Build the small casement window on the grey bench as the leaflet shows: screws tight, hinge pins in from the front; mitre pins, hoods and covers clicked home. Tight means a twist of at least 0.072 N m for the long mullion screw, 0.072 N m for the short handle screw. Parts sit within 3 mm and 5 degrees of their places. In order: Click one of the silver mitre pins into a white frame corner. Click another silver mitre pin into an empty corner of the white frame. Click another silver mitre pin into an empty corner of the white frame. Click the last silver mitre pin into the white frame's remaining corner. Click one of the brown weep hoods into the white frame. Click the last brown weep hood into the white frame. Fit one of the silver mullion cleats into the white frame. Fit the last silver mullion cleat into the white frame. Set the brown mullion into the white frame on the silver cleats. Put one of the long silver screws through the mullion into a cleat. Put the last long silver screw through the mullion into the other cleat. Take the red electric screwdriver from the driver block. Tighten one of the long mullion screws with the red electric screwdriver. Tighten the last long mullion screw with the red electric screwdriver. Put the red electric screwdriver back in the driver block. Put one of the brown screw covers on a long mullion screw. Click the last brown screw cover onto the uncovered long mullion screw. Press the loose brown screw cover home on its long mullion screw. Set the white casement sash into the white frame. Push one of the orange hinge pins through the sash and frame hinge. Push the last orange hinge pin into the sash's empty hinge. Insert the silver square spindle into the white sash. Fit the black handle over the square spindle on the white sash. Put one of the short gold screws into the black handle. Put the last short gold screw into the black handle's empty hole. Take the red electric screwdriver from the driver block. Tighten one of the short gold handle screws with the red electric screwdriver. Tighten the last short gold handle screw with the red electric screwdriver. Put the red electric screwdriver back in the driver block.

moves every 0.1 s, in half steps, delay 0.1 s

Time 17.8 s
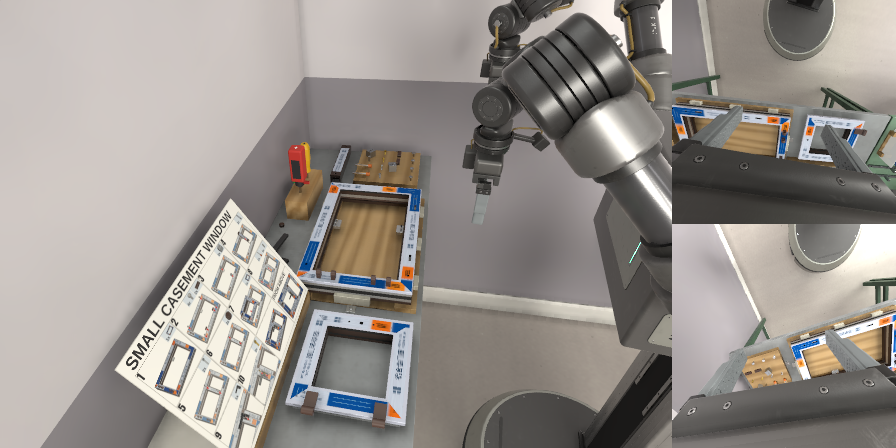C538 R595617518500600500469500405110e659537524 L566627429500600500469500405110e558539368

hold
R500496500 L500496500
R500484500e500484500 L500484500e500484500
R500466500e500466500 L501468498e500466500
R501452498e501454498 L501452498e501454498
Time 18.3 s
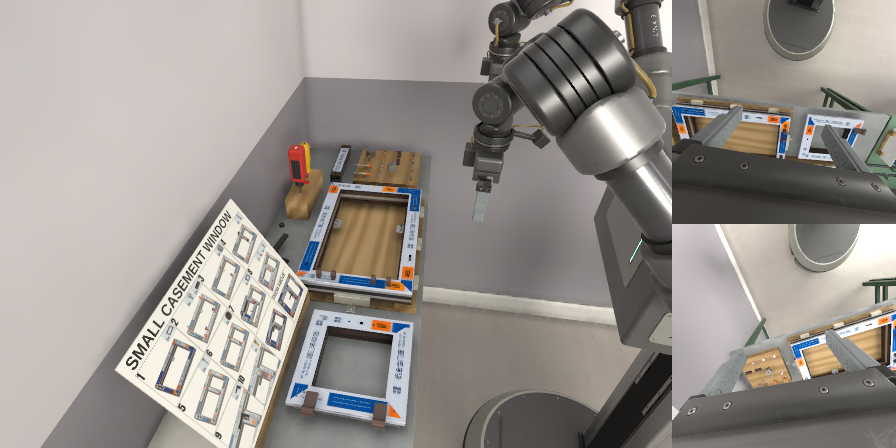C538 R595615519500600500469500405110e659536524 L565625430500600500469500405110e558538368

R501446498e501452496 L501446498e503452497
R501448498e501452496 L500446500e503452497
R500454500e500454500 L500454500e500454500
R500454500e500454500 L500454500e500454500
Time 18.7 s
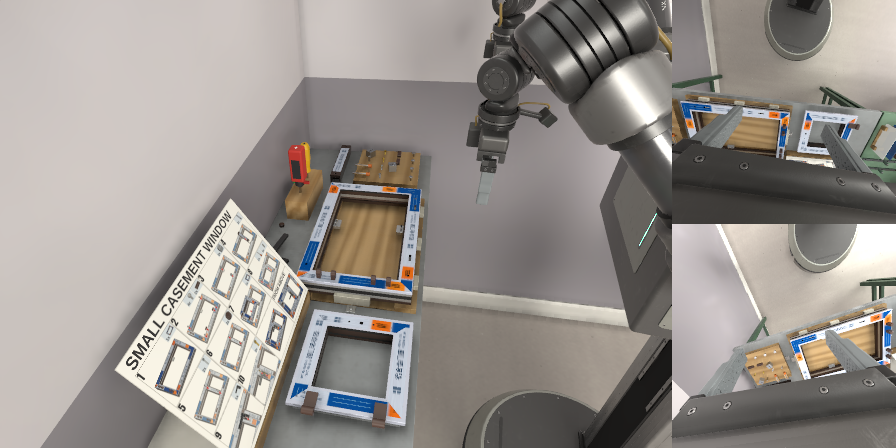C538 R596604518500600500469500405110e659526523 L566614429500600500469500405110e558529367

R500456500e500456500 L500456500e500456500
R500454500e500456500 L500456500e500456500
R501458498e499458502 L500458500e500458500
R501466498e499460504 L500466500e497462503
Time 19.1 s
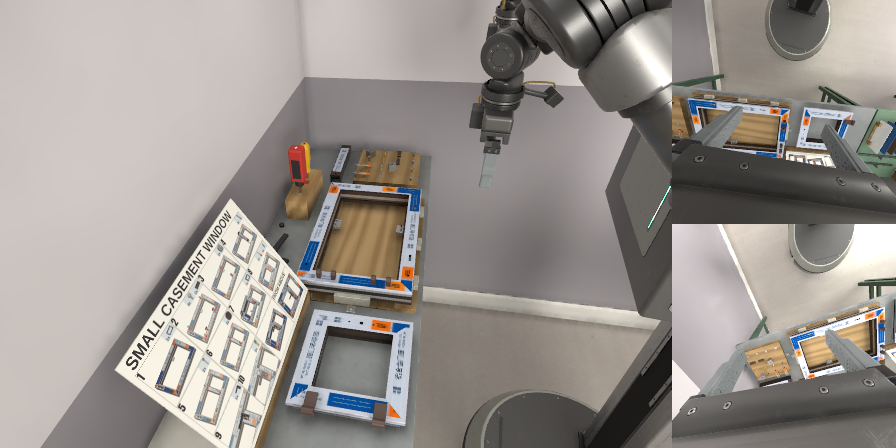C538 R595595519500600500469500405110e659517523 L566605429500600500469500405110e558519367

R500480500e498472506 L498480499e494474504
hold
L500500500
hold
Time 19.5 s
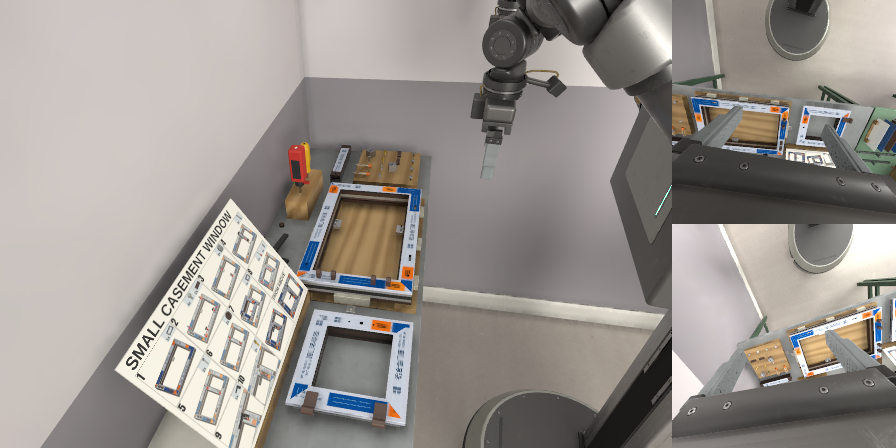C538 R596592519500600500469500405110e659511524 L565602429500600500469500405110e558514368

hold
R501498498
hold
R501500503
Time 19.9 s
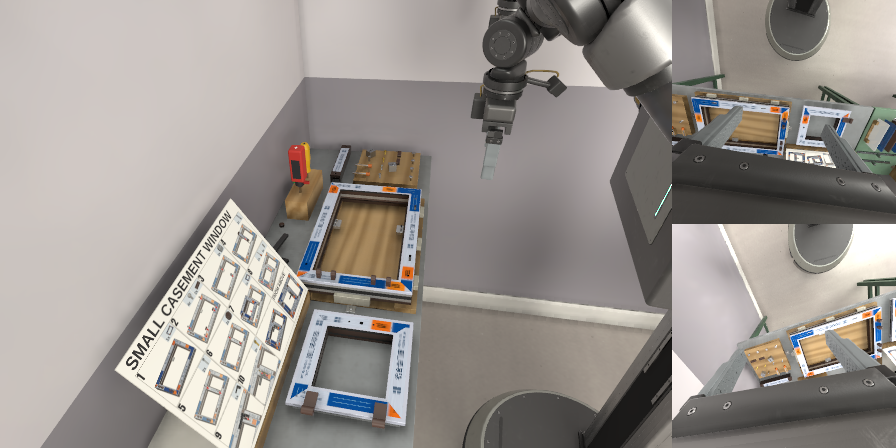C538 R596591518500600500469500405110e659511524 L566602429500600500469500405110e558514368

R503502508499500502500
R509504514499498504500
R515506523498496506500
R520508530495496507500e537516515
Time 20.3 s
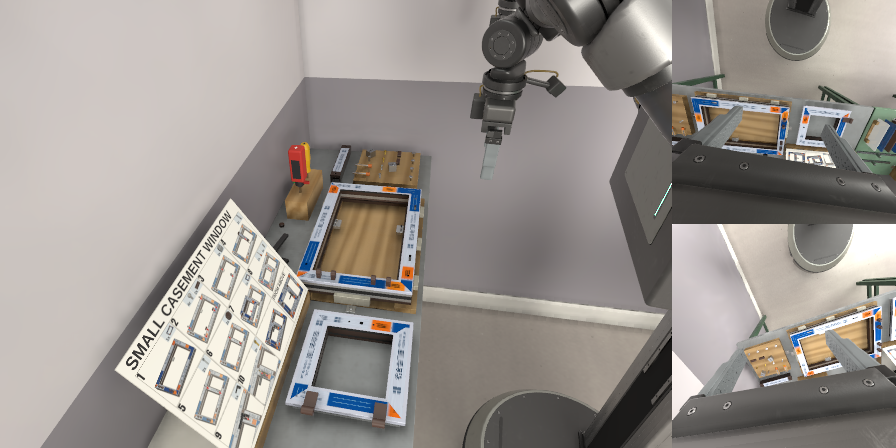C538 R597592521498600499470499405110e660512525 L565602429500600500469500405110e558514368

R525514536494494509500e545522516
R527520541494492510500e552530521
R531528542493490512500e556542527
R532536543492488514500e559550530
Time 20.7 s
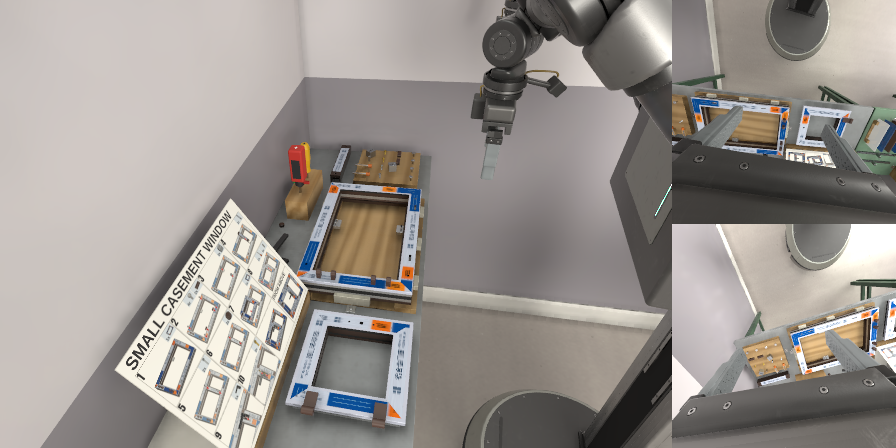C538 R601595528492600495474493404110e669517529 L566602429500600500469500405110e558514368

R533546541492484514500e561560531
R531556536491482516500e557568531
R528568528491478516500e553578534
R522578520491474518500e548590536
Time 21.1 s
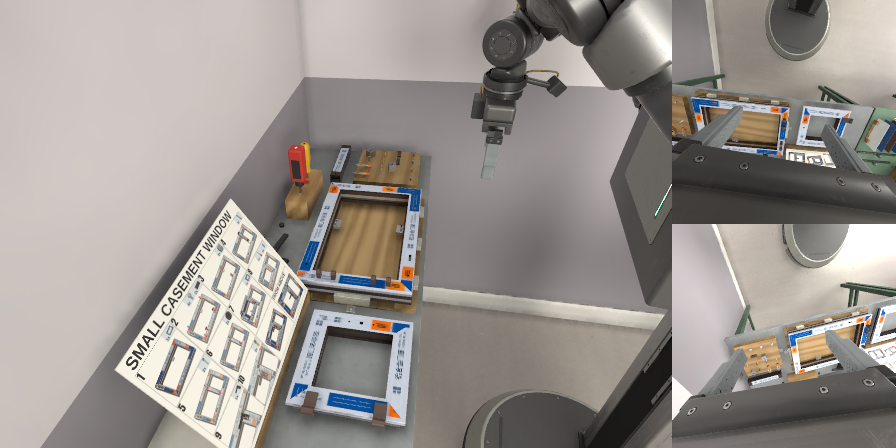C538 R608606536482597486487484402110e681529535 L566602429500600500469500405110e558514368

R515588510491470518500
R505598498490466520500e527606534
R494602483492460520500e515612534
R479604466494456521500e496614533
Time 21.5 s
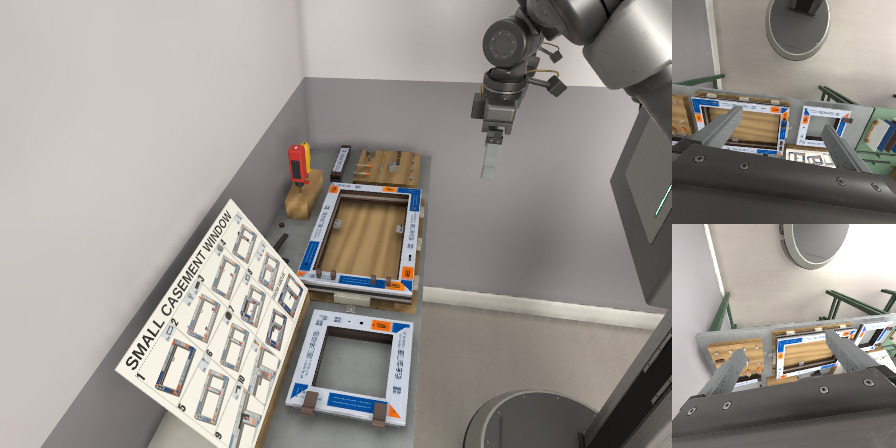C538 R610624537474593474512476404110e689549543 L566602429500600500469500405110e558514368

R468606451494450521500e477614532
R456602437495444524500e462612530
R448598425499440525500e447604524
R441590414502436527500e432596520
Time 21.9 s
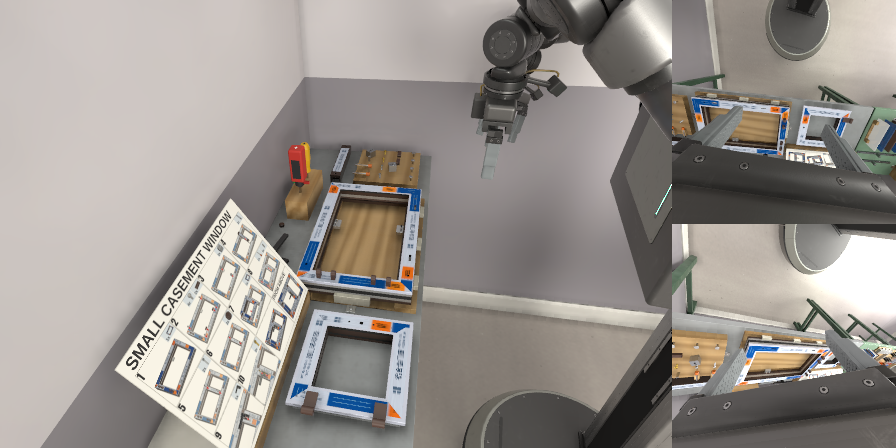C538 R603645527471587460550477416110e686572549 L566601430500600500469500405110e558514368

R443584406505432526500e418584517
R440570403507428526500e400570512
R438562402510424528500e387558507
R445556405515422527500e383540501
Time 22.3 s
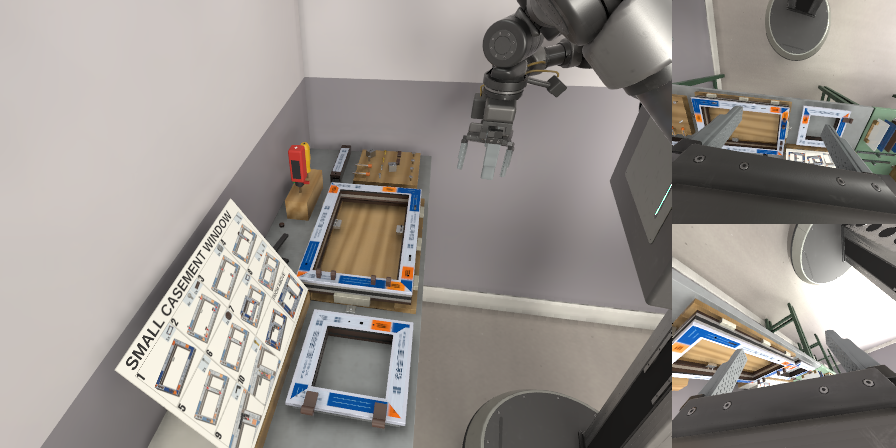C538 R591662508478583450586493450110e669590552 L566602430500600500469500405110e558514368

R454546415518424526500e387520496
R460538426520424525500e385506491
R465534437523424524500e383490486
R470528451526426521500e385478480
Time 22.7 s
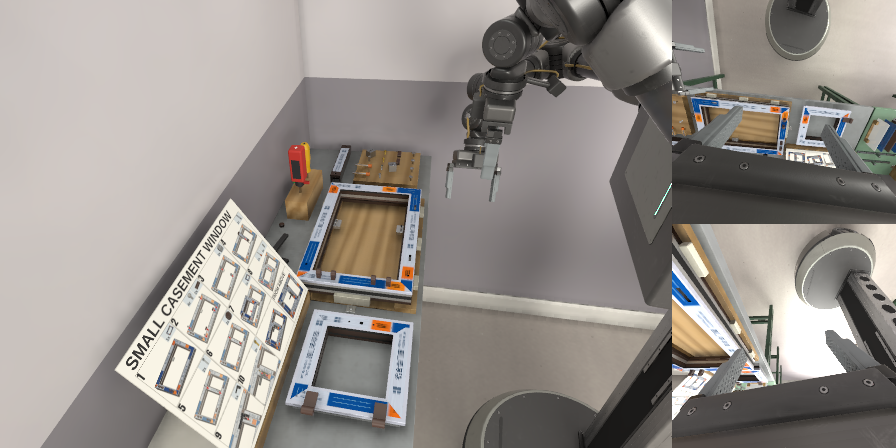C538 R582671491490587451599513503110e646595552 L565602429500600500469500405110e558514368

R474524468527428519500e397472476
R479520483528430517500e405464473
R483514495528436516500e414454472
R483508506529440514500e419452470
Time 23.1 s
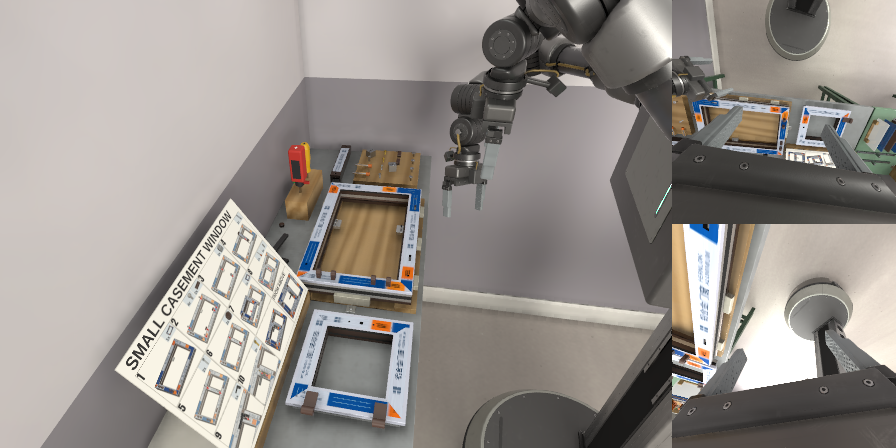C538 R577676485499594465582521553110e624590547 L565602429500600500469500405110e557514368

R483504517528444511500e428448469
R482500523527450508500e440448472
R483498526525456508500e451452472
R486498529522462504500e459460473
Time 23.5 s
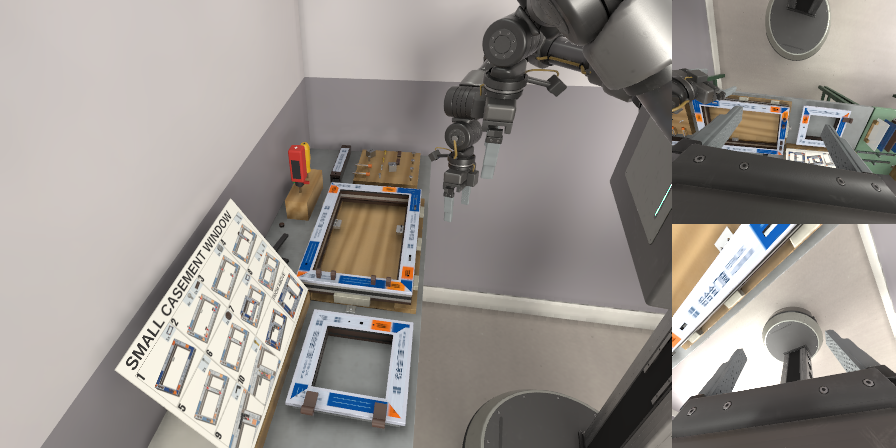C538 R573677489501599484554513583110e610580540 L565601429500600500469500405110e558514368

R489494528520468504500e467462476
R490492524516476502500e472464478
R493492519512482503500e483476484
R495494513508488501500e487482489
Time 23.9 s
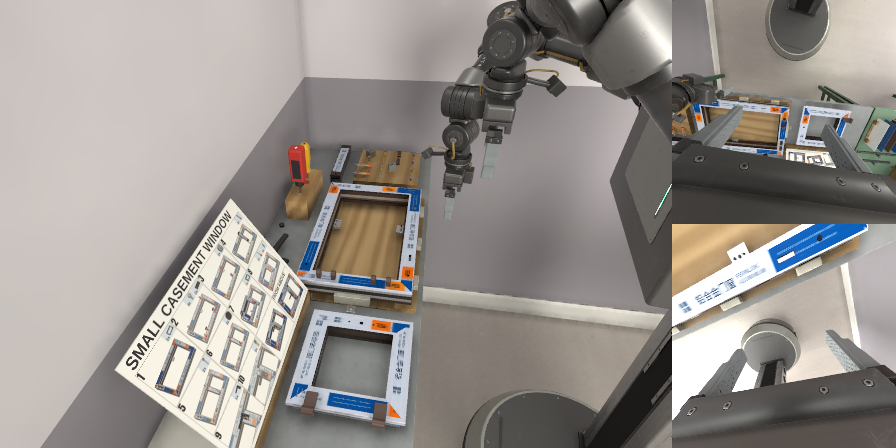C538 R571676494501600497536503593110e603572535 L565602429500600500469500405110e558514368

R497498507506492500500e493494495
Re496498499
R500502500500500500500
hold
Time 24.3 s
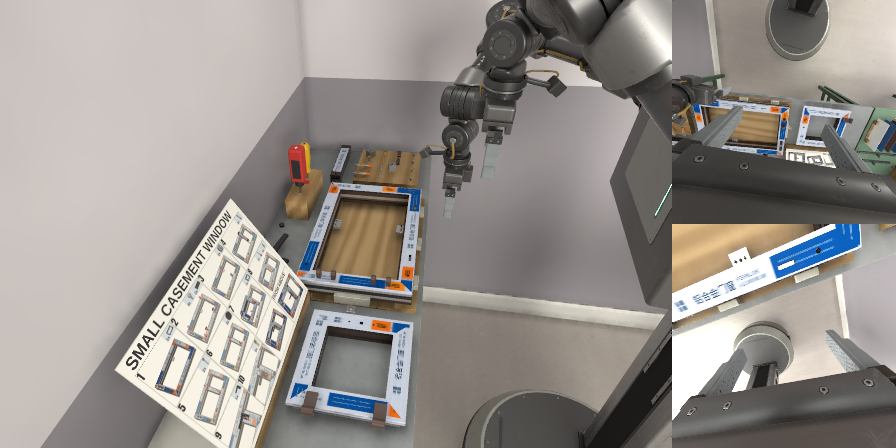C538 R570675496500600500531500595110e601570534 L565602429500600500469500405110e558514368

hold
hold
B500500492
B500500476
R503500503 B500500458
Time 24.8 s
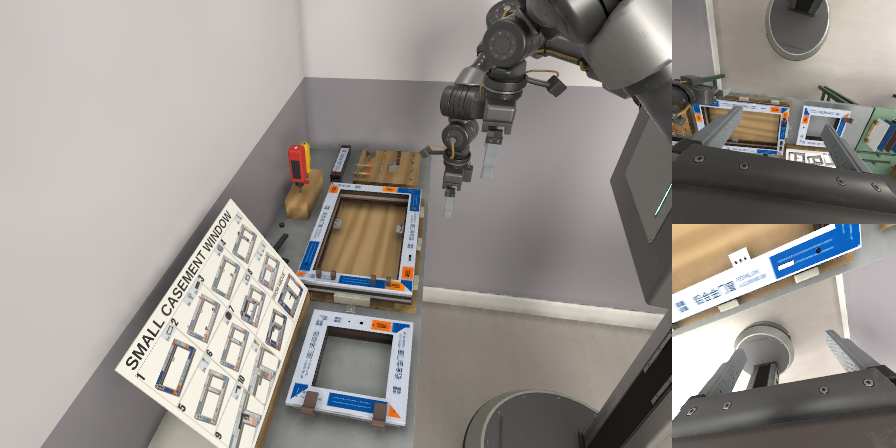C538 R571675496500600500532500595110e602570534 L566602430500600500468500405110e557514368

B500500446
B500500439
R504500501 L503500503 B500500441
R501498498 B500500452
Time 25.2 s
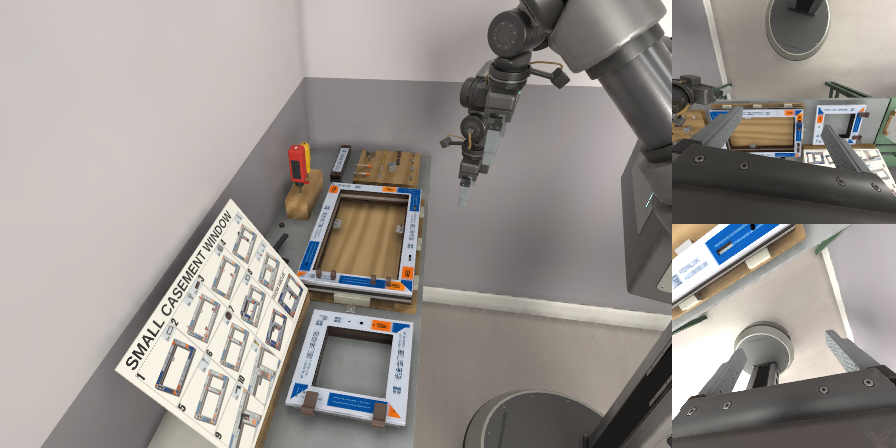C538 R587675508500600500545500589110e624570541 L572602443500600500454500411110e555514383

B500500468
B501500488
R495498496 L496500494 B508500498
R494500498 B521500502
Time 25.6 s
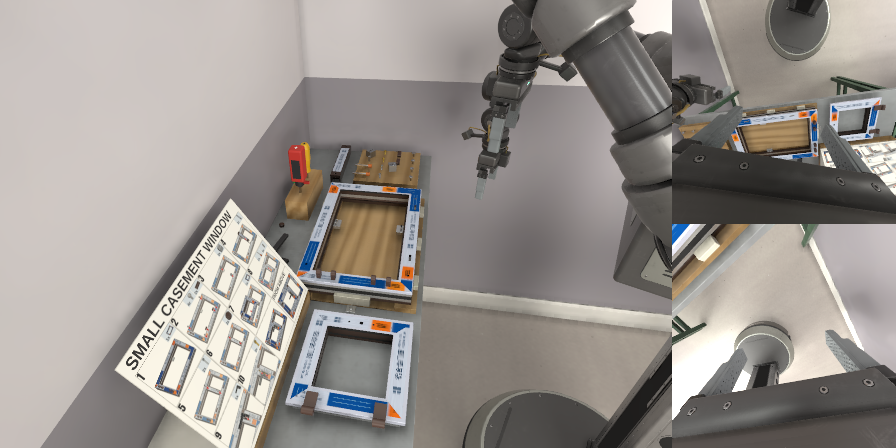C538 R600675514500600500554500584110e640570543 L578602451500600500445500416110e555514394

B535500501
B547500500
B554500500
B560500500
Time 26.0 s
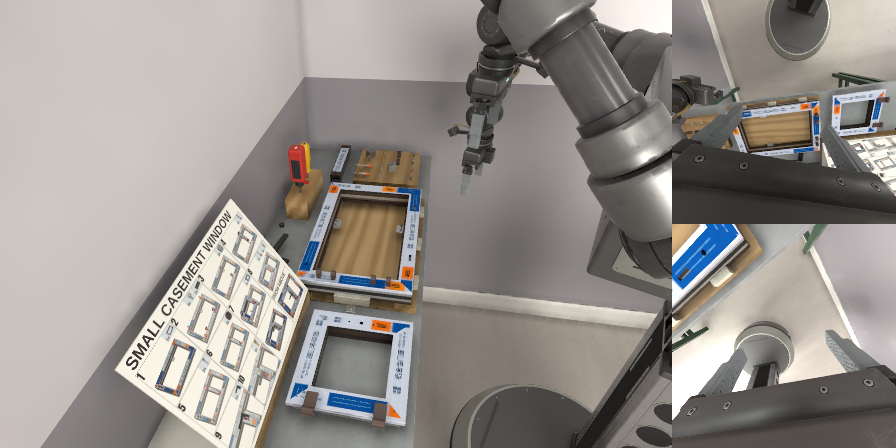C538 R588675520500600500554500584110e628570550 L567601457500600500446500416110e543514400

B561500500
B560500500
B553500500
B543500500
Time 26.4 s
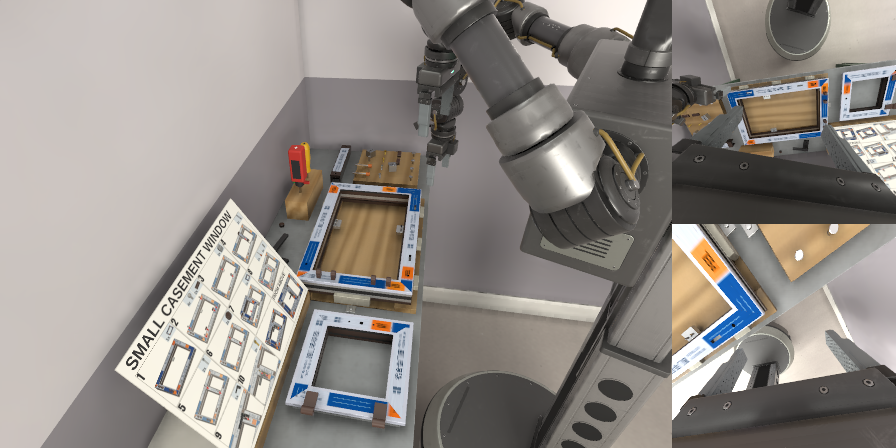C538 R566675535500600500554500584110e606570564 L545602472500600500446500416110e522514414

B533500499
R506496496 B519500499
B506500504
B500500517
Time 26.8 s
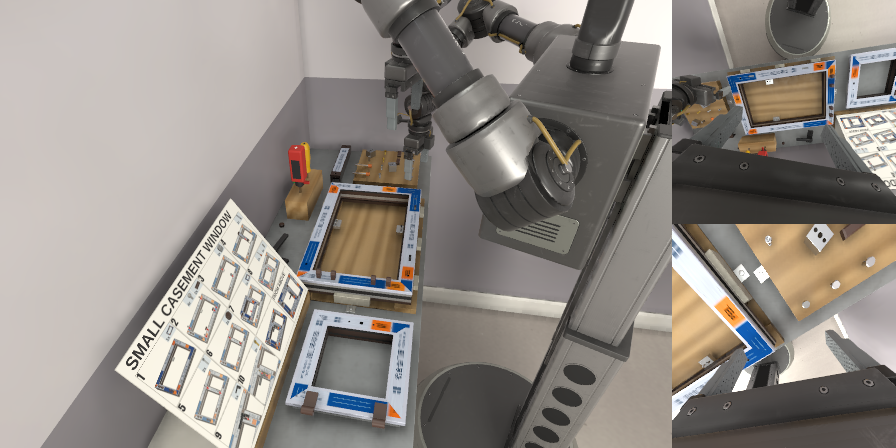C538 R553676543501600499554500584110e594570572 L532602481501600499446500416110e509514422

B499500535
R495498496 L498498495 B500500551
L488502497 B500500560
B500500561
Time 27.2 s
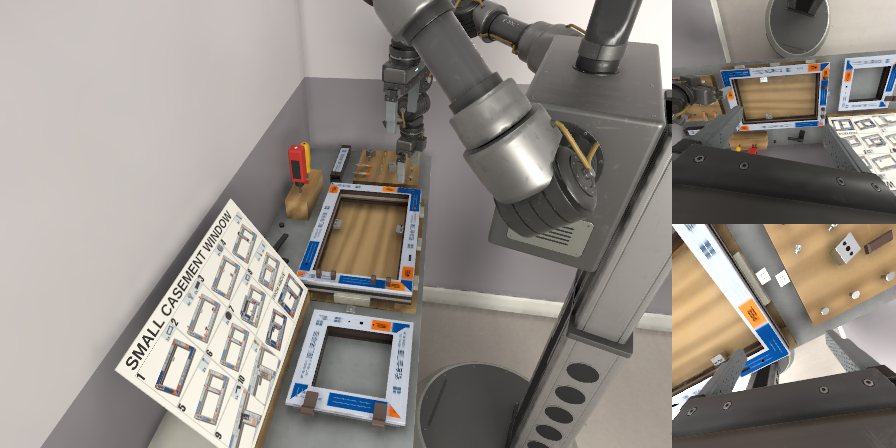C538 R544675537500600500546500589110e580570570 L529601472500600500453500412110e510514413

B500500556
B499500542
B499500524
R505500504
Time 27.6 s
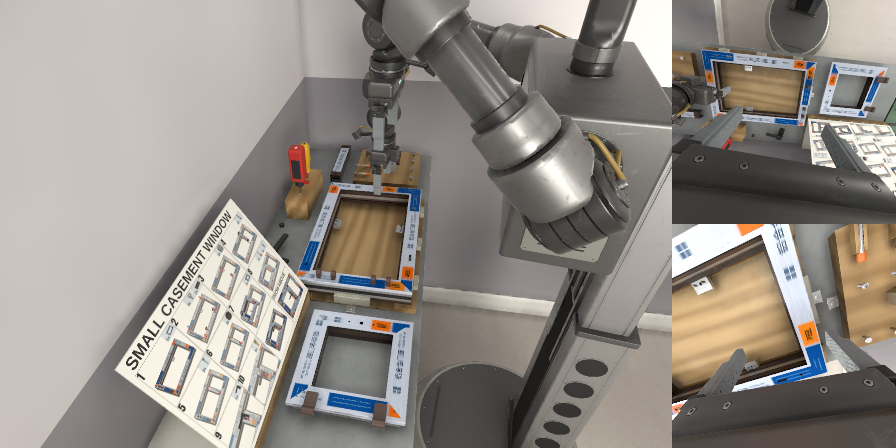C538 R525675524500600500531500595110e556570563 L520602458501600500468500405110e512514397

R502502505 L502500507
hold
hold
hold
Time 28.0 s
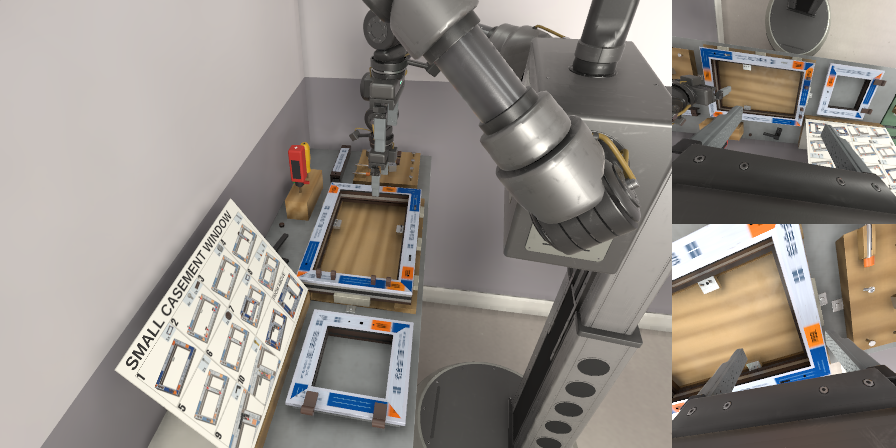C538 R524675524500600500530500595110e555570563 L520602458500600500470500405110e513514396

hold
hold
hold
hold
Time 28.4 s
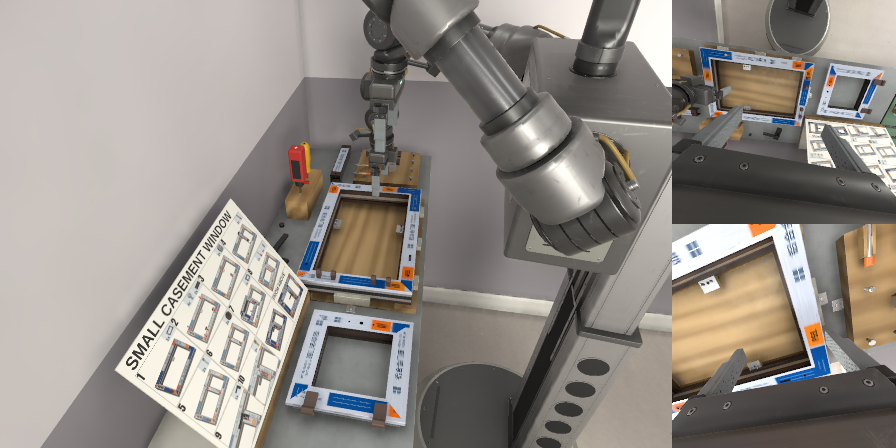C538 R524675524500600500530500595110e555570563 L520601457500600500470500405110e513514396

hold
hold
R516504515500498500460e521512517 L496514477500492500500
R533510537500496500460e548522536 L490532455500480500500
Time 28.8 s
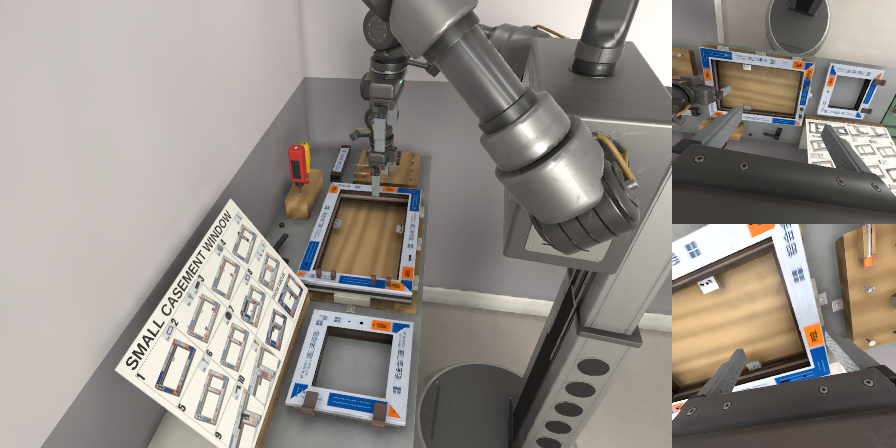C538 R524675524500600500530500595110e555570563 L520601458500600500470500405110e513514396

R552516559500496500460e578538553 L484550431500470500500
R565520575500494500460e596540555 L480560415500462500500
R573522583500494500460 L480566404500458500500
R576520584500492500460 L479568401500458500500
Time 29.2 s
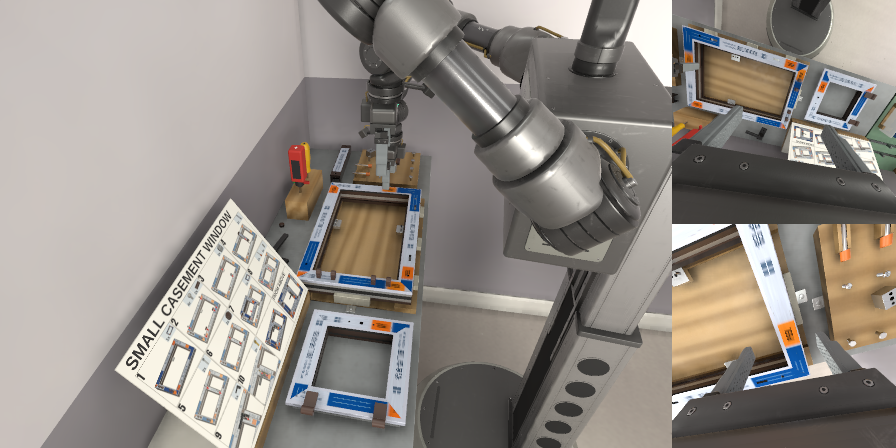C538 R533678535500600500527500596079e569576572 L517611445500600500488500401110e504518387

R573520581500492500460e610524537 L479568401500458500500e471526458
R570520579502494501500e605524529 L477568401500458500500e458540432
R558518566502496501500 L479568401500458500500
R539512543500496500500 L479570401500458500500
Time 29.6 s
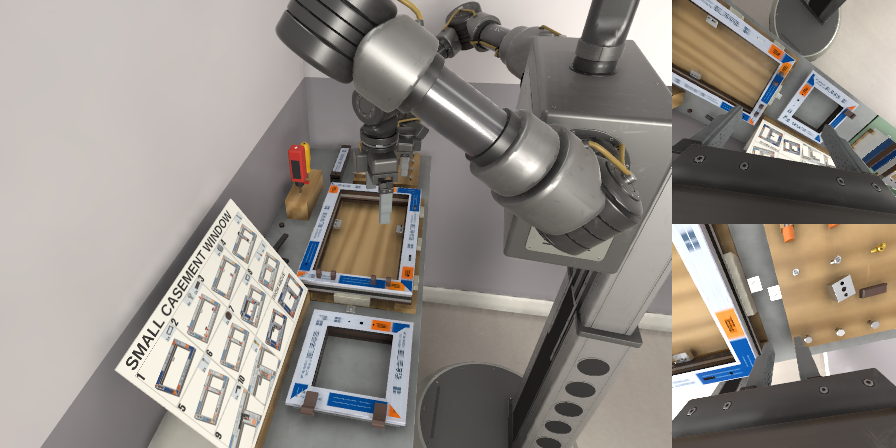C538 R548682552500600500522500598024e591581580 L513625425500600500518500402110e495525373

R516504519 L475568400500458500500
L476570398500458500500
R500500500 L477570401500458500500e481558413
L478568403498458499500
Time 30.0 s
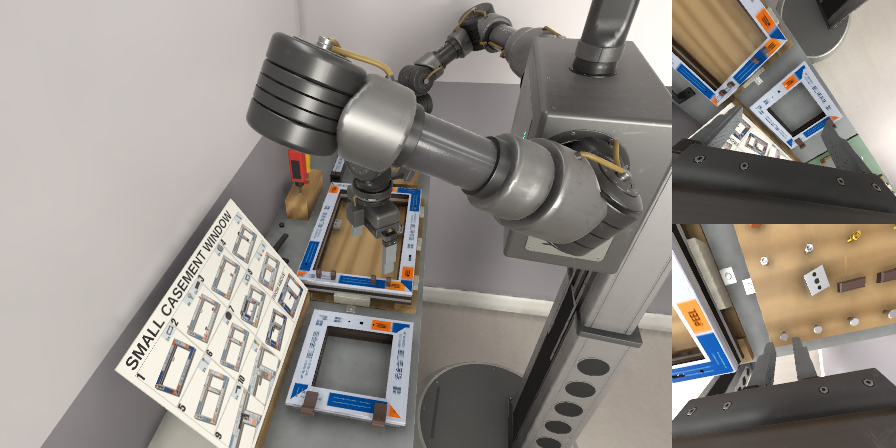C538 R553684558500600500520500598024e598582582 L509639405500600501546500411110e488539356

L480568404498458499500
L479568401499458502500
L478568403499458502500
L479566406500460500500e524582391
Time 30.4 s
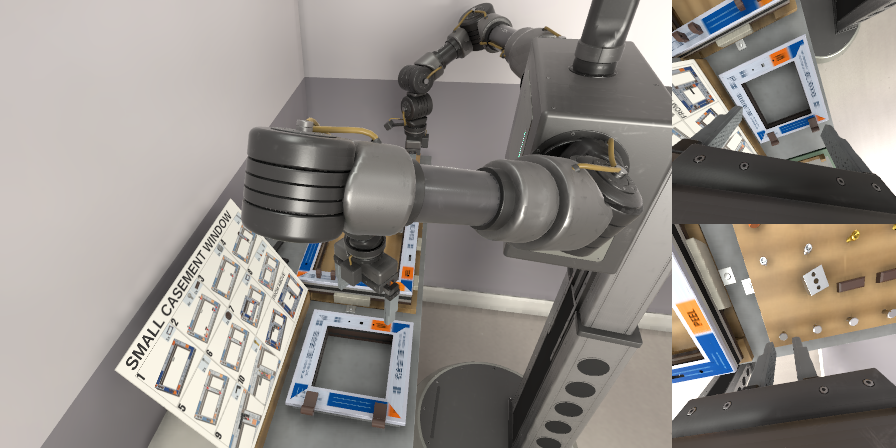C538 R553684558500600500521500598024e598582582 L505653385501600500570500429110e487552336

L483552424500468500500e527566410
L489536446499478502500
L493518474499488502500
L498506493
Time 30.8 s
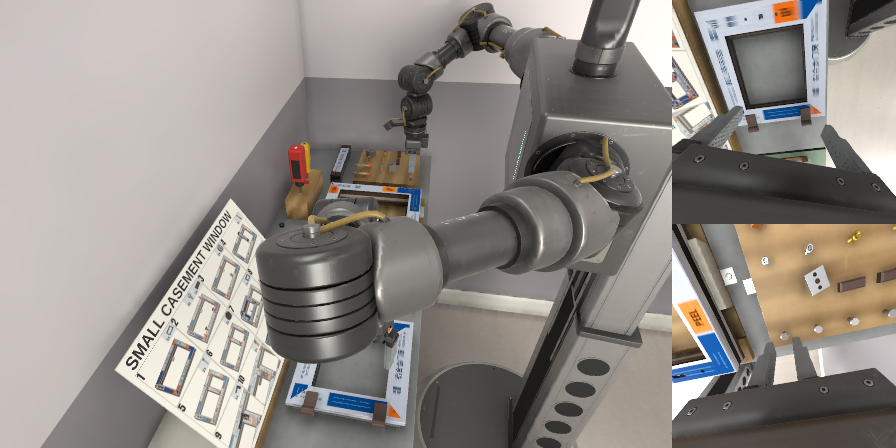C538 R553684557500600500521500598024e598582582 L501664369500600500585500447110e492565317

hold
hold
hold
hold
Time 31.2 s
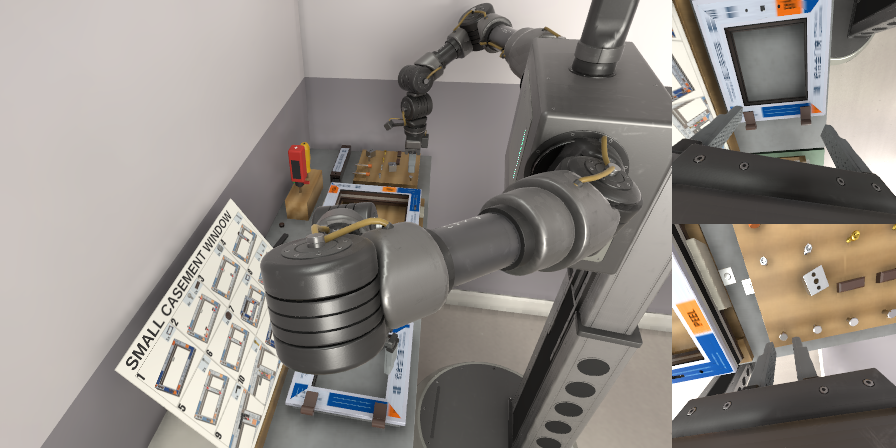C538 R553684558500600500521500598024e598582582 L501665369500600500586500449110e492566316

R500516500
R500534500
R500540500
R498530499
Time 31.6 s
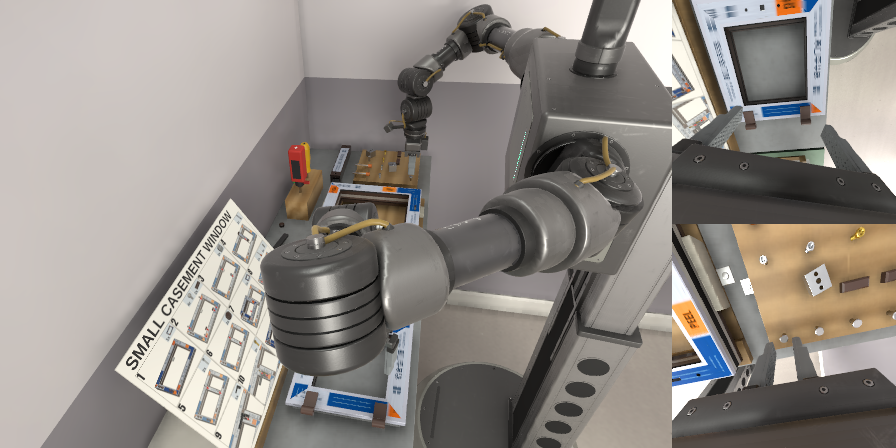C538 R553687558500600500520500598024e597584581 L501665368500600500586500449110e492566316

R498516499
hold
hold
hold
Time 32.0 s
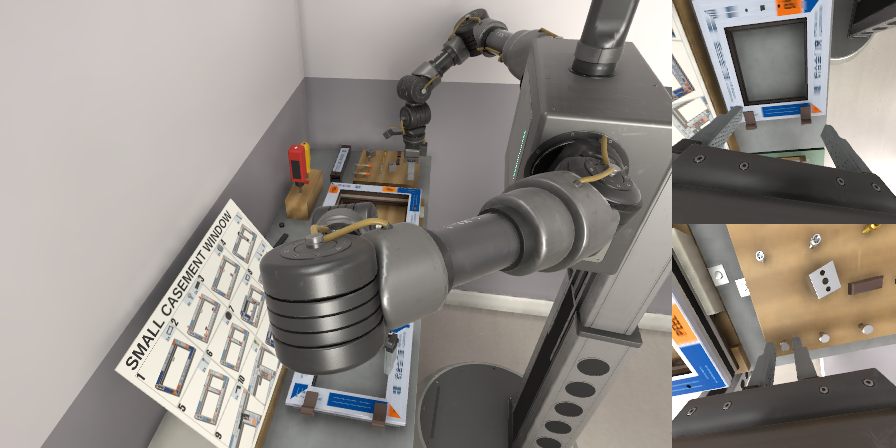C538 R552691558500600500521500598024e596586581 L501665368500600500586500449110e492566316

R500500500500500500476
hold
hold
hold
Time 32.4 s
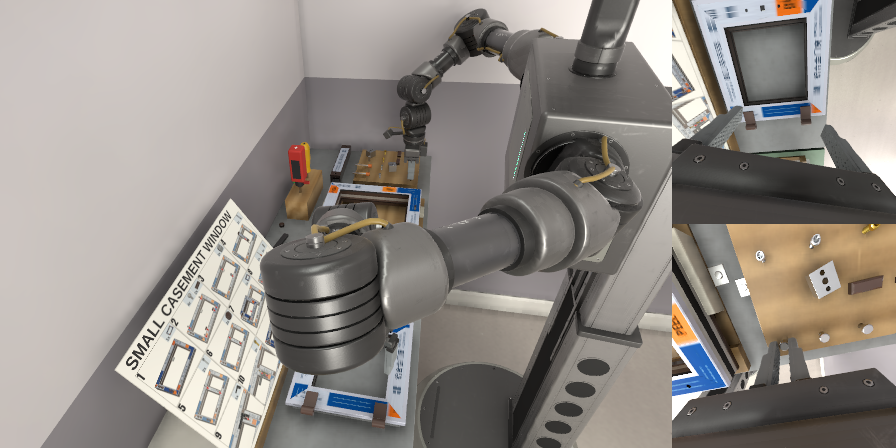C538 R552691558500600500521500598012e596586581 L501665368500600500586500449110e492566316

R500486500
R500462500
R498442482
R493432452e482468497
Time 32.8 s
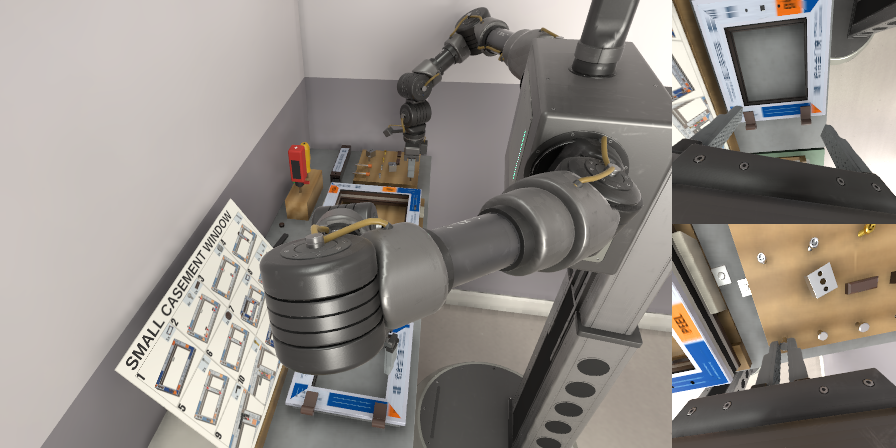C538 R552688558500600500520500598011e597584581 L501665369500600500586500449110e492566316

R487444419
R482468398
R480490387
R480498382e383502464
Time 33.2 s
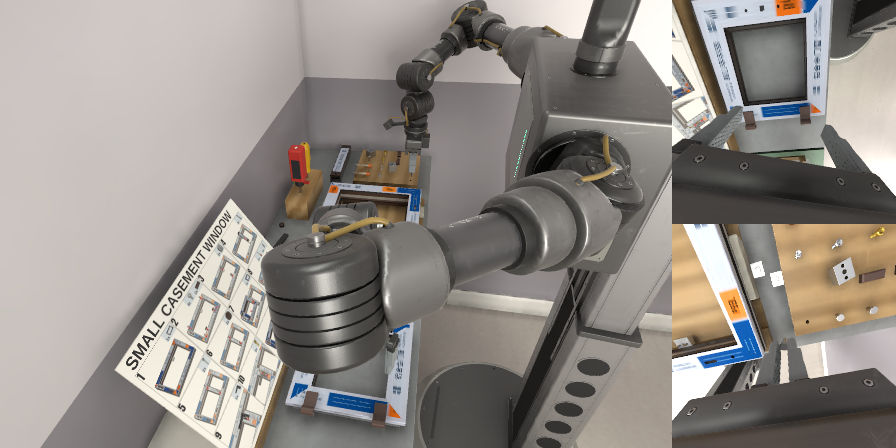C538 R550677544500600500521500598011e589580580 L501665368500600500586500449110e492566316

R480500382
R482498383
R483496381
R480496382500500500500
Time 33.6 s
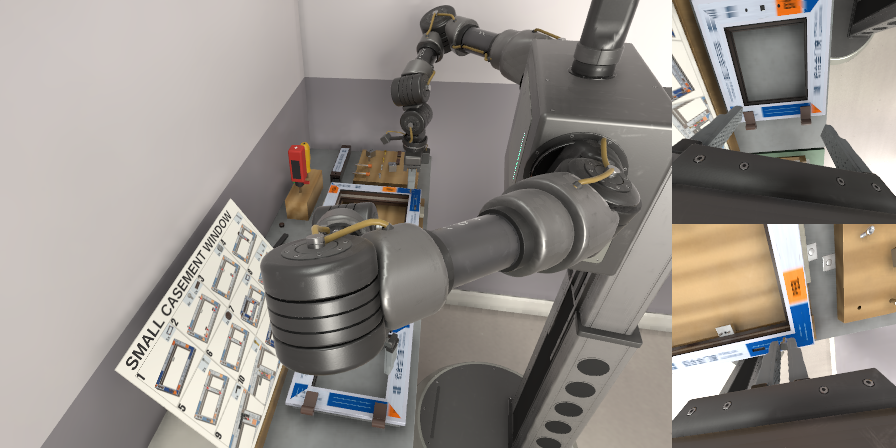C538 R547677520500600500520500598011e565581570 L501665368500600500586500449110e492566316

R480498382
R482498383e386500390
R482498383
R481496385
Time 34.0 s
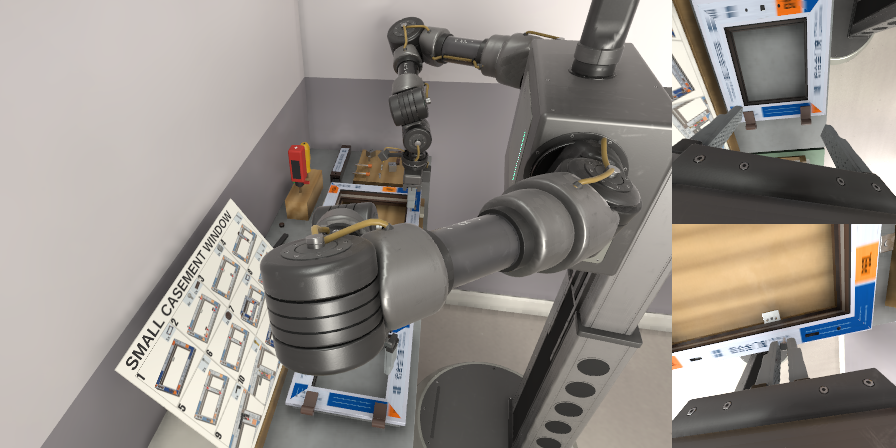C538 R543677496500600500520500598011e541582550 L501665368500600500586500449110e492566316

R482498383e424500377
R481496380e432480363
R480496382e442476363
R480496382e460488374
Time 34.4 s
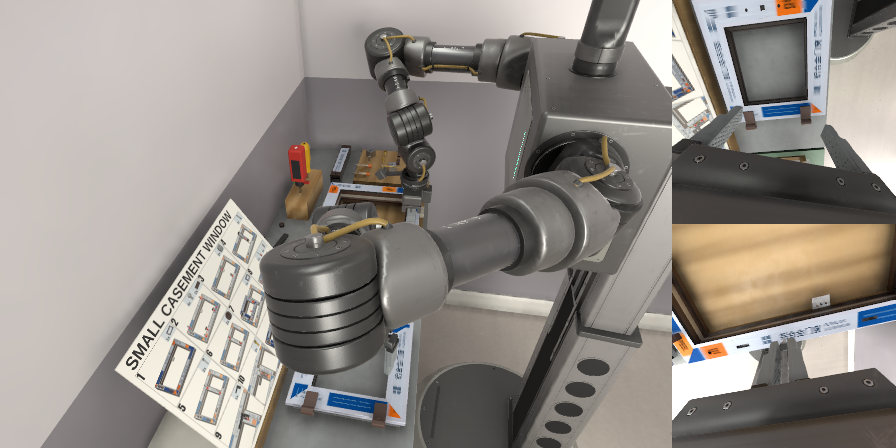C538 R540676472500600501521499598011e525581524 L501665368500600500586500449110e492566316

R484498384e471502383
R483498386e480504389
R486504406e489508409
R490516438
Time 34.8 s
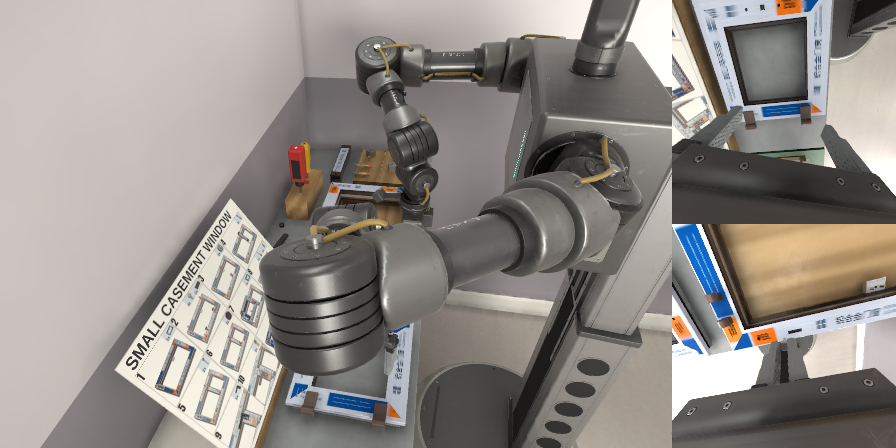C538 R536676448500600501521499598011e518579499 L501665368500600500586500449110e492566316

R495518470
hold
hold
R501502503
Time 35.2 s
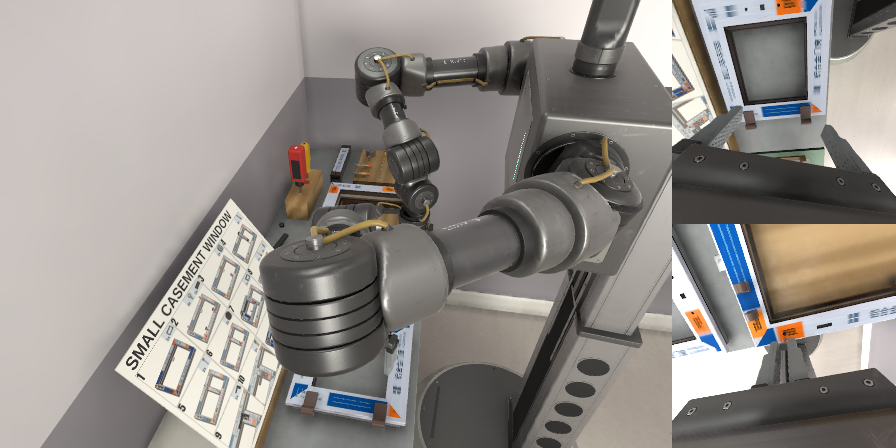C538 R535678439500600500521499598011e518582490 L501665368500600500586500449110e492566316

hold
hold
R498506499
R497514501
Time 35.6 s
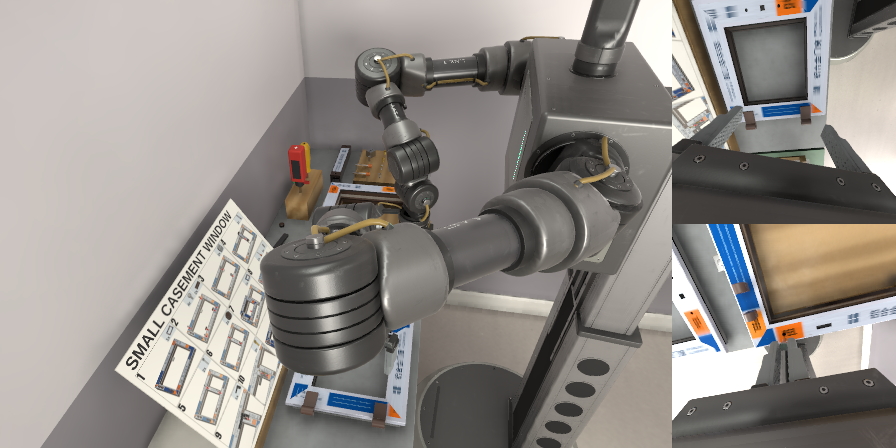C538 R535679440500600500520500598011e518582491 L501665368500600500586500449110e492566316

R497516501
R500514500
R500512500
R500512500
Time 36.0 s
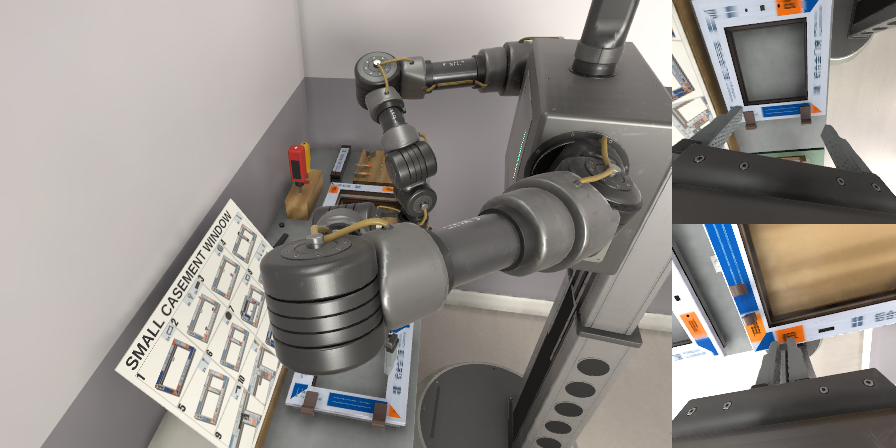C538 R534681440500600500521500598011e518585491 L501665368500600500586500449110e492566316

R500508500
hold
hold
hold
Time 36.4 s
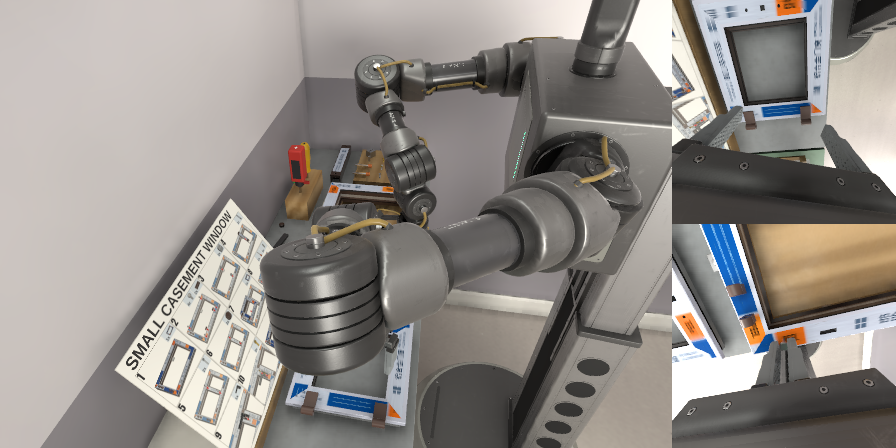C538 R534683440500600500520500598011e518586490 L501665368500600500586500449110e492566316

R500508500
R500514500
R500518500
R500520500
R500518500
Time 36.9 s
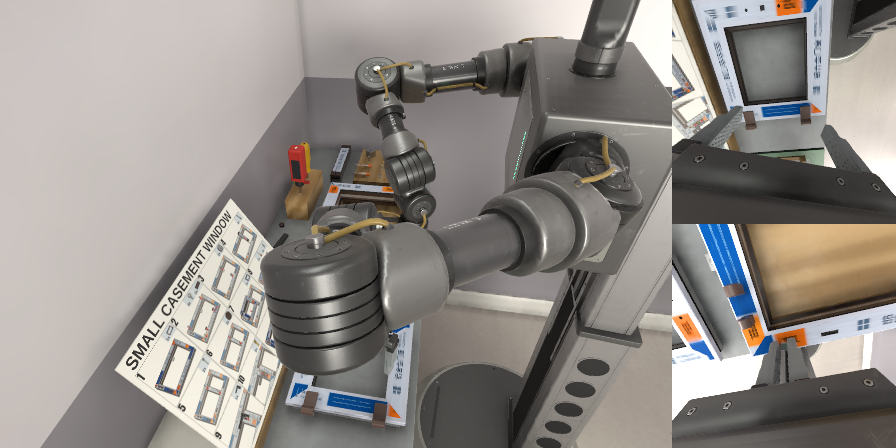C538 R534685440500600500520500598011e518588490 L501665368500600500586500449110e492566316

R500520500
R500524500
R500522500
R500518500
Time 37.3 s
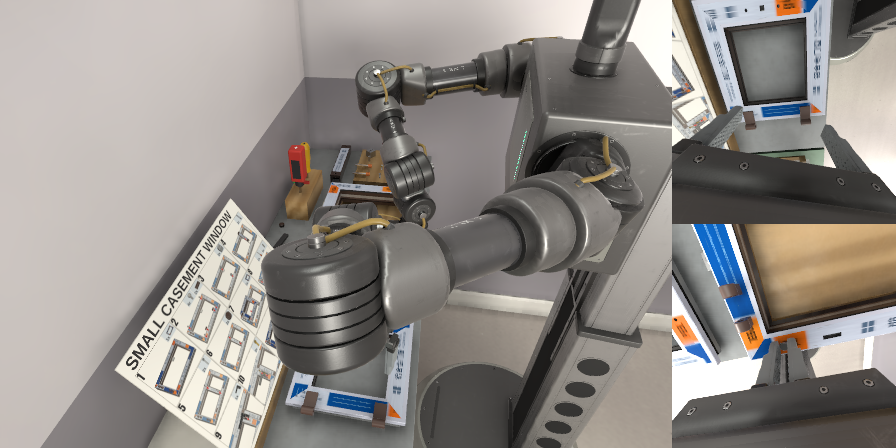C538 R534687440500600500520500598011e518590490 L501665368500600500586500449110e492566316

R501514498
R501506498
R500498500 L498500499
R500496500
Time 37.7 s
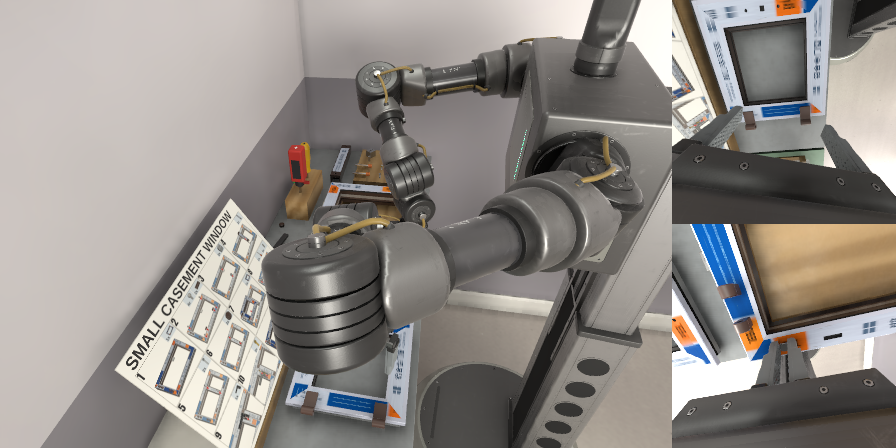C538 R534687440500600500520500598011e518590491 L501665368500600500586500449110e492566316

hold
hold
R501496498500500500513
hold
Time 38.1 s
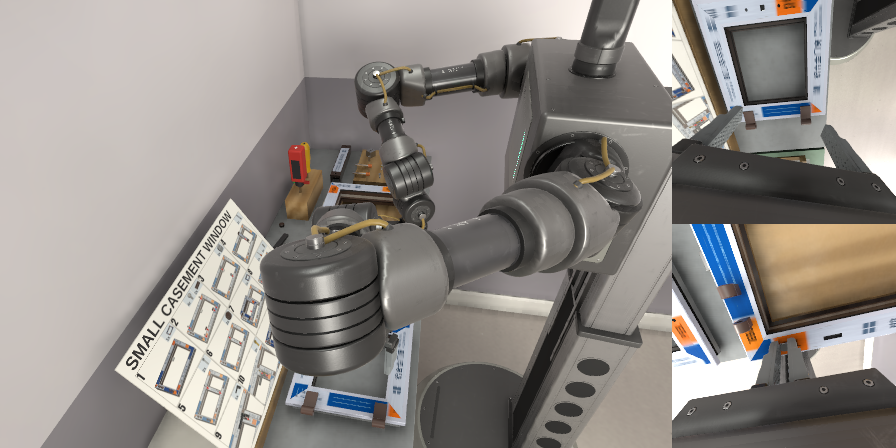C538 R534687440500600500520500598011e518590491 L501665368500600500586500449110e492566316

hold
hold
R501488503
R502464505
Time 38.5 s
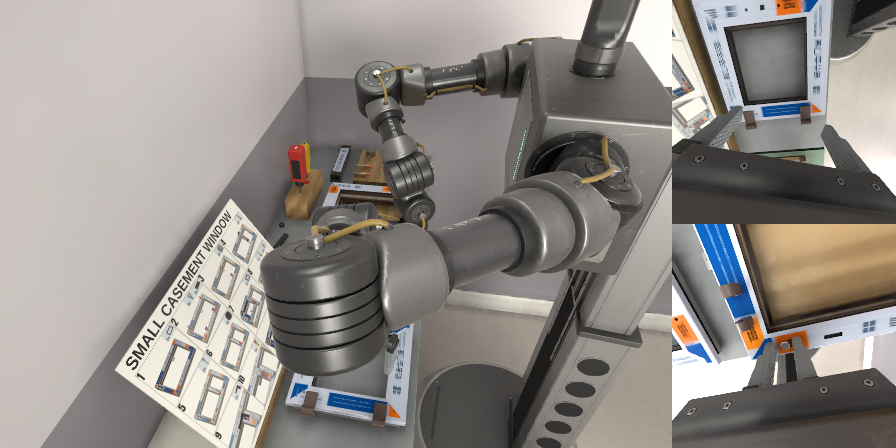C538 R534687439500600500520500598024e518590490 L501665368500600500586500449110e492566316

R505452526
R510460562
R517478593e510474590
R520492611e516480605
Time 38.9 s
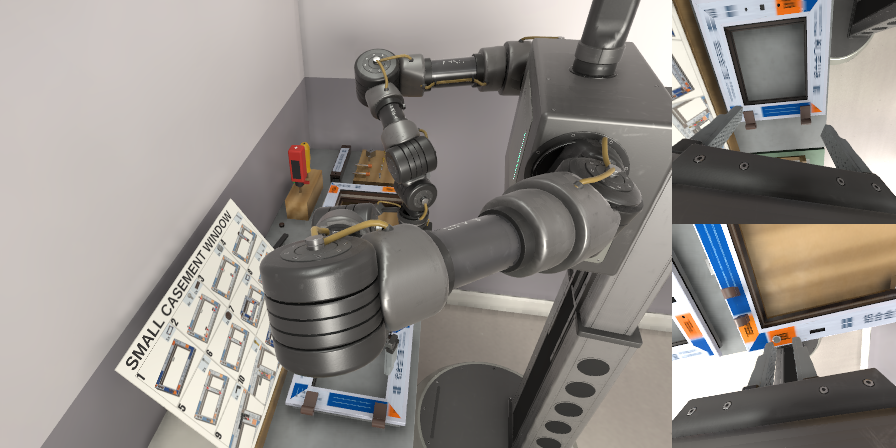C538 R535679445500600500520500598024e518583496 L501665368500600500586500449110e492566316

R521502614
R521506616
R521506614
R521506614
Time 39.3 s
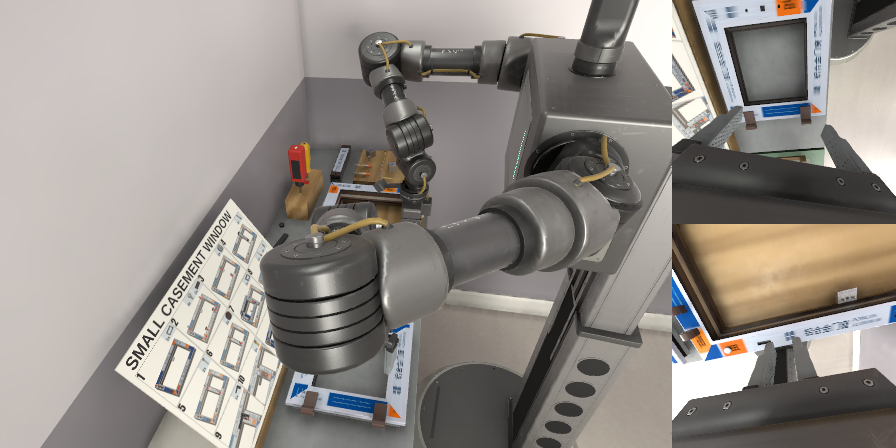C538 R539679468500600500520500598024e523581519 L501665368500600500586500449110e492566316

R521506614
R521506616
R521506616e589494617
R521506616e598490610
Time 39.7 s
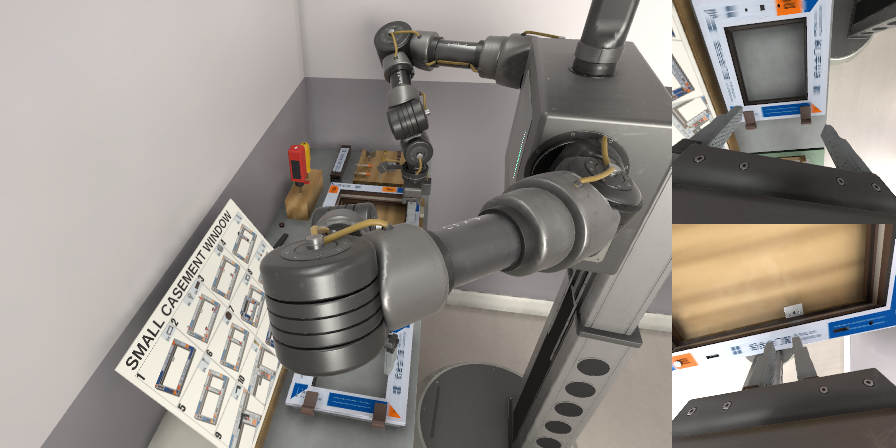C538 R543680491500600500520500598024e536582544 L501665368500600500586500449110e492566316

R521506614e608492601
R520506611e615496591
R520506613e629510588
R519506615e632512574
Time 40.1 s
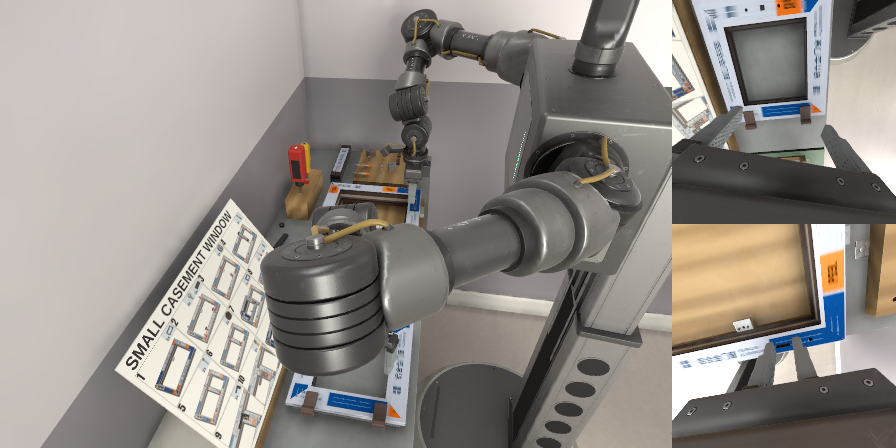C538 R547681514500600500520500598024e558580565 L501665368500600500586500449110e492566316

R521506614
R521504614
R520504613
R520504613
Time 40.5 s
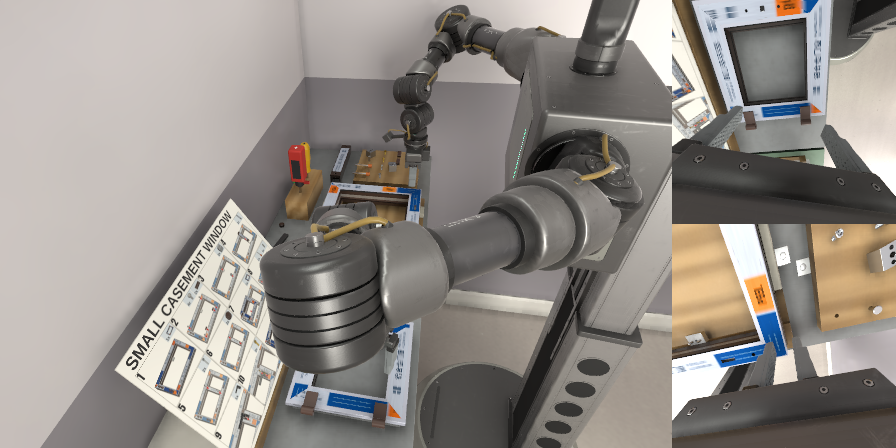C538 R550682538500600500520500598024e583582578 L501665369500600500586500449110e492566316

R520506613
R520506611
R517504597
R512502572
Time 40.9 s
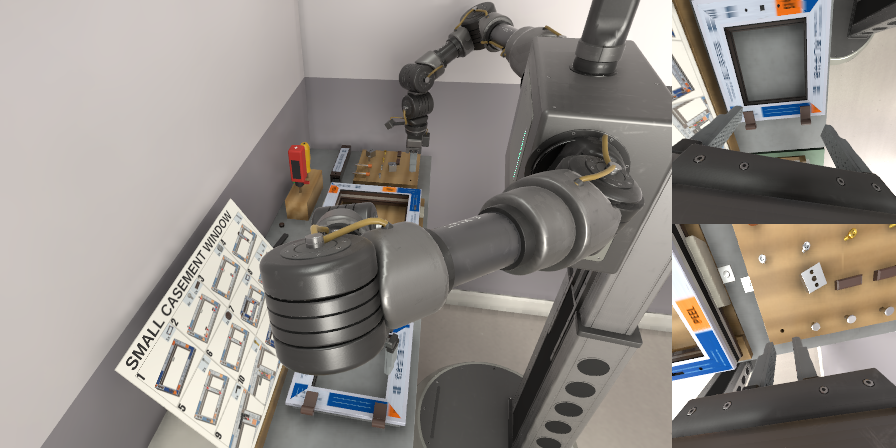C538 R554683561500600500520500598024e601582582 L501665368500600500586500449110e492566316

R507502542
R502500518
R500500504
hold
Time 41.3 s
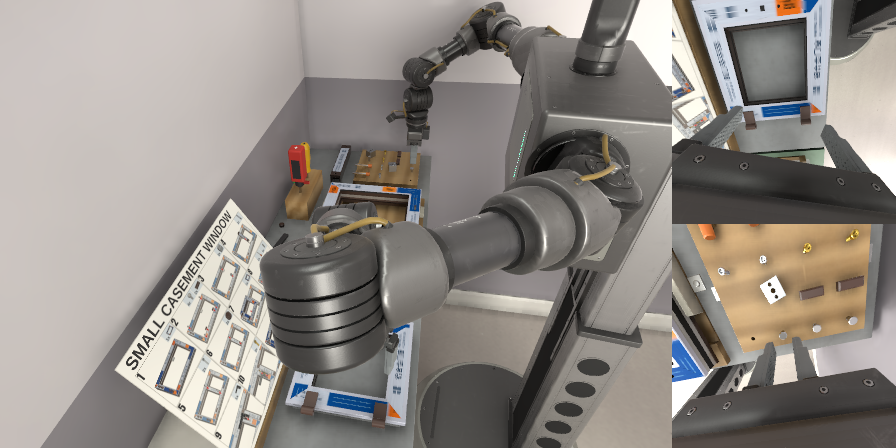C538 R556684571500600500520500598024e606582582 L501665368500600500586500449110e492566316

hold
R499518497
R497536497
R497540497
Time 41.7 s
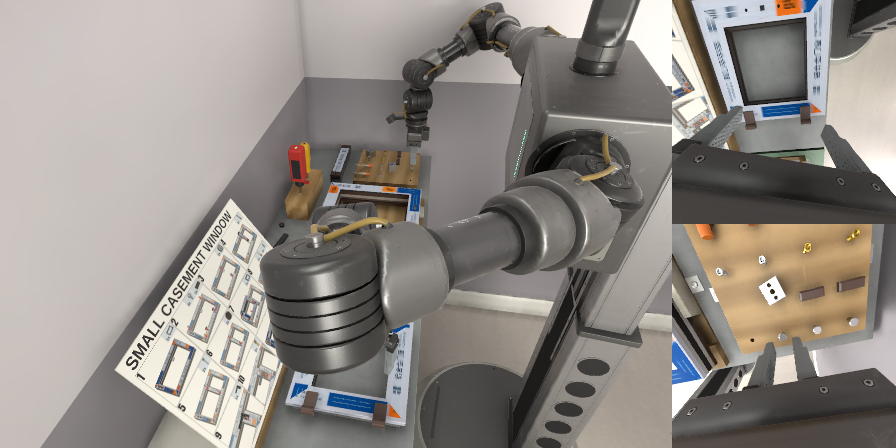C538 R556686571500600500520500598024e605582582 L501665368500600500586500449110e492566316

R498532499
R500518500
hold
hold
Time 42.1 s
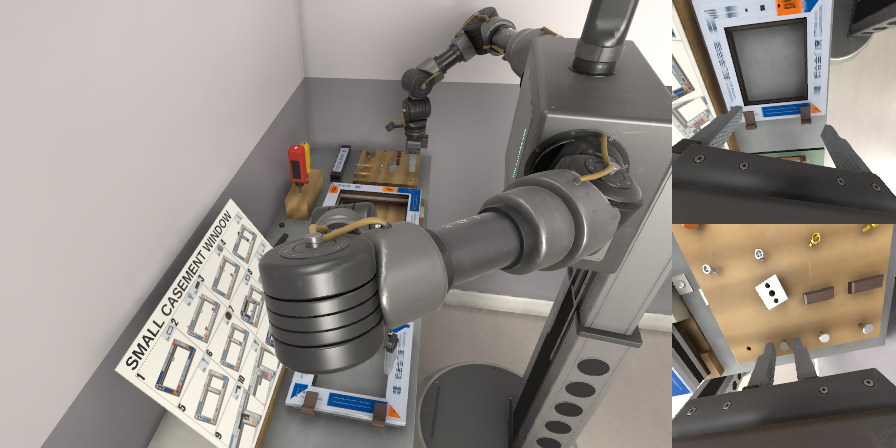C538 R555692571500600500520500598024e602585582 L501665368500600500586500449110e492566316

hold
hold
R498500499500500500476
R500498500
hold
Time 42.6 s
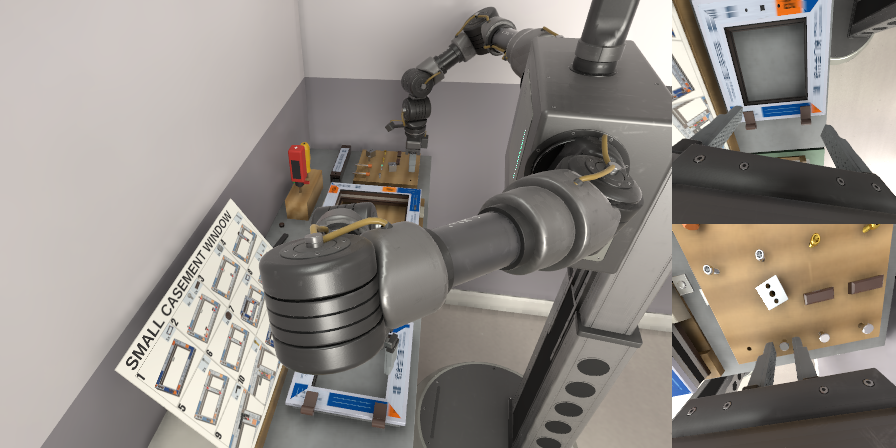C538 R555692571500600500520500598024e603585582 L501665368500600500586500449110e492566316

hold
R500500500
hold
R498488499
R498464499
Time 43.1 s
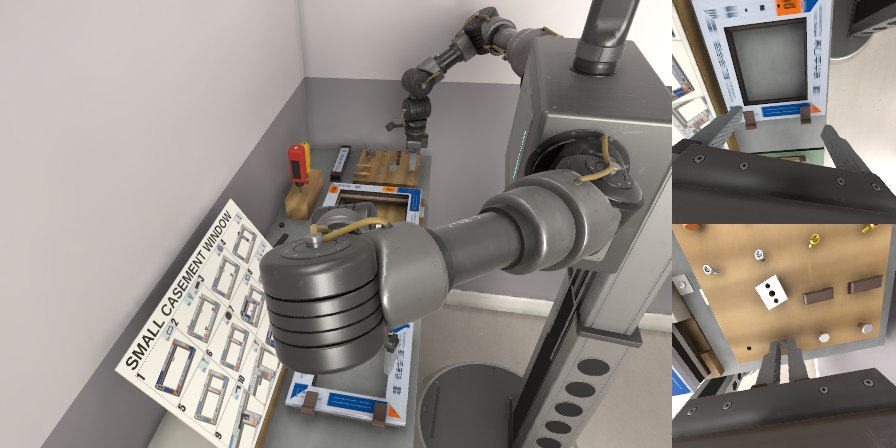C538 R555691571500600500520500598011e603585582 L501665368500600500586500449110e492566316

R489442485
R473432459
R453444434
R437470415
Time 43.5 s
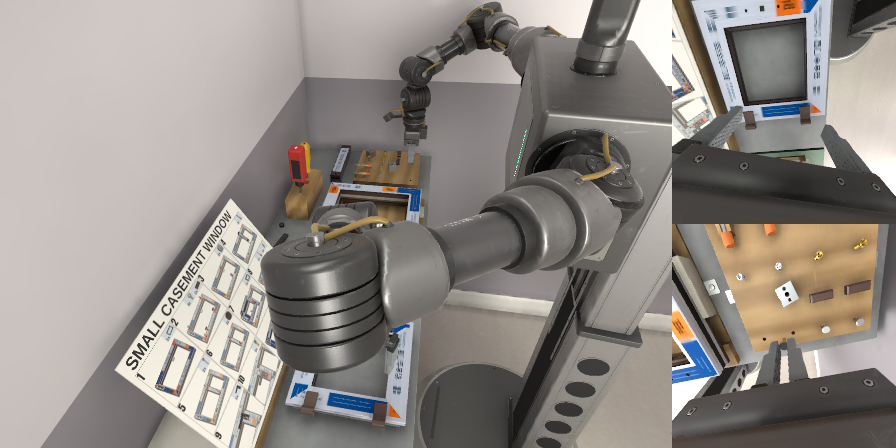C538 R552680566499600500520500598011e603581582 L501665368500600500586500449110e492566316

R429492407
R429500403498500499500e392498474
R431498404e390496467
R431496404
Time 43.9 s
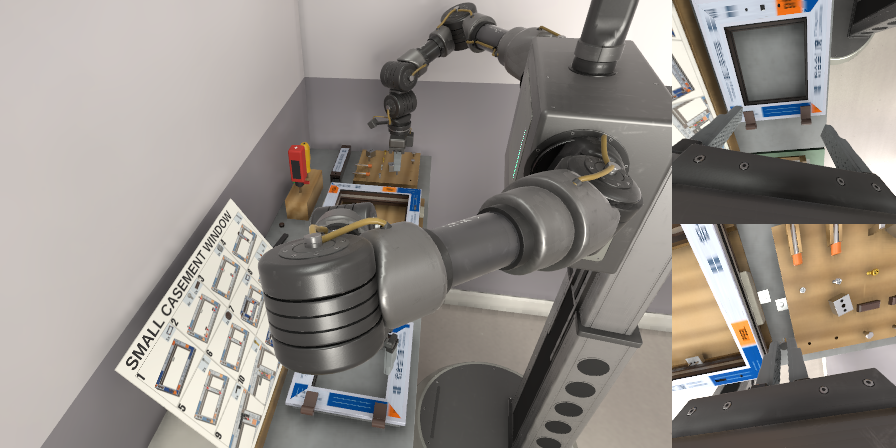C538 R538678547500600500521500598011e584580578 L501665368500600500586500449110e492566316

R429496403
R429496403
R431498404
R430498405
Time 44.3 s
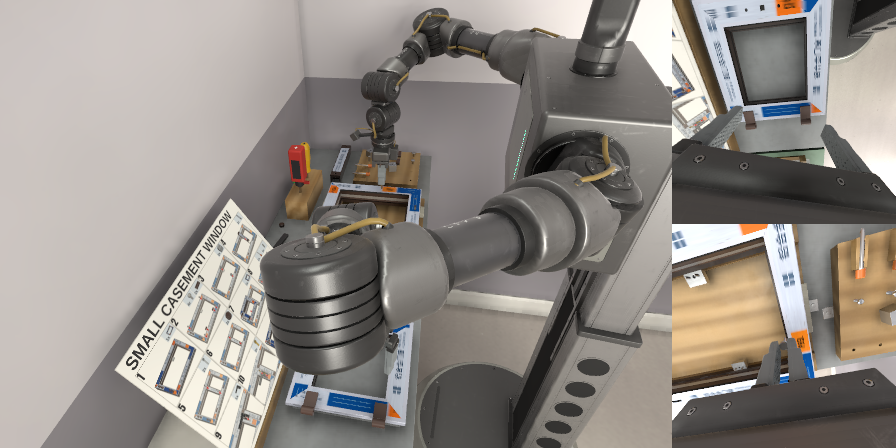C538 R524677527500600500521500598011e562581568 L501665368500600500586500449110e492566316

R430498405e407500426
R431498404
R429496403
R429496403
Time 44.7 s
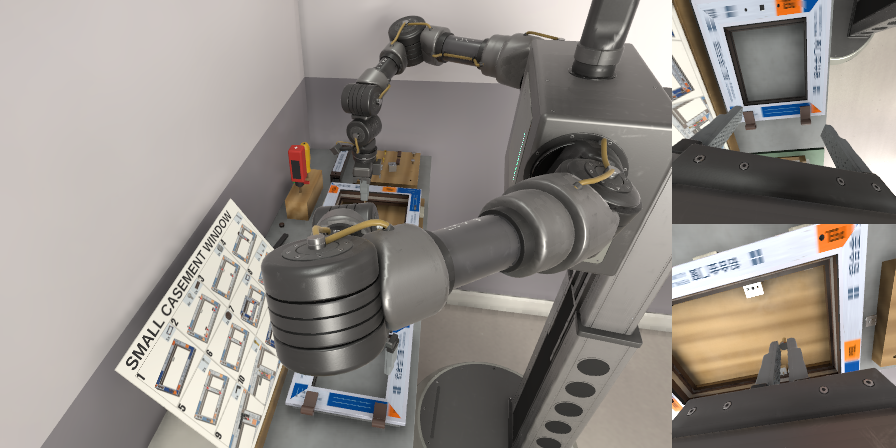C538 R510677507500600500521500598011e544581553 L501665368500600500586500449110e492566316

R429498403
R429498403
R431498404
R431496404
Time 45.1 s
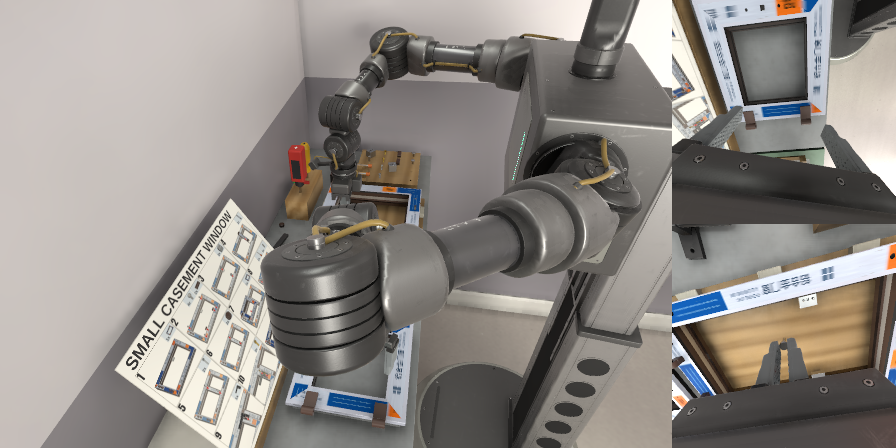C538 R495676487501600500521500598011e530583534 L501665368500600500586500449110e492566316

R430496405e457500391
R428496405e461500381
R430498405e470502376
R432498406e479504369
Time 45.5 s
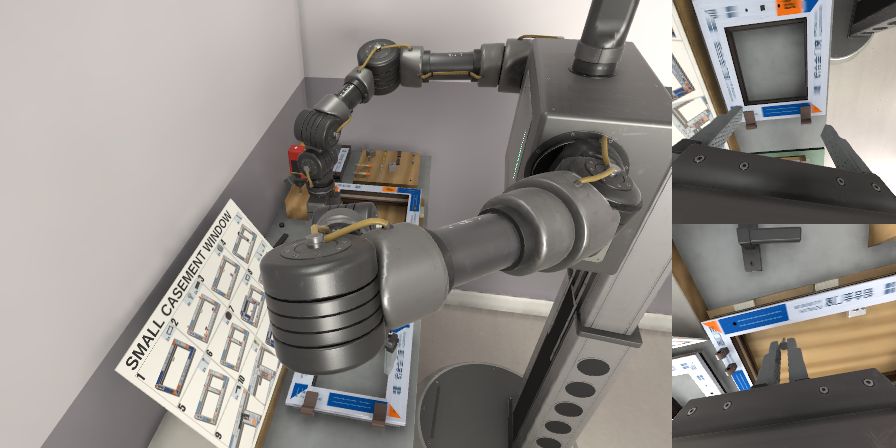C538 R481676468501600500521500598011e520583511 L501665368500600500586500449110e492566316

R443504421
R461514448
R481520477
R494512493499500502500
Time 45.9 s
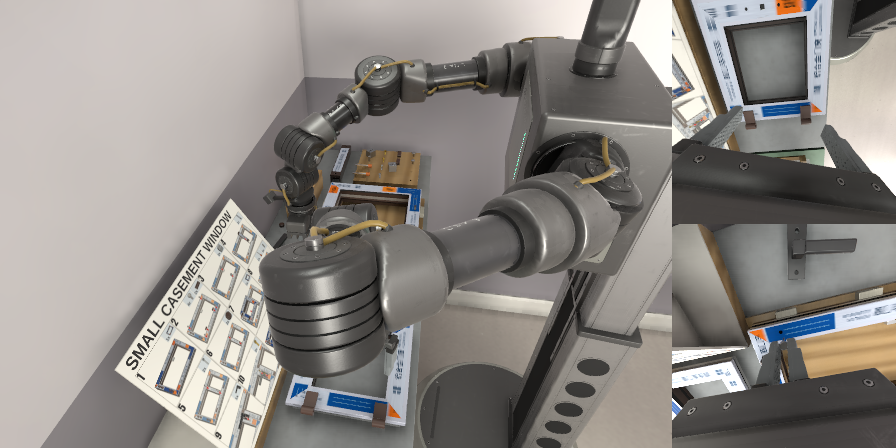C538 R471677453501600500521500598011e518586488 L501665368500600500586500449110e492566316

hold
hold
hold
R498506499
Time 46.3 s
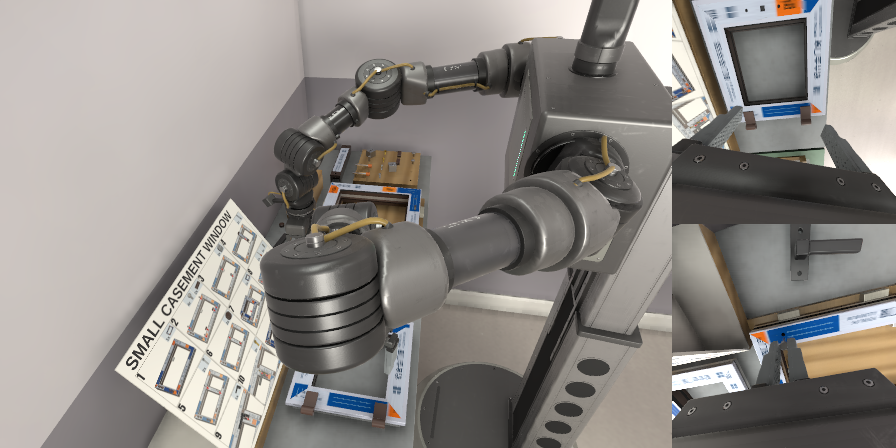C538 R471678453500600500521500598011e518587486 L501665368500600500586500449110e492566316

R498514499
R498518499
R499516502
R499514502
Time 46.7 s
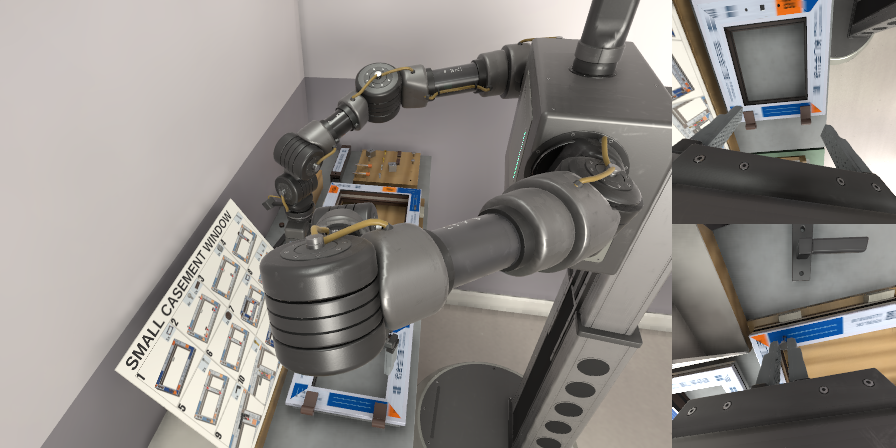C538 R470681453500600500521500598011e518588484 L501665368500600500586500449110e492566316

R500512500
hold
hold
hold
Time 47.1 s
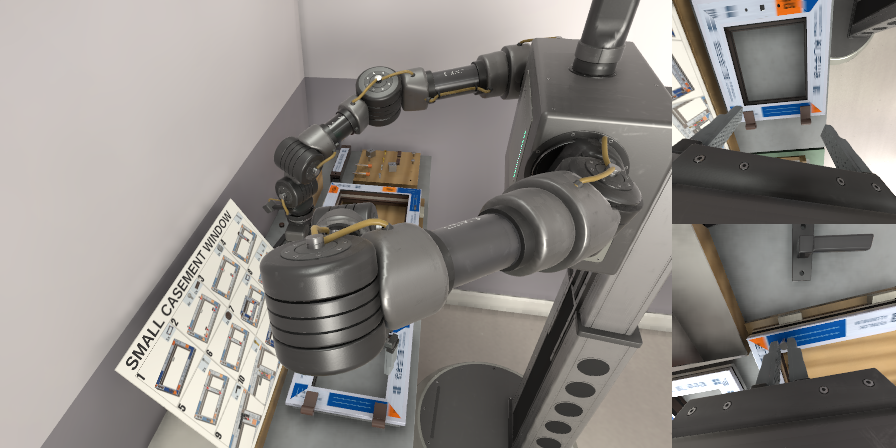C538 R470683453500600500521500598011e518590484 L501665368500600500586500449110e492566316

R500506500
R500514500
R502518501
R502522501
R502522501
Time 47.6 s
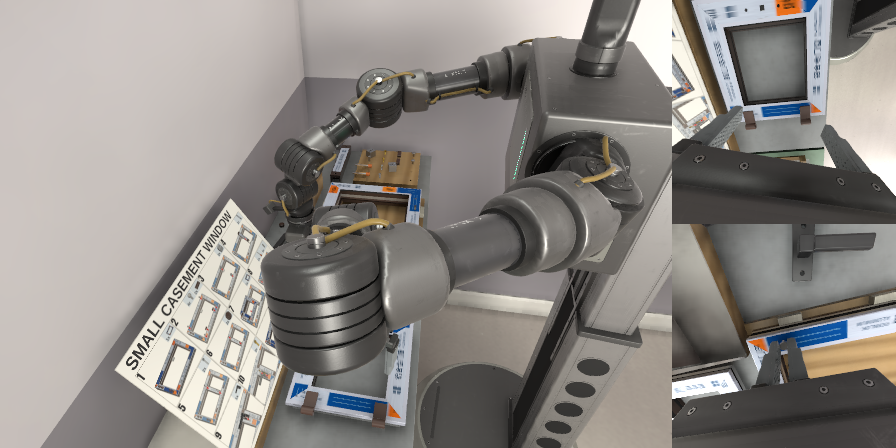C538 R470684453500600500521500598011e518591483 L501665368500600500586500449110e492566316

R502522501
R500524500
R500526500
hold
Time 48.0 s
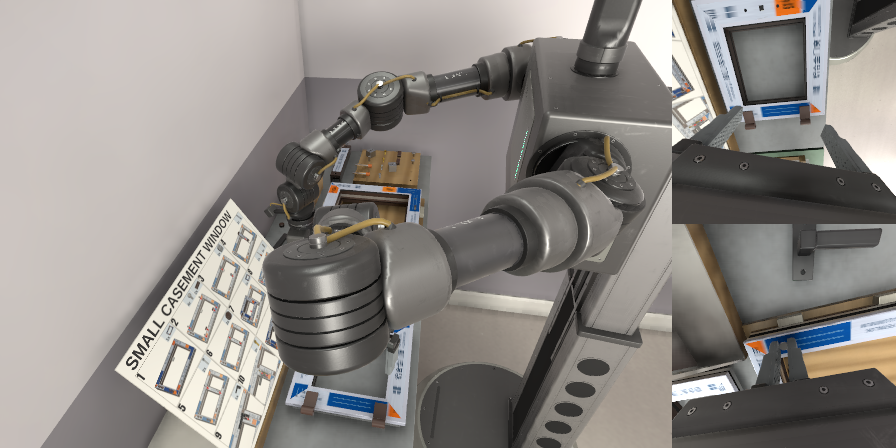C538 R471687453499600500521500598011e519593482 L502665368500600500586500449110e492566316

hold
R500506500
R500498500
R500496500
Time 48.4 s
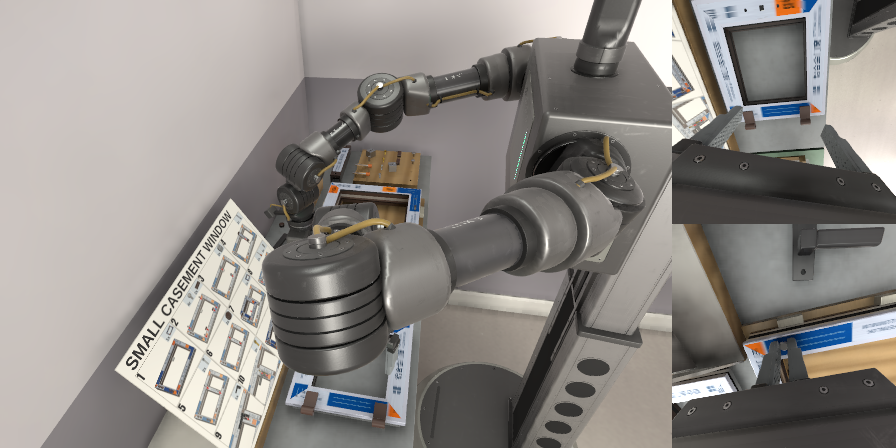C538 R471687453500600500521500598011e519593482 L501665368500600500586500449110e492566316

hold
hold
R502498501
hold
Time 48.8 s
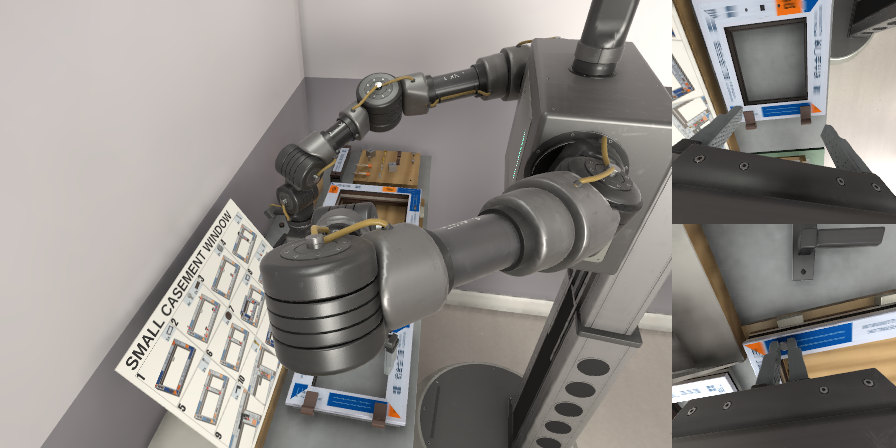C538 R471687453500600500520500598011e519593482 L501665368500600500586500449110e492566316

hold
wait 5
R502500501500500500513
hold
hold
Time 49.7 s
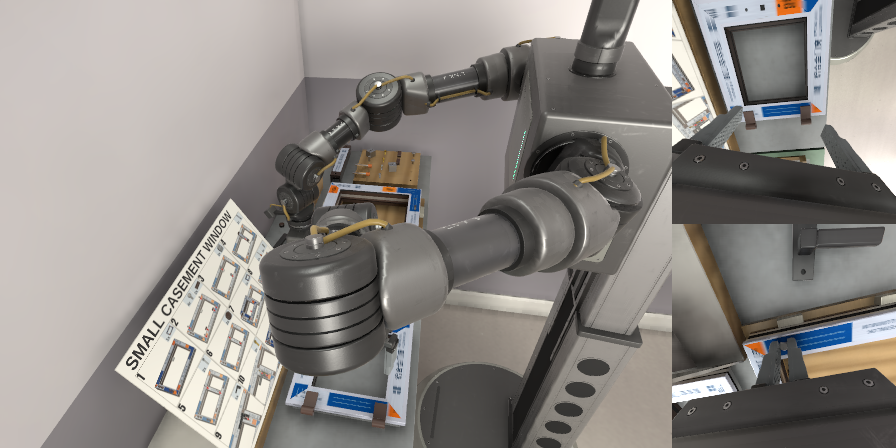C538 R471687453500600500520500598011e519593483 L501665368500600500586500449110e492566316

hold
hold
R500484500
R501460503
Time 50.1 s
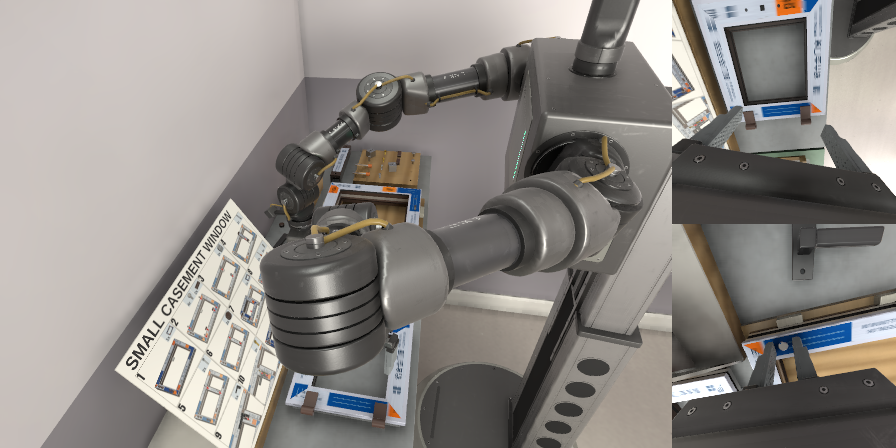C538 R471687453500600500521500598024e519593483 L501665368500600500586500449110e492566316

R516448526500504500500
R537458558500510500500
R555476584500514500500
R563492596500516500500e520480628
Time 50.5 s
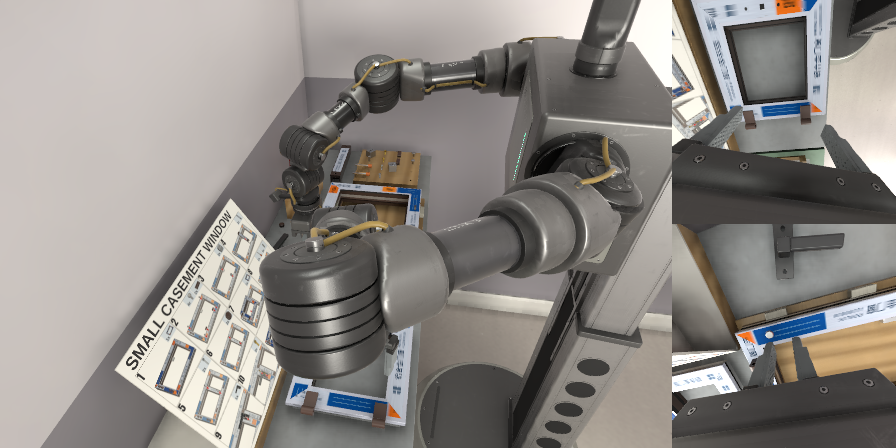C538 R475678460499600500525500597024e518587494 L501665368500600500586500449110e492566316

R568502600500516500500e529478623
R569504596498518499500e533482617
R568506594499518497500e541498609
R567504598501518498500e549502605
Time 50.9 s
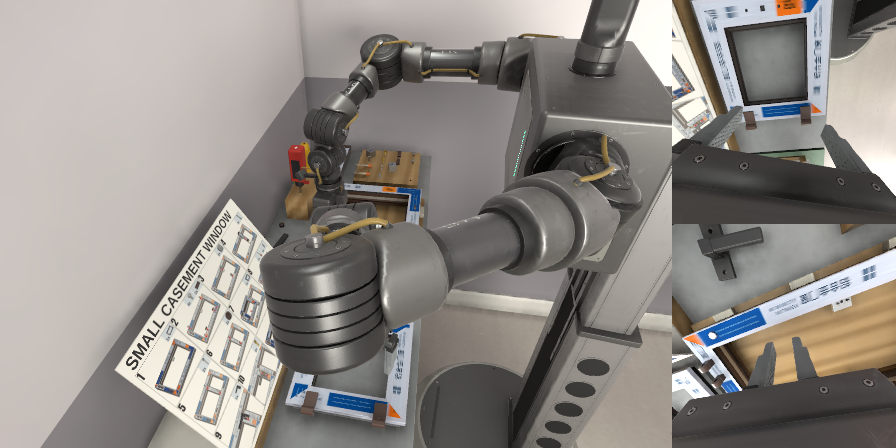C538 R488678480499600499536501593024e523583519 L501665368500600500586500449110e492566316

R567506598501516498500e553500599
R567504598500516500500
R567504596498516499500
R567504596501516498500
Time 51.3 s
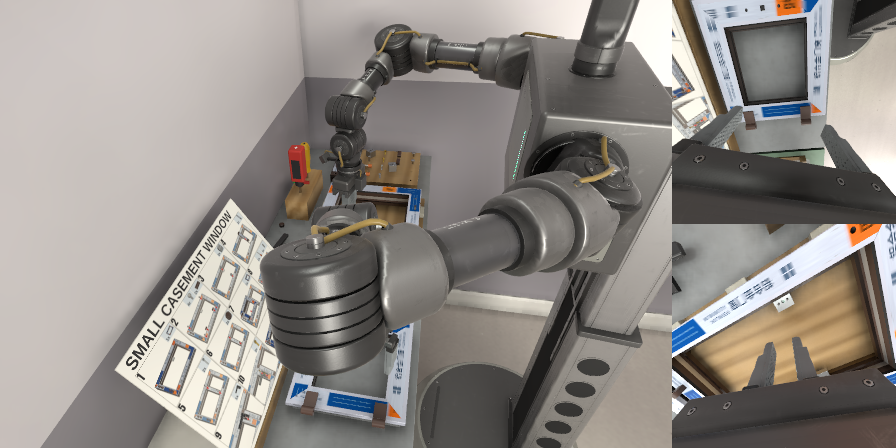C538 R502679500499600500547501588024e534583541 L501665368500600500586500449110e492566316

R566506595501516498500
R566506595500516500500
R566504595500516500500
R566504595500516500500
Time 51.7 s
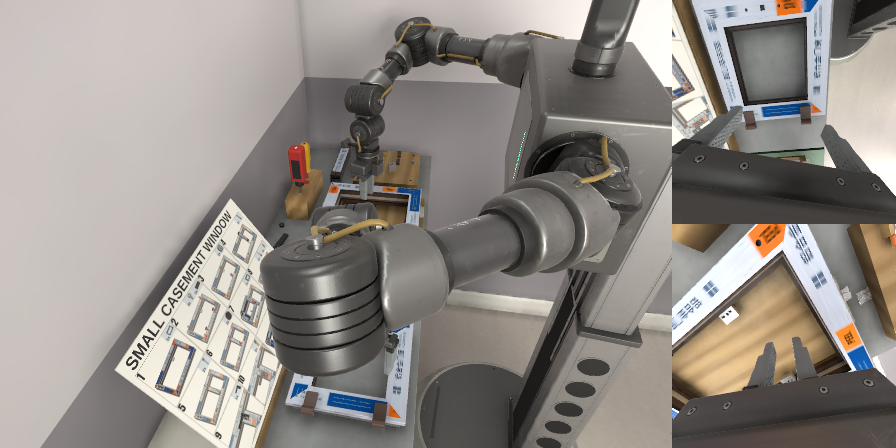C538 R515680519499600500557501582024e549584558 L501665368500600500586500449110e492566316

R567504598501518498500
R567504598501518498500
R567504598500516500500
R567506596500516500500
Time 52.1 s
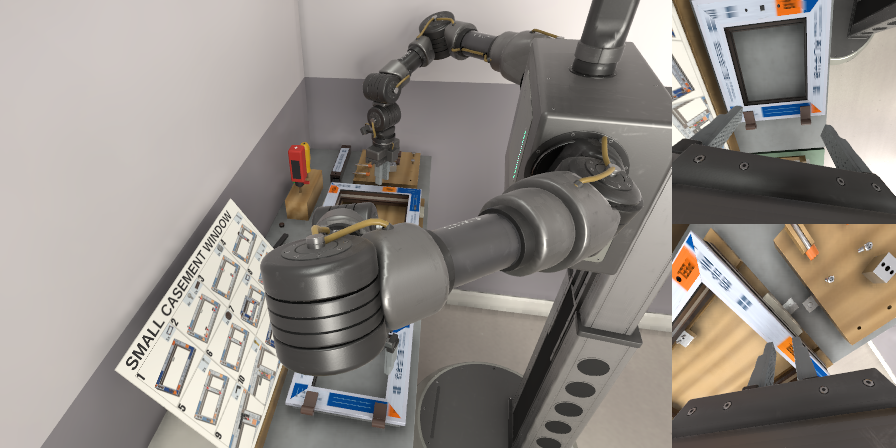C538 R528681539499600500566501575024e568584571 L501665368500600500586500449110e492566316

R567506596500516500500
R566504595500518500500
R565504597500518500500
R566504595501516498500e584492516
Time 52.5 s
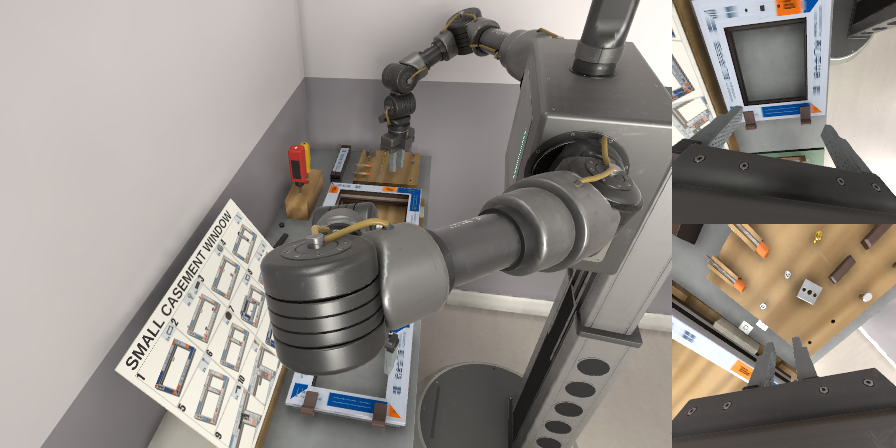C538 R541682559499600499575501566024e589584580 L501665368500600500586500449110e492566316

R567504596501516498500
R564504594502516501500
R556504580500514500500
R541502559500510500500
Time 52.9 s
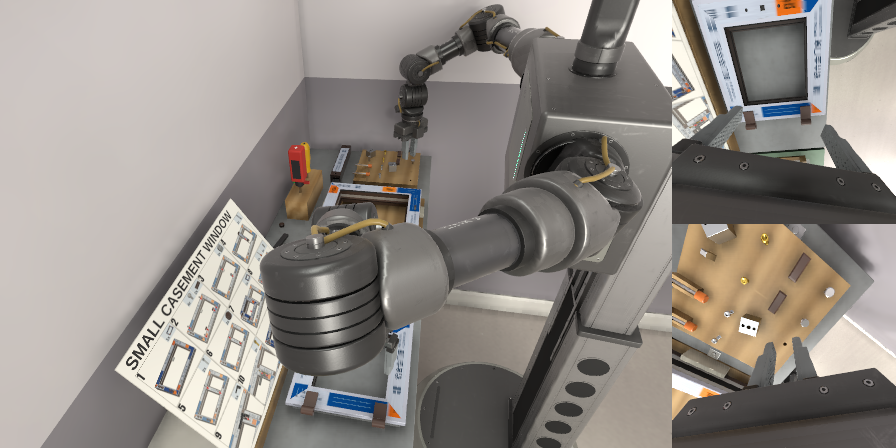C538 R554683578499600500582501558024e605583582 L501665368500600500586500449110e492566316

R523500535500506500500
R509500514
hold
hold
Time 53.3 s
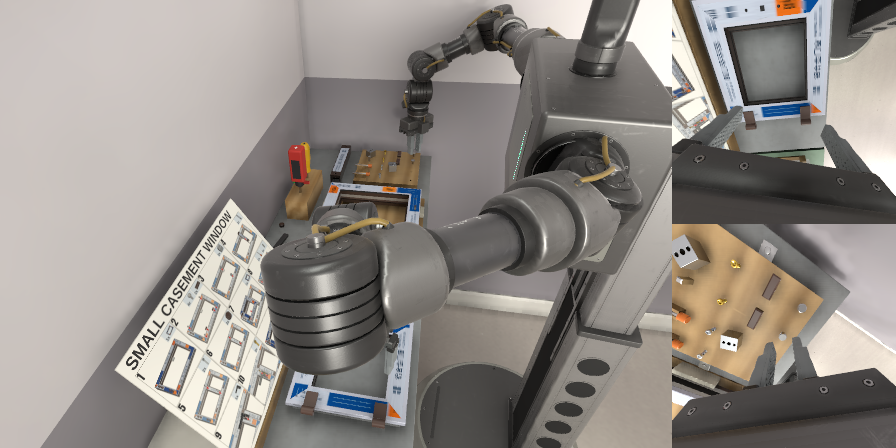C538 R558683585499600499584501555024e612583583 L501665368500600500586500449110e492566316

hold
R499520497503500499500
R497538497
R497542497
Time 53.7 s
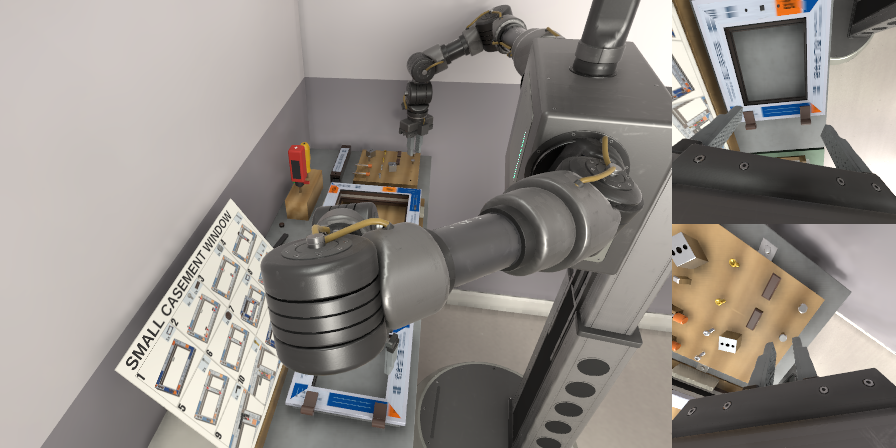C538 R558686584500600500584500555024e611584583 L501665368500600500586500449110e492566316

R498532499
R500518500
hold
hold
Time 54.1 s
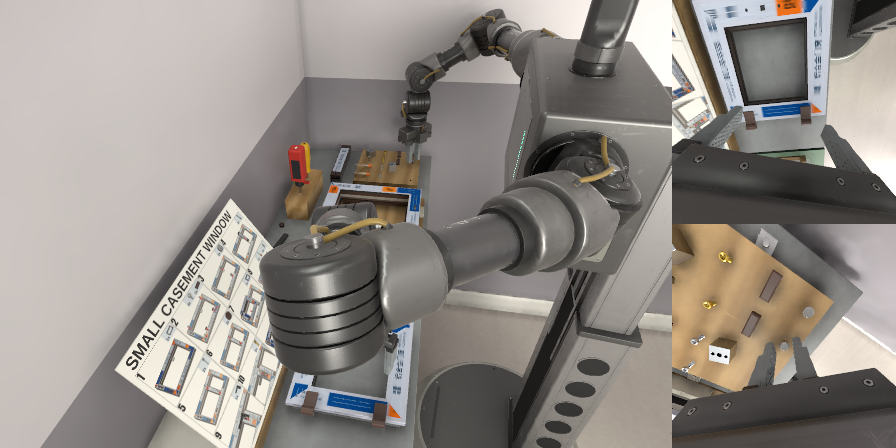C538 R558692584500600500584500555024e608586582 L501665368500600500586500449110e492566316

hold
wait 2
R500498500500500500476
hold
hold
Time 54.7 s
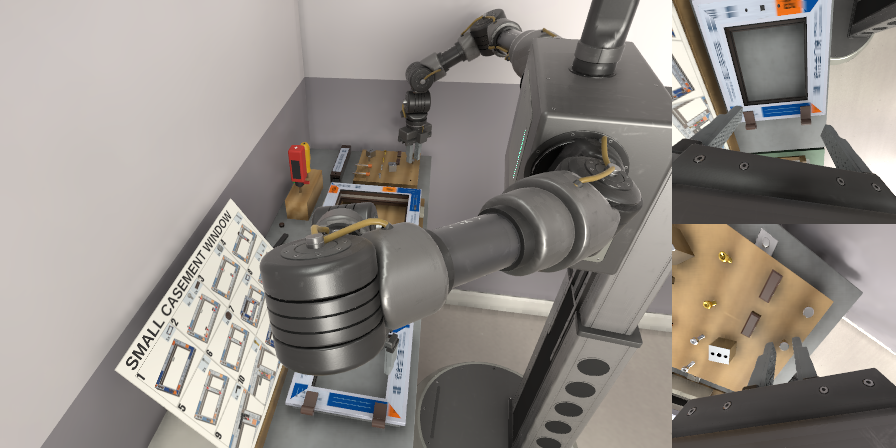C538 R558692584500600500584500555024e608586582 L501665368500600500586500449110e492566316

hold
R500496500
R500474500
R495450496
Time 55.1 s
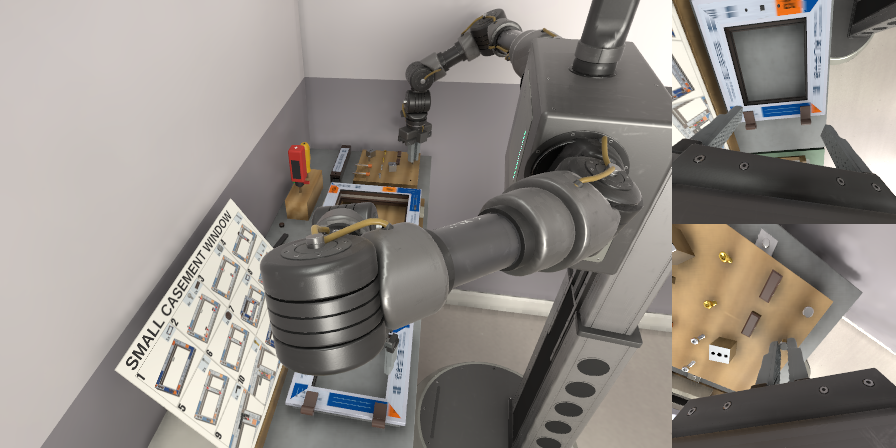C538 R558691584500600500584500555011e608586582 L501665368500600500586500449110e492566316

R472436478e486474503
R445436459
R417456443
R404480434
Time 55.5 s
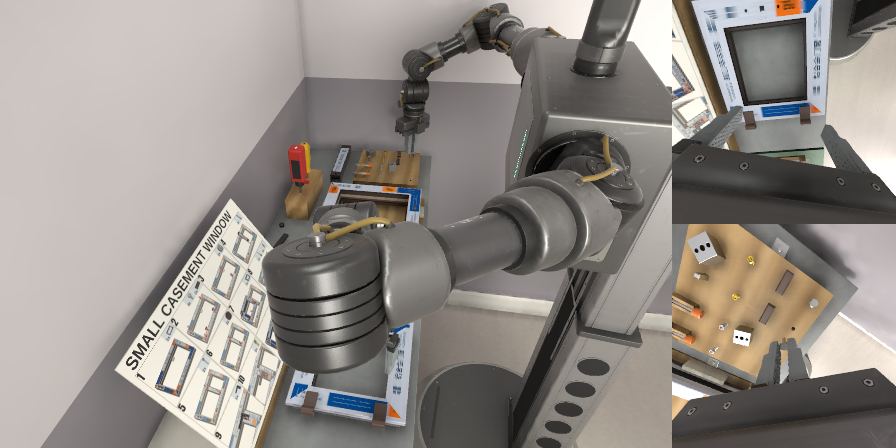C538 R553680580499600501584500555011e606582582 L501665368500600500586500449110e492566316

R399494430
R399496430
R401496429
R401496429500500500500e388498462
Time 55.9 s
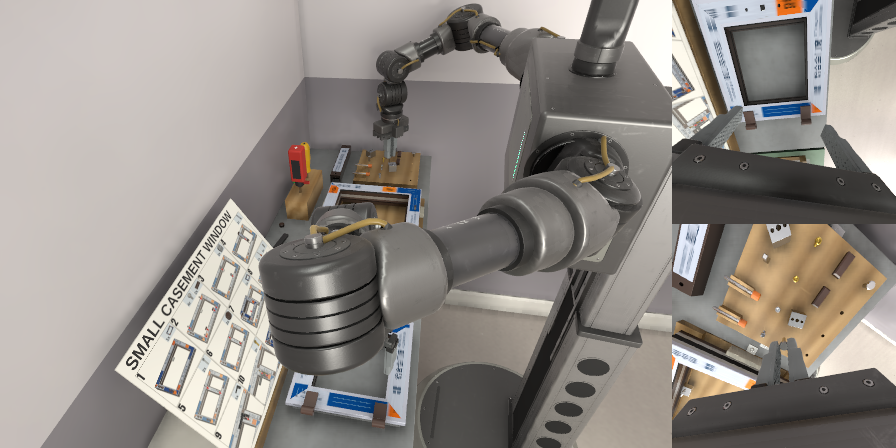C538 R533677566500600501584500555011e586581579 L501665368500600500586500449110e492566316

R401496429
R401496430
R399496430
R399496430
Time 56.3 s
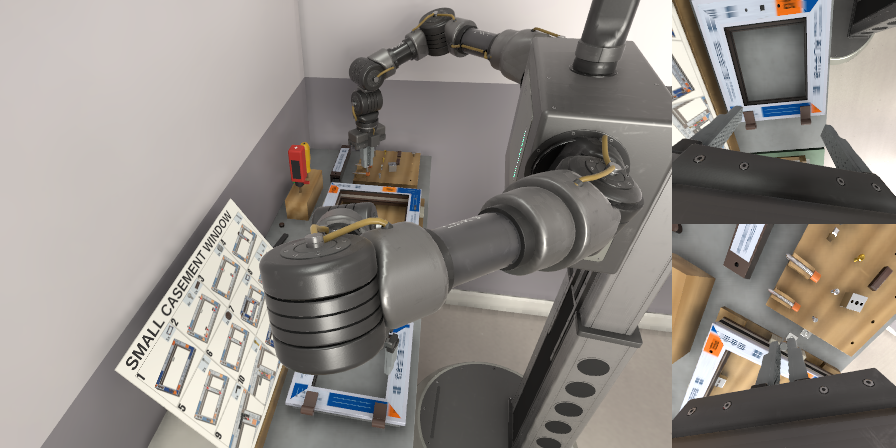C538 R513676552500600501584499555011e564581570 L501665368500600500586500449110e492566316

R401496429
R410498434
R433508452
R460518471
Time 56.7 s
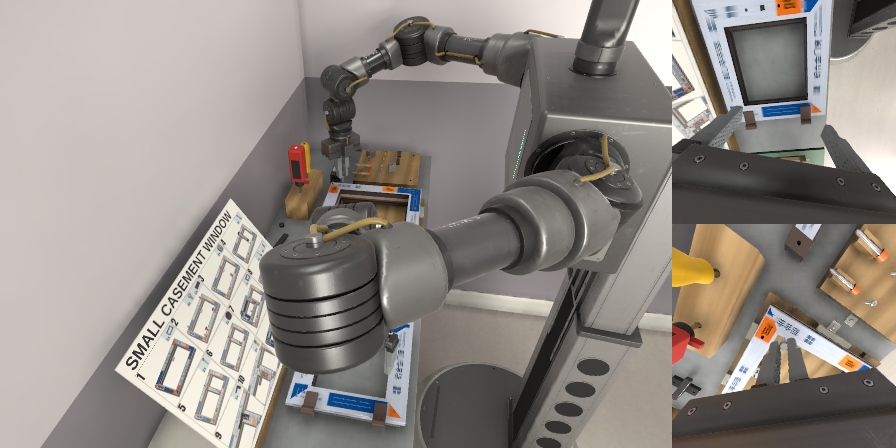C538 R493676537501600500584499555011e546583555 L501665368500600500586500449110e492566316

R485516490
R496506499
hold
hold
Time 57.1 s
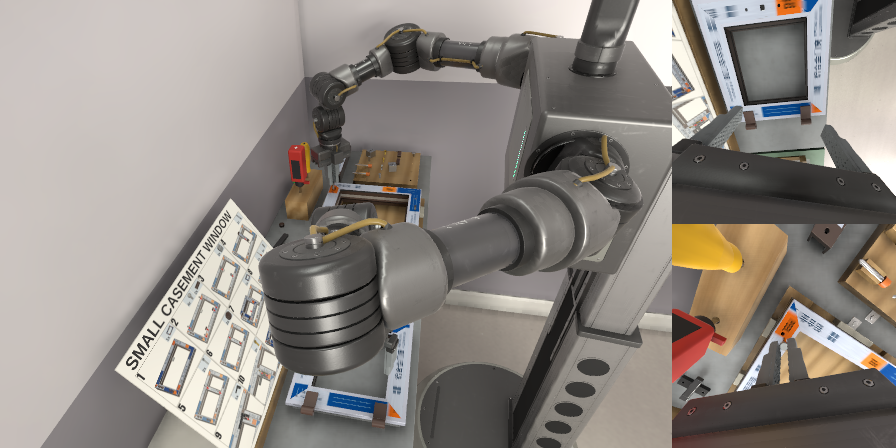C538 R488678533500600501584499555011e541585550 L501665368500600500586500449110e492566316

hold
R496508500
R495514502
R497518501
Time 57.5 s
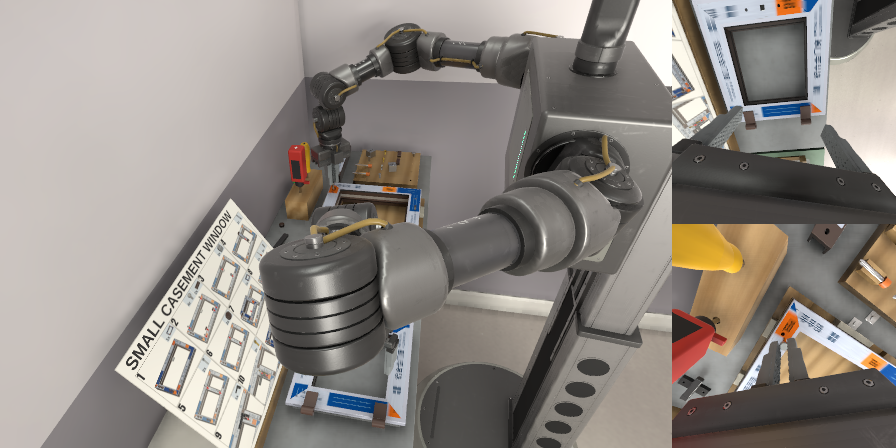C538 R488679533500600501584500555011e541585550 L501665368500600500586500449110e492566316

R498514499
R500514500
R500512500
hold
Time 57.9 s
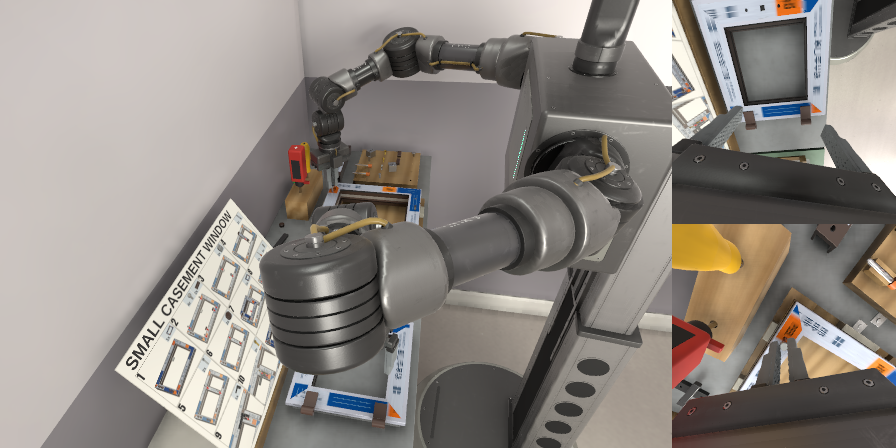C538 R487682534500600501584500555011e540587549 L501665368500600500586500449110e492566316

hold
R500500500
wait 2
R500508500
R500514500
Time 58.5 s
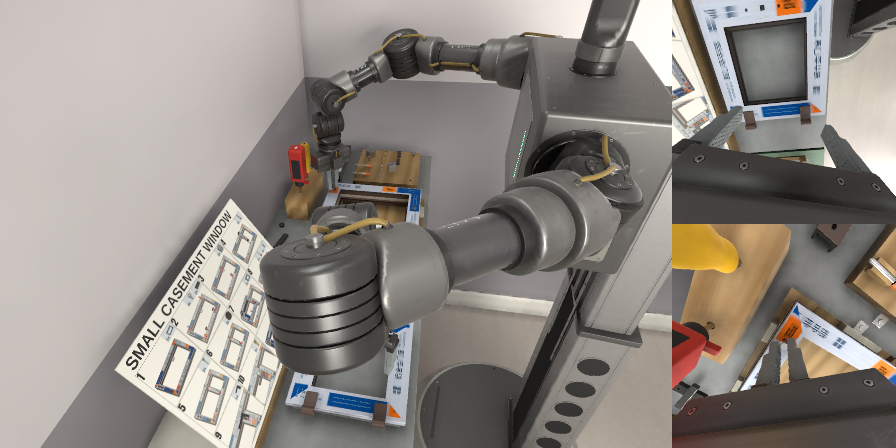C538 R487683534500600501584499555011e540588548 L501665368500600500586500449110e492566316

R502520501
R502522501
R500522500
R500522500
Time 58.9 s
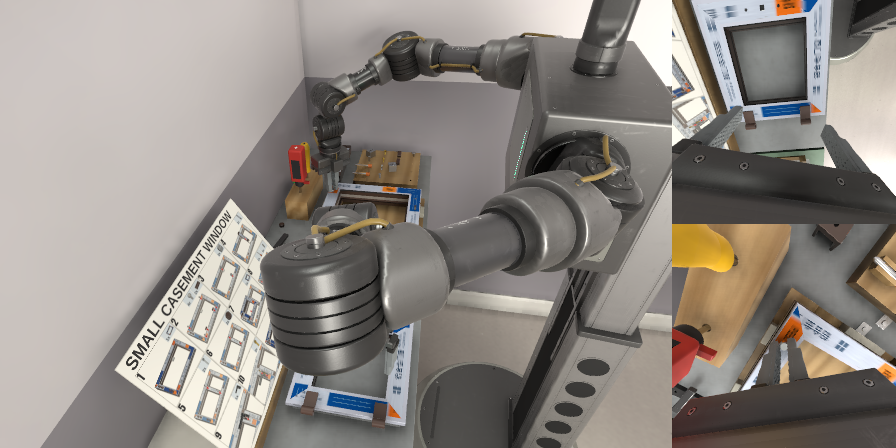C538 R487685534500600501584500555011e540590548 L501665368500600500586500449110e492566316

R501526498
R502528501
R500524500
R500516500498500499500
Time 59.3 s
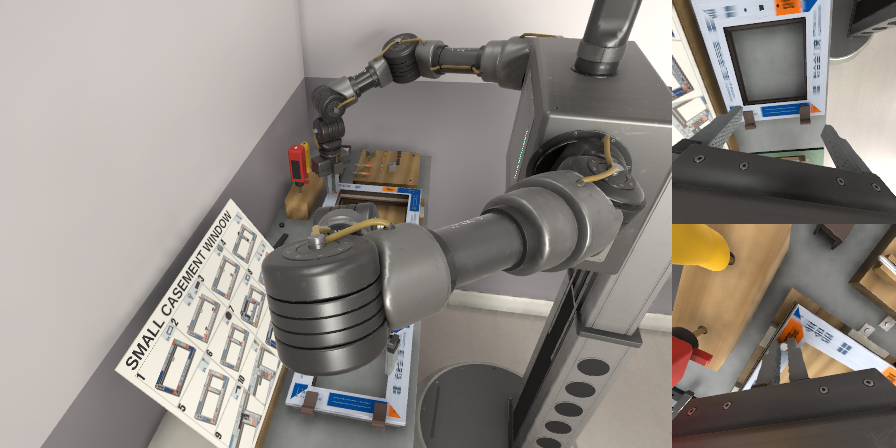C538 R487687534500600501584500555012e540591547 L501665368500600500586500449110e492566316

R501506498
R501498498
R501496498
hold
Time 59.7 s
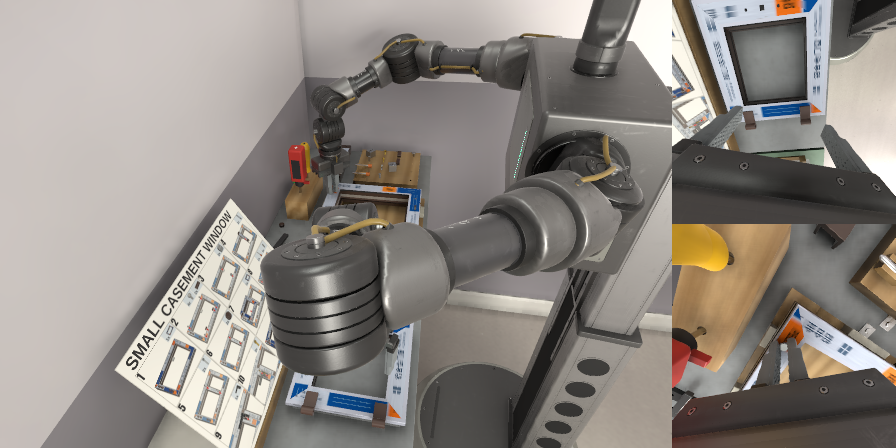C538 R487687534500600501584500554011e540591548 L501665368500600500586500449110e492566316

hold
R501496498500500500513
hold
hold
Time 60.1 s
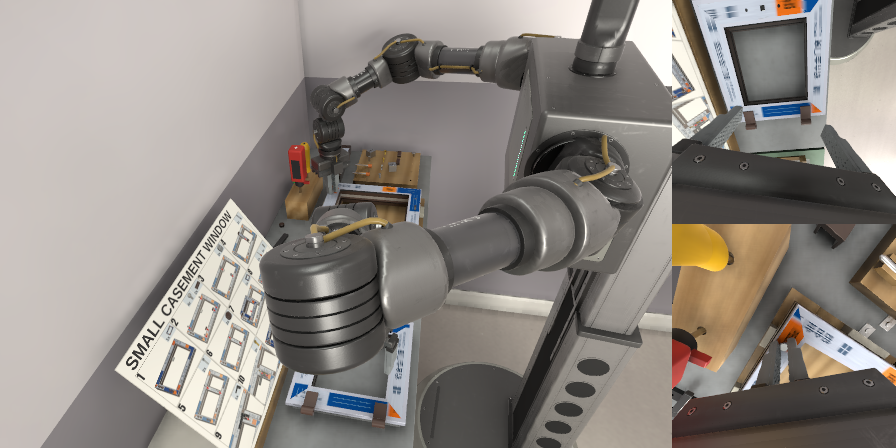C538 R487687534500600500584500554011e540591548 L501665368500600500586500449110e492566316

hold
R502498501e500488500
R503478503e504476506
R508456507500498500500
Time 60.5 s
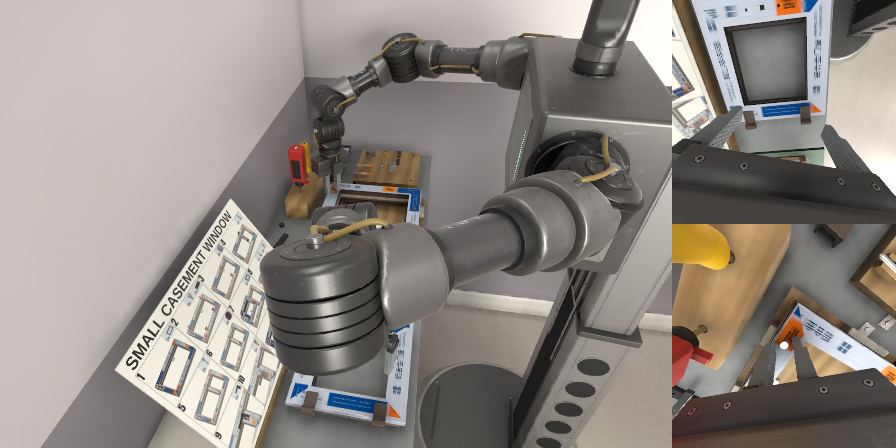C538 R487687533500600500584500555024e540590548 L501665368500600500586500449110e492566316

R532454528500490500500
R562468550500480500500
R580486569500476500500
R588500576498474499500
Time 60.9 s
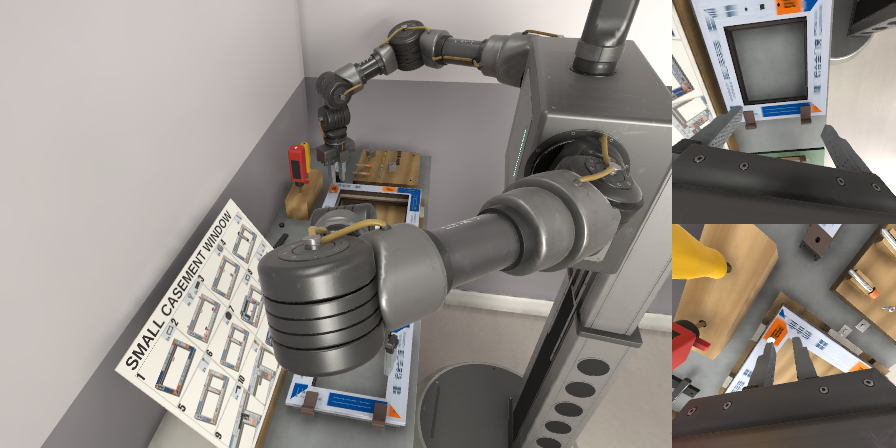C538 R493679539500600501580500560024e546584555 L501665368500600500586500449110e492566316

R588506576498474499500
R589506574500474500500
R590506572500474500500
R590508572500474500500
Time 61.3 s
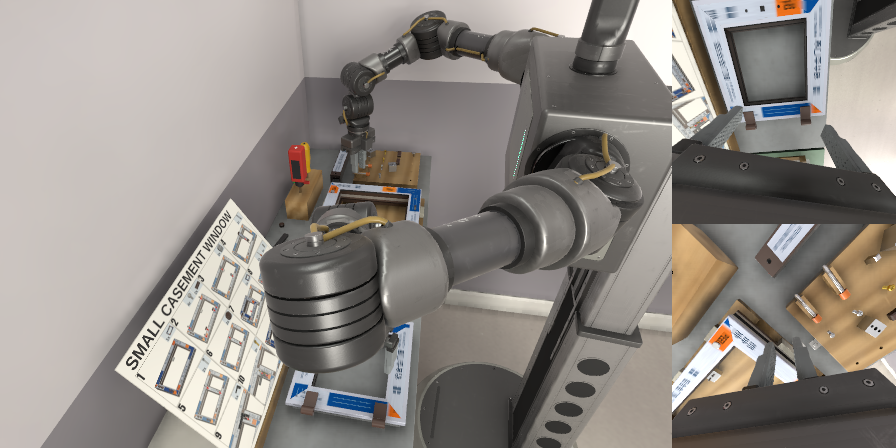C538 R511679554500600500567500574024e563582569 L501665369500600500586500449110e492566316

R589508574500472500500
R588508576500472500500
R588508576500474500500e585490530
R587506573500474500500
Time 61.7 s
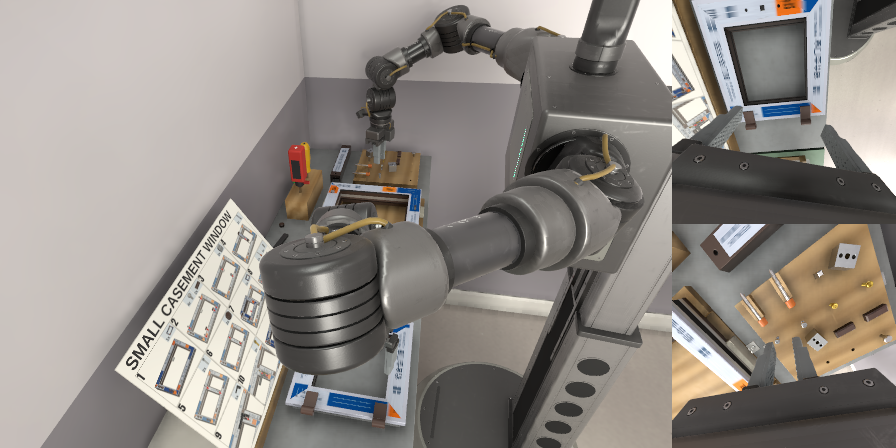C538 R529681570500600500552500586024e582582578 L501665368500600500586500449110e492566316

R590506572501474498500
R589506574501474498500
R587508573500474500500
R584508570500474500500
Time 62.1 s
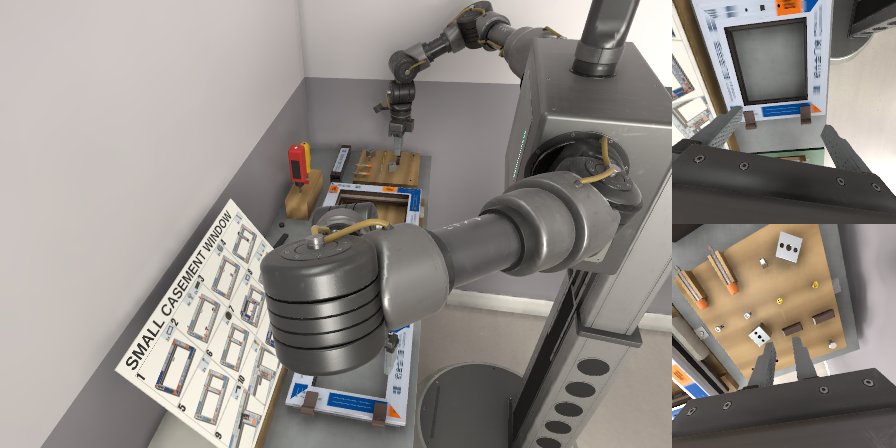C538 R547682585500600500535500594024e598581582 L501665368500600500586500449110e492566316

R567506554500480500500
R544502537500486500500
R522500520
hold
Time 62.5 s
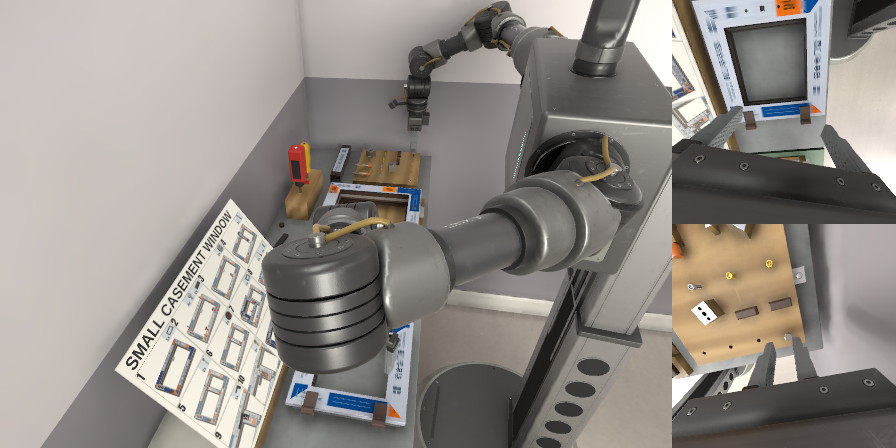C538 R560684597500600500521500598024e610581583 L501665368500600500586500449110e492566316

hold
hold
hold
R498520499
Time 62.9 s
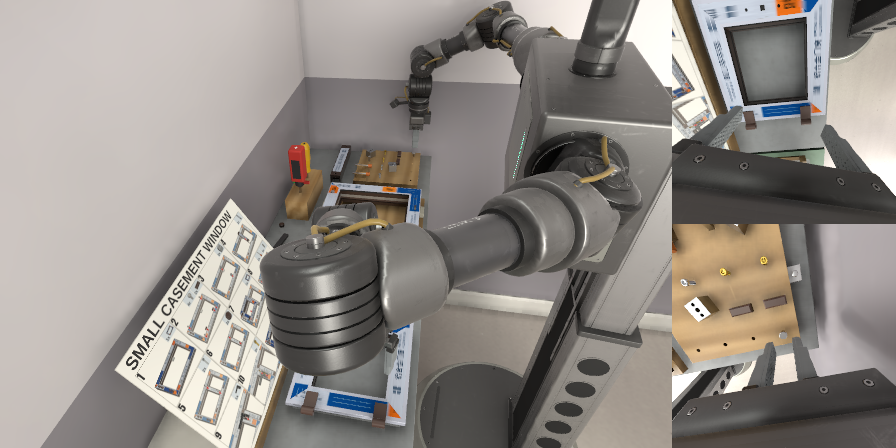C538 R561684597500600500520500598024e611581583 L501665368500600500586500449110e492566316

R496538499
R496542499
R497532501
R500518500500500500500
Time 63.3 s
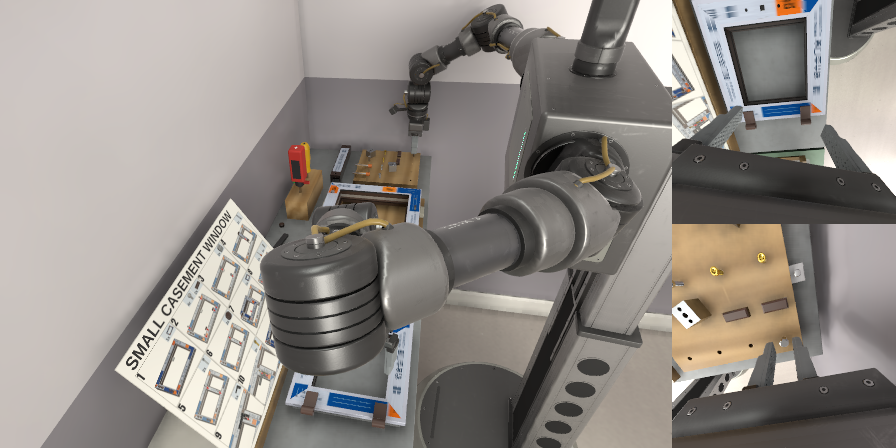C538 R561690597500600500520500598024e608584583 L501665368500600500586500449110e492566316

hold
hold
R500498500
hold
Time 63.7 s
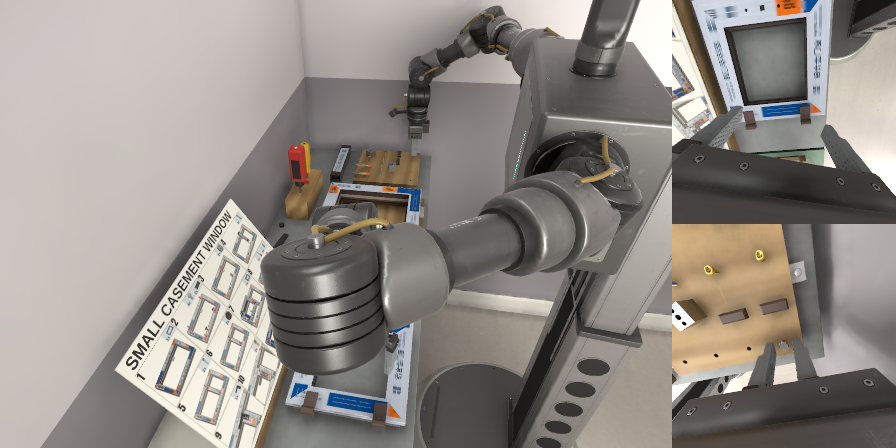C538 R561692597500600500520500598024e607585582 L501665368500600500586500449110e492566316

hold
R500500500500500500476
hold
hold
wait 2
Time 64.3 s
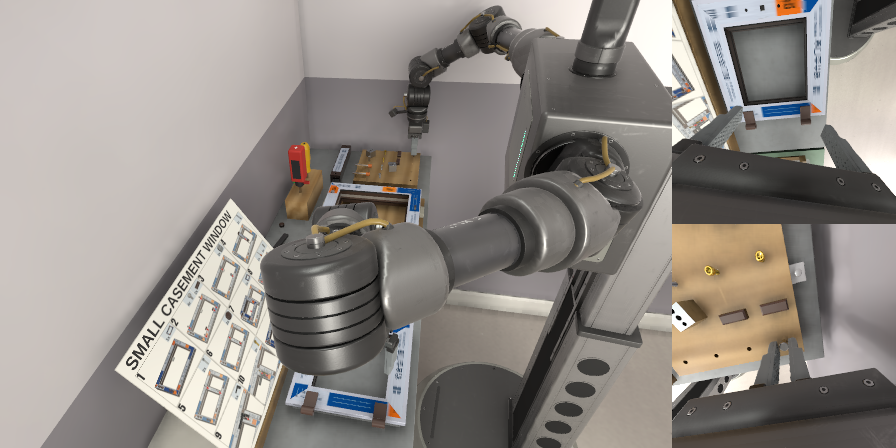C538 R561692597500600500520500598012e607585582 L501665368500600500586500449110e492566316

hold
R500496500
R501476498
R497456492
R480446468
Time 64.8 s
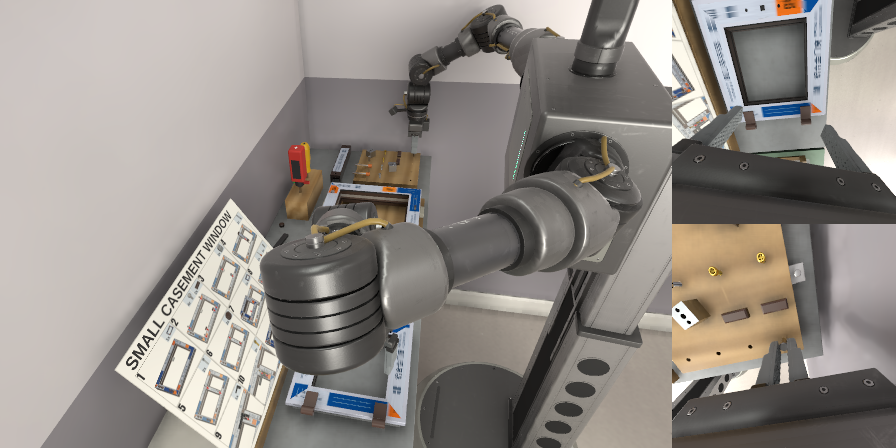C538 R561689597500600500520500598011e608584583 L501665368500600500586500449110e492566316

R465450441
R453464417
R451480405
R460490396
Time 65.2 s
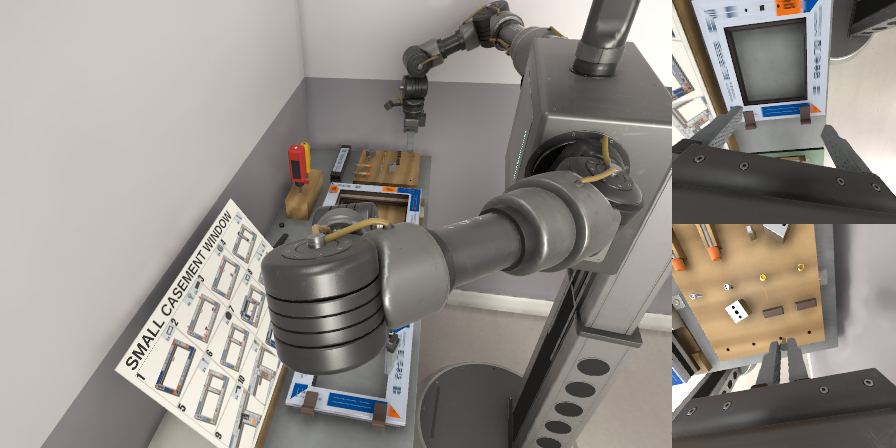C538 R554680584500600500521500598011e608581583 L501665368500600500586500449110e492566316

R474492393
R489492388498500499500
R499492388
R505492390e455496495
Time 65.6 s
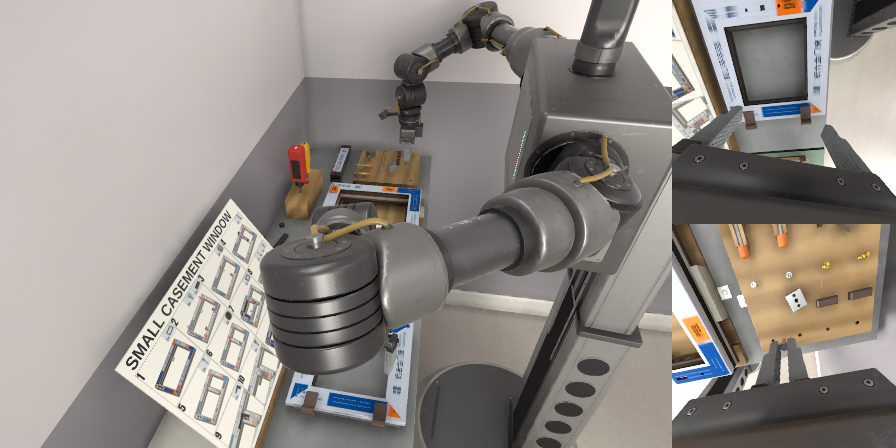C538 R549678562500600500520500598011e600581582 L501665368500600500586500449110e492566316

R504492387
R504492387
R506492388
R507492391
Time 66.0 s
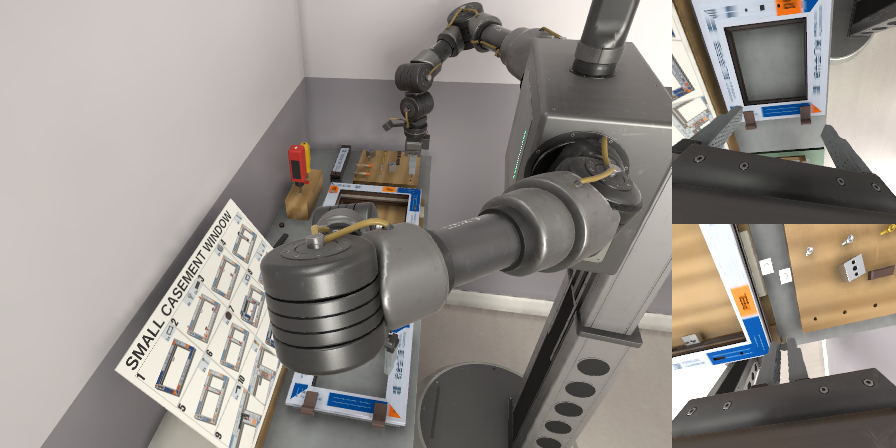C538 R550677540500600500520500598011e589581580 L501665368500600500586500449110e492566316

R506494397
R504506426
R502518458e454512480
R500516483
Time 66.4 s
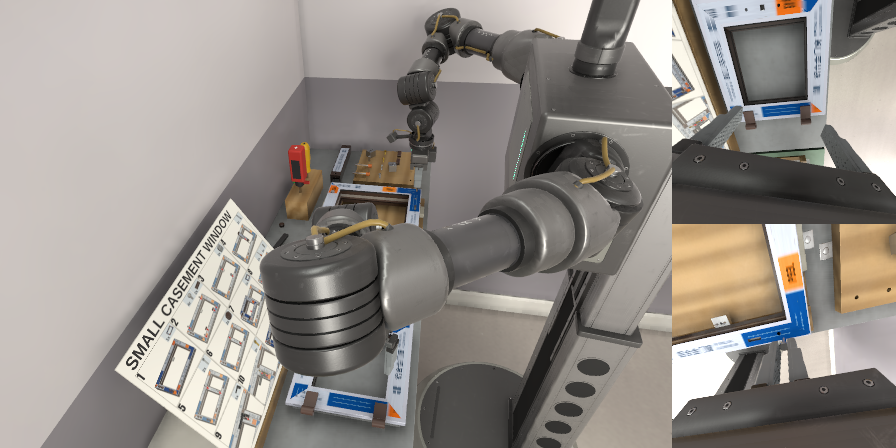C538 R552677522500600500520500598011e572583574 L501665368500600500586500449110e492566316

R501508496
hold
hold
hold
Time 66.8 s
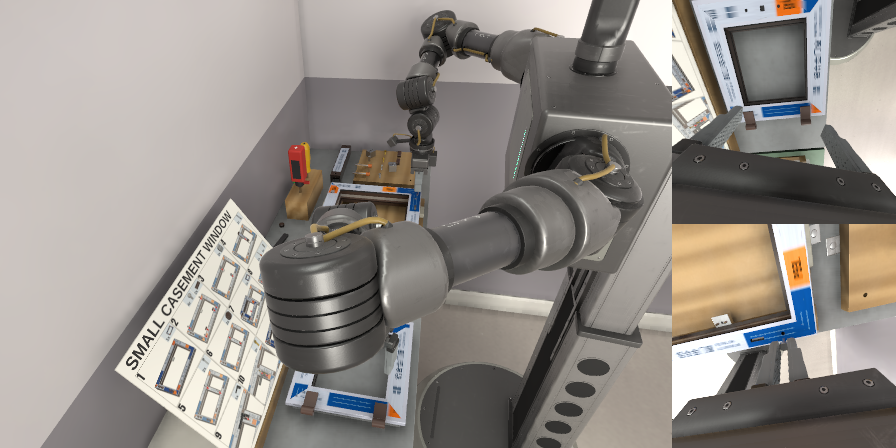C538 R552678521500600500521500598011e570584572 L501665368500600500586500449110e492566316

R496506500
R493514502
R495516502
R497514501
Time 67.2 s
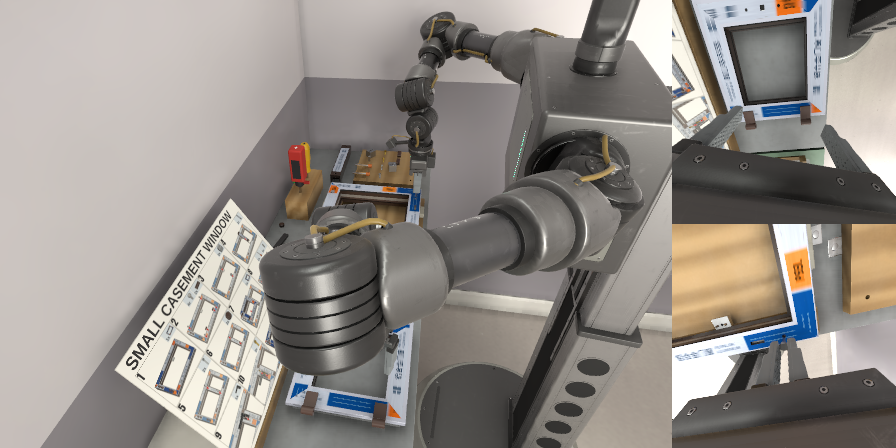C538 R551680521500600500520500598011e569585572 L501665368500600500586500449110e492566316

R501514498
R501512498
hold
R500502500
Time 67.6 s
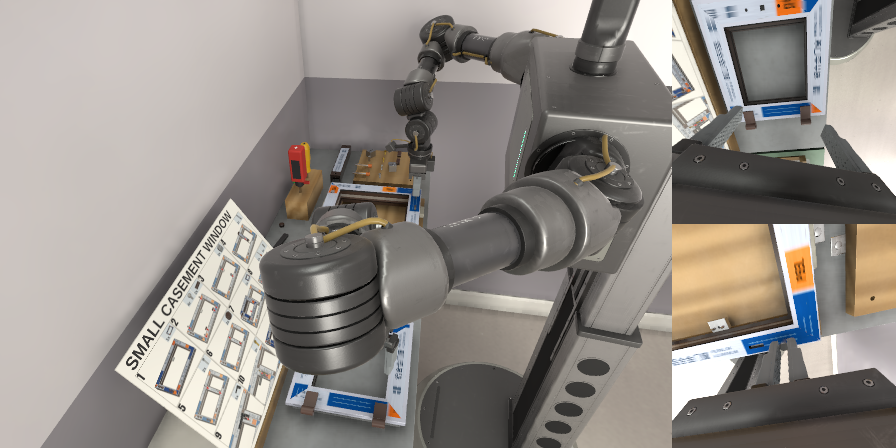C538 R551683520500600500520500598011e569587572 L501665368500600500586500449110e492566316

hold
hold
R500508500
R502514501
R502518501
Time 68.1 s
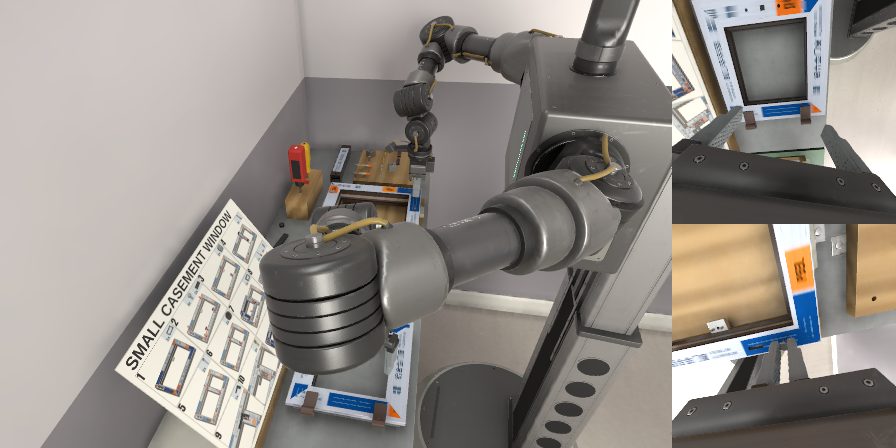C538 R551684521500600500521500598011e569587572 L501665368500600500586500449110e492566316

R502520501
R502520501
R502520501
R499524502
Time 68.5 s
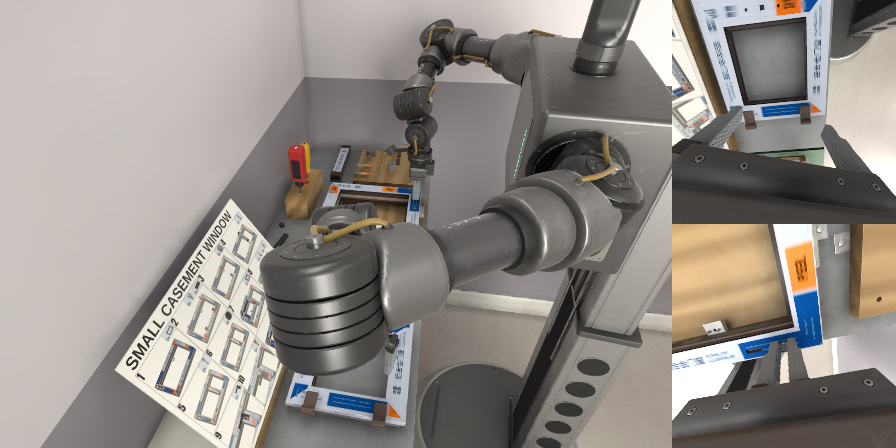C538 R551686520500600500520500598011e569589572 L501665368500600500586500449110e492566316

R499524502
hold
hold
R501506503
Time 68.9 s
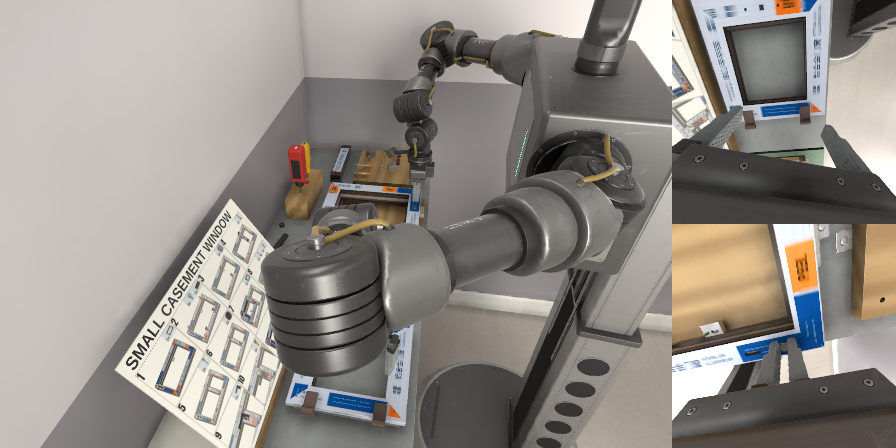C538 R551687520500600500521500598011e569591572 L501665368500600500586500449110e492566316

R501498503
R501496503
hold
hold
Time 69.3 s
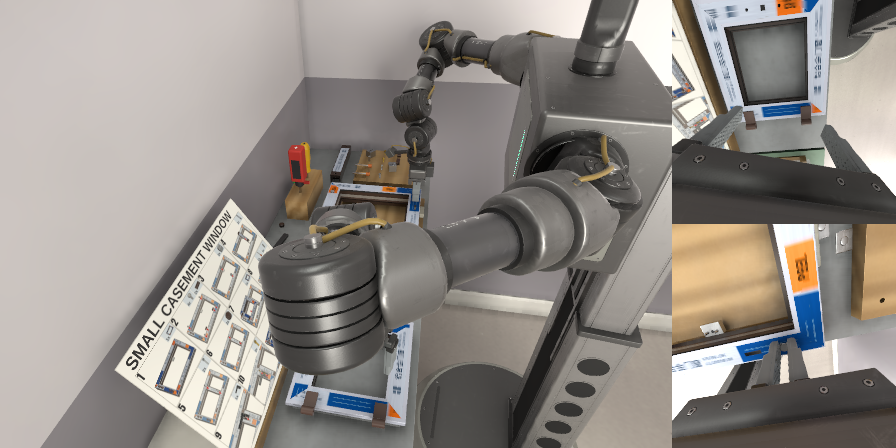C538 R551687521500600500520500598011e570590572 L501665368500600500586500449110e492566316

hold
hold
R500500500
hold
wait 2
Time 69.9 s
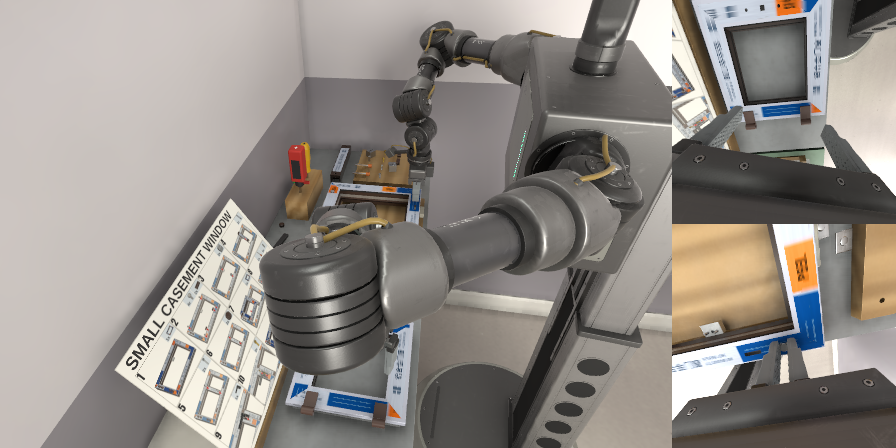C538 R551687521500600500521500598011e570590572 L501665368500600500586500449110e492566316

R500500500500500500533
hold
hold
hold
hold
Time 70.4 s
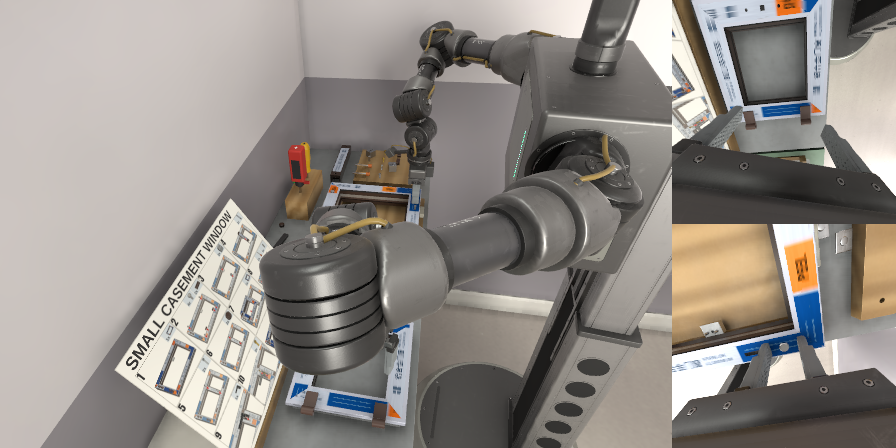C538 R551687521500600500521500598043e570590572 L501665368500600500586500449110e492566316

hold
R500492500
R502470501
R500454515
R498454549
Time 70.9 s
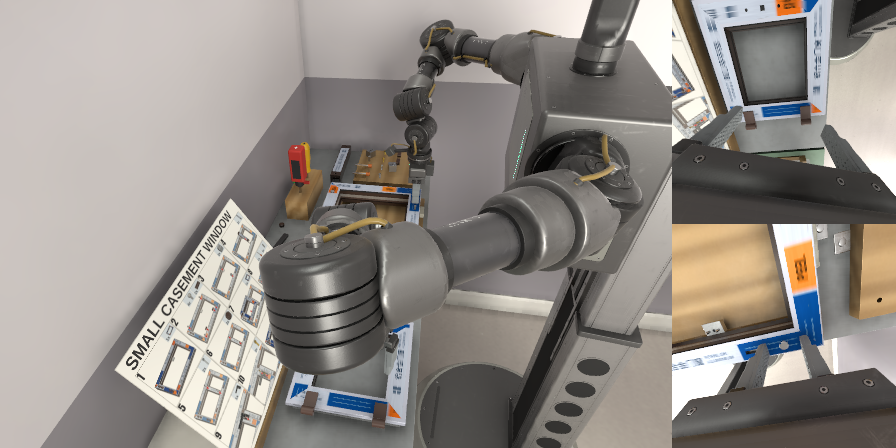C538 R551685521500600499520500598044e570589572 L501665368500600500586500449110e492566316

R494470579
R494490601
R494504607
R492510611
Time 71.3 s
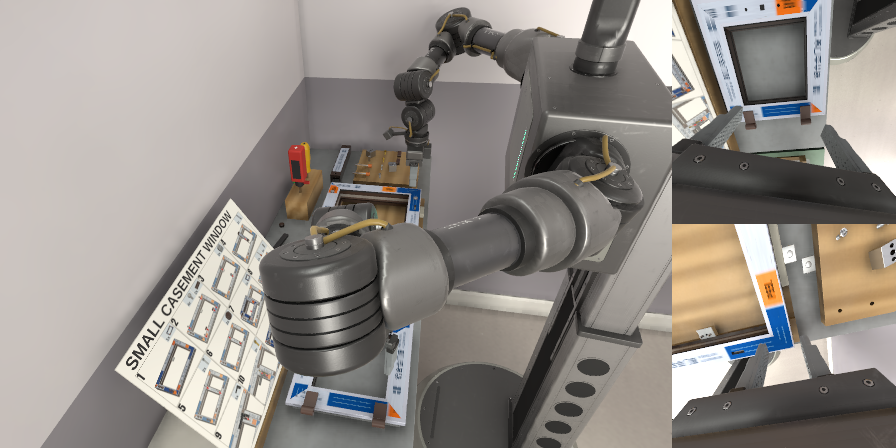C538 R550678534500600499520501598044e583583578 L501665368500600500586500449110e492566316

R493510609e555490513
R494508607
R494508607
R493508609
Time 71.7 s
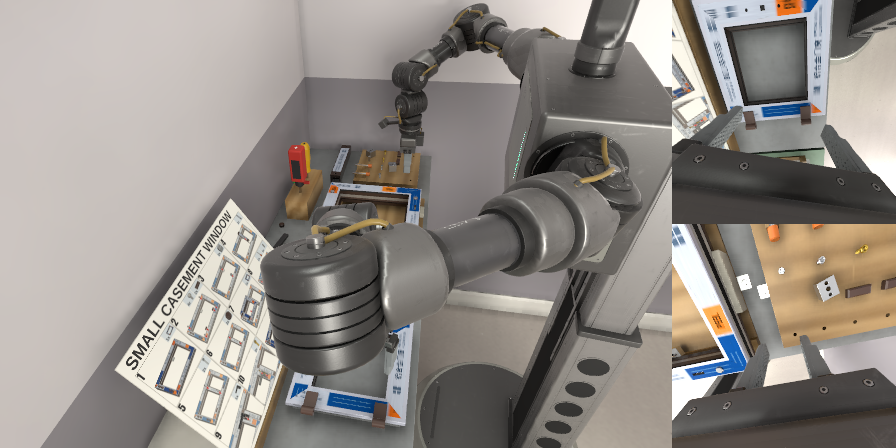C538 R548681557500600499520501598044e595582581 L501665368500600500586500449110e492566316

R493510609502500501500
R493510605
R494512590
R496520559
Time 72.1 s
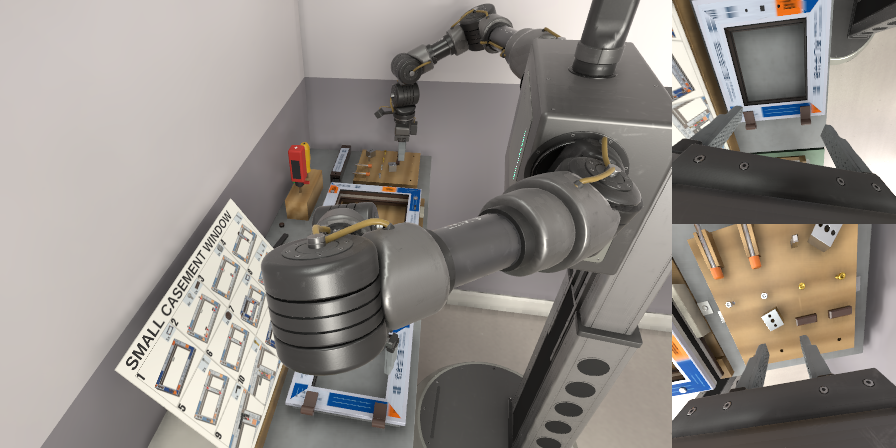C538 R546682579500600499520501598044e599582582 L501665368500600500586500449110e492566316

R499522530
R498514510
hold
hold
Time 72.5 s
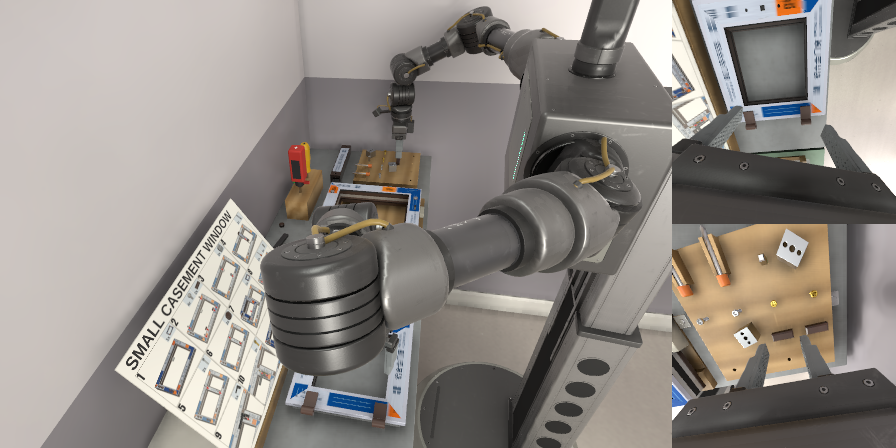C538 R546686587500600500520500598044e597584581 L501665368500600500586500449110e492566316

hold
R498520499
R496538499502500501500
R496544499
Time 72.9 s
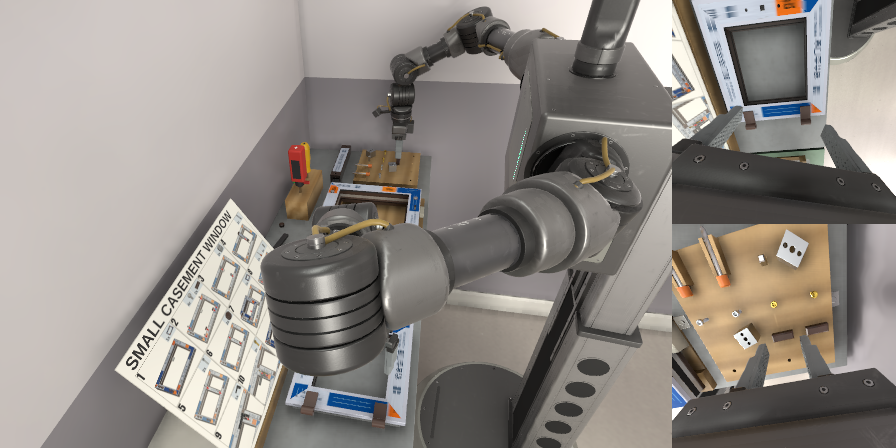C538 R546687587500600500520500598044e597585581 L501665368500600500586500449110e492566316

R498534499
hold
R501506498
hold
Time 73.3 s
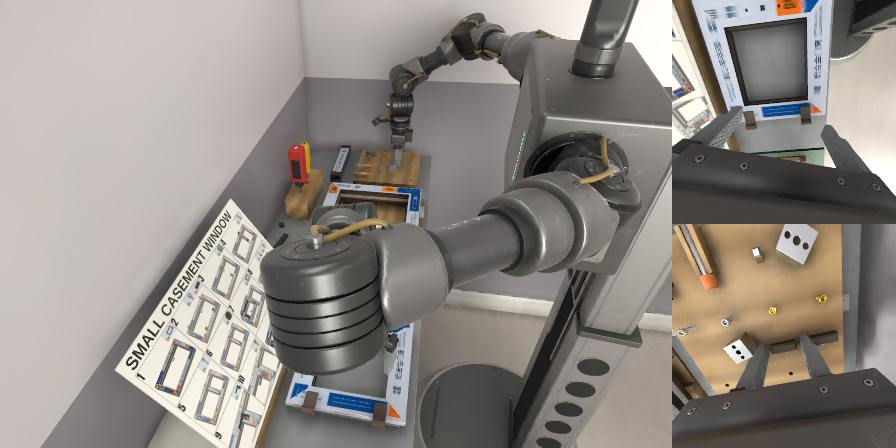C538 R545694587500600501520499598044e594588581 L501665368500600500586500449110e492566316

hold
hold
R500500500500500500460
R500500500500500500460
R500498500500500500460
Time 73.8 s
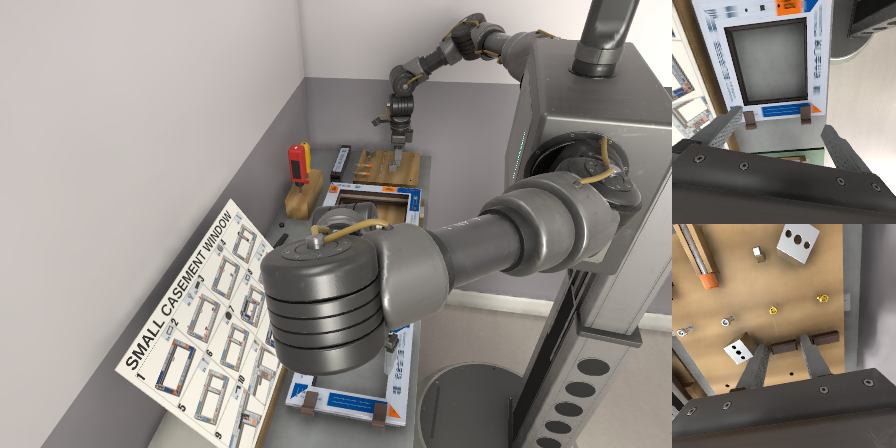C538 R545694587500600501520499598044e594588581 L501665368500600500586500449110e492566316

R500498500500500500465
hold
hold
R500488500e500486500
R500464500
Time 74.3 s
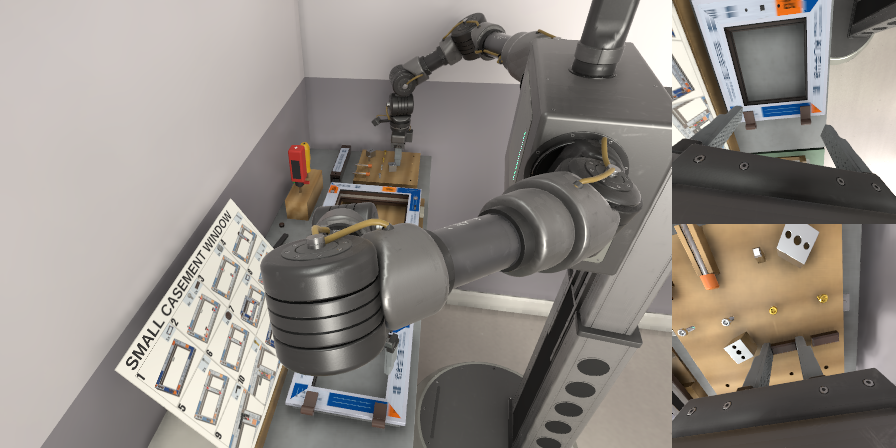C538 R545694587500600501520499598033e594588581 L501665368500600500586500449110e492566316

R500438485
R498420461
R496428429
R493458403
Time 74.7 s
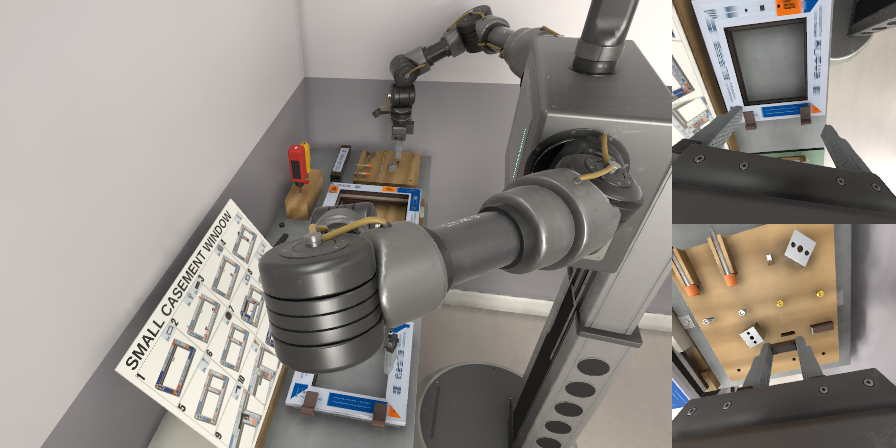C538 R545683583499600501520499598033e598582581 L501665368500600500586500449110e492566316

R491486387498500499500
R491498382
R492500379e450500491
R492500379e433502484
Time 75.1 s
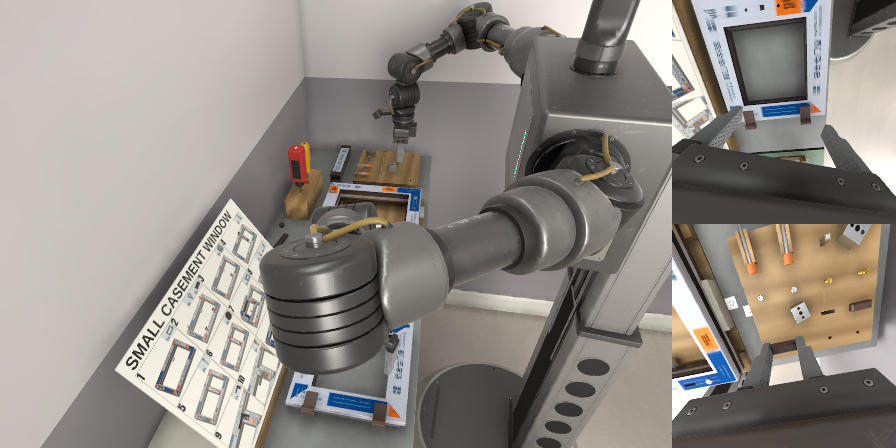C538 R544678562499600501520499598033e595581581 L501665368500600500586500449110e492566316

R492498379e426500481
R492500379
R492500380
R492500380
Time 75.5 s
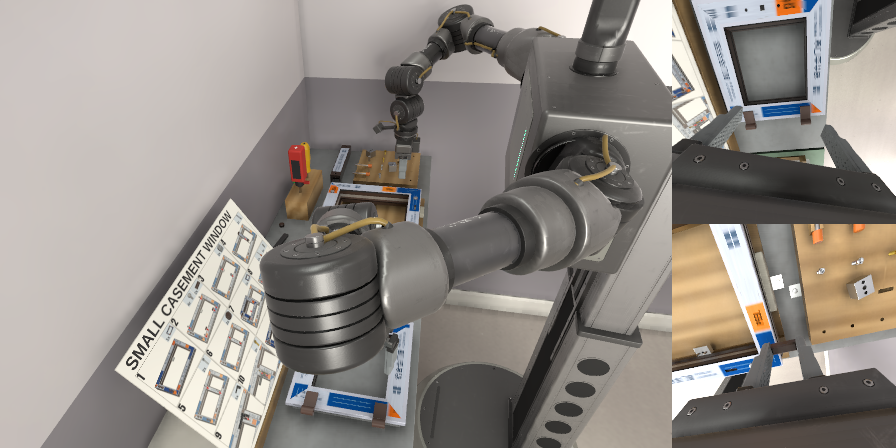C538 R542678538499600501520499598033e580582577 L501665368500600500586500449110e492566316

R492498380
R492498380e387508432
R492500380e382500417
R492500380e381488403
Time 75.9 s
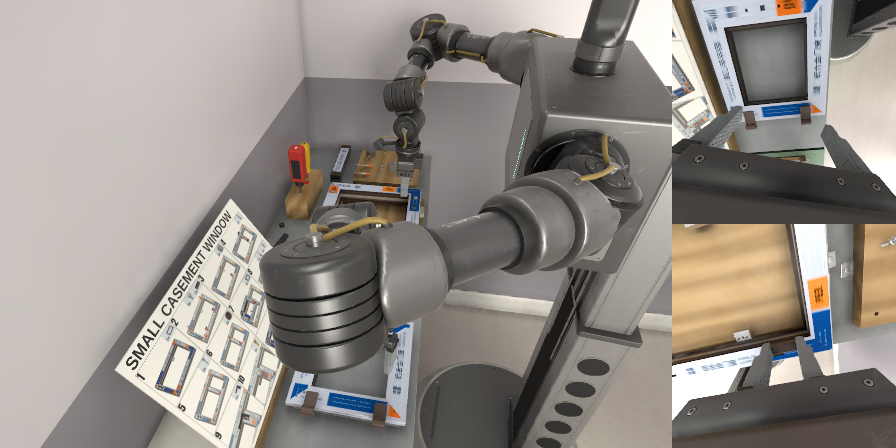C538 R541678513499600500520500598033e558584565 L501665368500600500586500449110e492566316

R492498380e389492394
R492498379e398500382
R492498379e412504381
R492500380e423498375
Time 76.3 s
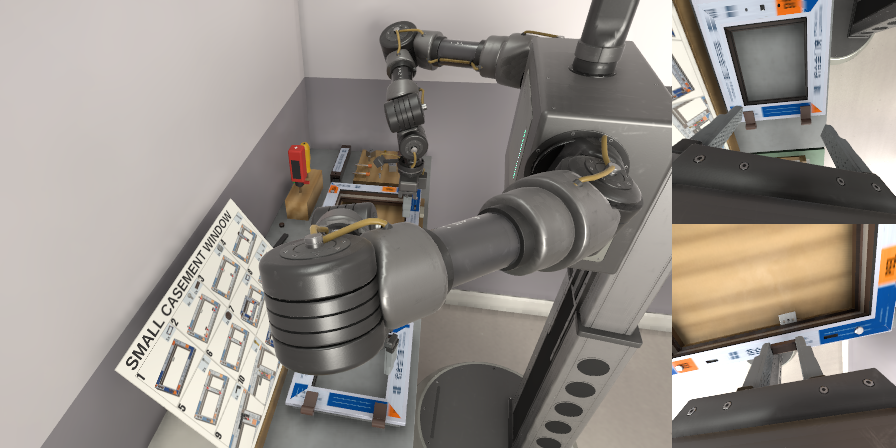C538 R540677489500600500520500598033e535583543 L501665368500600500586500449110e492566316

R491498382e432480368
R493500383e445484366
R493504403e465498393
R496516434e482516432
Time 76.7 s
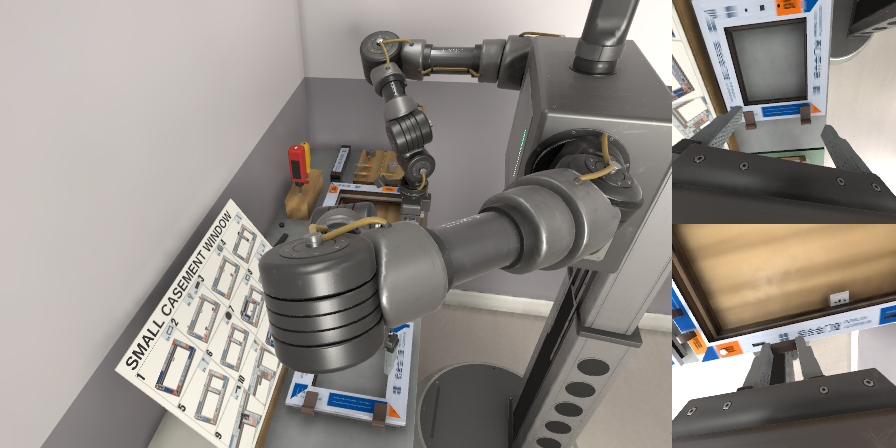C538 R538677465500600501520499598033e522581516 L501665368500600500586500449110e492566316

R499520470
R501512492497502501500
hold
hold
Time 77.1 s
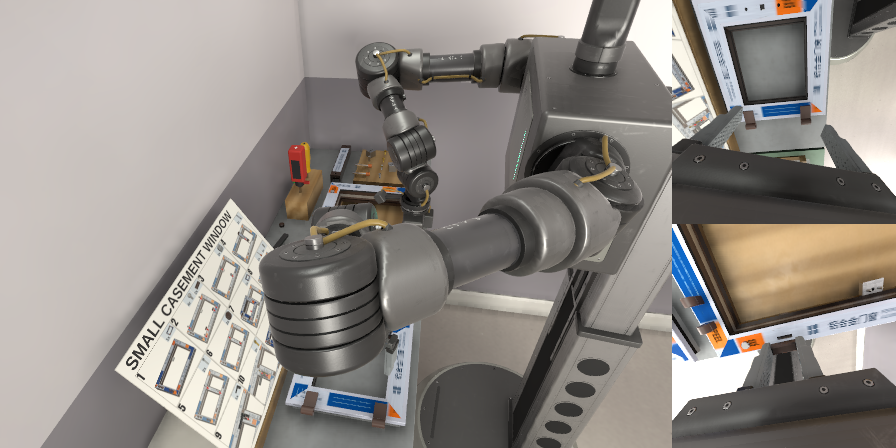C538 R538680456500600500521500598033e519584506 L501665368500600500586500449110e492566316

hold
hold
hold
R499512504
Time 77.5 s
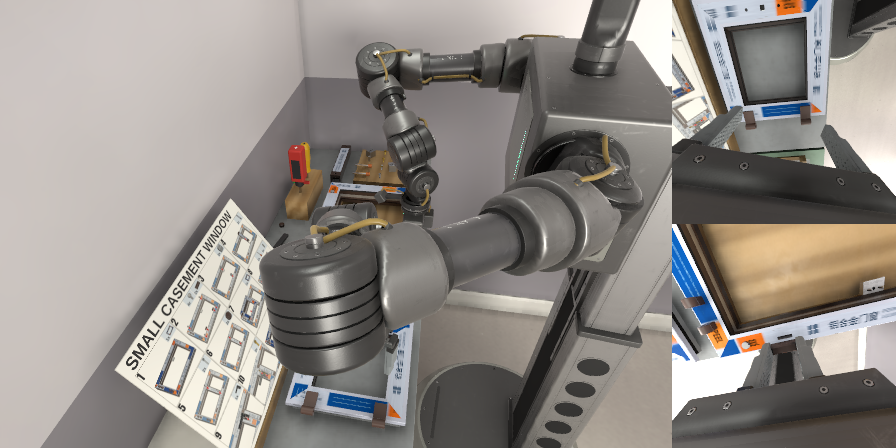C538 R538680455499600500521500598033e519584507 L501665368500600500586500449110e492566316

R499522504
R501528503
R502526501
R500522500
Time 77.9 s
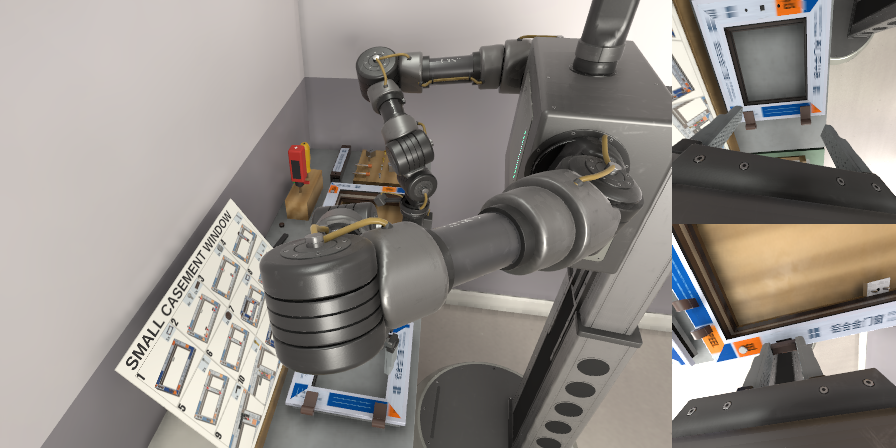C538 R538684456500600500521501598033e520587507 L501665368500600500586500449110e492566316

R500518500
R499516502
R499516502
hold
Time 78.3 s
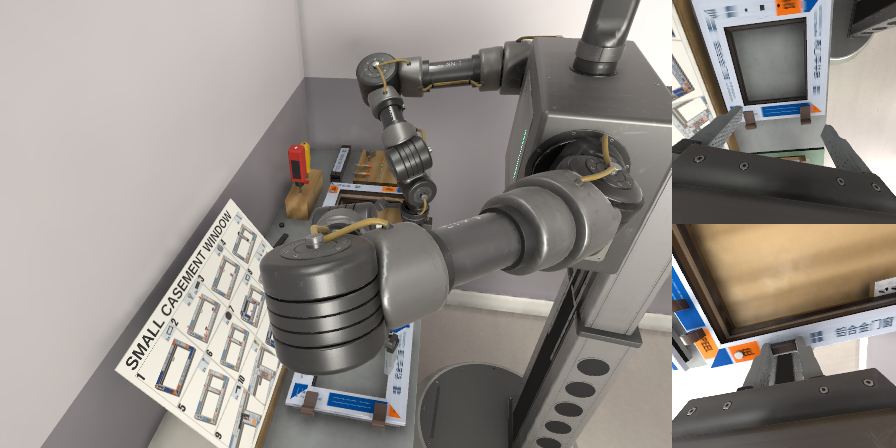C538 R538687456499600500521500598033e520590507 L501665368500600500586500449110e492566316

hold
R499506502
R499500502
R499498502
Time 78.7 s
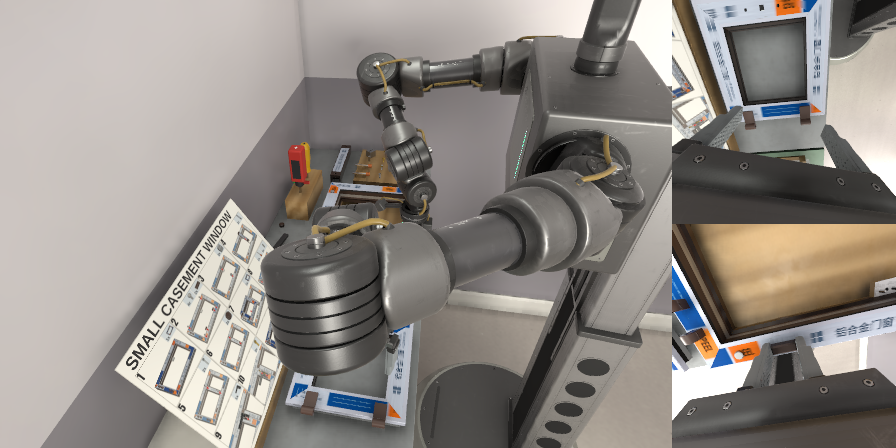C538 R538687456499600500521500598033e520590507 L501665368500600500586500449110e492566316

hold
hold
R499498502500500500511
hold
hold
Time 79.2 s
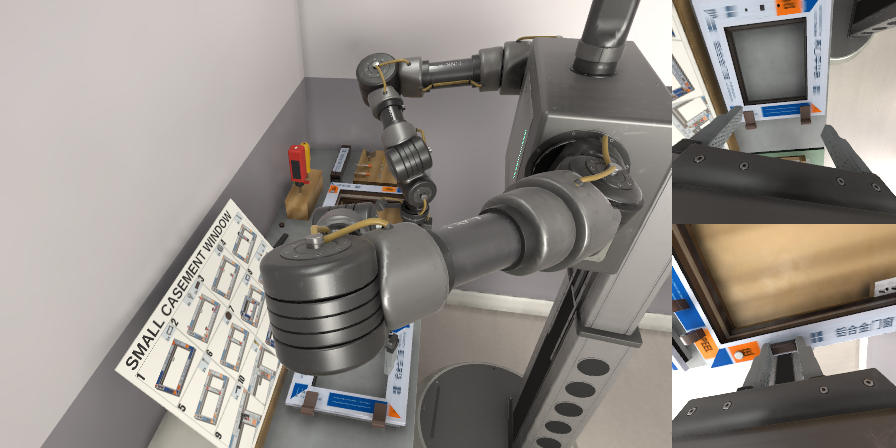C538 R538687456500600500521500598033e520590507 L501665368500600500586500449110e492566316

R500498500
R500486500
R502464501
R503450520
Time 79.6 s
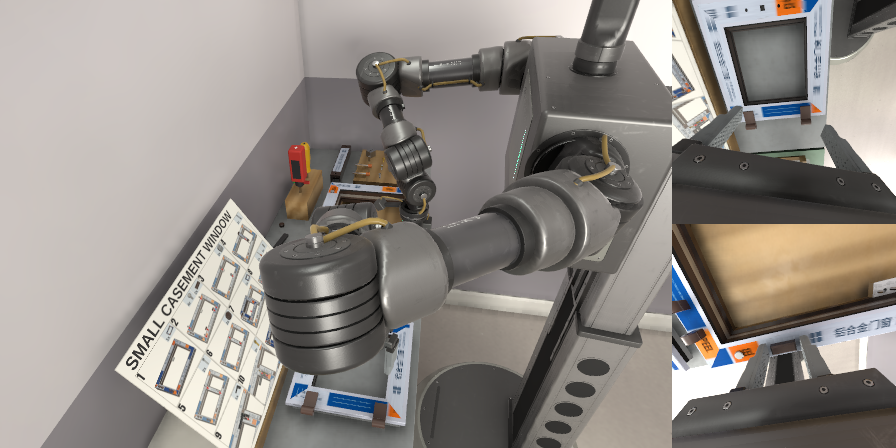C538 R537686456500600500521501598044e520589507 L501665368500600500586500449110e492566316

R506452556
R508468589e526460592
R510488610
R512502617
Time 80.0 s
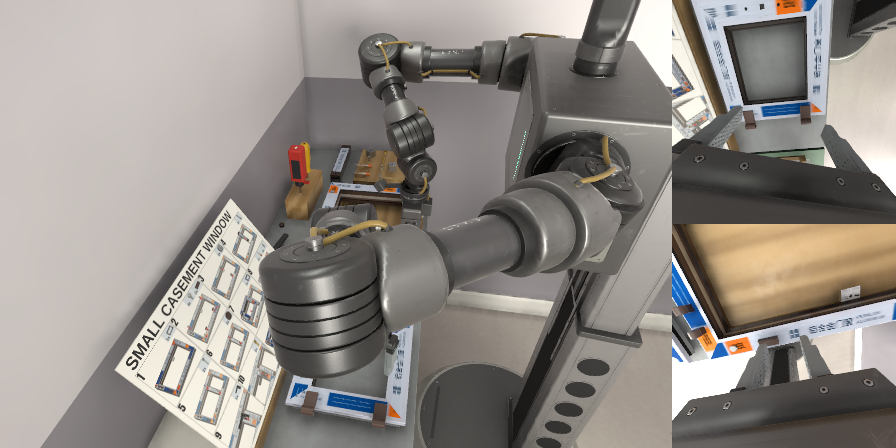C538 R538677466499600500521500598044e522581518 L501665368500600500586500449110e492566316

R511508618
R512510617
R511510614
R512508617e593492608
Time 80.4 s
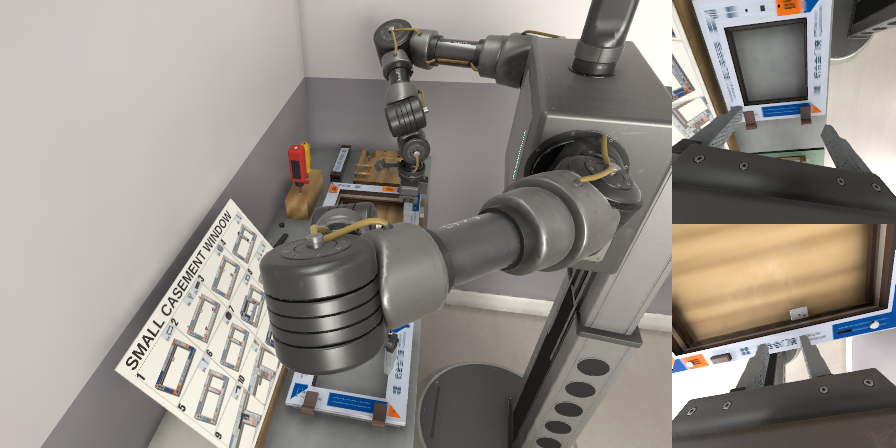C538 R540678489500600499521501598044e535580543 L501665368500600500586500449110e492566316

R510508616
R510508616502498501500
R512508617
R512506617
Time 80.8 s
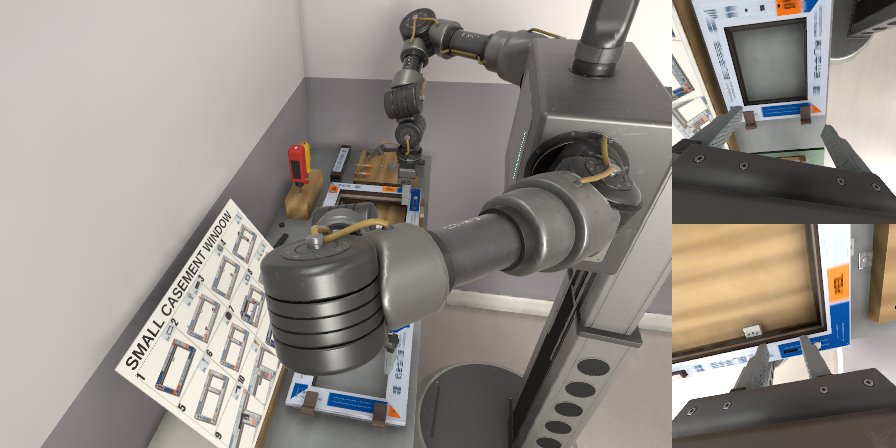C538 R542680513500600499521501598044e556580564 L501665368500600500586500449110e492566316

R511506614
R511508614
R510508616501500498500
R509508618
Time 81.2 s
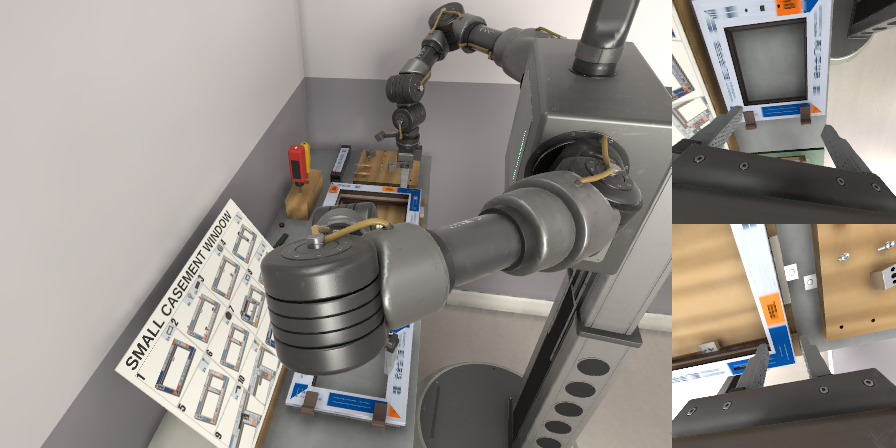C538 R544681537499600500520500598044e578580576 L501665368500600500586500449110e492566316

R510506616
R510508616
R510508616
R510508616
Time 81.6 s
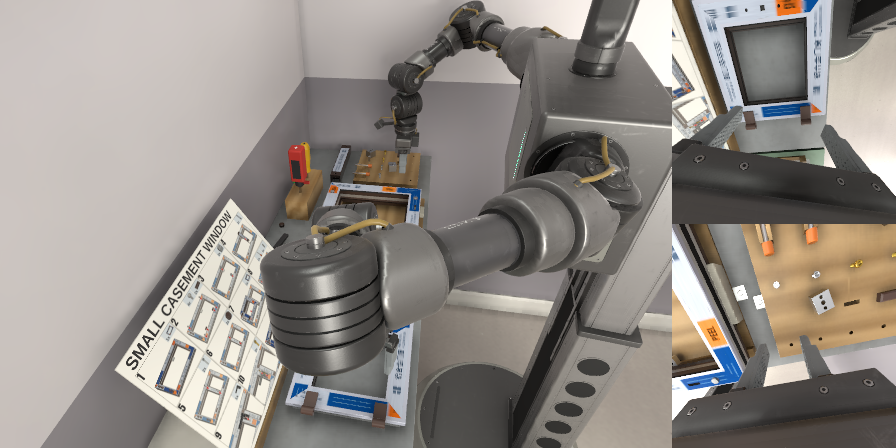C538 R545683560500600500520500598044e592580581 L501665368500600500586500449110e492566316

R510506616
R511506614
R511508614
R508508598
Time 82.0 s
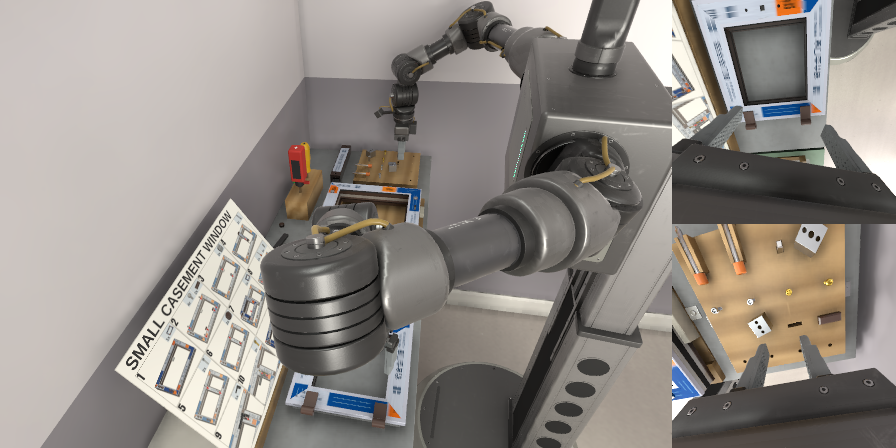C538 R547684584500600499520500598044e598581582 L501665368500600500586500449110e492566316

R505504573
R504502545
R502500518
hold
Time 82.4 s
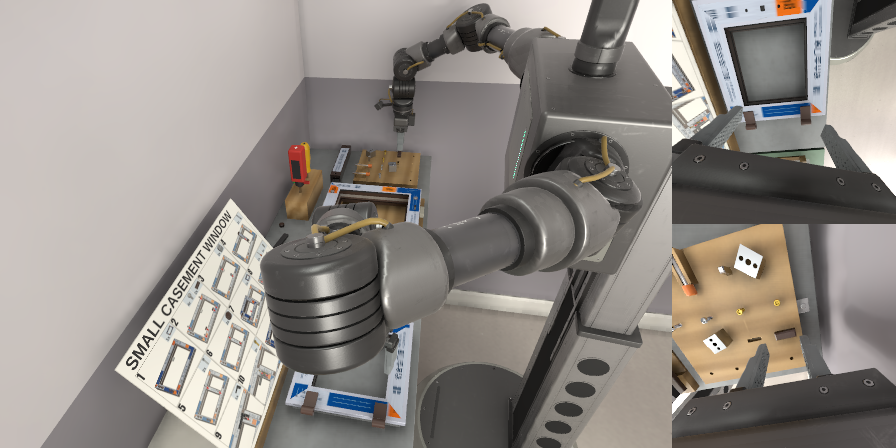C538 R548685600500600500520500598044e597582581 L501665368500600500586500449110e492566316

hold
R500500500
R500504500
R498522499
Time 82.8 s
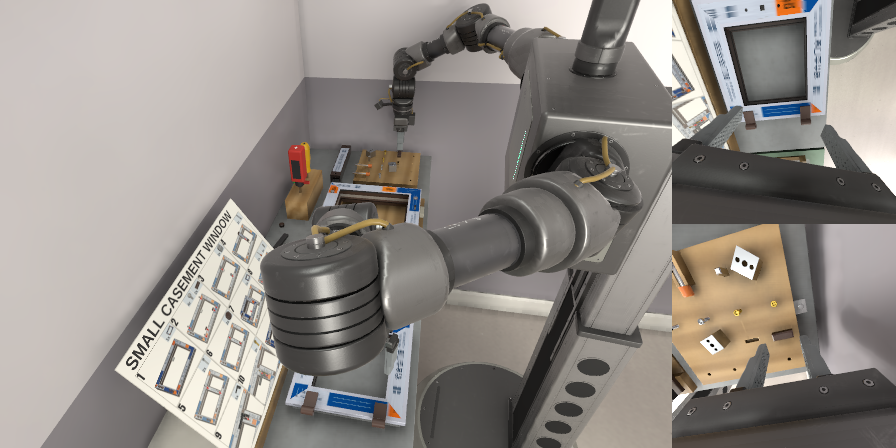C538 R548685600500600500520500598044e596582581 L501665368500600500586500449110e492566316

R496540499
R496544499
R498536499
R501520498
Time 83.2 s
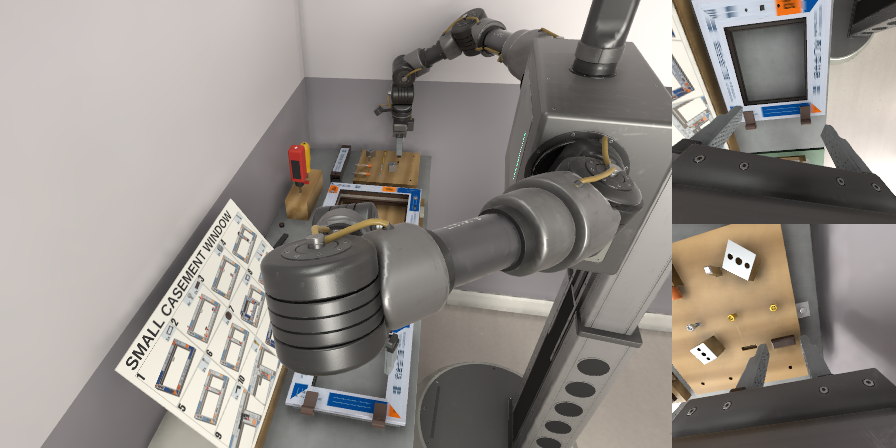C538 R548692600500600500520500598044e594586581 L501665368500600500586500449110e492566316

hold
hold
R500500500
hold
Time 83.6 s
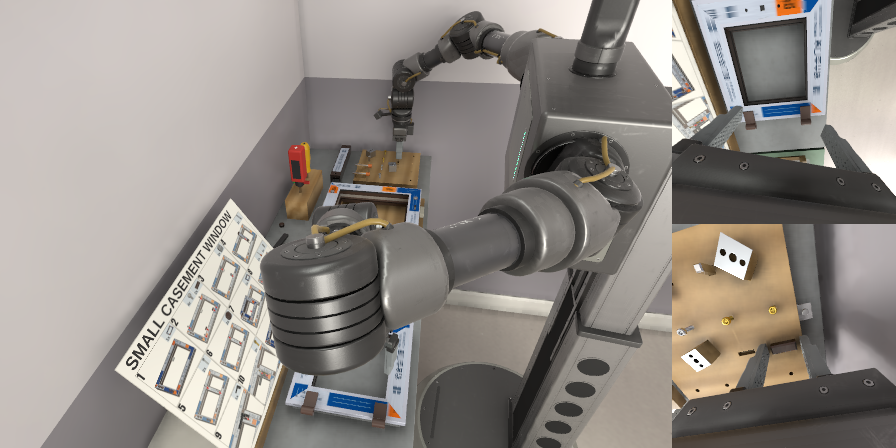C538 R548694600500600500520500598044e593587580 L501665368500600500586500449110e492566316

R500500500500500500460
R500500500500500500460
R500498500500500500460
hold
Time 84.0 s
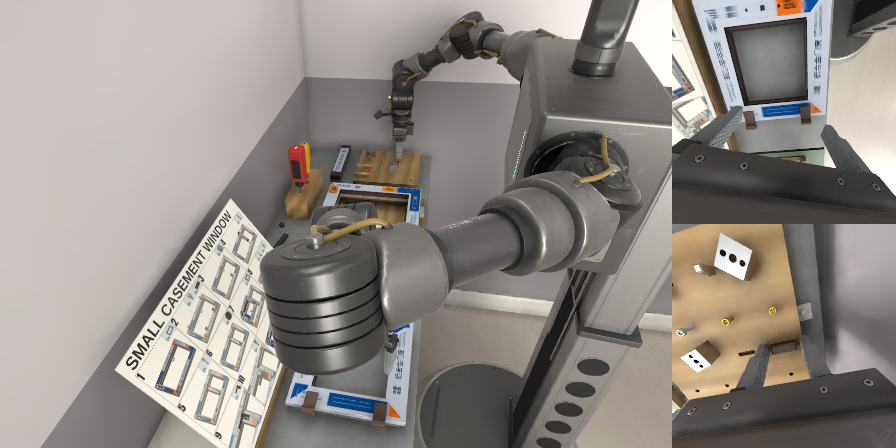C538 R548694600500600500520500598043e593587580 L501665368500600500586500449110e492566316

R500500500500500500490
R500500500500500500490
R501488498500500500490
R501466498
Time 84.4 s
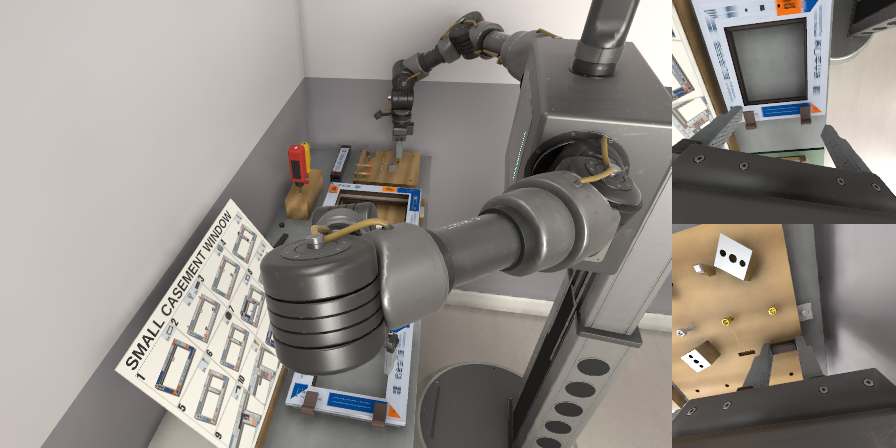C538 R548694600500600500520500598033e593587580 L501665368500600500586500449110e492566316

R500452478
R500446446
R500456414500500500500
R499474399
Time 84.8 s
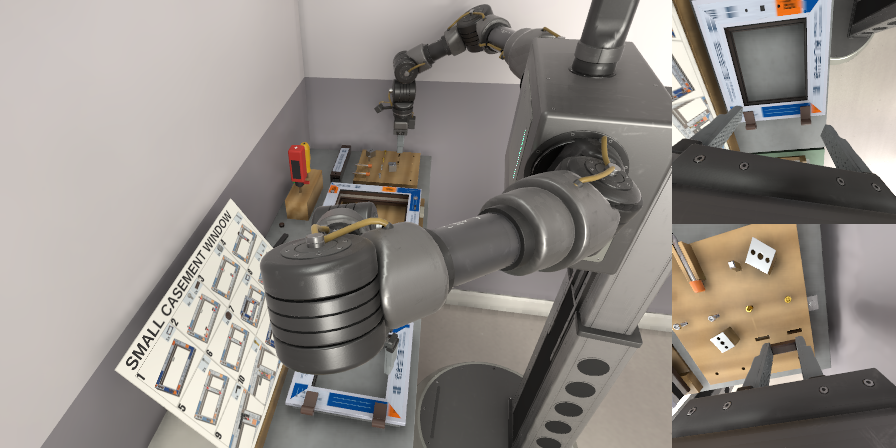C538 R548685593500600501520499598033e598583581 L501665368500600500586500449110e492566316

R500488390
R501492389
R499492388
R499492388
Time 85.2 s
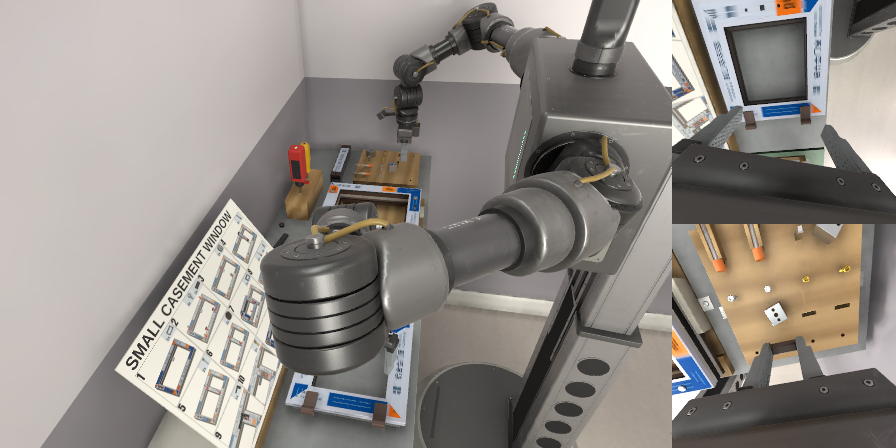C538 R548682571500600501520499598033e600582582 L501665368500600500586500449110e492566316

R499492388
R499492388e449496493
R499492388
R499490388
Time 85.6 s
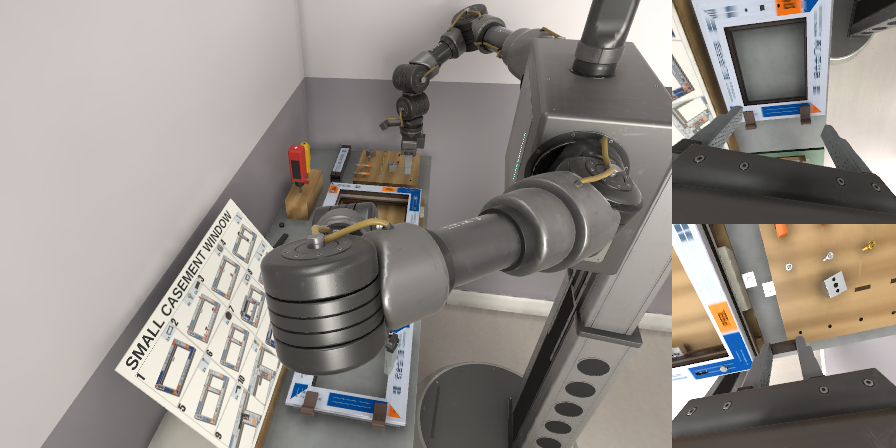C538 R548680548500600501520499598033e593582581 L501665368500600500586500449110e492566316

R501492389
R499492388
R499492390
R500492392e390502446
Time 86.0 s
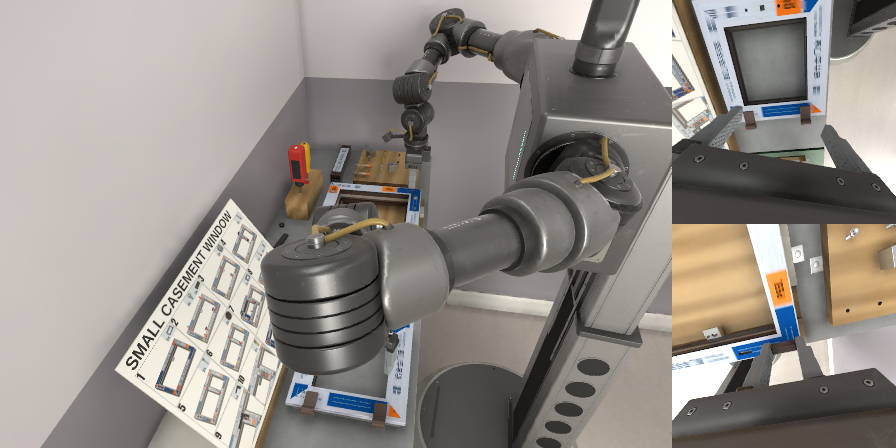C538 R549679526500600500520500598033e576583575 L501665368500600500586500449110e492566316

R501498410
R499512442
R502518473
R500512494
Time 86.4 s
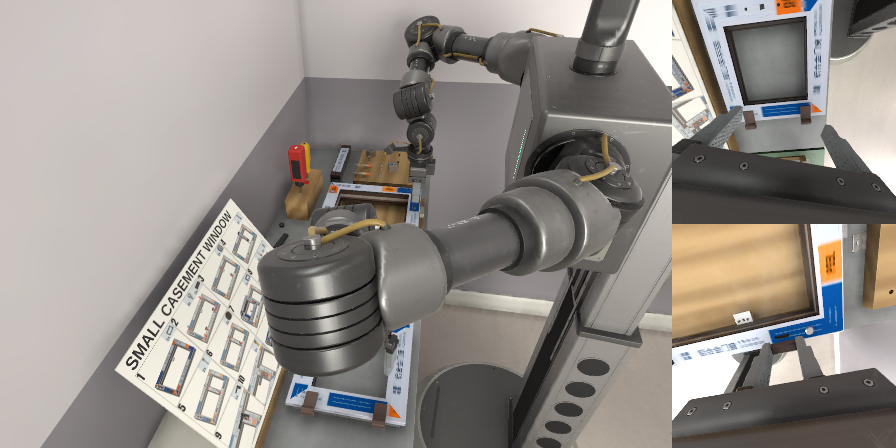C538 R549679510500600501520499598033e557585565 L501665368500600500586500449110e492566316

hold
hold
hold
hold
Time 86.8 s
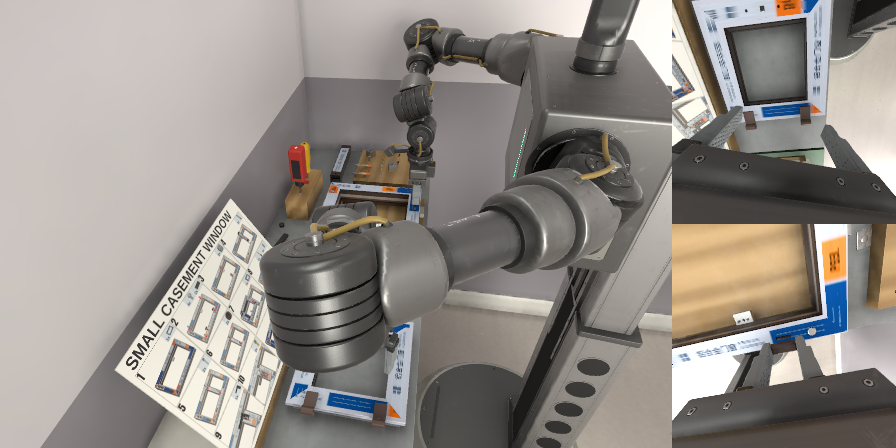C538 R549680510500600500520500598033e556586564 L501665368500600500586500449110e492566316

hold
R500510500
R500522500
R500528500
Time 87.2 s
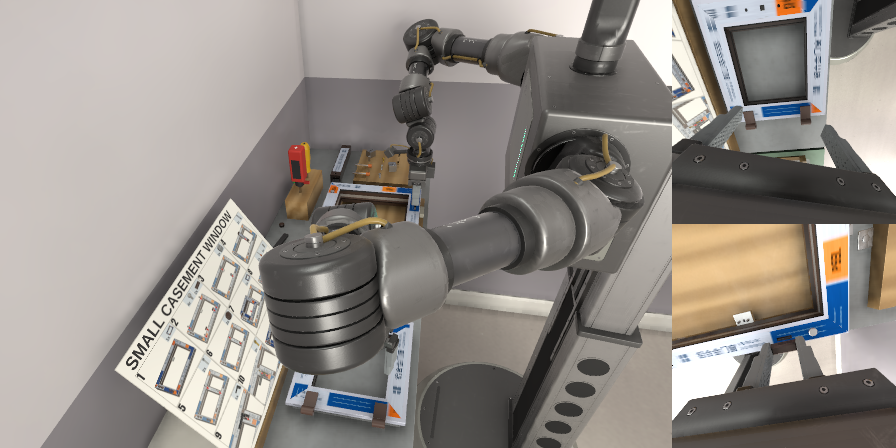C538 R549682510500600500520500598033e556587564 L501665368500600500586500449110e492566316

R500526500
R500522500
R500518500
R500516500
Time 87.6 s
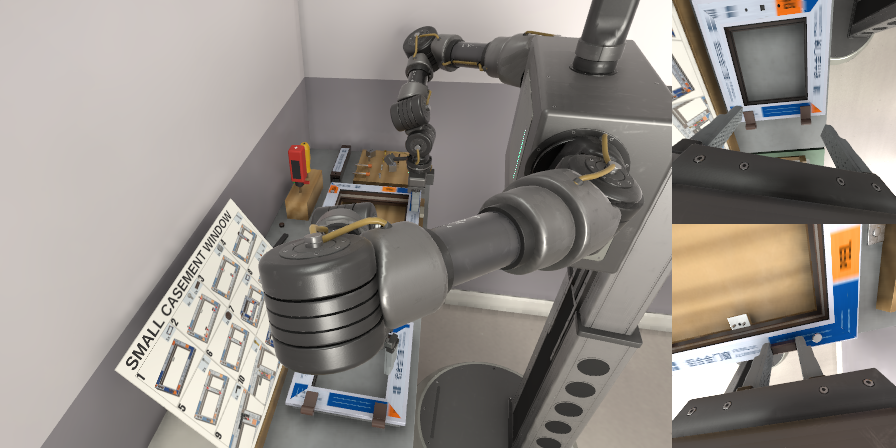C538 R549687510500600500520500598033e557591564 L501665368500600500586500449110e492566316

R500516500
R500516500
hold
R500506500
R500498500
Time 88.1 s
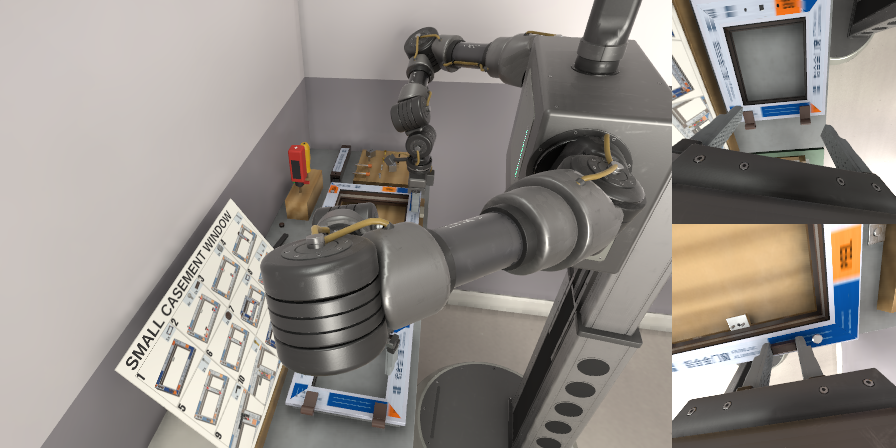C538 R549687510500600500520500598033e557592564 L501665368500600500586500449110e492566316

hold
hold
hold
hold
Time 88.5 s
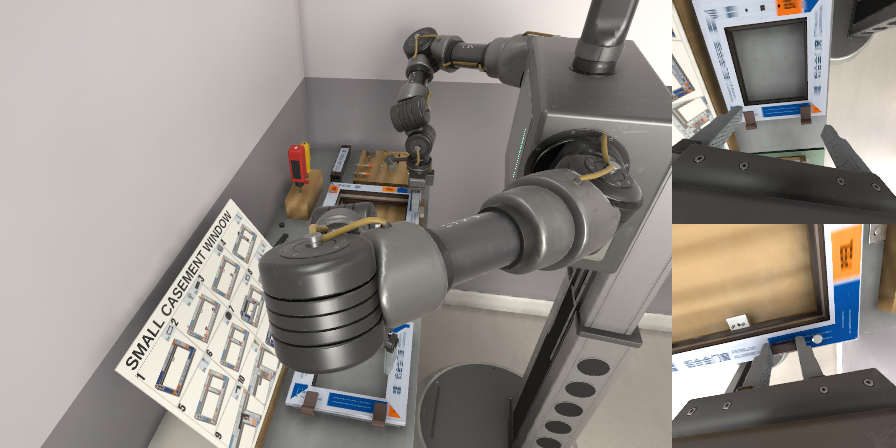C538 R549687510500600500520500598033e557592564 L501665368500600500586500449110e492566316

hold
R500496500500500500511
hold
hold
hold
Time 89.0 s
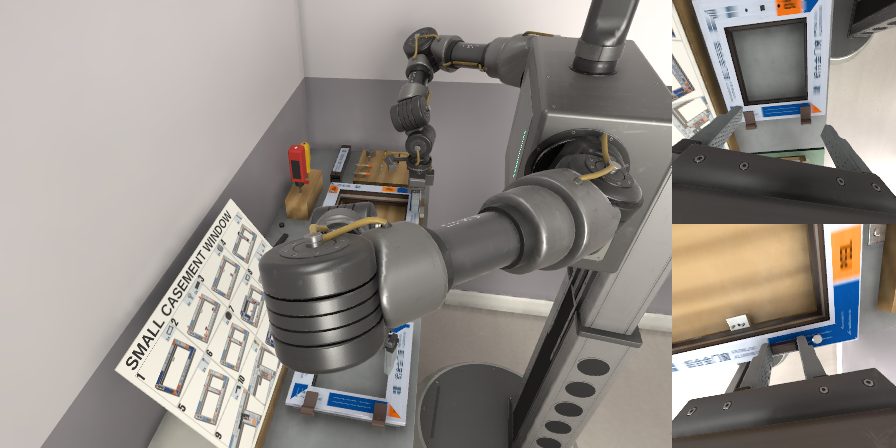C538 R549687510500600500520500598043e557592564 L501665368500600500586500449110e492566316

R500490500
R500470500
R497454518500510500500
R495450545500526500500e544448537
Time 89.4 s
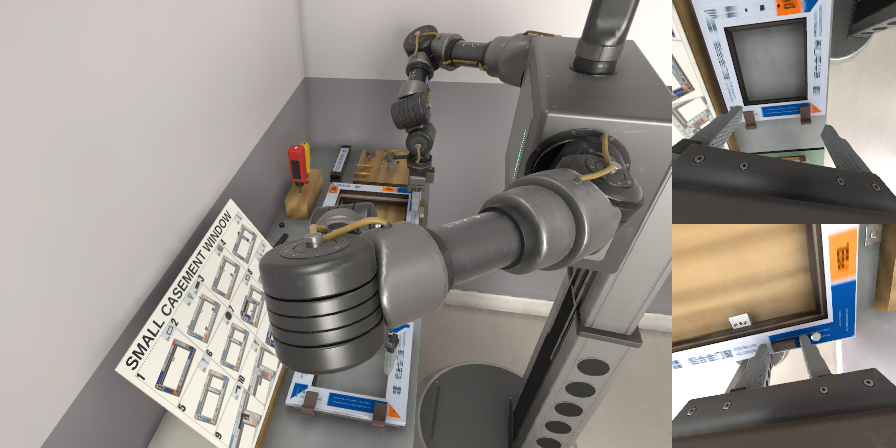C538 R549684510500600500520500598044e557590564 L501665368500600500586500449110e492566316

R489464575500544500500e573454550
R488488594500554500500e588476550
R488506605500558500500e592492545
R487512609500560500500e585496536
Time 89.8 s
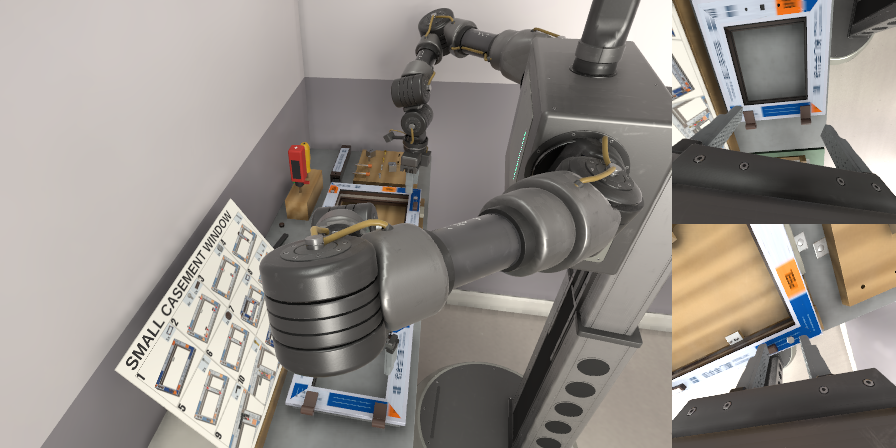C538 R547677523500600500546500589044e570582572 L501665368500600500586500449110e492566316

R485512608500560500500
R485510604500560500500
R487512604500560500500
R486510606502560501500
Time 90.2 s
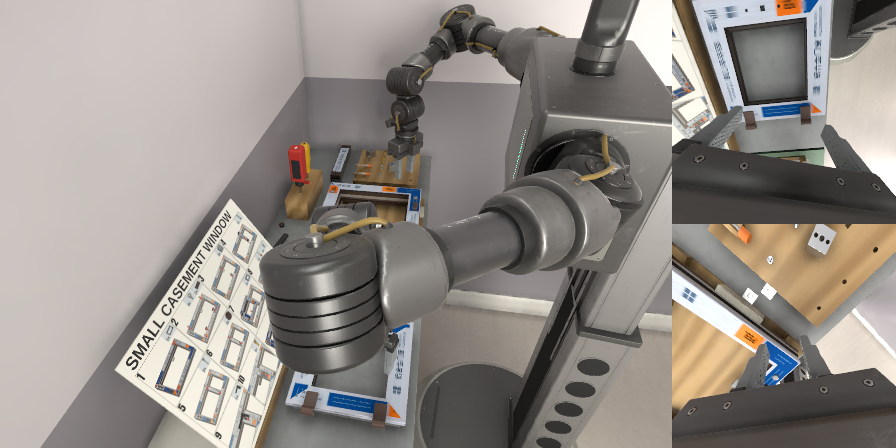C538 R544679544500600499578500562044e585582579 L501665368500600500586500449110e492566316

R486510606502558501500
R487510603502556501500
R489510588500550500500
R491506565500538500500
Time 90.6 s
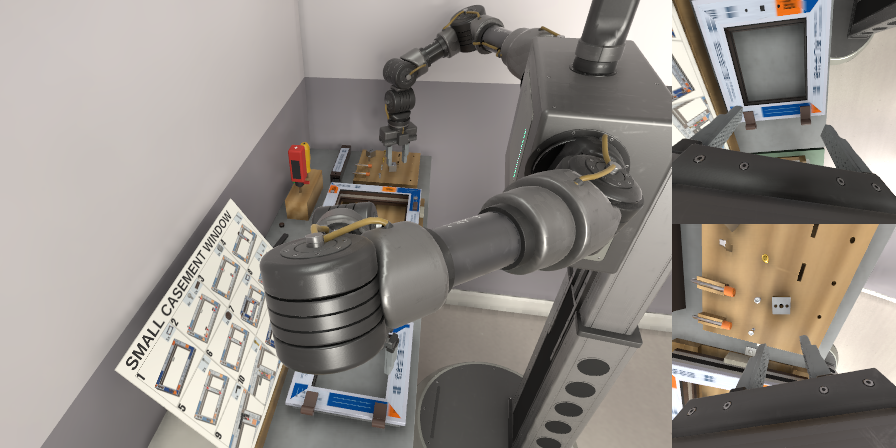C538 R540681566500600500597500526044e592583580 L501665368500600500586500449110e492566316

R495504539502522501500
hold
hold
R501498498500500500500
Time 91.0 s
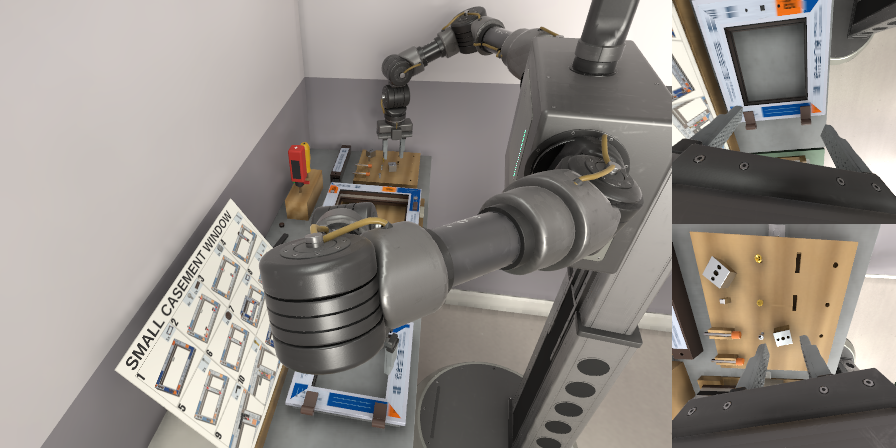C538 R539683575500600500600500507044e592584580 L501665368500600500586500449110e492566316

hold
hold
R497524501500498500496e488506497
R496544500e476512495
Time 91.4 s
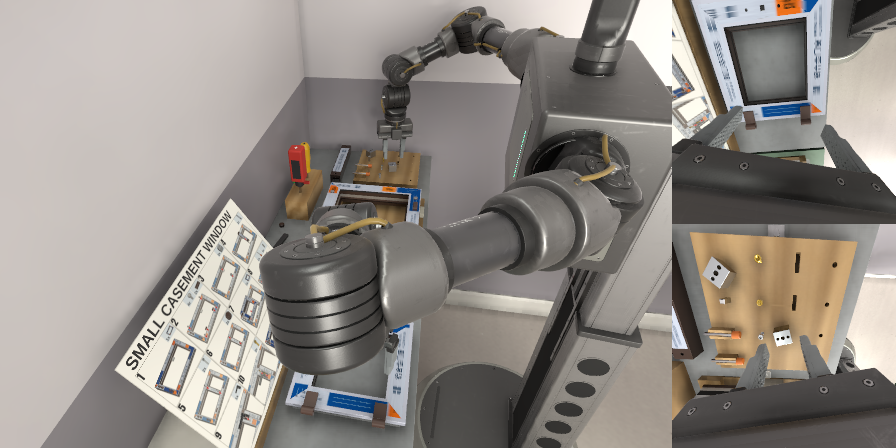C538 R539682575500600500600500507044e592584580 L501665368500600500586500449110e492566316

R496550499e474520494
R498538499e484518496
R502522501e496514499
R504510500501500498500
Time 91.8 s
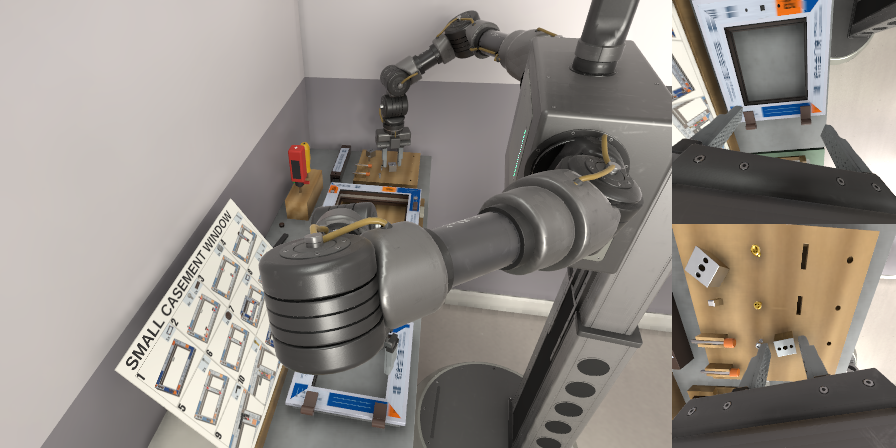C538 R538691575500600500600500508040e589586579 L501665368500600500586500449110e492566316

hold
hold
hold
hold
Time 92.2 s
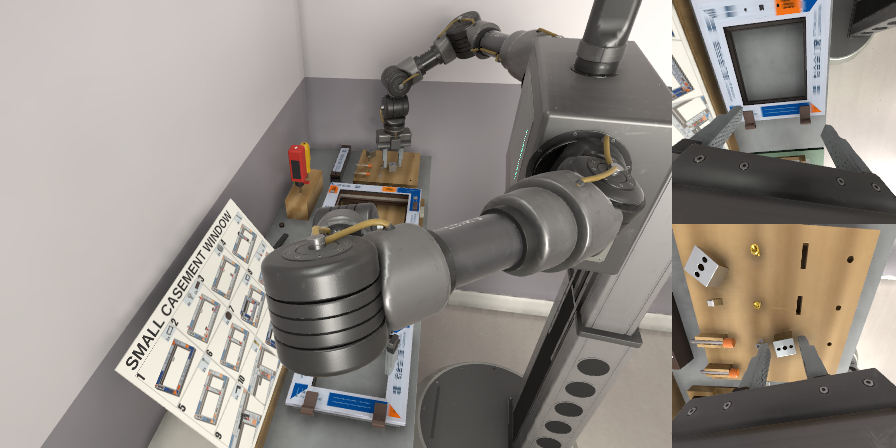C538 R538691575499600500600501508040e589587579 L501665368500600500586500449110e492566316

hold
R504510501499500497460
hold
hold
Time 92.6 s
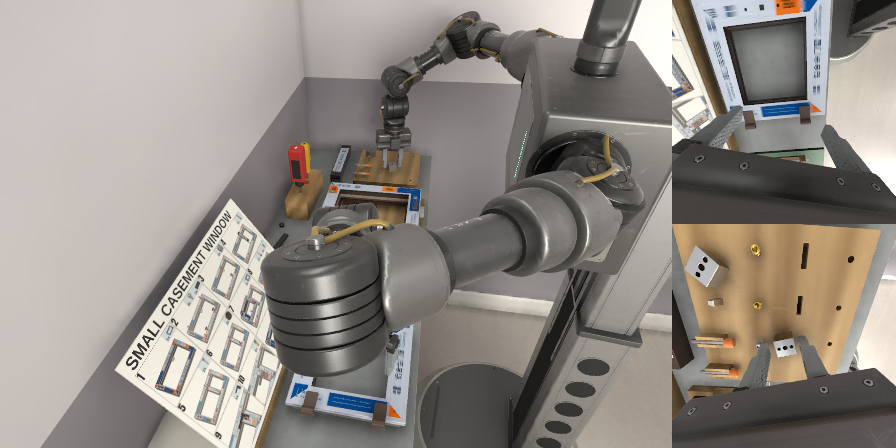C538 R538691575499600500600501508040e589587579 L501665368500600500586500449110e492566316

hold
hold
R510510502
R510498502
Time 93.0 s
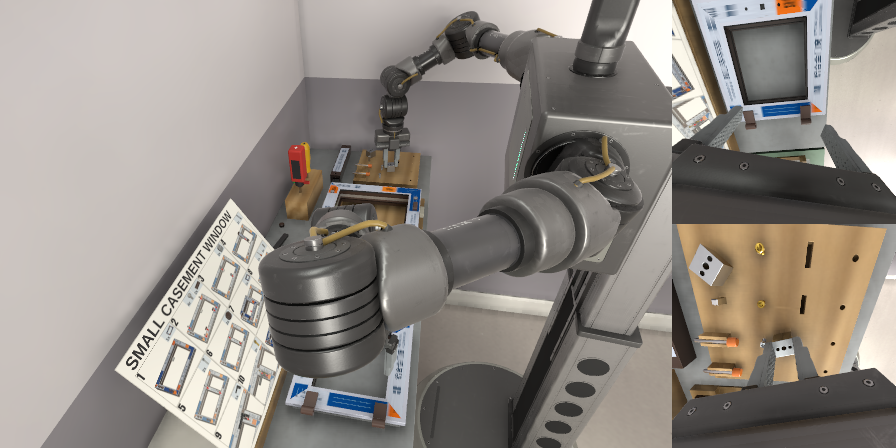C538 R537691575499600500600501508025e589587579 L501665368500600500586500449110e492566316

R511476500
R503454482501492498500
R498442450500476500500
R496452417500462500500
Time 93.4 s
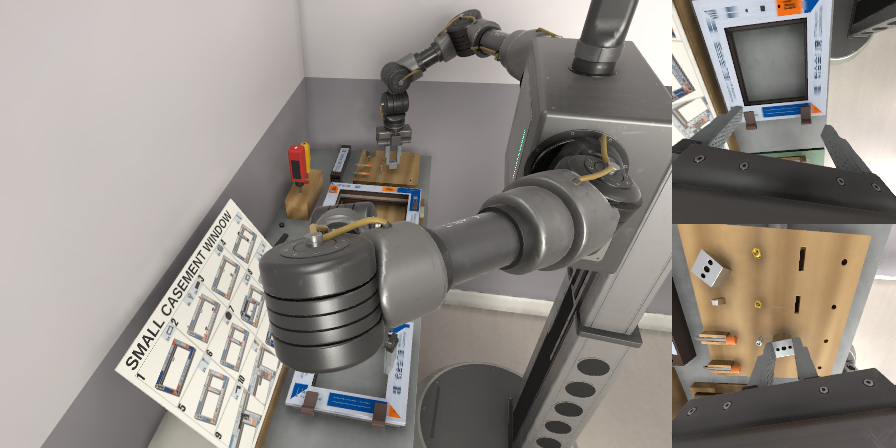C538 R539687574500600500600500509025e590585580 L501665369500600500586500449110e492566316

R496474397498452499500
R495494388499448497500e455494489
R495500388498448499500e442496483
R496500386498448499500
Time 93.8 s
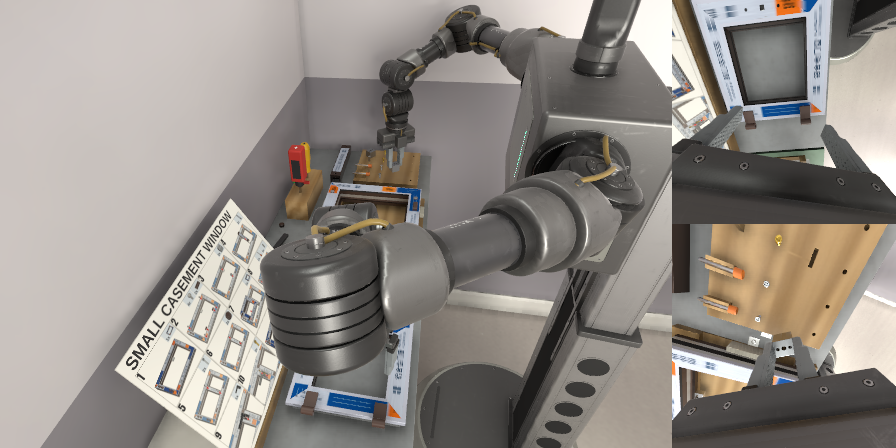C538 R538680555500600500592500539025e586582579 L501665368500600500586500449110e492566316

R497498387498448499500
R498500385498448499500
R496500385500448500500
R496500386500448500500
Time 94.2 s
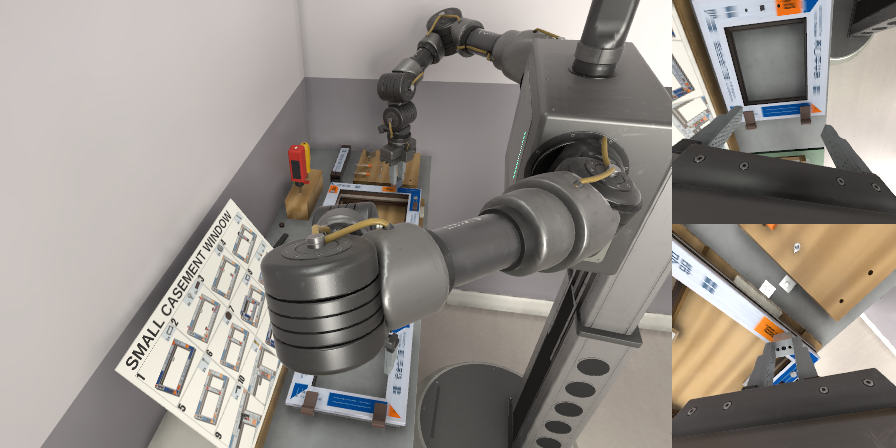C538 R538680532501600500571500570025e571583573 L501665368500600500586500449110e492566316

R496500386498448499500
R497498387498448499500e405508430
R499498390498448499500e406504422
R498506409498458499500
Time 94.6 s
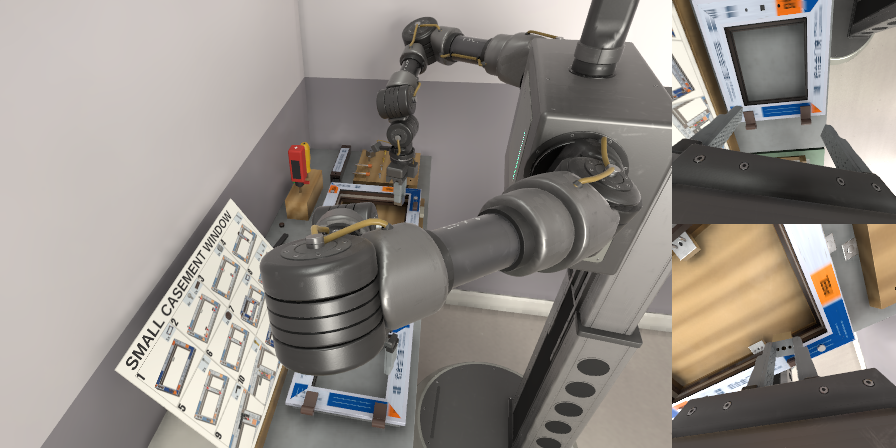C538 R537680509501600500541500591025e553585561 L501665368500600500586500449110e492566316

R499522444500474500500
R499522476500488500500
R502514494
R502504501
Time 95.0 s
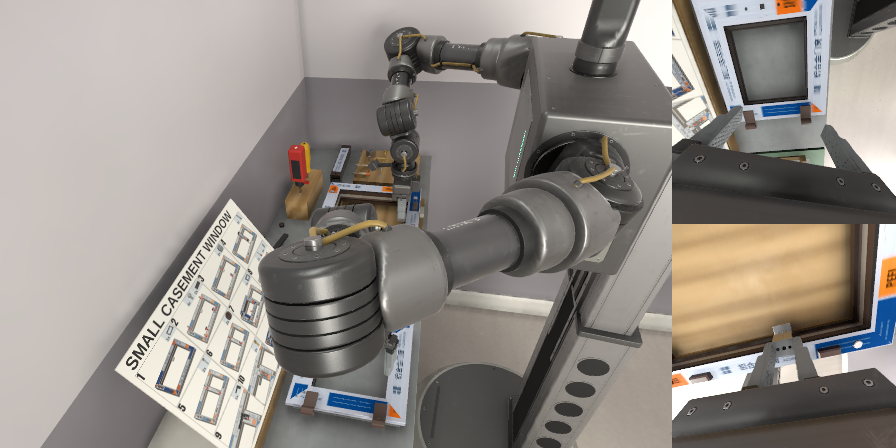C538 R537683496501600500521500598025e542588550 L501665368500600500586500449110e492566316

hold
hold
hold
hold
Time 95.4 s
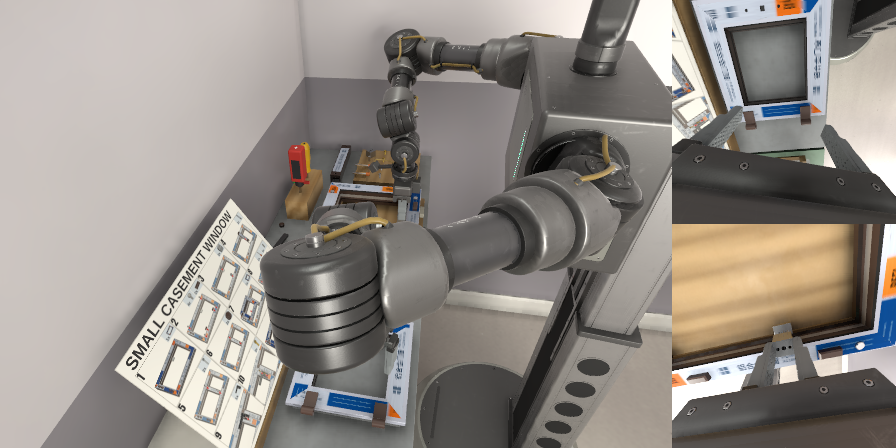C538 R537684496501600500520500598025e542589550 L501665368500600500586500449110e492566316

R500510500500502500500
R501520498500504500500
R501528498
R503526499
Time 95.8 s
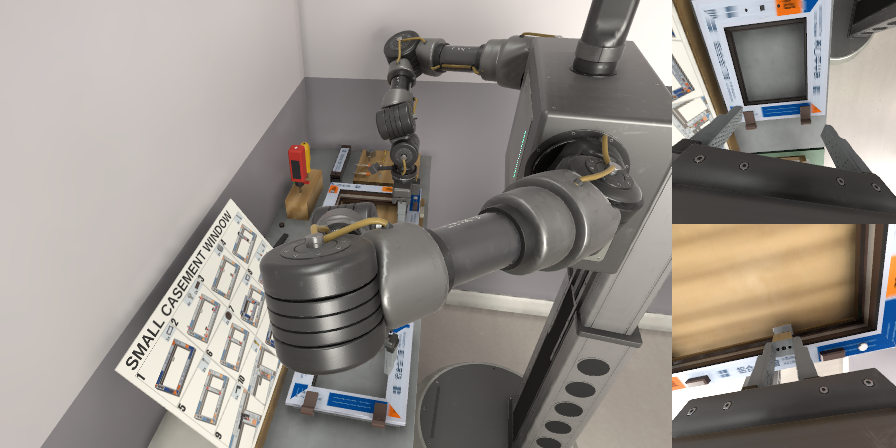C538 R537686495501600500522500598025e541590550 L501665368500600500586500449110e492566316

R502516501
hold
hold
hold
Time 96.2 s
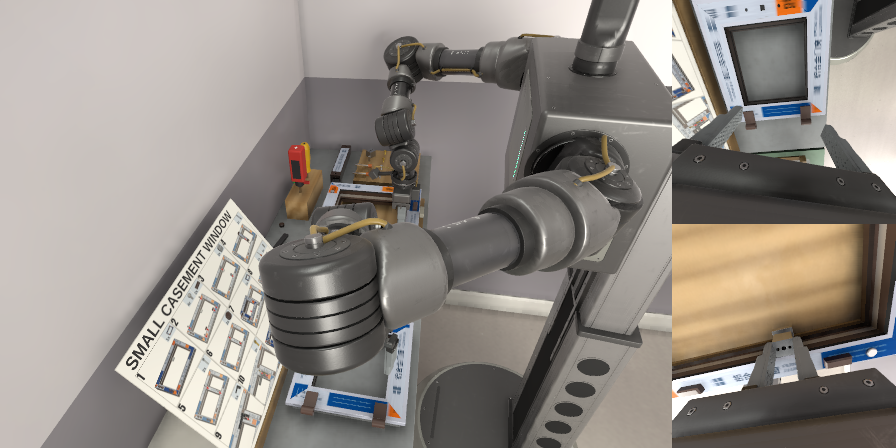C538 R537689495501600500522500598025e542594550 L501665368500600500586500449110e492566316

R501502498
R503506497
R503508497
R505510498
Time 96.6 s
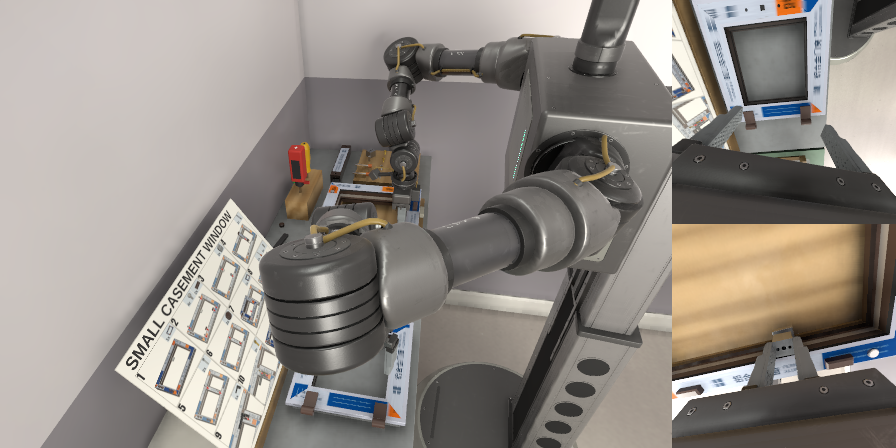C538 R537690495501600500522500598025e542594550 L501665368500600500586500449110e492566316

R505512498
R505512498
R503510499
R500500500500500500500
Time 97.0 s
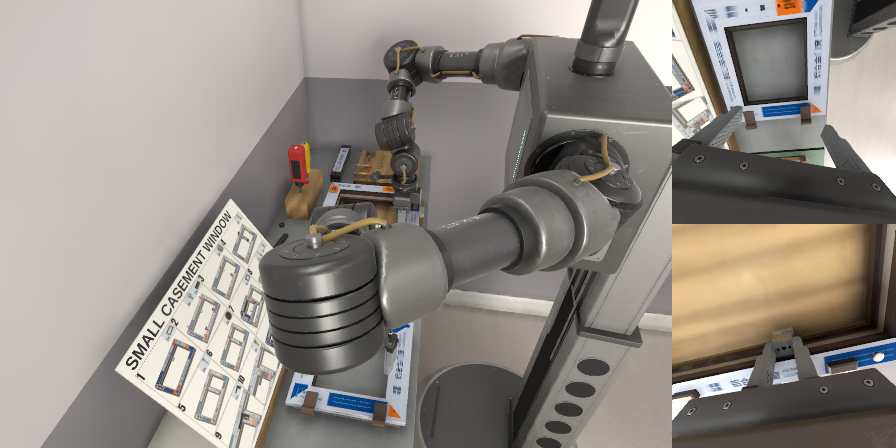C538 R537692495500600500522500598025e542596549 L501665368500600500586500449110e492566316

R503500499
hold
hold
hold
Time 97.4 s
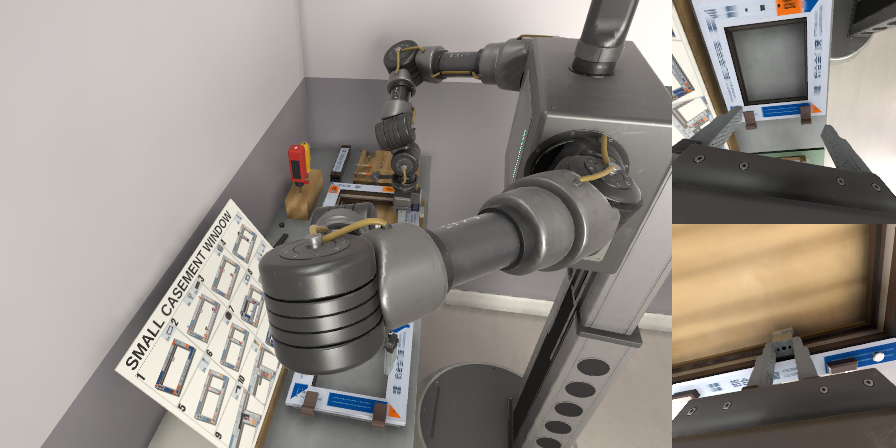C538 R537692495500600500522500598025e542596549 L501665368500600500586500449110e492566316

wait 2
R503500499499500497500
R503502499
R503504499
hold
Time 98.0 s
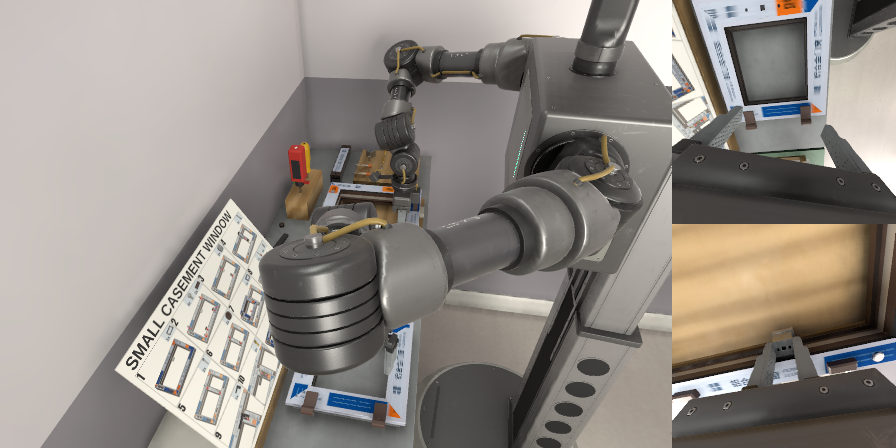C538 R537692495501600500522500598025e542596549 L501665368500600500586500449110e492566316

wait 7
R502504501
hold
hold
hold
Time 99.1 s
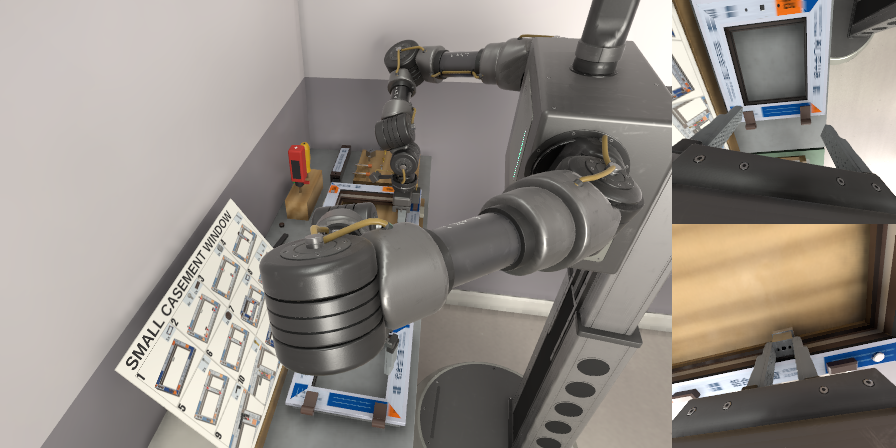C538 R537692495501600500522500598025e542596550 L501665368500600500586500449110e492566316

R501504498
R500504500
hold
R501502503
R504504501
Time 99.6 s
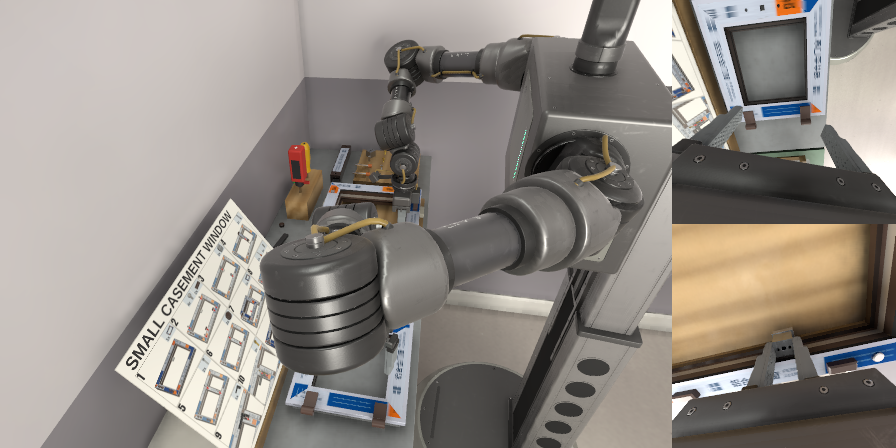C538 R537692495501600500522500598025e542596550 L501665368500600500586500449110e492566316

hold
hold
R503504499
R505504498
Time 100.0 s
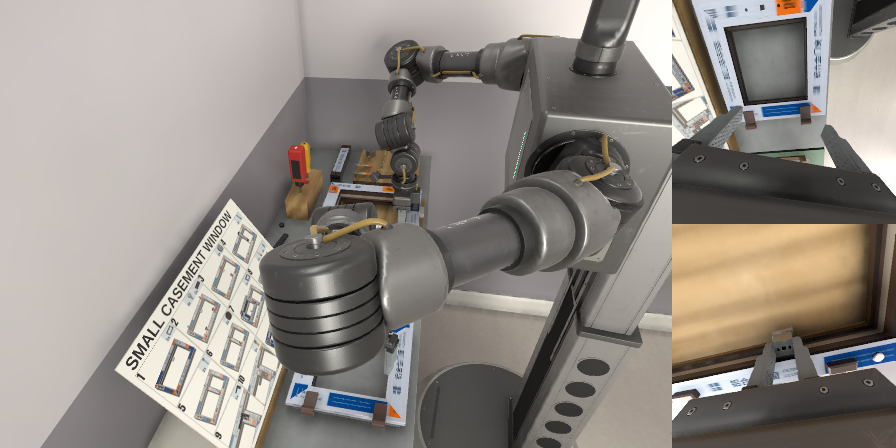C538 R537692495500600500522500598025e542596550 L501665368500600500586500449110e492566316

R503504497
hold
R502504494
R500502494
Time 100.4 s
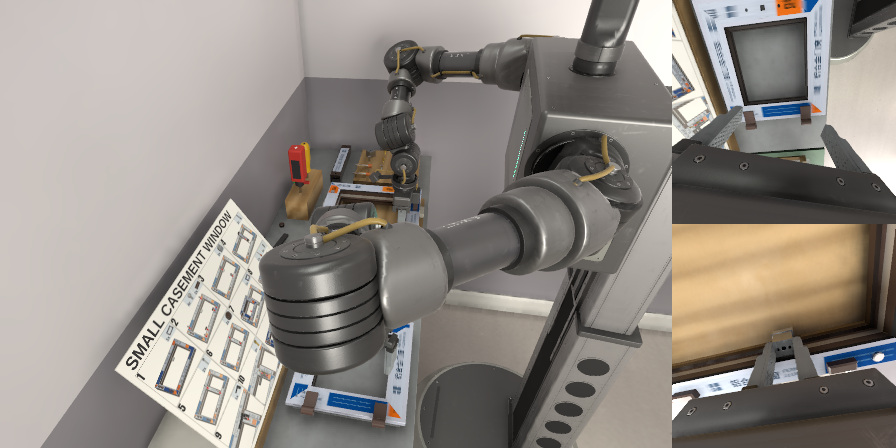C538 R537692495501600500522500598025e542596549 L501665368500600500586500449110e492566316

R500502496
R499504497
hold
R497502497
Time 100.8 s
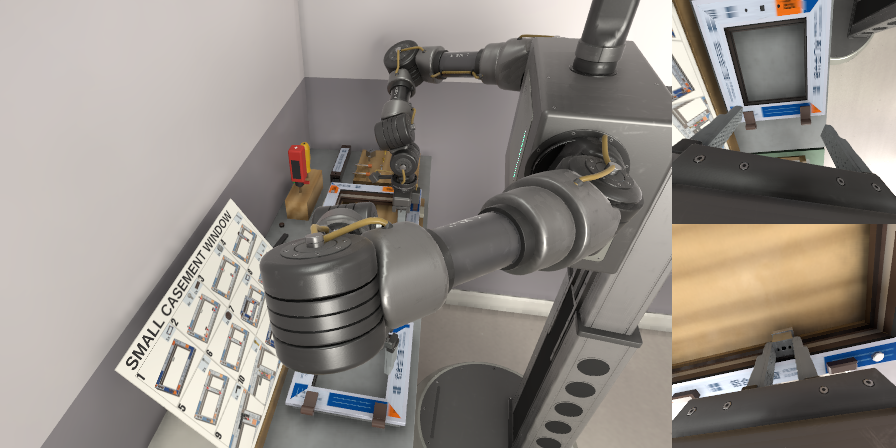C538 R537692495501600500522499598025e542596549 L501665368500600500586500449110e492566316

R496502499
R497504501
R499504502
R499502502
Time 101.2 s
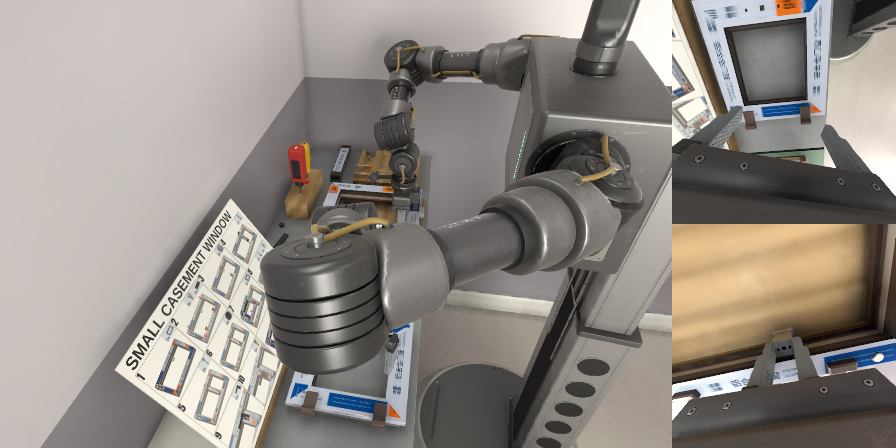C538 R537692495501600500522500598025e542596549 L501665368500600500586500449110e492566316

R500502504
R503504503
hold
R506504502
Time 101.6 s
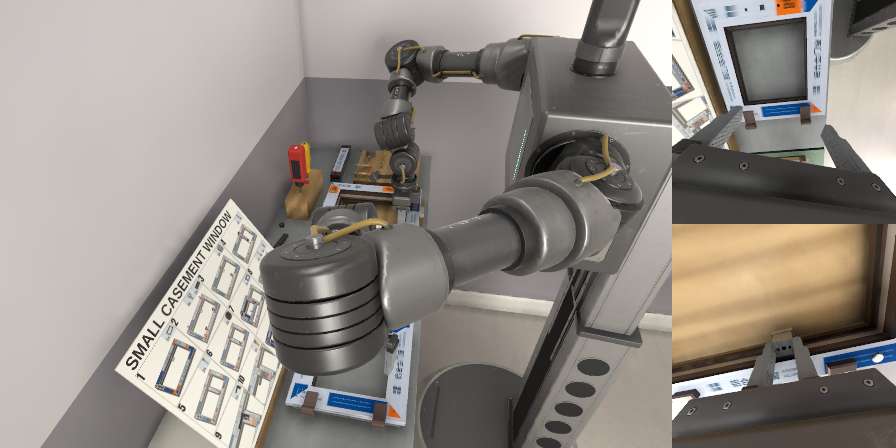C538 R537692495501600500522500598025e543596550 L501665368500600500586500449110e492566316

hold
R506504500
R507504498
R508504497
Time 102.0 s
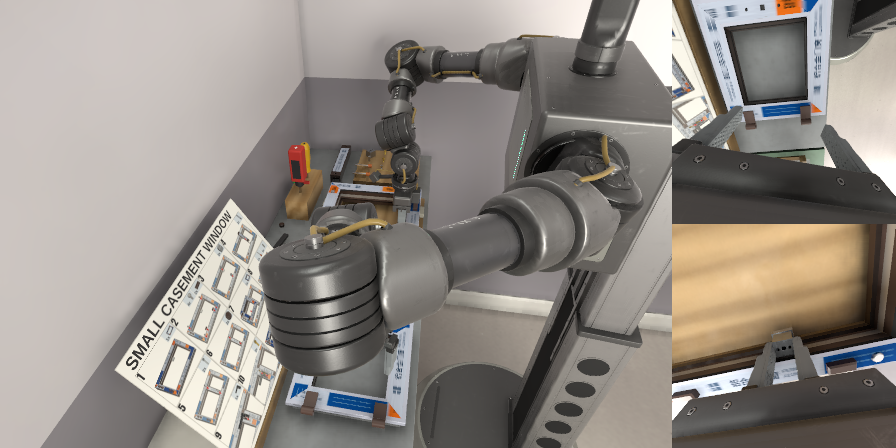C538 R537692495500600500522500598025e543596550 L501665368500600500586500449110e492566316

R506504496
R507504494
R505504493
R503504493
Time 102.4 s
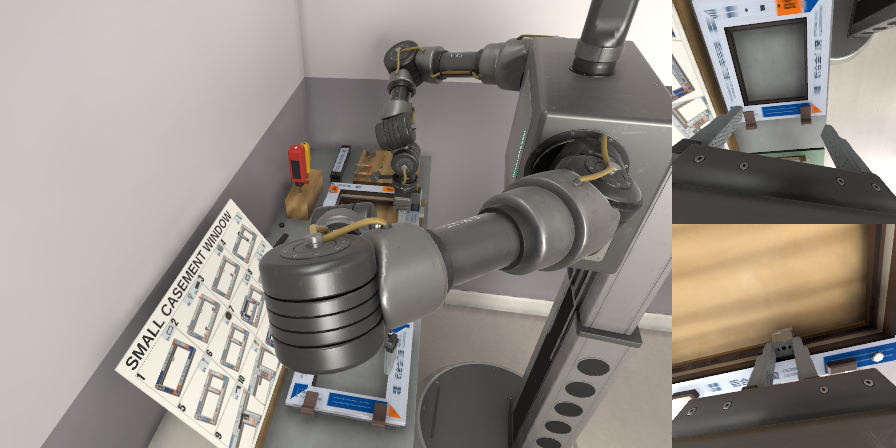C538 R538692495500600501522499598025e542596549 L501665368500600500586500449110e492566316

hold
R501502496
R501504498
R498504499
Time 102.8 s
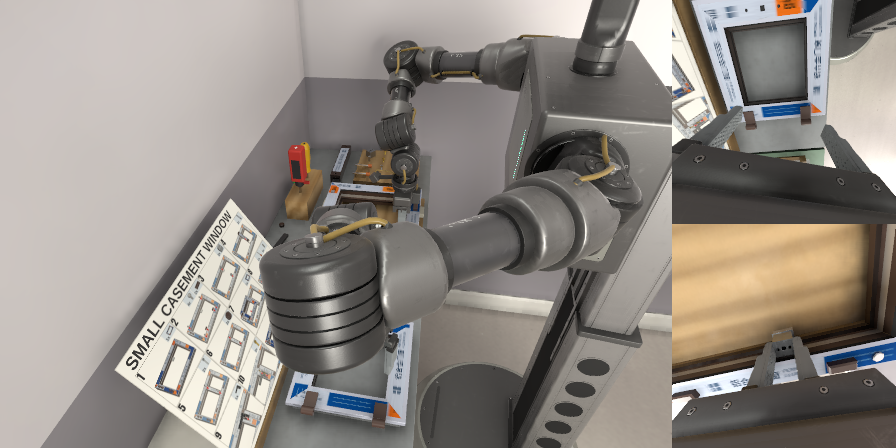C538 R537692495501600500522499598025e542596549 L501665368500600500586500449110e492566316

R497502501498498499500
hold
R499504502
R497504501
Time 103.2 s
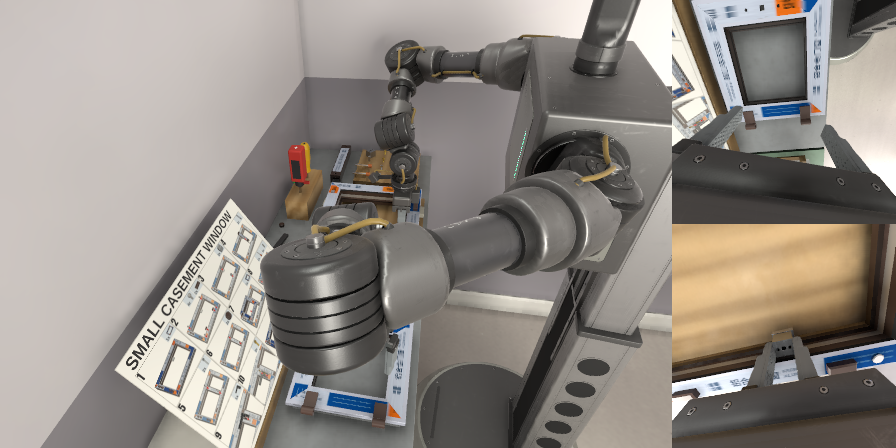C538 R537692495501600500521500598025e542596550 L501665368500600500586500449110e492566316

hold
hold
R495504502
R494504504
R495504507
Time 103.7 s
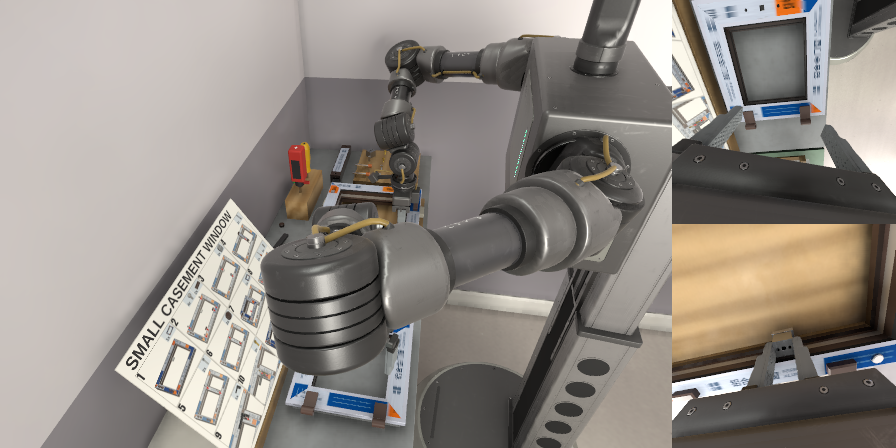C538 R537692495502600499521500598025e543596550 L501665368500600500586500449110e492566316

hold
R494502509
R494504510
R496504511
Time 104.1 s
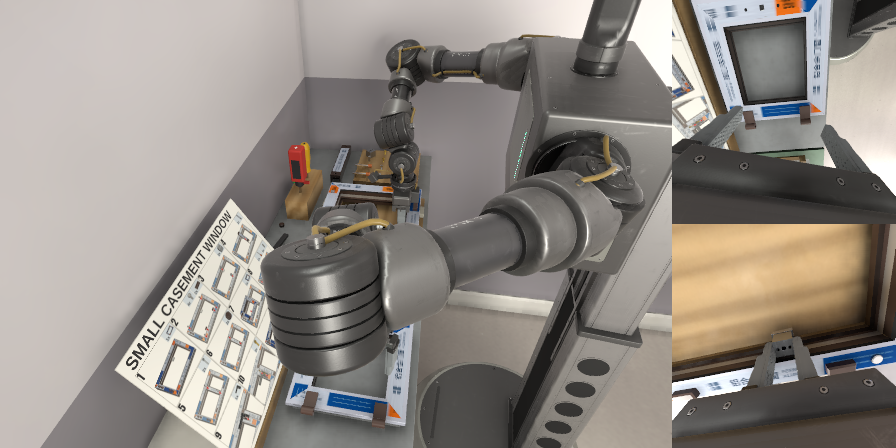C538 R537692496502600499521501598025e543596550 L501665368500600500586500449110e492566316

R501504509
R502504507
R502504505
R503504503
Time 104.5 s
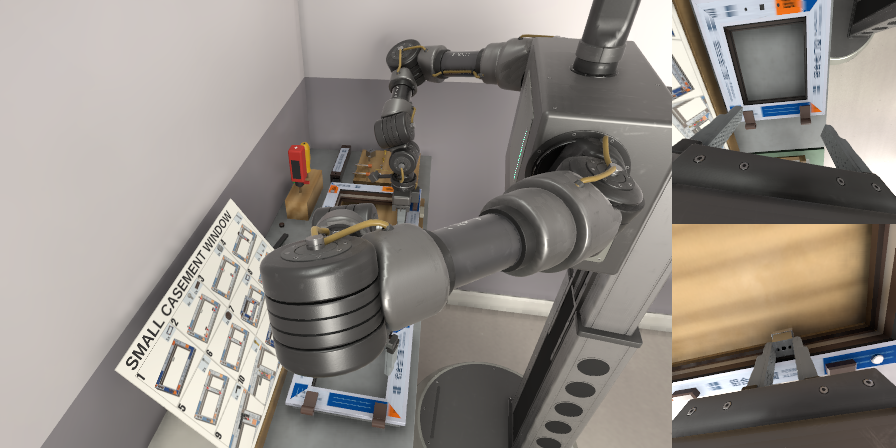C538 R537692496501600499521501598025e544596551 L501665368500600500586500449110e492566316

R504504501
R502504501
R503504499
hold
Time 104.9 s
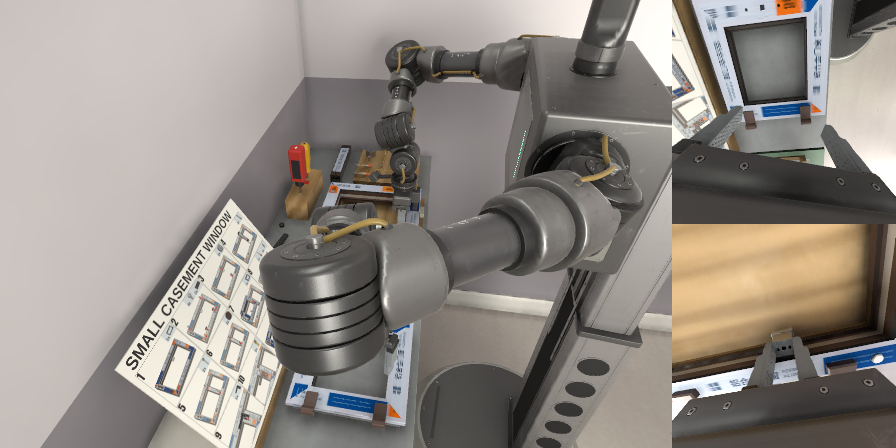C538 R537692496501600499521500598025e543596550 L501665368500600500586500449110e492566316

hold
R504504500
R503504497
R503504497
R501504496
hold
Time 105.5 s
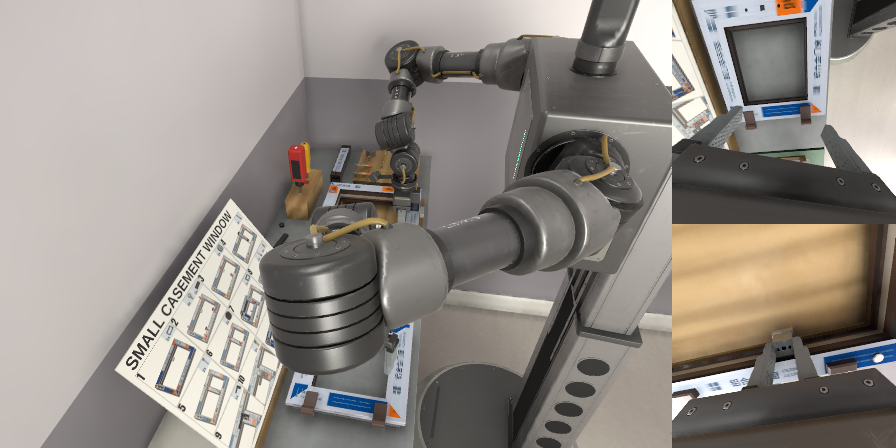C538 R537692495500600500521500598025e543596550 L501665368500600500586500449110e492566316

R501504496
R501504496498504499500
hold
R500502496498498499500
R500502496501492498500
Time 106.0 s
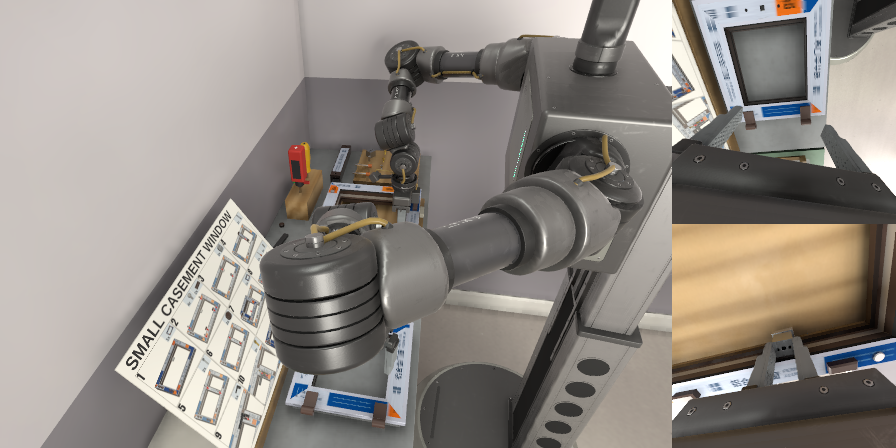C538 R537692495501600500523500597025e543596550 L501665368500600500586500449110e492566316

R500504494
R500504496498502499500
R500504496498508499500
R500502496
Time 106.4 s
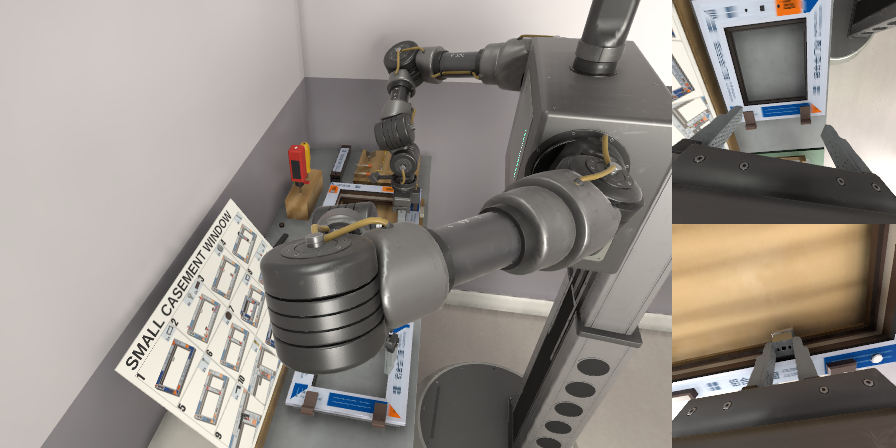C538 R537692495501600501520499598025e542596549 L501665368500600500586500449110e492566316

R500502496498498499500
R500504496498492499500
hold
R502502494497500501500
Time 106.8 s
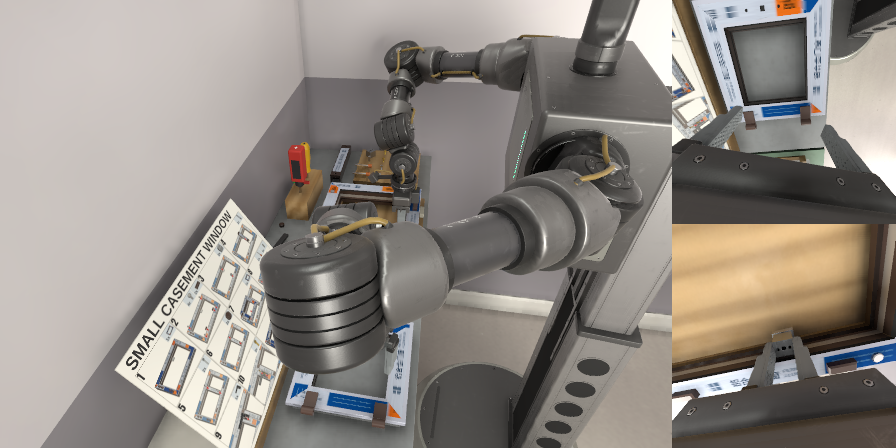C538 R537692495501600500520499598025e542596549 L501665368500600500586500449110e492566316

R502502494497506501500
R500502496498506499500
R500504496
R500504494500496500500
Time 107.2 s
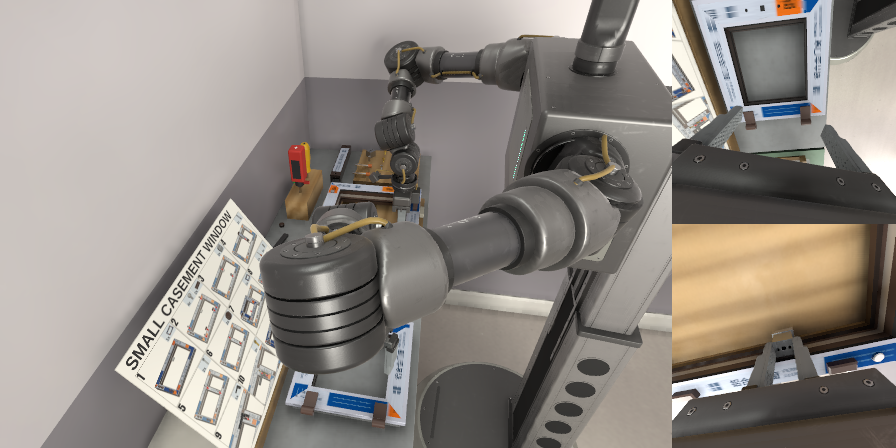C538 R537692495501600500522500598025e542596550 L501665368500600500586500449110e492566316

R500502494500492500500
R500502496498496499500
R498504495498504499500
R498504495498508499500
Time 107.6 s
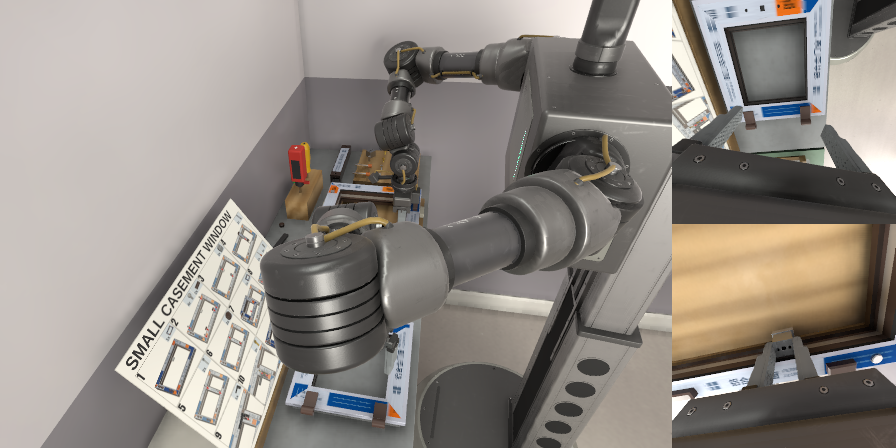C538 R537692495501600500519499598025e542596549 L501665368500600500586500449110e492566316

R497502497498504499500
R497502497498496499500
R495504496499492502500
R496504499499496502500
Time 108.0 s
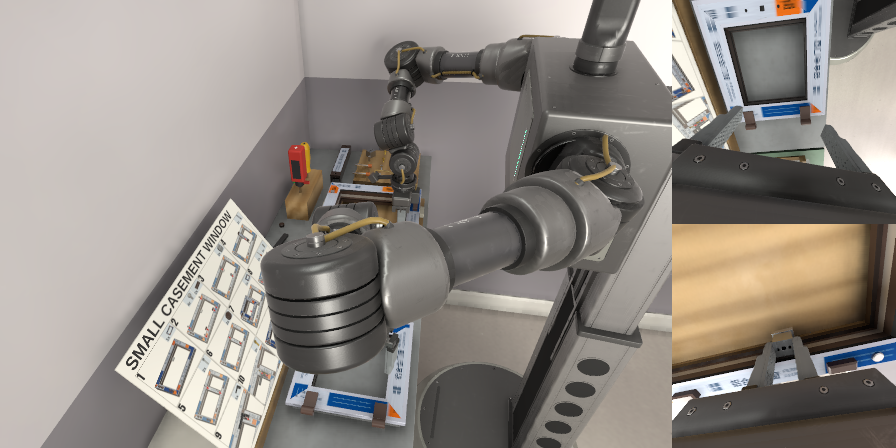C538 R537692495502600500521500598025e542596549 L501665368500600500586500449110e492566316

R496502499497504501500
R498502499498508499500
R497502501
R497504501500498500500
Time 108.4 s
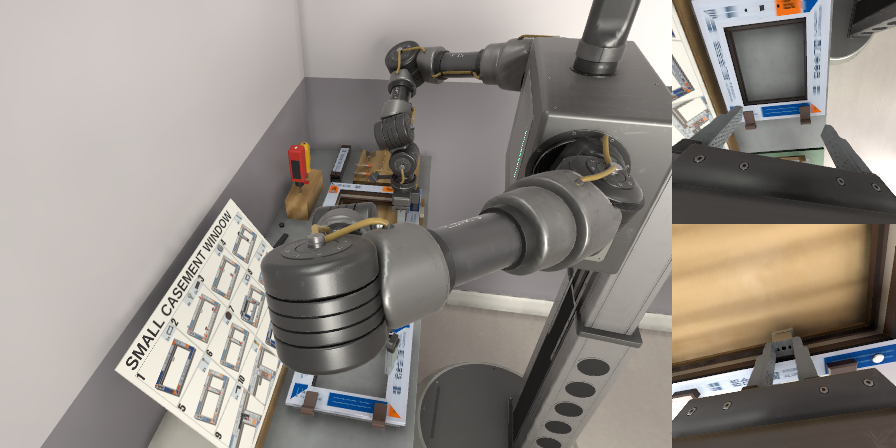C538 R537692495502600500522500598025e543597550 L501665368500600500586500449110e492566316

R499504502499492502500
R502504501
R502502501500502500500
R500502500501508498500
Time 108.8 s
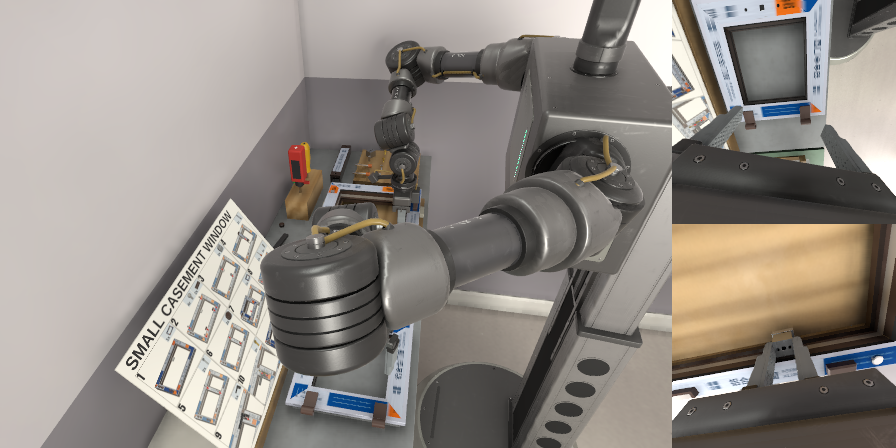C538 R537692495501600499519501598025e543597550 L501665368500600500586500449110e492566316

R502504501
R503504499500500500500
R501504498500494500500
R501504498500492500500
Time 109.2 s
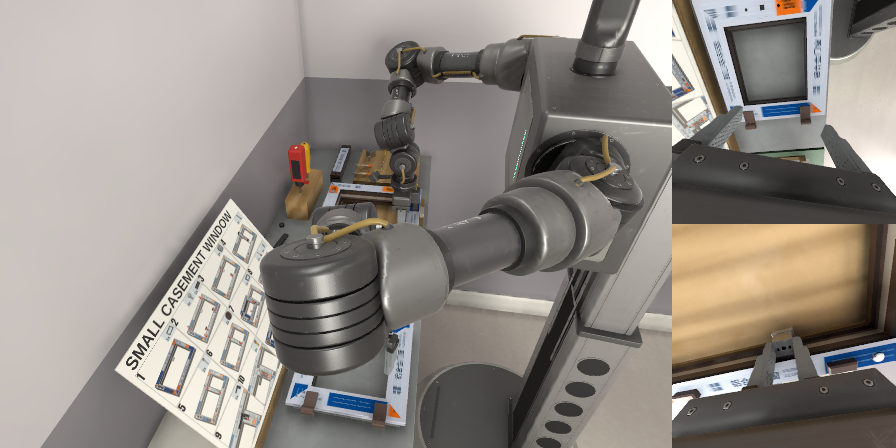C538 R537692495501600499522500598025e543597550 L501665368500600500586500449110e492566316

R501502496501498498500
R499504497501506498500
R497504497
R497502497
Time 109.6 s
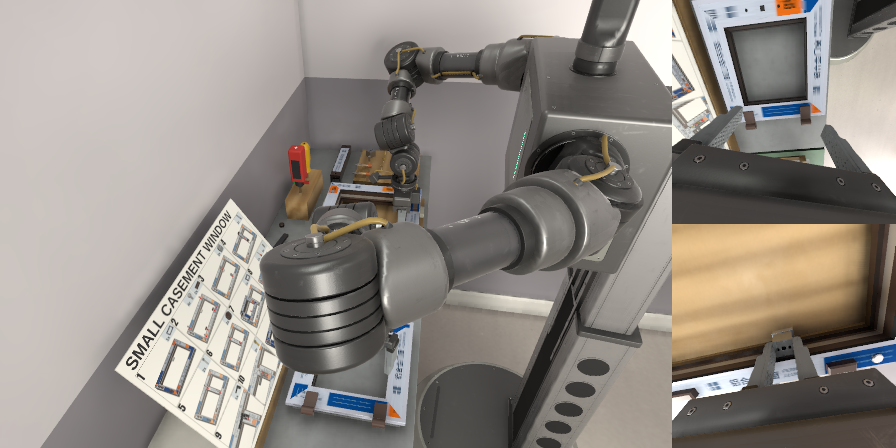C538 R537692495501600500521499598025e542597549 L501665368500600500586500449110e492566316

R496502499497496501500
R494504498497494501500
R494502500
R494502500500504500500
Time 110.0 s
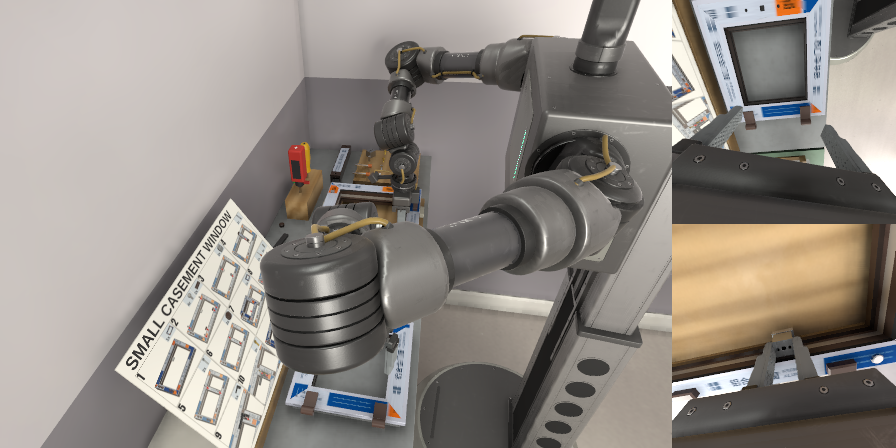C538 R537692495501600500520500598025e543597550 L501665368500600500586500449110e492566316

R496502500500508500500
R495504502501504503500
R495504502499496502500
R494502504499494502500
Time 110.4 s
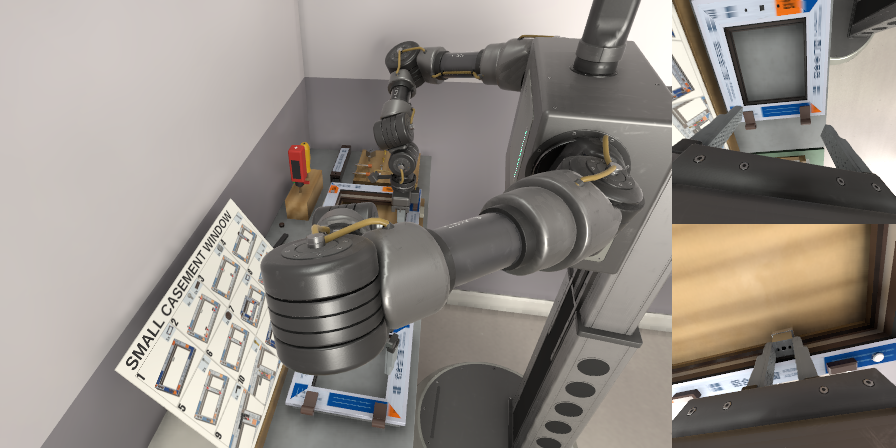C538 R537692495502600500522500597025e543597550 L501665368500600500586500449110e492566316

R496502505
R498504506502502501500
R498504506502506501500
R500504506
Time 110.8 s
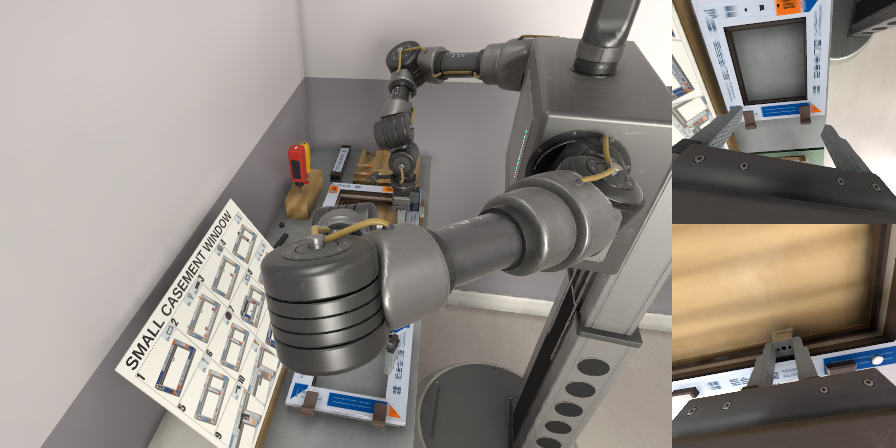C538 R537692495502600499520501598025e543597551 L501665368500600500586500449110e492566316

R500504504502500501500
R502502505502494501500
R503504503
R504504501500500500500
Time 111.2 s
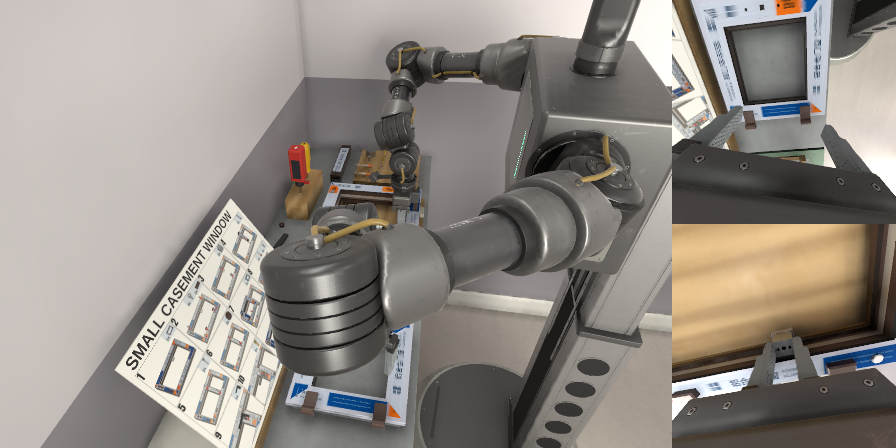C538 R537692495501600499520501598025e543597551 L501665368500600500586500449110e492566316

R504504501501506498500
R504504500501506498500
R504504500501500498500
R503504497501494498500
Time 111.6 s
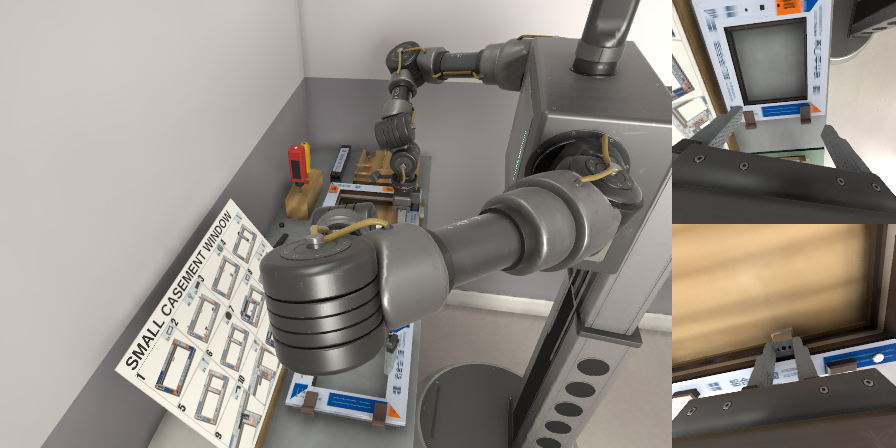C538 R537692495501600499522501597025e543597550 L501665368500600500586500449110e492566316

R501502496501494498500
hold
R501504498500504500500
R501504498498508499500
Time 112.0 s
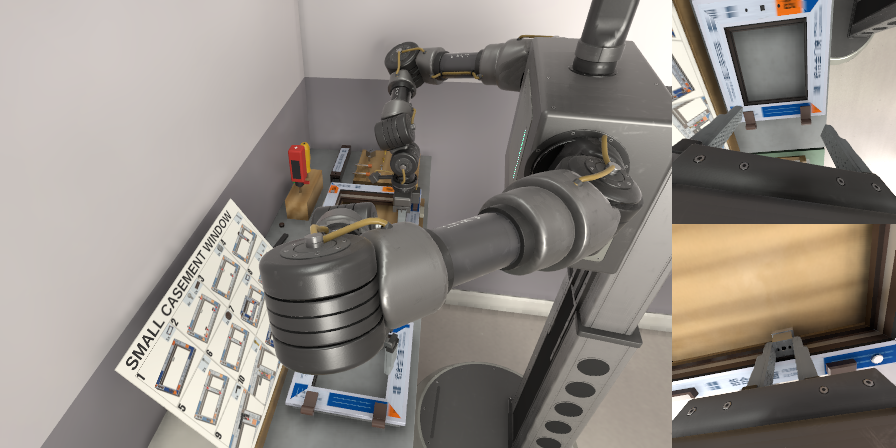C538 R537692495501600500520500598025e543597550 L501665368500600500586500449110e492566316

R500504500498504499500
R498502499498496499500
R501502498501492498500
R500504500501496498500
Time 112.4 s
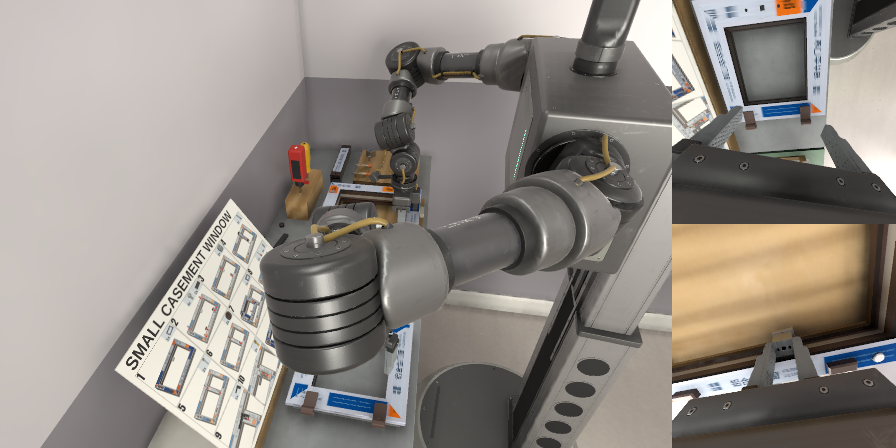C538 R537692495501600499521501598025e543597550 L501665368500600500586500449110e492566316

R500504500500504500500
R500502500500508500500
R498502499500504500500
R499504502500498500500
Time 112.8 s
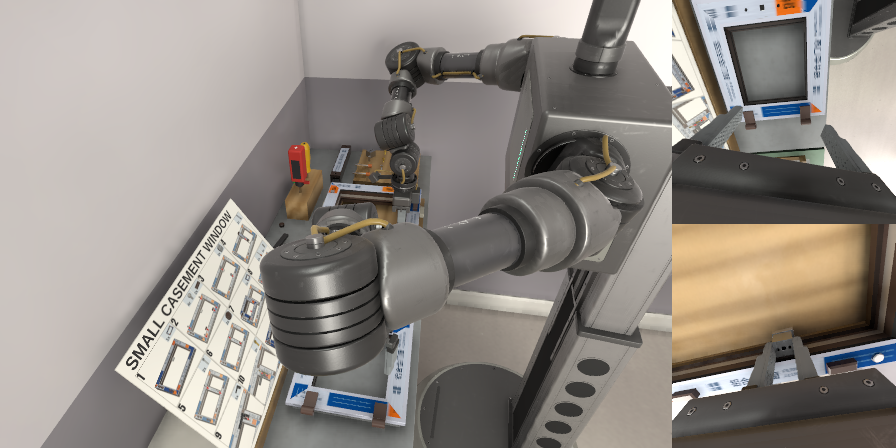C538 R537692495501600500522500598025e543597550 L501665368500600500586500449110e492566316

R499504502500494500500
R500502500500494500500
R500502500500500500500
R499504502500506500500
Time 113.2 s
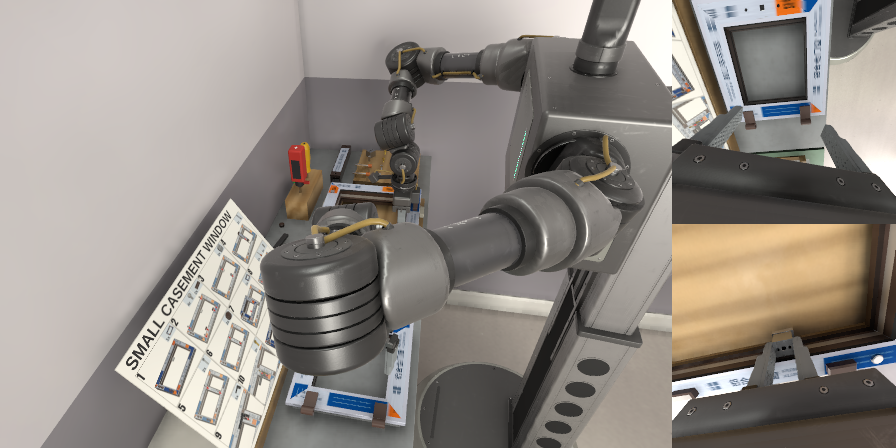C538 R537692495501600500520500598025e543597550 L501665368500600500586500449110e492566316

R500504500
R500502500501500498500
R500502500501494498500
R500504500
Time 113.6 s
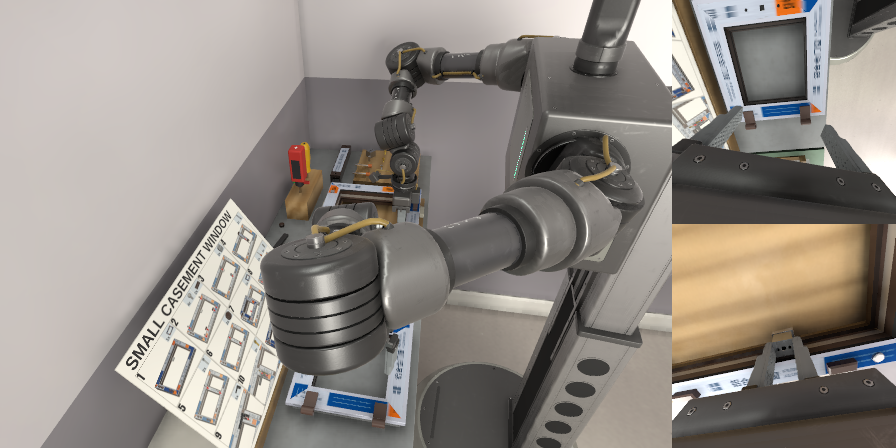C538 R537692495501600500522500598025e543597550 L501665368500600500586500449110e492566316

R500504500500500500500
R498504499500506500500
R500502500500506500500
R499502502500502500500
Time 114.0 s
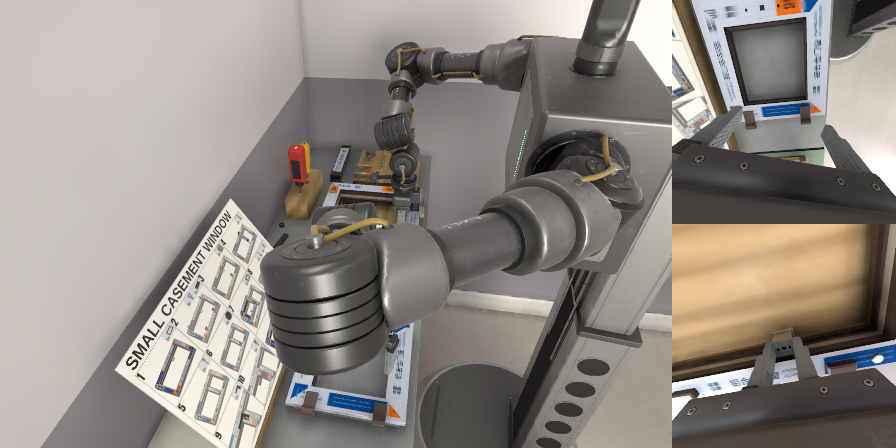C538 R537692495501600500521500598025e543597550 L501665368500600500586500449110e492566316

R497504501500496500500
R497504501500492500500
R499504502500496500500
R499502502500504500500
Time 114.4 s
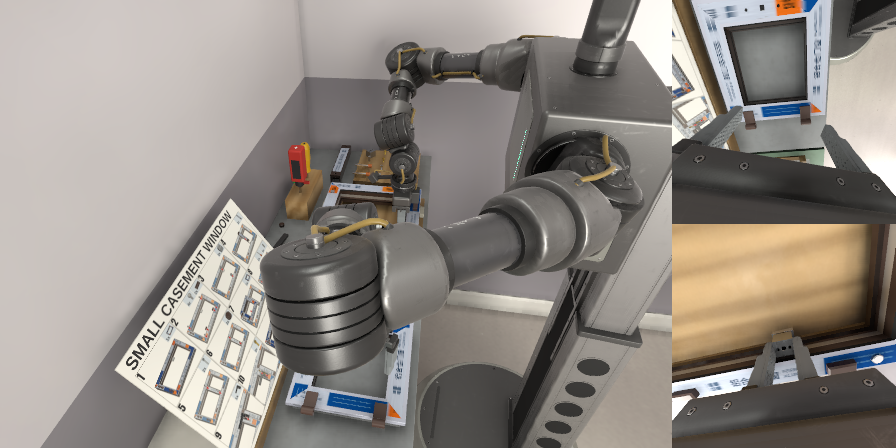C538 R537692495501600500520500598025e543597550 L501665368500600500586500449110e492566316

R499502504500508500500
hold
R499504504
hold
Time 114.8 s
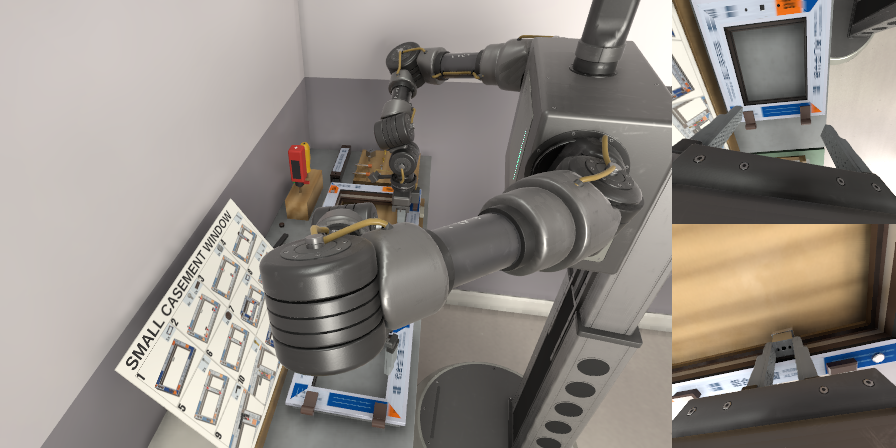C538 R537692495501600499522501597025e544597551 L501665368500600500586500449110e492566316

hold
hold
R499504504500496500500
hold
R499504502
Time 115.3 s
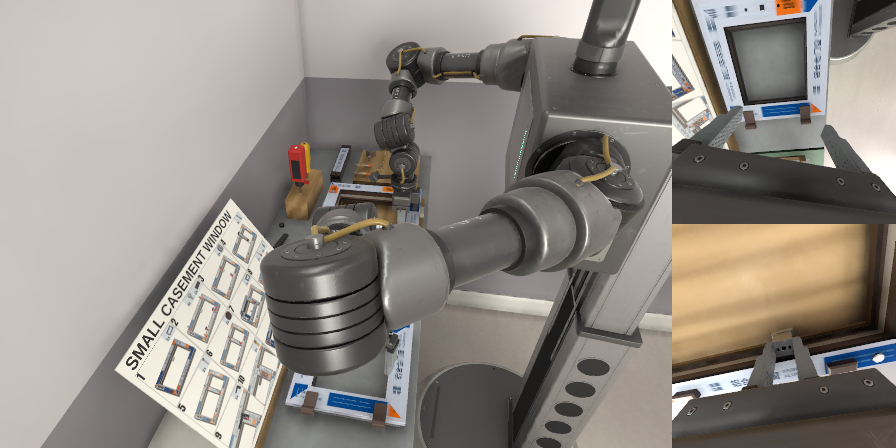C538 R537692495501600499522501598025e544597551 L501665368500600500586500449110e492566316

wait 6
R499502502
R501502503
R502504501
R501504498
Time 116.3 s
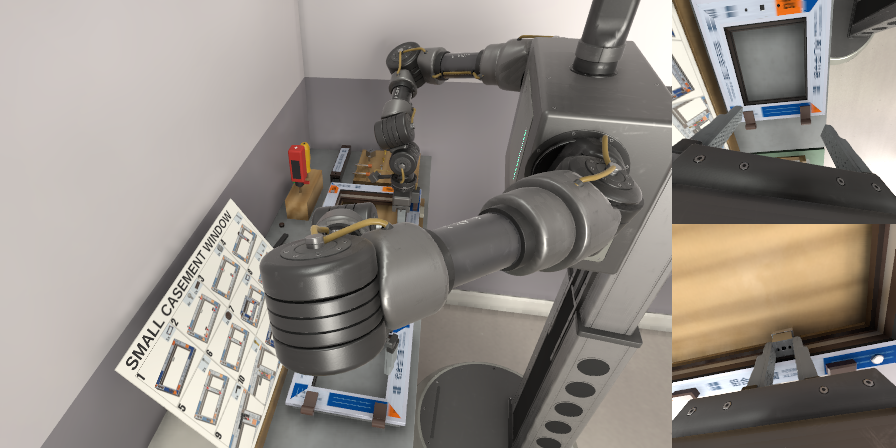C538 R537692495501600499521501598025e544598551 L501665368500600500586500449110e492566316

hold
R501504498501500498500
R499502497
R496504499
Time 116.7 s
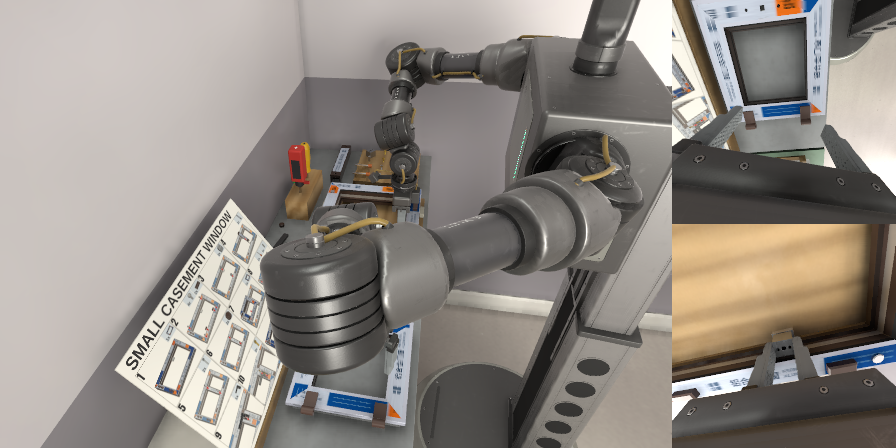C538 R537692495501600500521500598025e543598550 L501665368500600500586500449110e492566316

hold
R497502501
R497502503
R497504503
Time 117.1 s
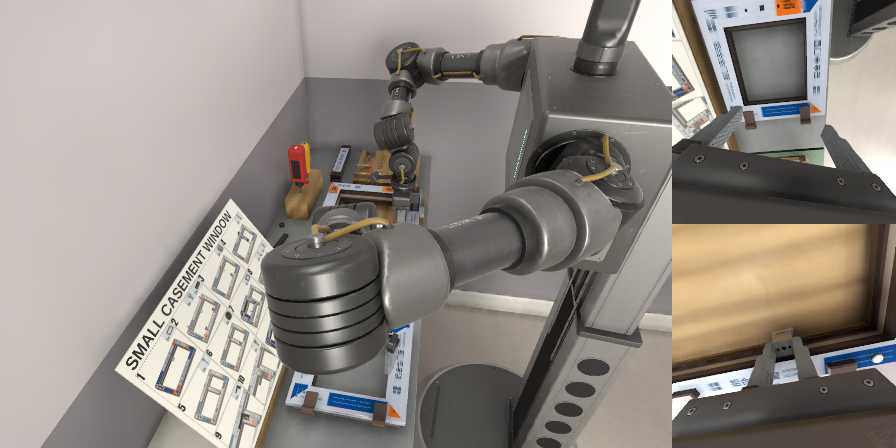C538 R537692495502600500521500598025e543597550 L501665368500600500586500449110e492566316

hold
R498504506
R500502506
R500504506
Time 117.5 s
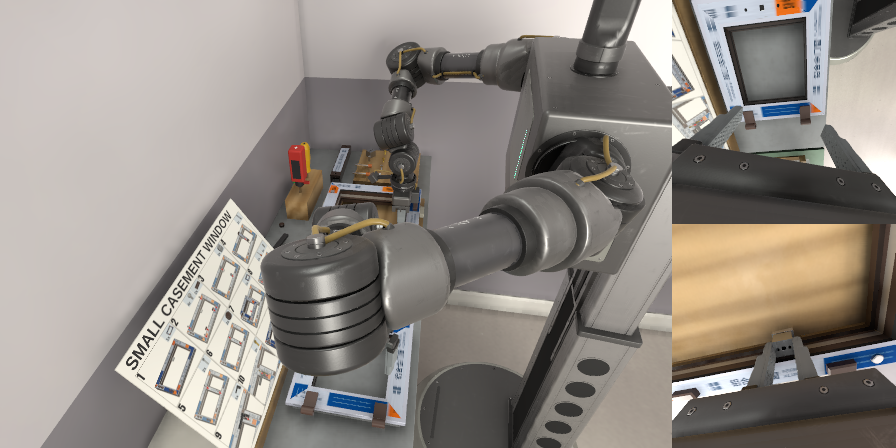C538 R537692495502600499521501598025e543597550 L501665368500600500586500449110e492566316

R500504504
R502504505
R505504504
R504504501
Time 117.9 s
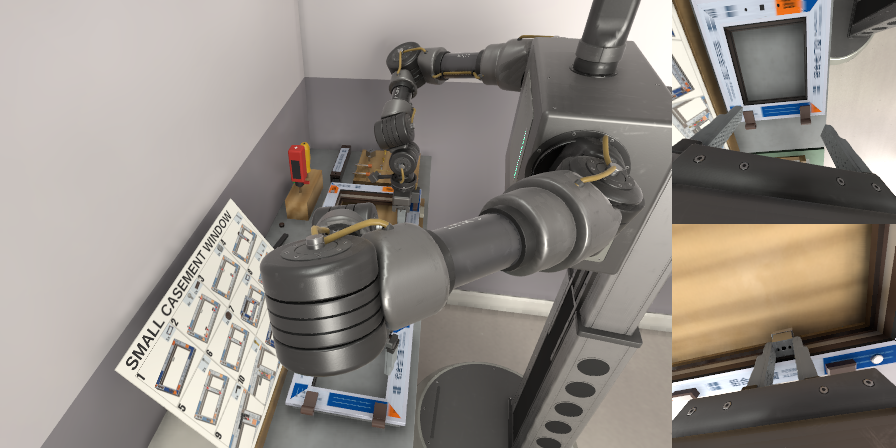C538 R537692495501600499521501598025e544598551 L501665368500600500586500449110e492566316

hold
R506504500
R505504498
R503504497
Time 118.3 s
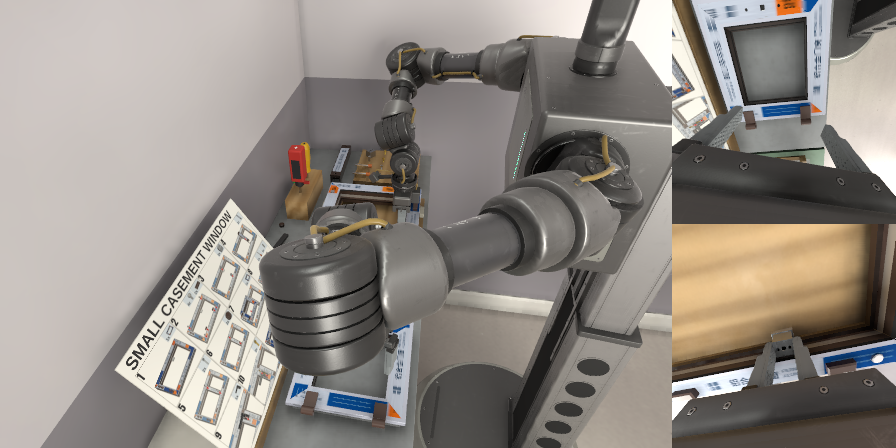C538 R537692495500600499521500598025e544598551 L501665368500600500586500449110e492566316

R501504496
R500504494
hold
R500504496
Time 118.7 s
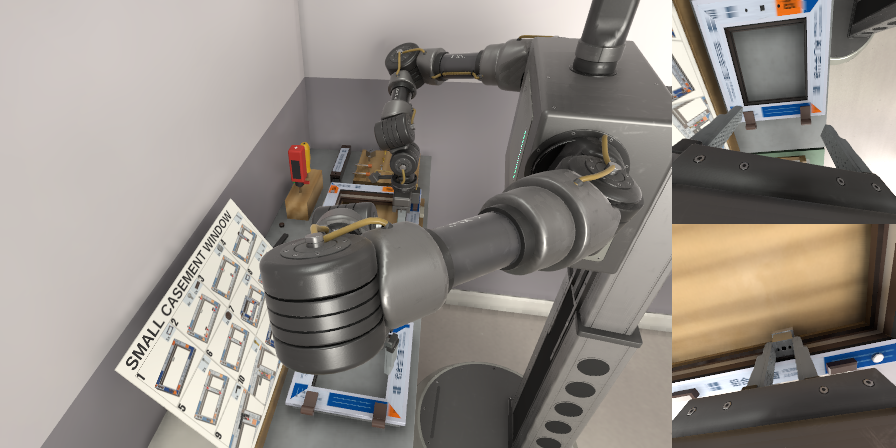C538 R537692495501600500521500598025e543598550 L501665368500600500586500449110e492566316

R497502497
R495502496
R494504498
R494502500
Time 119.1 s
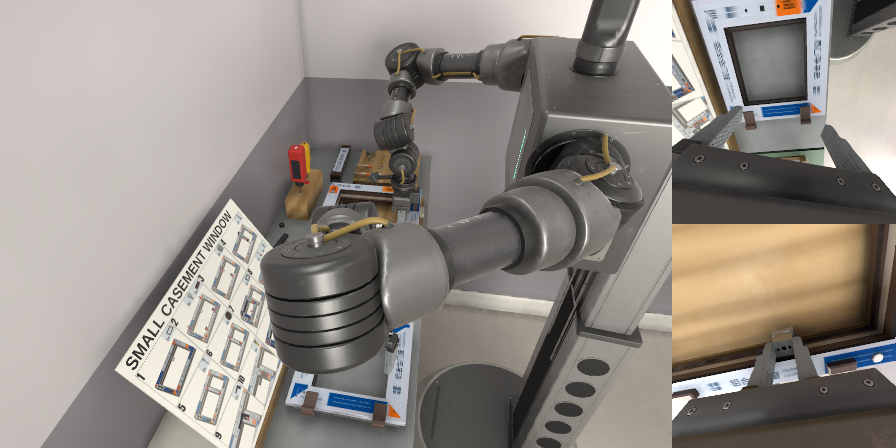C538 R537692495502600500521499598025e543598550 L501665368500600500586500449110e492566316

hold
R493504502
hold
R496502505
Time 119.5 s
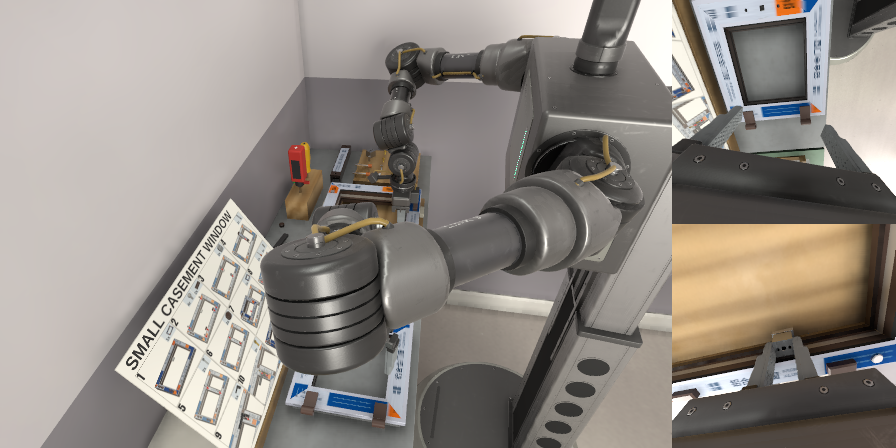C538 R537692495502600500521500598025e543598550 L501665368500600500586500449110e492566316

hold
R496504505
R498504506
R500504506
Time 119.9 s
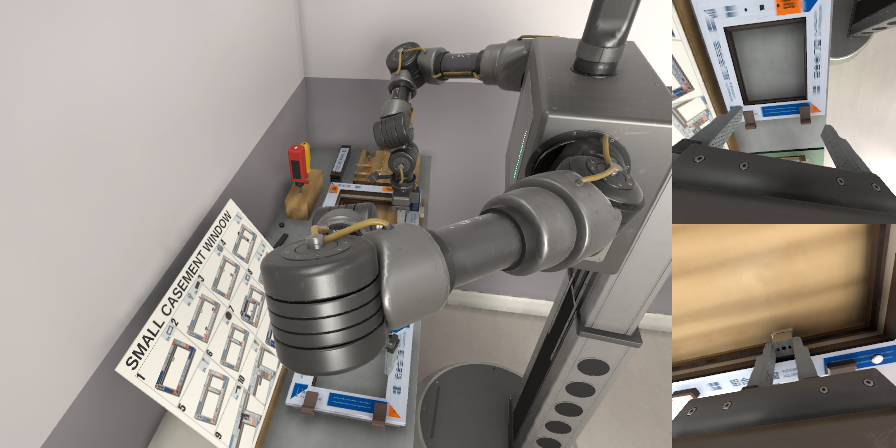C538 R537692495502600499521501598025e544598551 L501665368500600500586500449110e492566316

hold
R501504503
R503504503
R502504501
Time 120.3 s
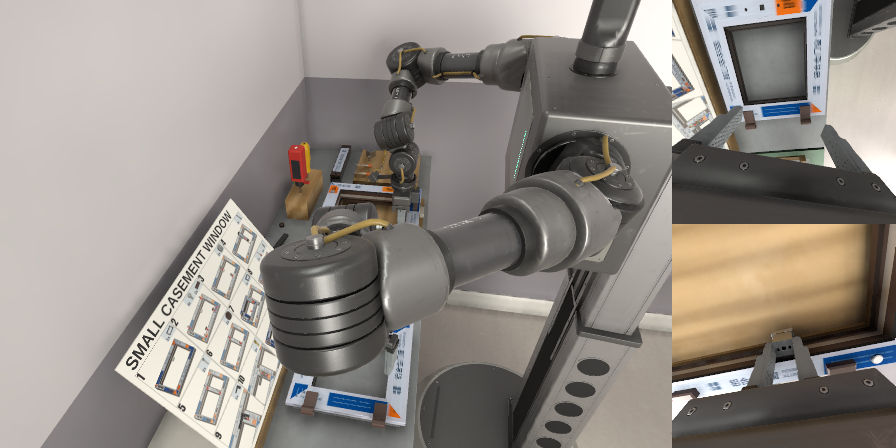C538 R537692495501600499521501598025e544598551 L501665368500600500586500449110e492566316

hold
hold
R501504498
hold
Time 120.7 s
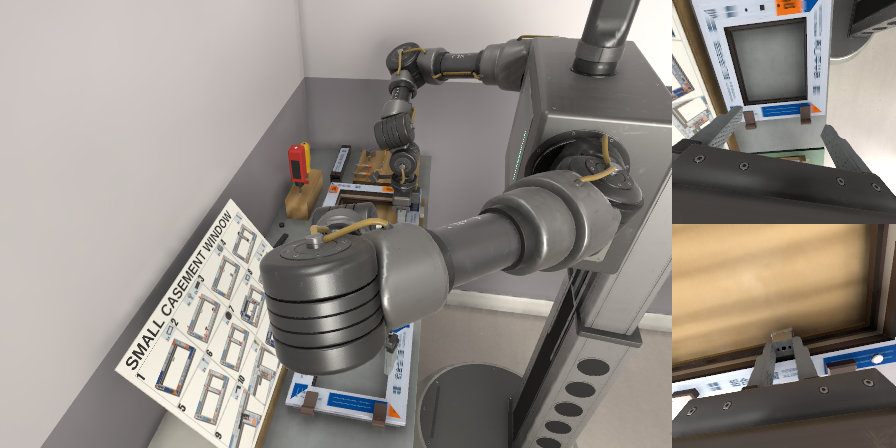C538 R537692495501600499521500598025e544598551 L501665368500600500586500449110e492566316

R502504501
R502504501500502500500
R500504500500504500500
hold
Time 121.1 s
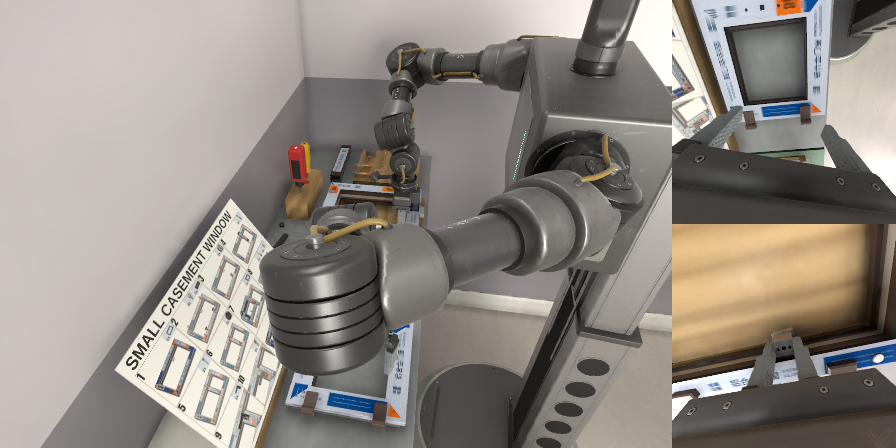C538 R537692495501600500522500598025e544598550 L501665368500600500586500449110e492566316

R500502500500498500500
R501504503500494500500
R499504502
R500504500501500498500
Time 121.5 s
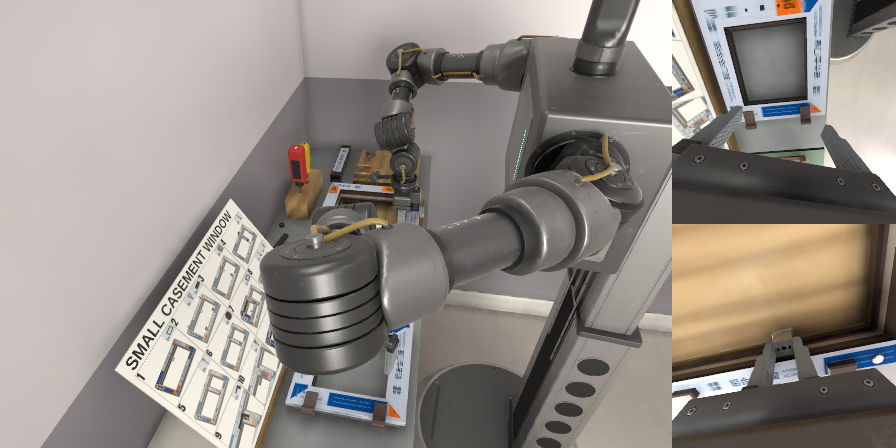C538 R537692495501600499520501598025e544598551 L501665368500600500586500449110e492566316

R500504500501506498500
R501504503500506500500
R501504503500502500500
R500504500500494500500
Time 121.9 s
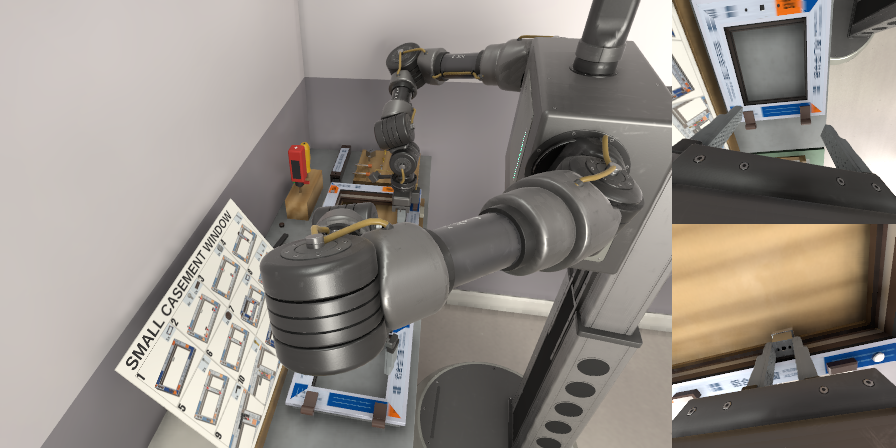C538 R537692495501600499523501597025e544598551 L501665368500600500586500449110e492566316

R502504501
hold
R500502500501504498500
R501504498501506498500
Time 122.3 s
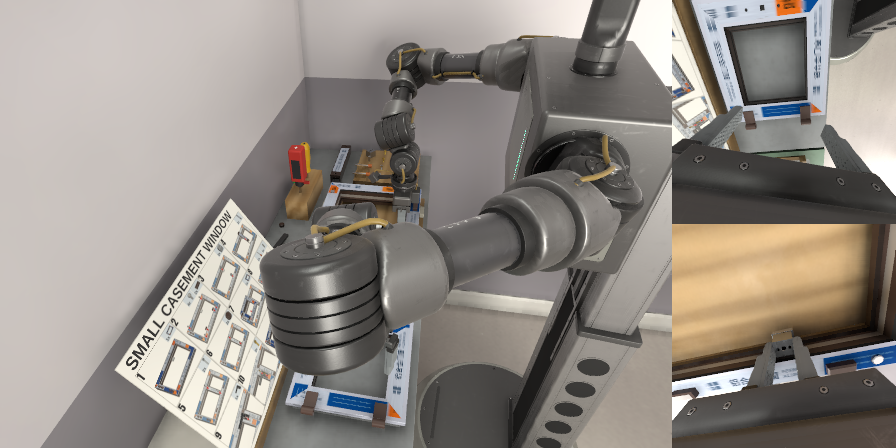C538 R537692495501600499520501598025e544598551 L501665368500600500586500449110e492566316

hold
R500504500500496500500
R500504500500492500500
R497504501500496500500
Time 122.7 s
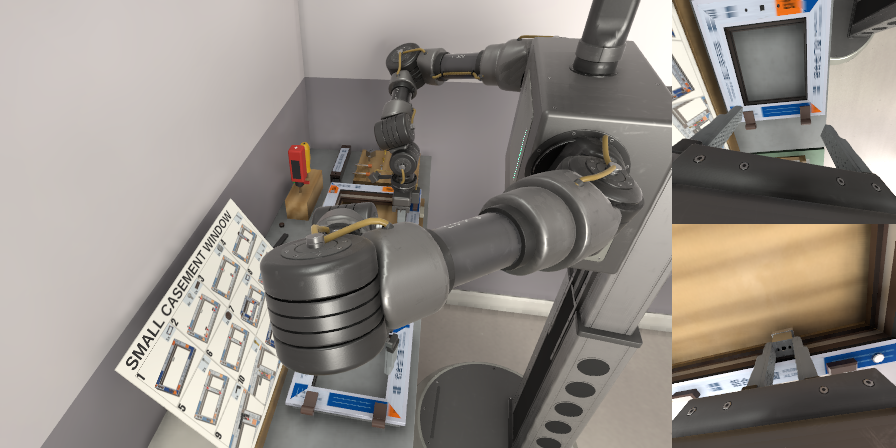C538 R537692495501600500521500598025e543598550 L501665368500600500586500449110e492566316

R499502502500504500500
R499504502500508500500
hold
R497504503500498500500
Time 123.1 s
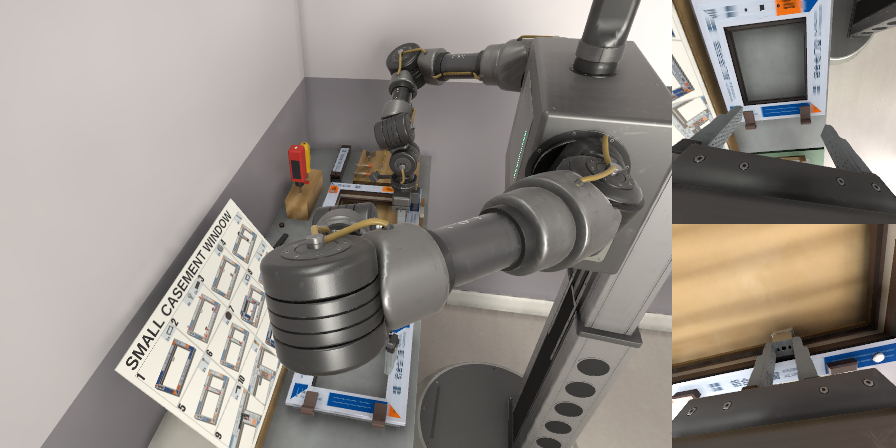C538 R537692495501600499523500597025e544598551 L501665368500600500586500449110e492566316

R499504504500492500500
R500504504
R500502504502502501500
R499504502501508498500
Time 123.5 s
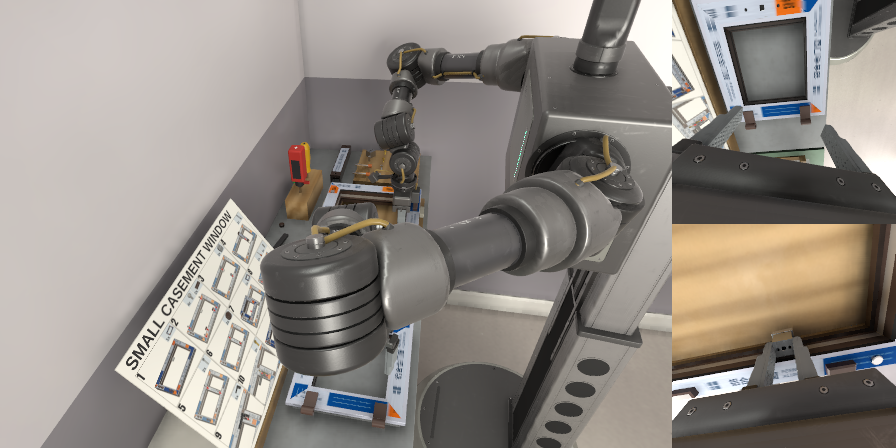C538 R537692495501600499520501598025e544598551 L501665368500600500586500449110e492566316

R502504501
R502504501500500500500
R502504501502494501500
R501504498
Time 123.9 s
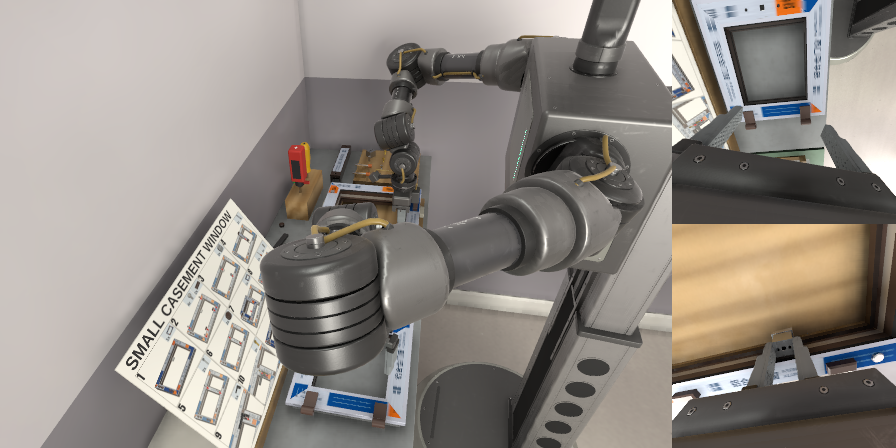C538 R537692495501600499522501598025e544598551 L501665368500600500586500449110e492566316

hold
R501504496500504500500
R499504497498506499500
R499504497498502499500
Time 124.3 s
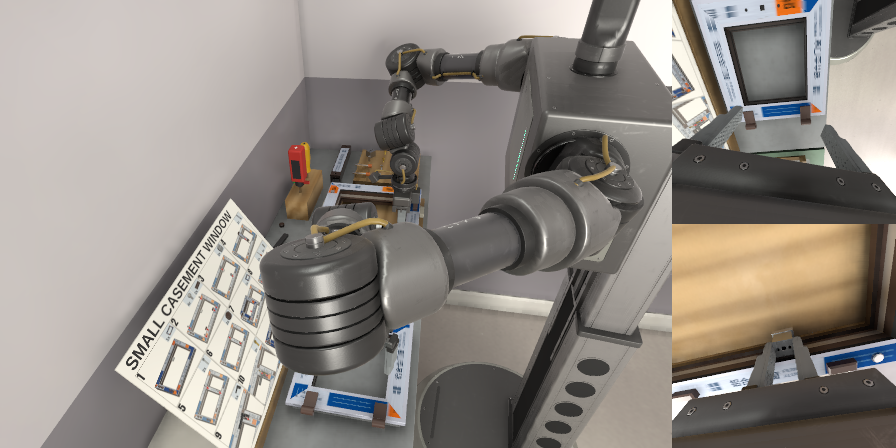C538 R537692495501600500522500598025e543598550 L501665368500600500586500449110e492566316

R496502499500496500500
R496502499500494500500
R496504500
R496504500500504500500
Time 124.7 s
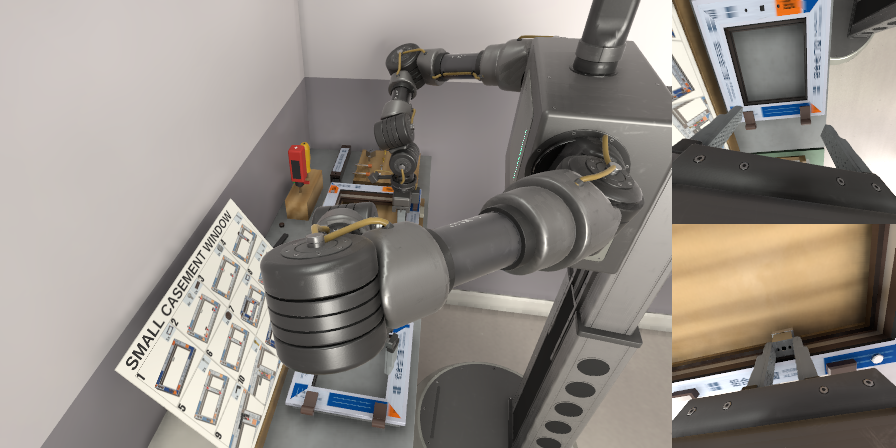C538 R537692495501600500520500598025e543598550 L501665368500600500586500449110e492566316

R496504500500508500500
R497502503499504502500
R496502505499496502500
R496504505502492501500
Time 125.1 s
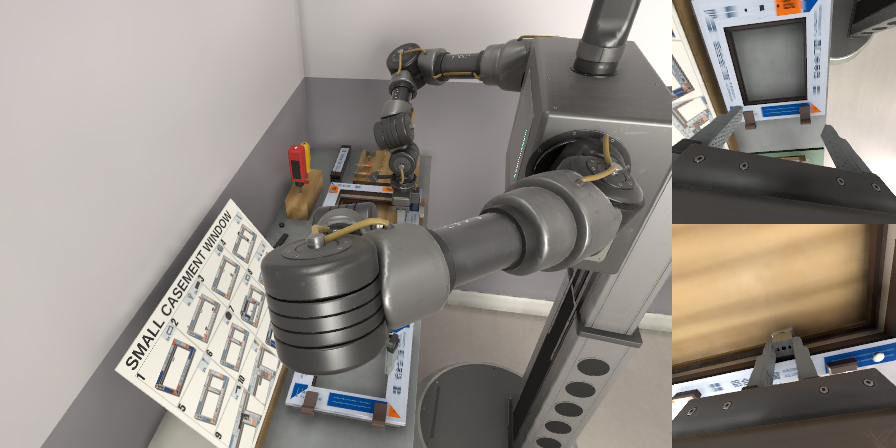C538 R537692495501600499522501597025e544598550 L501665368500600500586500449110e492566316

R496504505502496501500
R498504506502504501500
R499504504500508500500
R500504504
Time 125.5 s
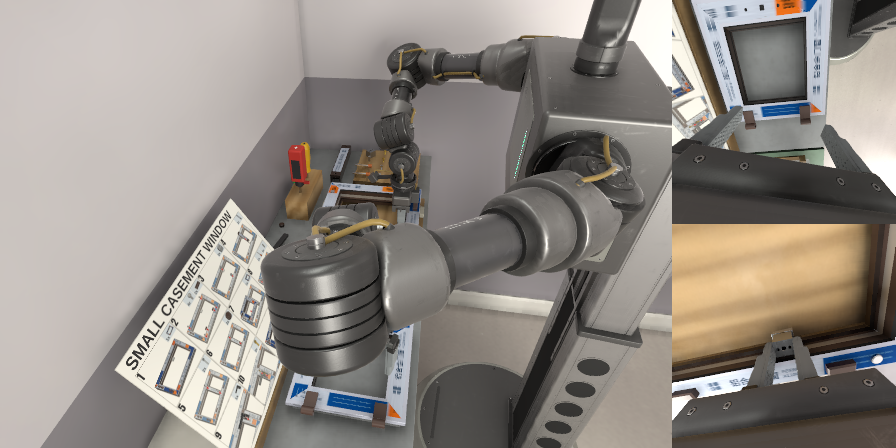C538 R537692495502600499521500598025e544598551 L501665368500600500586500449110e492566316

R500504504502498501500
R501504503502494501500
R503504503502494501500
R504504501500500500500
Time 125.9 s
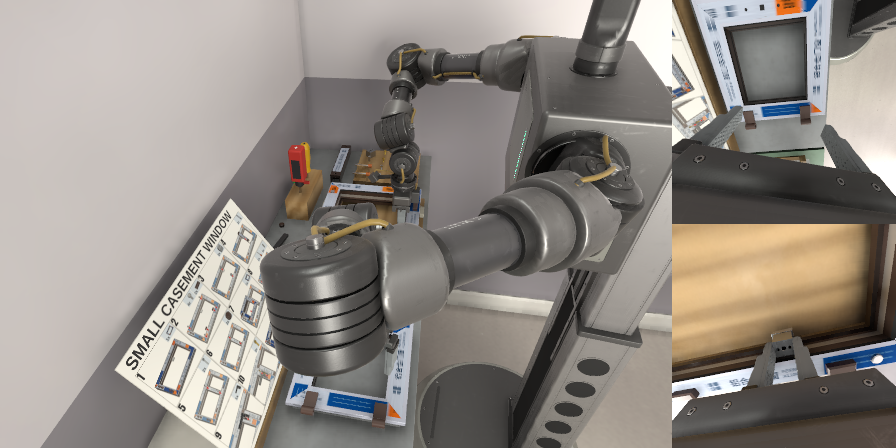C538 R537692495501600499520500598025e544598551 L501665368500600500586500449110e492566316

R504504500501506498500
R504504500501506498500
R503504497501500498500
R503504497501494498500
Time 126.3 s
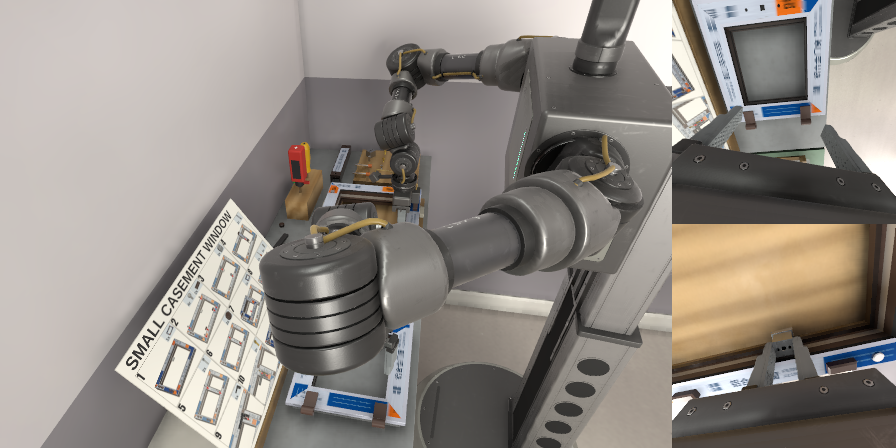C538 R537692495501600499523500597025e544599551 L501665368500600500586500449110e492566316

hold
R502504494
R500502496498504499500
R500504496498506499500
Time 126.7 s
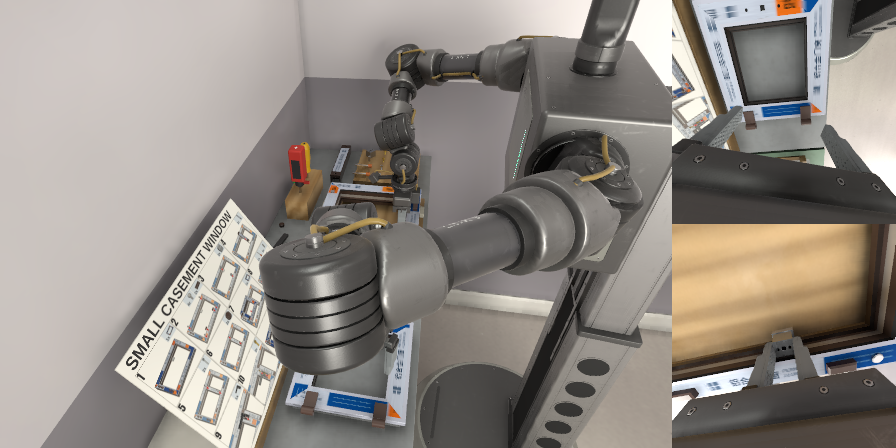C538 R537692495501600500520499598025e543598550 L501665368500600500586500449110e492566316

hold
R498502495500496500500
R497502497500494500500
hold
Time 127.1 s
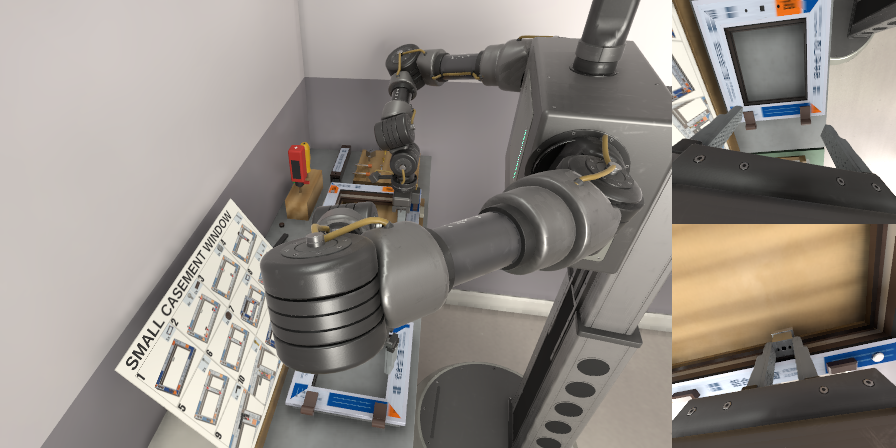C538 R537692495501600501521499598025e543599550 L501665368500600500586500449110e492566316

R496504499498502499500
R496504499497506501500
R496502499
R498502499500500500500
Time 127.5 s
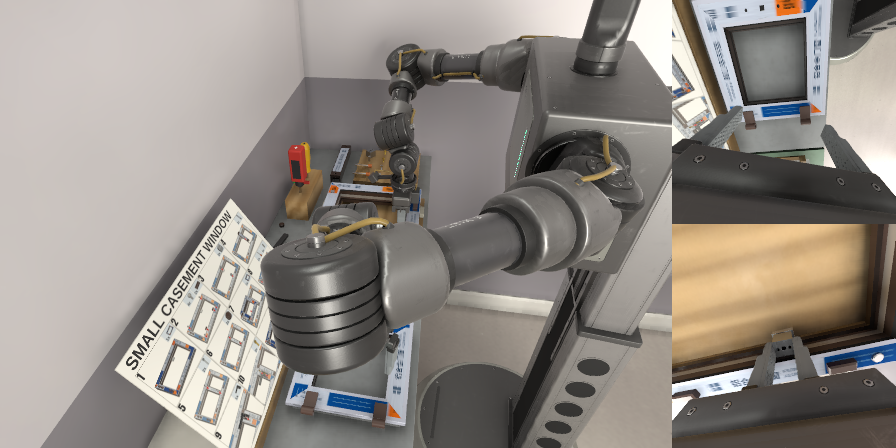C538 R537692495501600500522500597025e543599550 L501665368500600500586500449110e492566316

R497502501500494500500
R496504499
R498504499500500500500
R498502499500506500500
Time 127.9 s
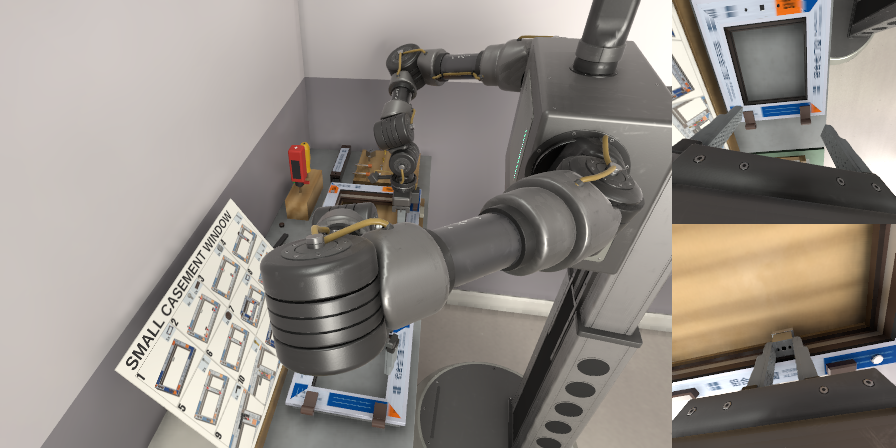C538 R537692495501600500520500598025e544599550 L501665368500600500586500449110e492566316

R499502502
R498504499500500500500
R498504499500494500500
R499504502
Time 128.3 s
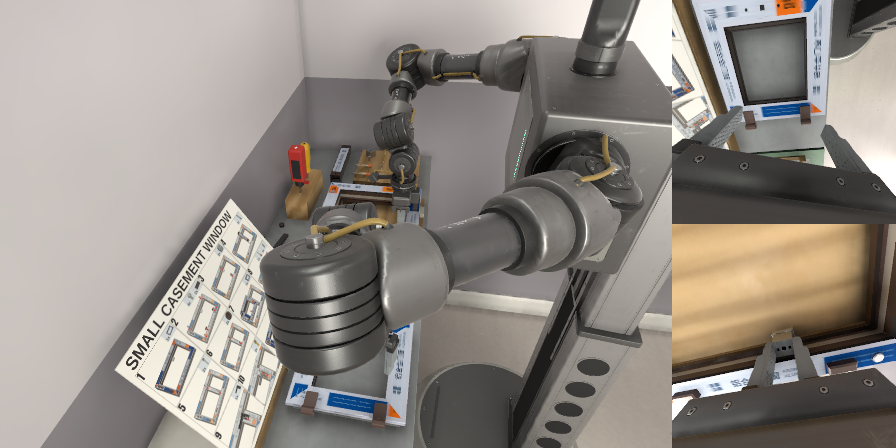C538 R537692495502600500522500598025e544599550 L501665368500600500586500449110e492566316

R500502500499500502500
R498502499500506500500
R498504499500506500500
R499504502500502500500
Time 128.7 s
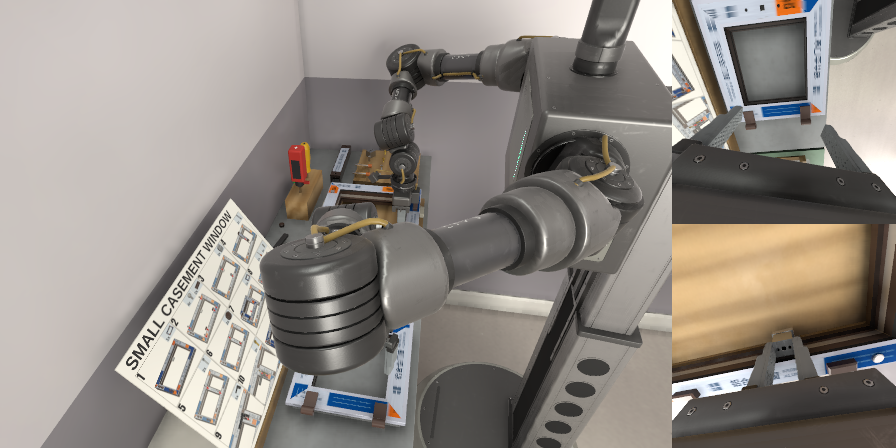C538 R537692495501600500522500598025e544599551 L501665368500600500586500449110e492566316

R500504500500496500500
R497502501500492500500
R497504501500496500500
R497504501500504500500
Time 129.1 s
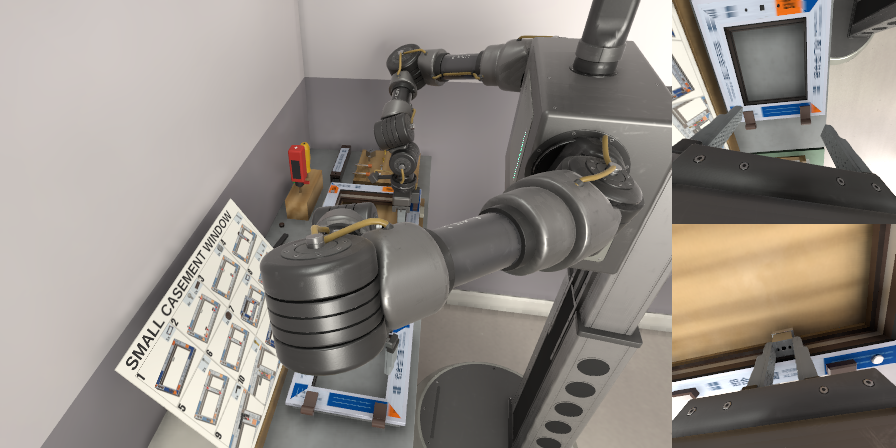C538 R537692495501600499520500598025e544599551 L501665368500600500586500449110e492566316

R499504502502508501500
R499502504
R499502504500498500500
R499504504500492500500
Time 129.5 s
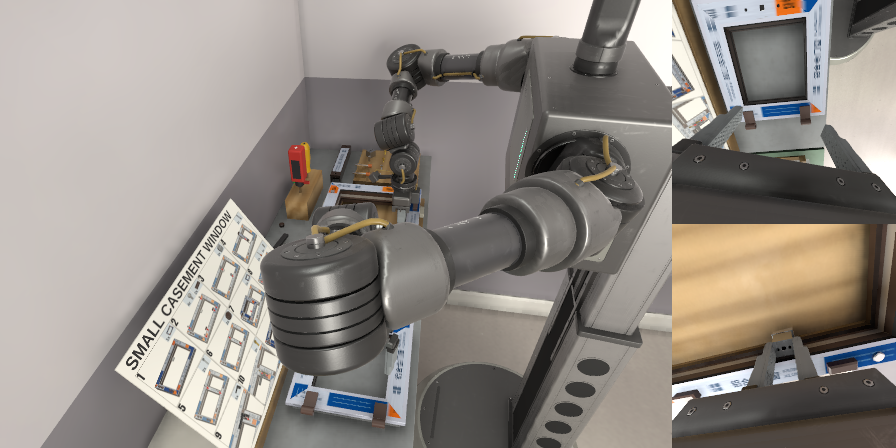C538 R537692495501600499523500597025e544599551 L501665368500600500586500449110e492566316

hold
R501504503502502501500
R501504503500508500500
hold
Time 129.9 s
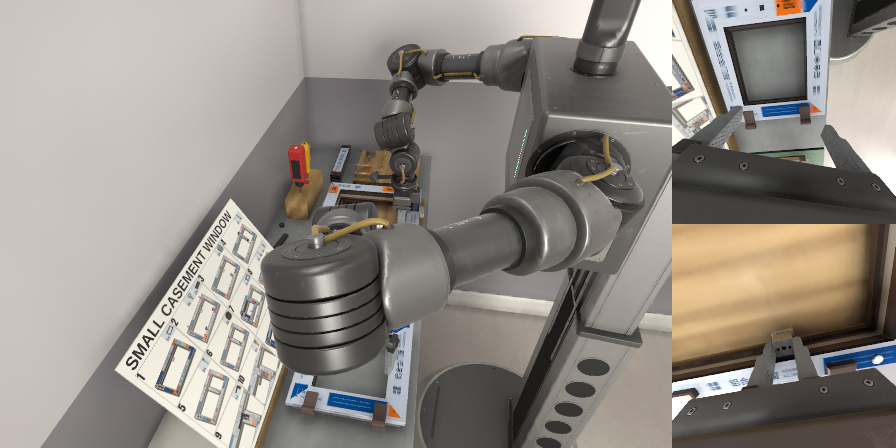C538 R537692495501600499521500598025e544599551 L501665368500600500586500449110e492566316

R500504500501498498500
R501504498503492499500
hold
R500502500500500500500
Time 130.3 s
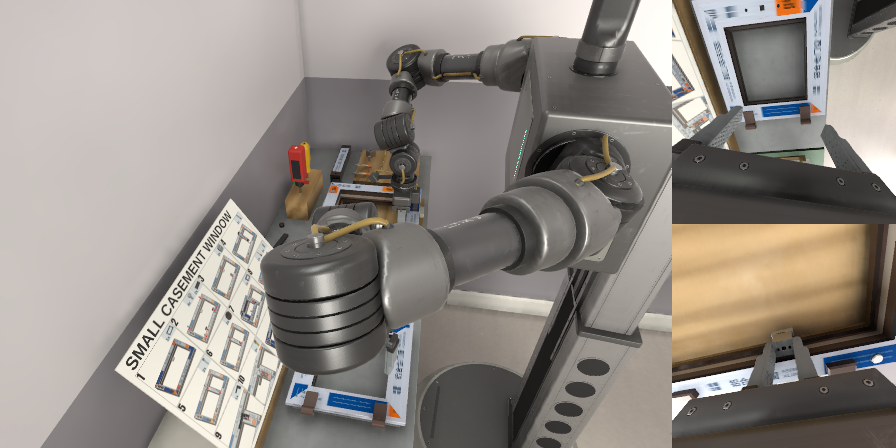C538 R537692495501600500520500598025e544599550 L501665368500600500586500449110e492566316

R499504497498506499500
R499504497498506499500
R498502499500502500500
R497502501500496500500
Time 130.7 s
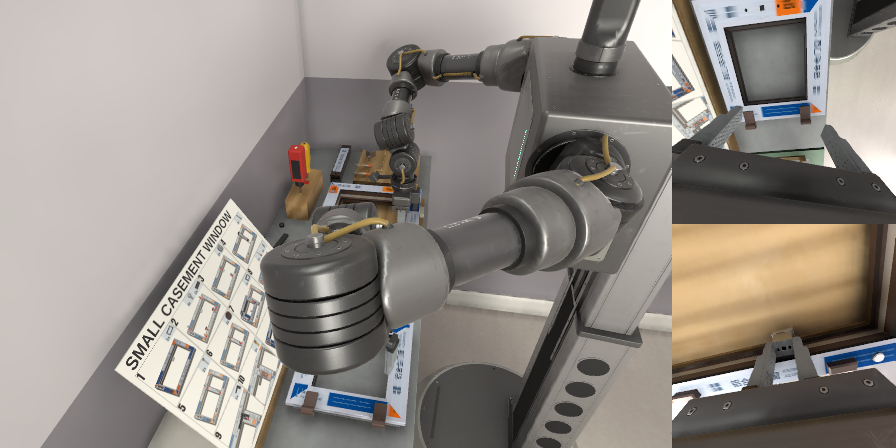C538 R537692495501600500523500597025e544599551 L501665368500600500586500449110e492566316

R496504500500494500500
R497504501
R497504503500504500500
R499502504500508500500
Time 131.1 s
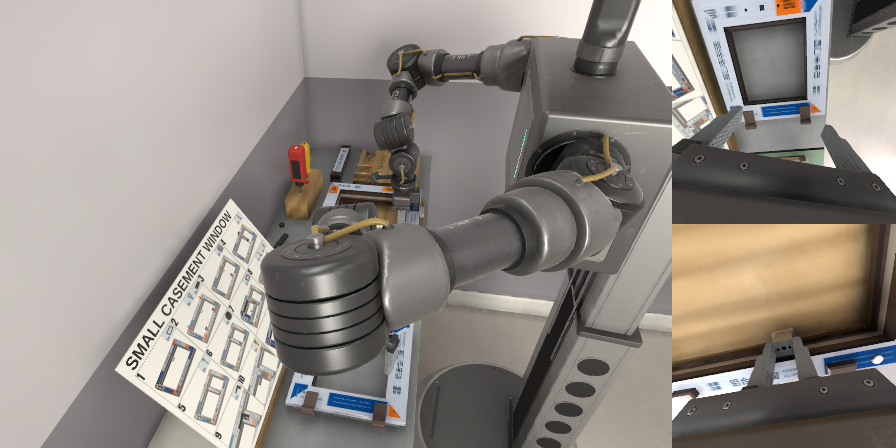C538 R537692495501600500520500598025e544599551 L501665368500600500586500449110e492566316

R498502506500504500500
hold
R499504504502498501500
hold
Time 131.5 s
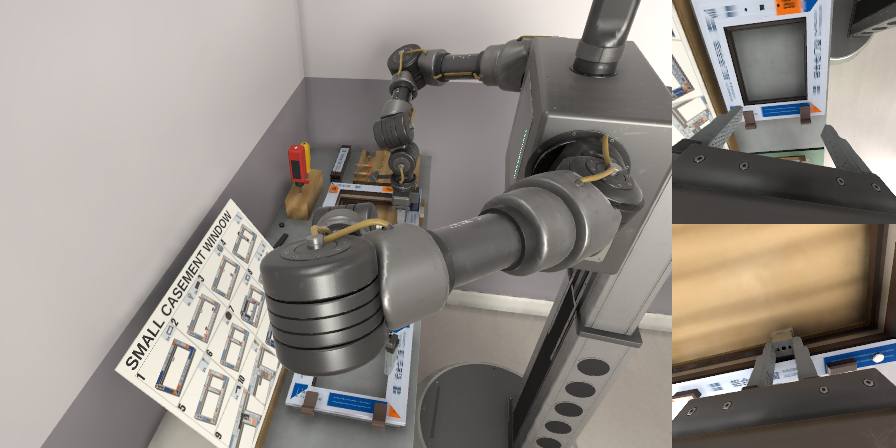C538 R537692495502600499522501597025e545599551 L501665368500600500586500449110e492566316

hold
R499500502500500500500
hold
hold
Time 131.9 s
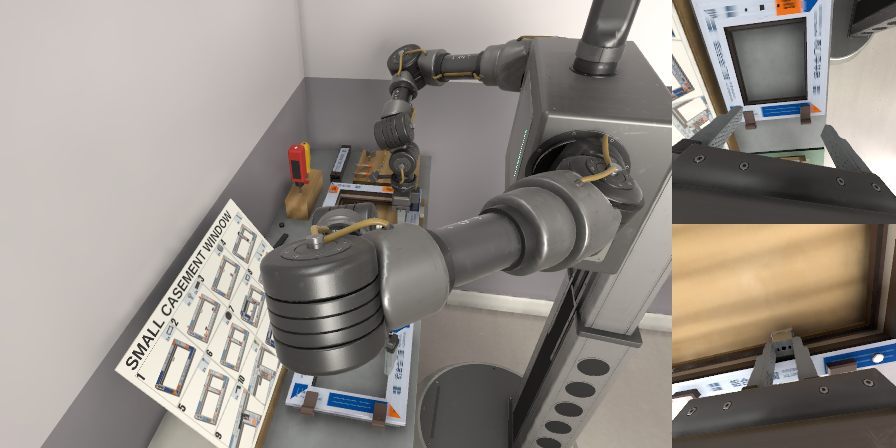C538 R537692495501600499522501598025e544599551 L501665368500600500586500449110e492566316

hold
R500500500
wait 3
R500500500500500500515
hold
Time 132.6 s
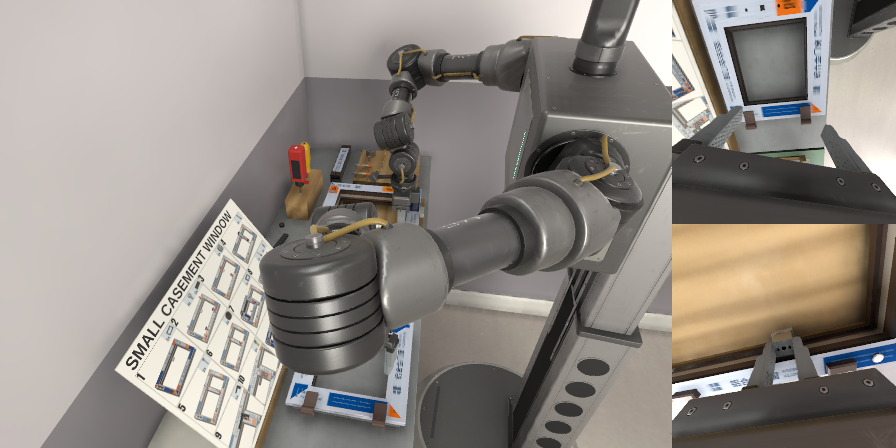C538 R537692495501600499522500598025e544599551 L501665368500600500586500449110e492566316

hold
hold
R500498500
R499482502500498500500e491472496
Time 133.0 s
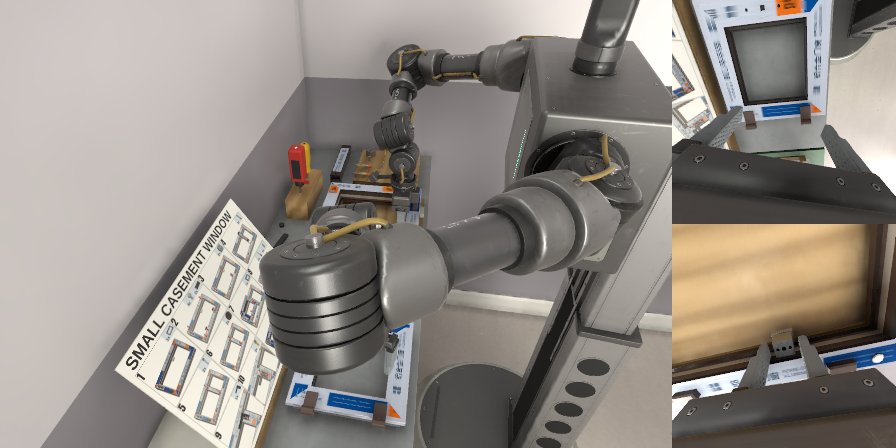C538 R537692495501600499522500598040e544599551 L501665368500600500586500449110e492566316

R498460506e486444497
R496438522502502501500
R494428543500508500500
R489448575500514500500
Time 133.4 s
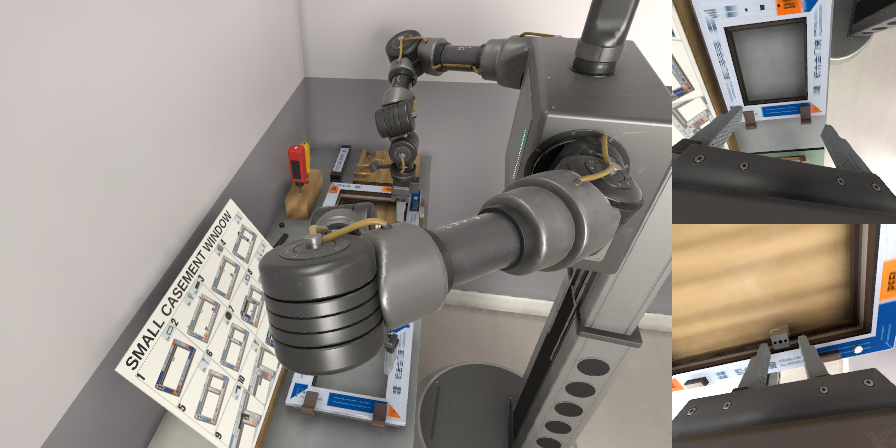C538 R536683498501600500522500597040e543590552 L501665368500600500586500449110e492566316

R487482603500518500500
R486504617500520500500
R485508619500520500500
R483508618502522501500e574488547
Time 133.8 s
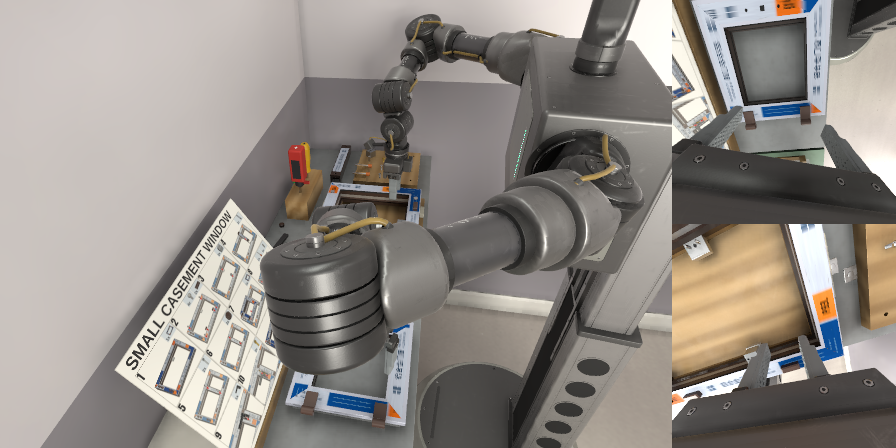C538 R533679518501600499534500594040e557584565 L501665369500600500586500449110e492566316

R485508614502522501500
R483508614502520501500
R484508616500520500500
R486508617502520501500
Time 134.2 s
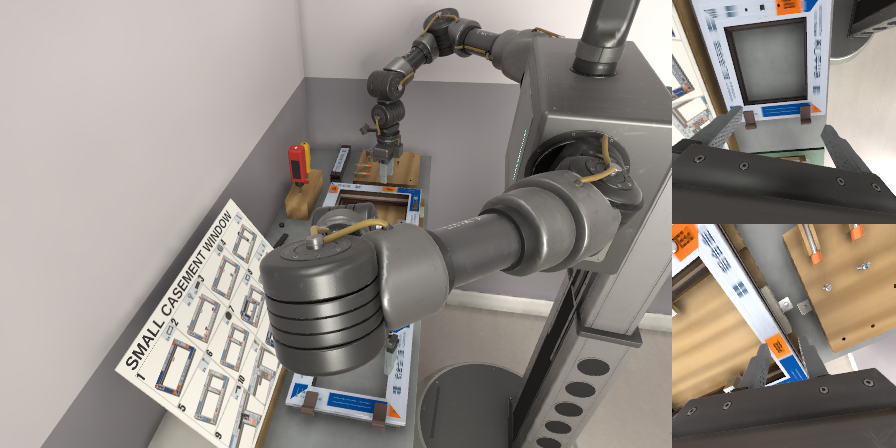C538 R530680542501600500548500588040e571582573 L501665368500600500586500449110e492566316

R486508617502522501500
R484508616501522503500
R483508614501520503500
R485508614502520501500
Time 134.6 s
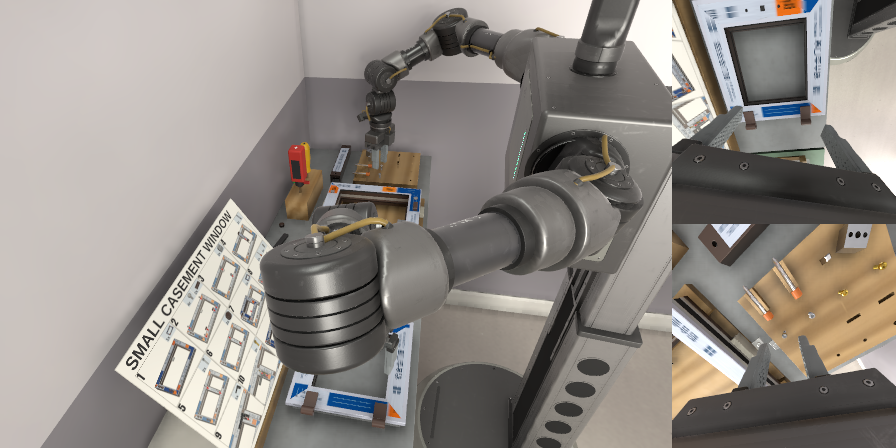C538 R526682566500600499561500579040e578583576 L501665368500600500586500449110e492566316

R485508614502520501500
R483508614502520501500
R484508612502520501500
R485506591502516501500
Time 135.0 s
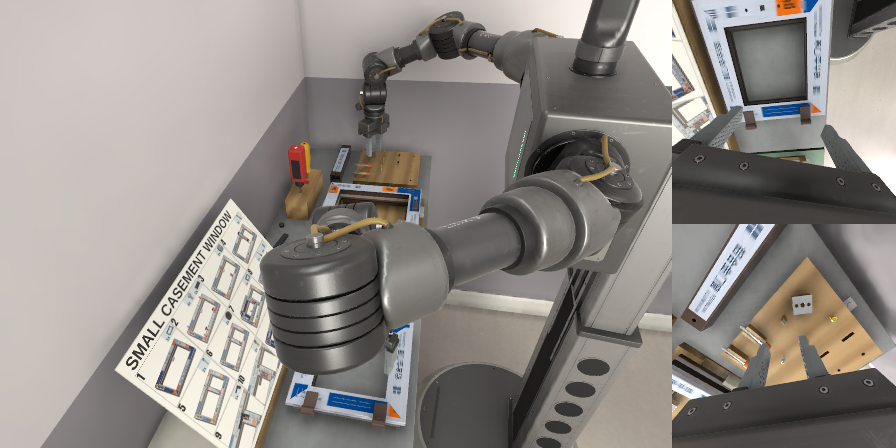C538 R523684589500600500571500570040e576585575 L501665368500600500586500449110e492566316

R491504567502512501500
R494502536
hold
hold
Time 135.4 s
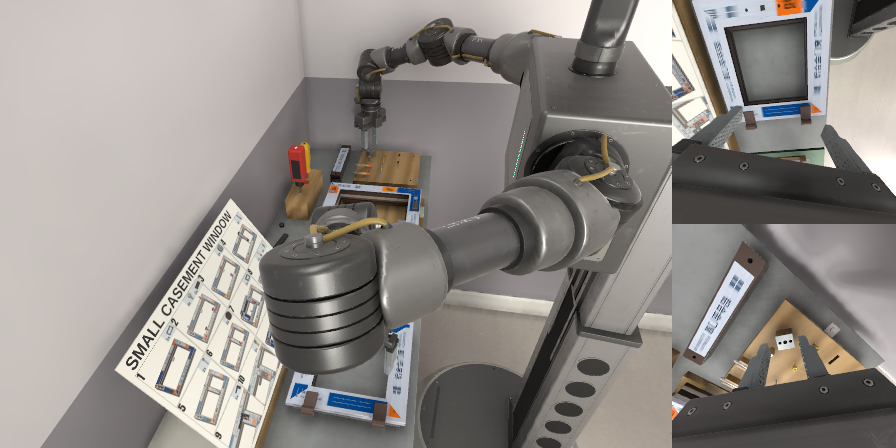C538 R521685601500600500576500565040e569588572 L501665368500600500586500449110e492566316

hold
hold
R503518497500504500500
R504534495500506500500
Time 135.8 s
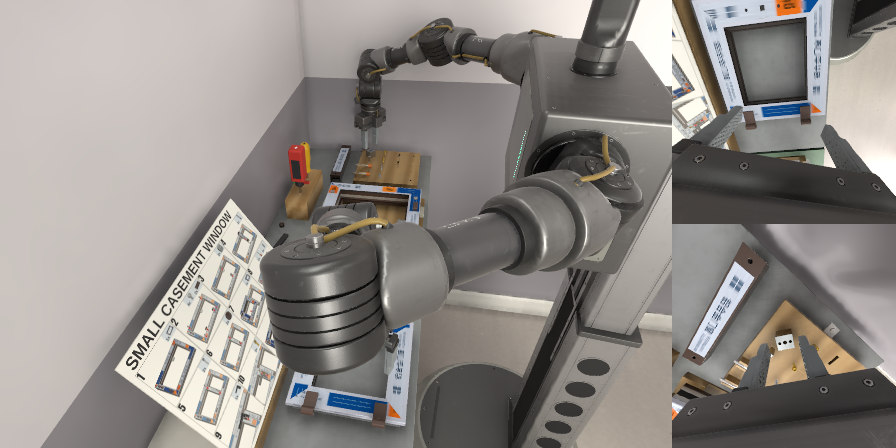C538 R521685601500600500576500565040e569588572 L501665368500600500586500449110e492566316

R504538495
R501528498
R501518498
hold
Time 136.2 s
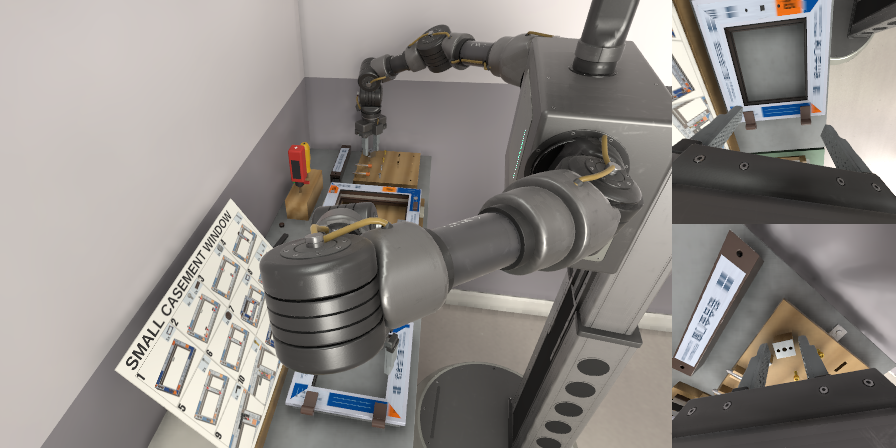C538 R522692601500600500578500563040e568593571 L501665368500600500586500449110e492566316

hold
R502498501
hold
hold
R500500500501500498460
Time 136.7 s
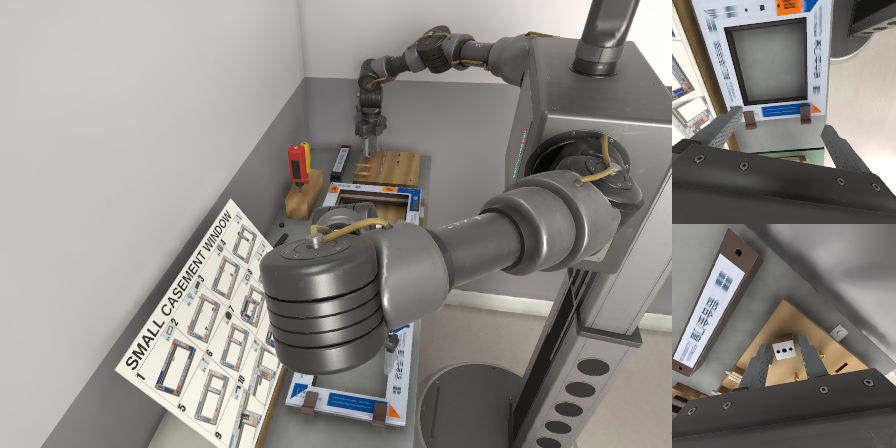C538 R522692600500600500578500563040e568593571 L501665368500600500586500449110e492566316

hold
R500500500500500500500
R500500500
R500496500
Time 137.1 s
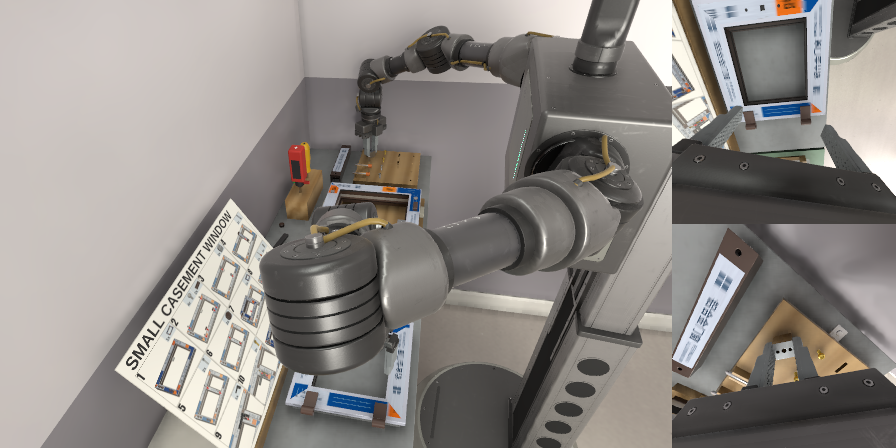C538 R522692601500600501578499563025e567593570 L501665368500600500586500449110e492566316

R500476500
R500454496
R493432476500496500500
R486426449500490500500
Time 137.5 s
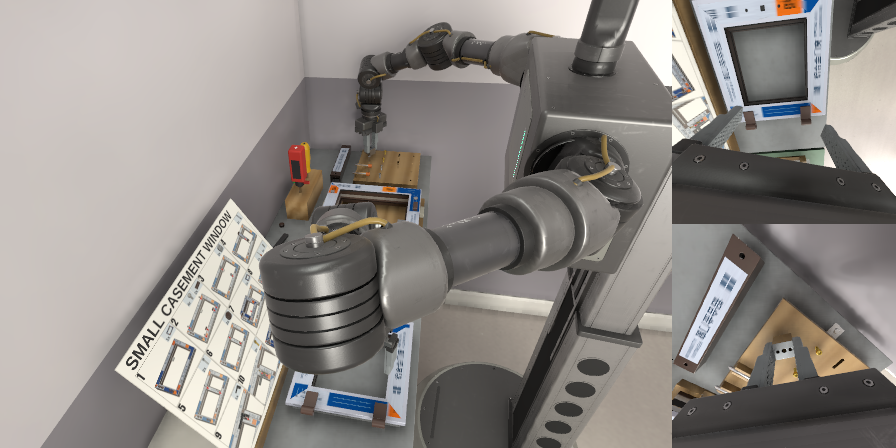C538 R521687600500600501578500563025e569590572 L501665369500600500586500449110e492566316

R477446422500484500500
R471474400498480499500e496472499
R468494391499476497500
R467498388499476497500
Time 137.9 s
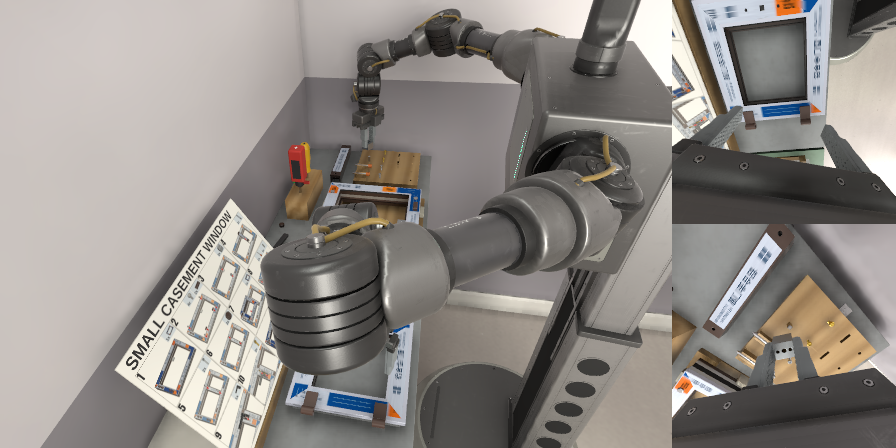C538 R518677586499600501571500570025e572582574 L501665368500600500586500449110e492566316

R466500390498478499500
R467498388498478499500
R468498391500478500500
R469498389500478500500
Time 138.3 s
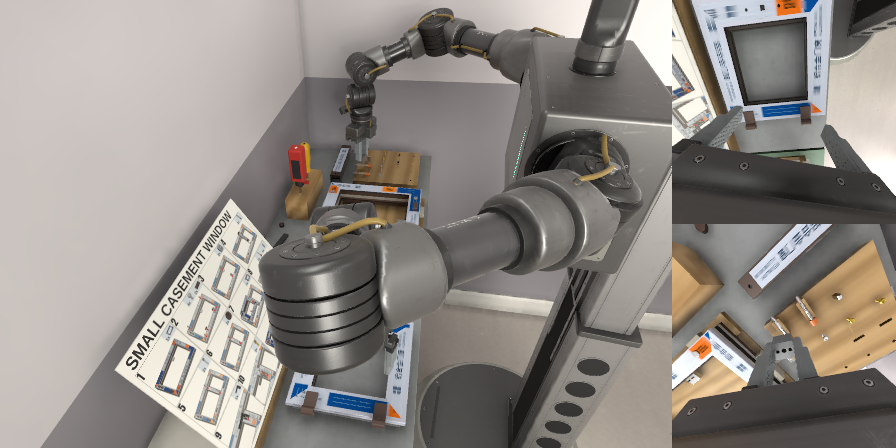C538 R511677564500600501559499581025e565581570 L501665368500600500586500449110e492566316

R468500391498478499500
R468498391498478499500
R466498390498476499500e437498453
R468498391500476500500e435498448
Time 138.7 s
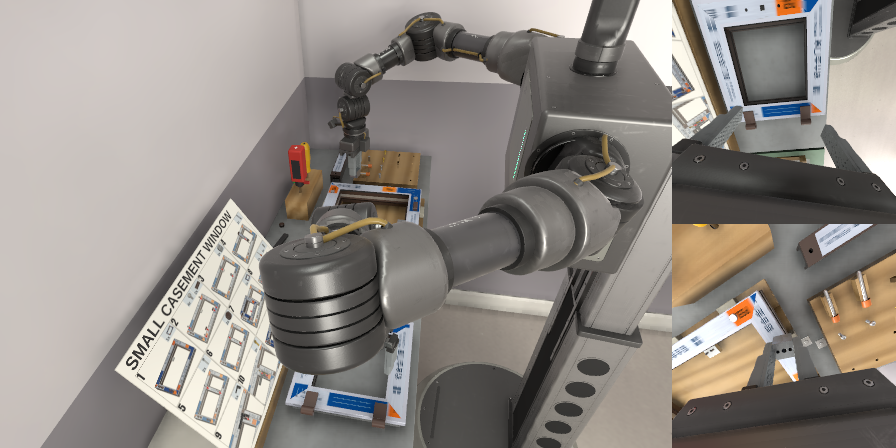C538 R505676541501600500545499589025e555582563 L501665368500600500586500449110e492566316

R466498390500478500500e435500442
R466498390499478502500e440500440
R469502393498478499500
R473508401498478499500
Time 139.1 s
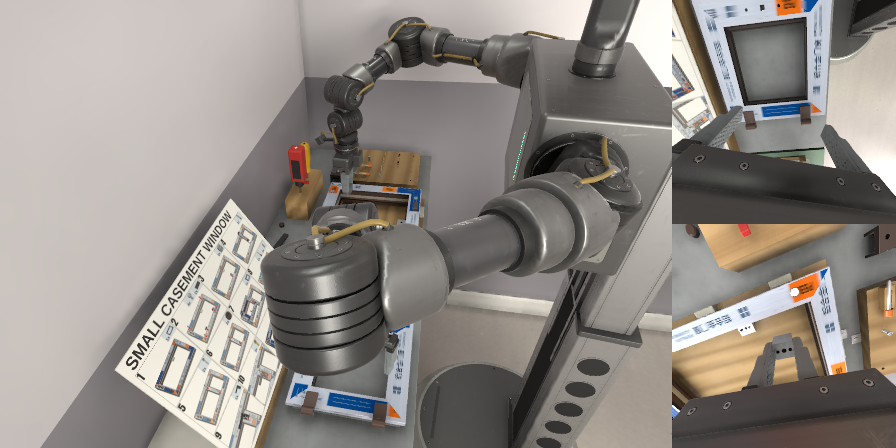C538 R498676519500600501530499595025e542582552 L501665368500600500586500449110e492566316

R482524432
R490530470
R500526496
hold
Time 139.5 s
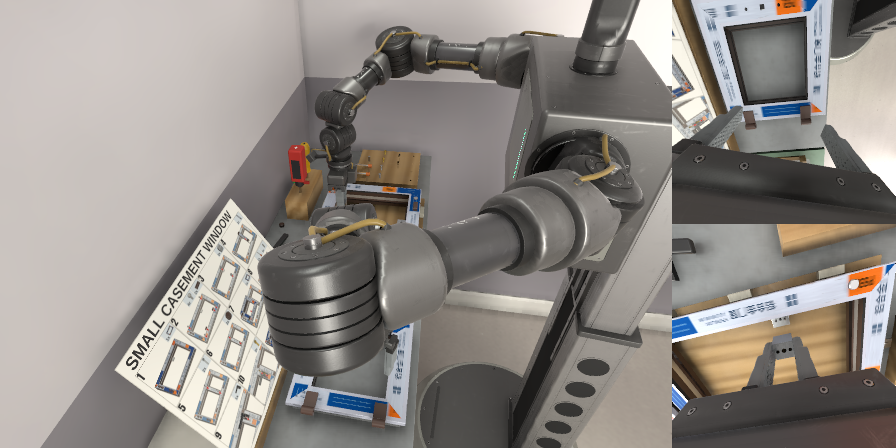C538 R494680504501600500521500598025e534585542 L501665368500600500586500449110e492566316

hold
R500498500
hold
hold
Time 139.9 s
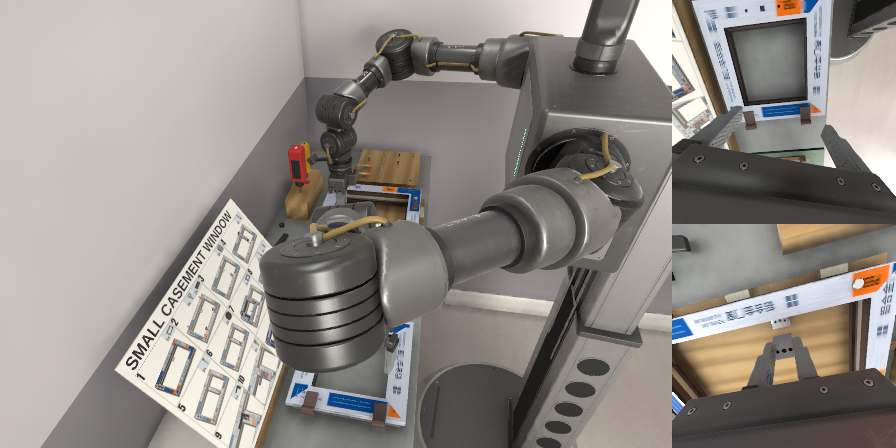C538 R495681505501600500521500598025e534586542 L501665368500600500586500449110e492566316

R488506502500498500500
R480512503
R478522502
R483526500
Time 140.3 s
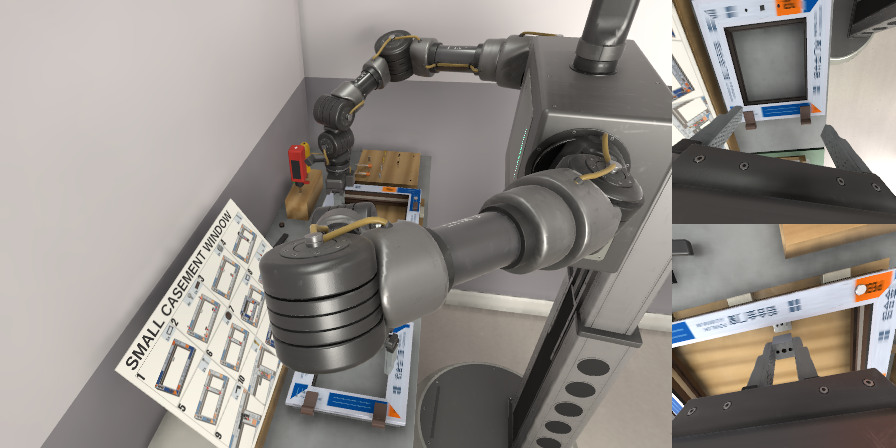C538 R492683505501600500520500598025e533587540 L501665368500600500586500449110e492566316

R492530499
R497526501
R501518503
R500506500
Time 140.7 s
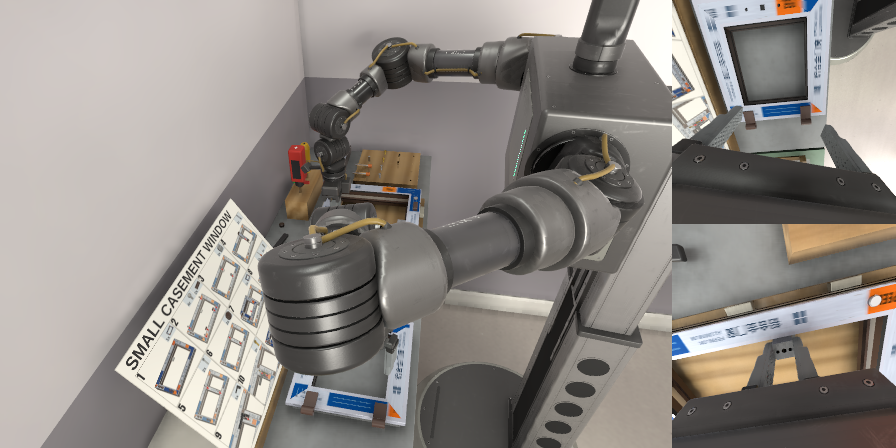C538 R490688505501600500520500598025e532591537 L501665368500600500586500449110e492566316

hold
hold
hold
R500500500
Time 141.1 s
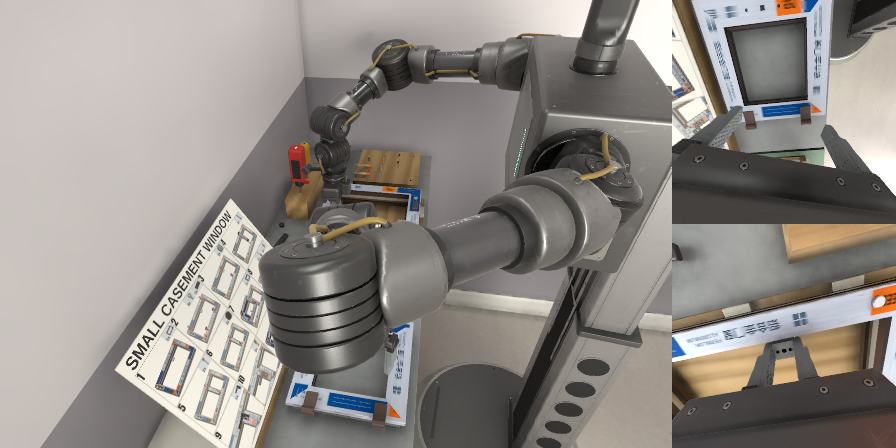C538 R490689505501600500520500598025e532591537 L501665368500600500586500449110e492566316

R499504502
R499508502
R497510501
R497510501
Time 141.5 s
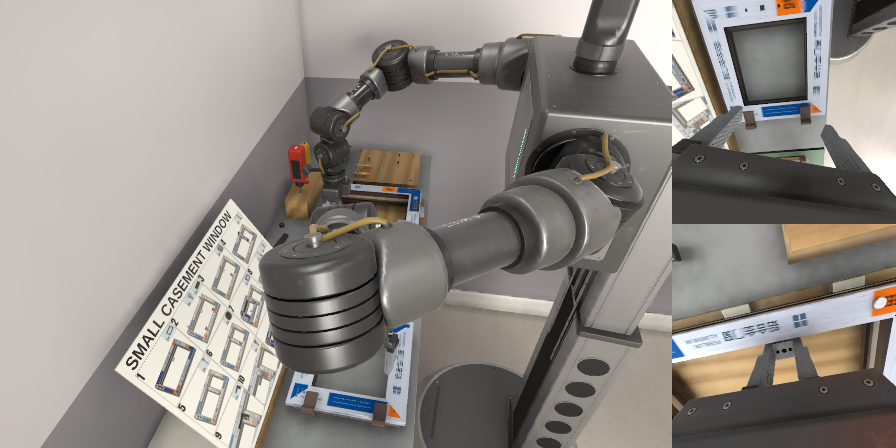C538 R490690505501600500520500598025e532592537 L501665368500600500586500449110e492566316

R500510500
R500510500
R501510498
R501510498
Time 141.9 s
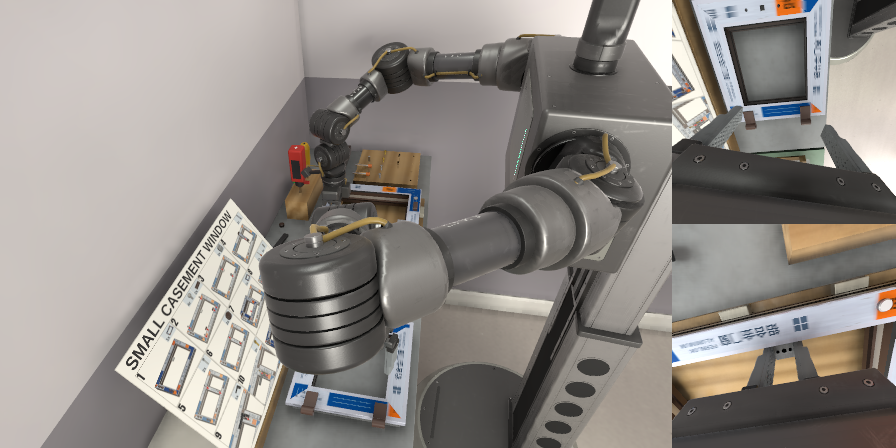C538 R490692505501600500520500598025e532593536 L501665368500600500586500449110e492566316

hold
R500500500
hold
hold
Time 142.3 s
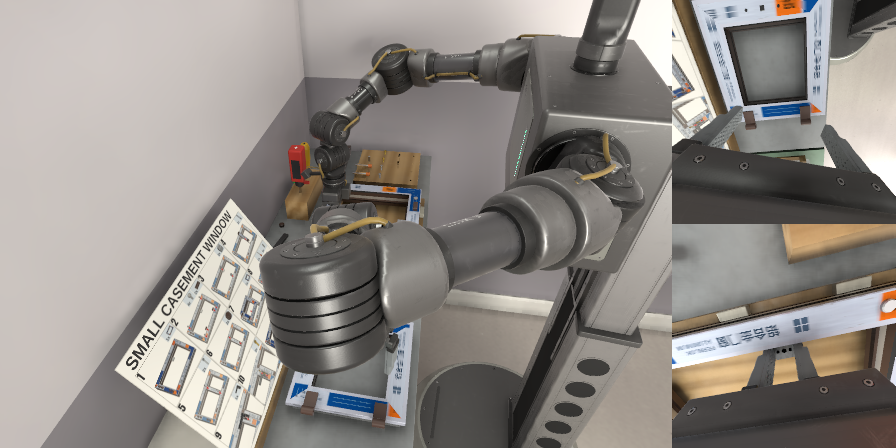C538 R490693505501600500520500598025e532594536 L501665368500600500586500449110e492566316

hold
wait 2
R500500500500500500531
hold
hold
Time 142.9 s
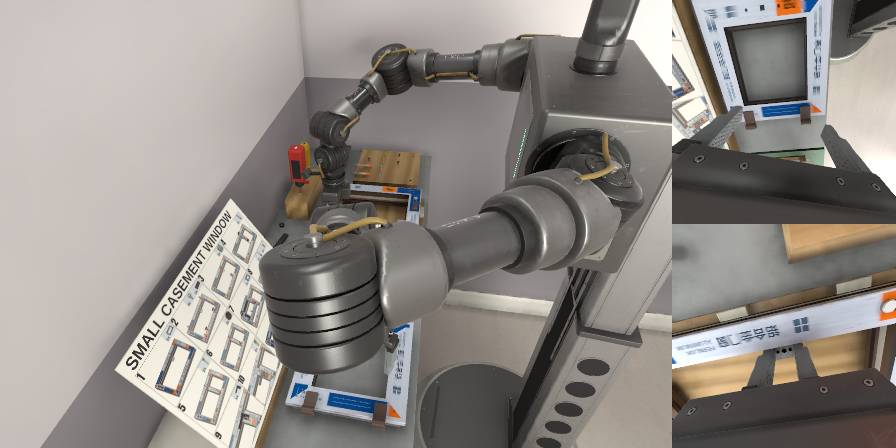C538 R490693505501600500520500598025e532594536 L501665368500600500586500449110e492566316

hold
hold
hold
R500498500
R500480500
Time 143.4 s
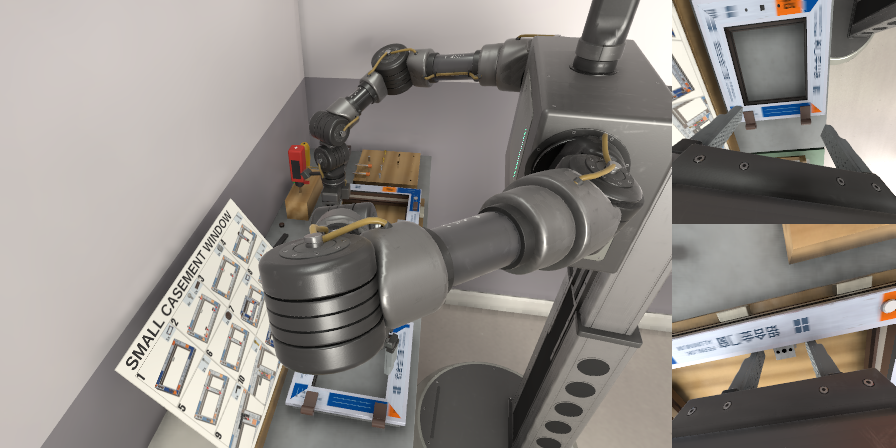C538 R490693505501600500520500598056e532594536 L501665368500600500586500449110e492566316

R502456501
R512432513501492498500
R524422531500482494500
R545446561501466487500
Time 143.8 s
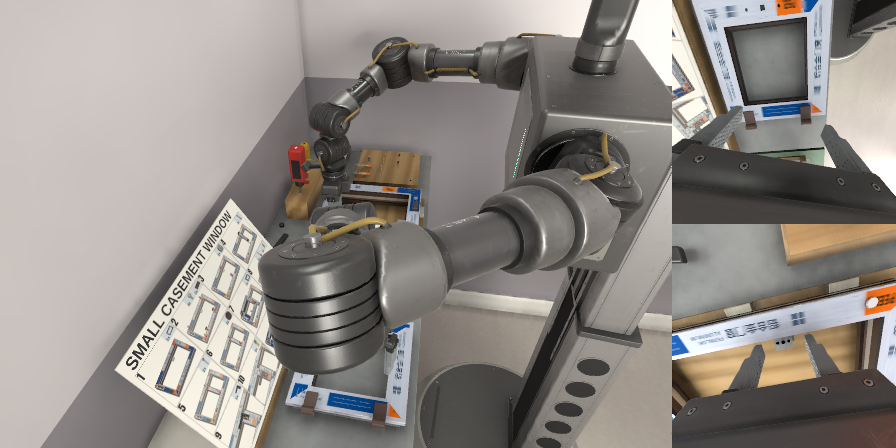C538 R490685506501600500518500598056e533589539 L501665368500600500586500449110e492566316

R561482585501450481500
R563506600501440477500
R556508608501438477500
R539508612504440478500
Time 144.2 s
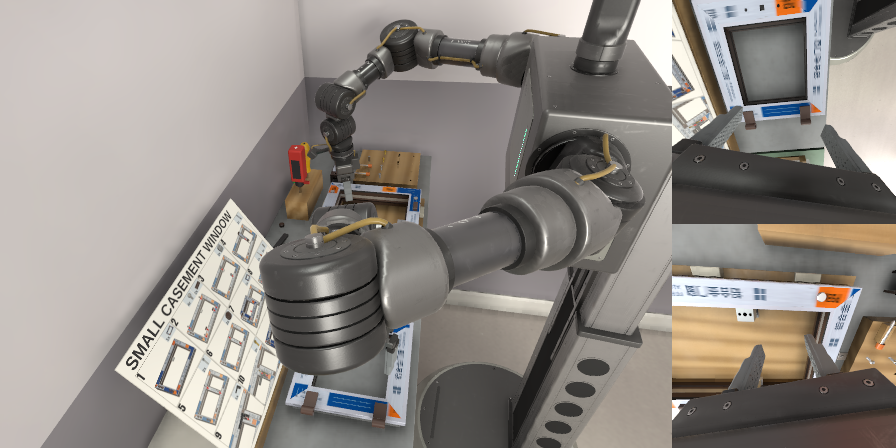C538 R501679521512599503487498599056e538582547 L501665368500600500586500449110e492566316

R522504618508444480500
R502500619511444483500
R491500621510446485500e483488478
R484502623512446485500e481498473
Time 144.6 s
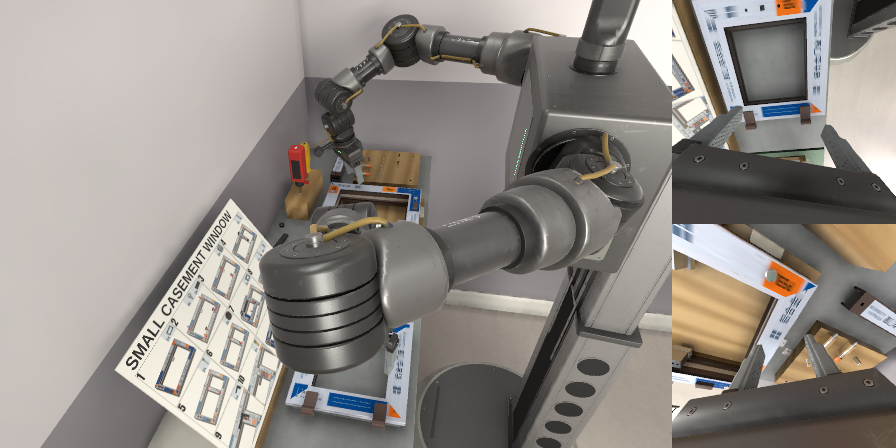C538 R506680545522596515448499586056e539580548 L501665368500600500586500449110e492566316

R480504621514446486500e482514476
R478508620516446487500e488536482
R474510621517446490500e496546490
R472514620518446492500e500550496
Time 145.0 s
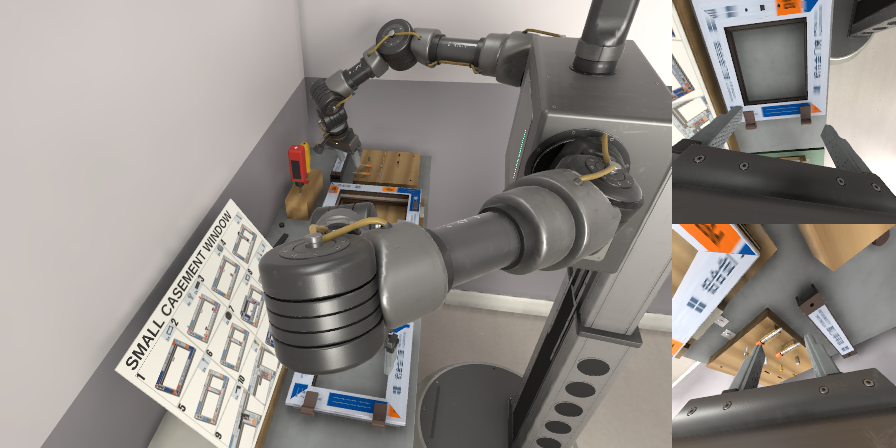C538 R502681570523592531420499560056e536582544 L501665368500600500586500449110e492566316

R469516615518446492500e504552495
R476514594516456493500e503548497
R480510565512468496500e503534499
R488504536507482498500e501514498
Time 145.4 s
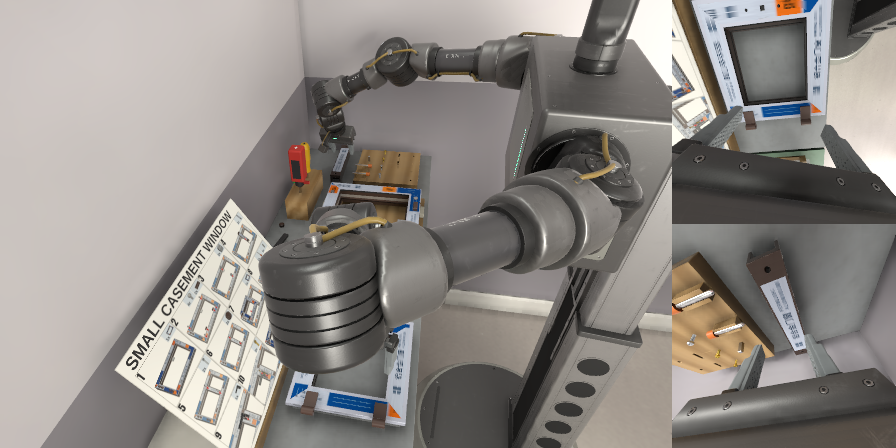C538 R496684592515587548404500529056e536592542 L501665368500600500586500449110e492566316

hold
R497500503502498501500
hold
hold
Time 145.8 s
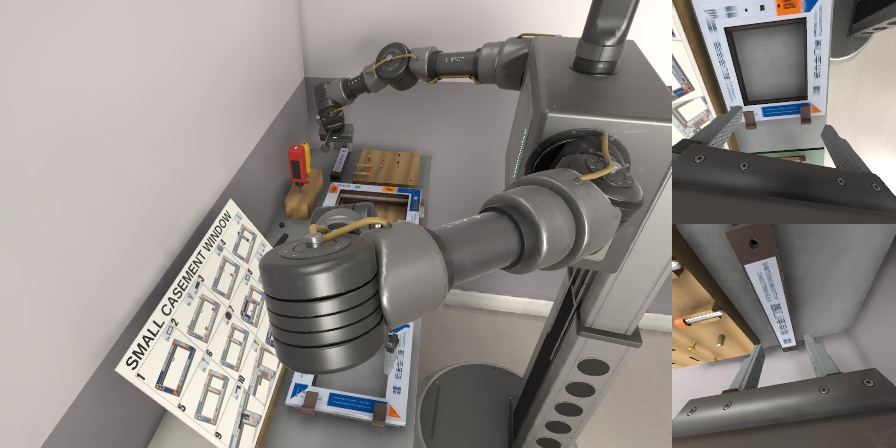C538 R495684597511585552402500521056e536594542 L501665368500600500586500449110e492566316

R501518498
R501538496
R501554496
R499556497
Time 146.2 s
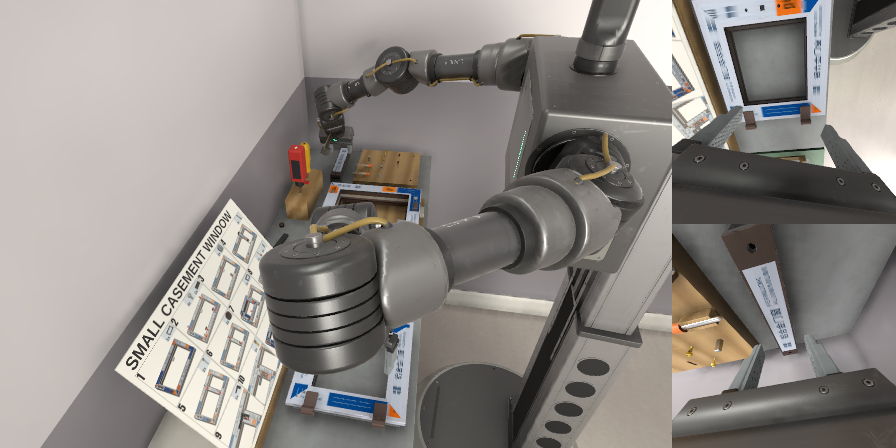C538 R495688597511585552402500521056e536598540 L501665368500600500586500449110e492566316

R499546497
R499532497
hold
R500506500
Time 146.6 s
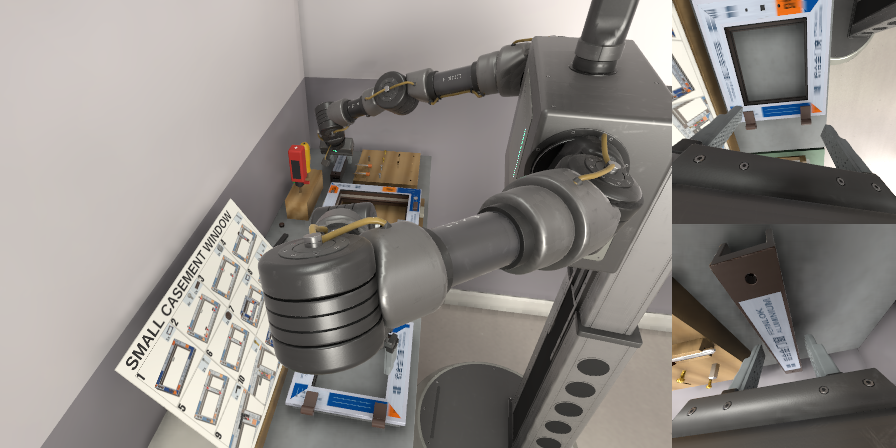C538 R494697596511585552402500521056e535610533 L501665368500600500586500449110e492566316

hold
hold
hold
R500498500500500500460
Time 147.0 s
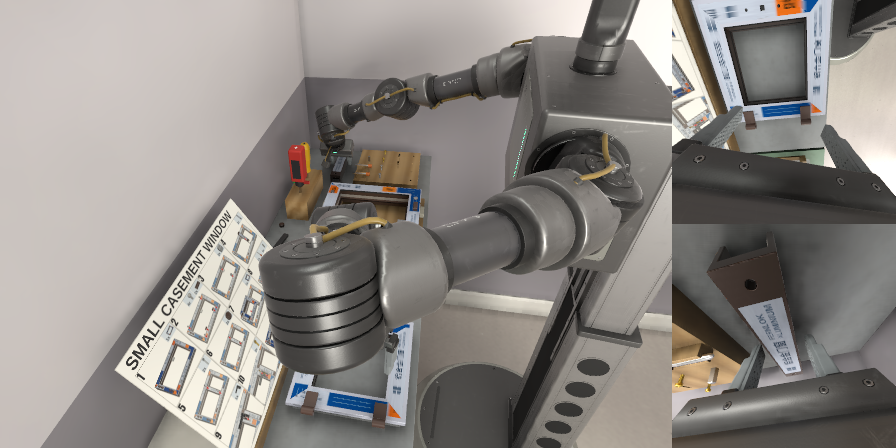C538 R494698596511585552402500521056e535612531 L501665368500600500586500449110e492566316

R500498500500500500460
R502498501500500500460
R500500500500500500461
hold
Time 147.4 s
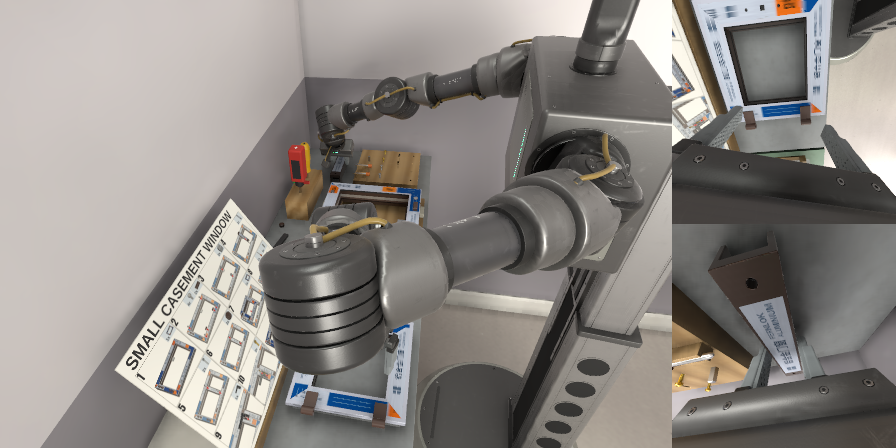C538 R495698596511585552402500521036e535612532 L501665368500600500586500449110e492566316

R500500500
R502488501
R503464499
R508436486500506500500
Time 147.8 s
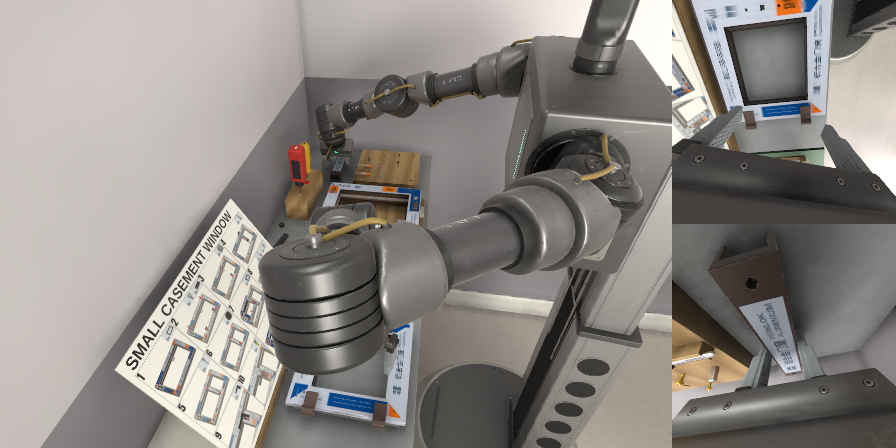C538 R495696597511585552402500521035e535611532 L501665368500600500586500449110e492566316

R521420459499516502500
R535424428500526500500
R548442407500534500500
R552460396499540497500
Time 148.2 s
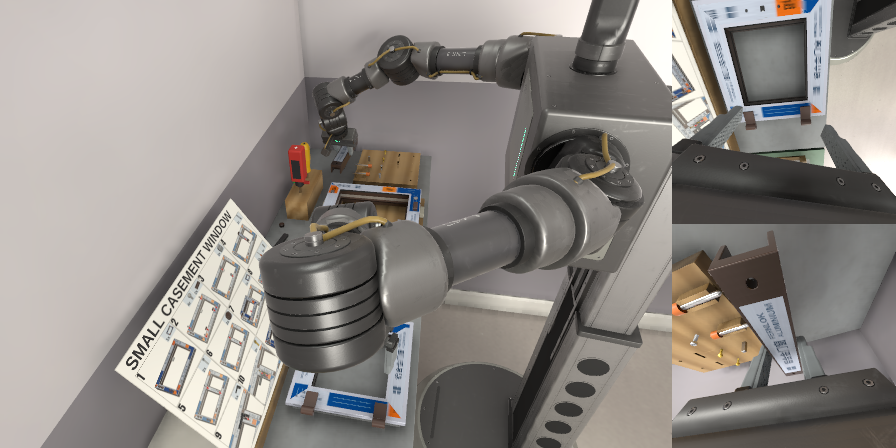C538 R499682587516585550406499533035e537591545 L501665368500600500586500449110e492566316

R554466392498542499500e493460497
R546472389499546497500e480462475
R538480384501554498500e466468456 Le500502500
R526488375501560498500e456482442
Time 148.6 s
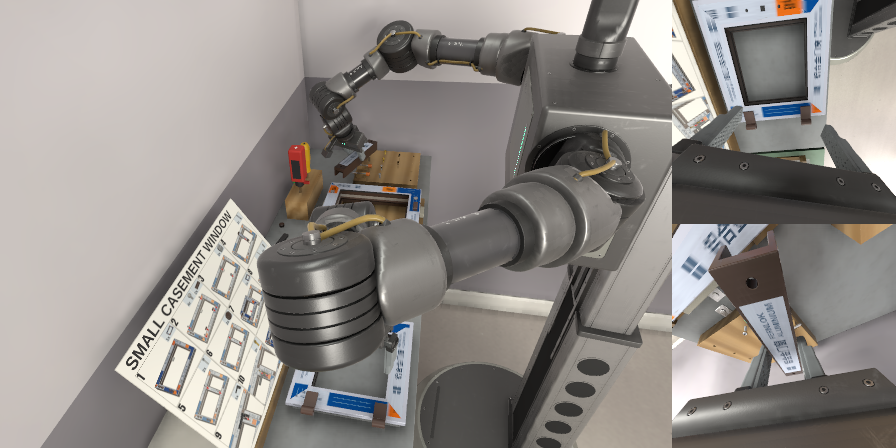C538 R509676565531585543420499559035e536582545 L501665369500600500586500449110e492565316

R514492372501564498500e458488434
R510500373499566497500e460500437
R506504371498568499500e468500444
R506506371498566499500e476496452
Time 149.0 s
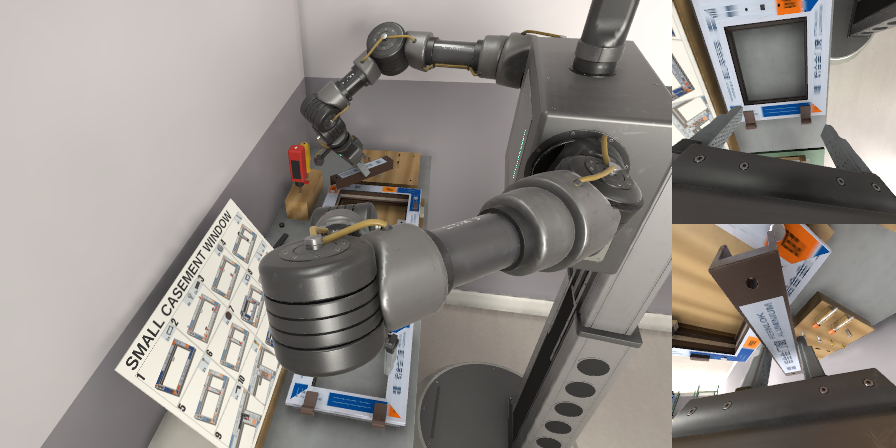C538 R512675540546585525453499588035e529580533 L501665368500600500586500449110e492566316

R505506369500568500500e482496463
R503504368500568500500e488492476
R502504370498566499500e495498491
R502510393498554499500
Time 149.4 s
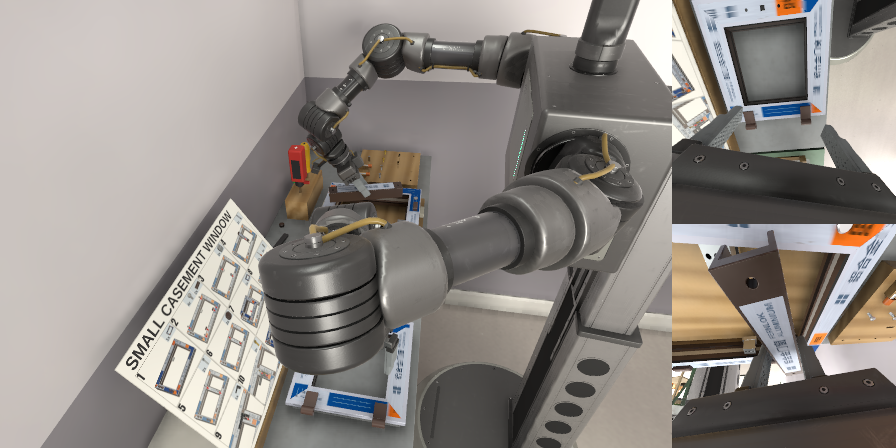C538 R513676514552585502497499600035e525579525 L501665368500600500586500449110e492566316

R501520427498538499500
R501522464498520499500
hold
R500502496500504500500
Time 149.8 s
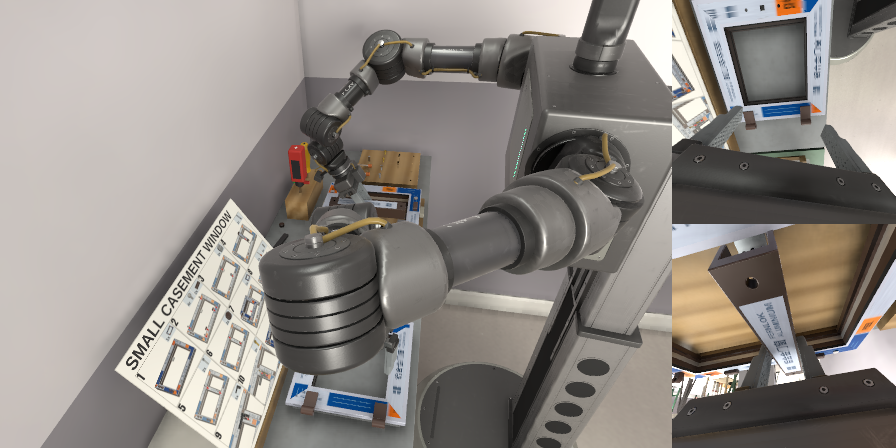C538 R514679501551585490520500598035e525583526 L501665368500600500586500449110e492566316

hold
hold
R502500501
R504504500
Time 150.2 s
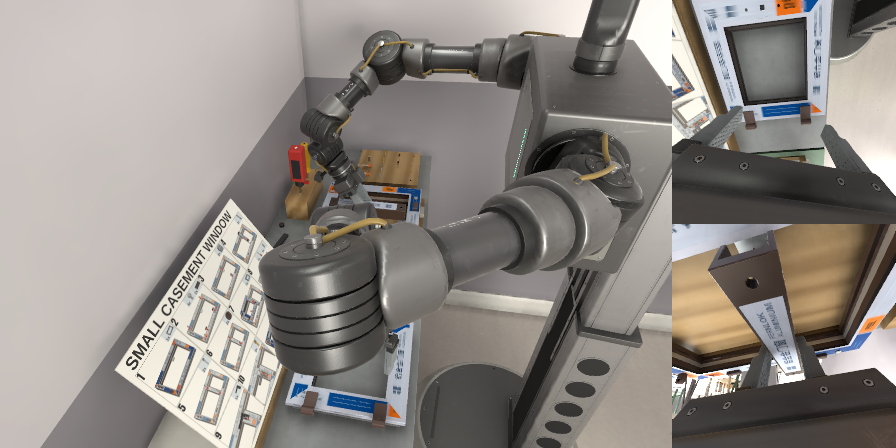C538 R514679500551585489521500598035e525583526 L501665368500600500586500449110e492566316

R507506498501500503500
R506506496
R503504497500500504500
R503506499
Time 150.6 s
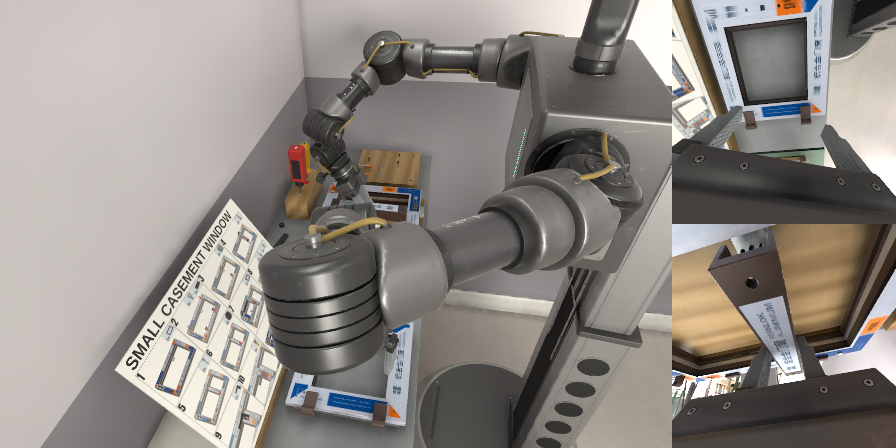C538 R515681500550586490521500598035e526583527 L501665368500600500586500449110e492566316

R502506501501500503500
R502508501
R504506500
R507508498
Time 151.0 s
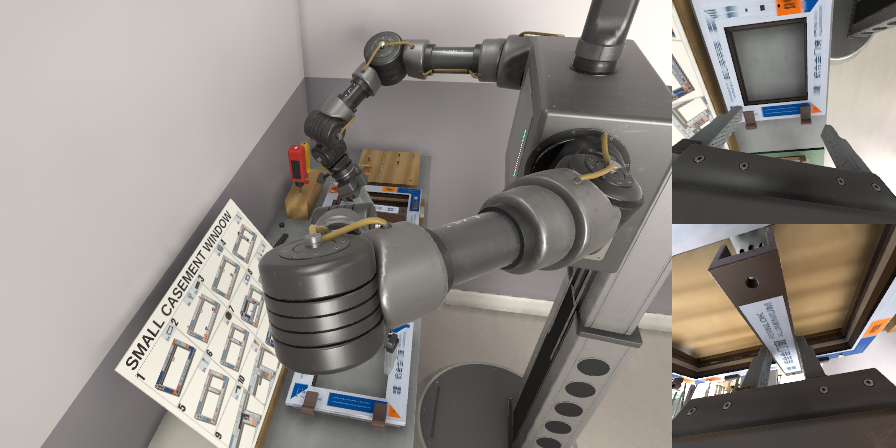C538 R515682500549586490521500598035e526584528 L501665368500600500586500449110e492566316

R507510498
R507512498500500500500
R502496501
hold
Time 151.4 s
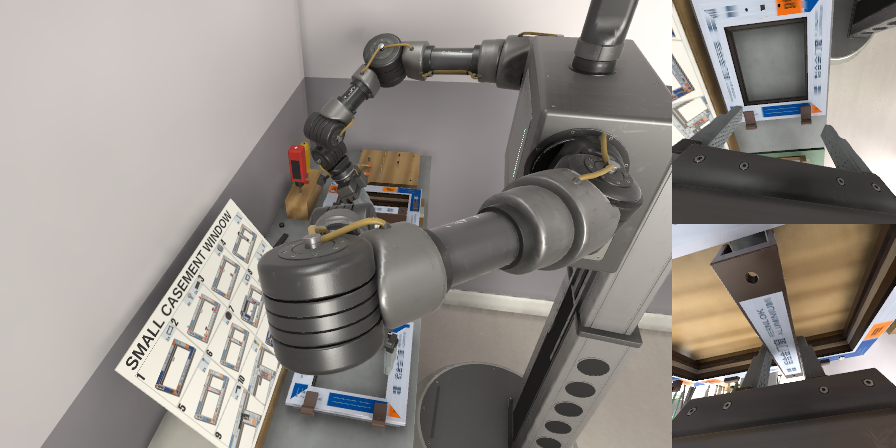C538 R515683500550586490521500598036e526585527 L501665368500600500586500449110e492566316

hold
hold
hold
hold
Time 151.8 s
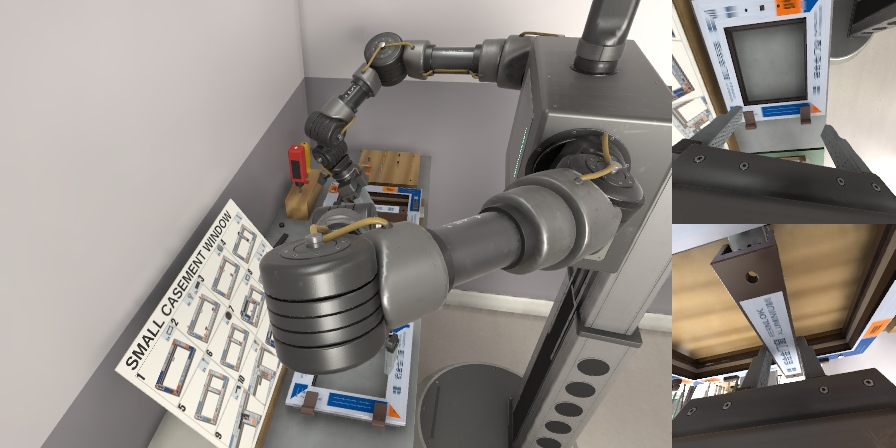C538 R515683500549586490521500598035e527585528 L501665368500600500586500449110e492566316

hold
R501500498
R500504500
R500506500
R500506500
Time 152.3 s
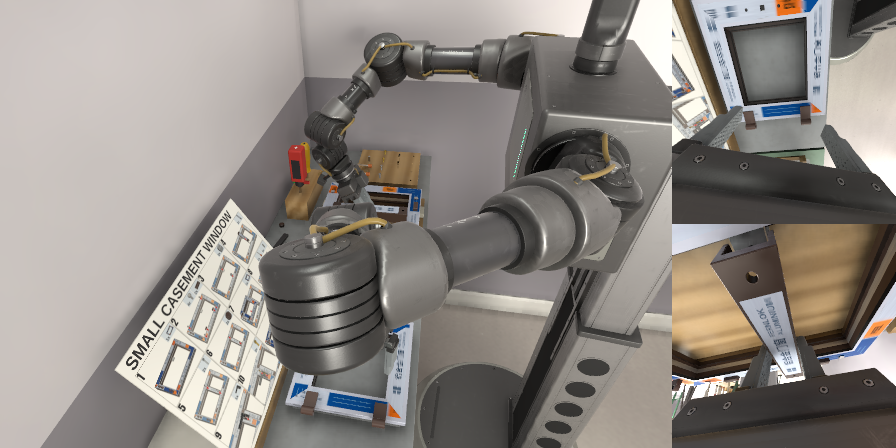C538 R515683500549586490521500598035e526585528 L501665368500600500586500449110e492566316

hold
R500504500
R500504500
hold
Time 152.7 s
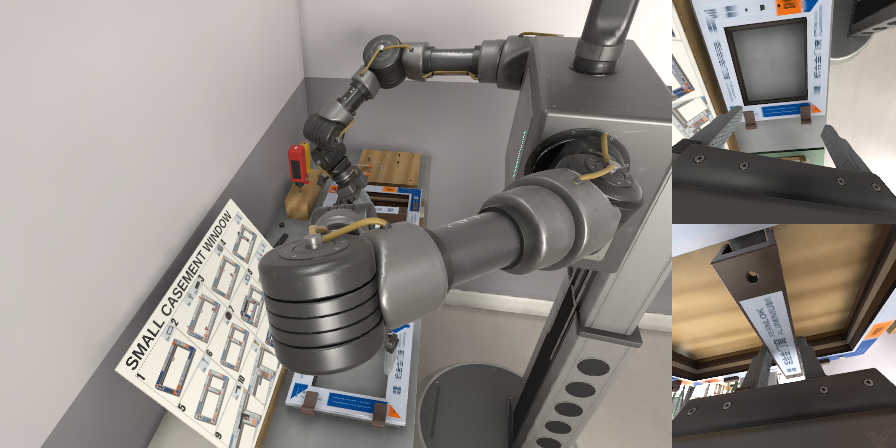C538 R515684500550586490520500598035e526586527 L501665368500600500586500449110e492566316

R500504500
hold
hold
R500504500
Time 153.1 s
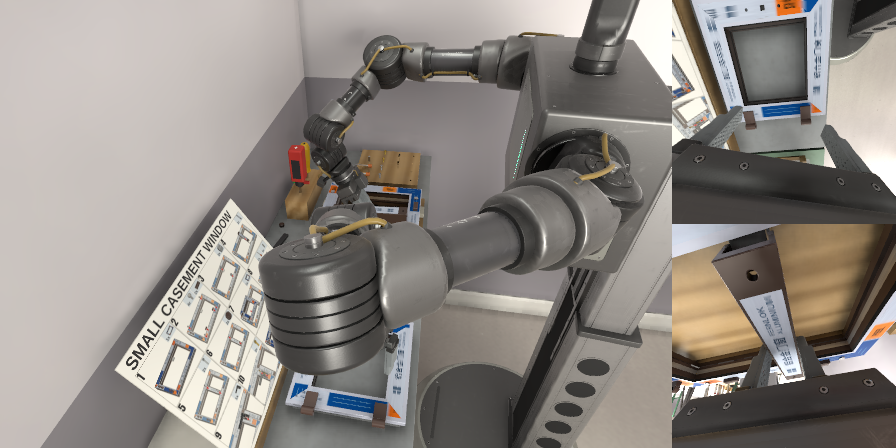C538 R515684500550586490520500598035e526586526 L501665368500600500586500449110e492566316

hold
hold
hold
R500484500
R500468500
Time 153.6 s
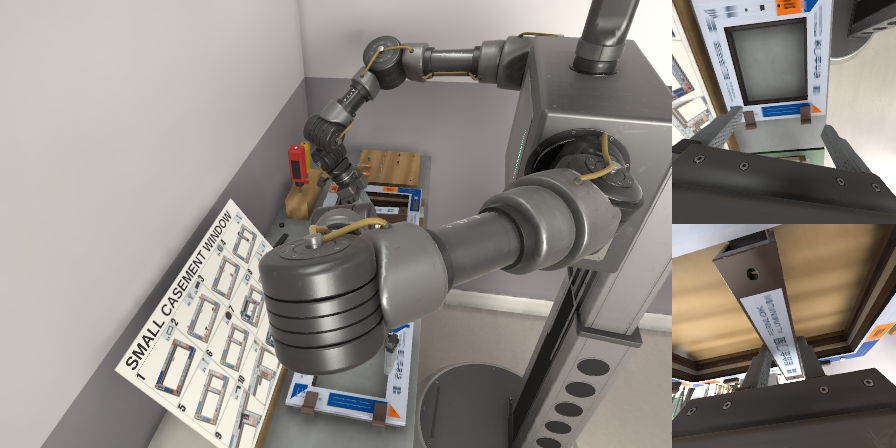C538 R515684500550586490521500598035e526586526 L501665368500600500586500449110e492566316

R497458501
R493460502
R495474502
hold
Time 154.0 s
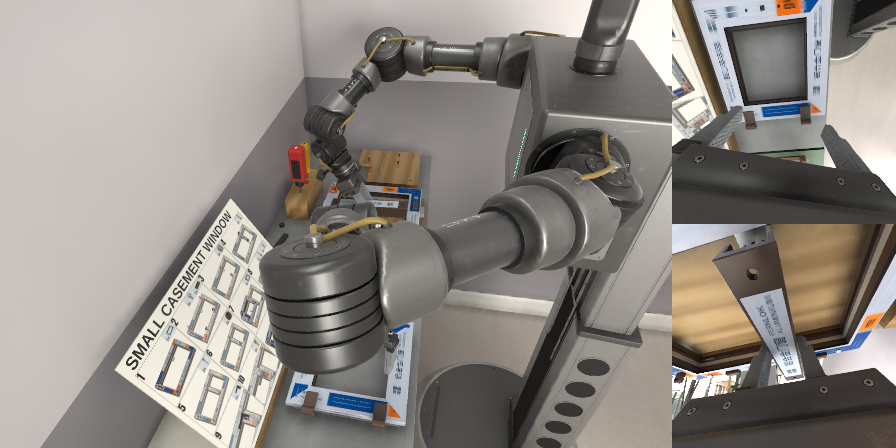C538 R514678500549587490521500598035e527581529 L501665368500600500586500449110e492566316

hold
hold
R500506500500500504500
R498512499501500509500
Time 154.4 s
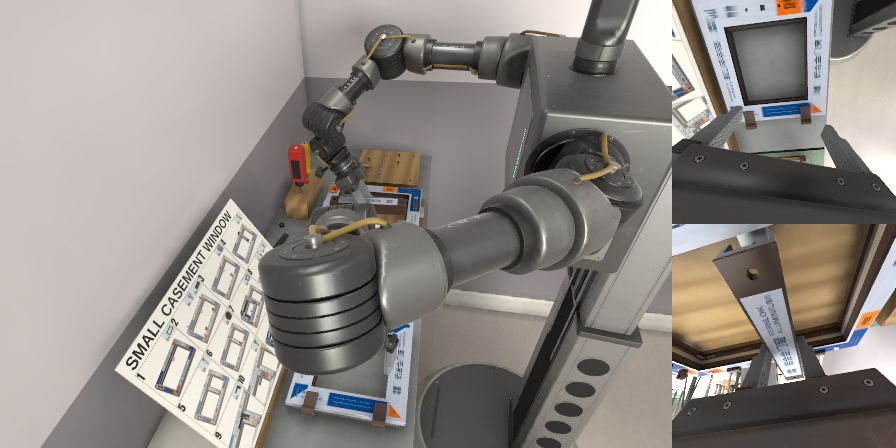C538 R514676500549586490521500598035e527580529 L501665368500600500586500449110e492566316

R498516499502500512500
R497514501503500510500
R498508499500500506500
hold
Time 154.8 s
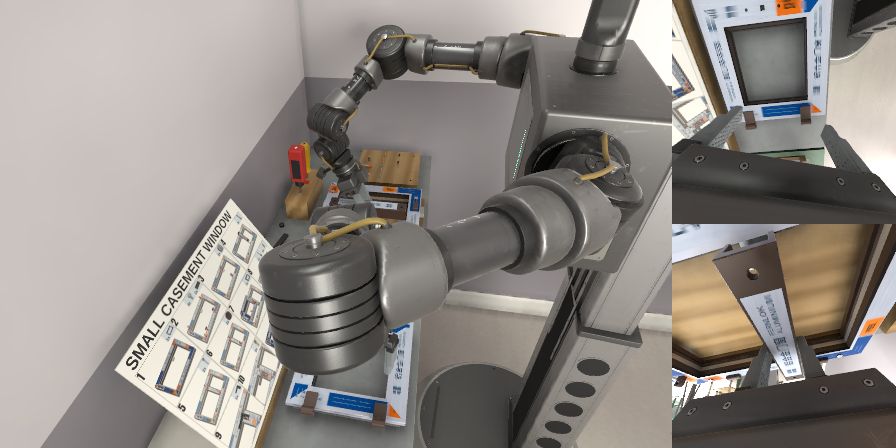C538 R514680500544590491521500598035e528581531 L501665368500600500586500449110e492566316

hold
hold
R502500501502500501500
R502504501
R502506501502500501500
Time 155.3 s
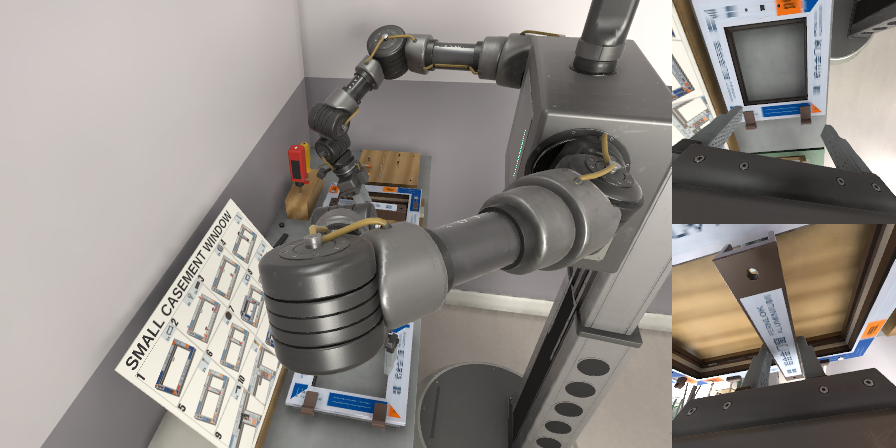C538 R514680500542590491521500598035e529582532 L501665368500600500586500449110e492566316

R502506501501500503500
R502506501
R503506499
R504506500
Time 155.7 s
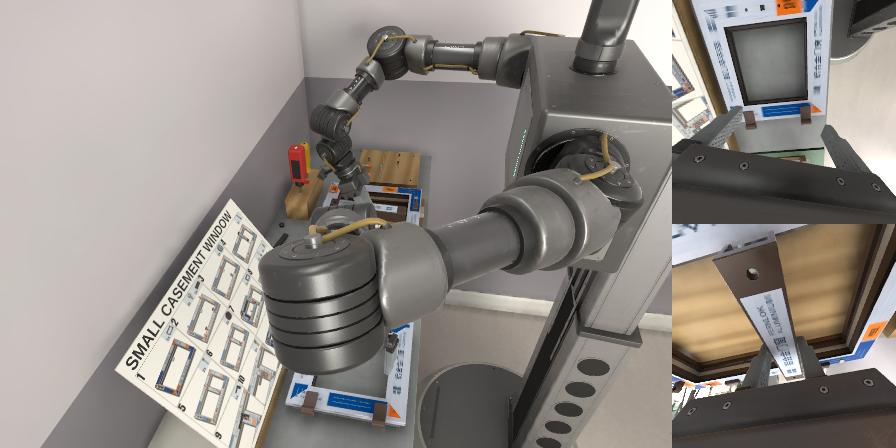C538 R514681501541591492521500598035e529582533 L501665368500600500586500449110e492566316

R505506498
R504506500
R503506499
R501508503501500498500
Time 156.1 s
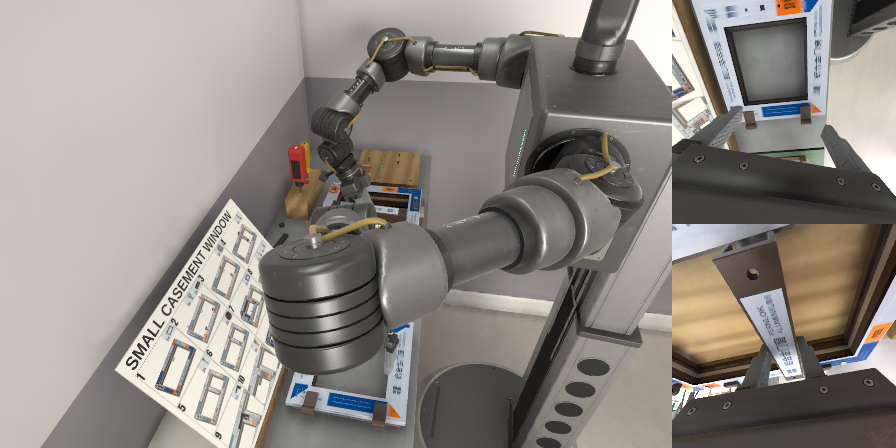C538 R515683500541591491521500598035e529584533 L501665368500600500586500449110e492566316

R501508503
R500508500
R499508497500500500500
R498508499500500500500
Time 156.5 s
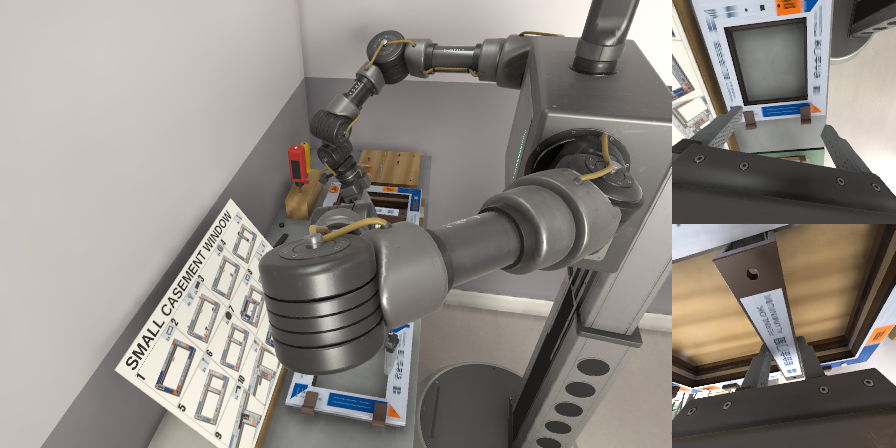C538 R515685500543590491521500598035e528585532 L501665368500600500586500449110e492566316

R501510503
R501510503
R500512500500500500500
R498508499
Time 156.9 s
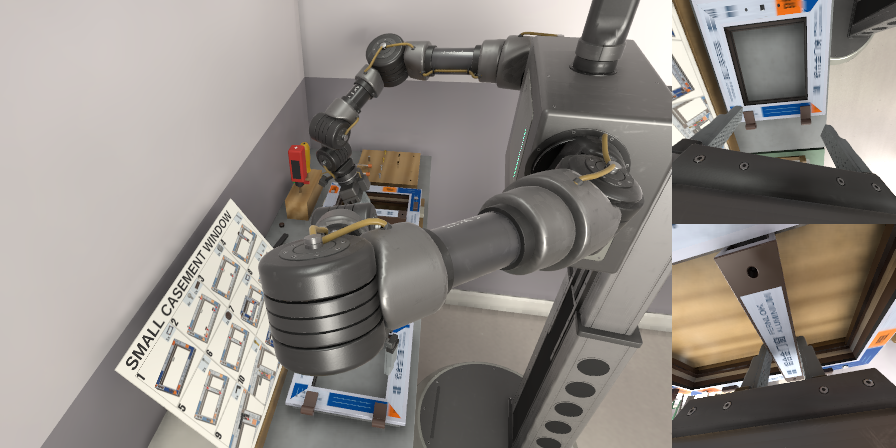C538 R515687500543590491520500598035e528586531 L501665368500600500586500449110e492566316

R500510500499500497500
R499510502501500498500
R499510502
R499510502
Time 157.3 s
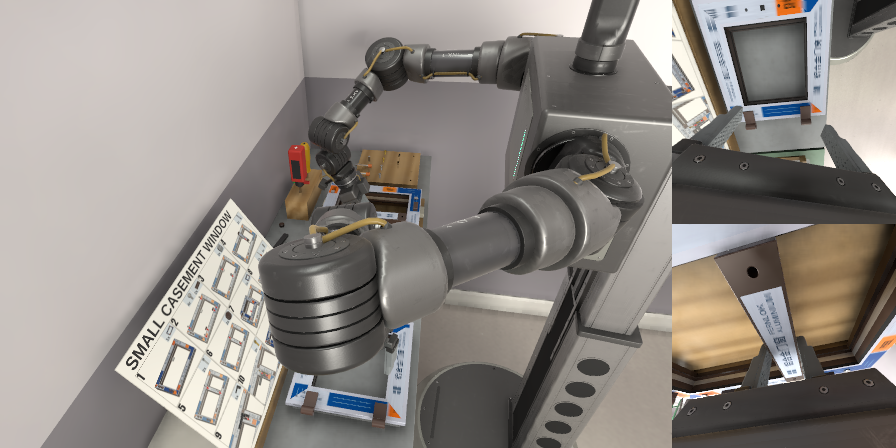C538 R514689500544589491520500598035e528588529 L501665368500600500586500449110e492566316

R499510502
R499508502
hold
hold
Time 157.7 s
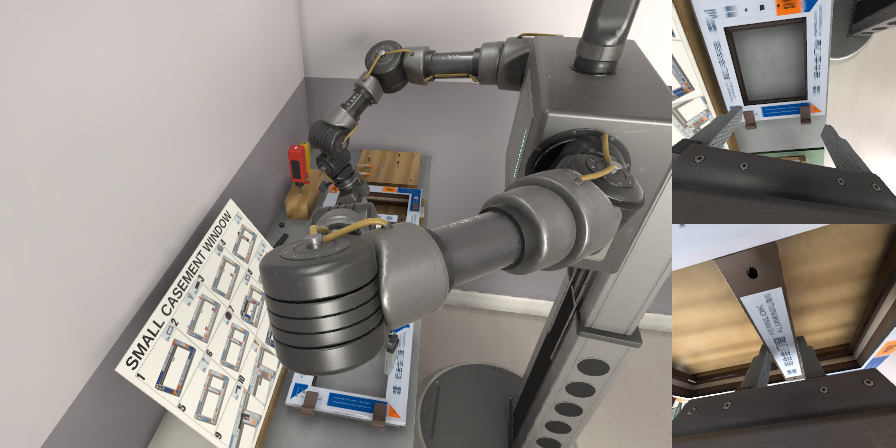C538 R514691500544589491521500598035e527590529 L501665368500600500586500449110e492566316

R500500500500500500500
hold
hold
hold
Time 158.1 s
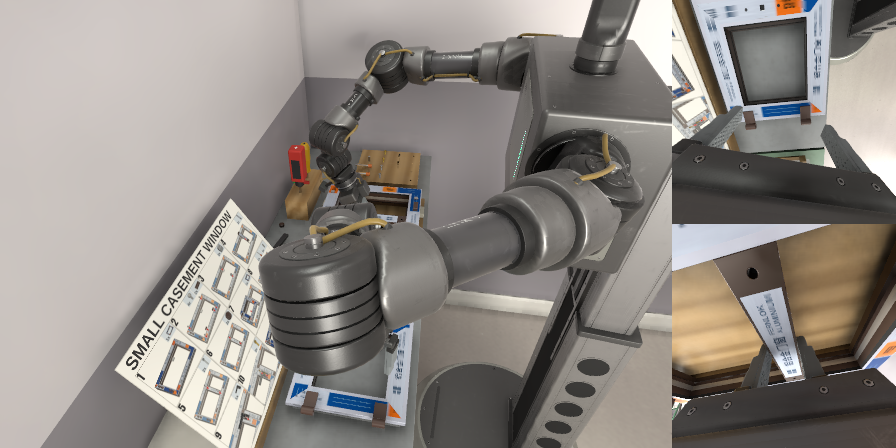C538 R514691500543590491521500598035e528590529 L501665368500600500586500449110e492566316

R500498500500500500500
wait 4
R500500500500500500521
hold
hold
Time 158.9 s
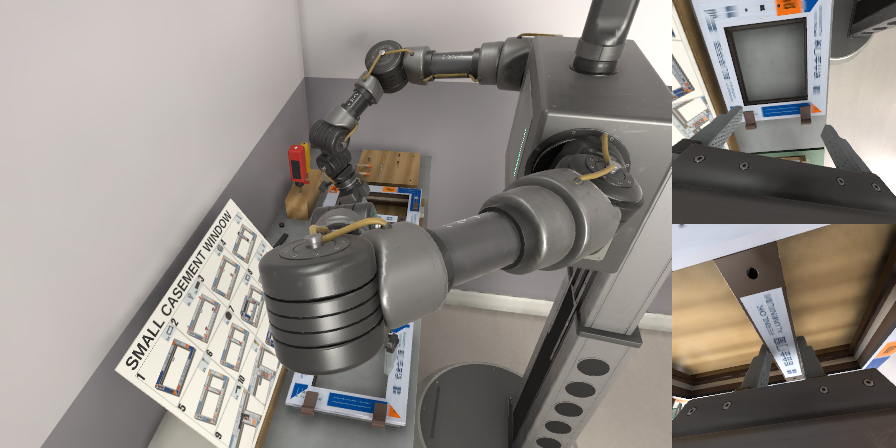C538 R514691500543590491521500598035e528590529 L501665368500600500586500449110e492566316

hold
hold
hold
R500488500
R500470500499500497500
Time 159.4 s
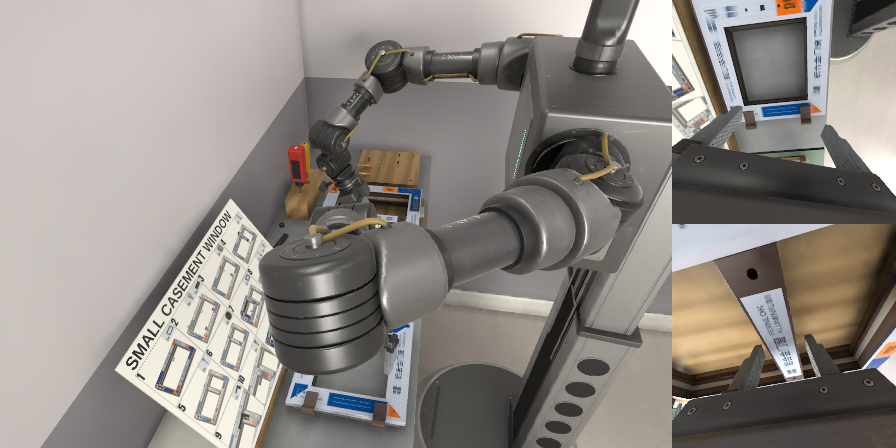C538 R514691500543590491521500598056e528590529 L501665368500600500586500449110e492566316

R501450513500500500500
R506436533502500505500
R512446561504500512500
R520478585504500517500
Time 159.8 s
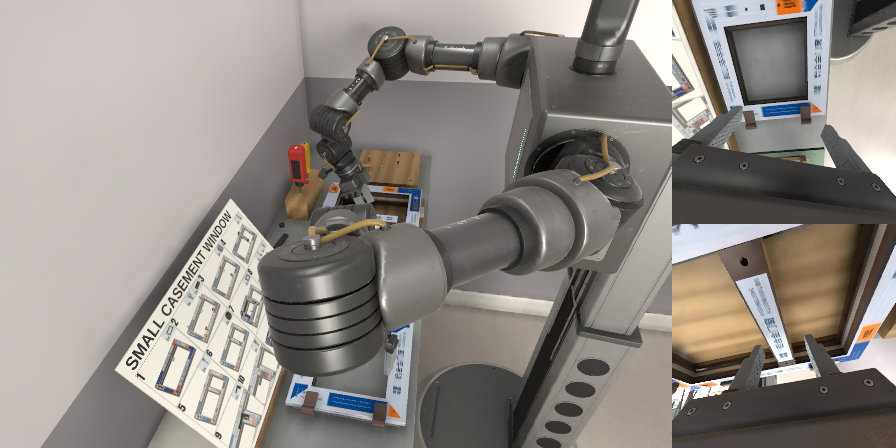C538 R515680504541591492520499598056e529583534 L501665368500600500586500449110e492566316

R526502603503500520500
R524512607503500520500
R524510607505500521500
R523510604506500522500e574486573
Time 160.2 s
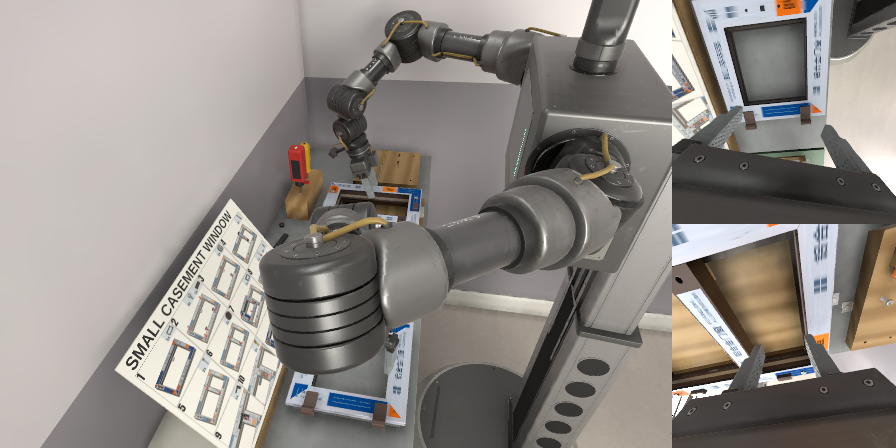C538 R519680525528596494521500598056e542578551 L501665369500600500586500449110e492566316

R523510604506500522500e582500569
R523510604505500521500e589510570
R525512605505500521500
R523510604505500521500
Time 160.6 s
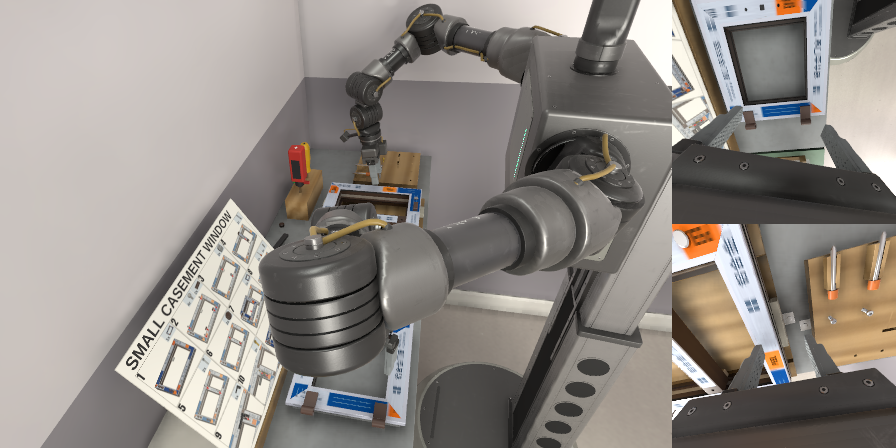C538 R523682546513599497520500598056e558578565 L501665368500600500586500449110e492566316

R521508588505500519500
R515506566505500515500
R509502538503500510500
R502500516
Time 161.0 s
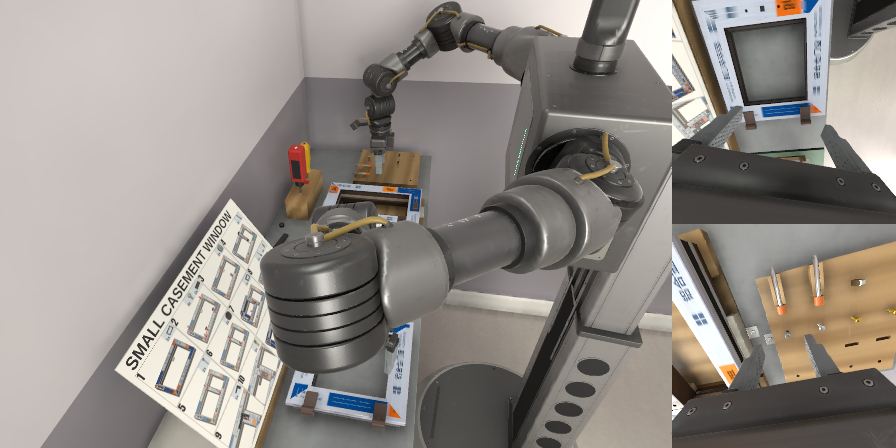C538 R527684562502600500520500598056e573579574 L501665368500600500586500449110e492566316

hold
hold
hold
R501520498500500500468
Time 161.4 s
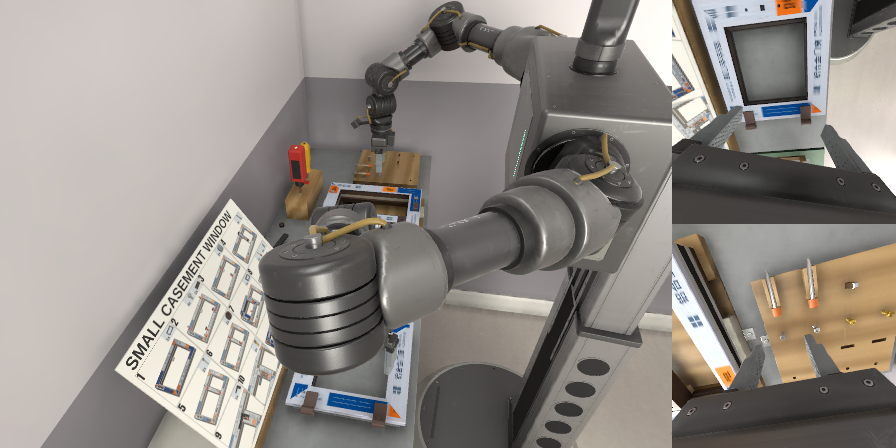C538 R527684563501600500520500598056e575579575 L501665368500600500586500449110e492566316

R499538497
R499542497
R498530499
R500518500
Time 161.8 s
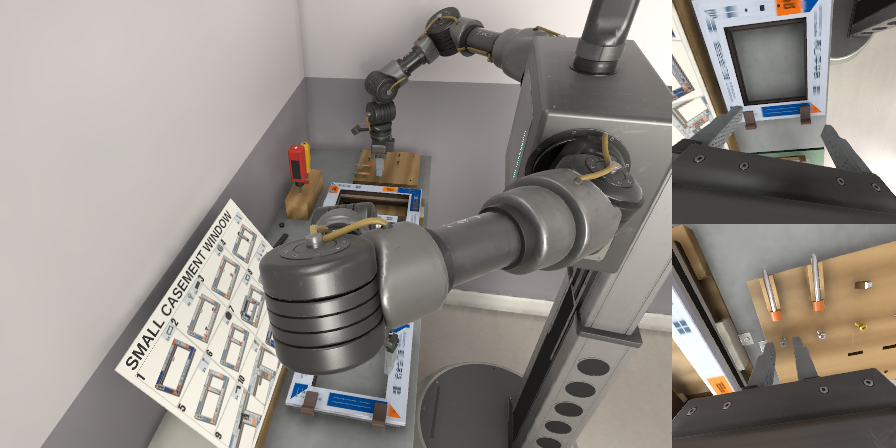C538 R527690563501600500520500598024e574582574 L501665368500600500586500449110e492566316

hold
hold
hold
hold
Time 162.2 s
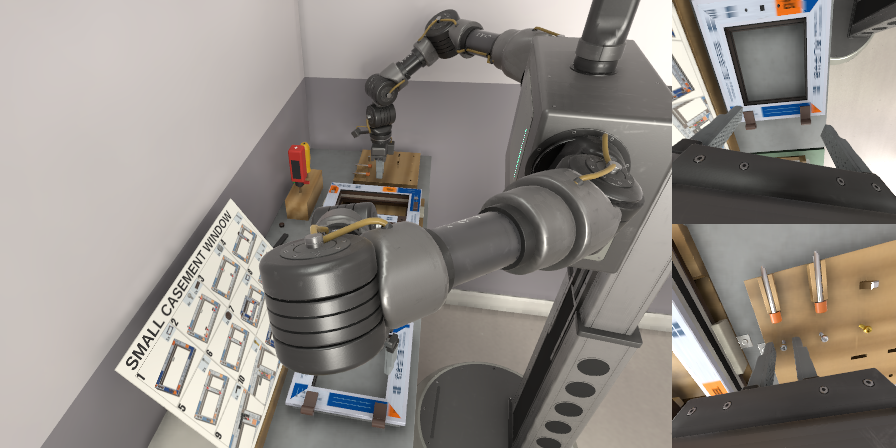C538 R527692563501600500520500598024e573584574 L501665368500600500586500449110e492566316

R500500500502500501476
hold
hold
hold
hold
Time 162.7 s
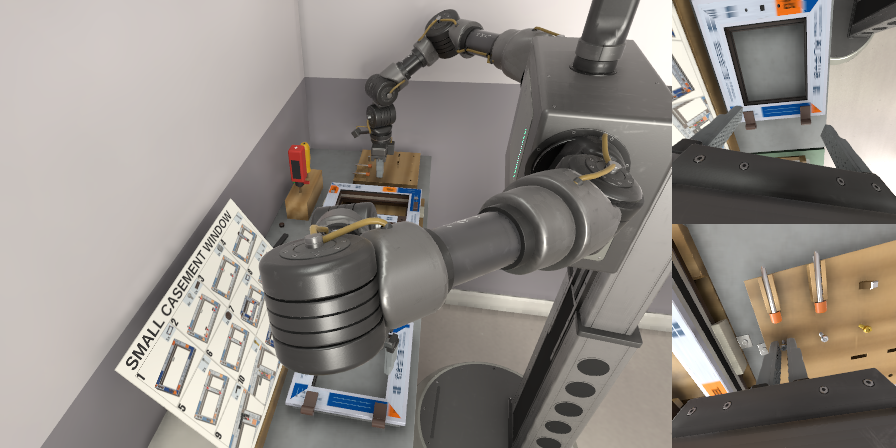C538 R527692563500600501520499598009e573584574 L501665368500600500586500449110e492566316

hold
R500488500
R500466500
R500440496
R500416485
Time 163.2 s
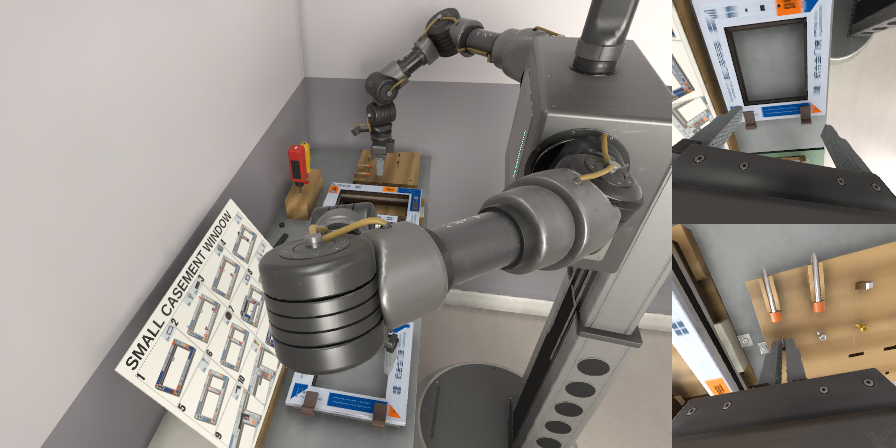C538 R527689563500600501520499598008e574582575 L501665368500600500586500449110e492566316

R504412463
R509430435
R512456410
R515482398
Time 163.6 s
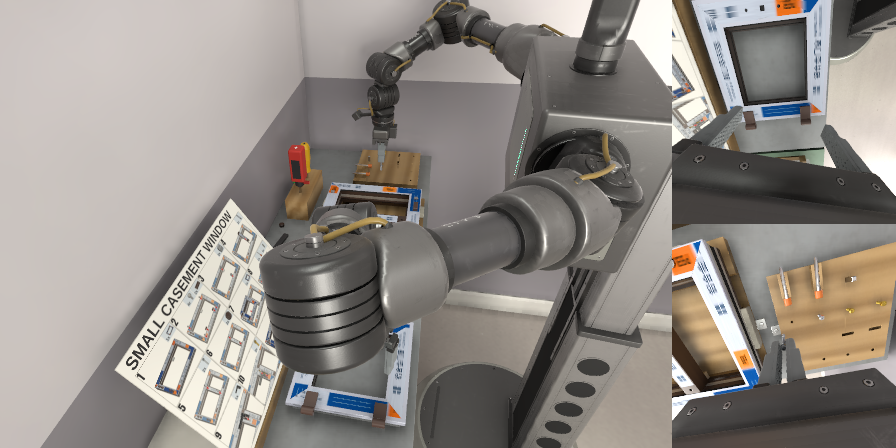C538 R528673556500600501521499598008e577574576 L501665368500600500586500449110e492566316

R516496390498500499500
R516500390e448498475
R516498390
R516498390
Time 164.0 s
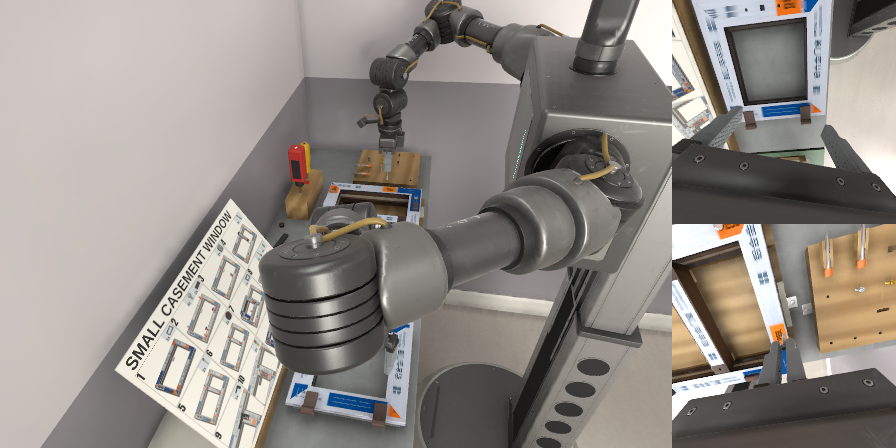C538 R531671535500600501521499598008e569573572 L501665368500600500586500449110e492566316

R515500387
R516502390500500500500
R515502392e414504434
R514500394e413500422
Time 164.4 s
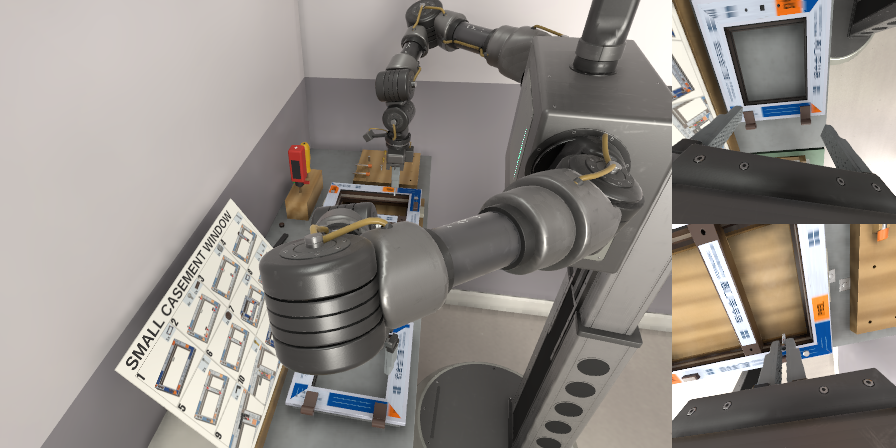C538 R534671513500600501521499598008e554574563 L501665368500600500586500449110e492566316

R512508415
R509522450
R504528480
hold
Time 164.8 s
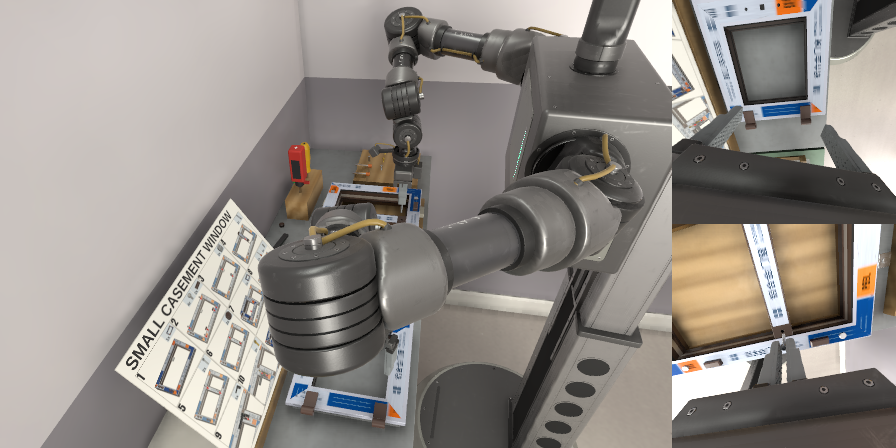C538 R537673496500600501521499598008e540576549 L501665368500600500586500449110e492566316

hold
hold
hold
hold
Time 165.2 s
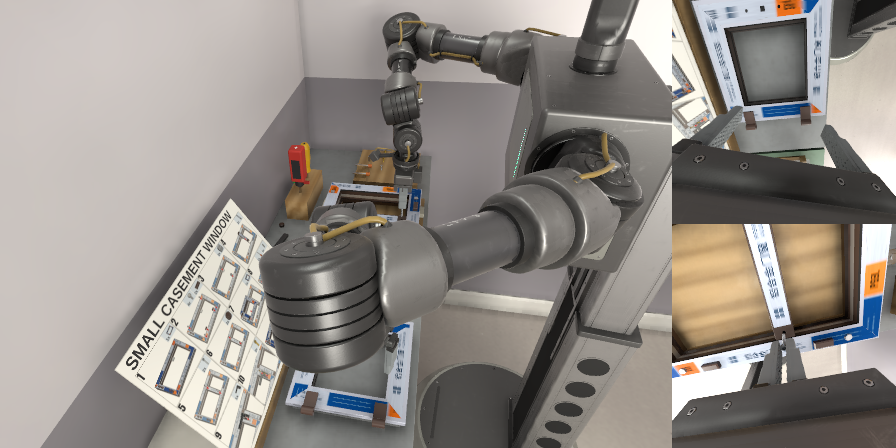C538 R537675495500600500521500598008e540578549 L501665369500600500586500449110e492566316

hold
R501504503
R503508503
R503510503
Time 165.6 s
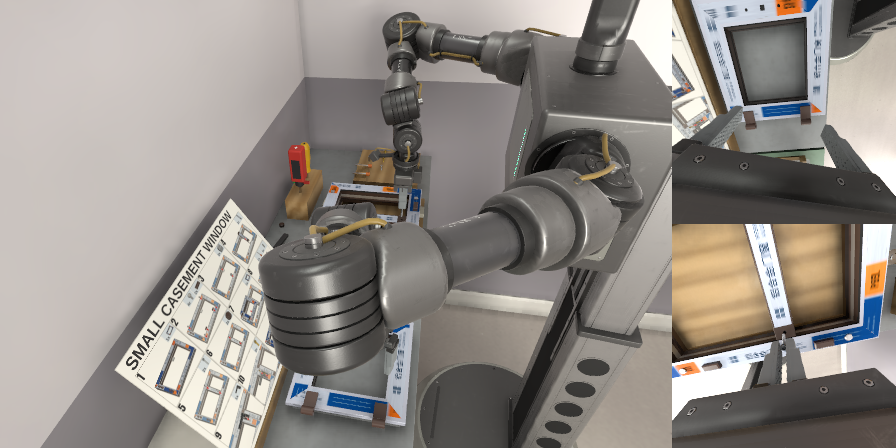C538 R537675495500600500521500598008e540579549 L501665368500600500586500449110e492566316

R502512501
R500512500
R500512500
R500512500
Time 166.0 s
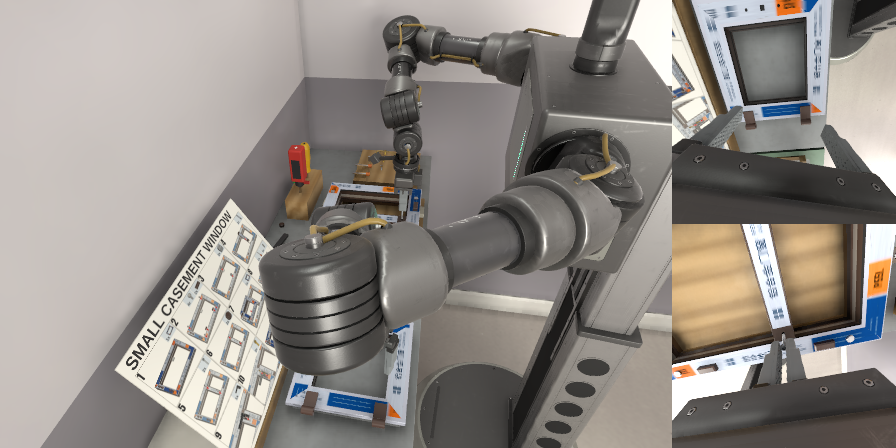C538 R537678496500600500521500598008e540581549 L501665368500600500586500449110e492566316

R500512500
R500512500
R500512500
R500512500
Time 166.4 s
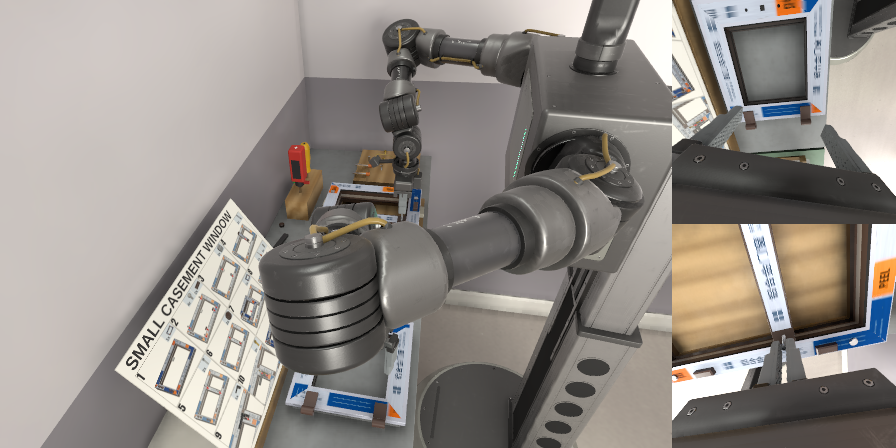C538 R537680496500600500521500598008e540583549 L501665368500600500586500449110e492566316

R500512500
R502512501
R502512501
R500512500
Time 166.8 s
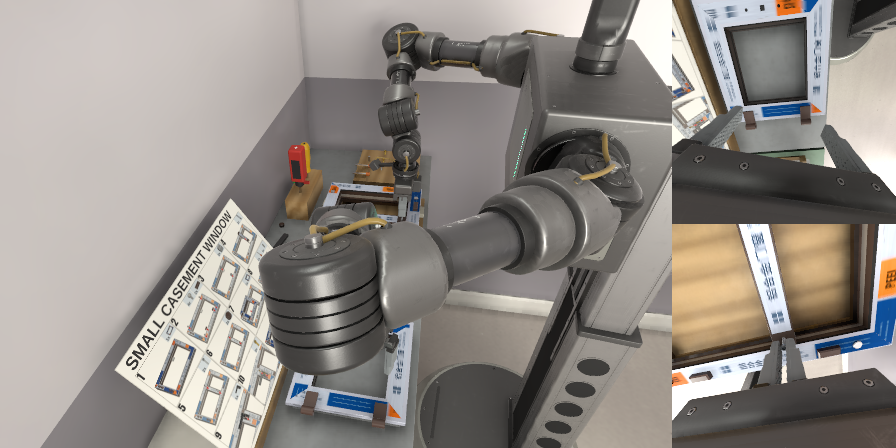C538 R537683496500600500521500598008e540585549 L501665368500600500586500449110e492566316

R500512500
R500512500
R500512500
R500512500
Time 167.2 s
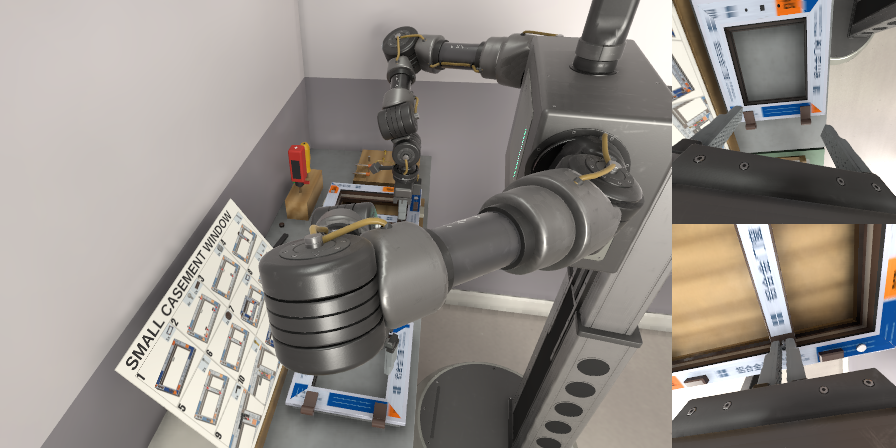C538 R537685496500600501521500598008e540587549 L501665368500600500586500449110e492566316

R502512501
R502510501
R500500500
hold
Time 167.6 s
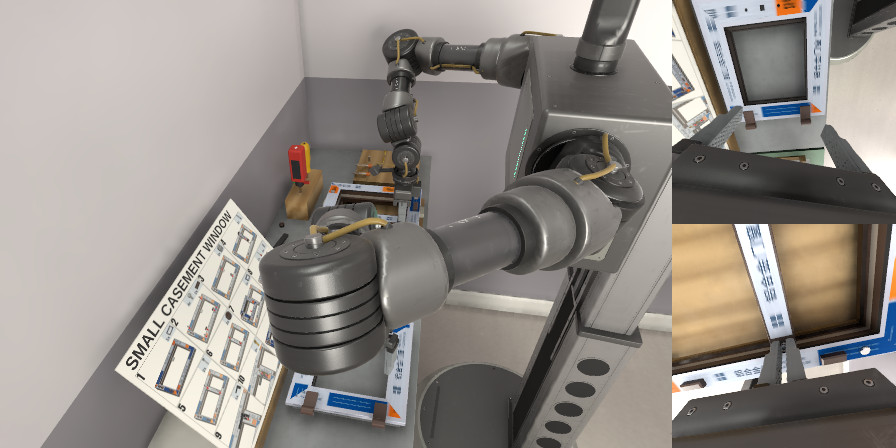C538 R537687496499600500521500598008e541589549 L501665368500600500586500449110e492566316

hold
hold
hold
hold
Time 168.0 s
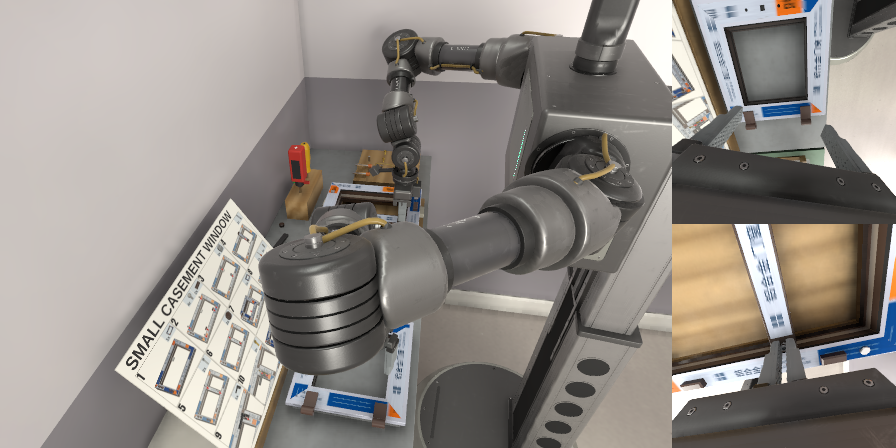C538 R537687496500600500521500598008e540589549 L501665368500600500586500449110e492566316

R500500500500500500516
hold
hold
hold
R502496501
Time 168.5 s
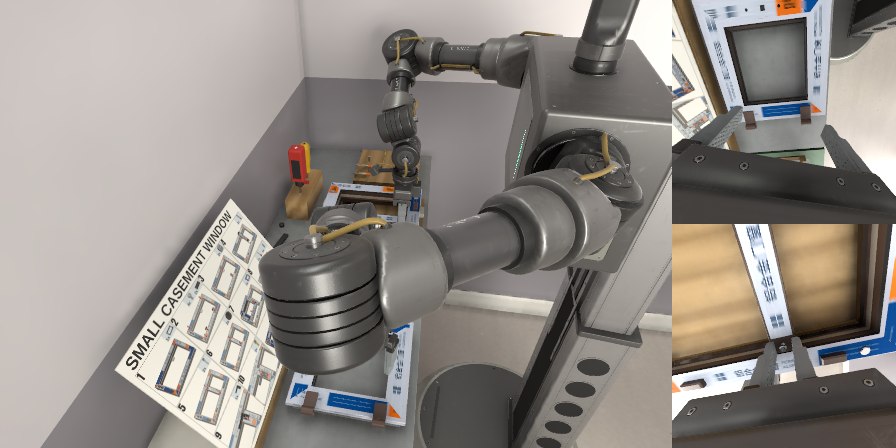C538 R537687496500600500521500598024e540589549 L501665368500600500586500449110e492566316

R502478501
R499458508
R496454537
R495464571
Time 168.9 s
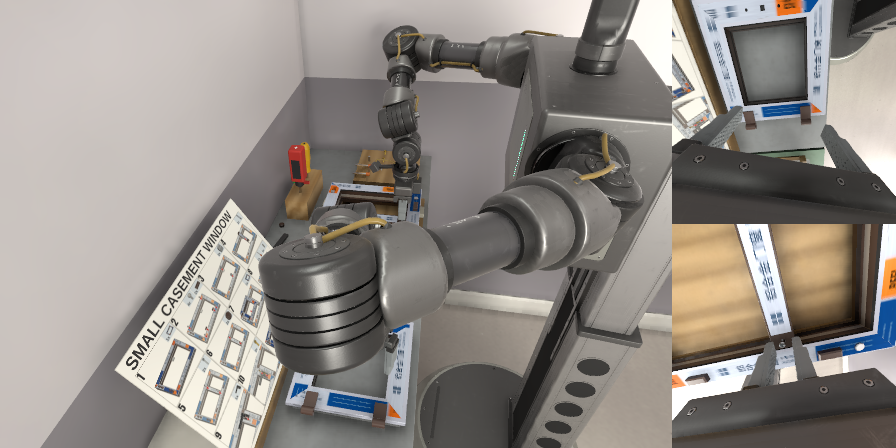C538 R537682496500600500521500598024e541585550 L501665368500600500586500449110e492566316

R493482598
R493500609
R492510611e584492564
R493510609e580490553
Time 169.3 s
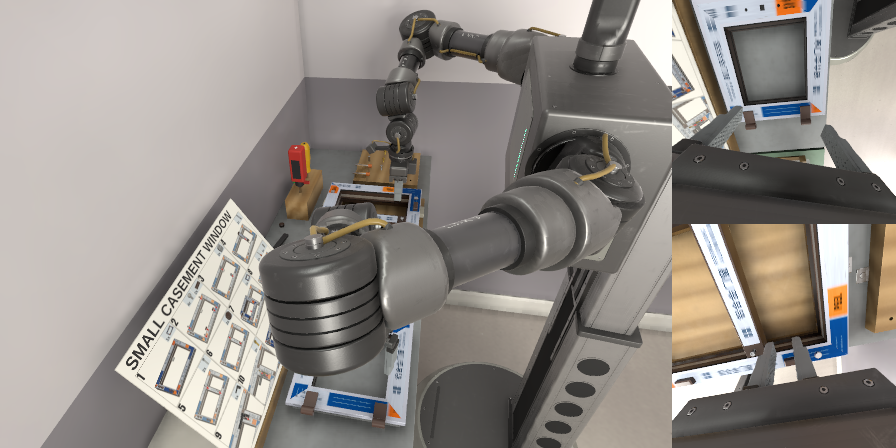C538 R536678514500600500521500598024e555580563 L501665368500600500586500449110e492566316

R491508608
R493508609
R492510611
R492510613
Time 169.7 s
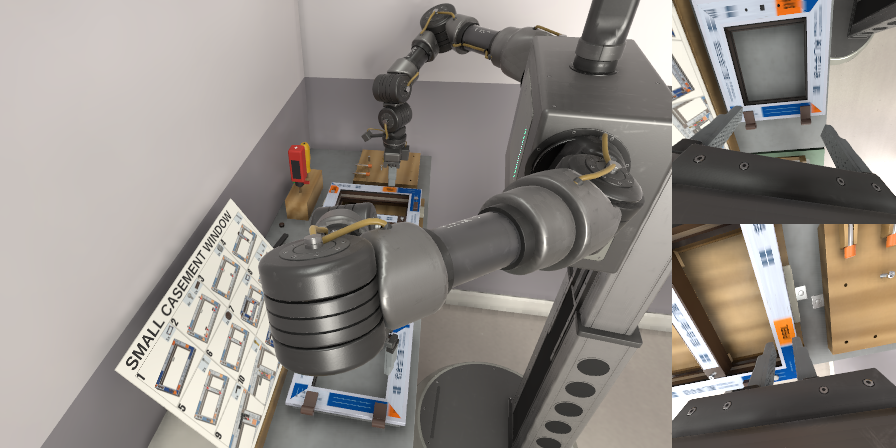C538 R534680536500600500521500598024e570579573 L501665368500600500586500449110e492566316

R492510611
R492510611
R492510607500500500500e520498508
R492508600e509496506
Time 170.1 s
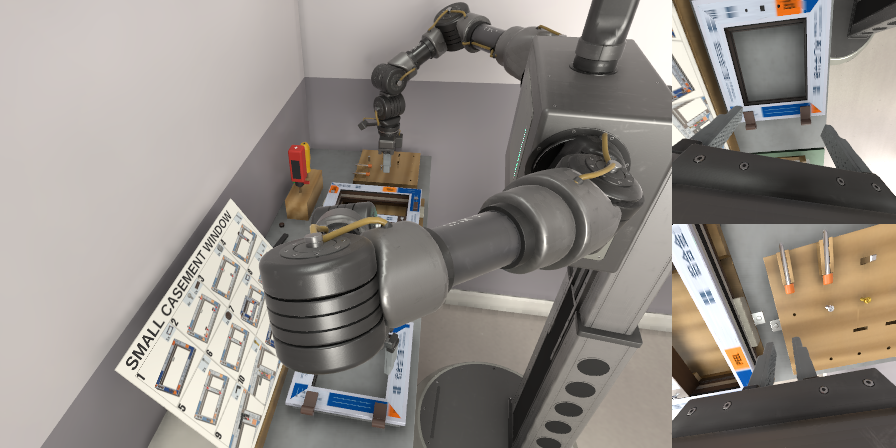C538 R532682559500600500521500598024e580580577 L501665368500600500586500449110e492566316

R494506579
R497504557
R498502527
hold
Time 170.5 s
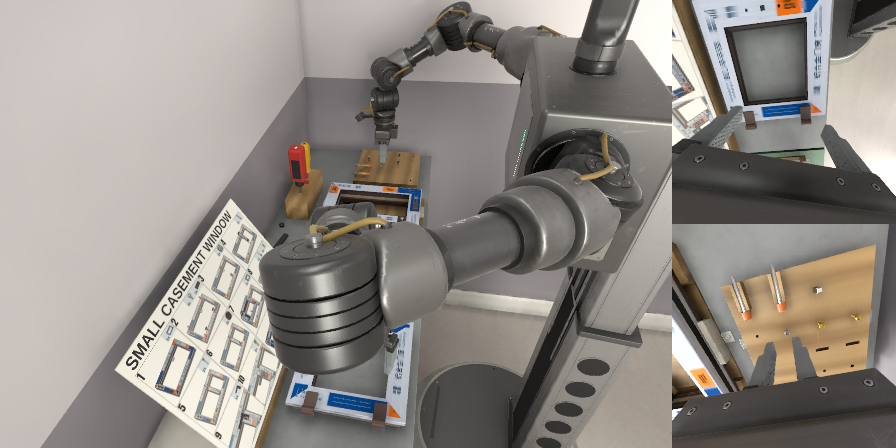C538 R530684575500600500521500598024e581580577 L501665368500600500586500449110e492566316

hold
hold
R500500500
R498510499
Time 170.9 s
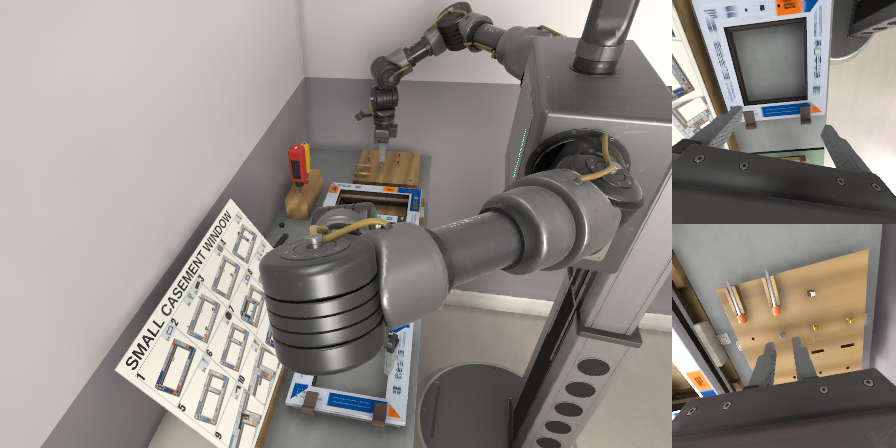C538 R530684576500600500521500598024e581580577 L501665368500600500586500449110e492566316

R496528499
R494540498
R496538499
R498526499
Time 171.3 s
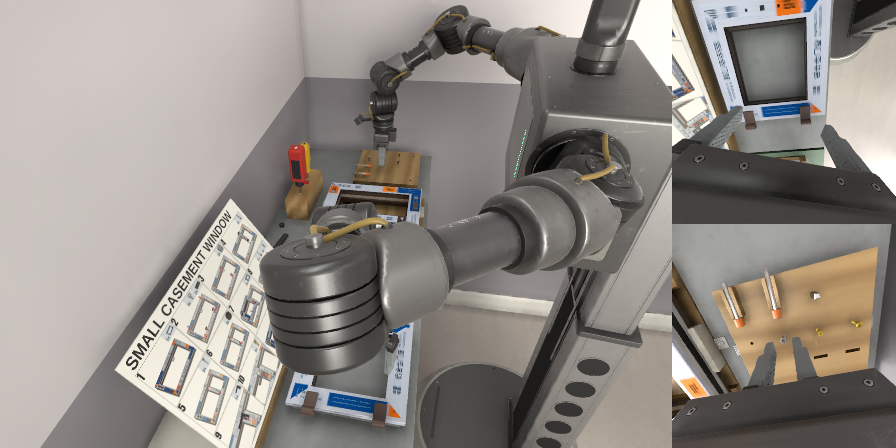C538 R530689576500600500521500598024e579583577 L501665368500600500586500449110e492566316

hold
R502502501
hold
hold
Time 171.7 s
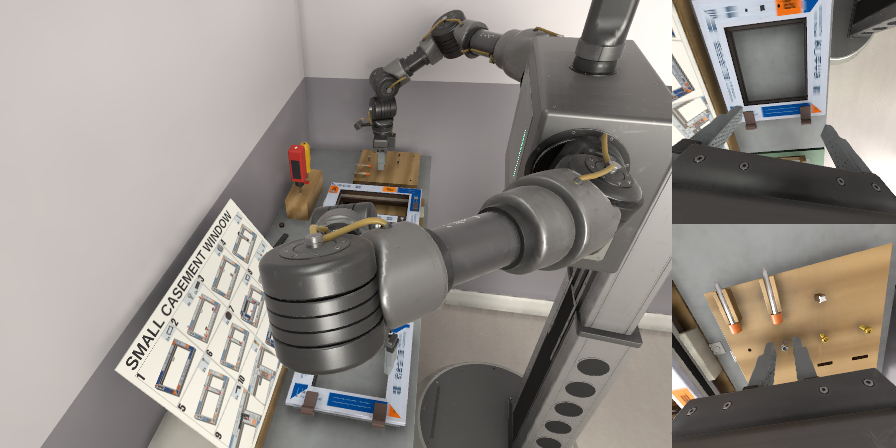C538 R529692576500600500521500598024e578585576 L501665368500600500586500449110e492566316

R500500500500500500476
hold
hold
hold
hold
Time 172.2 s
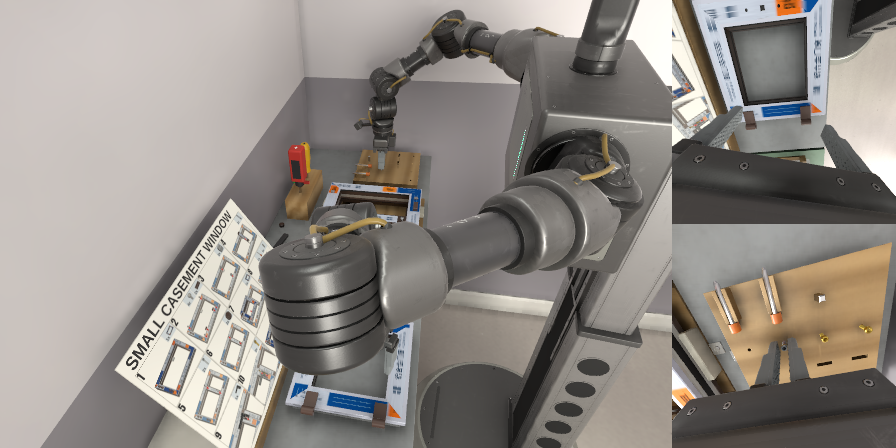C538 R529692576500600500521500598009e578585576 L501665368500600500586500449110e492566316

hold
R500496500
R500478500
R498454499
R493426491
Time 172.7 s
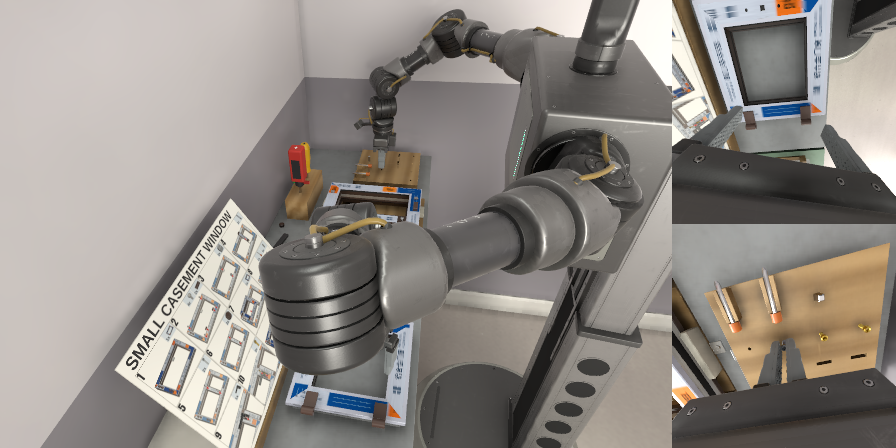C538 R530690576500600500521500598008e579584576 L501665368500600500586500449110e492566316

R487410478
R475418454
R461444431e463466485
R449472413
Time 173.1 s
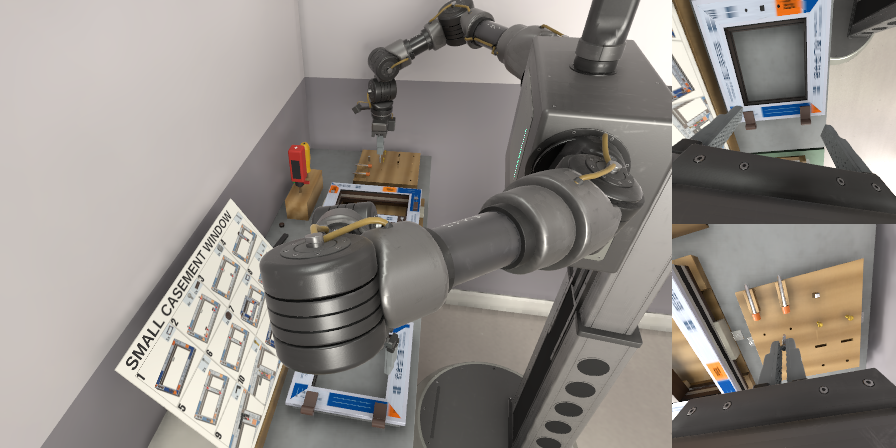C538 R527675572499600500521500598008e581576577 L501665368500600500586500449110e492566316

R443490404
R444500402
R446500403
R448500404
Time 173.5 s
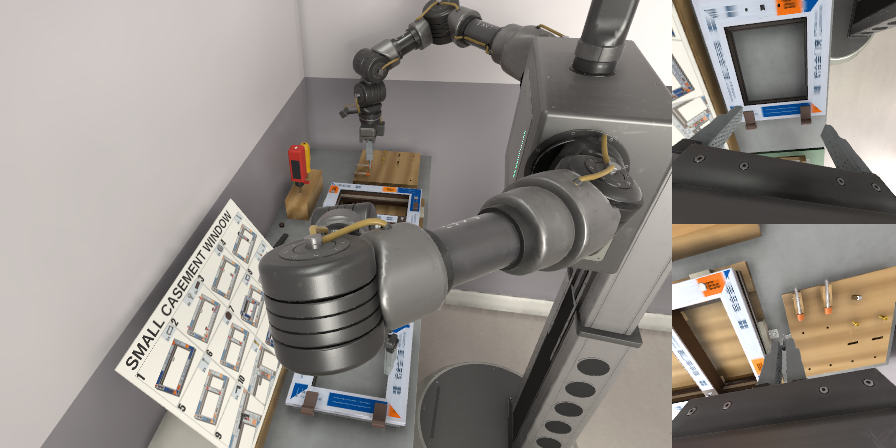C538 R516671553500600500521500598008e567574571 L501665368500600500586500449110e492566316

R446500403e424502448
R444500402e423500444
R444500402e427502441
R446500403e429502435
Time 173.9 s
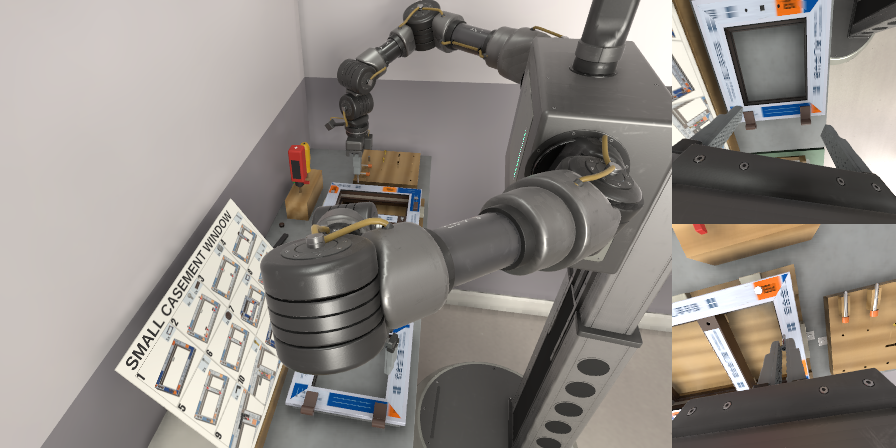C538 R506671533500600500521500598008e552574561 L501665368500600500586500449110e492566316

R448502404e431506430
R447500406
R453504412
R468516440
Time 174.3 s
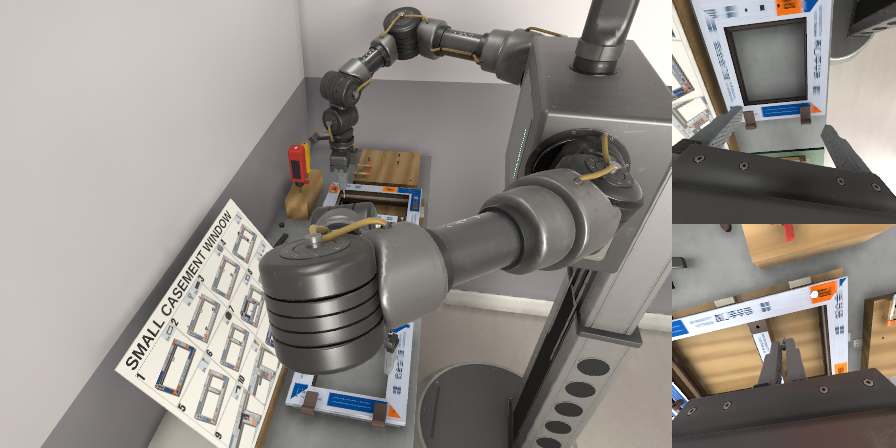C538 R495671514500600500521500598008e538575547 L501665368500600500586500449110e492566316

R484528470
R496524494
R499510502
hold
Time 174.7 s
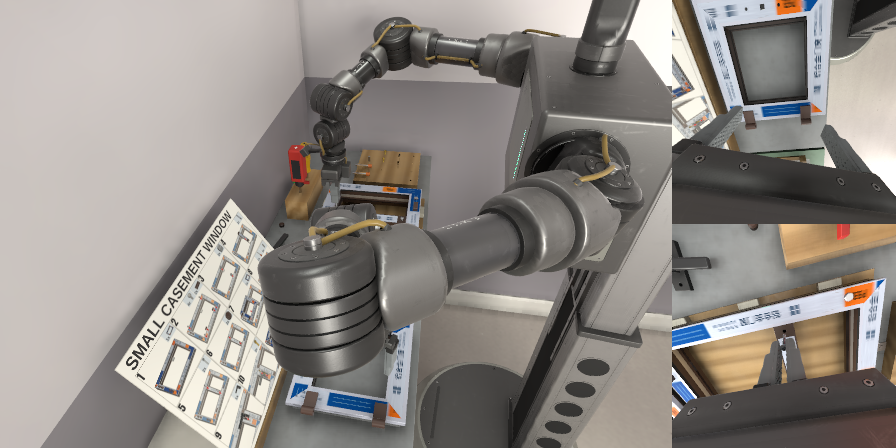C538 R490675505500600500521500598008e533579539 L501665368500600500586500449110e492566316

hold
hold
hold
R500500500
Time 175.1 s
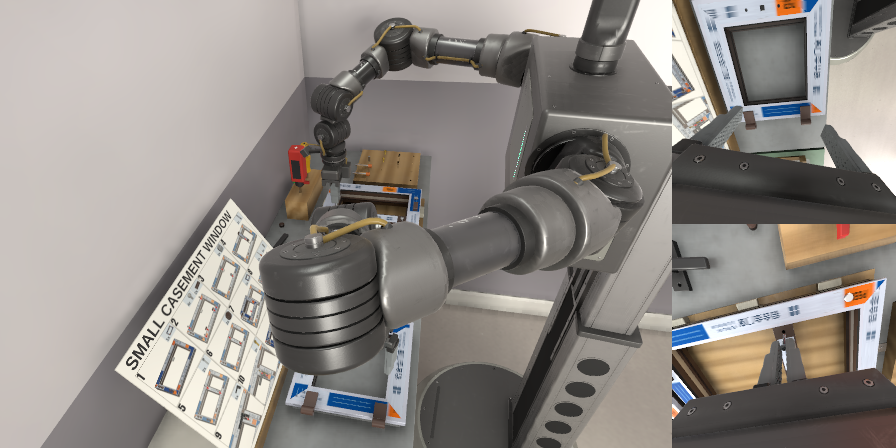C538 R490675505500600500521500598008e533579540 L501665368500600500586500449110e492566316

R500504500
R497508501
R496512500
R498512499
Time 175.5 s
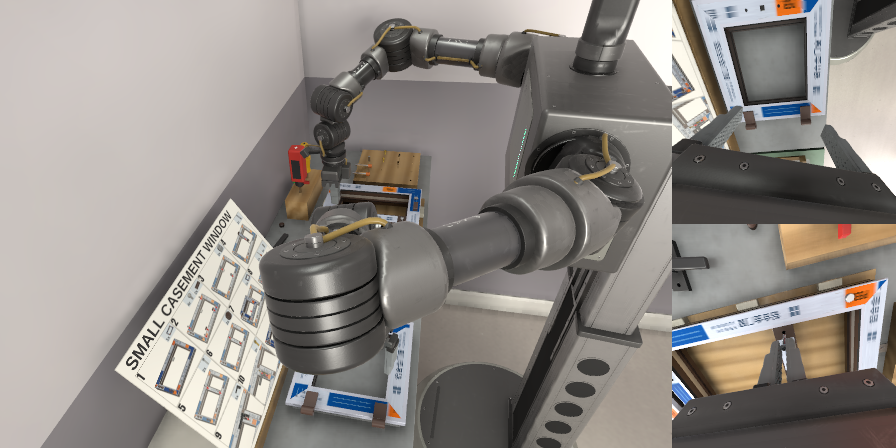C538 R490676505500600500521500598008e533580539 L501665368500600500586500449110e492566316

R500512500
R500510500
R500510500
R500512500
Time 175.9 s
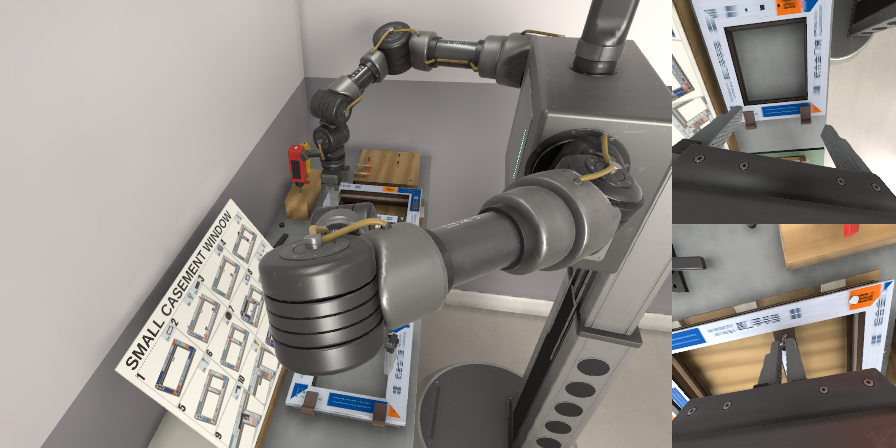C538 R490679505500600500521500598008e532581539 L501665368500600500586500449110e492566316

R500512500
R500512500
R500510500
R502510501
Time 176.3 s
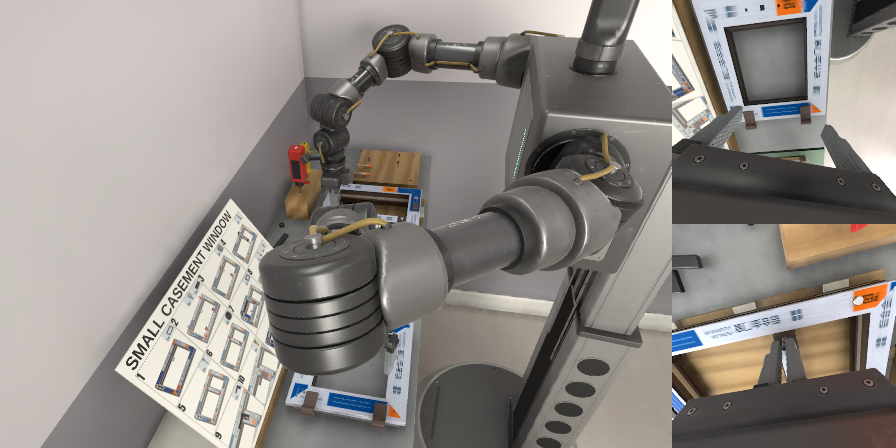C538 R490681505500600500521500598008e532583538 L501665368500600500586500449110e492566316

R500510500
R500512500
R500512500
R502512501
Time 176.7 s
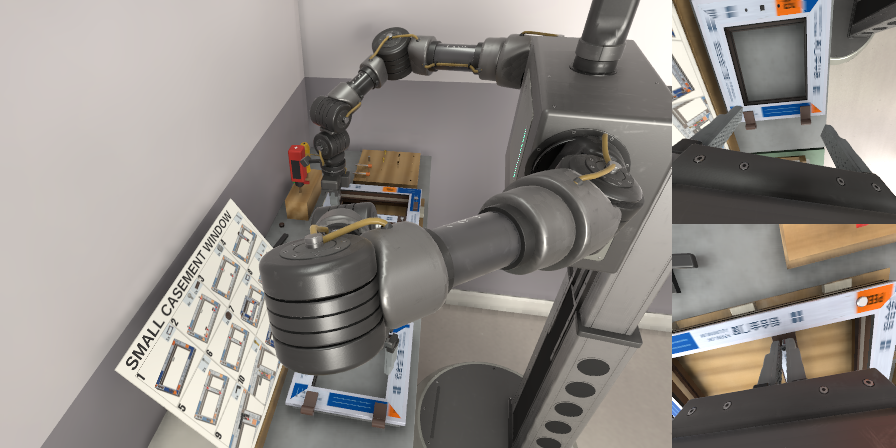C538 R490683505500600500521500598008e532585538 L501665368500600500586500449110e492566316

R502512501
R500512500
R500512500
R500510500
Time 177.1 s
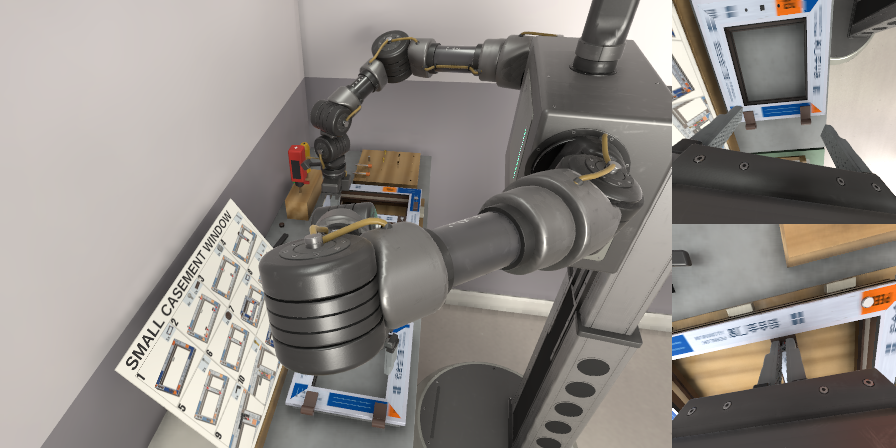C538 R490686505500600500521500598008e532586538 L501665368500600500586500449110e492566316

R500506500
hold
hold
R500504500500500500540
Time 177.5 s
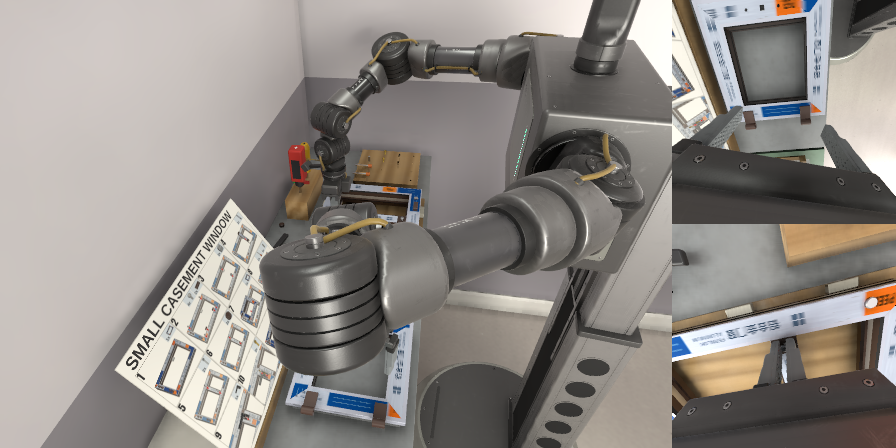C538 R490687505500600500521500598008e532587537 L501665368500600500586500449110e492566316

R500504500500500500540
R500504500500500500540
R500500500500500500539
hold
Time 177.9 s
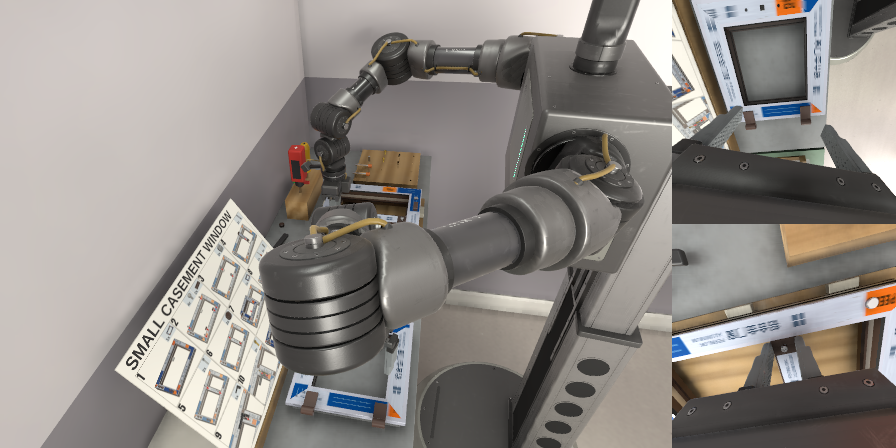C538 R490687505500600500521500598038e532587537 L501665368500600500586500449110e492566316

hold
R500496500
R500480500
R500456500
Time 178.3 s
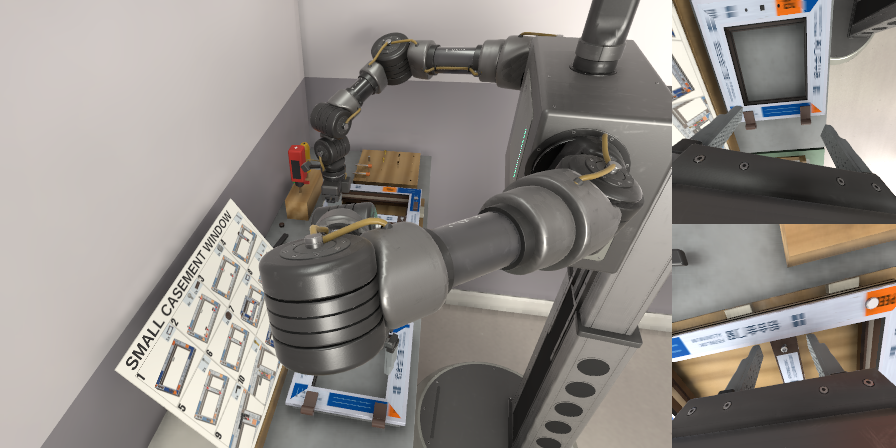C538 R490687505500600500521500598062e532587537 L501665368500600500586500449110e492566316

R494426500
R484404498500506500500
R469394496501532498500e491428484
R455398493501562498500e485426468
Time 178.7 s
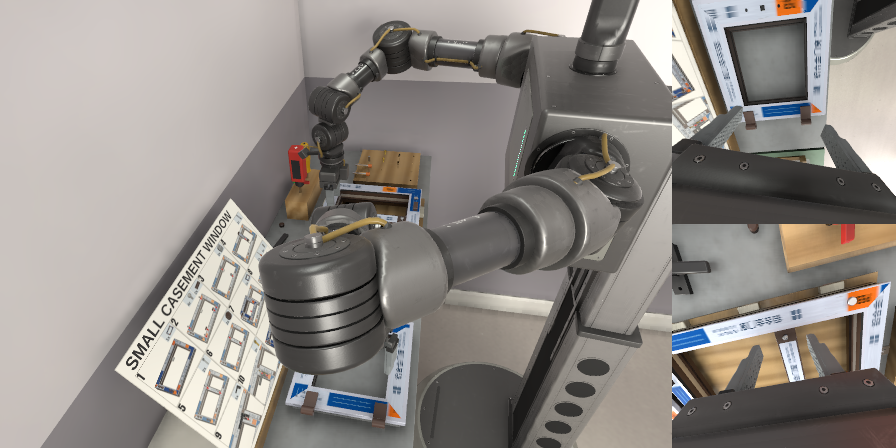C538 R488674505500600500522500598062e532579539 L501665368500600500586500449110e492566316

R442404494501580498500e480426453
R438410499500582500500e479438449
R444418523500582500500e488444459
R453424548502582501500e497450471
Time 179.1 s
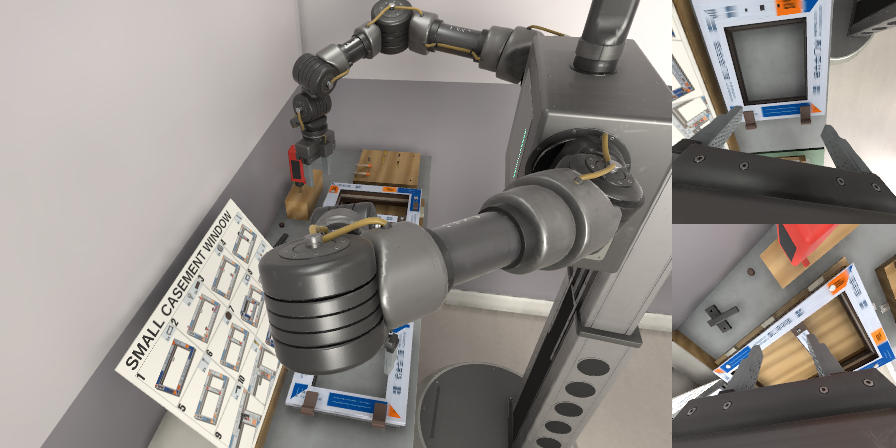C538 R478654504500600500566500575062e529565530 L501665368500600500586500449110e492566316

R462440575502584501500e497464480
R466460590500582500500e496490488
R466484592500580500500
R464500585502578501500
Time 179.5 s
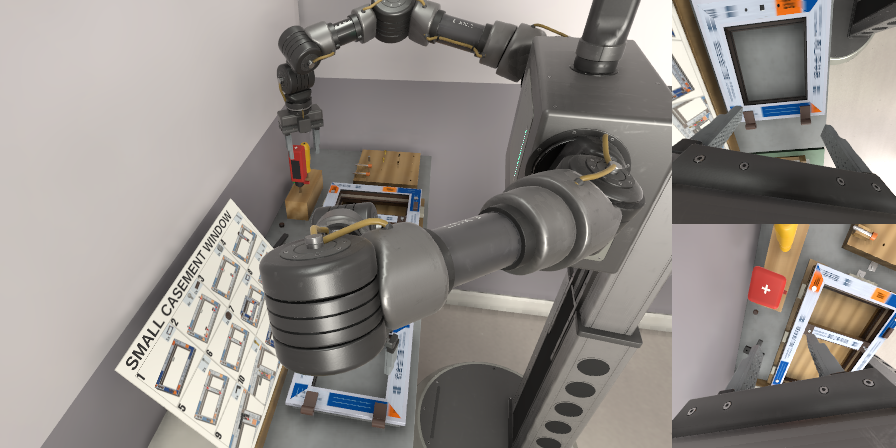C538 R469642517500600500596500526062e528558526 L501665368500600500586500449110e492566316

R470510565502564501500
R479510543502546501500e480532464
R489506523502524501500e488518476
Re496506490
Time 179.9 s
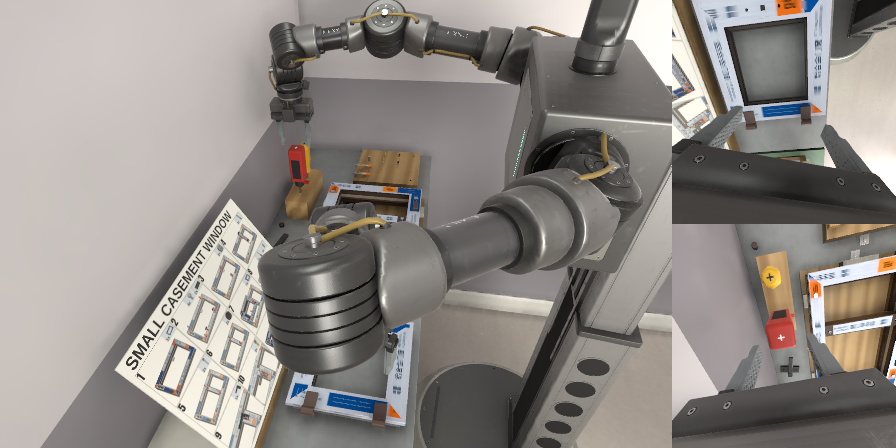C538 R463642531500600500598500481062e524565519 L501665368500600500586500449110e492566316

hold
R502502501500500500500
hold
R500512500
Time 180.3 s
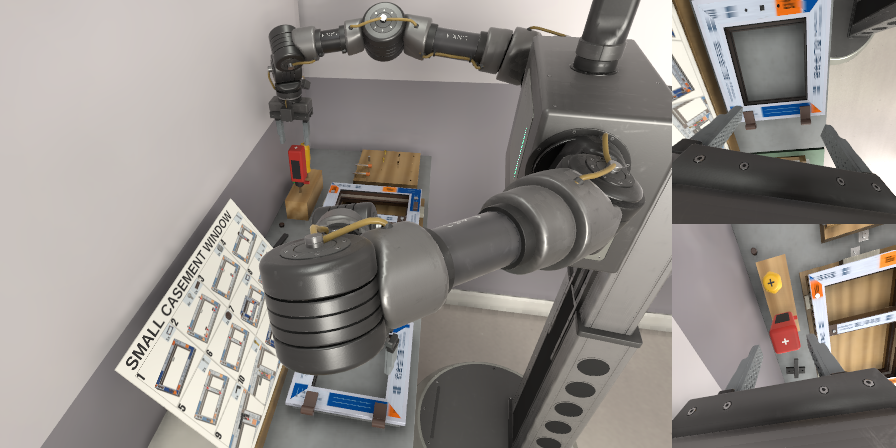C538 R462642532500600500597500477062e523566518 L501665368500600500586500449110e492566316

R501530498
R503552499
R502566501498498499500
R502572501
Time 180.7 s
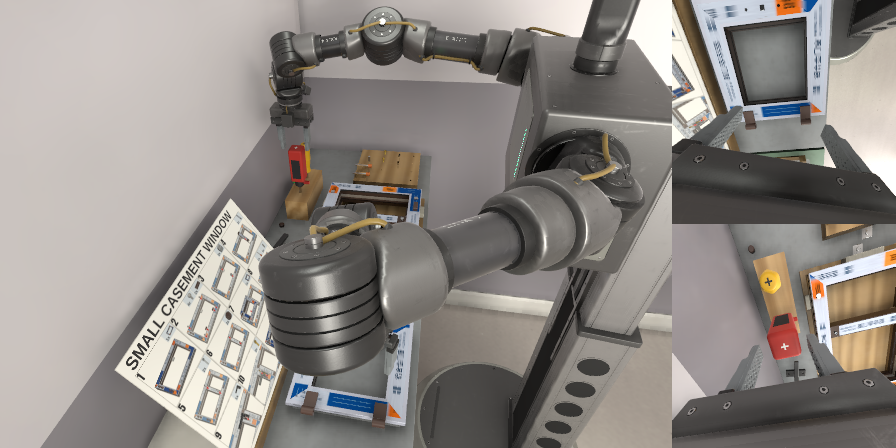C538 R462648532500600500597500477062e523569519 L501665368500600500586500449110e492566316

R500572500
R500564500
R500550500
R500530500
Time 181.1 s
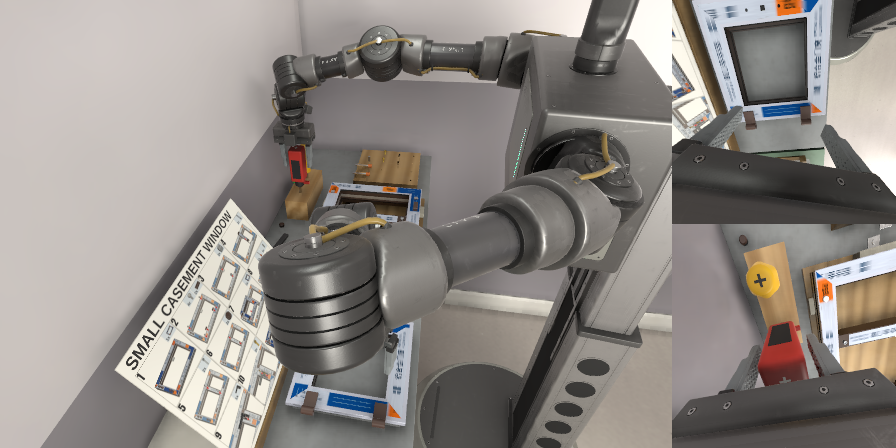C538 R463663532501600499598499478062e522579518 L501665368500600500586500449110e492566316

R500514500
hold
hold
hold
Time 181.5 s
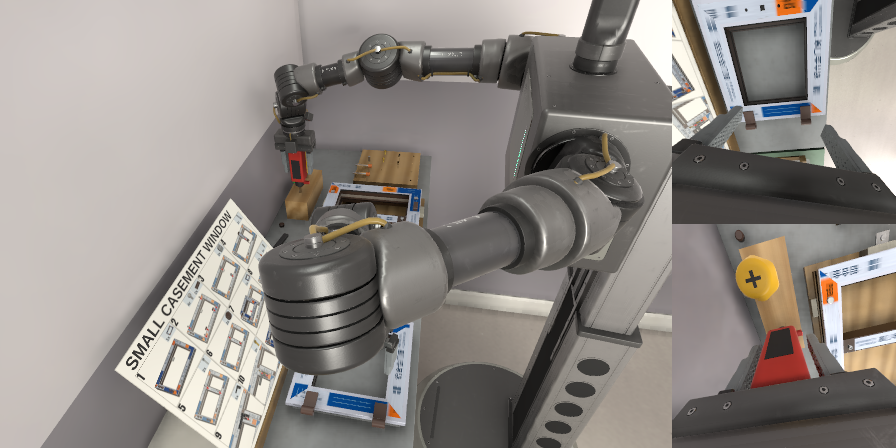C538 R463667532501600499598499478062e522582517 L501665368500600500586500449110e492566316

R500498500502500501460
R500500500500500500460
R500500500500500500460
R500500500500500500460
R503500499500500500490
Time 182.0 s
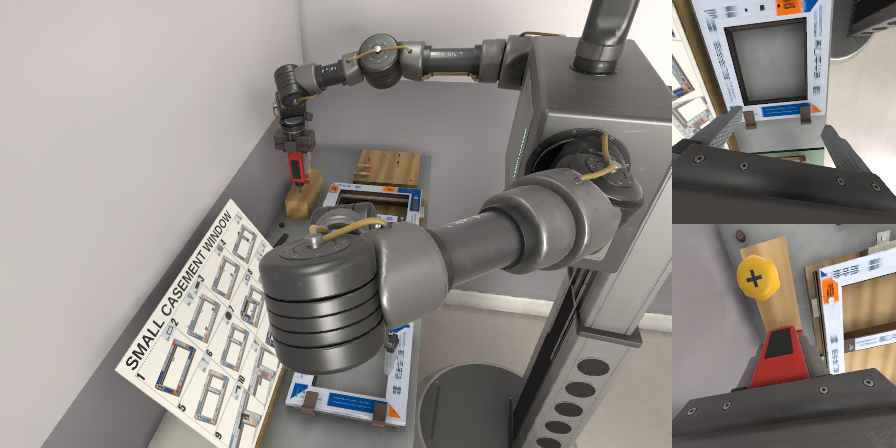C538 R462667532500600500598500478042e522582517 L501665368500600500586500449110e492566316

R502500501500500500490
R502488501500500500490
R502464501
R502428501
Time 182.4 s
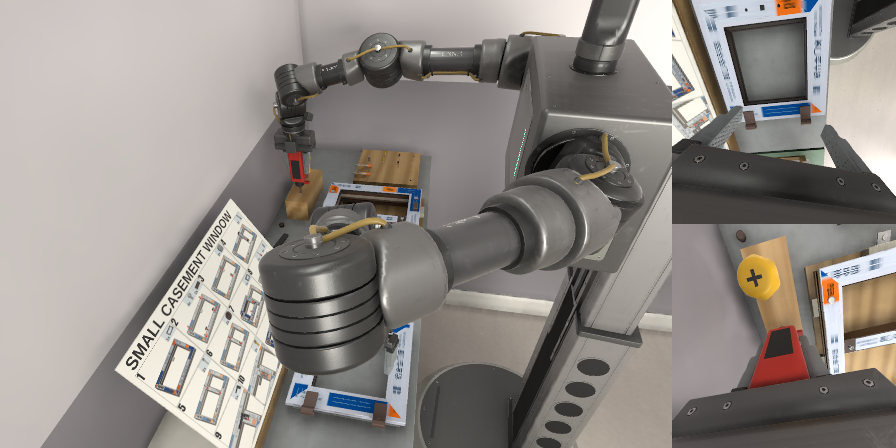C538 R462666532500600500598500478042e522582518 L501665368500600500586500449110e492566316

R503398499
R515392484
R540416460e536416562
R560450440e549424578
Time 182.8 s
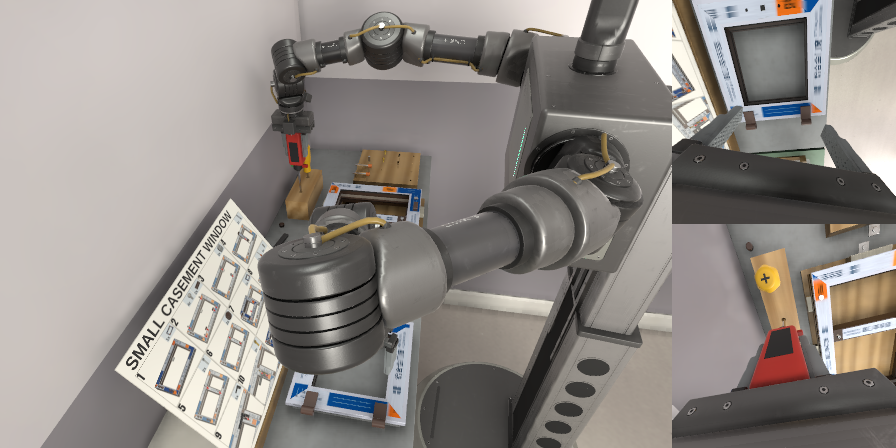C538 R463649531500600500597500478042e524569521 L501665368500600500586500449110e492566316

R573478426e547440566
R582496418e539462552
R585504411498502499500e531478540
R578510417e519492527
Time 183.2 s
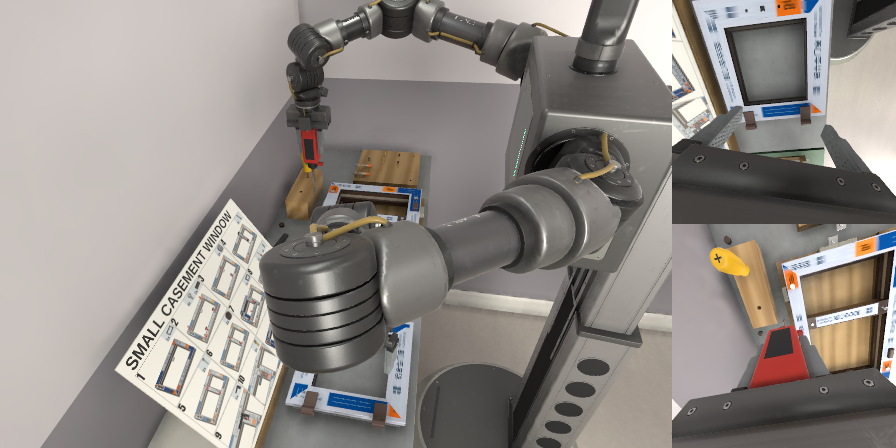C538 R477643518500600501598501478042e533557535 L501665369500600500586500449110e492566316

R557516439
R536520465
R514516486
hold
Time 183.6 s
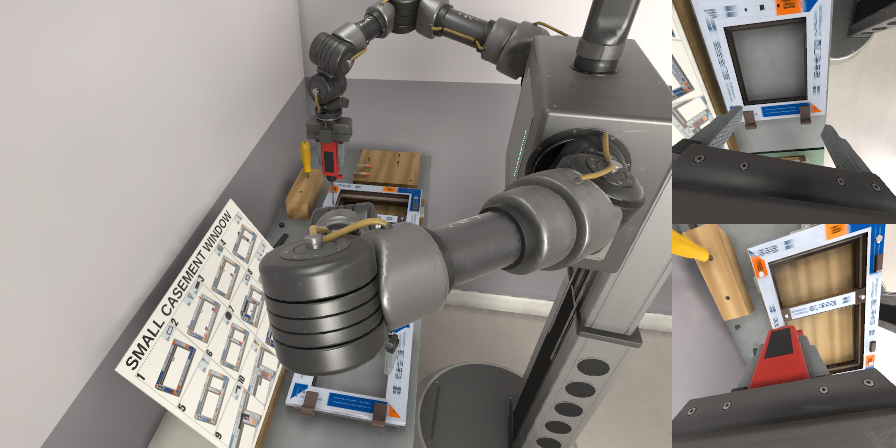C538 R489646505500600500597501477042e536556539 L501665368500600500586500449110e492566316

hold
hold
R503496497
hold
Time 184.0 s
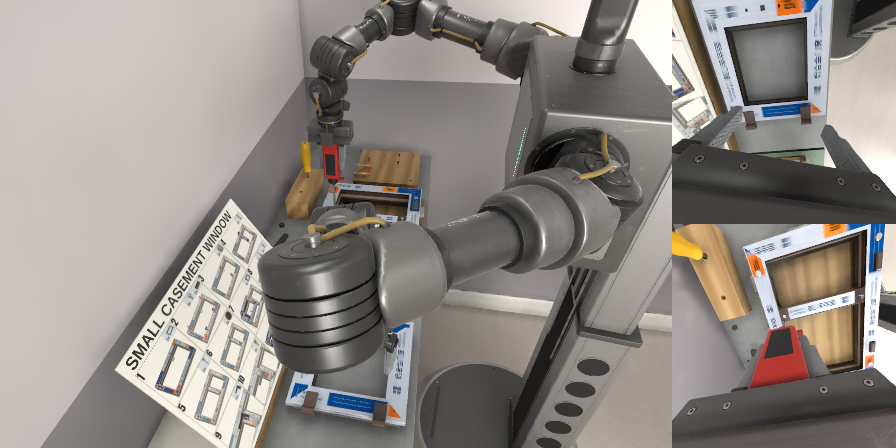C538 R489647505500600500597500477042e536557539 L501665368500600500586500449110e492566316

R502500501
R504506506
R506512507
R505516504
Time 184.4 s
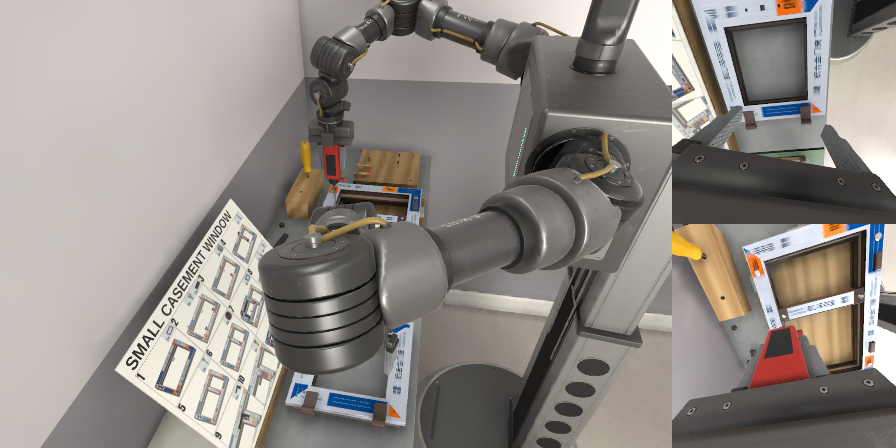C538 R490648505500600500597500477042e536558540 L501665368500600500586500449110e492566316

R501516503
R500514500
R500510500
hold
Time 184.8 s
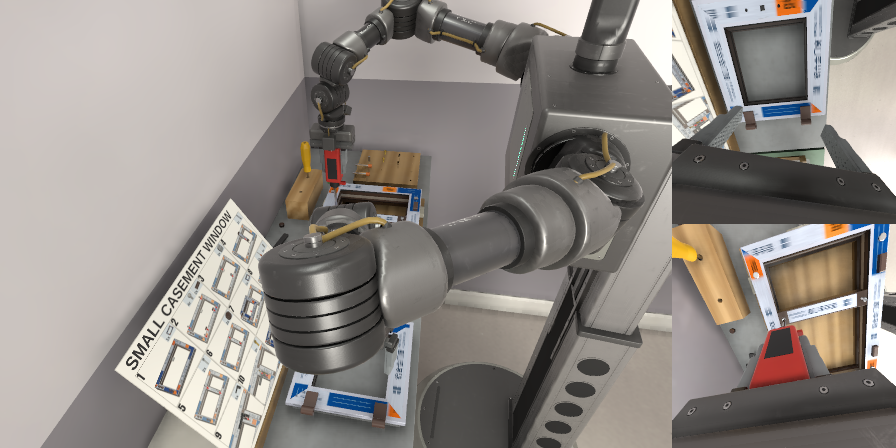C538 R490651506500600500597500477042e535560540 L501665368500600500586500449110e492566316

R502500501
hold
hold
R502502501
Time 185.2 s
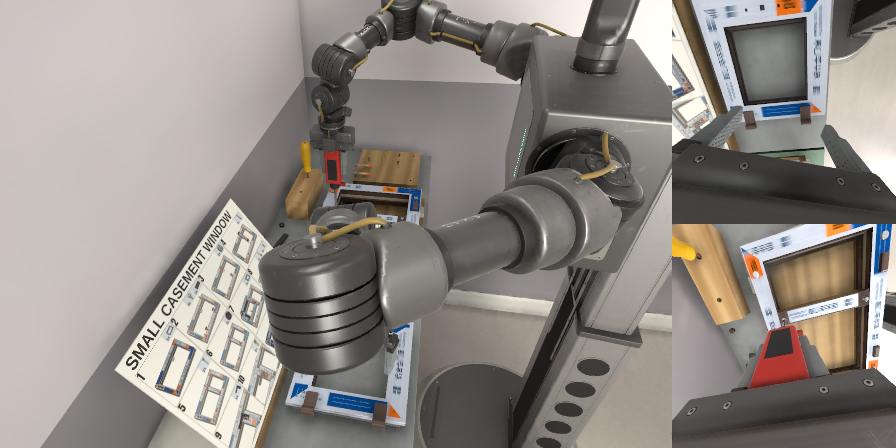C538 R490652506500600500597500477042e536560540 L501665368500600500586500449110e492566316

R502504501
R502506501
hold
R500508500
hold
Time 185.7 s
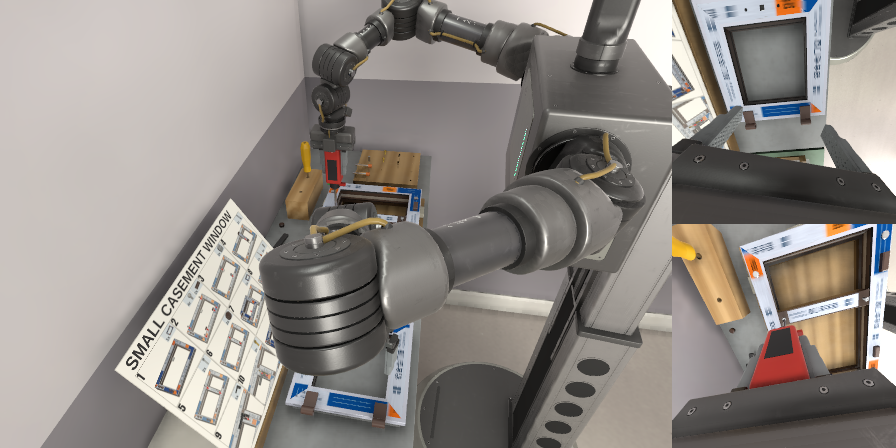C538 R490652505499600500597501477042e536560541 L501665368500600500586500449110e492566316

hold
R502508501
hold
hold
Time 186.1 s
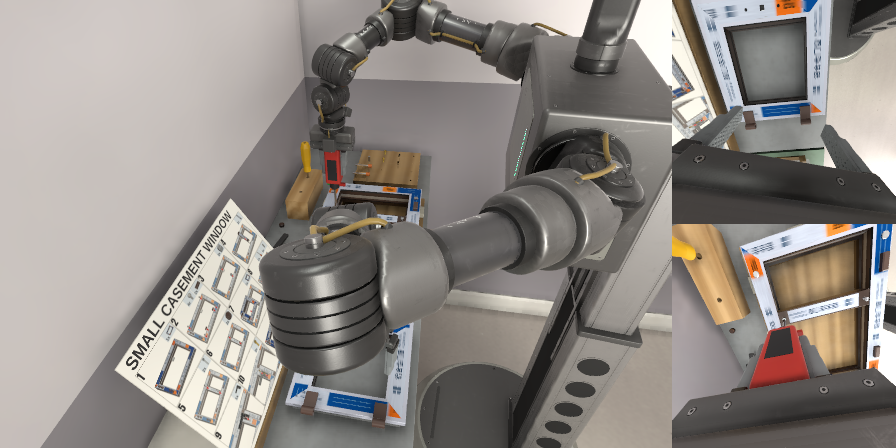C538 R490652505499600500597501477042e535560540 L501665368500600500586500449110e492566316

hold
hold
R502508501
R502508501501502498500
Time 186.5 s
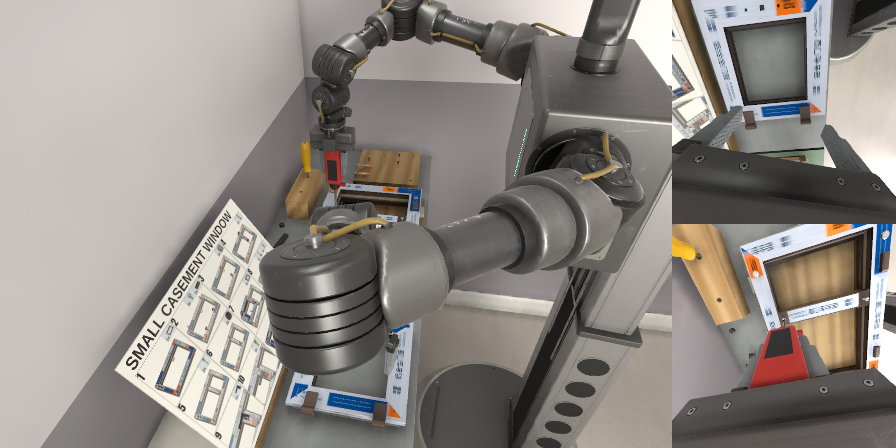C538 R490652505499600500597501477042e535561540 L501665368500600500586500449110e492566316

hold
hold
R502508501
hold
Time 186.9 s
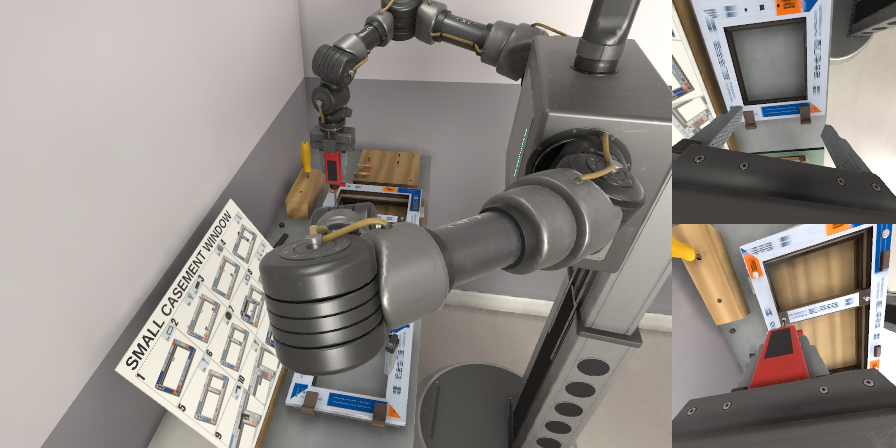C538 R490652505499600500597501476042e535561540 L501665368500600500586500449110e492566316

R502510501
hold
R502508501
hold
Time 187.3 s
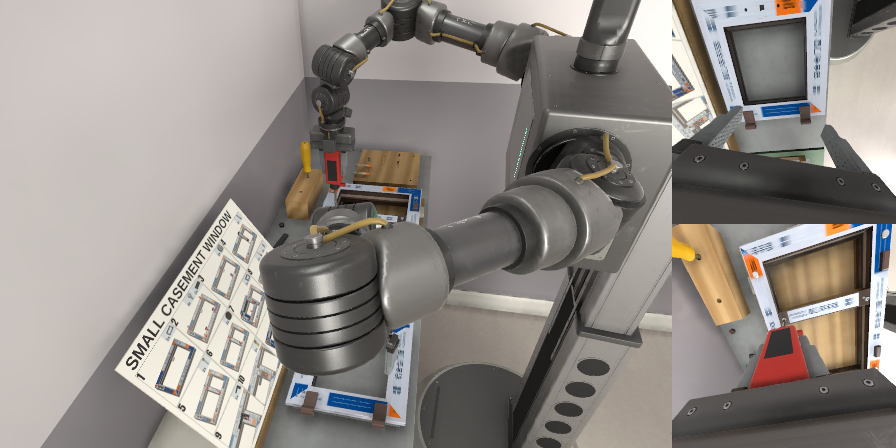C538 R490652505500600501597501476042e535561540 L501665368500600500586500449110e492566316

hold
hold
R502508501
hold
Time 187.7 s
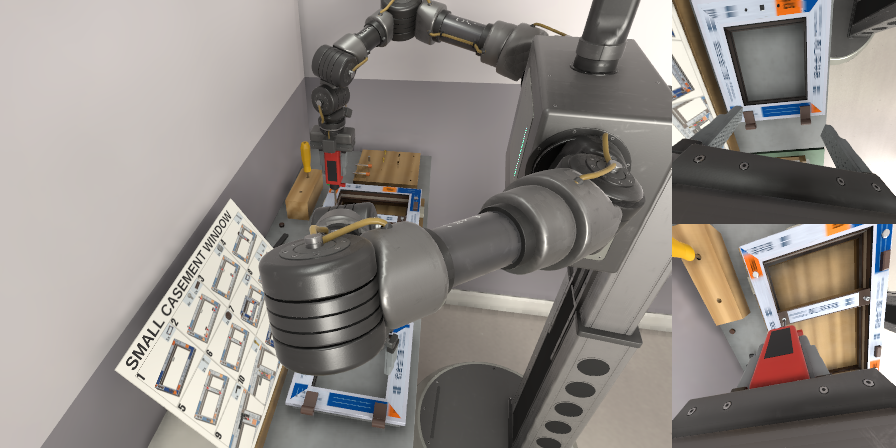C538 R490652505499600501597501476042e535561540 L501665368500600500586500449110e492566316

R502508501
hold
R502510501
hold
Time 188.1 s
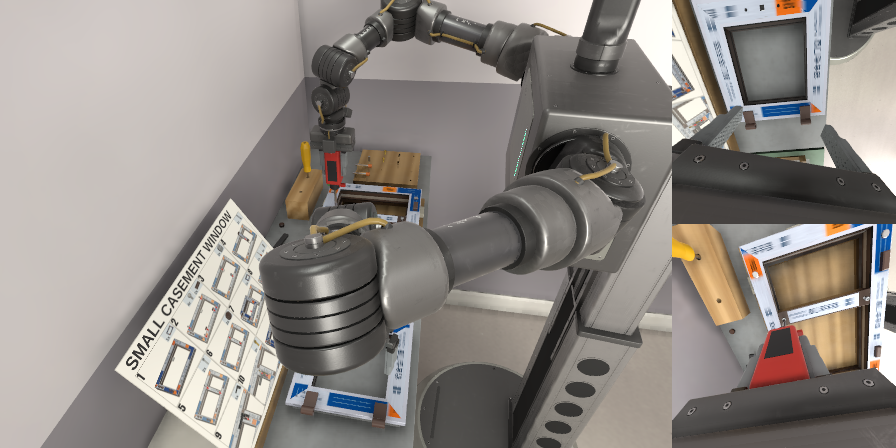C538 R490653505500600501597501476042e535561540 L501665368500600500586500449110e492566316

R502508501
R501508503499502497500
hold
R502508501
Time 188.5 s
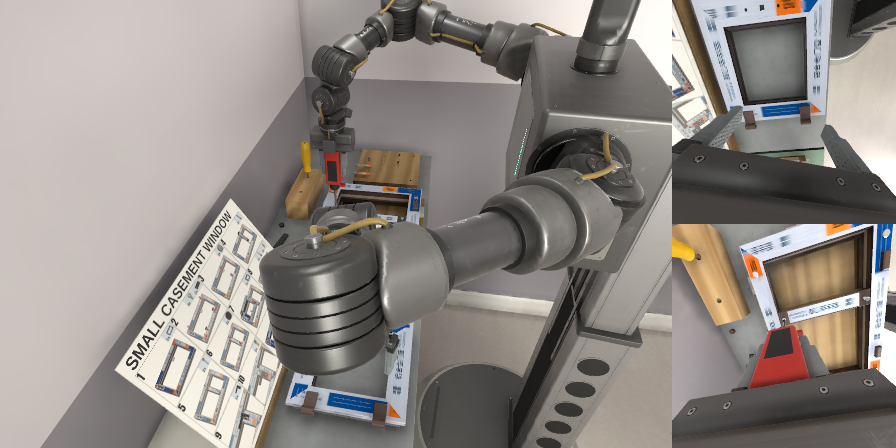C538 R490653505500600500597501476042e535561540 L501665368500600500586500449110e492566316

hold
hold
R502510501
hold
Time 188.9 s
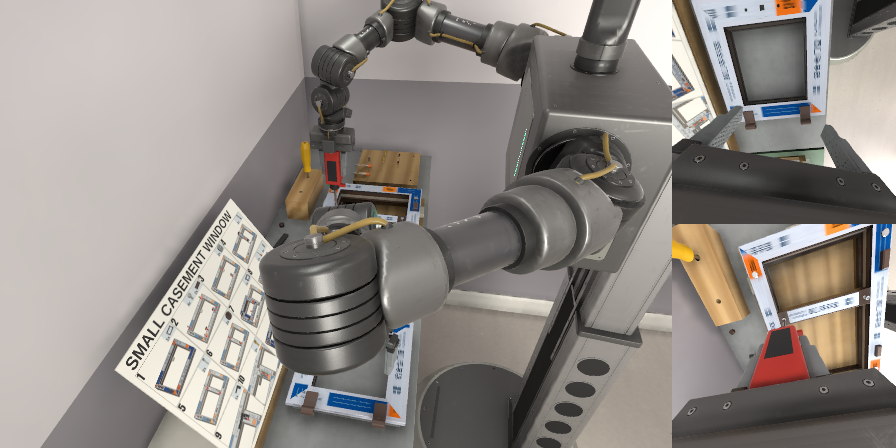C538 R490653505500600500597500475042e535561540 L501665368500600500586500449110e492566316

hold
R502508501
hold
hold
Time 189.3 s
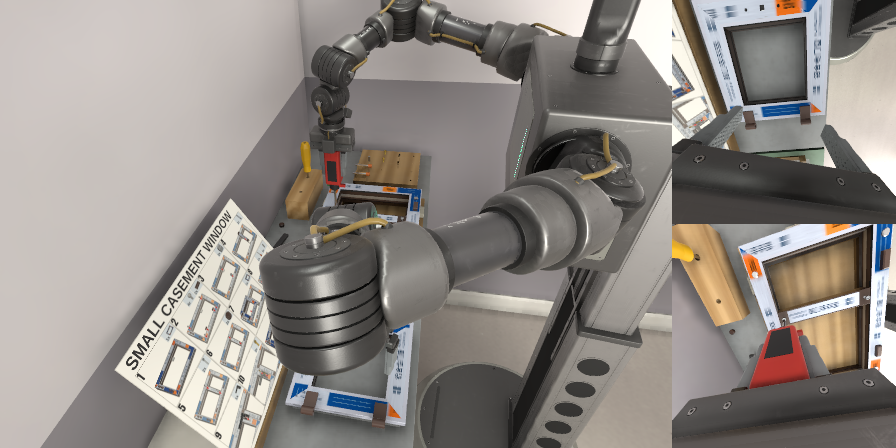C538 R490653505500600500597500475042e535561540 L501665368500600500586500449110e492566316

R502510501
hold
R502508501500502500500
R502508501
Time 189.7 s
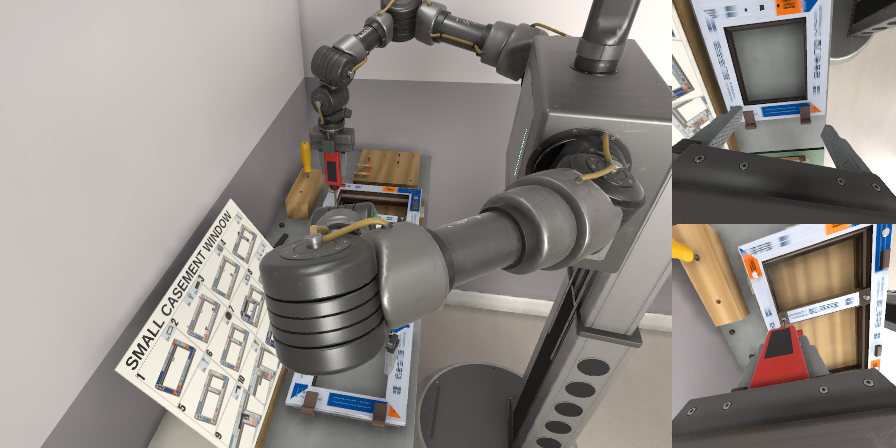C538 R490653505500600500597500475042e535561540 L501665368500600500586500449110e492566316

hold
R502510501
hold
R499498502500500500500
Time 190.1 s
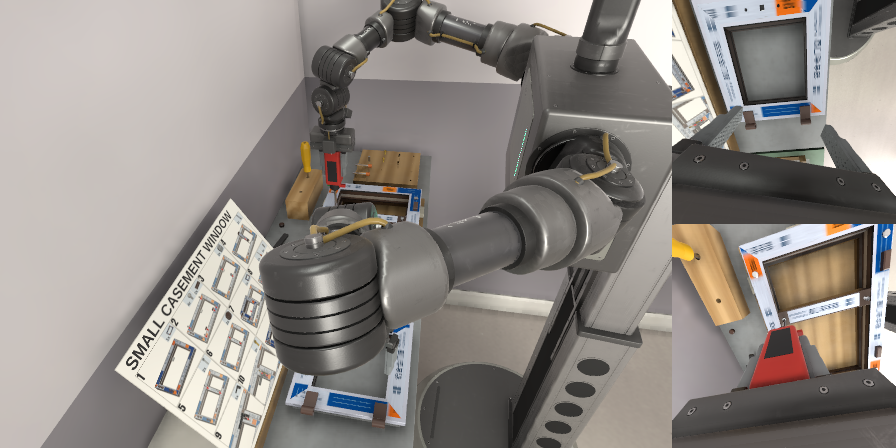C538 R490653505500600500597501476042e535561540 L501665368500600500586500449110e492566316

hold
hold
R500498500
hold
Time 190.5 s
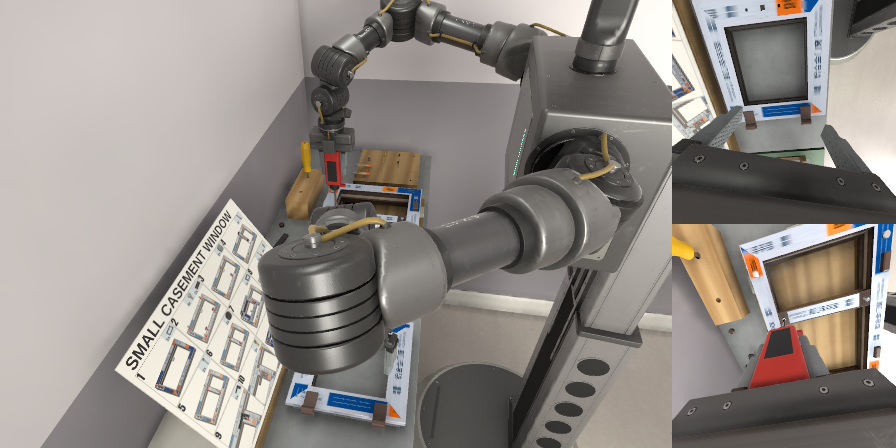C538 R490653506500600500597500477042e535561540 L501665368500600500586500449110e492566316

R500498500500500500500
R500498500500494500500
R500498500502490501500
R500494500
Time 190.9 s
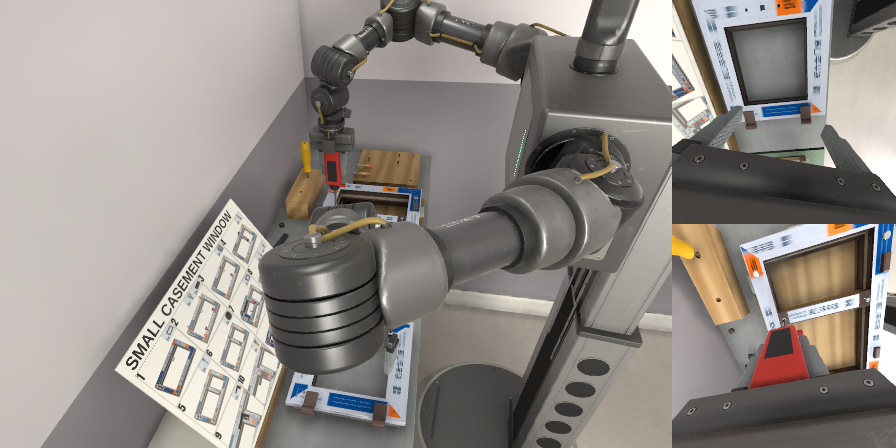C538 R490653506500600500598500478042e535561540 L501665368500600500586500449110e492566316

R502482501
R503462499
R522450494
R557454486500502500500e528450517
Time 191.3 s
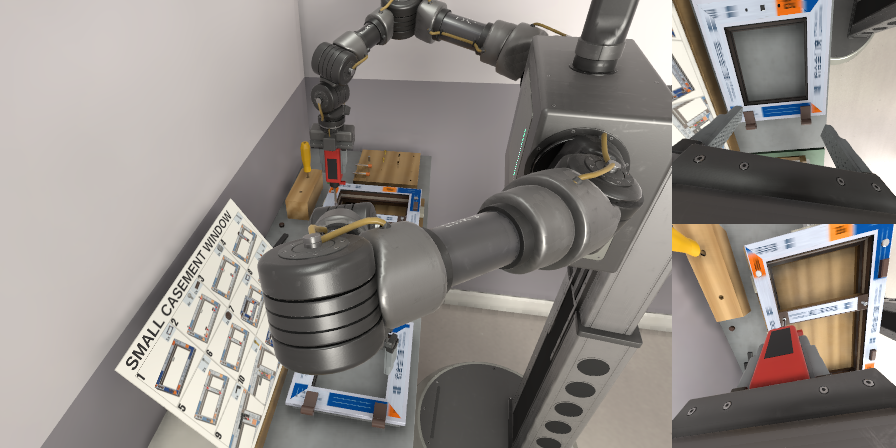C538 R490650505499600501598501482042e536559540 L501665368500600500586500449110e492566316

R591470478e536454527
R607488474498504499500e535472531
R612500472499504497500e529492531
R614504472499504497500e523496524
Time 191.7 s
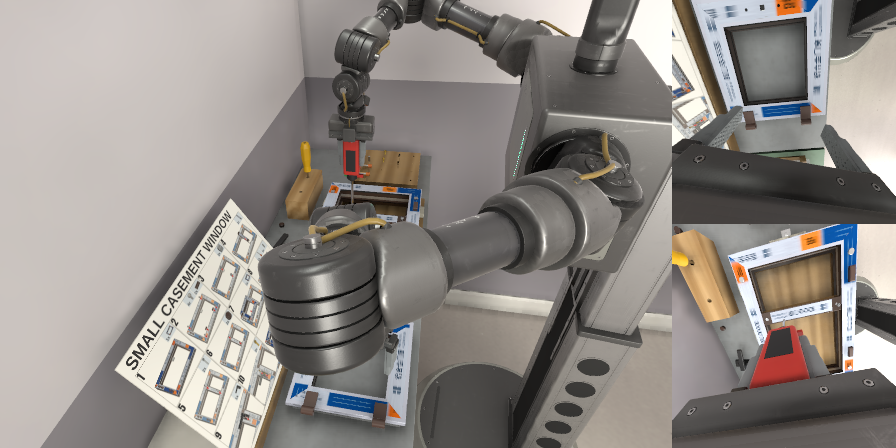C538 R505644502499600501598501480042e542551545 L501665368500600500586500449110e492566316

R612506473501504498500e516500519
R610504473501504498500e509496510
R596508476501504498500e500498500
R567514483e494506498
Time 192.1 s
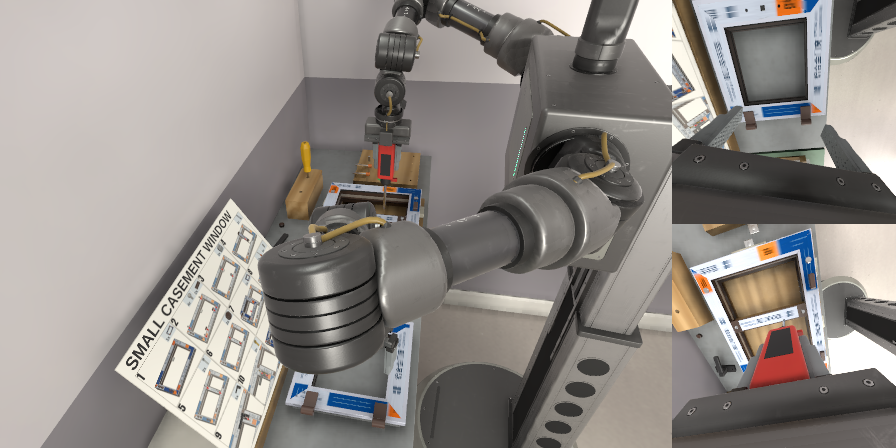C538 R528645497499600501597501477042e545551549 L501665368500600500586500449110e492566316

R536518491e491512496
Re494506498
hold
hold
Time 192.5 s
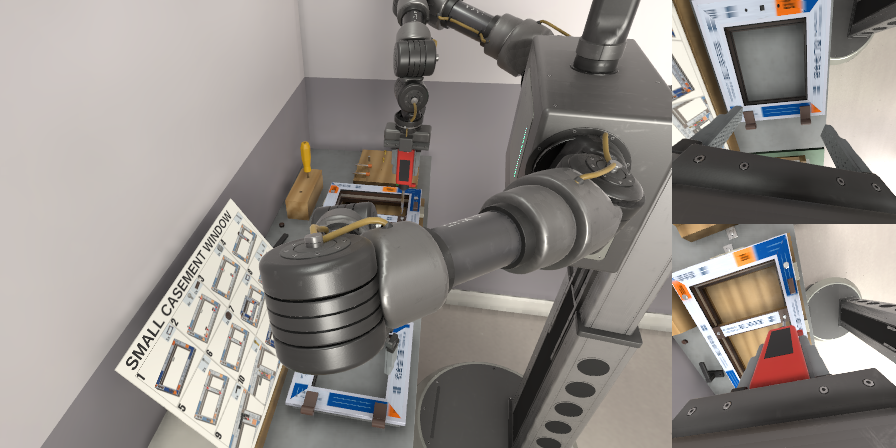C538 R537648495500600501597501476042e544552548 L501665368500600500586500449110e492566316

hold
hold
hold
R502506501
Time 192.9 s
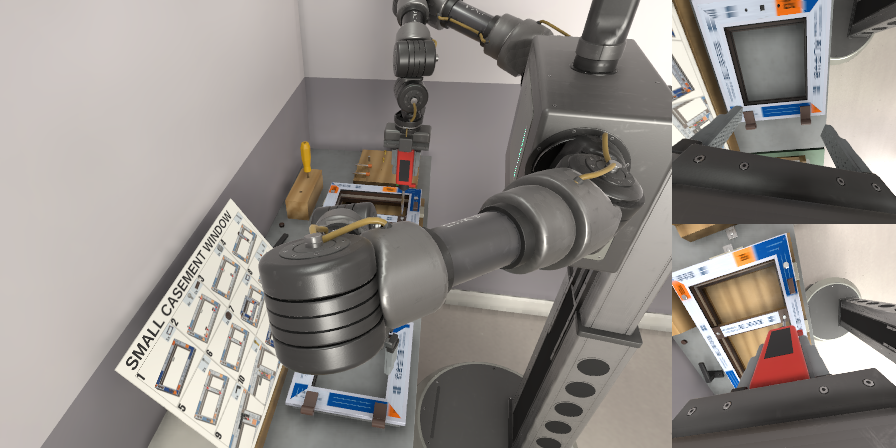C538 R537648495500600501597501476042e544552548 L501665368500600500586500449110e492566316

R504514501
R504516501
R502514501
R502512501
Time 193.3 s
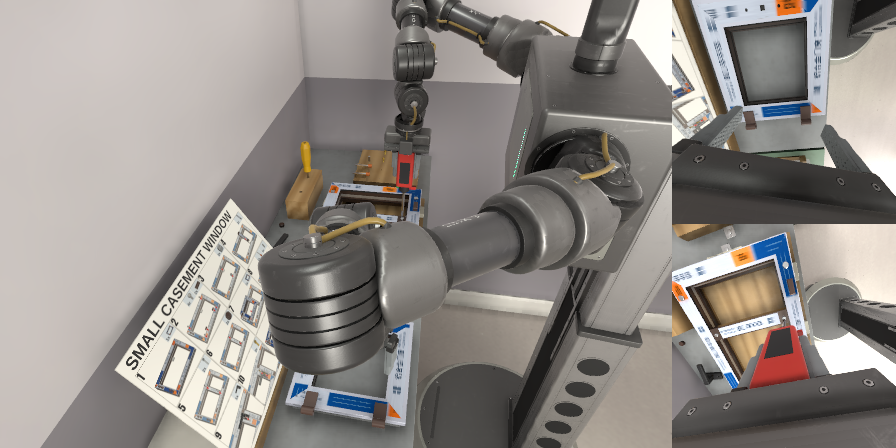C538 R537650495500600501597501476042e543554548 L501665368500600500586500449110e492566316

R502510501
R500508500
hold
hold
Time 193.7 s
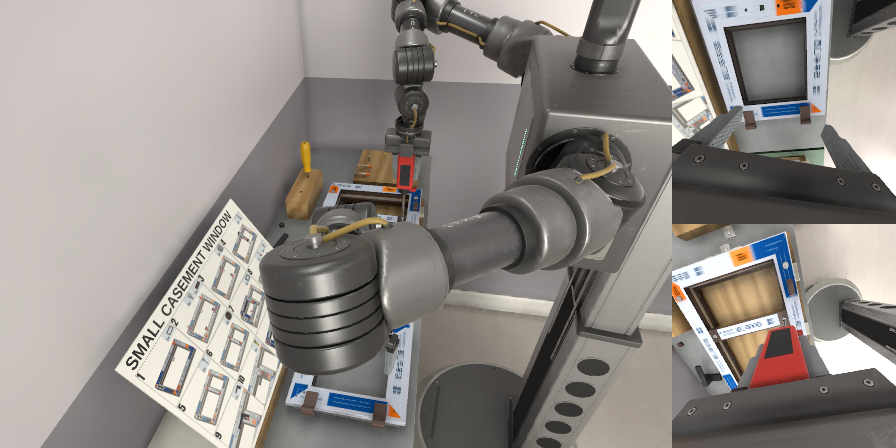C538 R538651495500600502597501476042e543556548 L501665368500600500586500449110e492566316

hold
hold
hold
hold
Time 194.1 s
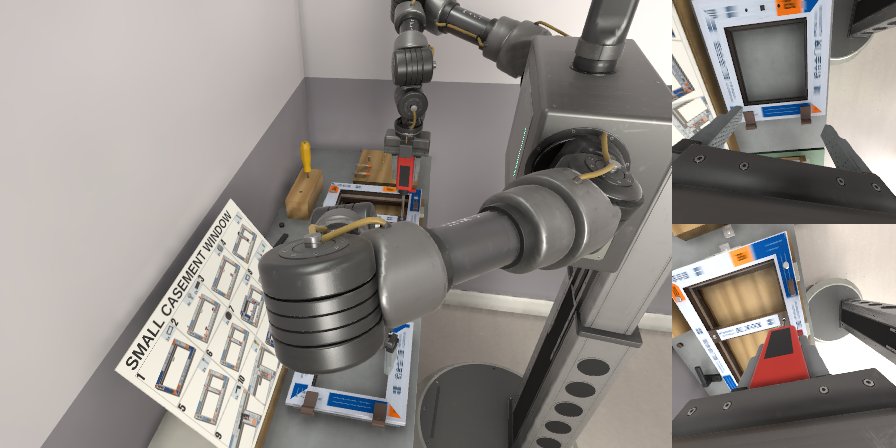C538 R537652495500600501597500476042e543556548 L501665368500600500586500449110e492566316

hold
R500504500
R500506500
hold
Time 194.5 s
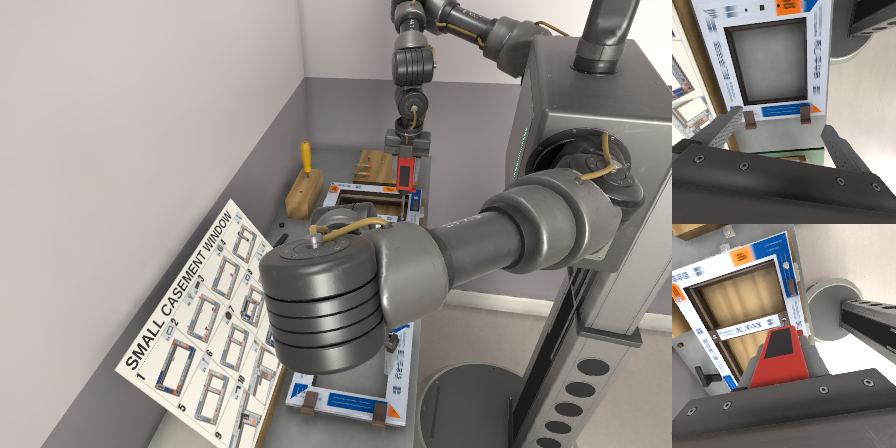C538 R538652495500600502597501476042e542556548 L501665368500600500586500449110e492566316

hold
hold
hold
hold
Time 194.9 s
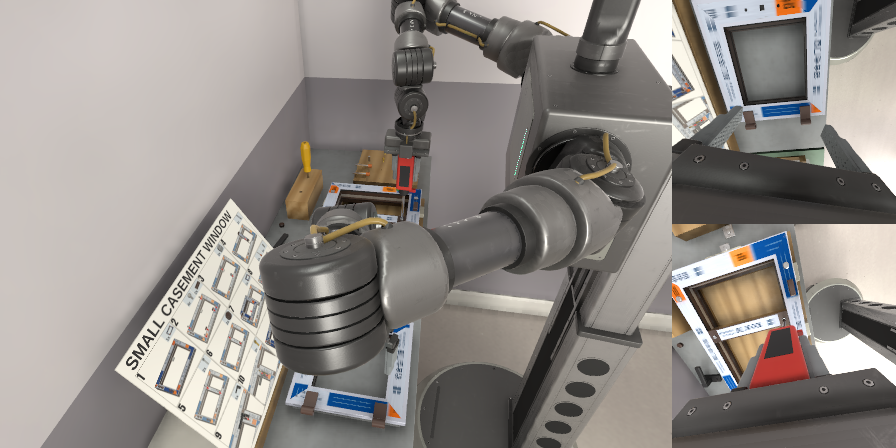C538 R538652495500600502597501476042e542556548 L501665368500600500586500449110e492566316

R500506500497502501500
hold
hold
hold
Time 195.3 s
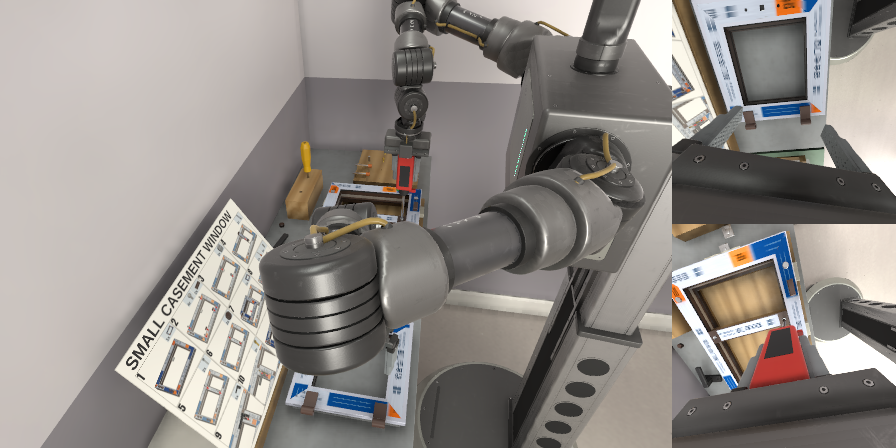C538 R538652495500600501597501475042e543556548 L501665368500600500586500449110e492566316

hold
R501506498
hold
hold
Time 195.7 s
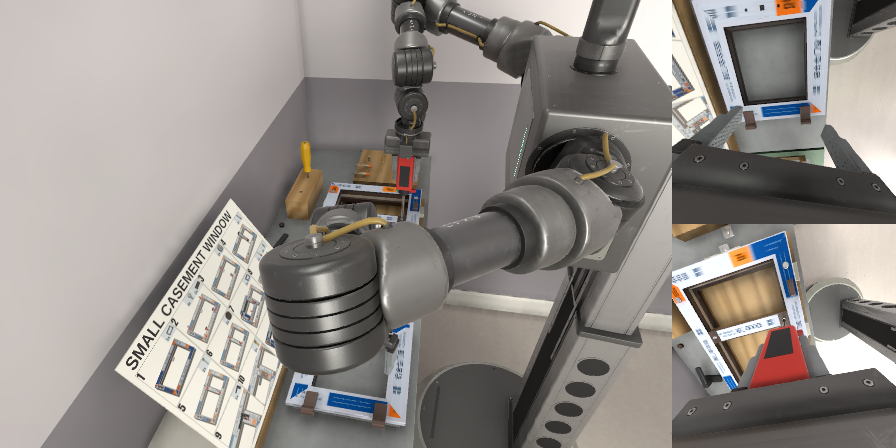C538 R538652495500600502597501475042e543556548 L501665368500600500586500449110e492566316

hold
hold
hold
hold
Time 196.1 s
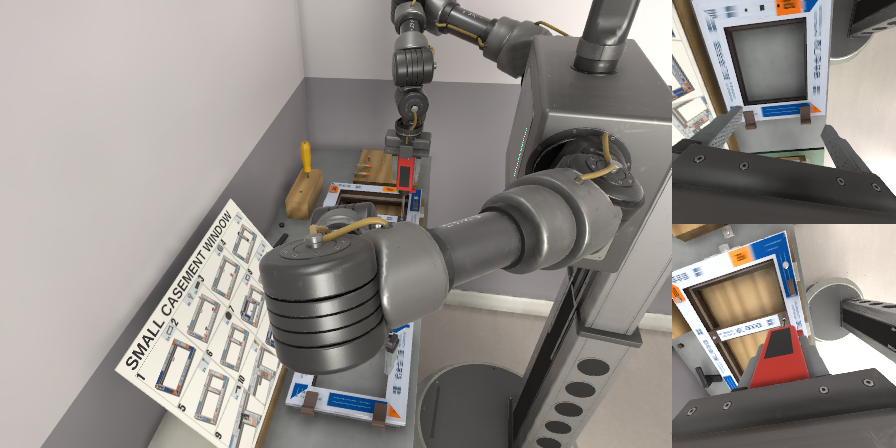C538 R538652495499600502597501475042e542557548 L501665368500600500586500449110e492566316

R500506500
hold
R501506498498502499500
hold
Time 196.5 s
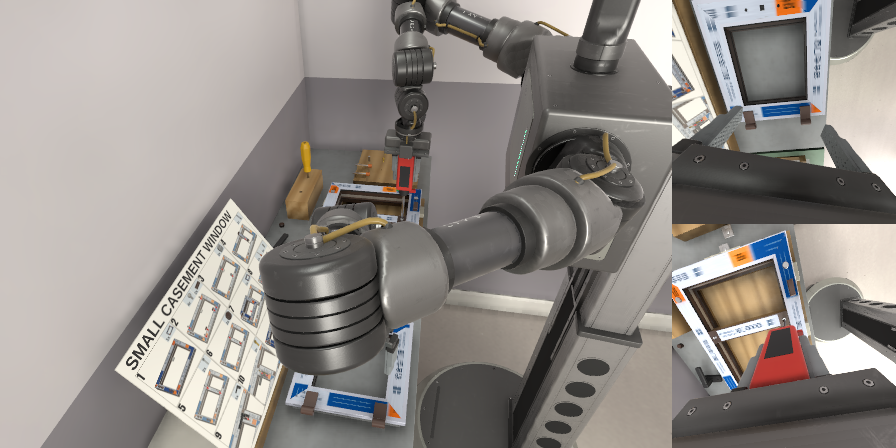C538 R538653495499600501597501475042e543557548 L501665368500600500586500449110e492566316

hold
R500506500
hold
hold
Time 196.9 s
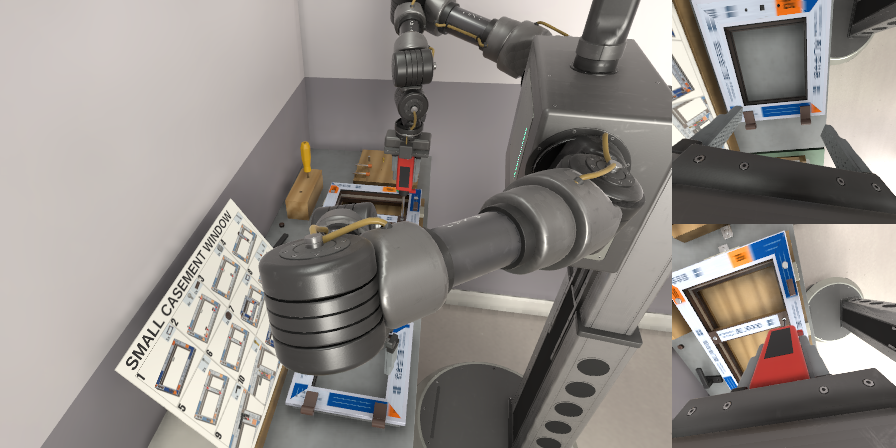C538 R538653495500600502597501475042e542557548 L501665368500600500586500449110e492566316

hold
hold
R501506498
hold
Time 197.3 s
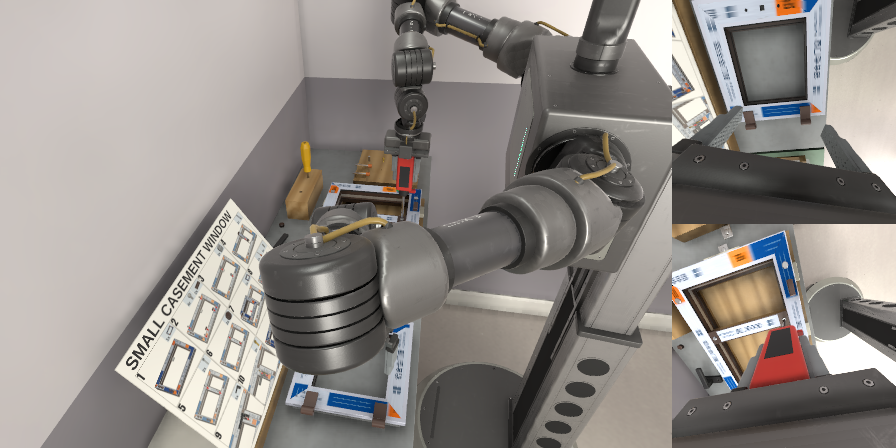C538 R538653495500600501597501475042e542557548 L501665368500600500586500449110e492566316

hold
hold
R500506500
hold
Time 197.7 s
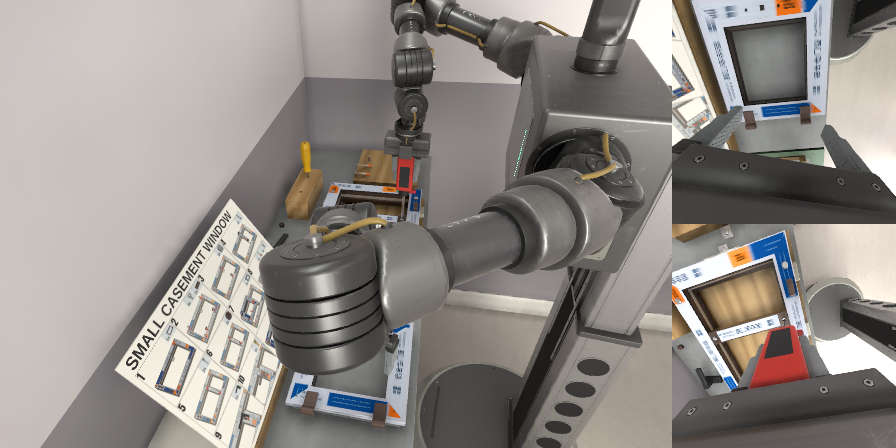C538 R538653495500600502597501475042e542557548 L501665368500600500586500449110e492566316

hold
hold
R501506498
hold
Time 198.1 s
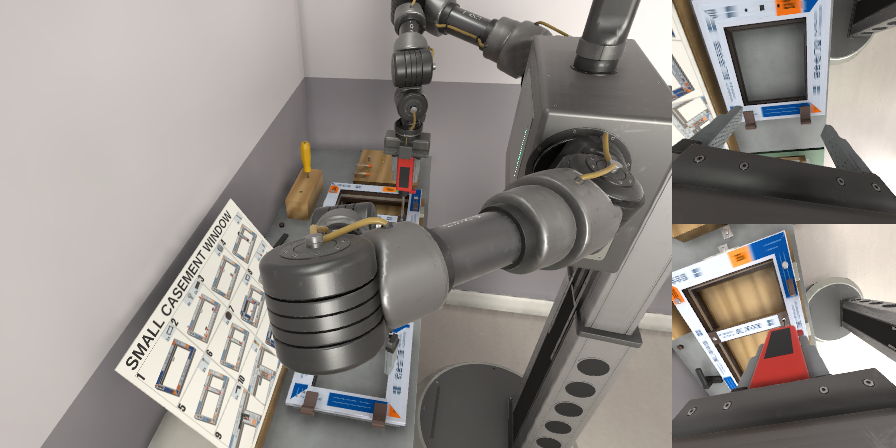C538 R538653495500600502597501475042e542557548 L501665368500600500586500449110e492566316

hold
R500506500497502501500
hold
hold
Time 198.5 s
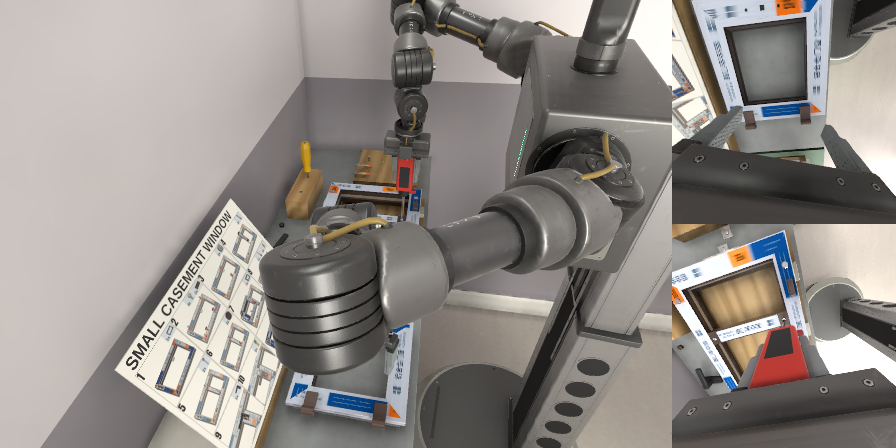C538 R538653495500600502597501474042e542557548 L501665368500600500586500449110e492566316

R501506498
hold
hold
R500498500500500500500
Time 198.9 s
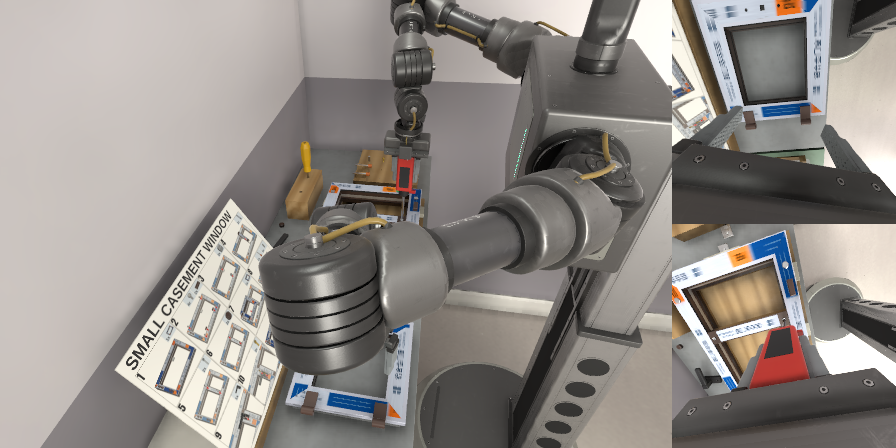C538 R537653495500600502597500475042e542557548 L501665368500600500586500449110e492566316

hold
hold
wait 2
R500498500500496500500
R500498500500490500500
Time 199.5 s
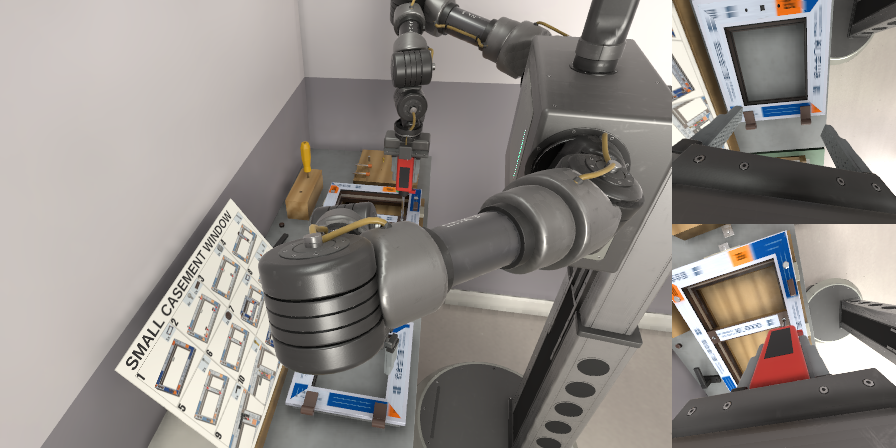C538 R537653495500600502597500476042e542557548 L501665368500600500586500449110e492566316

R500496500
R500488500
R500470500
R492452503
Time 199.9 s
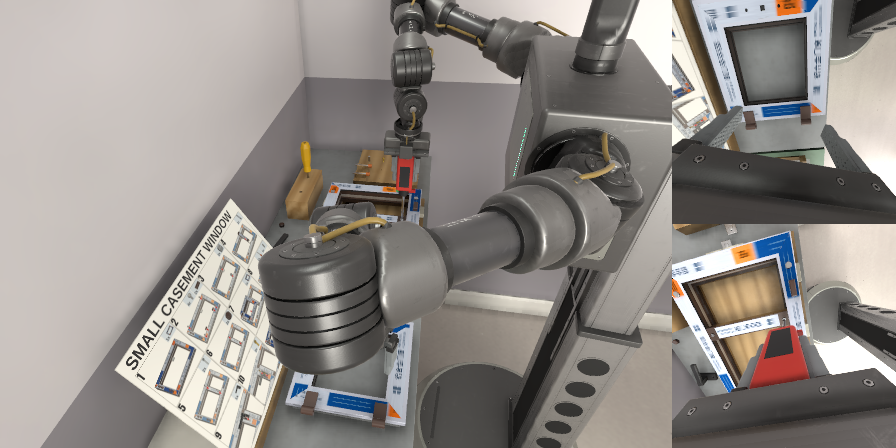C538 R537652495500600502598500480042e542557548 L501665368500600500586500449110e492566316

R462450519
R430460535
R410480548e519492516
R399492553499502502500e508500507
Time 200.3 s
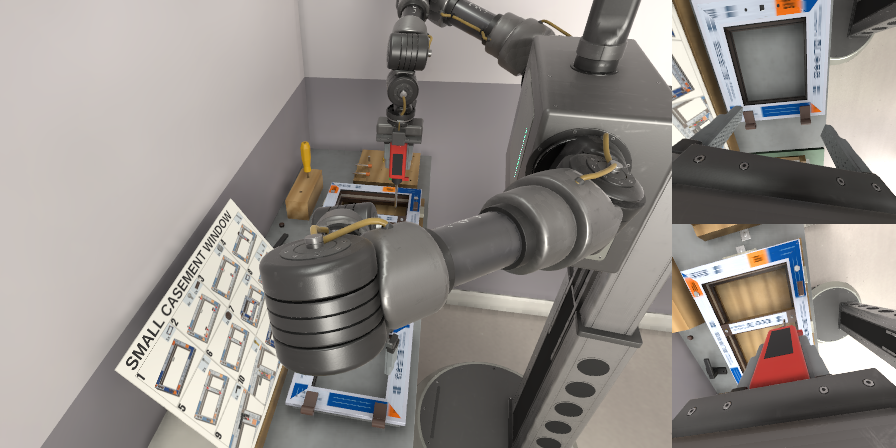C538 R531644498500600502598500480042e547551551 L501665368500600500586500449110e492566316

R397498554499504502500e499504502
R398498552
R398500552
R398500552501502503500
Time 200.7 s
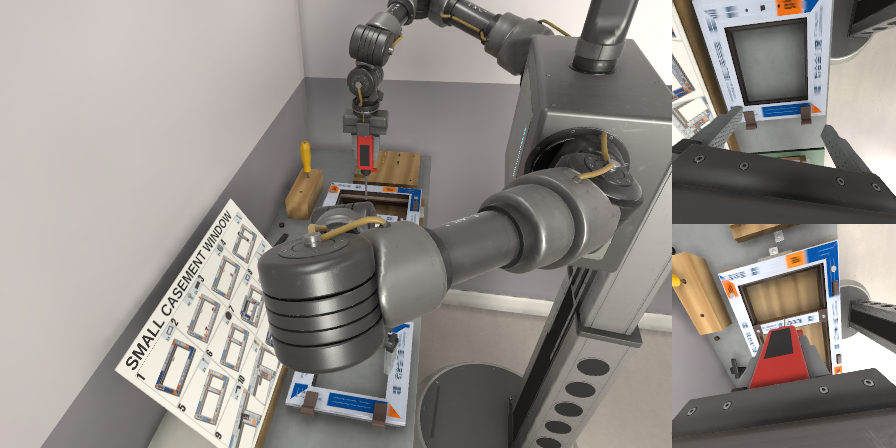C538 R510643509501600500598499479042e547551551 L501665368500600500586500449110e492566316

R398500552
R397500554499502502500e462508459
R398500552499502502500e456508448
R398498552e447514434
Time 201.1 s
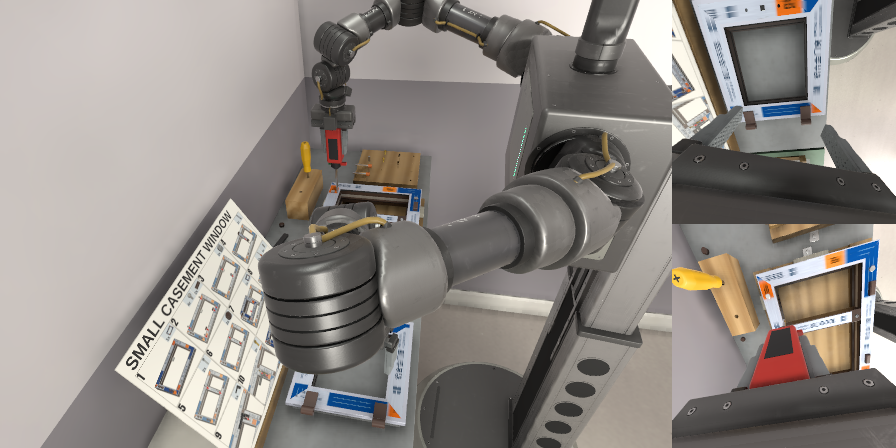C538 R489643519500600500598499478042e541554545 L501665368500600500586500449110e492566316

R398500550502502501500e440526418
R404502546502504501500e434536401
R427508533e448538415
R456514519503500503500
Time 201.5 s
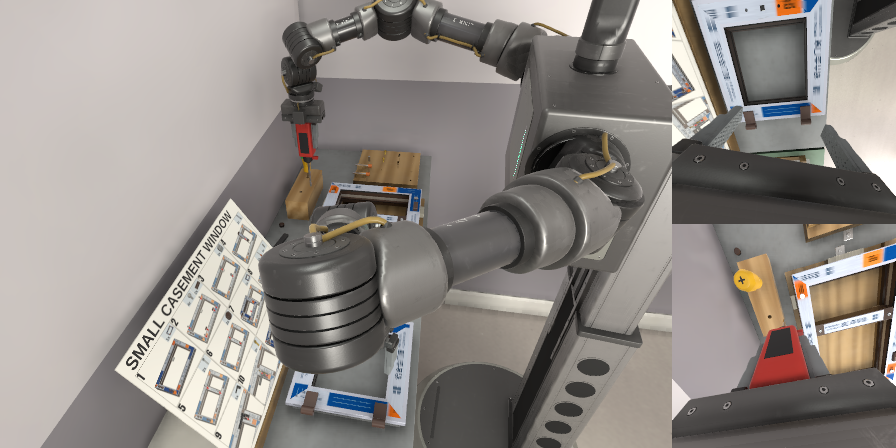C538 R469644529501600499597499476042e529559529 L501665368500600500586500449110e492566316

R482512508
R497504503
hold
hold
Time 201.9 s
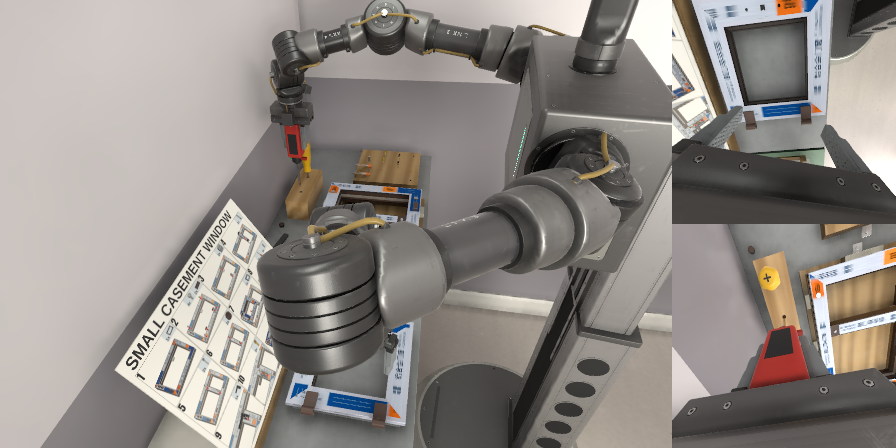C538 R463646532500600500597500476042e525563521 L501665368500600500586500449110e492566316

hold
hold
R502512501
R502524501
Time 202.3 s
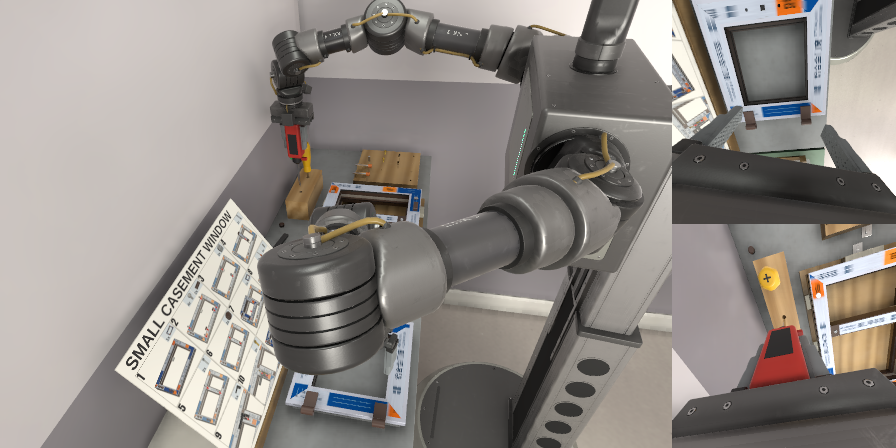C538 R463646532500600500597500476042e525563521 L501665368500600500586500449110e492566316

R502534501
R500536500
R500548500e494548493
R500554500e494552493
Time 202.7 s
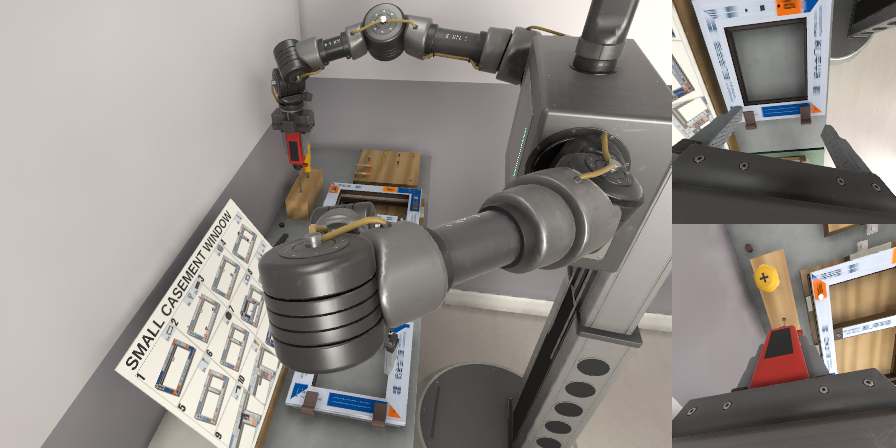C538 R463652532500600500597500476042e524568522 L501665368500600500586500449110e492566316

R503556499e493548495
R500546500e495532496
R500534500
R503520499
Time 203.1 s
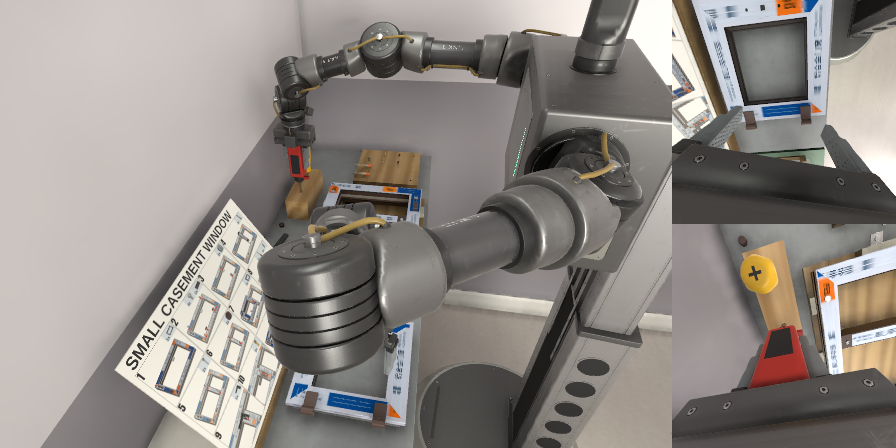C538 R463664532500600500597500476042e523577520 L501665368500600500586500449110e492566316

R503508499
hold
hold
R500500500500500500520
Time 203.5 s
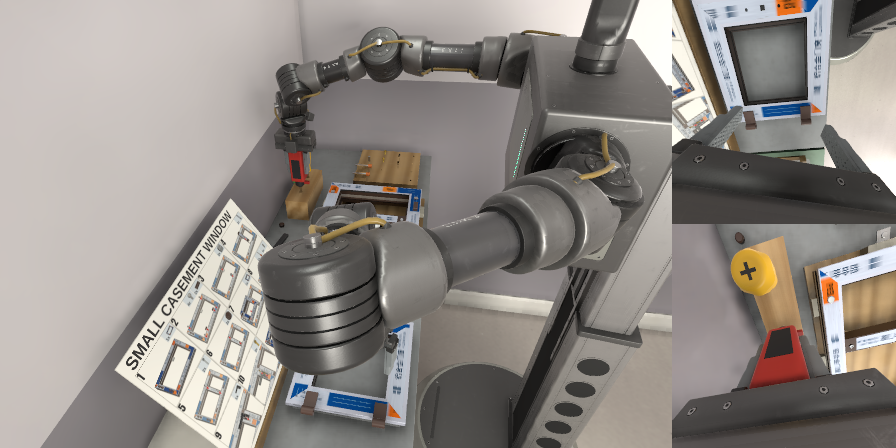C538 R463667532500600500597500476042e523579520 L501665368500600500586500449110e492566316

hold
hold
hold
hold
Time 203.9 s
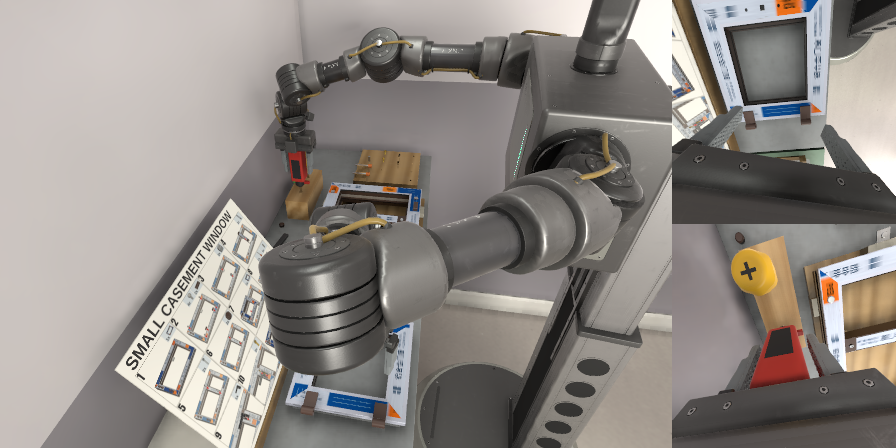C538 R463667532500600500597500476062e523580520 L501665368500600500586500449110e492566316

hold
R500486500
R501462498
R500430500
R502404501
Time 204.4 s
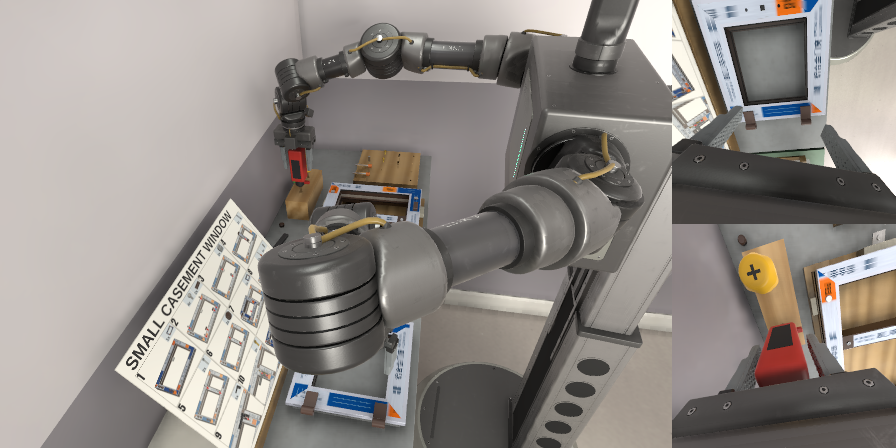C538 R462662532500600500597500476062e523577520 L501665368500600500586500449110e492566316

R506396500500506500500
R512404498500516500500
R517430496497536501500
R519458497497562503500e528464543
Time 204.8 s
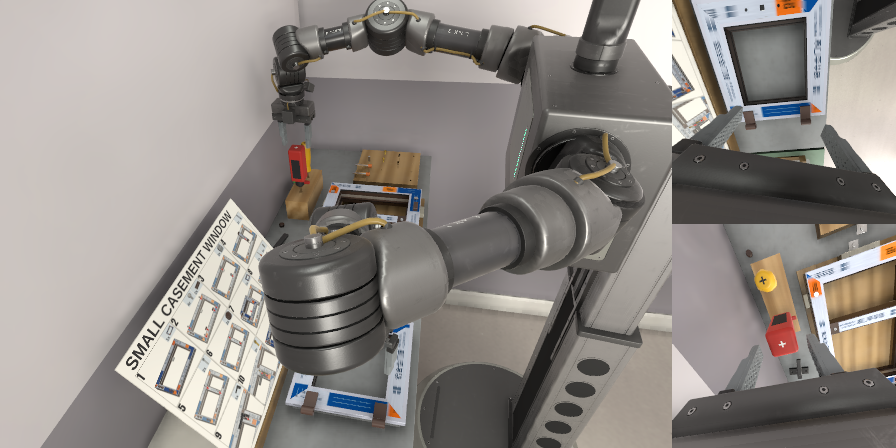C538 R464642532499600500595501469062e525564523 L501665368500600500586500449110e492566316

R520482497496582505500e532476554
R522490498497588507500e532478554
R523492496497590507500e538484556
R526492495497588507500e535486548
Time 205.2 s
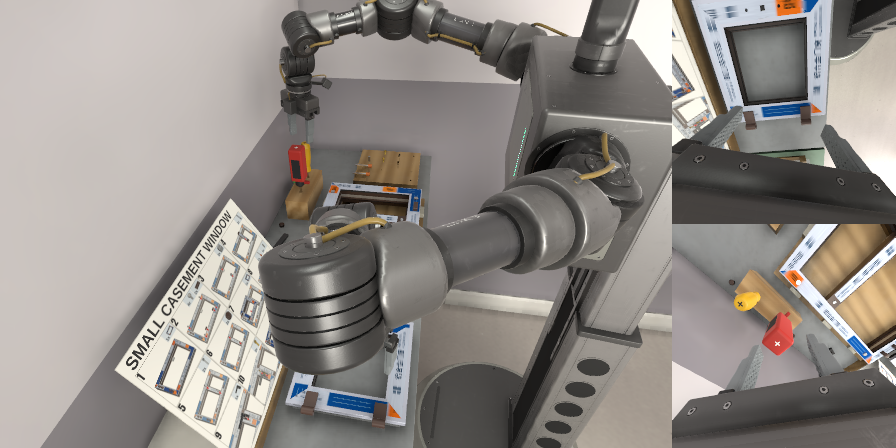C538 R468638531494600500564504423062e532558533 L501665368500600500586500449110e492566316

R526494495495588507500e531486540
R526496495495588507500e528486533
R525494497495590507500e526484527
R525492497497588507500e521490523
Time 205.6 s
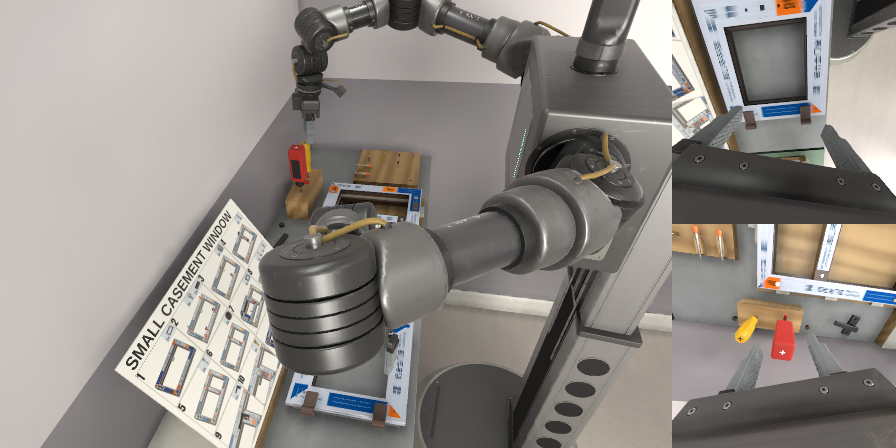C538 R473637530490599503506503400062e538555541 L501665368500600500586500449110e492566316

R523494496498576506500e515494517
R519496497496556505500
R511498500497536503500
hold
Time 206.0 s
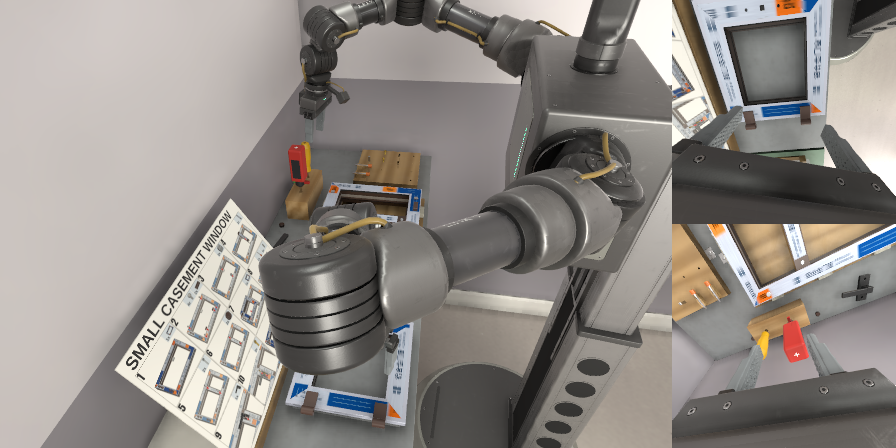C538 R477636530487599506459500409062e541553545 L501665368500600500586500449110e492566316

hold
hold
R501500498
B500500501
B501500511
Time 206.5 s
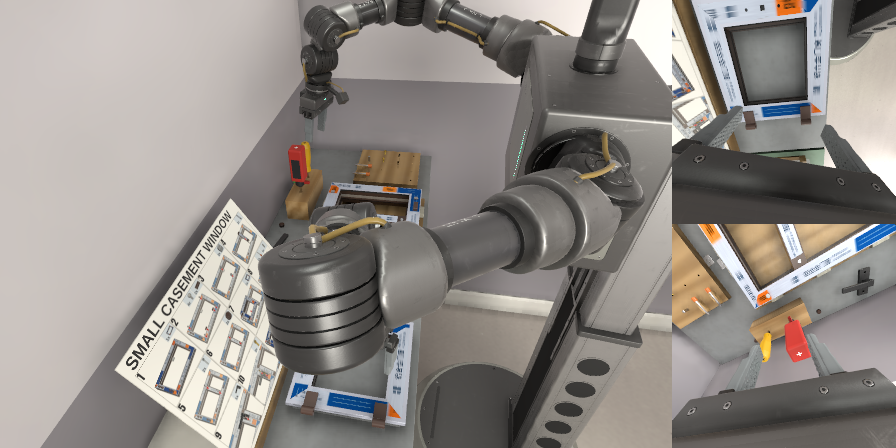C538 R477636530487599506456500410062e542554546 L501665368500600500586500449110e492566316

B504500527
R497500497 B506500545
L498502495 B508500556
R497500492 L498502493 B508500560
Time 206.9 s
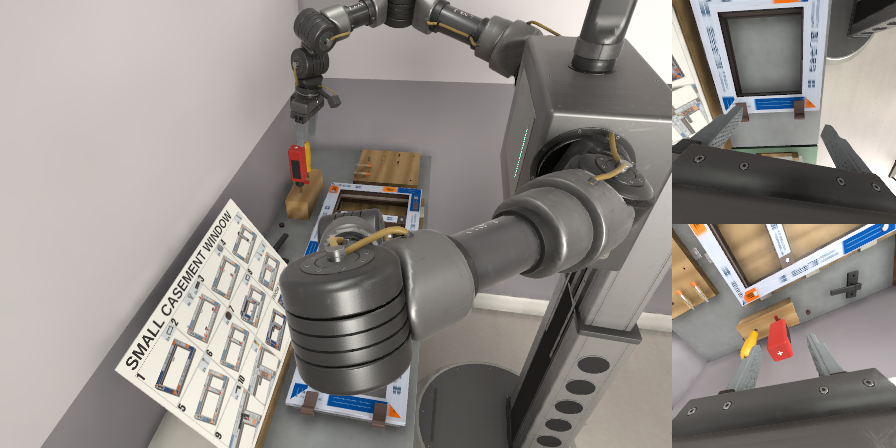C538 R469636521487599505462499407062e532554541 L504664362500600500589500455110e498566308

R500498496 B508500556
B506500544
R504498506 B504500526
R503500508 L502498507
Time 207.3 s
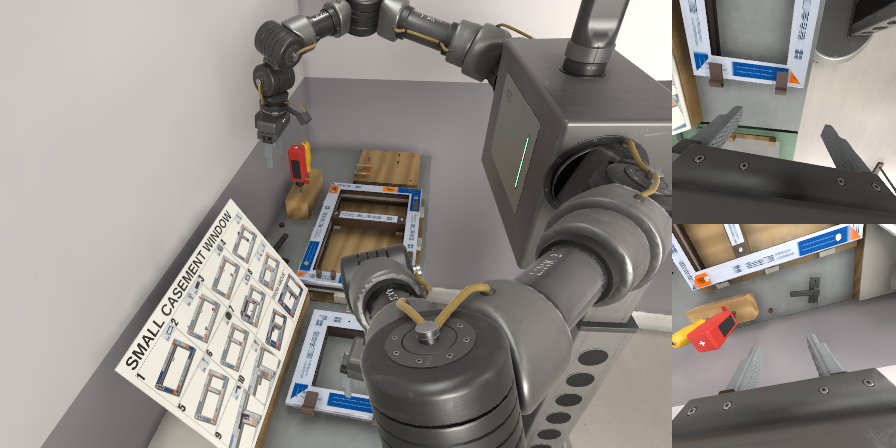C538 R451636496487599503478500402062e510554527 L512665345500600501595500470110e515566292

R503500508
hold
hold
R499500497
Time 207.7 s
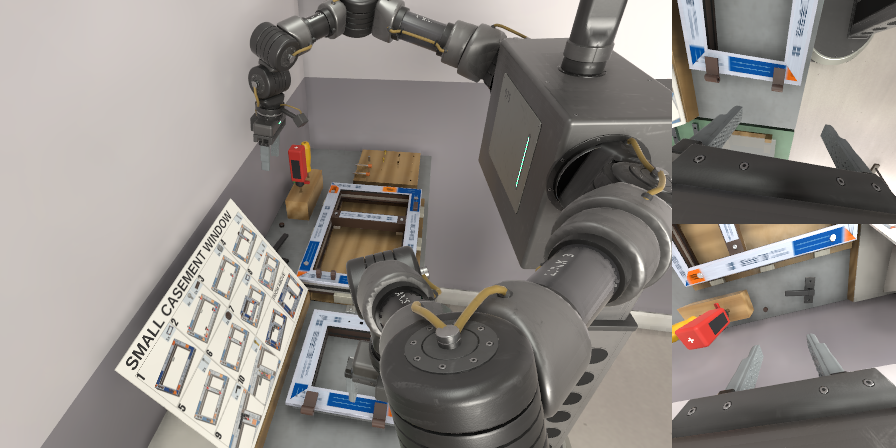C538 R450636495487599503479500402062e508554526 L513665344500600500596500472110e517566291

hold
hold
hold
R499520514500500500468
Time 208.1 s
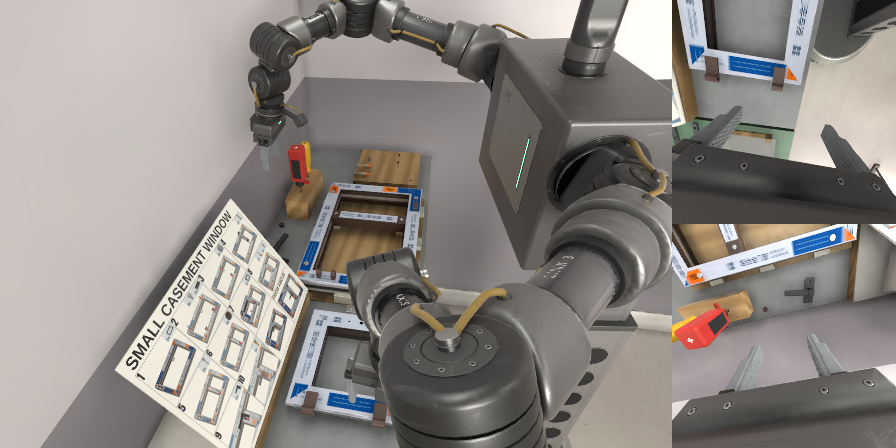C538 R450636495486599503479500402062e508554526 L512665344500600500596500472110e516566291

R497542529
R496570548
R493588560
R493600560
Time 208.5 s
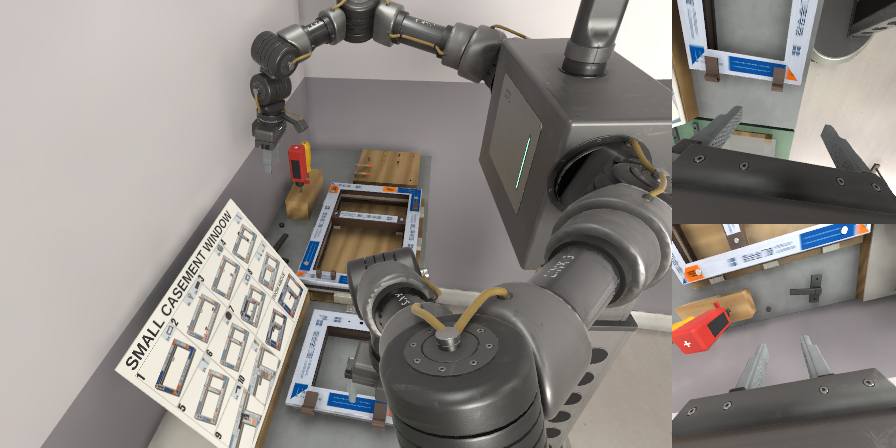C538 R449643500487599503479500402038e508559529 L513665344500600500596500472110e516566291

R495606552e499560514
R495610539
R496612526501502503500
R498614516
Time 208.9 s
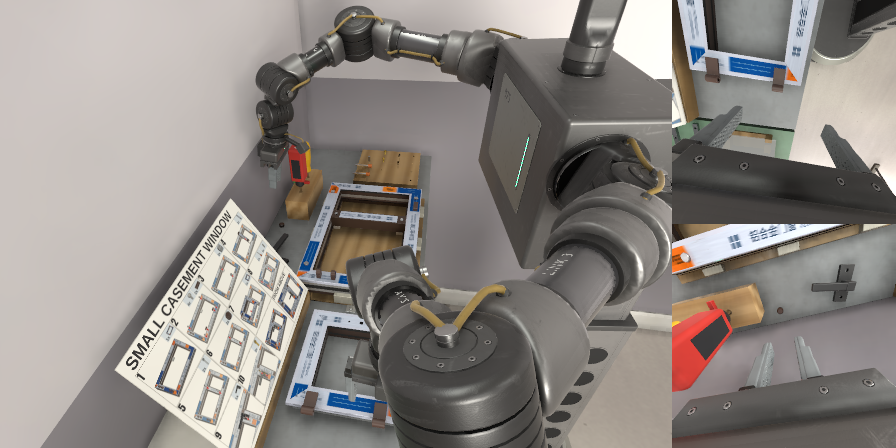C538 R448665511487599503479500402030e508572532 L512665344500600500596500472110e516566291

R499610508
R499588504
R500562500
R501530498
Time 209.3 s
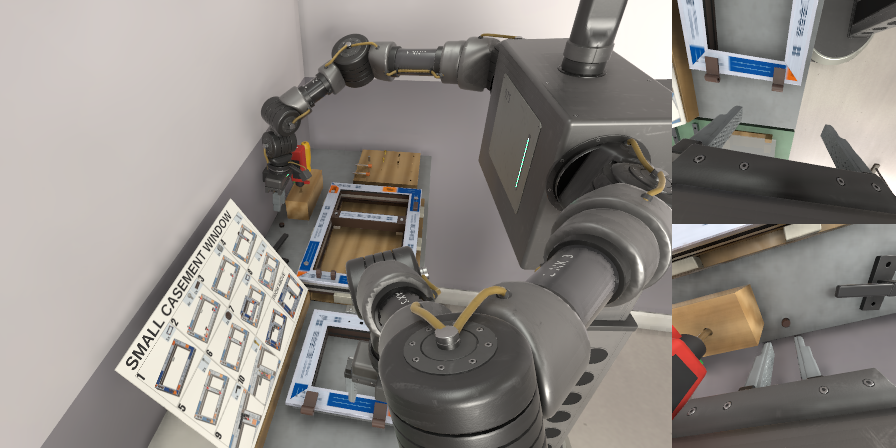C538 R447686513487599503479500402030e506587530 L512665344500600500596500472110e516566291

hold
hold
R500500500
hold
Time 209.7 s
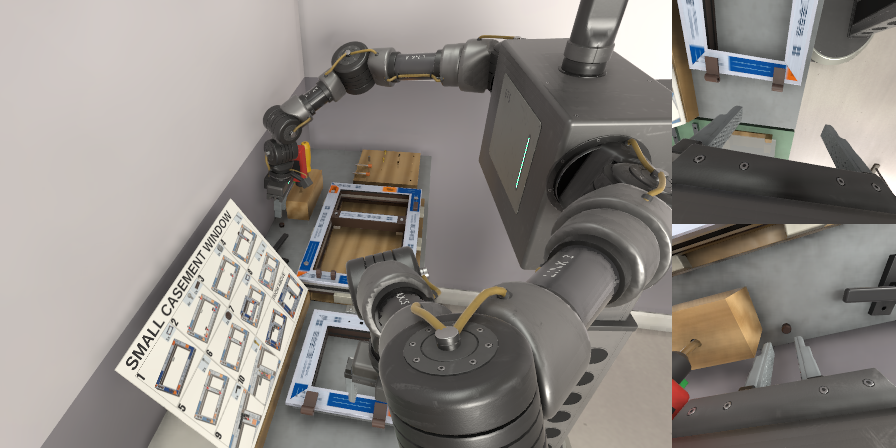C538 R447690513486599503479500402030e506590529 L512665344500600500596500472110e516566291

R499508497
R497520492499498497500e491510479
R496536490
R497544492
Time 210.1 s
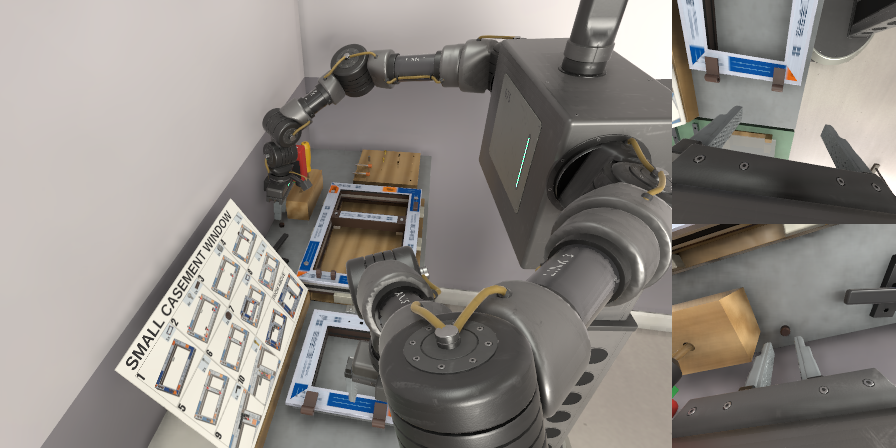C538 R447693512487599502479500402030e506591528 L513665344500600500596500472110e516566291

R501544498
R500534500
R500520500
R500508500
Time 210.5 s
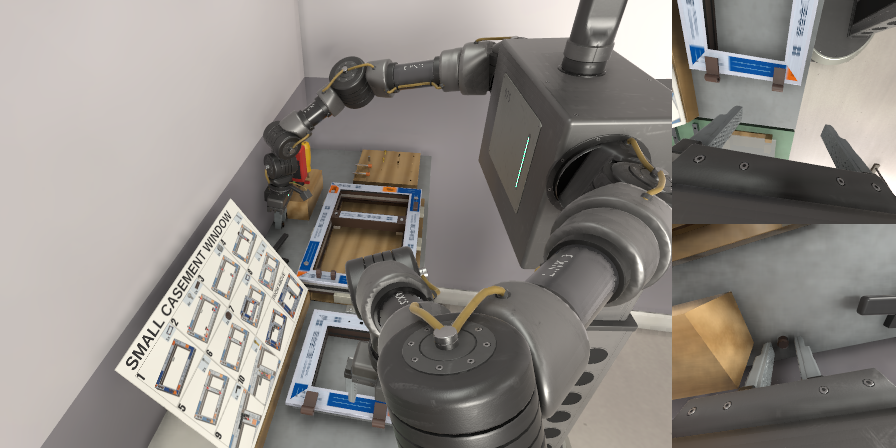C538 R446701511487599502479500402030e505597523 L512665344500600500596500472110e516566291

hold
hold
R500500500500500500470
hold
hold
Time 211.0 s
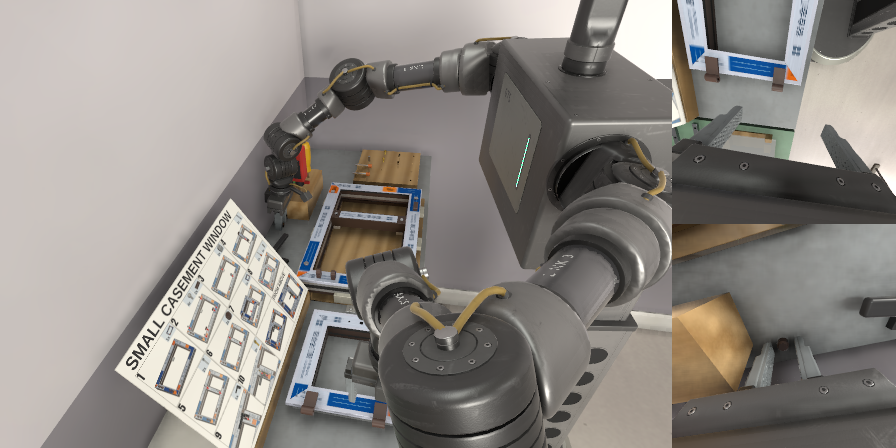C538 R446701511487599502479500402030e505598523 L512665344500600500596500472110e516566291

hold
hold
hold
R502486501
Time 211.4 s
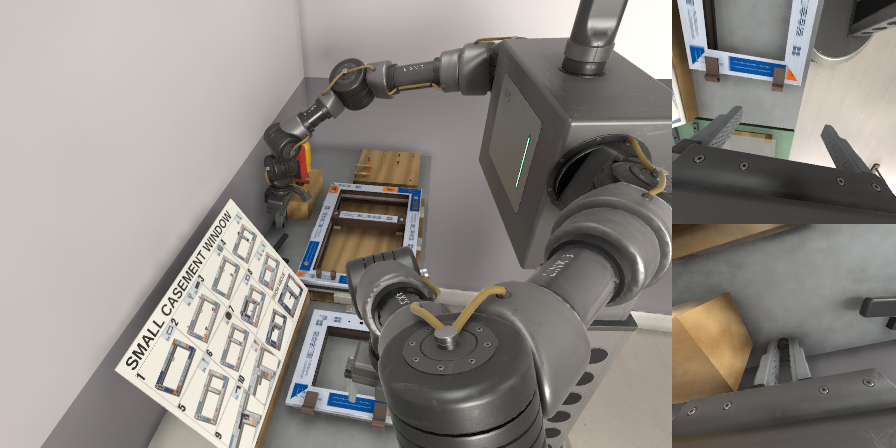C538 R446701511487599502479500402015e505598523 L512665344500600500596500472110e516566291

R504464500
R519442490500484500500
R546432475500456500500e518430557
R570428463500432500500e526420564
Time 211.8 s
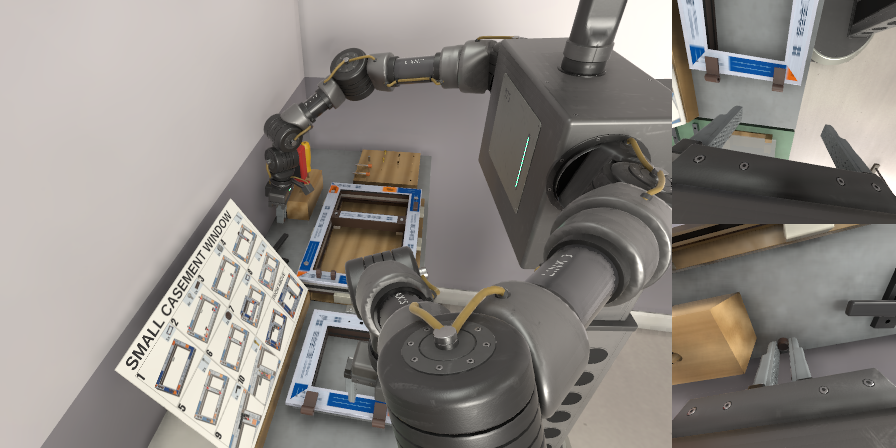C538 R449694510487599502487500401015e506593527 L512665344500600500596500472110e516566291

R588434457501420498500e527424556
R594440453499414497500e531444551
R596442452499412497500e533458547
R595440451499410497500
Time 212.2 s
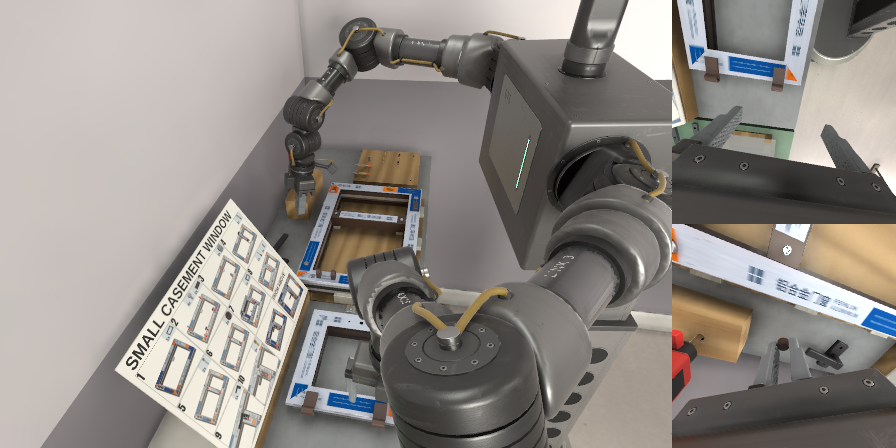C538 R466680502487599495541500409015e511578539 L513665344500600500596500472110e517566291

R594444453501410498500
R580456454501410498500
R557478460501410498500
R525508469499412497500e485492479
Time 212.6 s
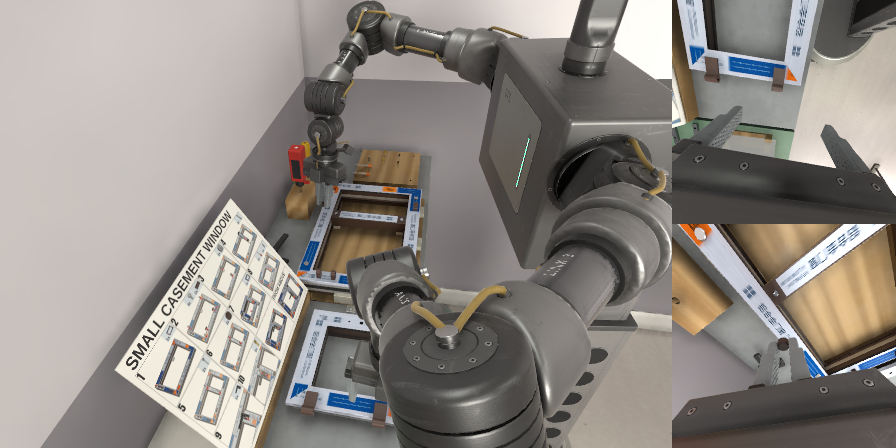C538 R484670493493599489587501451015e516570545 L513665344500600500596500472110e516566291

R496534477499410497500
R477546489500412500500
R473548498500410500500e476538469
R483536510500412500500
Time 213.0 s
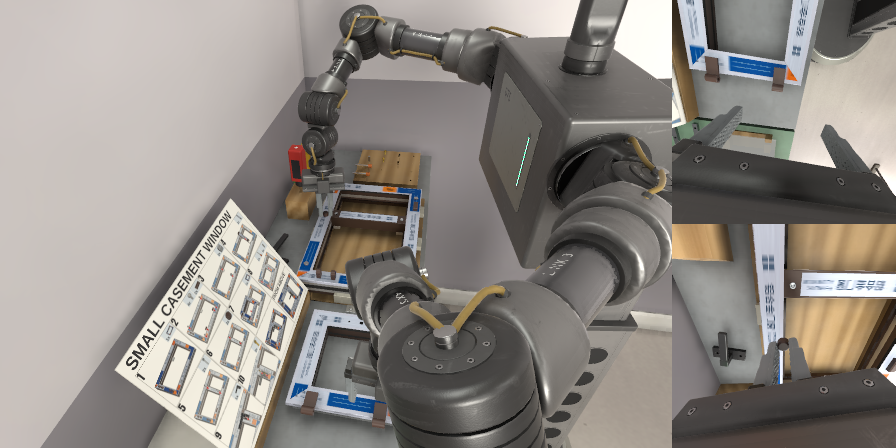C538 R483677489502599487599500511015e512571539 L512665344500600500596500472110e516566291

R501522524500410500500e495524491
R516504536499410502500
R530492549500412500500e515494523
R537482553500412500500e520486530
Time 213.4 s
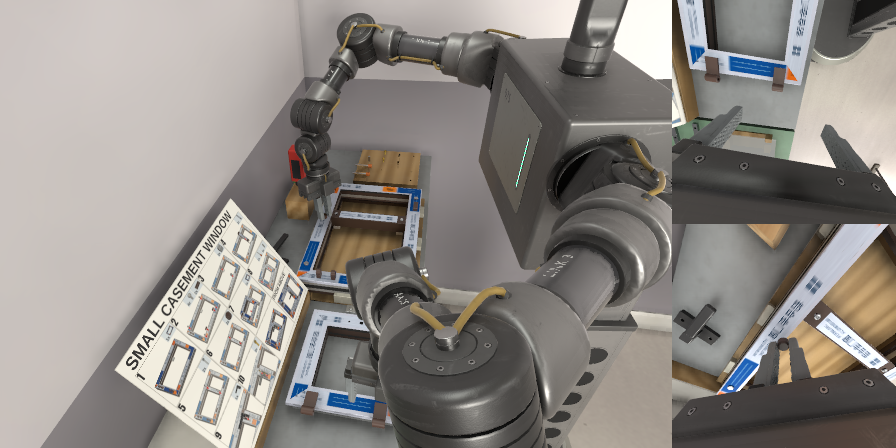C538 R483680494509599490574500568015e510575537 L512665344500600500596500472110e516566291

R544478558501412498500e527488541
R536488551501426498500e522498530
R523504533500454500500e514504519
R511514515500478500500
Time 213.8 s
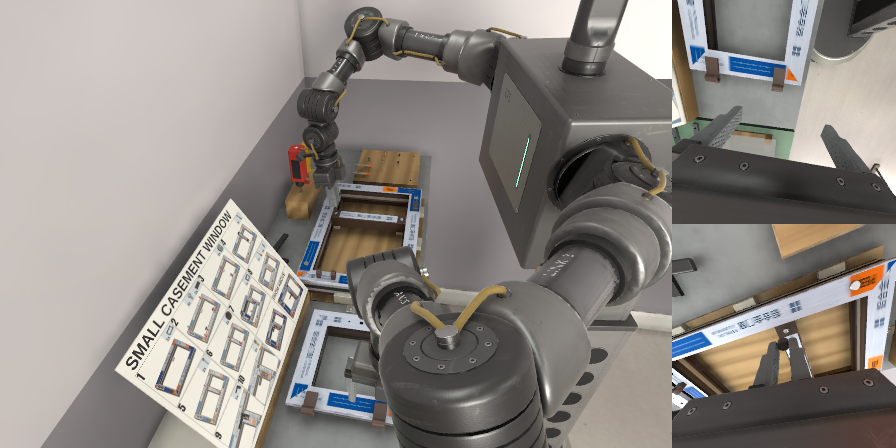C538 R490677505513599497528500596015e515573544 L513665344500600500596500472110e516566291

R503508503500492500500
R500504500
hold
hold
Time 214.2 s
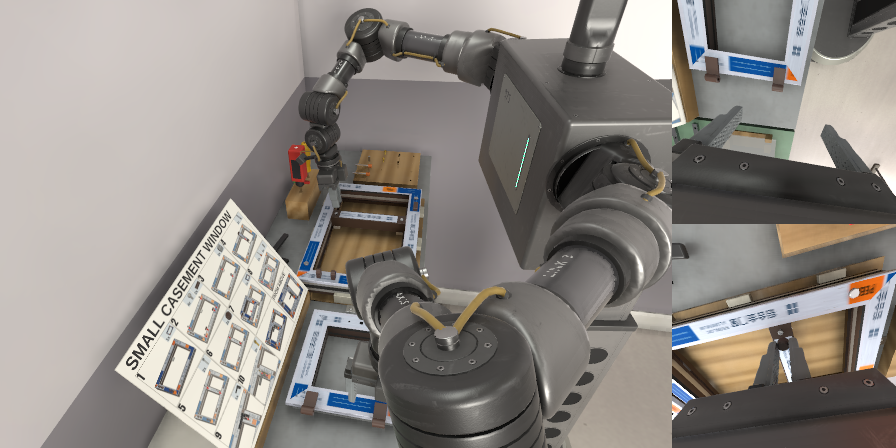C538 R491679506513599498522500598015e515574545 L512665344500600500596500472110e516566291

R501508498
R499518497
R498524495
R497526497
R499524497
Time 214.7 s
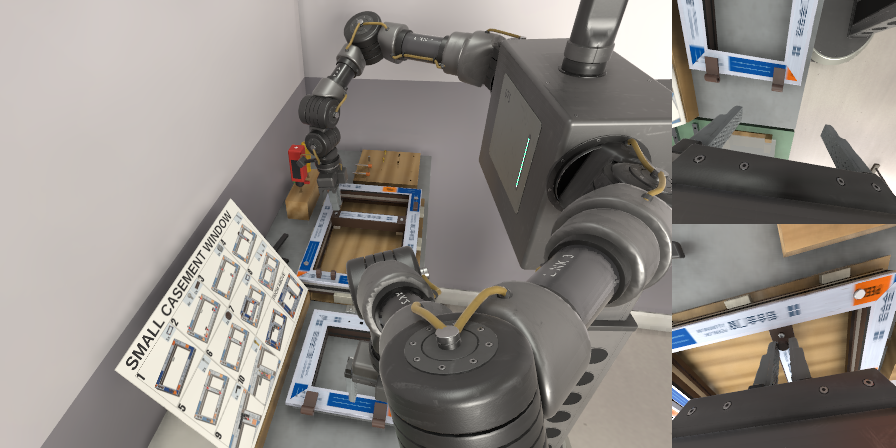C538 R491682505513599498522499598015e515576544 L512665344500600500596500472110e516566291

R500520500
R502516501
R500514500
R500512500
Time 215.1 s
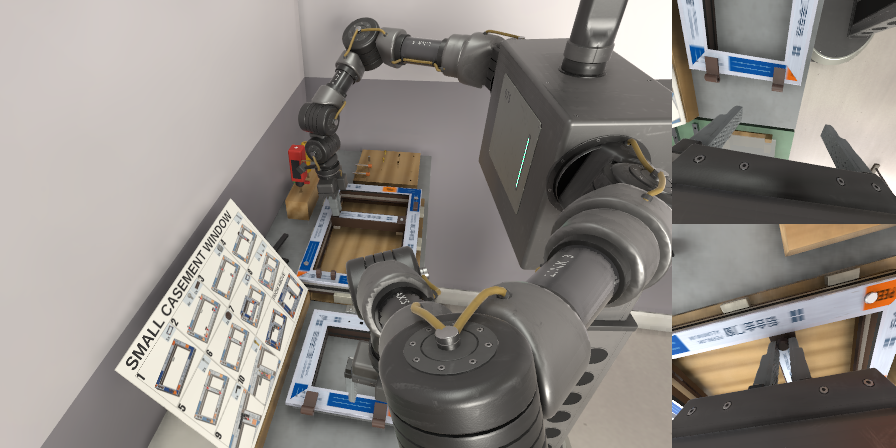C538 R491686505513599498522500598015e514580543 L512665344500600500596500472110e516566291

R500516500
hold
hold
R500506500
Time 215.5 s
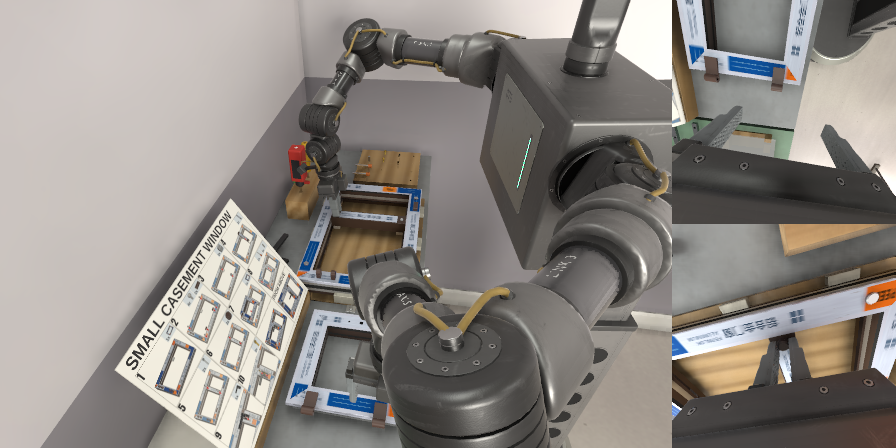C538 R491687505513599498522499598015e514580543 L513665344500600500596500472110e516566291

R500498500
R501496498
hold
hold
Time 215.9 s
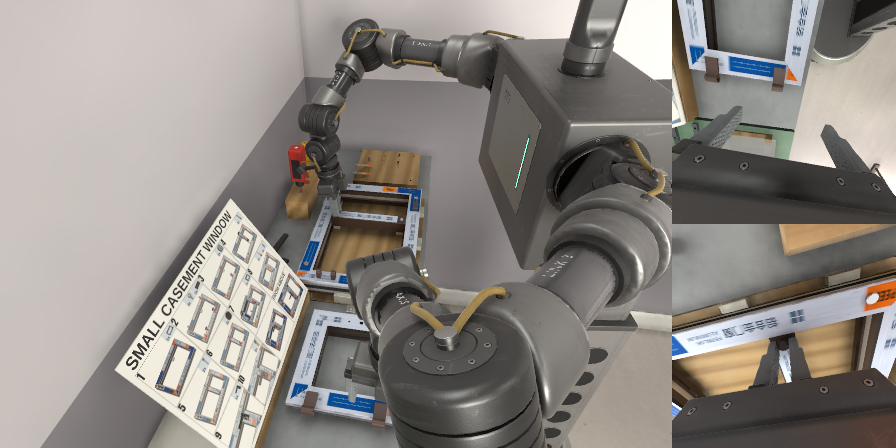C538 R491687505513599498522499598015e514580543 L512665344500600500596500472110e516566291

R503498499
R503498499500500500500
hold
hold
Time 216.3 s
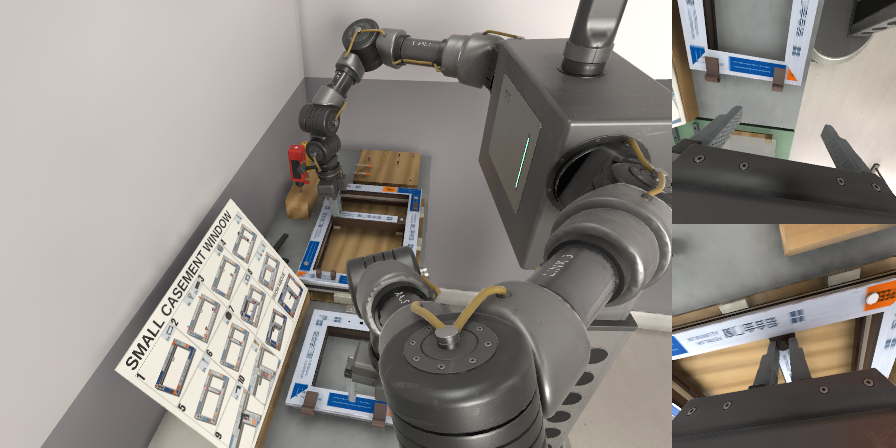C538 R491687505513599498522499598015e514580543 L512665344500600500596500472110e516566291

hold
hold
R500500500
hold
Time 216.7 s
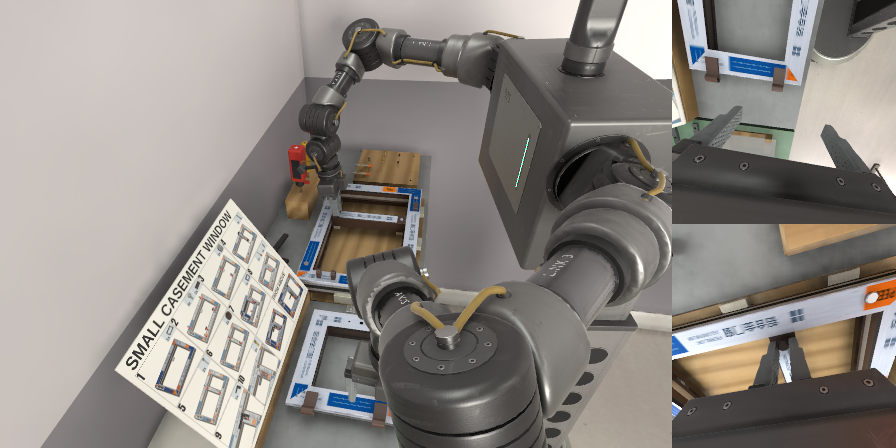C538 R491686505513599498522499598015e514580543 L512665344500600500596500472110e516566291

hold
hold
R500500500500500500515
hold
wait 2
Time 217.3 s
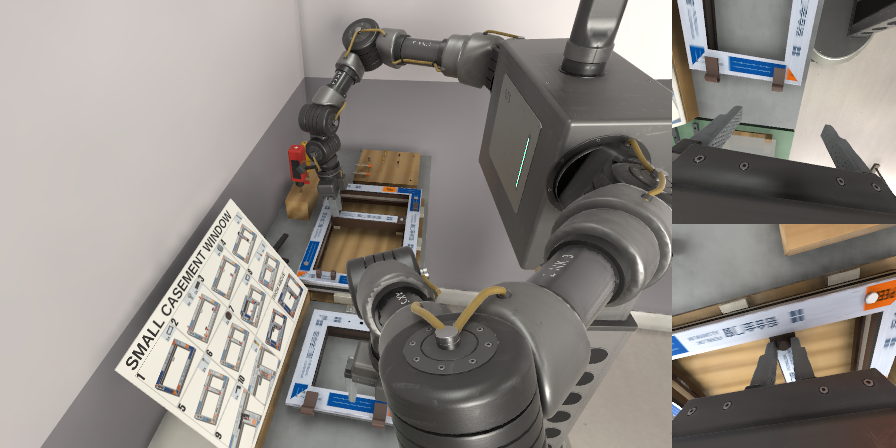C538 R491686505513599498522499598028e514580543 L512665344500600500596500472110e516566291

R500498500
R502478501
R504454500498500499500
R536456497498512499500
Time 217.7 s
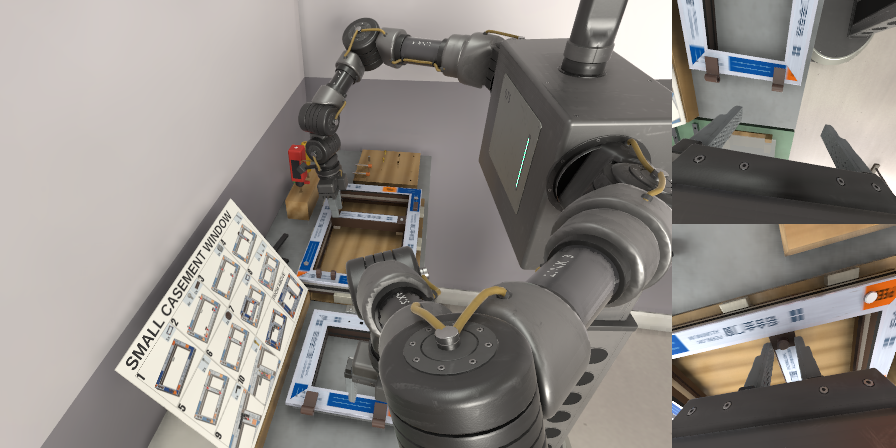C538 R491685505513599498522499598030e514579543 L512665344500600500596500472110e516566291

R574474497499530497500
R575496521497554497500
R548506553497572497500e569510575
R509508585494582498500e580508575
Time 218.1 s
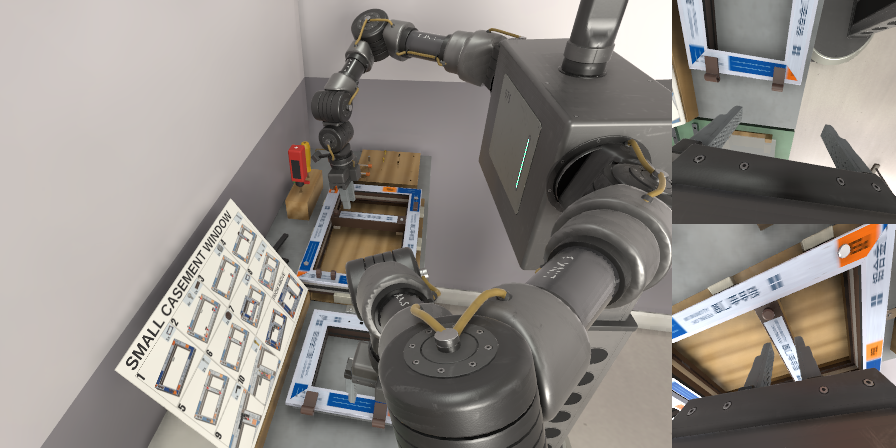C538 R502679506513599494541500591030e522577552 L512665344500600500596500472110e516566291

R482504605494588498500e581506567
R466500611494588498500e572506557
R463498614494590498500
R461496616494588498500
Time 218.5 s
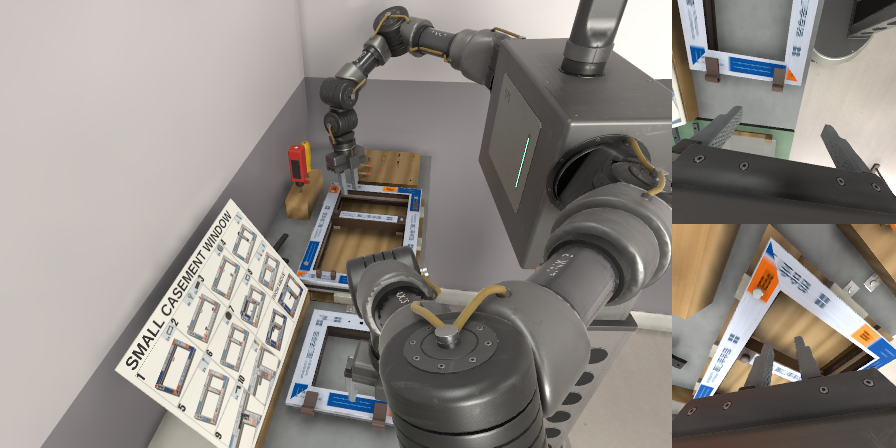C538 R500680525508598484585502552030e537578566 L512665344500600500596500472110e516566291

R463498614496588499500
R462498616496588499500
R461498614496588499500
R453498608496588500500
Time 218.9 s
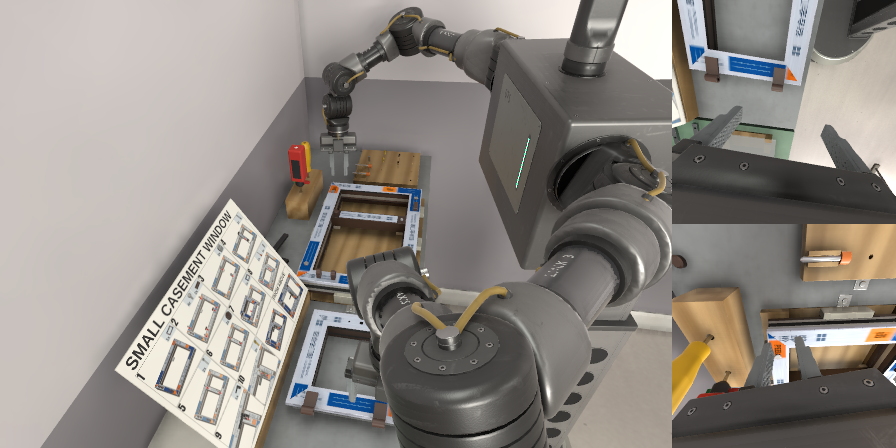C538 R492679549497597478600501492030e547581572 L513665344500600500596500472110e516566291

R441500599496590500500e491512494
R423504579497590501500
R405508561499588504500
R399520544499584504500
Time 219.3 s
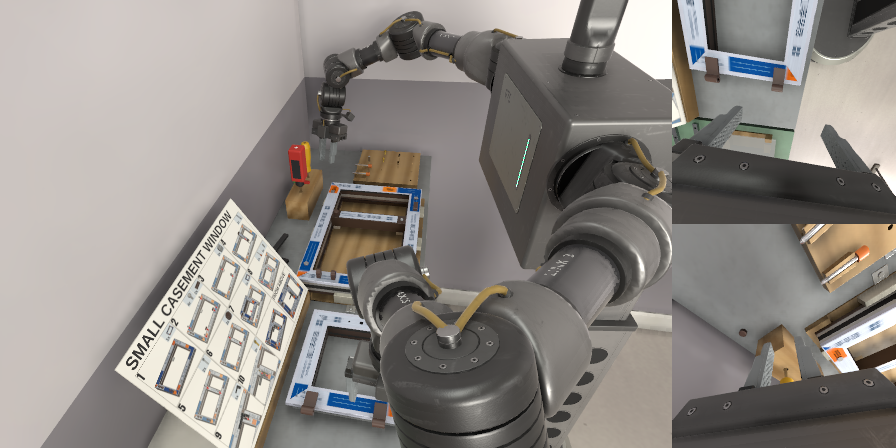C538 R480679569484597480575499434030e546584571 L513665344500600500596500472110e516566291

R405532533499576504500
R433544517501550503500
R467550506502522501500
R492536499
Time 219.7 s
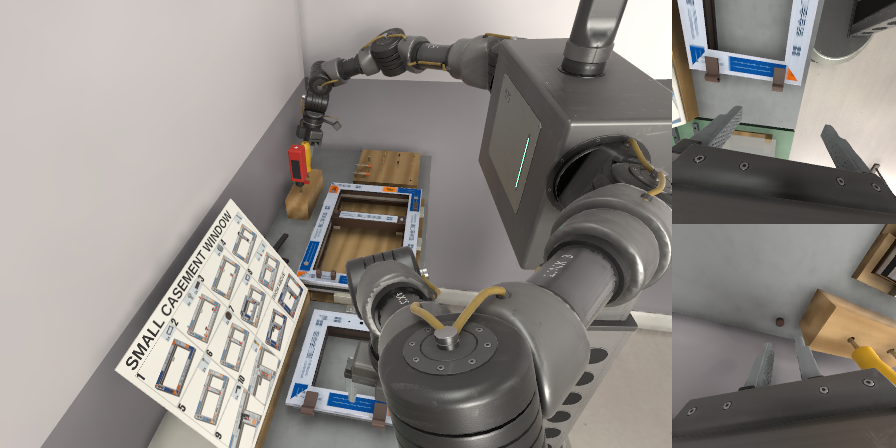C538 R462685576475596489533498406030e533592561 L512665344500600500596500472110e516566291

hold
hold
hold
R498500499
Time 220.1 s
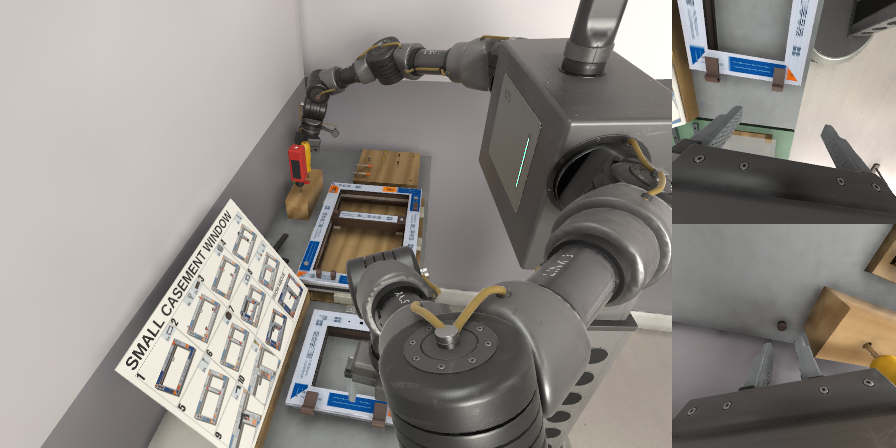C538 R461690577474596490531499405030e531596559 L513665344500600500596500472110e516566291

hold
hold
R498516499502502501500
R497532497
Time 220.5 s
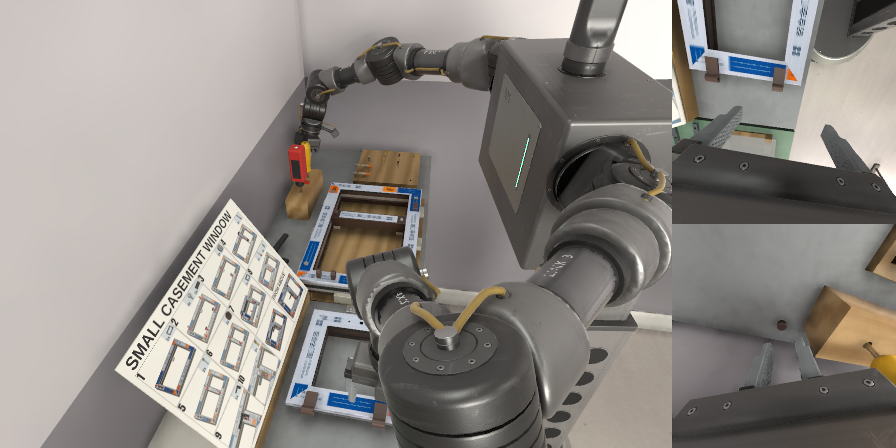C538 R461690577474596491532499405030e531596559 L512665344500600500596500472110e516566291

R497544497
R498546499
R498538499
R500526500
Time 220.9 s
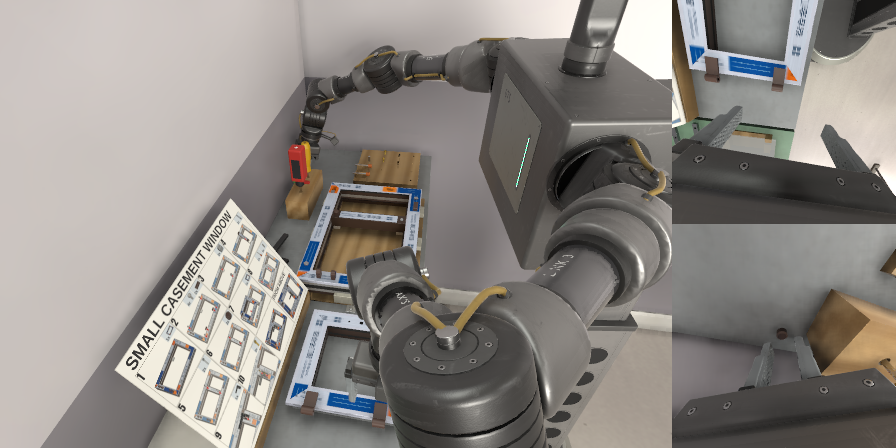C538 R460698576474596491531500405030e528602555 L512665344500600500596500472110e516566291

R502512501
R502504501
hold
hold
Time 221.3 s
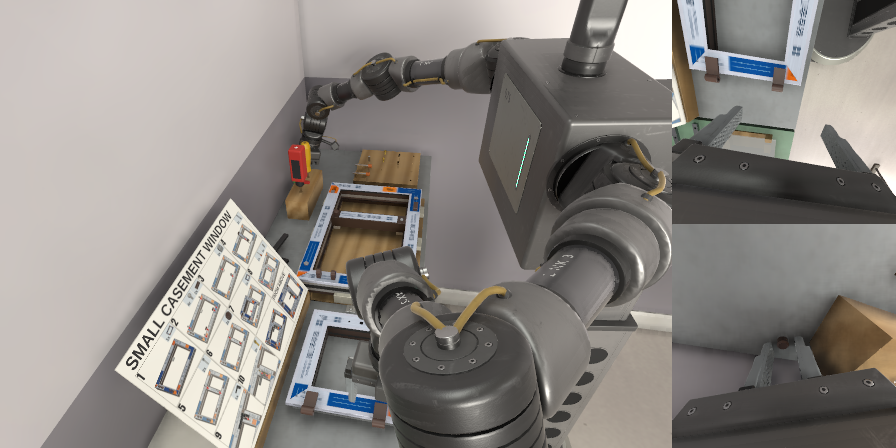C538 R461701576474596492531500405030e527605553 L512665344500600500596500472110e516566291

hold
R500500500500500500470
hold
hold
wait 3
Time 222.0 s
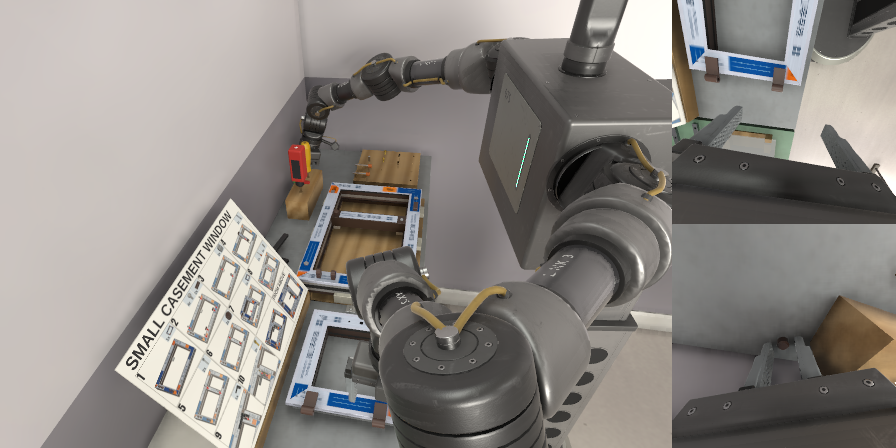C538 R460701576474596492531500405025e527605553 L512665344500600500596500472110e516566291

hold
hold
R501486498
R504462500
R527446498500484500500
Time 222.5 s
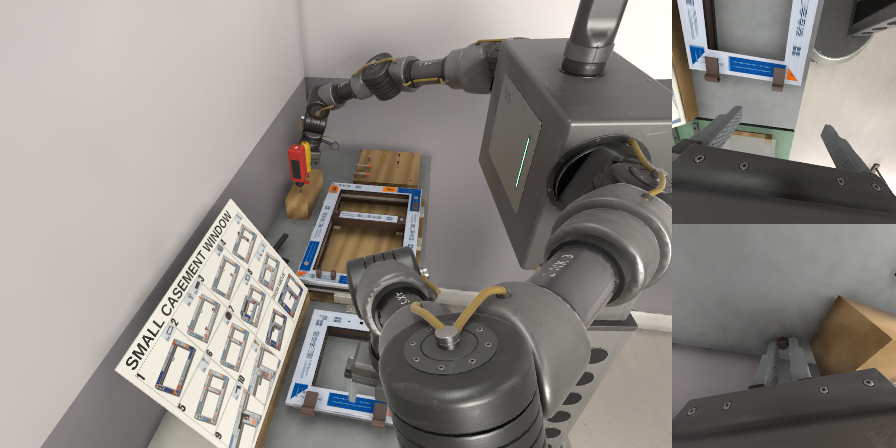C538 R460701576474596491531500405015e528604554 L512665344500600500596500472110e516566291

R565444489500456500500e569432570
R597452483500434500500
R618462480498424499500
R621468477498420499500
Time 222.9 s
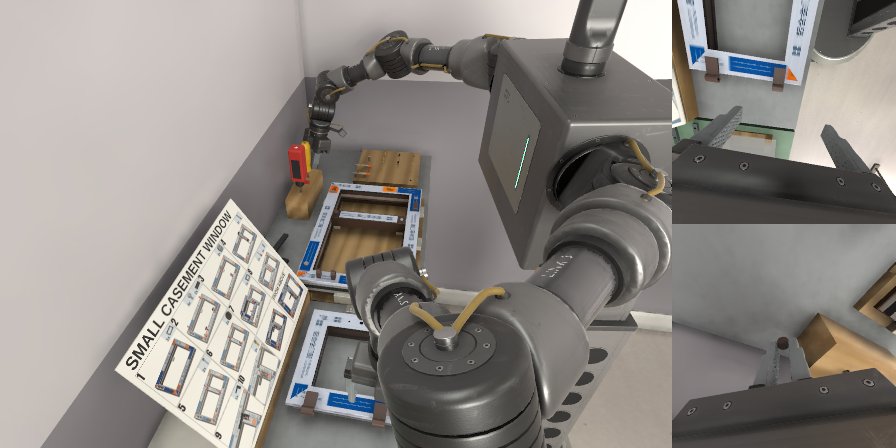C538 R471690574476596486554501416015e540592566 L512665344500600500596500472110e516566291

R621470473498416499500
R613474459498416499500
R607478441499414497500
R595482424499416497500
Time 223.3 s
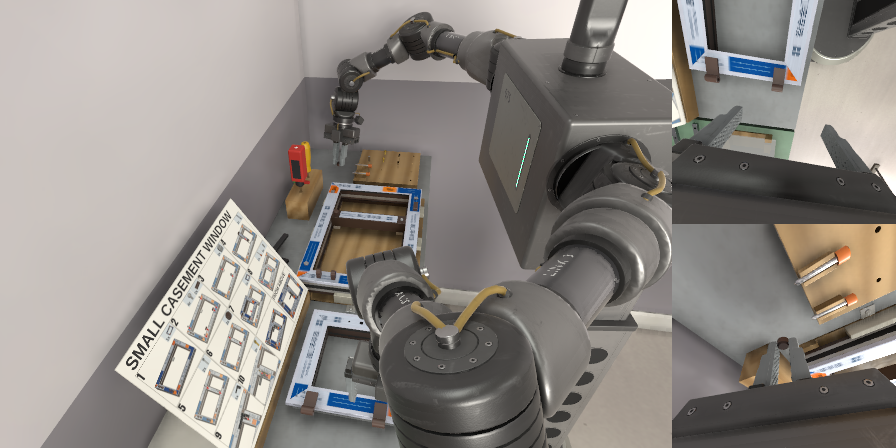C538 R495684569487596476591501458015e557584576 L512665344500600500596500472110e516566291

R581484410499422497500e518480509
R566490399499426497500
R554494392501430498500
R547496387500432500500
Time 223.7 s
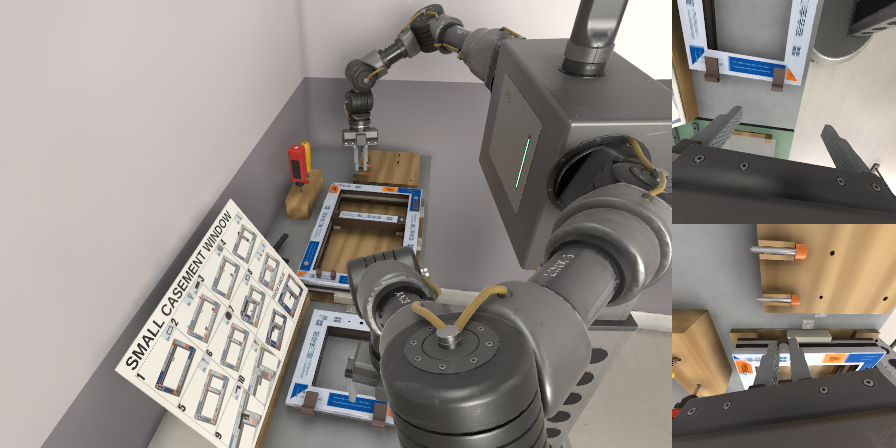C538 R512681552502596473599501512015e562580578 L513665344500600500596500472110e516566291

R545494387498432499500
R546494389498432499500
R545494391499434497500e426494469
R547492394501434498500e415494460
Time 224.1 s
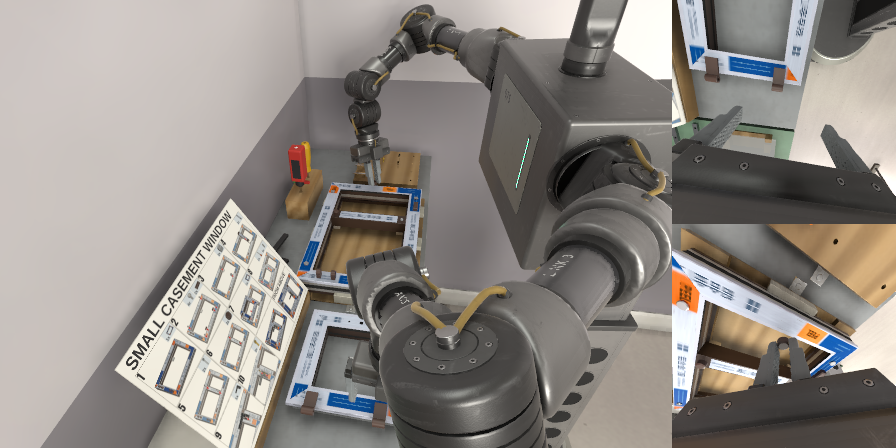C538 R522680529515596478582501557015e554580575 L512665344500600500596500472110e516566291

R547488392500432500500e407492448
R548486394500434500500
R550482395498434499500
R542490416499446497500
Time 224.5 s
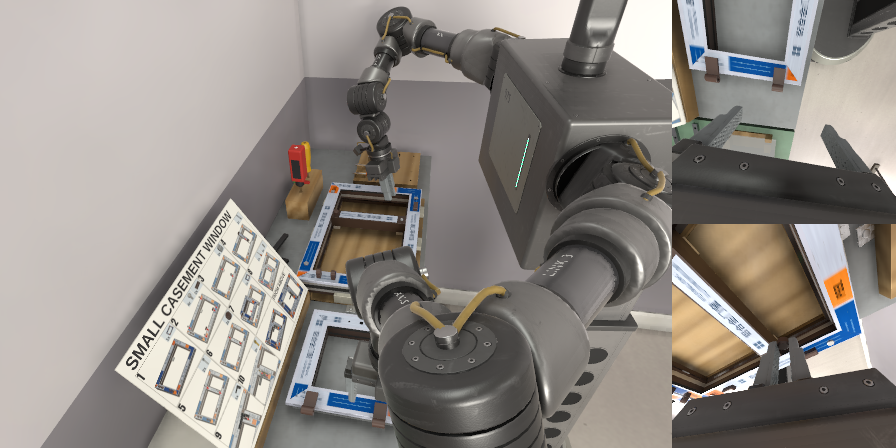C538 R532678508523596487548500588015e535579564 L512665344500600500596500472110e516566291

R527506444501464498500
R513514473500482500500
R506510491
hold
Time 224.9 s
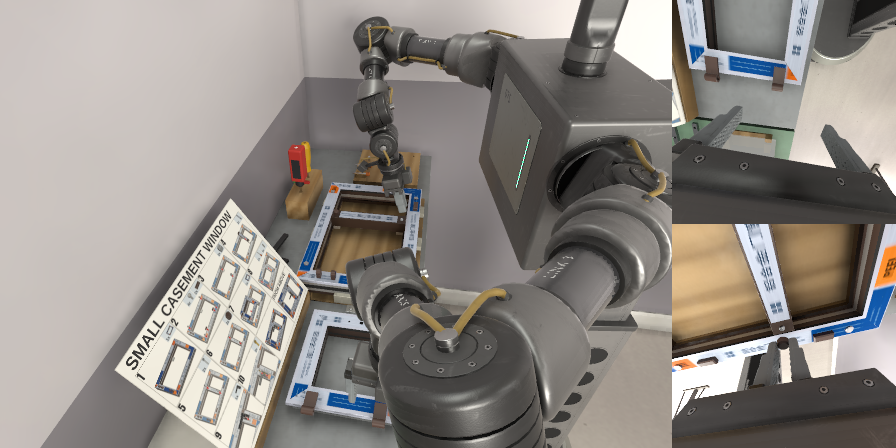C538 R538678495526596495521499598015e521582552 L512665344500600500596500472110e516566291

hold
hold
R500510500
R500520500
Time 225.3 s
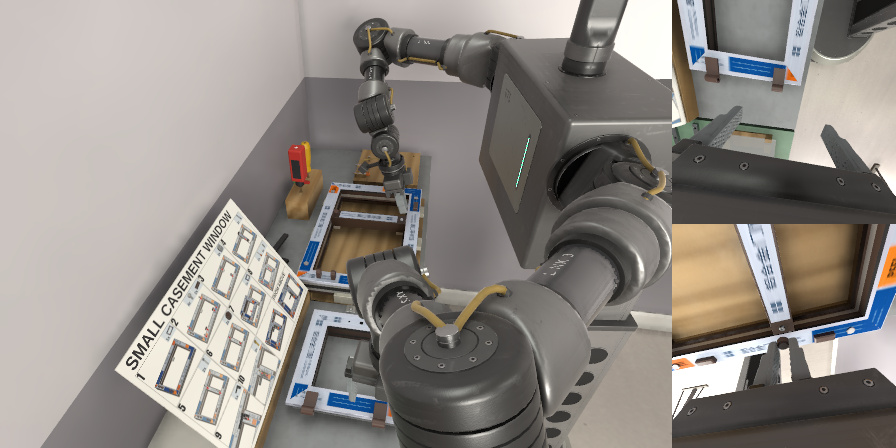C538 R538678495526596494520500598015e521582552 L513665344500600500596500472110e516566291

R502526501
R499526502
R500524500
R500522500
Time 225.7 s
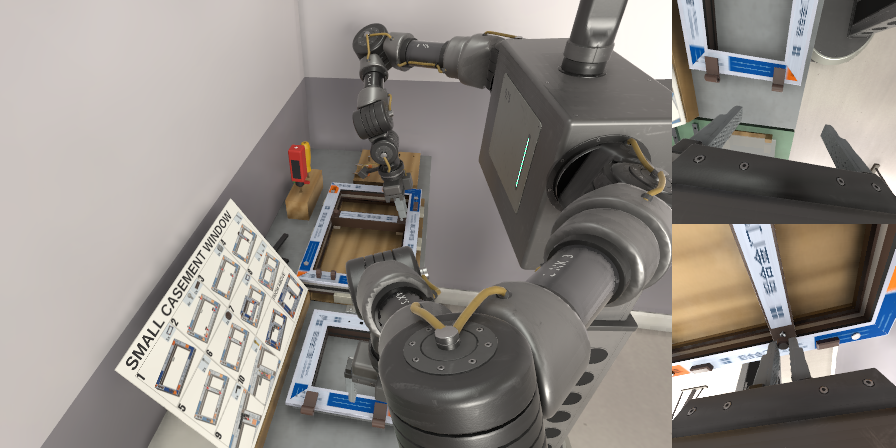C538 R538683495526596495520500598015e521586551 L512665344500600500596500472110e516566291

R501518498
R500516500
R498514499
R498516499
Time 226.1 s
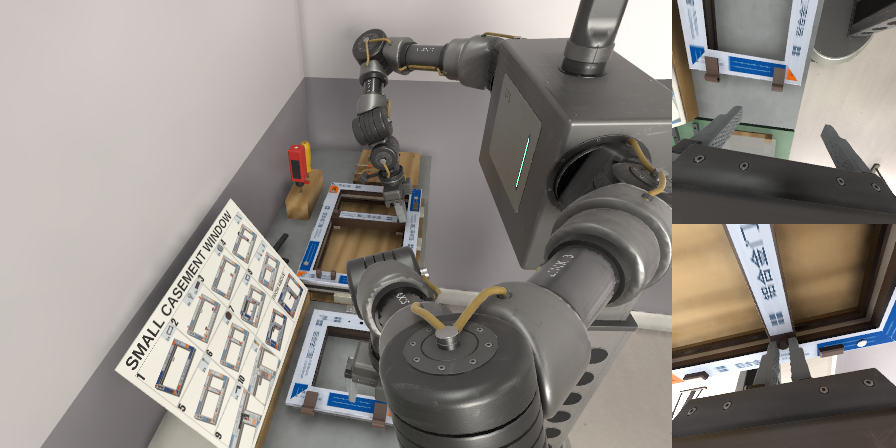C538 R538686495526596495520500598015e521588551 L513665344500600500596500472110e516566291

hold
hold
R499506497
R499498497
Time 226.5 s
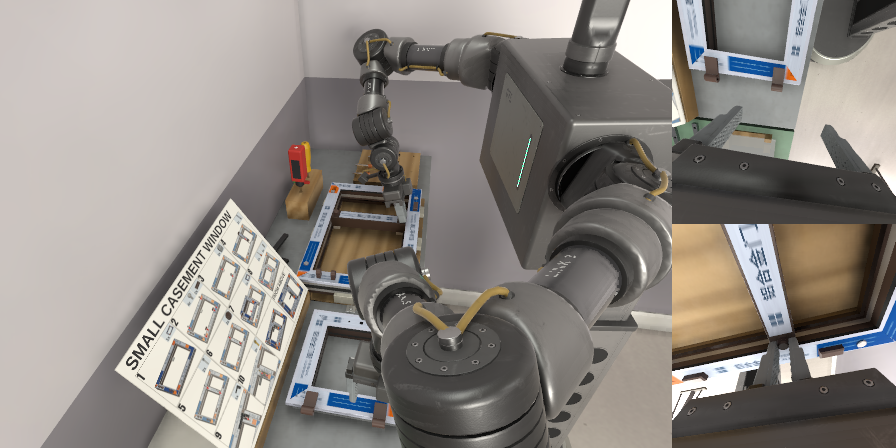C538 R538687495527596495520499598015e521589551 L513665344500600500596500472110e516566291

R499496497
hold
hold
hold
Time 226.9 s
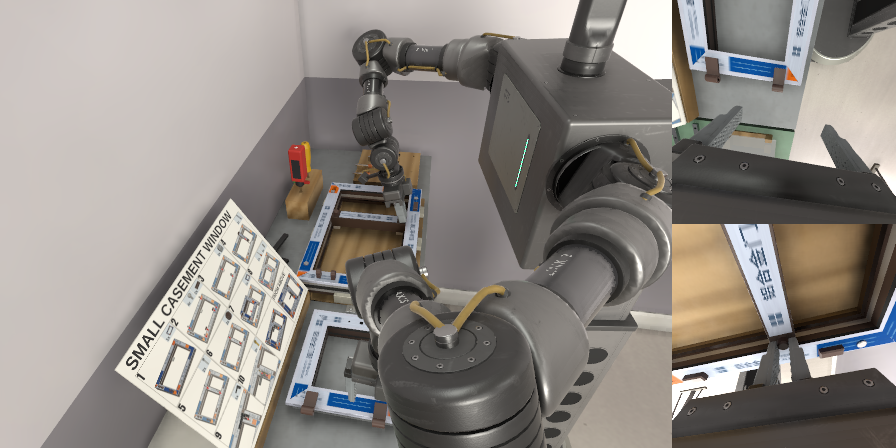C538 R538686495526596495520500598015e521589551 L512665344500600500596500472110e516566291

R501500498
hold
hold
hold
R500500500500500500500
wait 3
R500500500500500500515
hold
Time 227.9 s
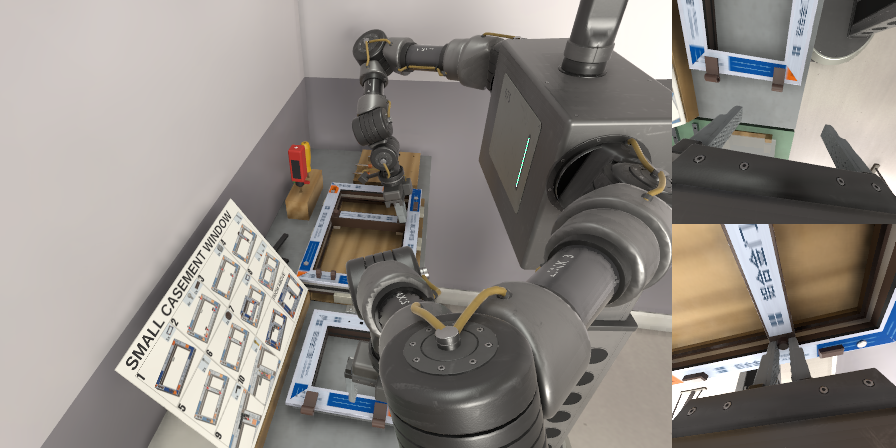C538 R538687495526596495520500598015e521589551 L512665344500600500596500472110e516566291

hold
hold
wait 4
R500494500
R498472499
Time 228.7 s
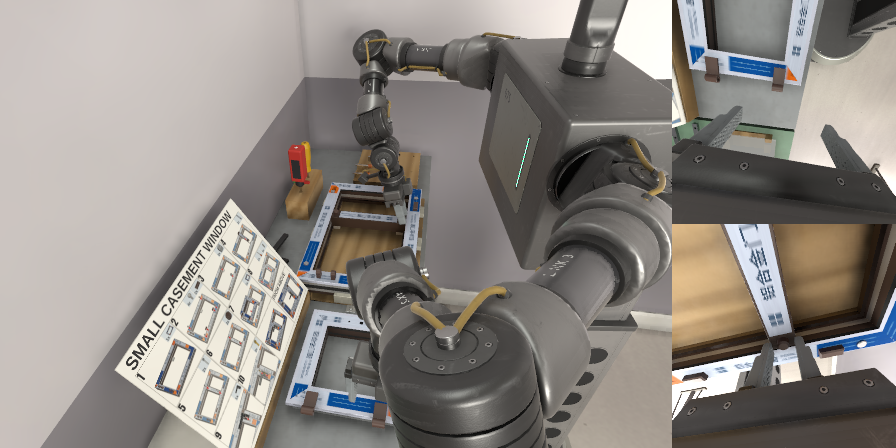C538 R538687495526596495520500598030e521589551 L512665344500600500596500472110e516566291

R489452500
R461446506500500504500
R428456514502500512500
R401478521502500516500
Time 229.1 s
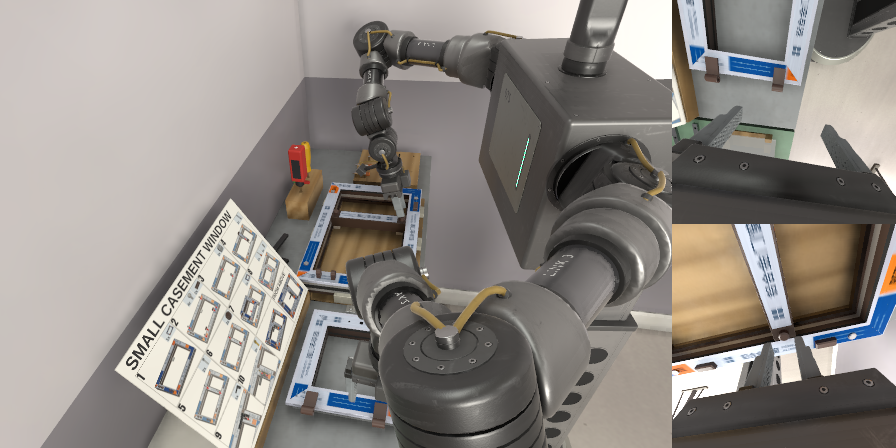C538 R535679496525597495520500598030e522583552 L512665344500600500596500472110e516566291

R391498526504500517500e494476498
R386508526504500517500
R386508526505500519500
R389506525505500519500
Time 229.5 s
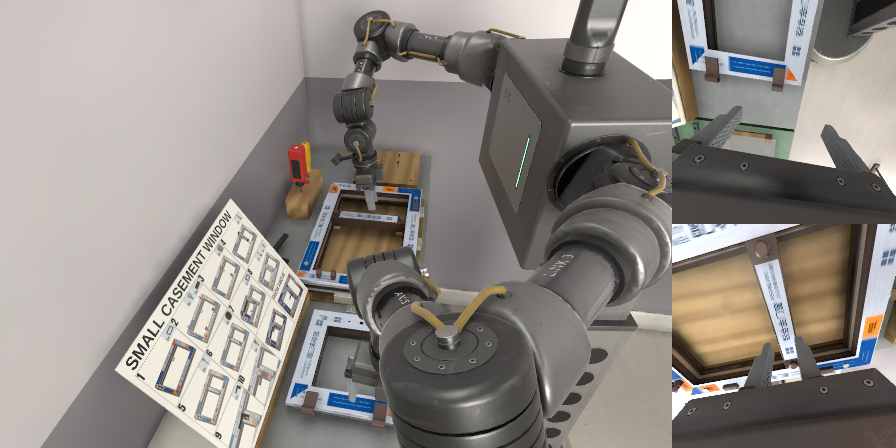C538 R514677500514599497521500598030e521577552 L512665344500600500596500472110e516566291

R397506521503500519500
R420506518503500514500
R445504513503500510500e491498490
R472502506e493492495
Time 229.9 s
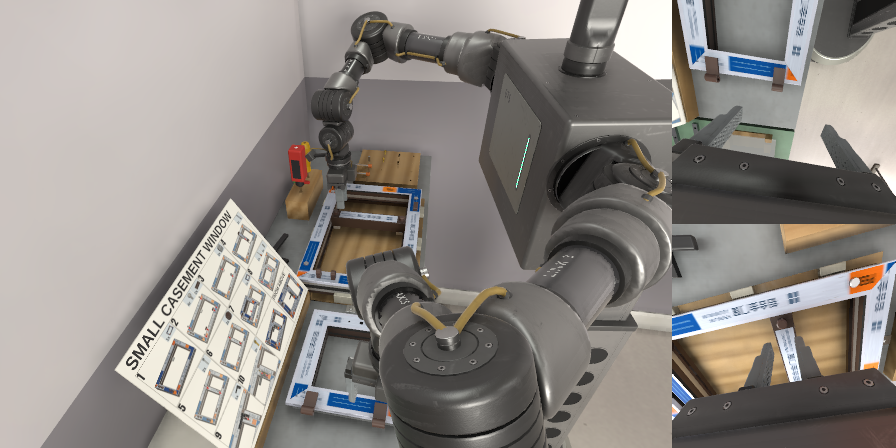C538 R493678504503600499521500598030e519577549 L512665344500600500596500472110e516566291

hold
hold
hold
R502504501
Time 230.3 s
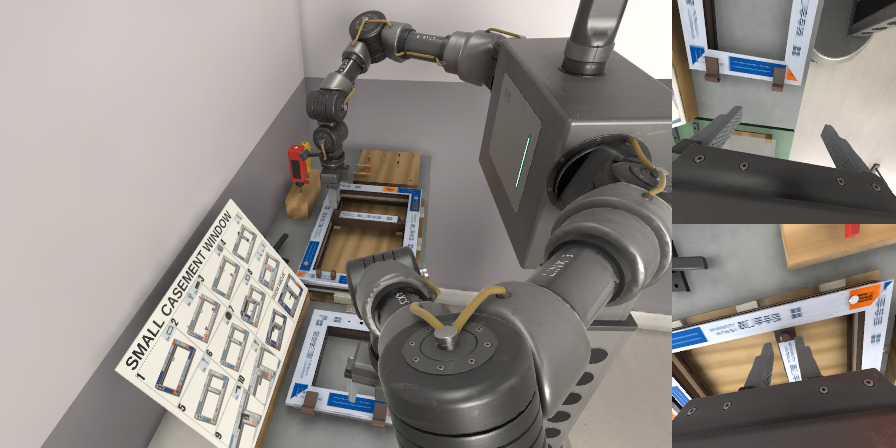C538 R490678505500600500521500598030e518577548 L512665344500600500596500472110e516566291

R502522501
R504540501499500502500
R504544501
R502536501
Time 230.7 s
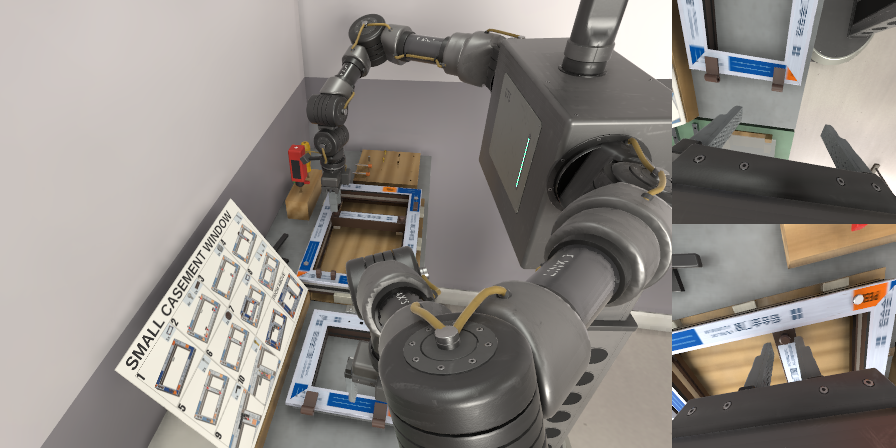C538 R490682505500600500521500598030e518579548 L512665344500600500596500472110e516566291

R500520500
hold
hold
hold
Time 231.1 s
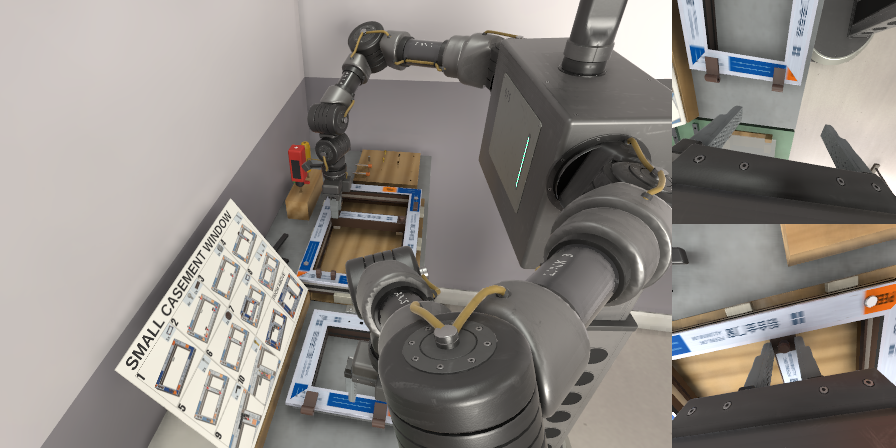C538 R490687505500600500521500598030e518583548 L512665344500600500596500472110e516566291

hold
R500500500500500500470
hold
R500500500
hold
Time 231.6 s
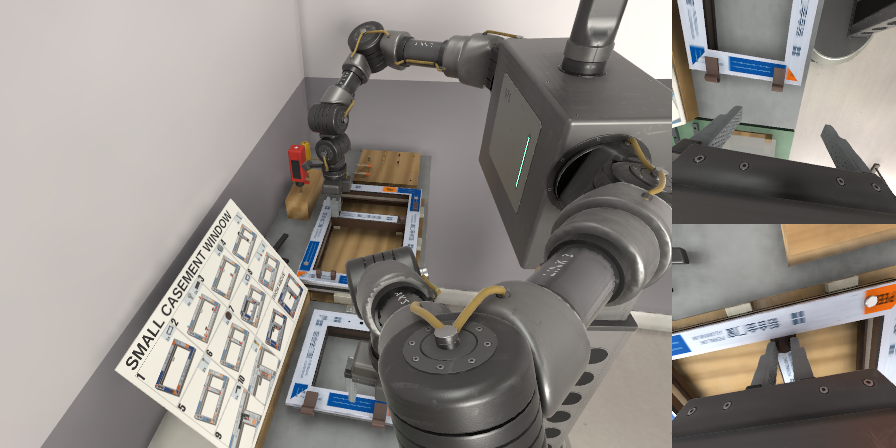C538 R490687505500600500521500598016e518583548 L512665344500600500596500472110e516566291

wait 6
R500498500
R500484500
R500468500
R500462500
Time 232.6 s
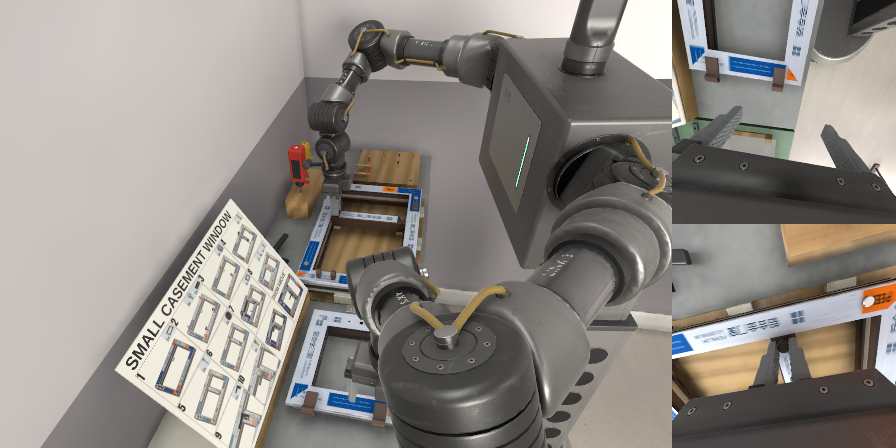C538 R490685505499600499521501598015e518582548 L512665344500600500596500472110e516566291

R500466500
R500480500501500498500
hold
hold
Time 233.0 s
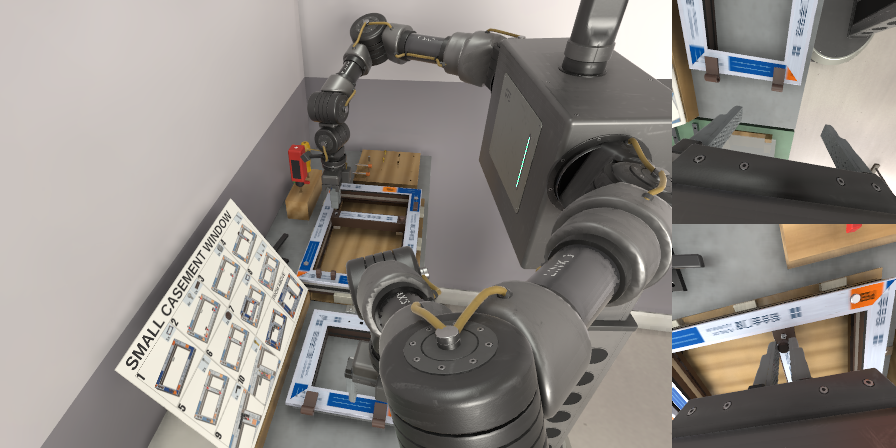C538 R490679505500600500521500598015e519578549 L513665344500600500596500472110e516566291

hold
hold
R500508500
R500518500
R500524500
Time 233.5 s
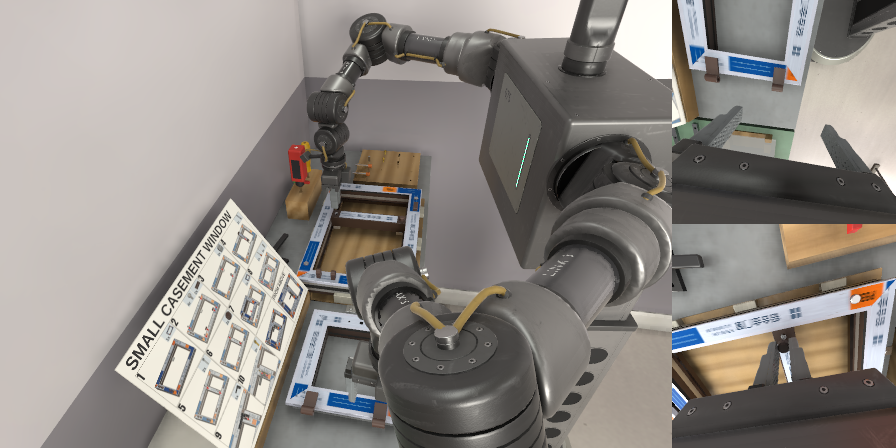C538 R490680505500600500521500598015e518578549 L513665344500600500596500472110e516566291

R502524501
R502524501
R500520500
R500518500
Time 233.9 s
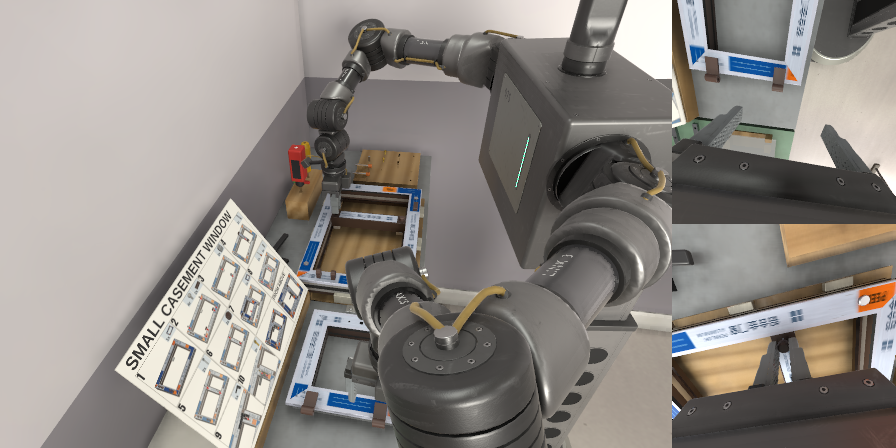C538 R490685505500600500521500598015e518582548 L512665344500600500596500472110e516566291

R500514500
R500512500
R500514500
R500514500500500500500
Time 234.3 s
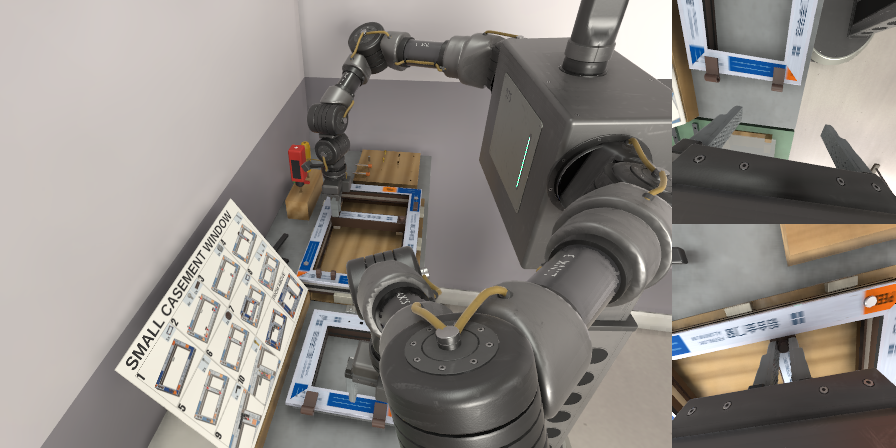C538 R490687505500600500521500598015e518583548 L513665344500600500596500472110e516566291

hold
R500504500
R500498500
R500496500
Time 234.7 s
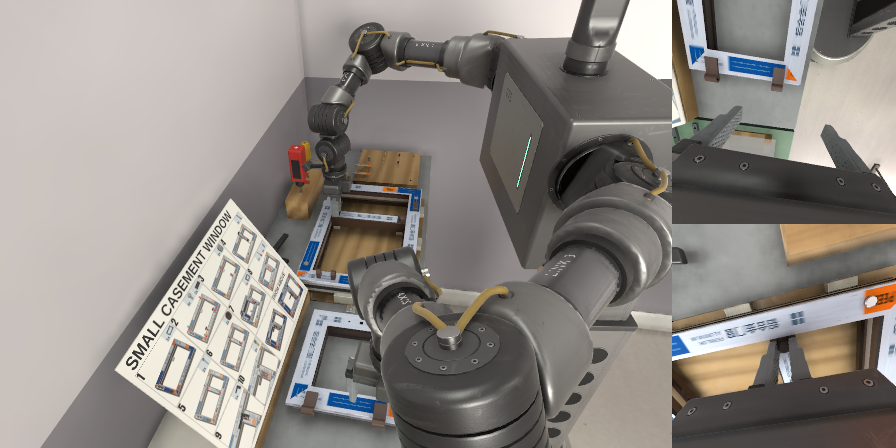C538 R490687505500600500521500598015e518584548 L513665344500600500596500472110e516566291

hold
R500498500
hold
hold
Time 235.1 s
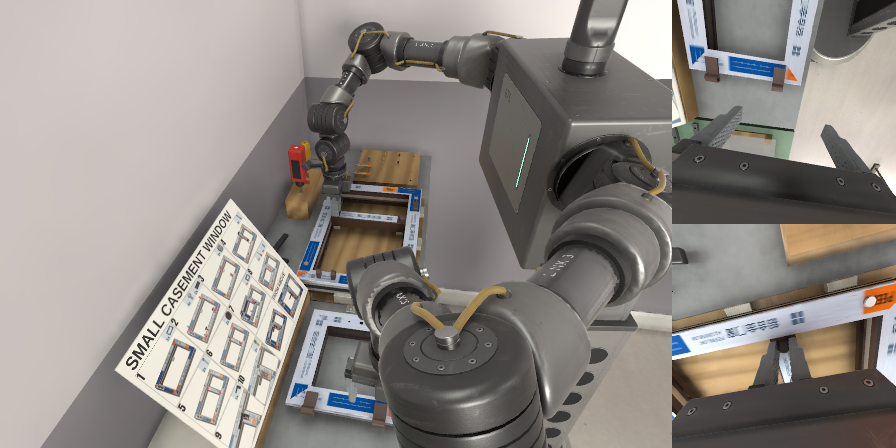C538 R490687505500600500521500598015e518583548 L513665344500600500596500472110e516566291

R500498500
R500492500
R498490499
R498490499e495488496
R500494500
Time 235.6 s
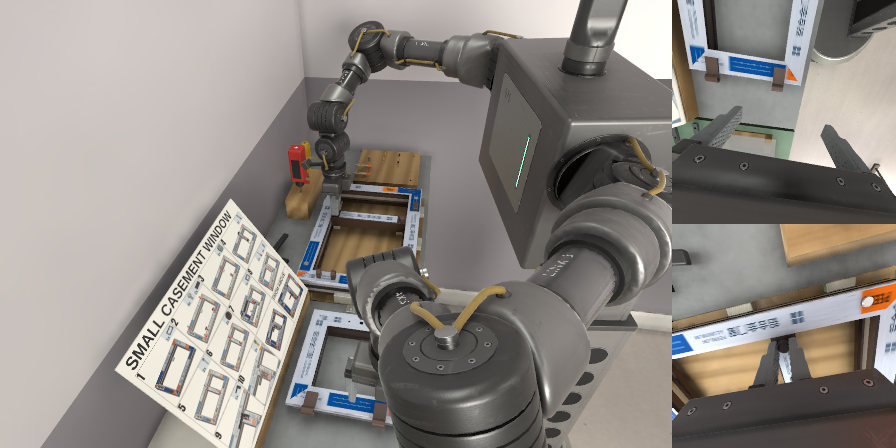C538 R490685505500600500521500598015e518582548 L512665344500600500596500472110e516566291

hold
hold
R500500500
hold
R500498500
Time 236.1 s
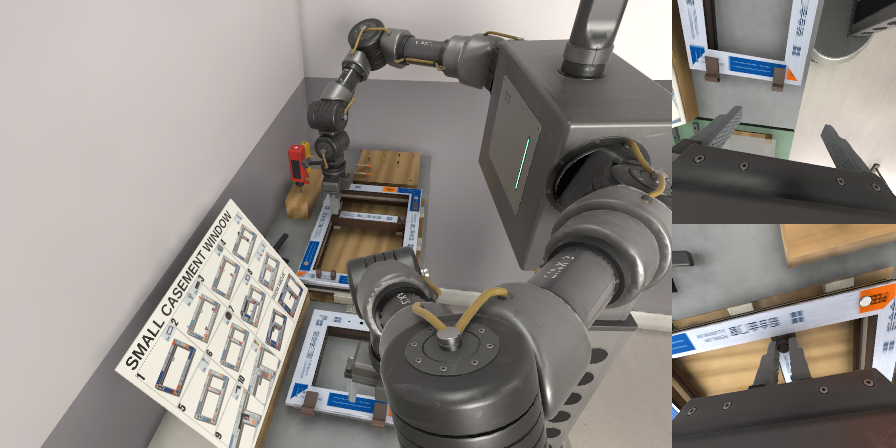C538 R490685505500600500521500598015e517581548 L512665344500600500596500472110e517566291

R503488499
R503478499
R502474501
R502476501501500498500
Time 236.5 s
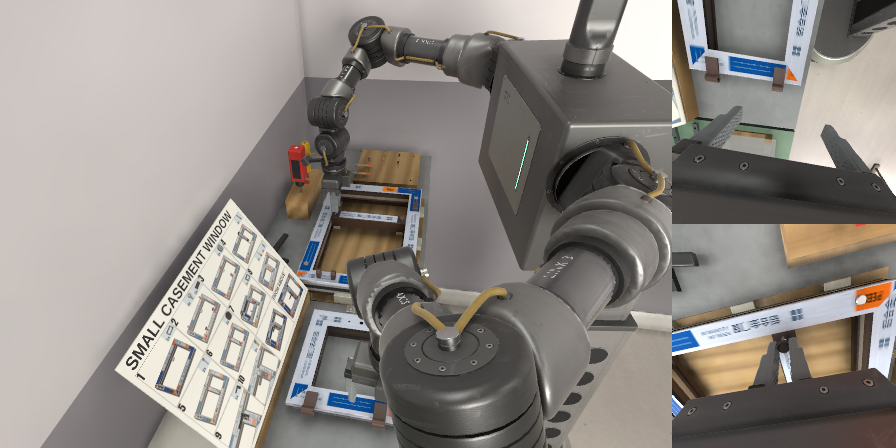C538 R490682505500600500521500598015e518580548 L512665344500600500596500472110e517566291

R502484501
hold
hold
hold
R498510499
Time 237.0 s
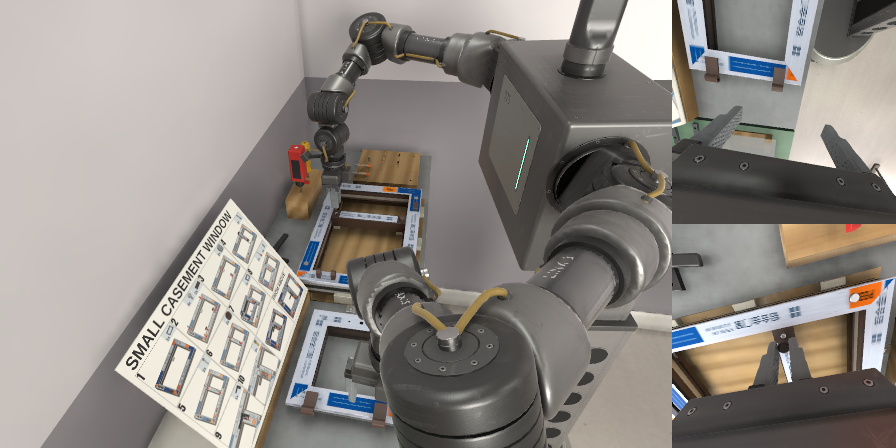C538 R490679505501600500521499598015e518578548 L512665344500600500596500472110e517566291

R498520499
R498528499
R500526500
R500524500
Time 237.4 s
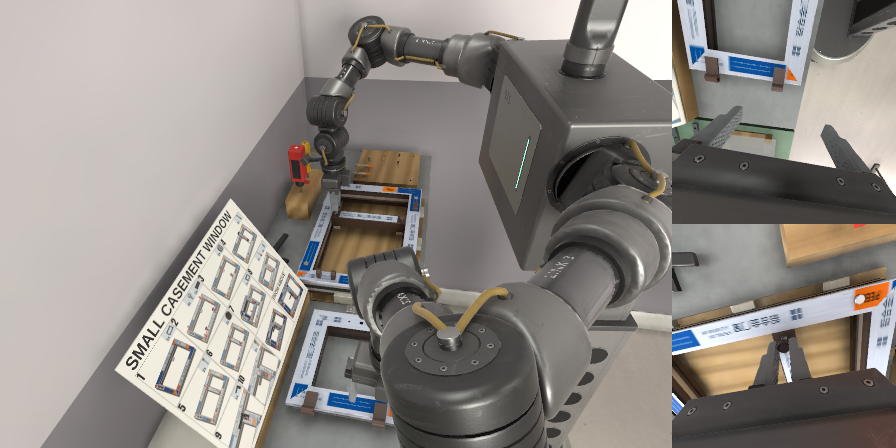C538 R490682505501600500521499598015e517580548 L512665344500600500596500472110e517566291

R500522500
R500518500
R500514500
R502518501
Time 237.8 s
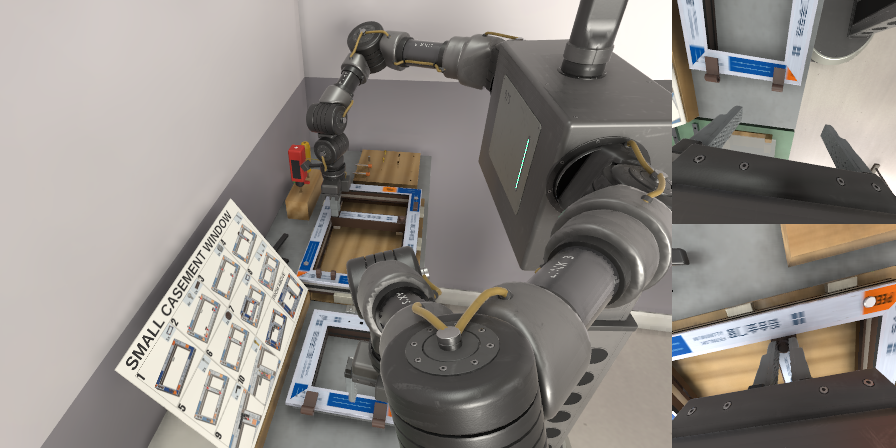C538 R490686505501600500521499598015e517583547 L513665344500600500596500472110e517566291

R502522501
hold
hold
R500506500
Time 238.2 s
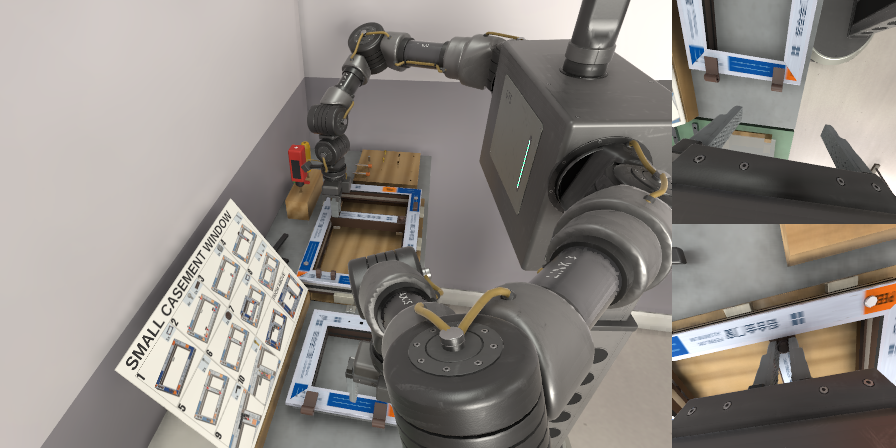C538 R490687505500600501521499598015e517583547 L513665344500600500596500472110e516566291

R500496500
hold
hold
hold
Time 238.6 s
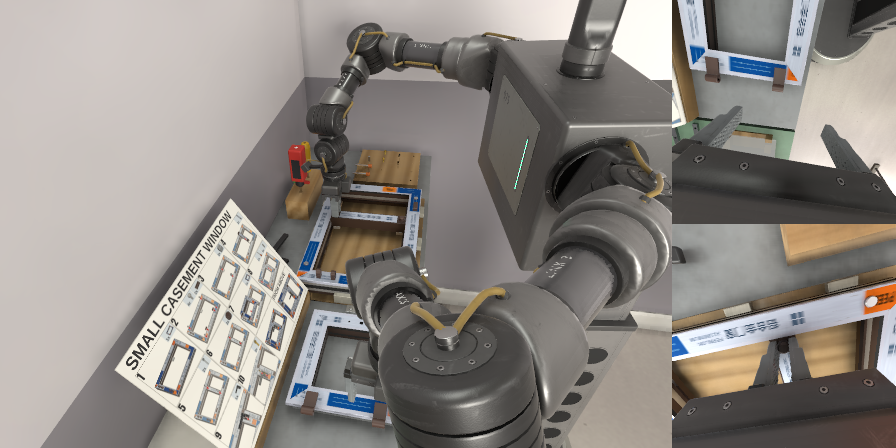C538 R490687505501600500521499598015e517583547 L512665344500600500596500472110e517566291

hold
hold
R500500500
hold
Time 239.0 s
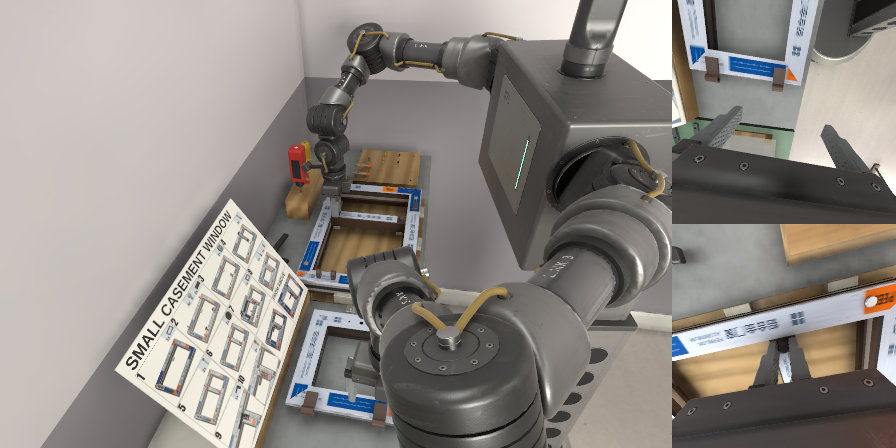C538 R490687505501600501521499598015e517583547 L512665344500600500596500472110e517566291

hold
hold
R500500500500500500540 L500500500500500500460
R500500500500500500540 L500500500500500500460
R500500500500500500540 L500500500500500500460
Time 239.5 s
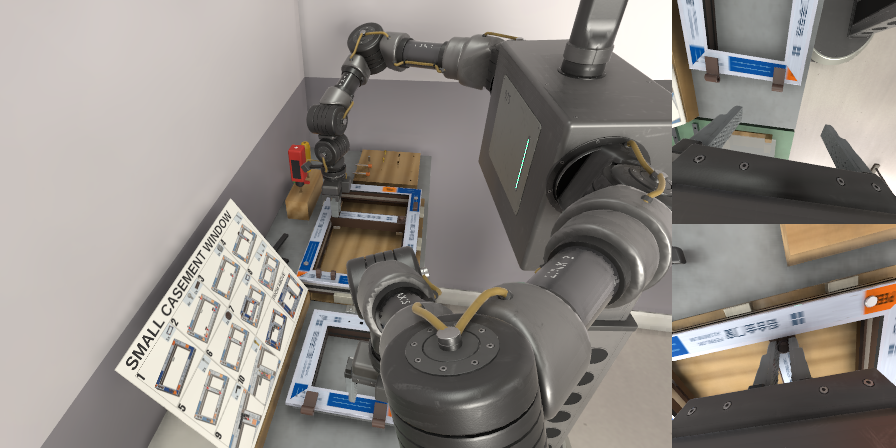C538 R490687505501600501521499598019e517583547 L512665344500600500596500472110e517566291

R502500501500500500530 L500500500500500500468
hold
hold
R500500500
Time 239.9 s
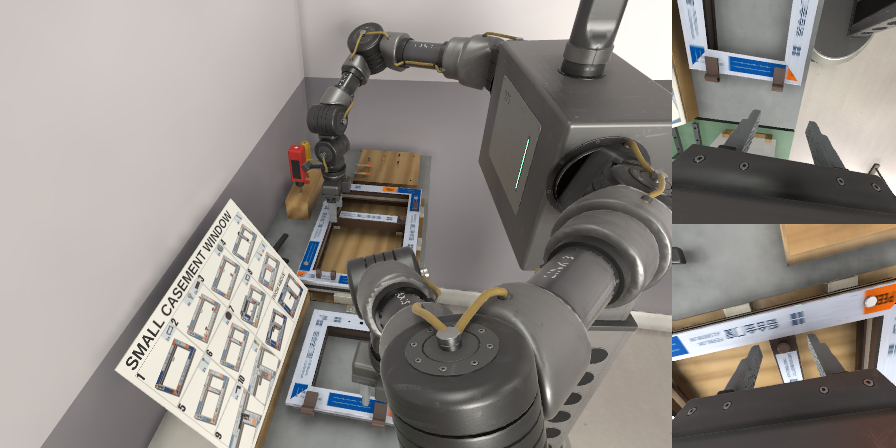C538 R490687505501600501521499598064e517583547 L512665344500600500596500472064e517566291

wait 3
R501490498 L499502502500494500500
R499464497 L493508508500480500500
R501444481 L483514515500462500500
R504442446 L477522521500442500500e477524521
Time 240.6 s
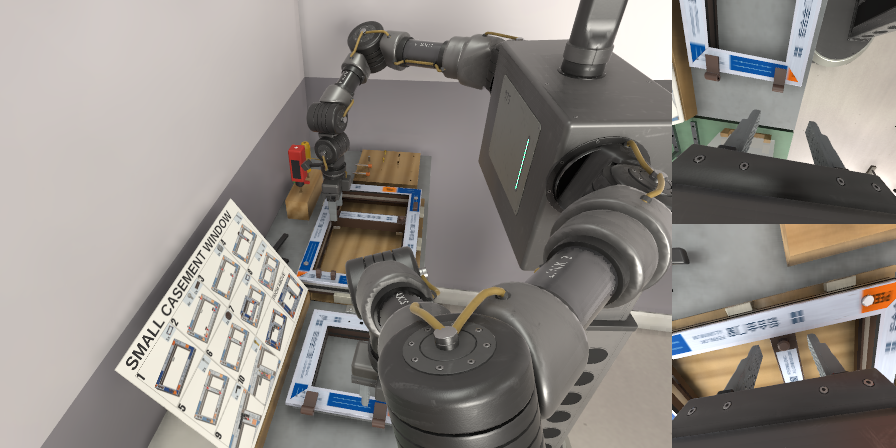C538 R490685505501600501521499598064e517582547 L512666345500600500597500477064e516567292

R511458412498500499500 L473528526500428500500e473532524
R513478391 L470530527500422500500e473534530
R513494380 L467532528500418500500e471528534
R516500379 L467530528500418500500e475524531
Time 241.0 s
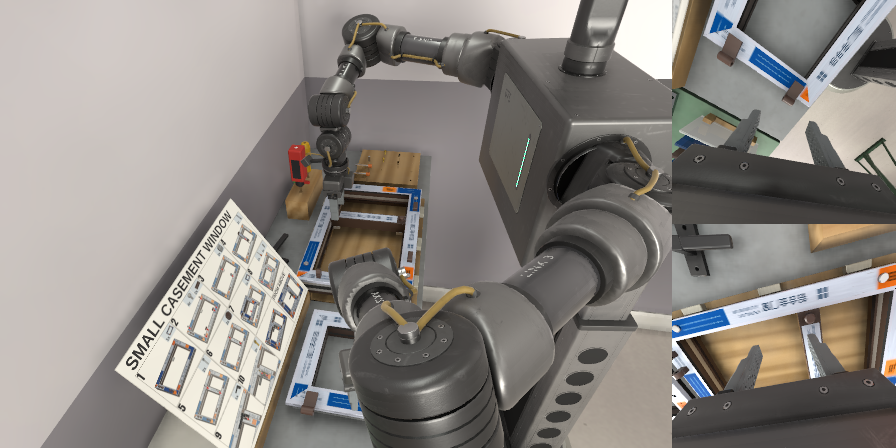C538 R492676490500600500521500598064e511577539 L507671350500600500597500524064e510572297

R516500379 L469528531499420502500e475520531
R518502380500500500500 L471530529499420502500e474522533
R515498381 L469528529501422503500e477522532
R514500379 L469530529502422501500e480522529
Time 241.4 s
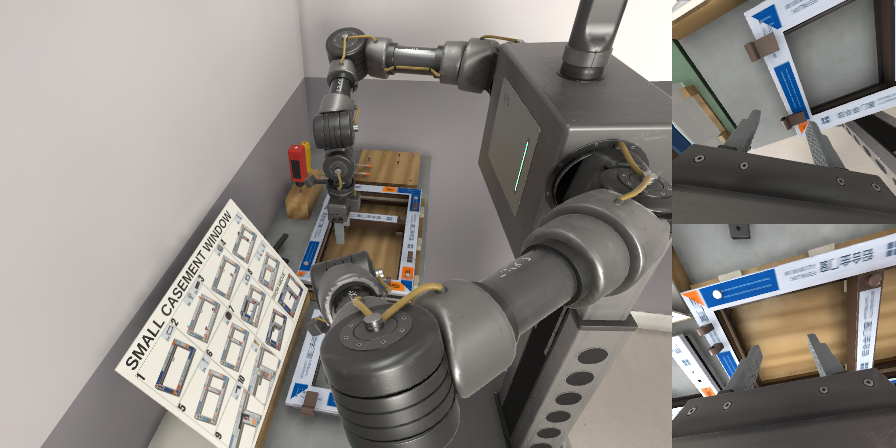C538 R496676466501600500521500598064e501579519 L500677355500600499569500572064e505577304

R518504380 L475530525500430500500
R514498379 L479516520500446500500
R515498381 L487510512500466500500
R515500381499500502500e498506385 L496504505500484500500
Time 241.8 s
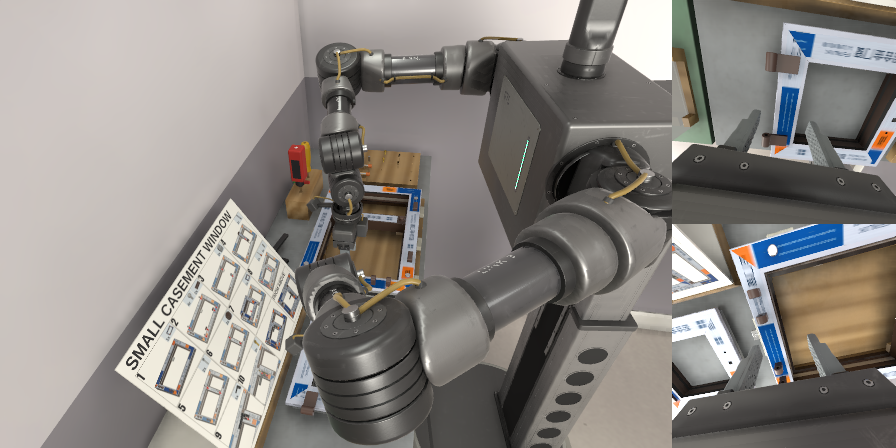C538 R499676441501600500521500598064e496581495 L494682361501600500527500596064e501581309

R518502380e505506384 L499500502
R516506384e513506387 L500500500
R513514402
R507530440
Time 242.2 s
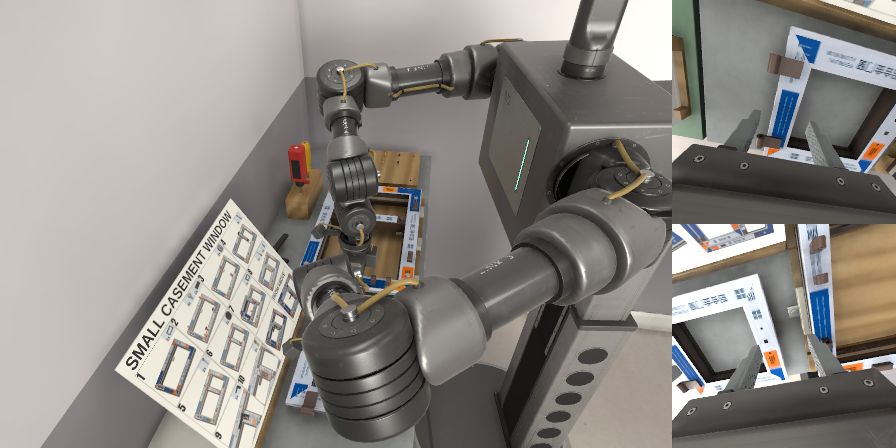C538 R502676417500600500521500598064e497583471 L494683361501600500520500598064e501582310

R503538477
R501524498
R499506502
hold
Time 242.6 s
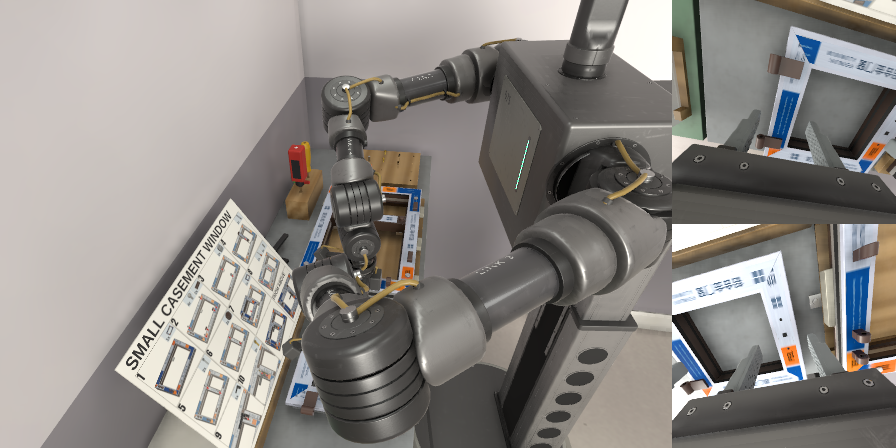C538 R503682409500600500521500598064e499587463 L494683361501600500520500598064e501582310

hold
hold
hold
R503518503 L501516503499500502500
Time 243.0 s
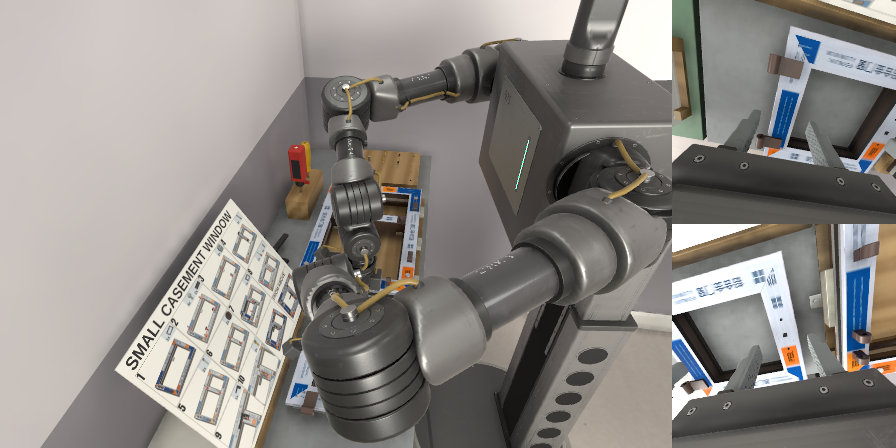C538 R503682409500600500521500598064e499587463 L494683361501600500520500598064e501582310

R505536504 L503534503
R506550502 L504548501
R502552501 L502548501
R502544501 L502540501
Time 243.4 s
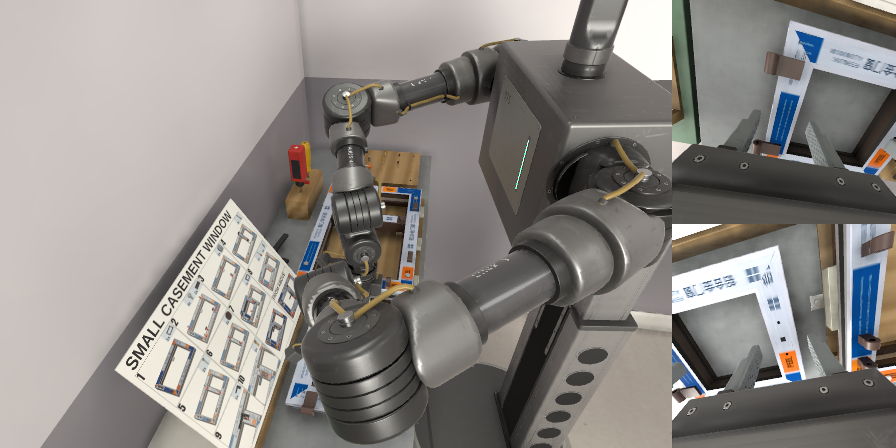C538 R504688409500600500521500598064e500592463 L494689362500600500520500598064e501586311

R502530501500498500500 L502528501
R500514500 L500514500
hold
hold
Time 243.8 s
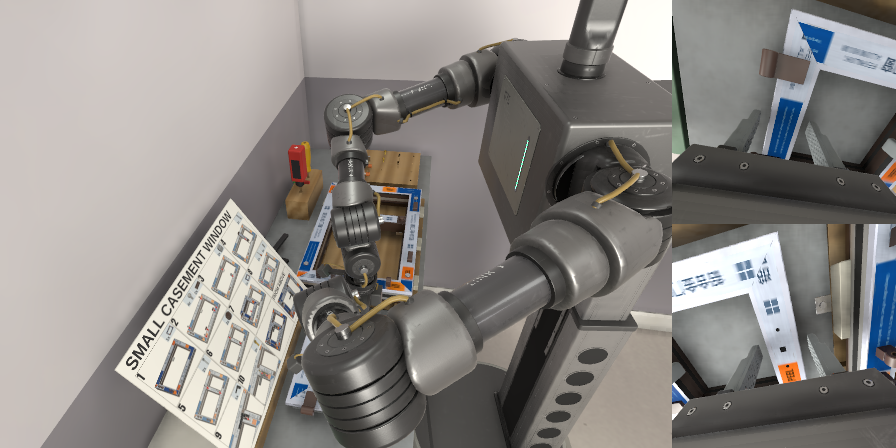C538 R504695409500600500520500598064e501596462 L494695362500600500520500598064e501591312

R502500501
hold
R500500500500500500460 L499500502502500501460
R500500500500500500460 L499500502502500501460
R500500500500500500460 L502500501500500500460
R502500501500500500460 L502500501500500500460
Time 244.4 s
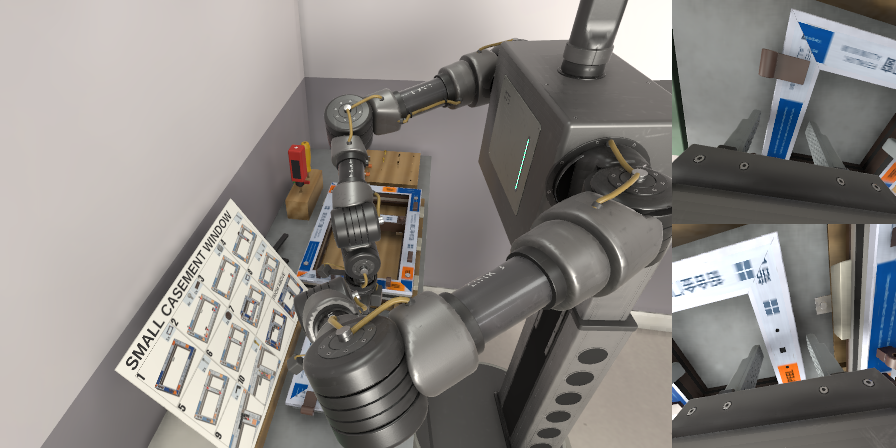C538 R504695409500600500520500598054e501597462 L494695362499600500520500598059e501591311

R500500500500500500460 L500500500500500500460
R500500500500500500490 L500500500500500500490
R500500500500500500490 L500500500500500500490
R500500500500500500490 L500500500500500500490
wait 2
R500486500 L500486500
R500462500 L500462500
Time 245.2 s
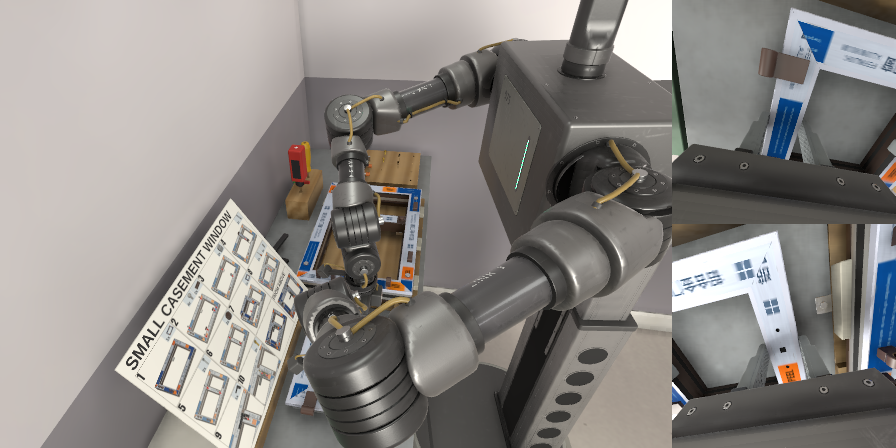C538 R504695409500600500520500598042e501597462 L494695362500600500520500598042e501591312

R500432500 L500432500
R502412501e491466505 L502412501e501432492
R504406512e489428522 L504406512
R503414531 L505414532
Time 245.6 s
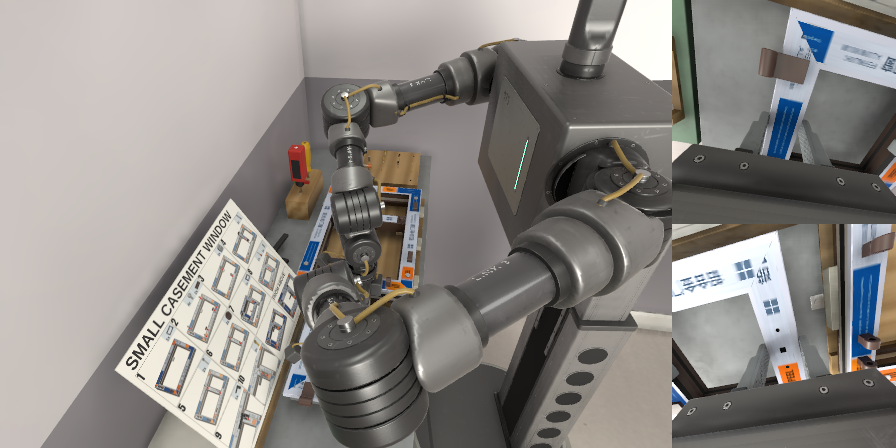C538 R504684409500600500520500598042e499590464 L494684361500600500520500598042e501583310

R505438558e486418552 L505436558
R509468581e489452571 L507466580
R511490597e489474586 L508488598
R511500601e493494594 L509498602
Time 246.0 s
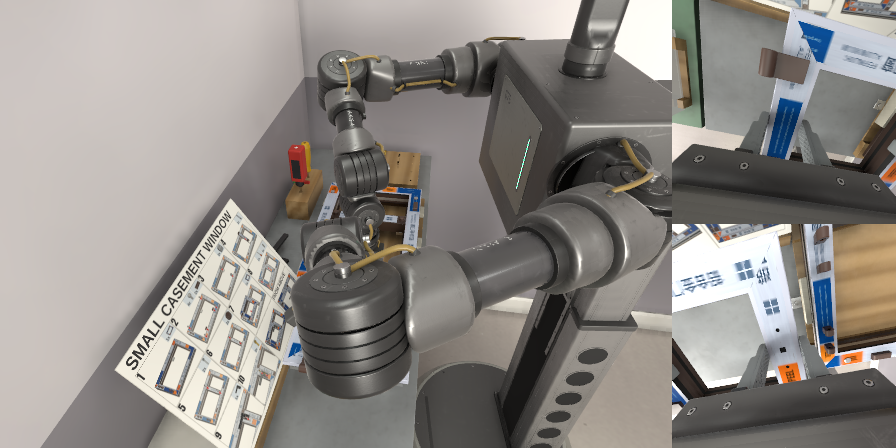C538 R505671419499600500520500598042e497576473 L495671371500600500520500598042e497574318

R511498601e497490594 L510498601
R514498600501500498500e504496594 L512498600
R513496598e508492594 L513496598
R515500598e513494591 L513500598
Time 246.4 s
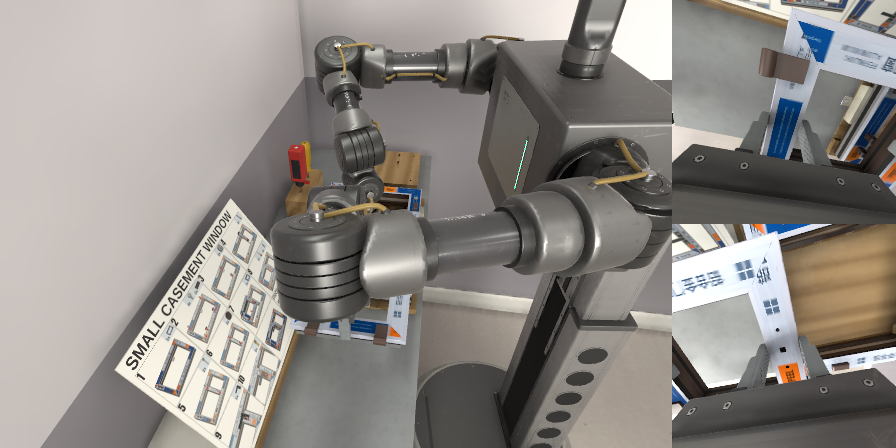C538 R506671439499600499520501598042e496575493 L497671392500600500520500598042e490574339

R512498600 L510498599
R512498600 L510498601
R513500598 L510498599
R513498598 L511498597
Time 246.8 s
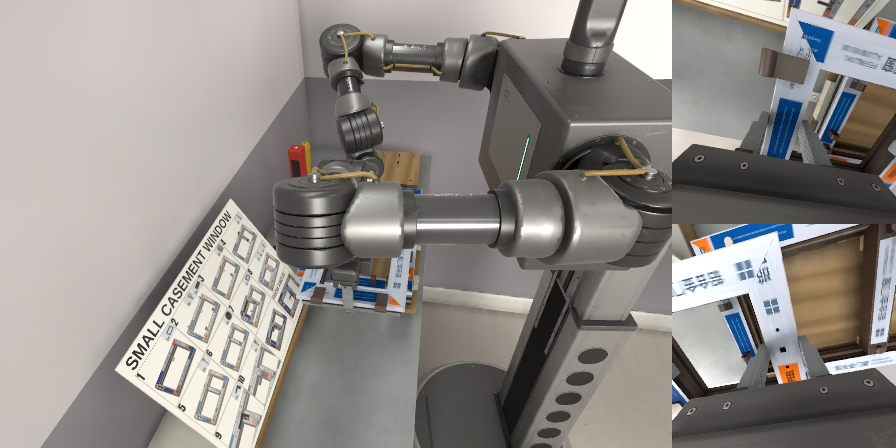C538 R509671459499600499520501598042e499574513 L499671412500600500520500598042e488576359

R513498598 L511496597
R514498600 L510498599
R514502594 L510502594
R511510586 L509508585
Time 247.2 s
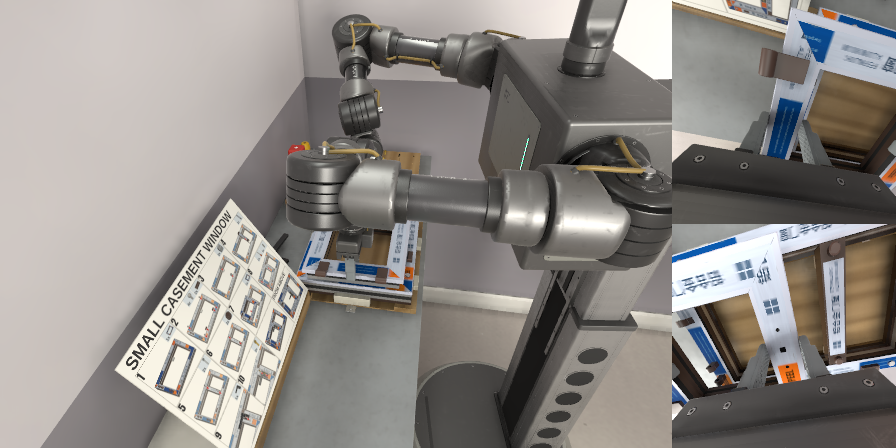C538 R511671479499600499520501598042e508574534 L501671432501600499520501598042e491577378

R510520562 L506518561
R505532530 L503530531
R502530507 L500528506
L497514497
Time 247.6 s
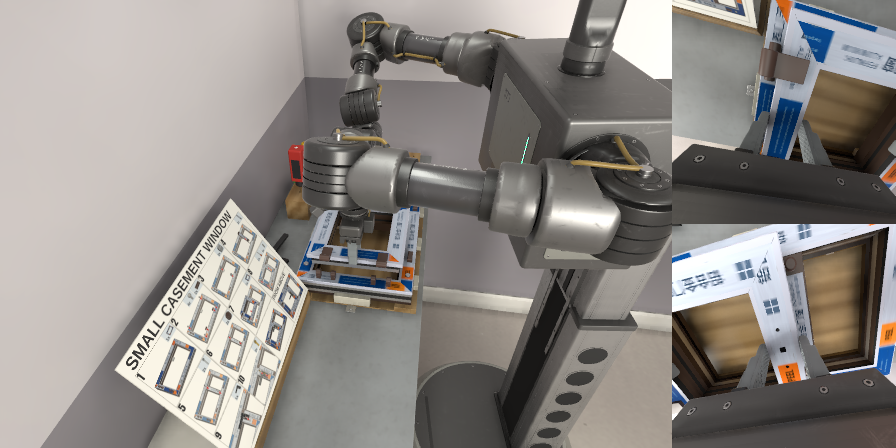C538 R512676493499600499521501598042e516578546 L502676446500600499520501598042e494581391

L499500497
R504498500
R504498501501500498500 L502496501
hold
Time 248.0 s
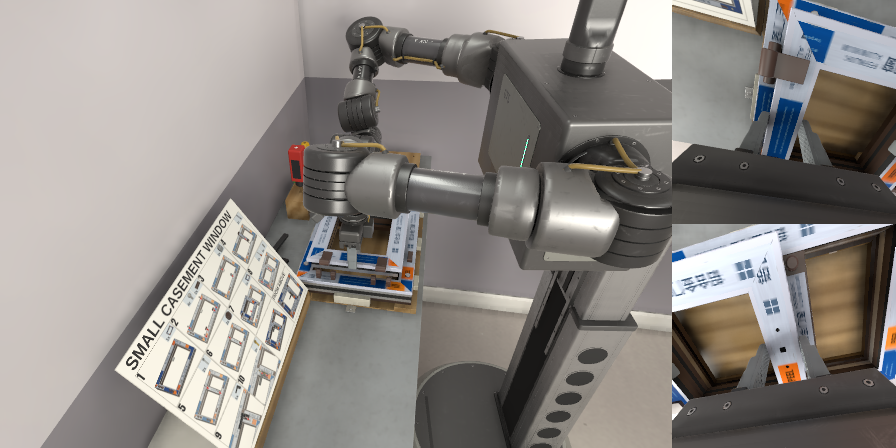C538 R512678493499600499520501598042e516579546 L502678445500600499520501598042e495583391

hold
hold
hold
R503500499 L501498498
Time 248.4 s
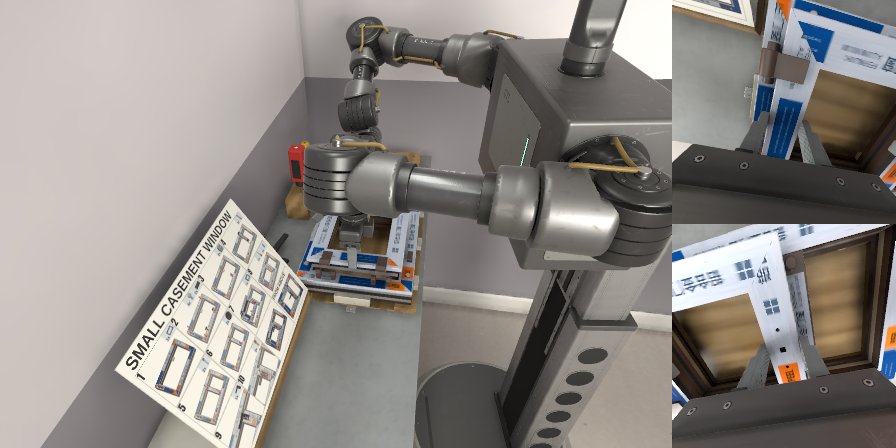C538 R512678493500600499521501598042e516579546 L502678445500600499521500598042e494583391

R503504499 L501502498
R503506499 L501504498
R501508498 L501506498
R501508498 L501506498
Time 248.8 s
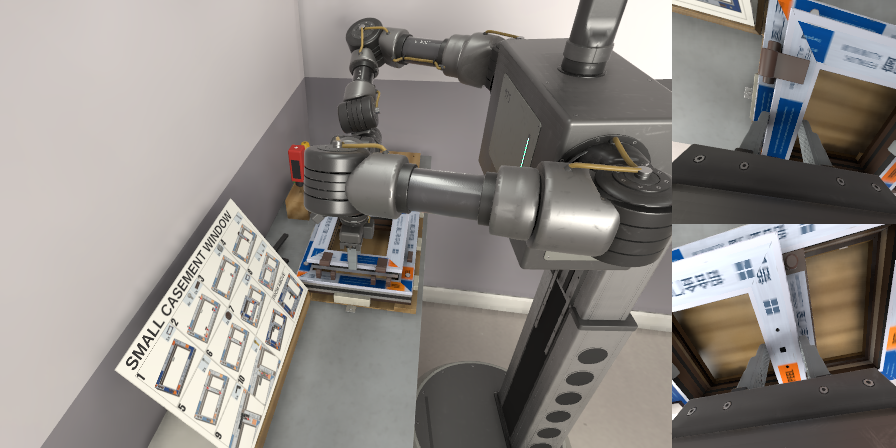C538 R512679492500600499521501598042e516580546 L502679445500600500521500598042e494584391

R502510501 L501508498
R502508501 L500508500e500500500
R502510501 L500508500
R503508499 L501506498
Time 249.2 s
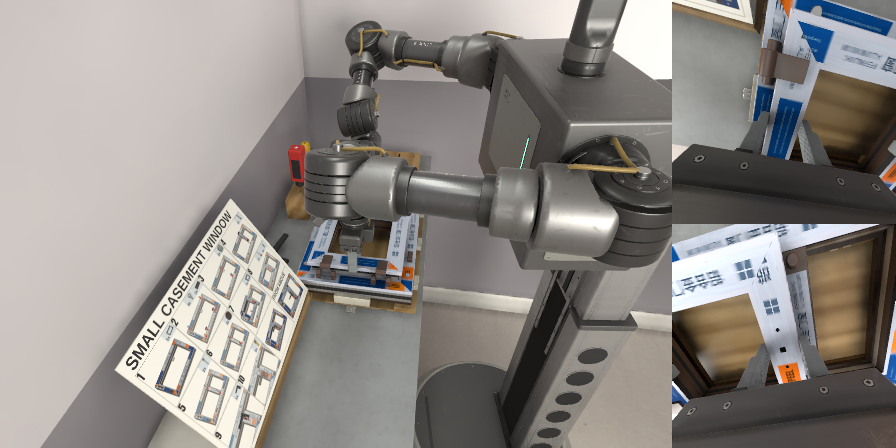C538 R512681492500600500521500598042e516582546 L502681445500600500521500598042e495585391

R503506499 L503504499
R503504499 L501502498
R500502500 L498502499
R500502500
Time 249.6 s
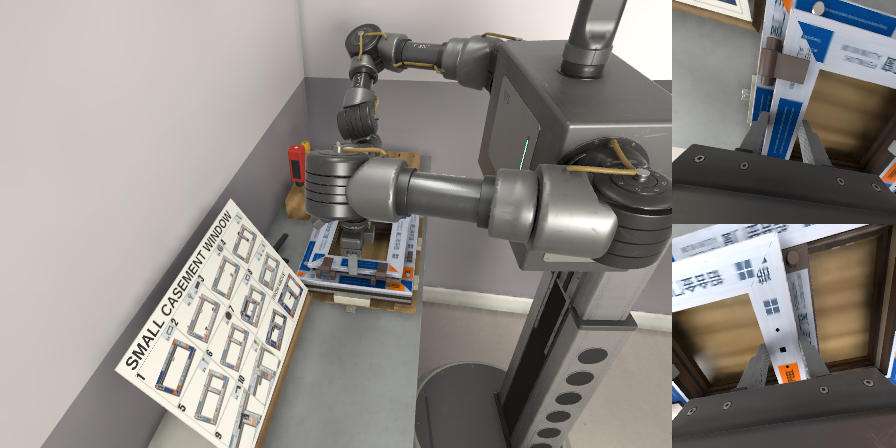C538 R512683492500600499521501598042e516584545 L502683445500600500520500598042e495586392

R503502499 L501502498
R503504499 L503502499
R503506499 L501504498
R500508500 L498506499
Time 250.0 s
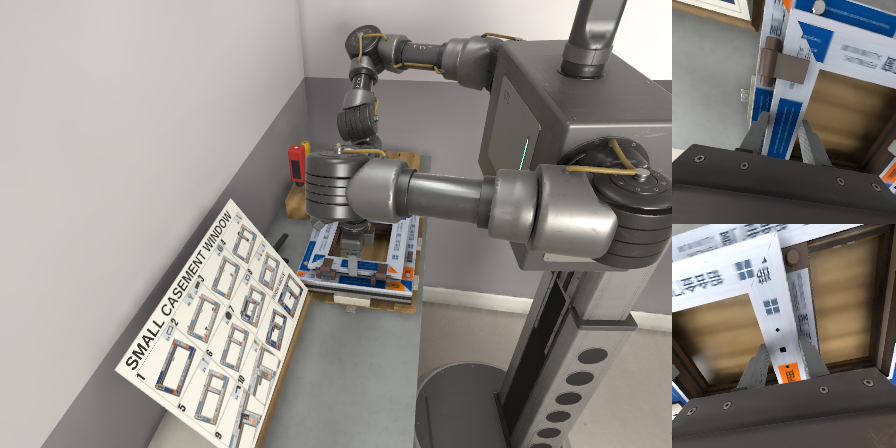C538 R512684492500600500521500598042e516584545 L502684445500600500521500598042e495587392

R500510500 L498508499
R502510501 L500510500
R503510499 L501510498
R503506499 L501506498
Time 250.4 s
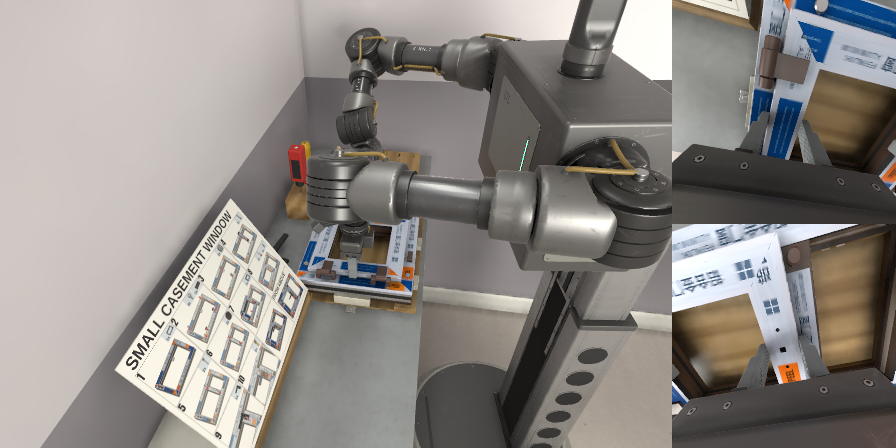C538 R512686492500600499521501598042e516586545 L502686445500600500521500598042e495588392

R500502500
hold
hold
R502502501500500500516 L500500500500500500516
hold
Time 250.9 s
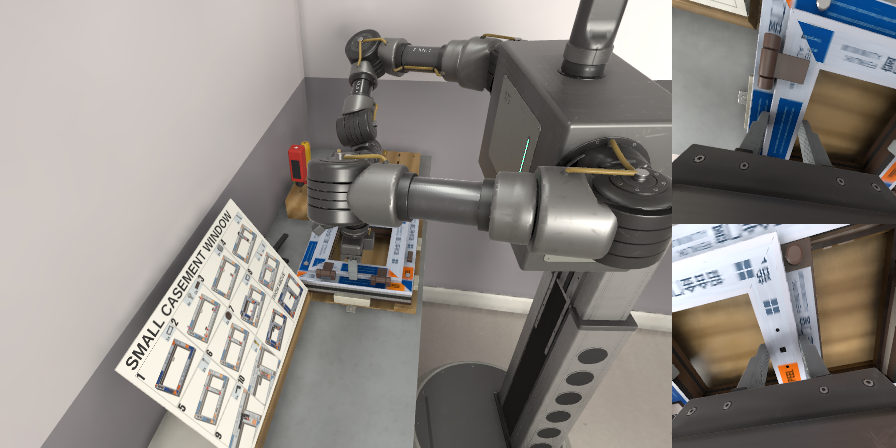C538 R512687492500600500521500598042e516587545 L502687445500600500520500598042e495589392

hold
L500500500
hold
hold
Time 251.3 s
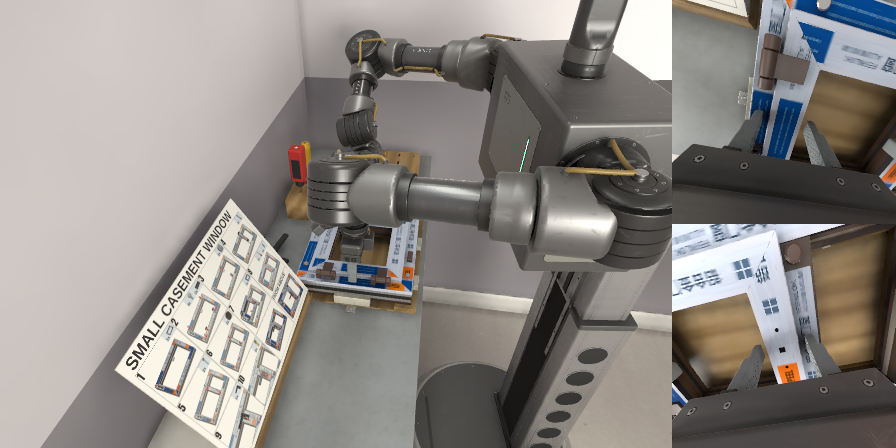C538 R512687492500600500521500598058e516587545 L502687445500600500521500598058e495589392

hold
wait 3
R500486500 L500488500
R500462500 L500466500
R502446518 L501446486
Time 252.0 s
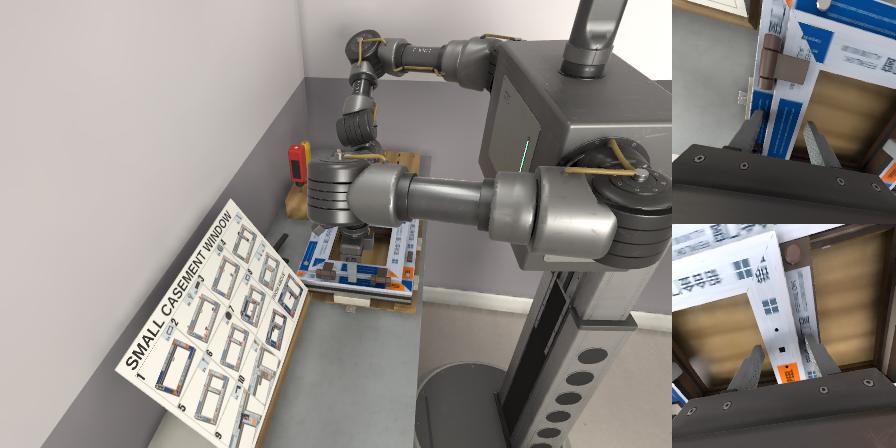C538 R512687492500600500521500598058e516587545 L502686445500600500521500598058e495589392

R506446550 L505434459
R511464582 L508440430
R513490602e582484580 L511464407
R513510613e592492577 L510484394
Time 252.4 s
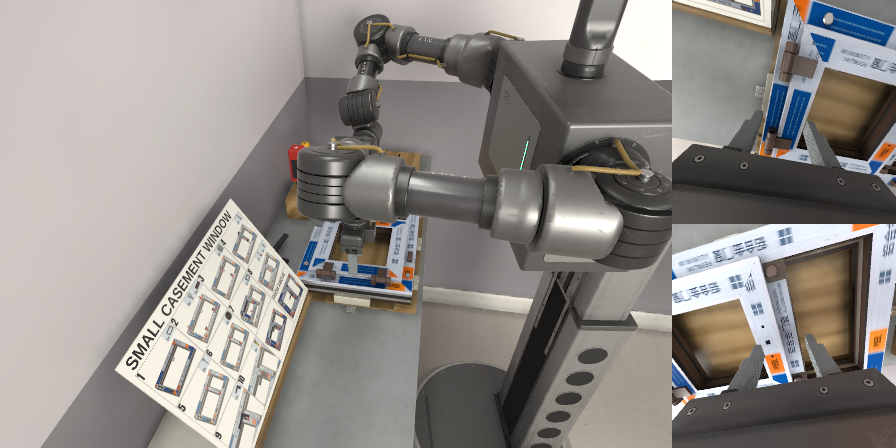C538 R513677501500600500521500598058e523579554 L503675438499600500521500598058e492580384

R513516615e598504573 L509490390
R513516615e599508565 L510490388
R514514615e597506554 L510490388
R514514617 L510488388
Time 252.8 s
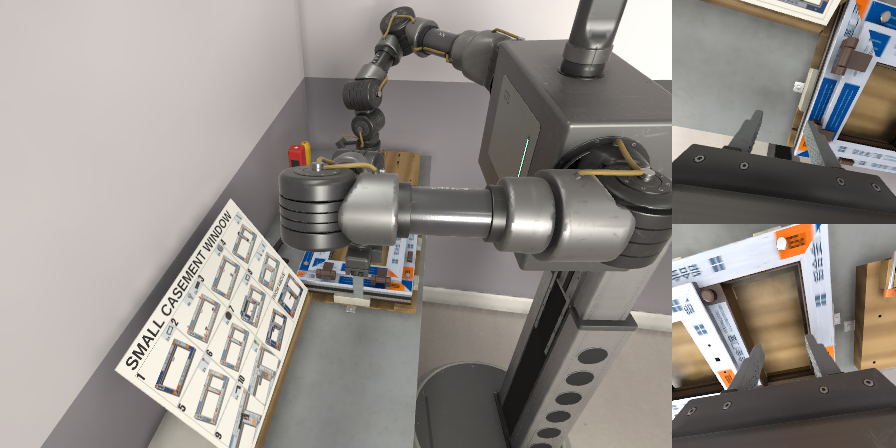C538 R515679525500600499521501598058e543579569 L505672416499600501521500598058e488577363

R513516615 L511488390e506482397
R513516613 L511490390e513480397
R513516615e569512521 L510490388
R511512601 L510488388
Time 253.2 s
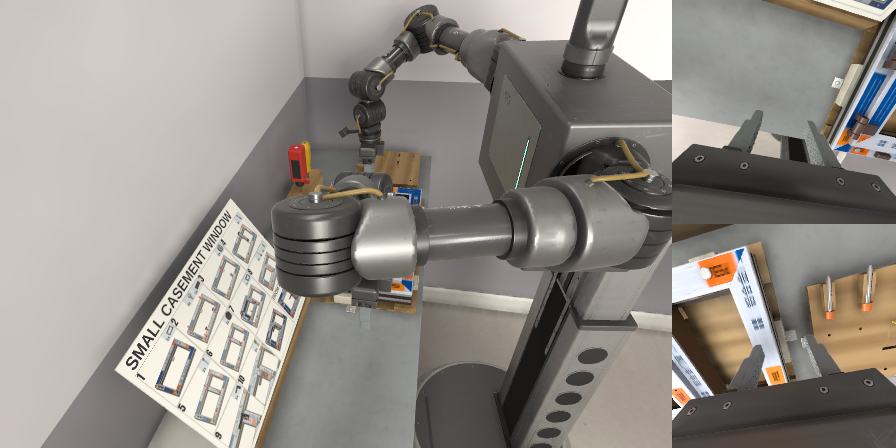C538 R517683548500600499521501598058e560581577 L507669393499600500521500598058e490574342

R509510575 L510490388
R505504543 L510488388
R503502519 L510490388
L509490390
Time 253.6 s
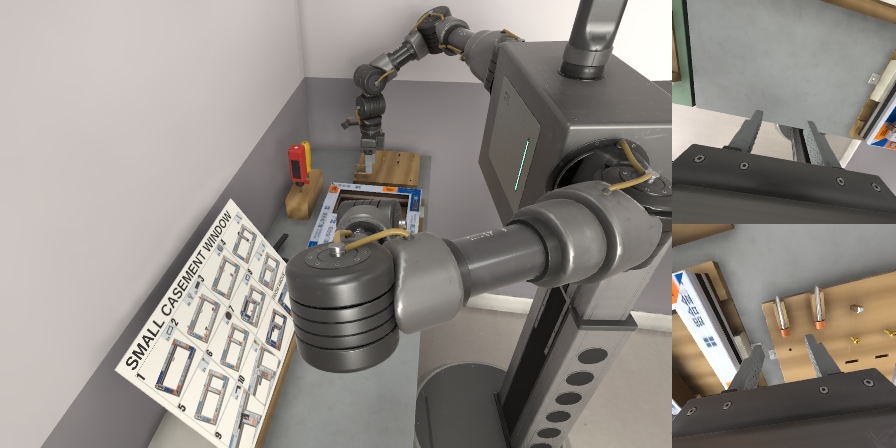C538 R519685564500600499521501598058e568582579 L509667371499600500521500598058e498572317

L511490392e576492390
L509490407e573492408
L508494432e557496437
L504496458
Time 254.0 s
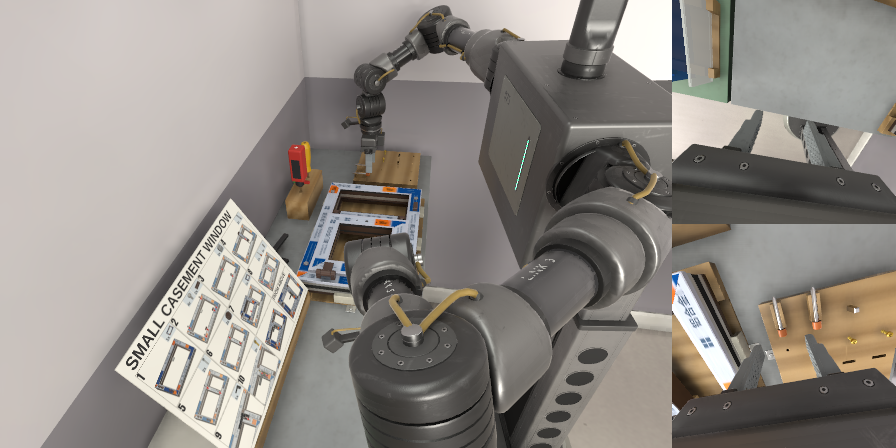C538 R519685565500600500521500598058e568582579 L512665350500600500521500598058e513571294

hold
hold
L500500500
hold
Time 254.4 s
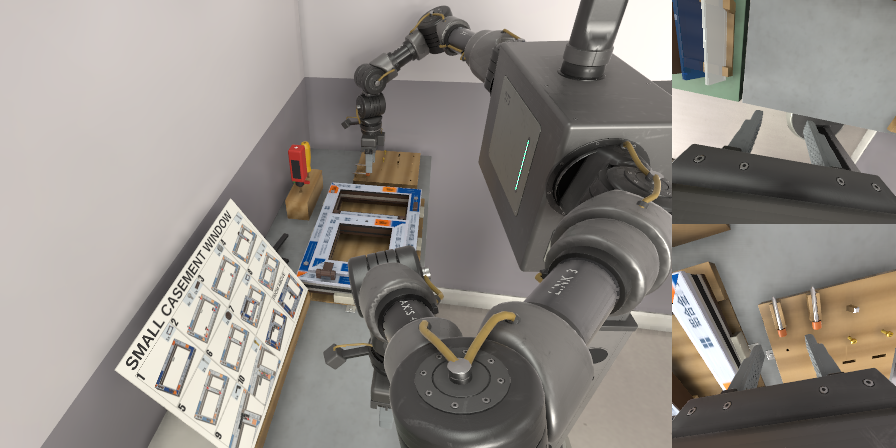C538 R519685565500600500521500598058e568582580 L512664344500600500521500598058e518571289

R500502500500500500466
R496518499
R494536500
R496540500
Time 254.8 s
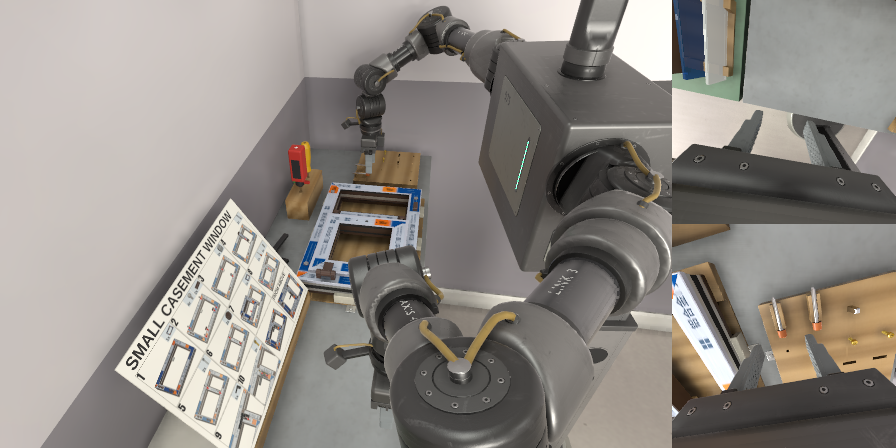C538 R519686565500600500521500598052e567583579 L512664344500600500521500598058e518571289

R497534501
R500518500
hold
hold
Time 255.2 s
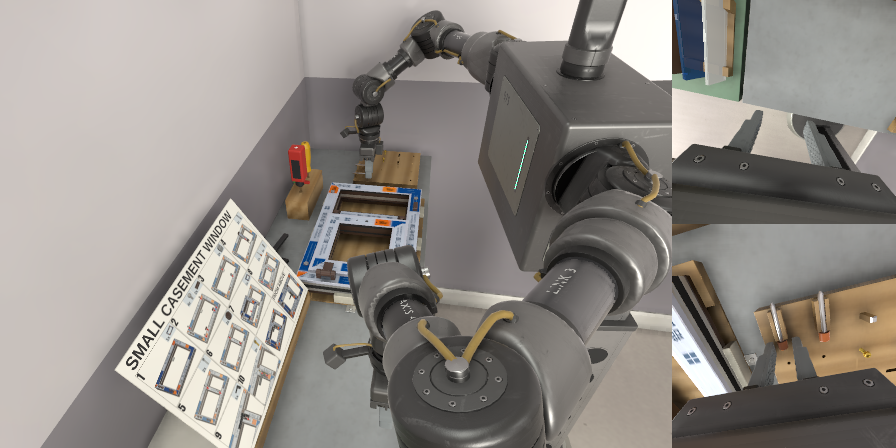C538 R518693565500600500521500598024e564585578 L512665344500600500521500598058e518571289

hold
hold
R500500500500500500476
hold
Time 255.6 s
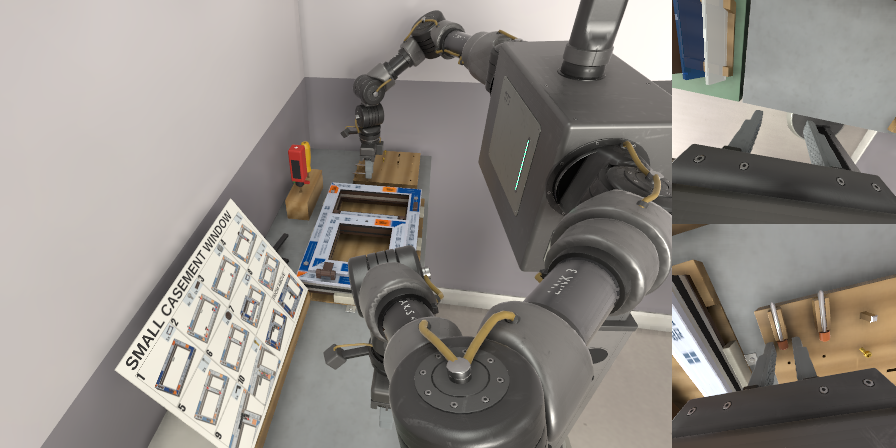C538 R518693565500600500521500598024e564585578 L512664344500600500521500598058e518571289

hold
hold
hold
hold
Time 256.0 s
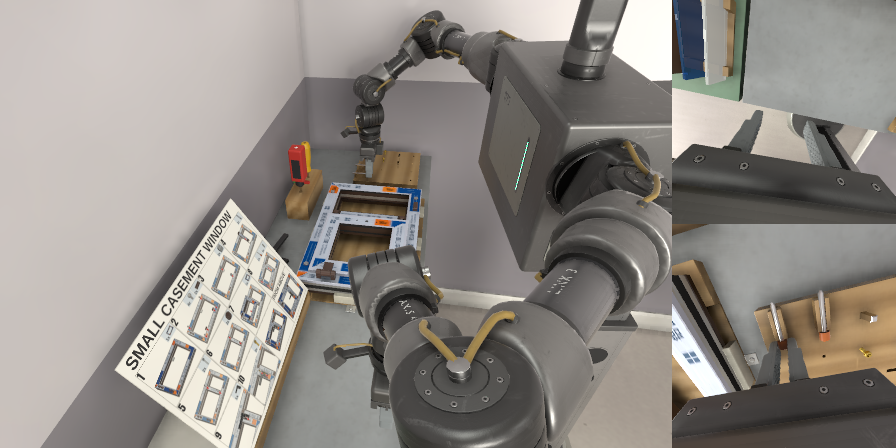C538 R518693565500600500521500598011e564585578 L512664344500600500521500598058e518571289

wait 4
R498488499
R499464497
R497444480
R496438451
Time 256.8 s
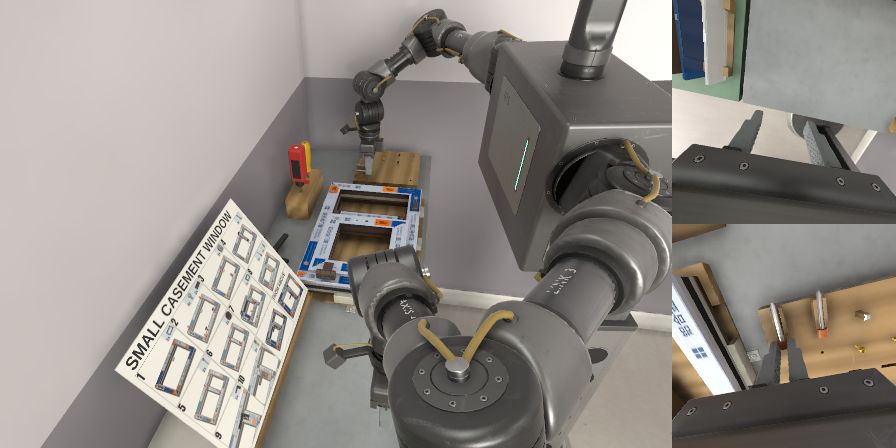C538 R518688564500600500521500598011e565584579 L512665344500600500521500598058e518571289

R489450418
R487472398
R485492386e429492478
R486500383
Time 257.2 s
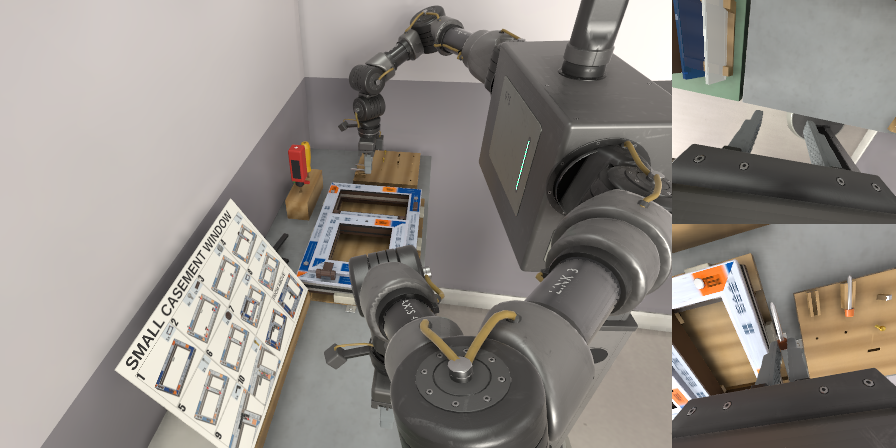C538 R516680548500600500521500598011e562581578 L512664344500600500521500598058e518571289

R486498383500500500500
R488498383
R488496383
R488498383e401504435
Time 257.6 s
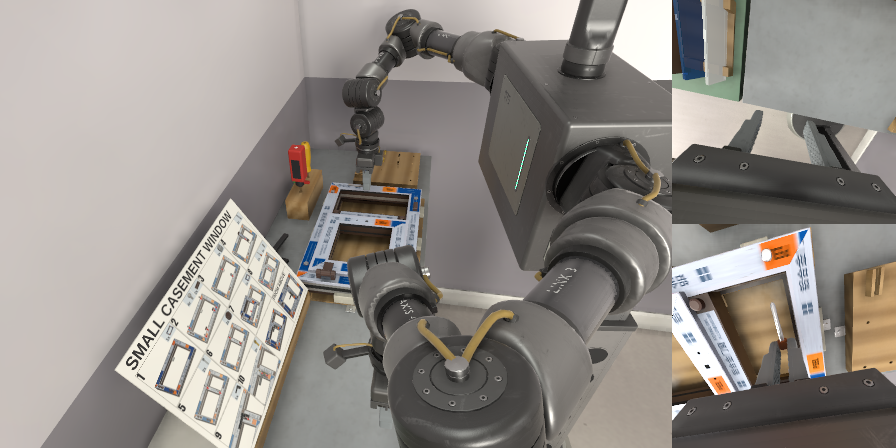C538 R514680524500600501521499598011e544581570 L512664344500600500521500598058e518571289

R486498385e401502429
R487498385e404506417
R488498383e408506412
R488496383e412504401
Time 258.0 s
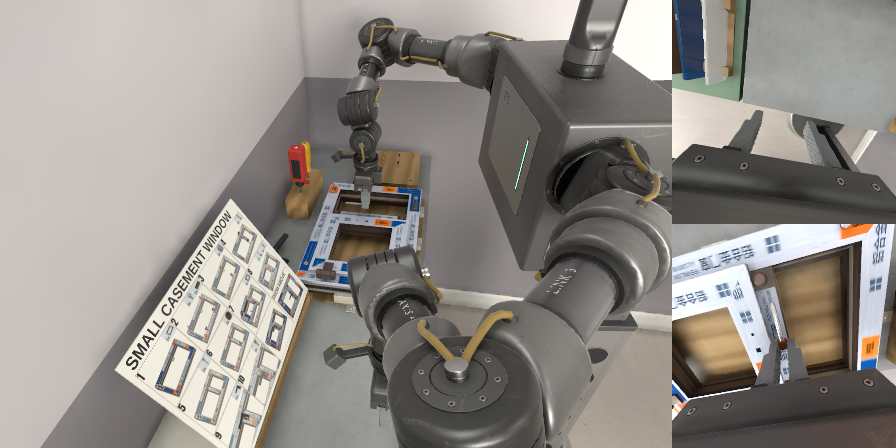C538 R512679500500600501521499598011e525583555 L512665344500600500521500598058e518571289

R486496383e419504390
R486498383
R488498383
R487496385
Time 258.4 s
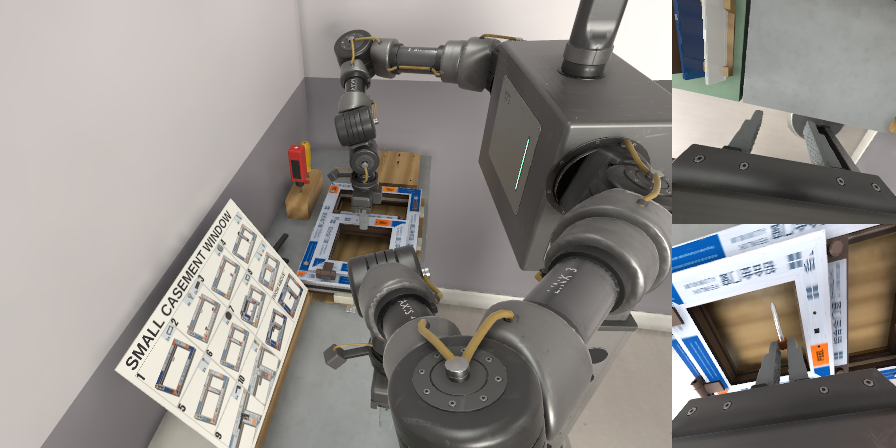C538 R509679476500600501521499598011e508584533 L512665344500600500521500598058e518571289

R488498383e454498383
R487498385e461478377
R487498385e470480374
R487496387e480490382
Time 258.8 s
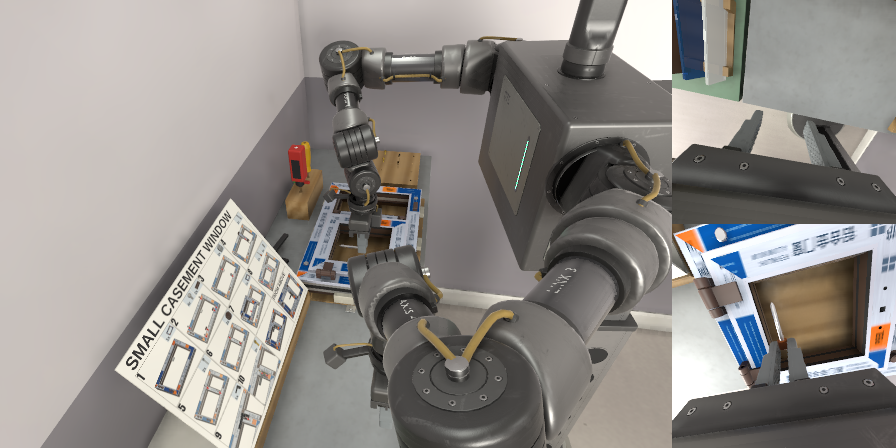C538 R507678453500600501521499598011e498583509 L512664344500600500521500598058e518571289

R490504406
R493516441
R497518471
hold
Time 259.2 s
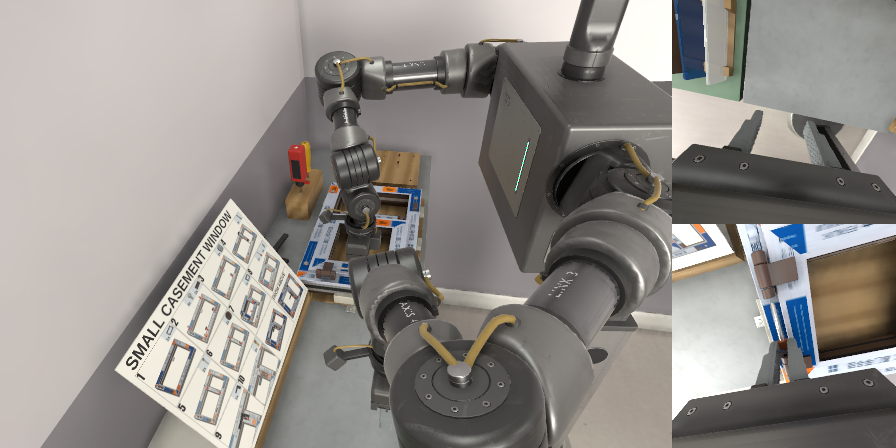C538 R505680436500600501521499598011e496583490 L512665344500600500521500598058e518571289

hold
hold
hold
R502506501
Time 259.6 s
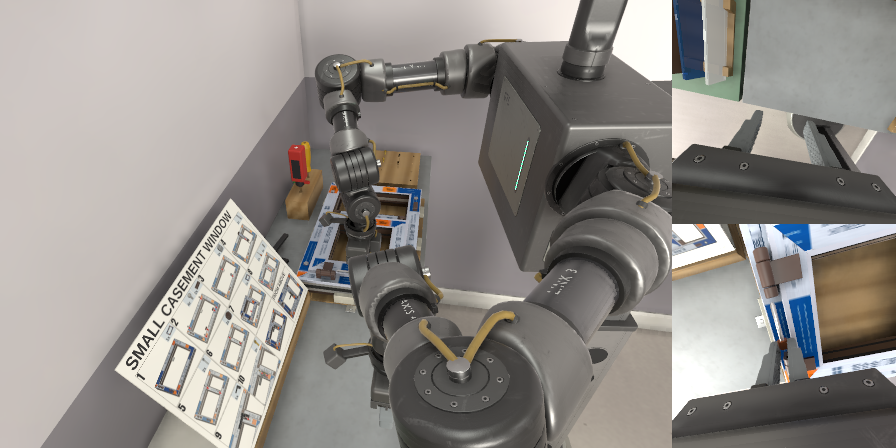C538 R505681436500600500521500598011e496584489 L512664344500600500521500598058e518571289

R504512501501502498500
R502516501
R499514502
R499510502
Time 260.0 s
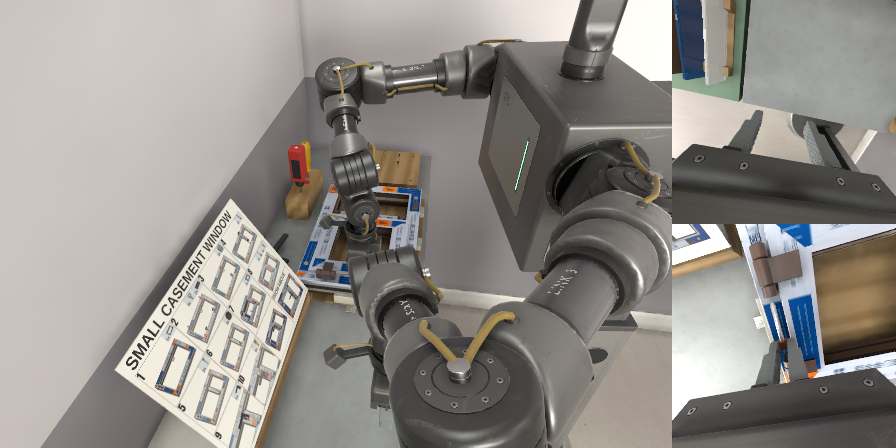C538 R505683436501600501522499598011e496586488 L512664344500600500521500598058e518571289

hold
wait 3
R498498499
R494498500
R490500503
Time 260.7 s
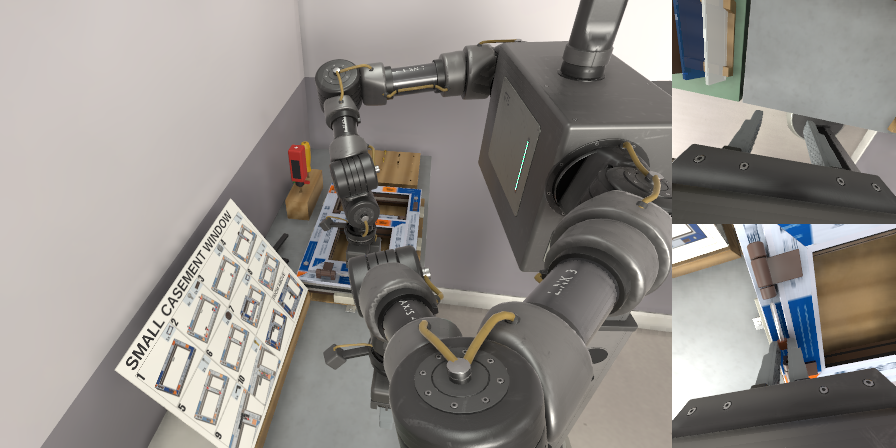C538 R505684436501600501522499598011e496587489 L512665344500600500521500598058e518571289

R490500504
R490500504
R488500502
R488500502
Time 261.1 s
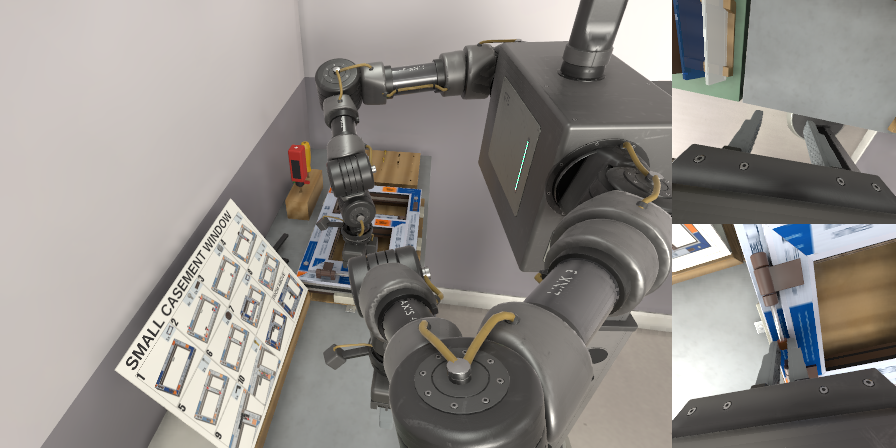C538 R503684436501600501522499598011e496587489 L512665344500600500521500598058e518571289

R488500502
R490500503
R490500504
R488500504
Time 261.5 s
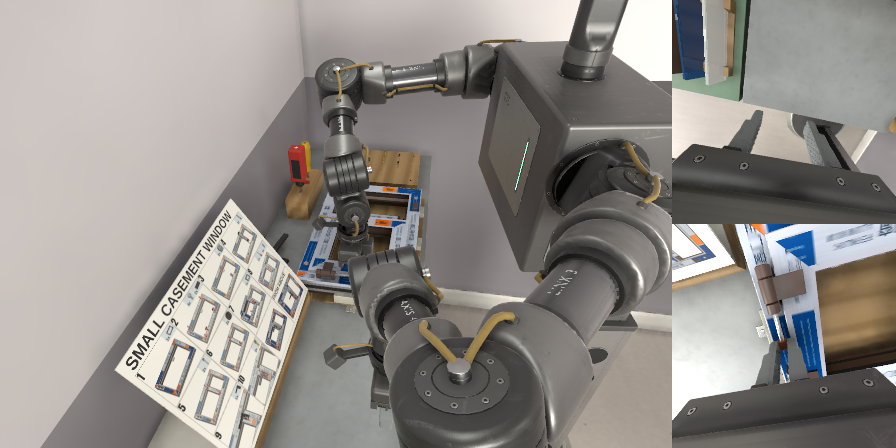C538 R501684437501600501522499598011e496587490 L512665344500600500521500598058e518571289

R488500502
R488500502
R488500502
R488500504
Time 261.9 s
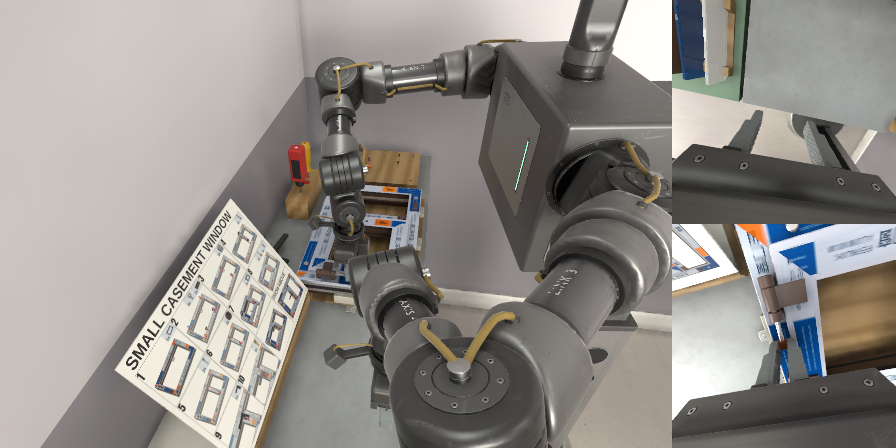C538 R499684437501600501521499598011e496586490 L512665344500600500521500598058e518571289

R490500503
R490498503
R490500503
R488500502
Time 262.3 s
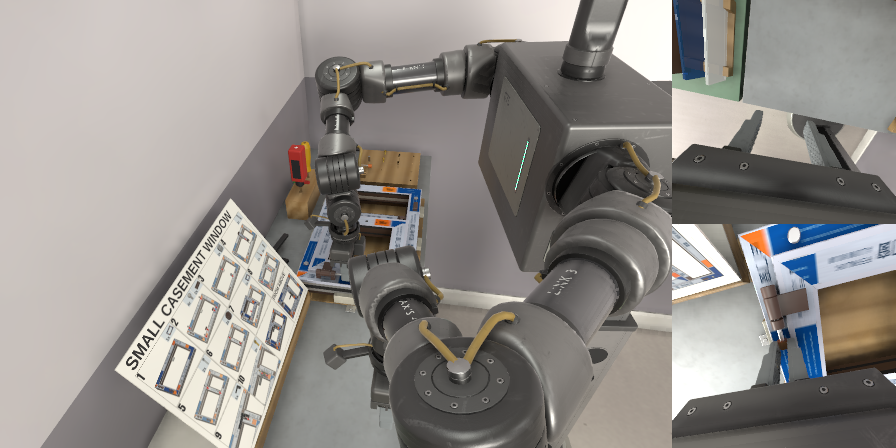C538 R496684438501600501521499598011e496586491 L512665344500600500521500598058e518571289

R488500502
R488500504
R490500504
R490500503
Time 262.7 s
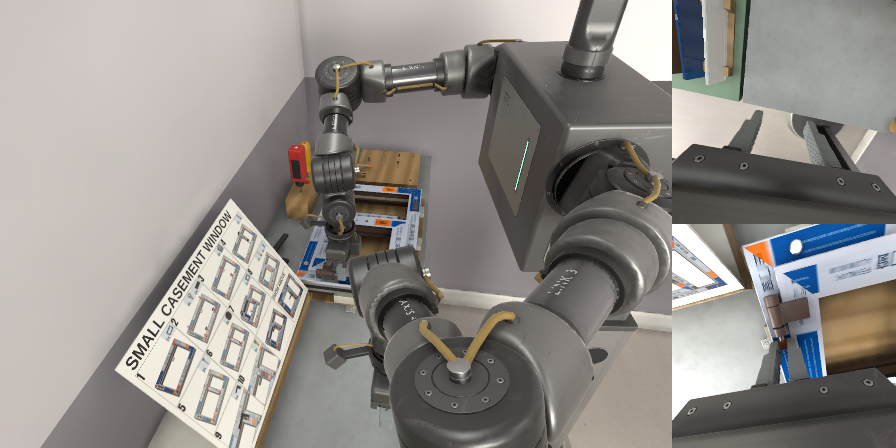C538 R494684438501600501522499598011e496586491 L512664344500600500521500598058e518571289

R490500503
R490500503
hold
hold
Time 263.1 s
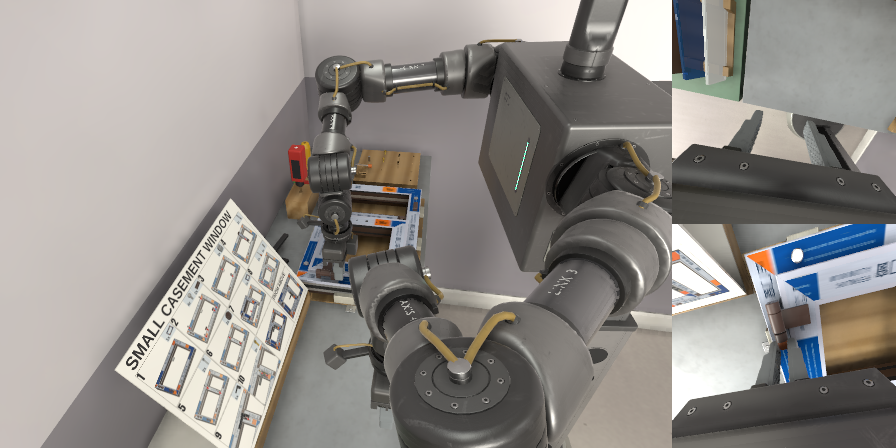C538 R492684439501600501521499598011e496586491 L512664344500600500521500598058e518571289

R497500501499500502500
hold
hold
hold
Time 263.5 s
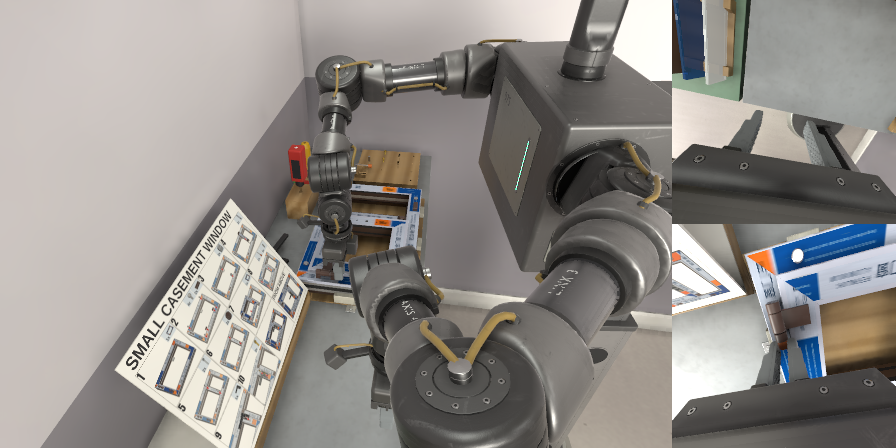C538 R492684439501600500521500598011e496586492 L512664344500600500521500598058e518571289

R500500500500500500500
hold
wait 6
R500500500500500500513
hold
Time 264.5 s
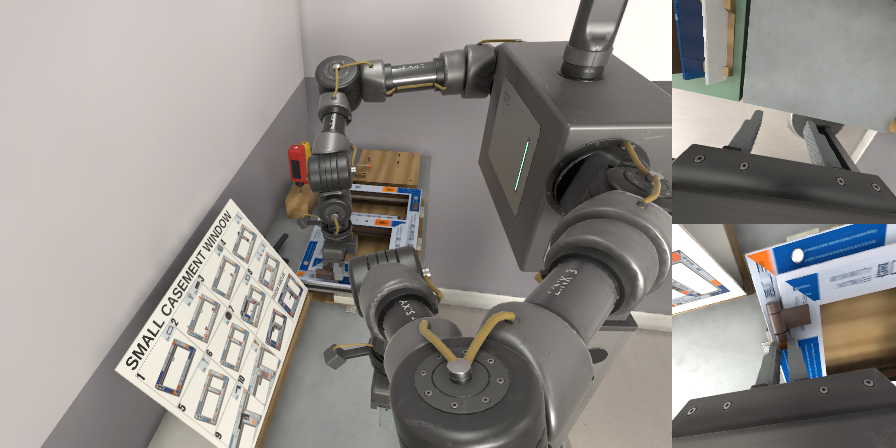C538 R492684439501600500521500598011e496586492 L512664344500600500521500598058e518571289

hold
hold
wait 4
R500494500
R499474502
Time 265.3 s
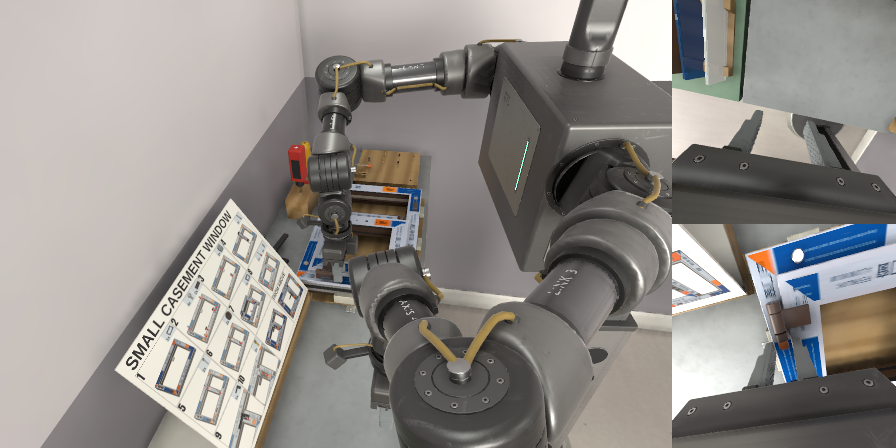C538 R492684439501600500521500598024e496586492 L512665344500600500521500598058e518571289

R500454511
R507450542
R515458575
R522478601
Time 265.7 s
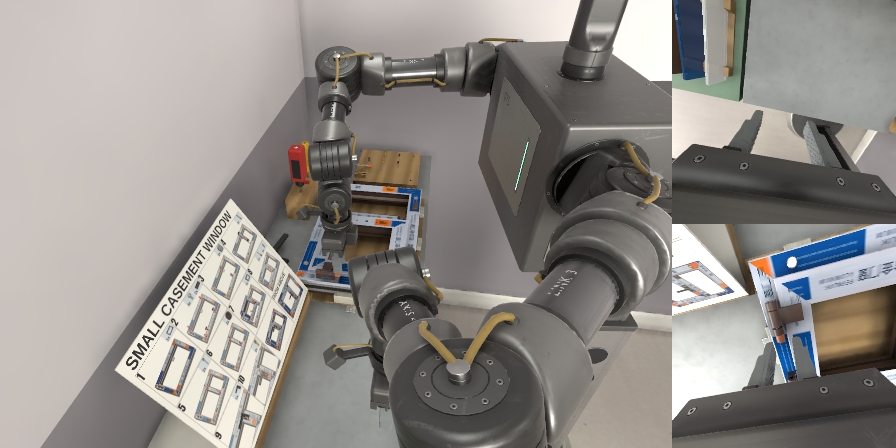C538 R493677442501600500521500598024e496581496 L512665344500600500521500598058e518571289

R526498609
R526510614e530496604
R525510611
R525508611
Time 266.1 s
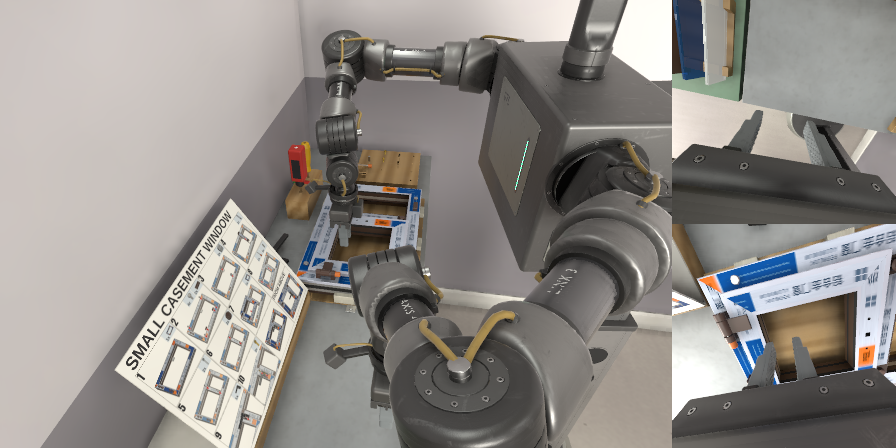C538 R497675463501600500521500598024e501578517 L512664344500600500521500598058e518571289

R525508611
R527508612
R526510614
R526510614e571498593
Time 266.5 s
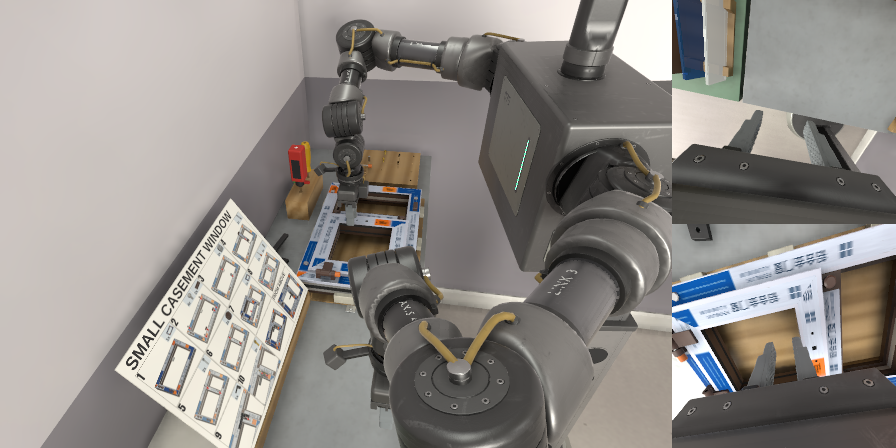C538 R502677486501600500521500598024e511579538 L512665344500600500521500598058e518571289

R525508611e576494586
R526508609
R526510609
R525508611
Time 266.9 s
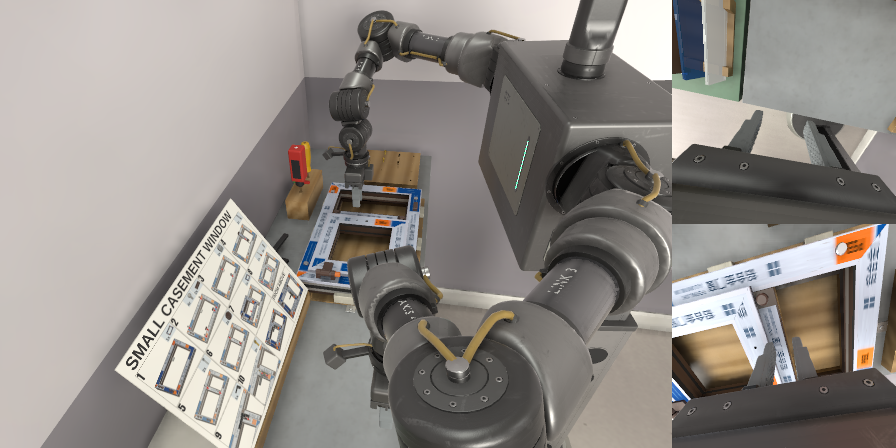C538 R507679509501600500521500598024e526578557 L512665344500600500521500598058e518571289

R526508614499500502500
R527508612
R525508611e594514546
R525508611
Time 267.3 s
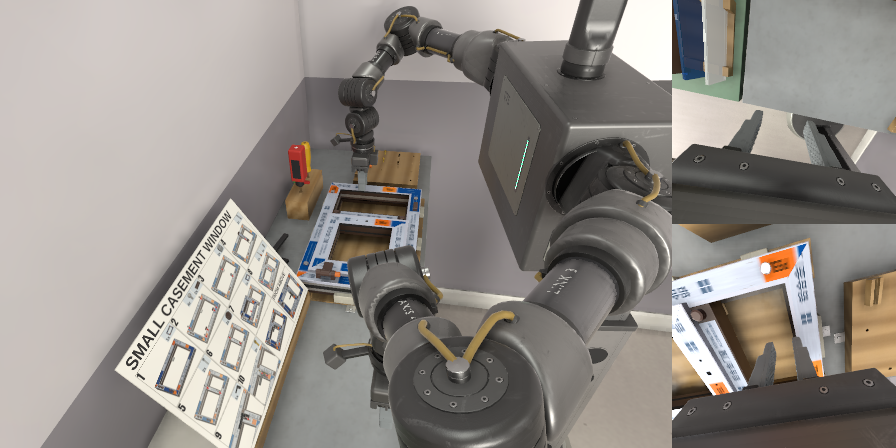C538 R512681532500600499521501598024e546580571 L512664344500600500521500598058e518571289

R526508614
R524508613
R525508611
R526508609
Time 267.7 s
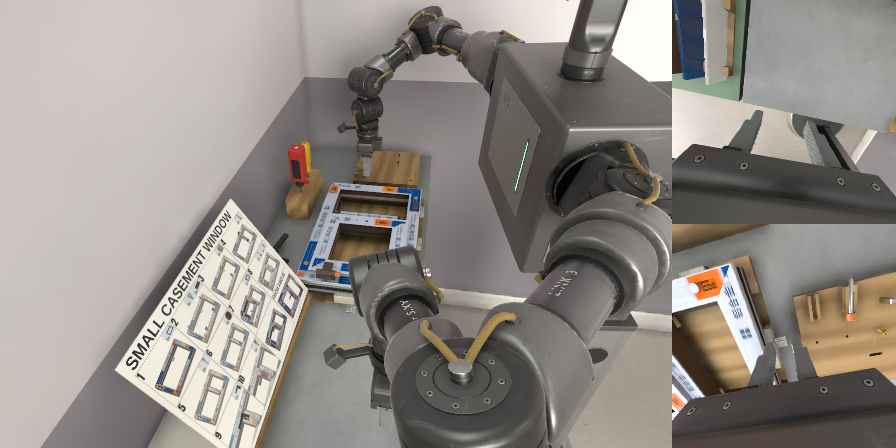C538 R516682554500600499521501598024e563582578 L512664344500600500521500598058e518571289

R524508602
R520506581
R513504555
R505502526
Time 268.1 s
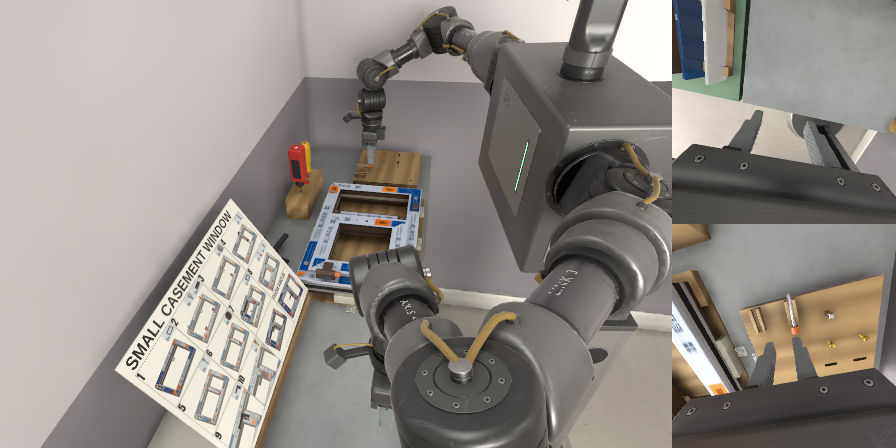C538 R521684575500600499521501598024e573583580 L512664344500600500521500598058e518571289

hold
R500500500
hold
hold
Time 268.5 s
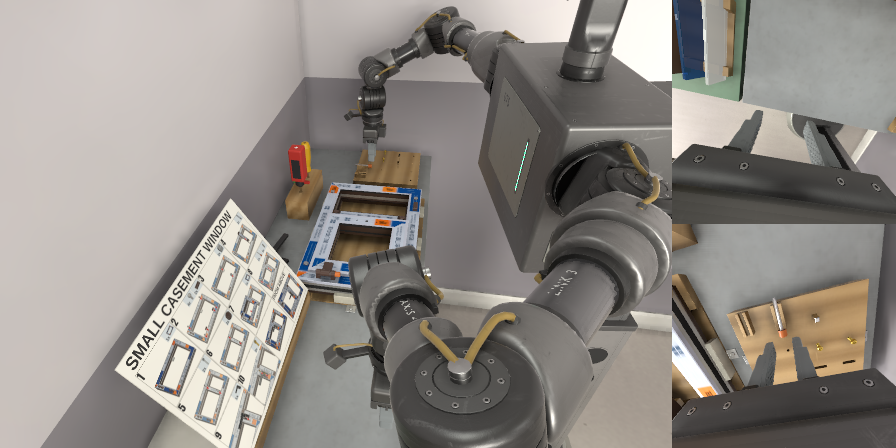C538 R521684578500600499521501598024e573583581 L512665344500600500521500598058e518571289

R500512500
R498532499502500501500
R498542499
R497540501
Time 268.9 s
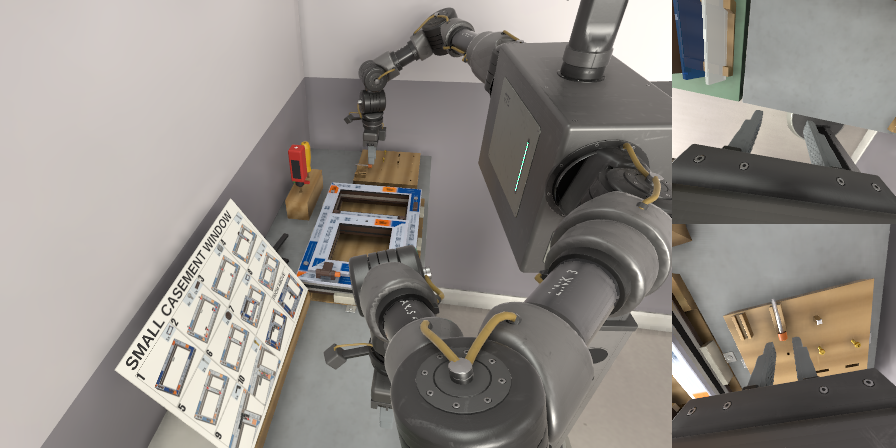C538 R521688578500600500521500598024e572584580 L512664344500600500521500598058e518571289

R497526501
hold
hold
hold
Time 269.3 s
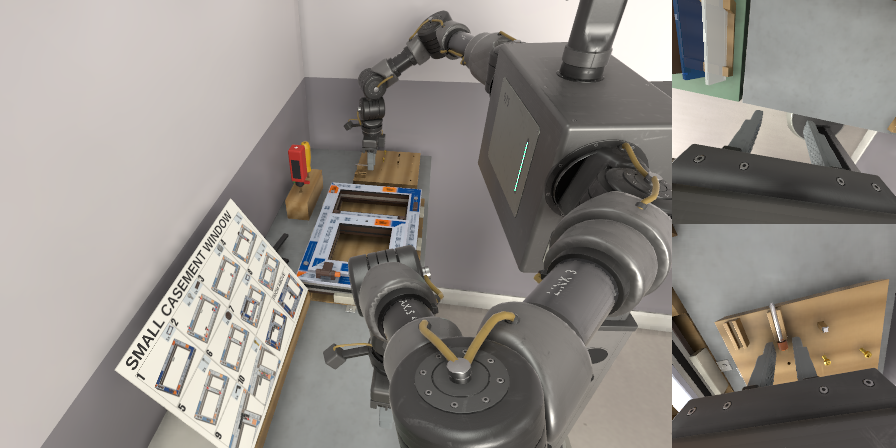C538 R521693578500600500521500598024e569586580 L512664344500600500521500598058e518571289

hold
R500500500500500500476
hold
hold
hold
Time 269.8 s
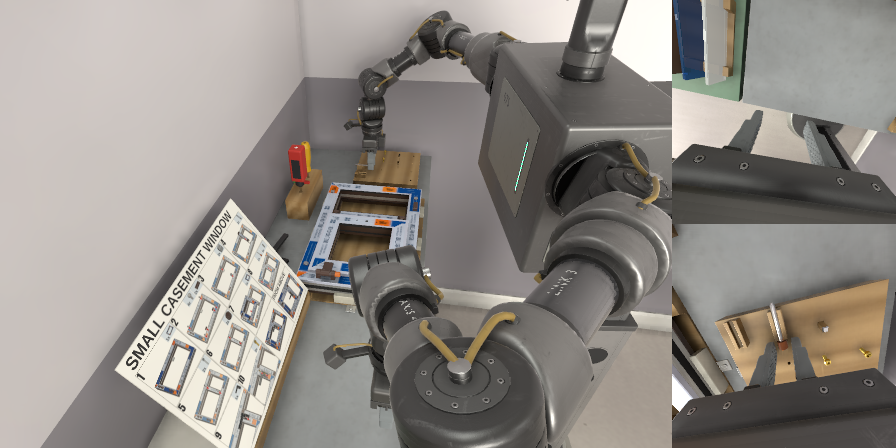C538 R521693578500600500521500598015e570586580 L512664344500600500521500598058e518571289

hold
hold
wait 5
R501484498
R500460496
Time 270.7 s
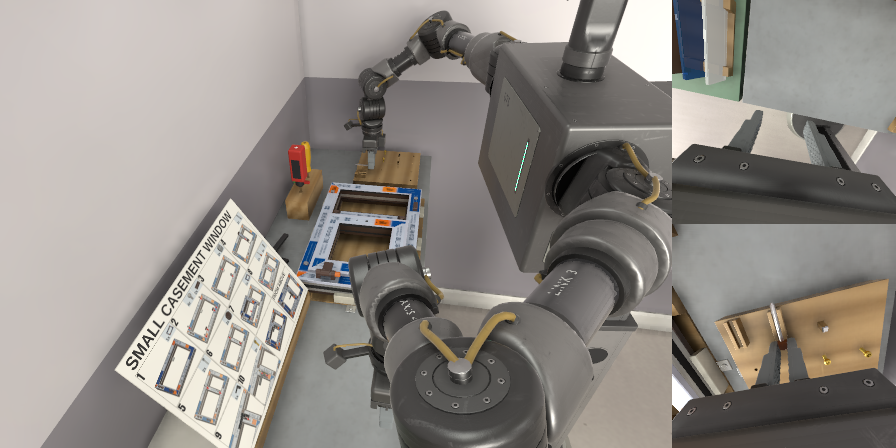C538 R521693578500600500521500598011e570586580 L512664344500600500521500598058e518571289

R501448470
R504452431
R506466399
R505478386
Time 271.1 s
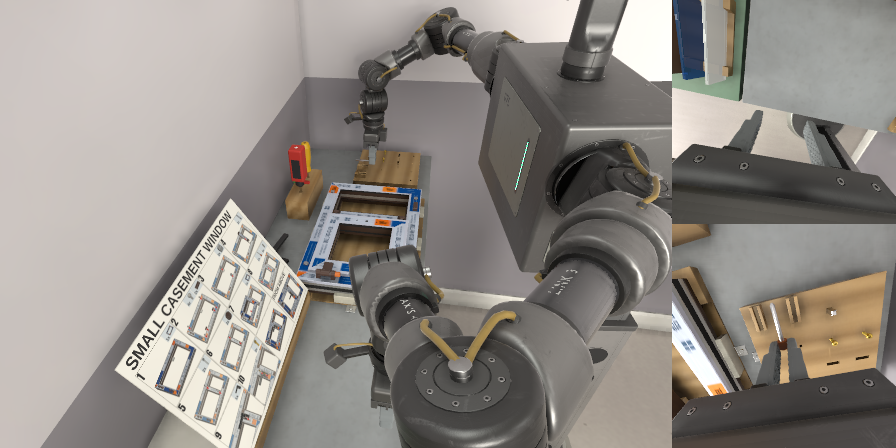C538 R521683569499600500521500598011e573583581 L512664344500600500521500598058e518571289

R504488381
R504492381e445498487
R504494381e432498482
R505492379e422500475
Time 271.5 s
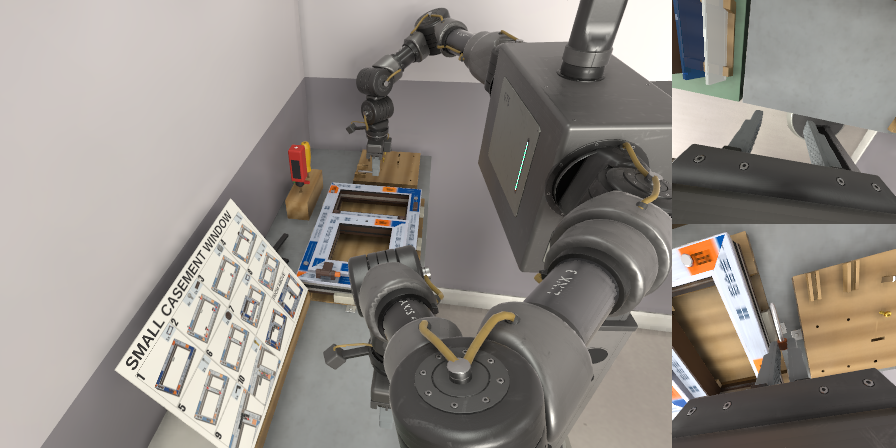C538 R523681545500600501521499598011e566583579 L512664344500600500521500598058e518571289

R507492380e412502467
R507490380e398500453
R505490379
R504490381
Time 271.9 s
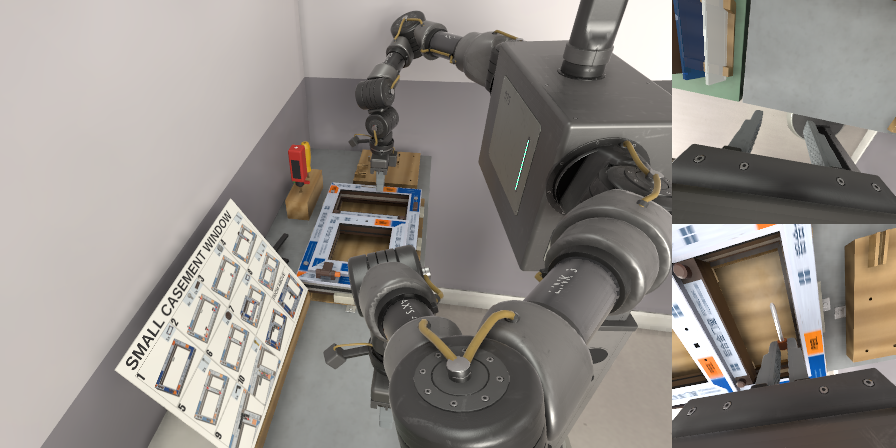C538 R524679521500600501521499598011e548583572 L512664344500600500521500598058e518571289

R506490382
R506492382
R504492381e381496384
R505492379e384480359
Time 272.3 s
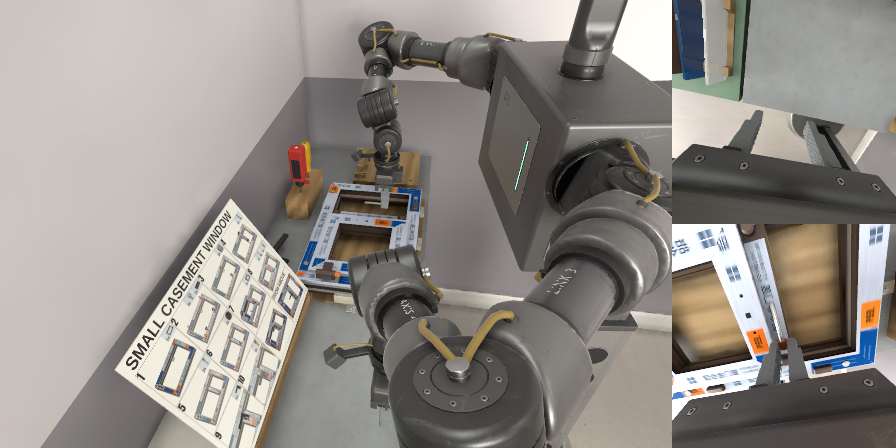C538 R525677497500600500521500598011e525585555 L512664344500600500521500598058e518571289

R504490381e400478351
R505490379e417484346
R506490382
R507490384
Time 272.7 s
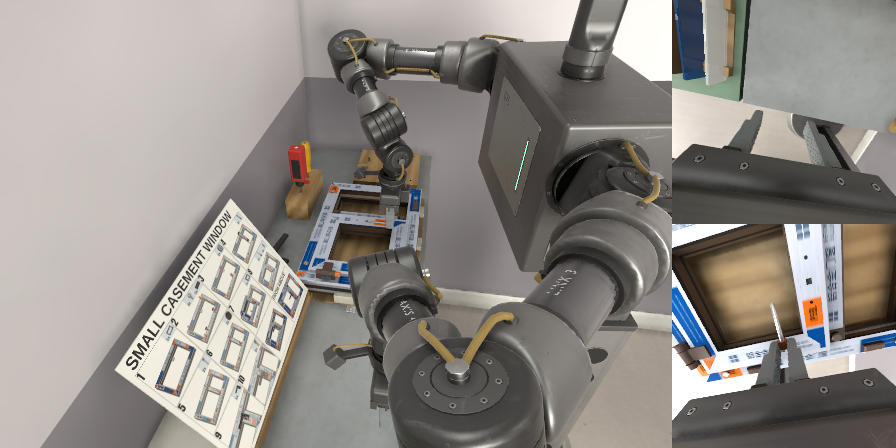C538 R527676473500600501521500598011e504581525 L512665344500600500521500598058e518571289

R507492402
R504494426
R502496458
R500498483
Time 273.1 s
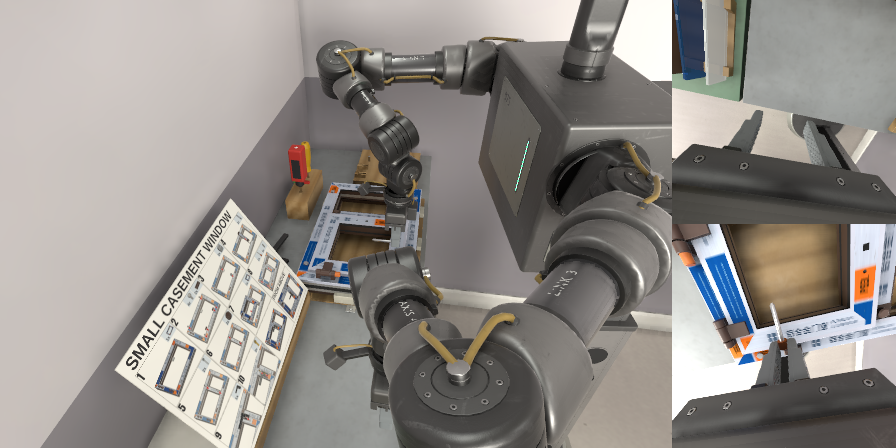C538 R528674454500600501521499598011e497581501 L512665344500600500521500598058e518571289

hold
hold
hold
B498500500
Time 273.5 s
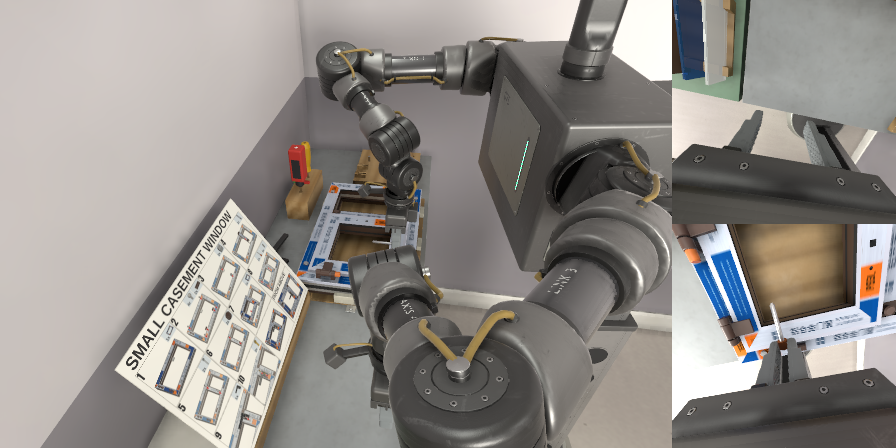C538 R528674453500600500521500598011e497580498 L512664344500600500521500598058e518571289

B490500500
B479500500
B473500499
B478500498
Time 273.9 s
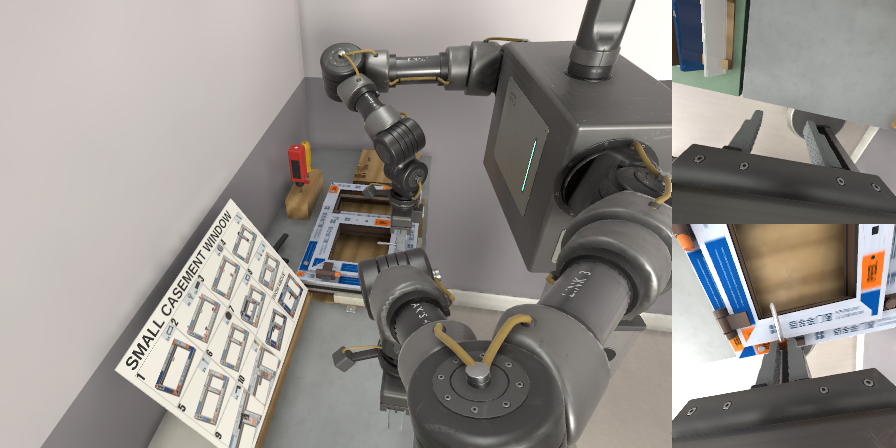C538 R533674453501600500521500598011e500580498 L517665343500600500520500598058e522571289

hold
hold
hold
hold
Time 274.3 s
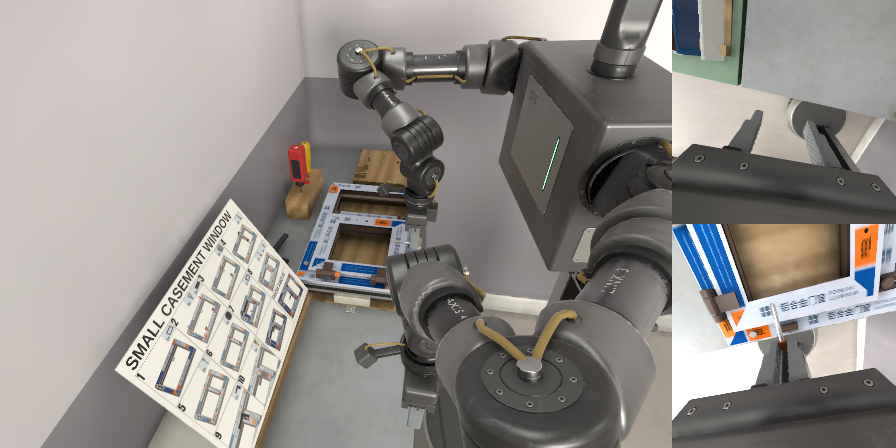C538 R538674453500600500521500598011e507580498 L522664344499600500521500598058e527571289

hold
hold
hold
hold
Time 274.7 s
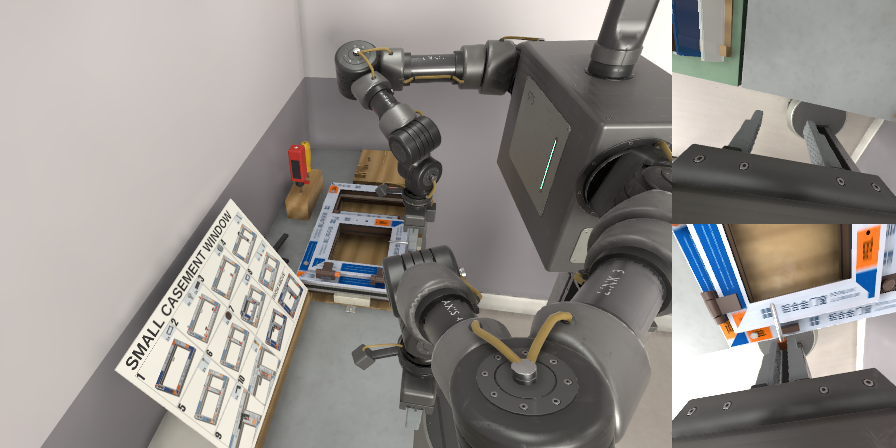C538 R538674453500600500521500598011e506580498 L523664344499600500521500598058e527571289

hold
hold
hold
R505502483e496490473
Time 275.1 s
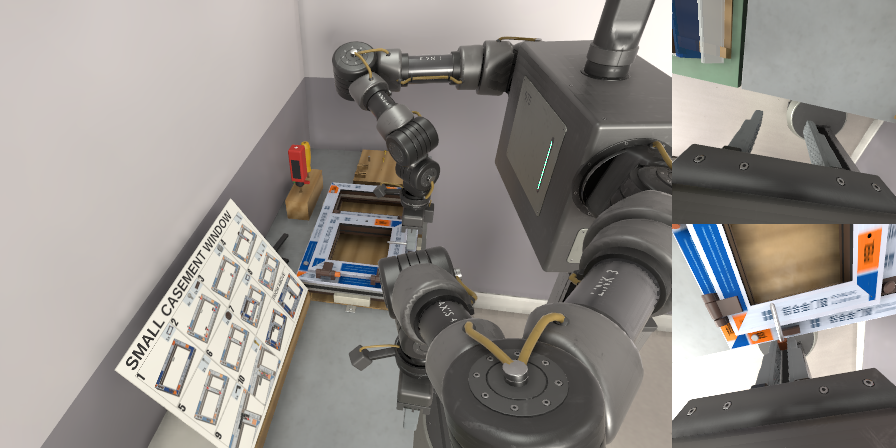C538 R537674453500600500521500598011e506580498 L522665344500600500520500598058e528571289

R502506462e495482447
R502510436e495490421
R500512418e498504413
R504512409
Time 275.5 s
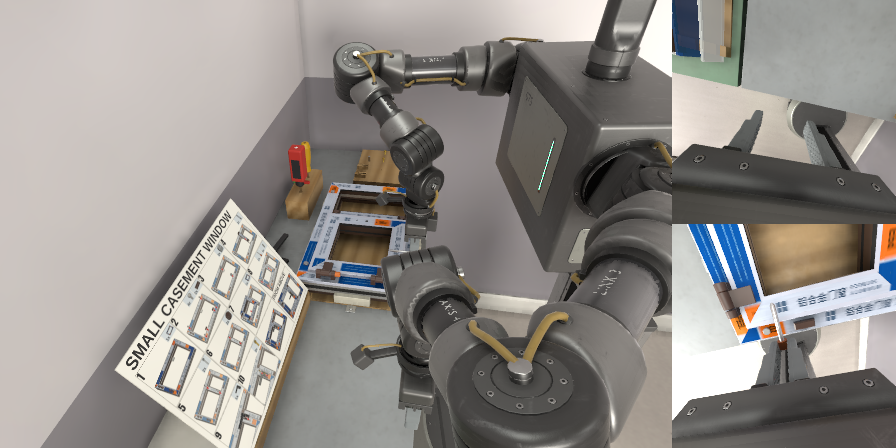C538 R538675444500600500521500598011e506578489 L522664344500600500520500598058e528571289

R505514416
R505520444
R502524473
R500518494
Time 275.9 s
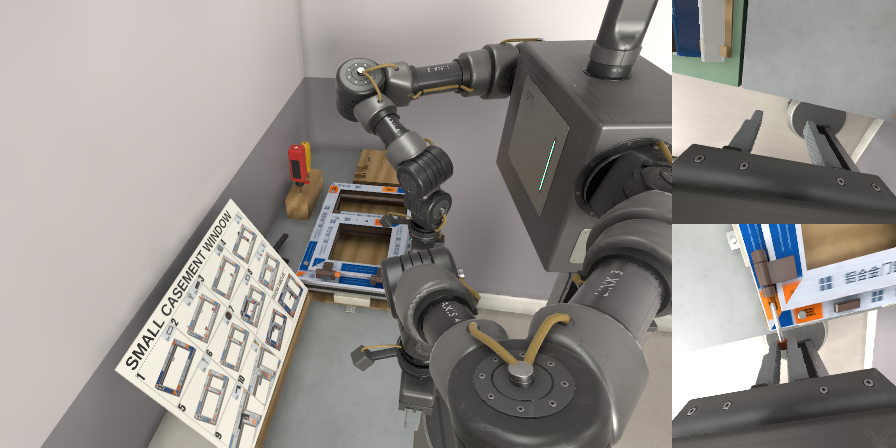C538 R539679429500600501521499598011e507582473 L522665343500600500520500598058e528571289

hold
hold
hold
hold
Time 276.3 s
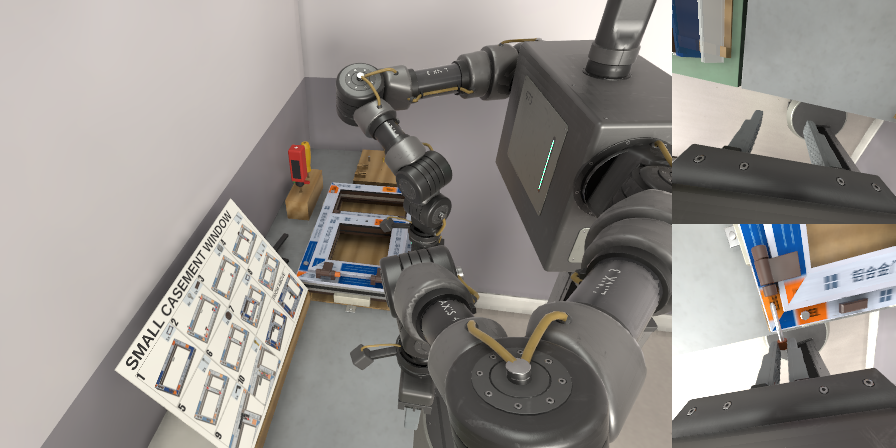C538 R539681429500600500521500598011e507584472 L522664344500600500521500598058e528571289

R498508499
R498514499
R499518502
R499516502
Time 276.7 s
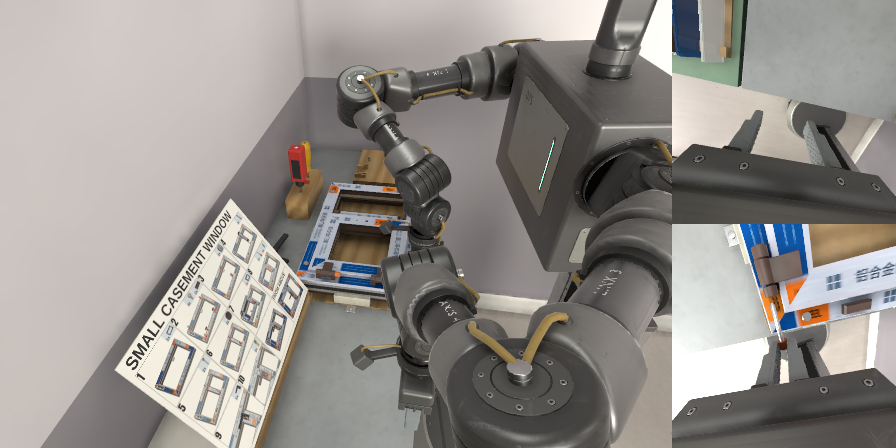C538 R539683429500600500521500598011e507585472 L522665344500600500520500598058e528571289

hold
hold
R500500500
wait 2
R499500502
R497500503
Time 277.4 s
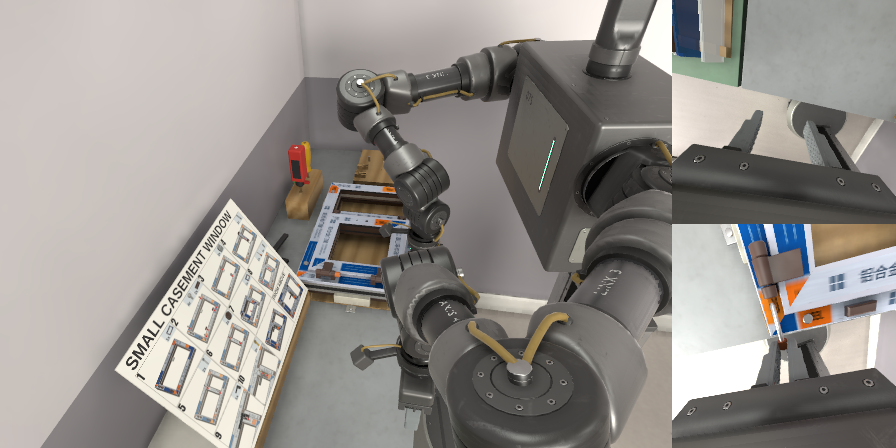C538 R539684429500600500521500598011e507587472 L522665344500600500520500598058e528571289

R495500502
R490500503
R488500502
R488500504
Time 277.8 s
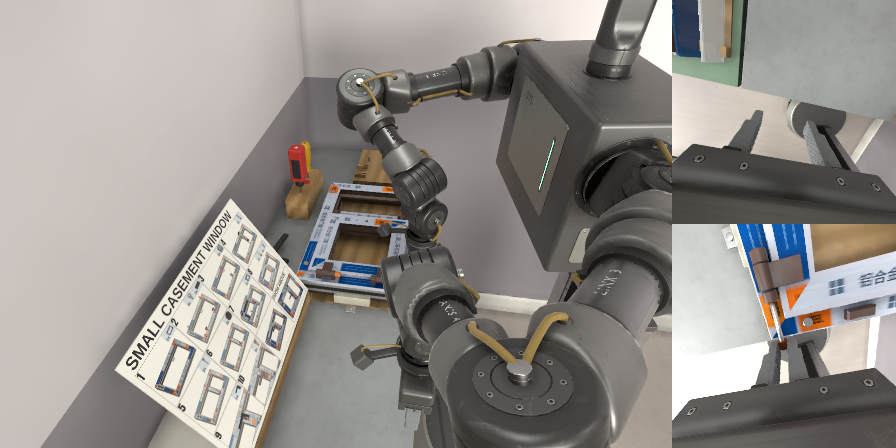C538 R537684429500600500521500598011e507587473 L522665344500600500520500598058e528571289

R490500503
R490498503
R490498503
R488500504
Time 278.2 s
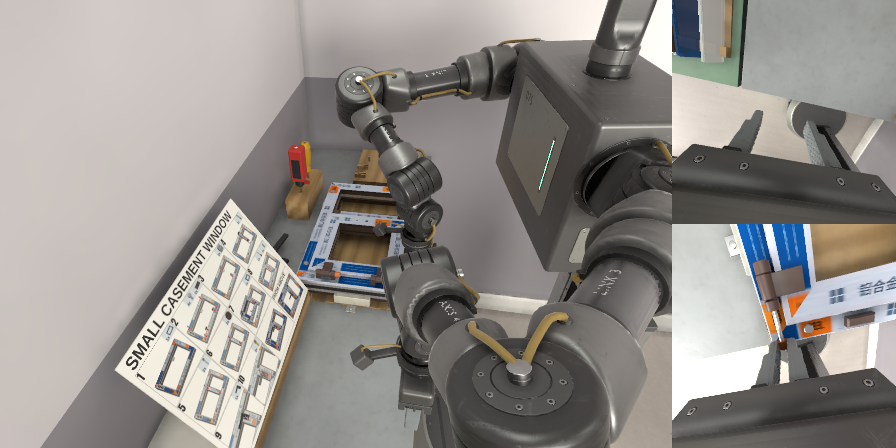C538 R535684430500600500521500598011e507587475 L522665344500600500520500598058e528571289

R488500504499502502500
R488500502
R488500502
R488500504
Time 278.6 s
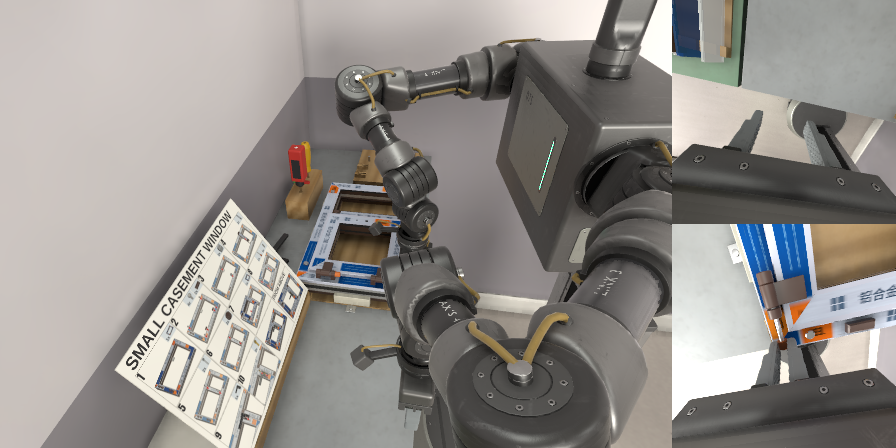C538 R533684430499600500522500598011e506587477 L522665344500600500520500598058e528571289

R490500504
R490500504
R490500504
R488500504
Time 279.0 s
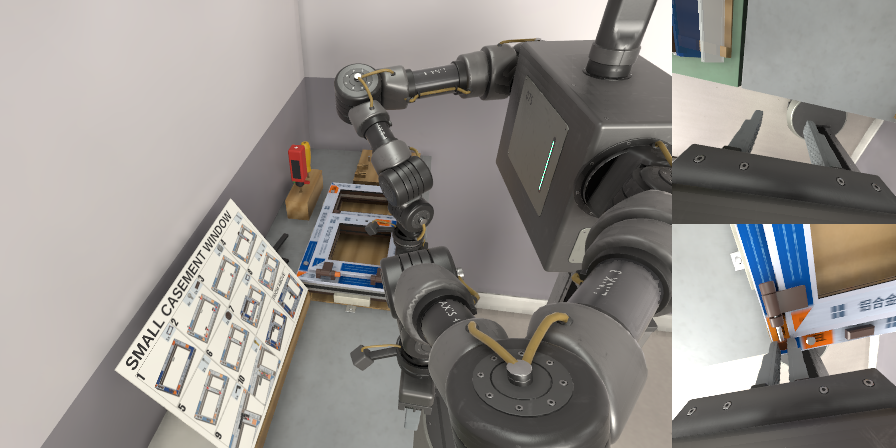C538 R530684431499600500521500598011e506586478 L522665344500600500520500598058e528571289

R488500504
R488500504
R490500504
R490500503
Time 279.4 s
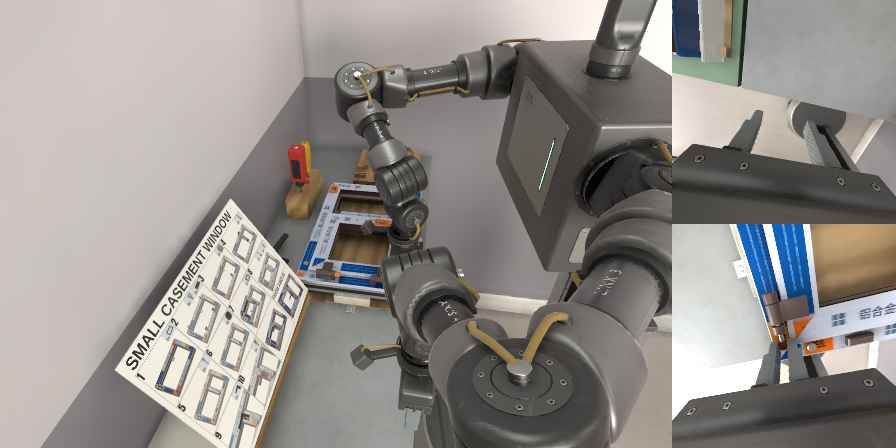C538 R528684431499600500522500598011e506586479 L522665344500600500520500598058e528571289

R490500504
R490500504
R488498504
R490500504
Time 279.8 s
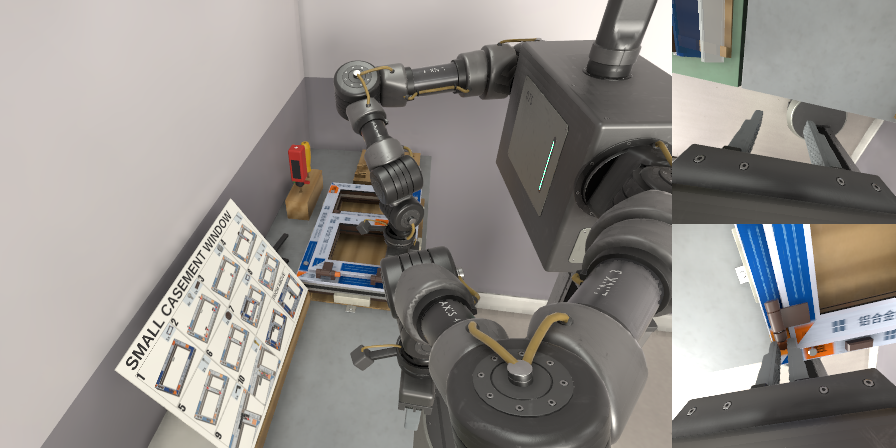C538 R526684432499600500522500598011e506586481 L522665344500600500520500598058e528571289

R492500503
R495500502
R497500503
hold
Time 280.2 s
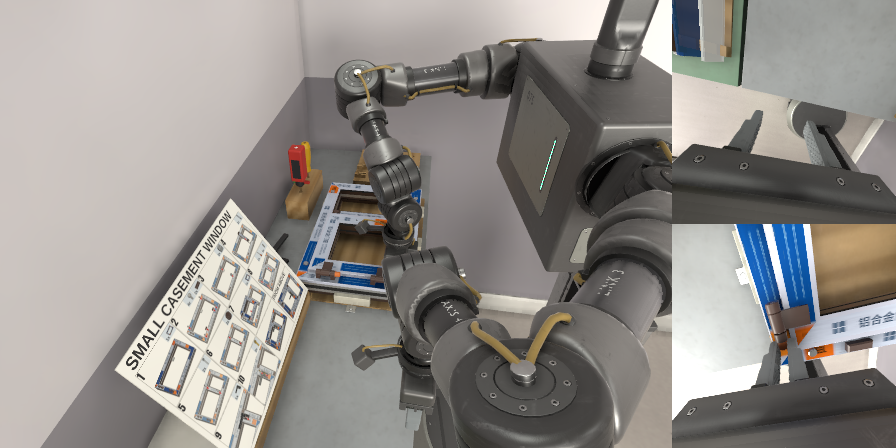C538 R525684432500600500522500598011e506586481 L522664343500600500520500598058e528571289

hold
hold
R500500500500500500500
hold
hold
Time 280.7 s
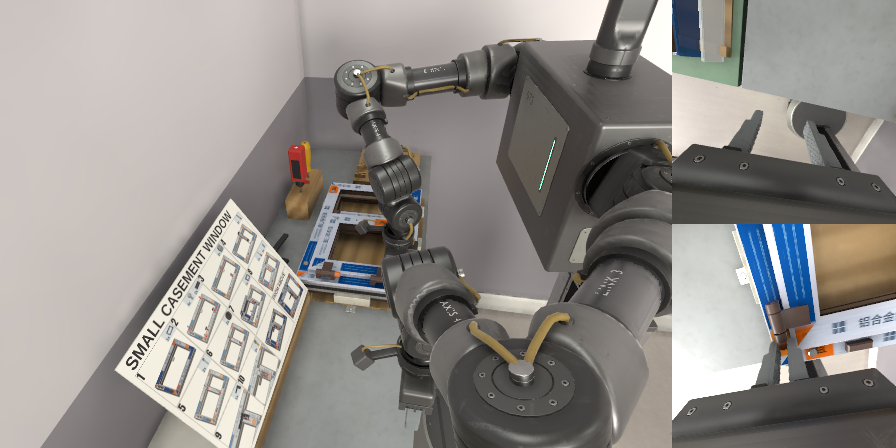C538 R525684432500600500522500598011e506586481 L522664344500600500520500598058e528571289

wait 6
R500500500500500500513
hold
hold
hold
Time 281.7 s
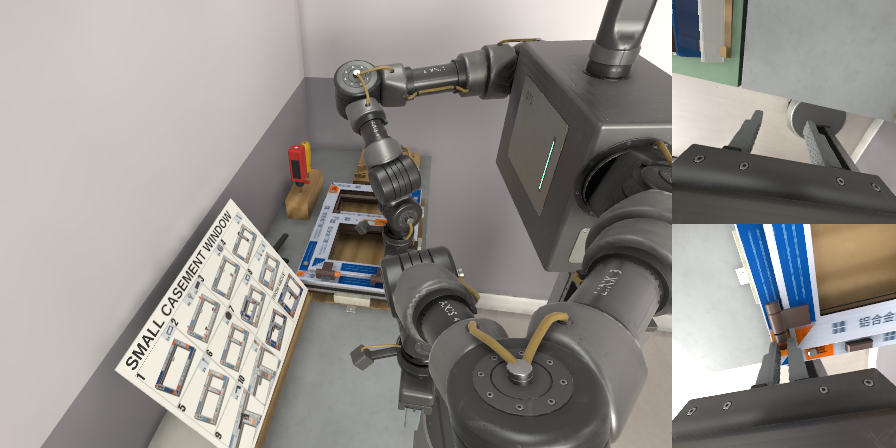C538 R525684432500600500522500598011e506586481 L522665344500600500520500598058e528571289

hold
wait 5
R499486502
R499462504
R497448525500506500500
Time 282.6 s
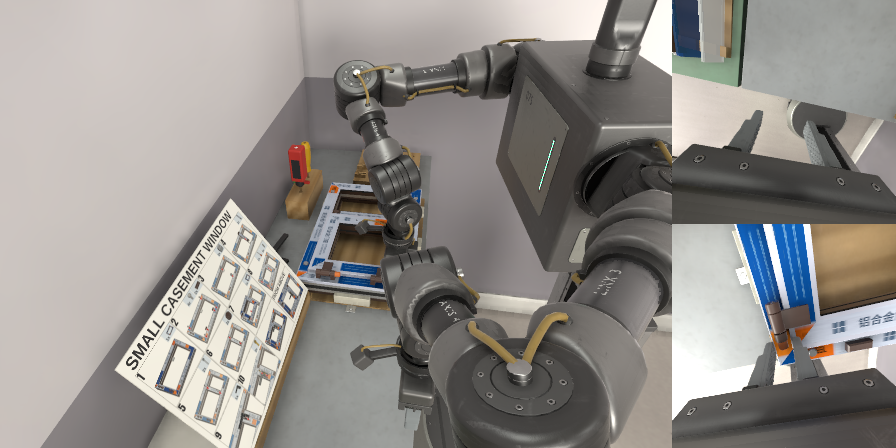C538 R525684432500600500522500598024e506585481 L522665344500600500520500598058e528571289

R497452561502516501500
R499470594500526500500
R500490614500532500500
R498504620500534500500e518494621
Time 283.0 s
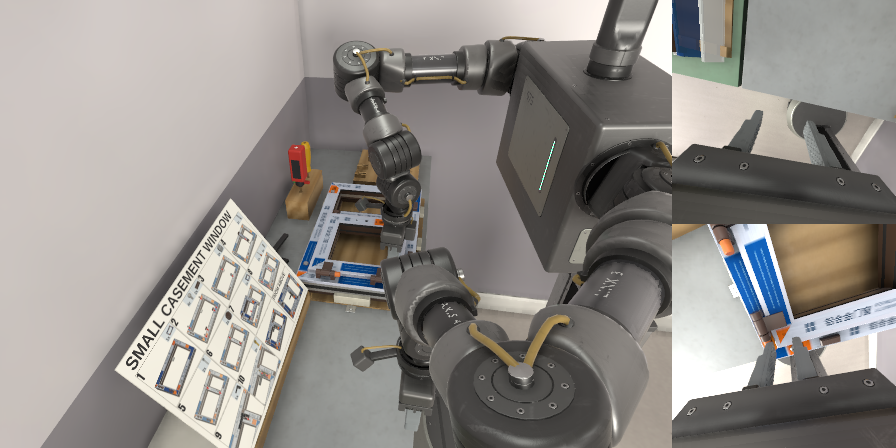C538 R525675442499600500531500595024e506578493 L522665343500600500520500598058e528571289

R500508620500534500500
R498508618500534500500
R500510618501532498500
R500508618501532498500
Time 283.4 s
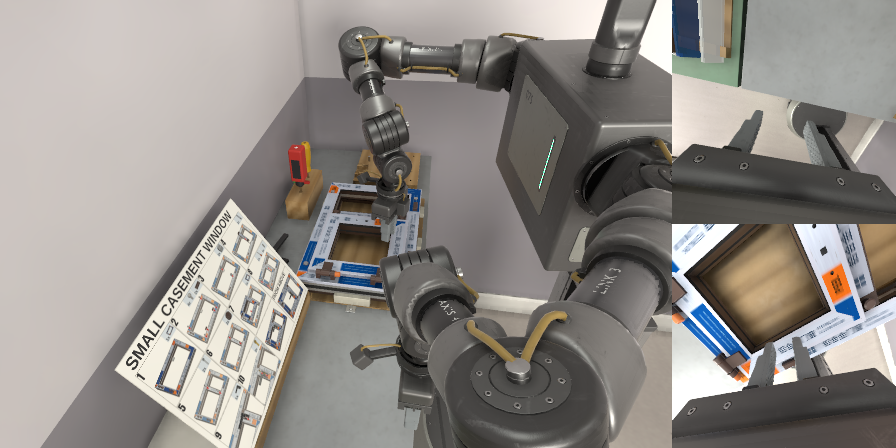C538 R524676467499600500553501585024e511578518 L522665344500600500521500598058e527571289

R500508620500534500500e567500619
R500508620500534500500e577498615
R500508620502532501500e585498607
R498508618500532500500e590500598
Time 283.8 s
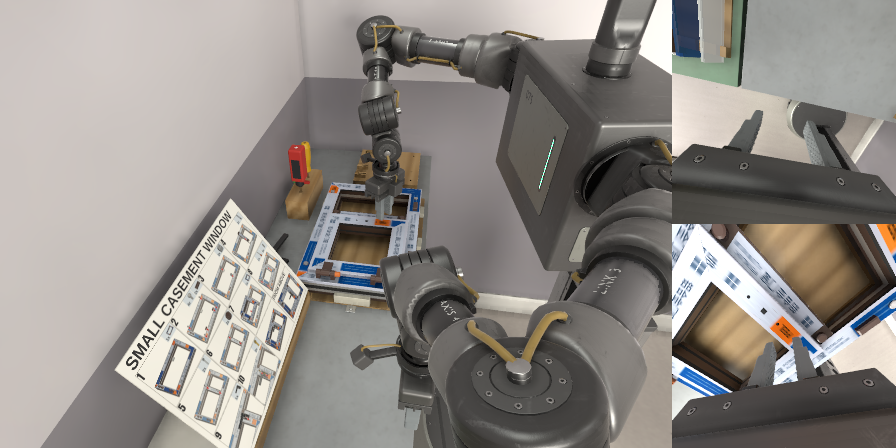C538 R524677491500600500571501570024e525578544 L522665344500600500520500598058e528571289

R498508618500534500500e596498590
R498508618500534500500e596504579
R500508618502532501500e600516572
R500506620502532501500
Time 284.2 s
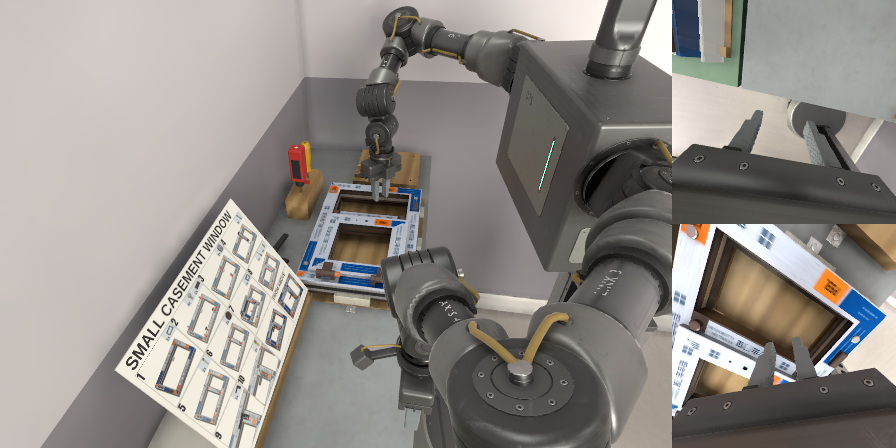C538 R523679515500600499586501552024e544578563 L522665344500600500520500598058e528571289

R500508618500534500500
R498508618500534500500
R498508618500534500500
R498508618502532501500
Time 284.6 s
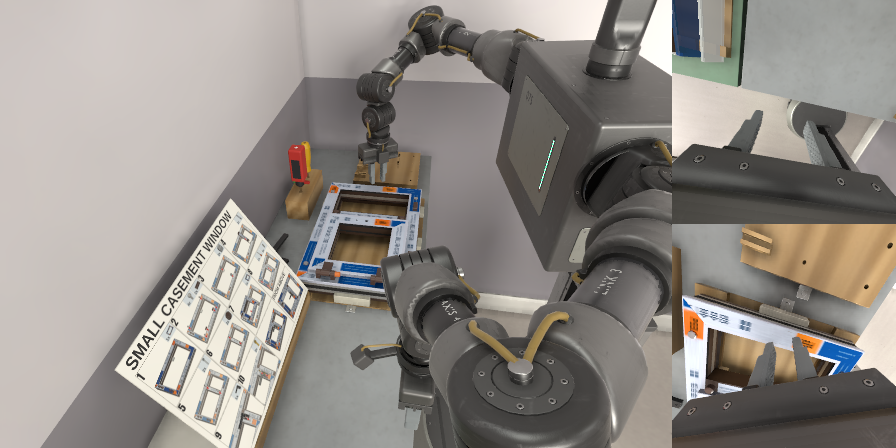C538 R523681539500600499595500530024e562581574 L522664344500600500520500598058e528571289

R498508618502532501500
R498508618502532501500
R498508620500534500500e521496506
R498508618500534500500e510498502
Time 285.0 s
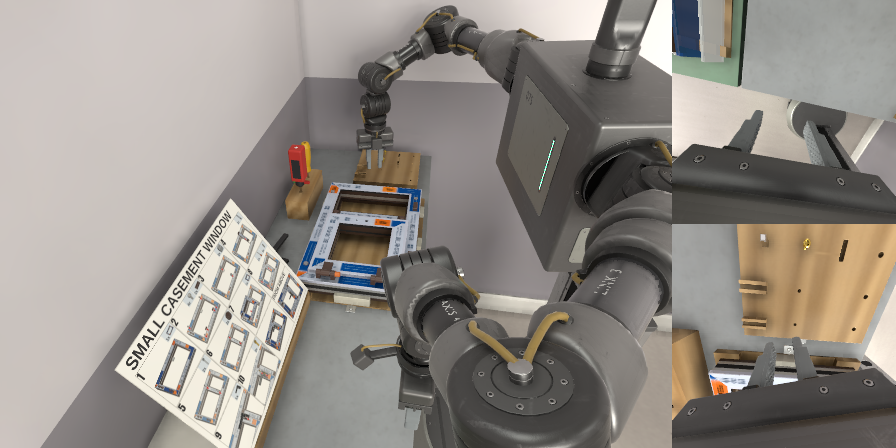C538 R522682563500600499600500508024e573582577 L522664344500600500520500598058e528571289

R497506615502532501500
R499506601502528501500
R499504577502522501500
R501504546503514499500
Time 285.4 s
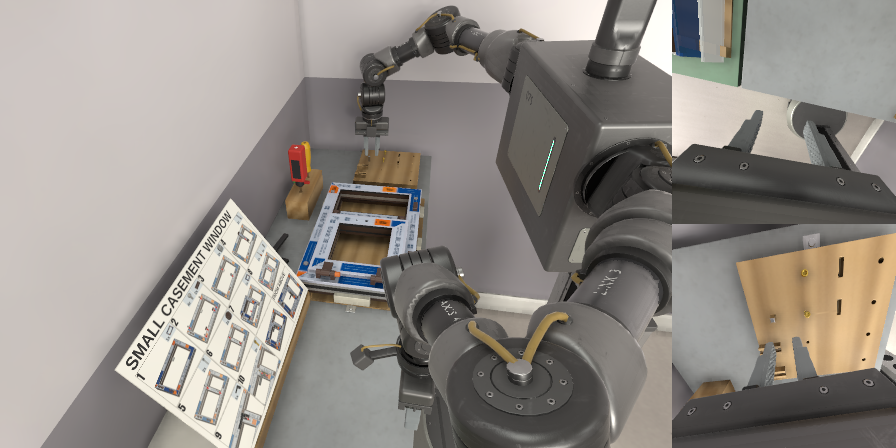C538 R521684586499600499599500485024e573582578 L522664344500600500520500598058e528571289

R499500519
hold
hold
hold
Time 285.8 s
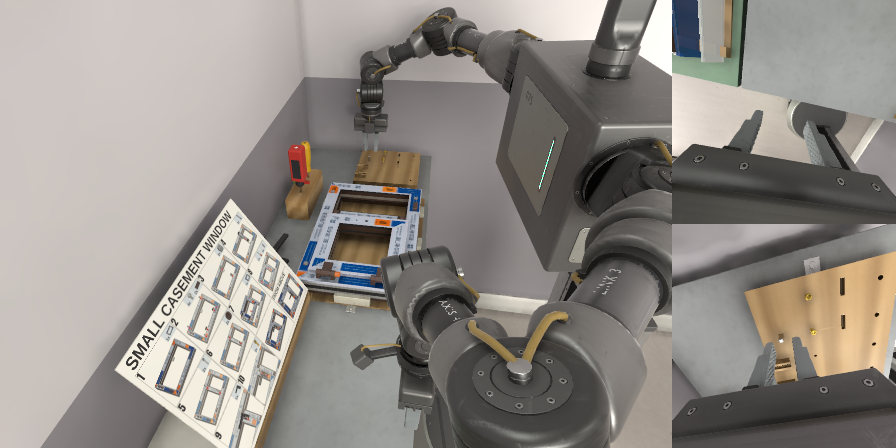C538 R521684592500600500598500479024e572583577 L522664344500600500520500598058e528571289

R496520499
R492540499500498500500
R492544499
R496534500
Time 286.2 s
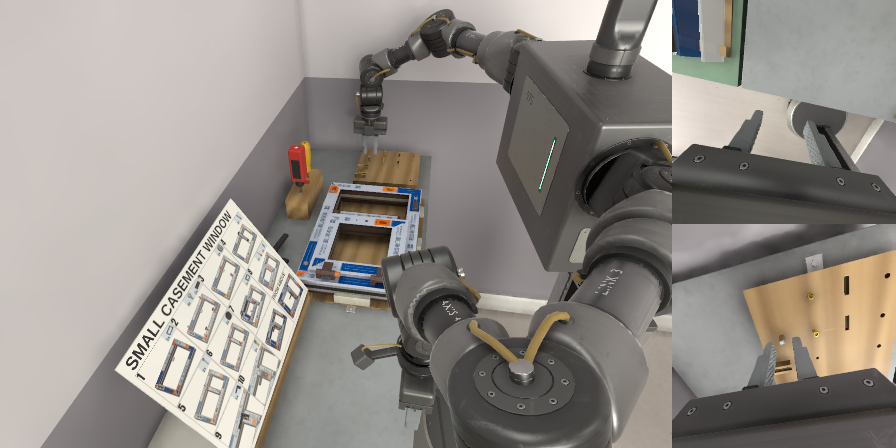C538 R521688592500600500598500479024e570585576 L522664344500600500520500598058e528571289

R500518500
hold
hold
hold
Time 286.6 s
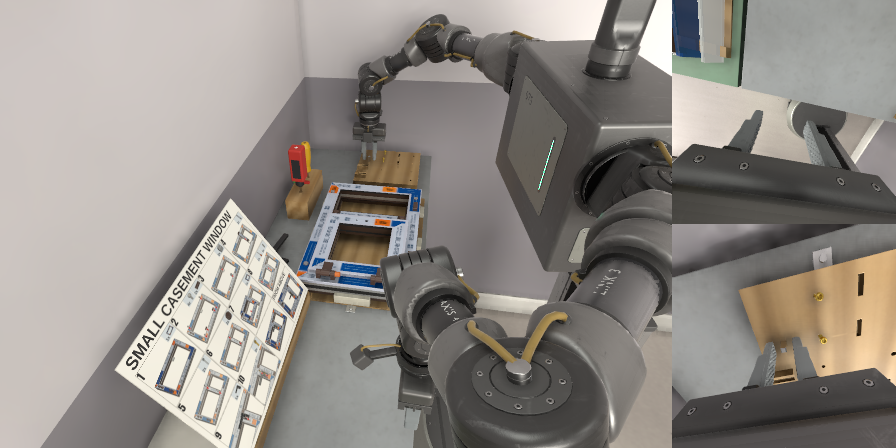C538 R520693592500600500598500480024e568587576 L522664344500600500520500598058e528571289

hold
R500500500500500500476
hold
hold
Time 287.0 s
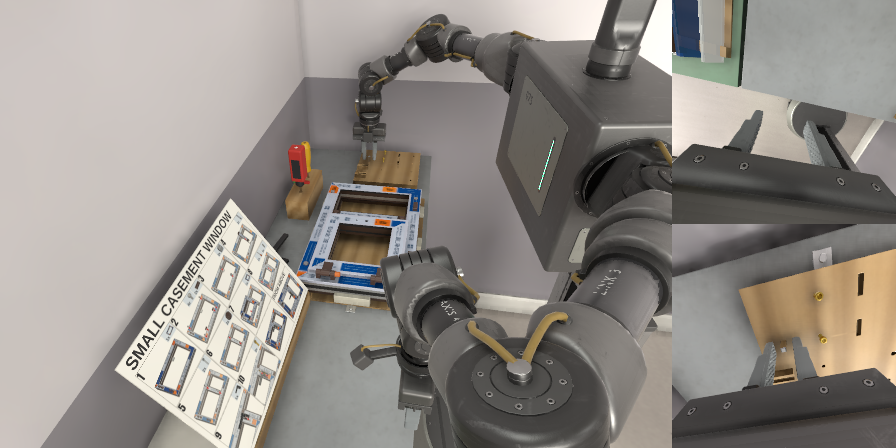C538 R520693592500600500598500480024e568587576 L522665344500600500520500598058e528571289

hold
hold
R500500500
hold
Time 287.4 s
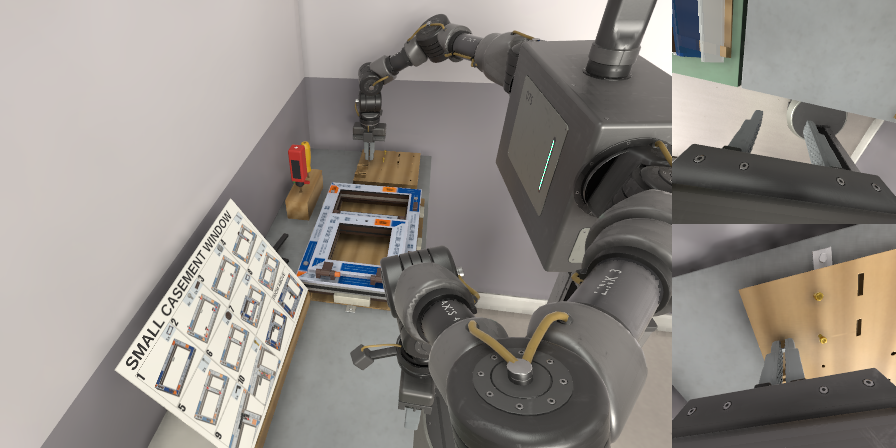C538 R520693592500600500598500480006e568587576 L522664344500600500520500598058e528571289

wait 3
R500488500
R500466500
R500446485500494500500
R497434458500482500500
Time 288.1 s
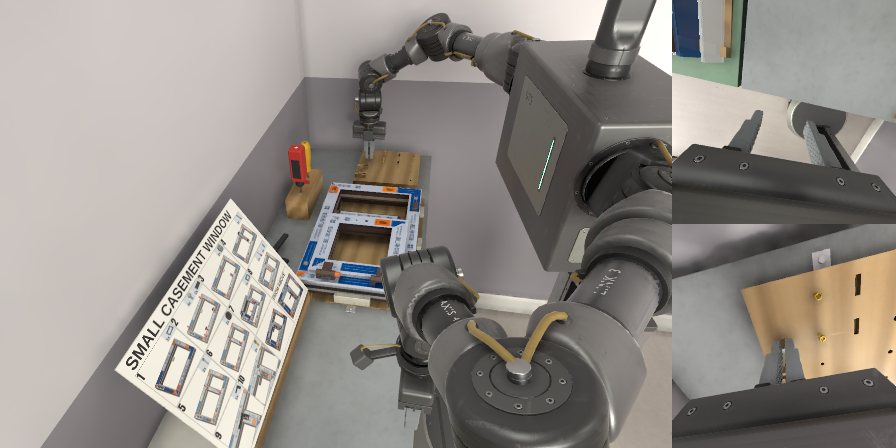C538 R520690592500600500598500480006e569586576 L522665344500600500520500598058e528571289

R493444426498468499500e517470505
R491466404498456499500e501474503
R489486392498452499500e488486497
R489492388500450500500
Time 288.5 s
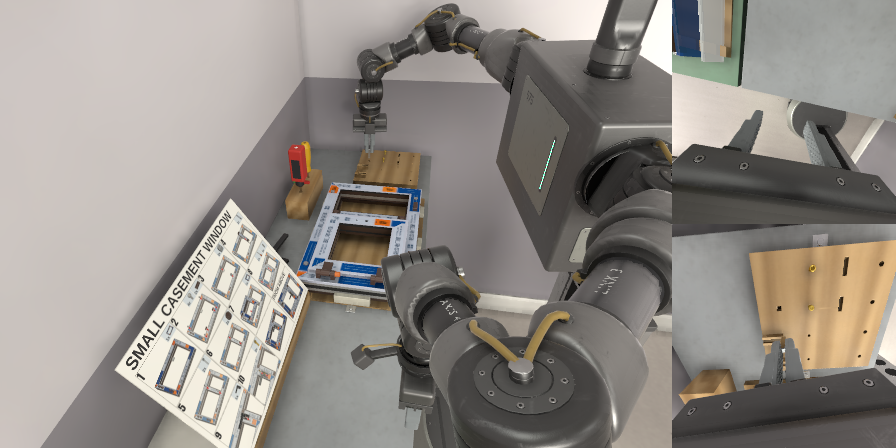C538 R519679579499600500600501500006e572580577 L522664344500600500520500598058e527571289

R489492388500450500500
R490490389498450499500
R490490389498450499500
R489492388498450499500e443490475
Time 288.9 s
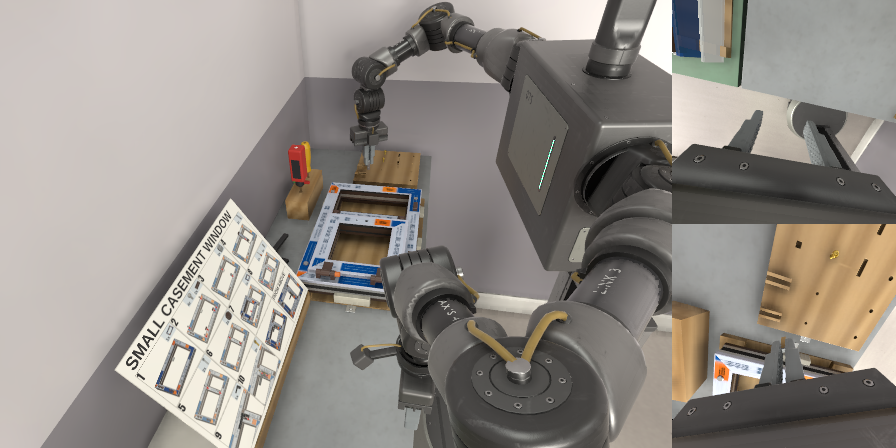C538 R517678557499600500594500534006e567579576 L522664344500600500520500598058e527571289

R488492390500450500500e435488470
R488490390500450500500e429490463
R489490388498450499500e426494458
R490492389498450499500e421492449
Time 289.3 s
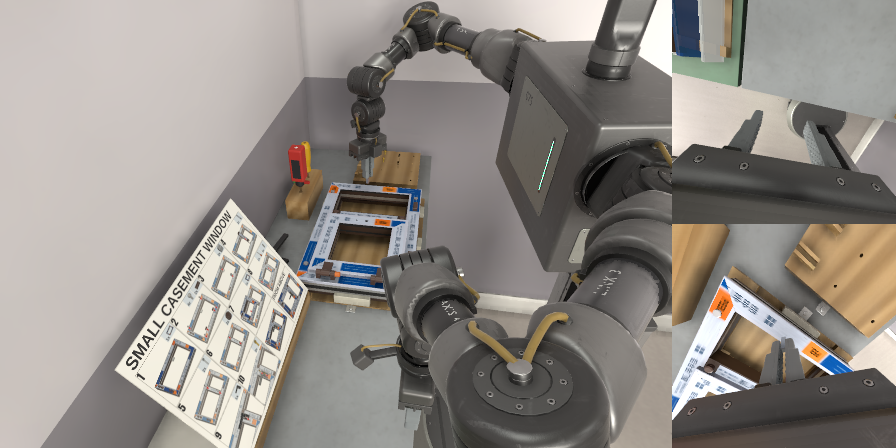C538 R515676534499600500576500565006e554577570 L522664344500600500520500598058e528571289

R490492389500450500500
R490490390500450500500
R490490389498450499500
R490490390498452499500
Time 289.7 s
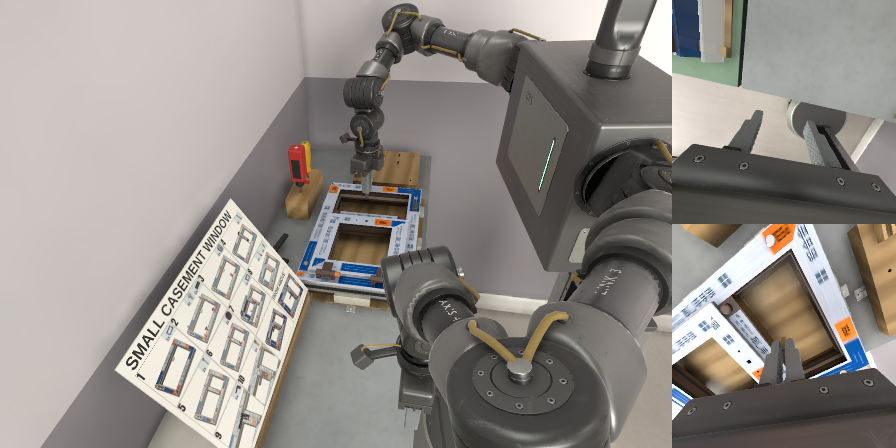C538 R513674511500600500549500587006e538575558 L522664344500600500520500598058e528571289

R490498410500460500500
R494514444500474500500
R498518473498488499500
hold
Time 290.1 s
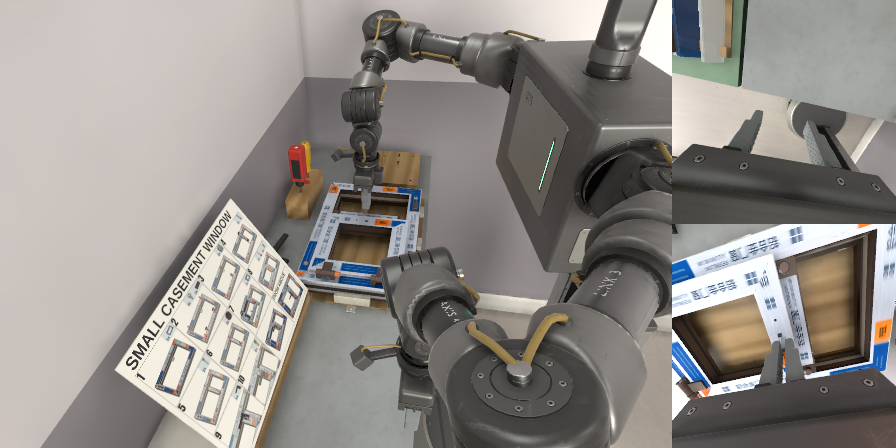C538 R512674493500600500522500598006e525576545 L522665343500600500520500598058e528571289

R500502500
R501500503499500502500
R500500500
hold
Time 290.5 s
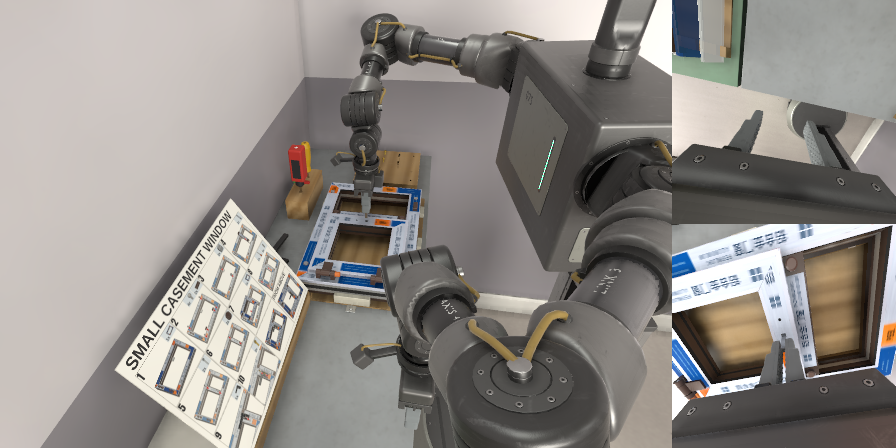C538 R512676492500600499521501598006e525577544 L522664344500600500521500598058e528571289

hold
R500504500e496494494
R500510500e496502494
R501512498e496506494
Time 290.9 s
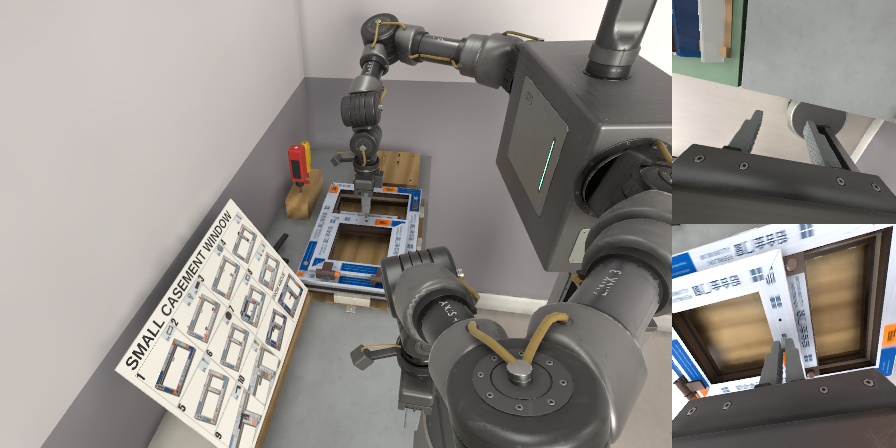C538 R512676492500600499521501598006e525577544 L522664344500600500520500598058e528571289

R501512498
R500510500
R500512500
R502512501
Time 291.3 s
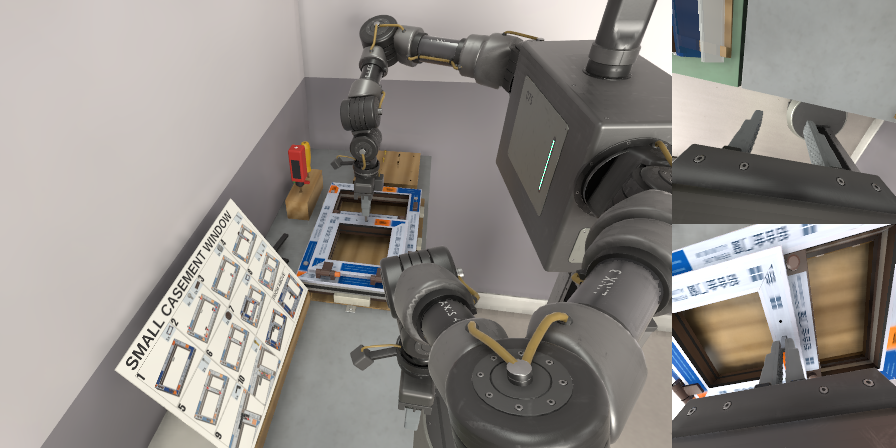C538 R511678492500600499521501598006e524578543 L522665344500600500520500598058e528571289

R500500500
hold
hold
hold
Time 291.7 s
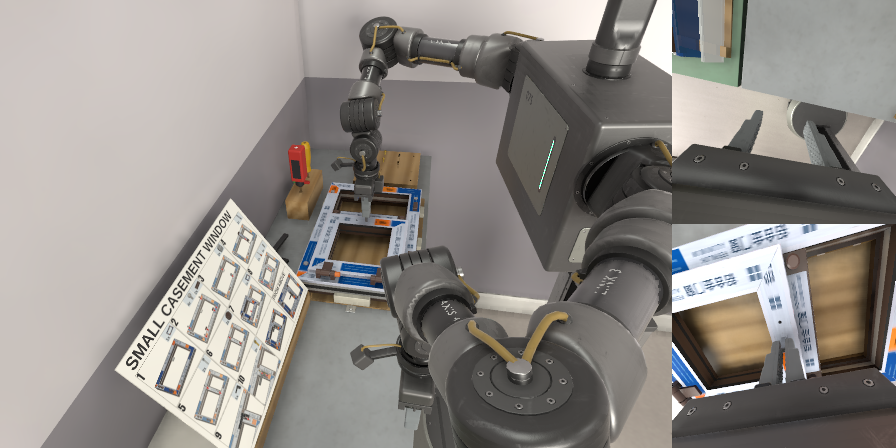C538 R512679492500600499521501598006e524579543 L522664344500600500520500598058e528571289

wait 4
R502502501
R502504501
R500506500
R500506500
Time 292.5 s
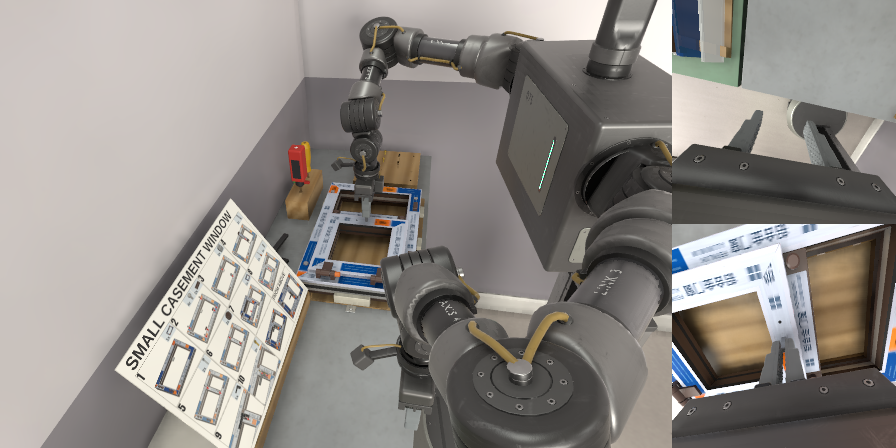C538 R512679492500600499521501598006e524579544 L522664344500600500520500598058e528571289

R500504500
R500504500
R500504500
R500506500
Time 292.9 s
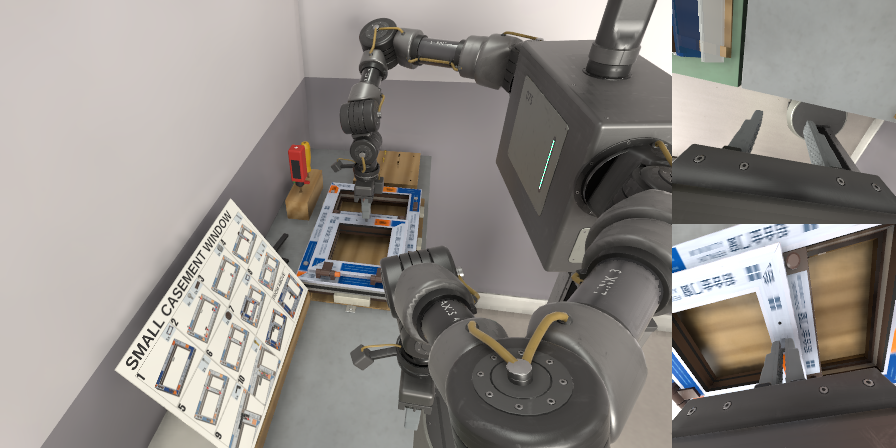C538 R512680492500600499521501598006e524580543 L522664344500600500520500598058e528571289

hold
R500504500
R500504500
R500504500
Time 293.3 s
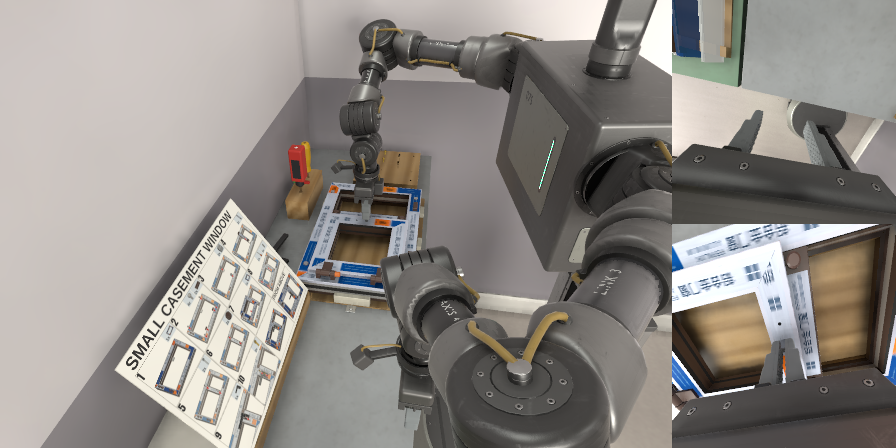C538 R512681492500600499521501598006e524581543 L522664344500600500520500598058e528571289

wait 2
R500500500
hold
R500502500
R500504500
R500504500
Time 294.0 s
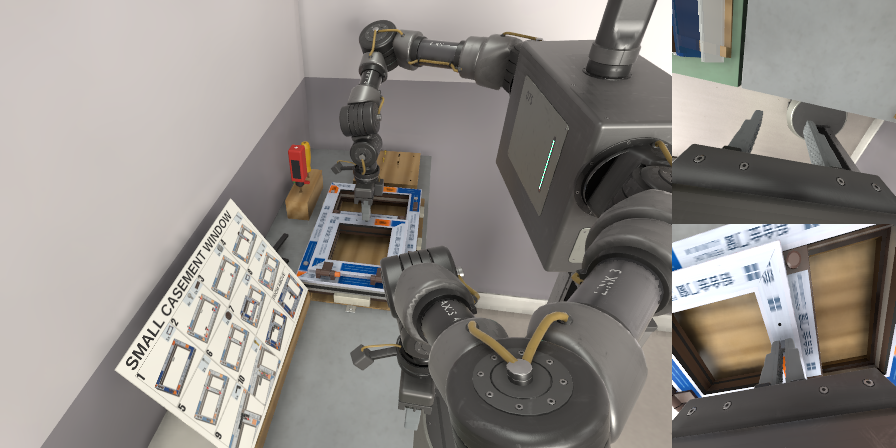C538 R512682492500600499521501598006e524581543 L522664344500600500520500598058e528571289

R500504500
R500504500
R500504500
hold
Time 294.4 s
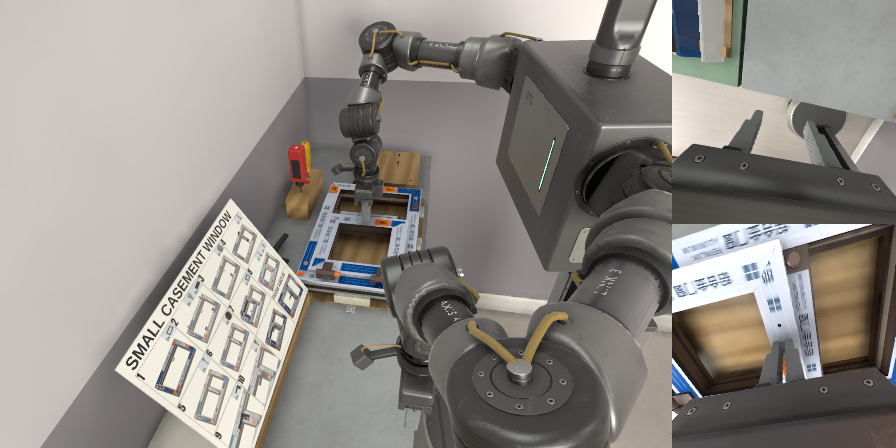C538 R512683492500600499521501598006e524582543 L522664344500600500520500598058e528571289

R500504500
hold
R500504500
R500504500
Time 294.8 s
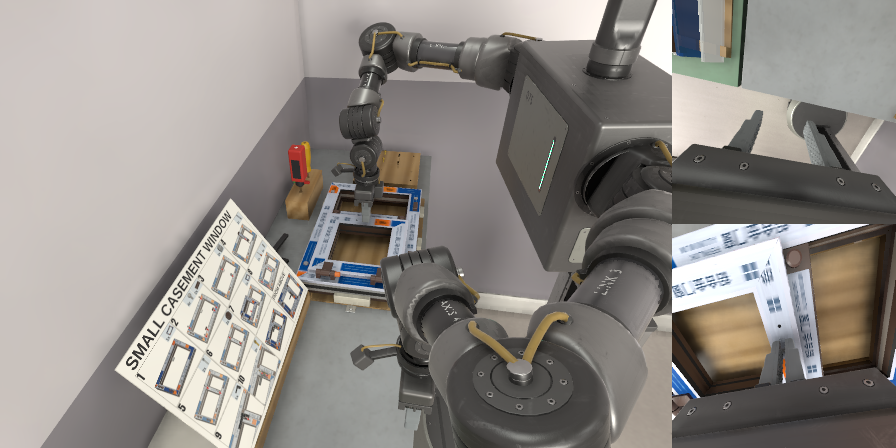C538 R512684492500600499521501598006e524583543 L522664344500600500520500598058e528571289

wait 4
R499504502
hold
R502504501
hold
hold
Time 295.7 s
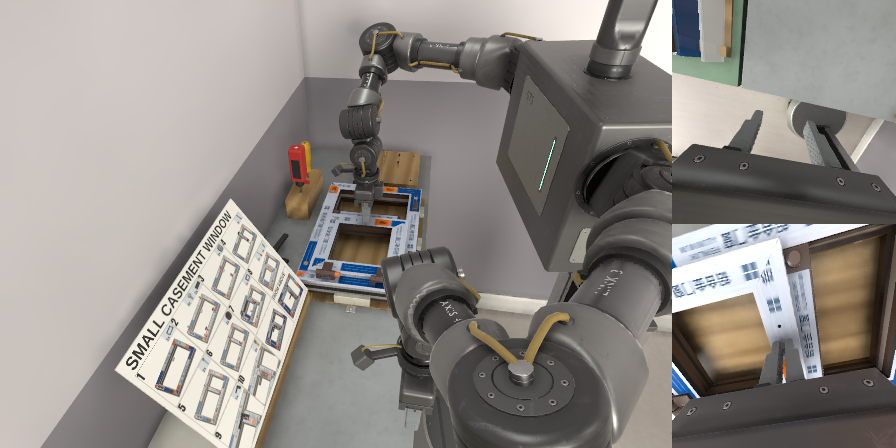C538 R512684492500600499521501598006e524583543 L522665344500600500520500598058e528571289

R501504498
hold
hold
R499502497
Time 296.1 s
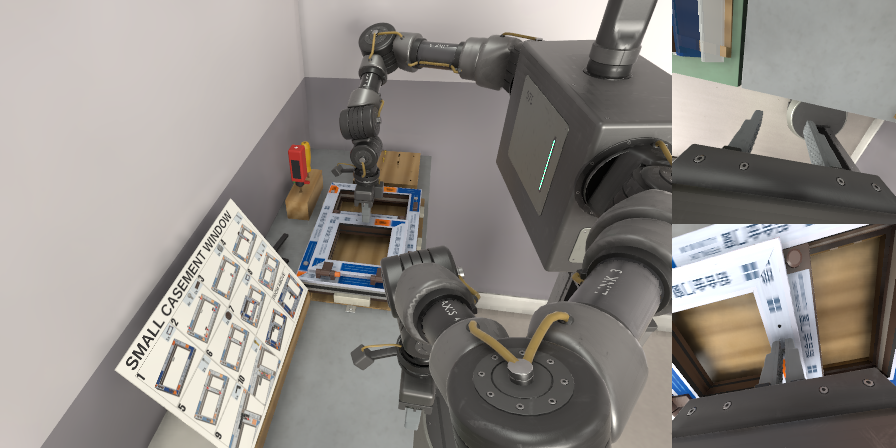C538 R512684492500600500521500598006e524583543 L522664344500600500520500598058e528571289

R496502499
R497504501
hold
R497502501
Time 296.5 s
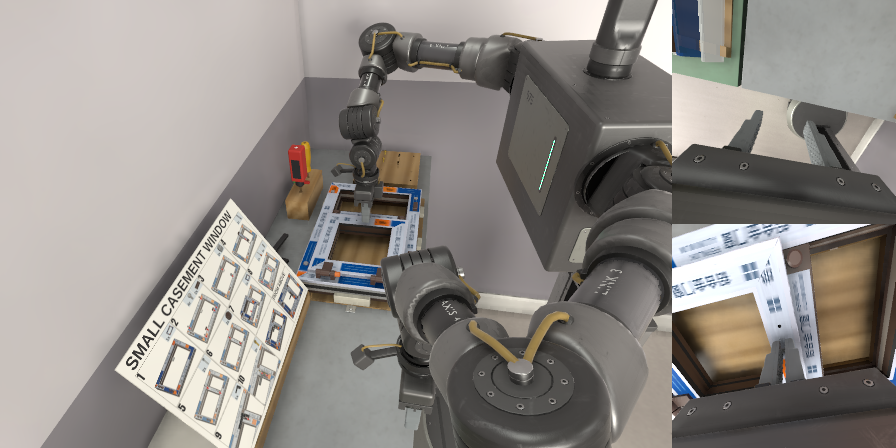C538 R511684492500600499521501598006e524583543 L522664344500600500521500598058e527571289

R499504504
hold
R500504506
R502504505
hold
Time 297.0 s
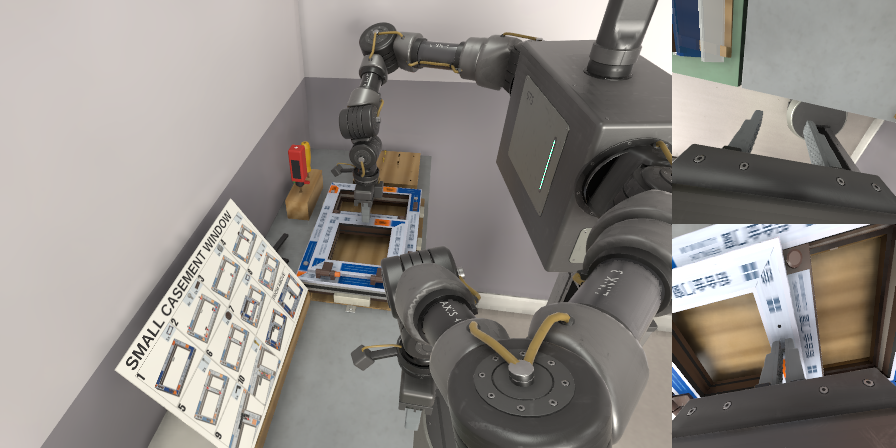C538 R511684492500600499521501598006e524583543 L522664343500600500520500598058e528571289

R505504504
R506504502
hold
R506504500
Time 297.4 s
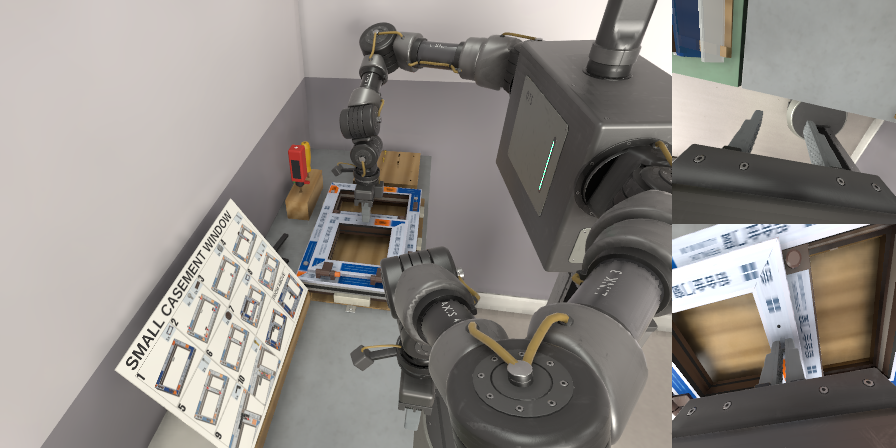C538 R512684492499600499521501598006e525583544 L522665343500600500520500598058e528571289

R507504498
R508504497
R506504496
R501504496
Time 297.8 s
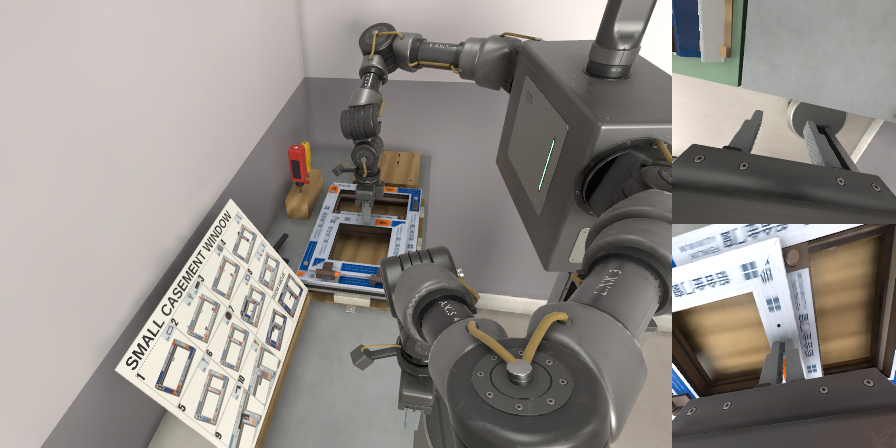C538 R512684492499600499521501598006e524583543 L522665344500600500520500598058e528571289

R500504496
R498504495
R496504494
R493504495
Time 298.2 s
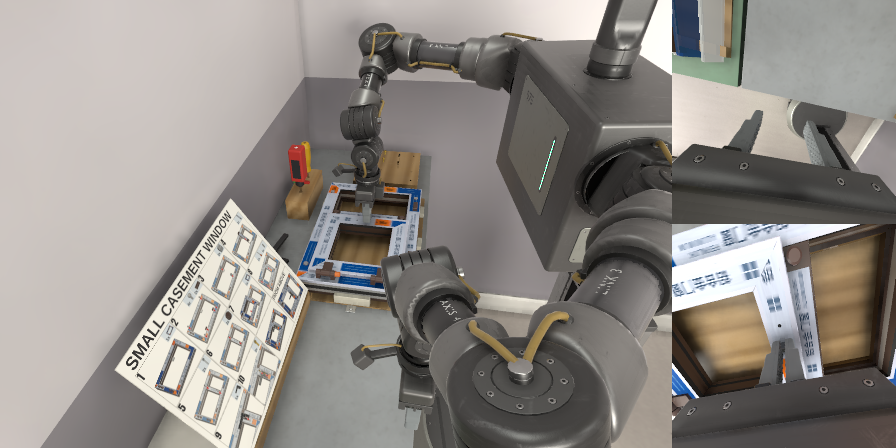C538 R512684492500600500521500598006e524583543 L522664344500600500521500598058e527571289

R493502497
R491502496
hold
R492504499
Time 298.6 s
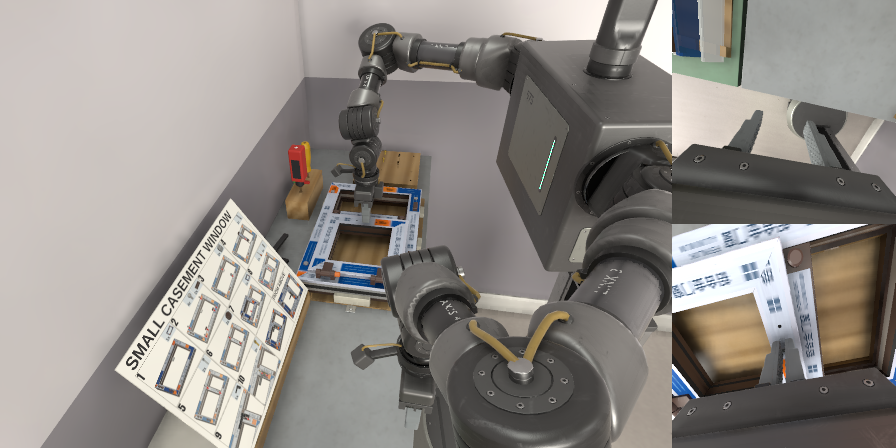C538 R511684492501600500521500598006e524583542 L522664344500600500521500598058e527571289

R494504500
R495502502
R497502503
R499504502
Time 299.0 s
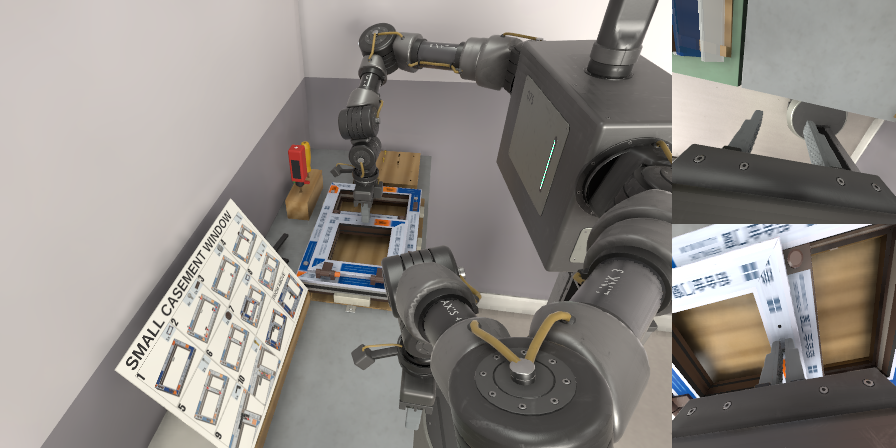C538 R511684492501600499521500598006e524583543 L522664344500600500520500598058e528571289

R501504503
hold
R502504501
R504504501
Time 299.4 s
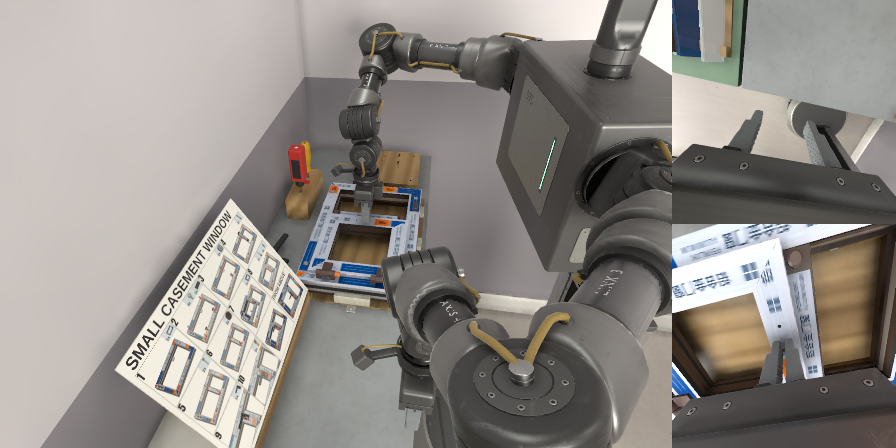C538 R511684492500600499521501598006e524583543 L522664343500600500520500598058e528571289

hold
R501504503
R502504505
hold
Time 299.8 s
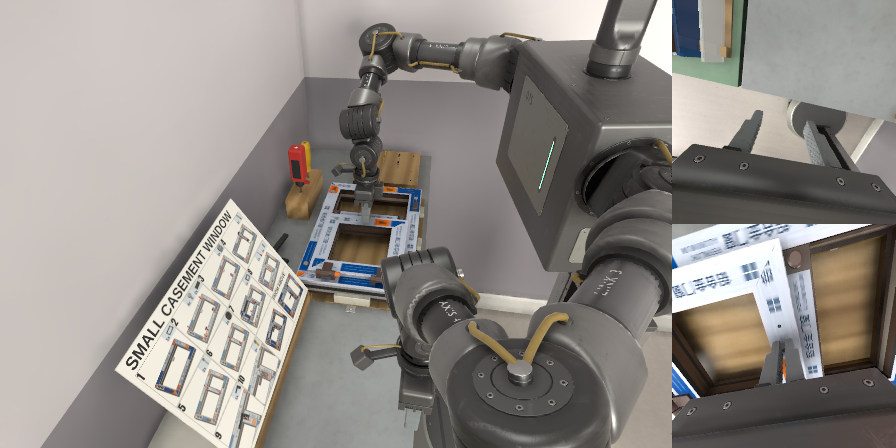C538 R511684492499600499521501598006e524583543 L522665344500600500520500598058e528571289

R504504506
R503504508
R505504509
R506504507
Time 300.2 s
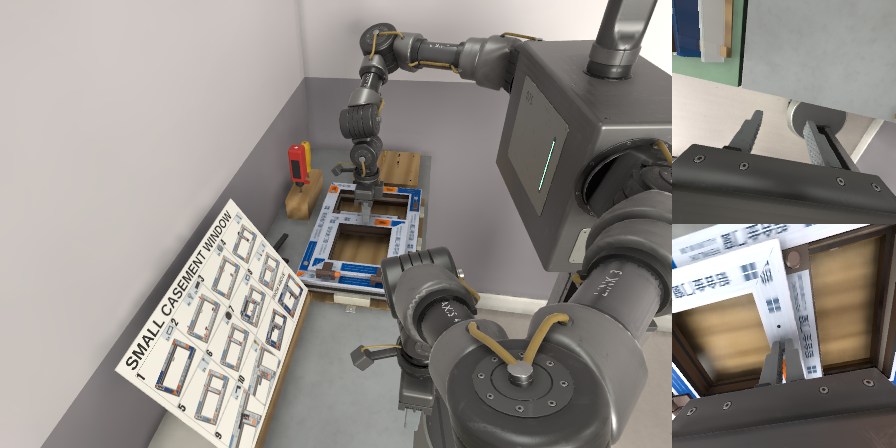C538 R511684492499600499521501598006e525583544 L522665343500600500520500598058e528571289

R508504507
R509506506
R510506506
hold
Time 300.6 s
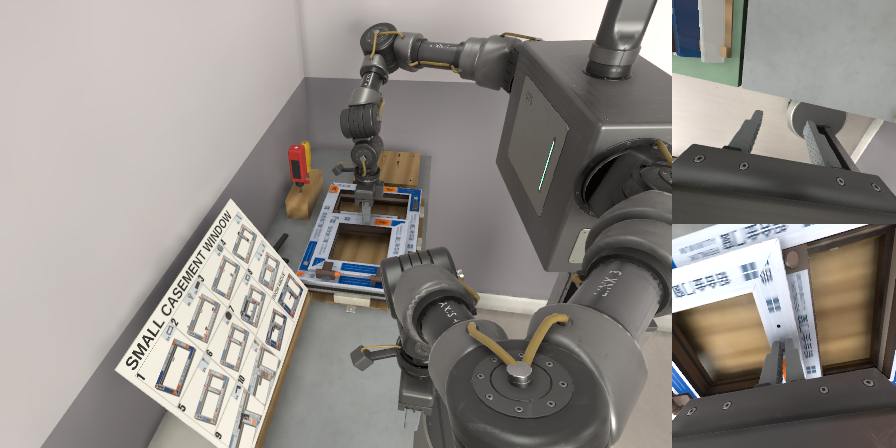C538 R512684493499600499521502598006e525583545 L522665343500600500520500598058e528571289

R512504507
R511504504
R507506503501500498500
R504504501
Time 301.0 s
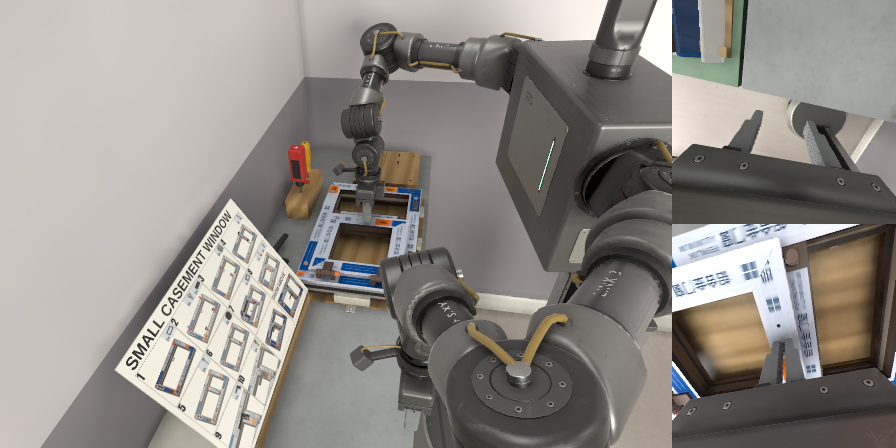C538 R512684492498600498521502598006e525583545 L522665343500600500520500598058e528571289

R502502501
R500498500
R500500500
R498502499
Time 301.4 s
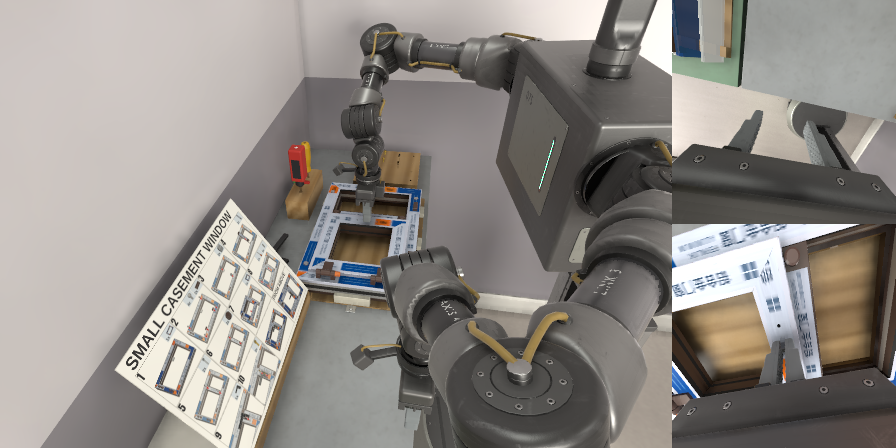C538 R512684492499600499521502598006e525583544 L522665344500600500521500598058e527571289

R500504500
R500504500
hold
R496504500
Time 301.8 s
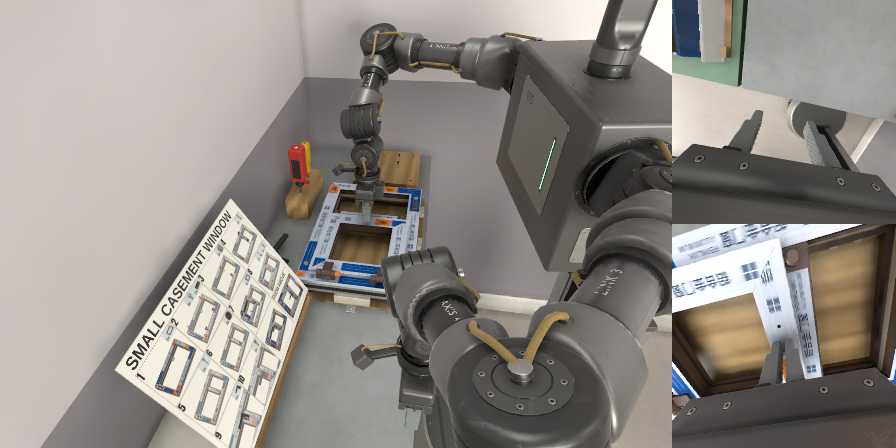C538 R512684492499600499521501598006e525583544 L522664344500600500521500598058e527571289

R491504501
R493504502
hold
R499504502
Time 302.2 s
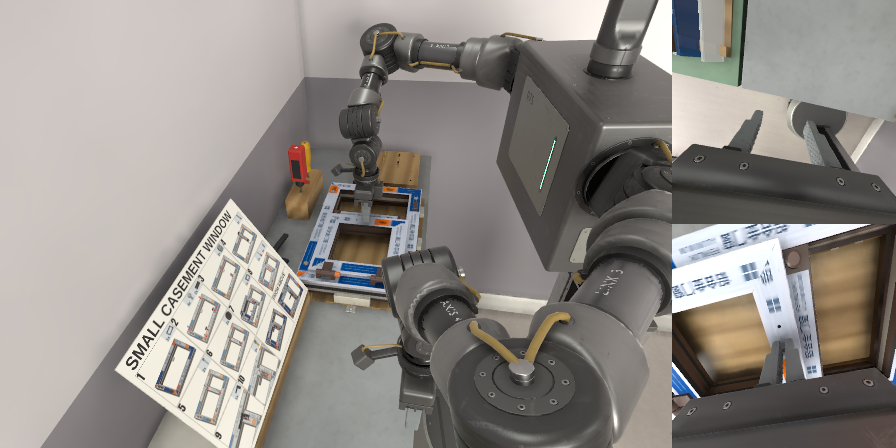C538 R511684492500600499521501598006e525583544 L522664344500600500521500598058e528571289

R499504504
hold
R501502503
R502504501
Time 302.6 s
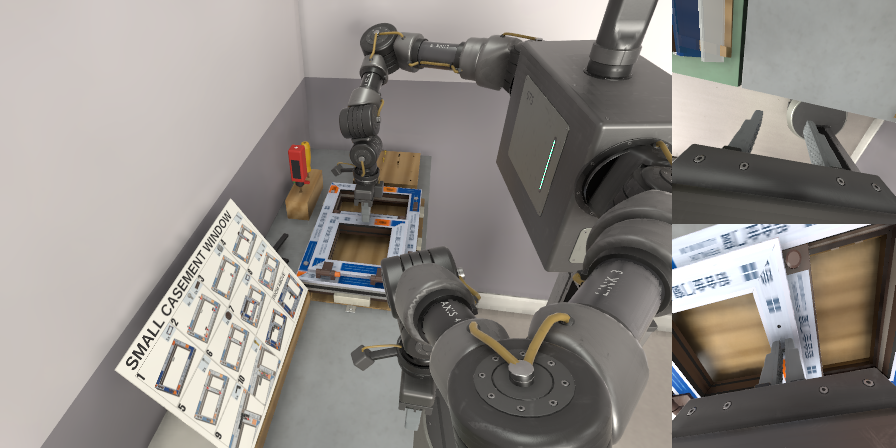C538 R511684492500600498521502598006e525583544 L522664343500600500520500598058e528571289

R504504501
R506504500
R507504498
R506504496
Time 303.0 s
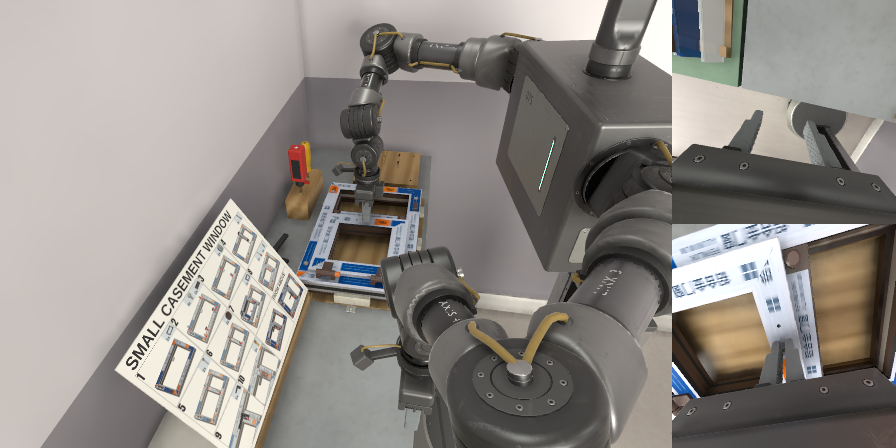C538 R512684492499600499521501598006e525583544 L522665344500600500520500598058e528571289

R508504497
R507504494
R504504495
R503502493
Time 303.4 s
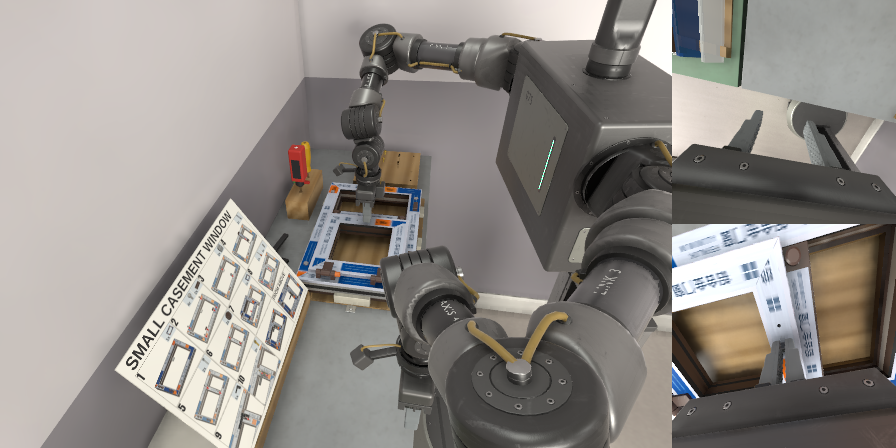C538 R512684492499600499521501598006e525584544 L522664344500600500520500598058e528571289

R503504493
hold
R501502496
R500500500500500500500
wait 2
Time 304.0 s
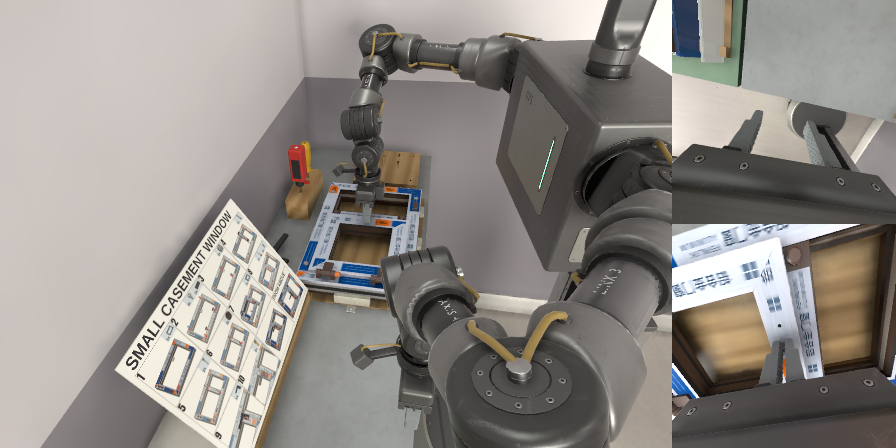C538 R512684492499600500521501598006e524584543 L522665344500600500521500598058e527571289

hold
hold
R501500498500500500534
hold
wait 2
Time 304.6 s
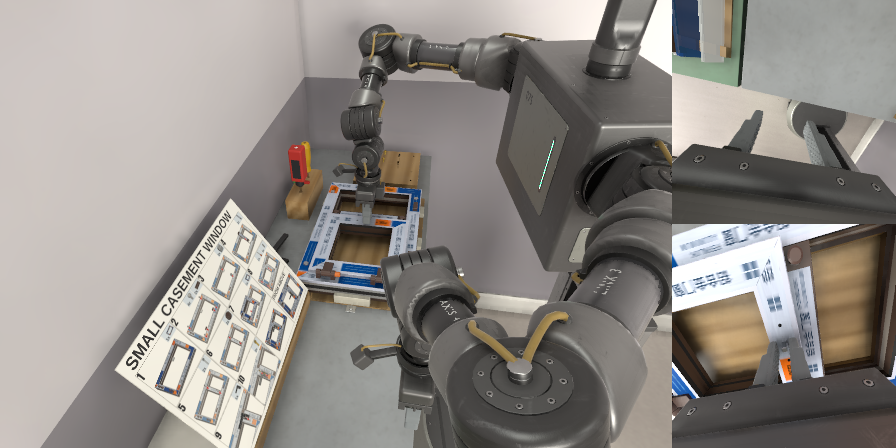C538 R512684492499600500521500598023e524584543 L522664344500600500520500598058e528571289

hold
hold
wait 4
R500492500
R499472502
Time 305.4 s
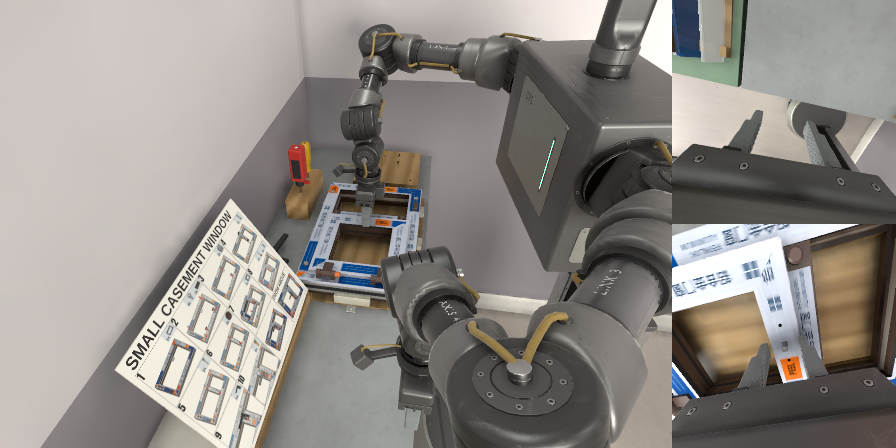C538 R512684492499600500521500598040e524584543 L522664344500600500520500598058e528571289

R488454497499494502500
R458452487498476506500
R427464478497458507500
R404488471494444509500
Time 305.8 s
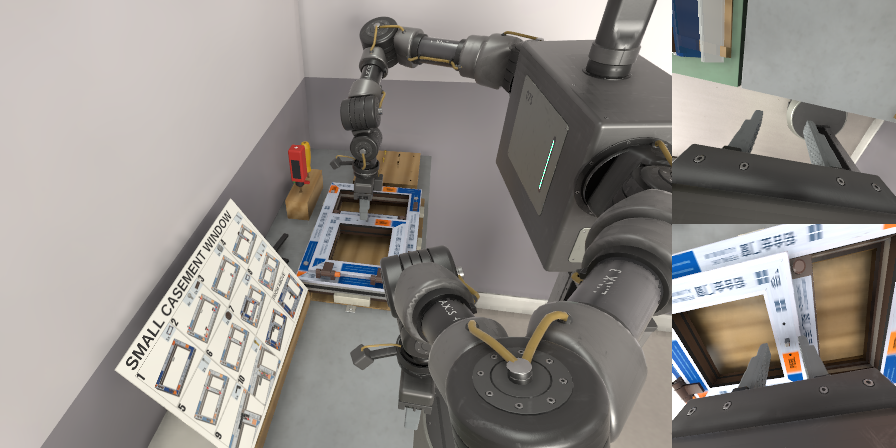C538 R509676491497600499514502599040e524578543 L522664344500600500520500598058e528571289

R392510468494438510500e475502464
R388520468493436512500e473508459
R388520468494436515500e472510457
R390520467494436515500e472514452 Le500502500
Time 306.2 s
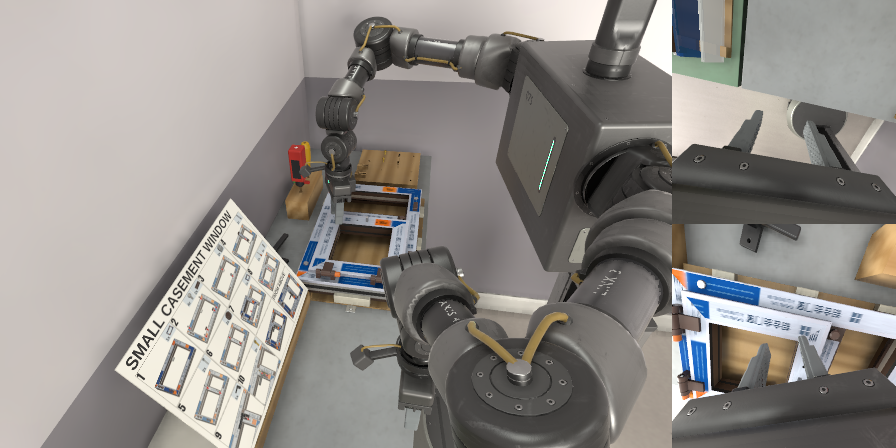C538 R488677484492599493473505596040e519578536 L522665344500600500520500598058e528571289

R391520465492434514500e468514444
R389520466492434514500
R389520466494436515500
R393522466494436515500
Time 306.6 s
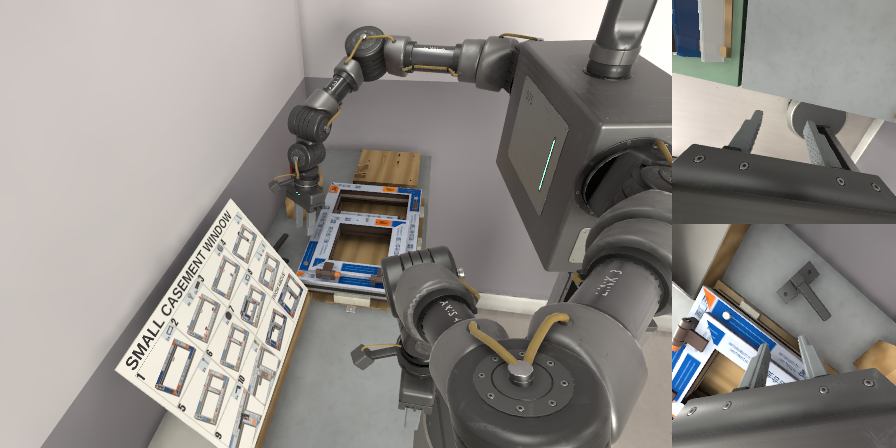C538 R466680477489598483433505574040e513581524 L522664344500600500520500598058e528571289

R406522471495444513500
R433526480496460509500
R464526488498478506500
R488518497
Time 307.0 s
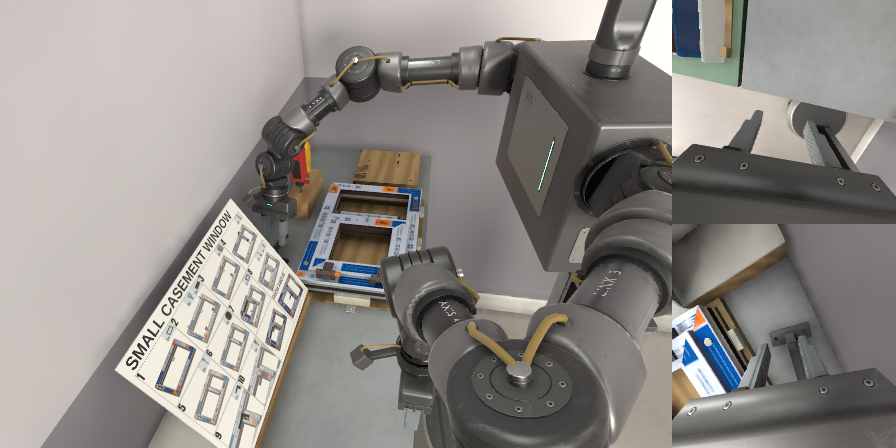C538 R447685471489596475410501543040e508587507 L522665344500600500520500598058e528571289

R497506501
hold
hold
R500516500
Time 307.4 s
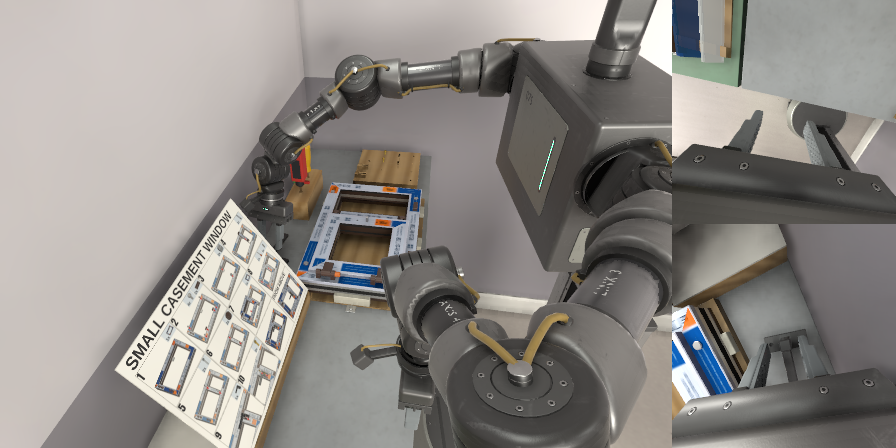C538 R445687471489596475408500540040e508590504 L522664344500600500521500598058e528571289

R500530500
R501542498e504542484
R500542500
R502538501
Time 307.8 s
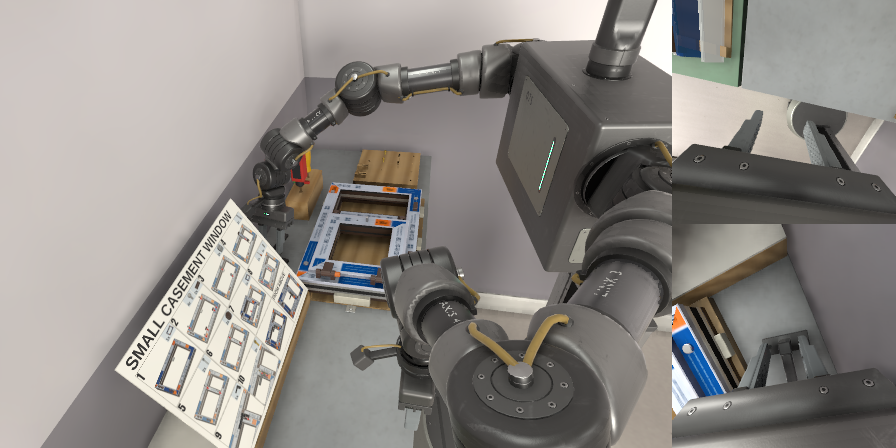C538 R445692471489596475408500540040e508594502 L522665344500600500520500598058e528571289

R500524500
R500512500
hold
hold
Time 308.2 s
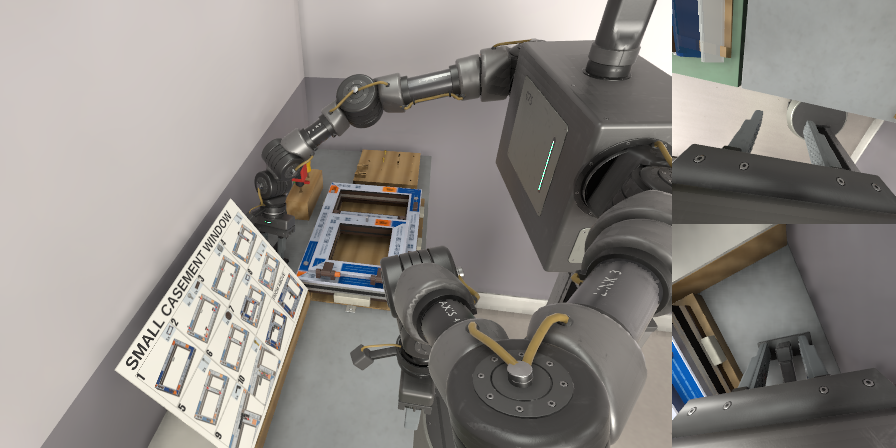C538 R446698471489596475408500540040e509600500 L522664344500600500520500598058e528571289

hold
R500498500500500500460
hold
hold
hold
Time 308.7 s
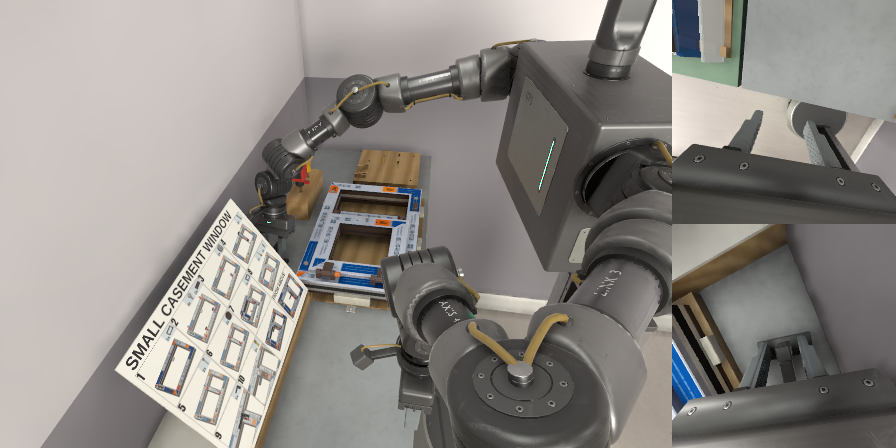C538 R446698471489596475408500540031e509600500 L522664344500600500520500598058e528571289

hold
R500500500
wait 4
R500496500
R500476500
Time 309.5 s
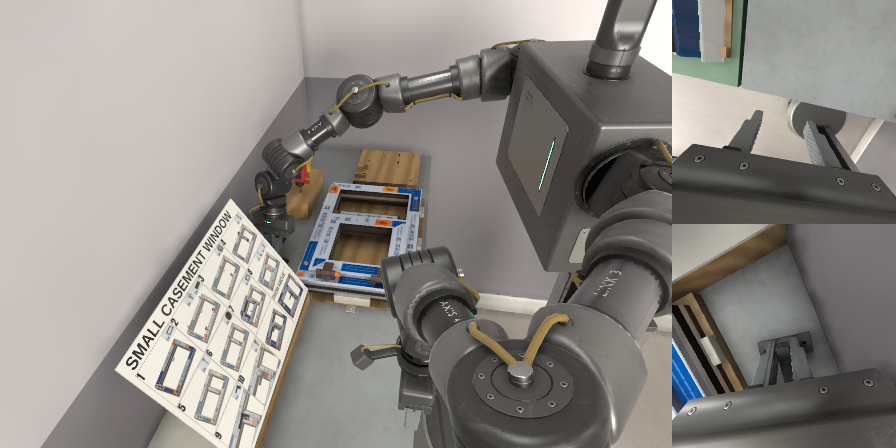C538 R446698471489596475408500540018e509600500 L522665344500600500520500598058e528571289

R501450503500502500500
R512420509500506500500
R526406517500516500500
R542414530500542500500
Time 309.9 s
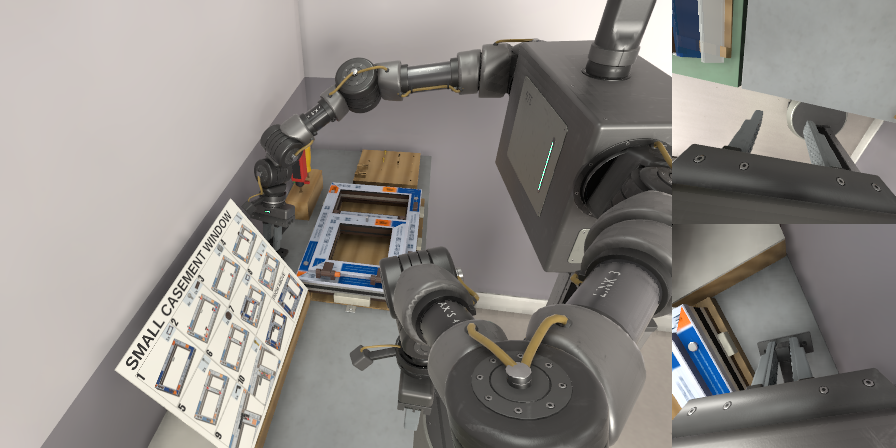C538 R447686472488596475410500543018e508592506 L522665343500600500520500598058e528571289

R559436541500570500500
R570456541500586500500
R574470531498590499500
R564484512498588499500
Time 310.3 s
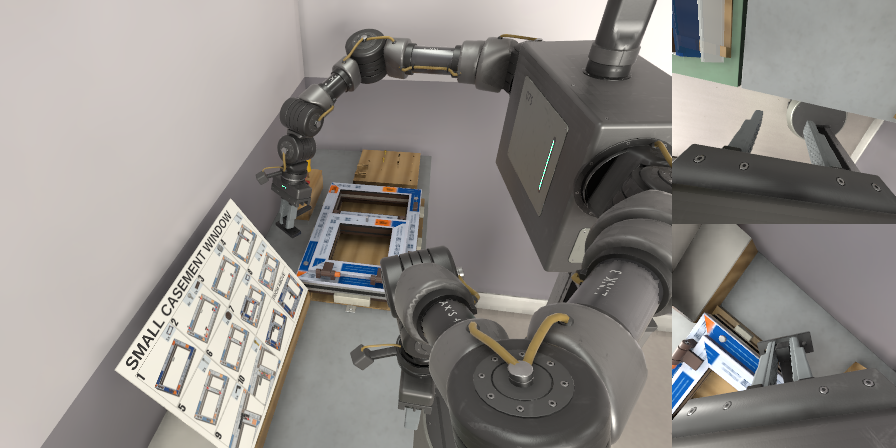C538 R459674479477596484440499580018e514582527 L522664344500600500520500598058e528571289

R553496495501590498500e498500499
R546506482501588498500
R546510475501590498500
R549510479501590498500e473506442
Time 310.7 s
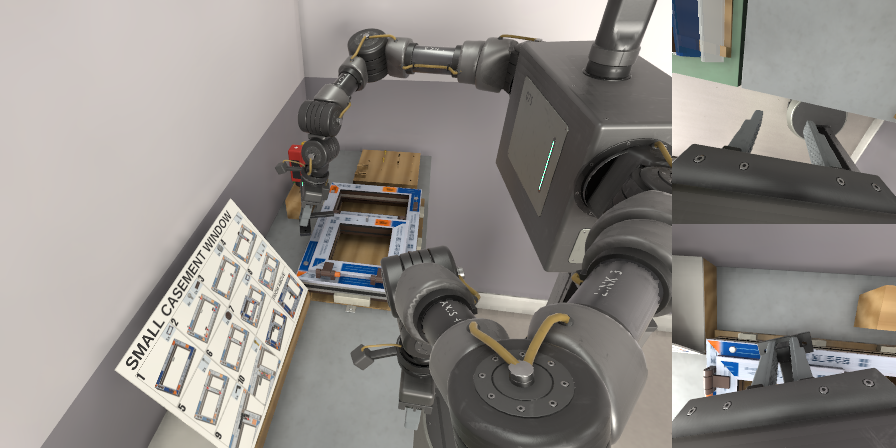C538 R470673478472596499498500600018e516582529 L522665344500600500520500598058e528571289

R552506488500590500500e472478435
R562502505500590500500e477460444
R574496519501590498500e484448453
R581490534501590498500e492452471
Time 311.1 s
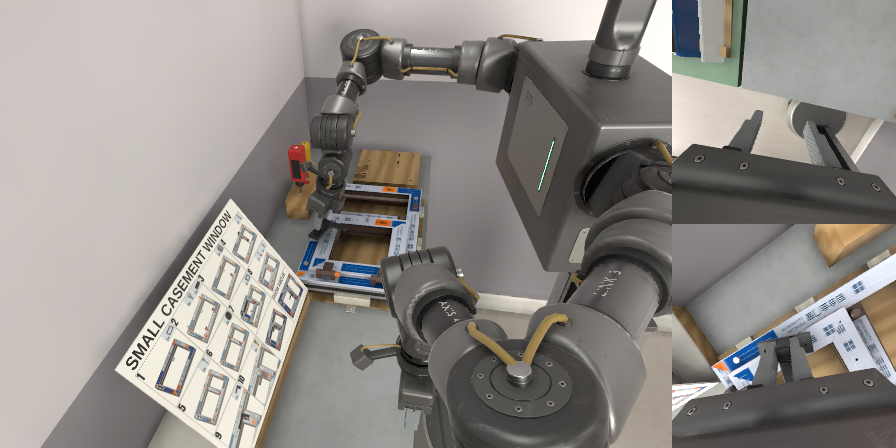C538 R481675477477596515558501582018e511579518 L522664344500600500520500598058e528571289

R584488542501590498500e498454484
R585490547501590498500e504468506
R583488546501590498500e506470511
R586488545501590498500e511476522
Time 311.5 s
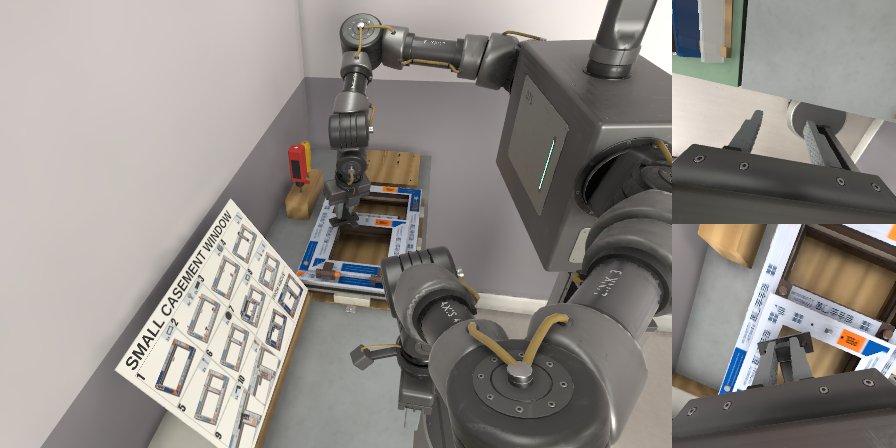C538 R498673486490596526595501533018e510571515 L522665344500600500521500598058e528571289

R580488538500584500500e513482531
R560504528499562497500e512502530
R535516516499536497500e506516522
R514516508e502514507
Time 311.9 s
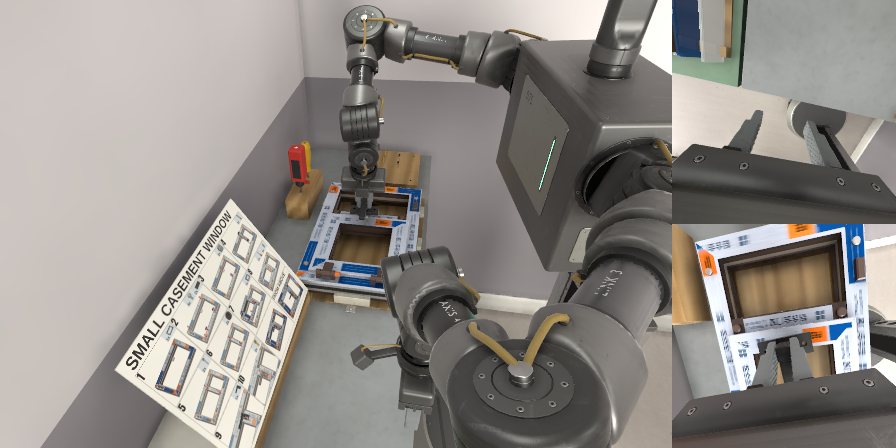C538 R511672493504596527599501483018e513568521 L522664344500600500520500598058e528571289

R504508501500504500500e500510500
Re500502500
hold
hold
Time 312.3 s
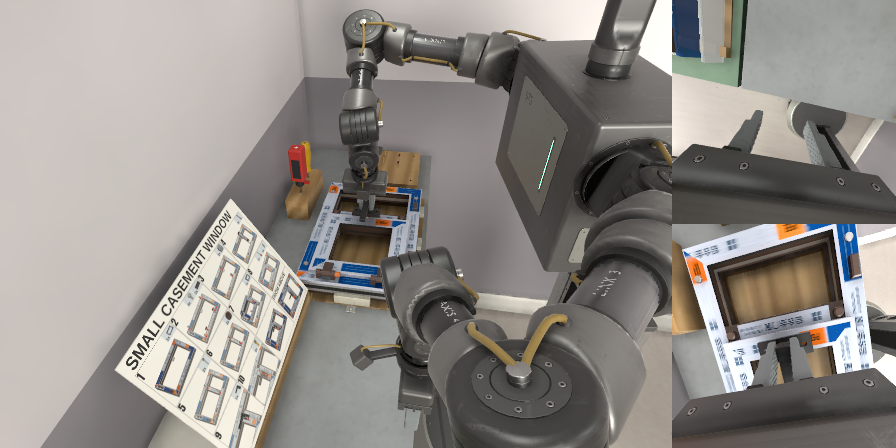C538 R512674493505596527598500479018e513570522 L522665344500600500520500598058e528571289

hold
hold
R501504498500502500500
R501508498
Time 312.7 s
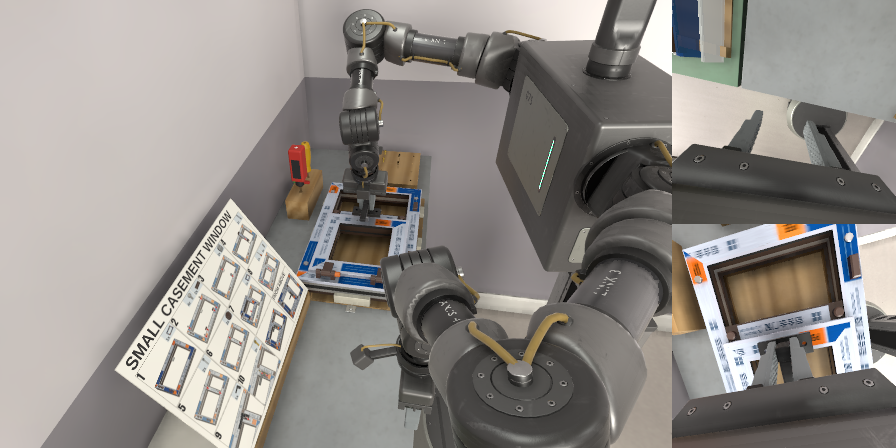C538 R512674494505596527598500479018e513570522 L522664344500600500520500598058e528571289

R501510498
R503510499
R500512500
R500512500
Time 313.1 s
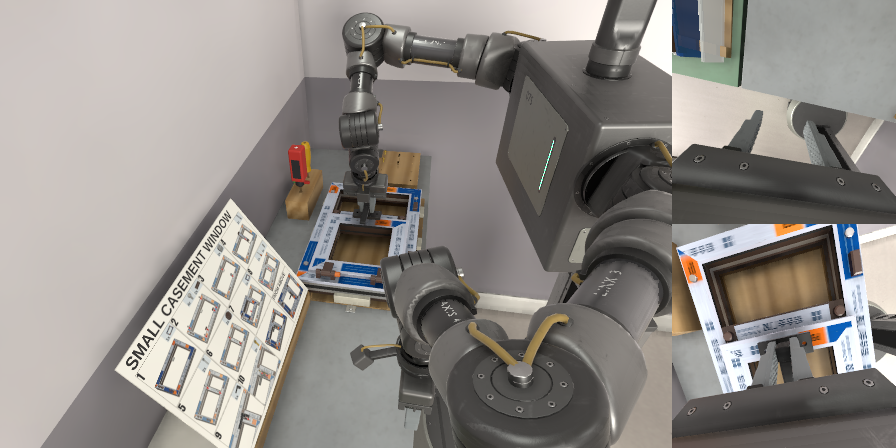C538 R512676493506596527598500479018e512572521 L522665344500600500520500598058e528571289

R500510500
R501510498
R500510500
R500512500
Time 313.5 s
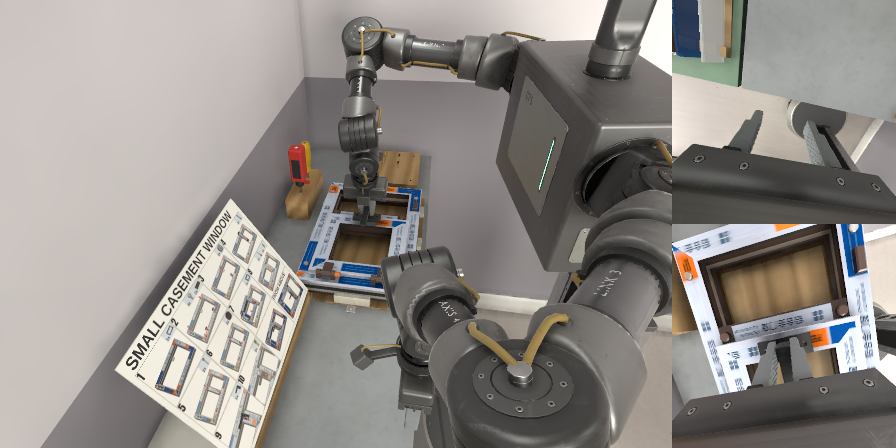C538 R512678493506596527598500479018e512574521 L522665344500600500520500598058e528571289

R500510500
R500510500
R500506500
R500498500
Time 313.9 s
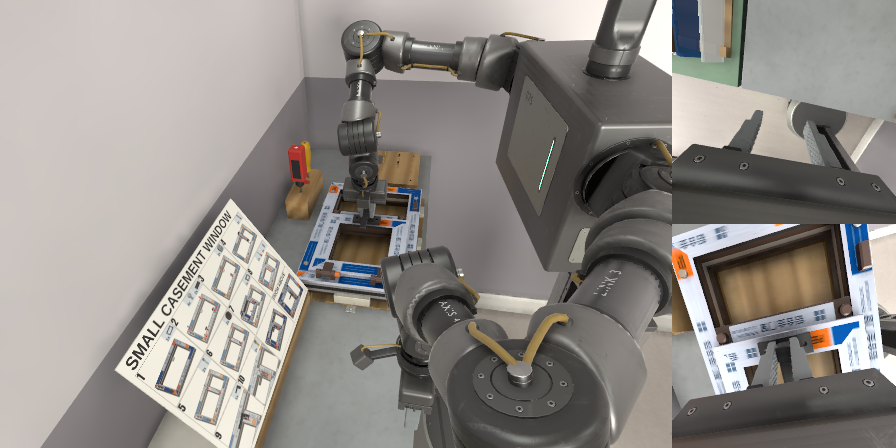C538 R512680493506596527598500479018e512575521 L522664344500600500520500598058e528571289

hold
hold
hold
hold
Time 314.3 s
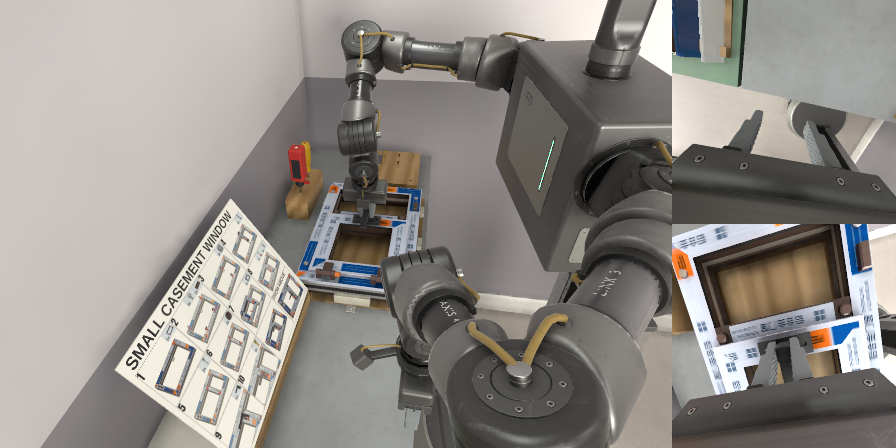C538 R512680493506596527598500479018e512575521 L522665344500600500520500598058e528571289

hold
R500500500500500500523
hold
hold
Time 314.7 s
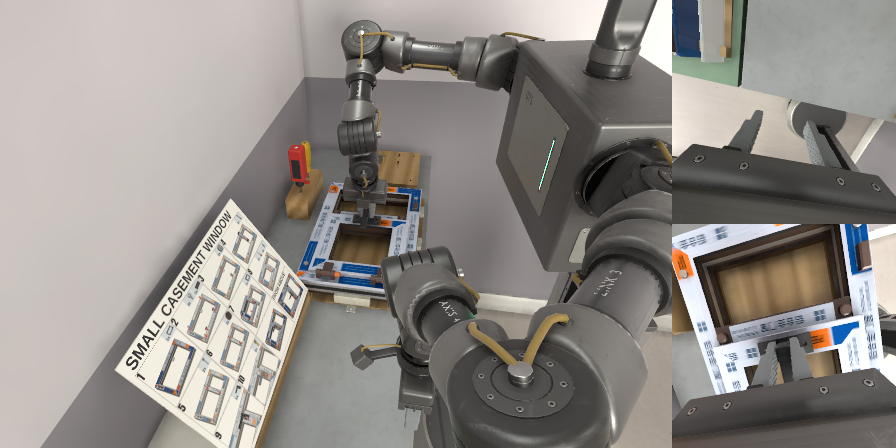C538 R512680493506596527598500479018e512575521 L522664344500600500520500598058e528571289

R502500501
hold
hold
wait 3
R500486500
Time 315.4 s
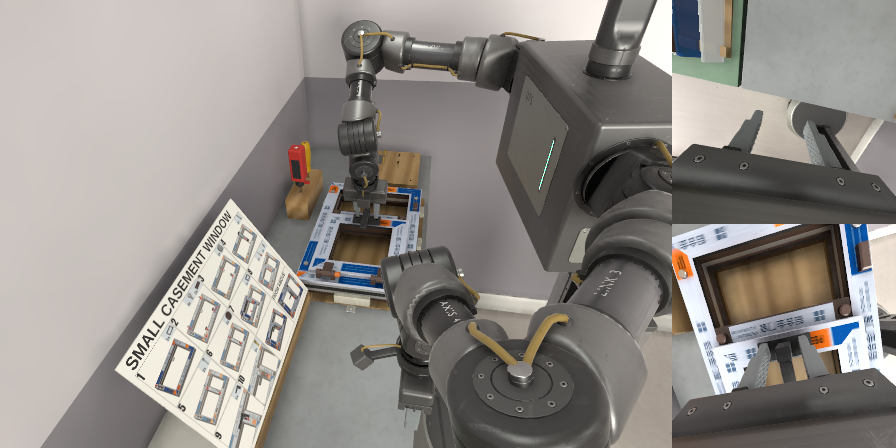C538 R512680493506596527598500479041e512576521 L522665344500600500520500598058e528571289

R500464500
R502440512498496499500
R507426531498486499500
R515444560497474497500
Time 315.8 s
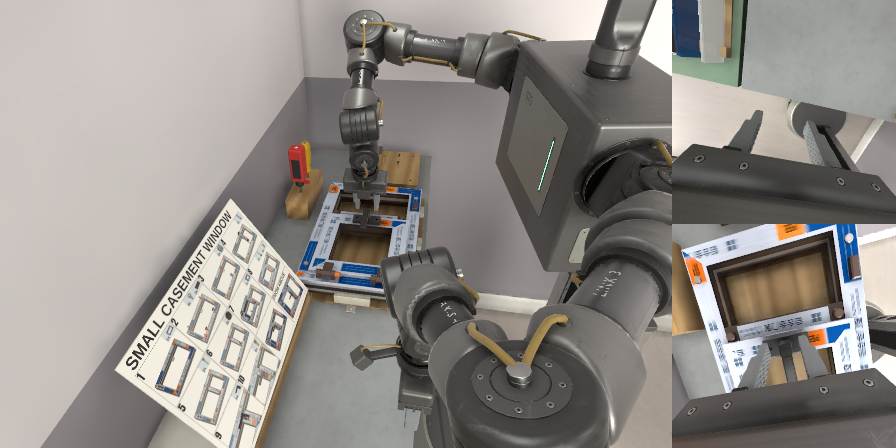C538 R512672495505596527598500481041e513570523 L522665343500600500520500598058e528571289

R519482587493460495500
R523514606491452494500e570502610
R525524611491450494500
R526522609491450494500
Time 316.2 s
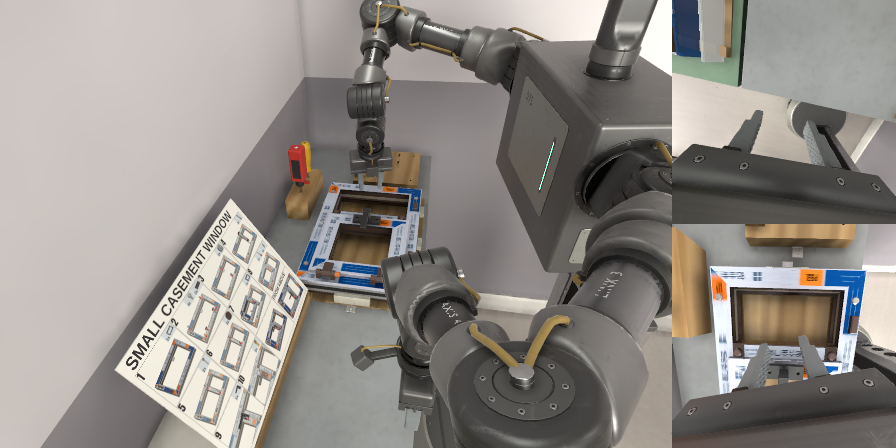C538 R516669512501597523600497509041e524565541 L522665344500600500520500598058e528571289

R525520605491450494500e610532613
R525522605491450494500e620538604
R526522607491448494500e627546591
R524522608493448495500e627540576
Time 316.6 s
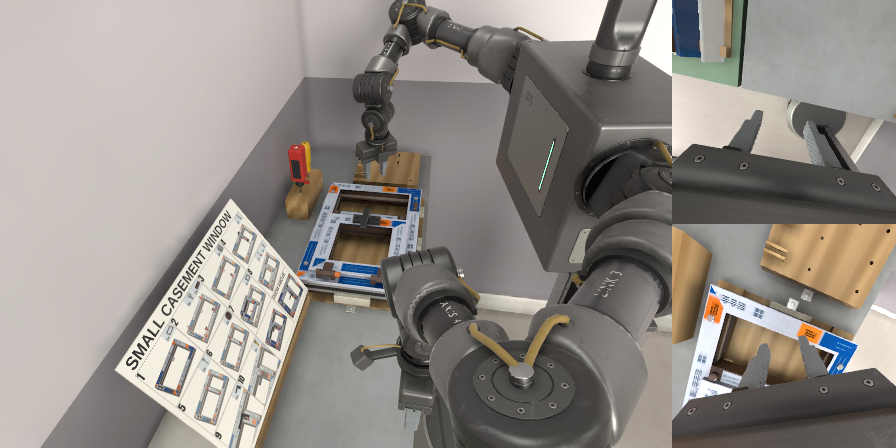C538 R521673534498599517590494543041e545571563 L522665343500600500520500598058e528571289

R526522607493450495500e617530557
R526522607493450495500e611530546
R525520605491450496500
R525520605491448494500
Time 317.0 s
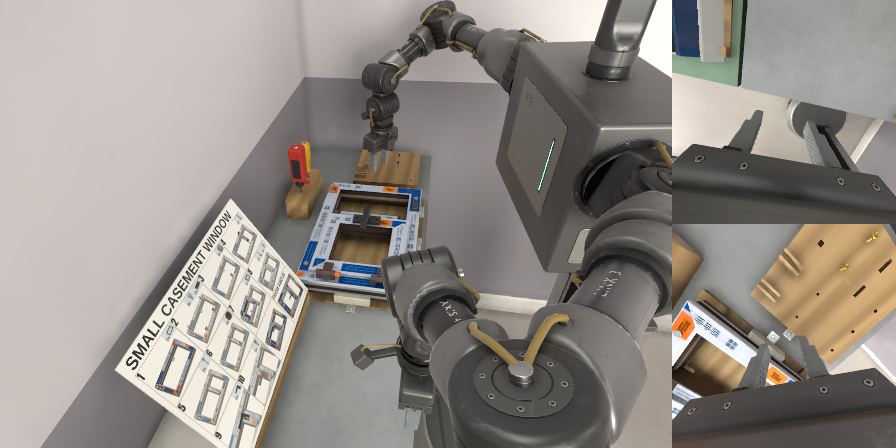C538 R526678556497599510569495572041e569578576 L522664344500600500520500598058e528572289

R524522607493448495500
R527522605493450495500
R525520605491450496500
R522516586493458497500
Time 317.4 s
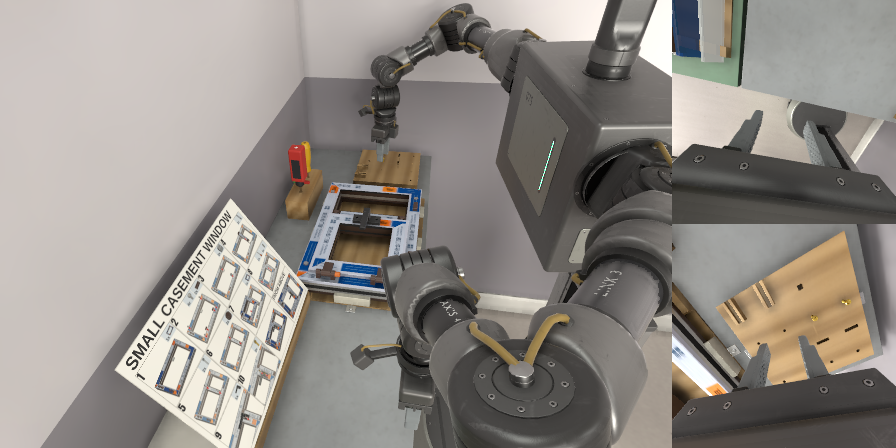C538 R531682578499600503540498592041e583581580 L522664344500600500520500598058e528571289

R515512564496468499500
R509506538499480497500
hold
hold
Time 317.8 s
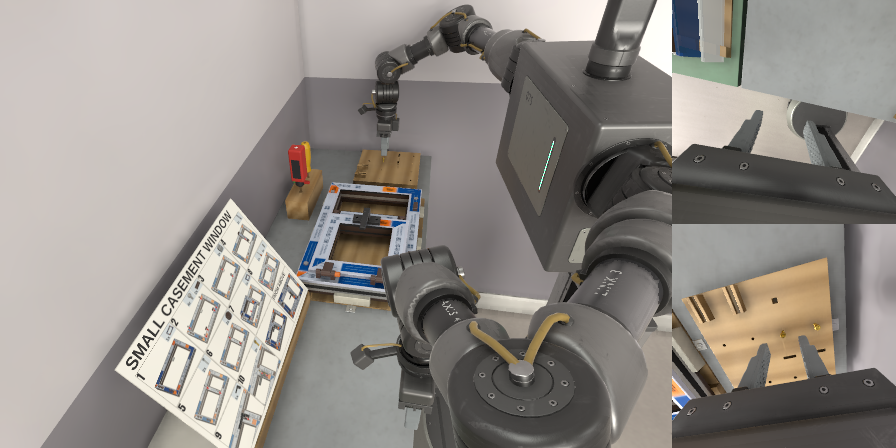C538 R533685590500600500521500598041e584582580 L522664344500600500520500598058e528571289

R501500498
hold
R500504500499500502484
R496520500
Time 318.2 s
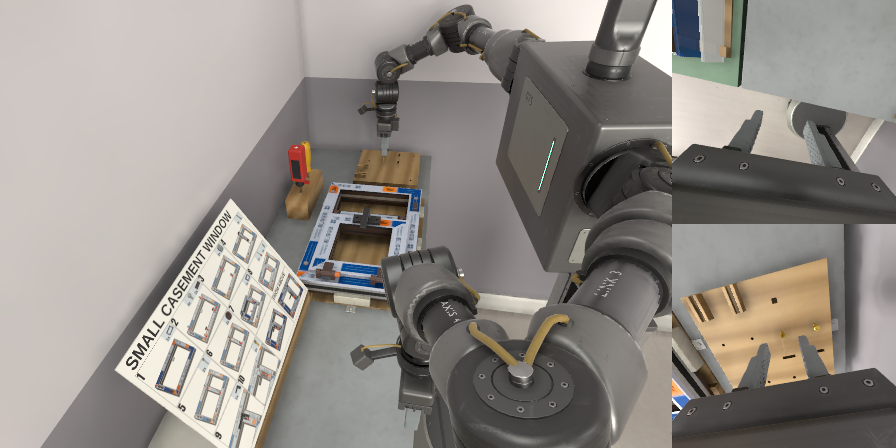C538 R533685590500600500521500598041e584582580 L522664344500600500520500598058e528571289

R494536500
R494540498502500501500
R498532499
R500516500
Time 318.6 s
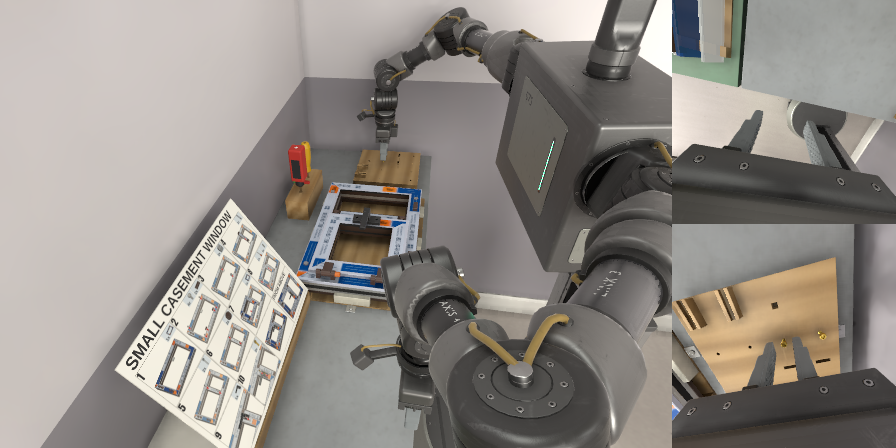C538 R532691589500600500521500598025e581584580 L522665344500600500520500598058e528571289

hold
hold
hold
R500500500500500500475
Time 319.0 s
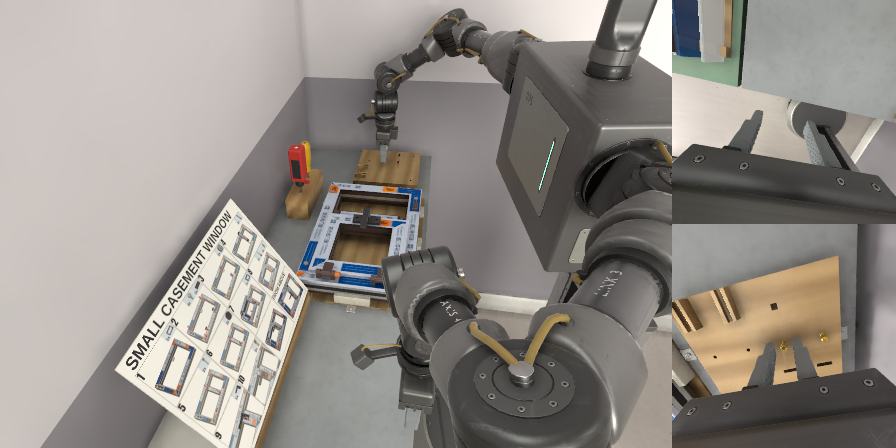C538 R532692589499600500521500598025e580585579 L522664344500600500520500598058e528571289

hold
hold
hold
hold
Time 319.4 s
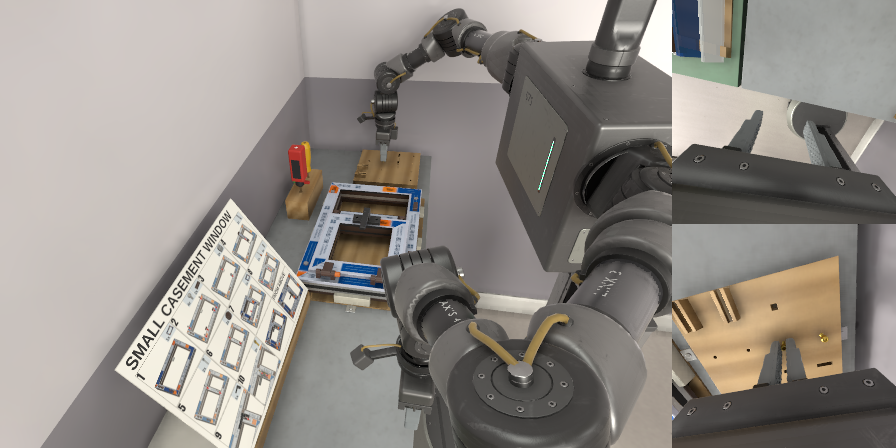C538 R532692589499600500521500598008e580585579 L522664344500600500520500598058e528571289

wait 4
R500486500
R499464497
R495446479
R493438452
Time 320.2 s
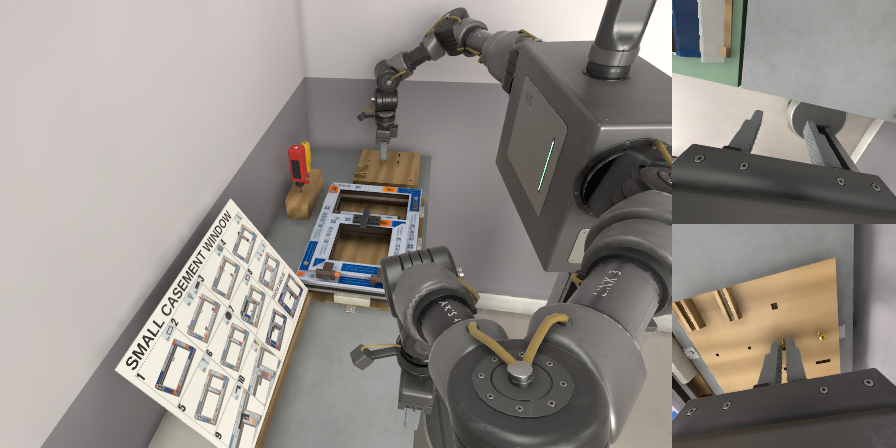C538 R532689589499600500521500598008e582584580 L522665344500600500520500598058e528571289

R490448423
R485470403
R483486392
R483490390
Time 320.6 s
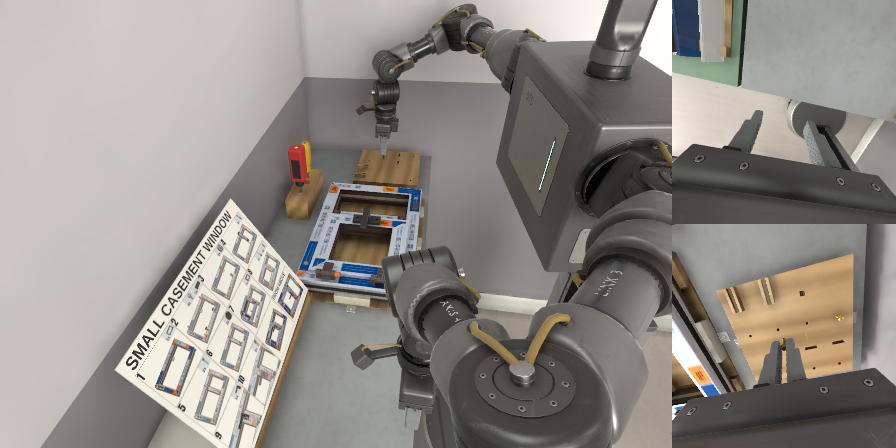C538 R531679576499600501521499598008e585581580 L522664344500600500520500598058e528571289

R484490388
R484488388498500499500
R485488391
R483488390
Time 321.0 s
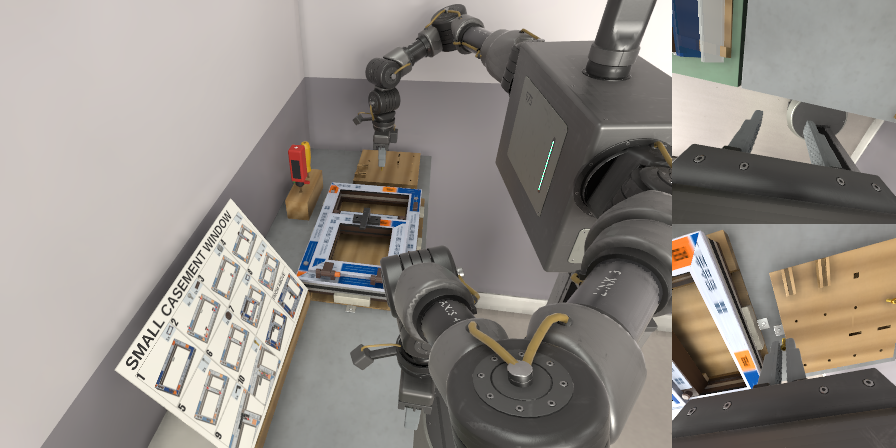C538 R528677553499600501521499598008e576581578 L522664344500600500520500598058e528571289

R483490390
R483490390e411494465
R483490390e405492458
R483488390e404494449
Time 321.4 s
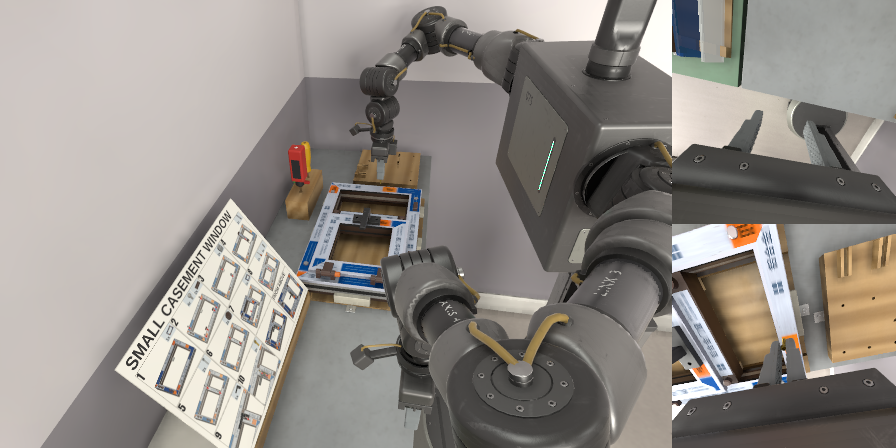C538 R525675531500600500521500598008e560580573 L522664344500600500520500598058e528571289

R484488388e401496439
R485488391e404494432 Le500498500
R485490393e409494425
R483490396e414494419
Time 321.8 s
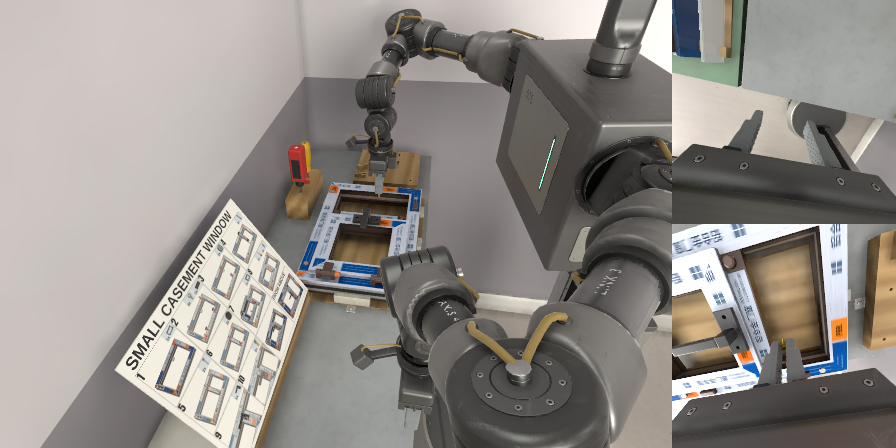C538 R522673509500600500521500598008e540579560 L522664344500600500521500598058e527571289

R488498416
R493512448
R498516478
R500510496498500499500
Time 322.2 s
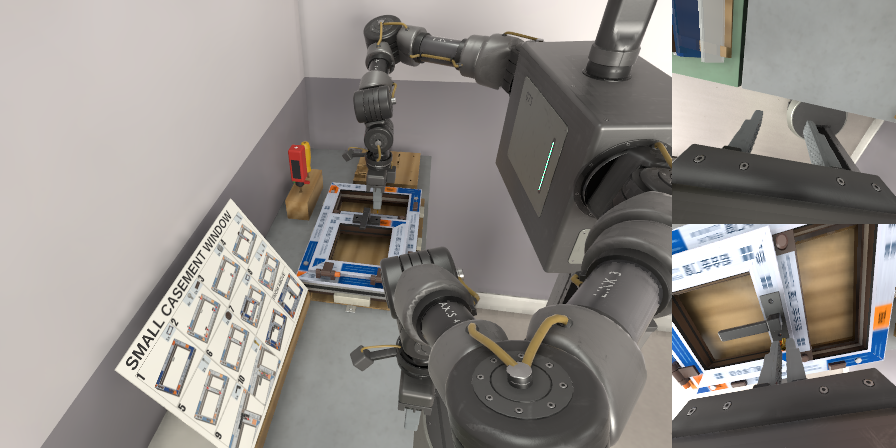C538 R519673491500600500521500598008e526579546 L522665343500600500520500598058e528571289

hold
hold
hold
R499500497
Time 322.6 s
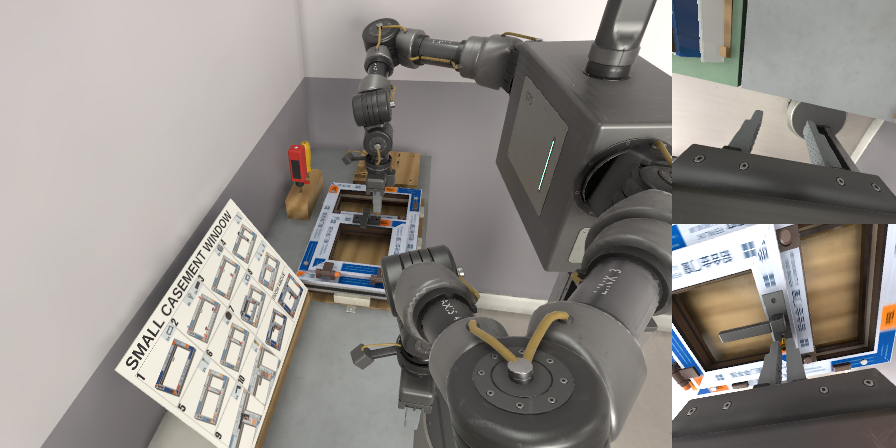C538 R519674491500600500521500598008e526580546 L522664344500600500520500598058e528571289

R499504497
R498510499
R498512499
R500512500
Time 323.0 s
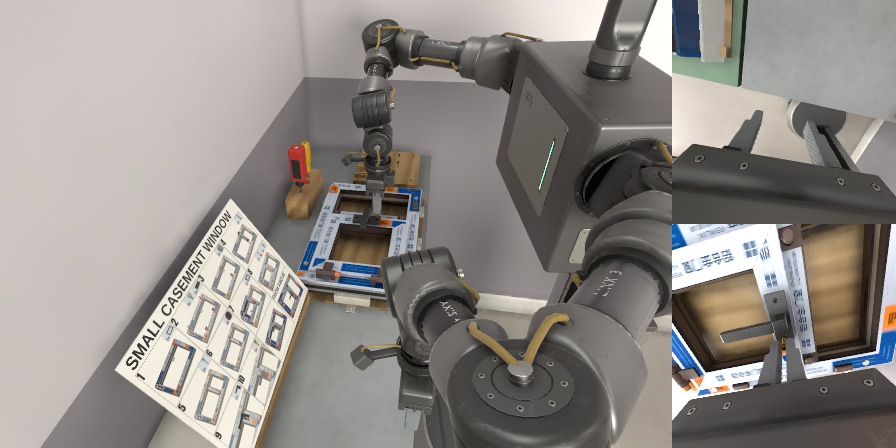C538 R519675490500600500521500598008e526581545 L522665344500600500520500598058e528571289

R500510500
R500510500
R500512500
R502512501
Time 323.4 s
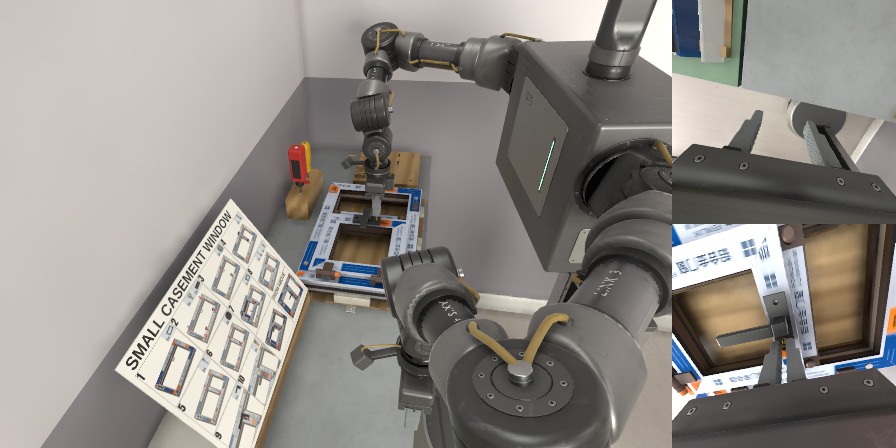C538 R519677490500600500521500598008e526583545 L522665344500600500520500598058e528571289

R500512500
R500510500
R500512500
R501512498
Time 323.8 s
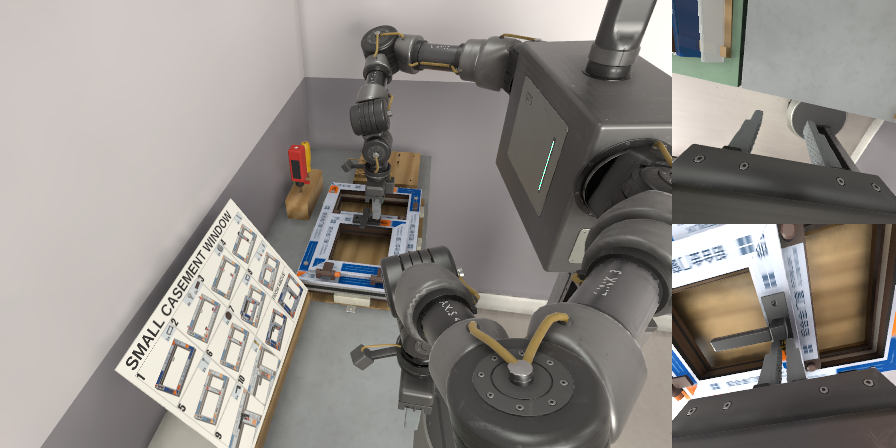C538 R519680490500600500521500598008e525585545 L522664344500600500520500598058e528571289

R501512498
R501508498
R500504500
R500500500
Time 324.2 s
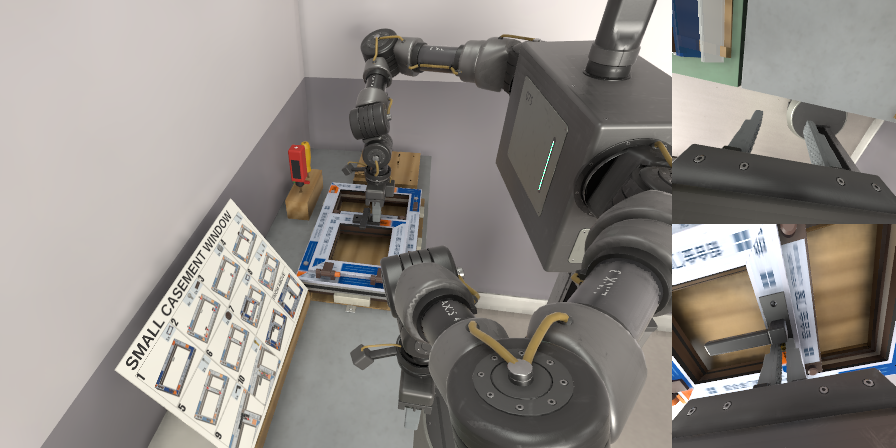C538 R519682490500600500521500598008e525587544 L522664344500600500520500598058e528571289

hold
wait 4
R498500499500500500516
hold
hold
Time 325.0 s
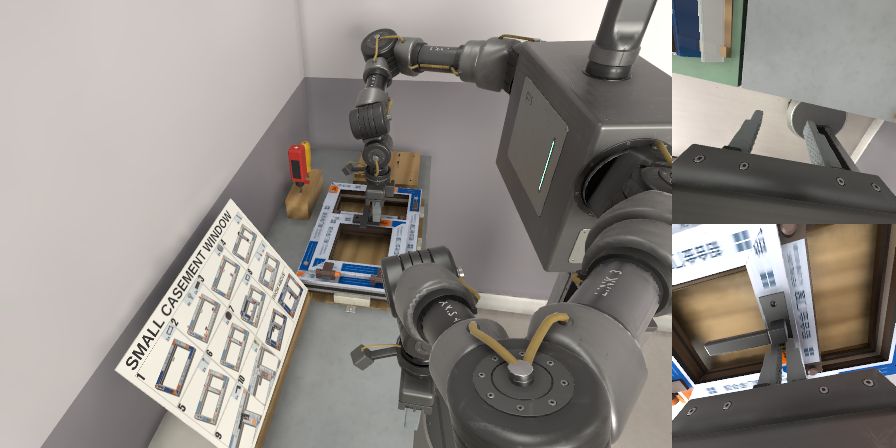C538 R519682490500600500521500598008e526587545 L522664344500600500520500598058e528571289

hold
hold
hold
hold
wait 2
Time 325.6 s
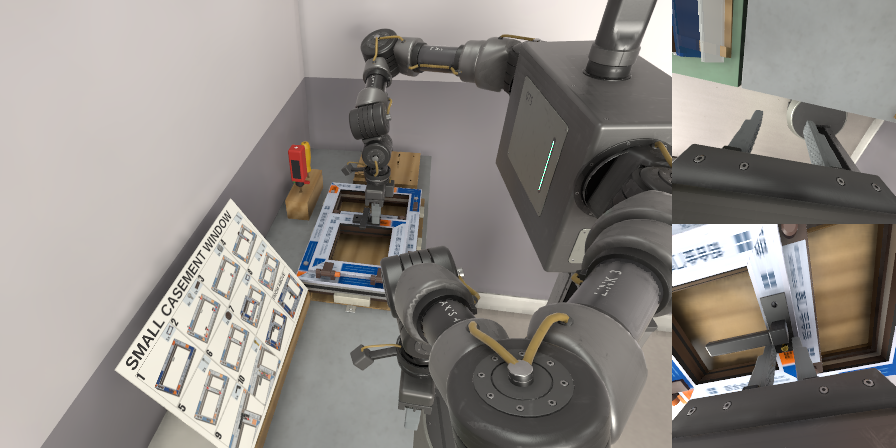C538 R519682490500600500521500598024e525587545 L522664344500600500520500598058e528571289

hold
R502496501
R502478501
R506458507
R523460533
R542476562
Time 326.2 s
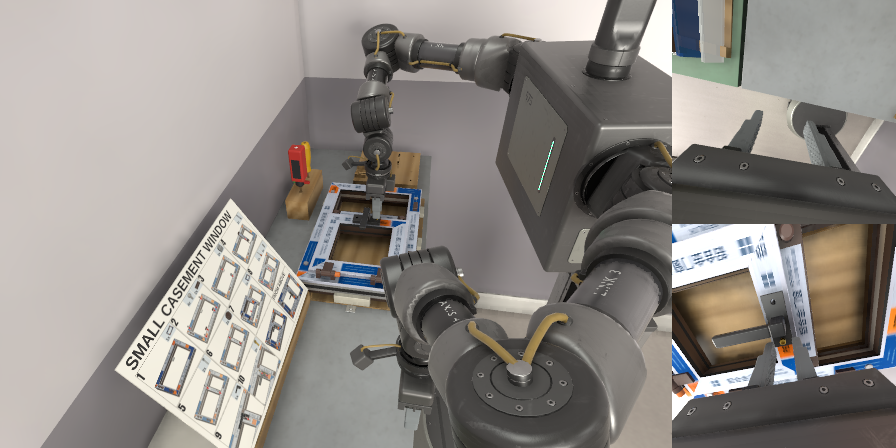C538 R519677491500600500521500598024e526584545 L522665344500600500520500598058e528571289

R556502582
R556518591
R551522600
R537516603e609500573
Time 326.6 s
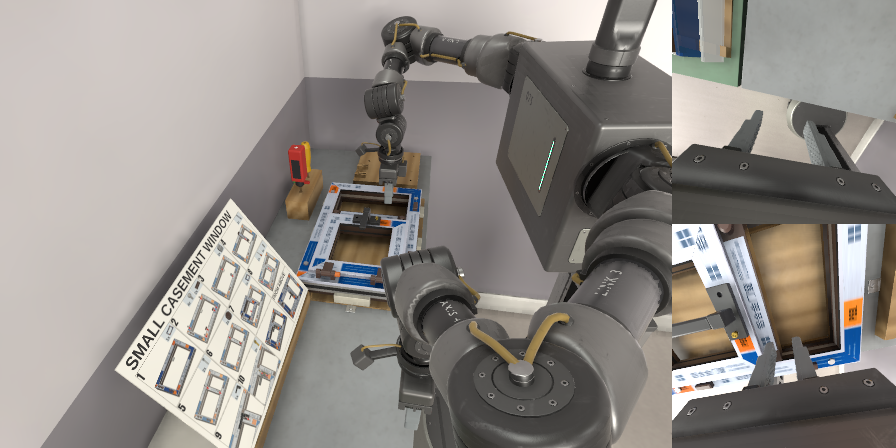C538 R530677508500600500521500598024e540583560 L522664344500600500520500598058e528571289

R523508606
R511502608
R503498613
R494496612
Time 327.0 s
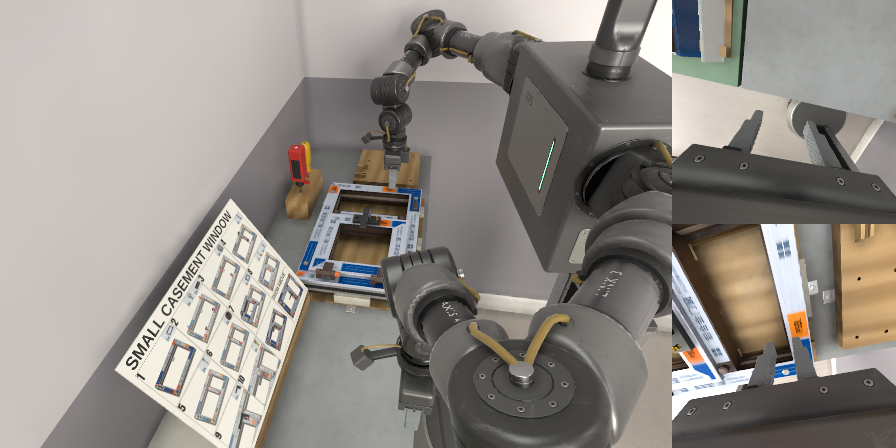C538 R534679530500600500521500598024e562583574 L522665344500600500520500598058e528571289

R494498612
R496500613
R501504612
R505508612
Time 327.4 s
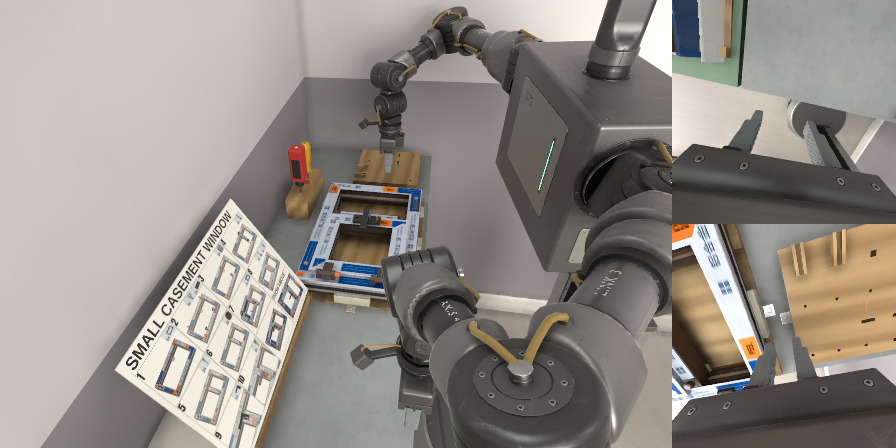C538 R532679553500600499521501598024e579583579 L522664344500600500520500598058e528571289

R510512611
R510514611
R510514610
R510514610
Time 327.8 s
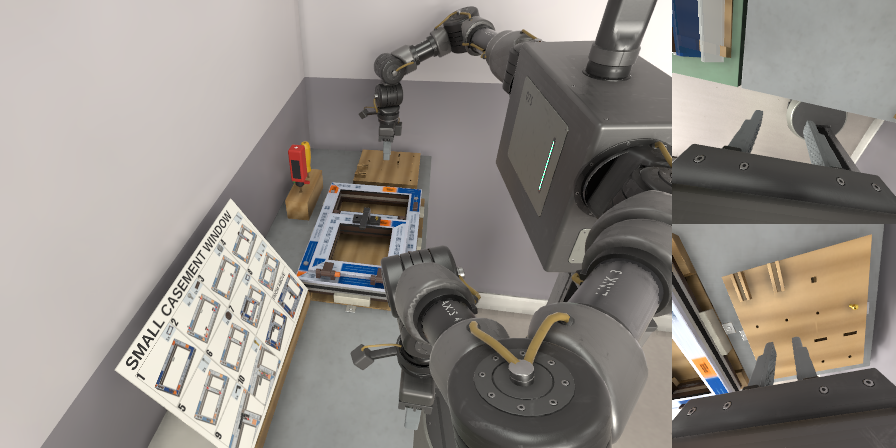C538 R534681576500600499521501598024e587583581 L522664344500600500520500598058e528571289

R507512606e493496502
R509512602
R504508581
R506508556
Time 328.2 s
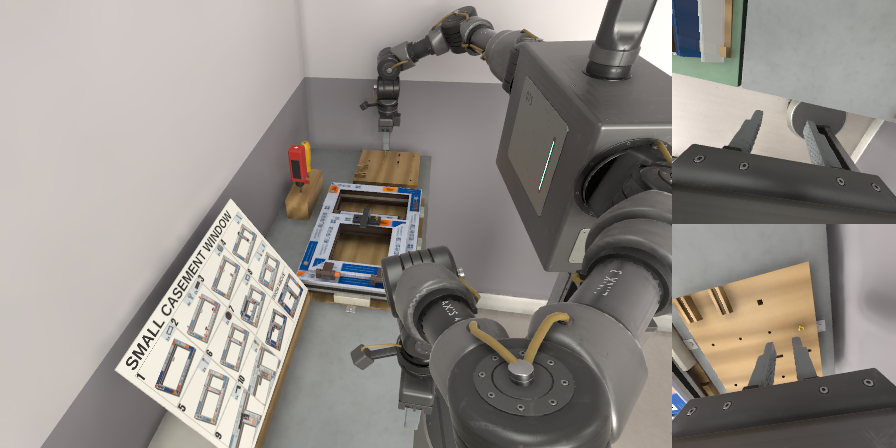C538 R535684597500600499521501598024e586583581 L522664344500600500520500598058e528571289

R502504527
R501500509
R500498500502500501500
hold
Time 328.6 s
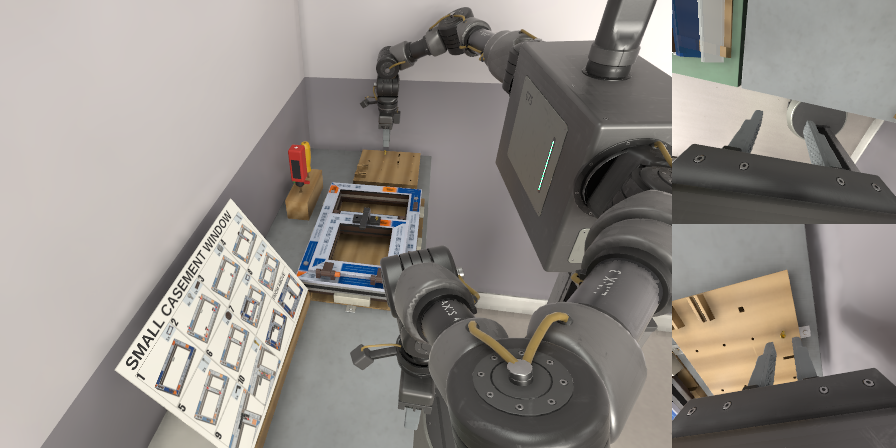C538 R536684603500600500521500598024e584584580 L522664344500600500520500598058e528571289

hold
R496520499
R494538500
R496542500
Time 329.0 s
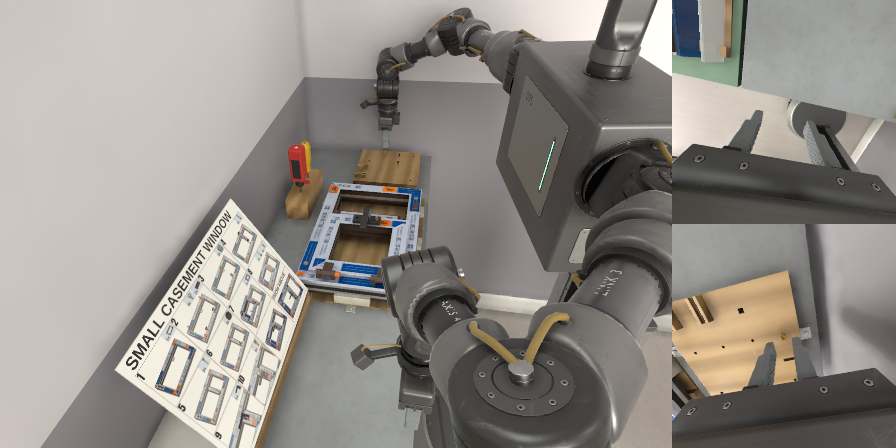C538 R536687602500600500521500598024e583584580 L522664344500600500520500598058e528571289

R497532501
R501518498
R503506499
hold
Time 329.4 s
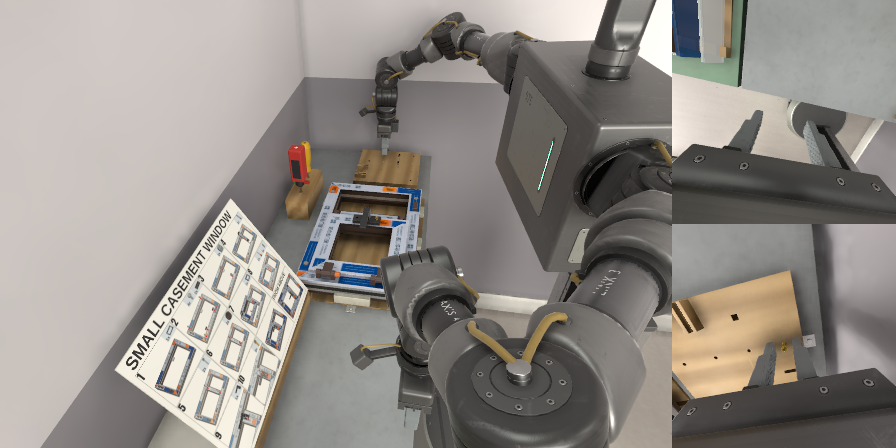C538 R535693602500600500521500598024e580587579 L522664344500600500520500598058e528571289

hold
hold
R500500500500500500476
hold
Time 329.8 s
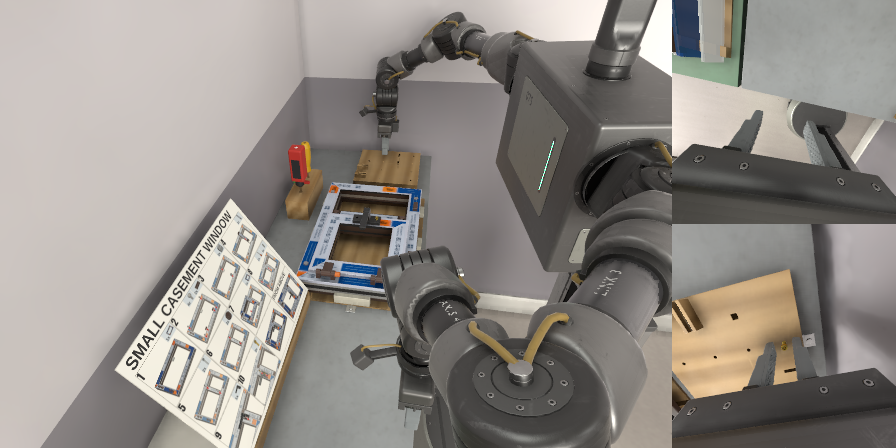C538 R535692603500600500521500598024e580587579 L522664344500600500520500598058e528571289

hold
hold
hold
hold
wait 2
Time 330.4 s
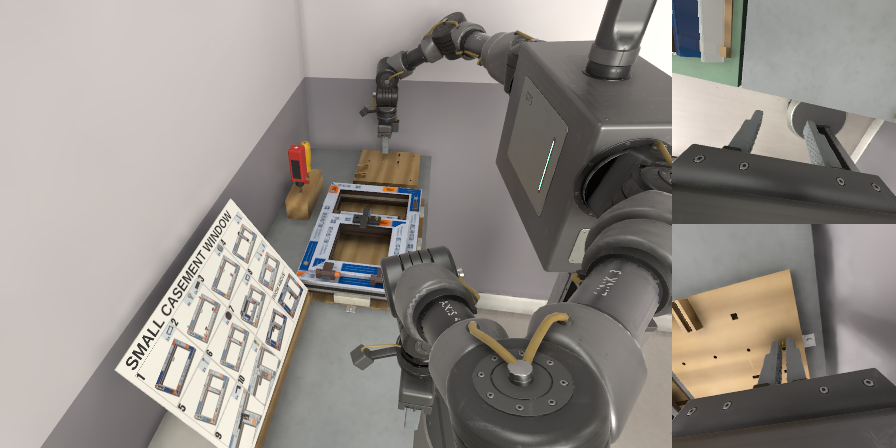C538 R535692603500600500521500598008e580587579 L522664344500600500520500598058e528571289

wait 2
R500488500
R498466499
R494446483
R488438454
R478448425
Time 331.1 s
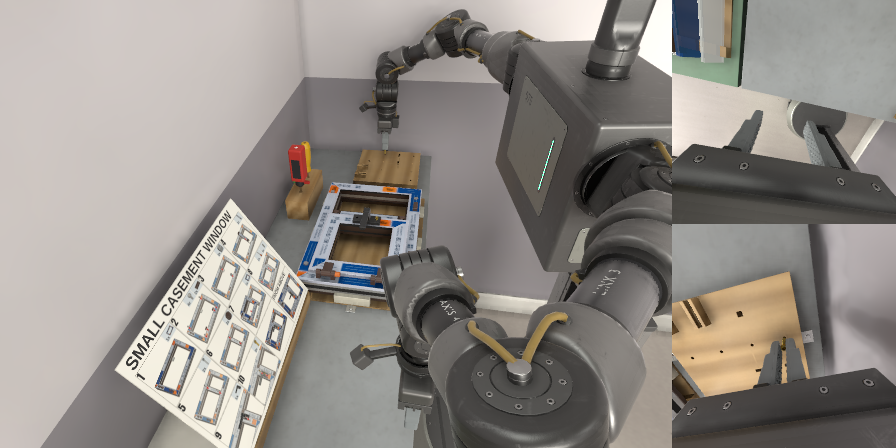C538 R535687602500600500521500598008e583585580 L522664344500600500520500598058e528571289

R471468405
R469486395
R470492391
R468492391e464492494
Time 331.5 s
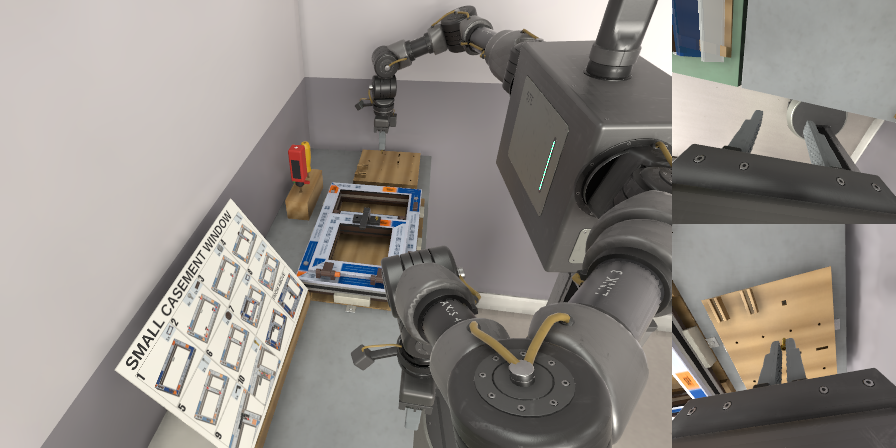C538 R530679584500600501521499598008e584583580 L522664344500600500520500598058e528571289

R469490393e456488491
R469488393
R470490391
R468490391
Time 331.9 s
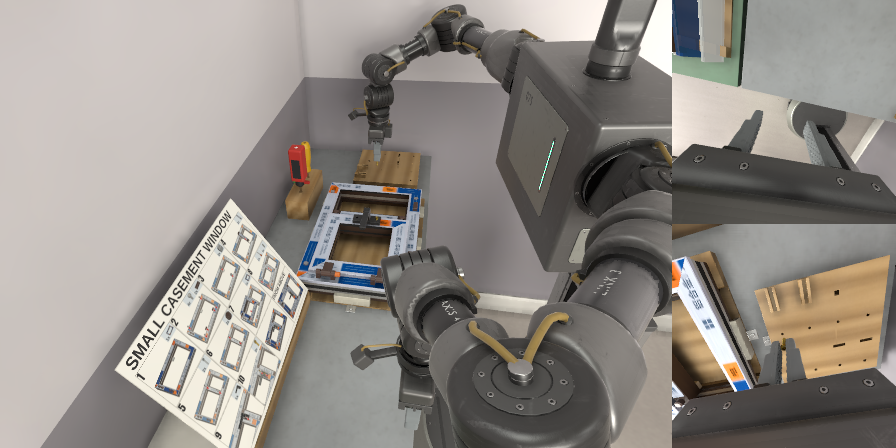C538 R524677562500600501521499598008e576581578 L522665344500600500520500598058e528571289

R469490393
R470490391
R470490391
R468490391e413490455
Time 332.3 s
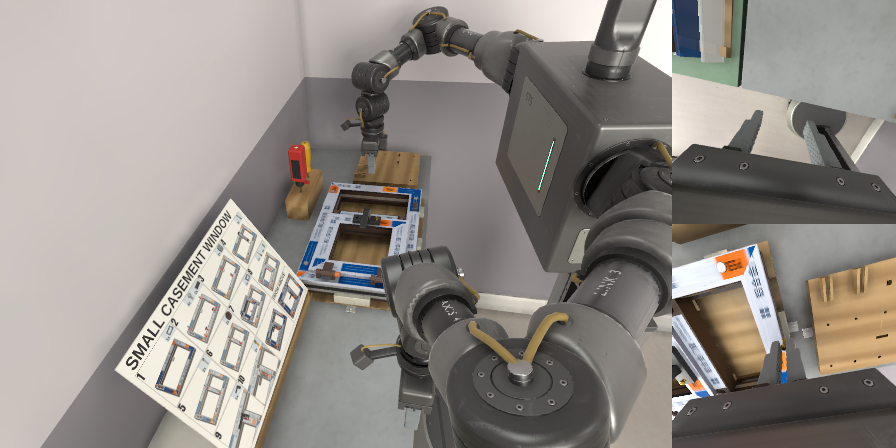C538 R518675540500600501521500598008e561581573 L522664344500600500520500598058e528571289

R468490391
R468490391
R470490391
R469490393e416492430
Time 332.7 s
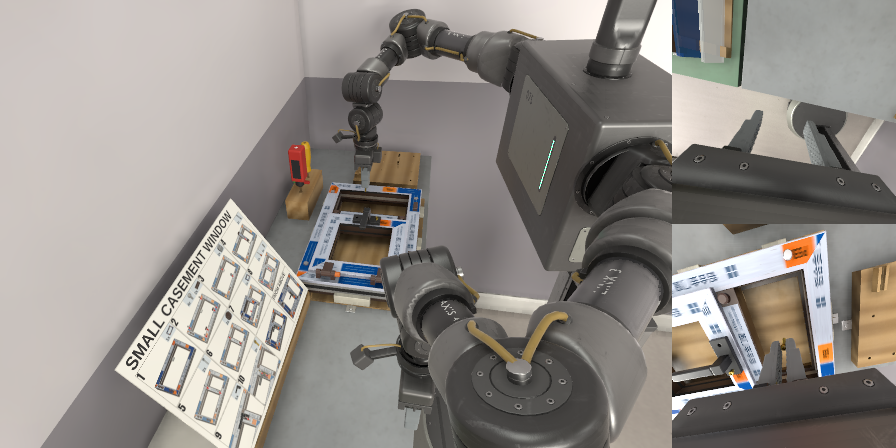C538 R512673518500600500521500598008e543580563 L522665344500600500521500598058e527571289

R471490394e417476417
R476498413e433480426
R484510444
R493516476
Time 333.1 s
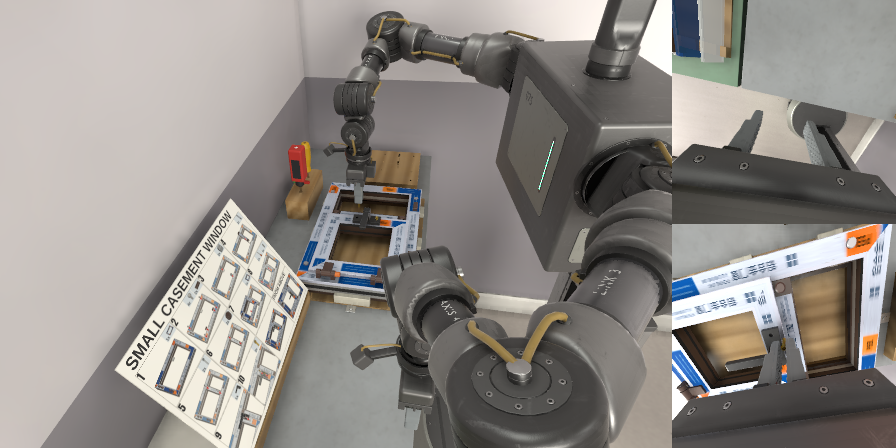C538 R506672497500600501521499598008e527577547 L522665344500600500520500598058e528571289

R498510495
hold
hold
R501500498
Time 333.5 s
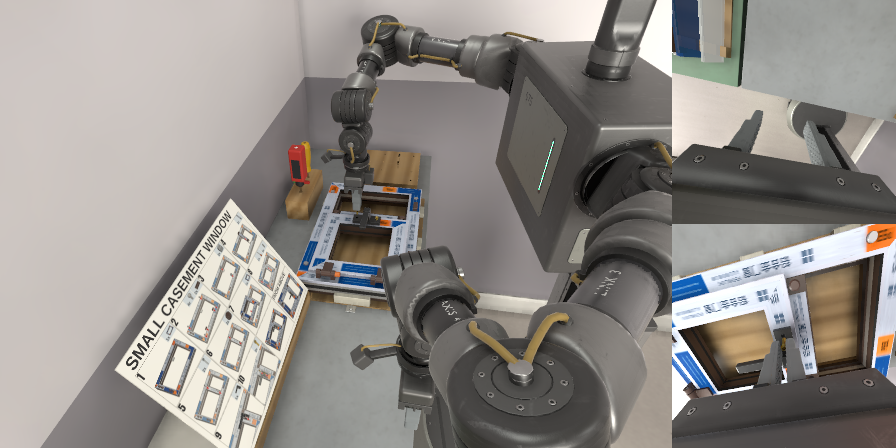C538 R505674494500600500521500598008e525578544 L522664344500600500520500598058e528571289

hold
hold
R500502500
R498506499
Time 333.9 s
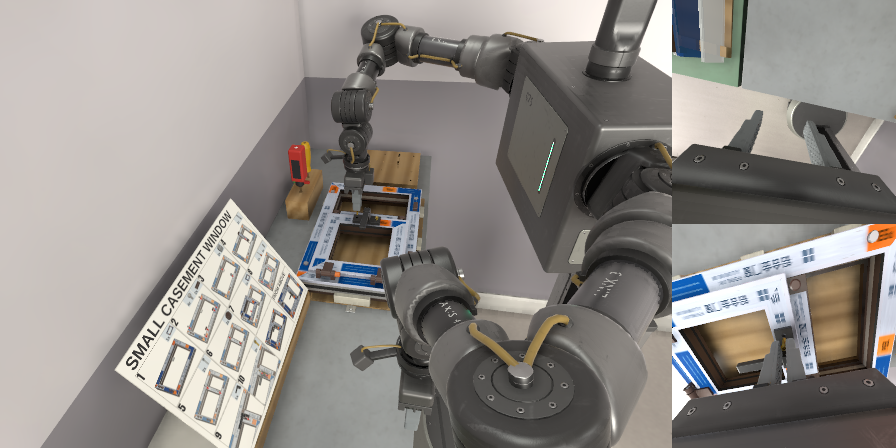C538 R505674493500600500521500598008e525578544 L522665343500600500520500598058e528571289

R499510497
R499512497
R499512497
R500512500
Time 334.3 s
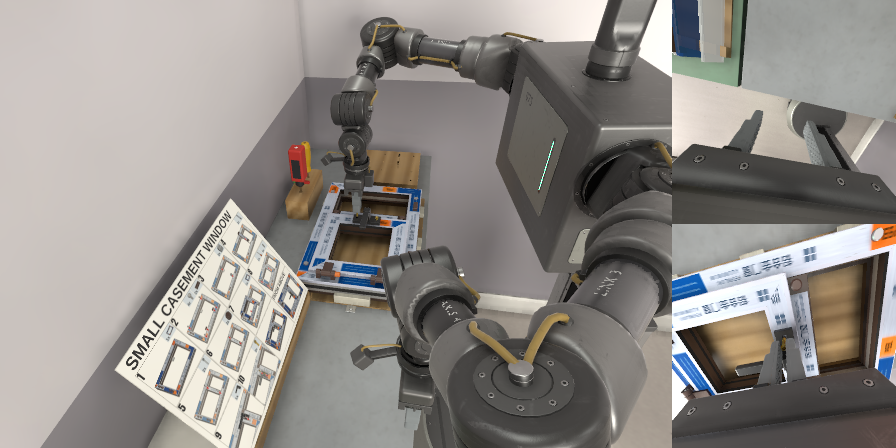C538 R505676493500600500521500598008e524580544 L522665344500600500520500598058e528571289

R502512501
R500500500
hold
hold
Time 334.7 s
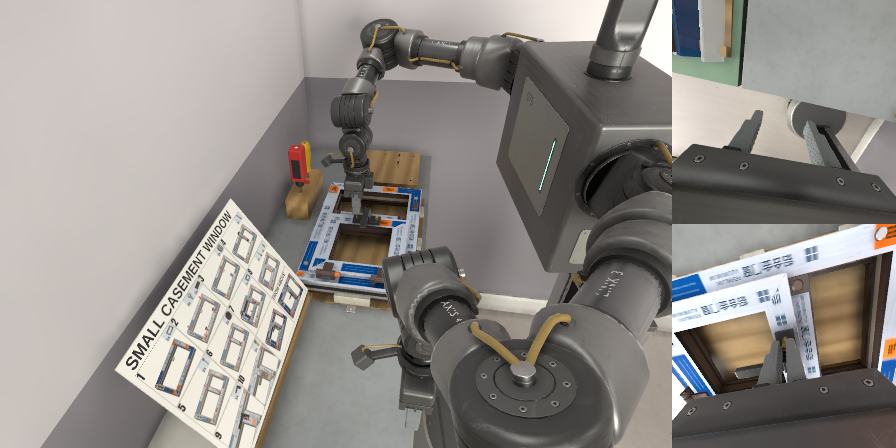C538 R505677493500600500521500598008e524580543 L522664344500600500520500598058e528571289

R502500501
R502500501
hold
hold
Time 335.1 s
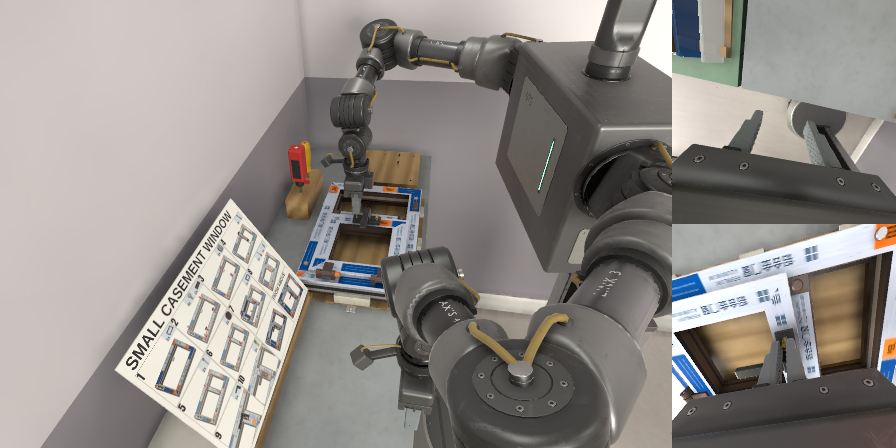C538 R505677493500600500521500598008e524580544 L522665344500600500520500598058e528571289

R500502500
R500504500
R500504500
R500504500
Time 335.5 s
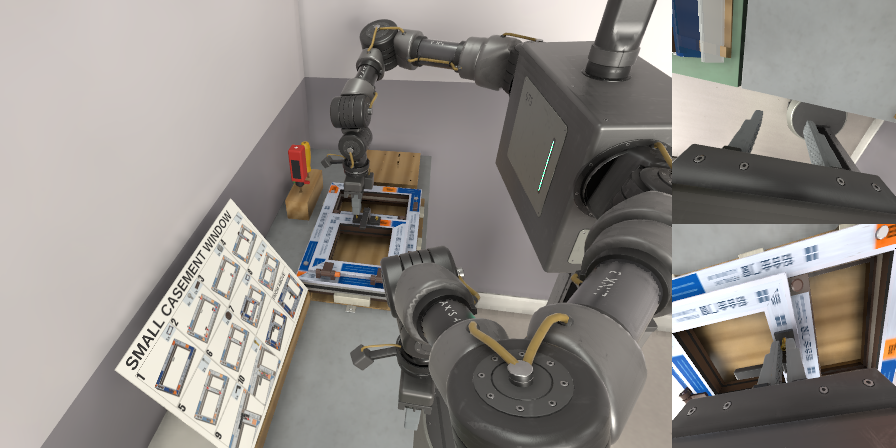C538 R505677493500600500521500598008e524581543 L522665344500600500520500598058e528571289

R500504500
R500506500
R500506500
hold
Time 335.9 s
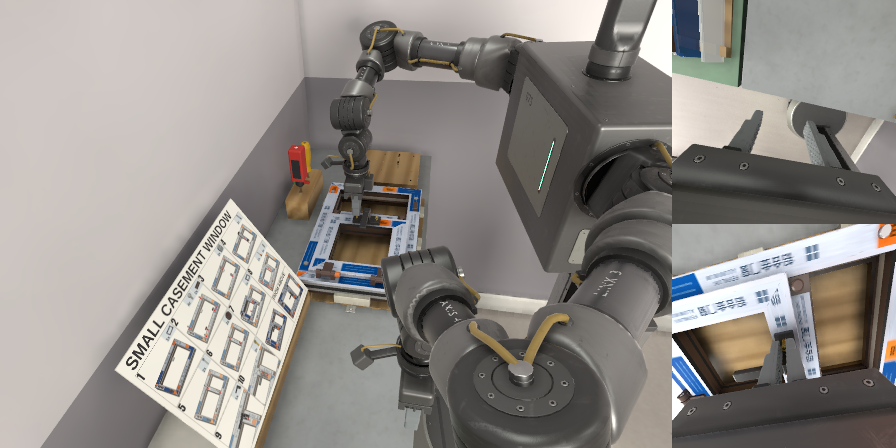C538 R505678493500600500521500598008e524581543 L522664344500600500520500598058e528571289

R500504500
R500504500
R502506501
hold
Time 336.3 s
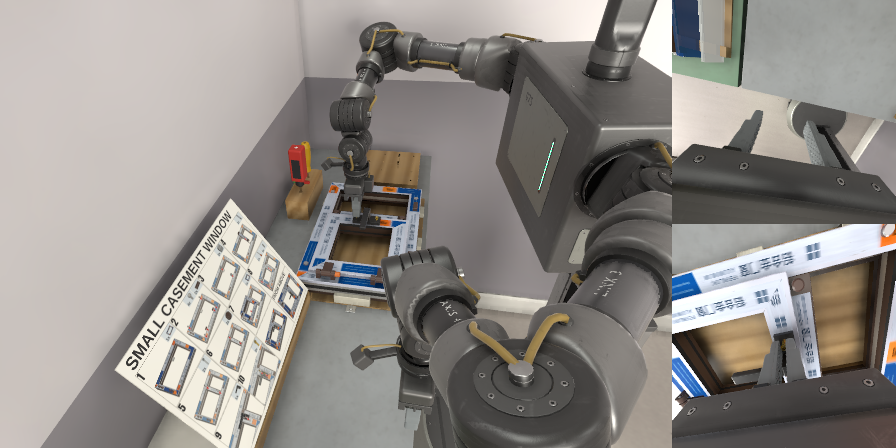C538 R505679493500600500521500598008e524582543 L522664344500600500520500598058e528571289

R500504500
hold
hold
R500500500
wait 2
R500502500
R500504500
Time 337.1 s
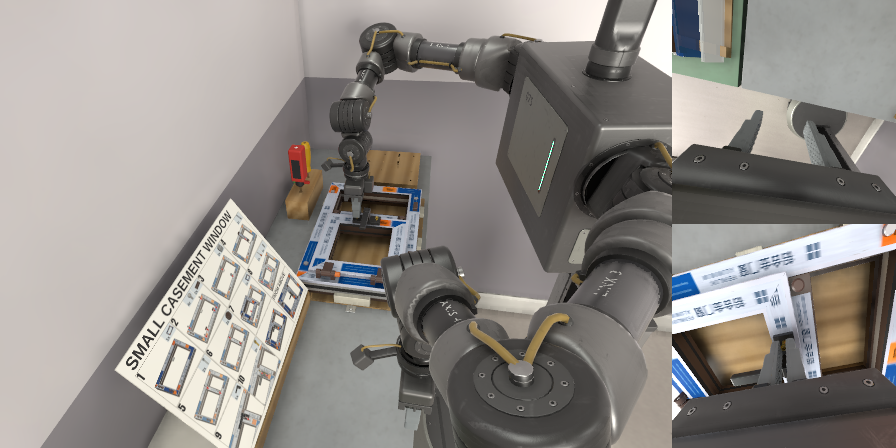C538 R505680493500600500521500598008e524583543 L522664344500600500520500598058e528571289

R500504500
R500504500
R500504500
R500504500
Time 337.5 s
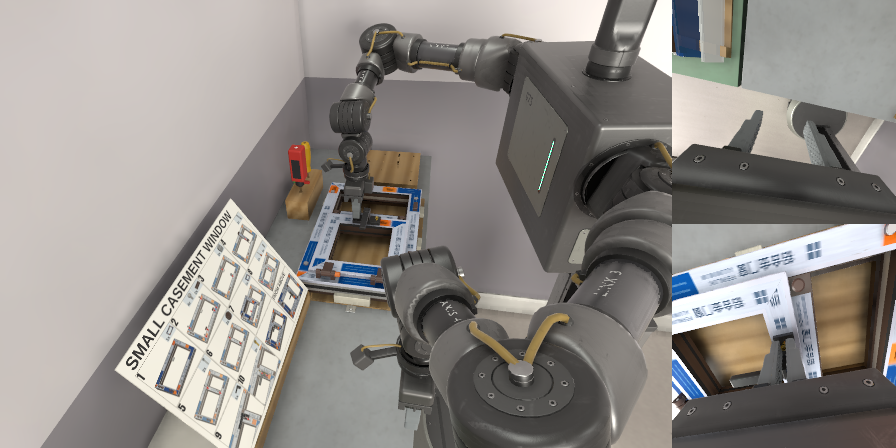C538 R505681493500600500521500598008e524583543 L522664344500600500520500598058e528571289

R500504500
R500504500
R500504500
hold
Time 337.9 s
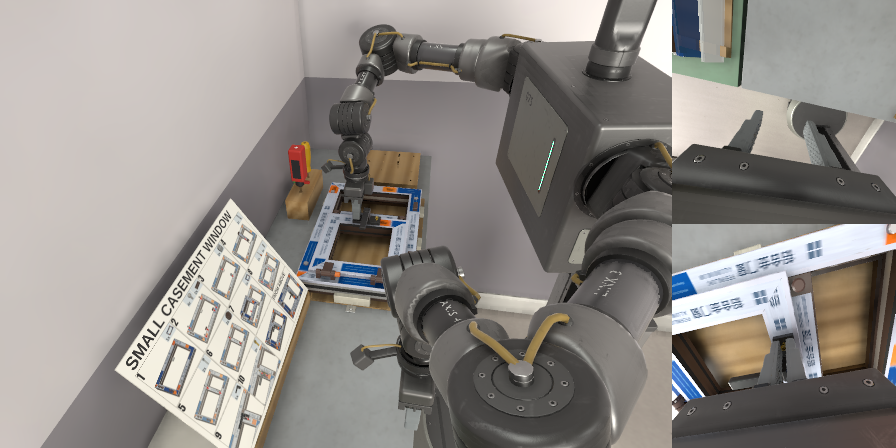C538 R505681493500600500521500598008e524584543 L522664344500600500520500598058e528571289

R500504500
R501502498
R501504498
hold
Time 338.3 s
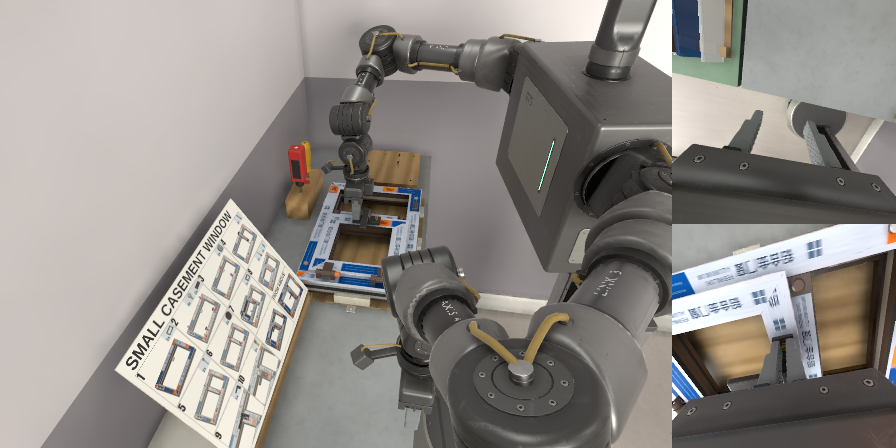C538 R505682493500600500521500598008e524584543 L522664344500600500520500598058e528571289

hold
hold
R500502500
hold
R500504500
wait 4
R498504499
hold
R499504502
R501504503
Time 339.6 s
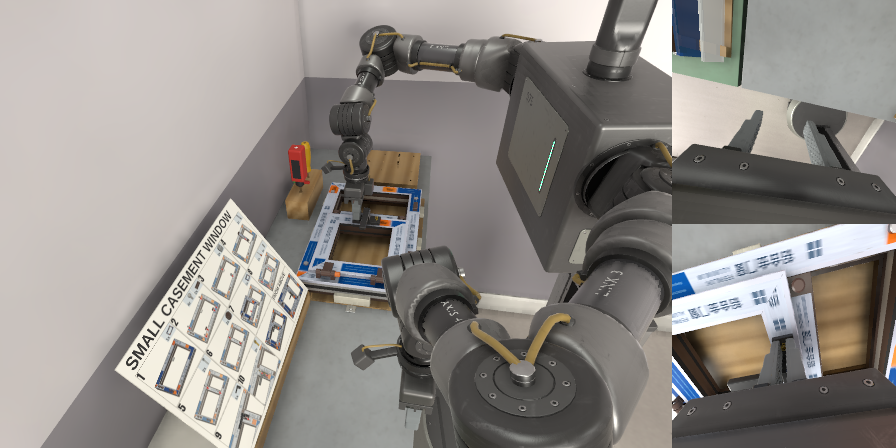C538 R505682493500600500521500598008e524584543 L522664344500600500520500598058e528571289

R502504501
hold
R503504499
hold
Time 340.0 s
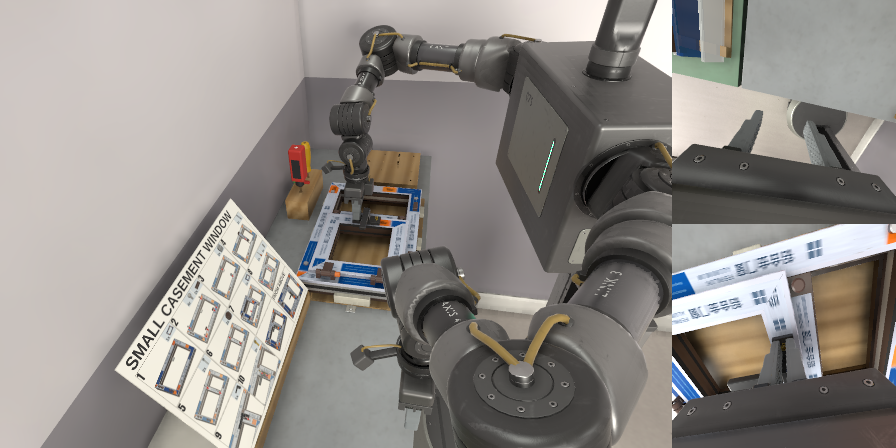C538 R505682493500600500521500598008e524584543 L522665344500600500520500598058e528571289

R503502497
R501504496
R500504496
hold
R497502497
hold
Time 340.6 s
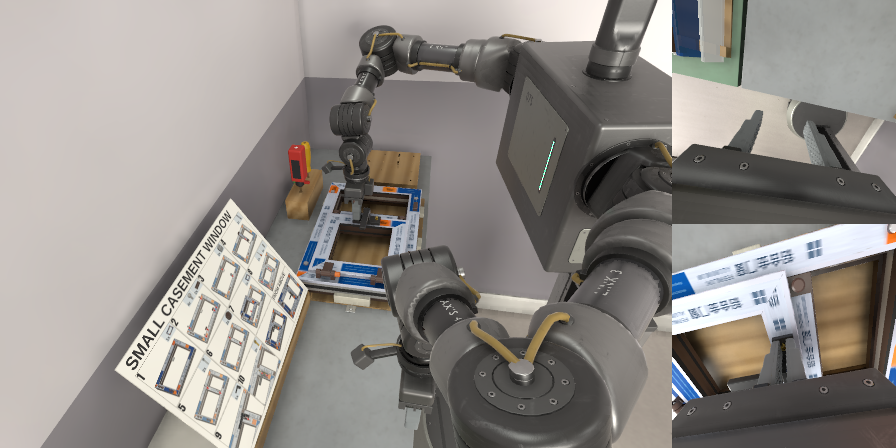C538 R505682493500600500521500598008e524584543 L522664344500600500521500598058e528571289

R496502499
R494504498
R494504500
R495502502
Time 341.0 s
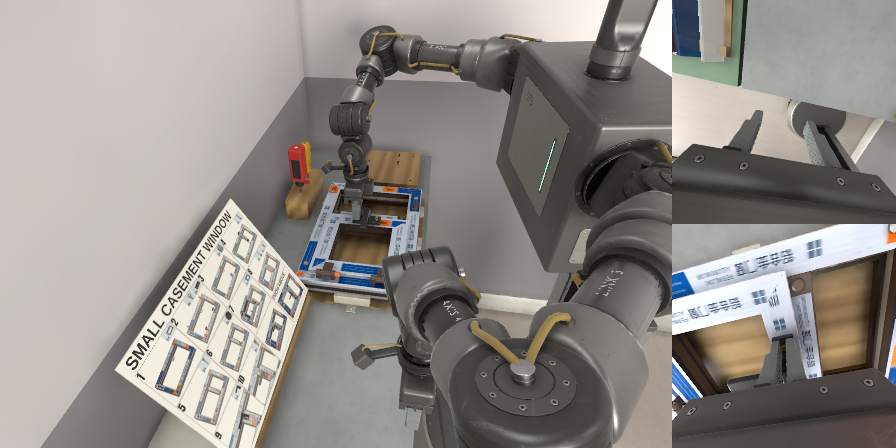C538 R505682493500600500521499598008e524584543 L522664344500600500521500598058e528571289

hold
R497504503
R499504504
R501504503
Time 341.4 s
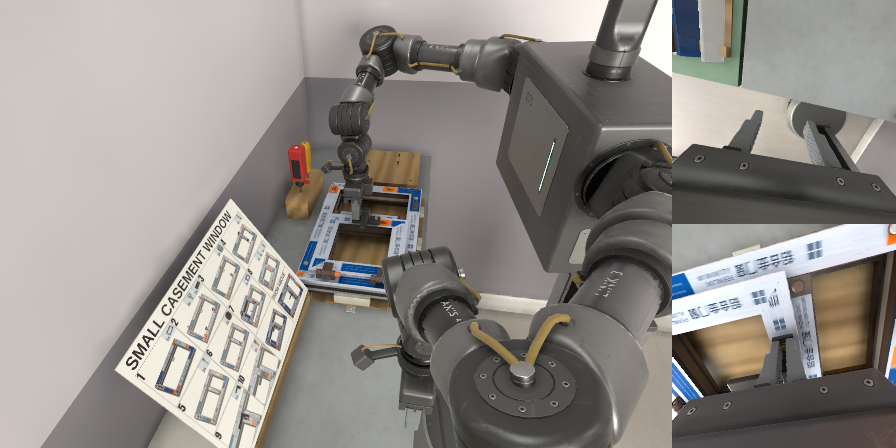C538 R505682493500600500521500598008e524584543 L522664343500600500520500598058e528571289

R504502501
R506504502
hold
R508504501
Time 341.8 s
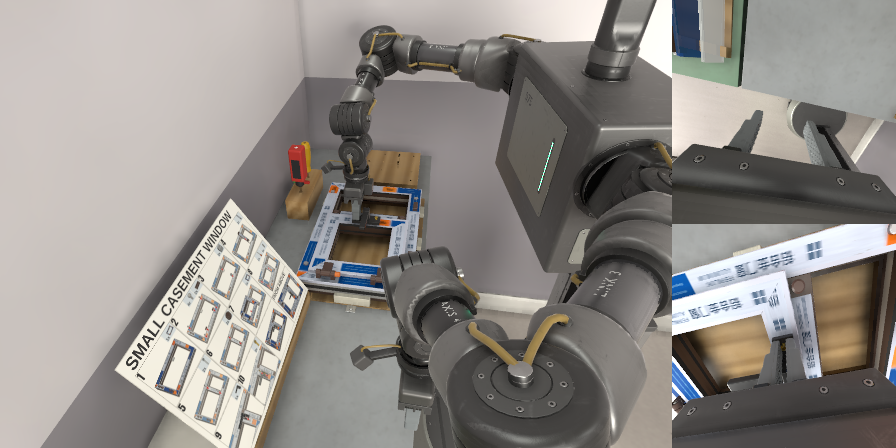C538 R505682493500600500521500598008e524584543 L522665344500600500520500598058e528571289

R509504499
R508504497
hold
R504504495
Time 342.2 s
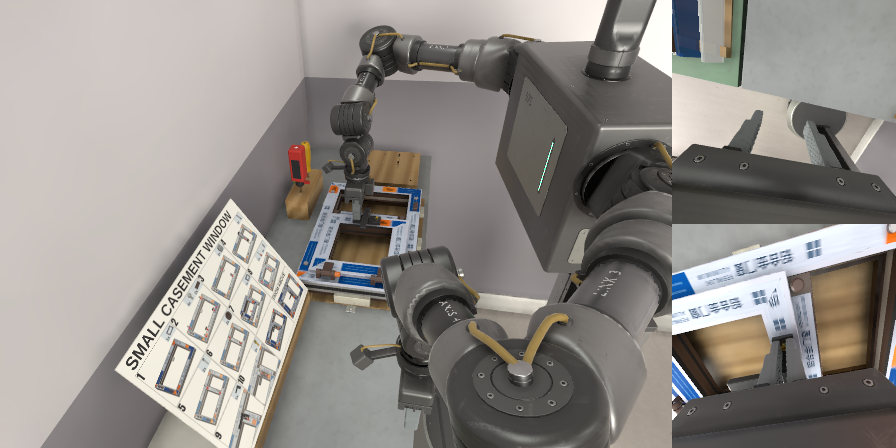C538 R505682493499600500521500598008e524584544 L522665344500600500520500598058e528571289

hold
R501504496
R501502498
R498504499
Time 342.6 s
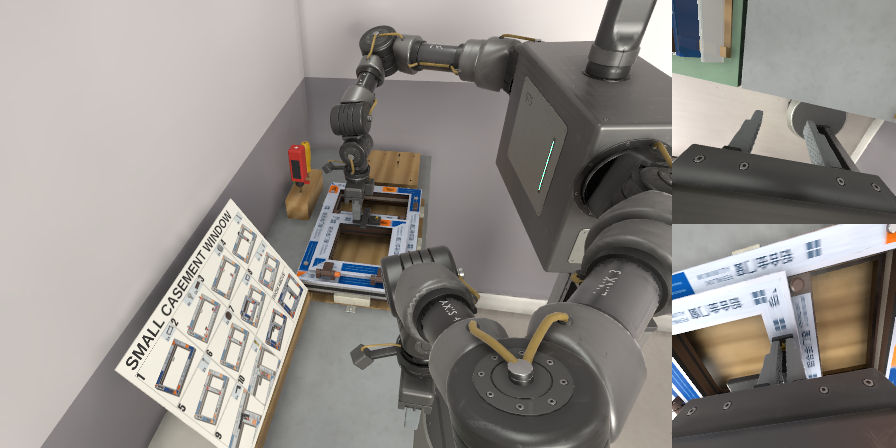C538 R505682493500600500521500598008e524584543 L522664344500600500521500598058e528571289

R497504501
R497502503
hold
R499504504
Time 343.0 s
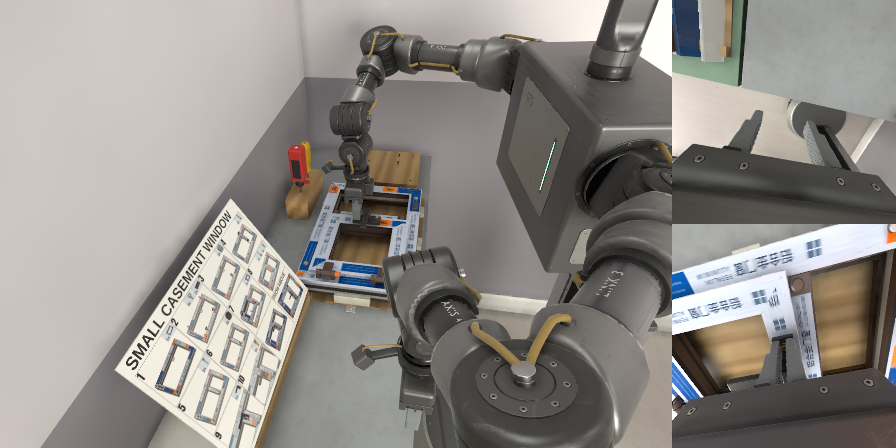C538 R505682494500600500521500598008e524584543 L522664344500600500520500598058e528571289

hold
R497504501
hold
R495504502
R492504503
hold
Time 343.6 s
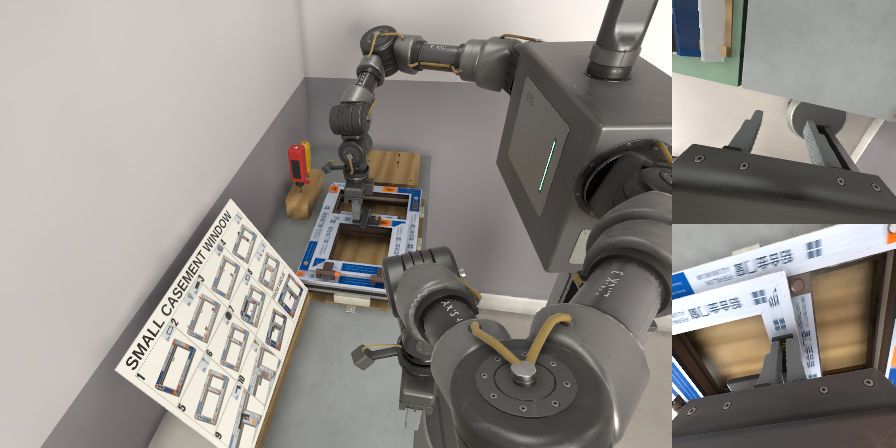C538 R505682494500600500521500598008e524585543 L522664344500600500520500598058e528571289

hold
R492504503
R493504508
R497502501500500500500
hold
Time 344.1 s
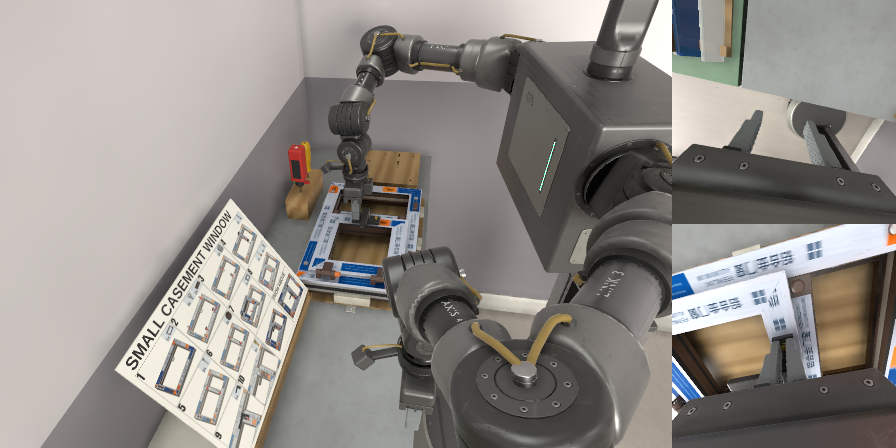C538 R505682494501600500520500598008e525585543 L522664343500600500520500598058e528571289

hold
hold
hold
R497502501500500500540
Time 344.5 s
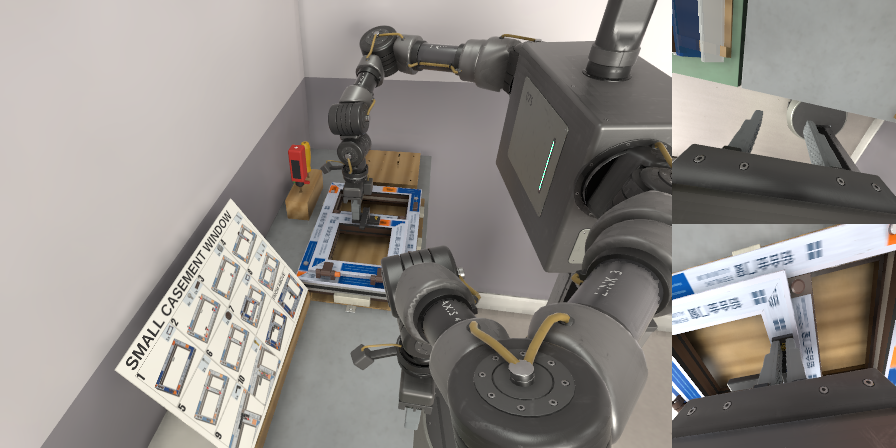C538 R505682494501600500520500598008e524585543 L522664344500600500520500598058e528571289

R497502501500500500540
R497502501500500500540
R500500500500500500540
R502498501500500500529
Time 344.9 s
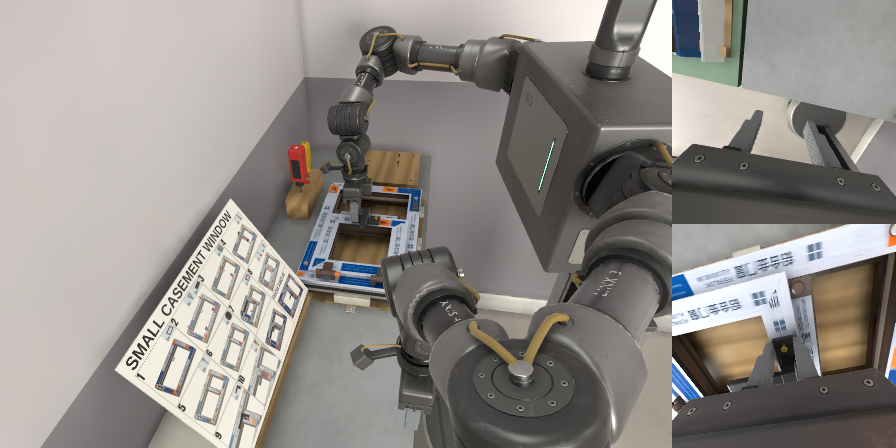C538 R504682494501600500520500598033e524585543 L522665344500600500520500598058e528571289

hold
R500500500
hold
hold
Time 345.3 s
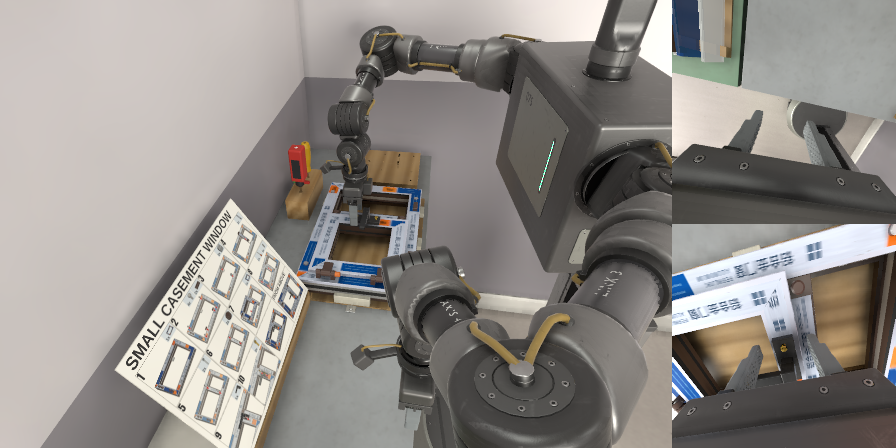C538 R504682494501600500520500598062e524585543 L522664344500600500520500598058e528571289

hold
hold
R502484501
R500462500
R494432504500504500500
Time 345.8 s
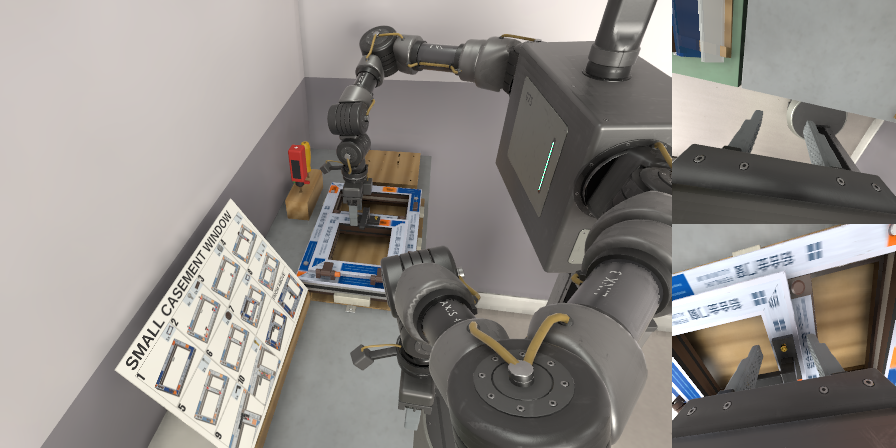C538 R505681494501600500520500598062e524584544 L522664344500600500520500598058e528571289

R485410511500510500500e510436508
R464402525500532500500e512414507
R448412539500560500500e515420506
R433424551500578500500e514428501
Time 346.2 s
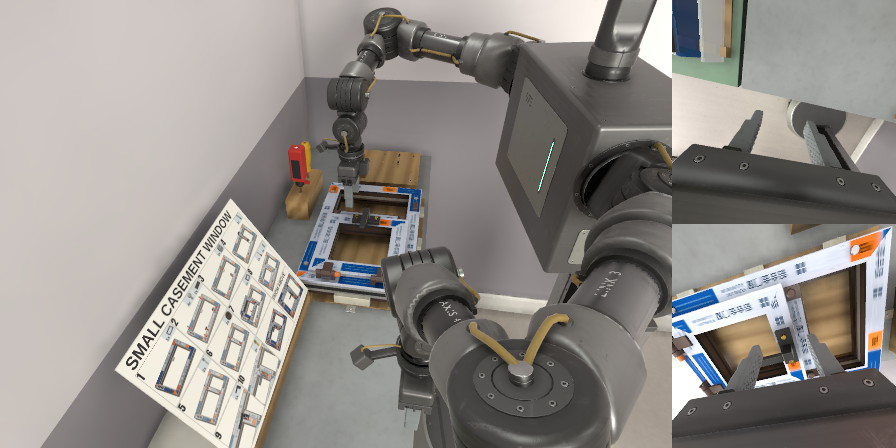C538 R501665496501600499530500595062e526572546 L522665344500600500520500598058e528571289

R424432556502582501500e510446497
R421432559502582501500e505460493
R421434557500582500500e498456482
R421442559500584500500e491464475
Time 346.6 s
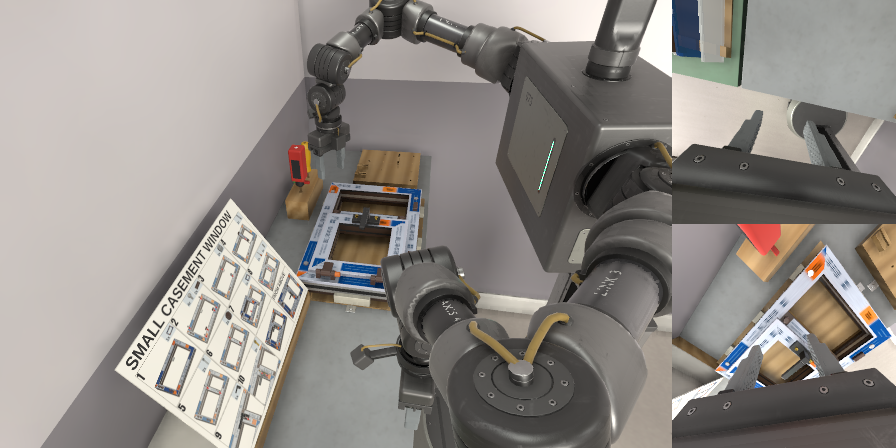C538 R486650507500600500576500565062e529560545 L522664344500600500520500598058e528571289

R417456562502584501500e480484468
R423474570502582501500e474504468
R431490582502578501500
R450504577502564501500
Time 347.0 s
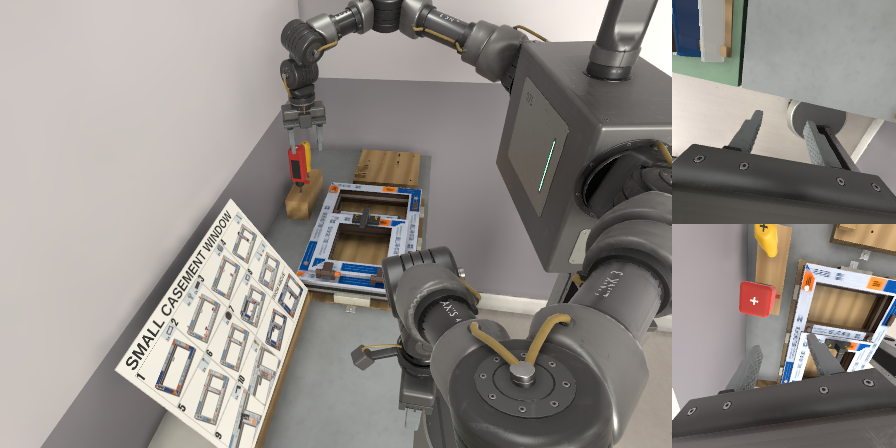C538 R470640519500600499599500511062e526556540 L522664343500600500520500598058e528571289

R470514559502544501500
R489514534502522501500
R497508514502508501500
hold
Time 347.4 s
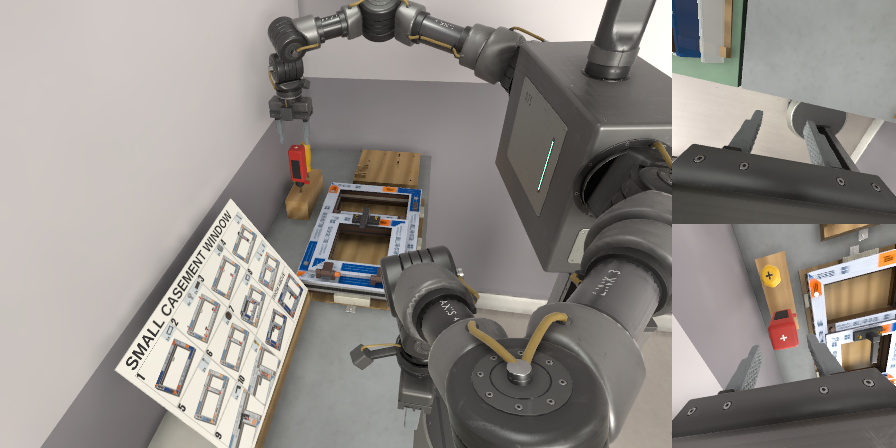C538 R462642532500600500597500477062e522560537 L522664344500600500521500598058e528571289

R501500498
hold
hold
R502522501
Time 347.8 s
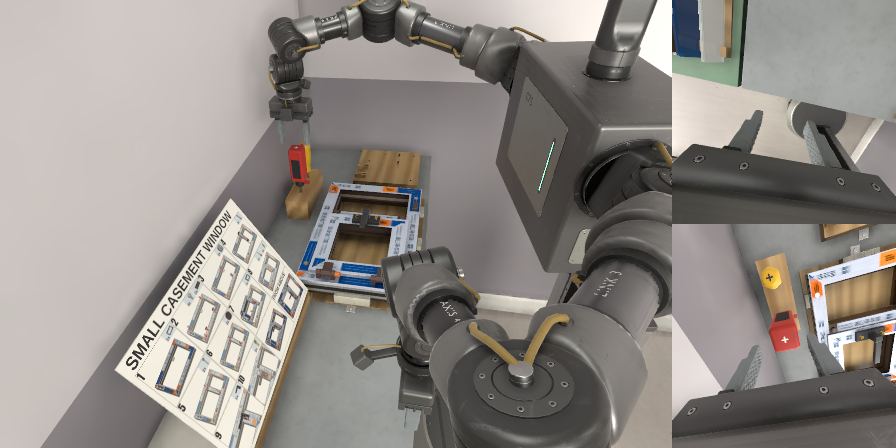C538 R462642532500600500597500477062e522560537 L522665344500600500520500598058e528571289

R504546501
R503566503
R500570504
R499574502498500499500
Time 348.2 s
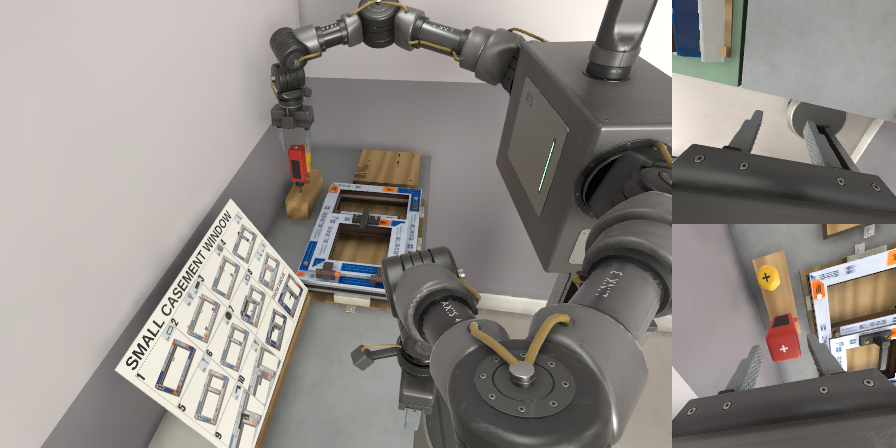C538 R463650532500600500597500477062e522565538 L522664344500600500520500598058e528571289

R500572500
R501558498
R501538498
R500518500
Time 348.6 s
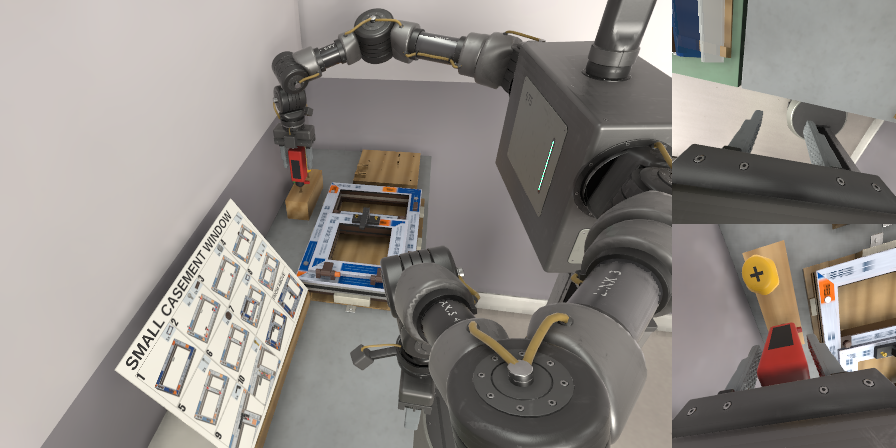C538 R462664532500600499597500477062e520574537 L522665344500600500520500598058e528571289

R500506500
hold
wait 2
R500500500500500500460
R502500501500500500460
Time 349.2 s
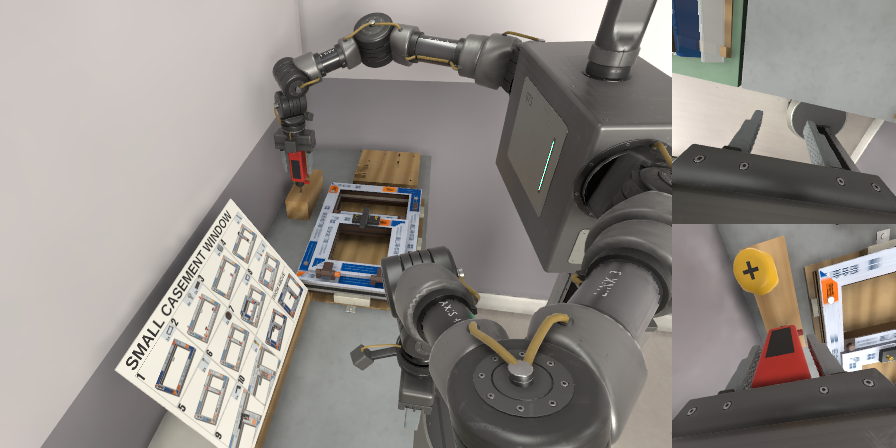C538 R463666532500600499597500477062e520575537 L522665344500600500520500598058e528571289

R502500501500500500460
R500498500500500500460
R500498500500500500460
R500498500500500500490
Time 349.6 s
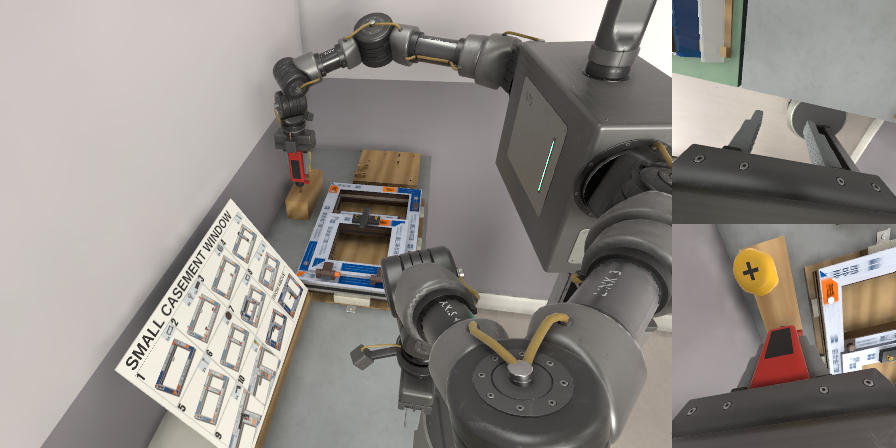C538 R463667532500600499597500477042e520575537 L522665344500600500520500598058e528571289

R500498500500500500490
R500498500500500500490
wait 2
R500486500
R500462500
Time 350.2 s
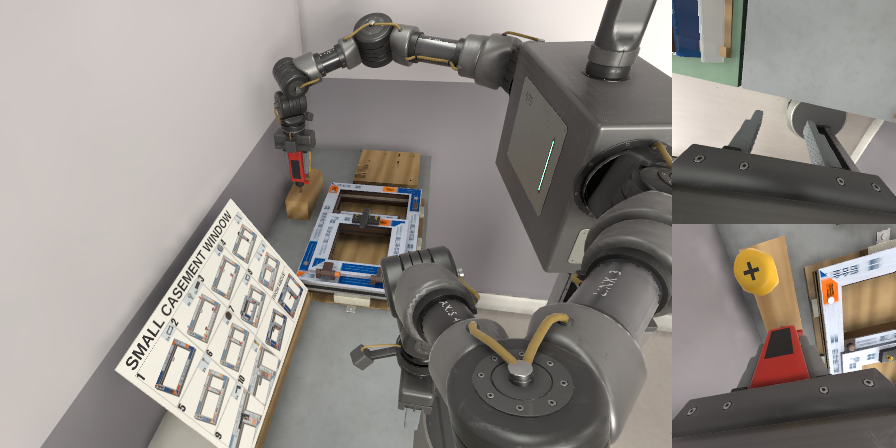C538 R463667532500600499597500477042e520575537 L522664344500600500520500598058e528571289

R502430501
R503402499e507436498
R514394486e517428507
R535408466e528428517
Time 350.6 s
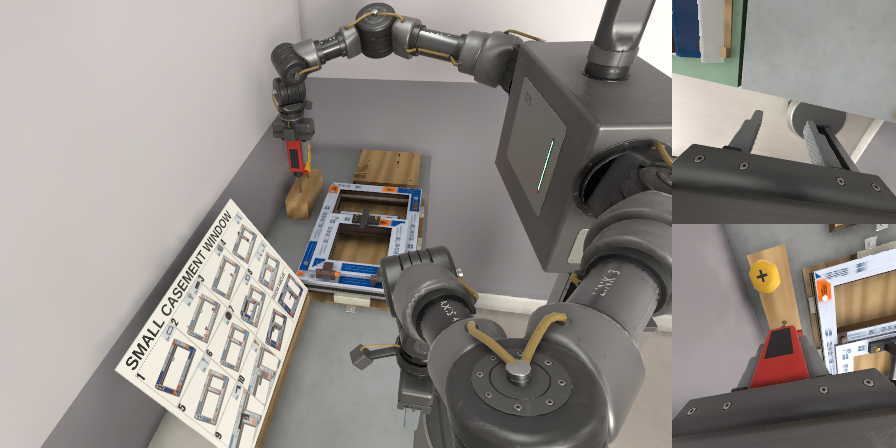C538 R462655532500600499597500477042e521568538 L522665344500600500520500598058e528571289

R558438446e538440530
R575468431e538460534
R583488421501500498500e533466526
R586494420e522474515
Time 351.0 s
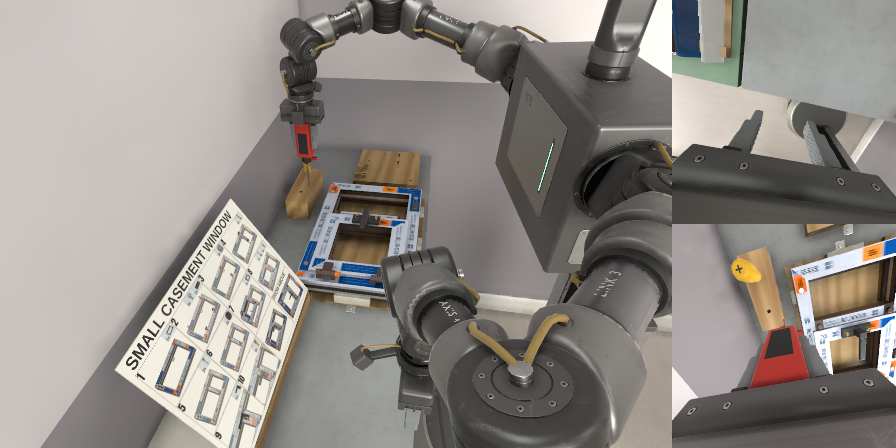C538 R473641523500600500597500477042e528556543 L522664344500600500520500598058e528571289

R587496416e517482511
R587494416e512490509
R587494416e503490499
R584494417e496488490
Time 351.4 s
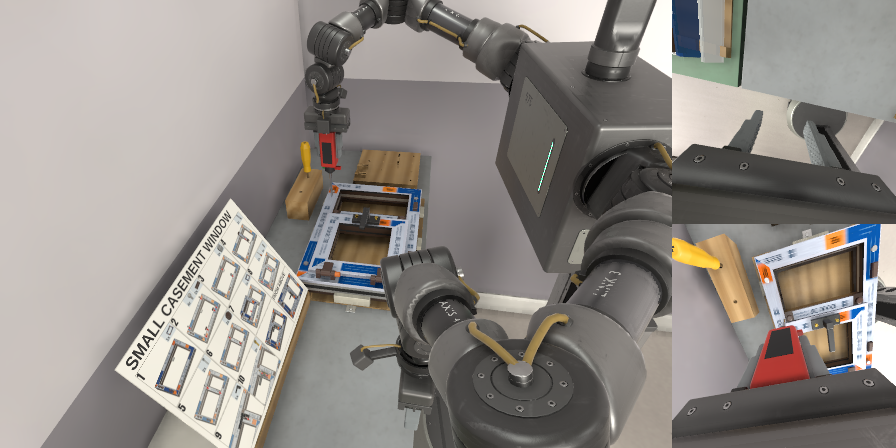C538 R490641507500600501597500477042e532552546 L522665344500600500520500598058e528571289

R570502431e491494486
R548512455e488504487
R526514474e490508492
Re493508495
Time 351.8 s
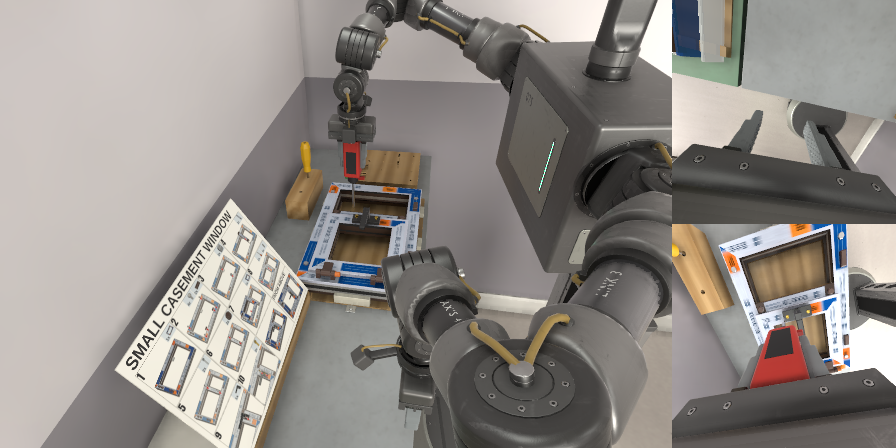C538 R504641494500600501597500477042e531551544 L522665344500600500520500598058e528571289

R503502497
hold
hold
hold
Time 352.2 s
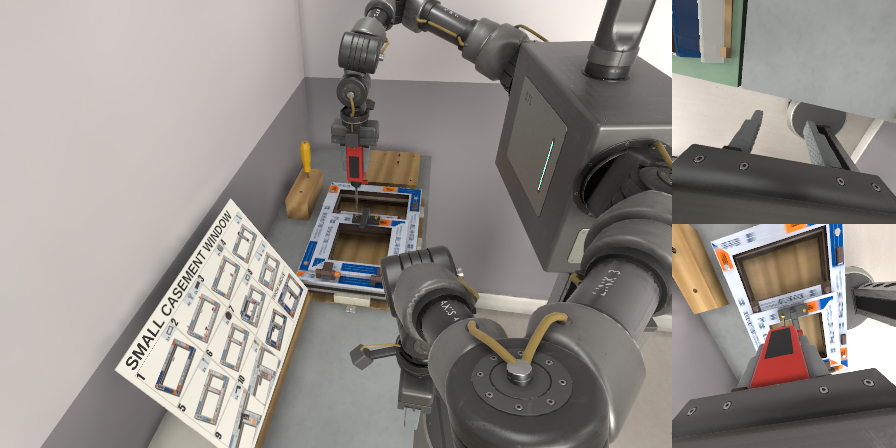C538 R505642493500600500597500477042e530552544 L522664344500600500520500598058e528571289

hold
R500504506
R498512510
R499516508
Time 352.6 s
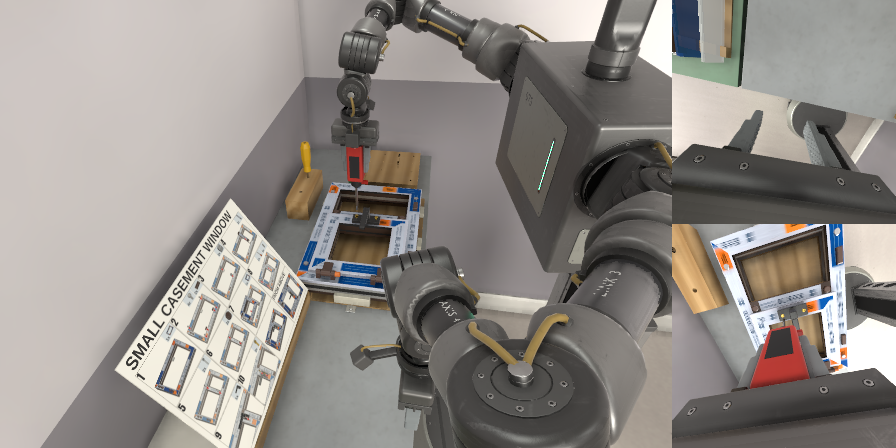C538 R505643493500600500597500477042e530552544 L522665344500600500520500598058e528571289

R500514504
R500512500
R501512498
hold
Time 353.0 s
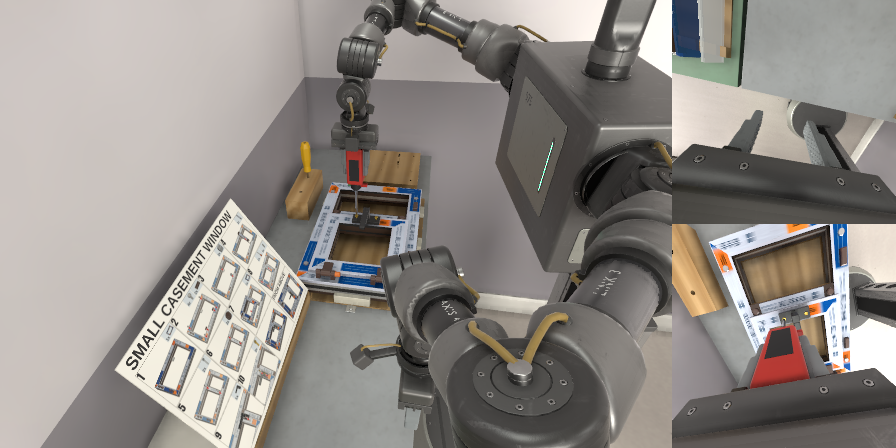C538 R505646494500600500597500477042e530555544 L522664344500600500520500598058e528571289

R502504501
hold
hold
hold
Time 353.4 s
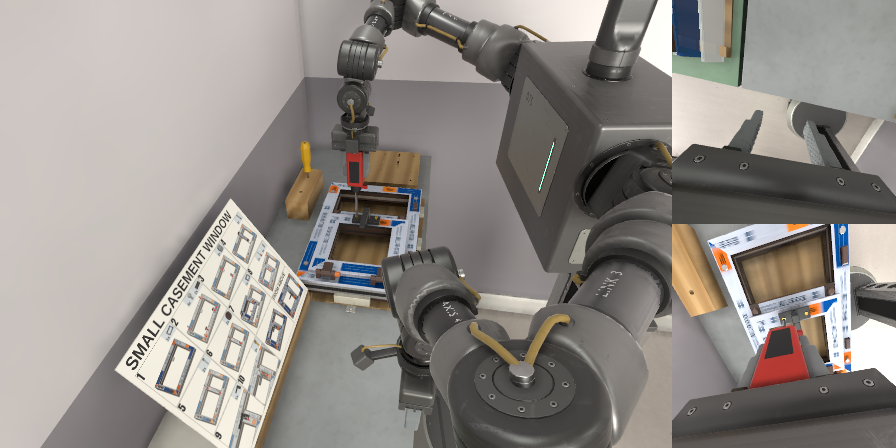C538 R505647494500600500597500477042e529555544 L522665344500600500520500598058e528571289

hold
hold
hold
hold
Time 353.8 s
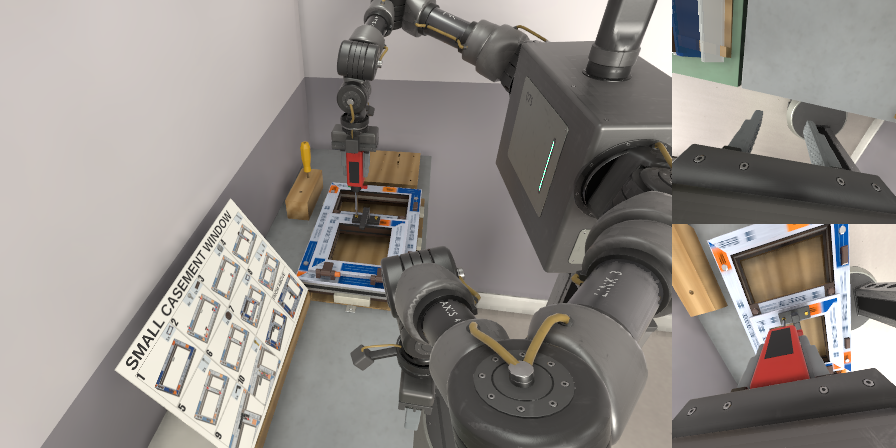C538 R505647494500600500597500477042e529555544 L522665344500600500520500598058e528571289

hold
R500506500
hold
hold
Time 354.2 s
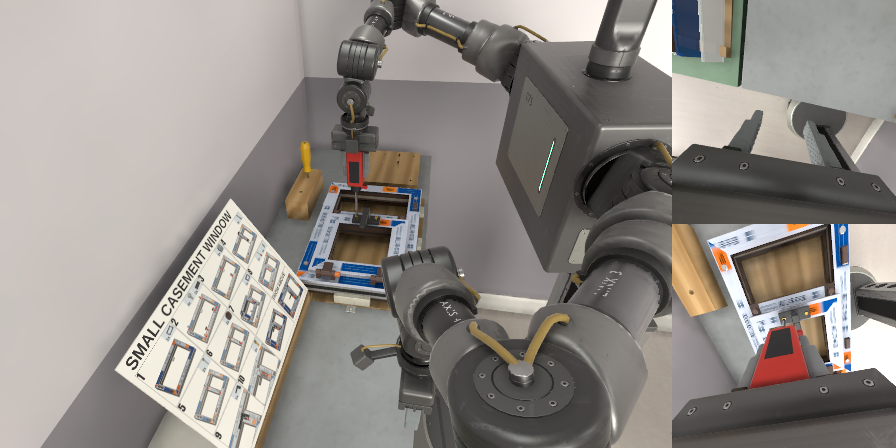C538 R505647494500600500597500477042e529555544 L522664344500600500520500598058e528571289

hold
R501506503
hold
hold
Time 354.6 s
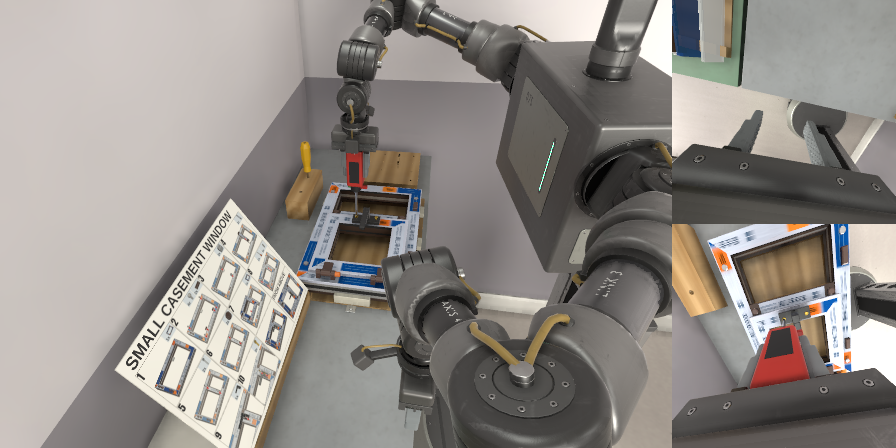C538 R505647494500600500597500477042e529555544 L522665344500600500520500598058e528571289

R500508500
hold
R500506500
hold
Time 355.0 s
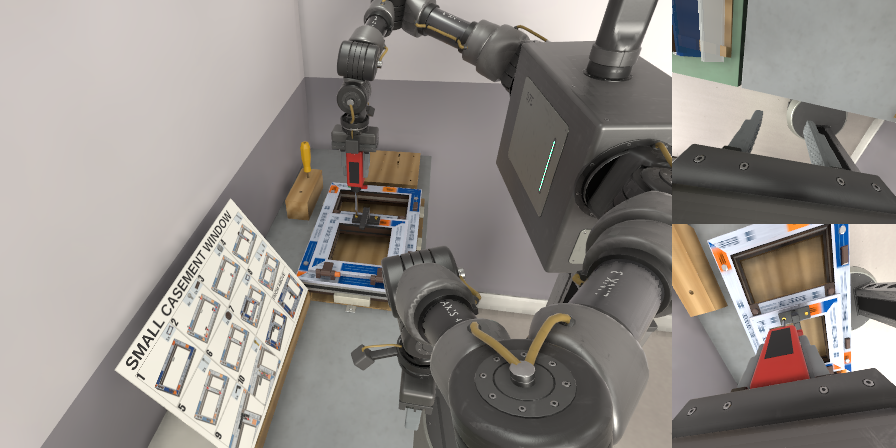C538 R505647494500600500597500477042e529555544 L522664344500600500520500598058e528571289

hold
R501506503500502500500
hold
hold
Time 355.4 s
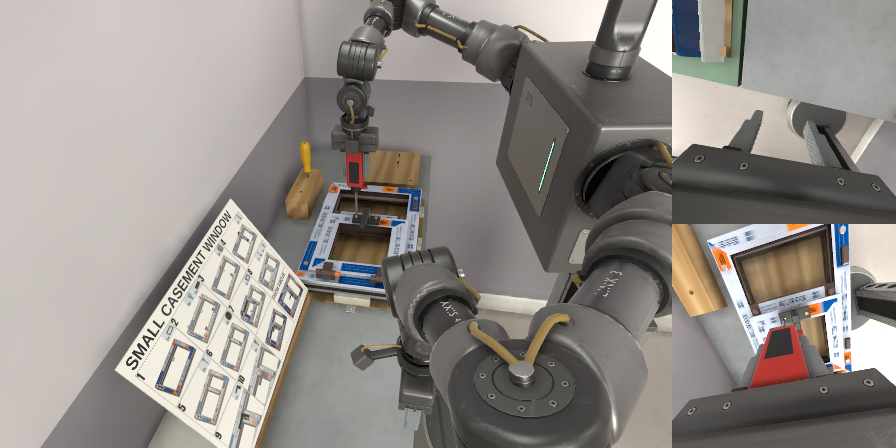C538 R505647494500600500597500477042e529555544 L522664344500600500520500598058e528571289

R500508500
hold
hold
hold
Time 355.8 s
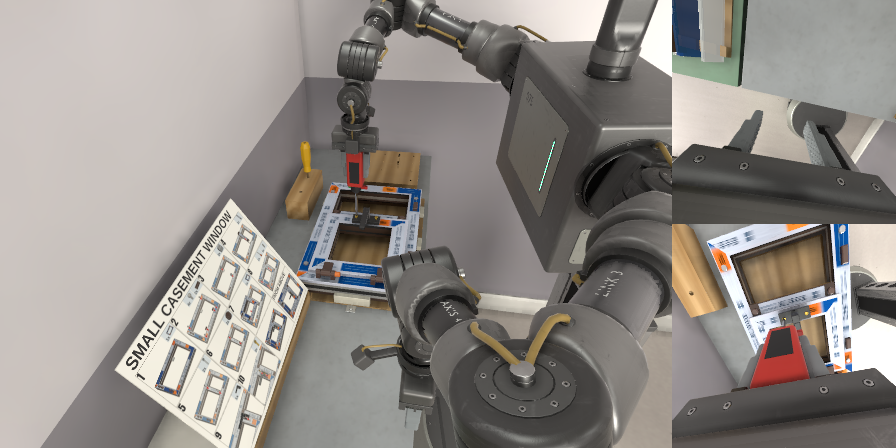C538 R505647494500600501597500476042e529555544 L522664344500600500520500598058e528571289

R501506503
hold
hold
R499508502
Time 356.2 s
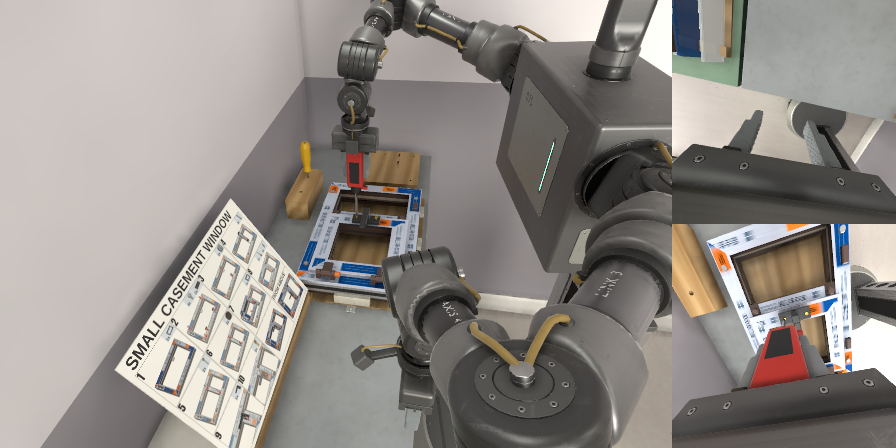C538 R505647494500600500597500476042e529556544 L522665344500600500520500598058e528571289

hold
hold
hold
hold
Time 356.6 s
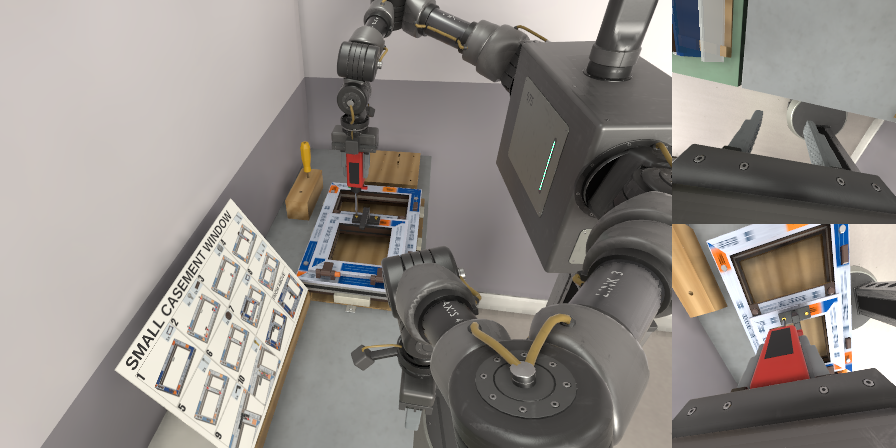C538 R505647494500600500597500476042e529556544 L522664343500600500520500598058e528571289

R501506503500502500500
hold
hold
R500508500
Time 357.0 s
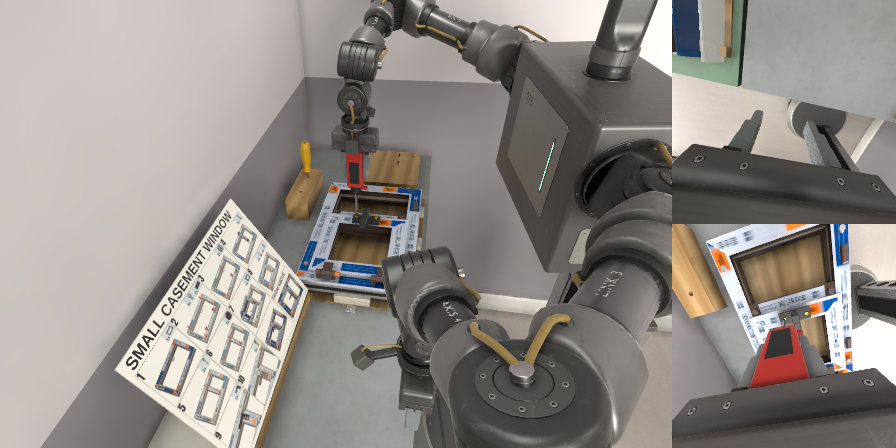C538 R505648494500600500597500475042e529556544 L522665344500600500520500598058e528571289

hold
hold
hold
hold
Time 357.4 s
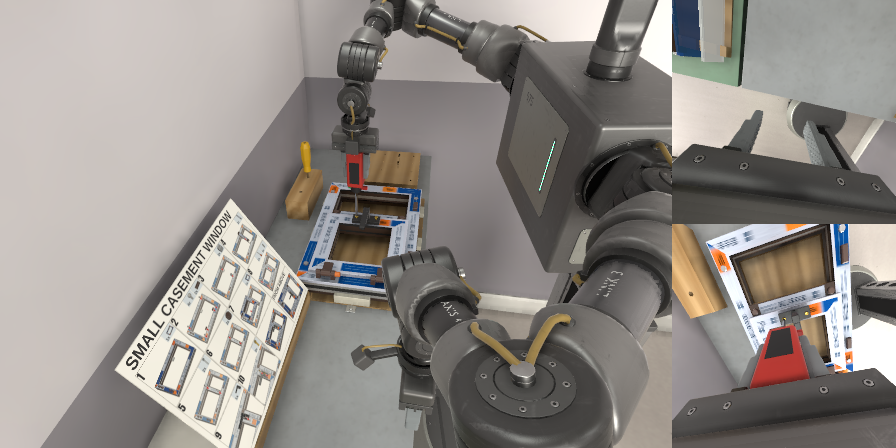C538 R505648494500600501597500475042e529556544 L522664343500600500520500598058e528571289

hold
hold
hold
hold
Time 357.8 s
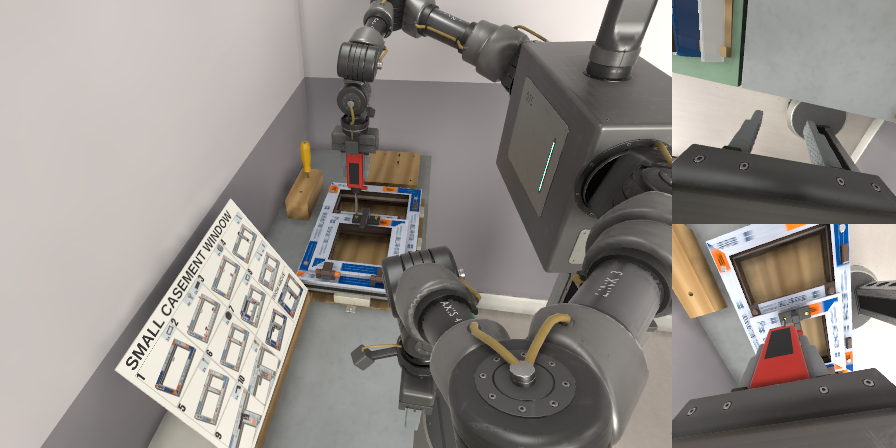C538 R505648494500600501597500475042e529556544 L522664344500600500520500598058e528571289

hold
hold
R501508503498502499500
hold
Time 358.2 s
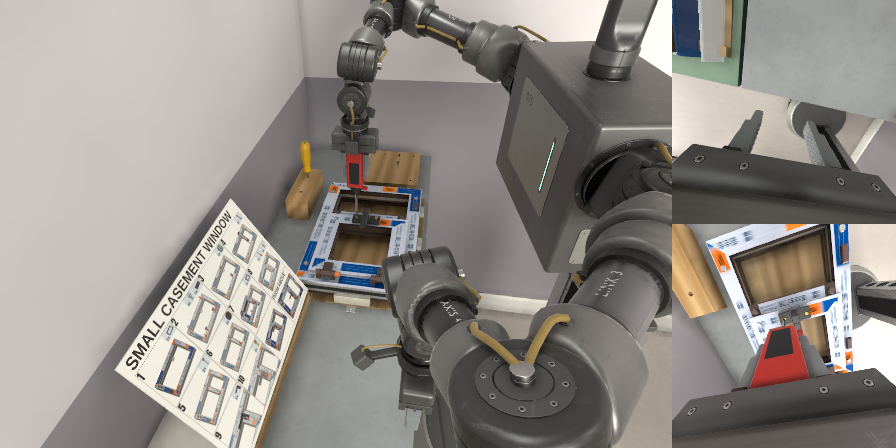C538 R505648494500600501597500475042e529556544 L522664344500600500520500598058e528571289

hold
hold
hold
R500506500
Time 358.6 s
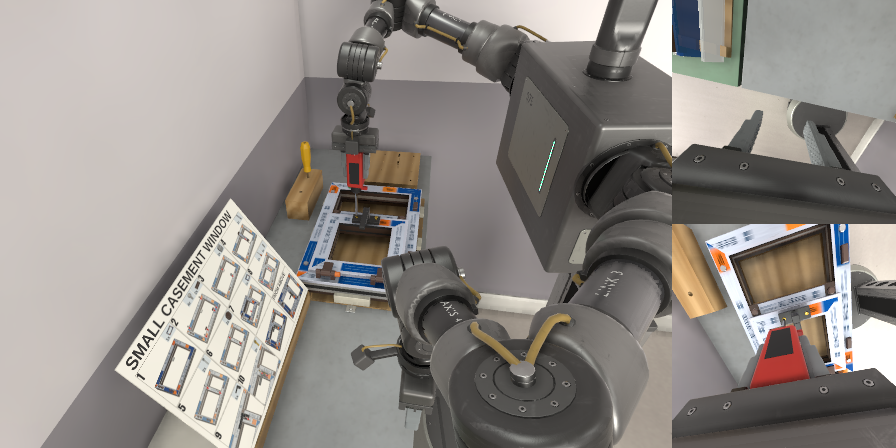C538 R505648494500600500597500476042e529556545 L522664344500600500520500598058e528571289

hold
R500498500500500500500
hold
hold
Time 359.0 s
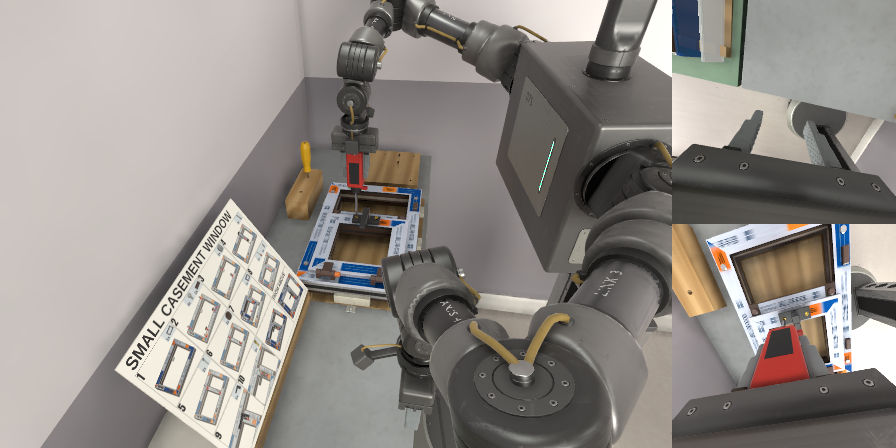C538 R505648494500600500597500477042e529556545 L522665344500600500520500598058e528571289

hold
hold
R500498500500496500500
R500498500500492500500
R500496500500492500500
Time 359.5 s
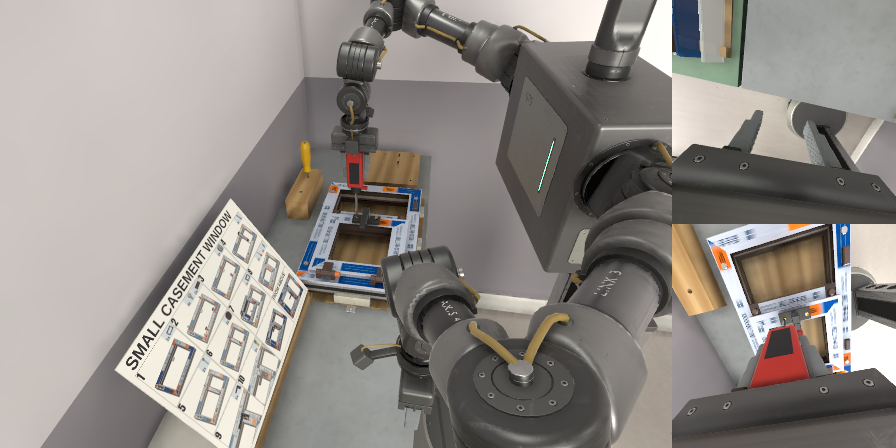C538 R505648494500600500598500479042e529556545 L522664344500600500520500598058e528571289

R500490500
R500474500
R502456501
R505434498e522438494
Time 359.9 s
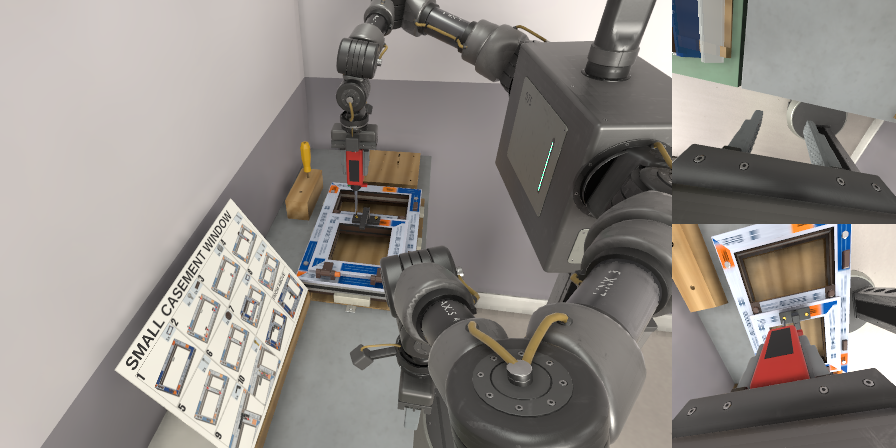C538 R505645494500600500598500482042e530555545 L522664344500600500520500598058e528571289

R515420495e529424492
R542434487500504500500e529440498
R569466478500510500500e521470506
R568514482500510500500e501504503
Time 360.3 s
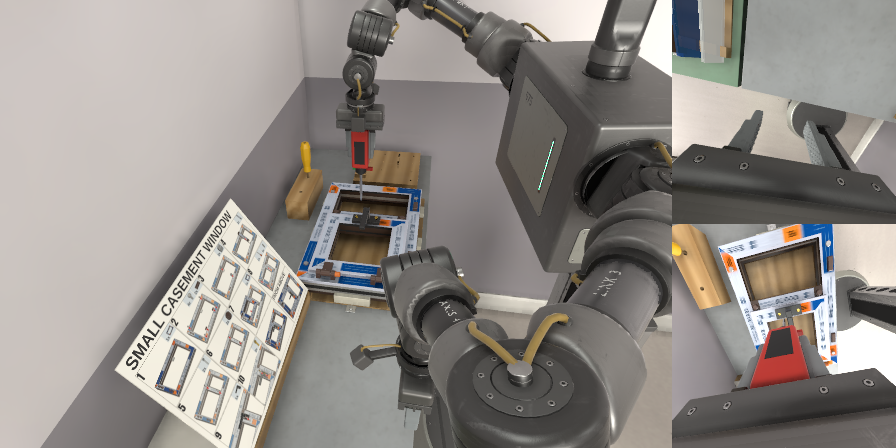C538 R510632492500600500598500480042e535543544 L522664344500600500520500598058e528571289

R548550489500506500500e485528500
R524558494e478536496
R508546497e483530500
R501520498e492516499
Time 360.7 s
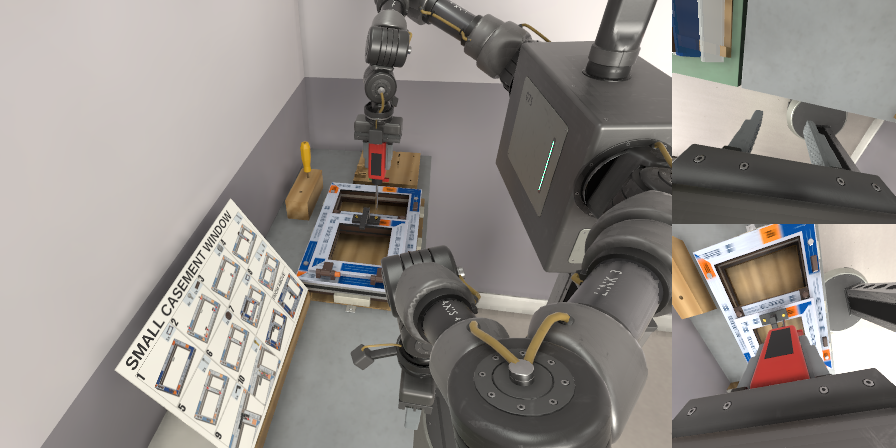C538 R519641490500600500597500476042e533546544 L522664344500600500520500598058e528571289

Re497506501
hold
hold
hold
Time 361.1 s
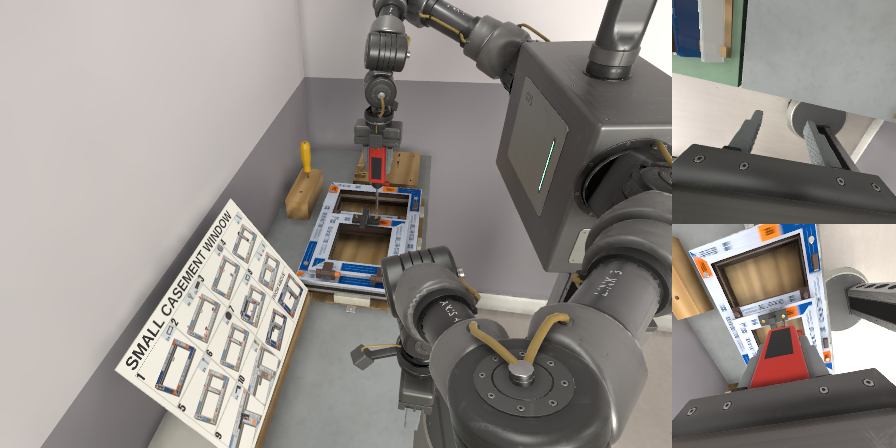C538 R519642490500600500597500476042e532549544 L522664344500600500520500598058e528571289

R499506504
R502512507
R502516507
R503516503
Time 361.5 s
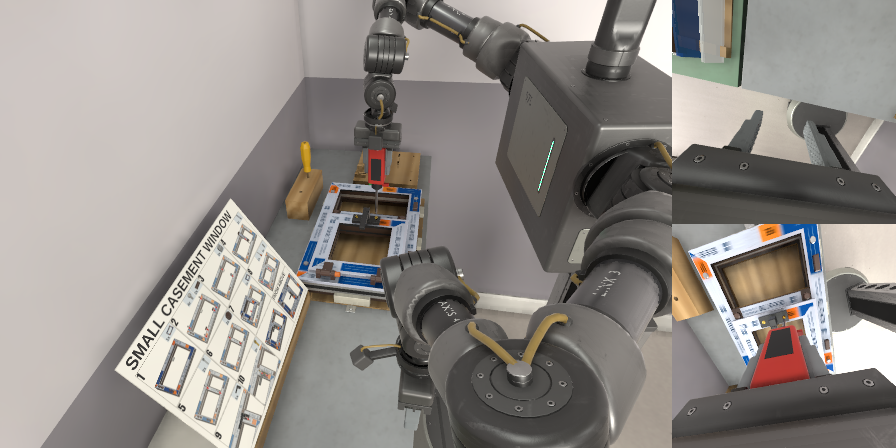C538 R519644491500600500597500476042e532550545 L522665344500600500520500598058e528571289

R502514501
R500512500
hold
hold
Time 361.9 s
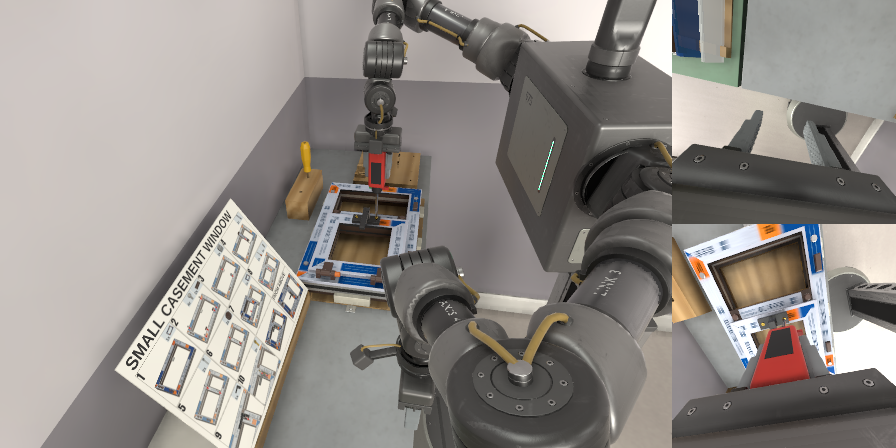C538 R519647491500600500597500476042e531552545 L522664344500600500520500598058e528571289

hold
hold
hold
hold
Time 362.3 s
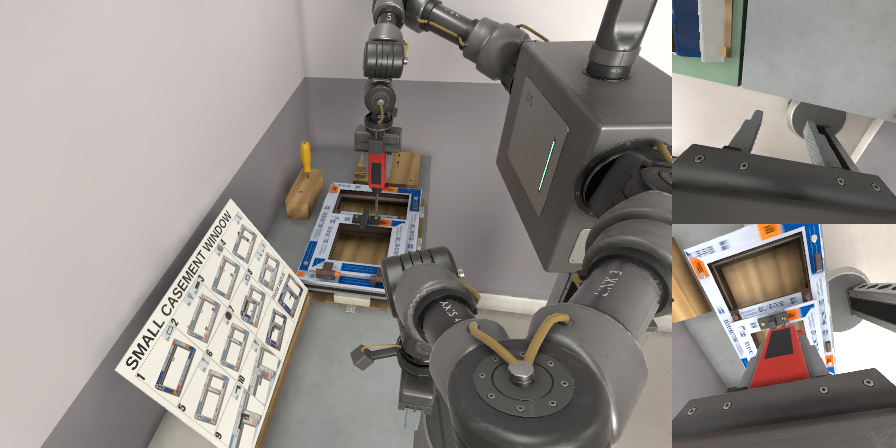C538 R519647491500600500597500476042e531552545 L522665344500600500520500598058e528571289

hold
R500504500
R500506500
hold
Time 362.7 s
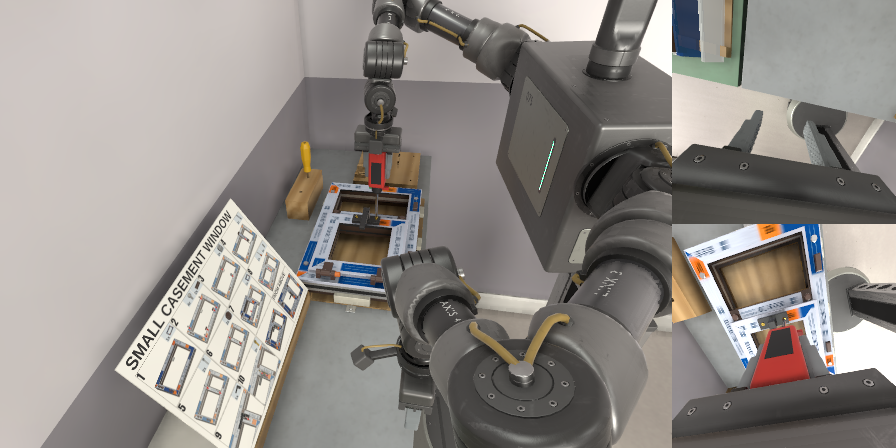C538 R519647491500600500597500476042e531552545 L522664344500600500520500598058e528571289

hold
R501508503
hold
R501506503
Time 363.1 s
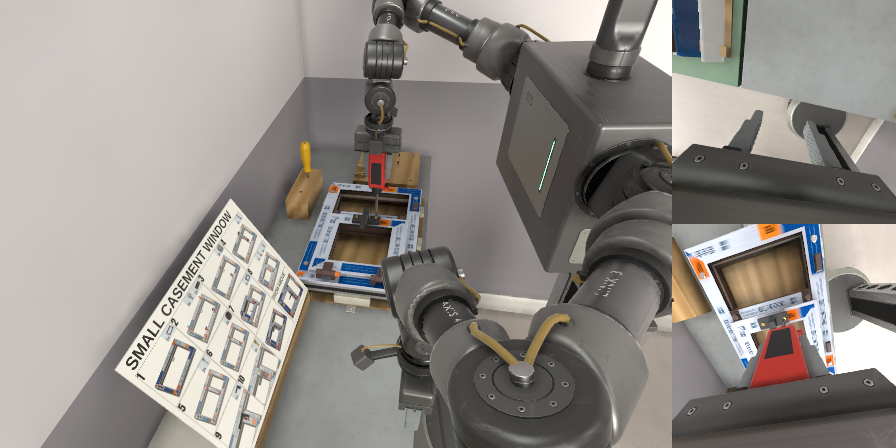C538 R519647491500600500597500476042e531552545 L522665343500600500520500598058e528571289

hold
hold
R500508500
hold
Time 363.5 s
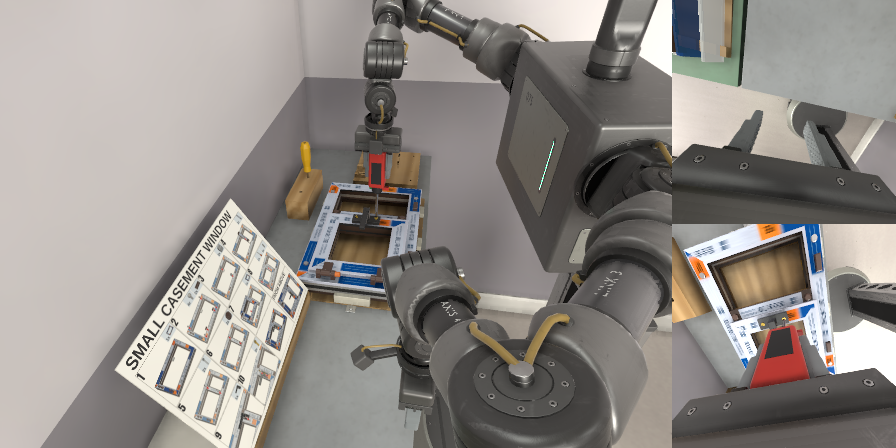C538 R519647491499600500597500476042e531553545 L522665344500600500520500598058e528571289

hold
R499506502
R499506502498502499500
hold
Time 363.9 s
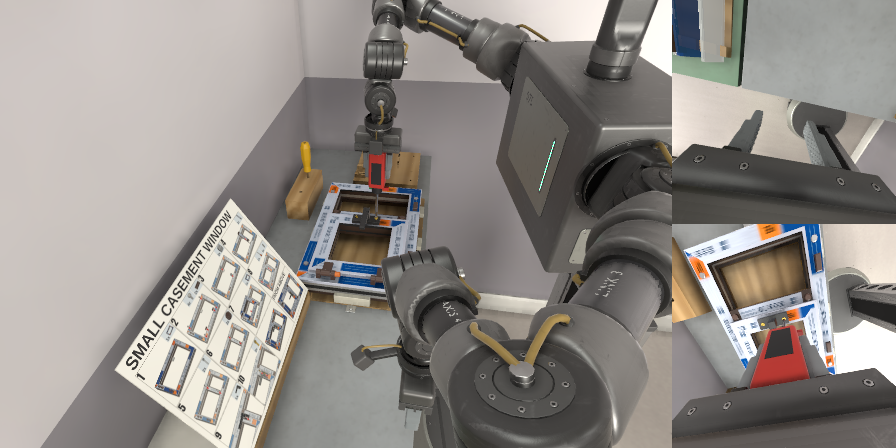C538 R519647491500600500597500476042e531553545 L522665343500600500520500598058e528571289

hold
R502506501
hold
R500508500
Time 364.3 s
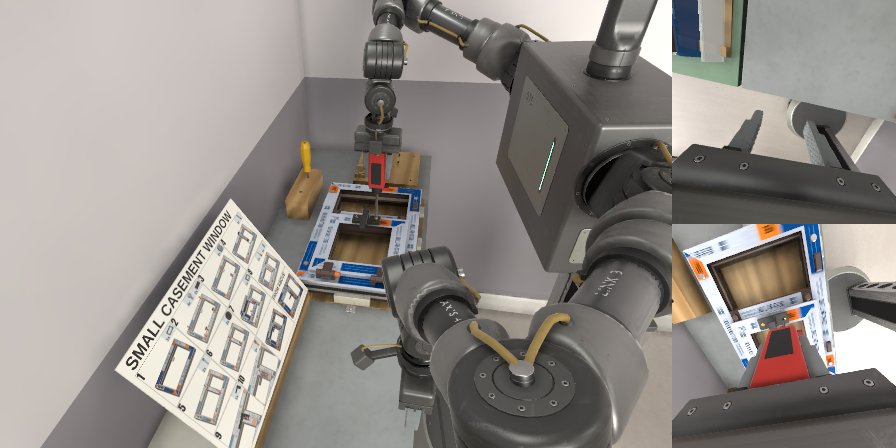C538 R519647491499600500597501475042e531553545 L522664344500600500520500598058e528571289

hold
R500506500
hold
hold
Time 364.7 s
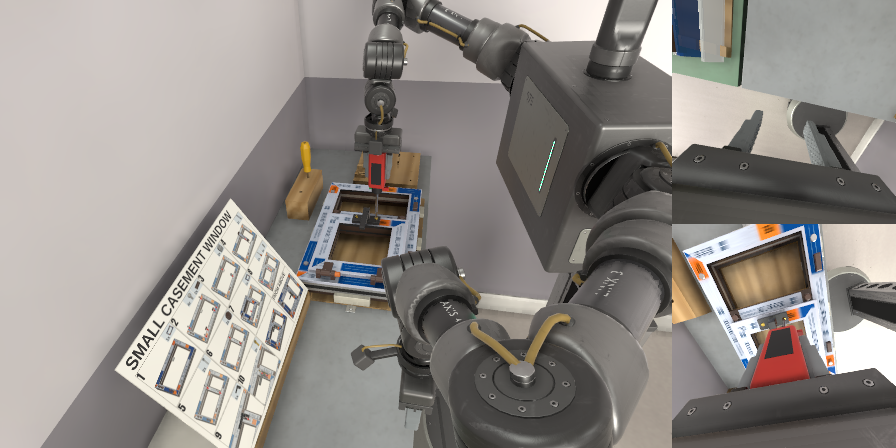C538 R519647491500600500597500475042e531553545 L522664344500600500520500598058e528571289

hold
R502508501
hold
R500506500
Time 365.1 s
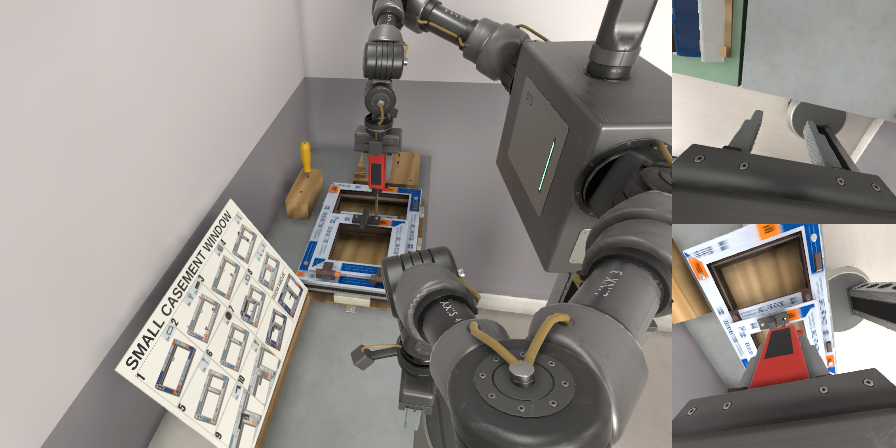C538 R519647491499600500597501475042e531553545 L522664344500600500520500598058e528571289

R499506502
hold
R500506500500502500500
hold
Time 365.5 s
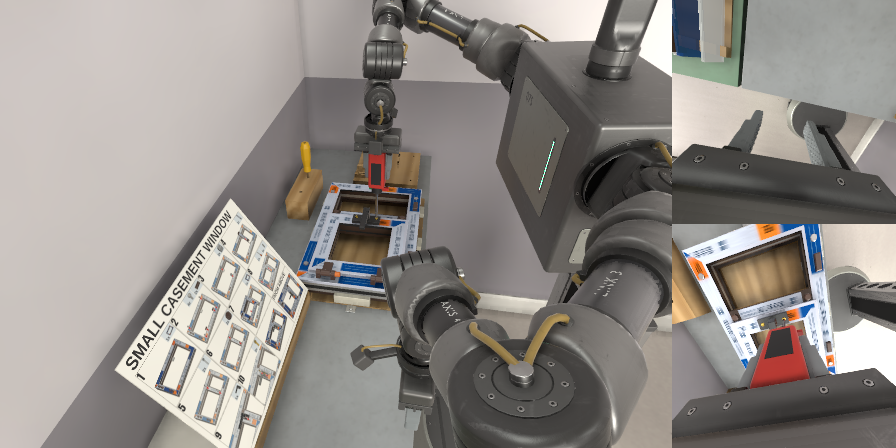C538 R519647491500600499597500475042e531553546 L522665344500600500520500598058e528571289

R500508500
hold
R499506502
hold
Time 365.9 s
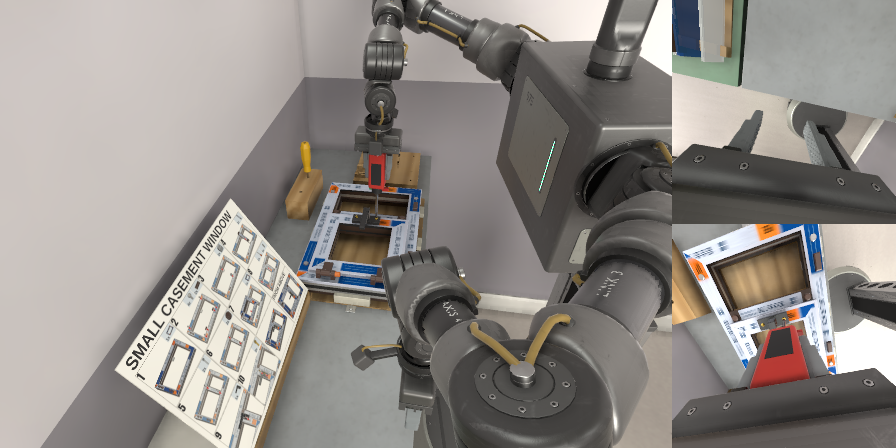C538 R519647491499600500597501474042e531553545 L522664343500600500520500598058e528571289

hold
hold
R500506500
hold
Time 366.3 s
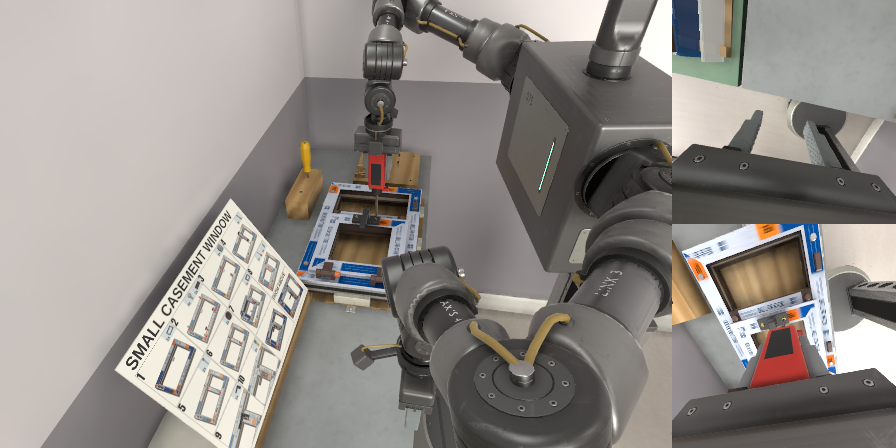C538 R519648491500600500597500474042e531553545 L522664344500600500520500598058e528571289

R500508500
hold
R501506503
hold
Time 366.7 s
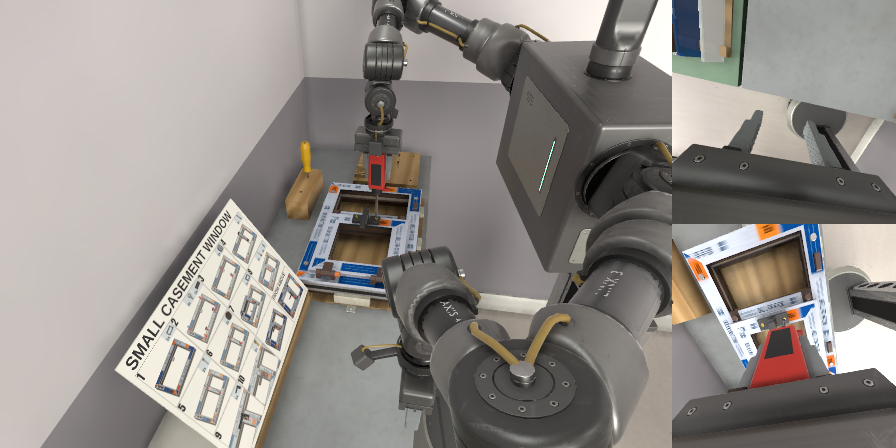C538 R519648491499600500597501474042e530553545 L522664344500600500520500598058e528571289

R499506502
hold
R500506500501502498500
hold
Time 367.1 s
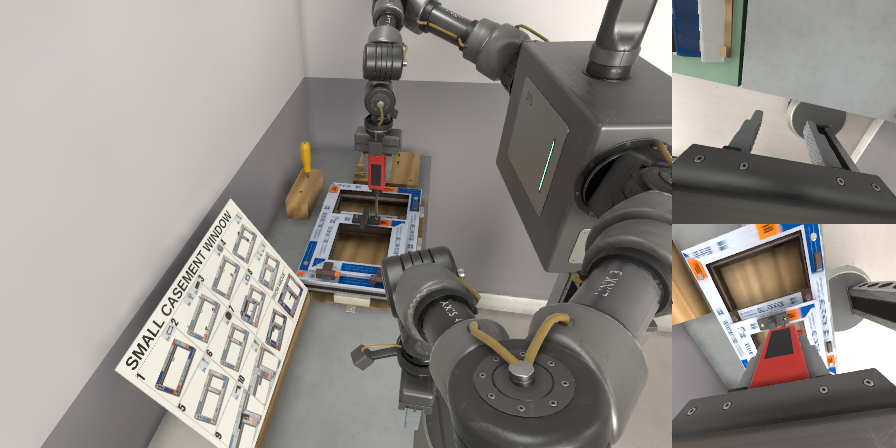C538 R519648491500600500597500474042e531554545 L522664344500600500520500598058e528571289

R502506501500502500500
hold
hold
hold
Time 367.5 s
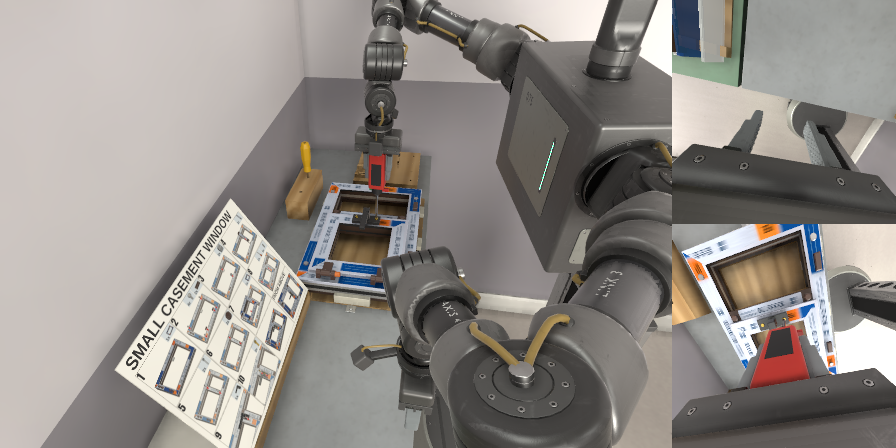C538 R519648491499600500597501474042e531553545 L522664343500600500520500598058e528571289

hold
hold
hold
hold
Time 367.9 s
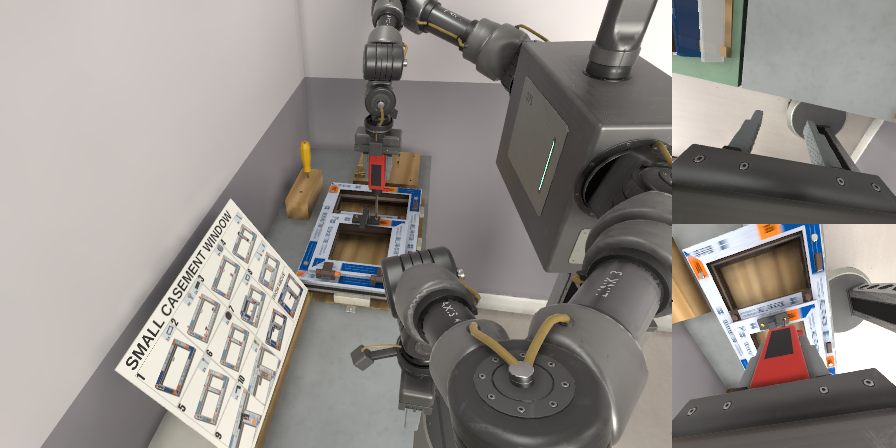C538 R519648491499600500597501476042e530553545 L522665343500600500520500598058e528571289

hold
hold
R499506502
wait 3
R499508502
hold
hold
R499506502
hold
hold
R500506500500498500500
R500506500500492500500
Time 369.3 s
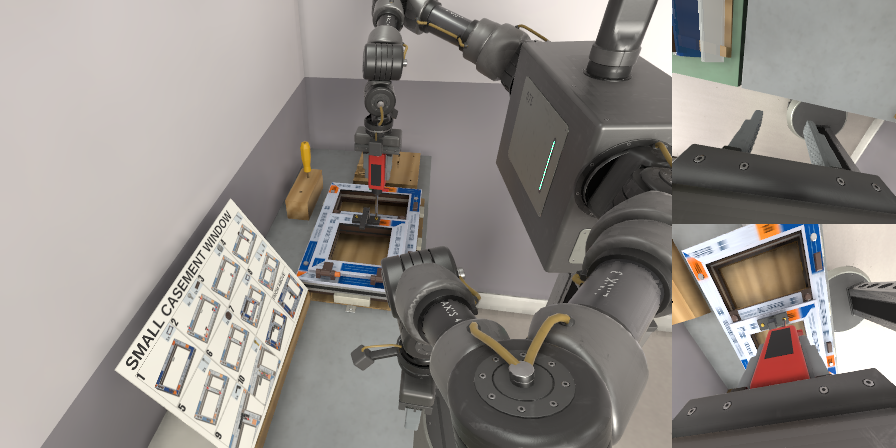C538 R519648491500600500597500475042e531554545 L522664344500600500520500598058e528571289

R500504500500492500500
R499498502
R501478503
R499454502
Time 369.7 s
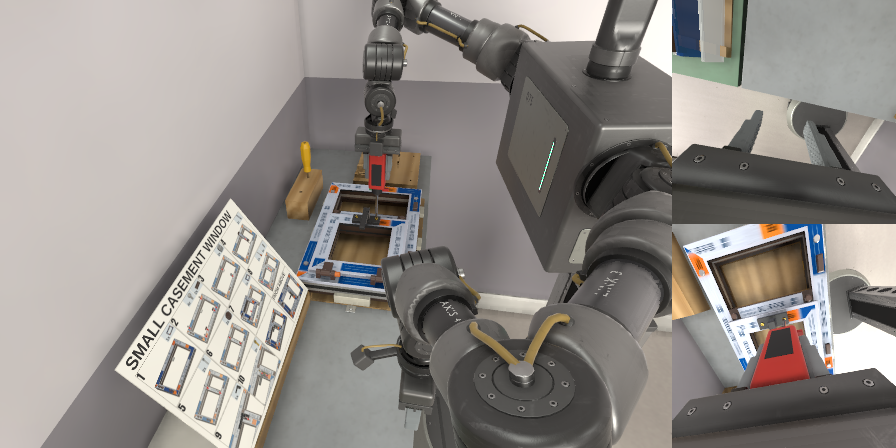C538 R519648491500600500598500479042e531554545 L522665344500600500520500598058e528571289

R492424503
R480414512
R455438532500502500500
R431476550e522482511
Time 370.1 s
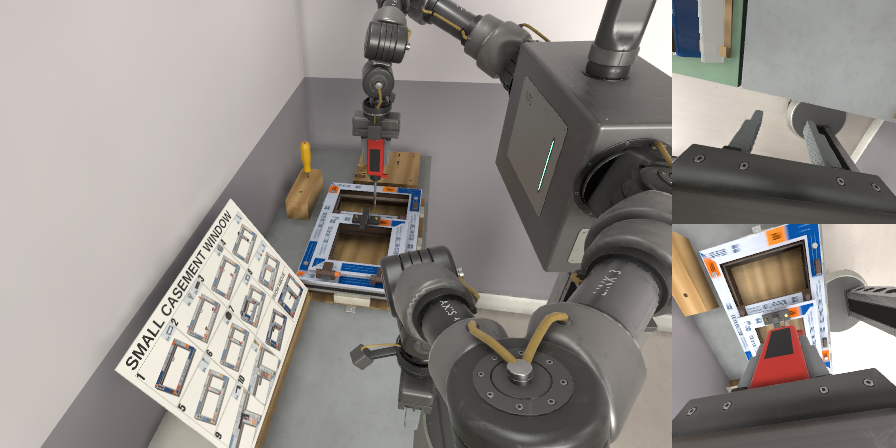C538 R517635492499600500598500479042e536546547 L522664344500600500520500598058e528571289

R415508563e508492501
R411518566e497502497
R414520565e488516497
R415518563e481520493
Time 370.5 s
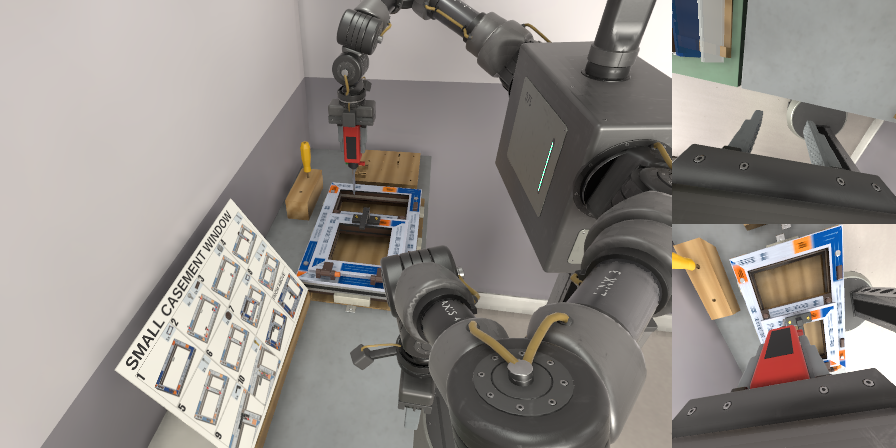C538 R501634504501600499598499478042e538544548 L522664344500600500520500598058e528571289

R414520565502502501500e476528490
R414522565e470530484
R414524565e467526476
R415522563e465522469
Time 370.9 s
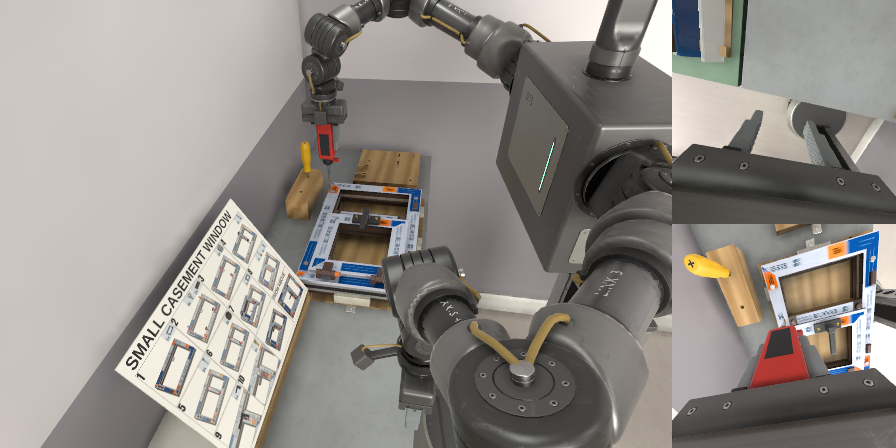C538 R484638516501600499597499477042e533550546 L522664344500600500520500598058e528571289

R417520564501502503500e458524460
R423520558501504503500
R446524543
R468526526
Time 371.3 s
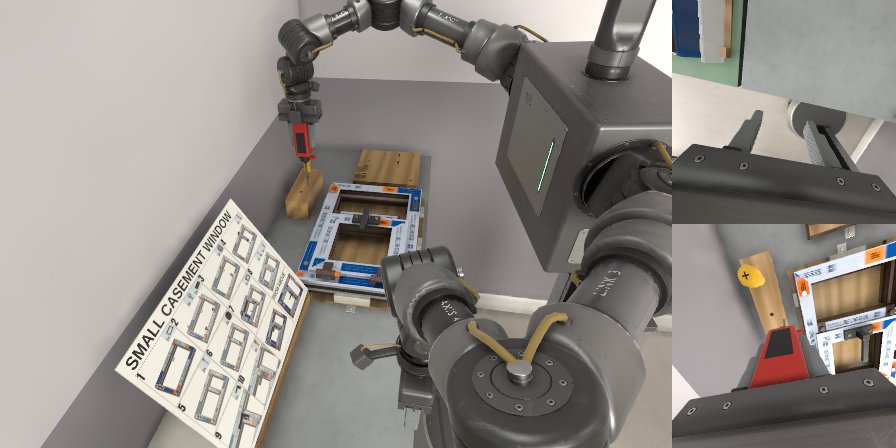C538 R467643529501600499597499476042e525555539 L522664344500600500520500598058e528571289

R487516510502500501500
hold
hold
hold
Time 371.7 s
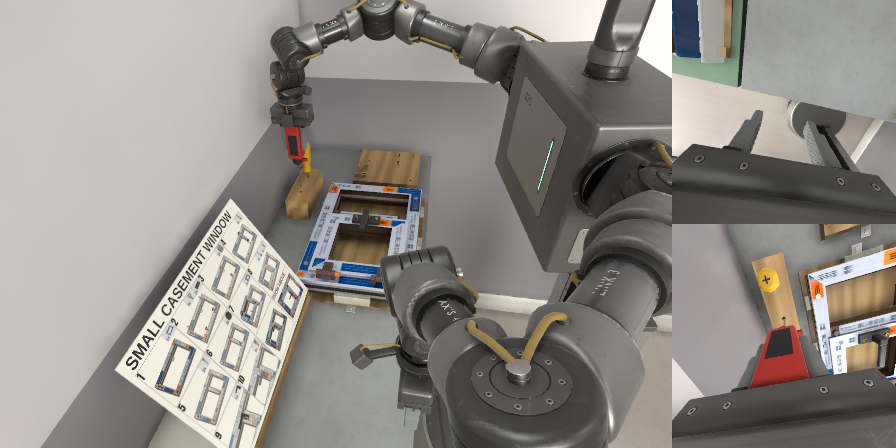C538 R463647532500600500597500475042e522558536 L522664344500600500521500598058e528571289

hold
R498512499
R497524497
R497534497
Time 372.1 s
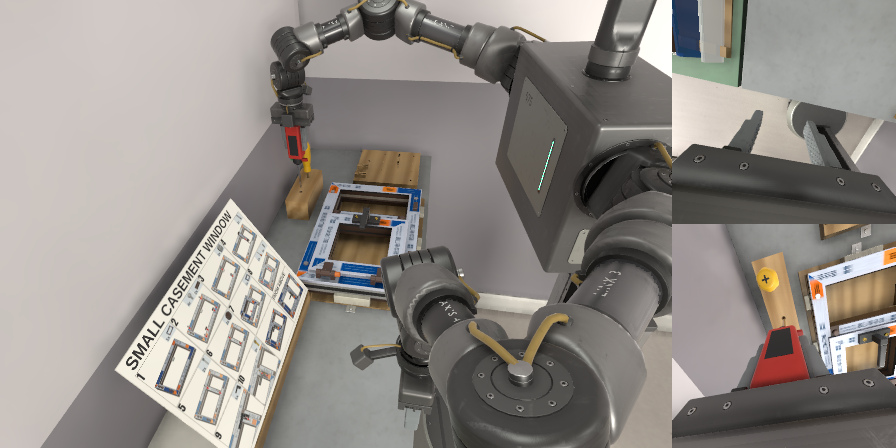C538 R463647532500600500597500475042e522559536 L522664344500600500520500598058e528571289

R497536497e494536504
R500546500e495544507
R502554501e494548504
R502572501e496546505
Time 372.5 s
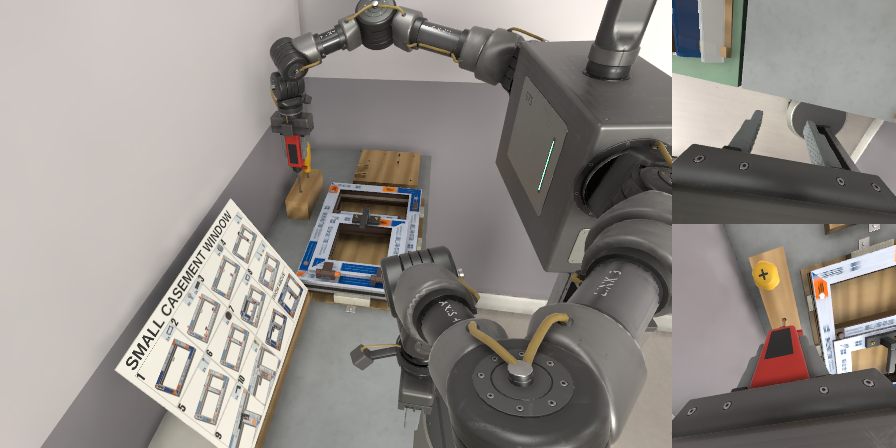C538 R462653532500600500597500475042e521564535 L522664344500600500521500598058e528571289

R497558503
R497532501
R501514498
R501504496
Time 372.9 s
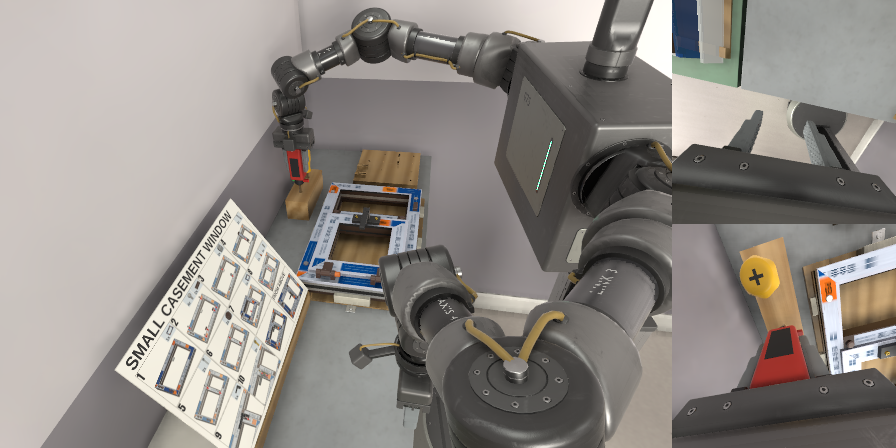C538 R462666532502600499597498475042e519572535 L522665344500600500521500598058e528571289

hold
hold
hold
hold
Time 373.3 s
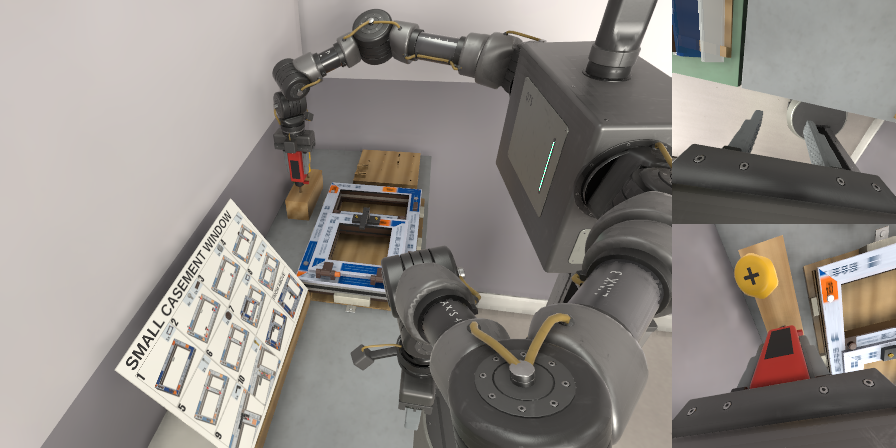C538 R462667532500600500597500475042e519573535 L522664344500600500520500598058e528571289

R500498500499500502520
hold
hold
hold
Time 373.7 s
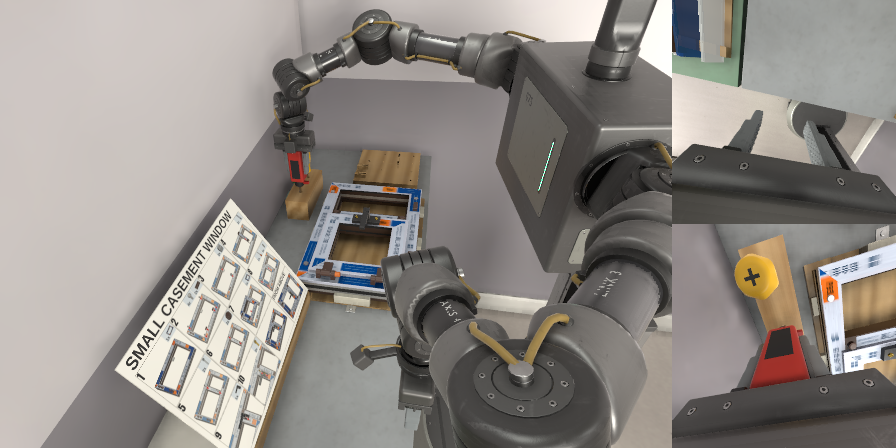C538 R462666532500600500597500475049e519573536 L522664344500600500520500598058e528571289

hold
hold
hold
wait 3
R500488500
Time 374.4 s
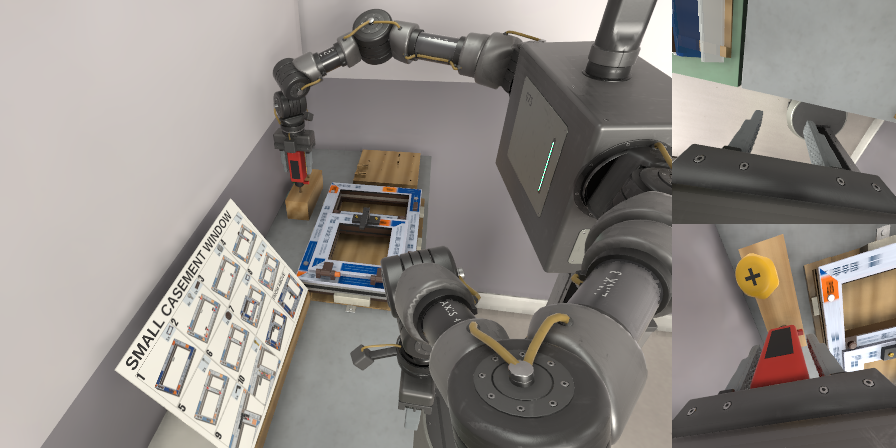C538 R462666532500600499597500475062e519573536 L522665344500600500520500598058e528571289

R501466498
R501436498
R503408499
R507392498
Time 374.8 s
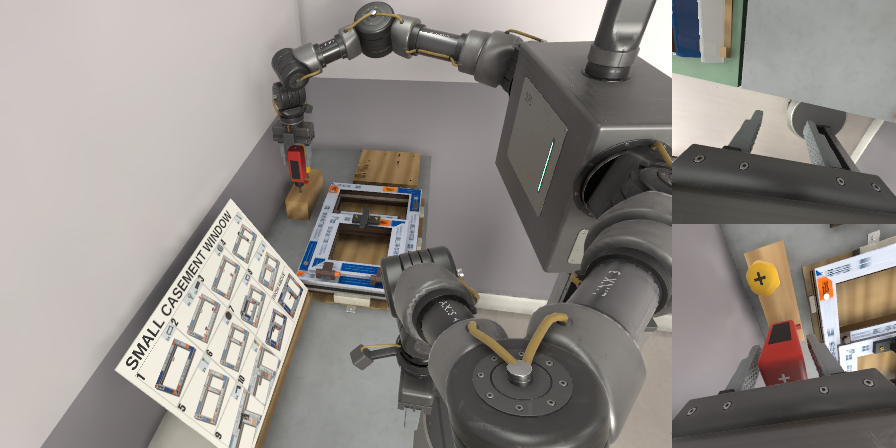C538 R462658532500600500597500475062e520569536 L522665344500600500520500598058e528571289

R517390494
R543418489501500498500
R578462483e555462556
R605498479
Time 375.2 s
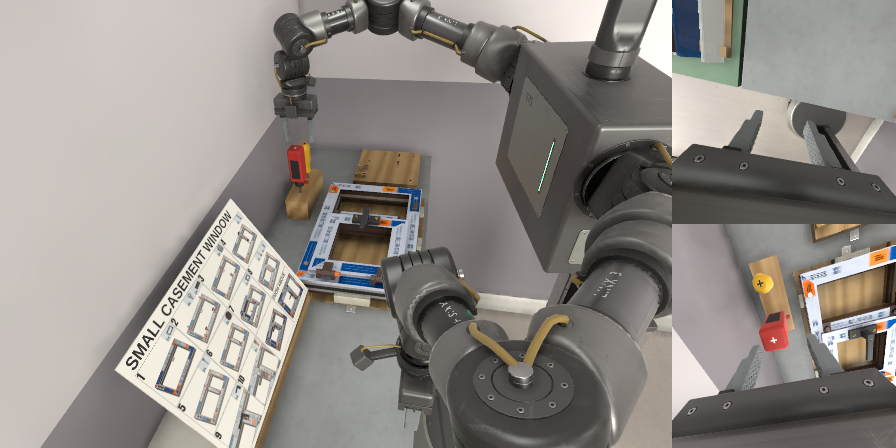C538 R468639530500600500597500475062e525557540 L522665343500600500520500598058e528571289

R613512476
R613516476e564492560
R609518474e560490550
R596516476e549496539
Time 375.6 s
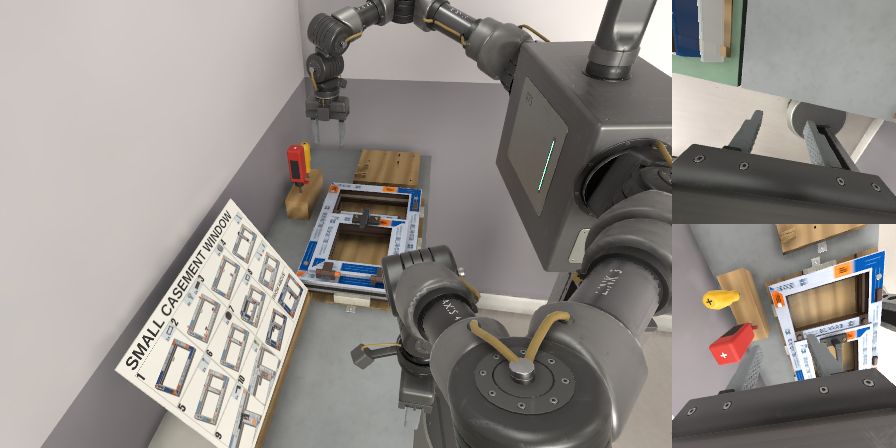C538 R490641526500600500597500475062e539554554 L522664344500600500520500598058e528571289

R570512481
R543508489
R519504497
hold
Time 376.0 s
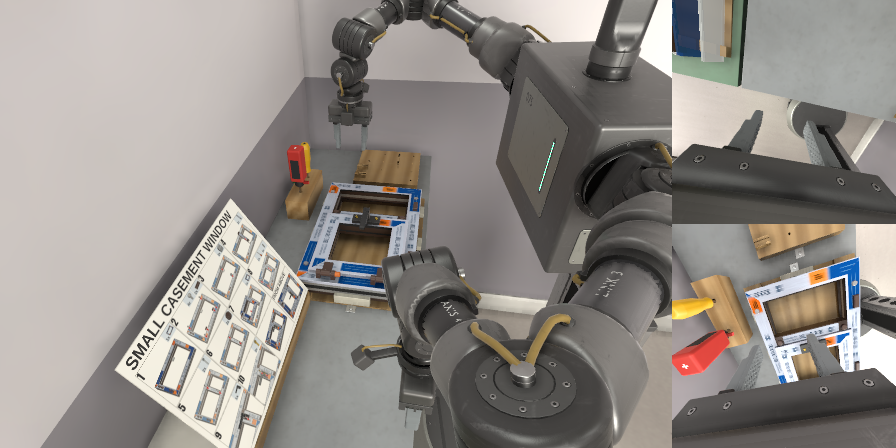C538 R503643523500600500597500475062e546554560 L522664344500600500520500598058e528571289

hold
hold
hold
hold
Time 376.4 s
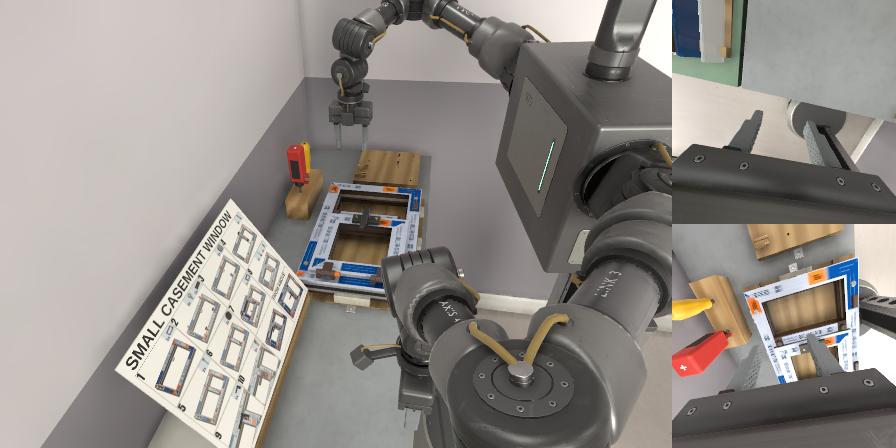C538 R503643523500600500597500475062e547554560 L522665344500600500520500598058e528571289

hold
hold
hold
hold
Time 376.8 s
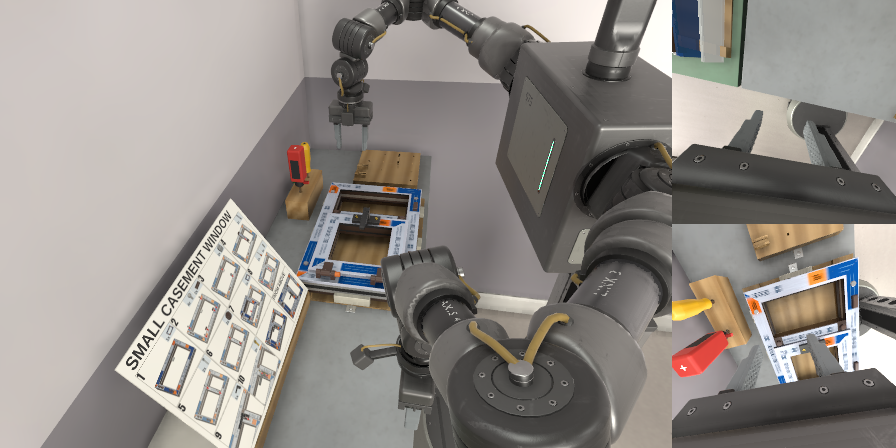C538 R503643523500600500597500475062e547554560 L522664344500600500520500598058e528571289

hold
hold
hold
hold
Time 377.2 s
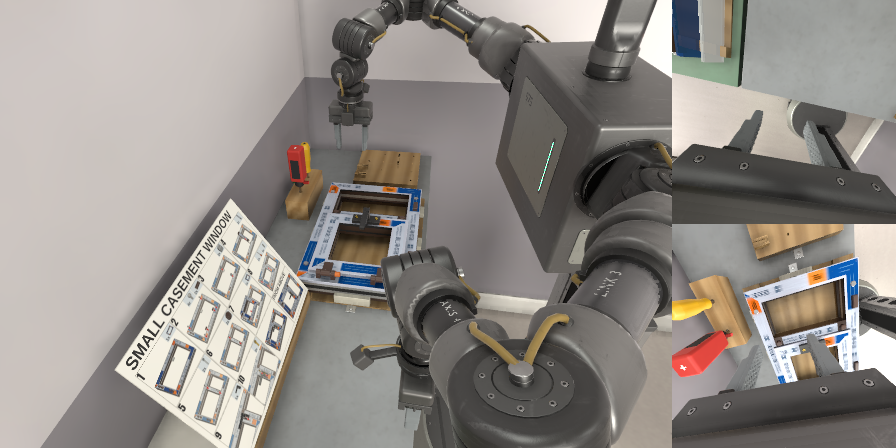C538 R503643523500600500597500475062e547554560 L522665344500600500520500598058e528571289

done
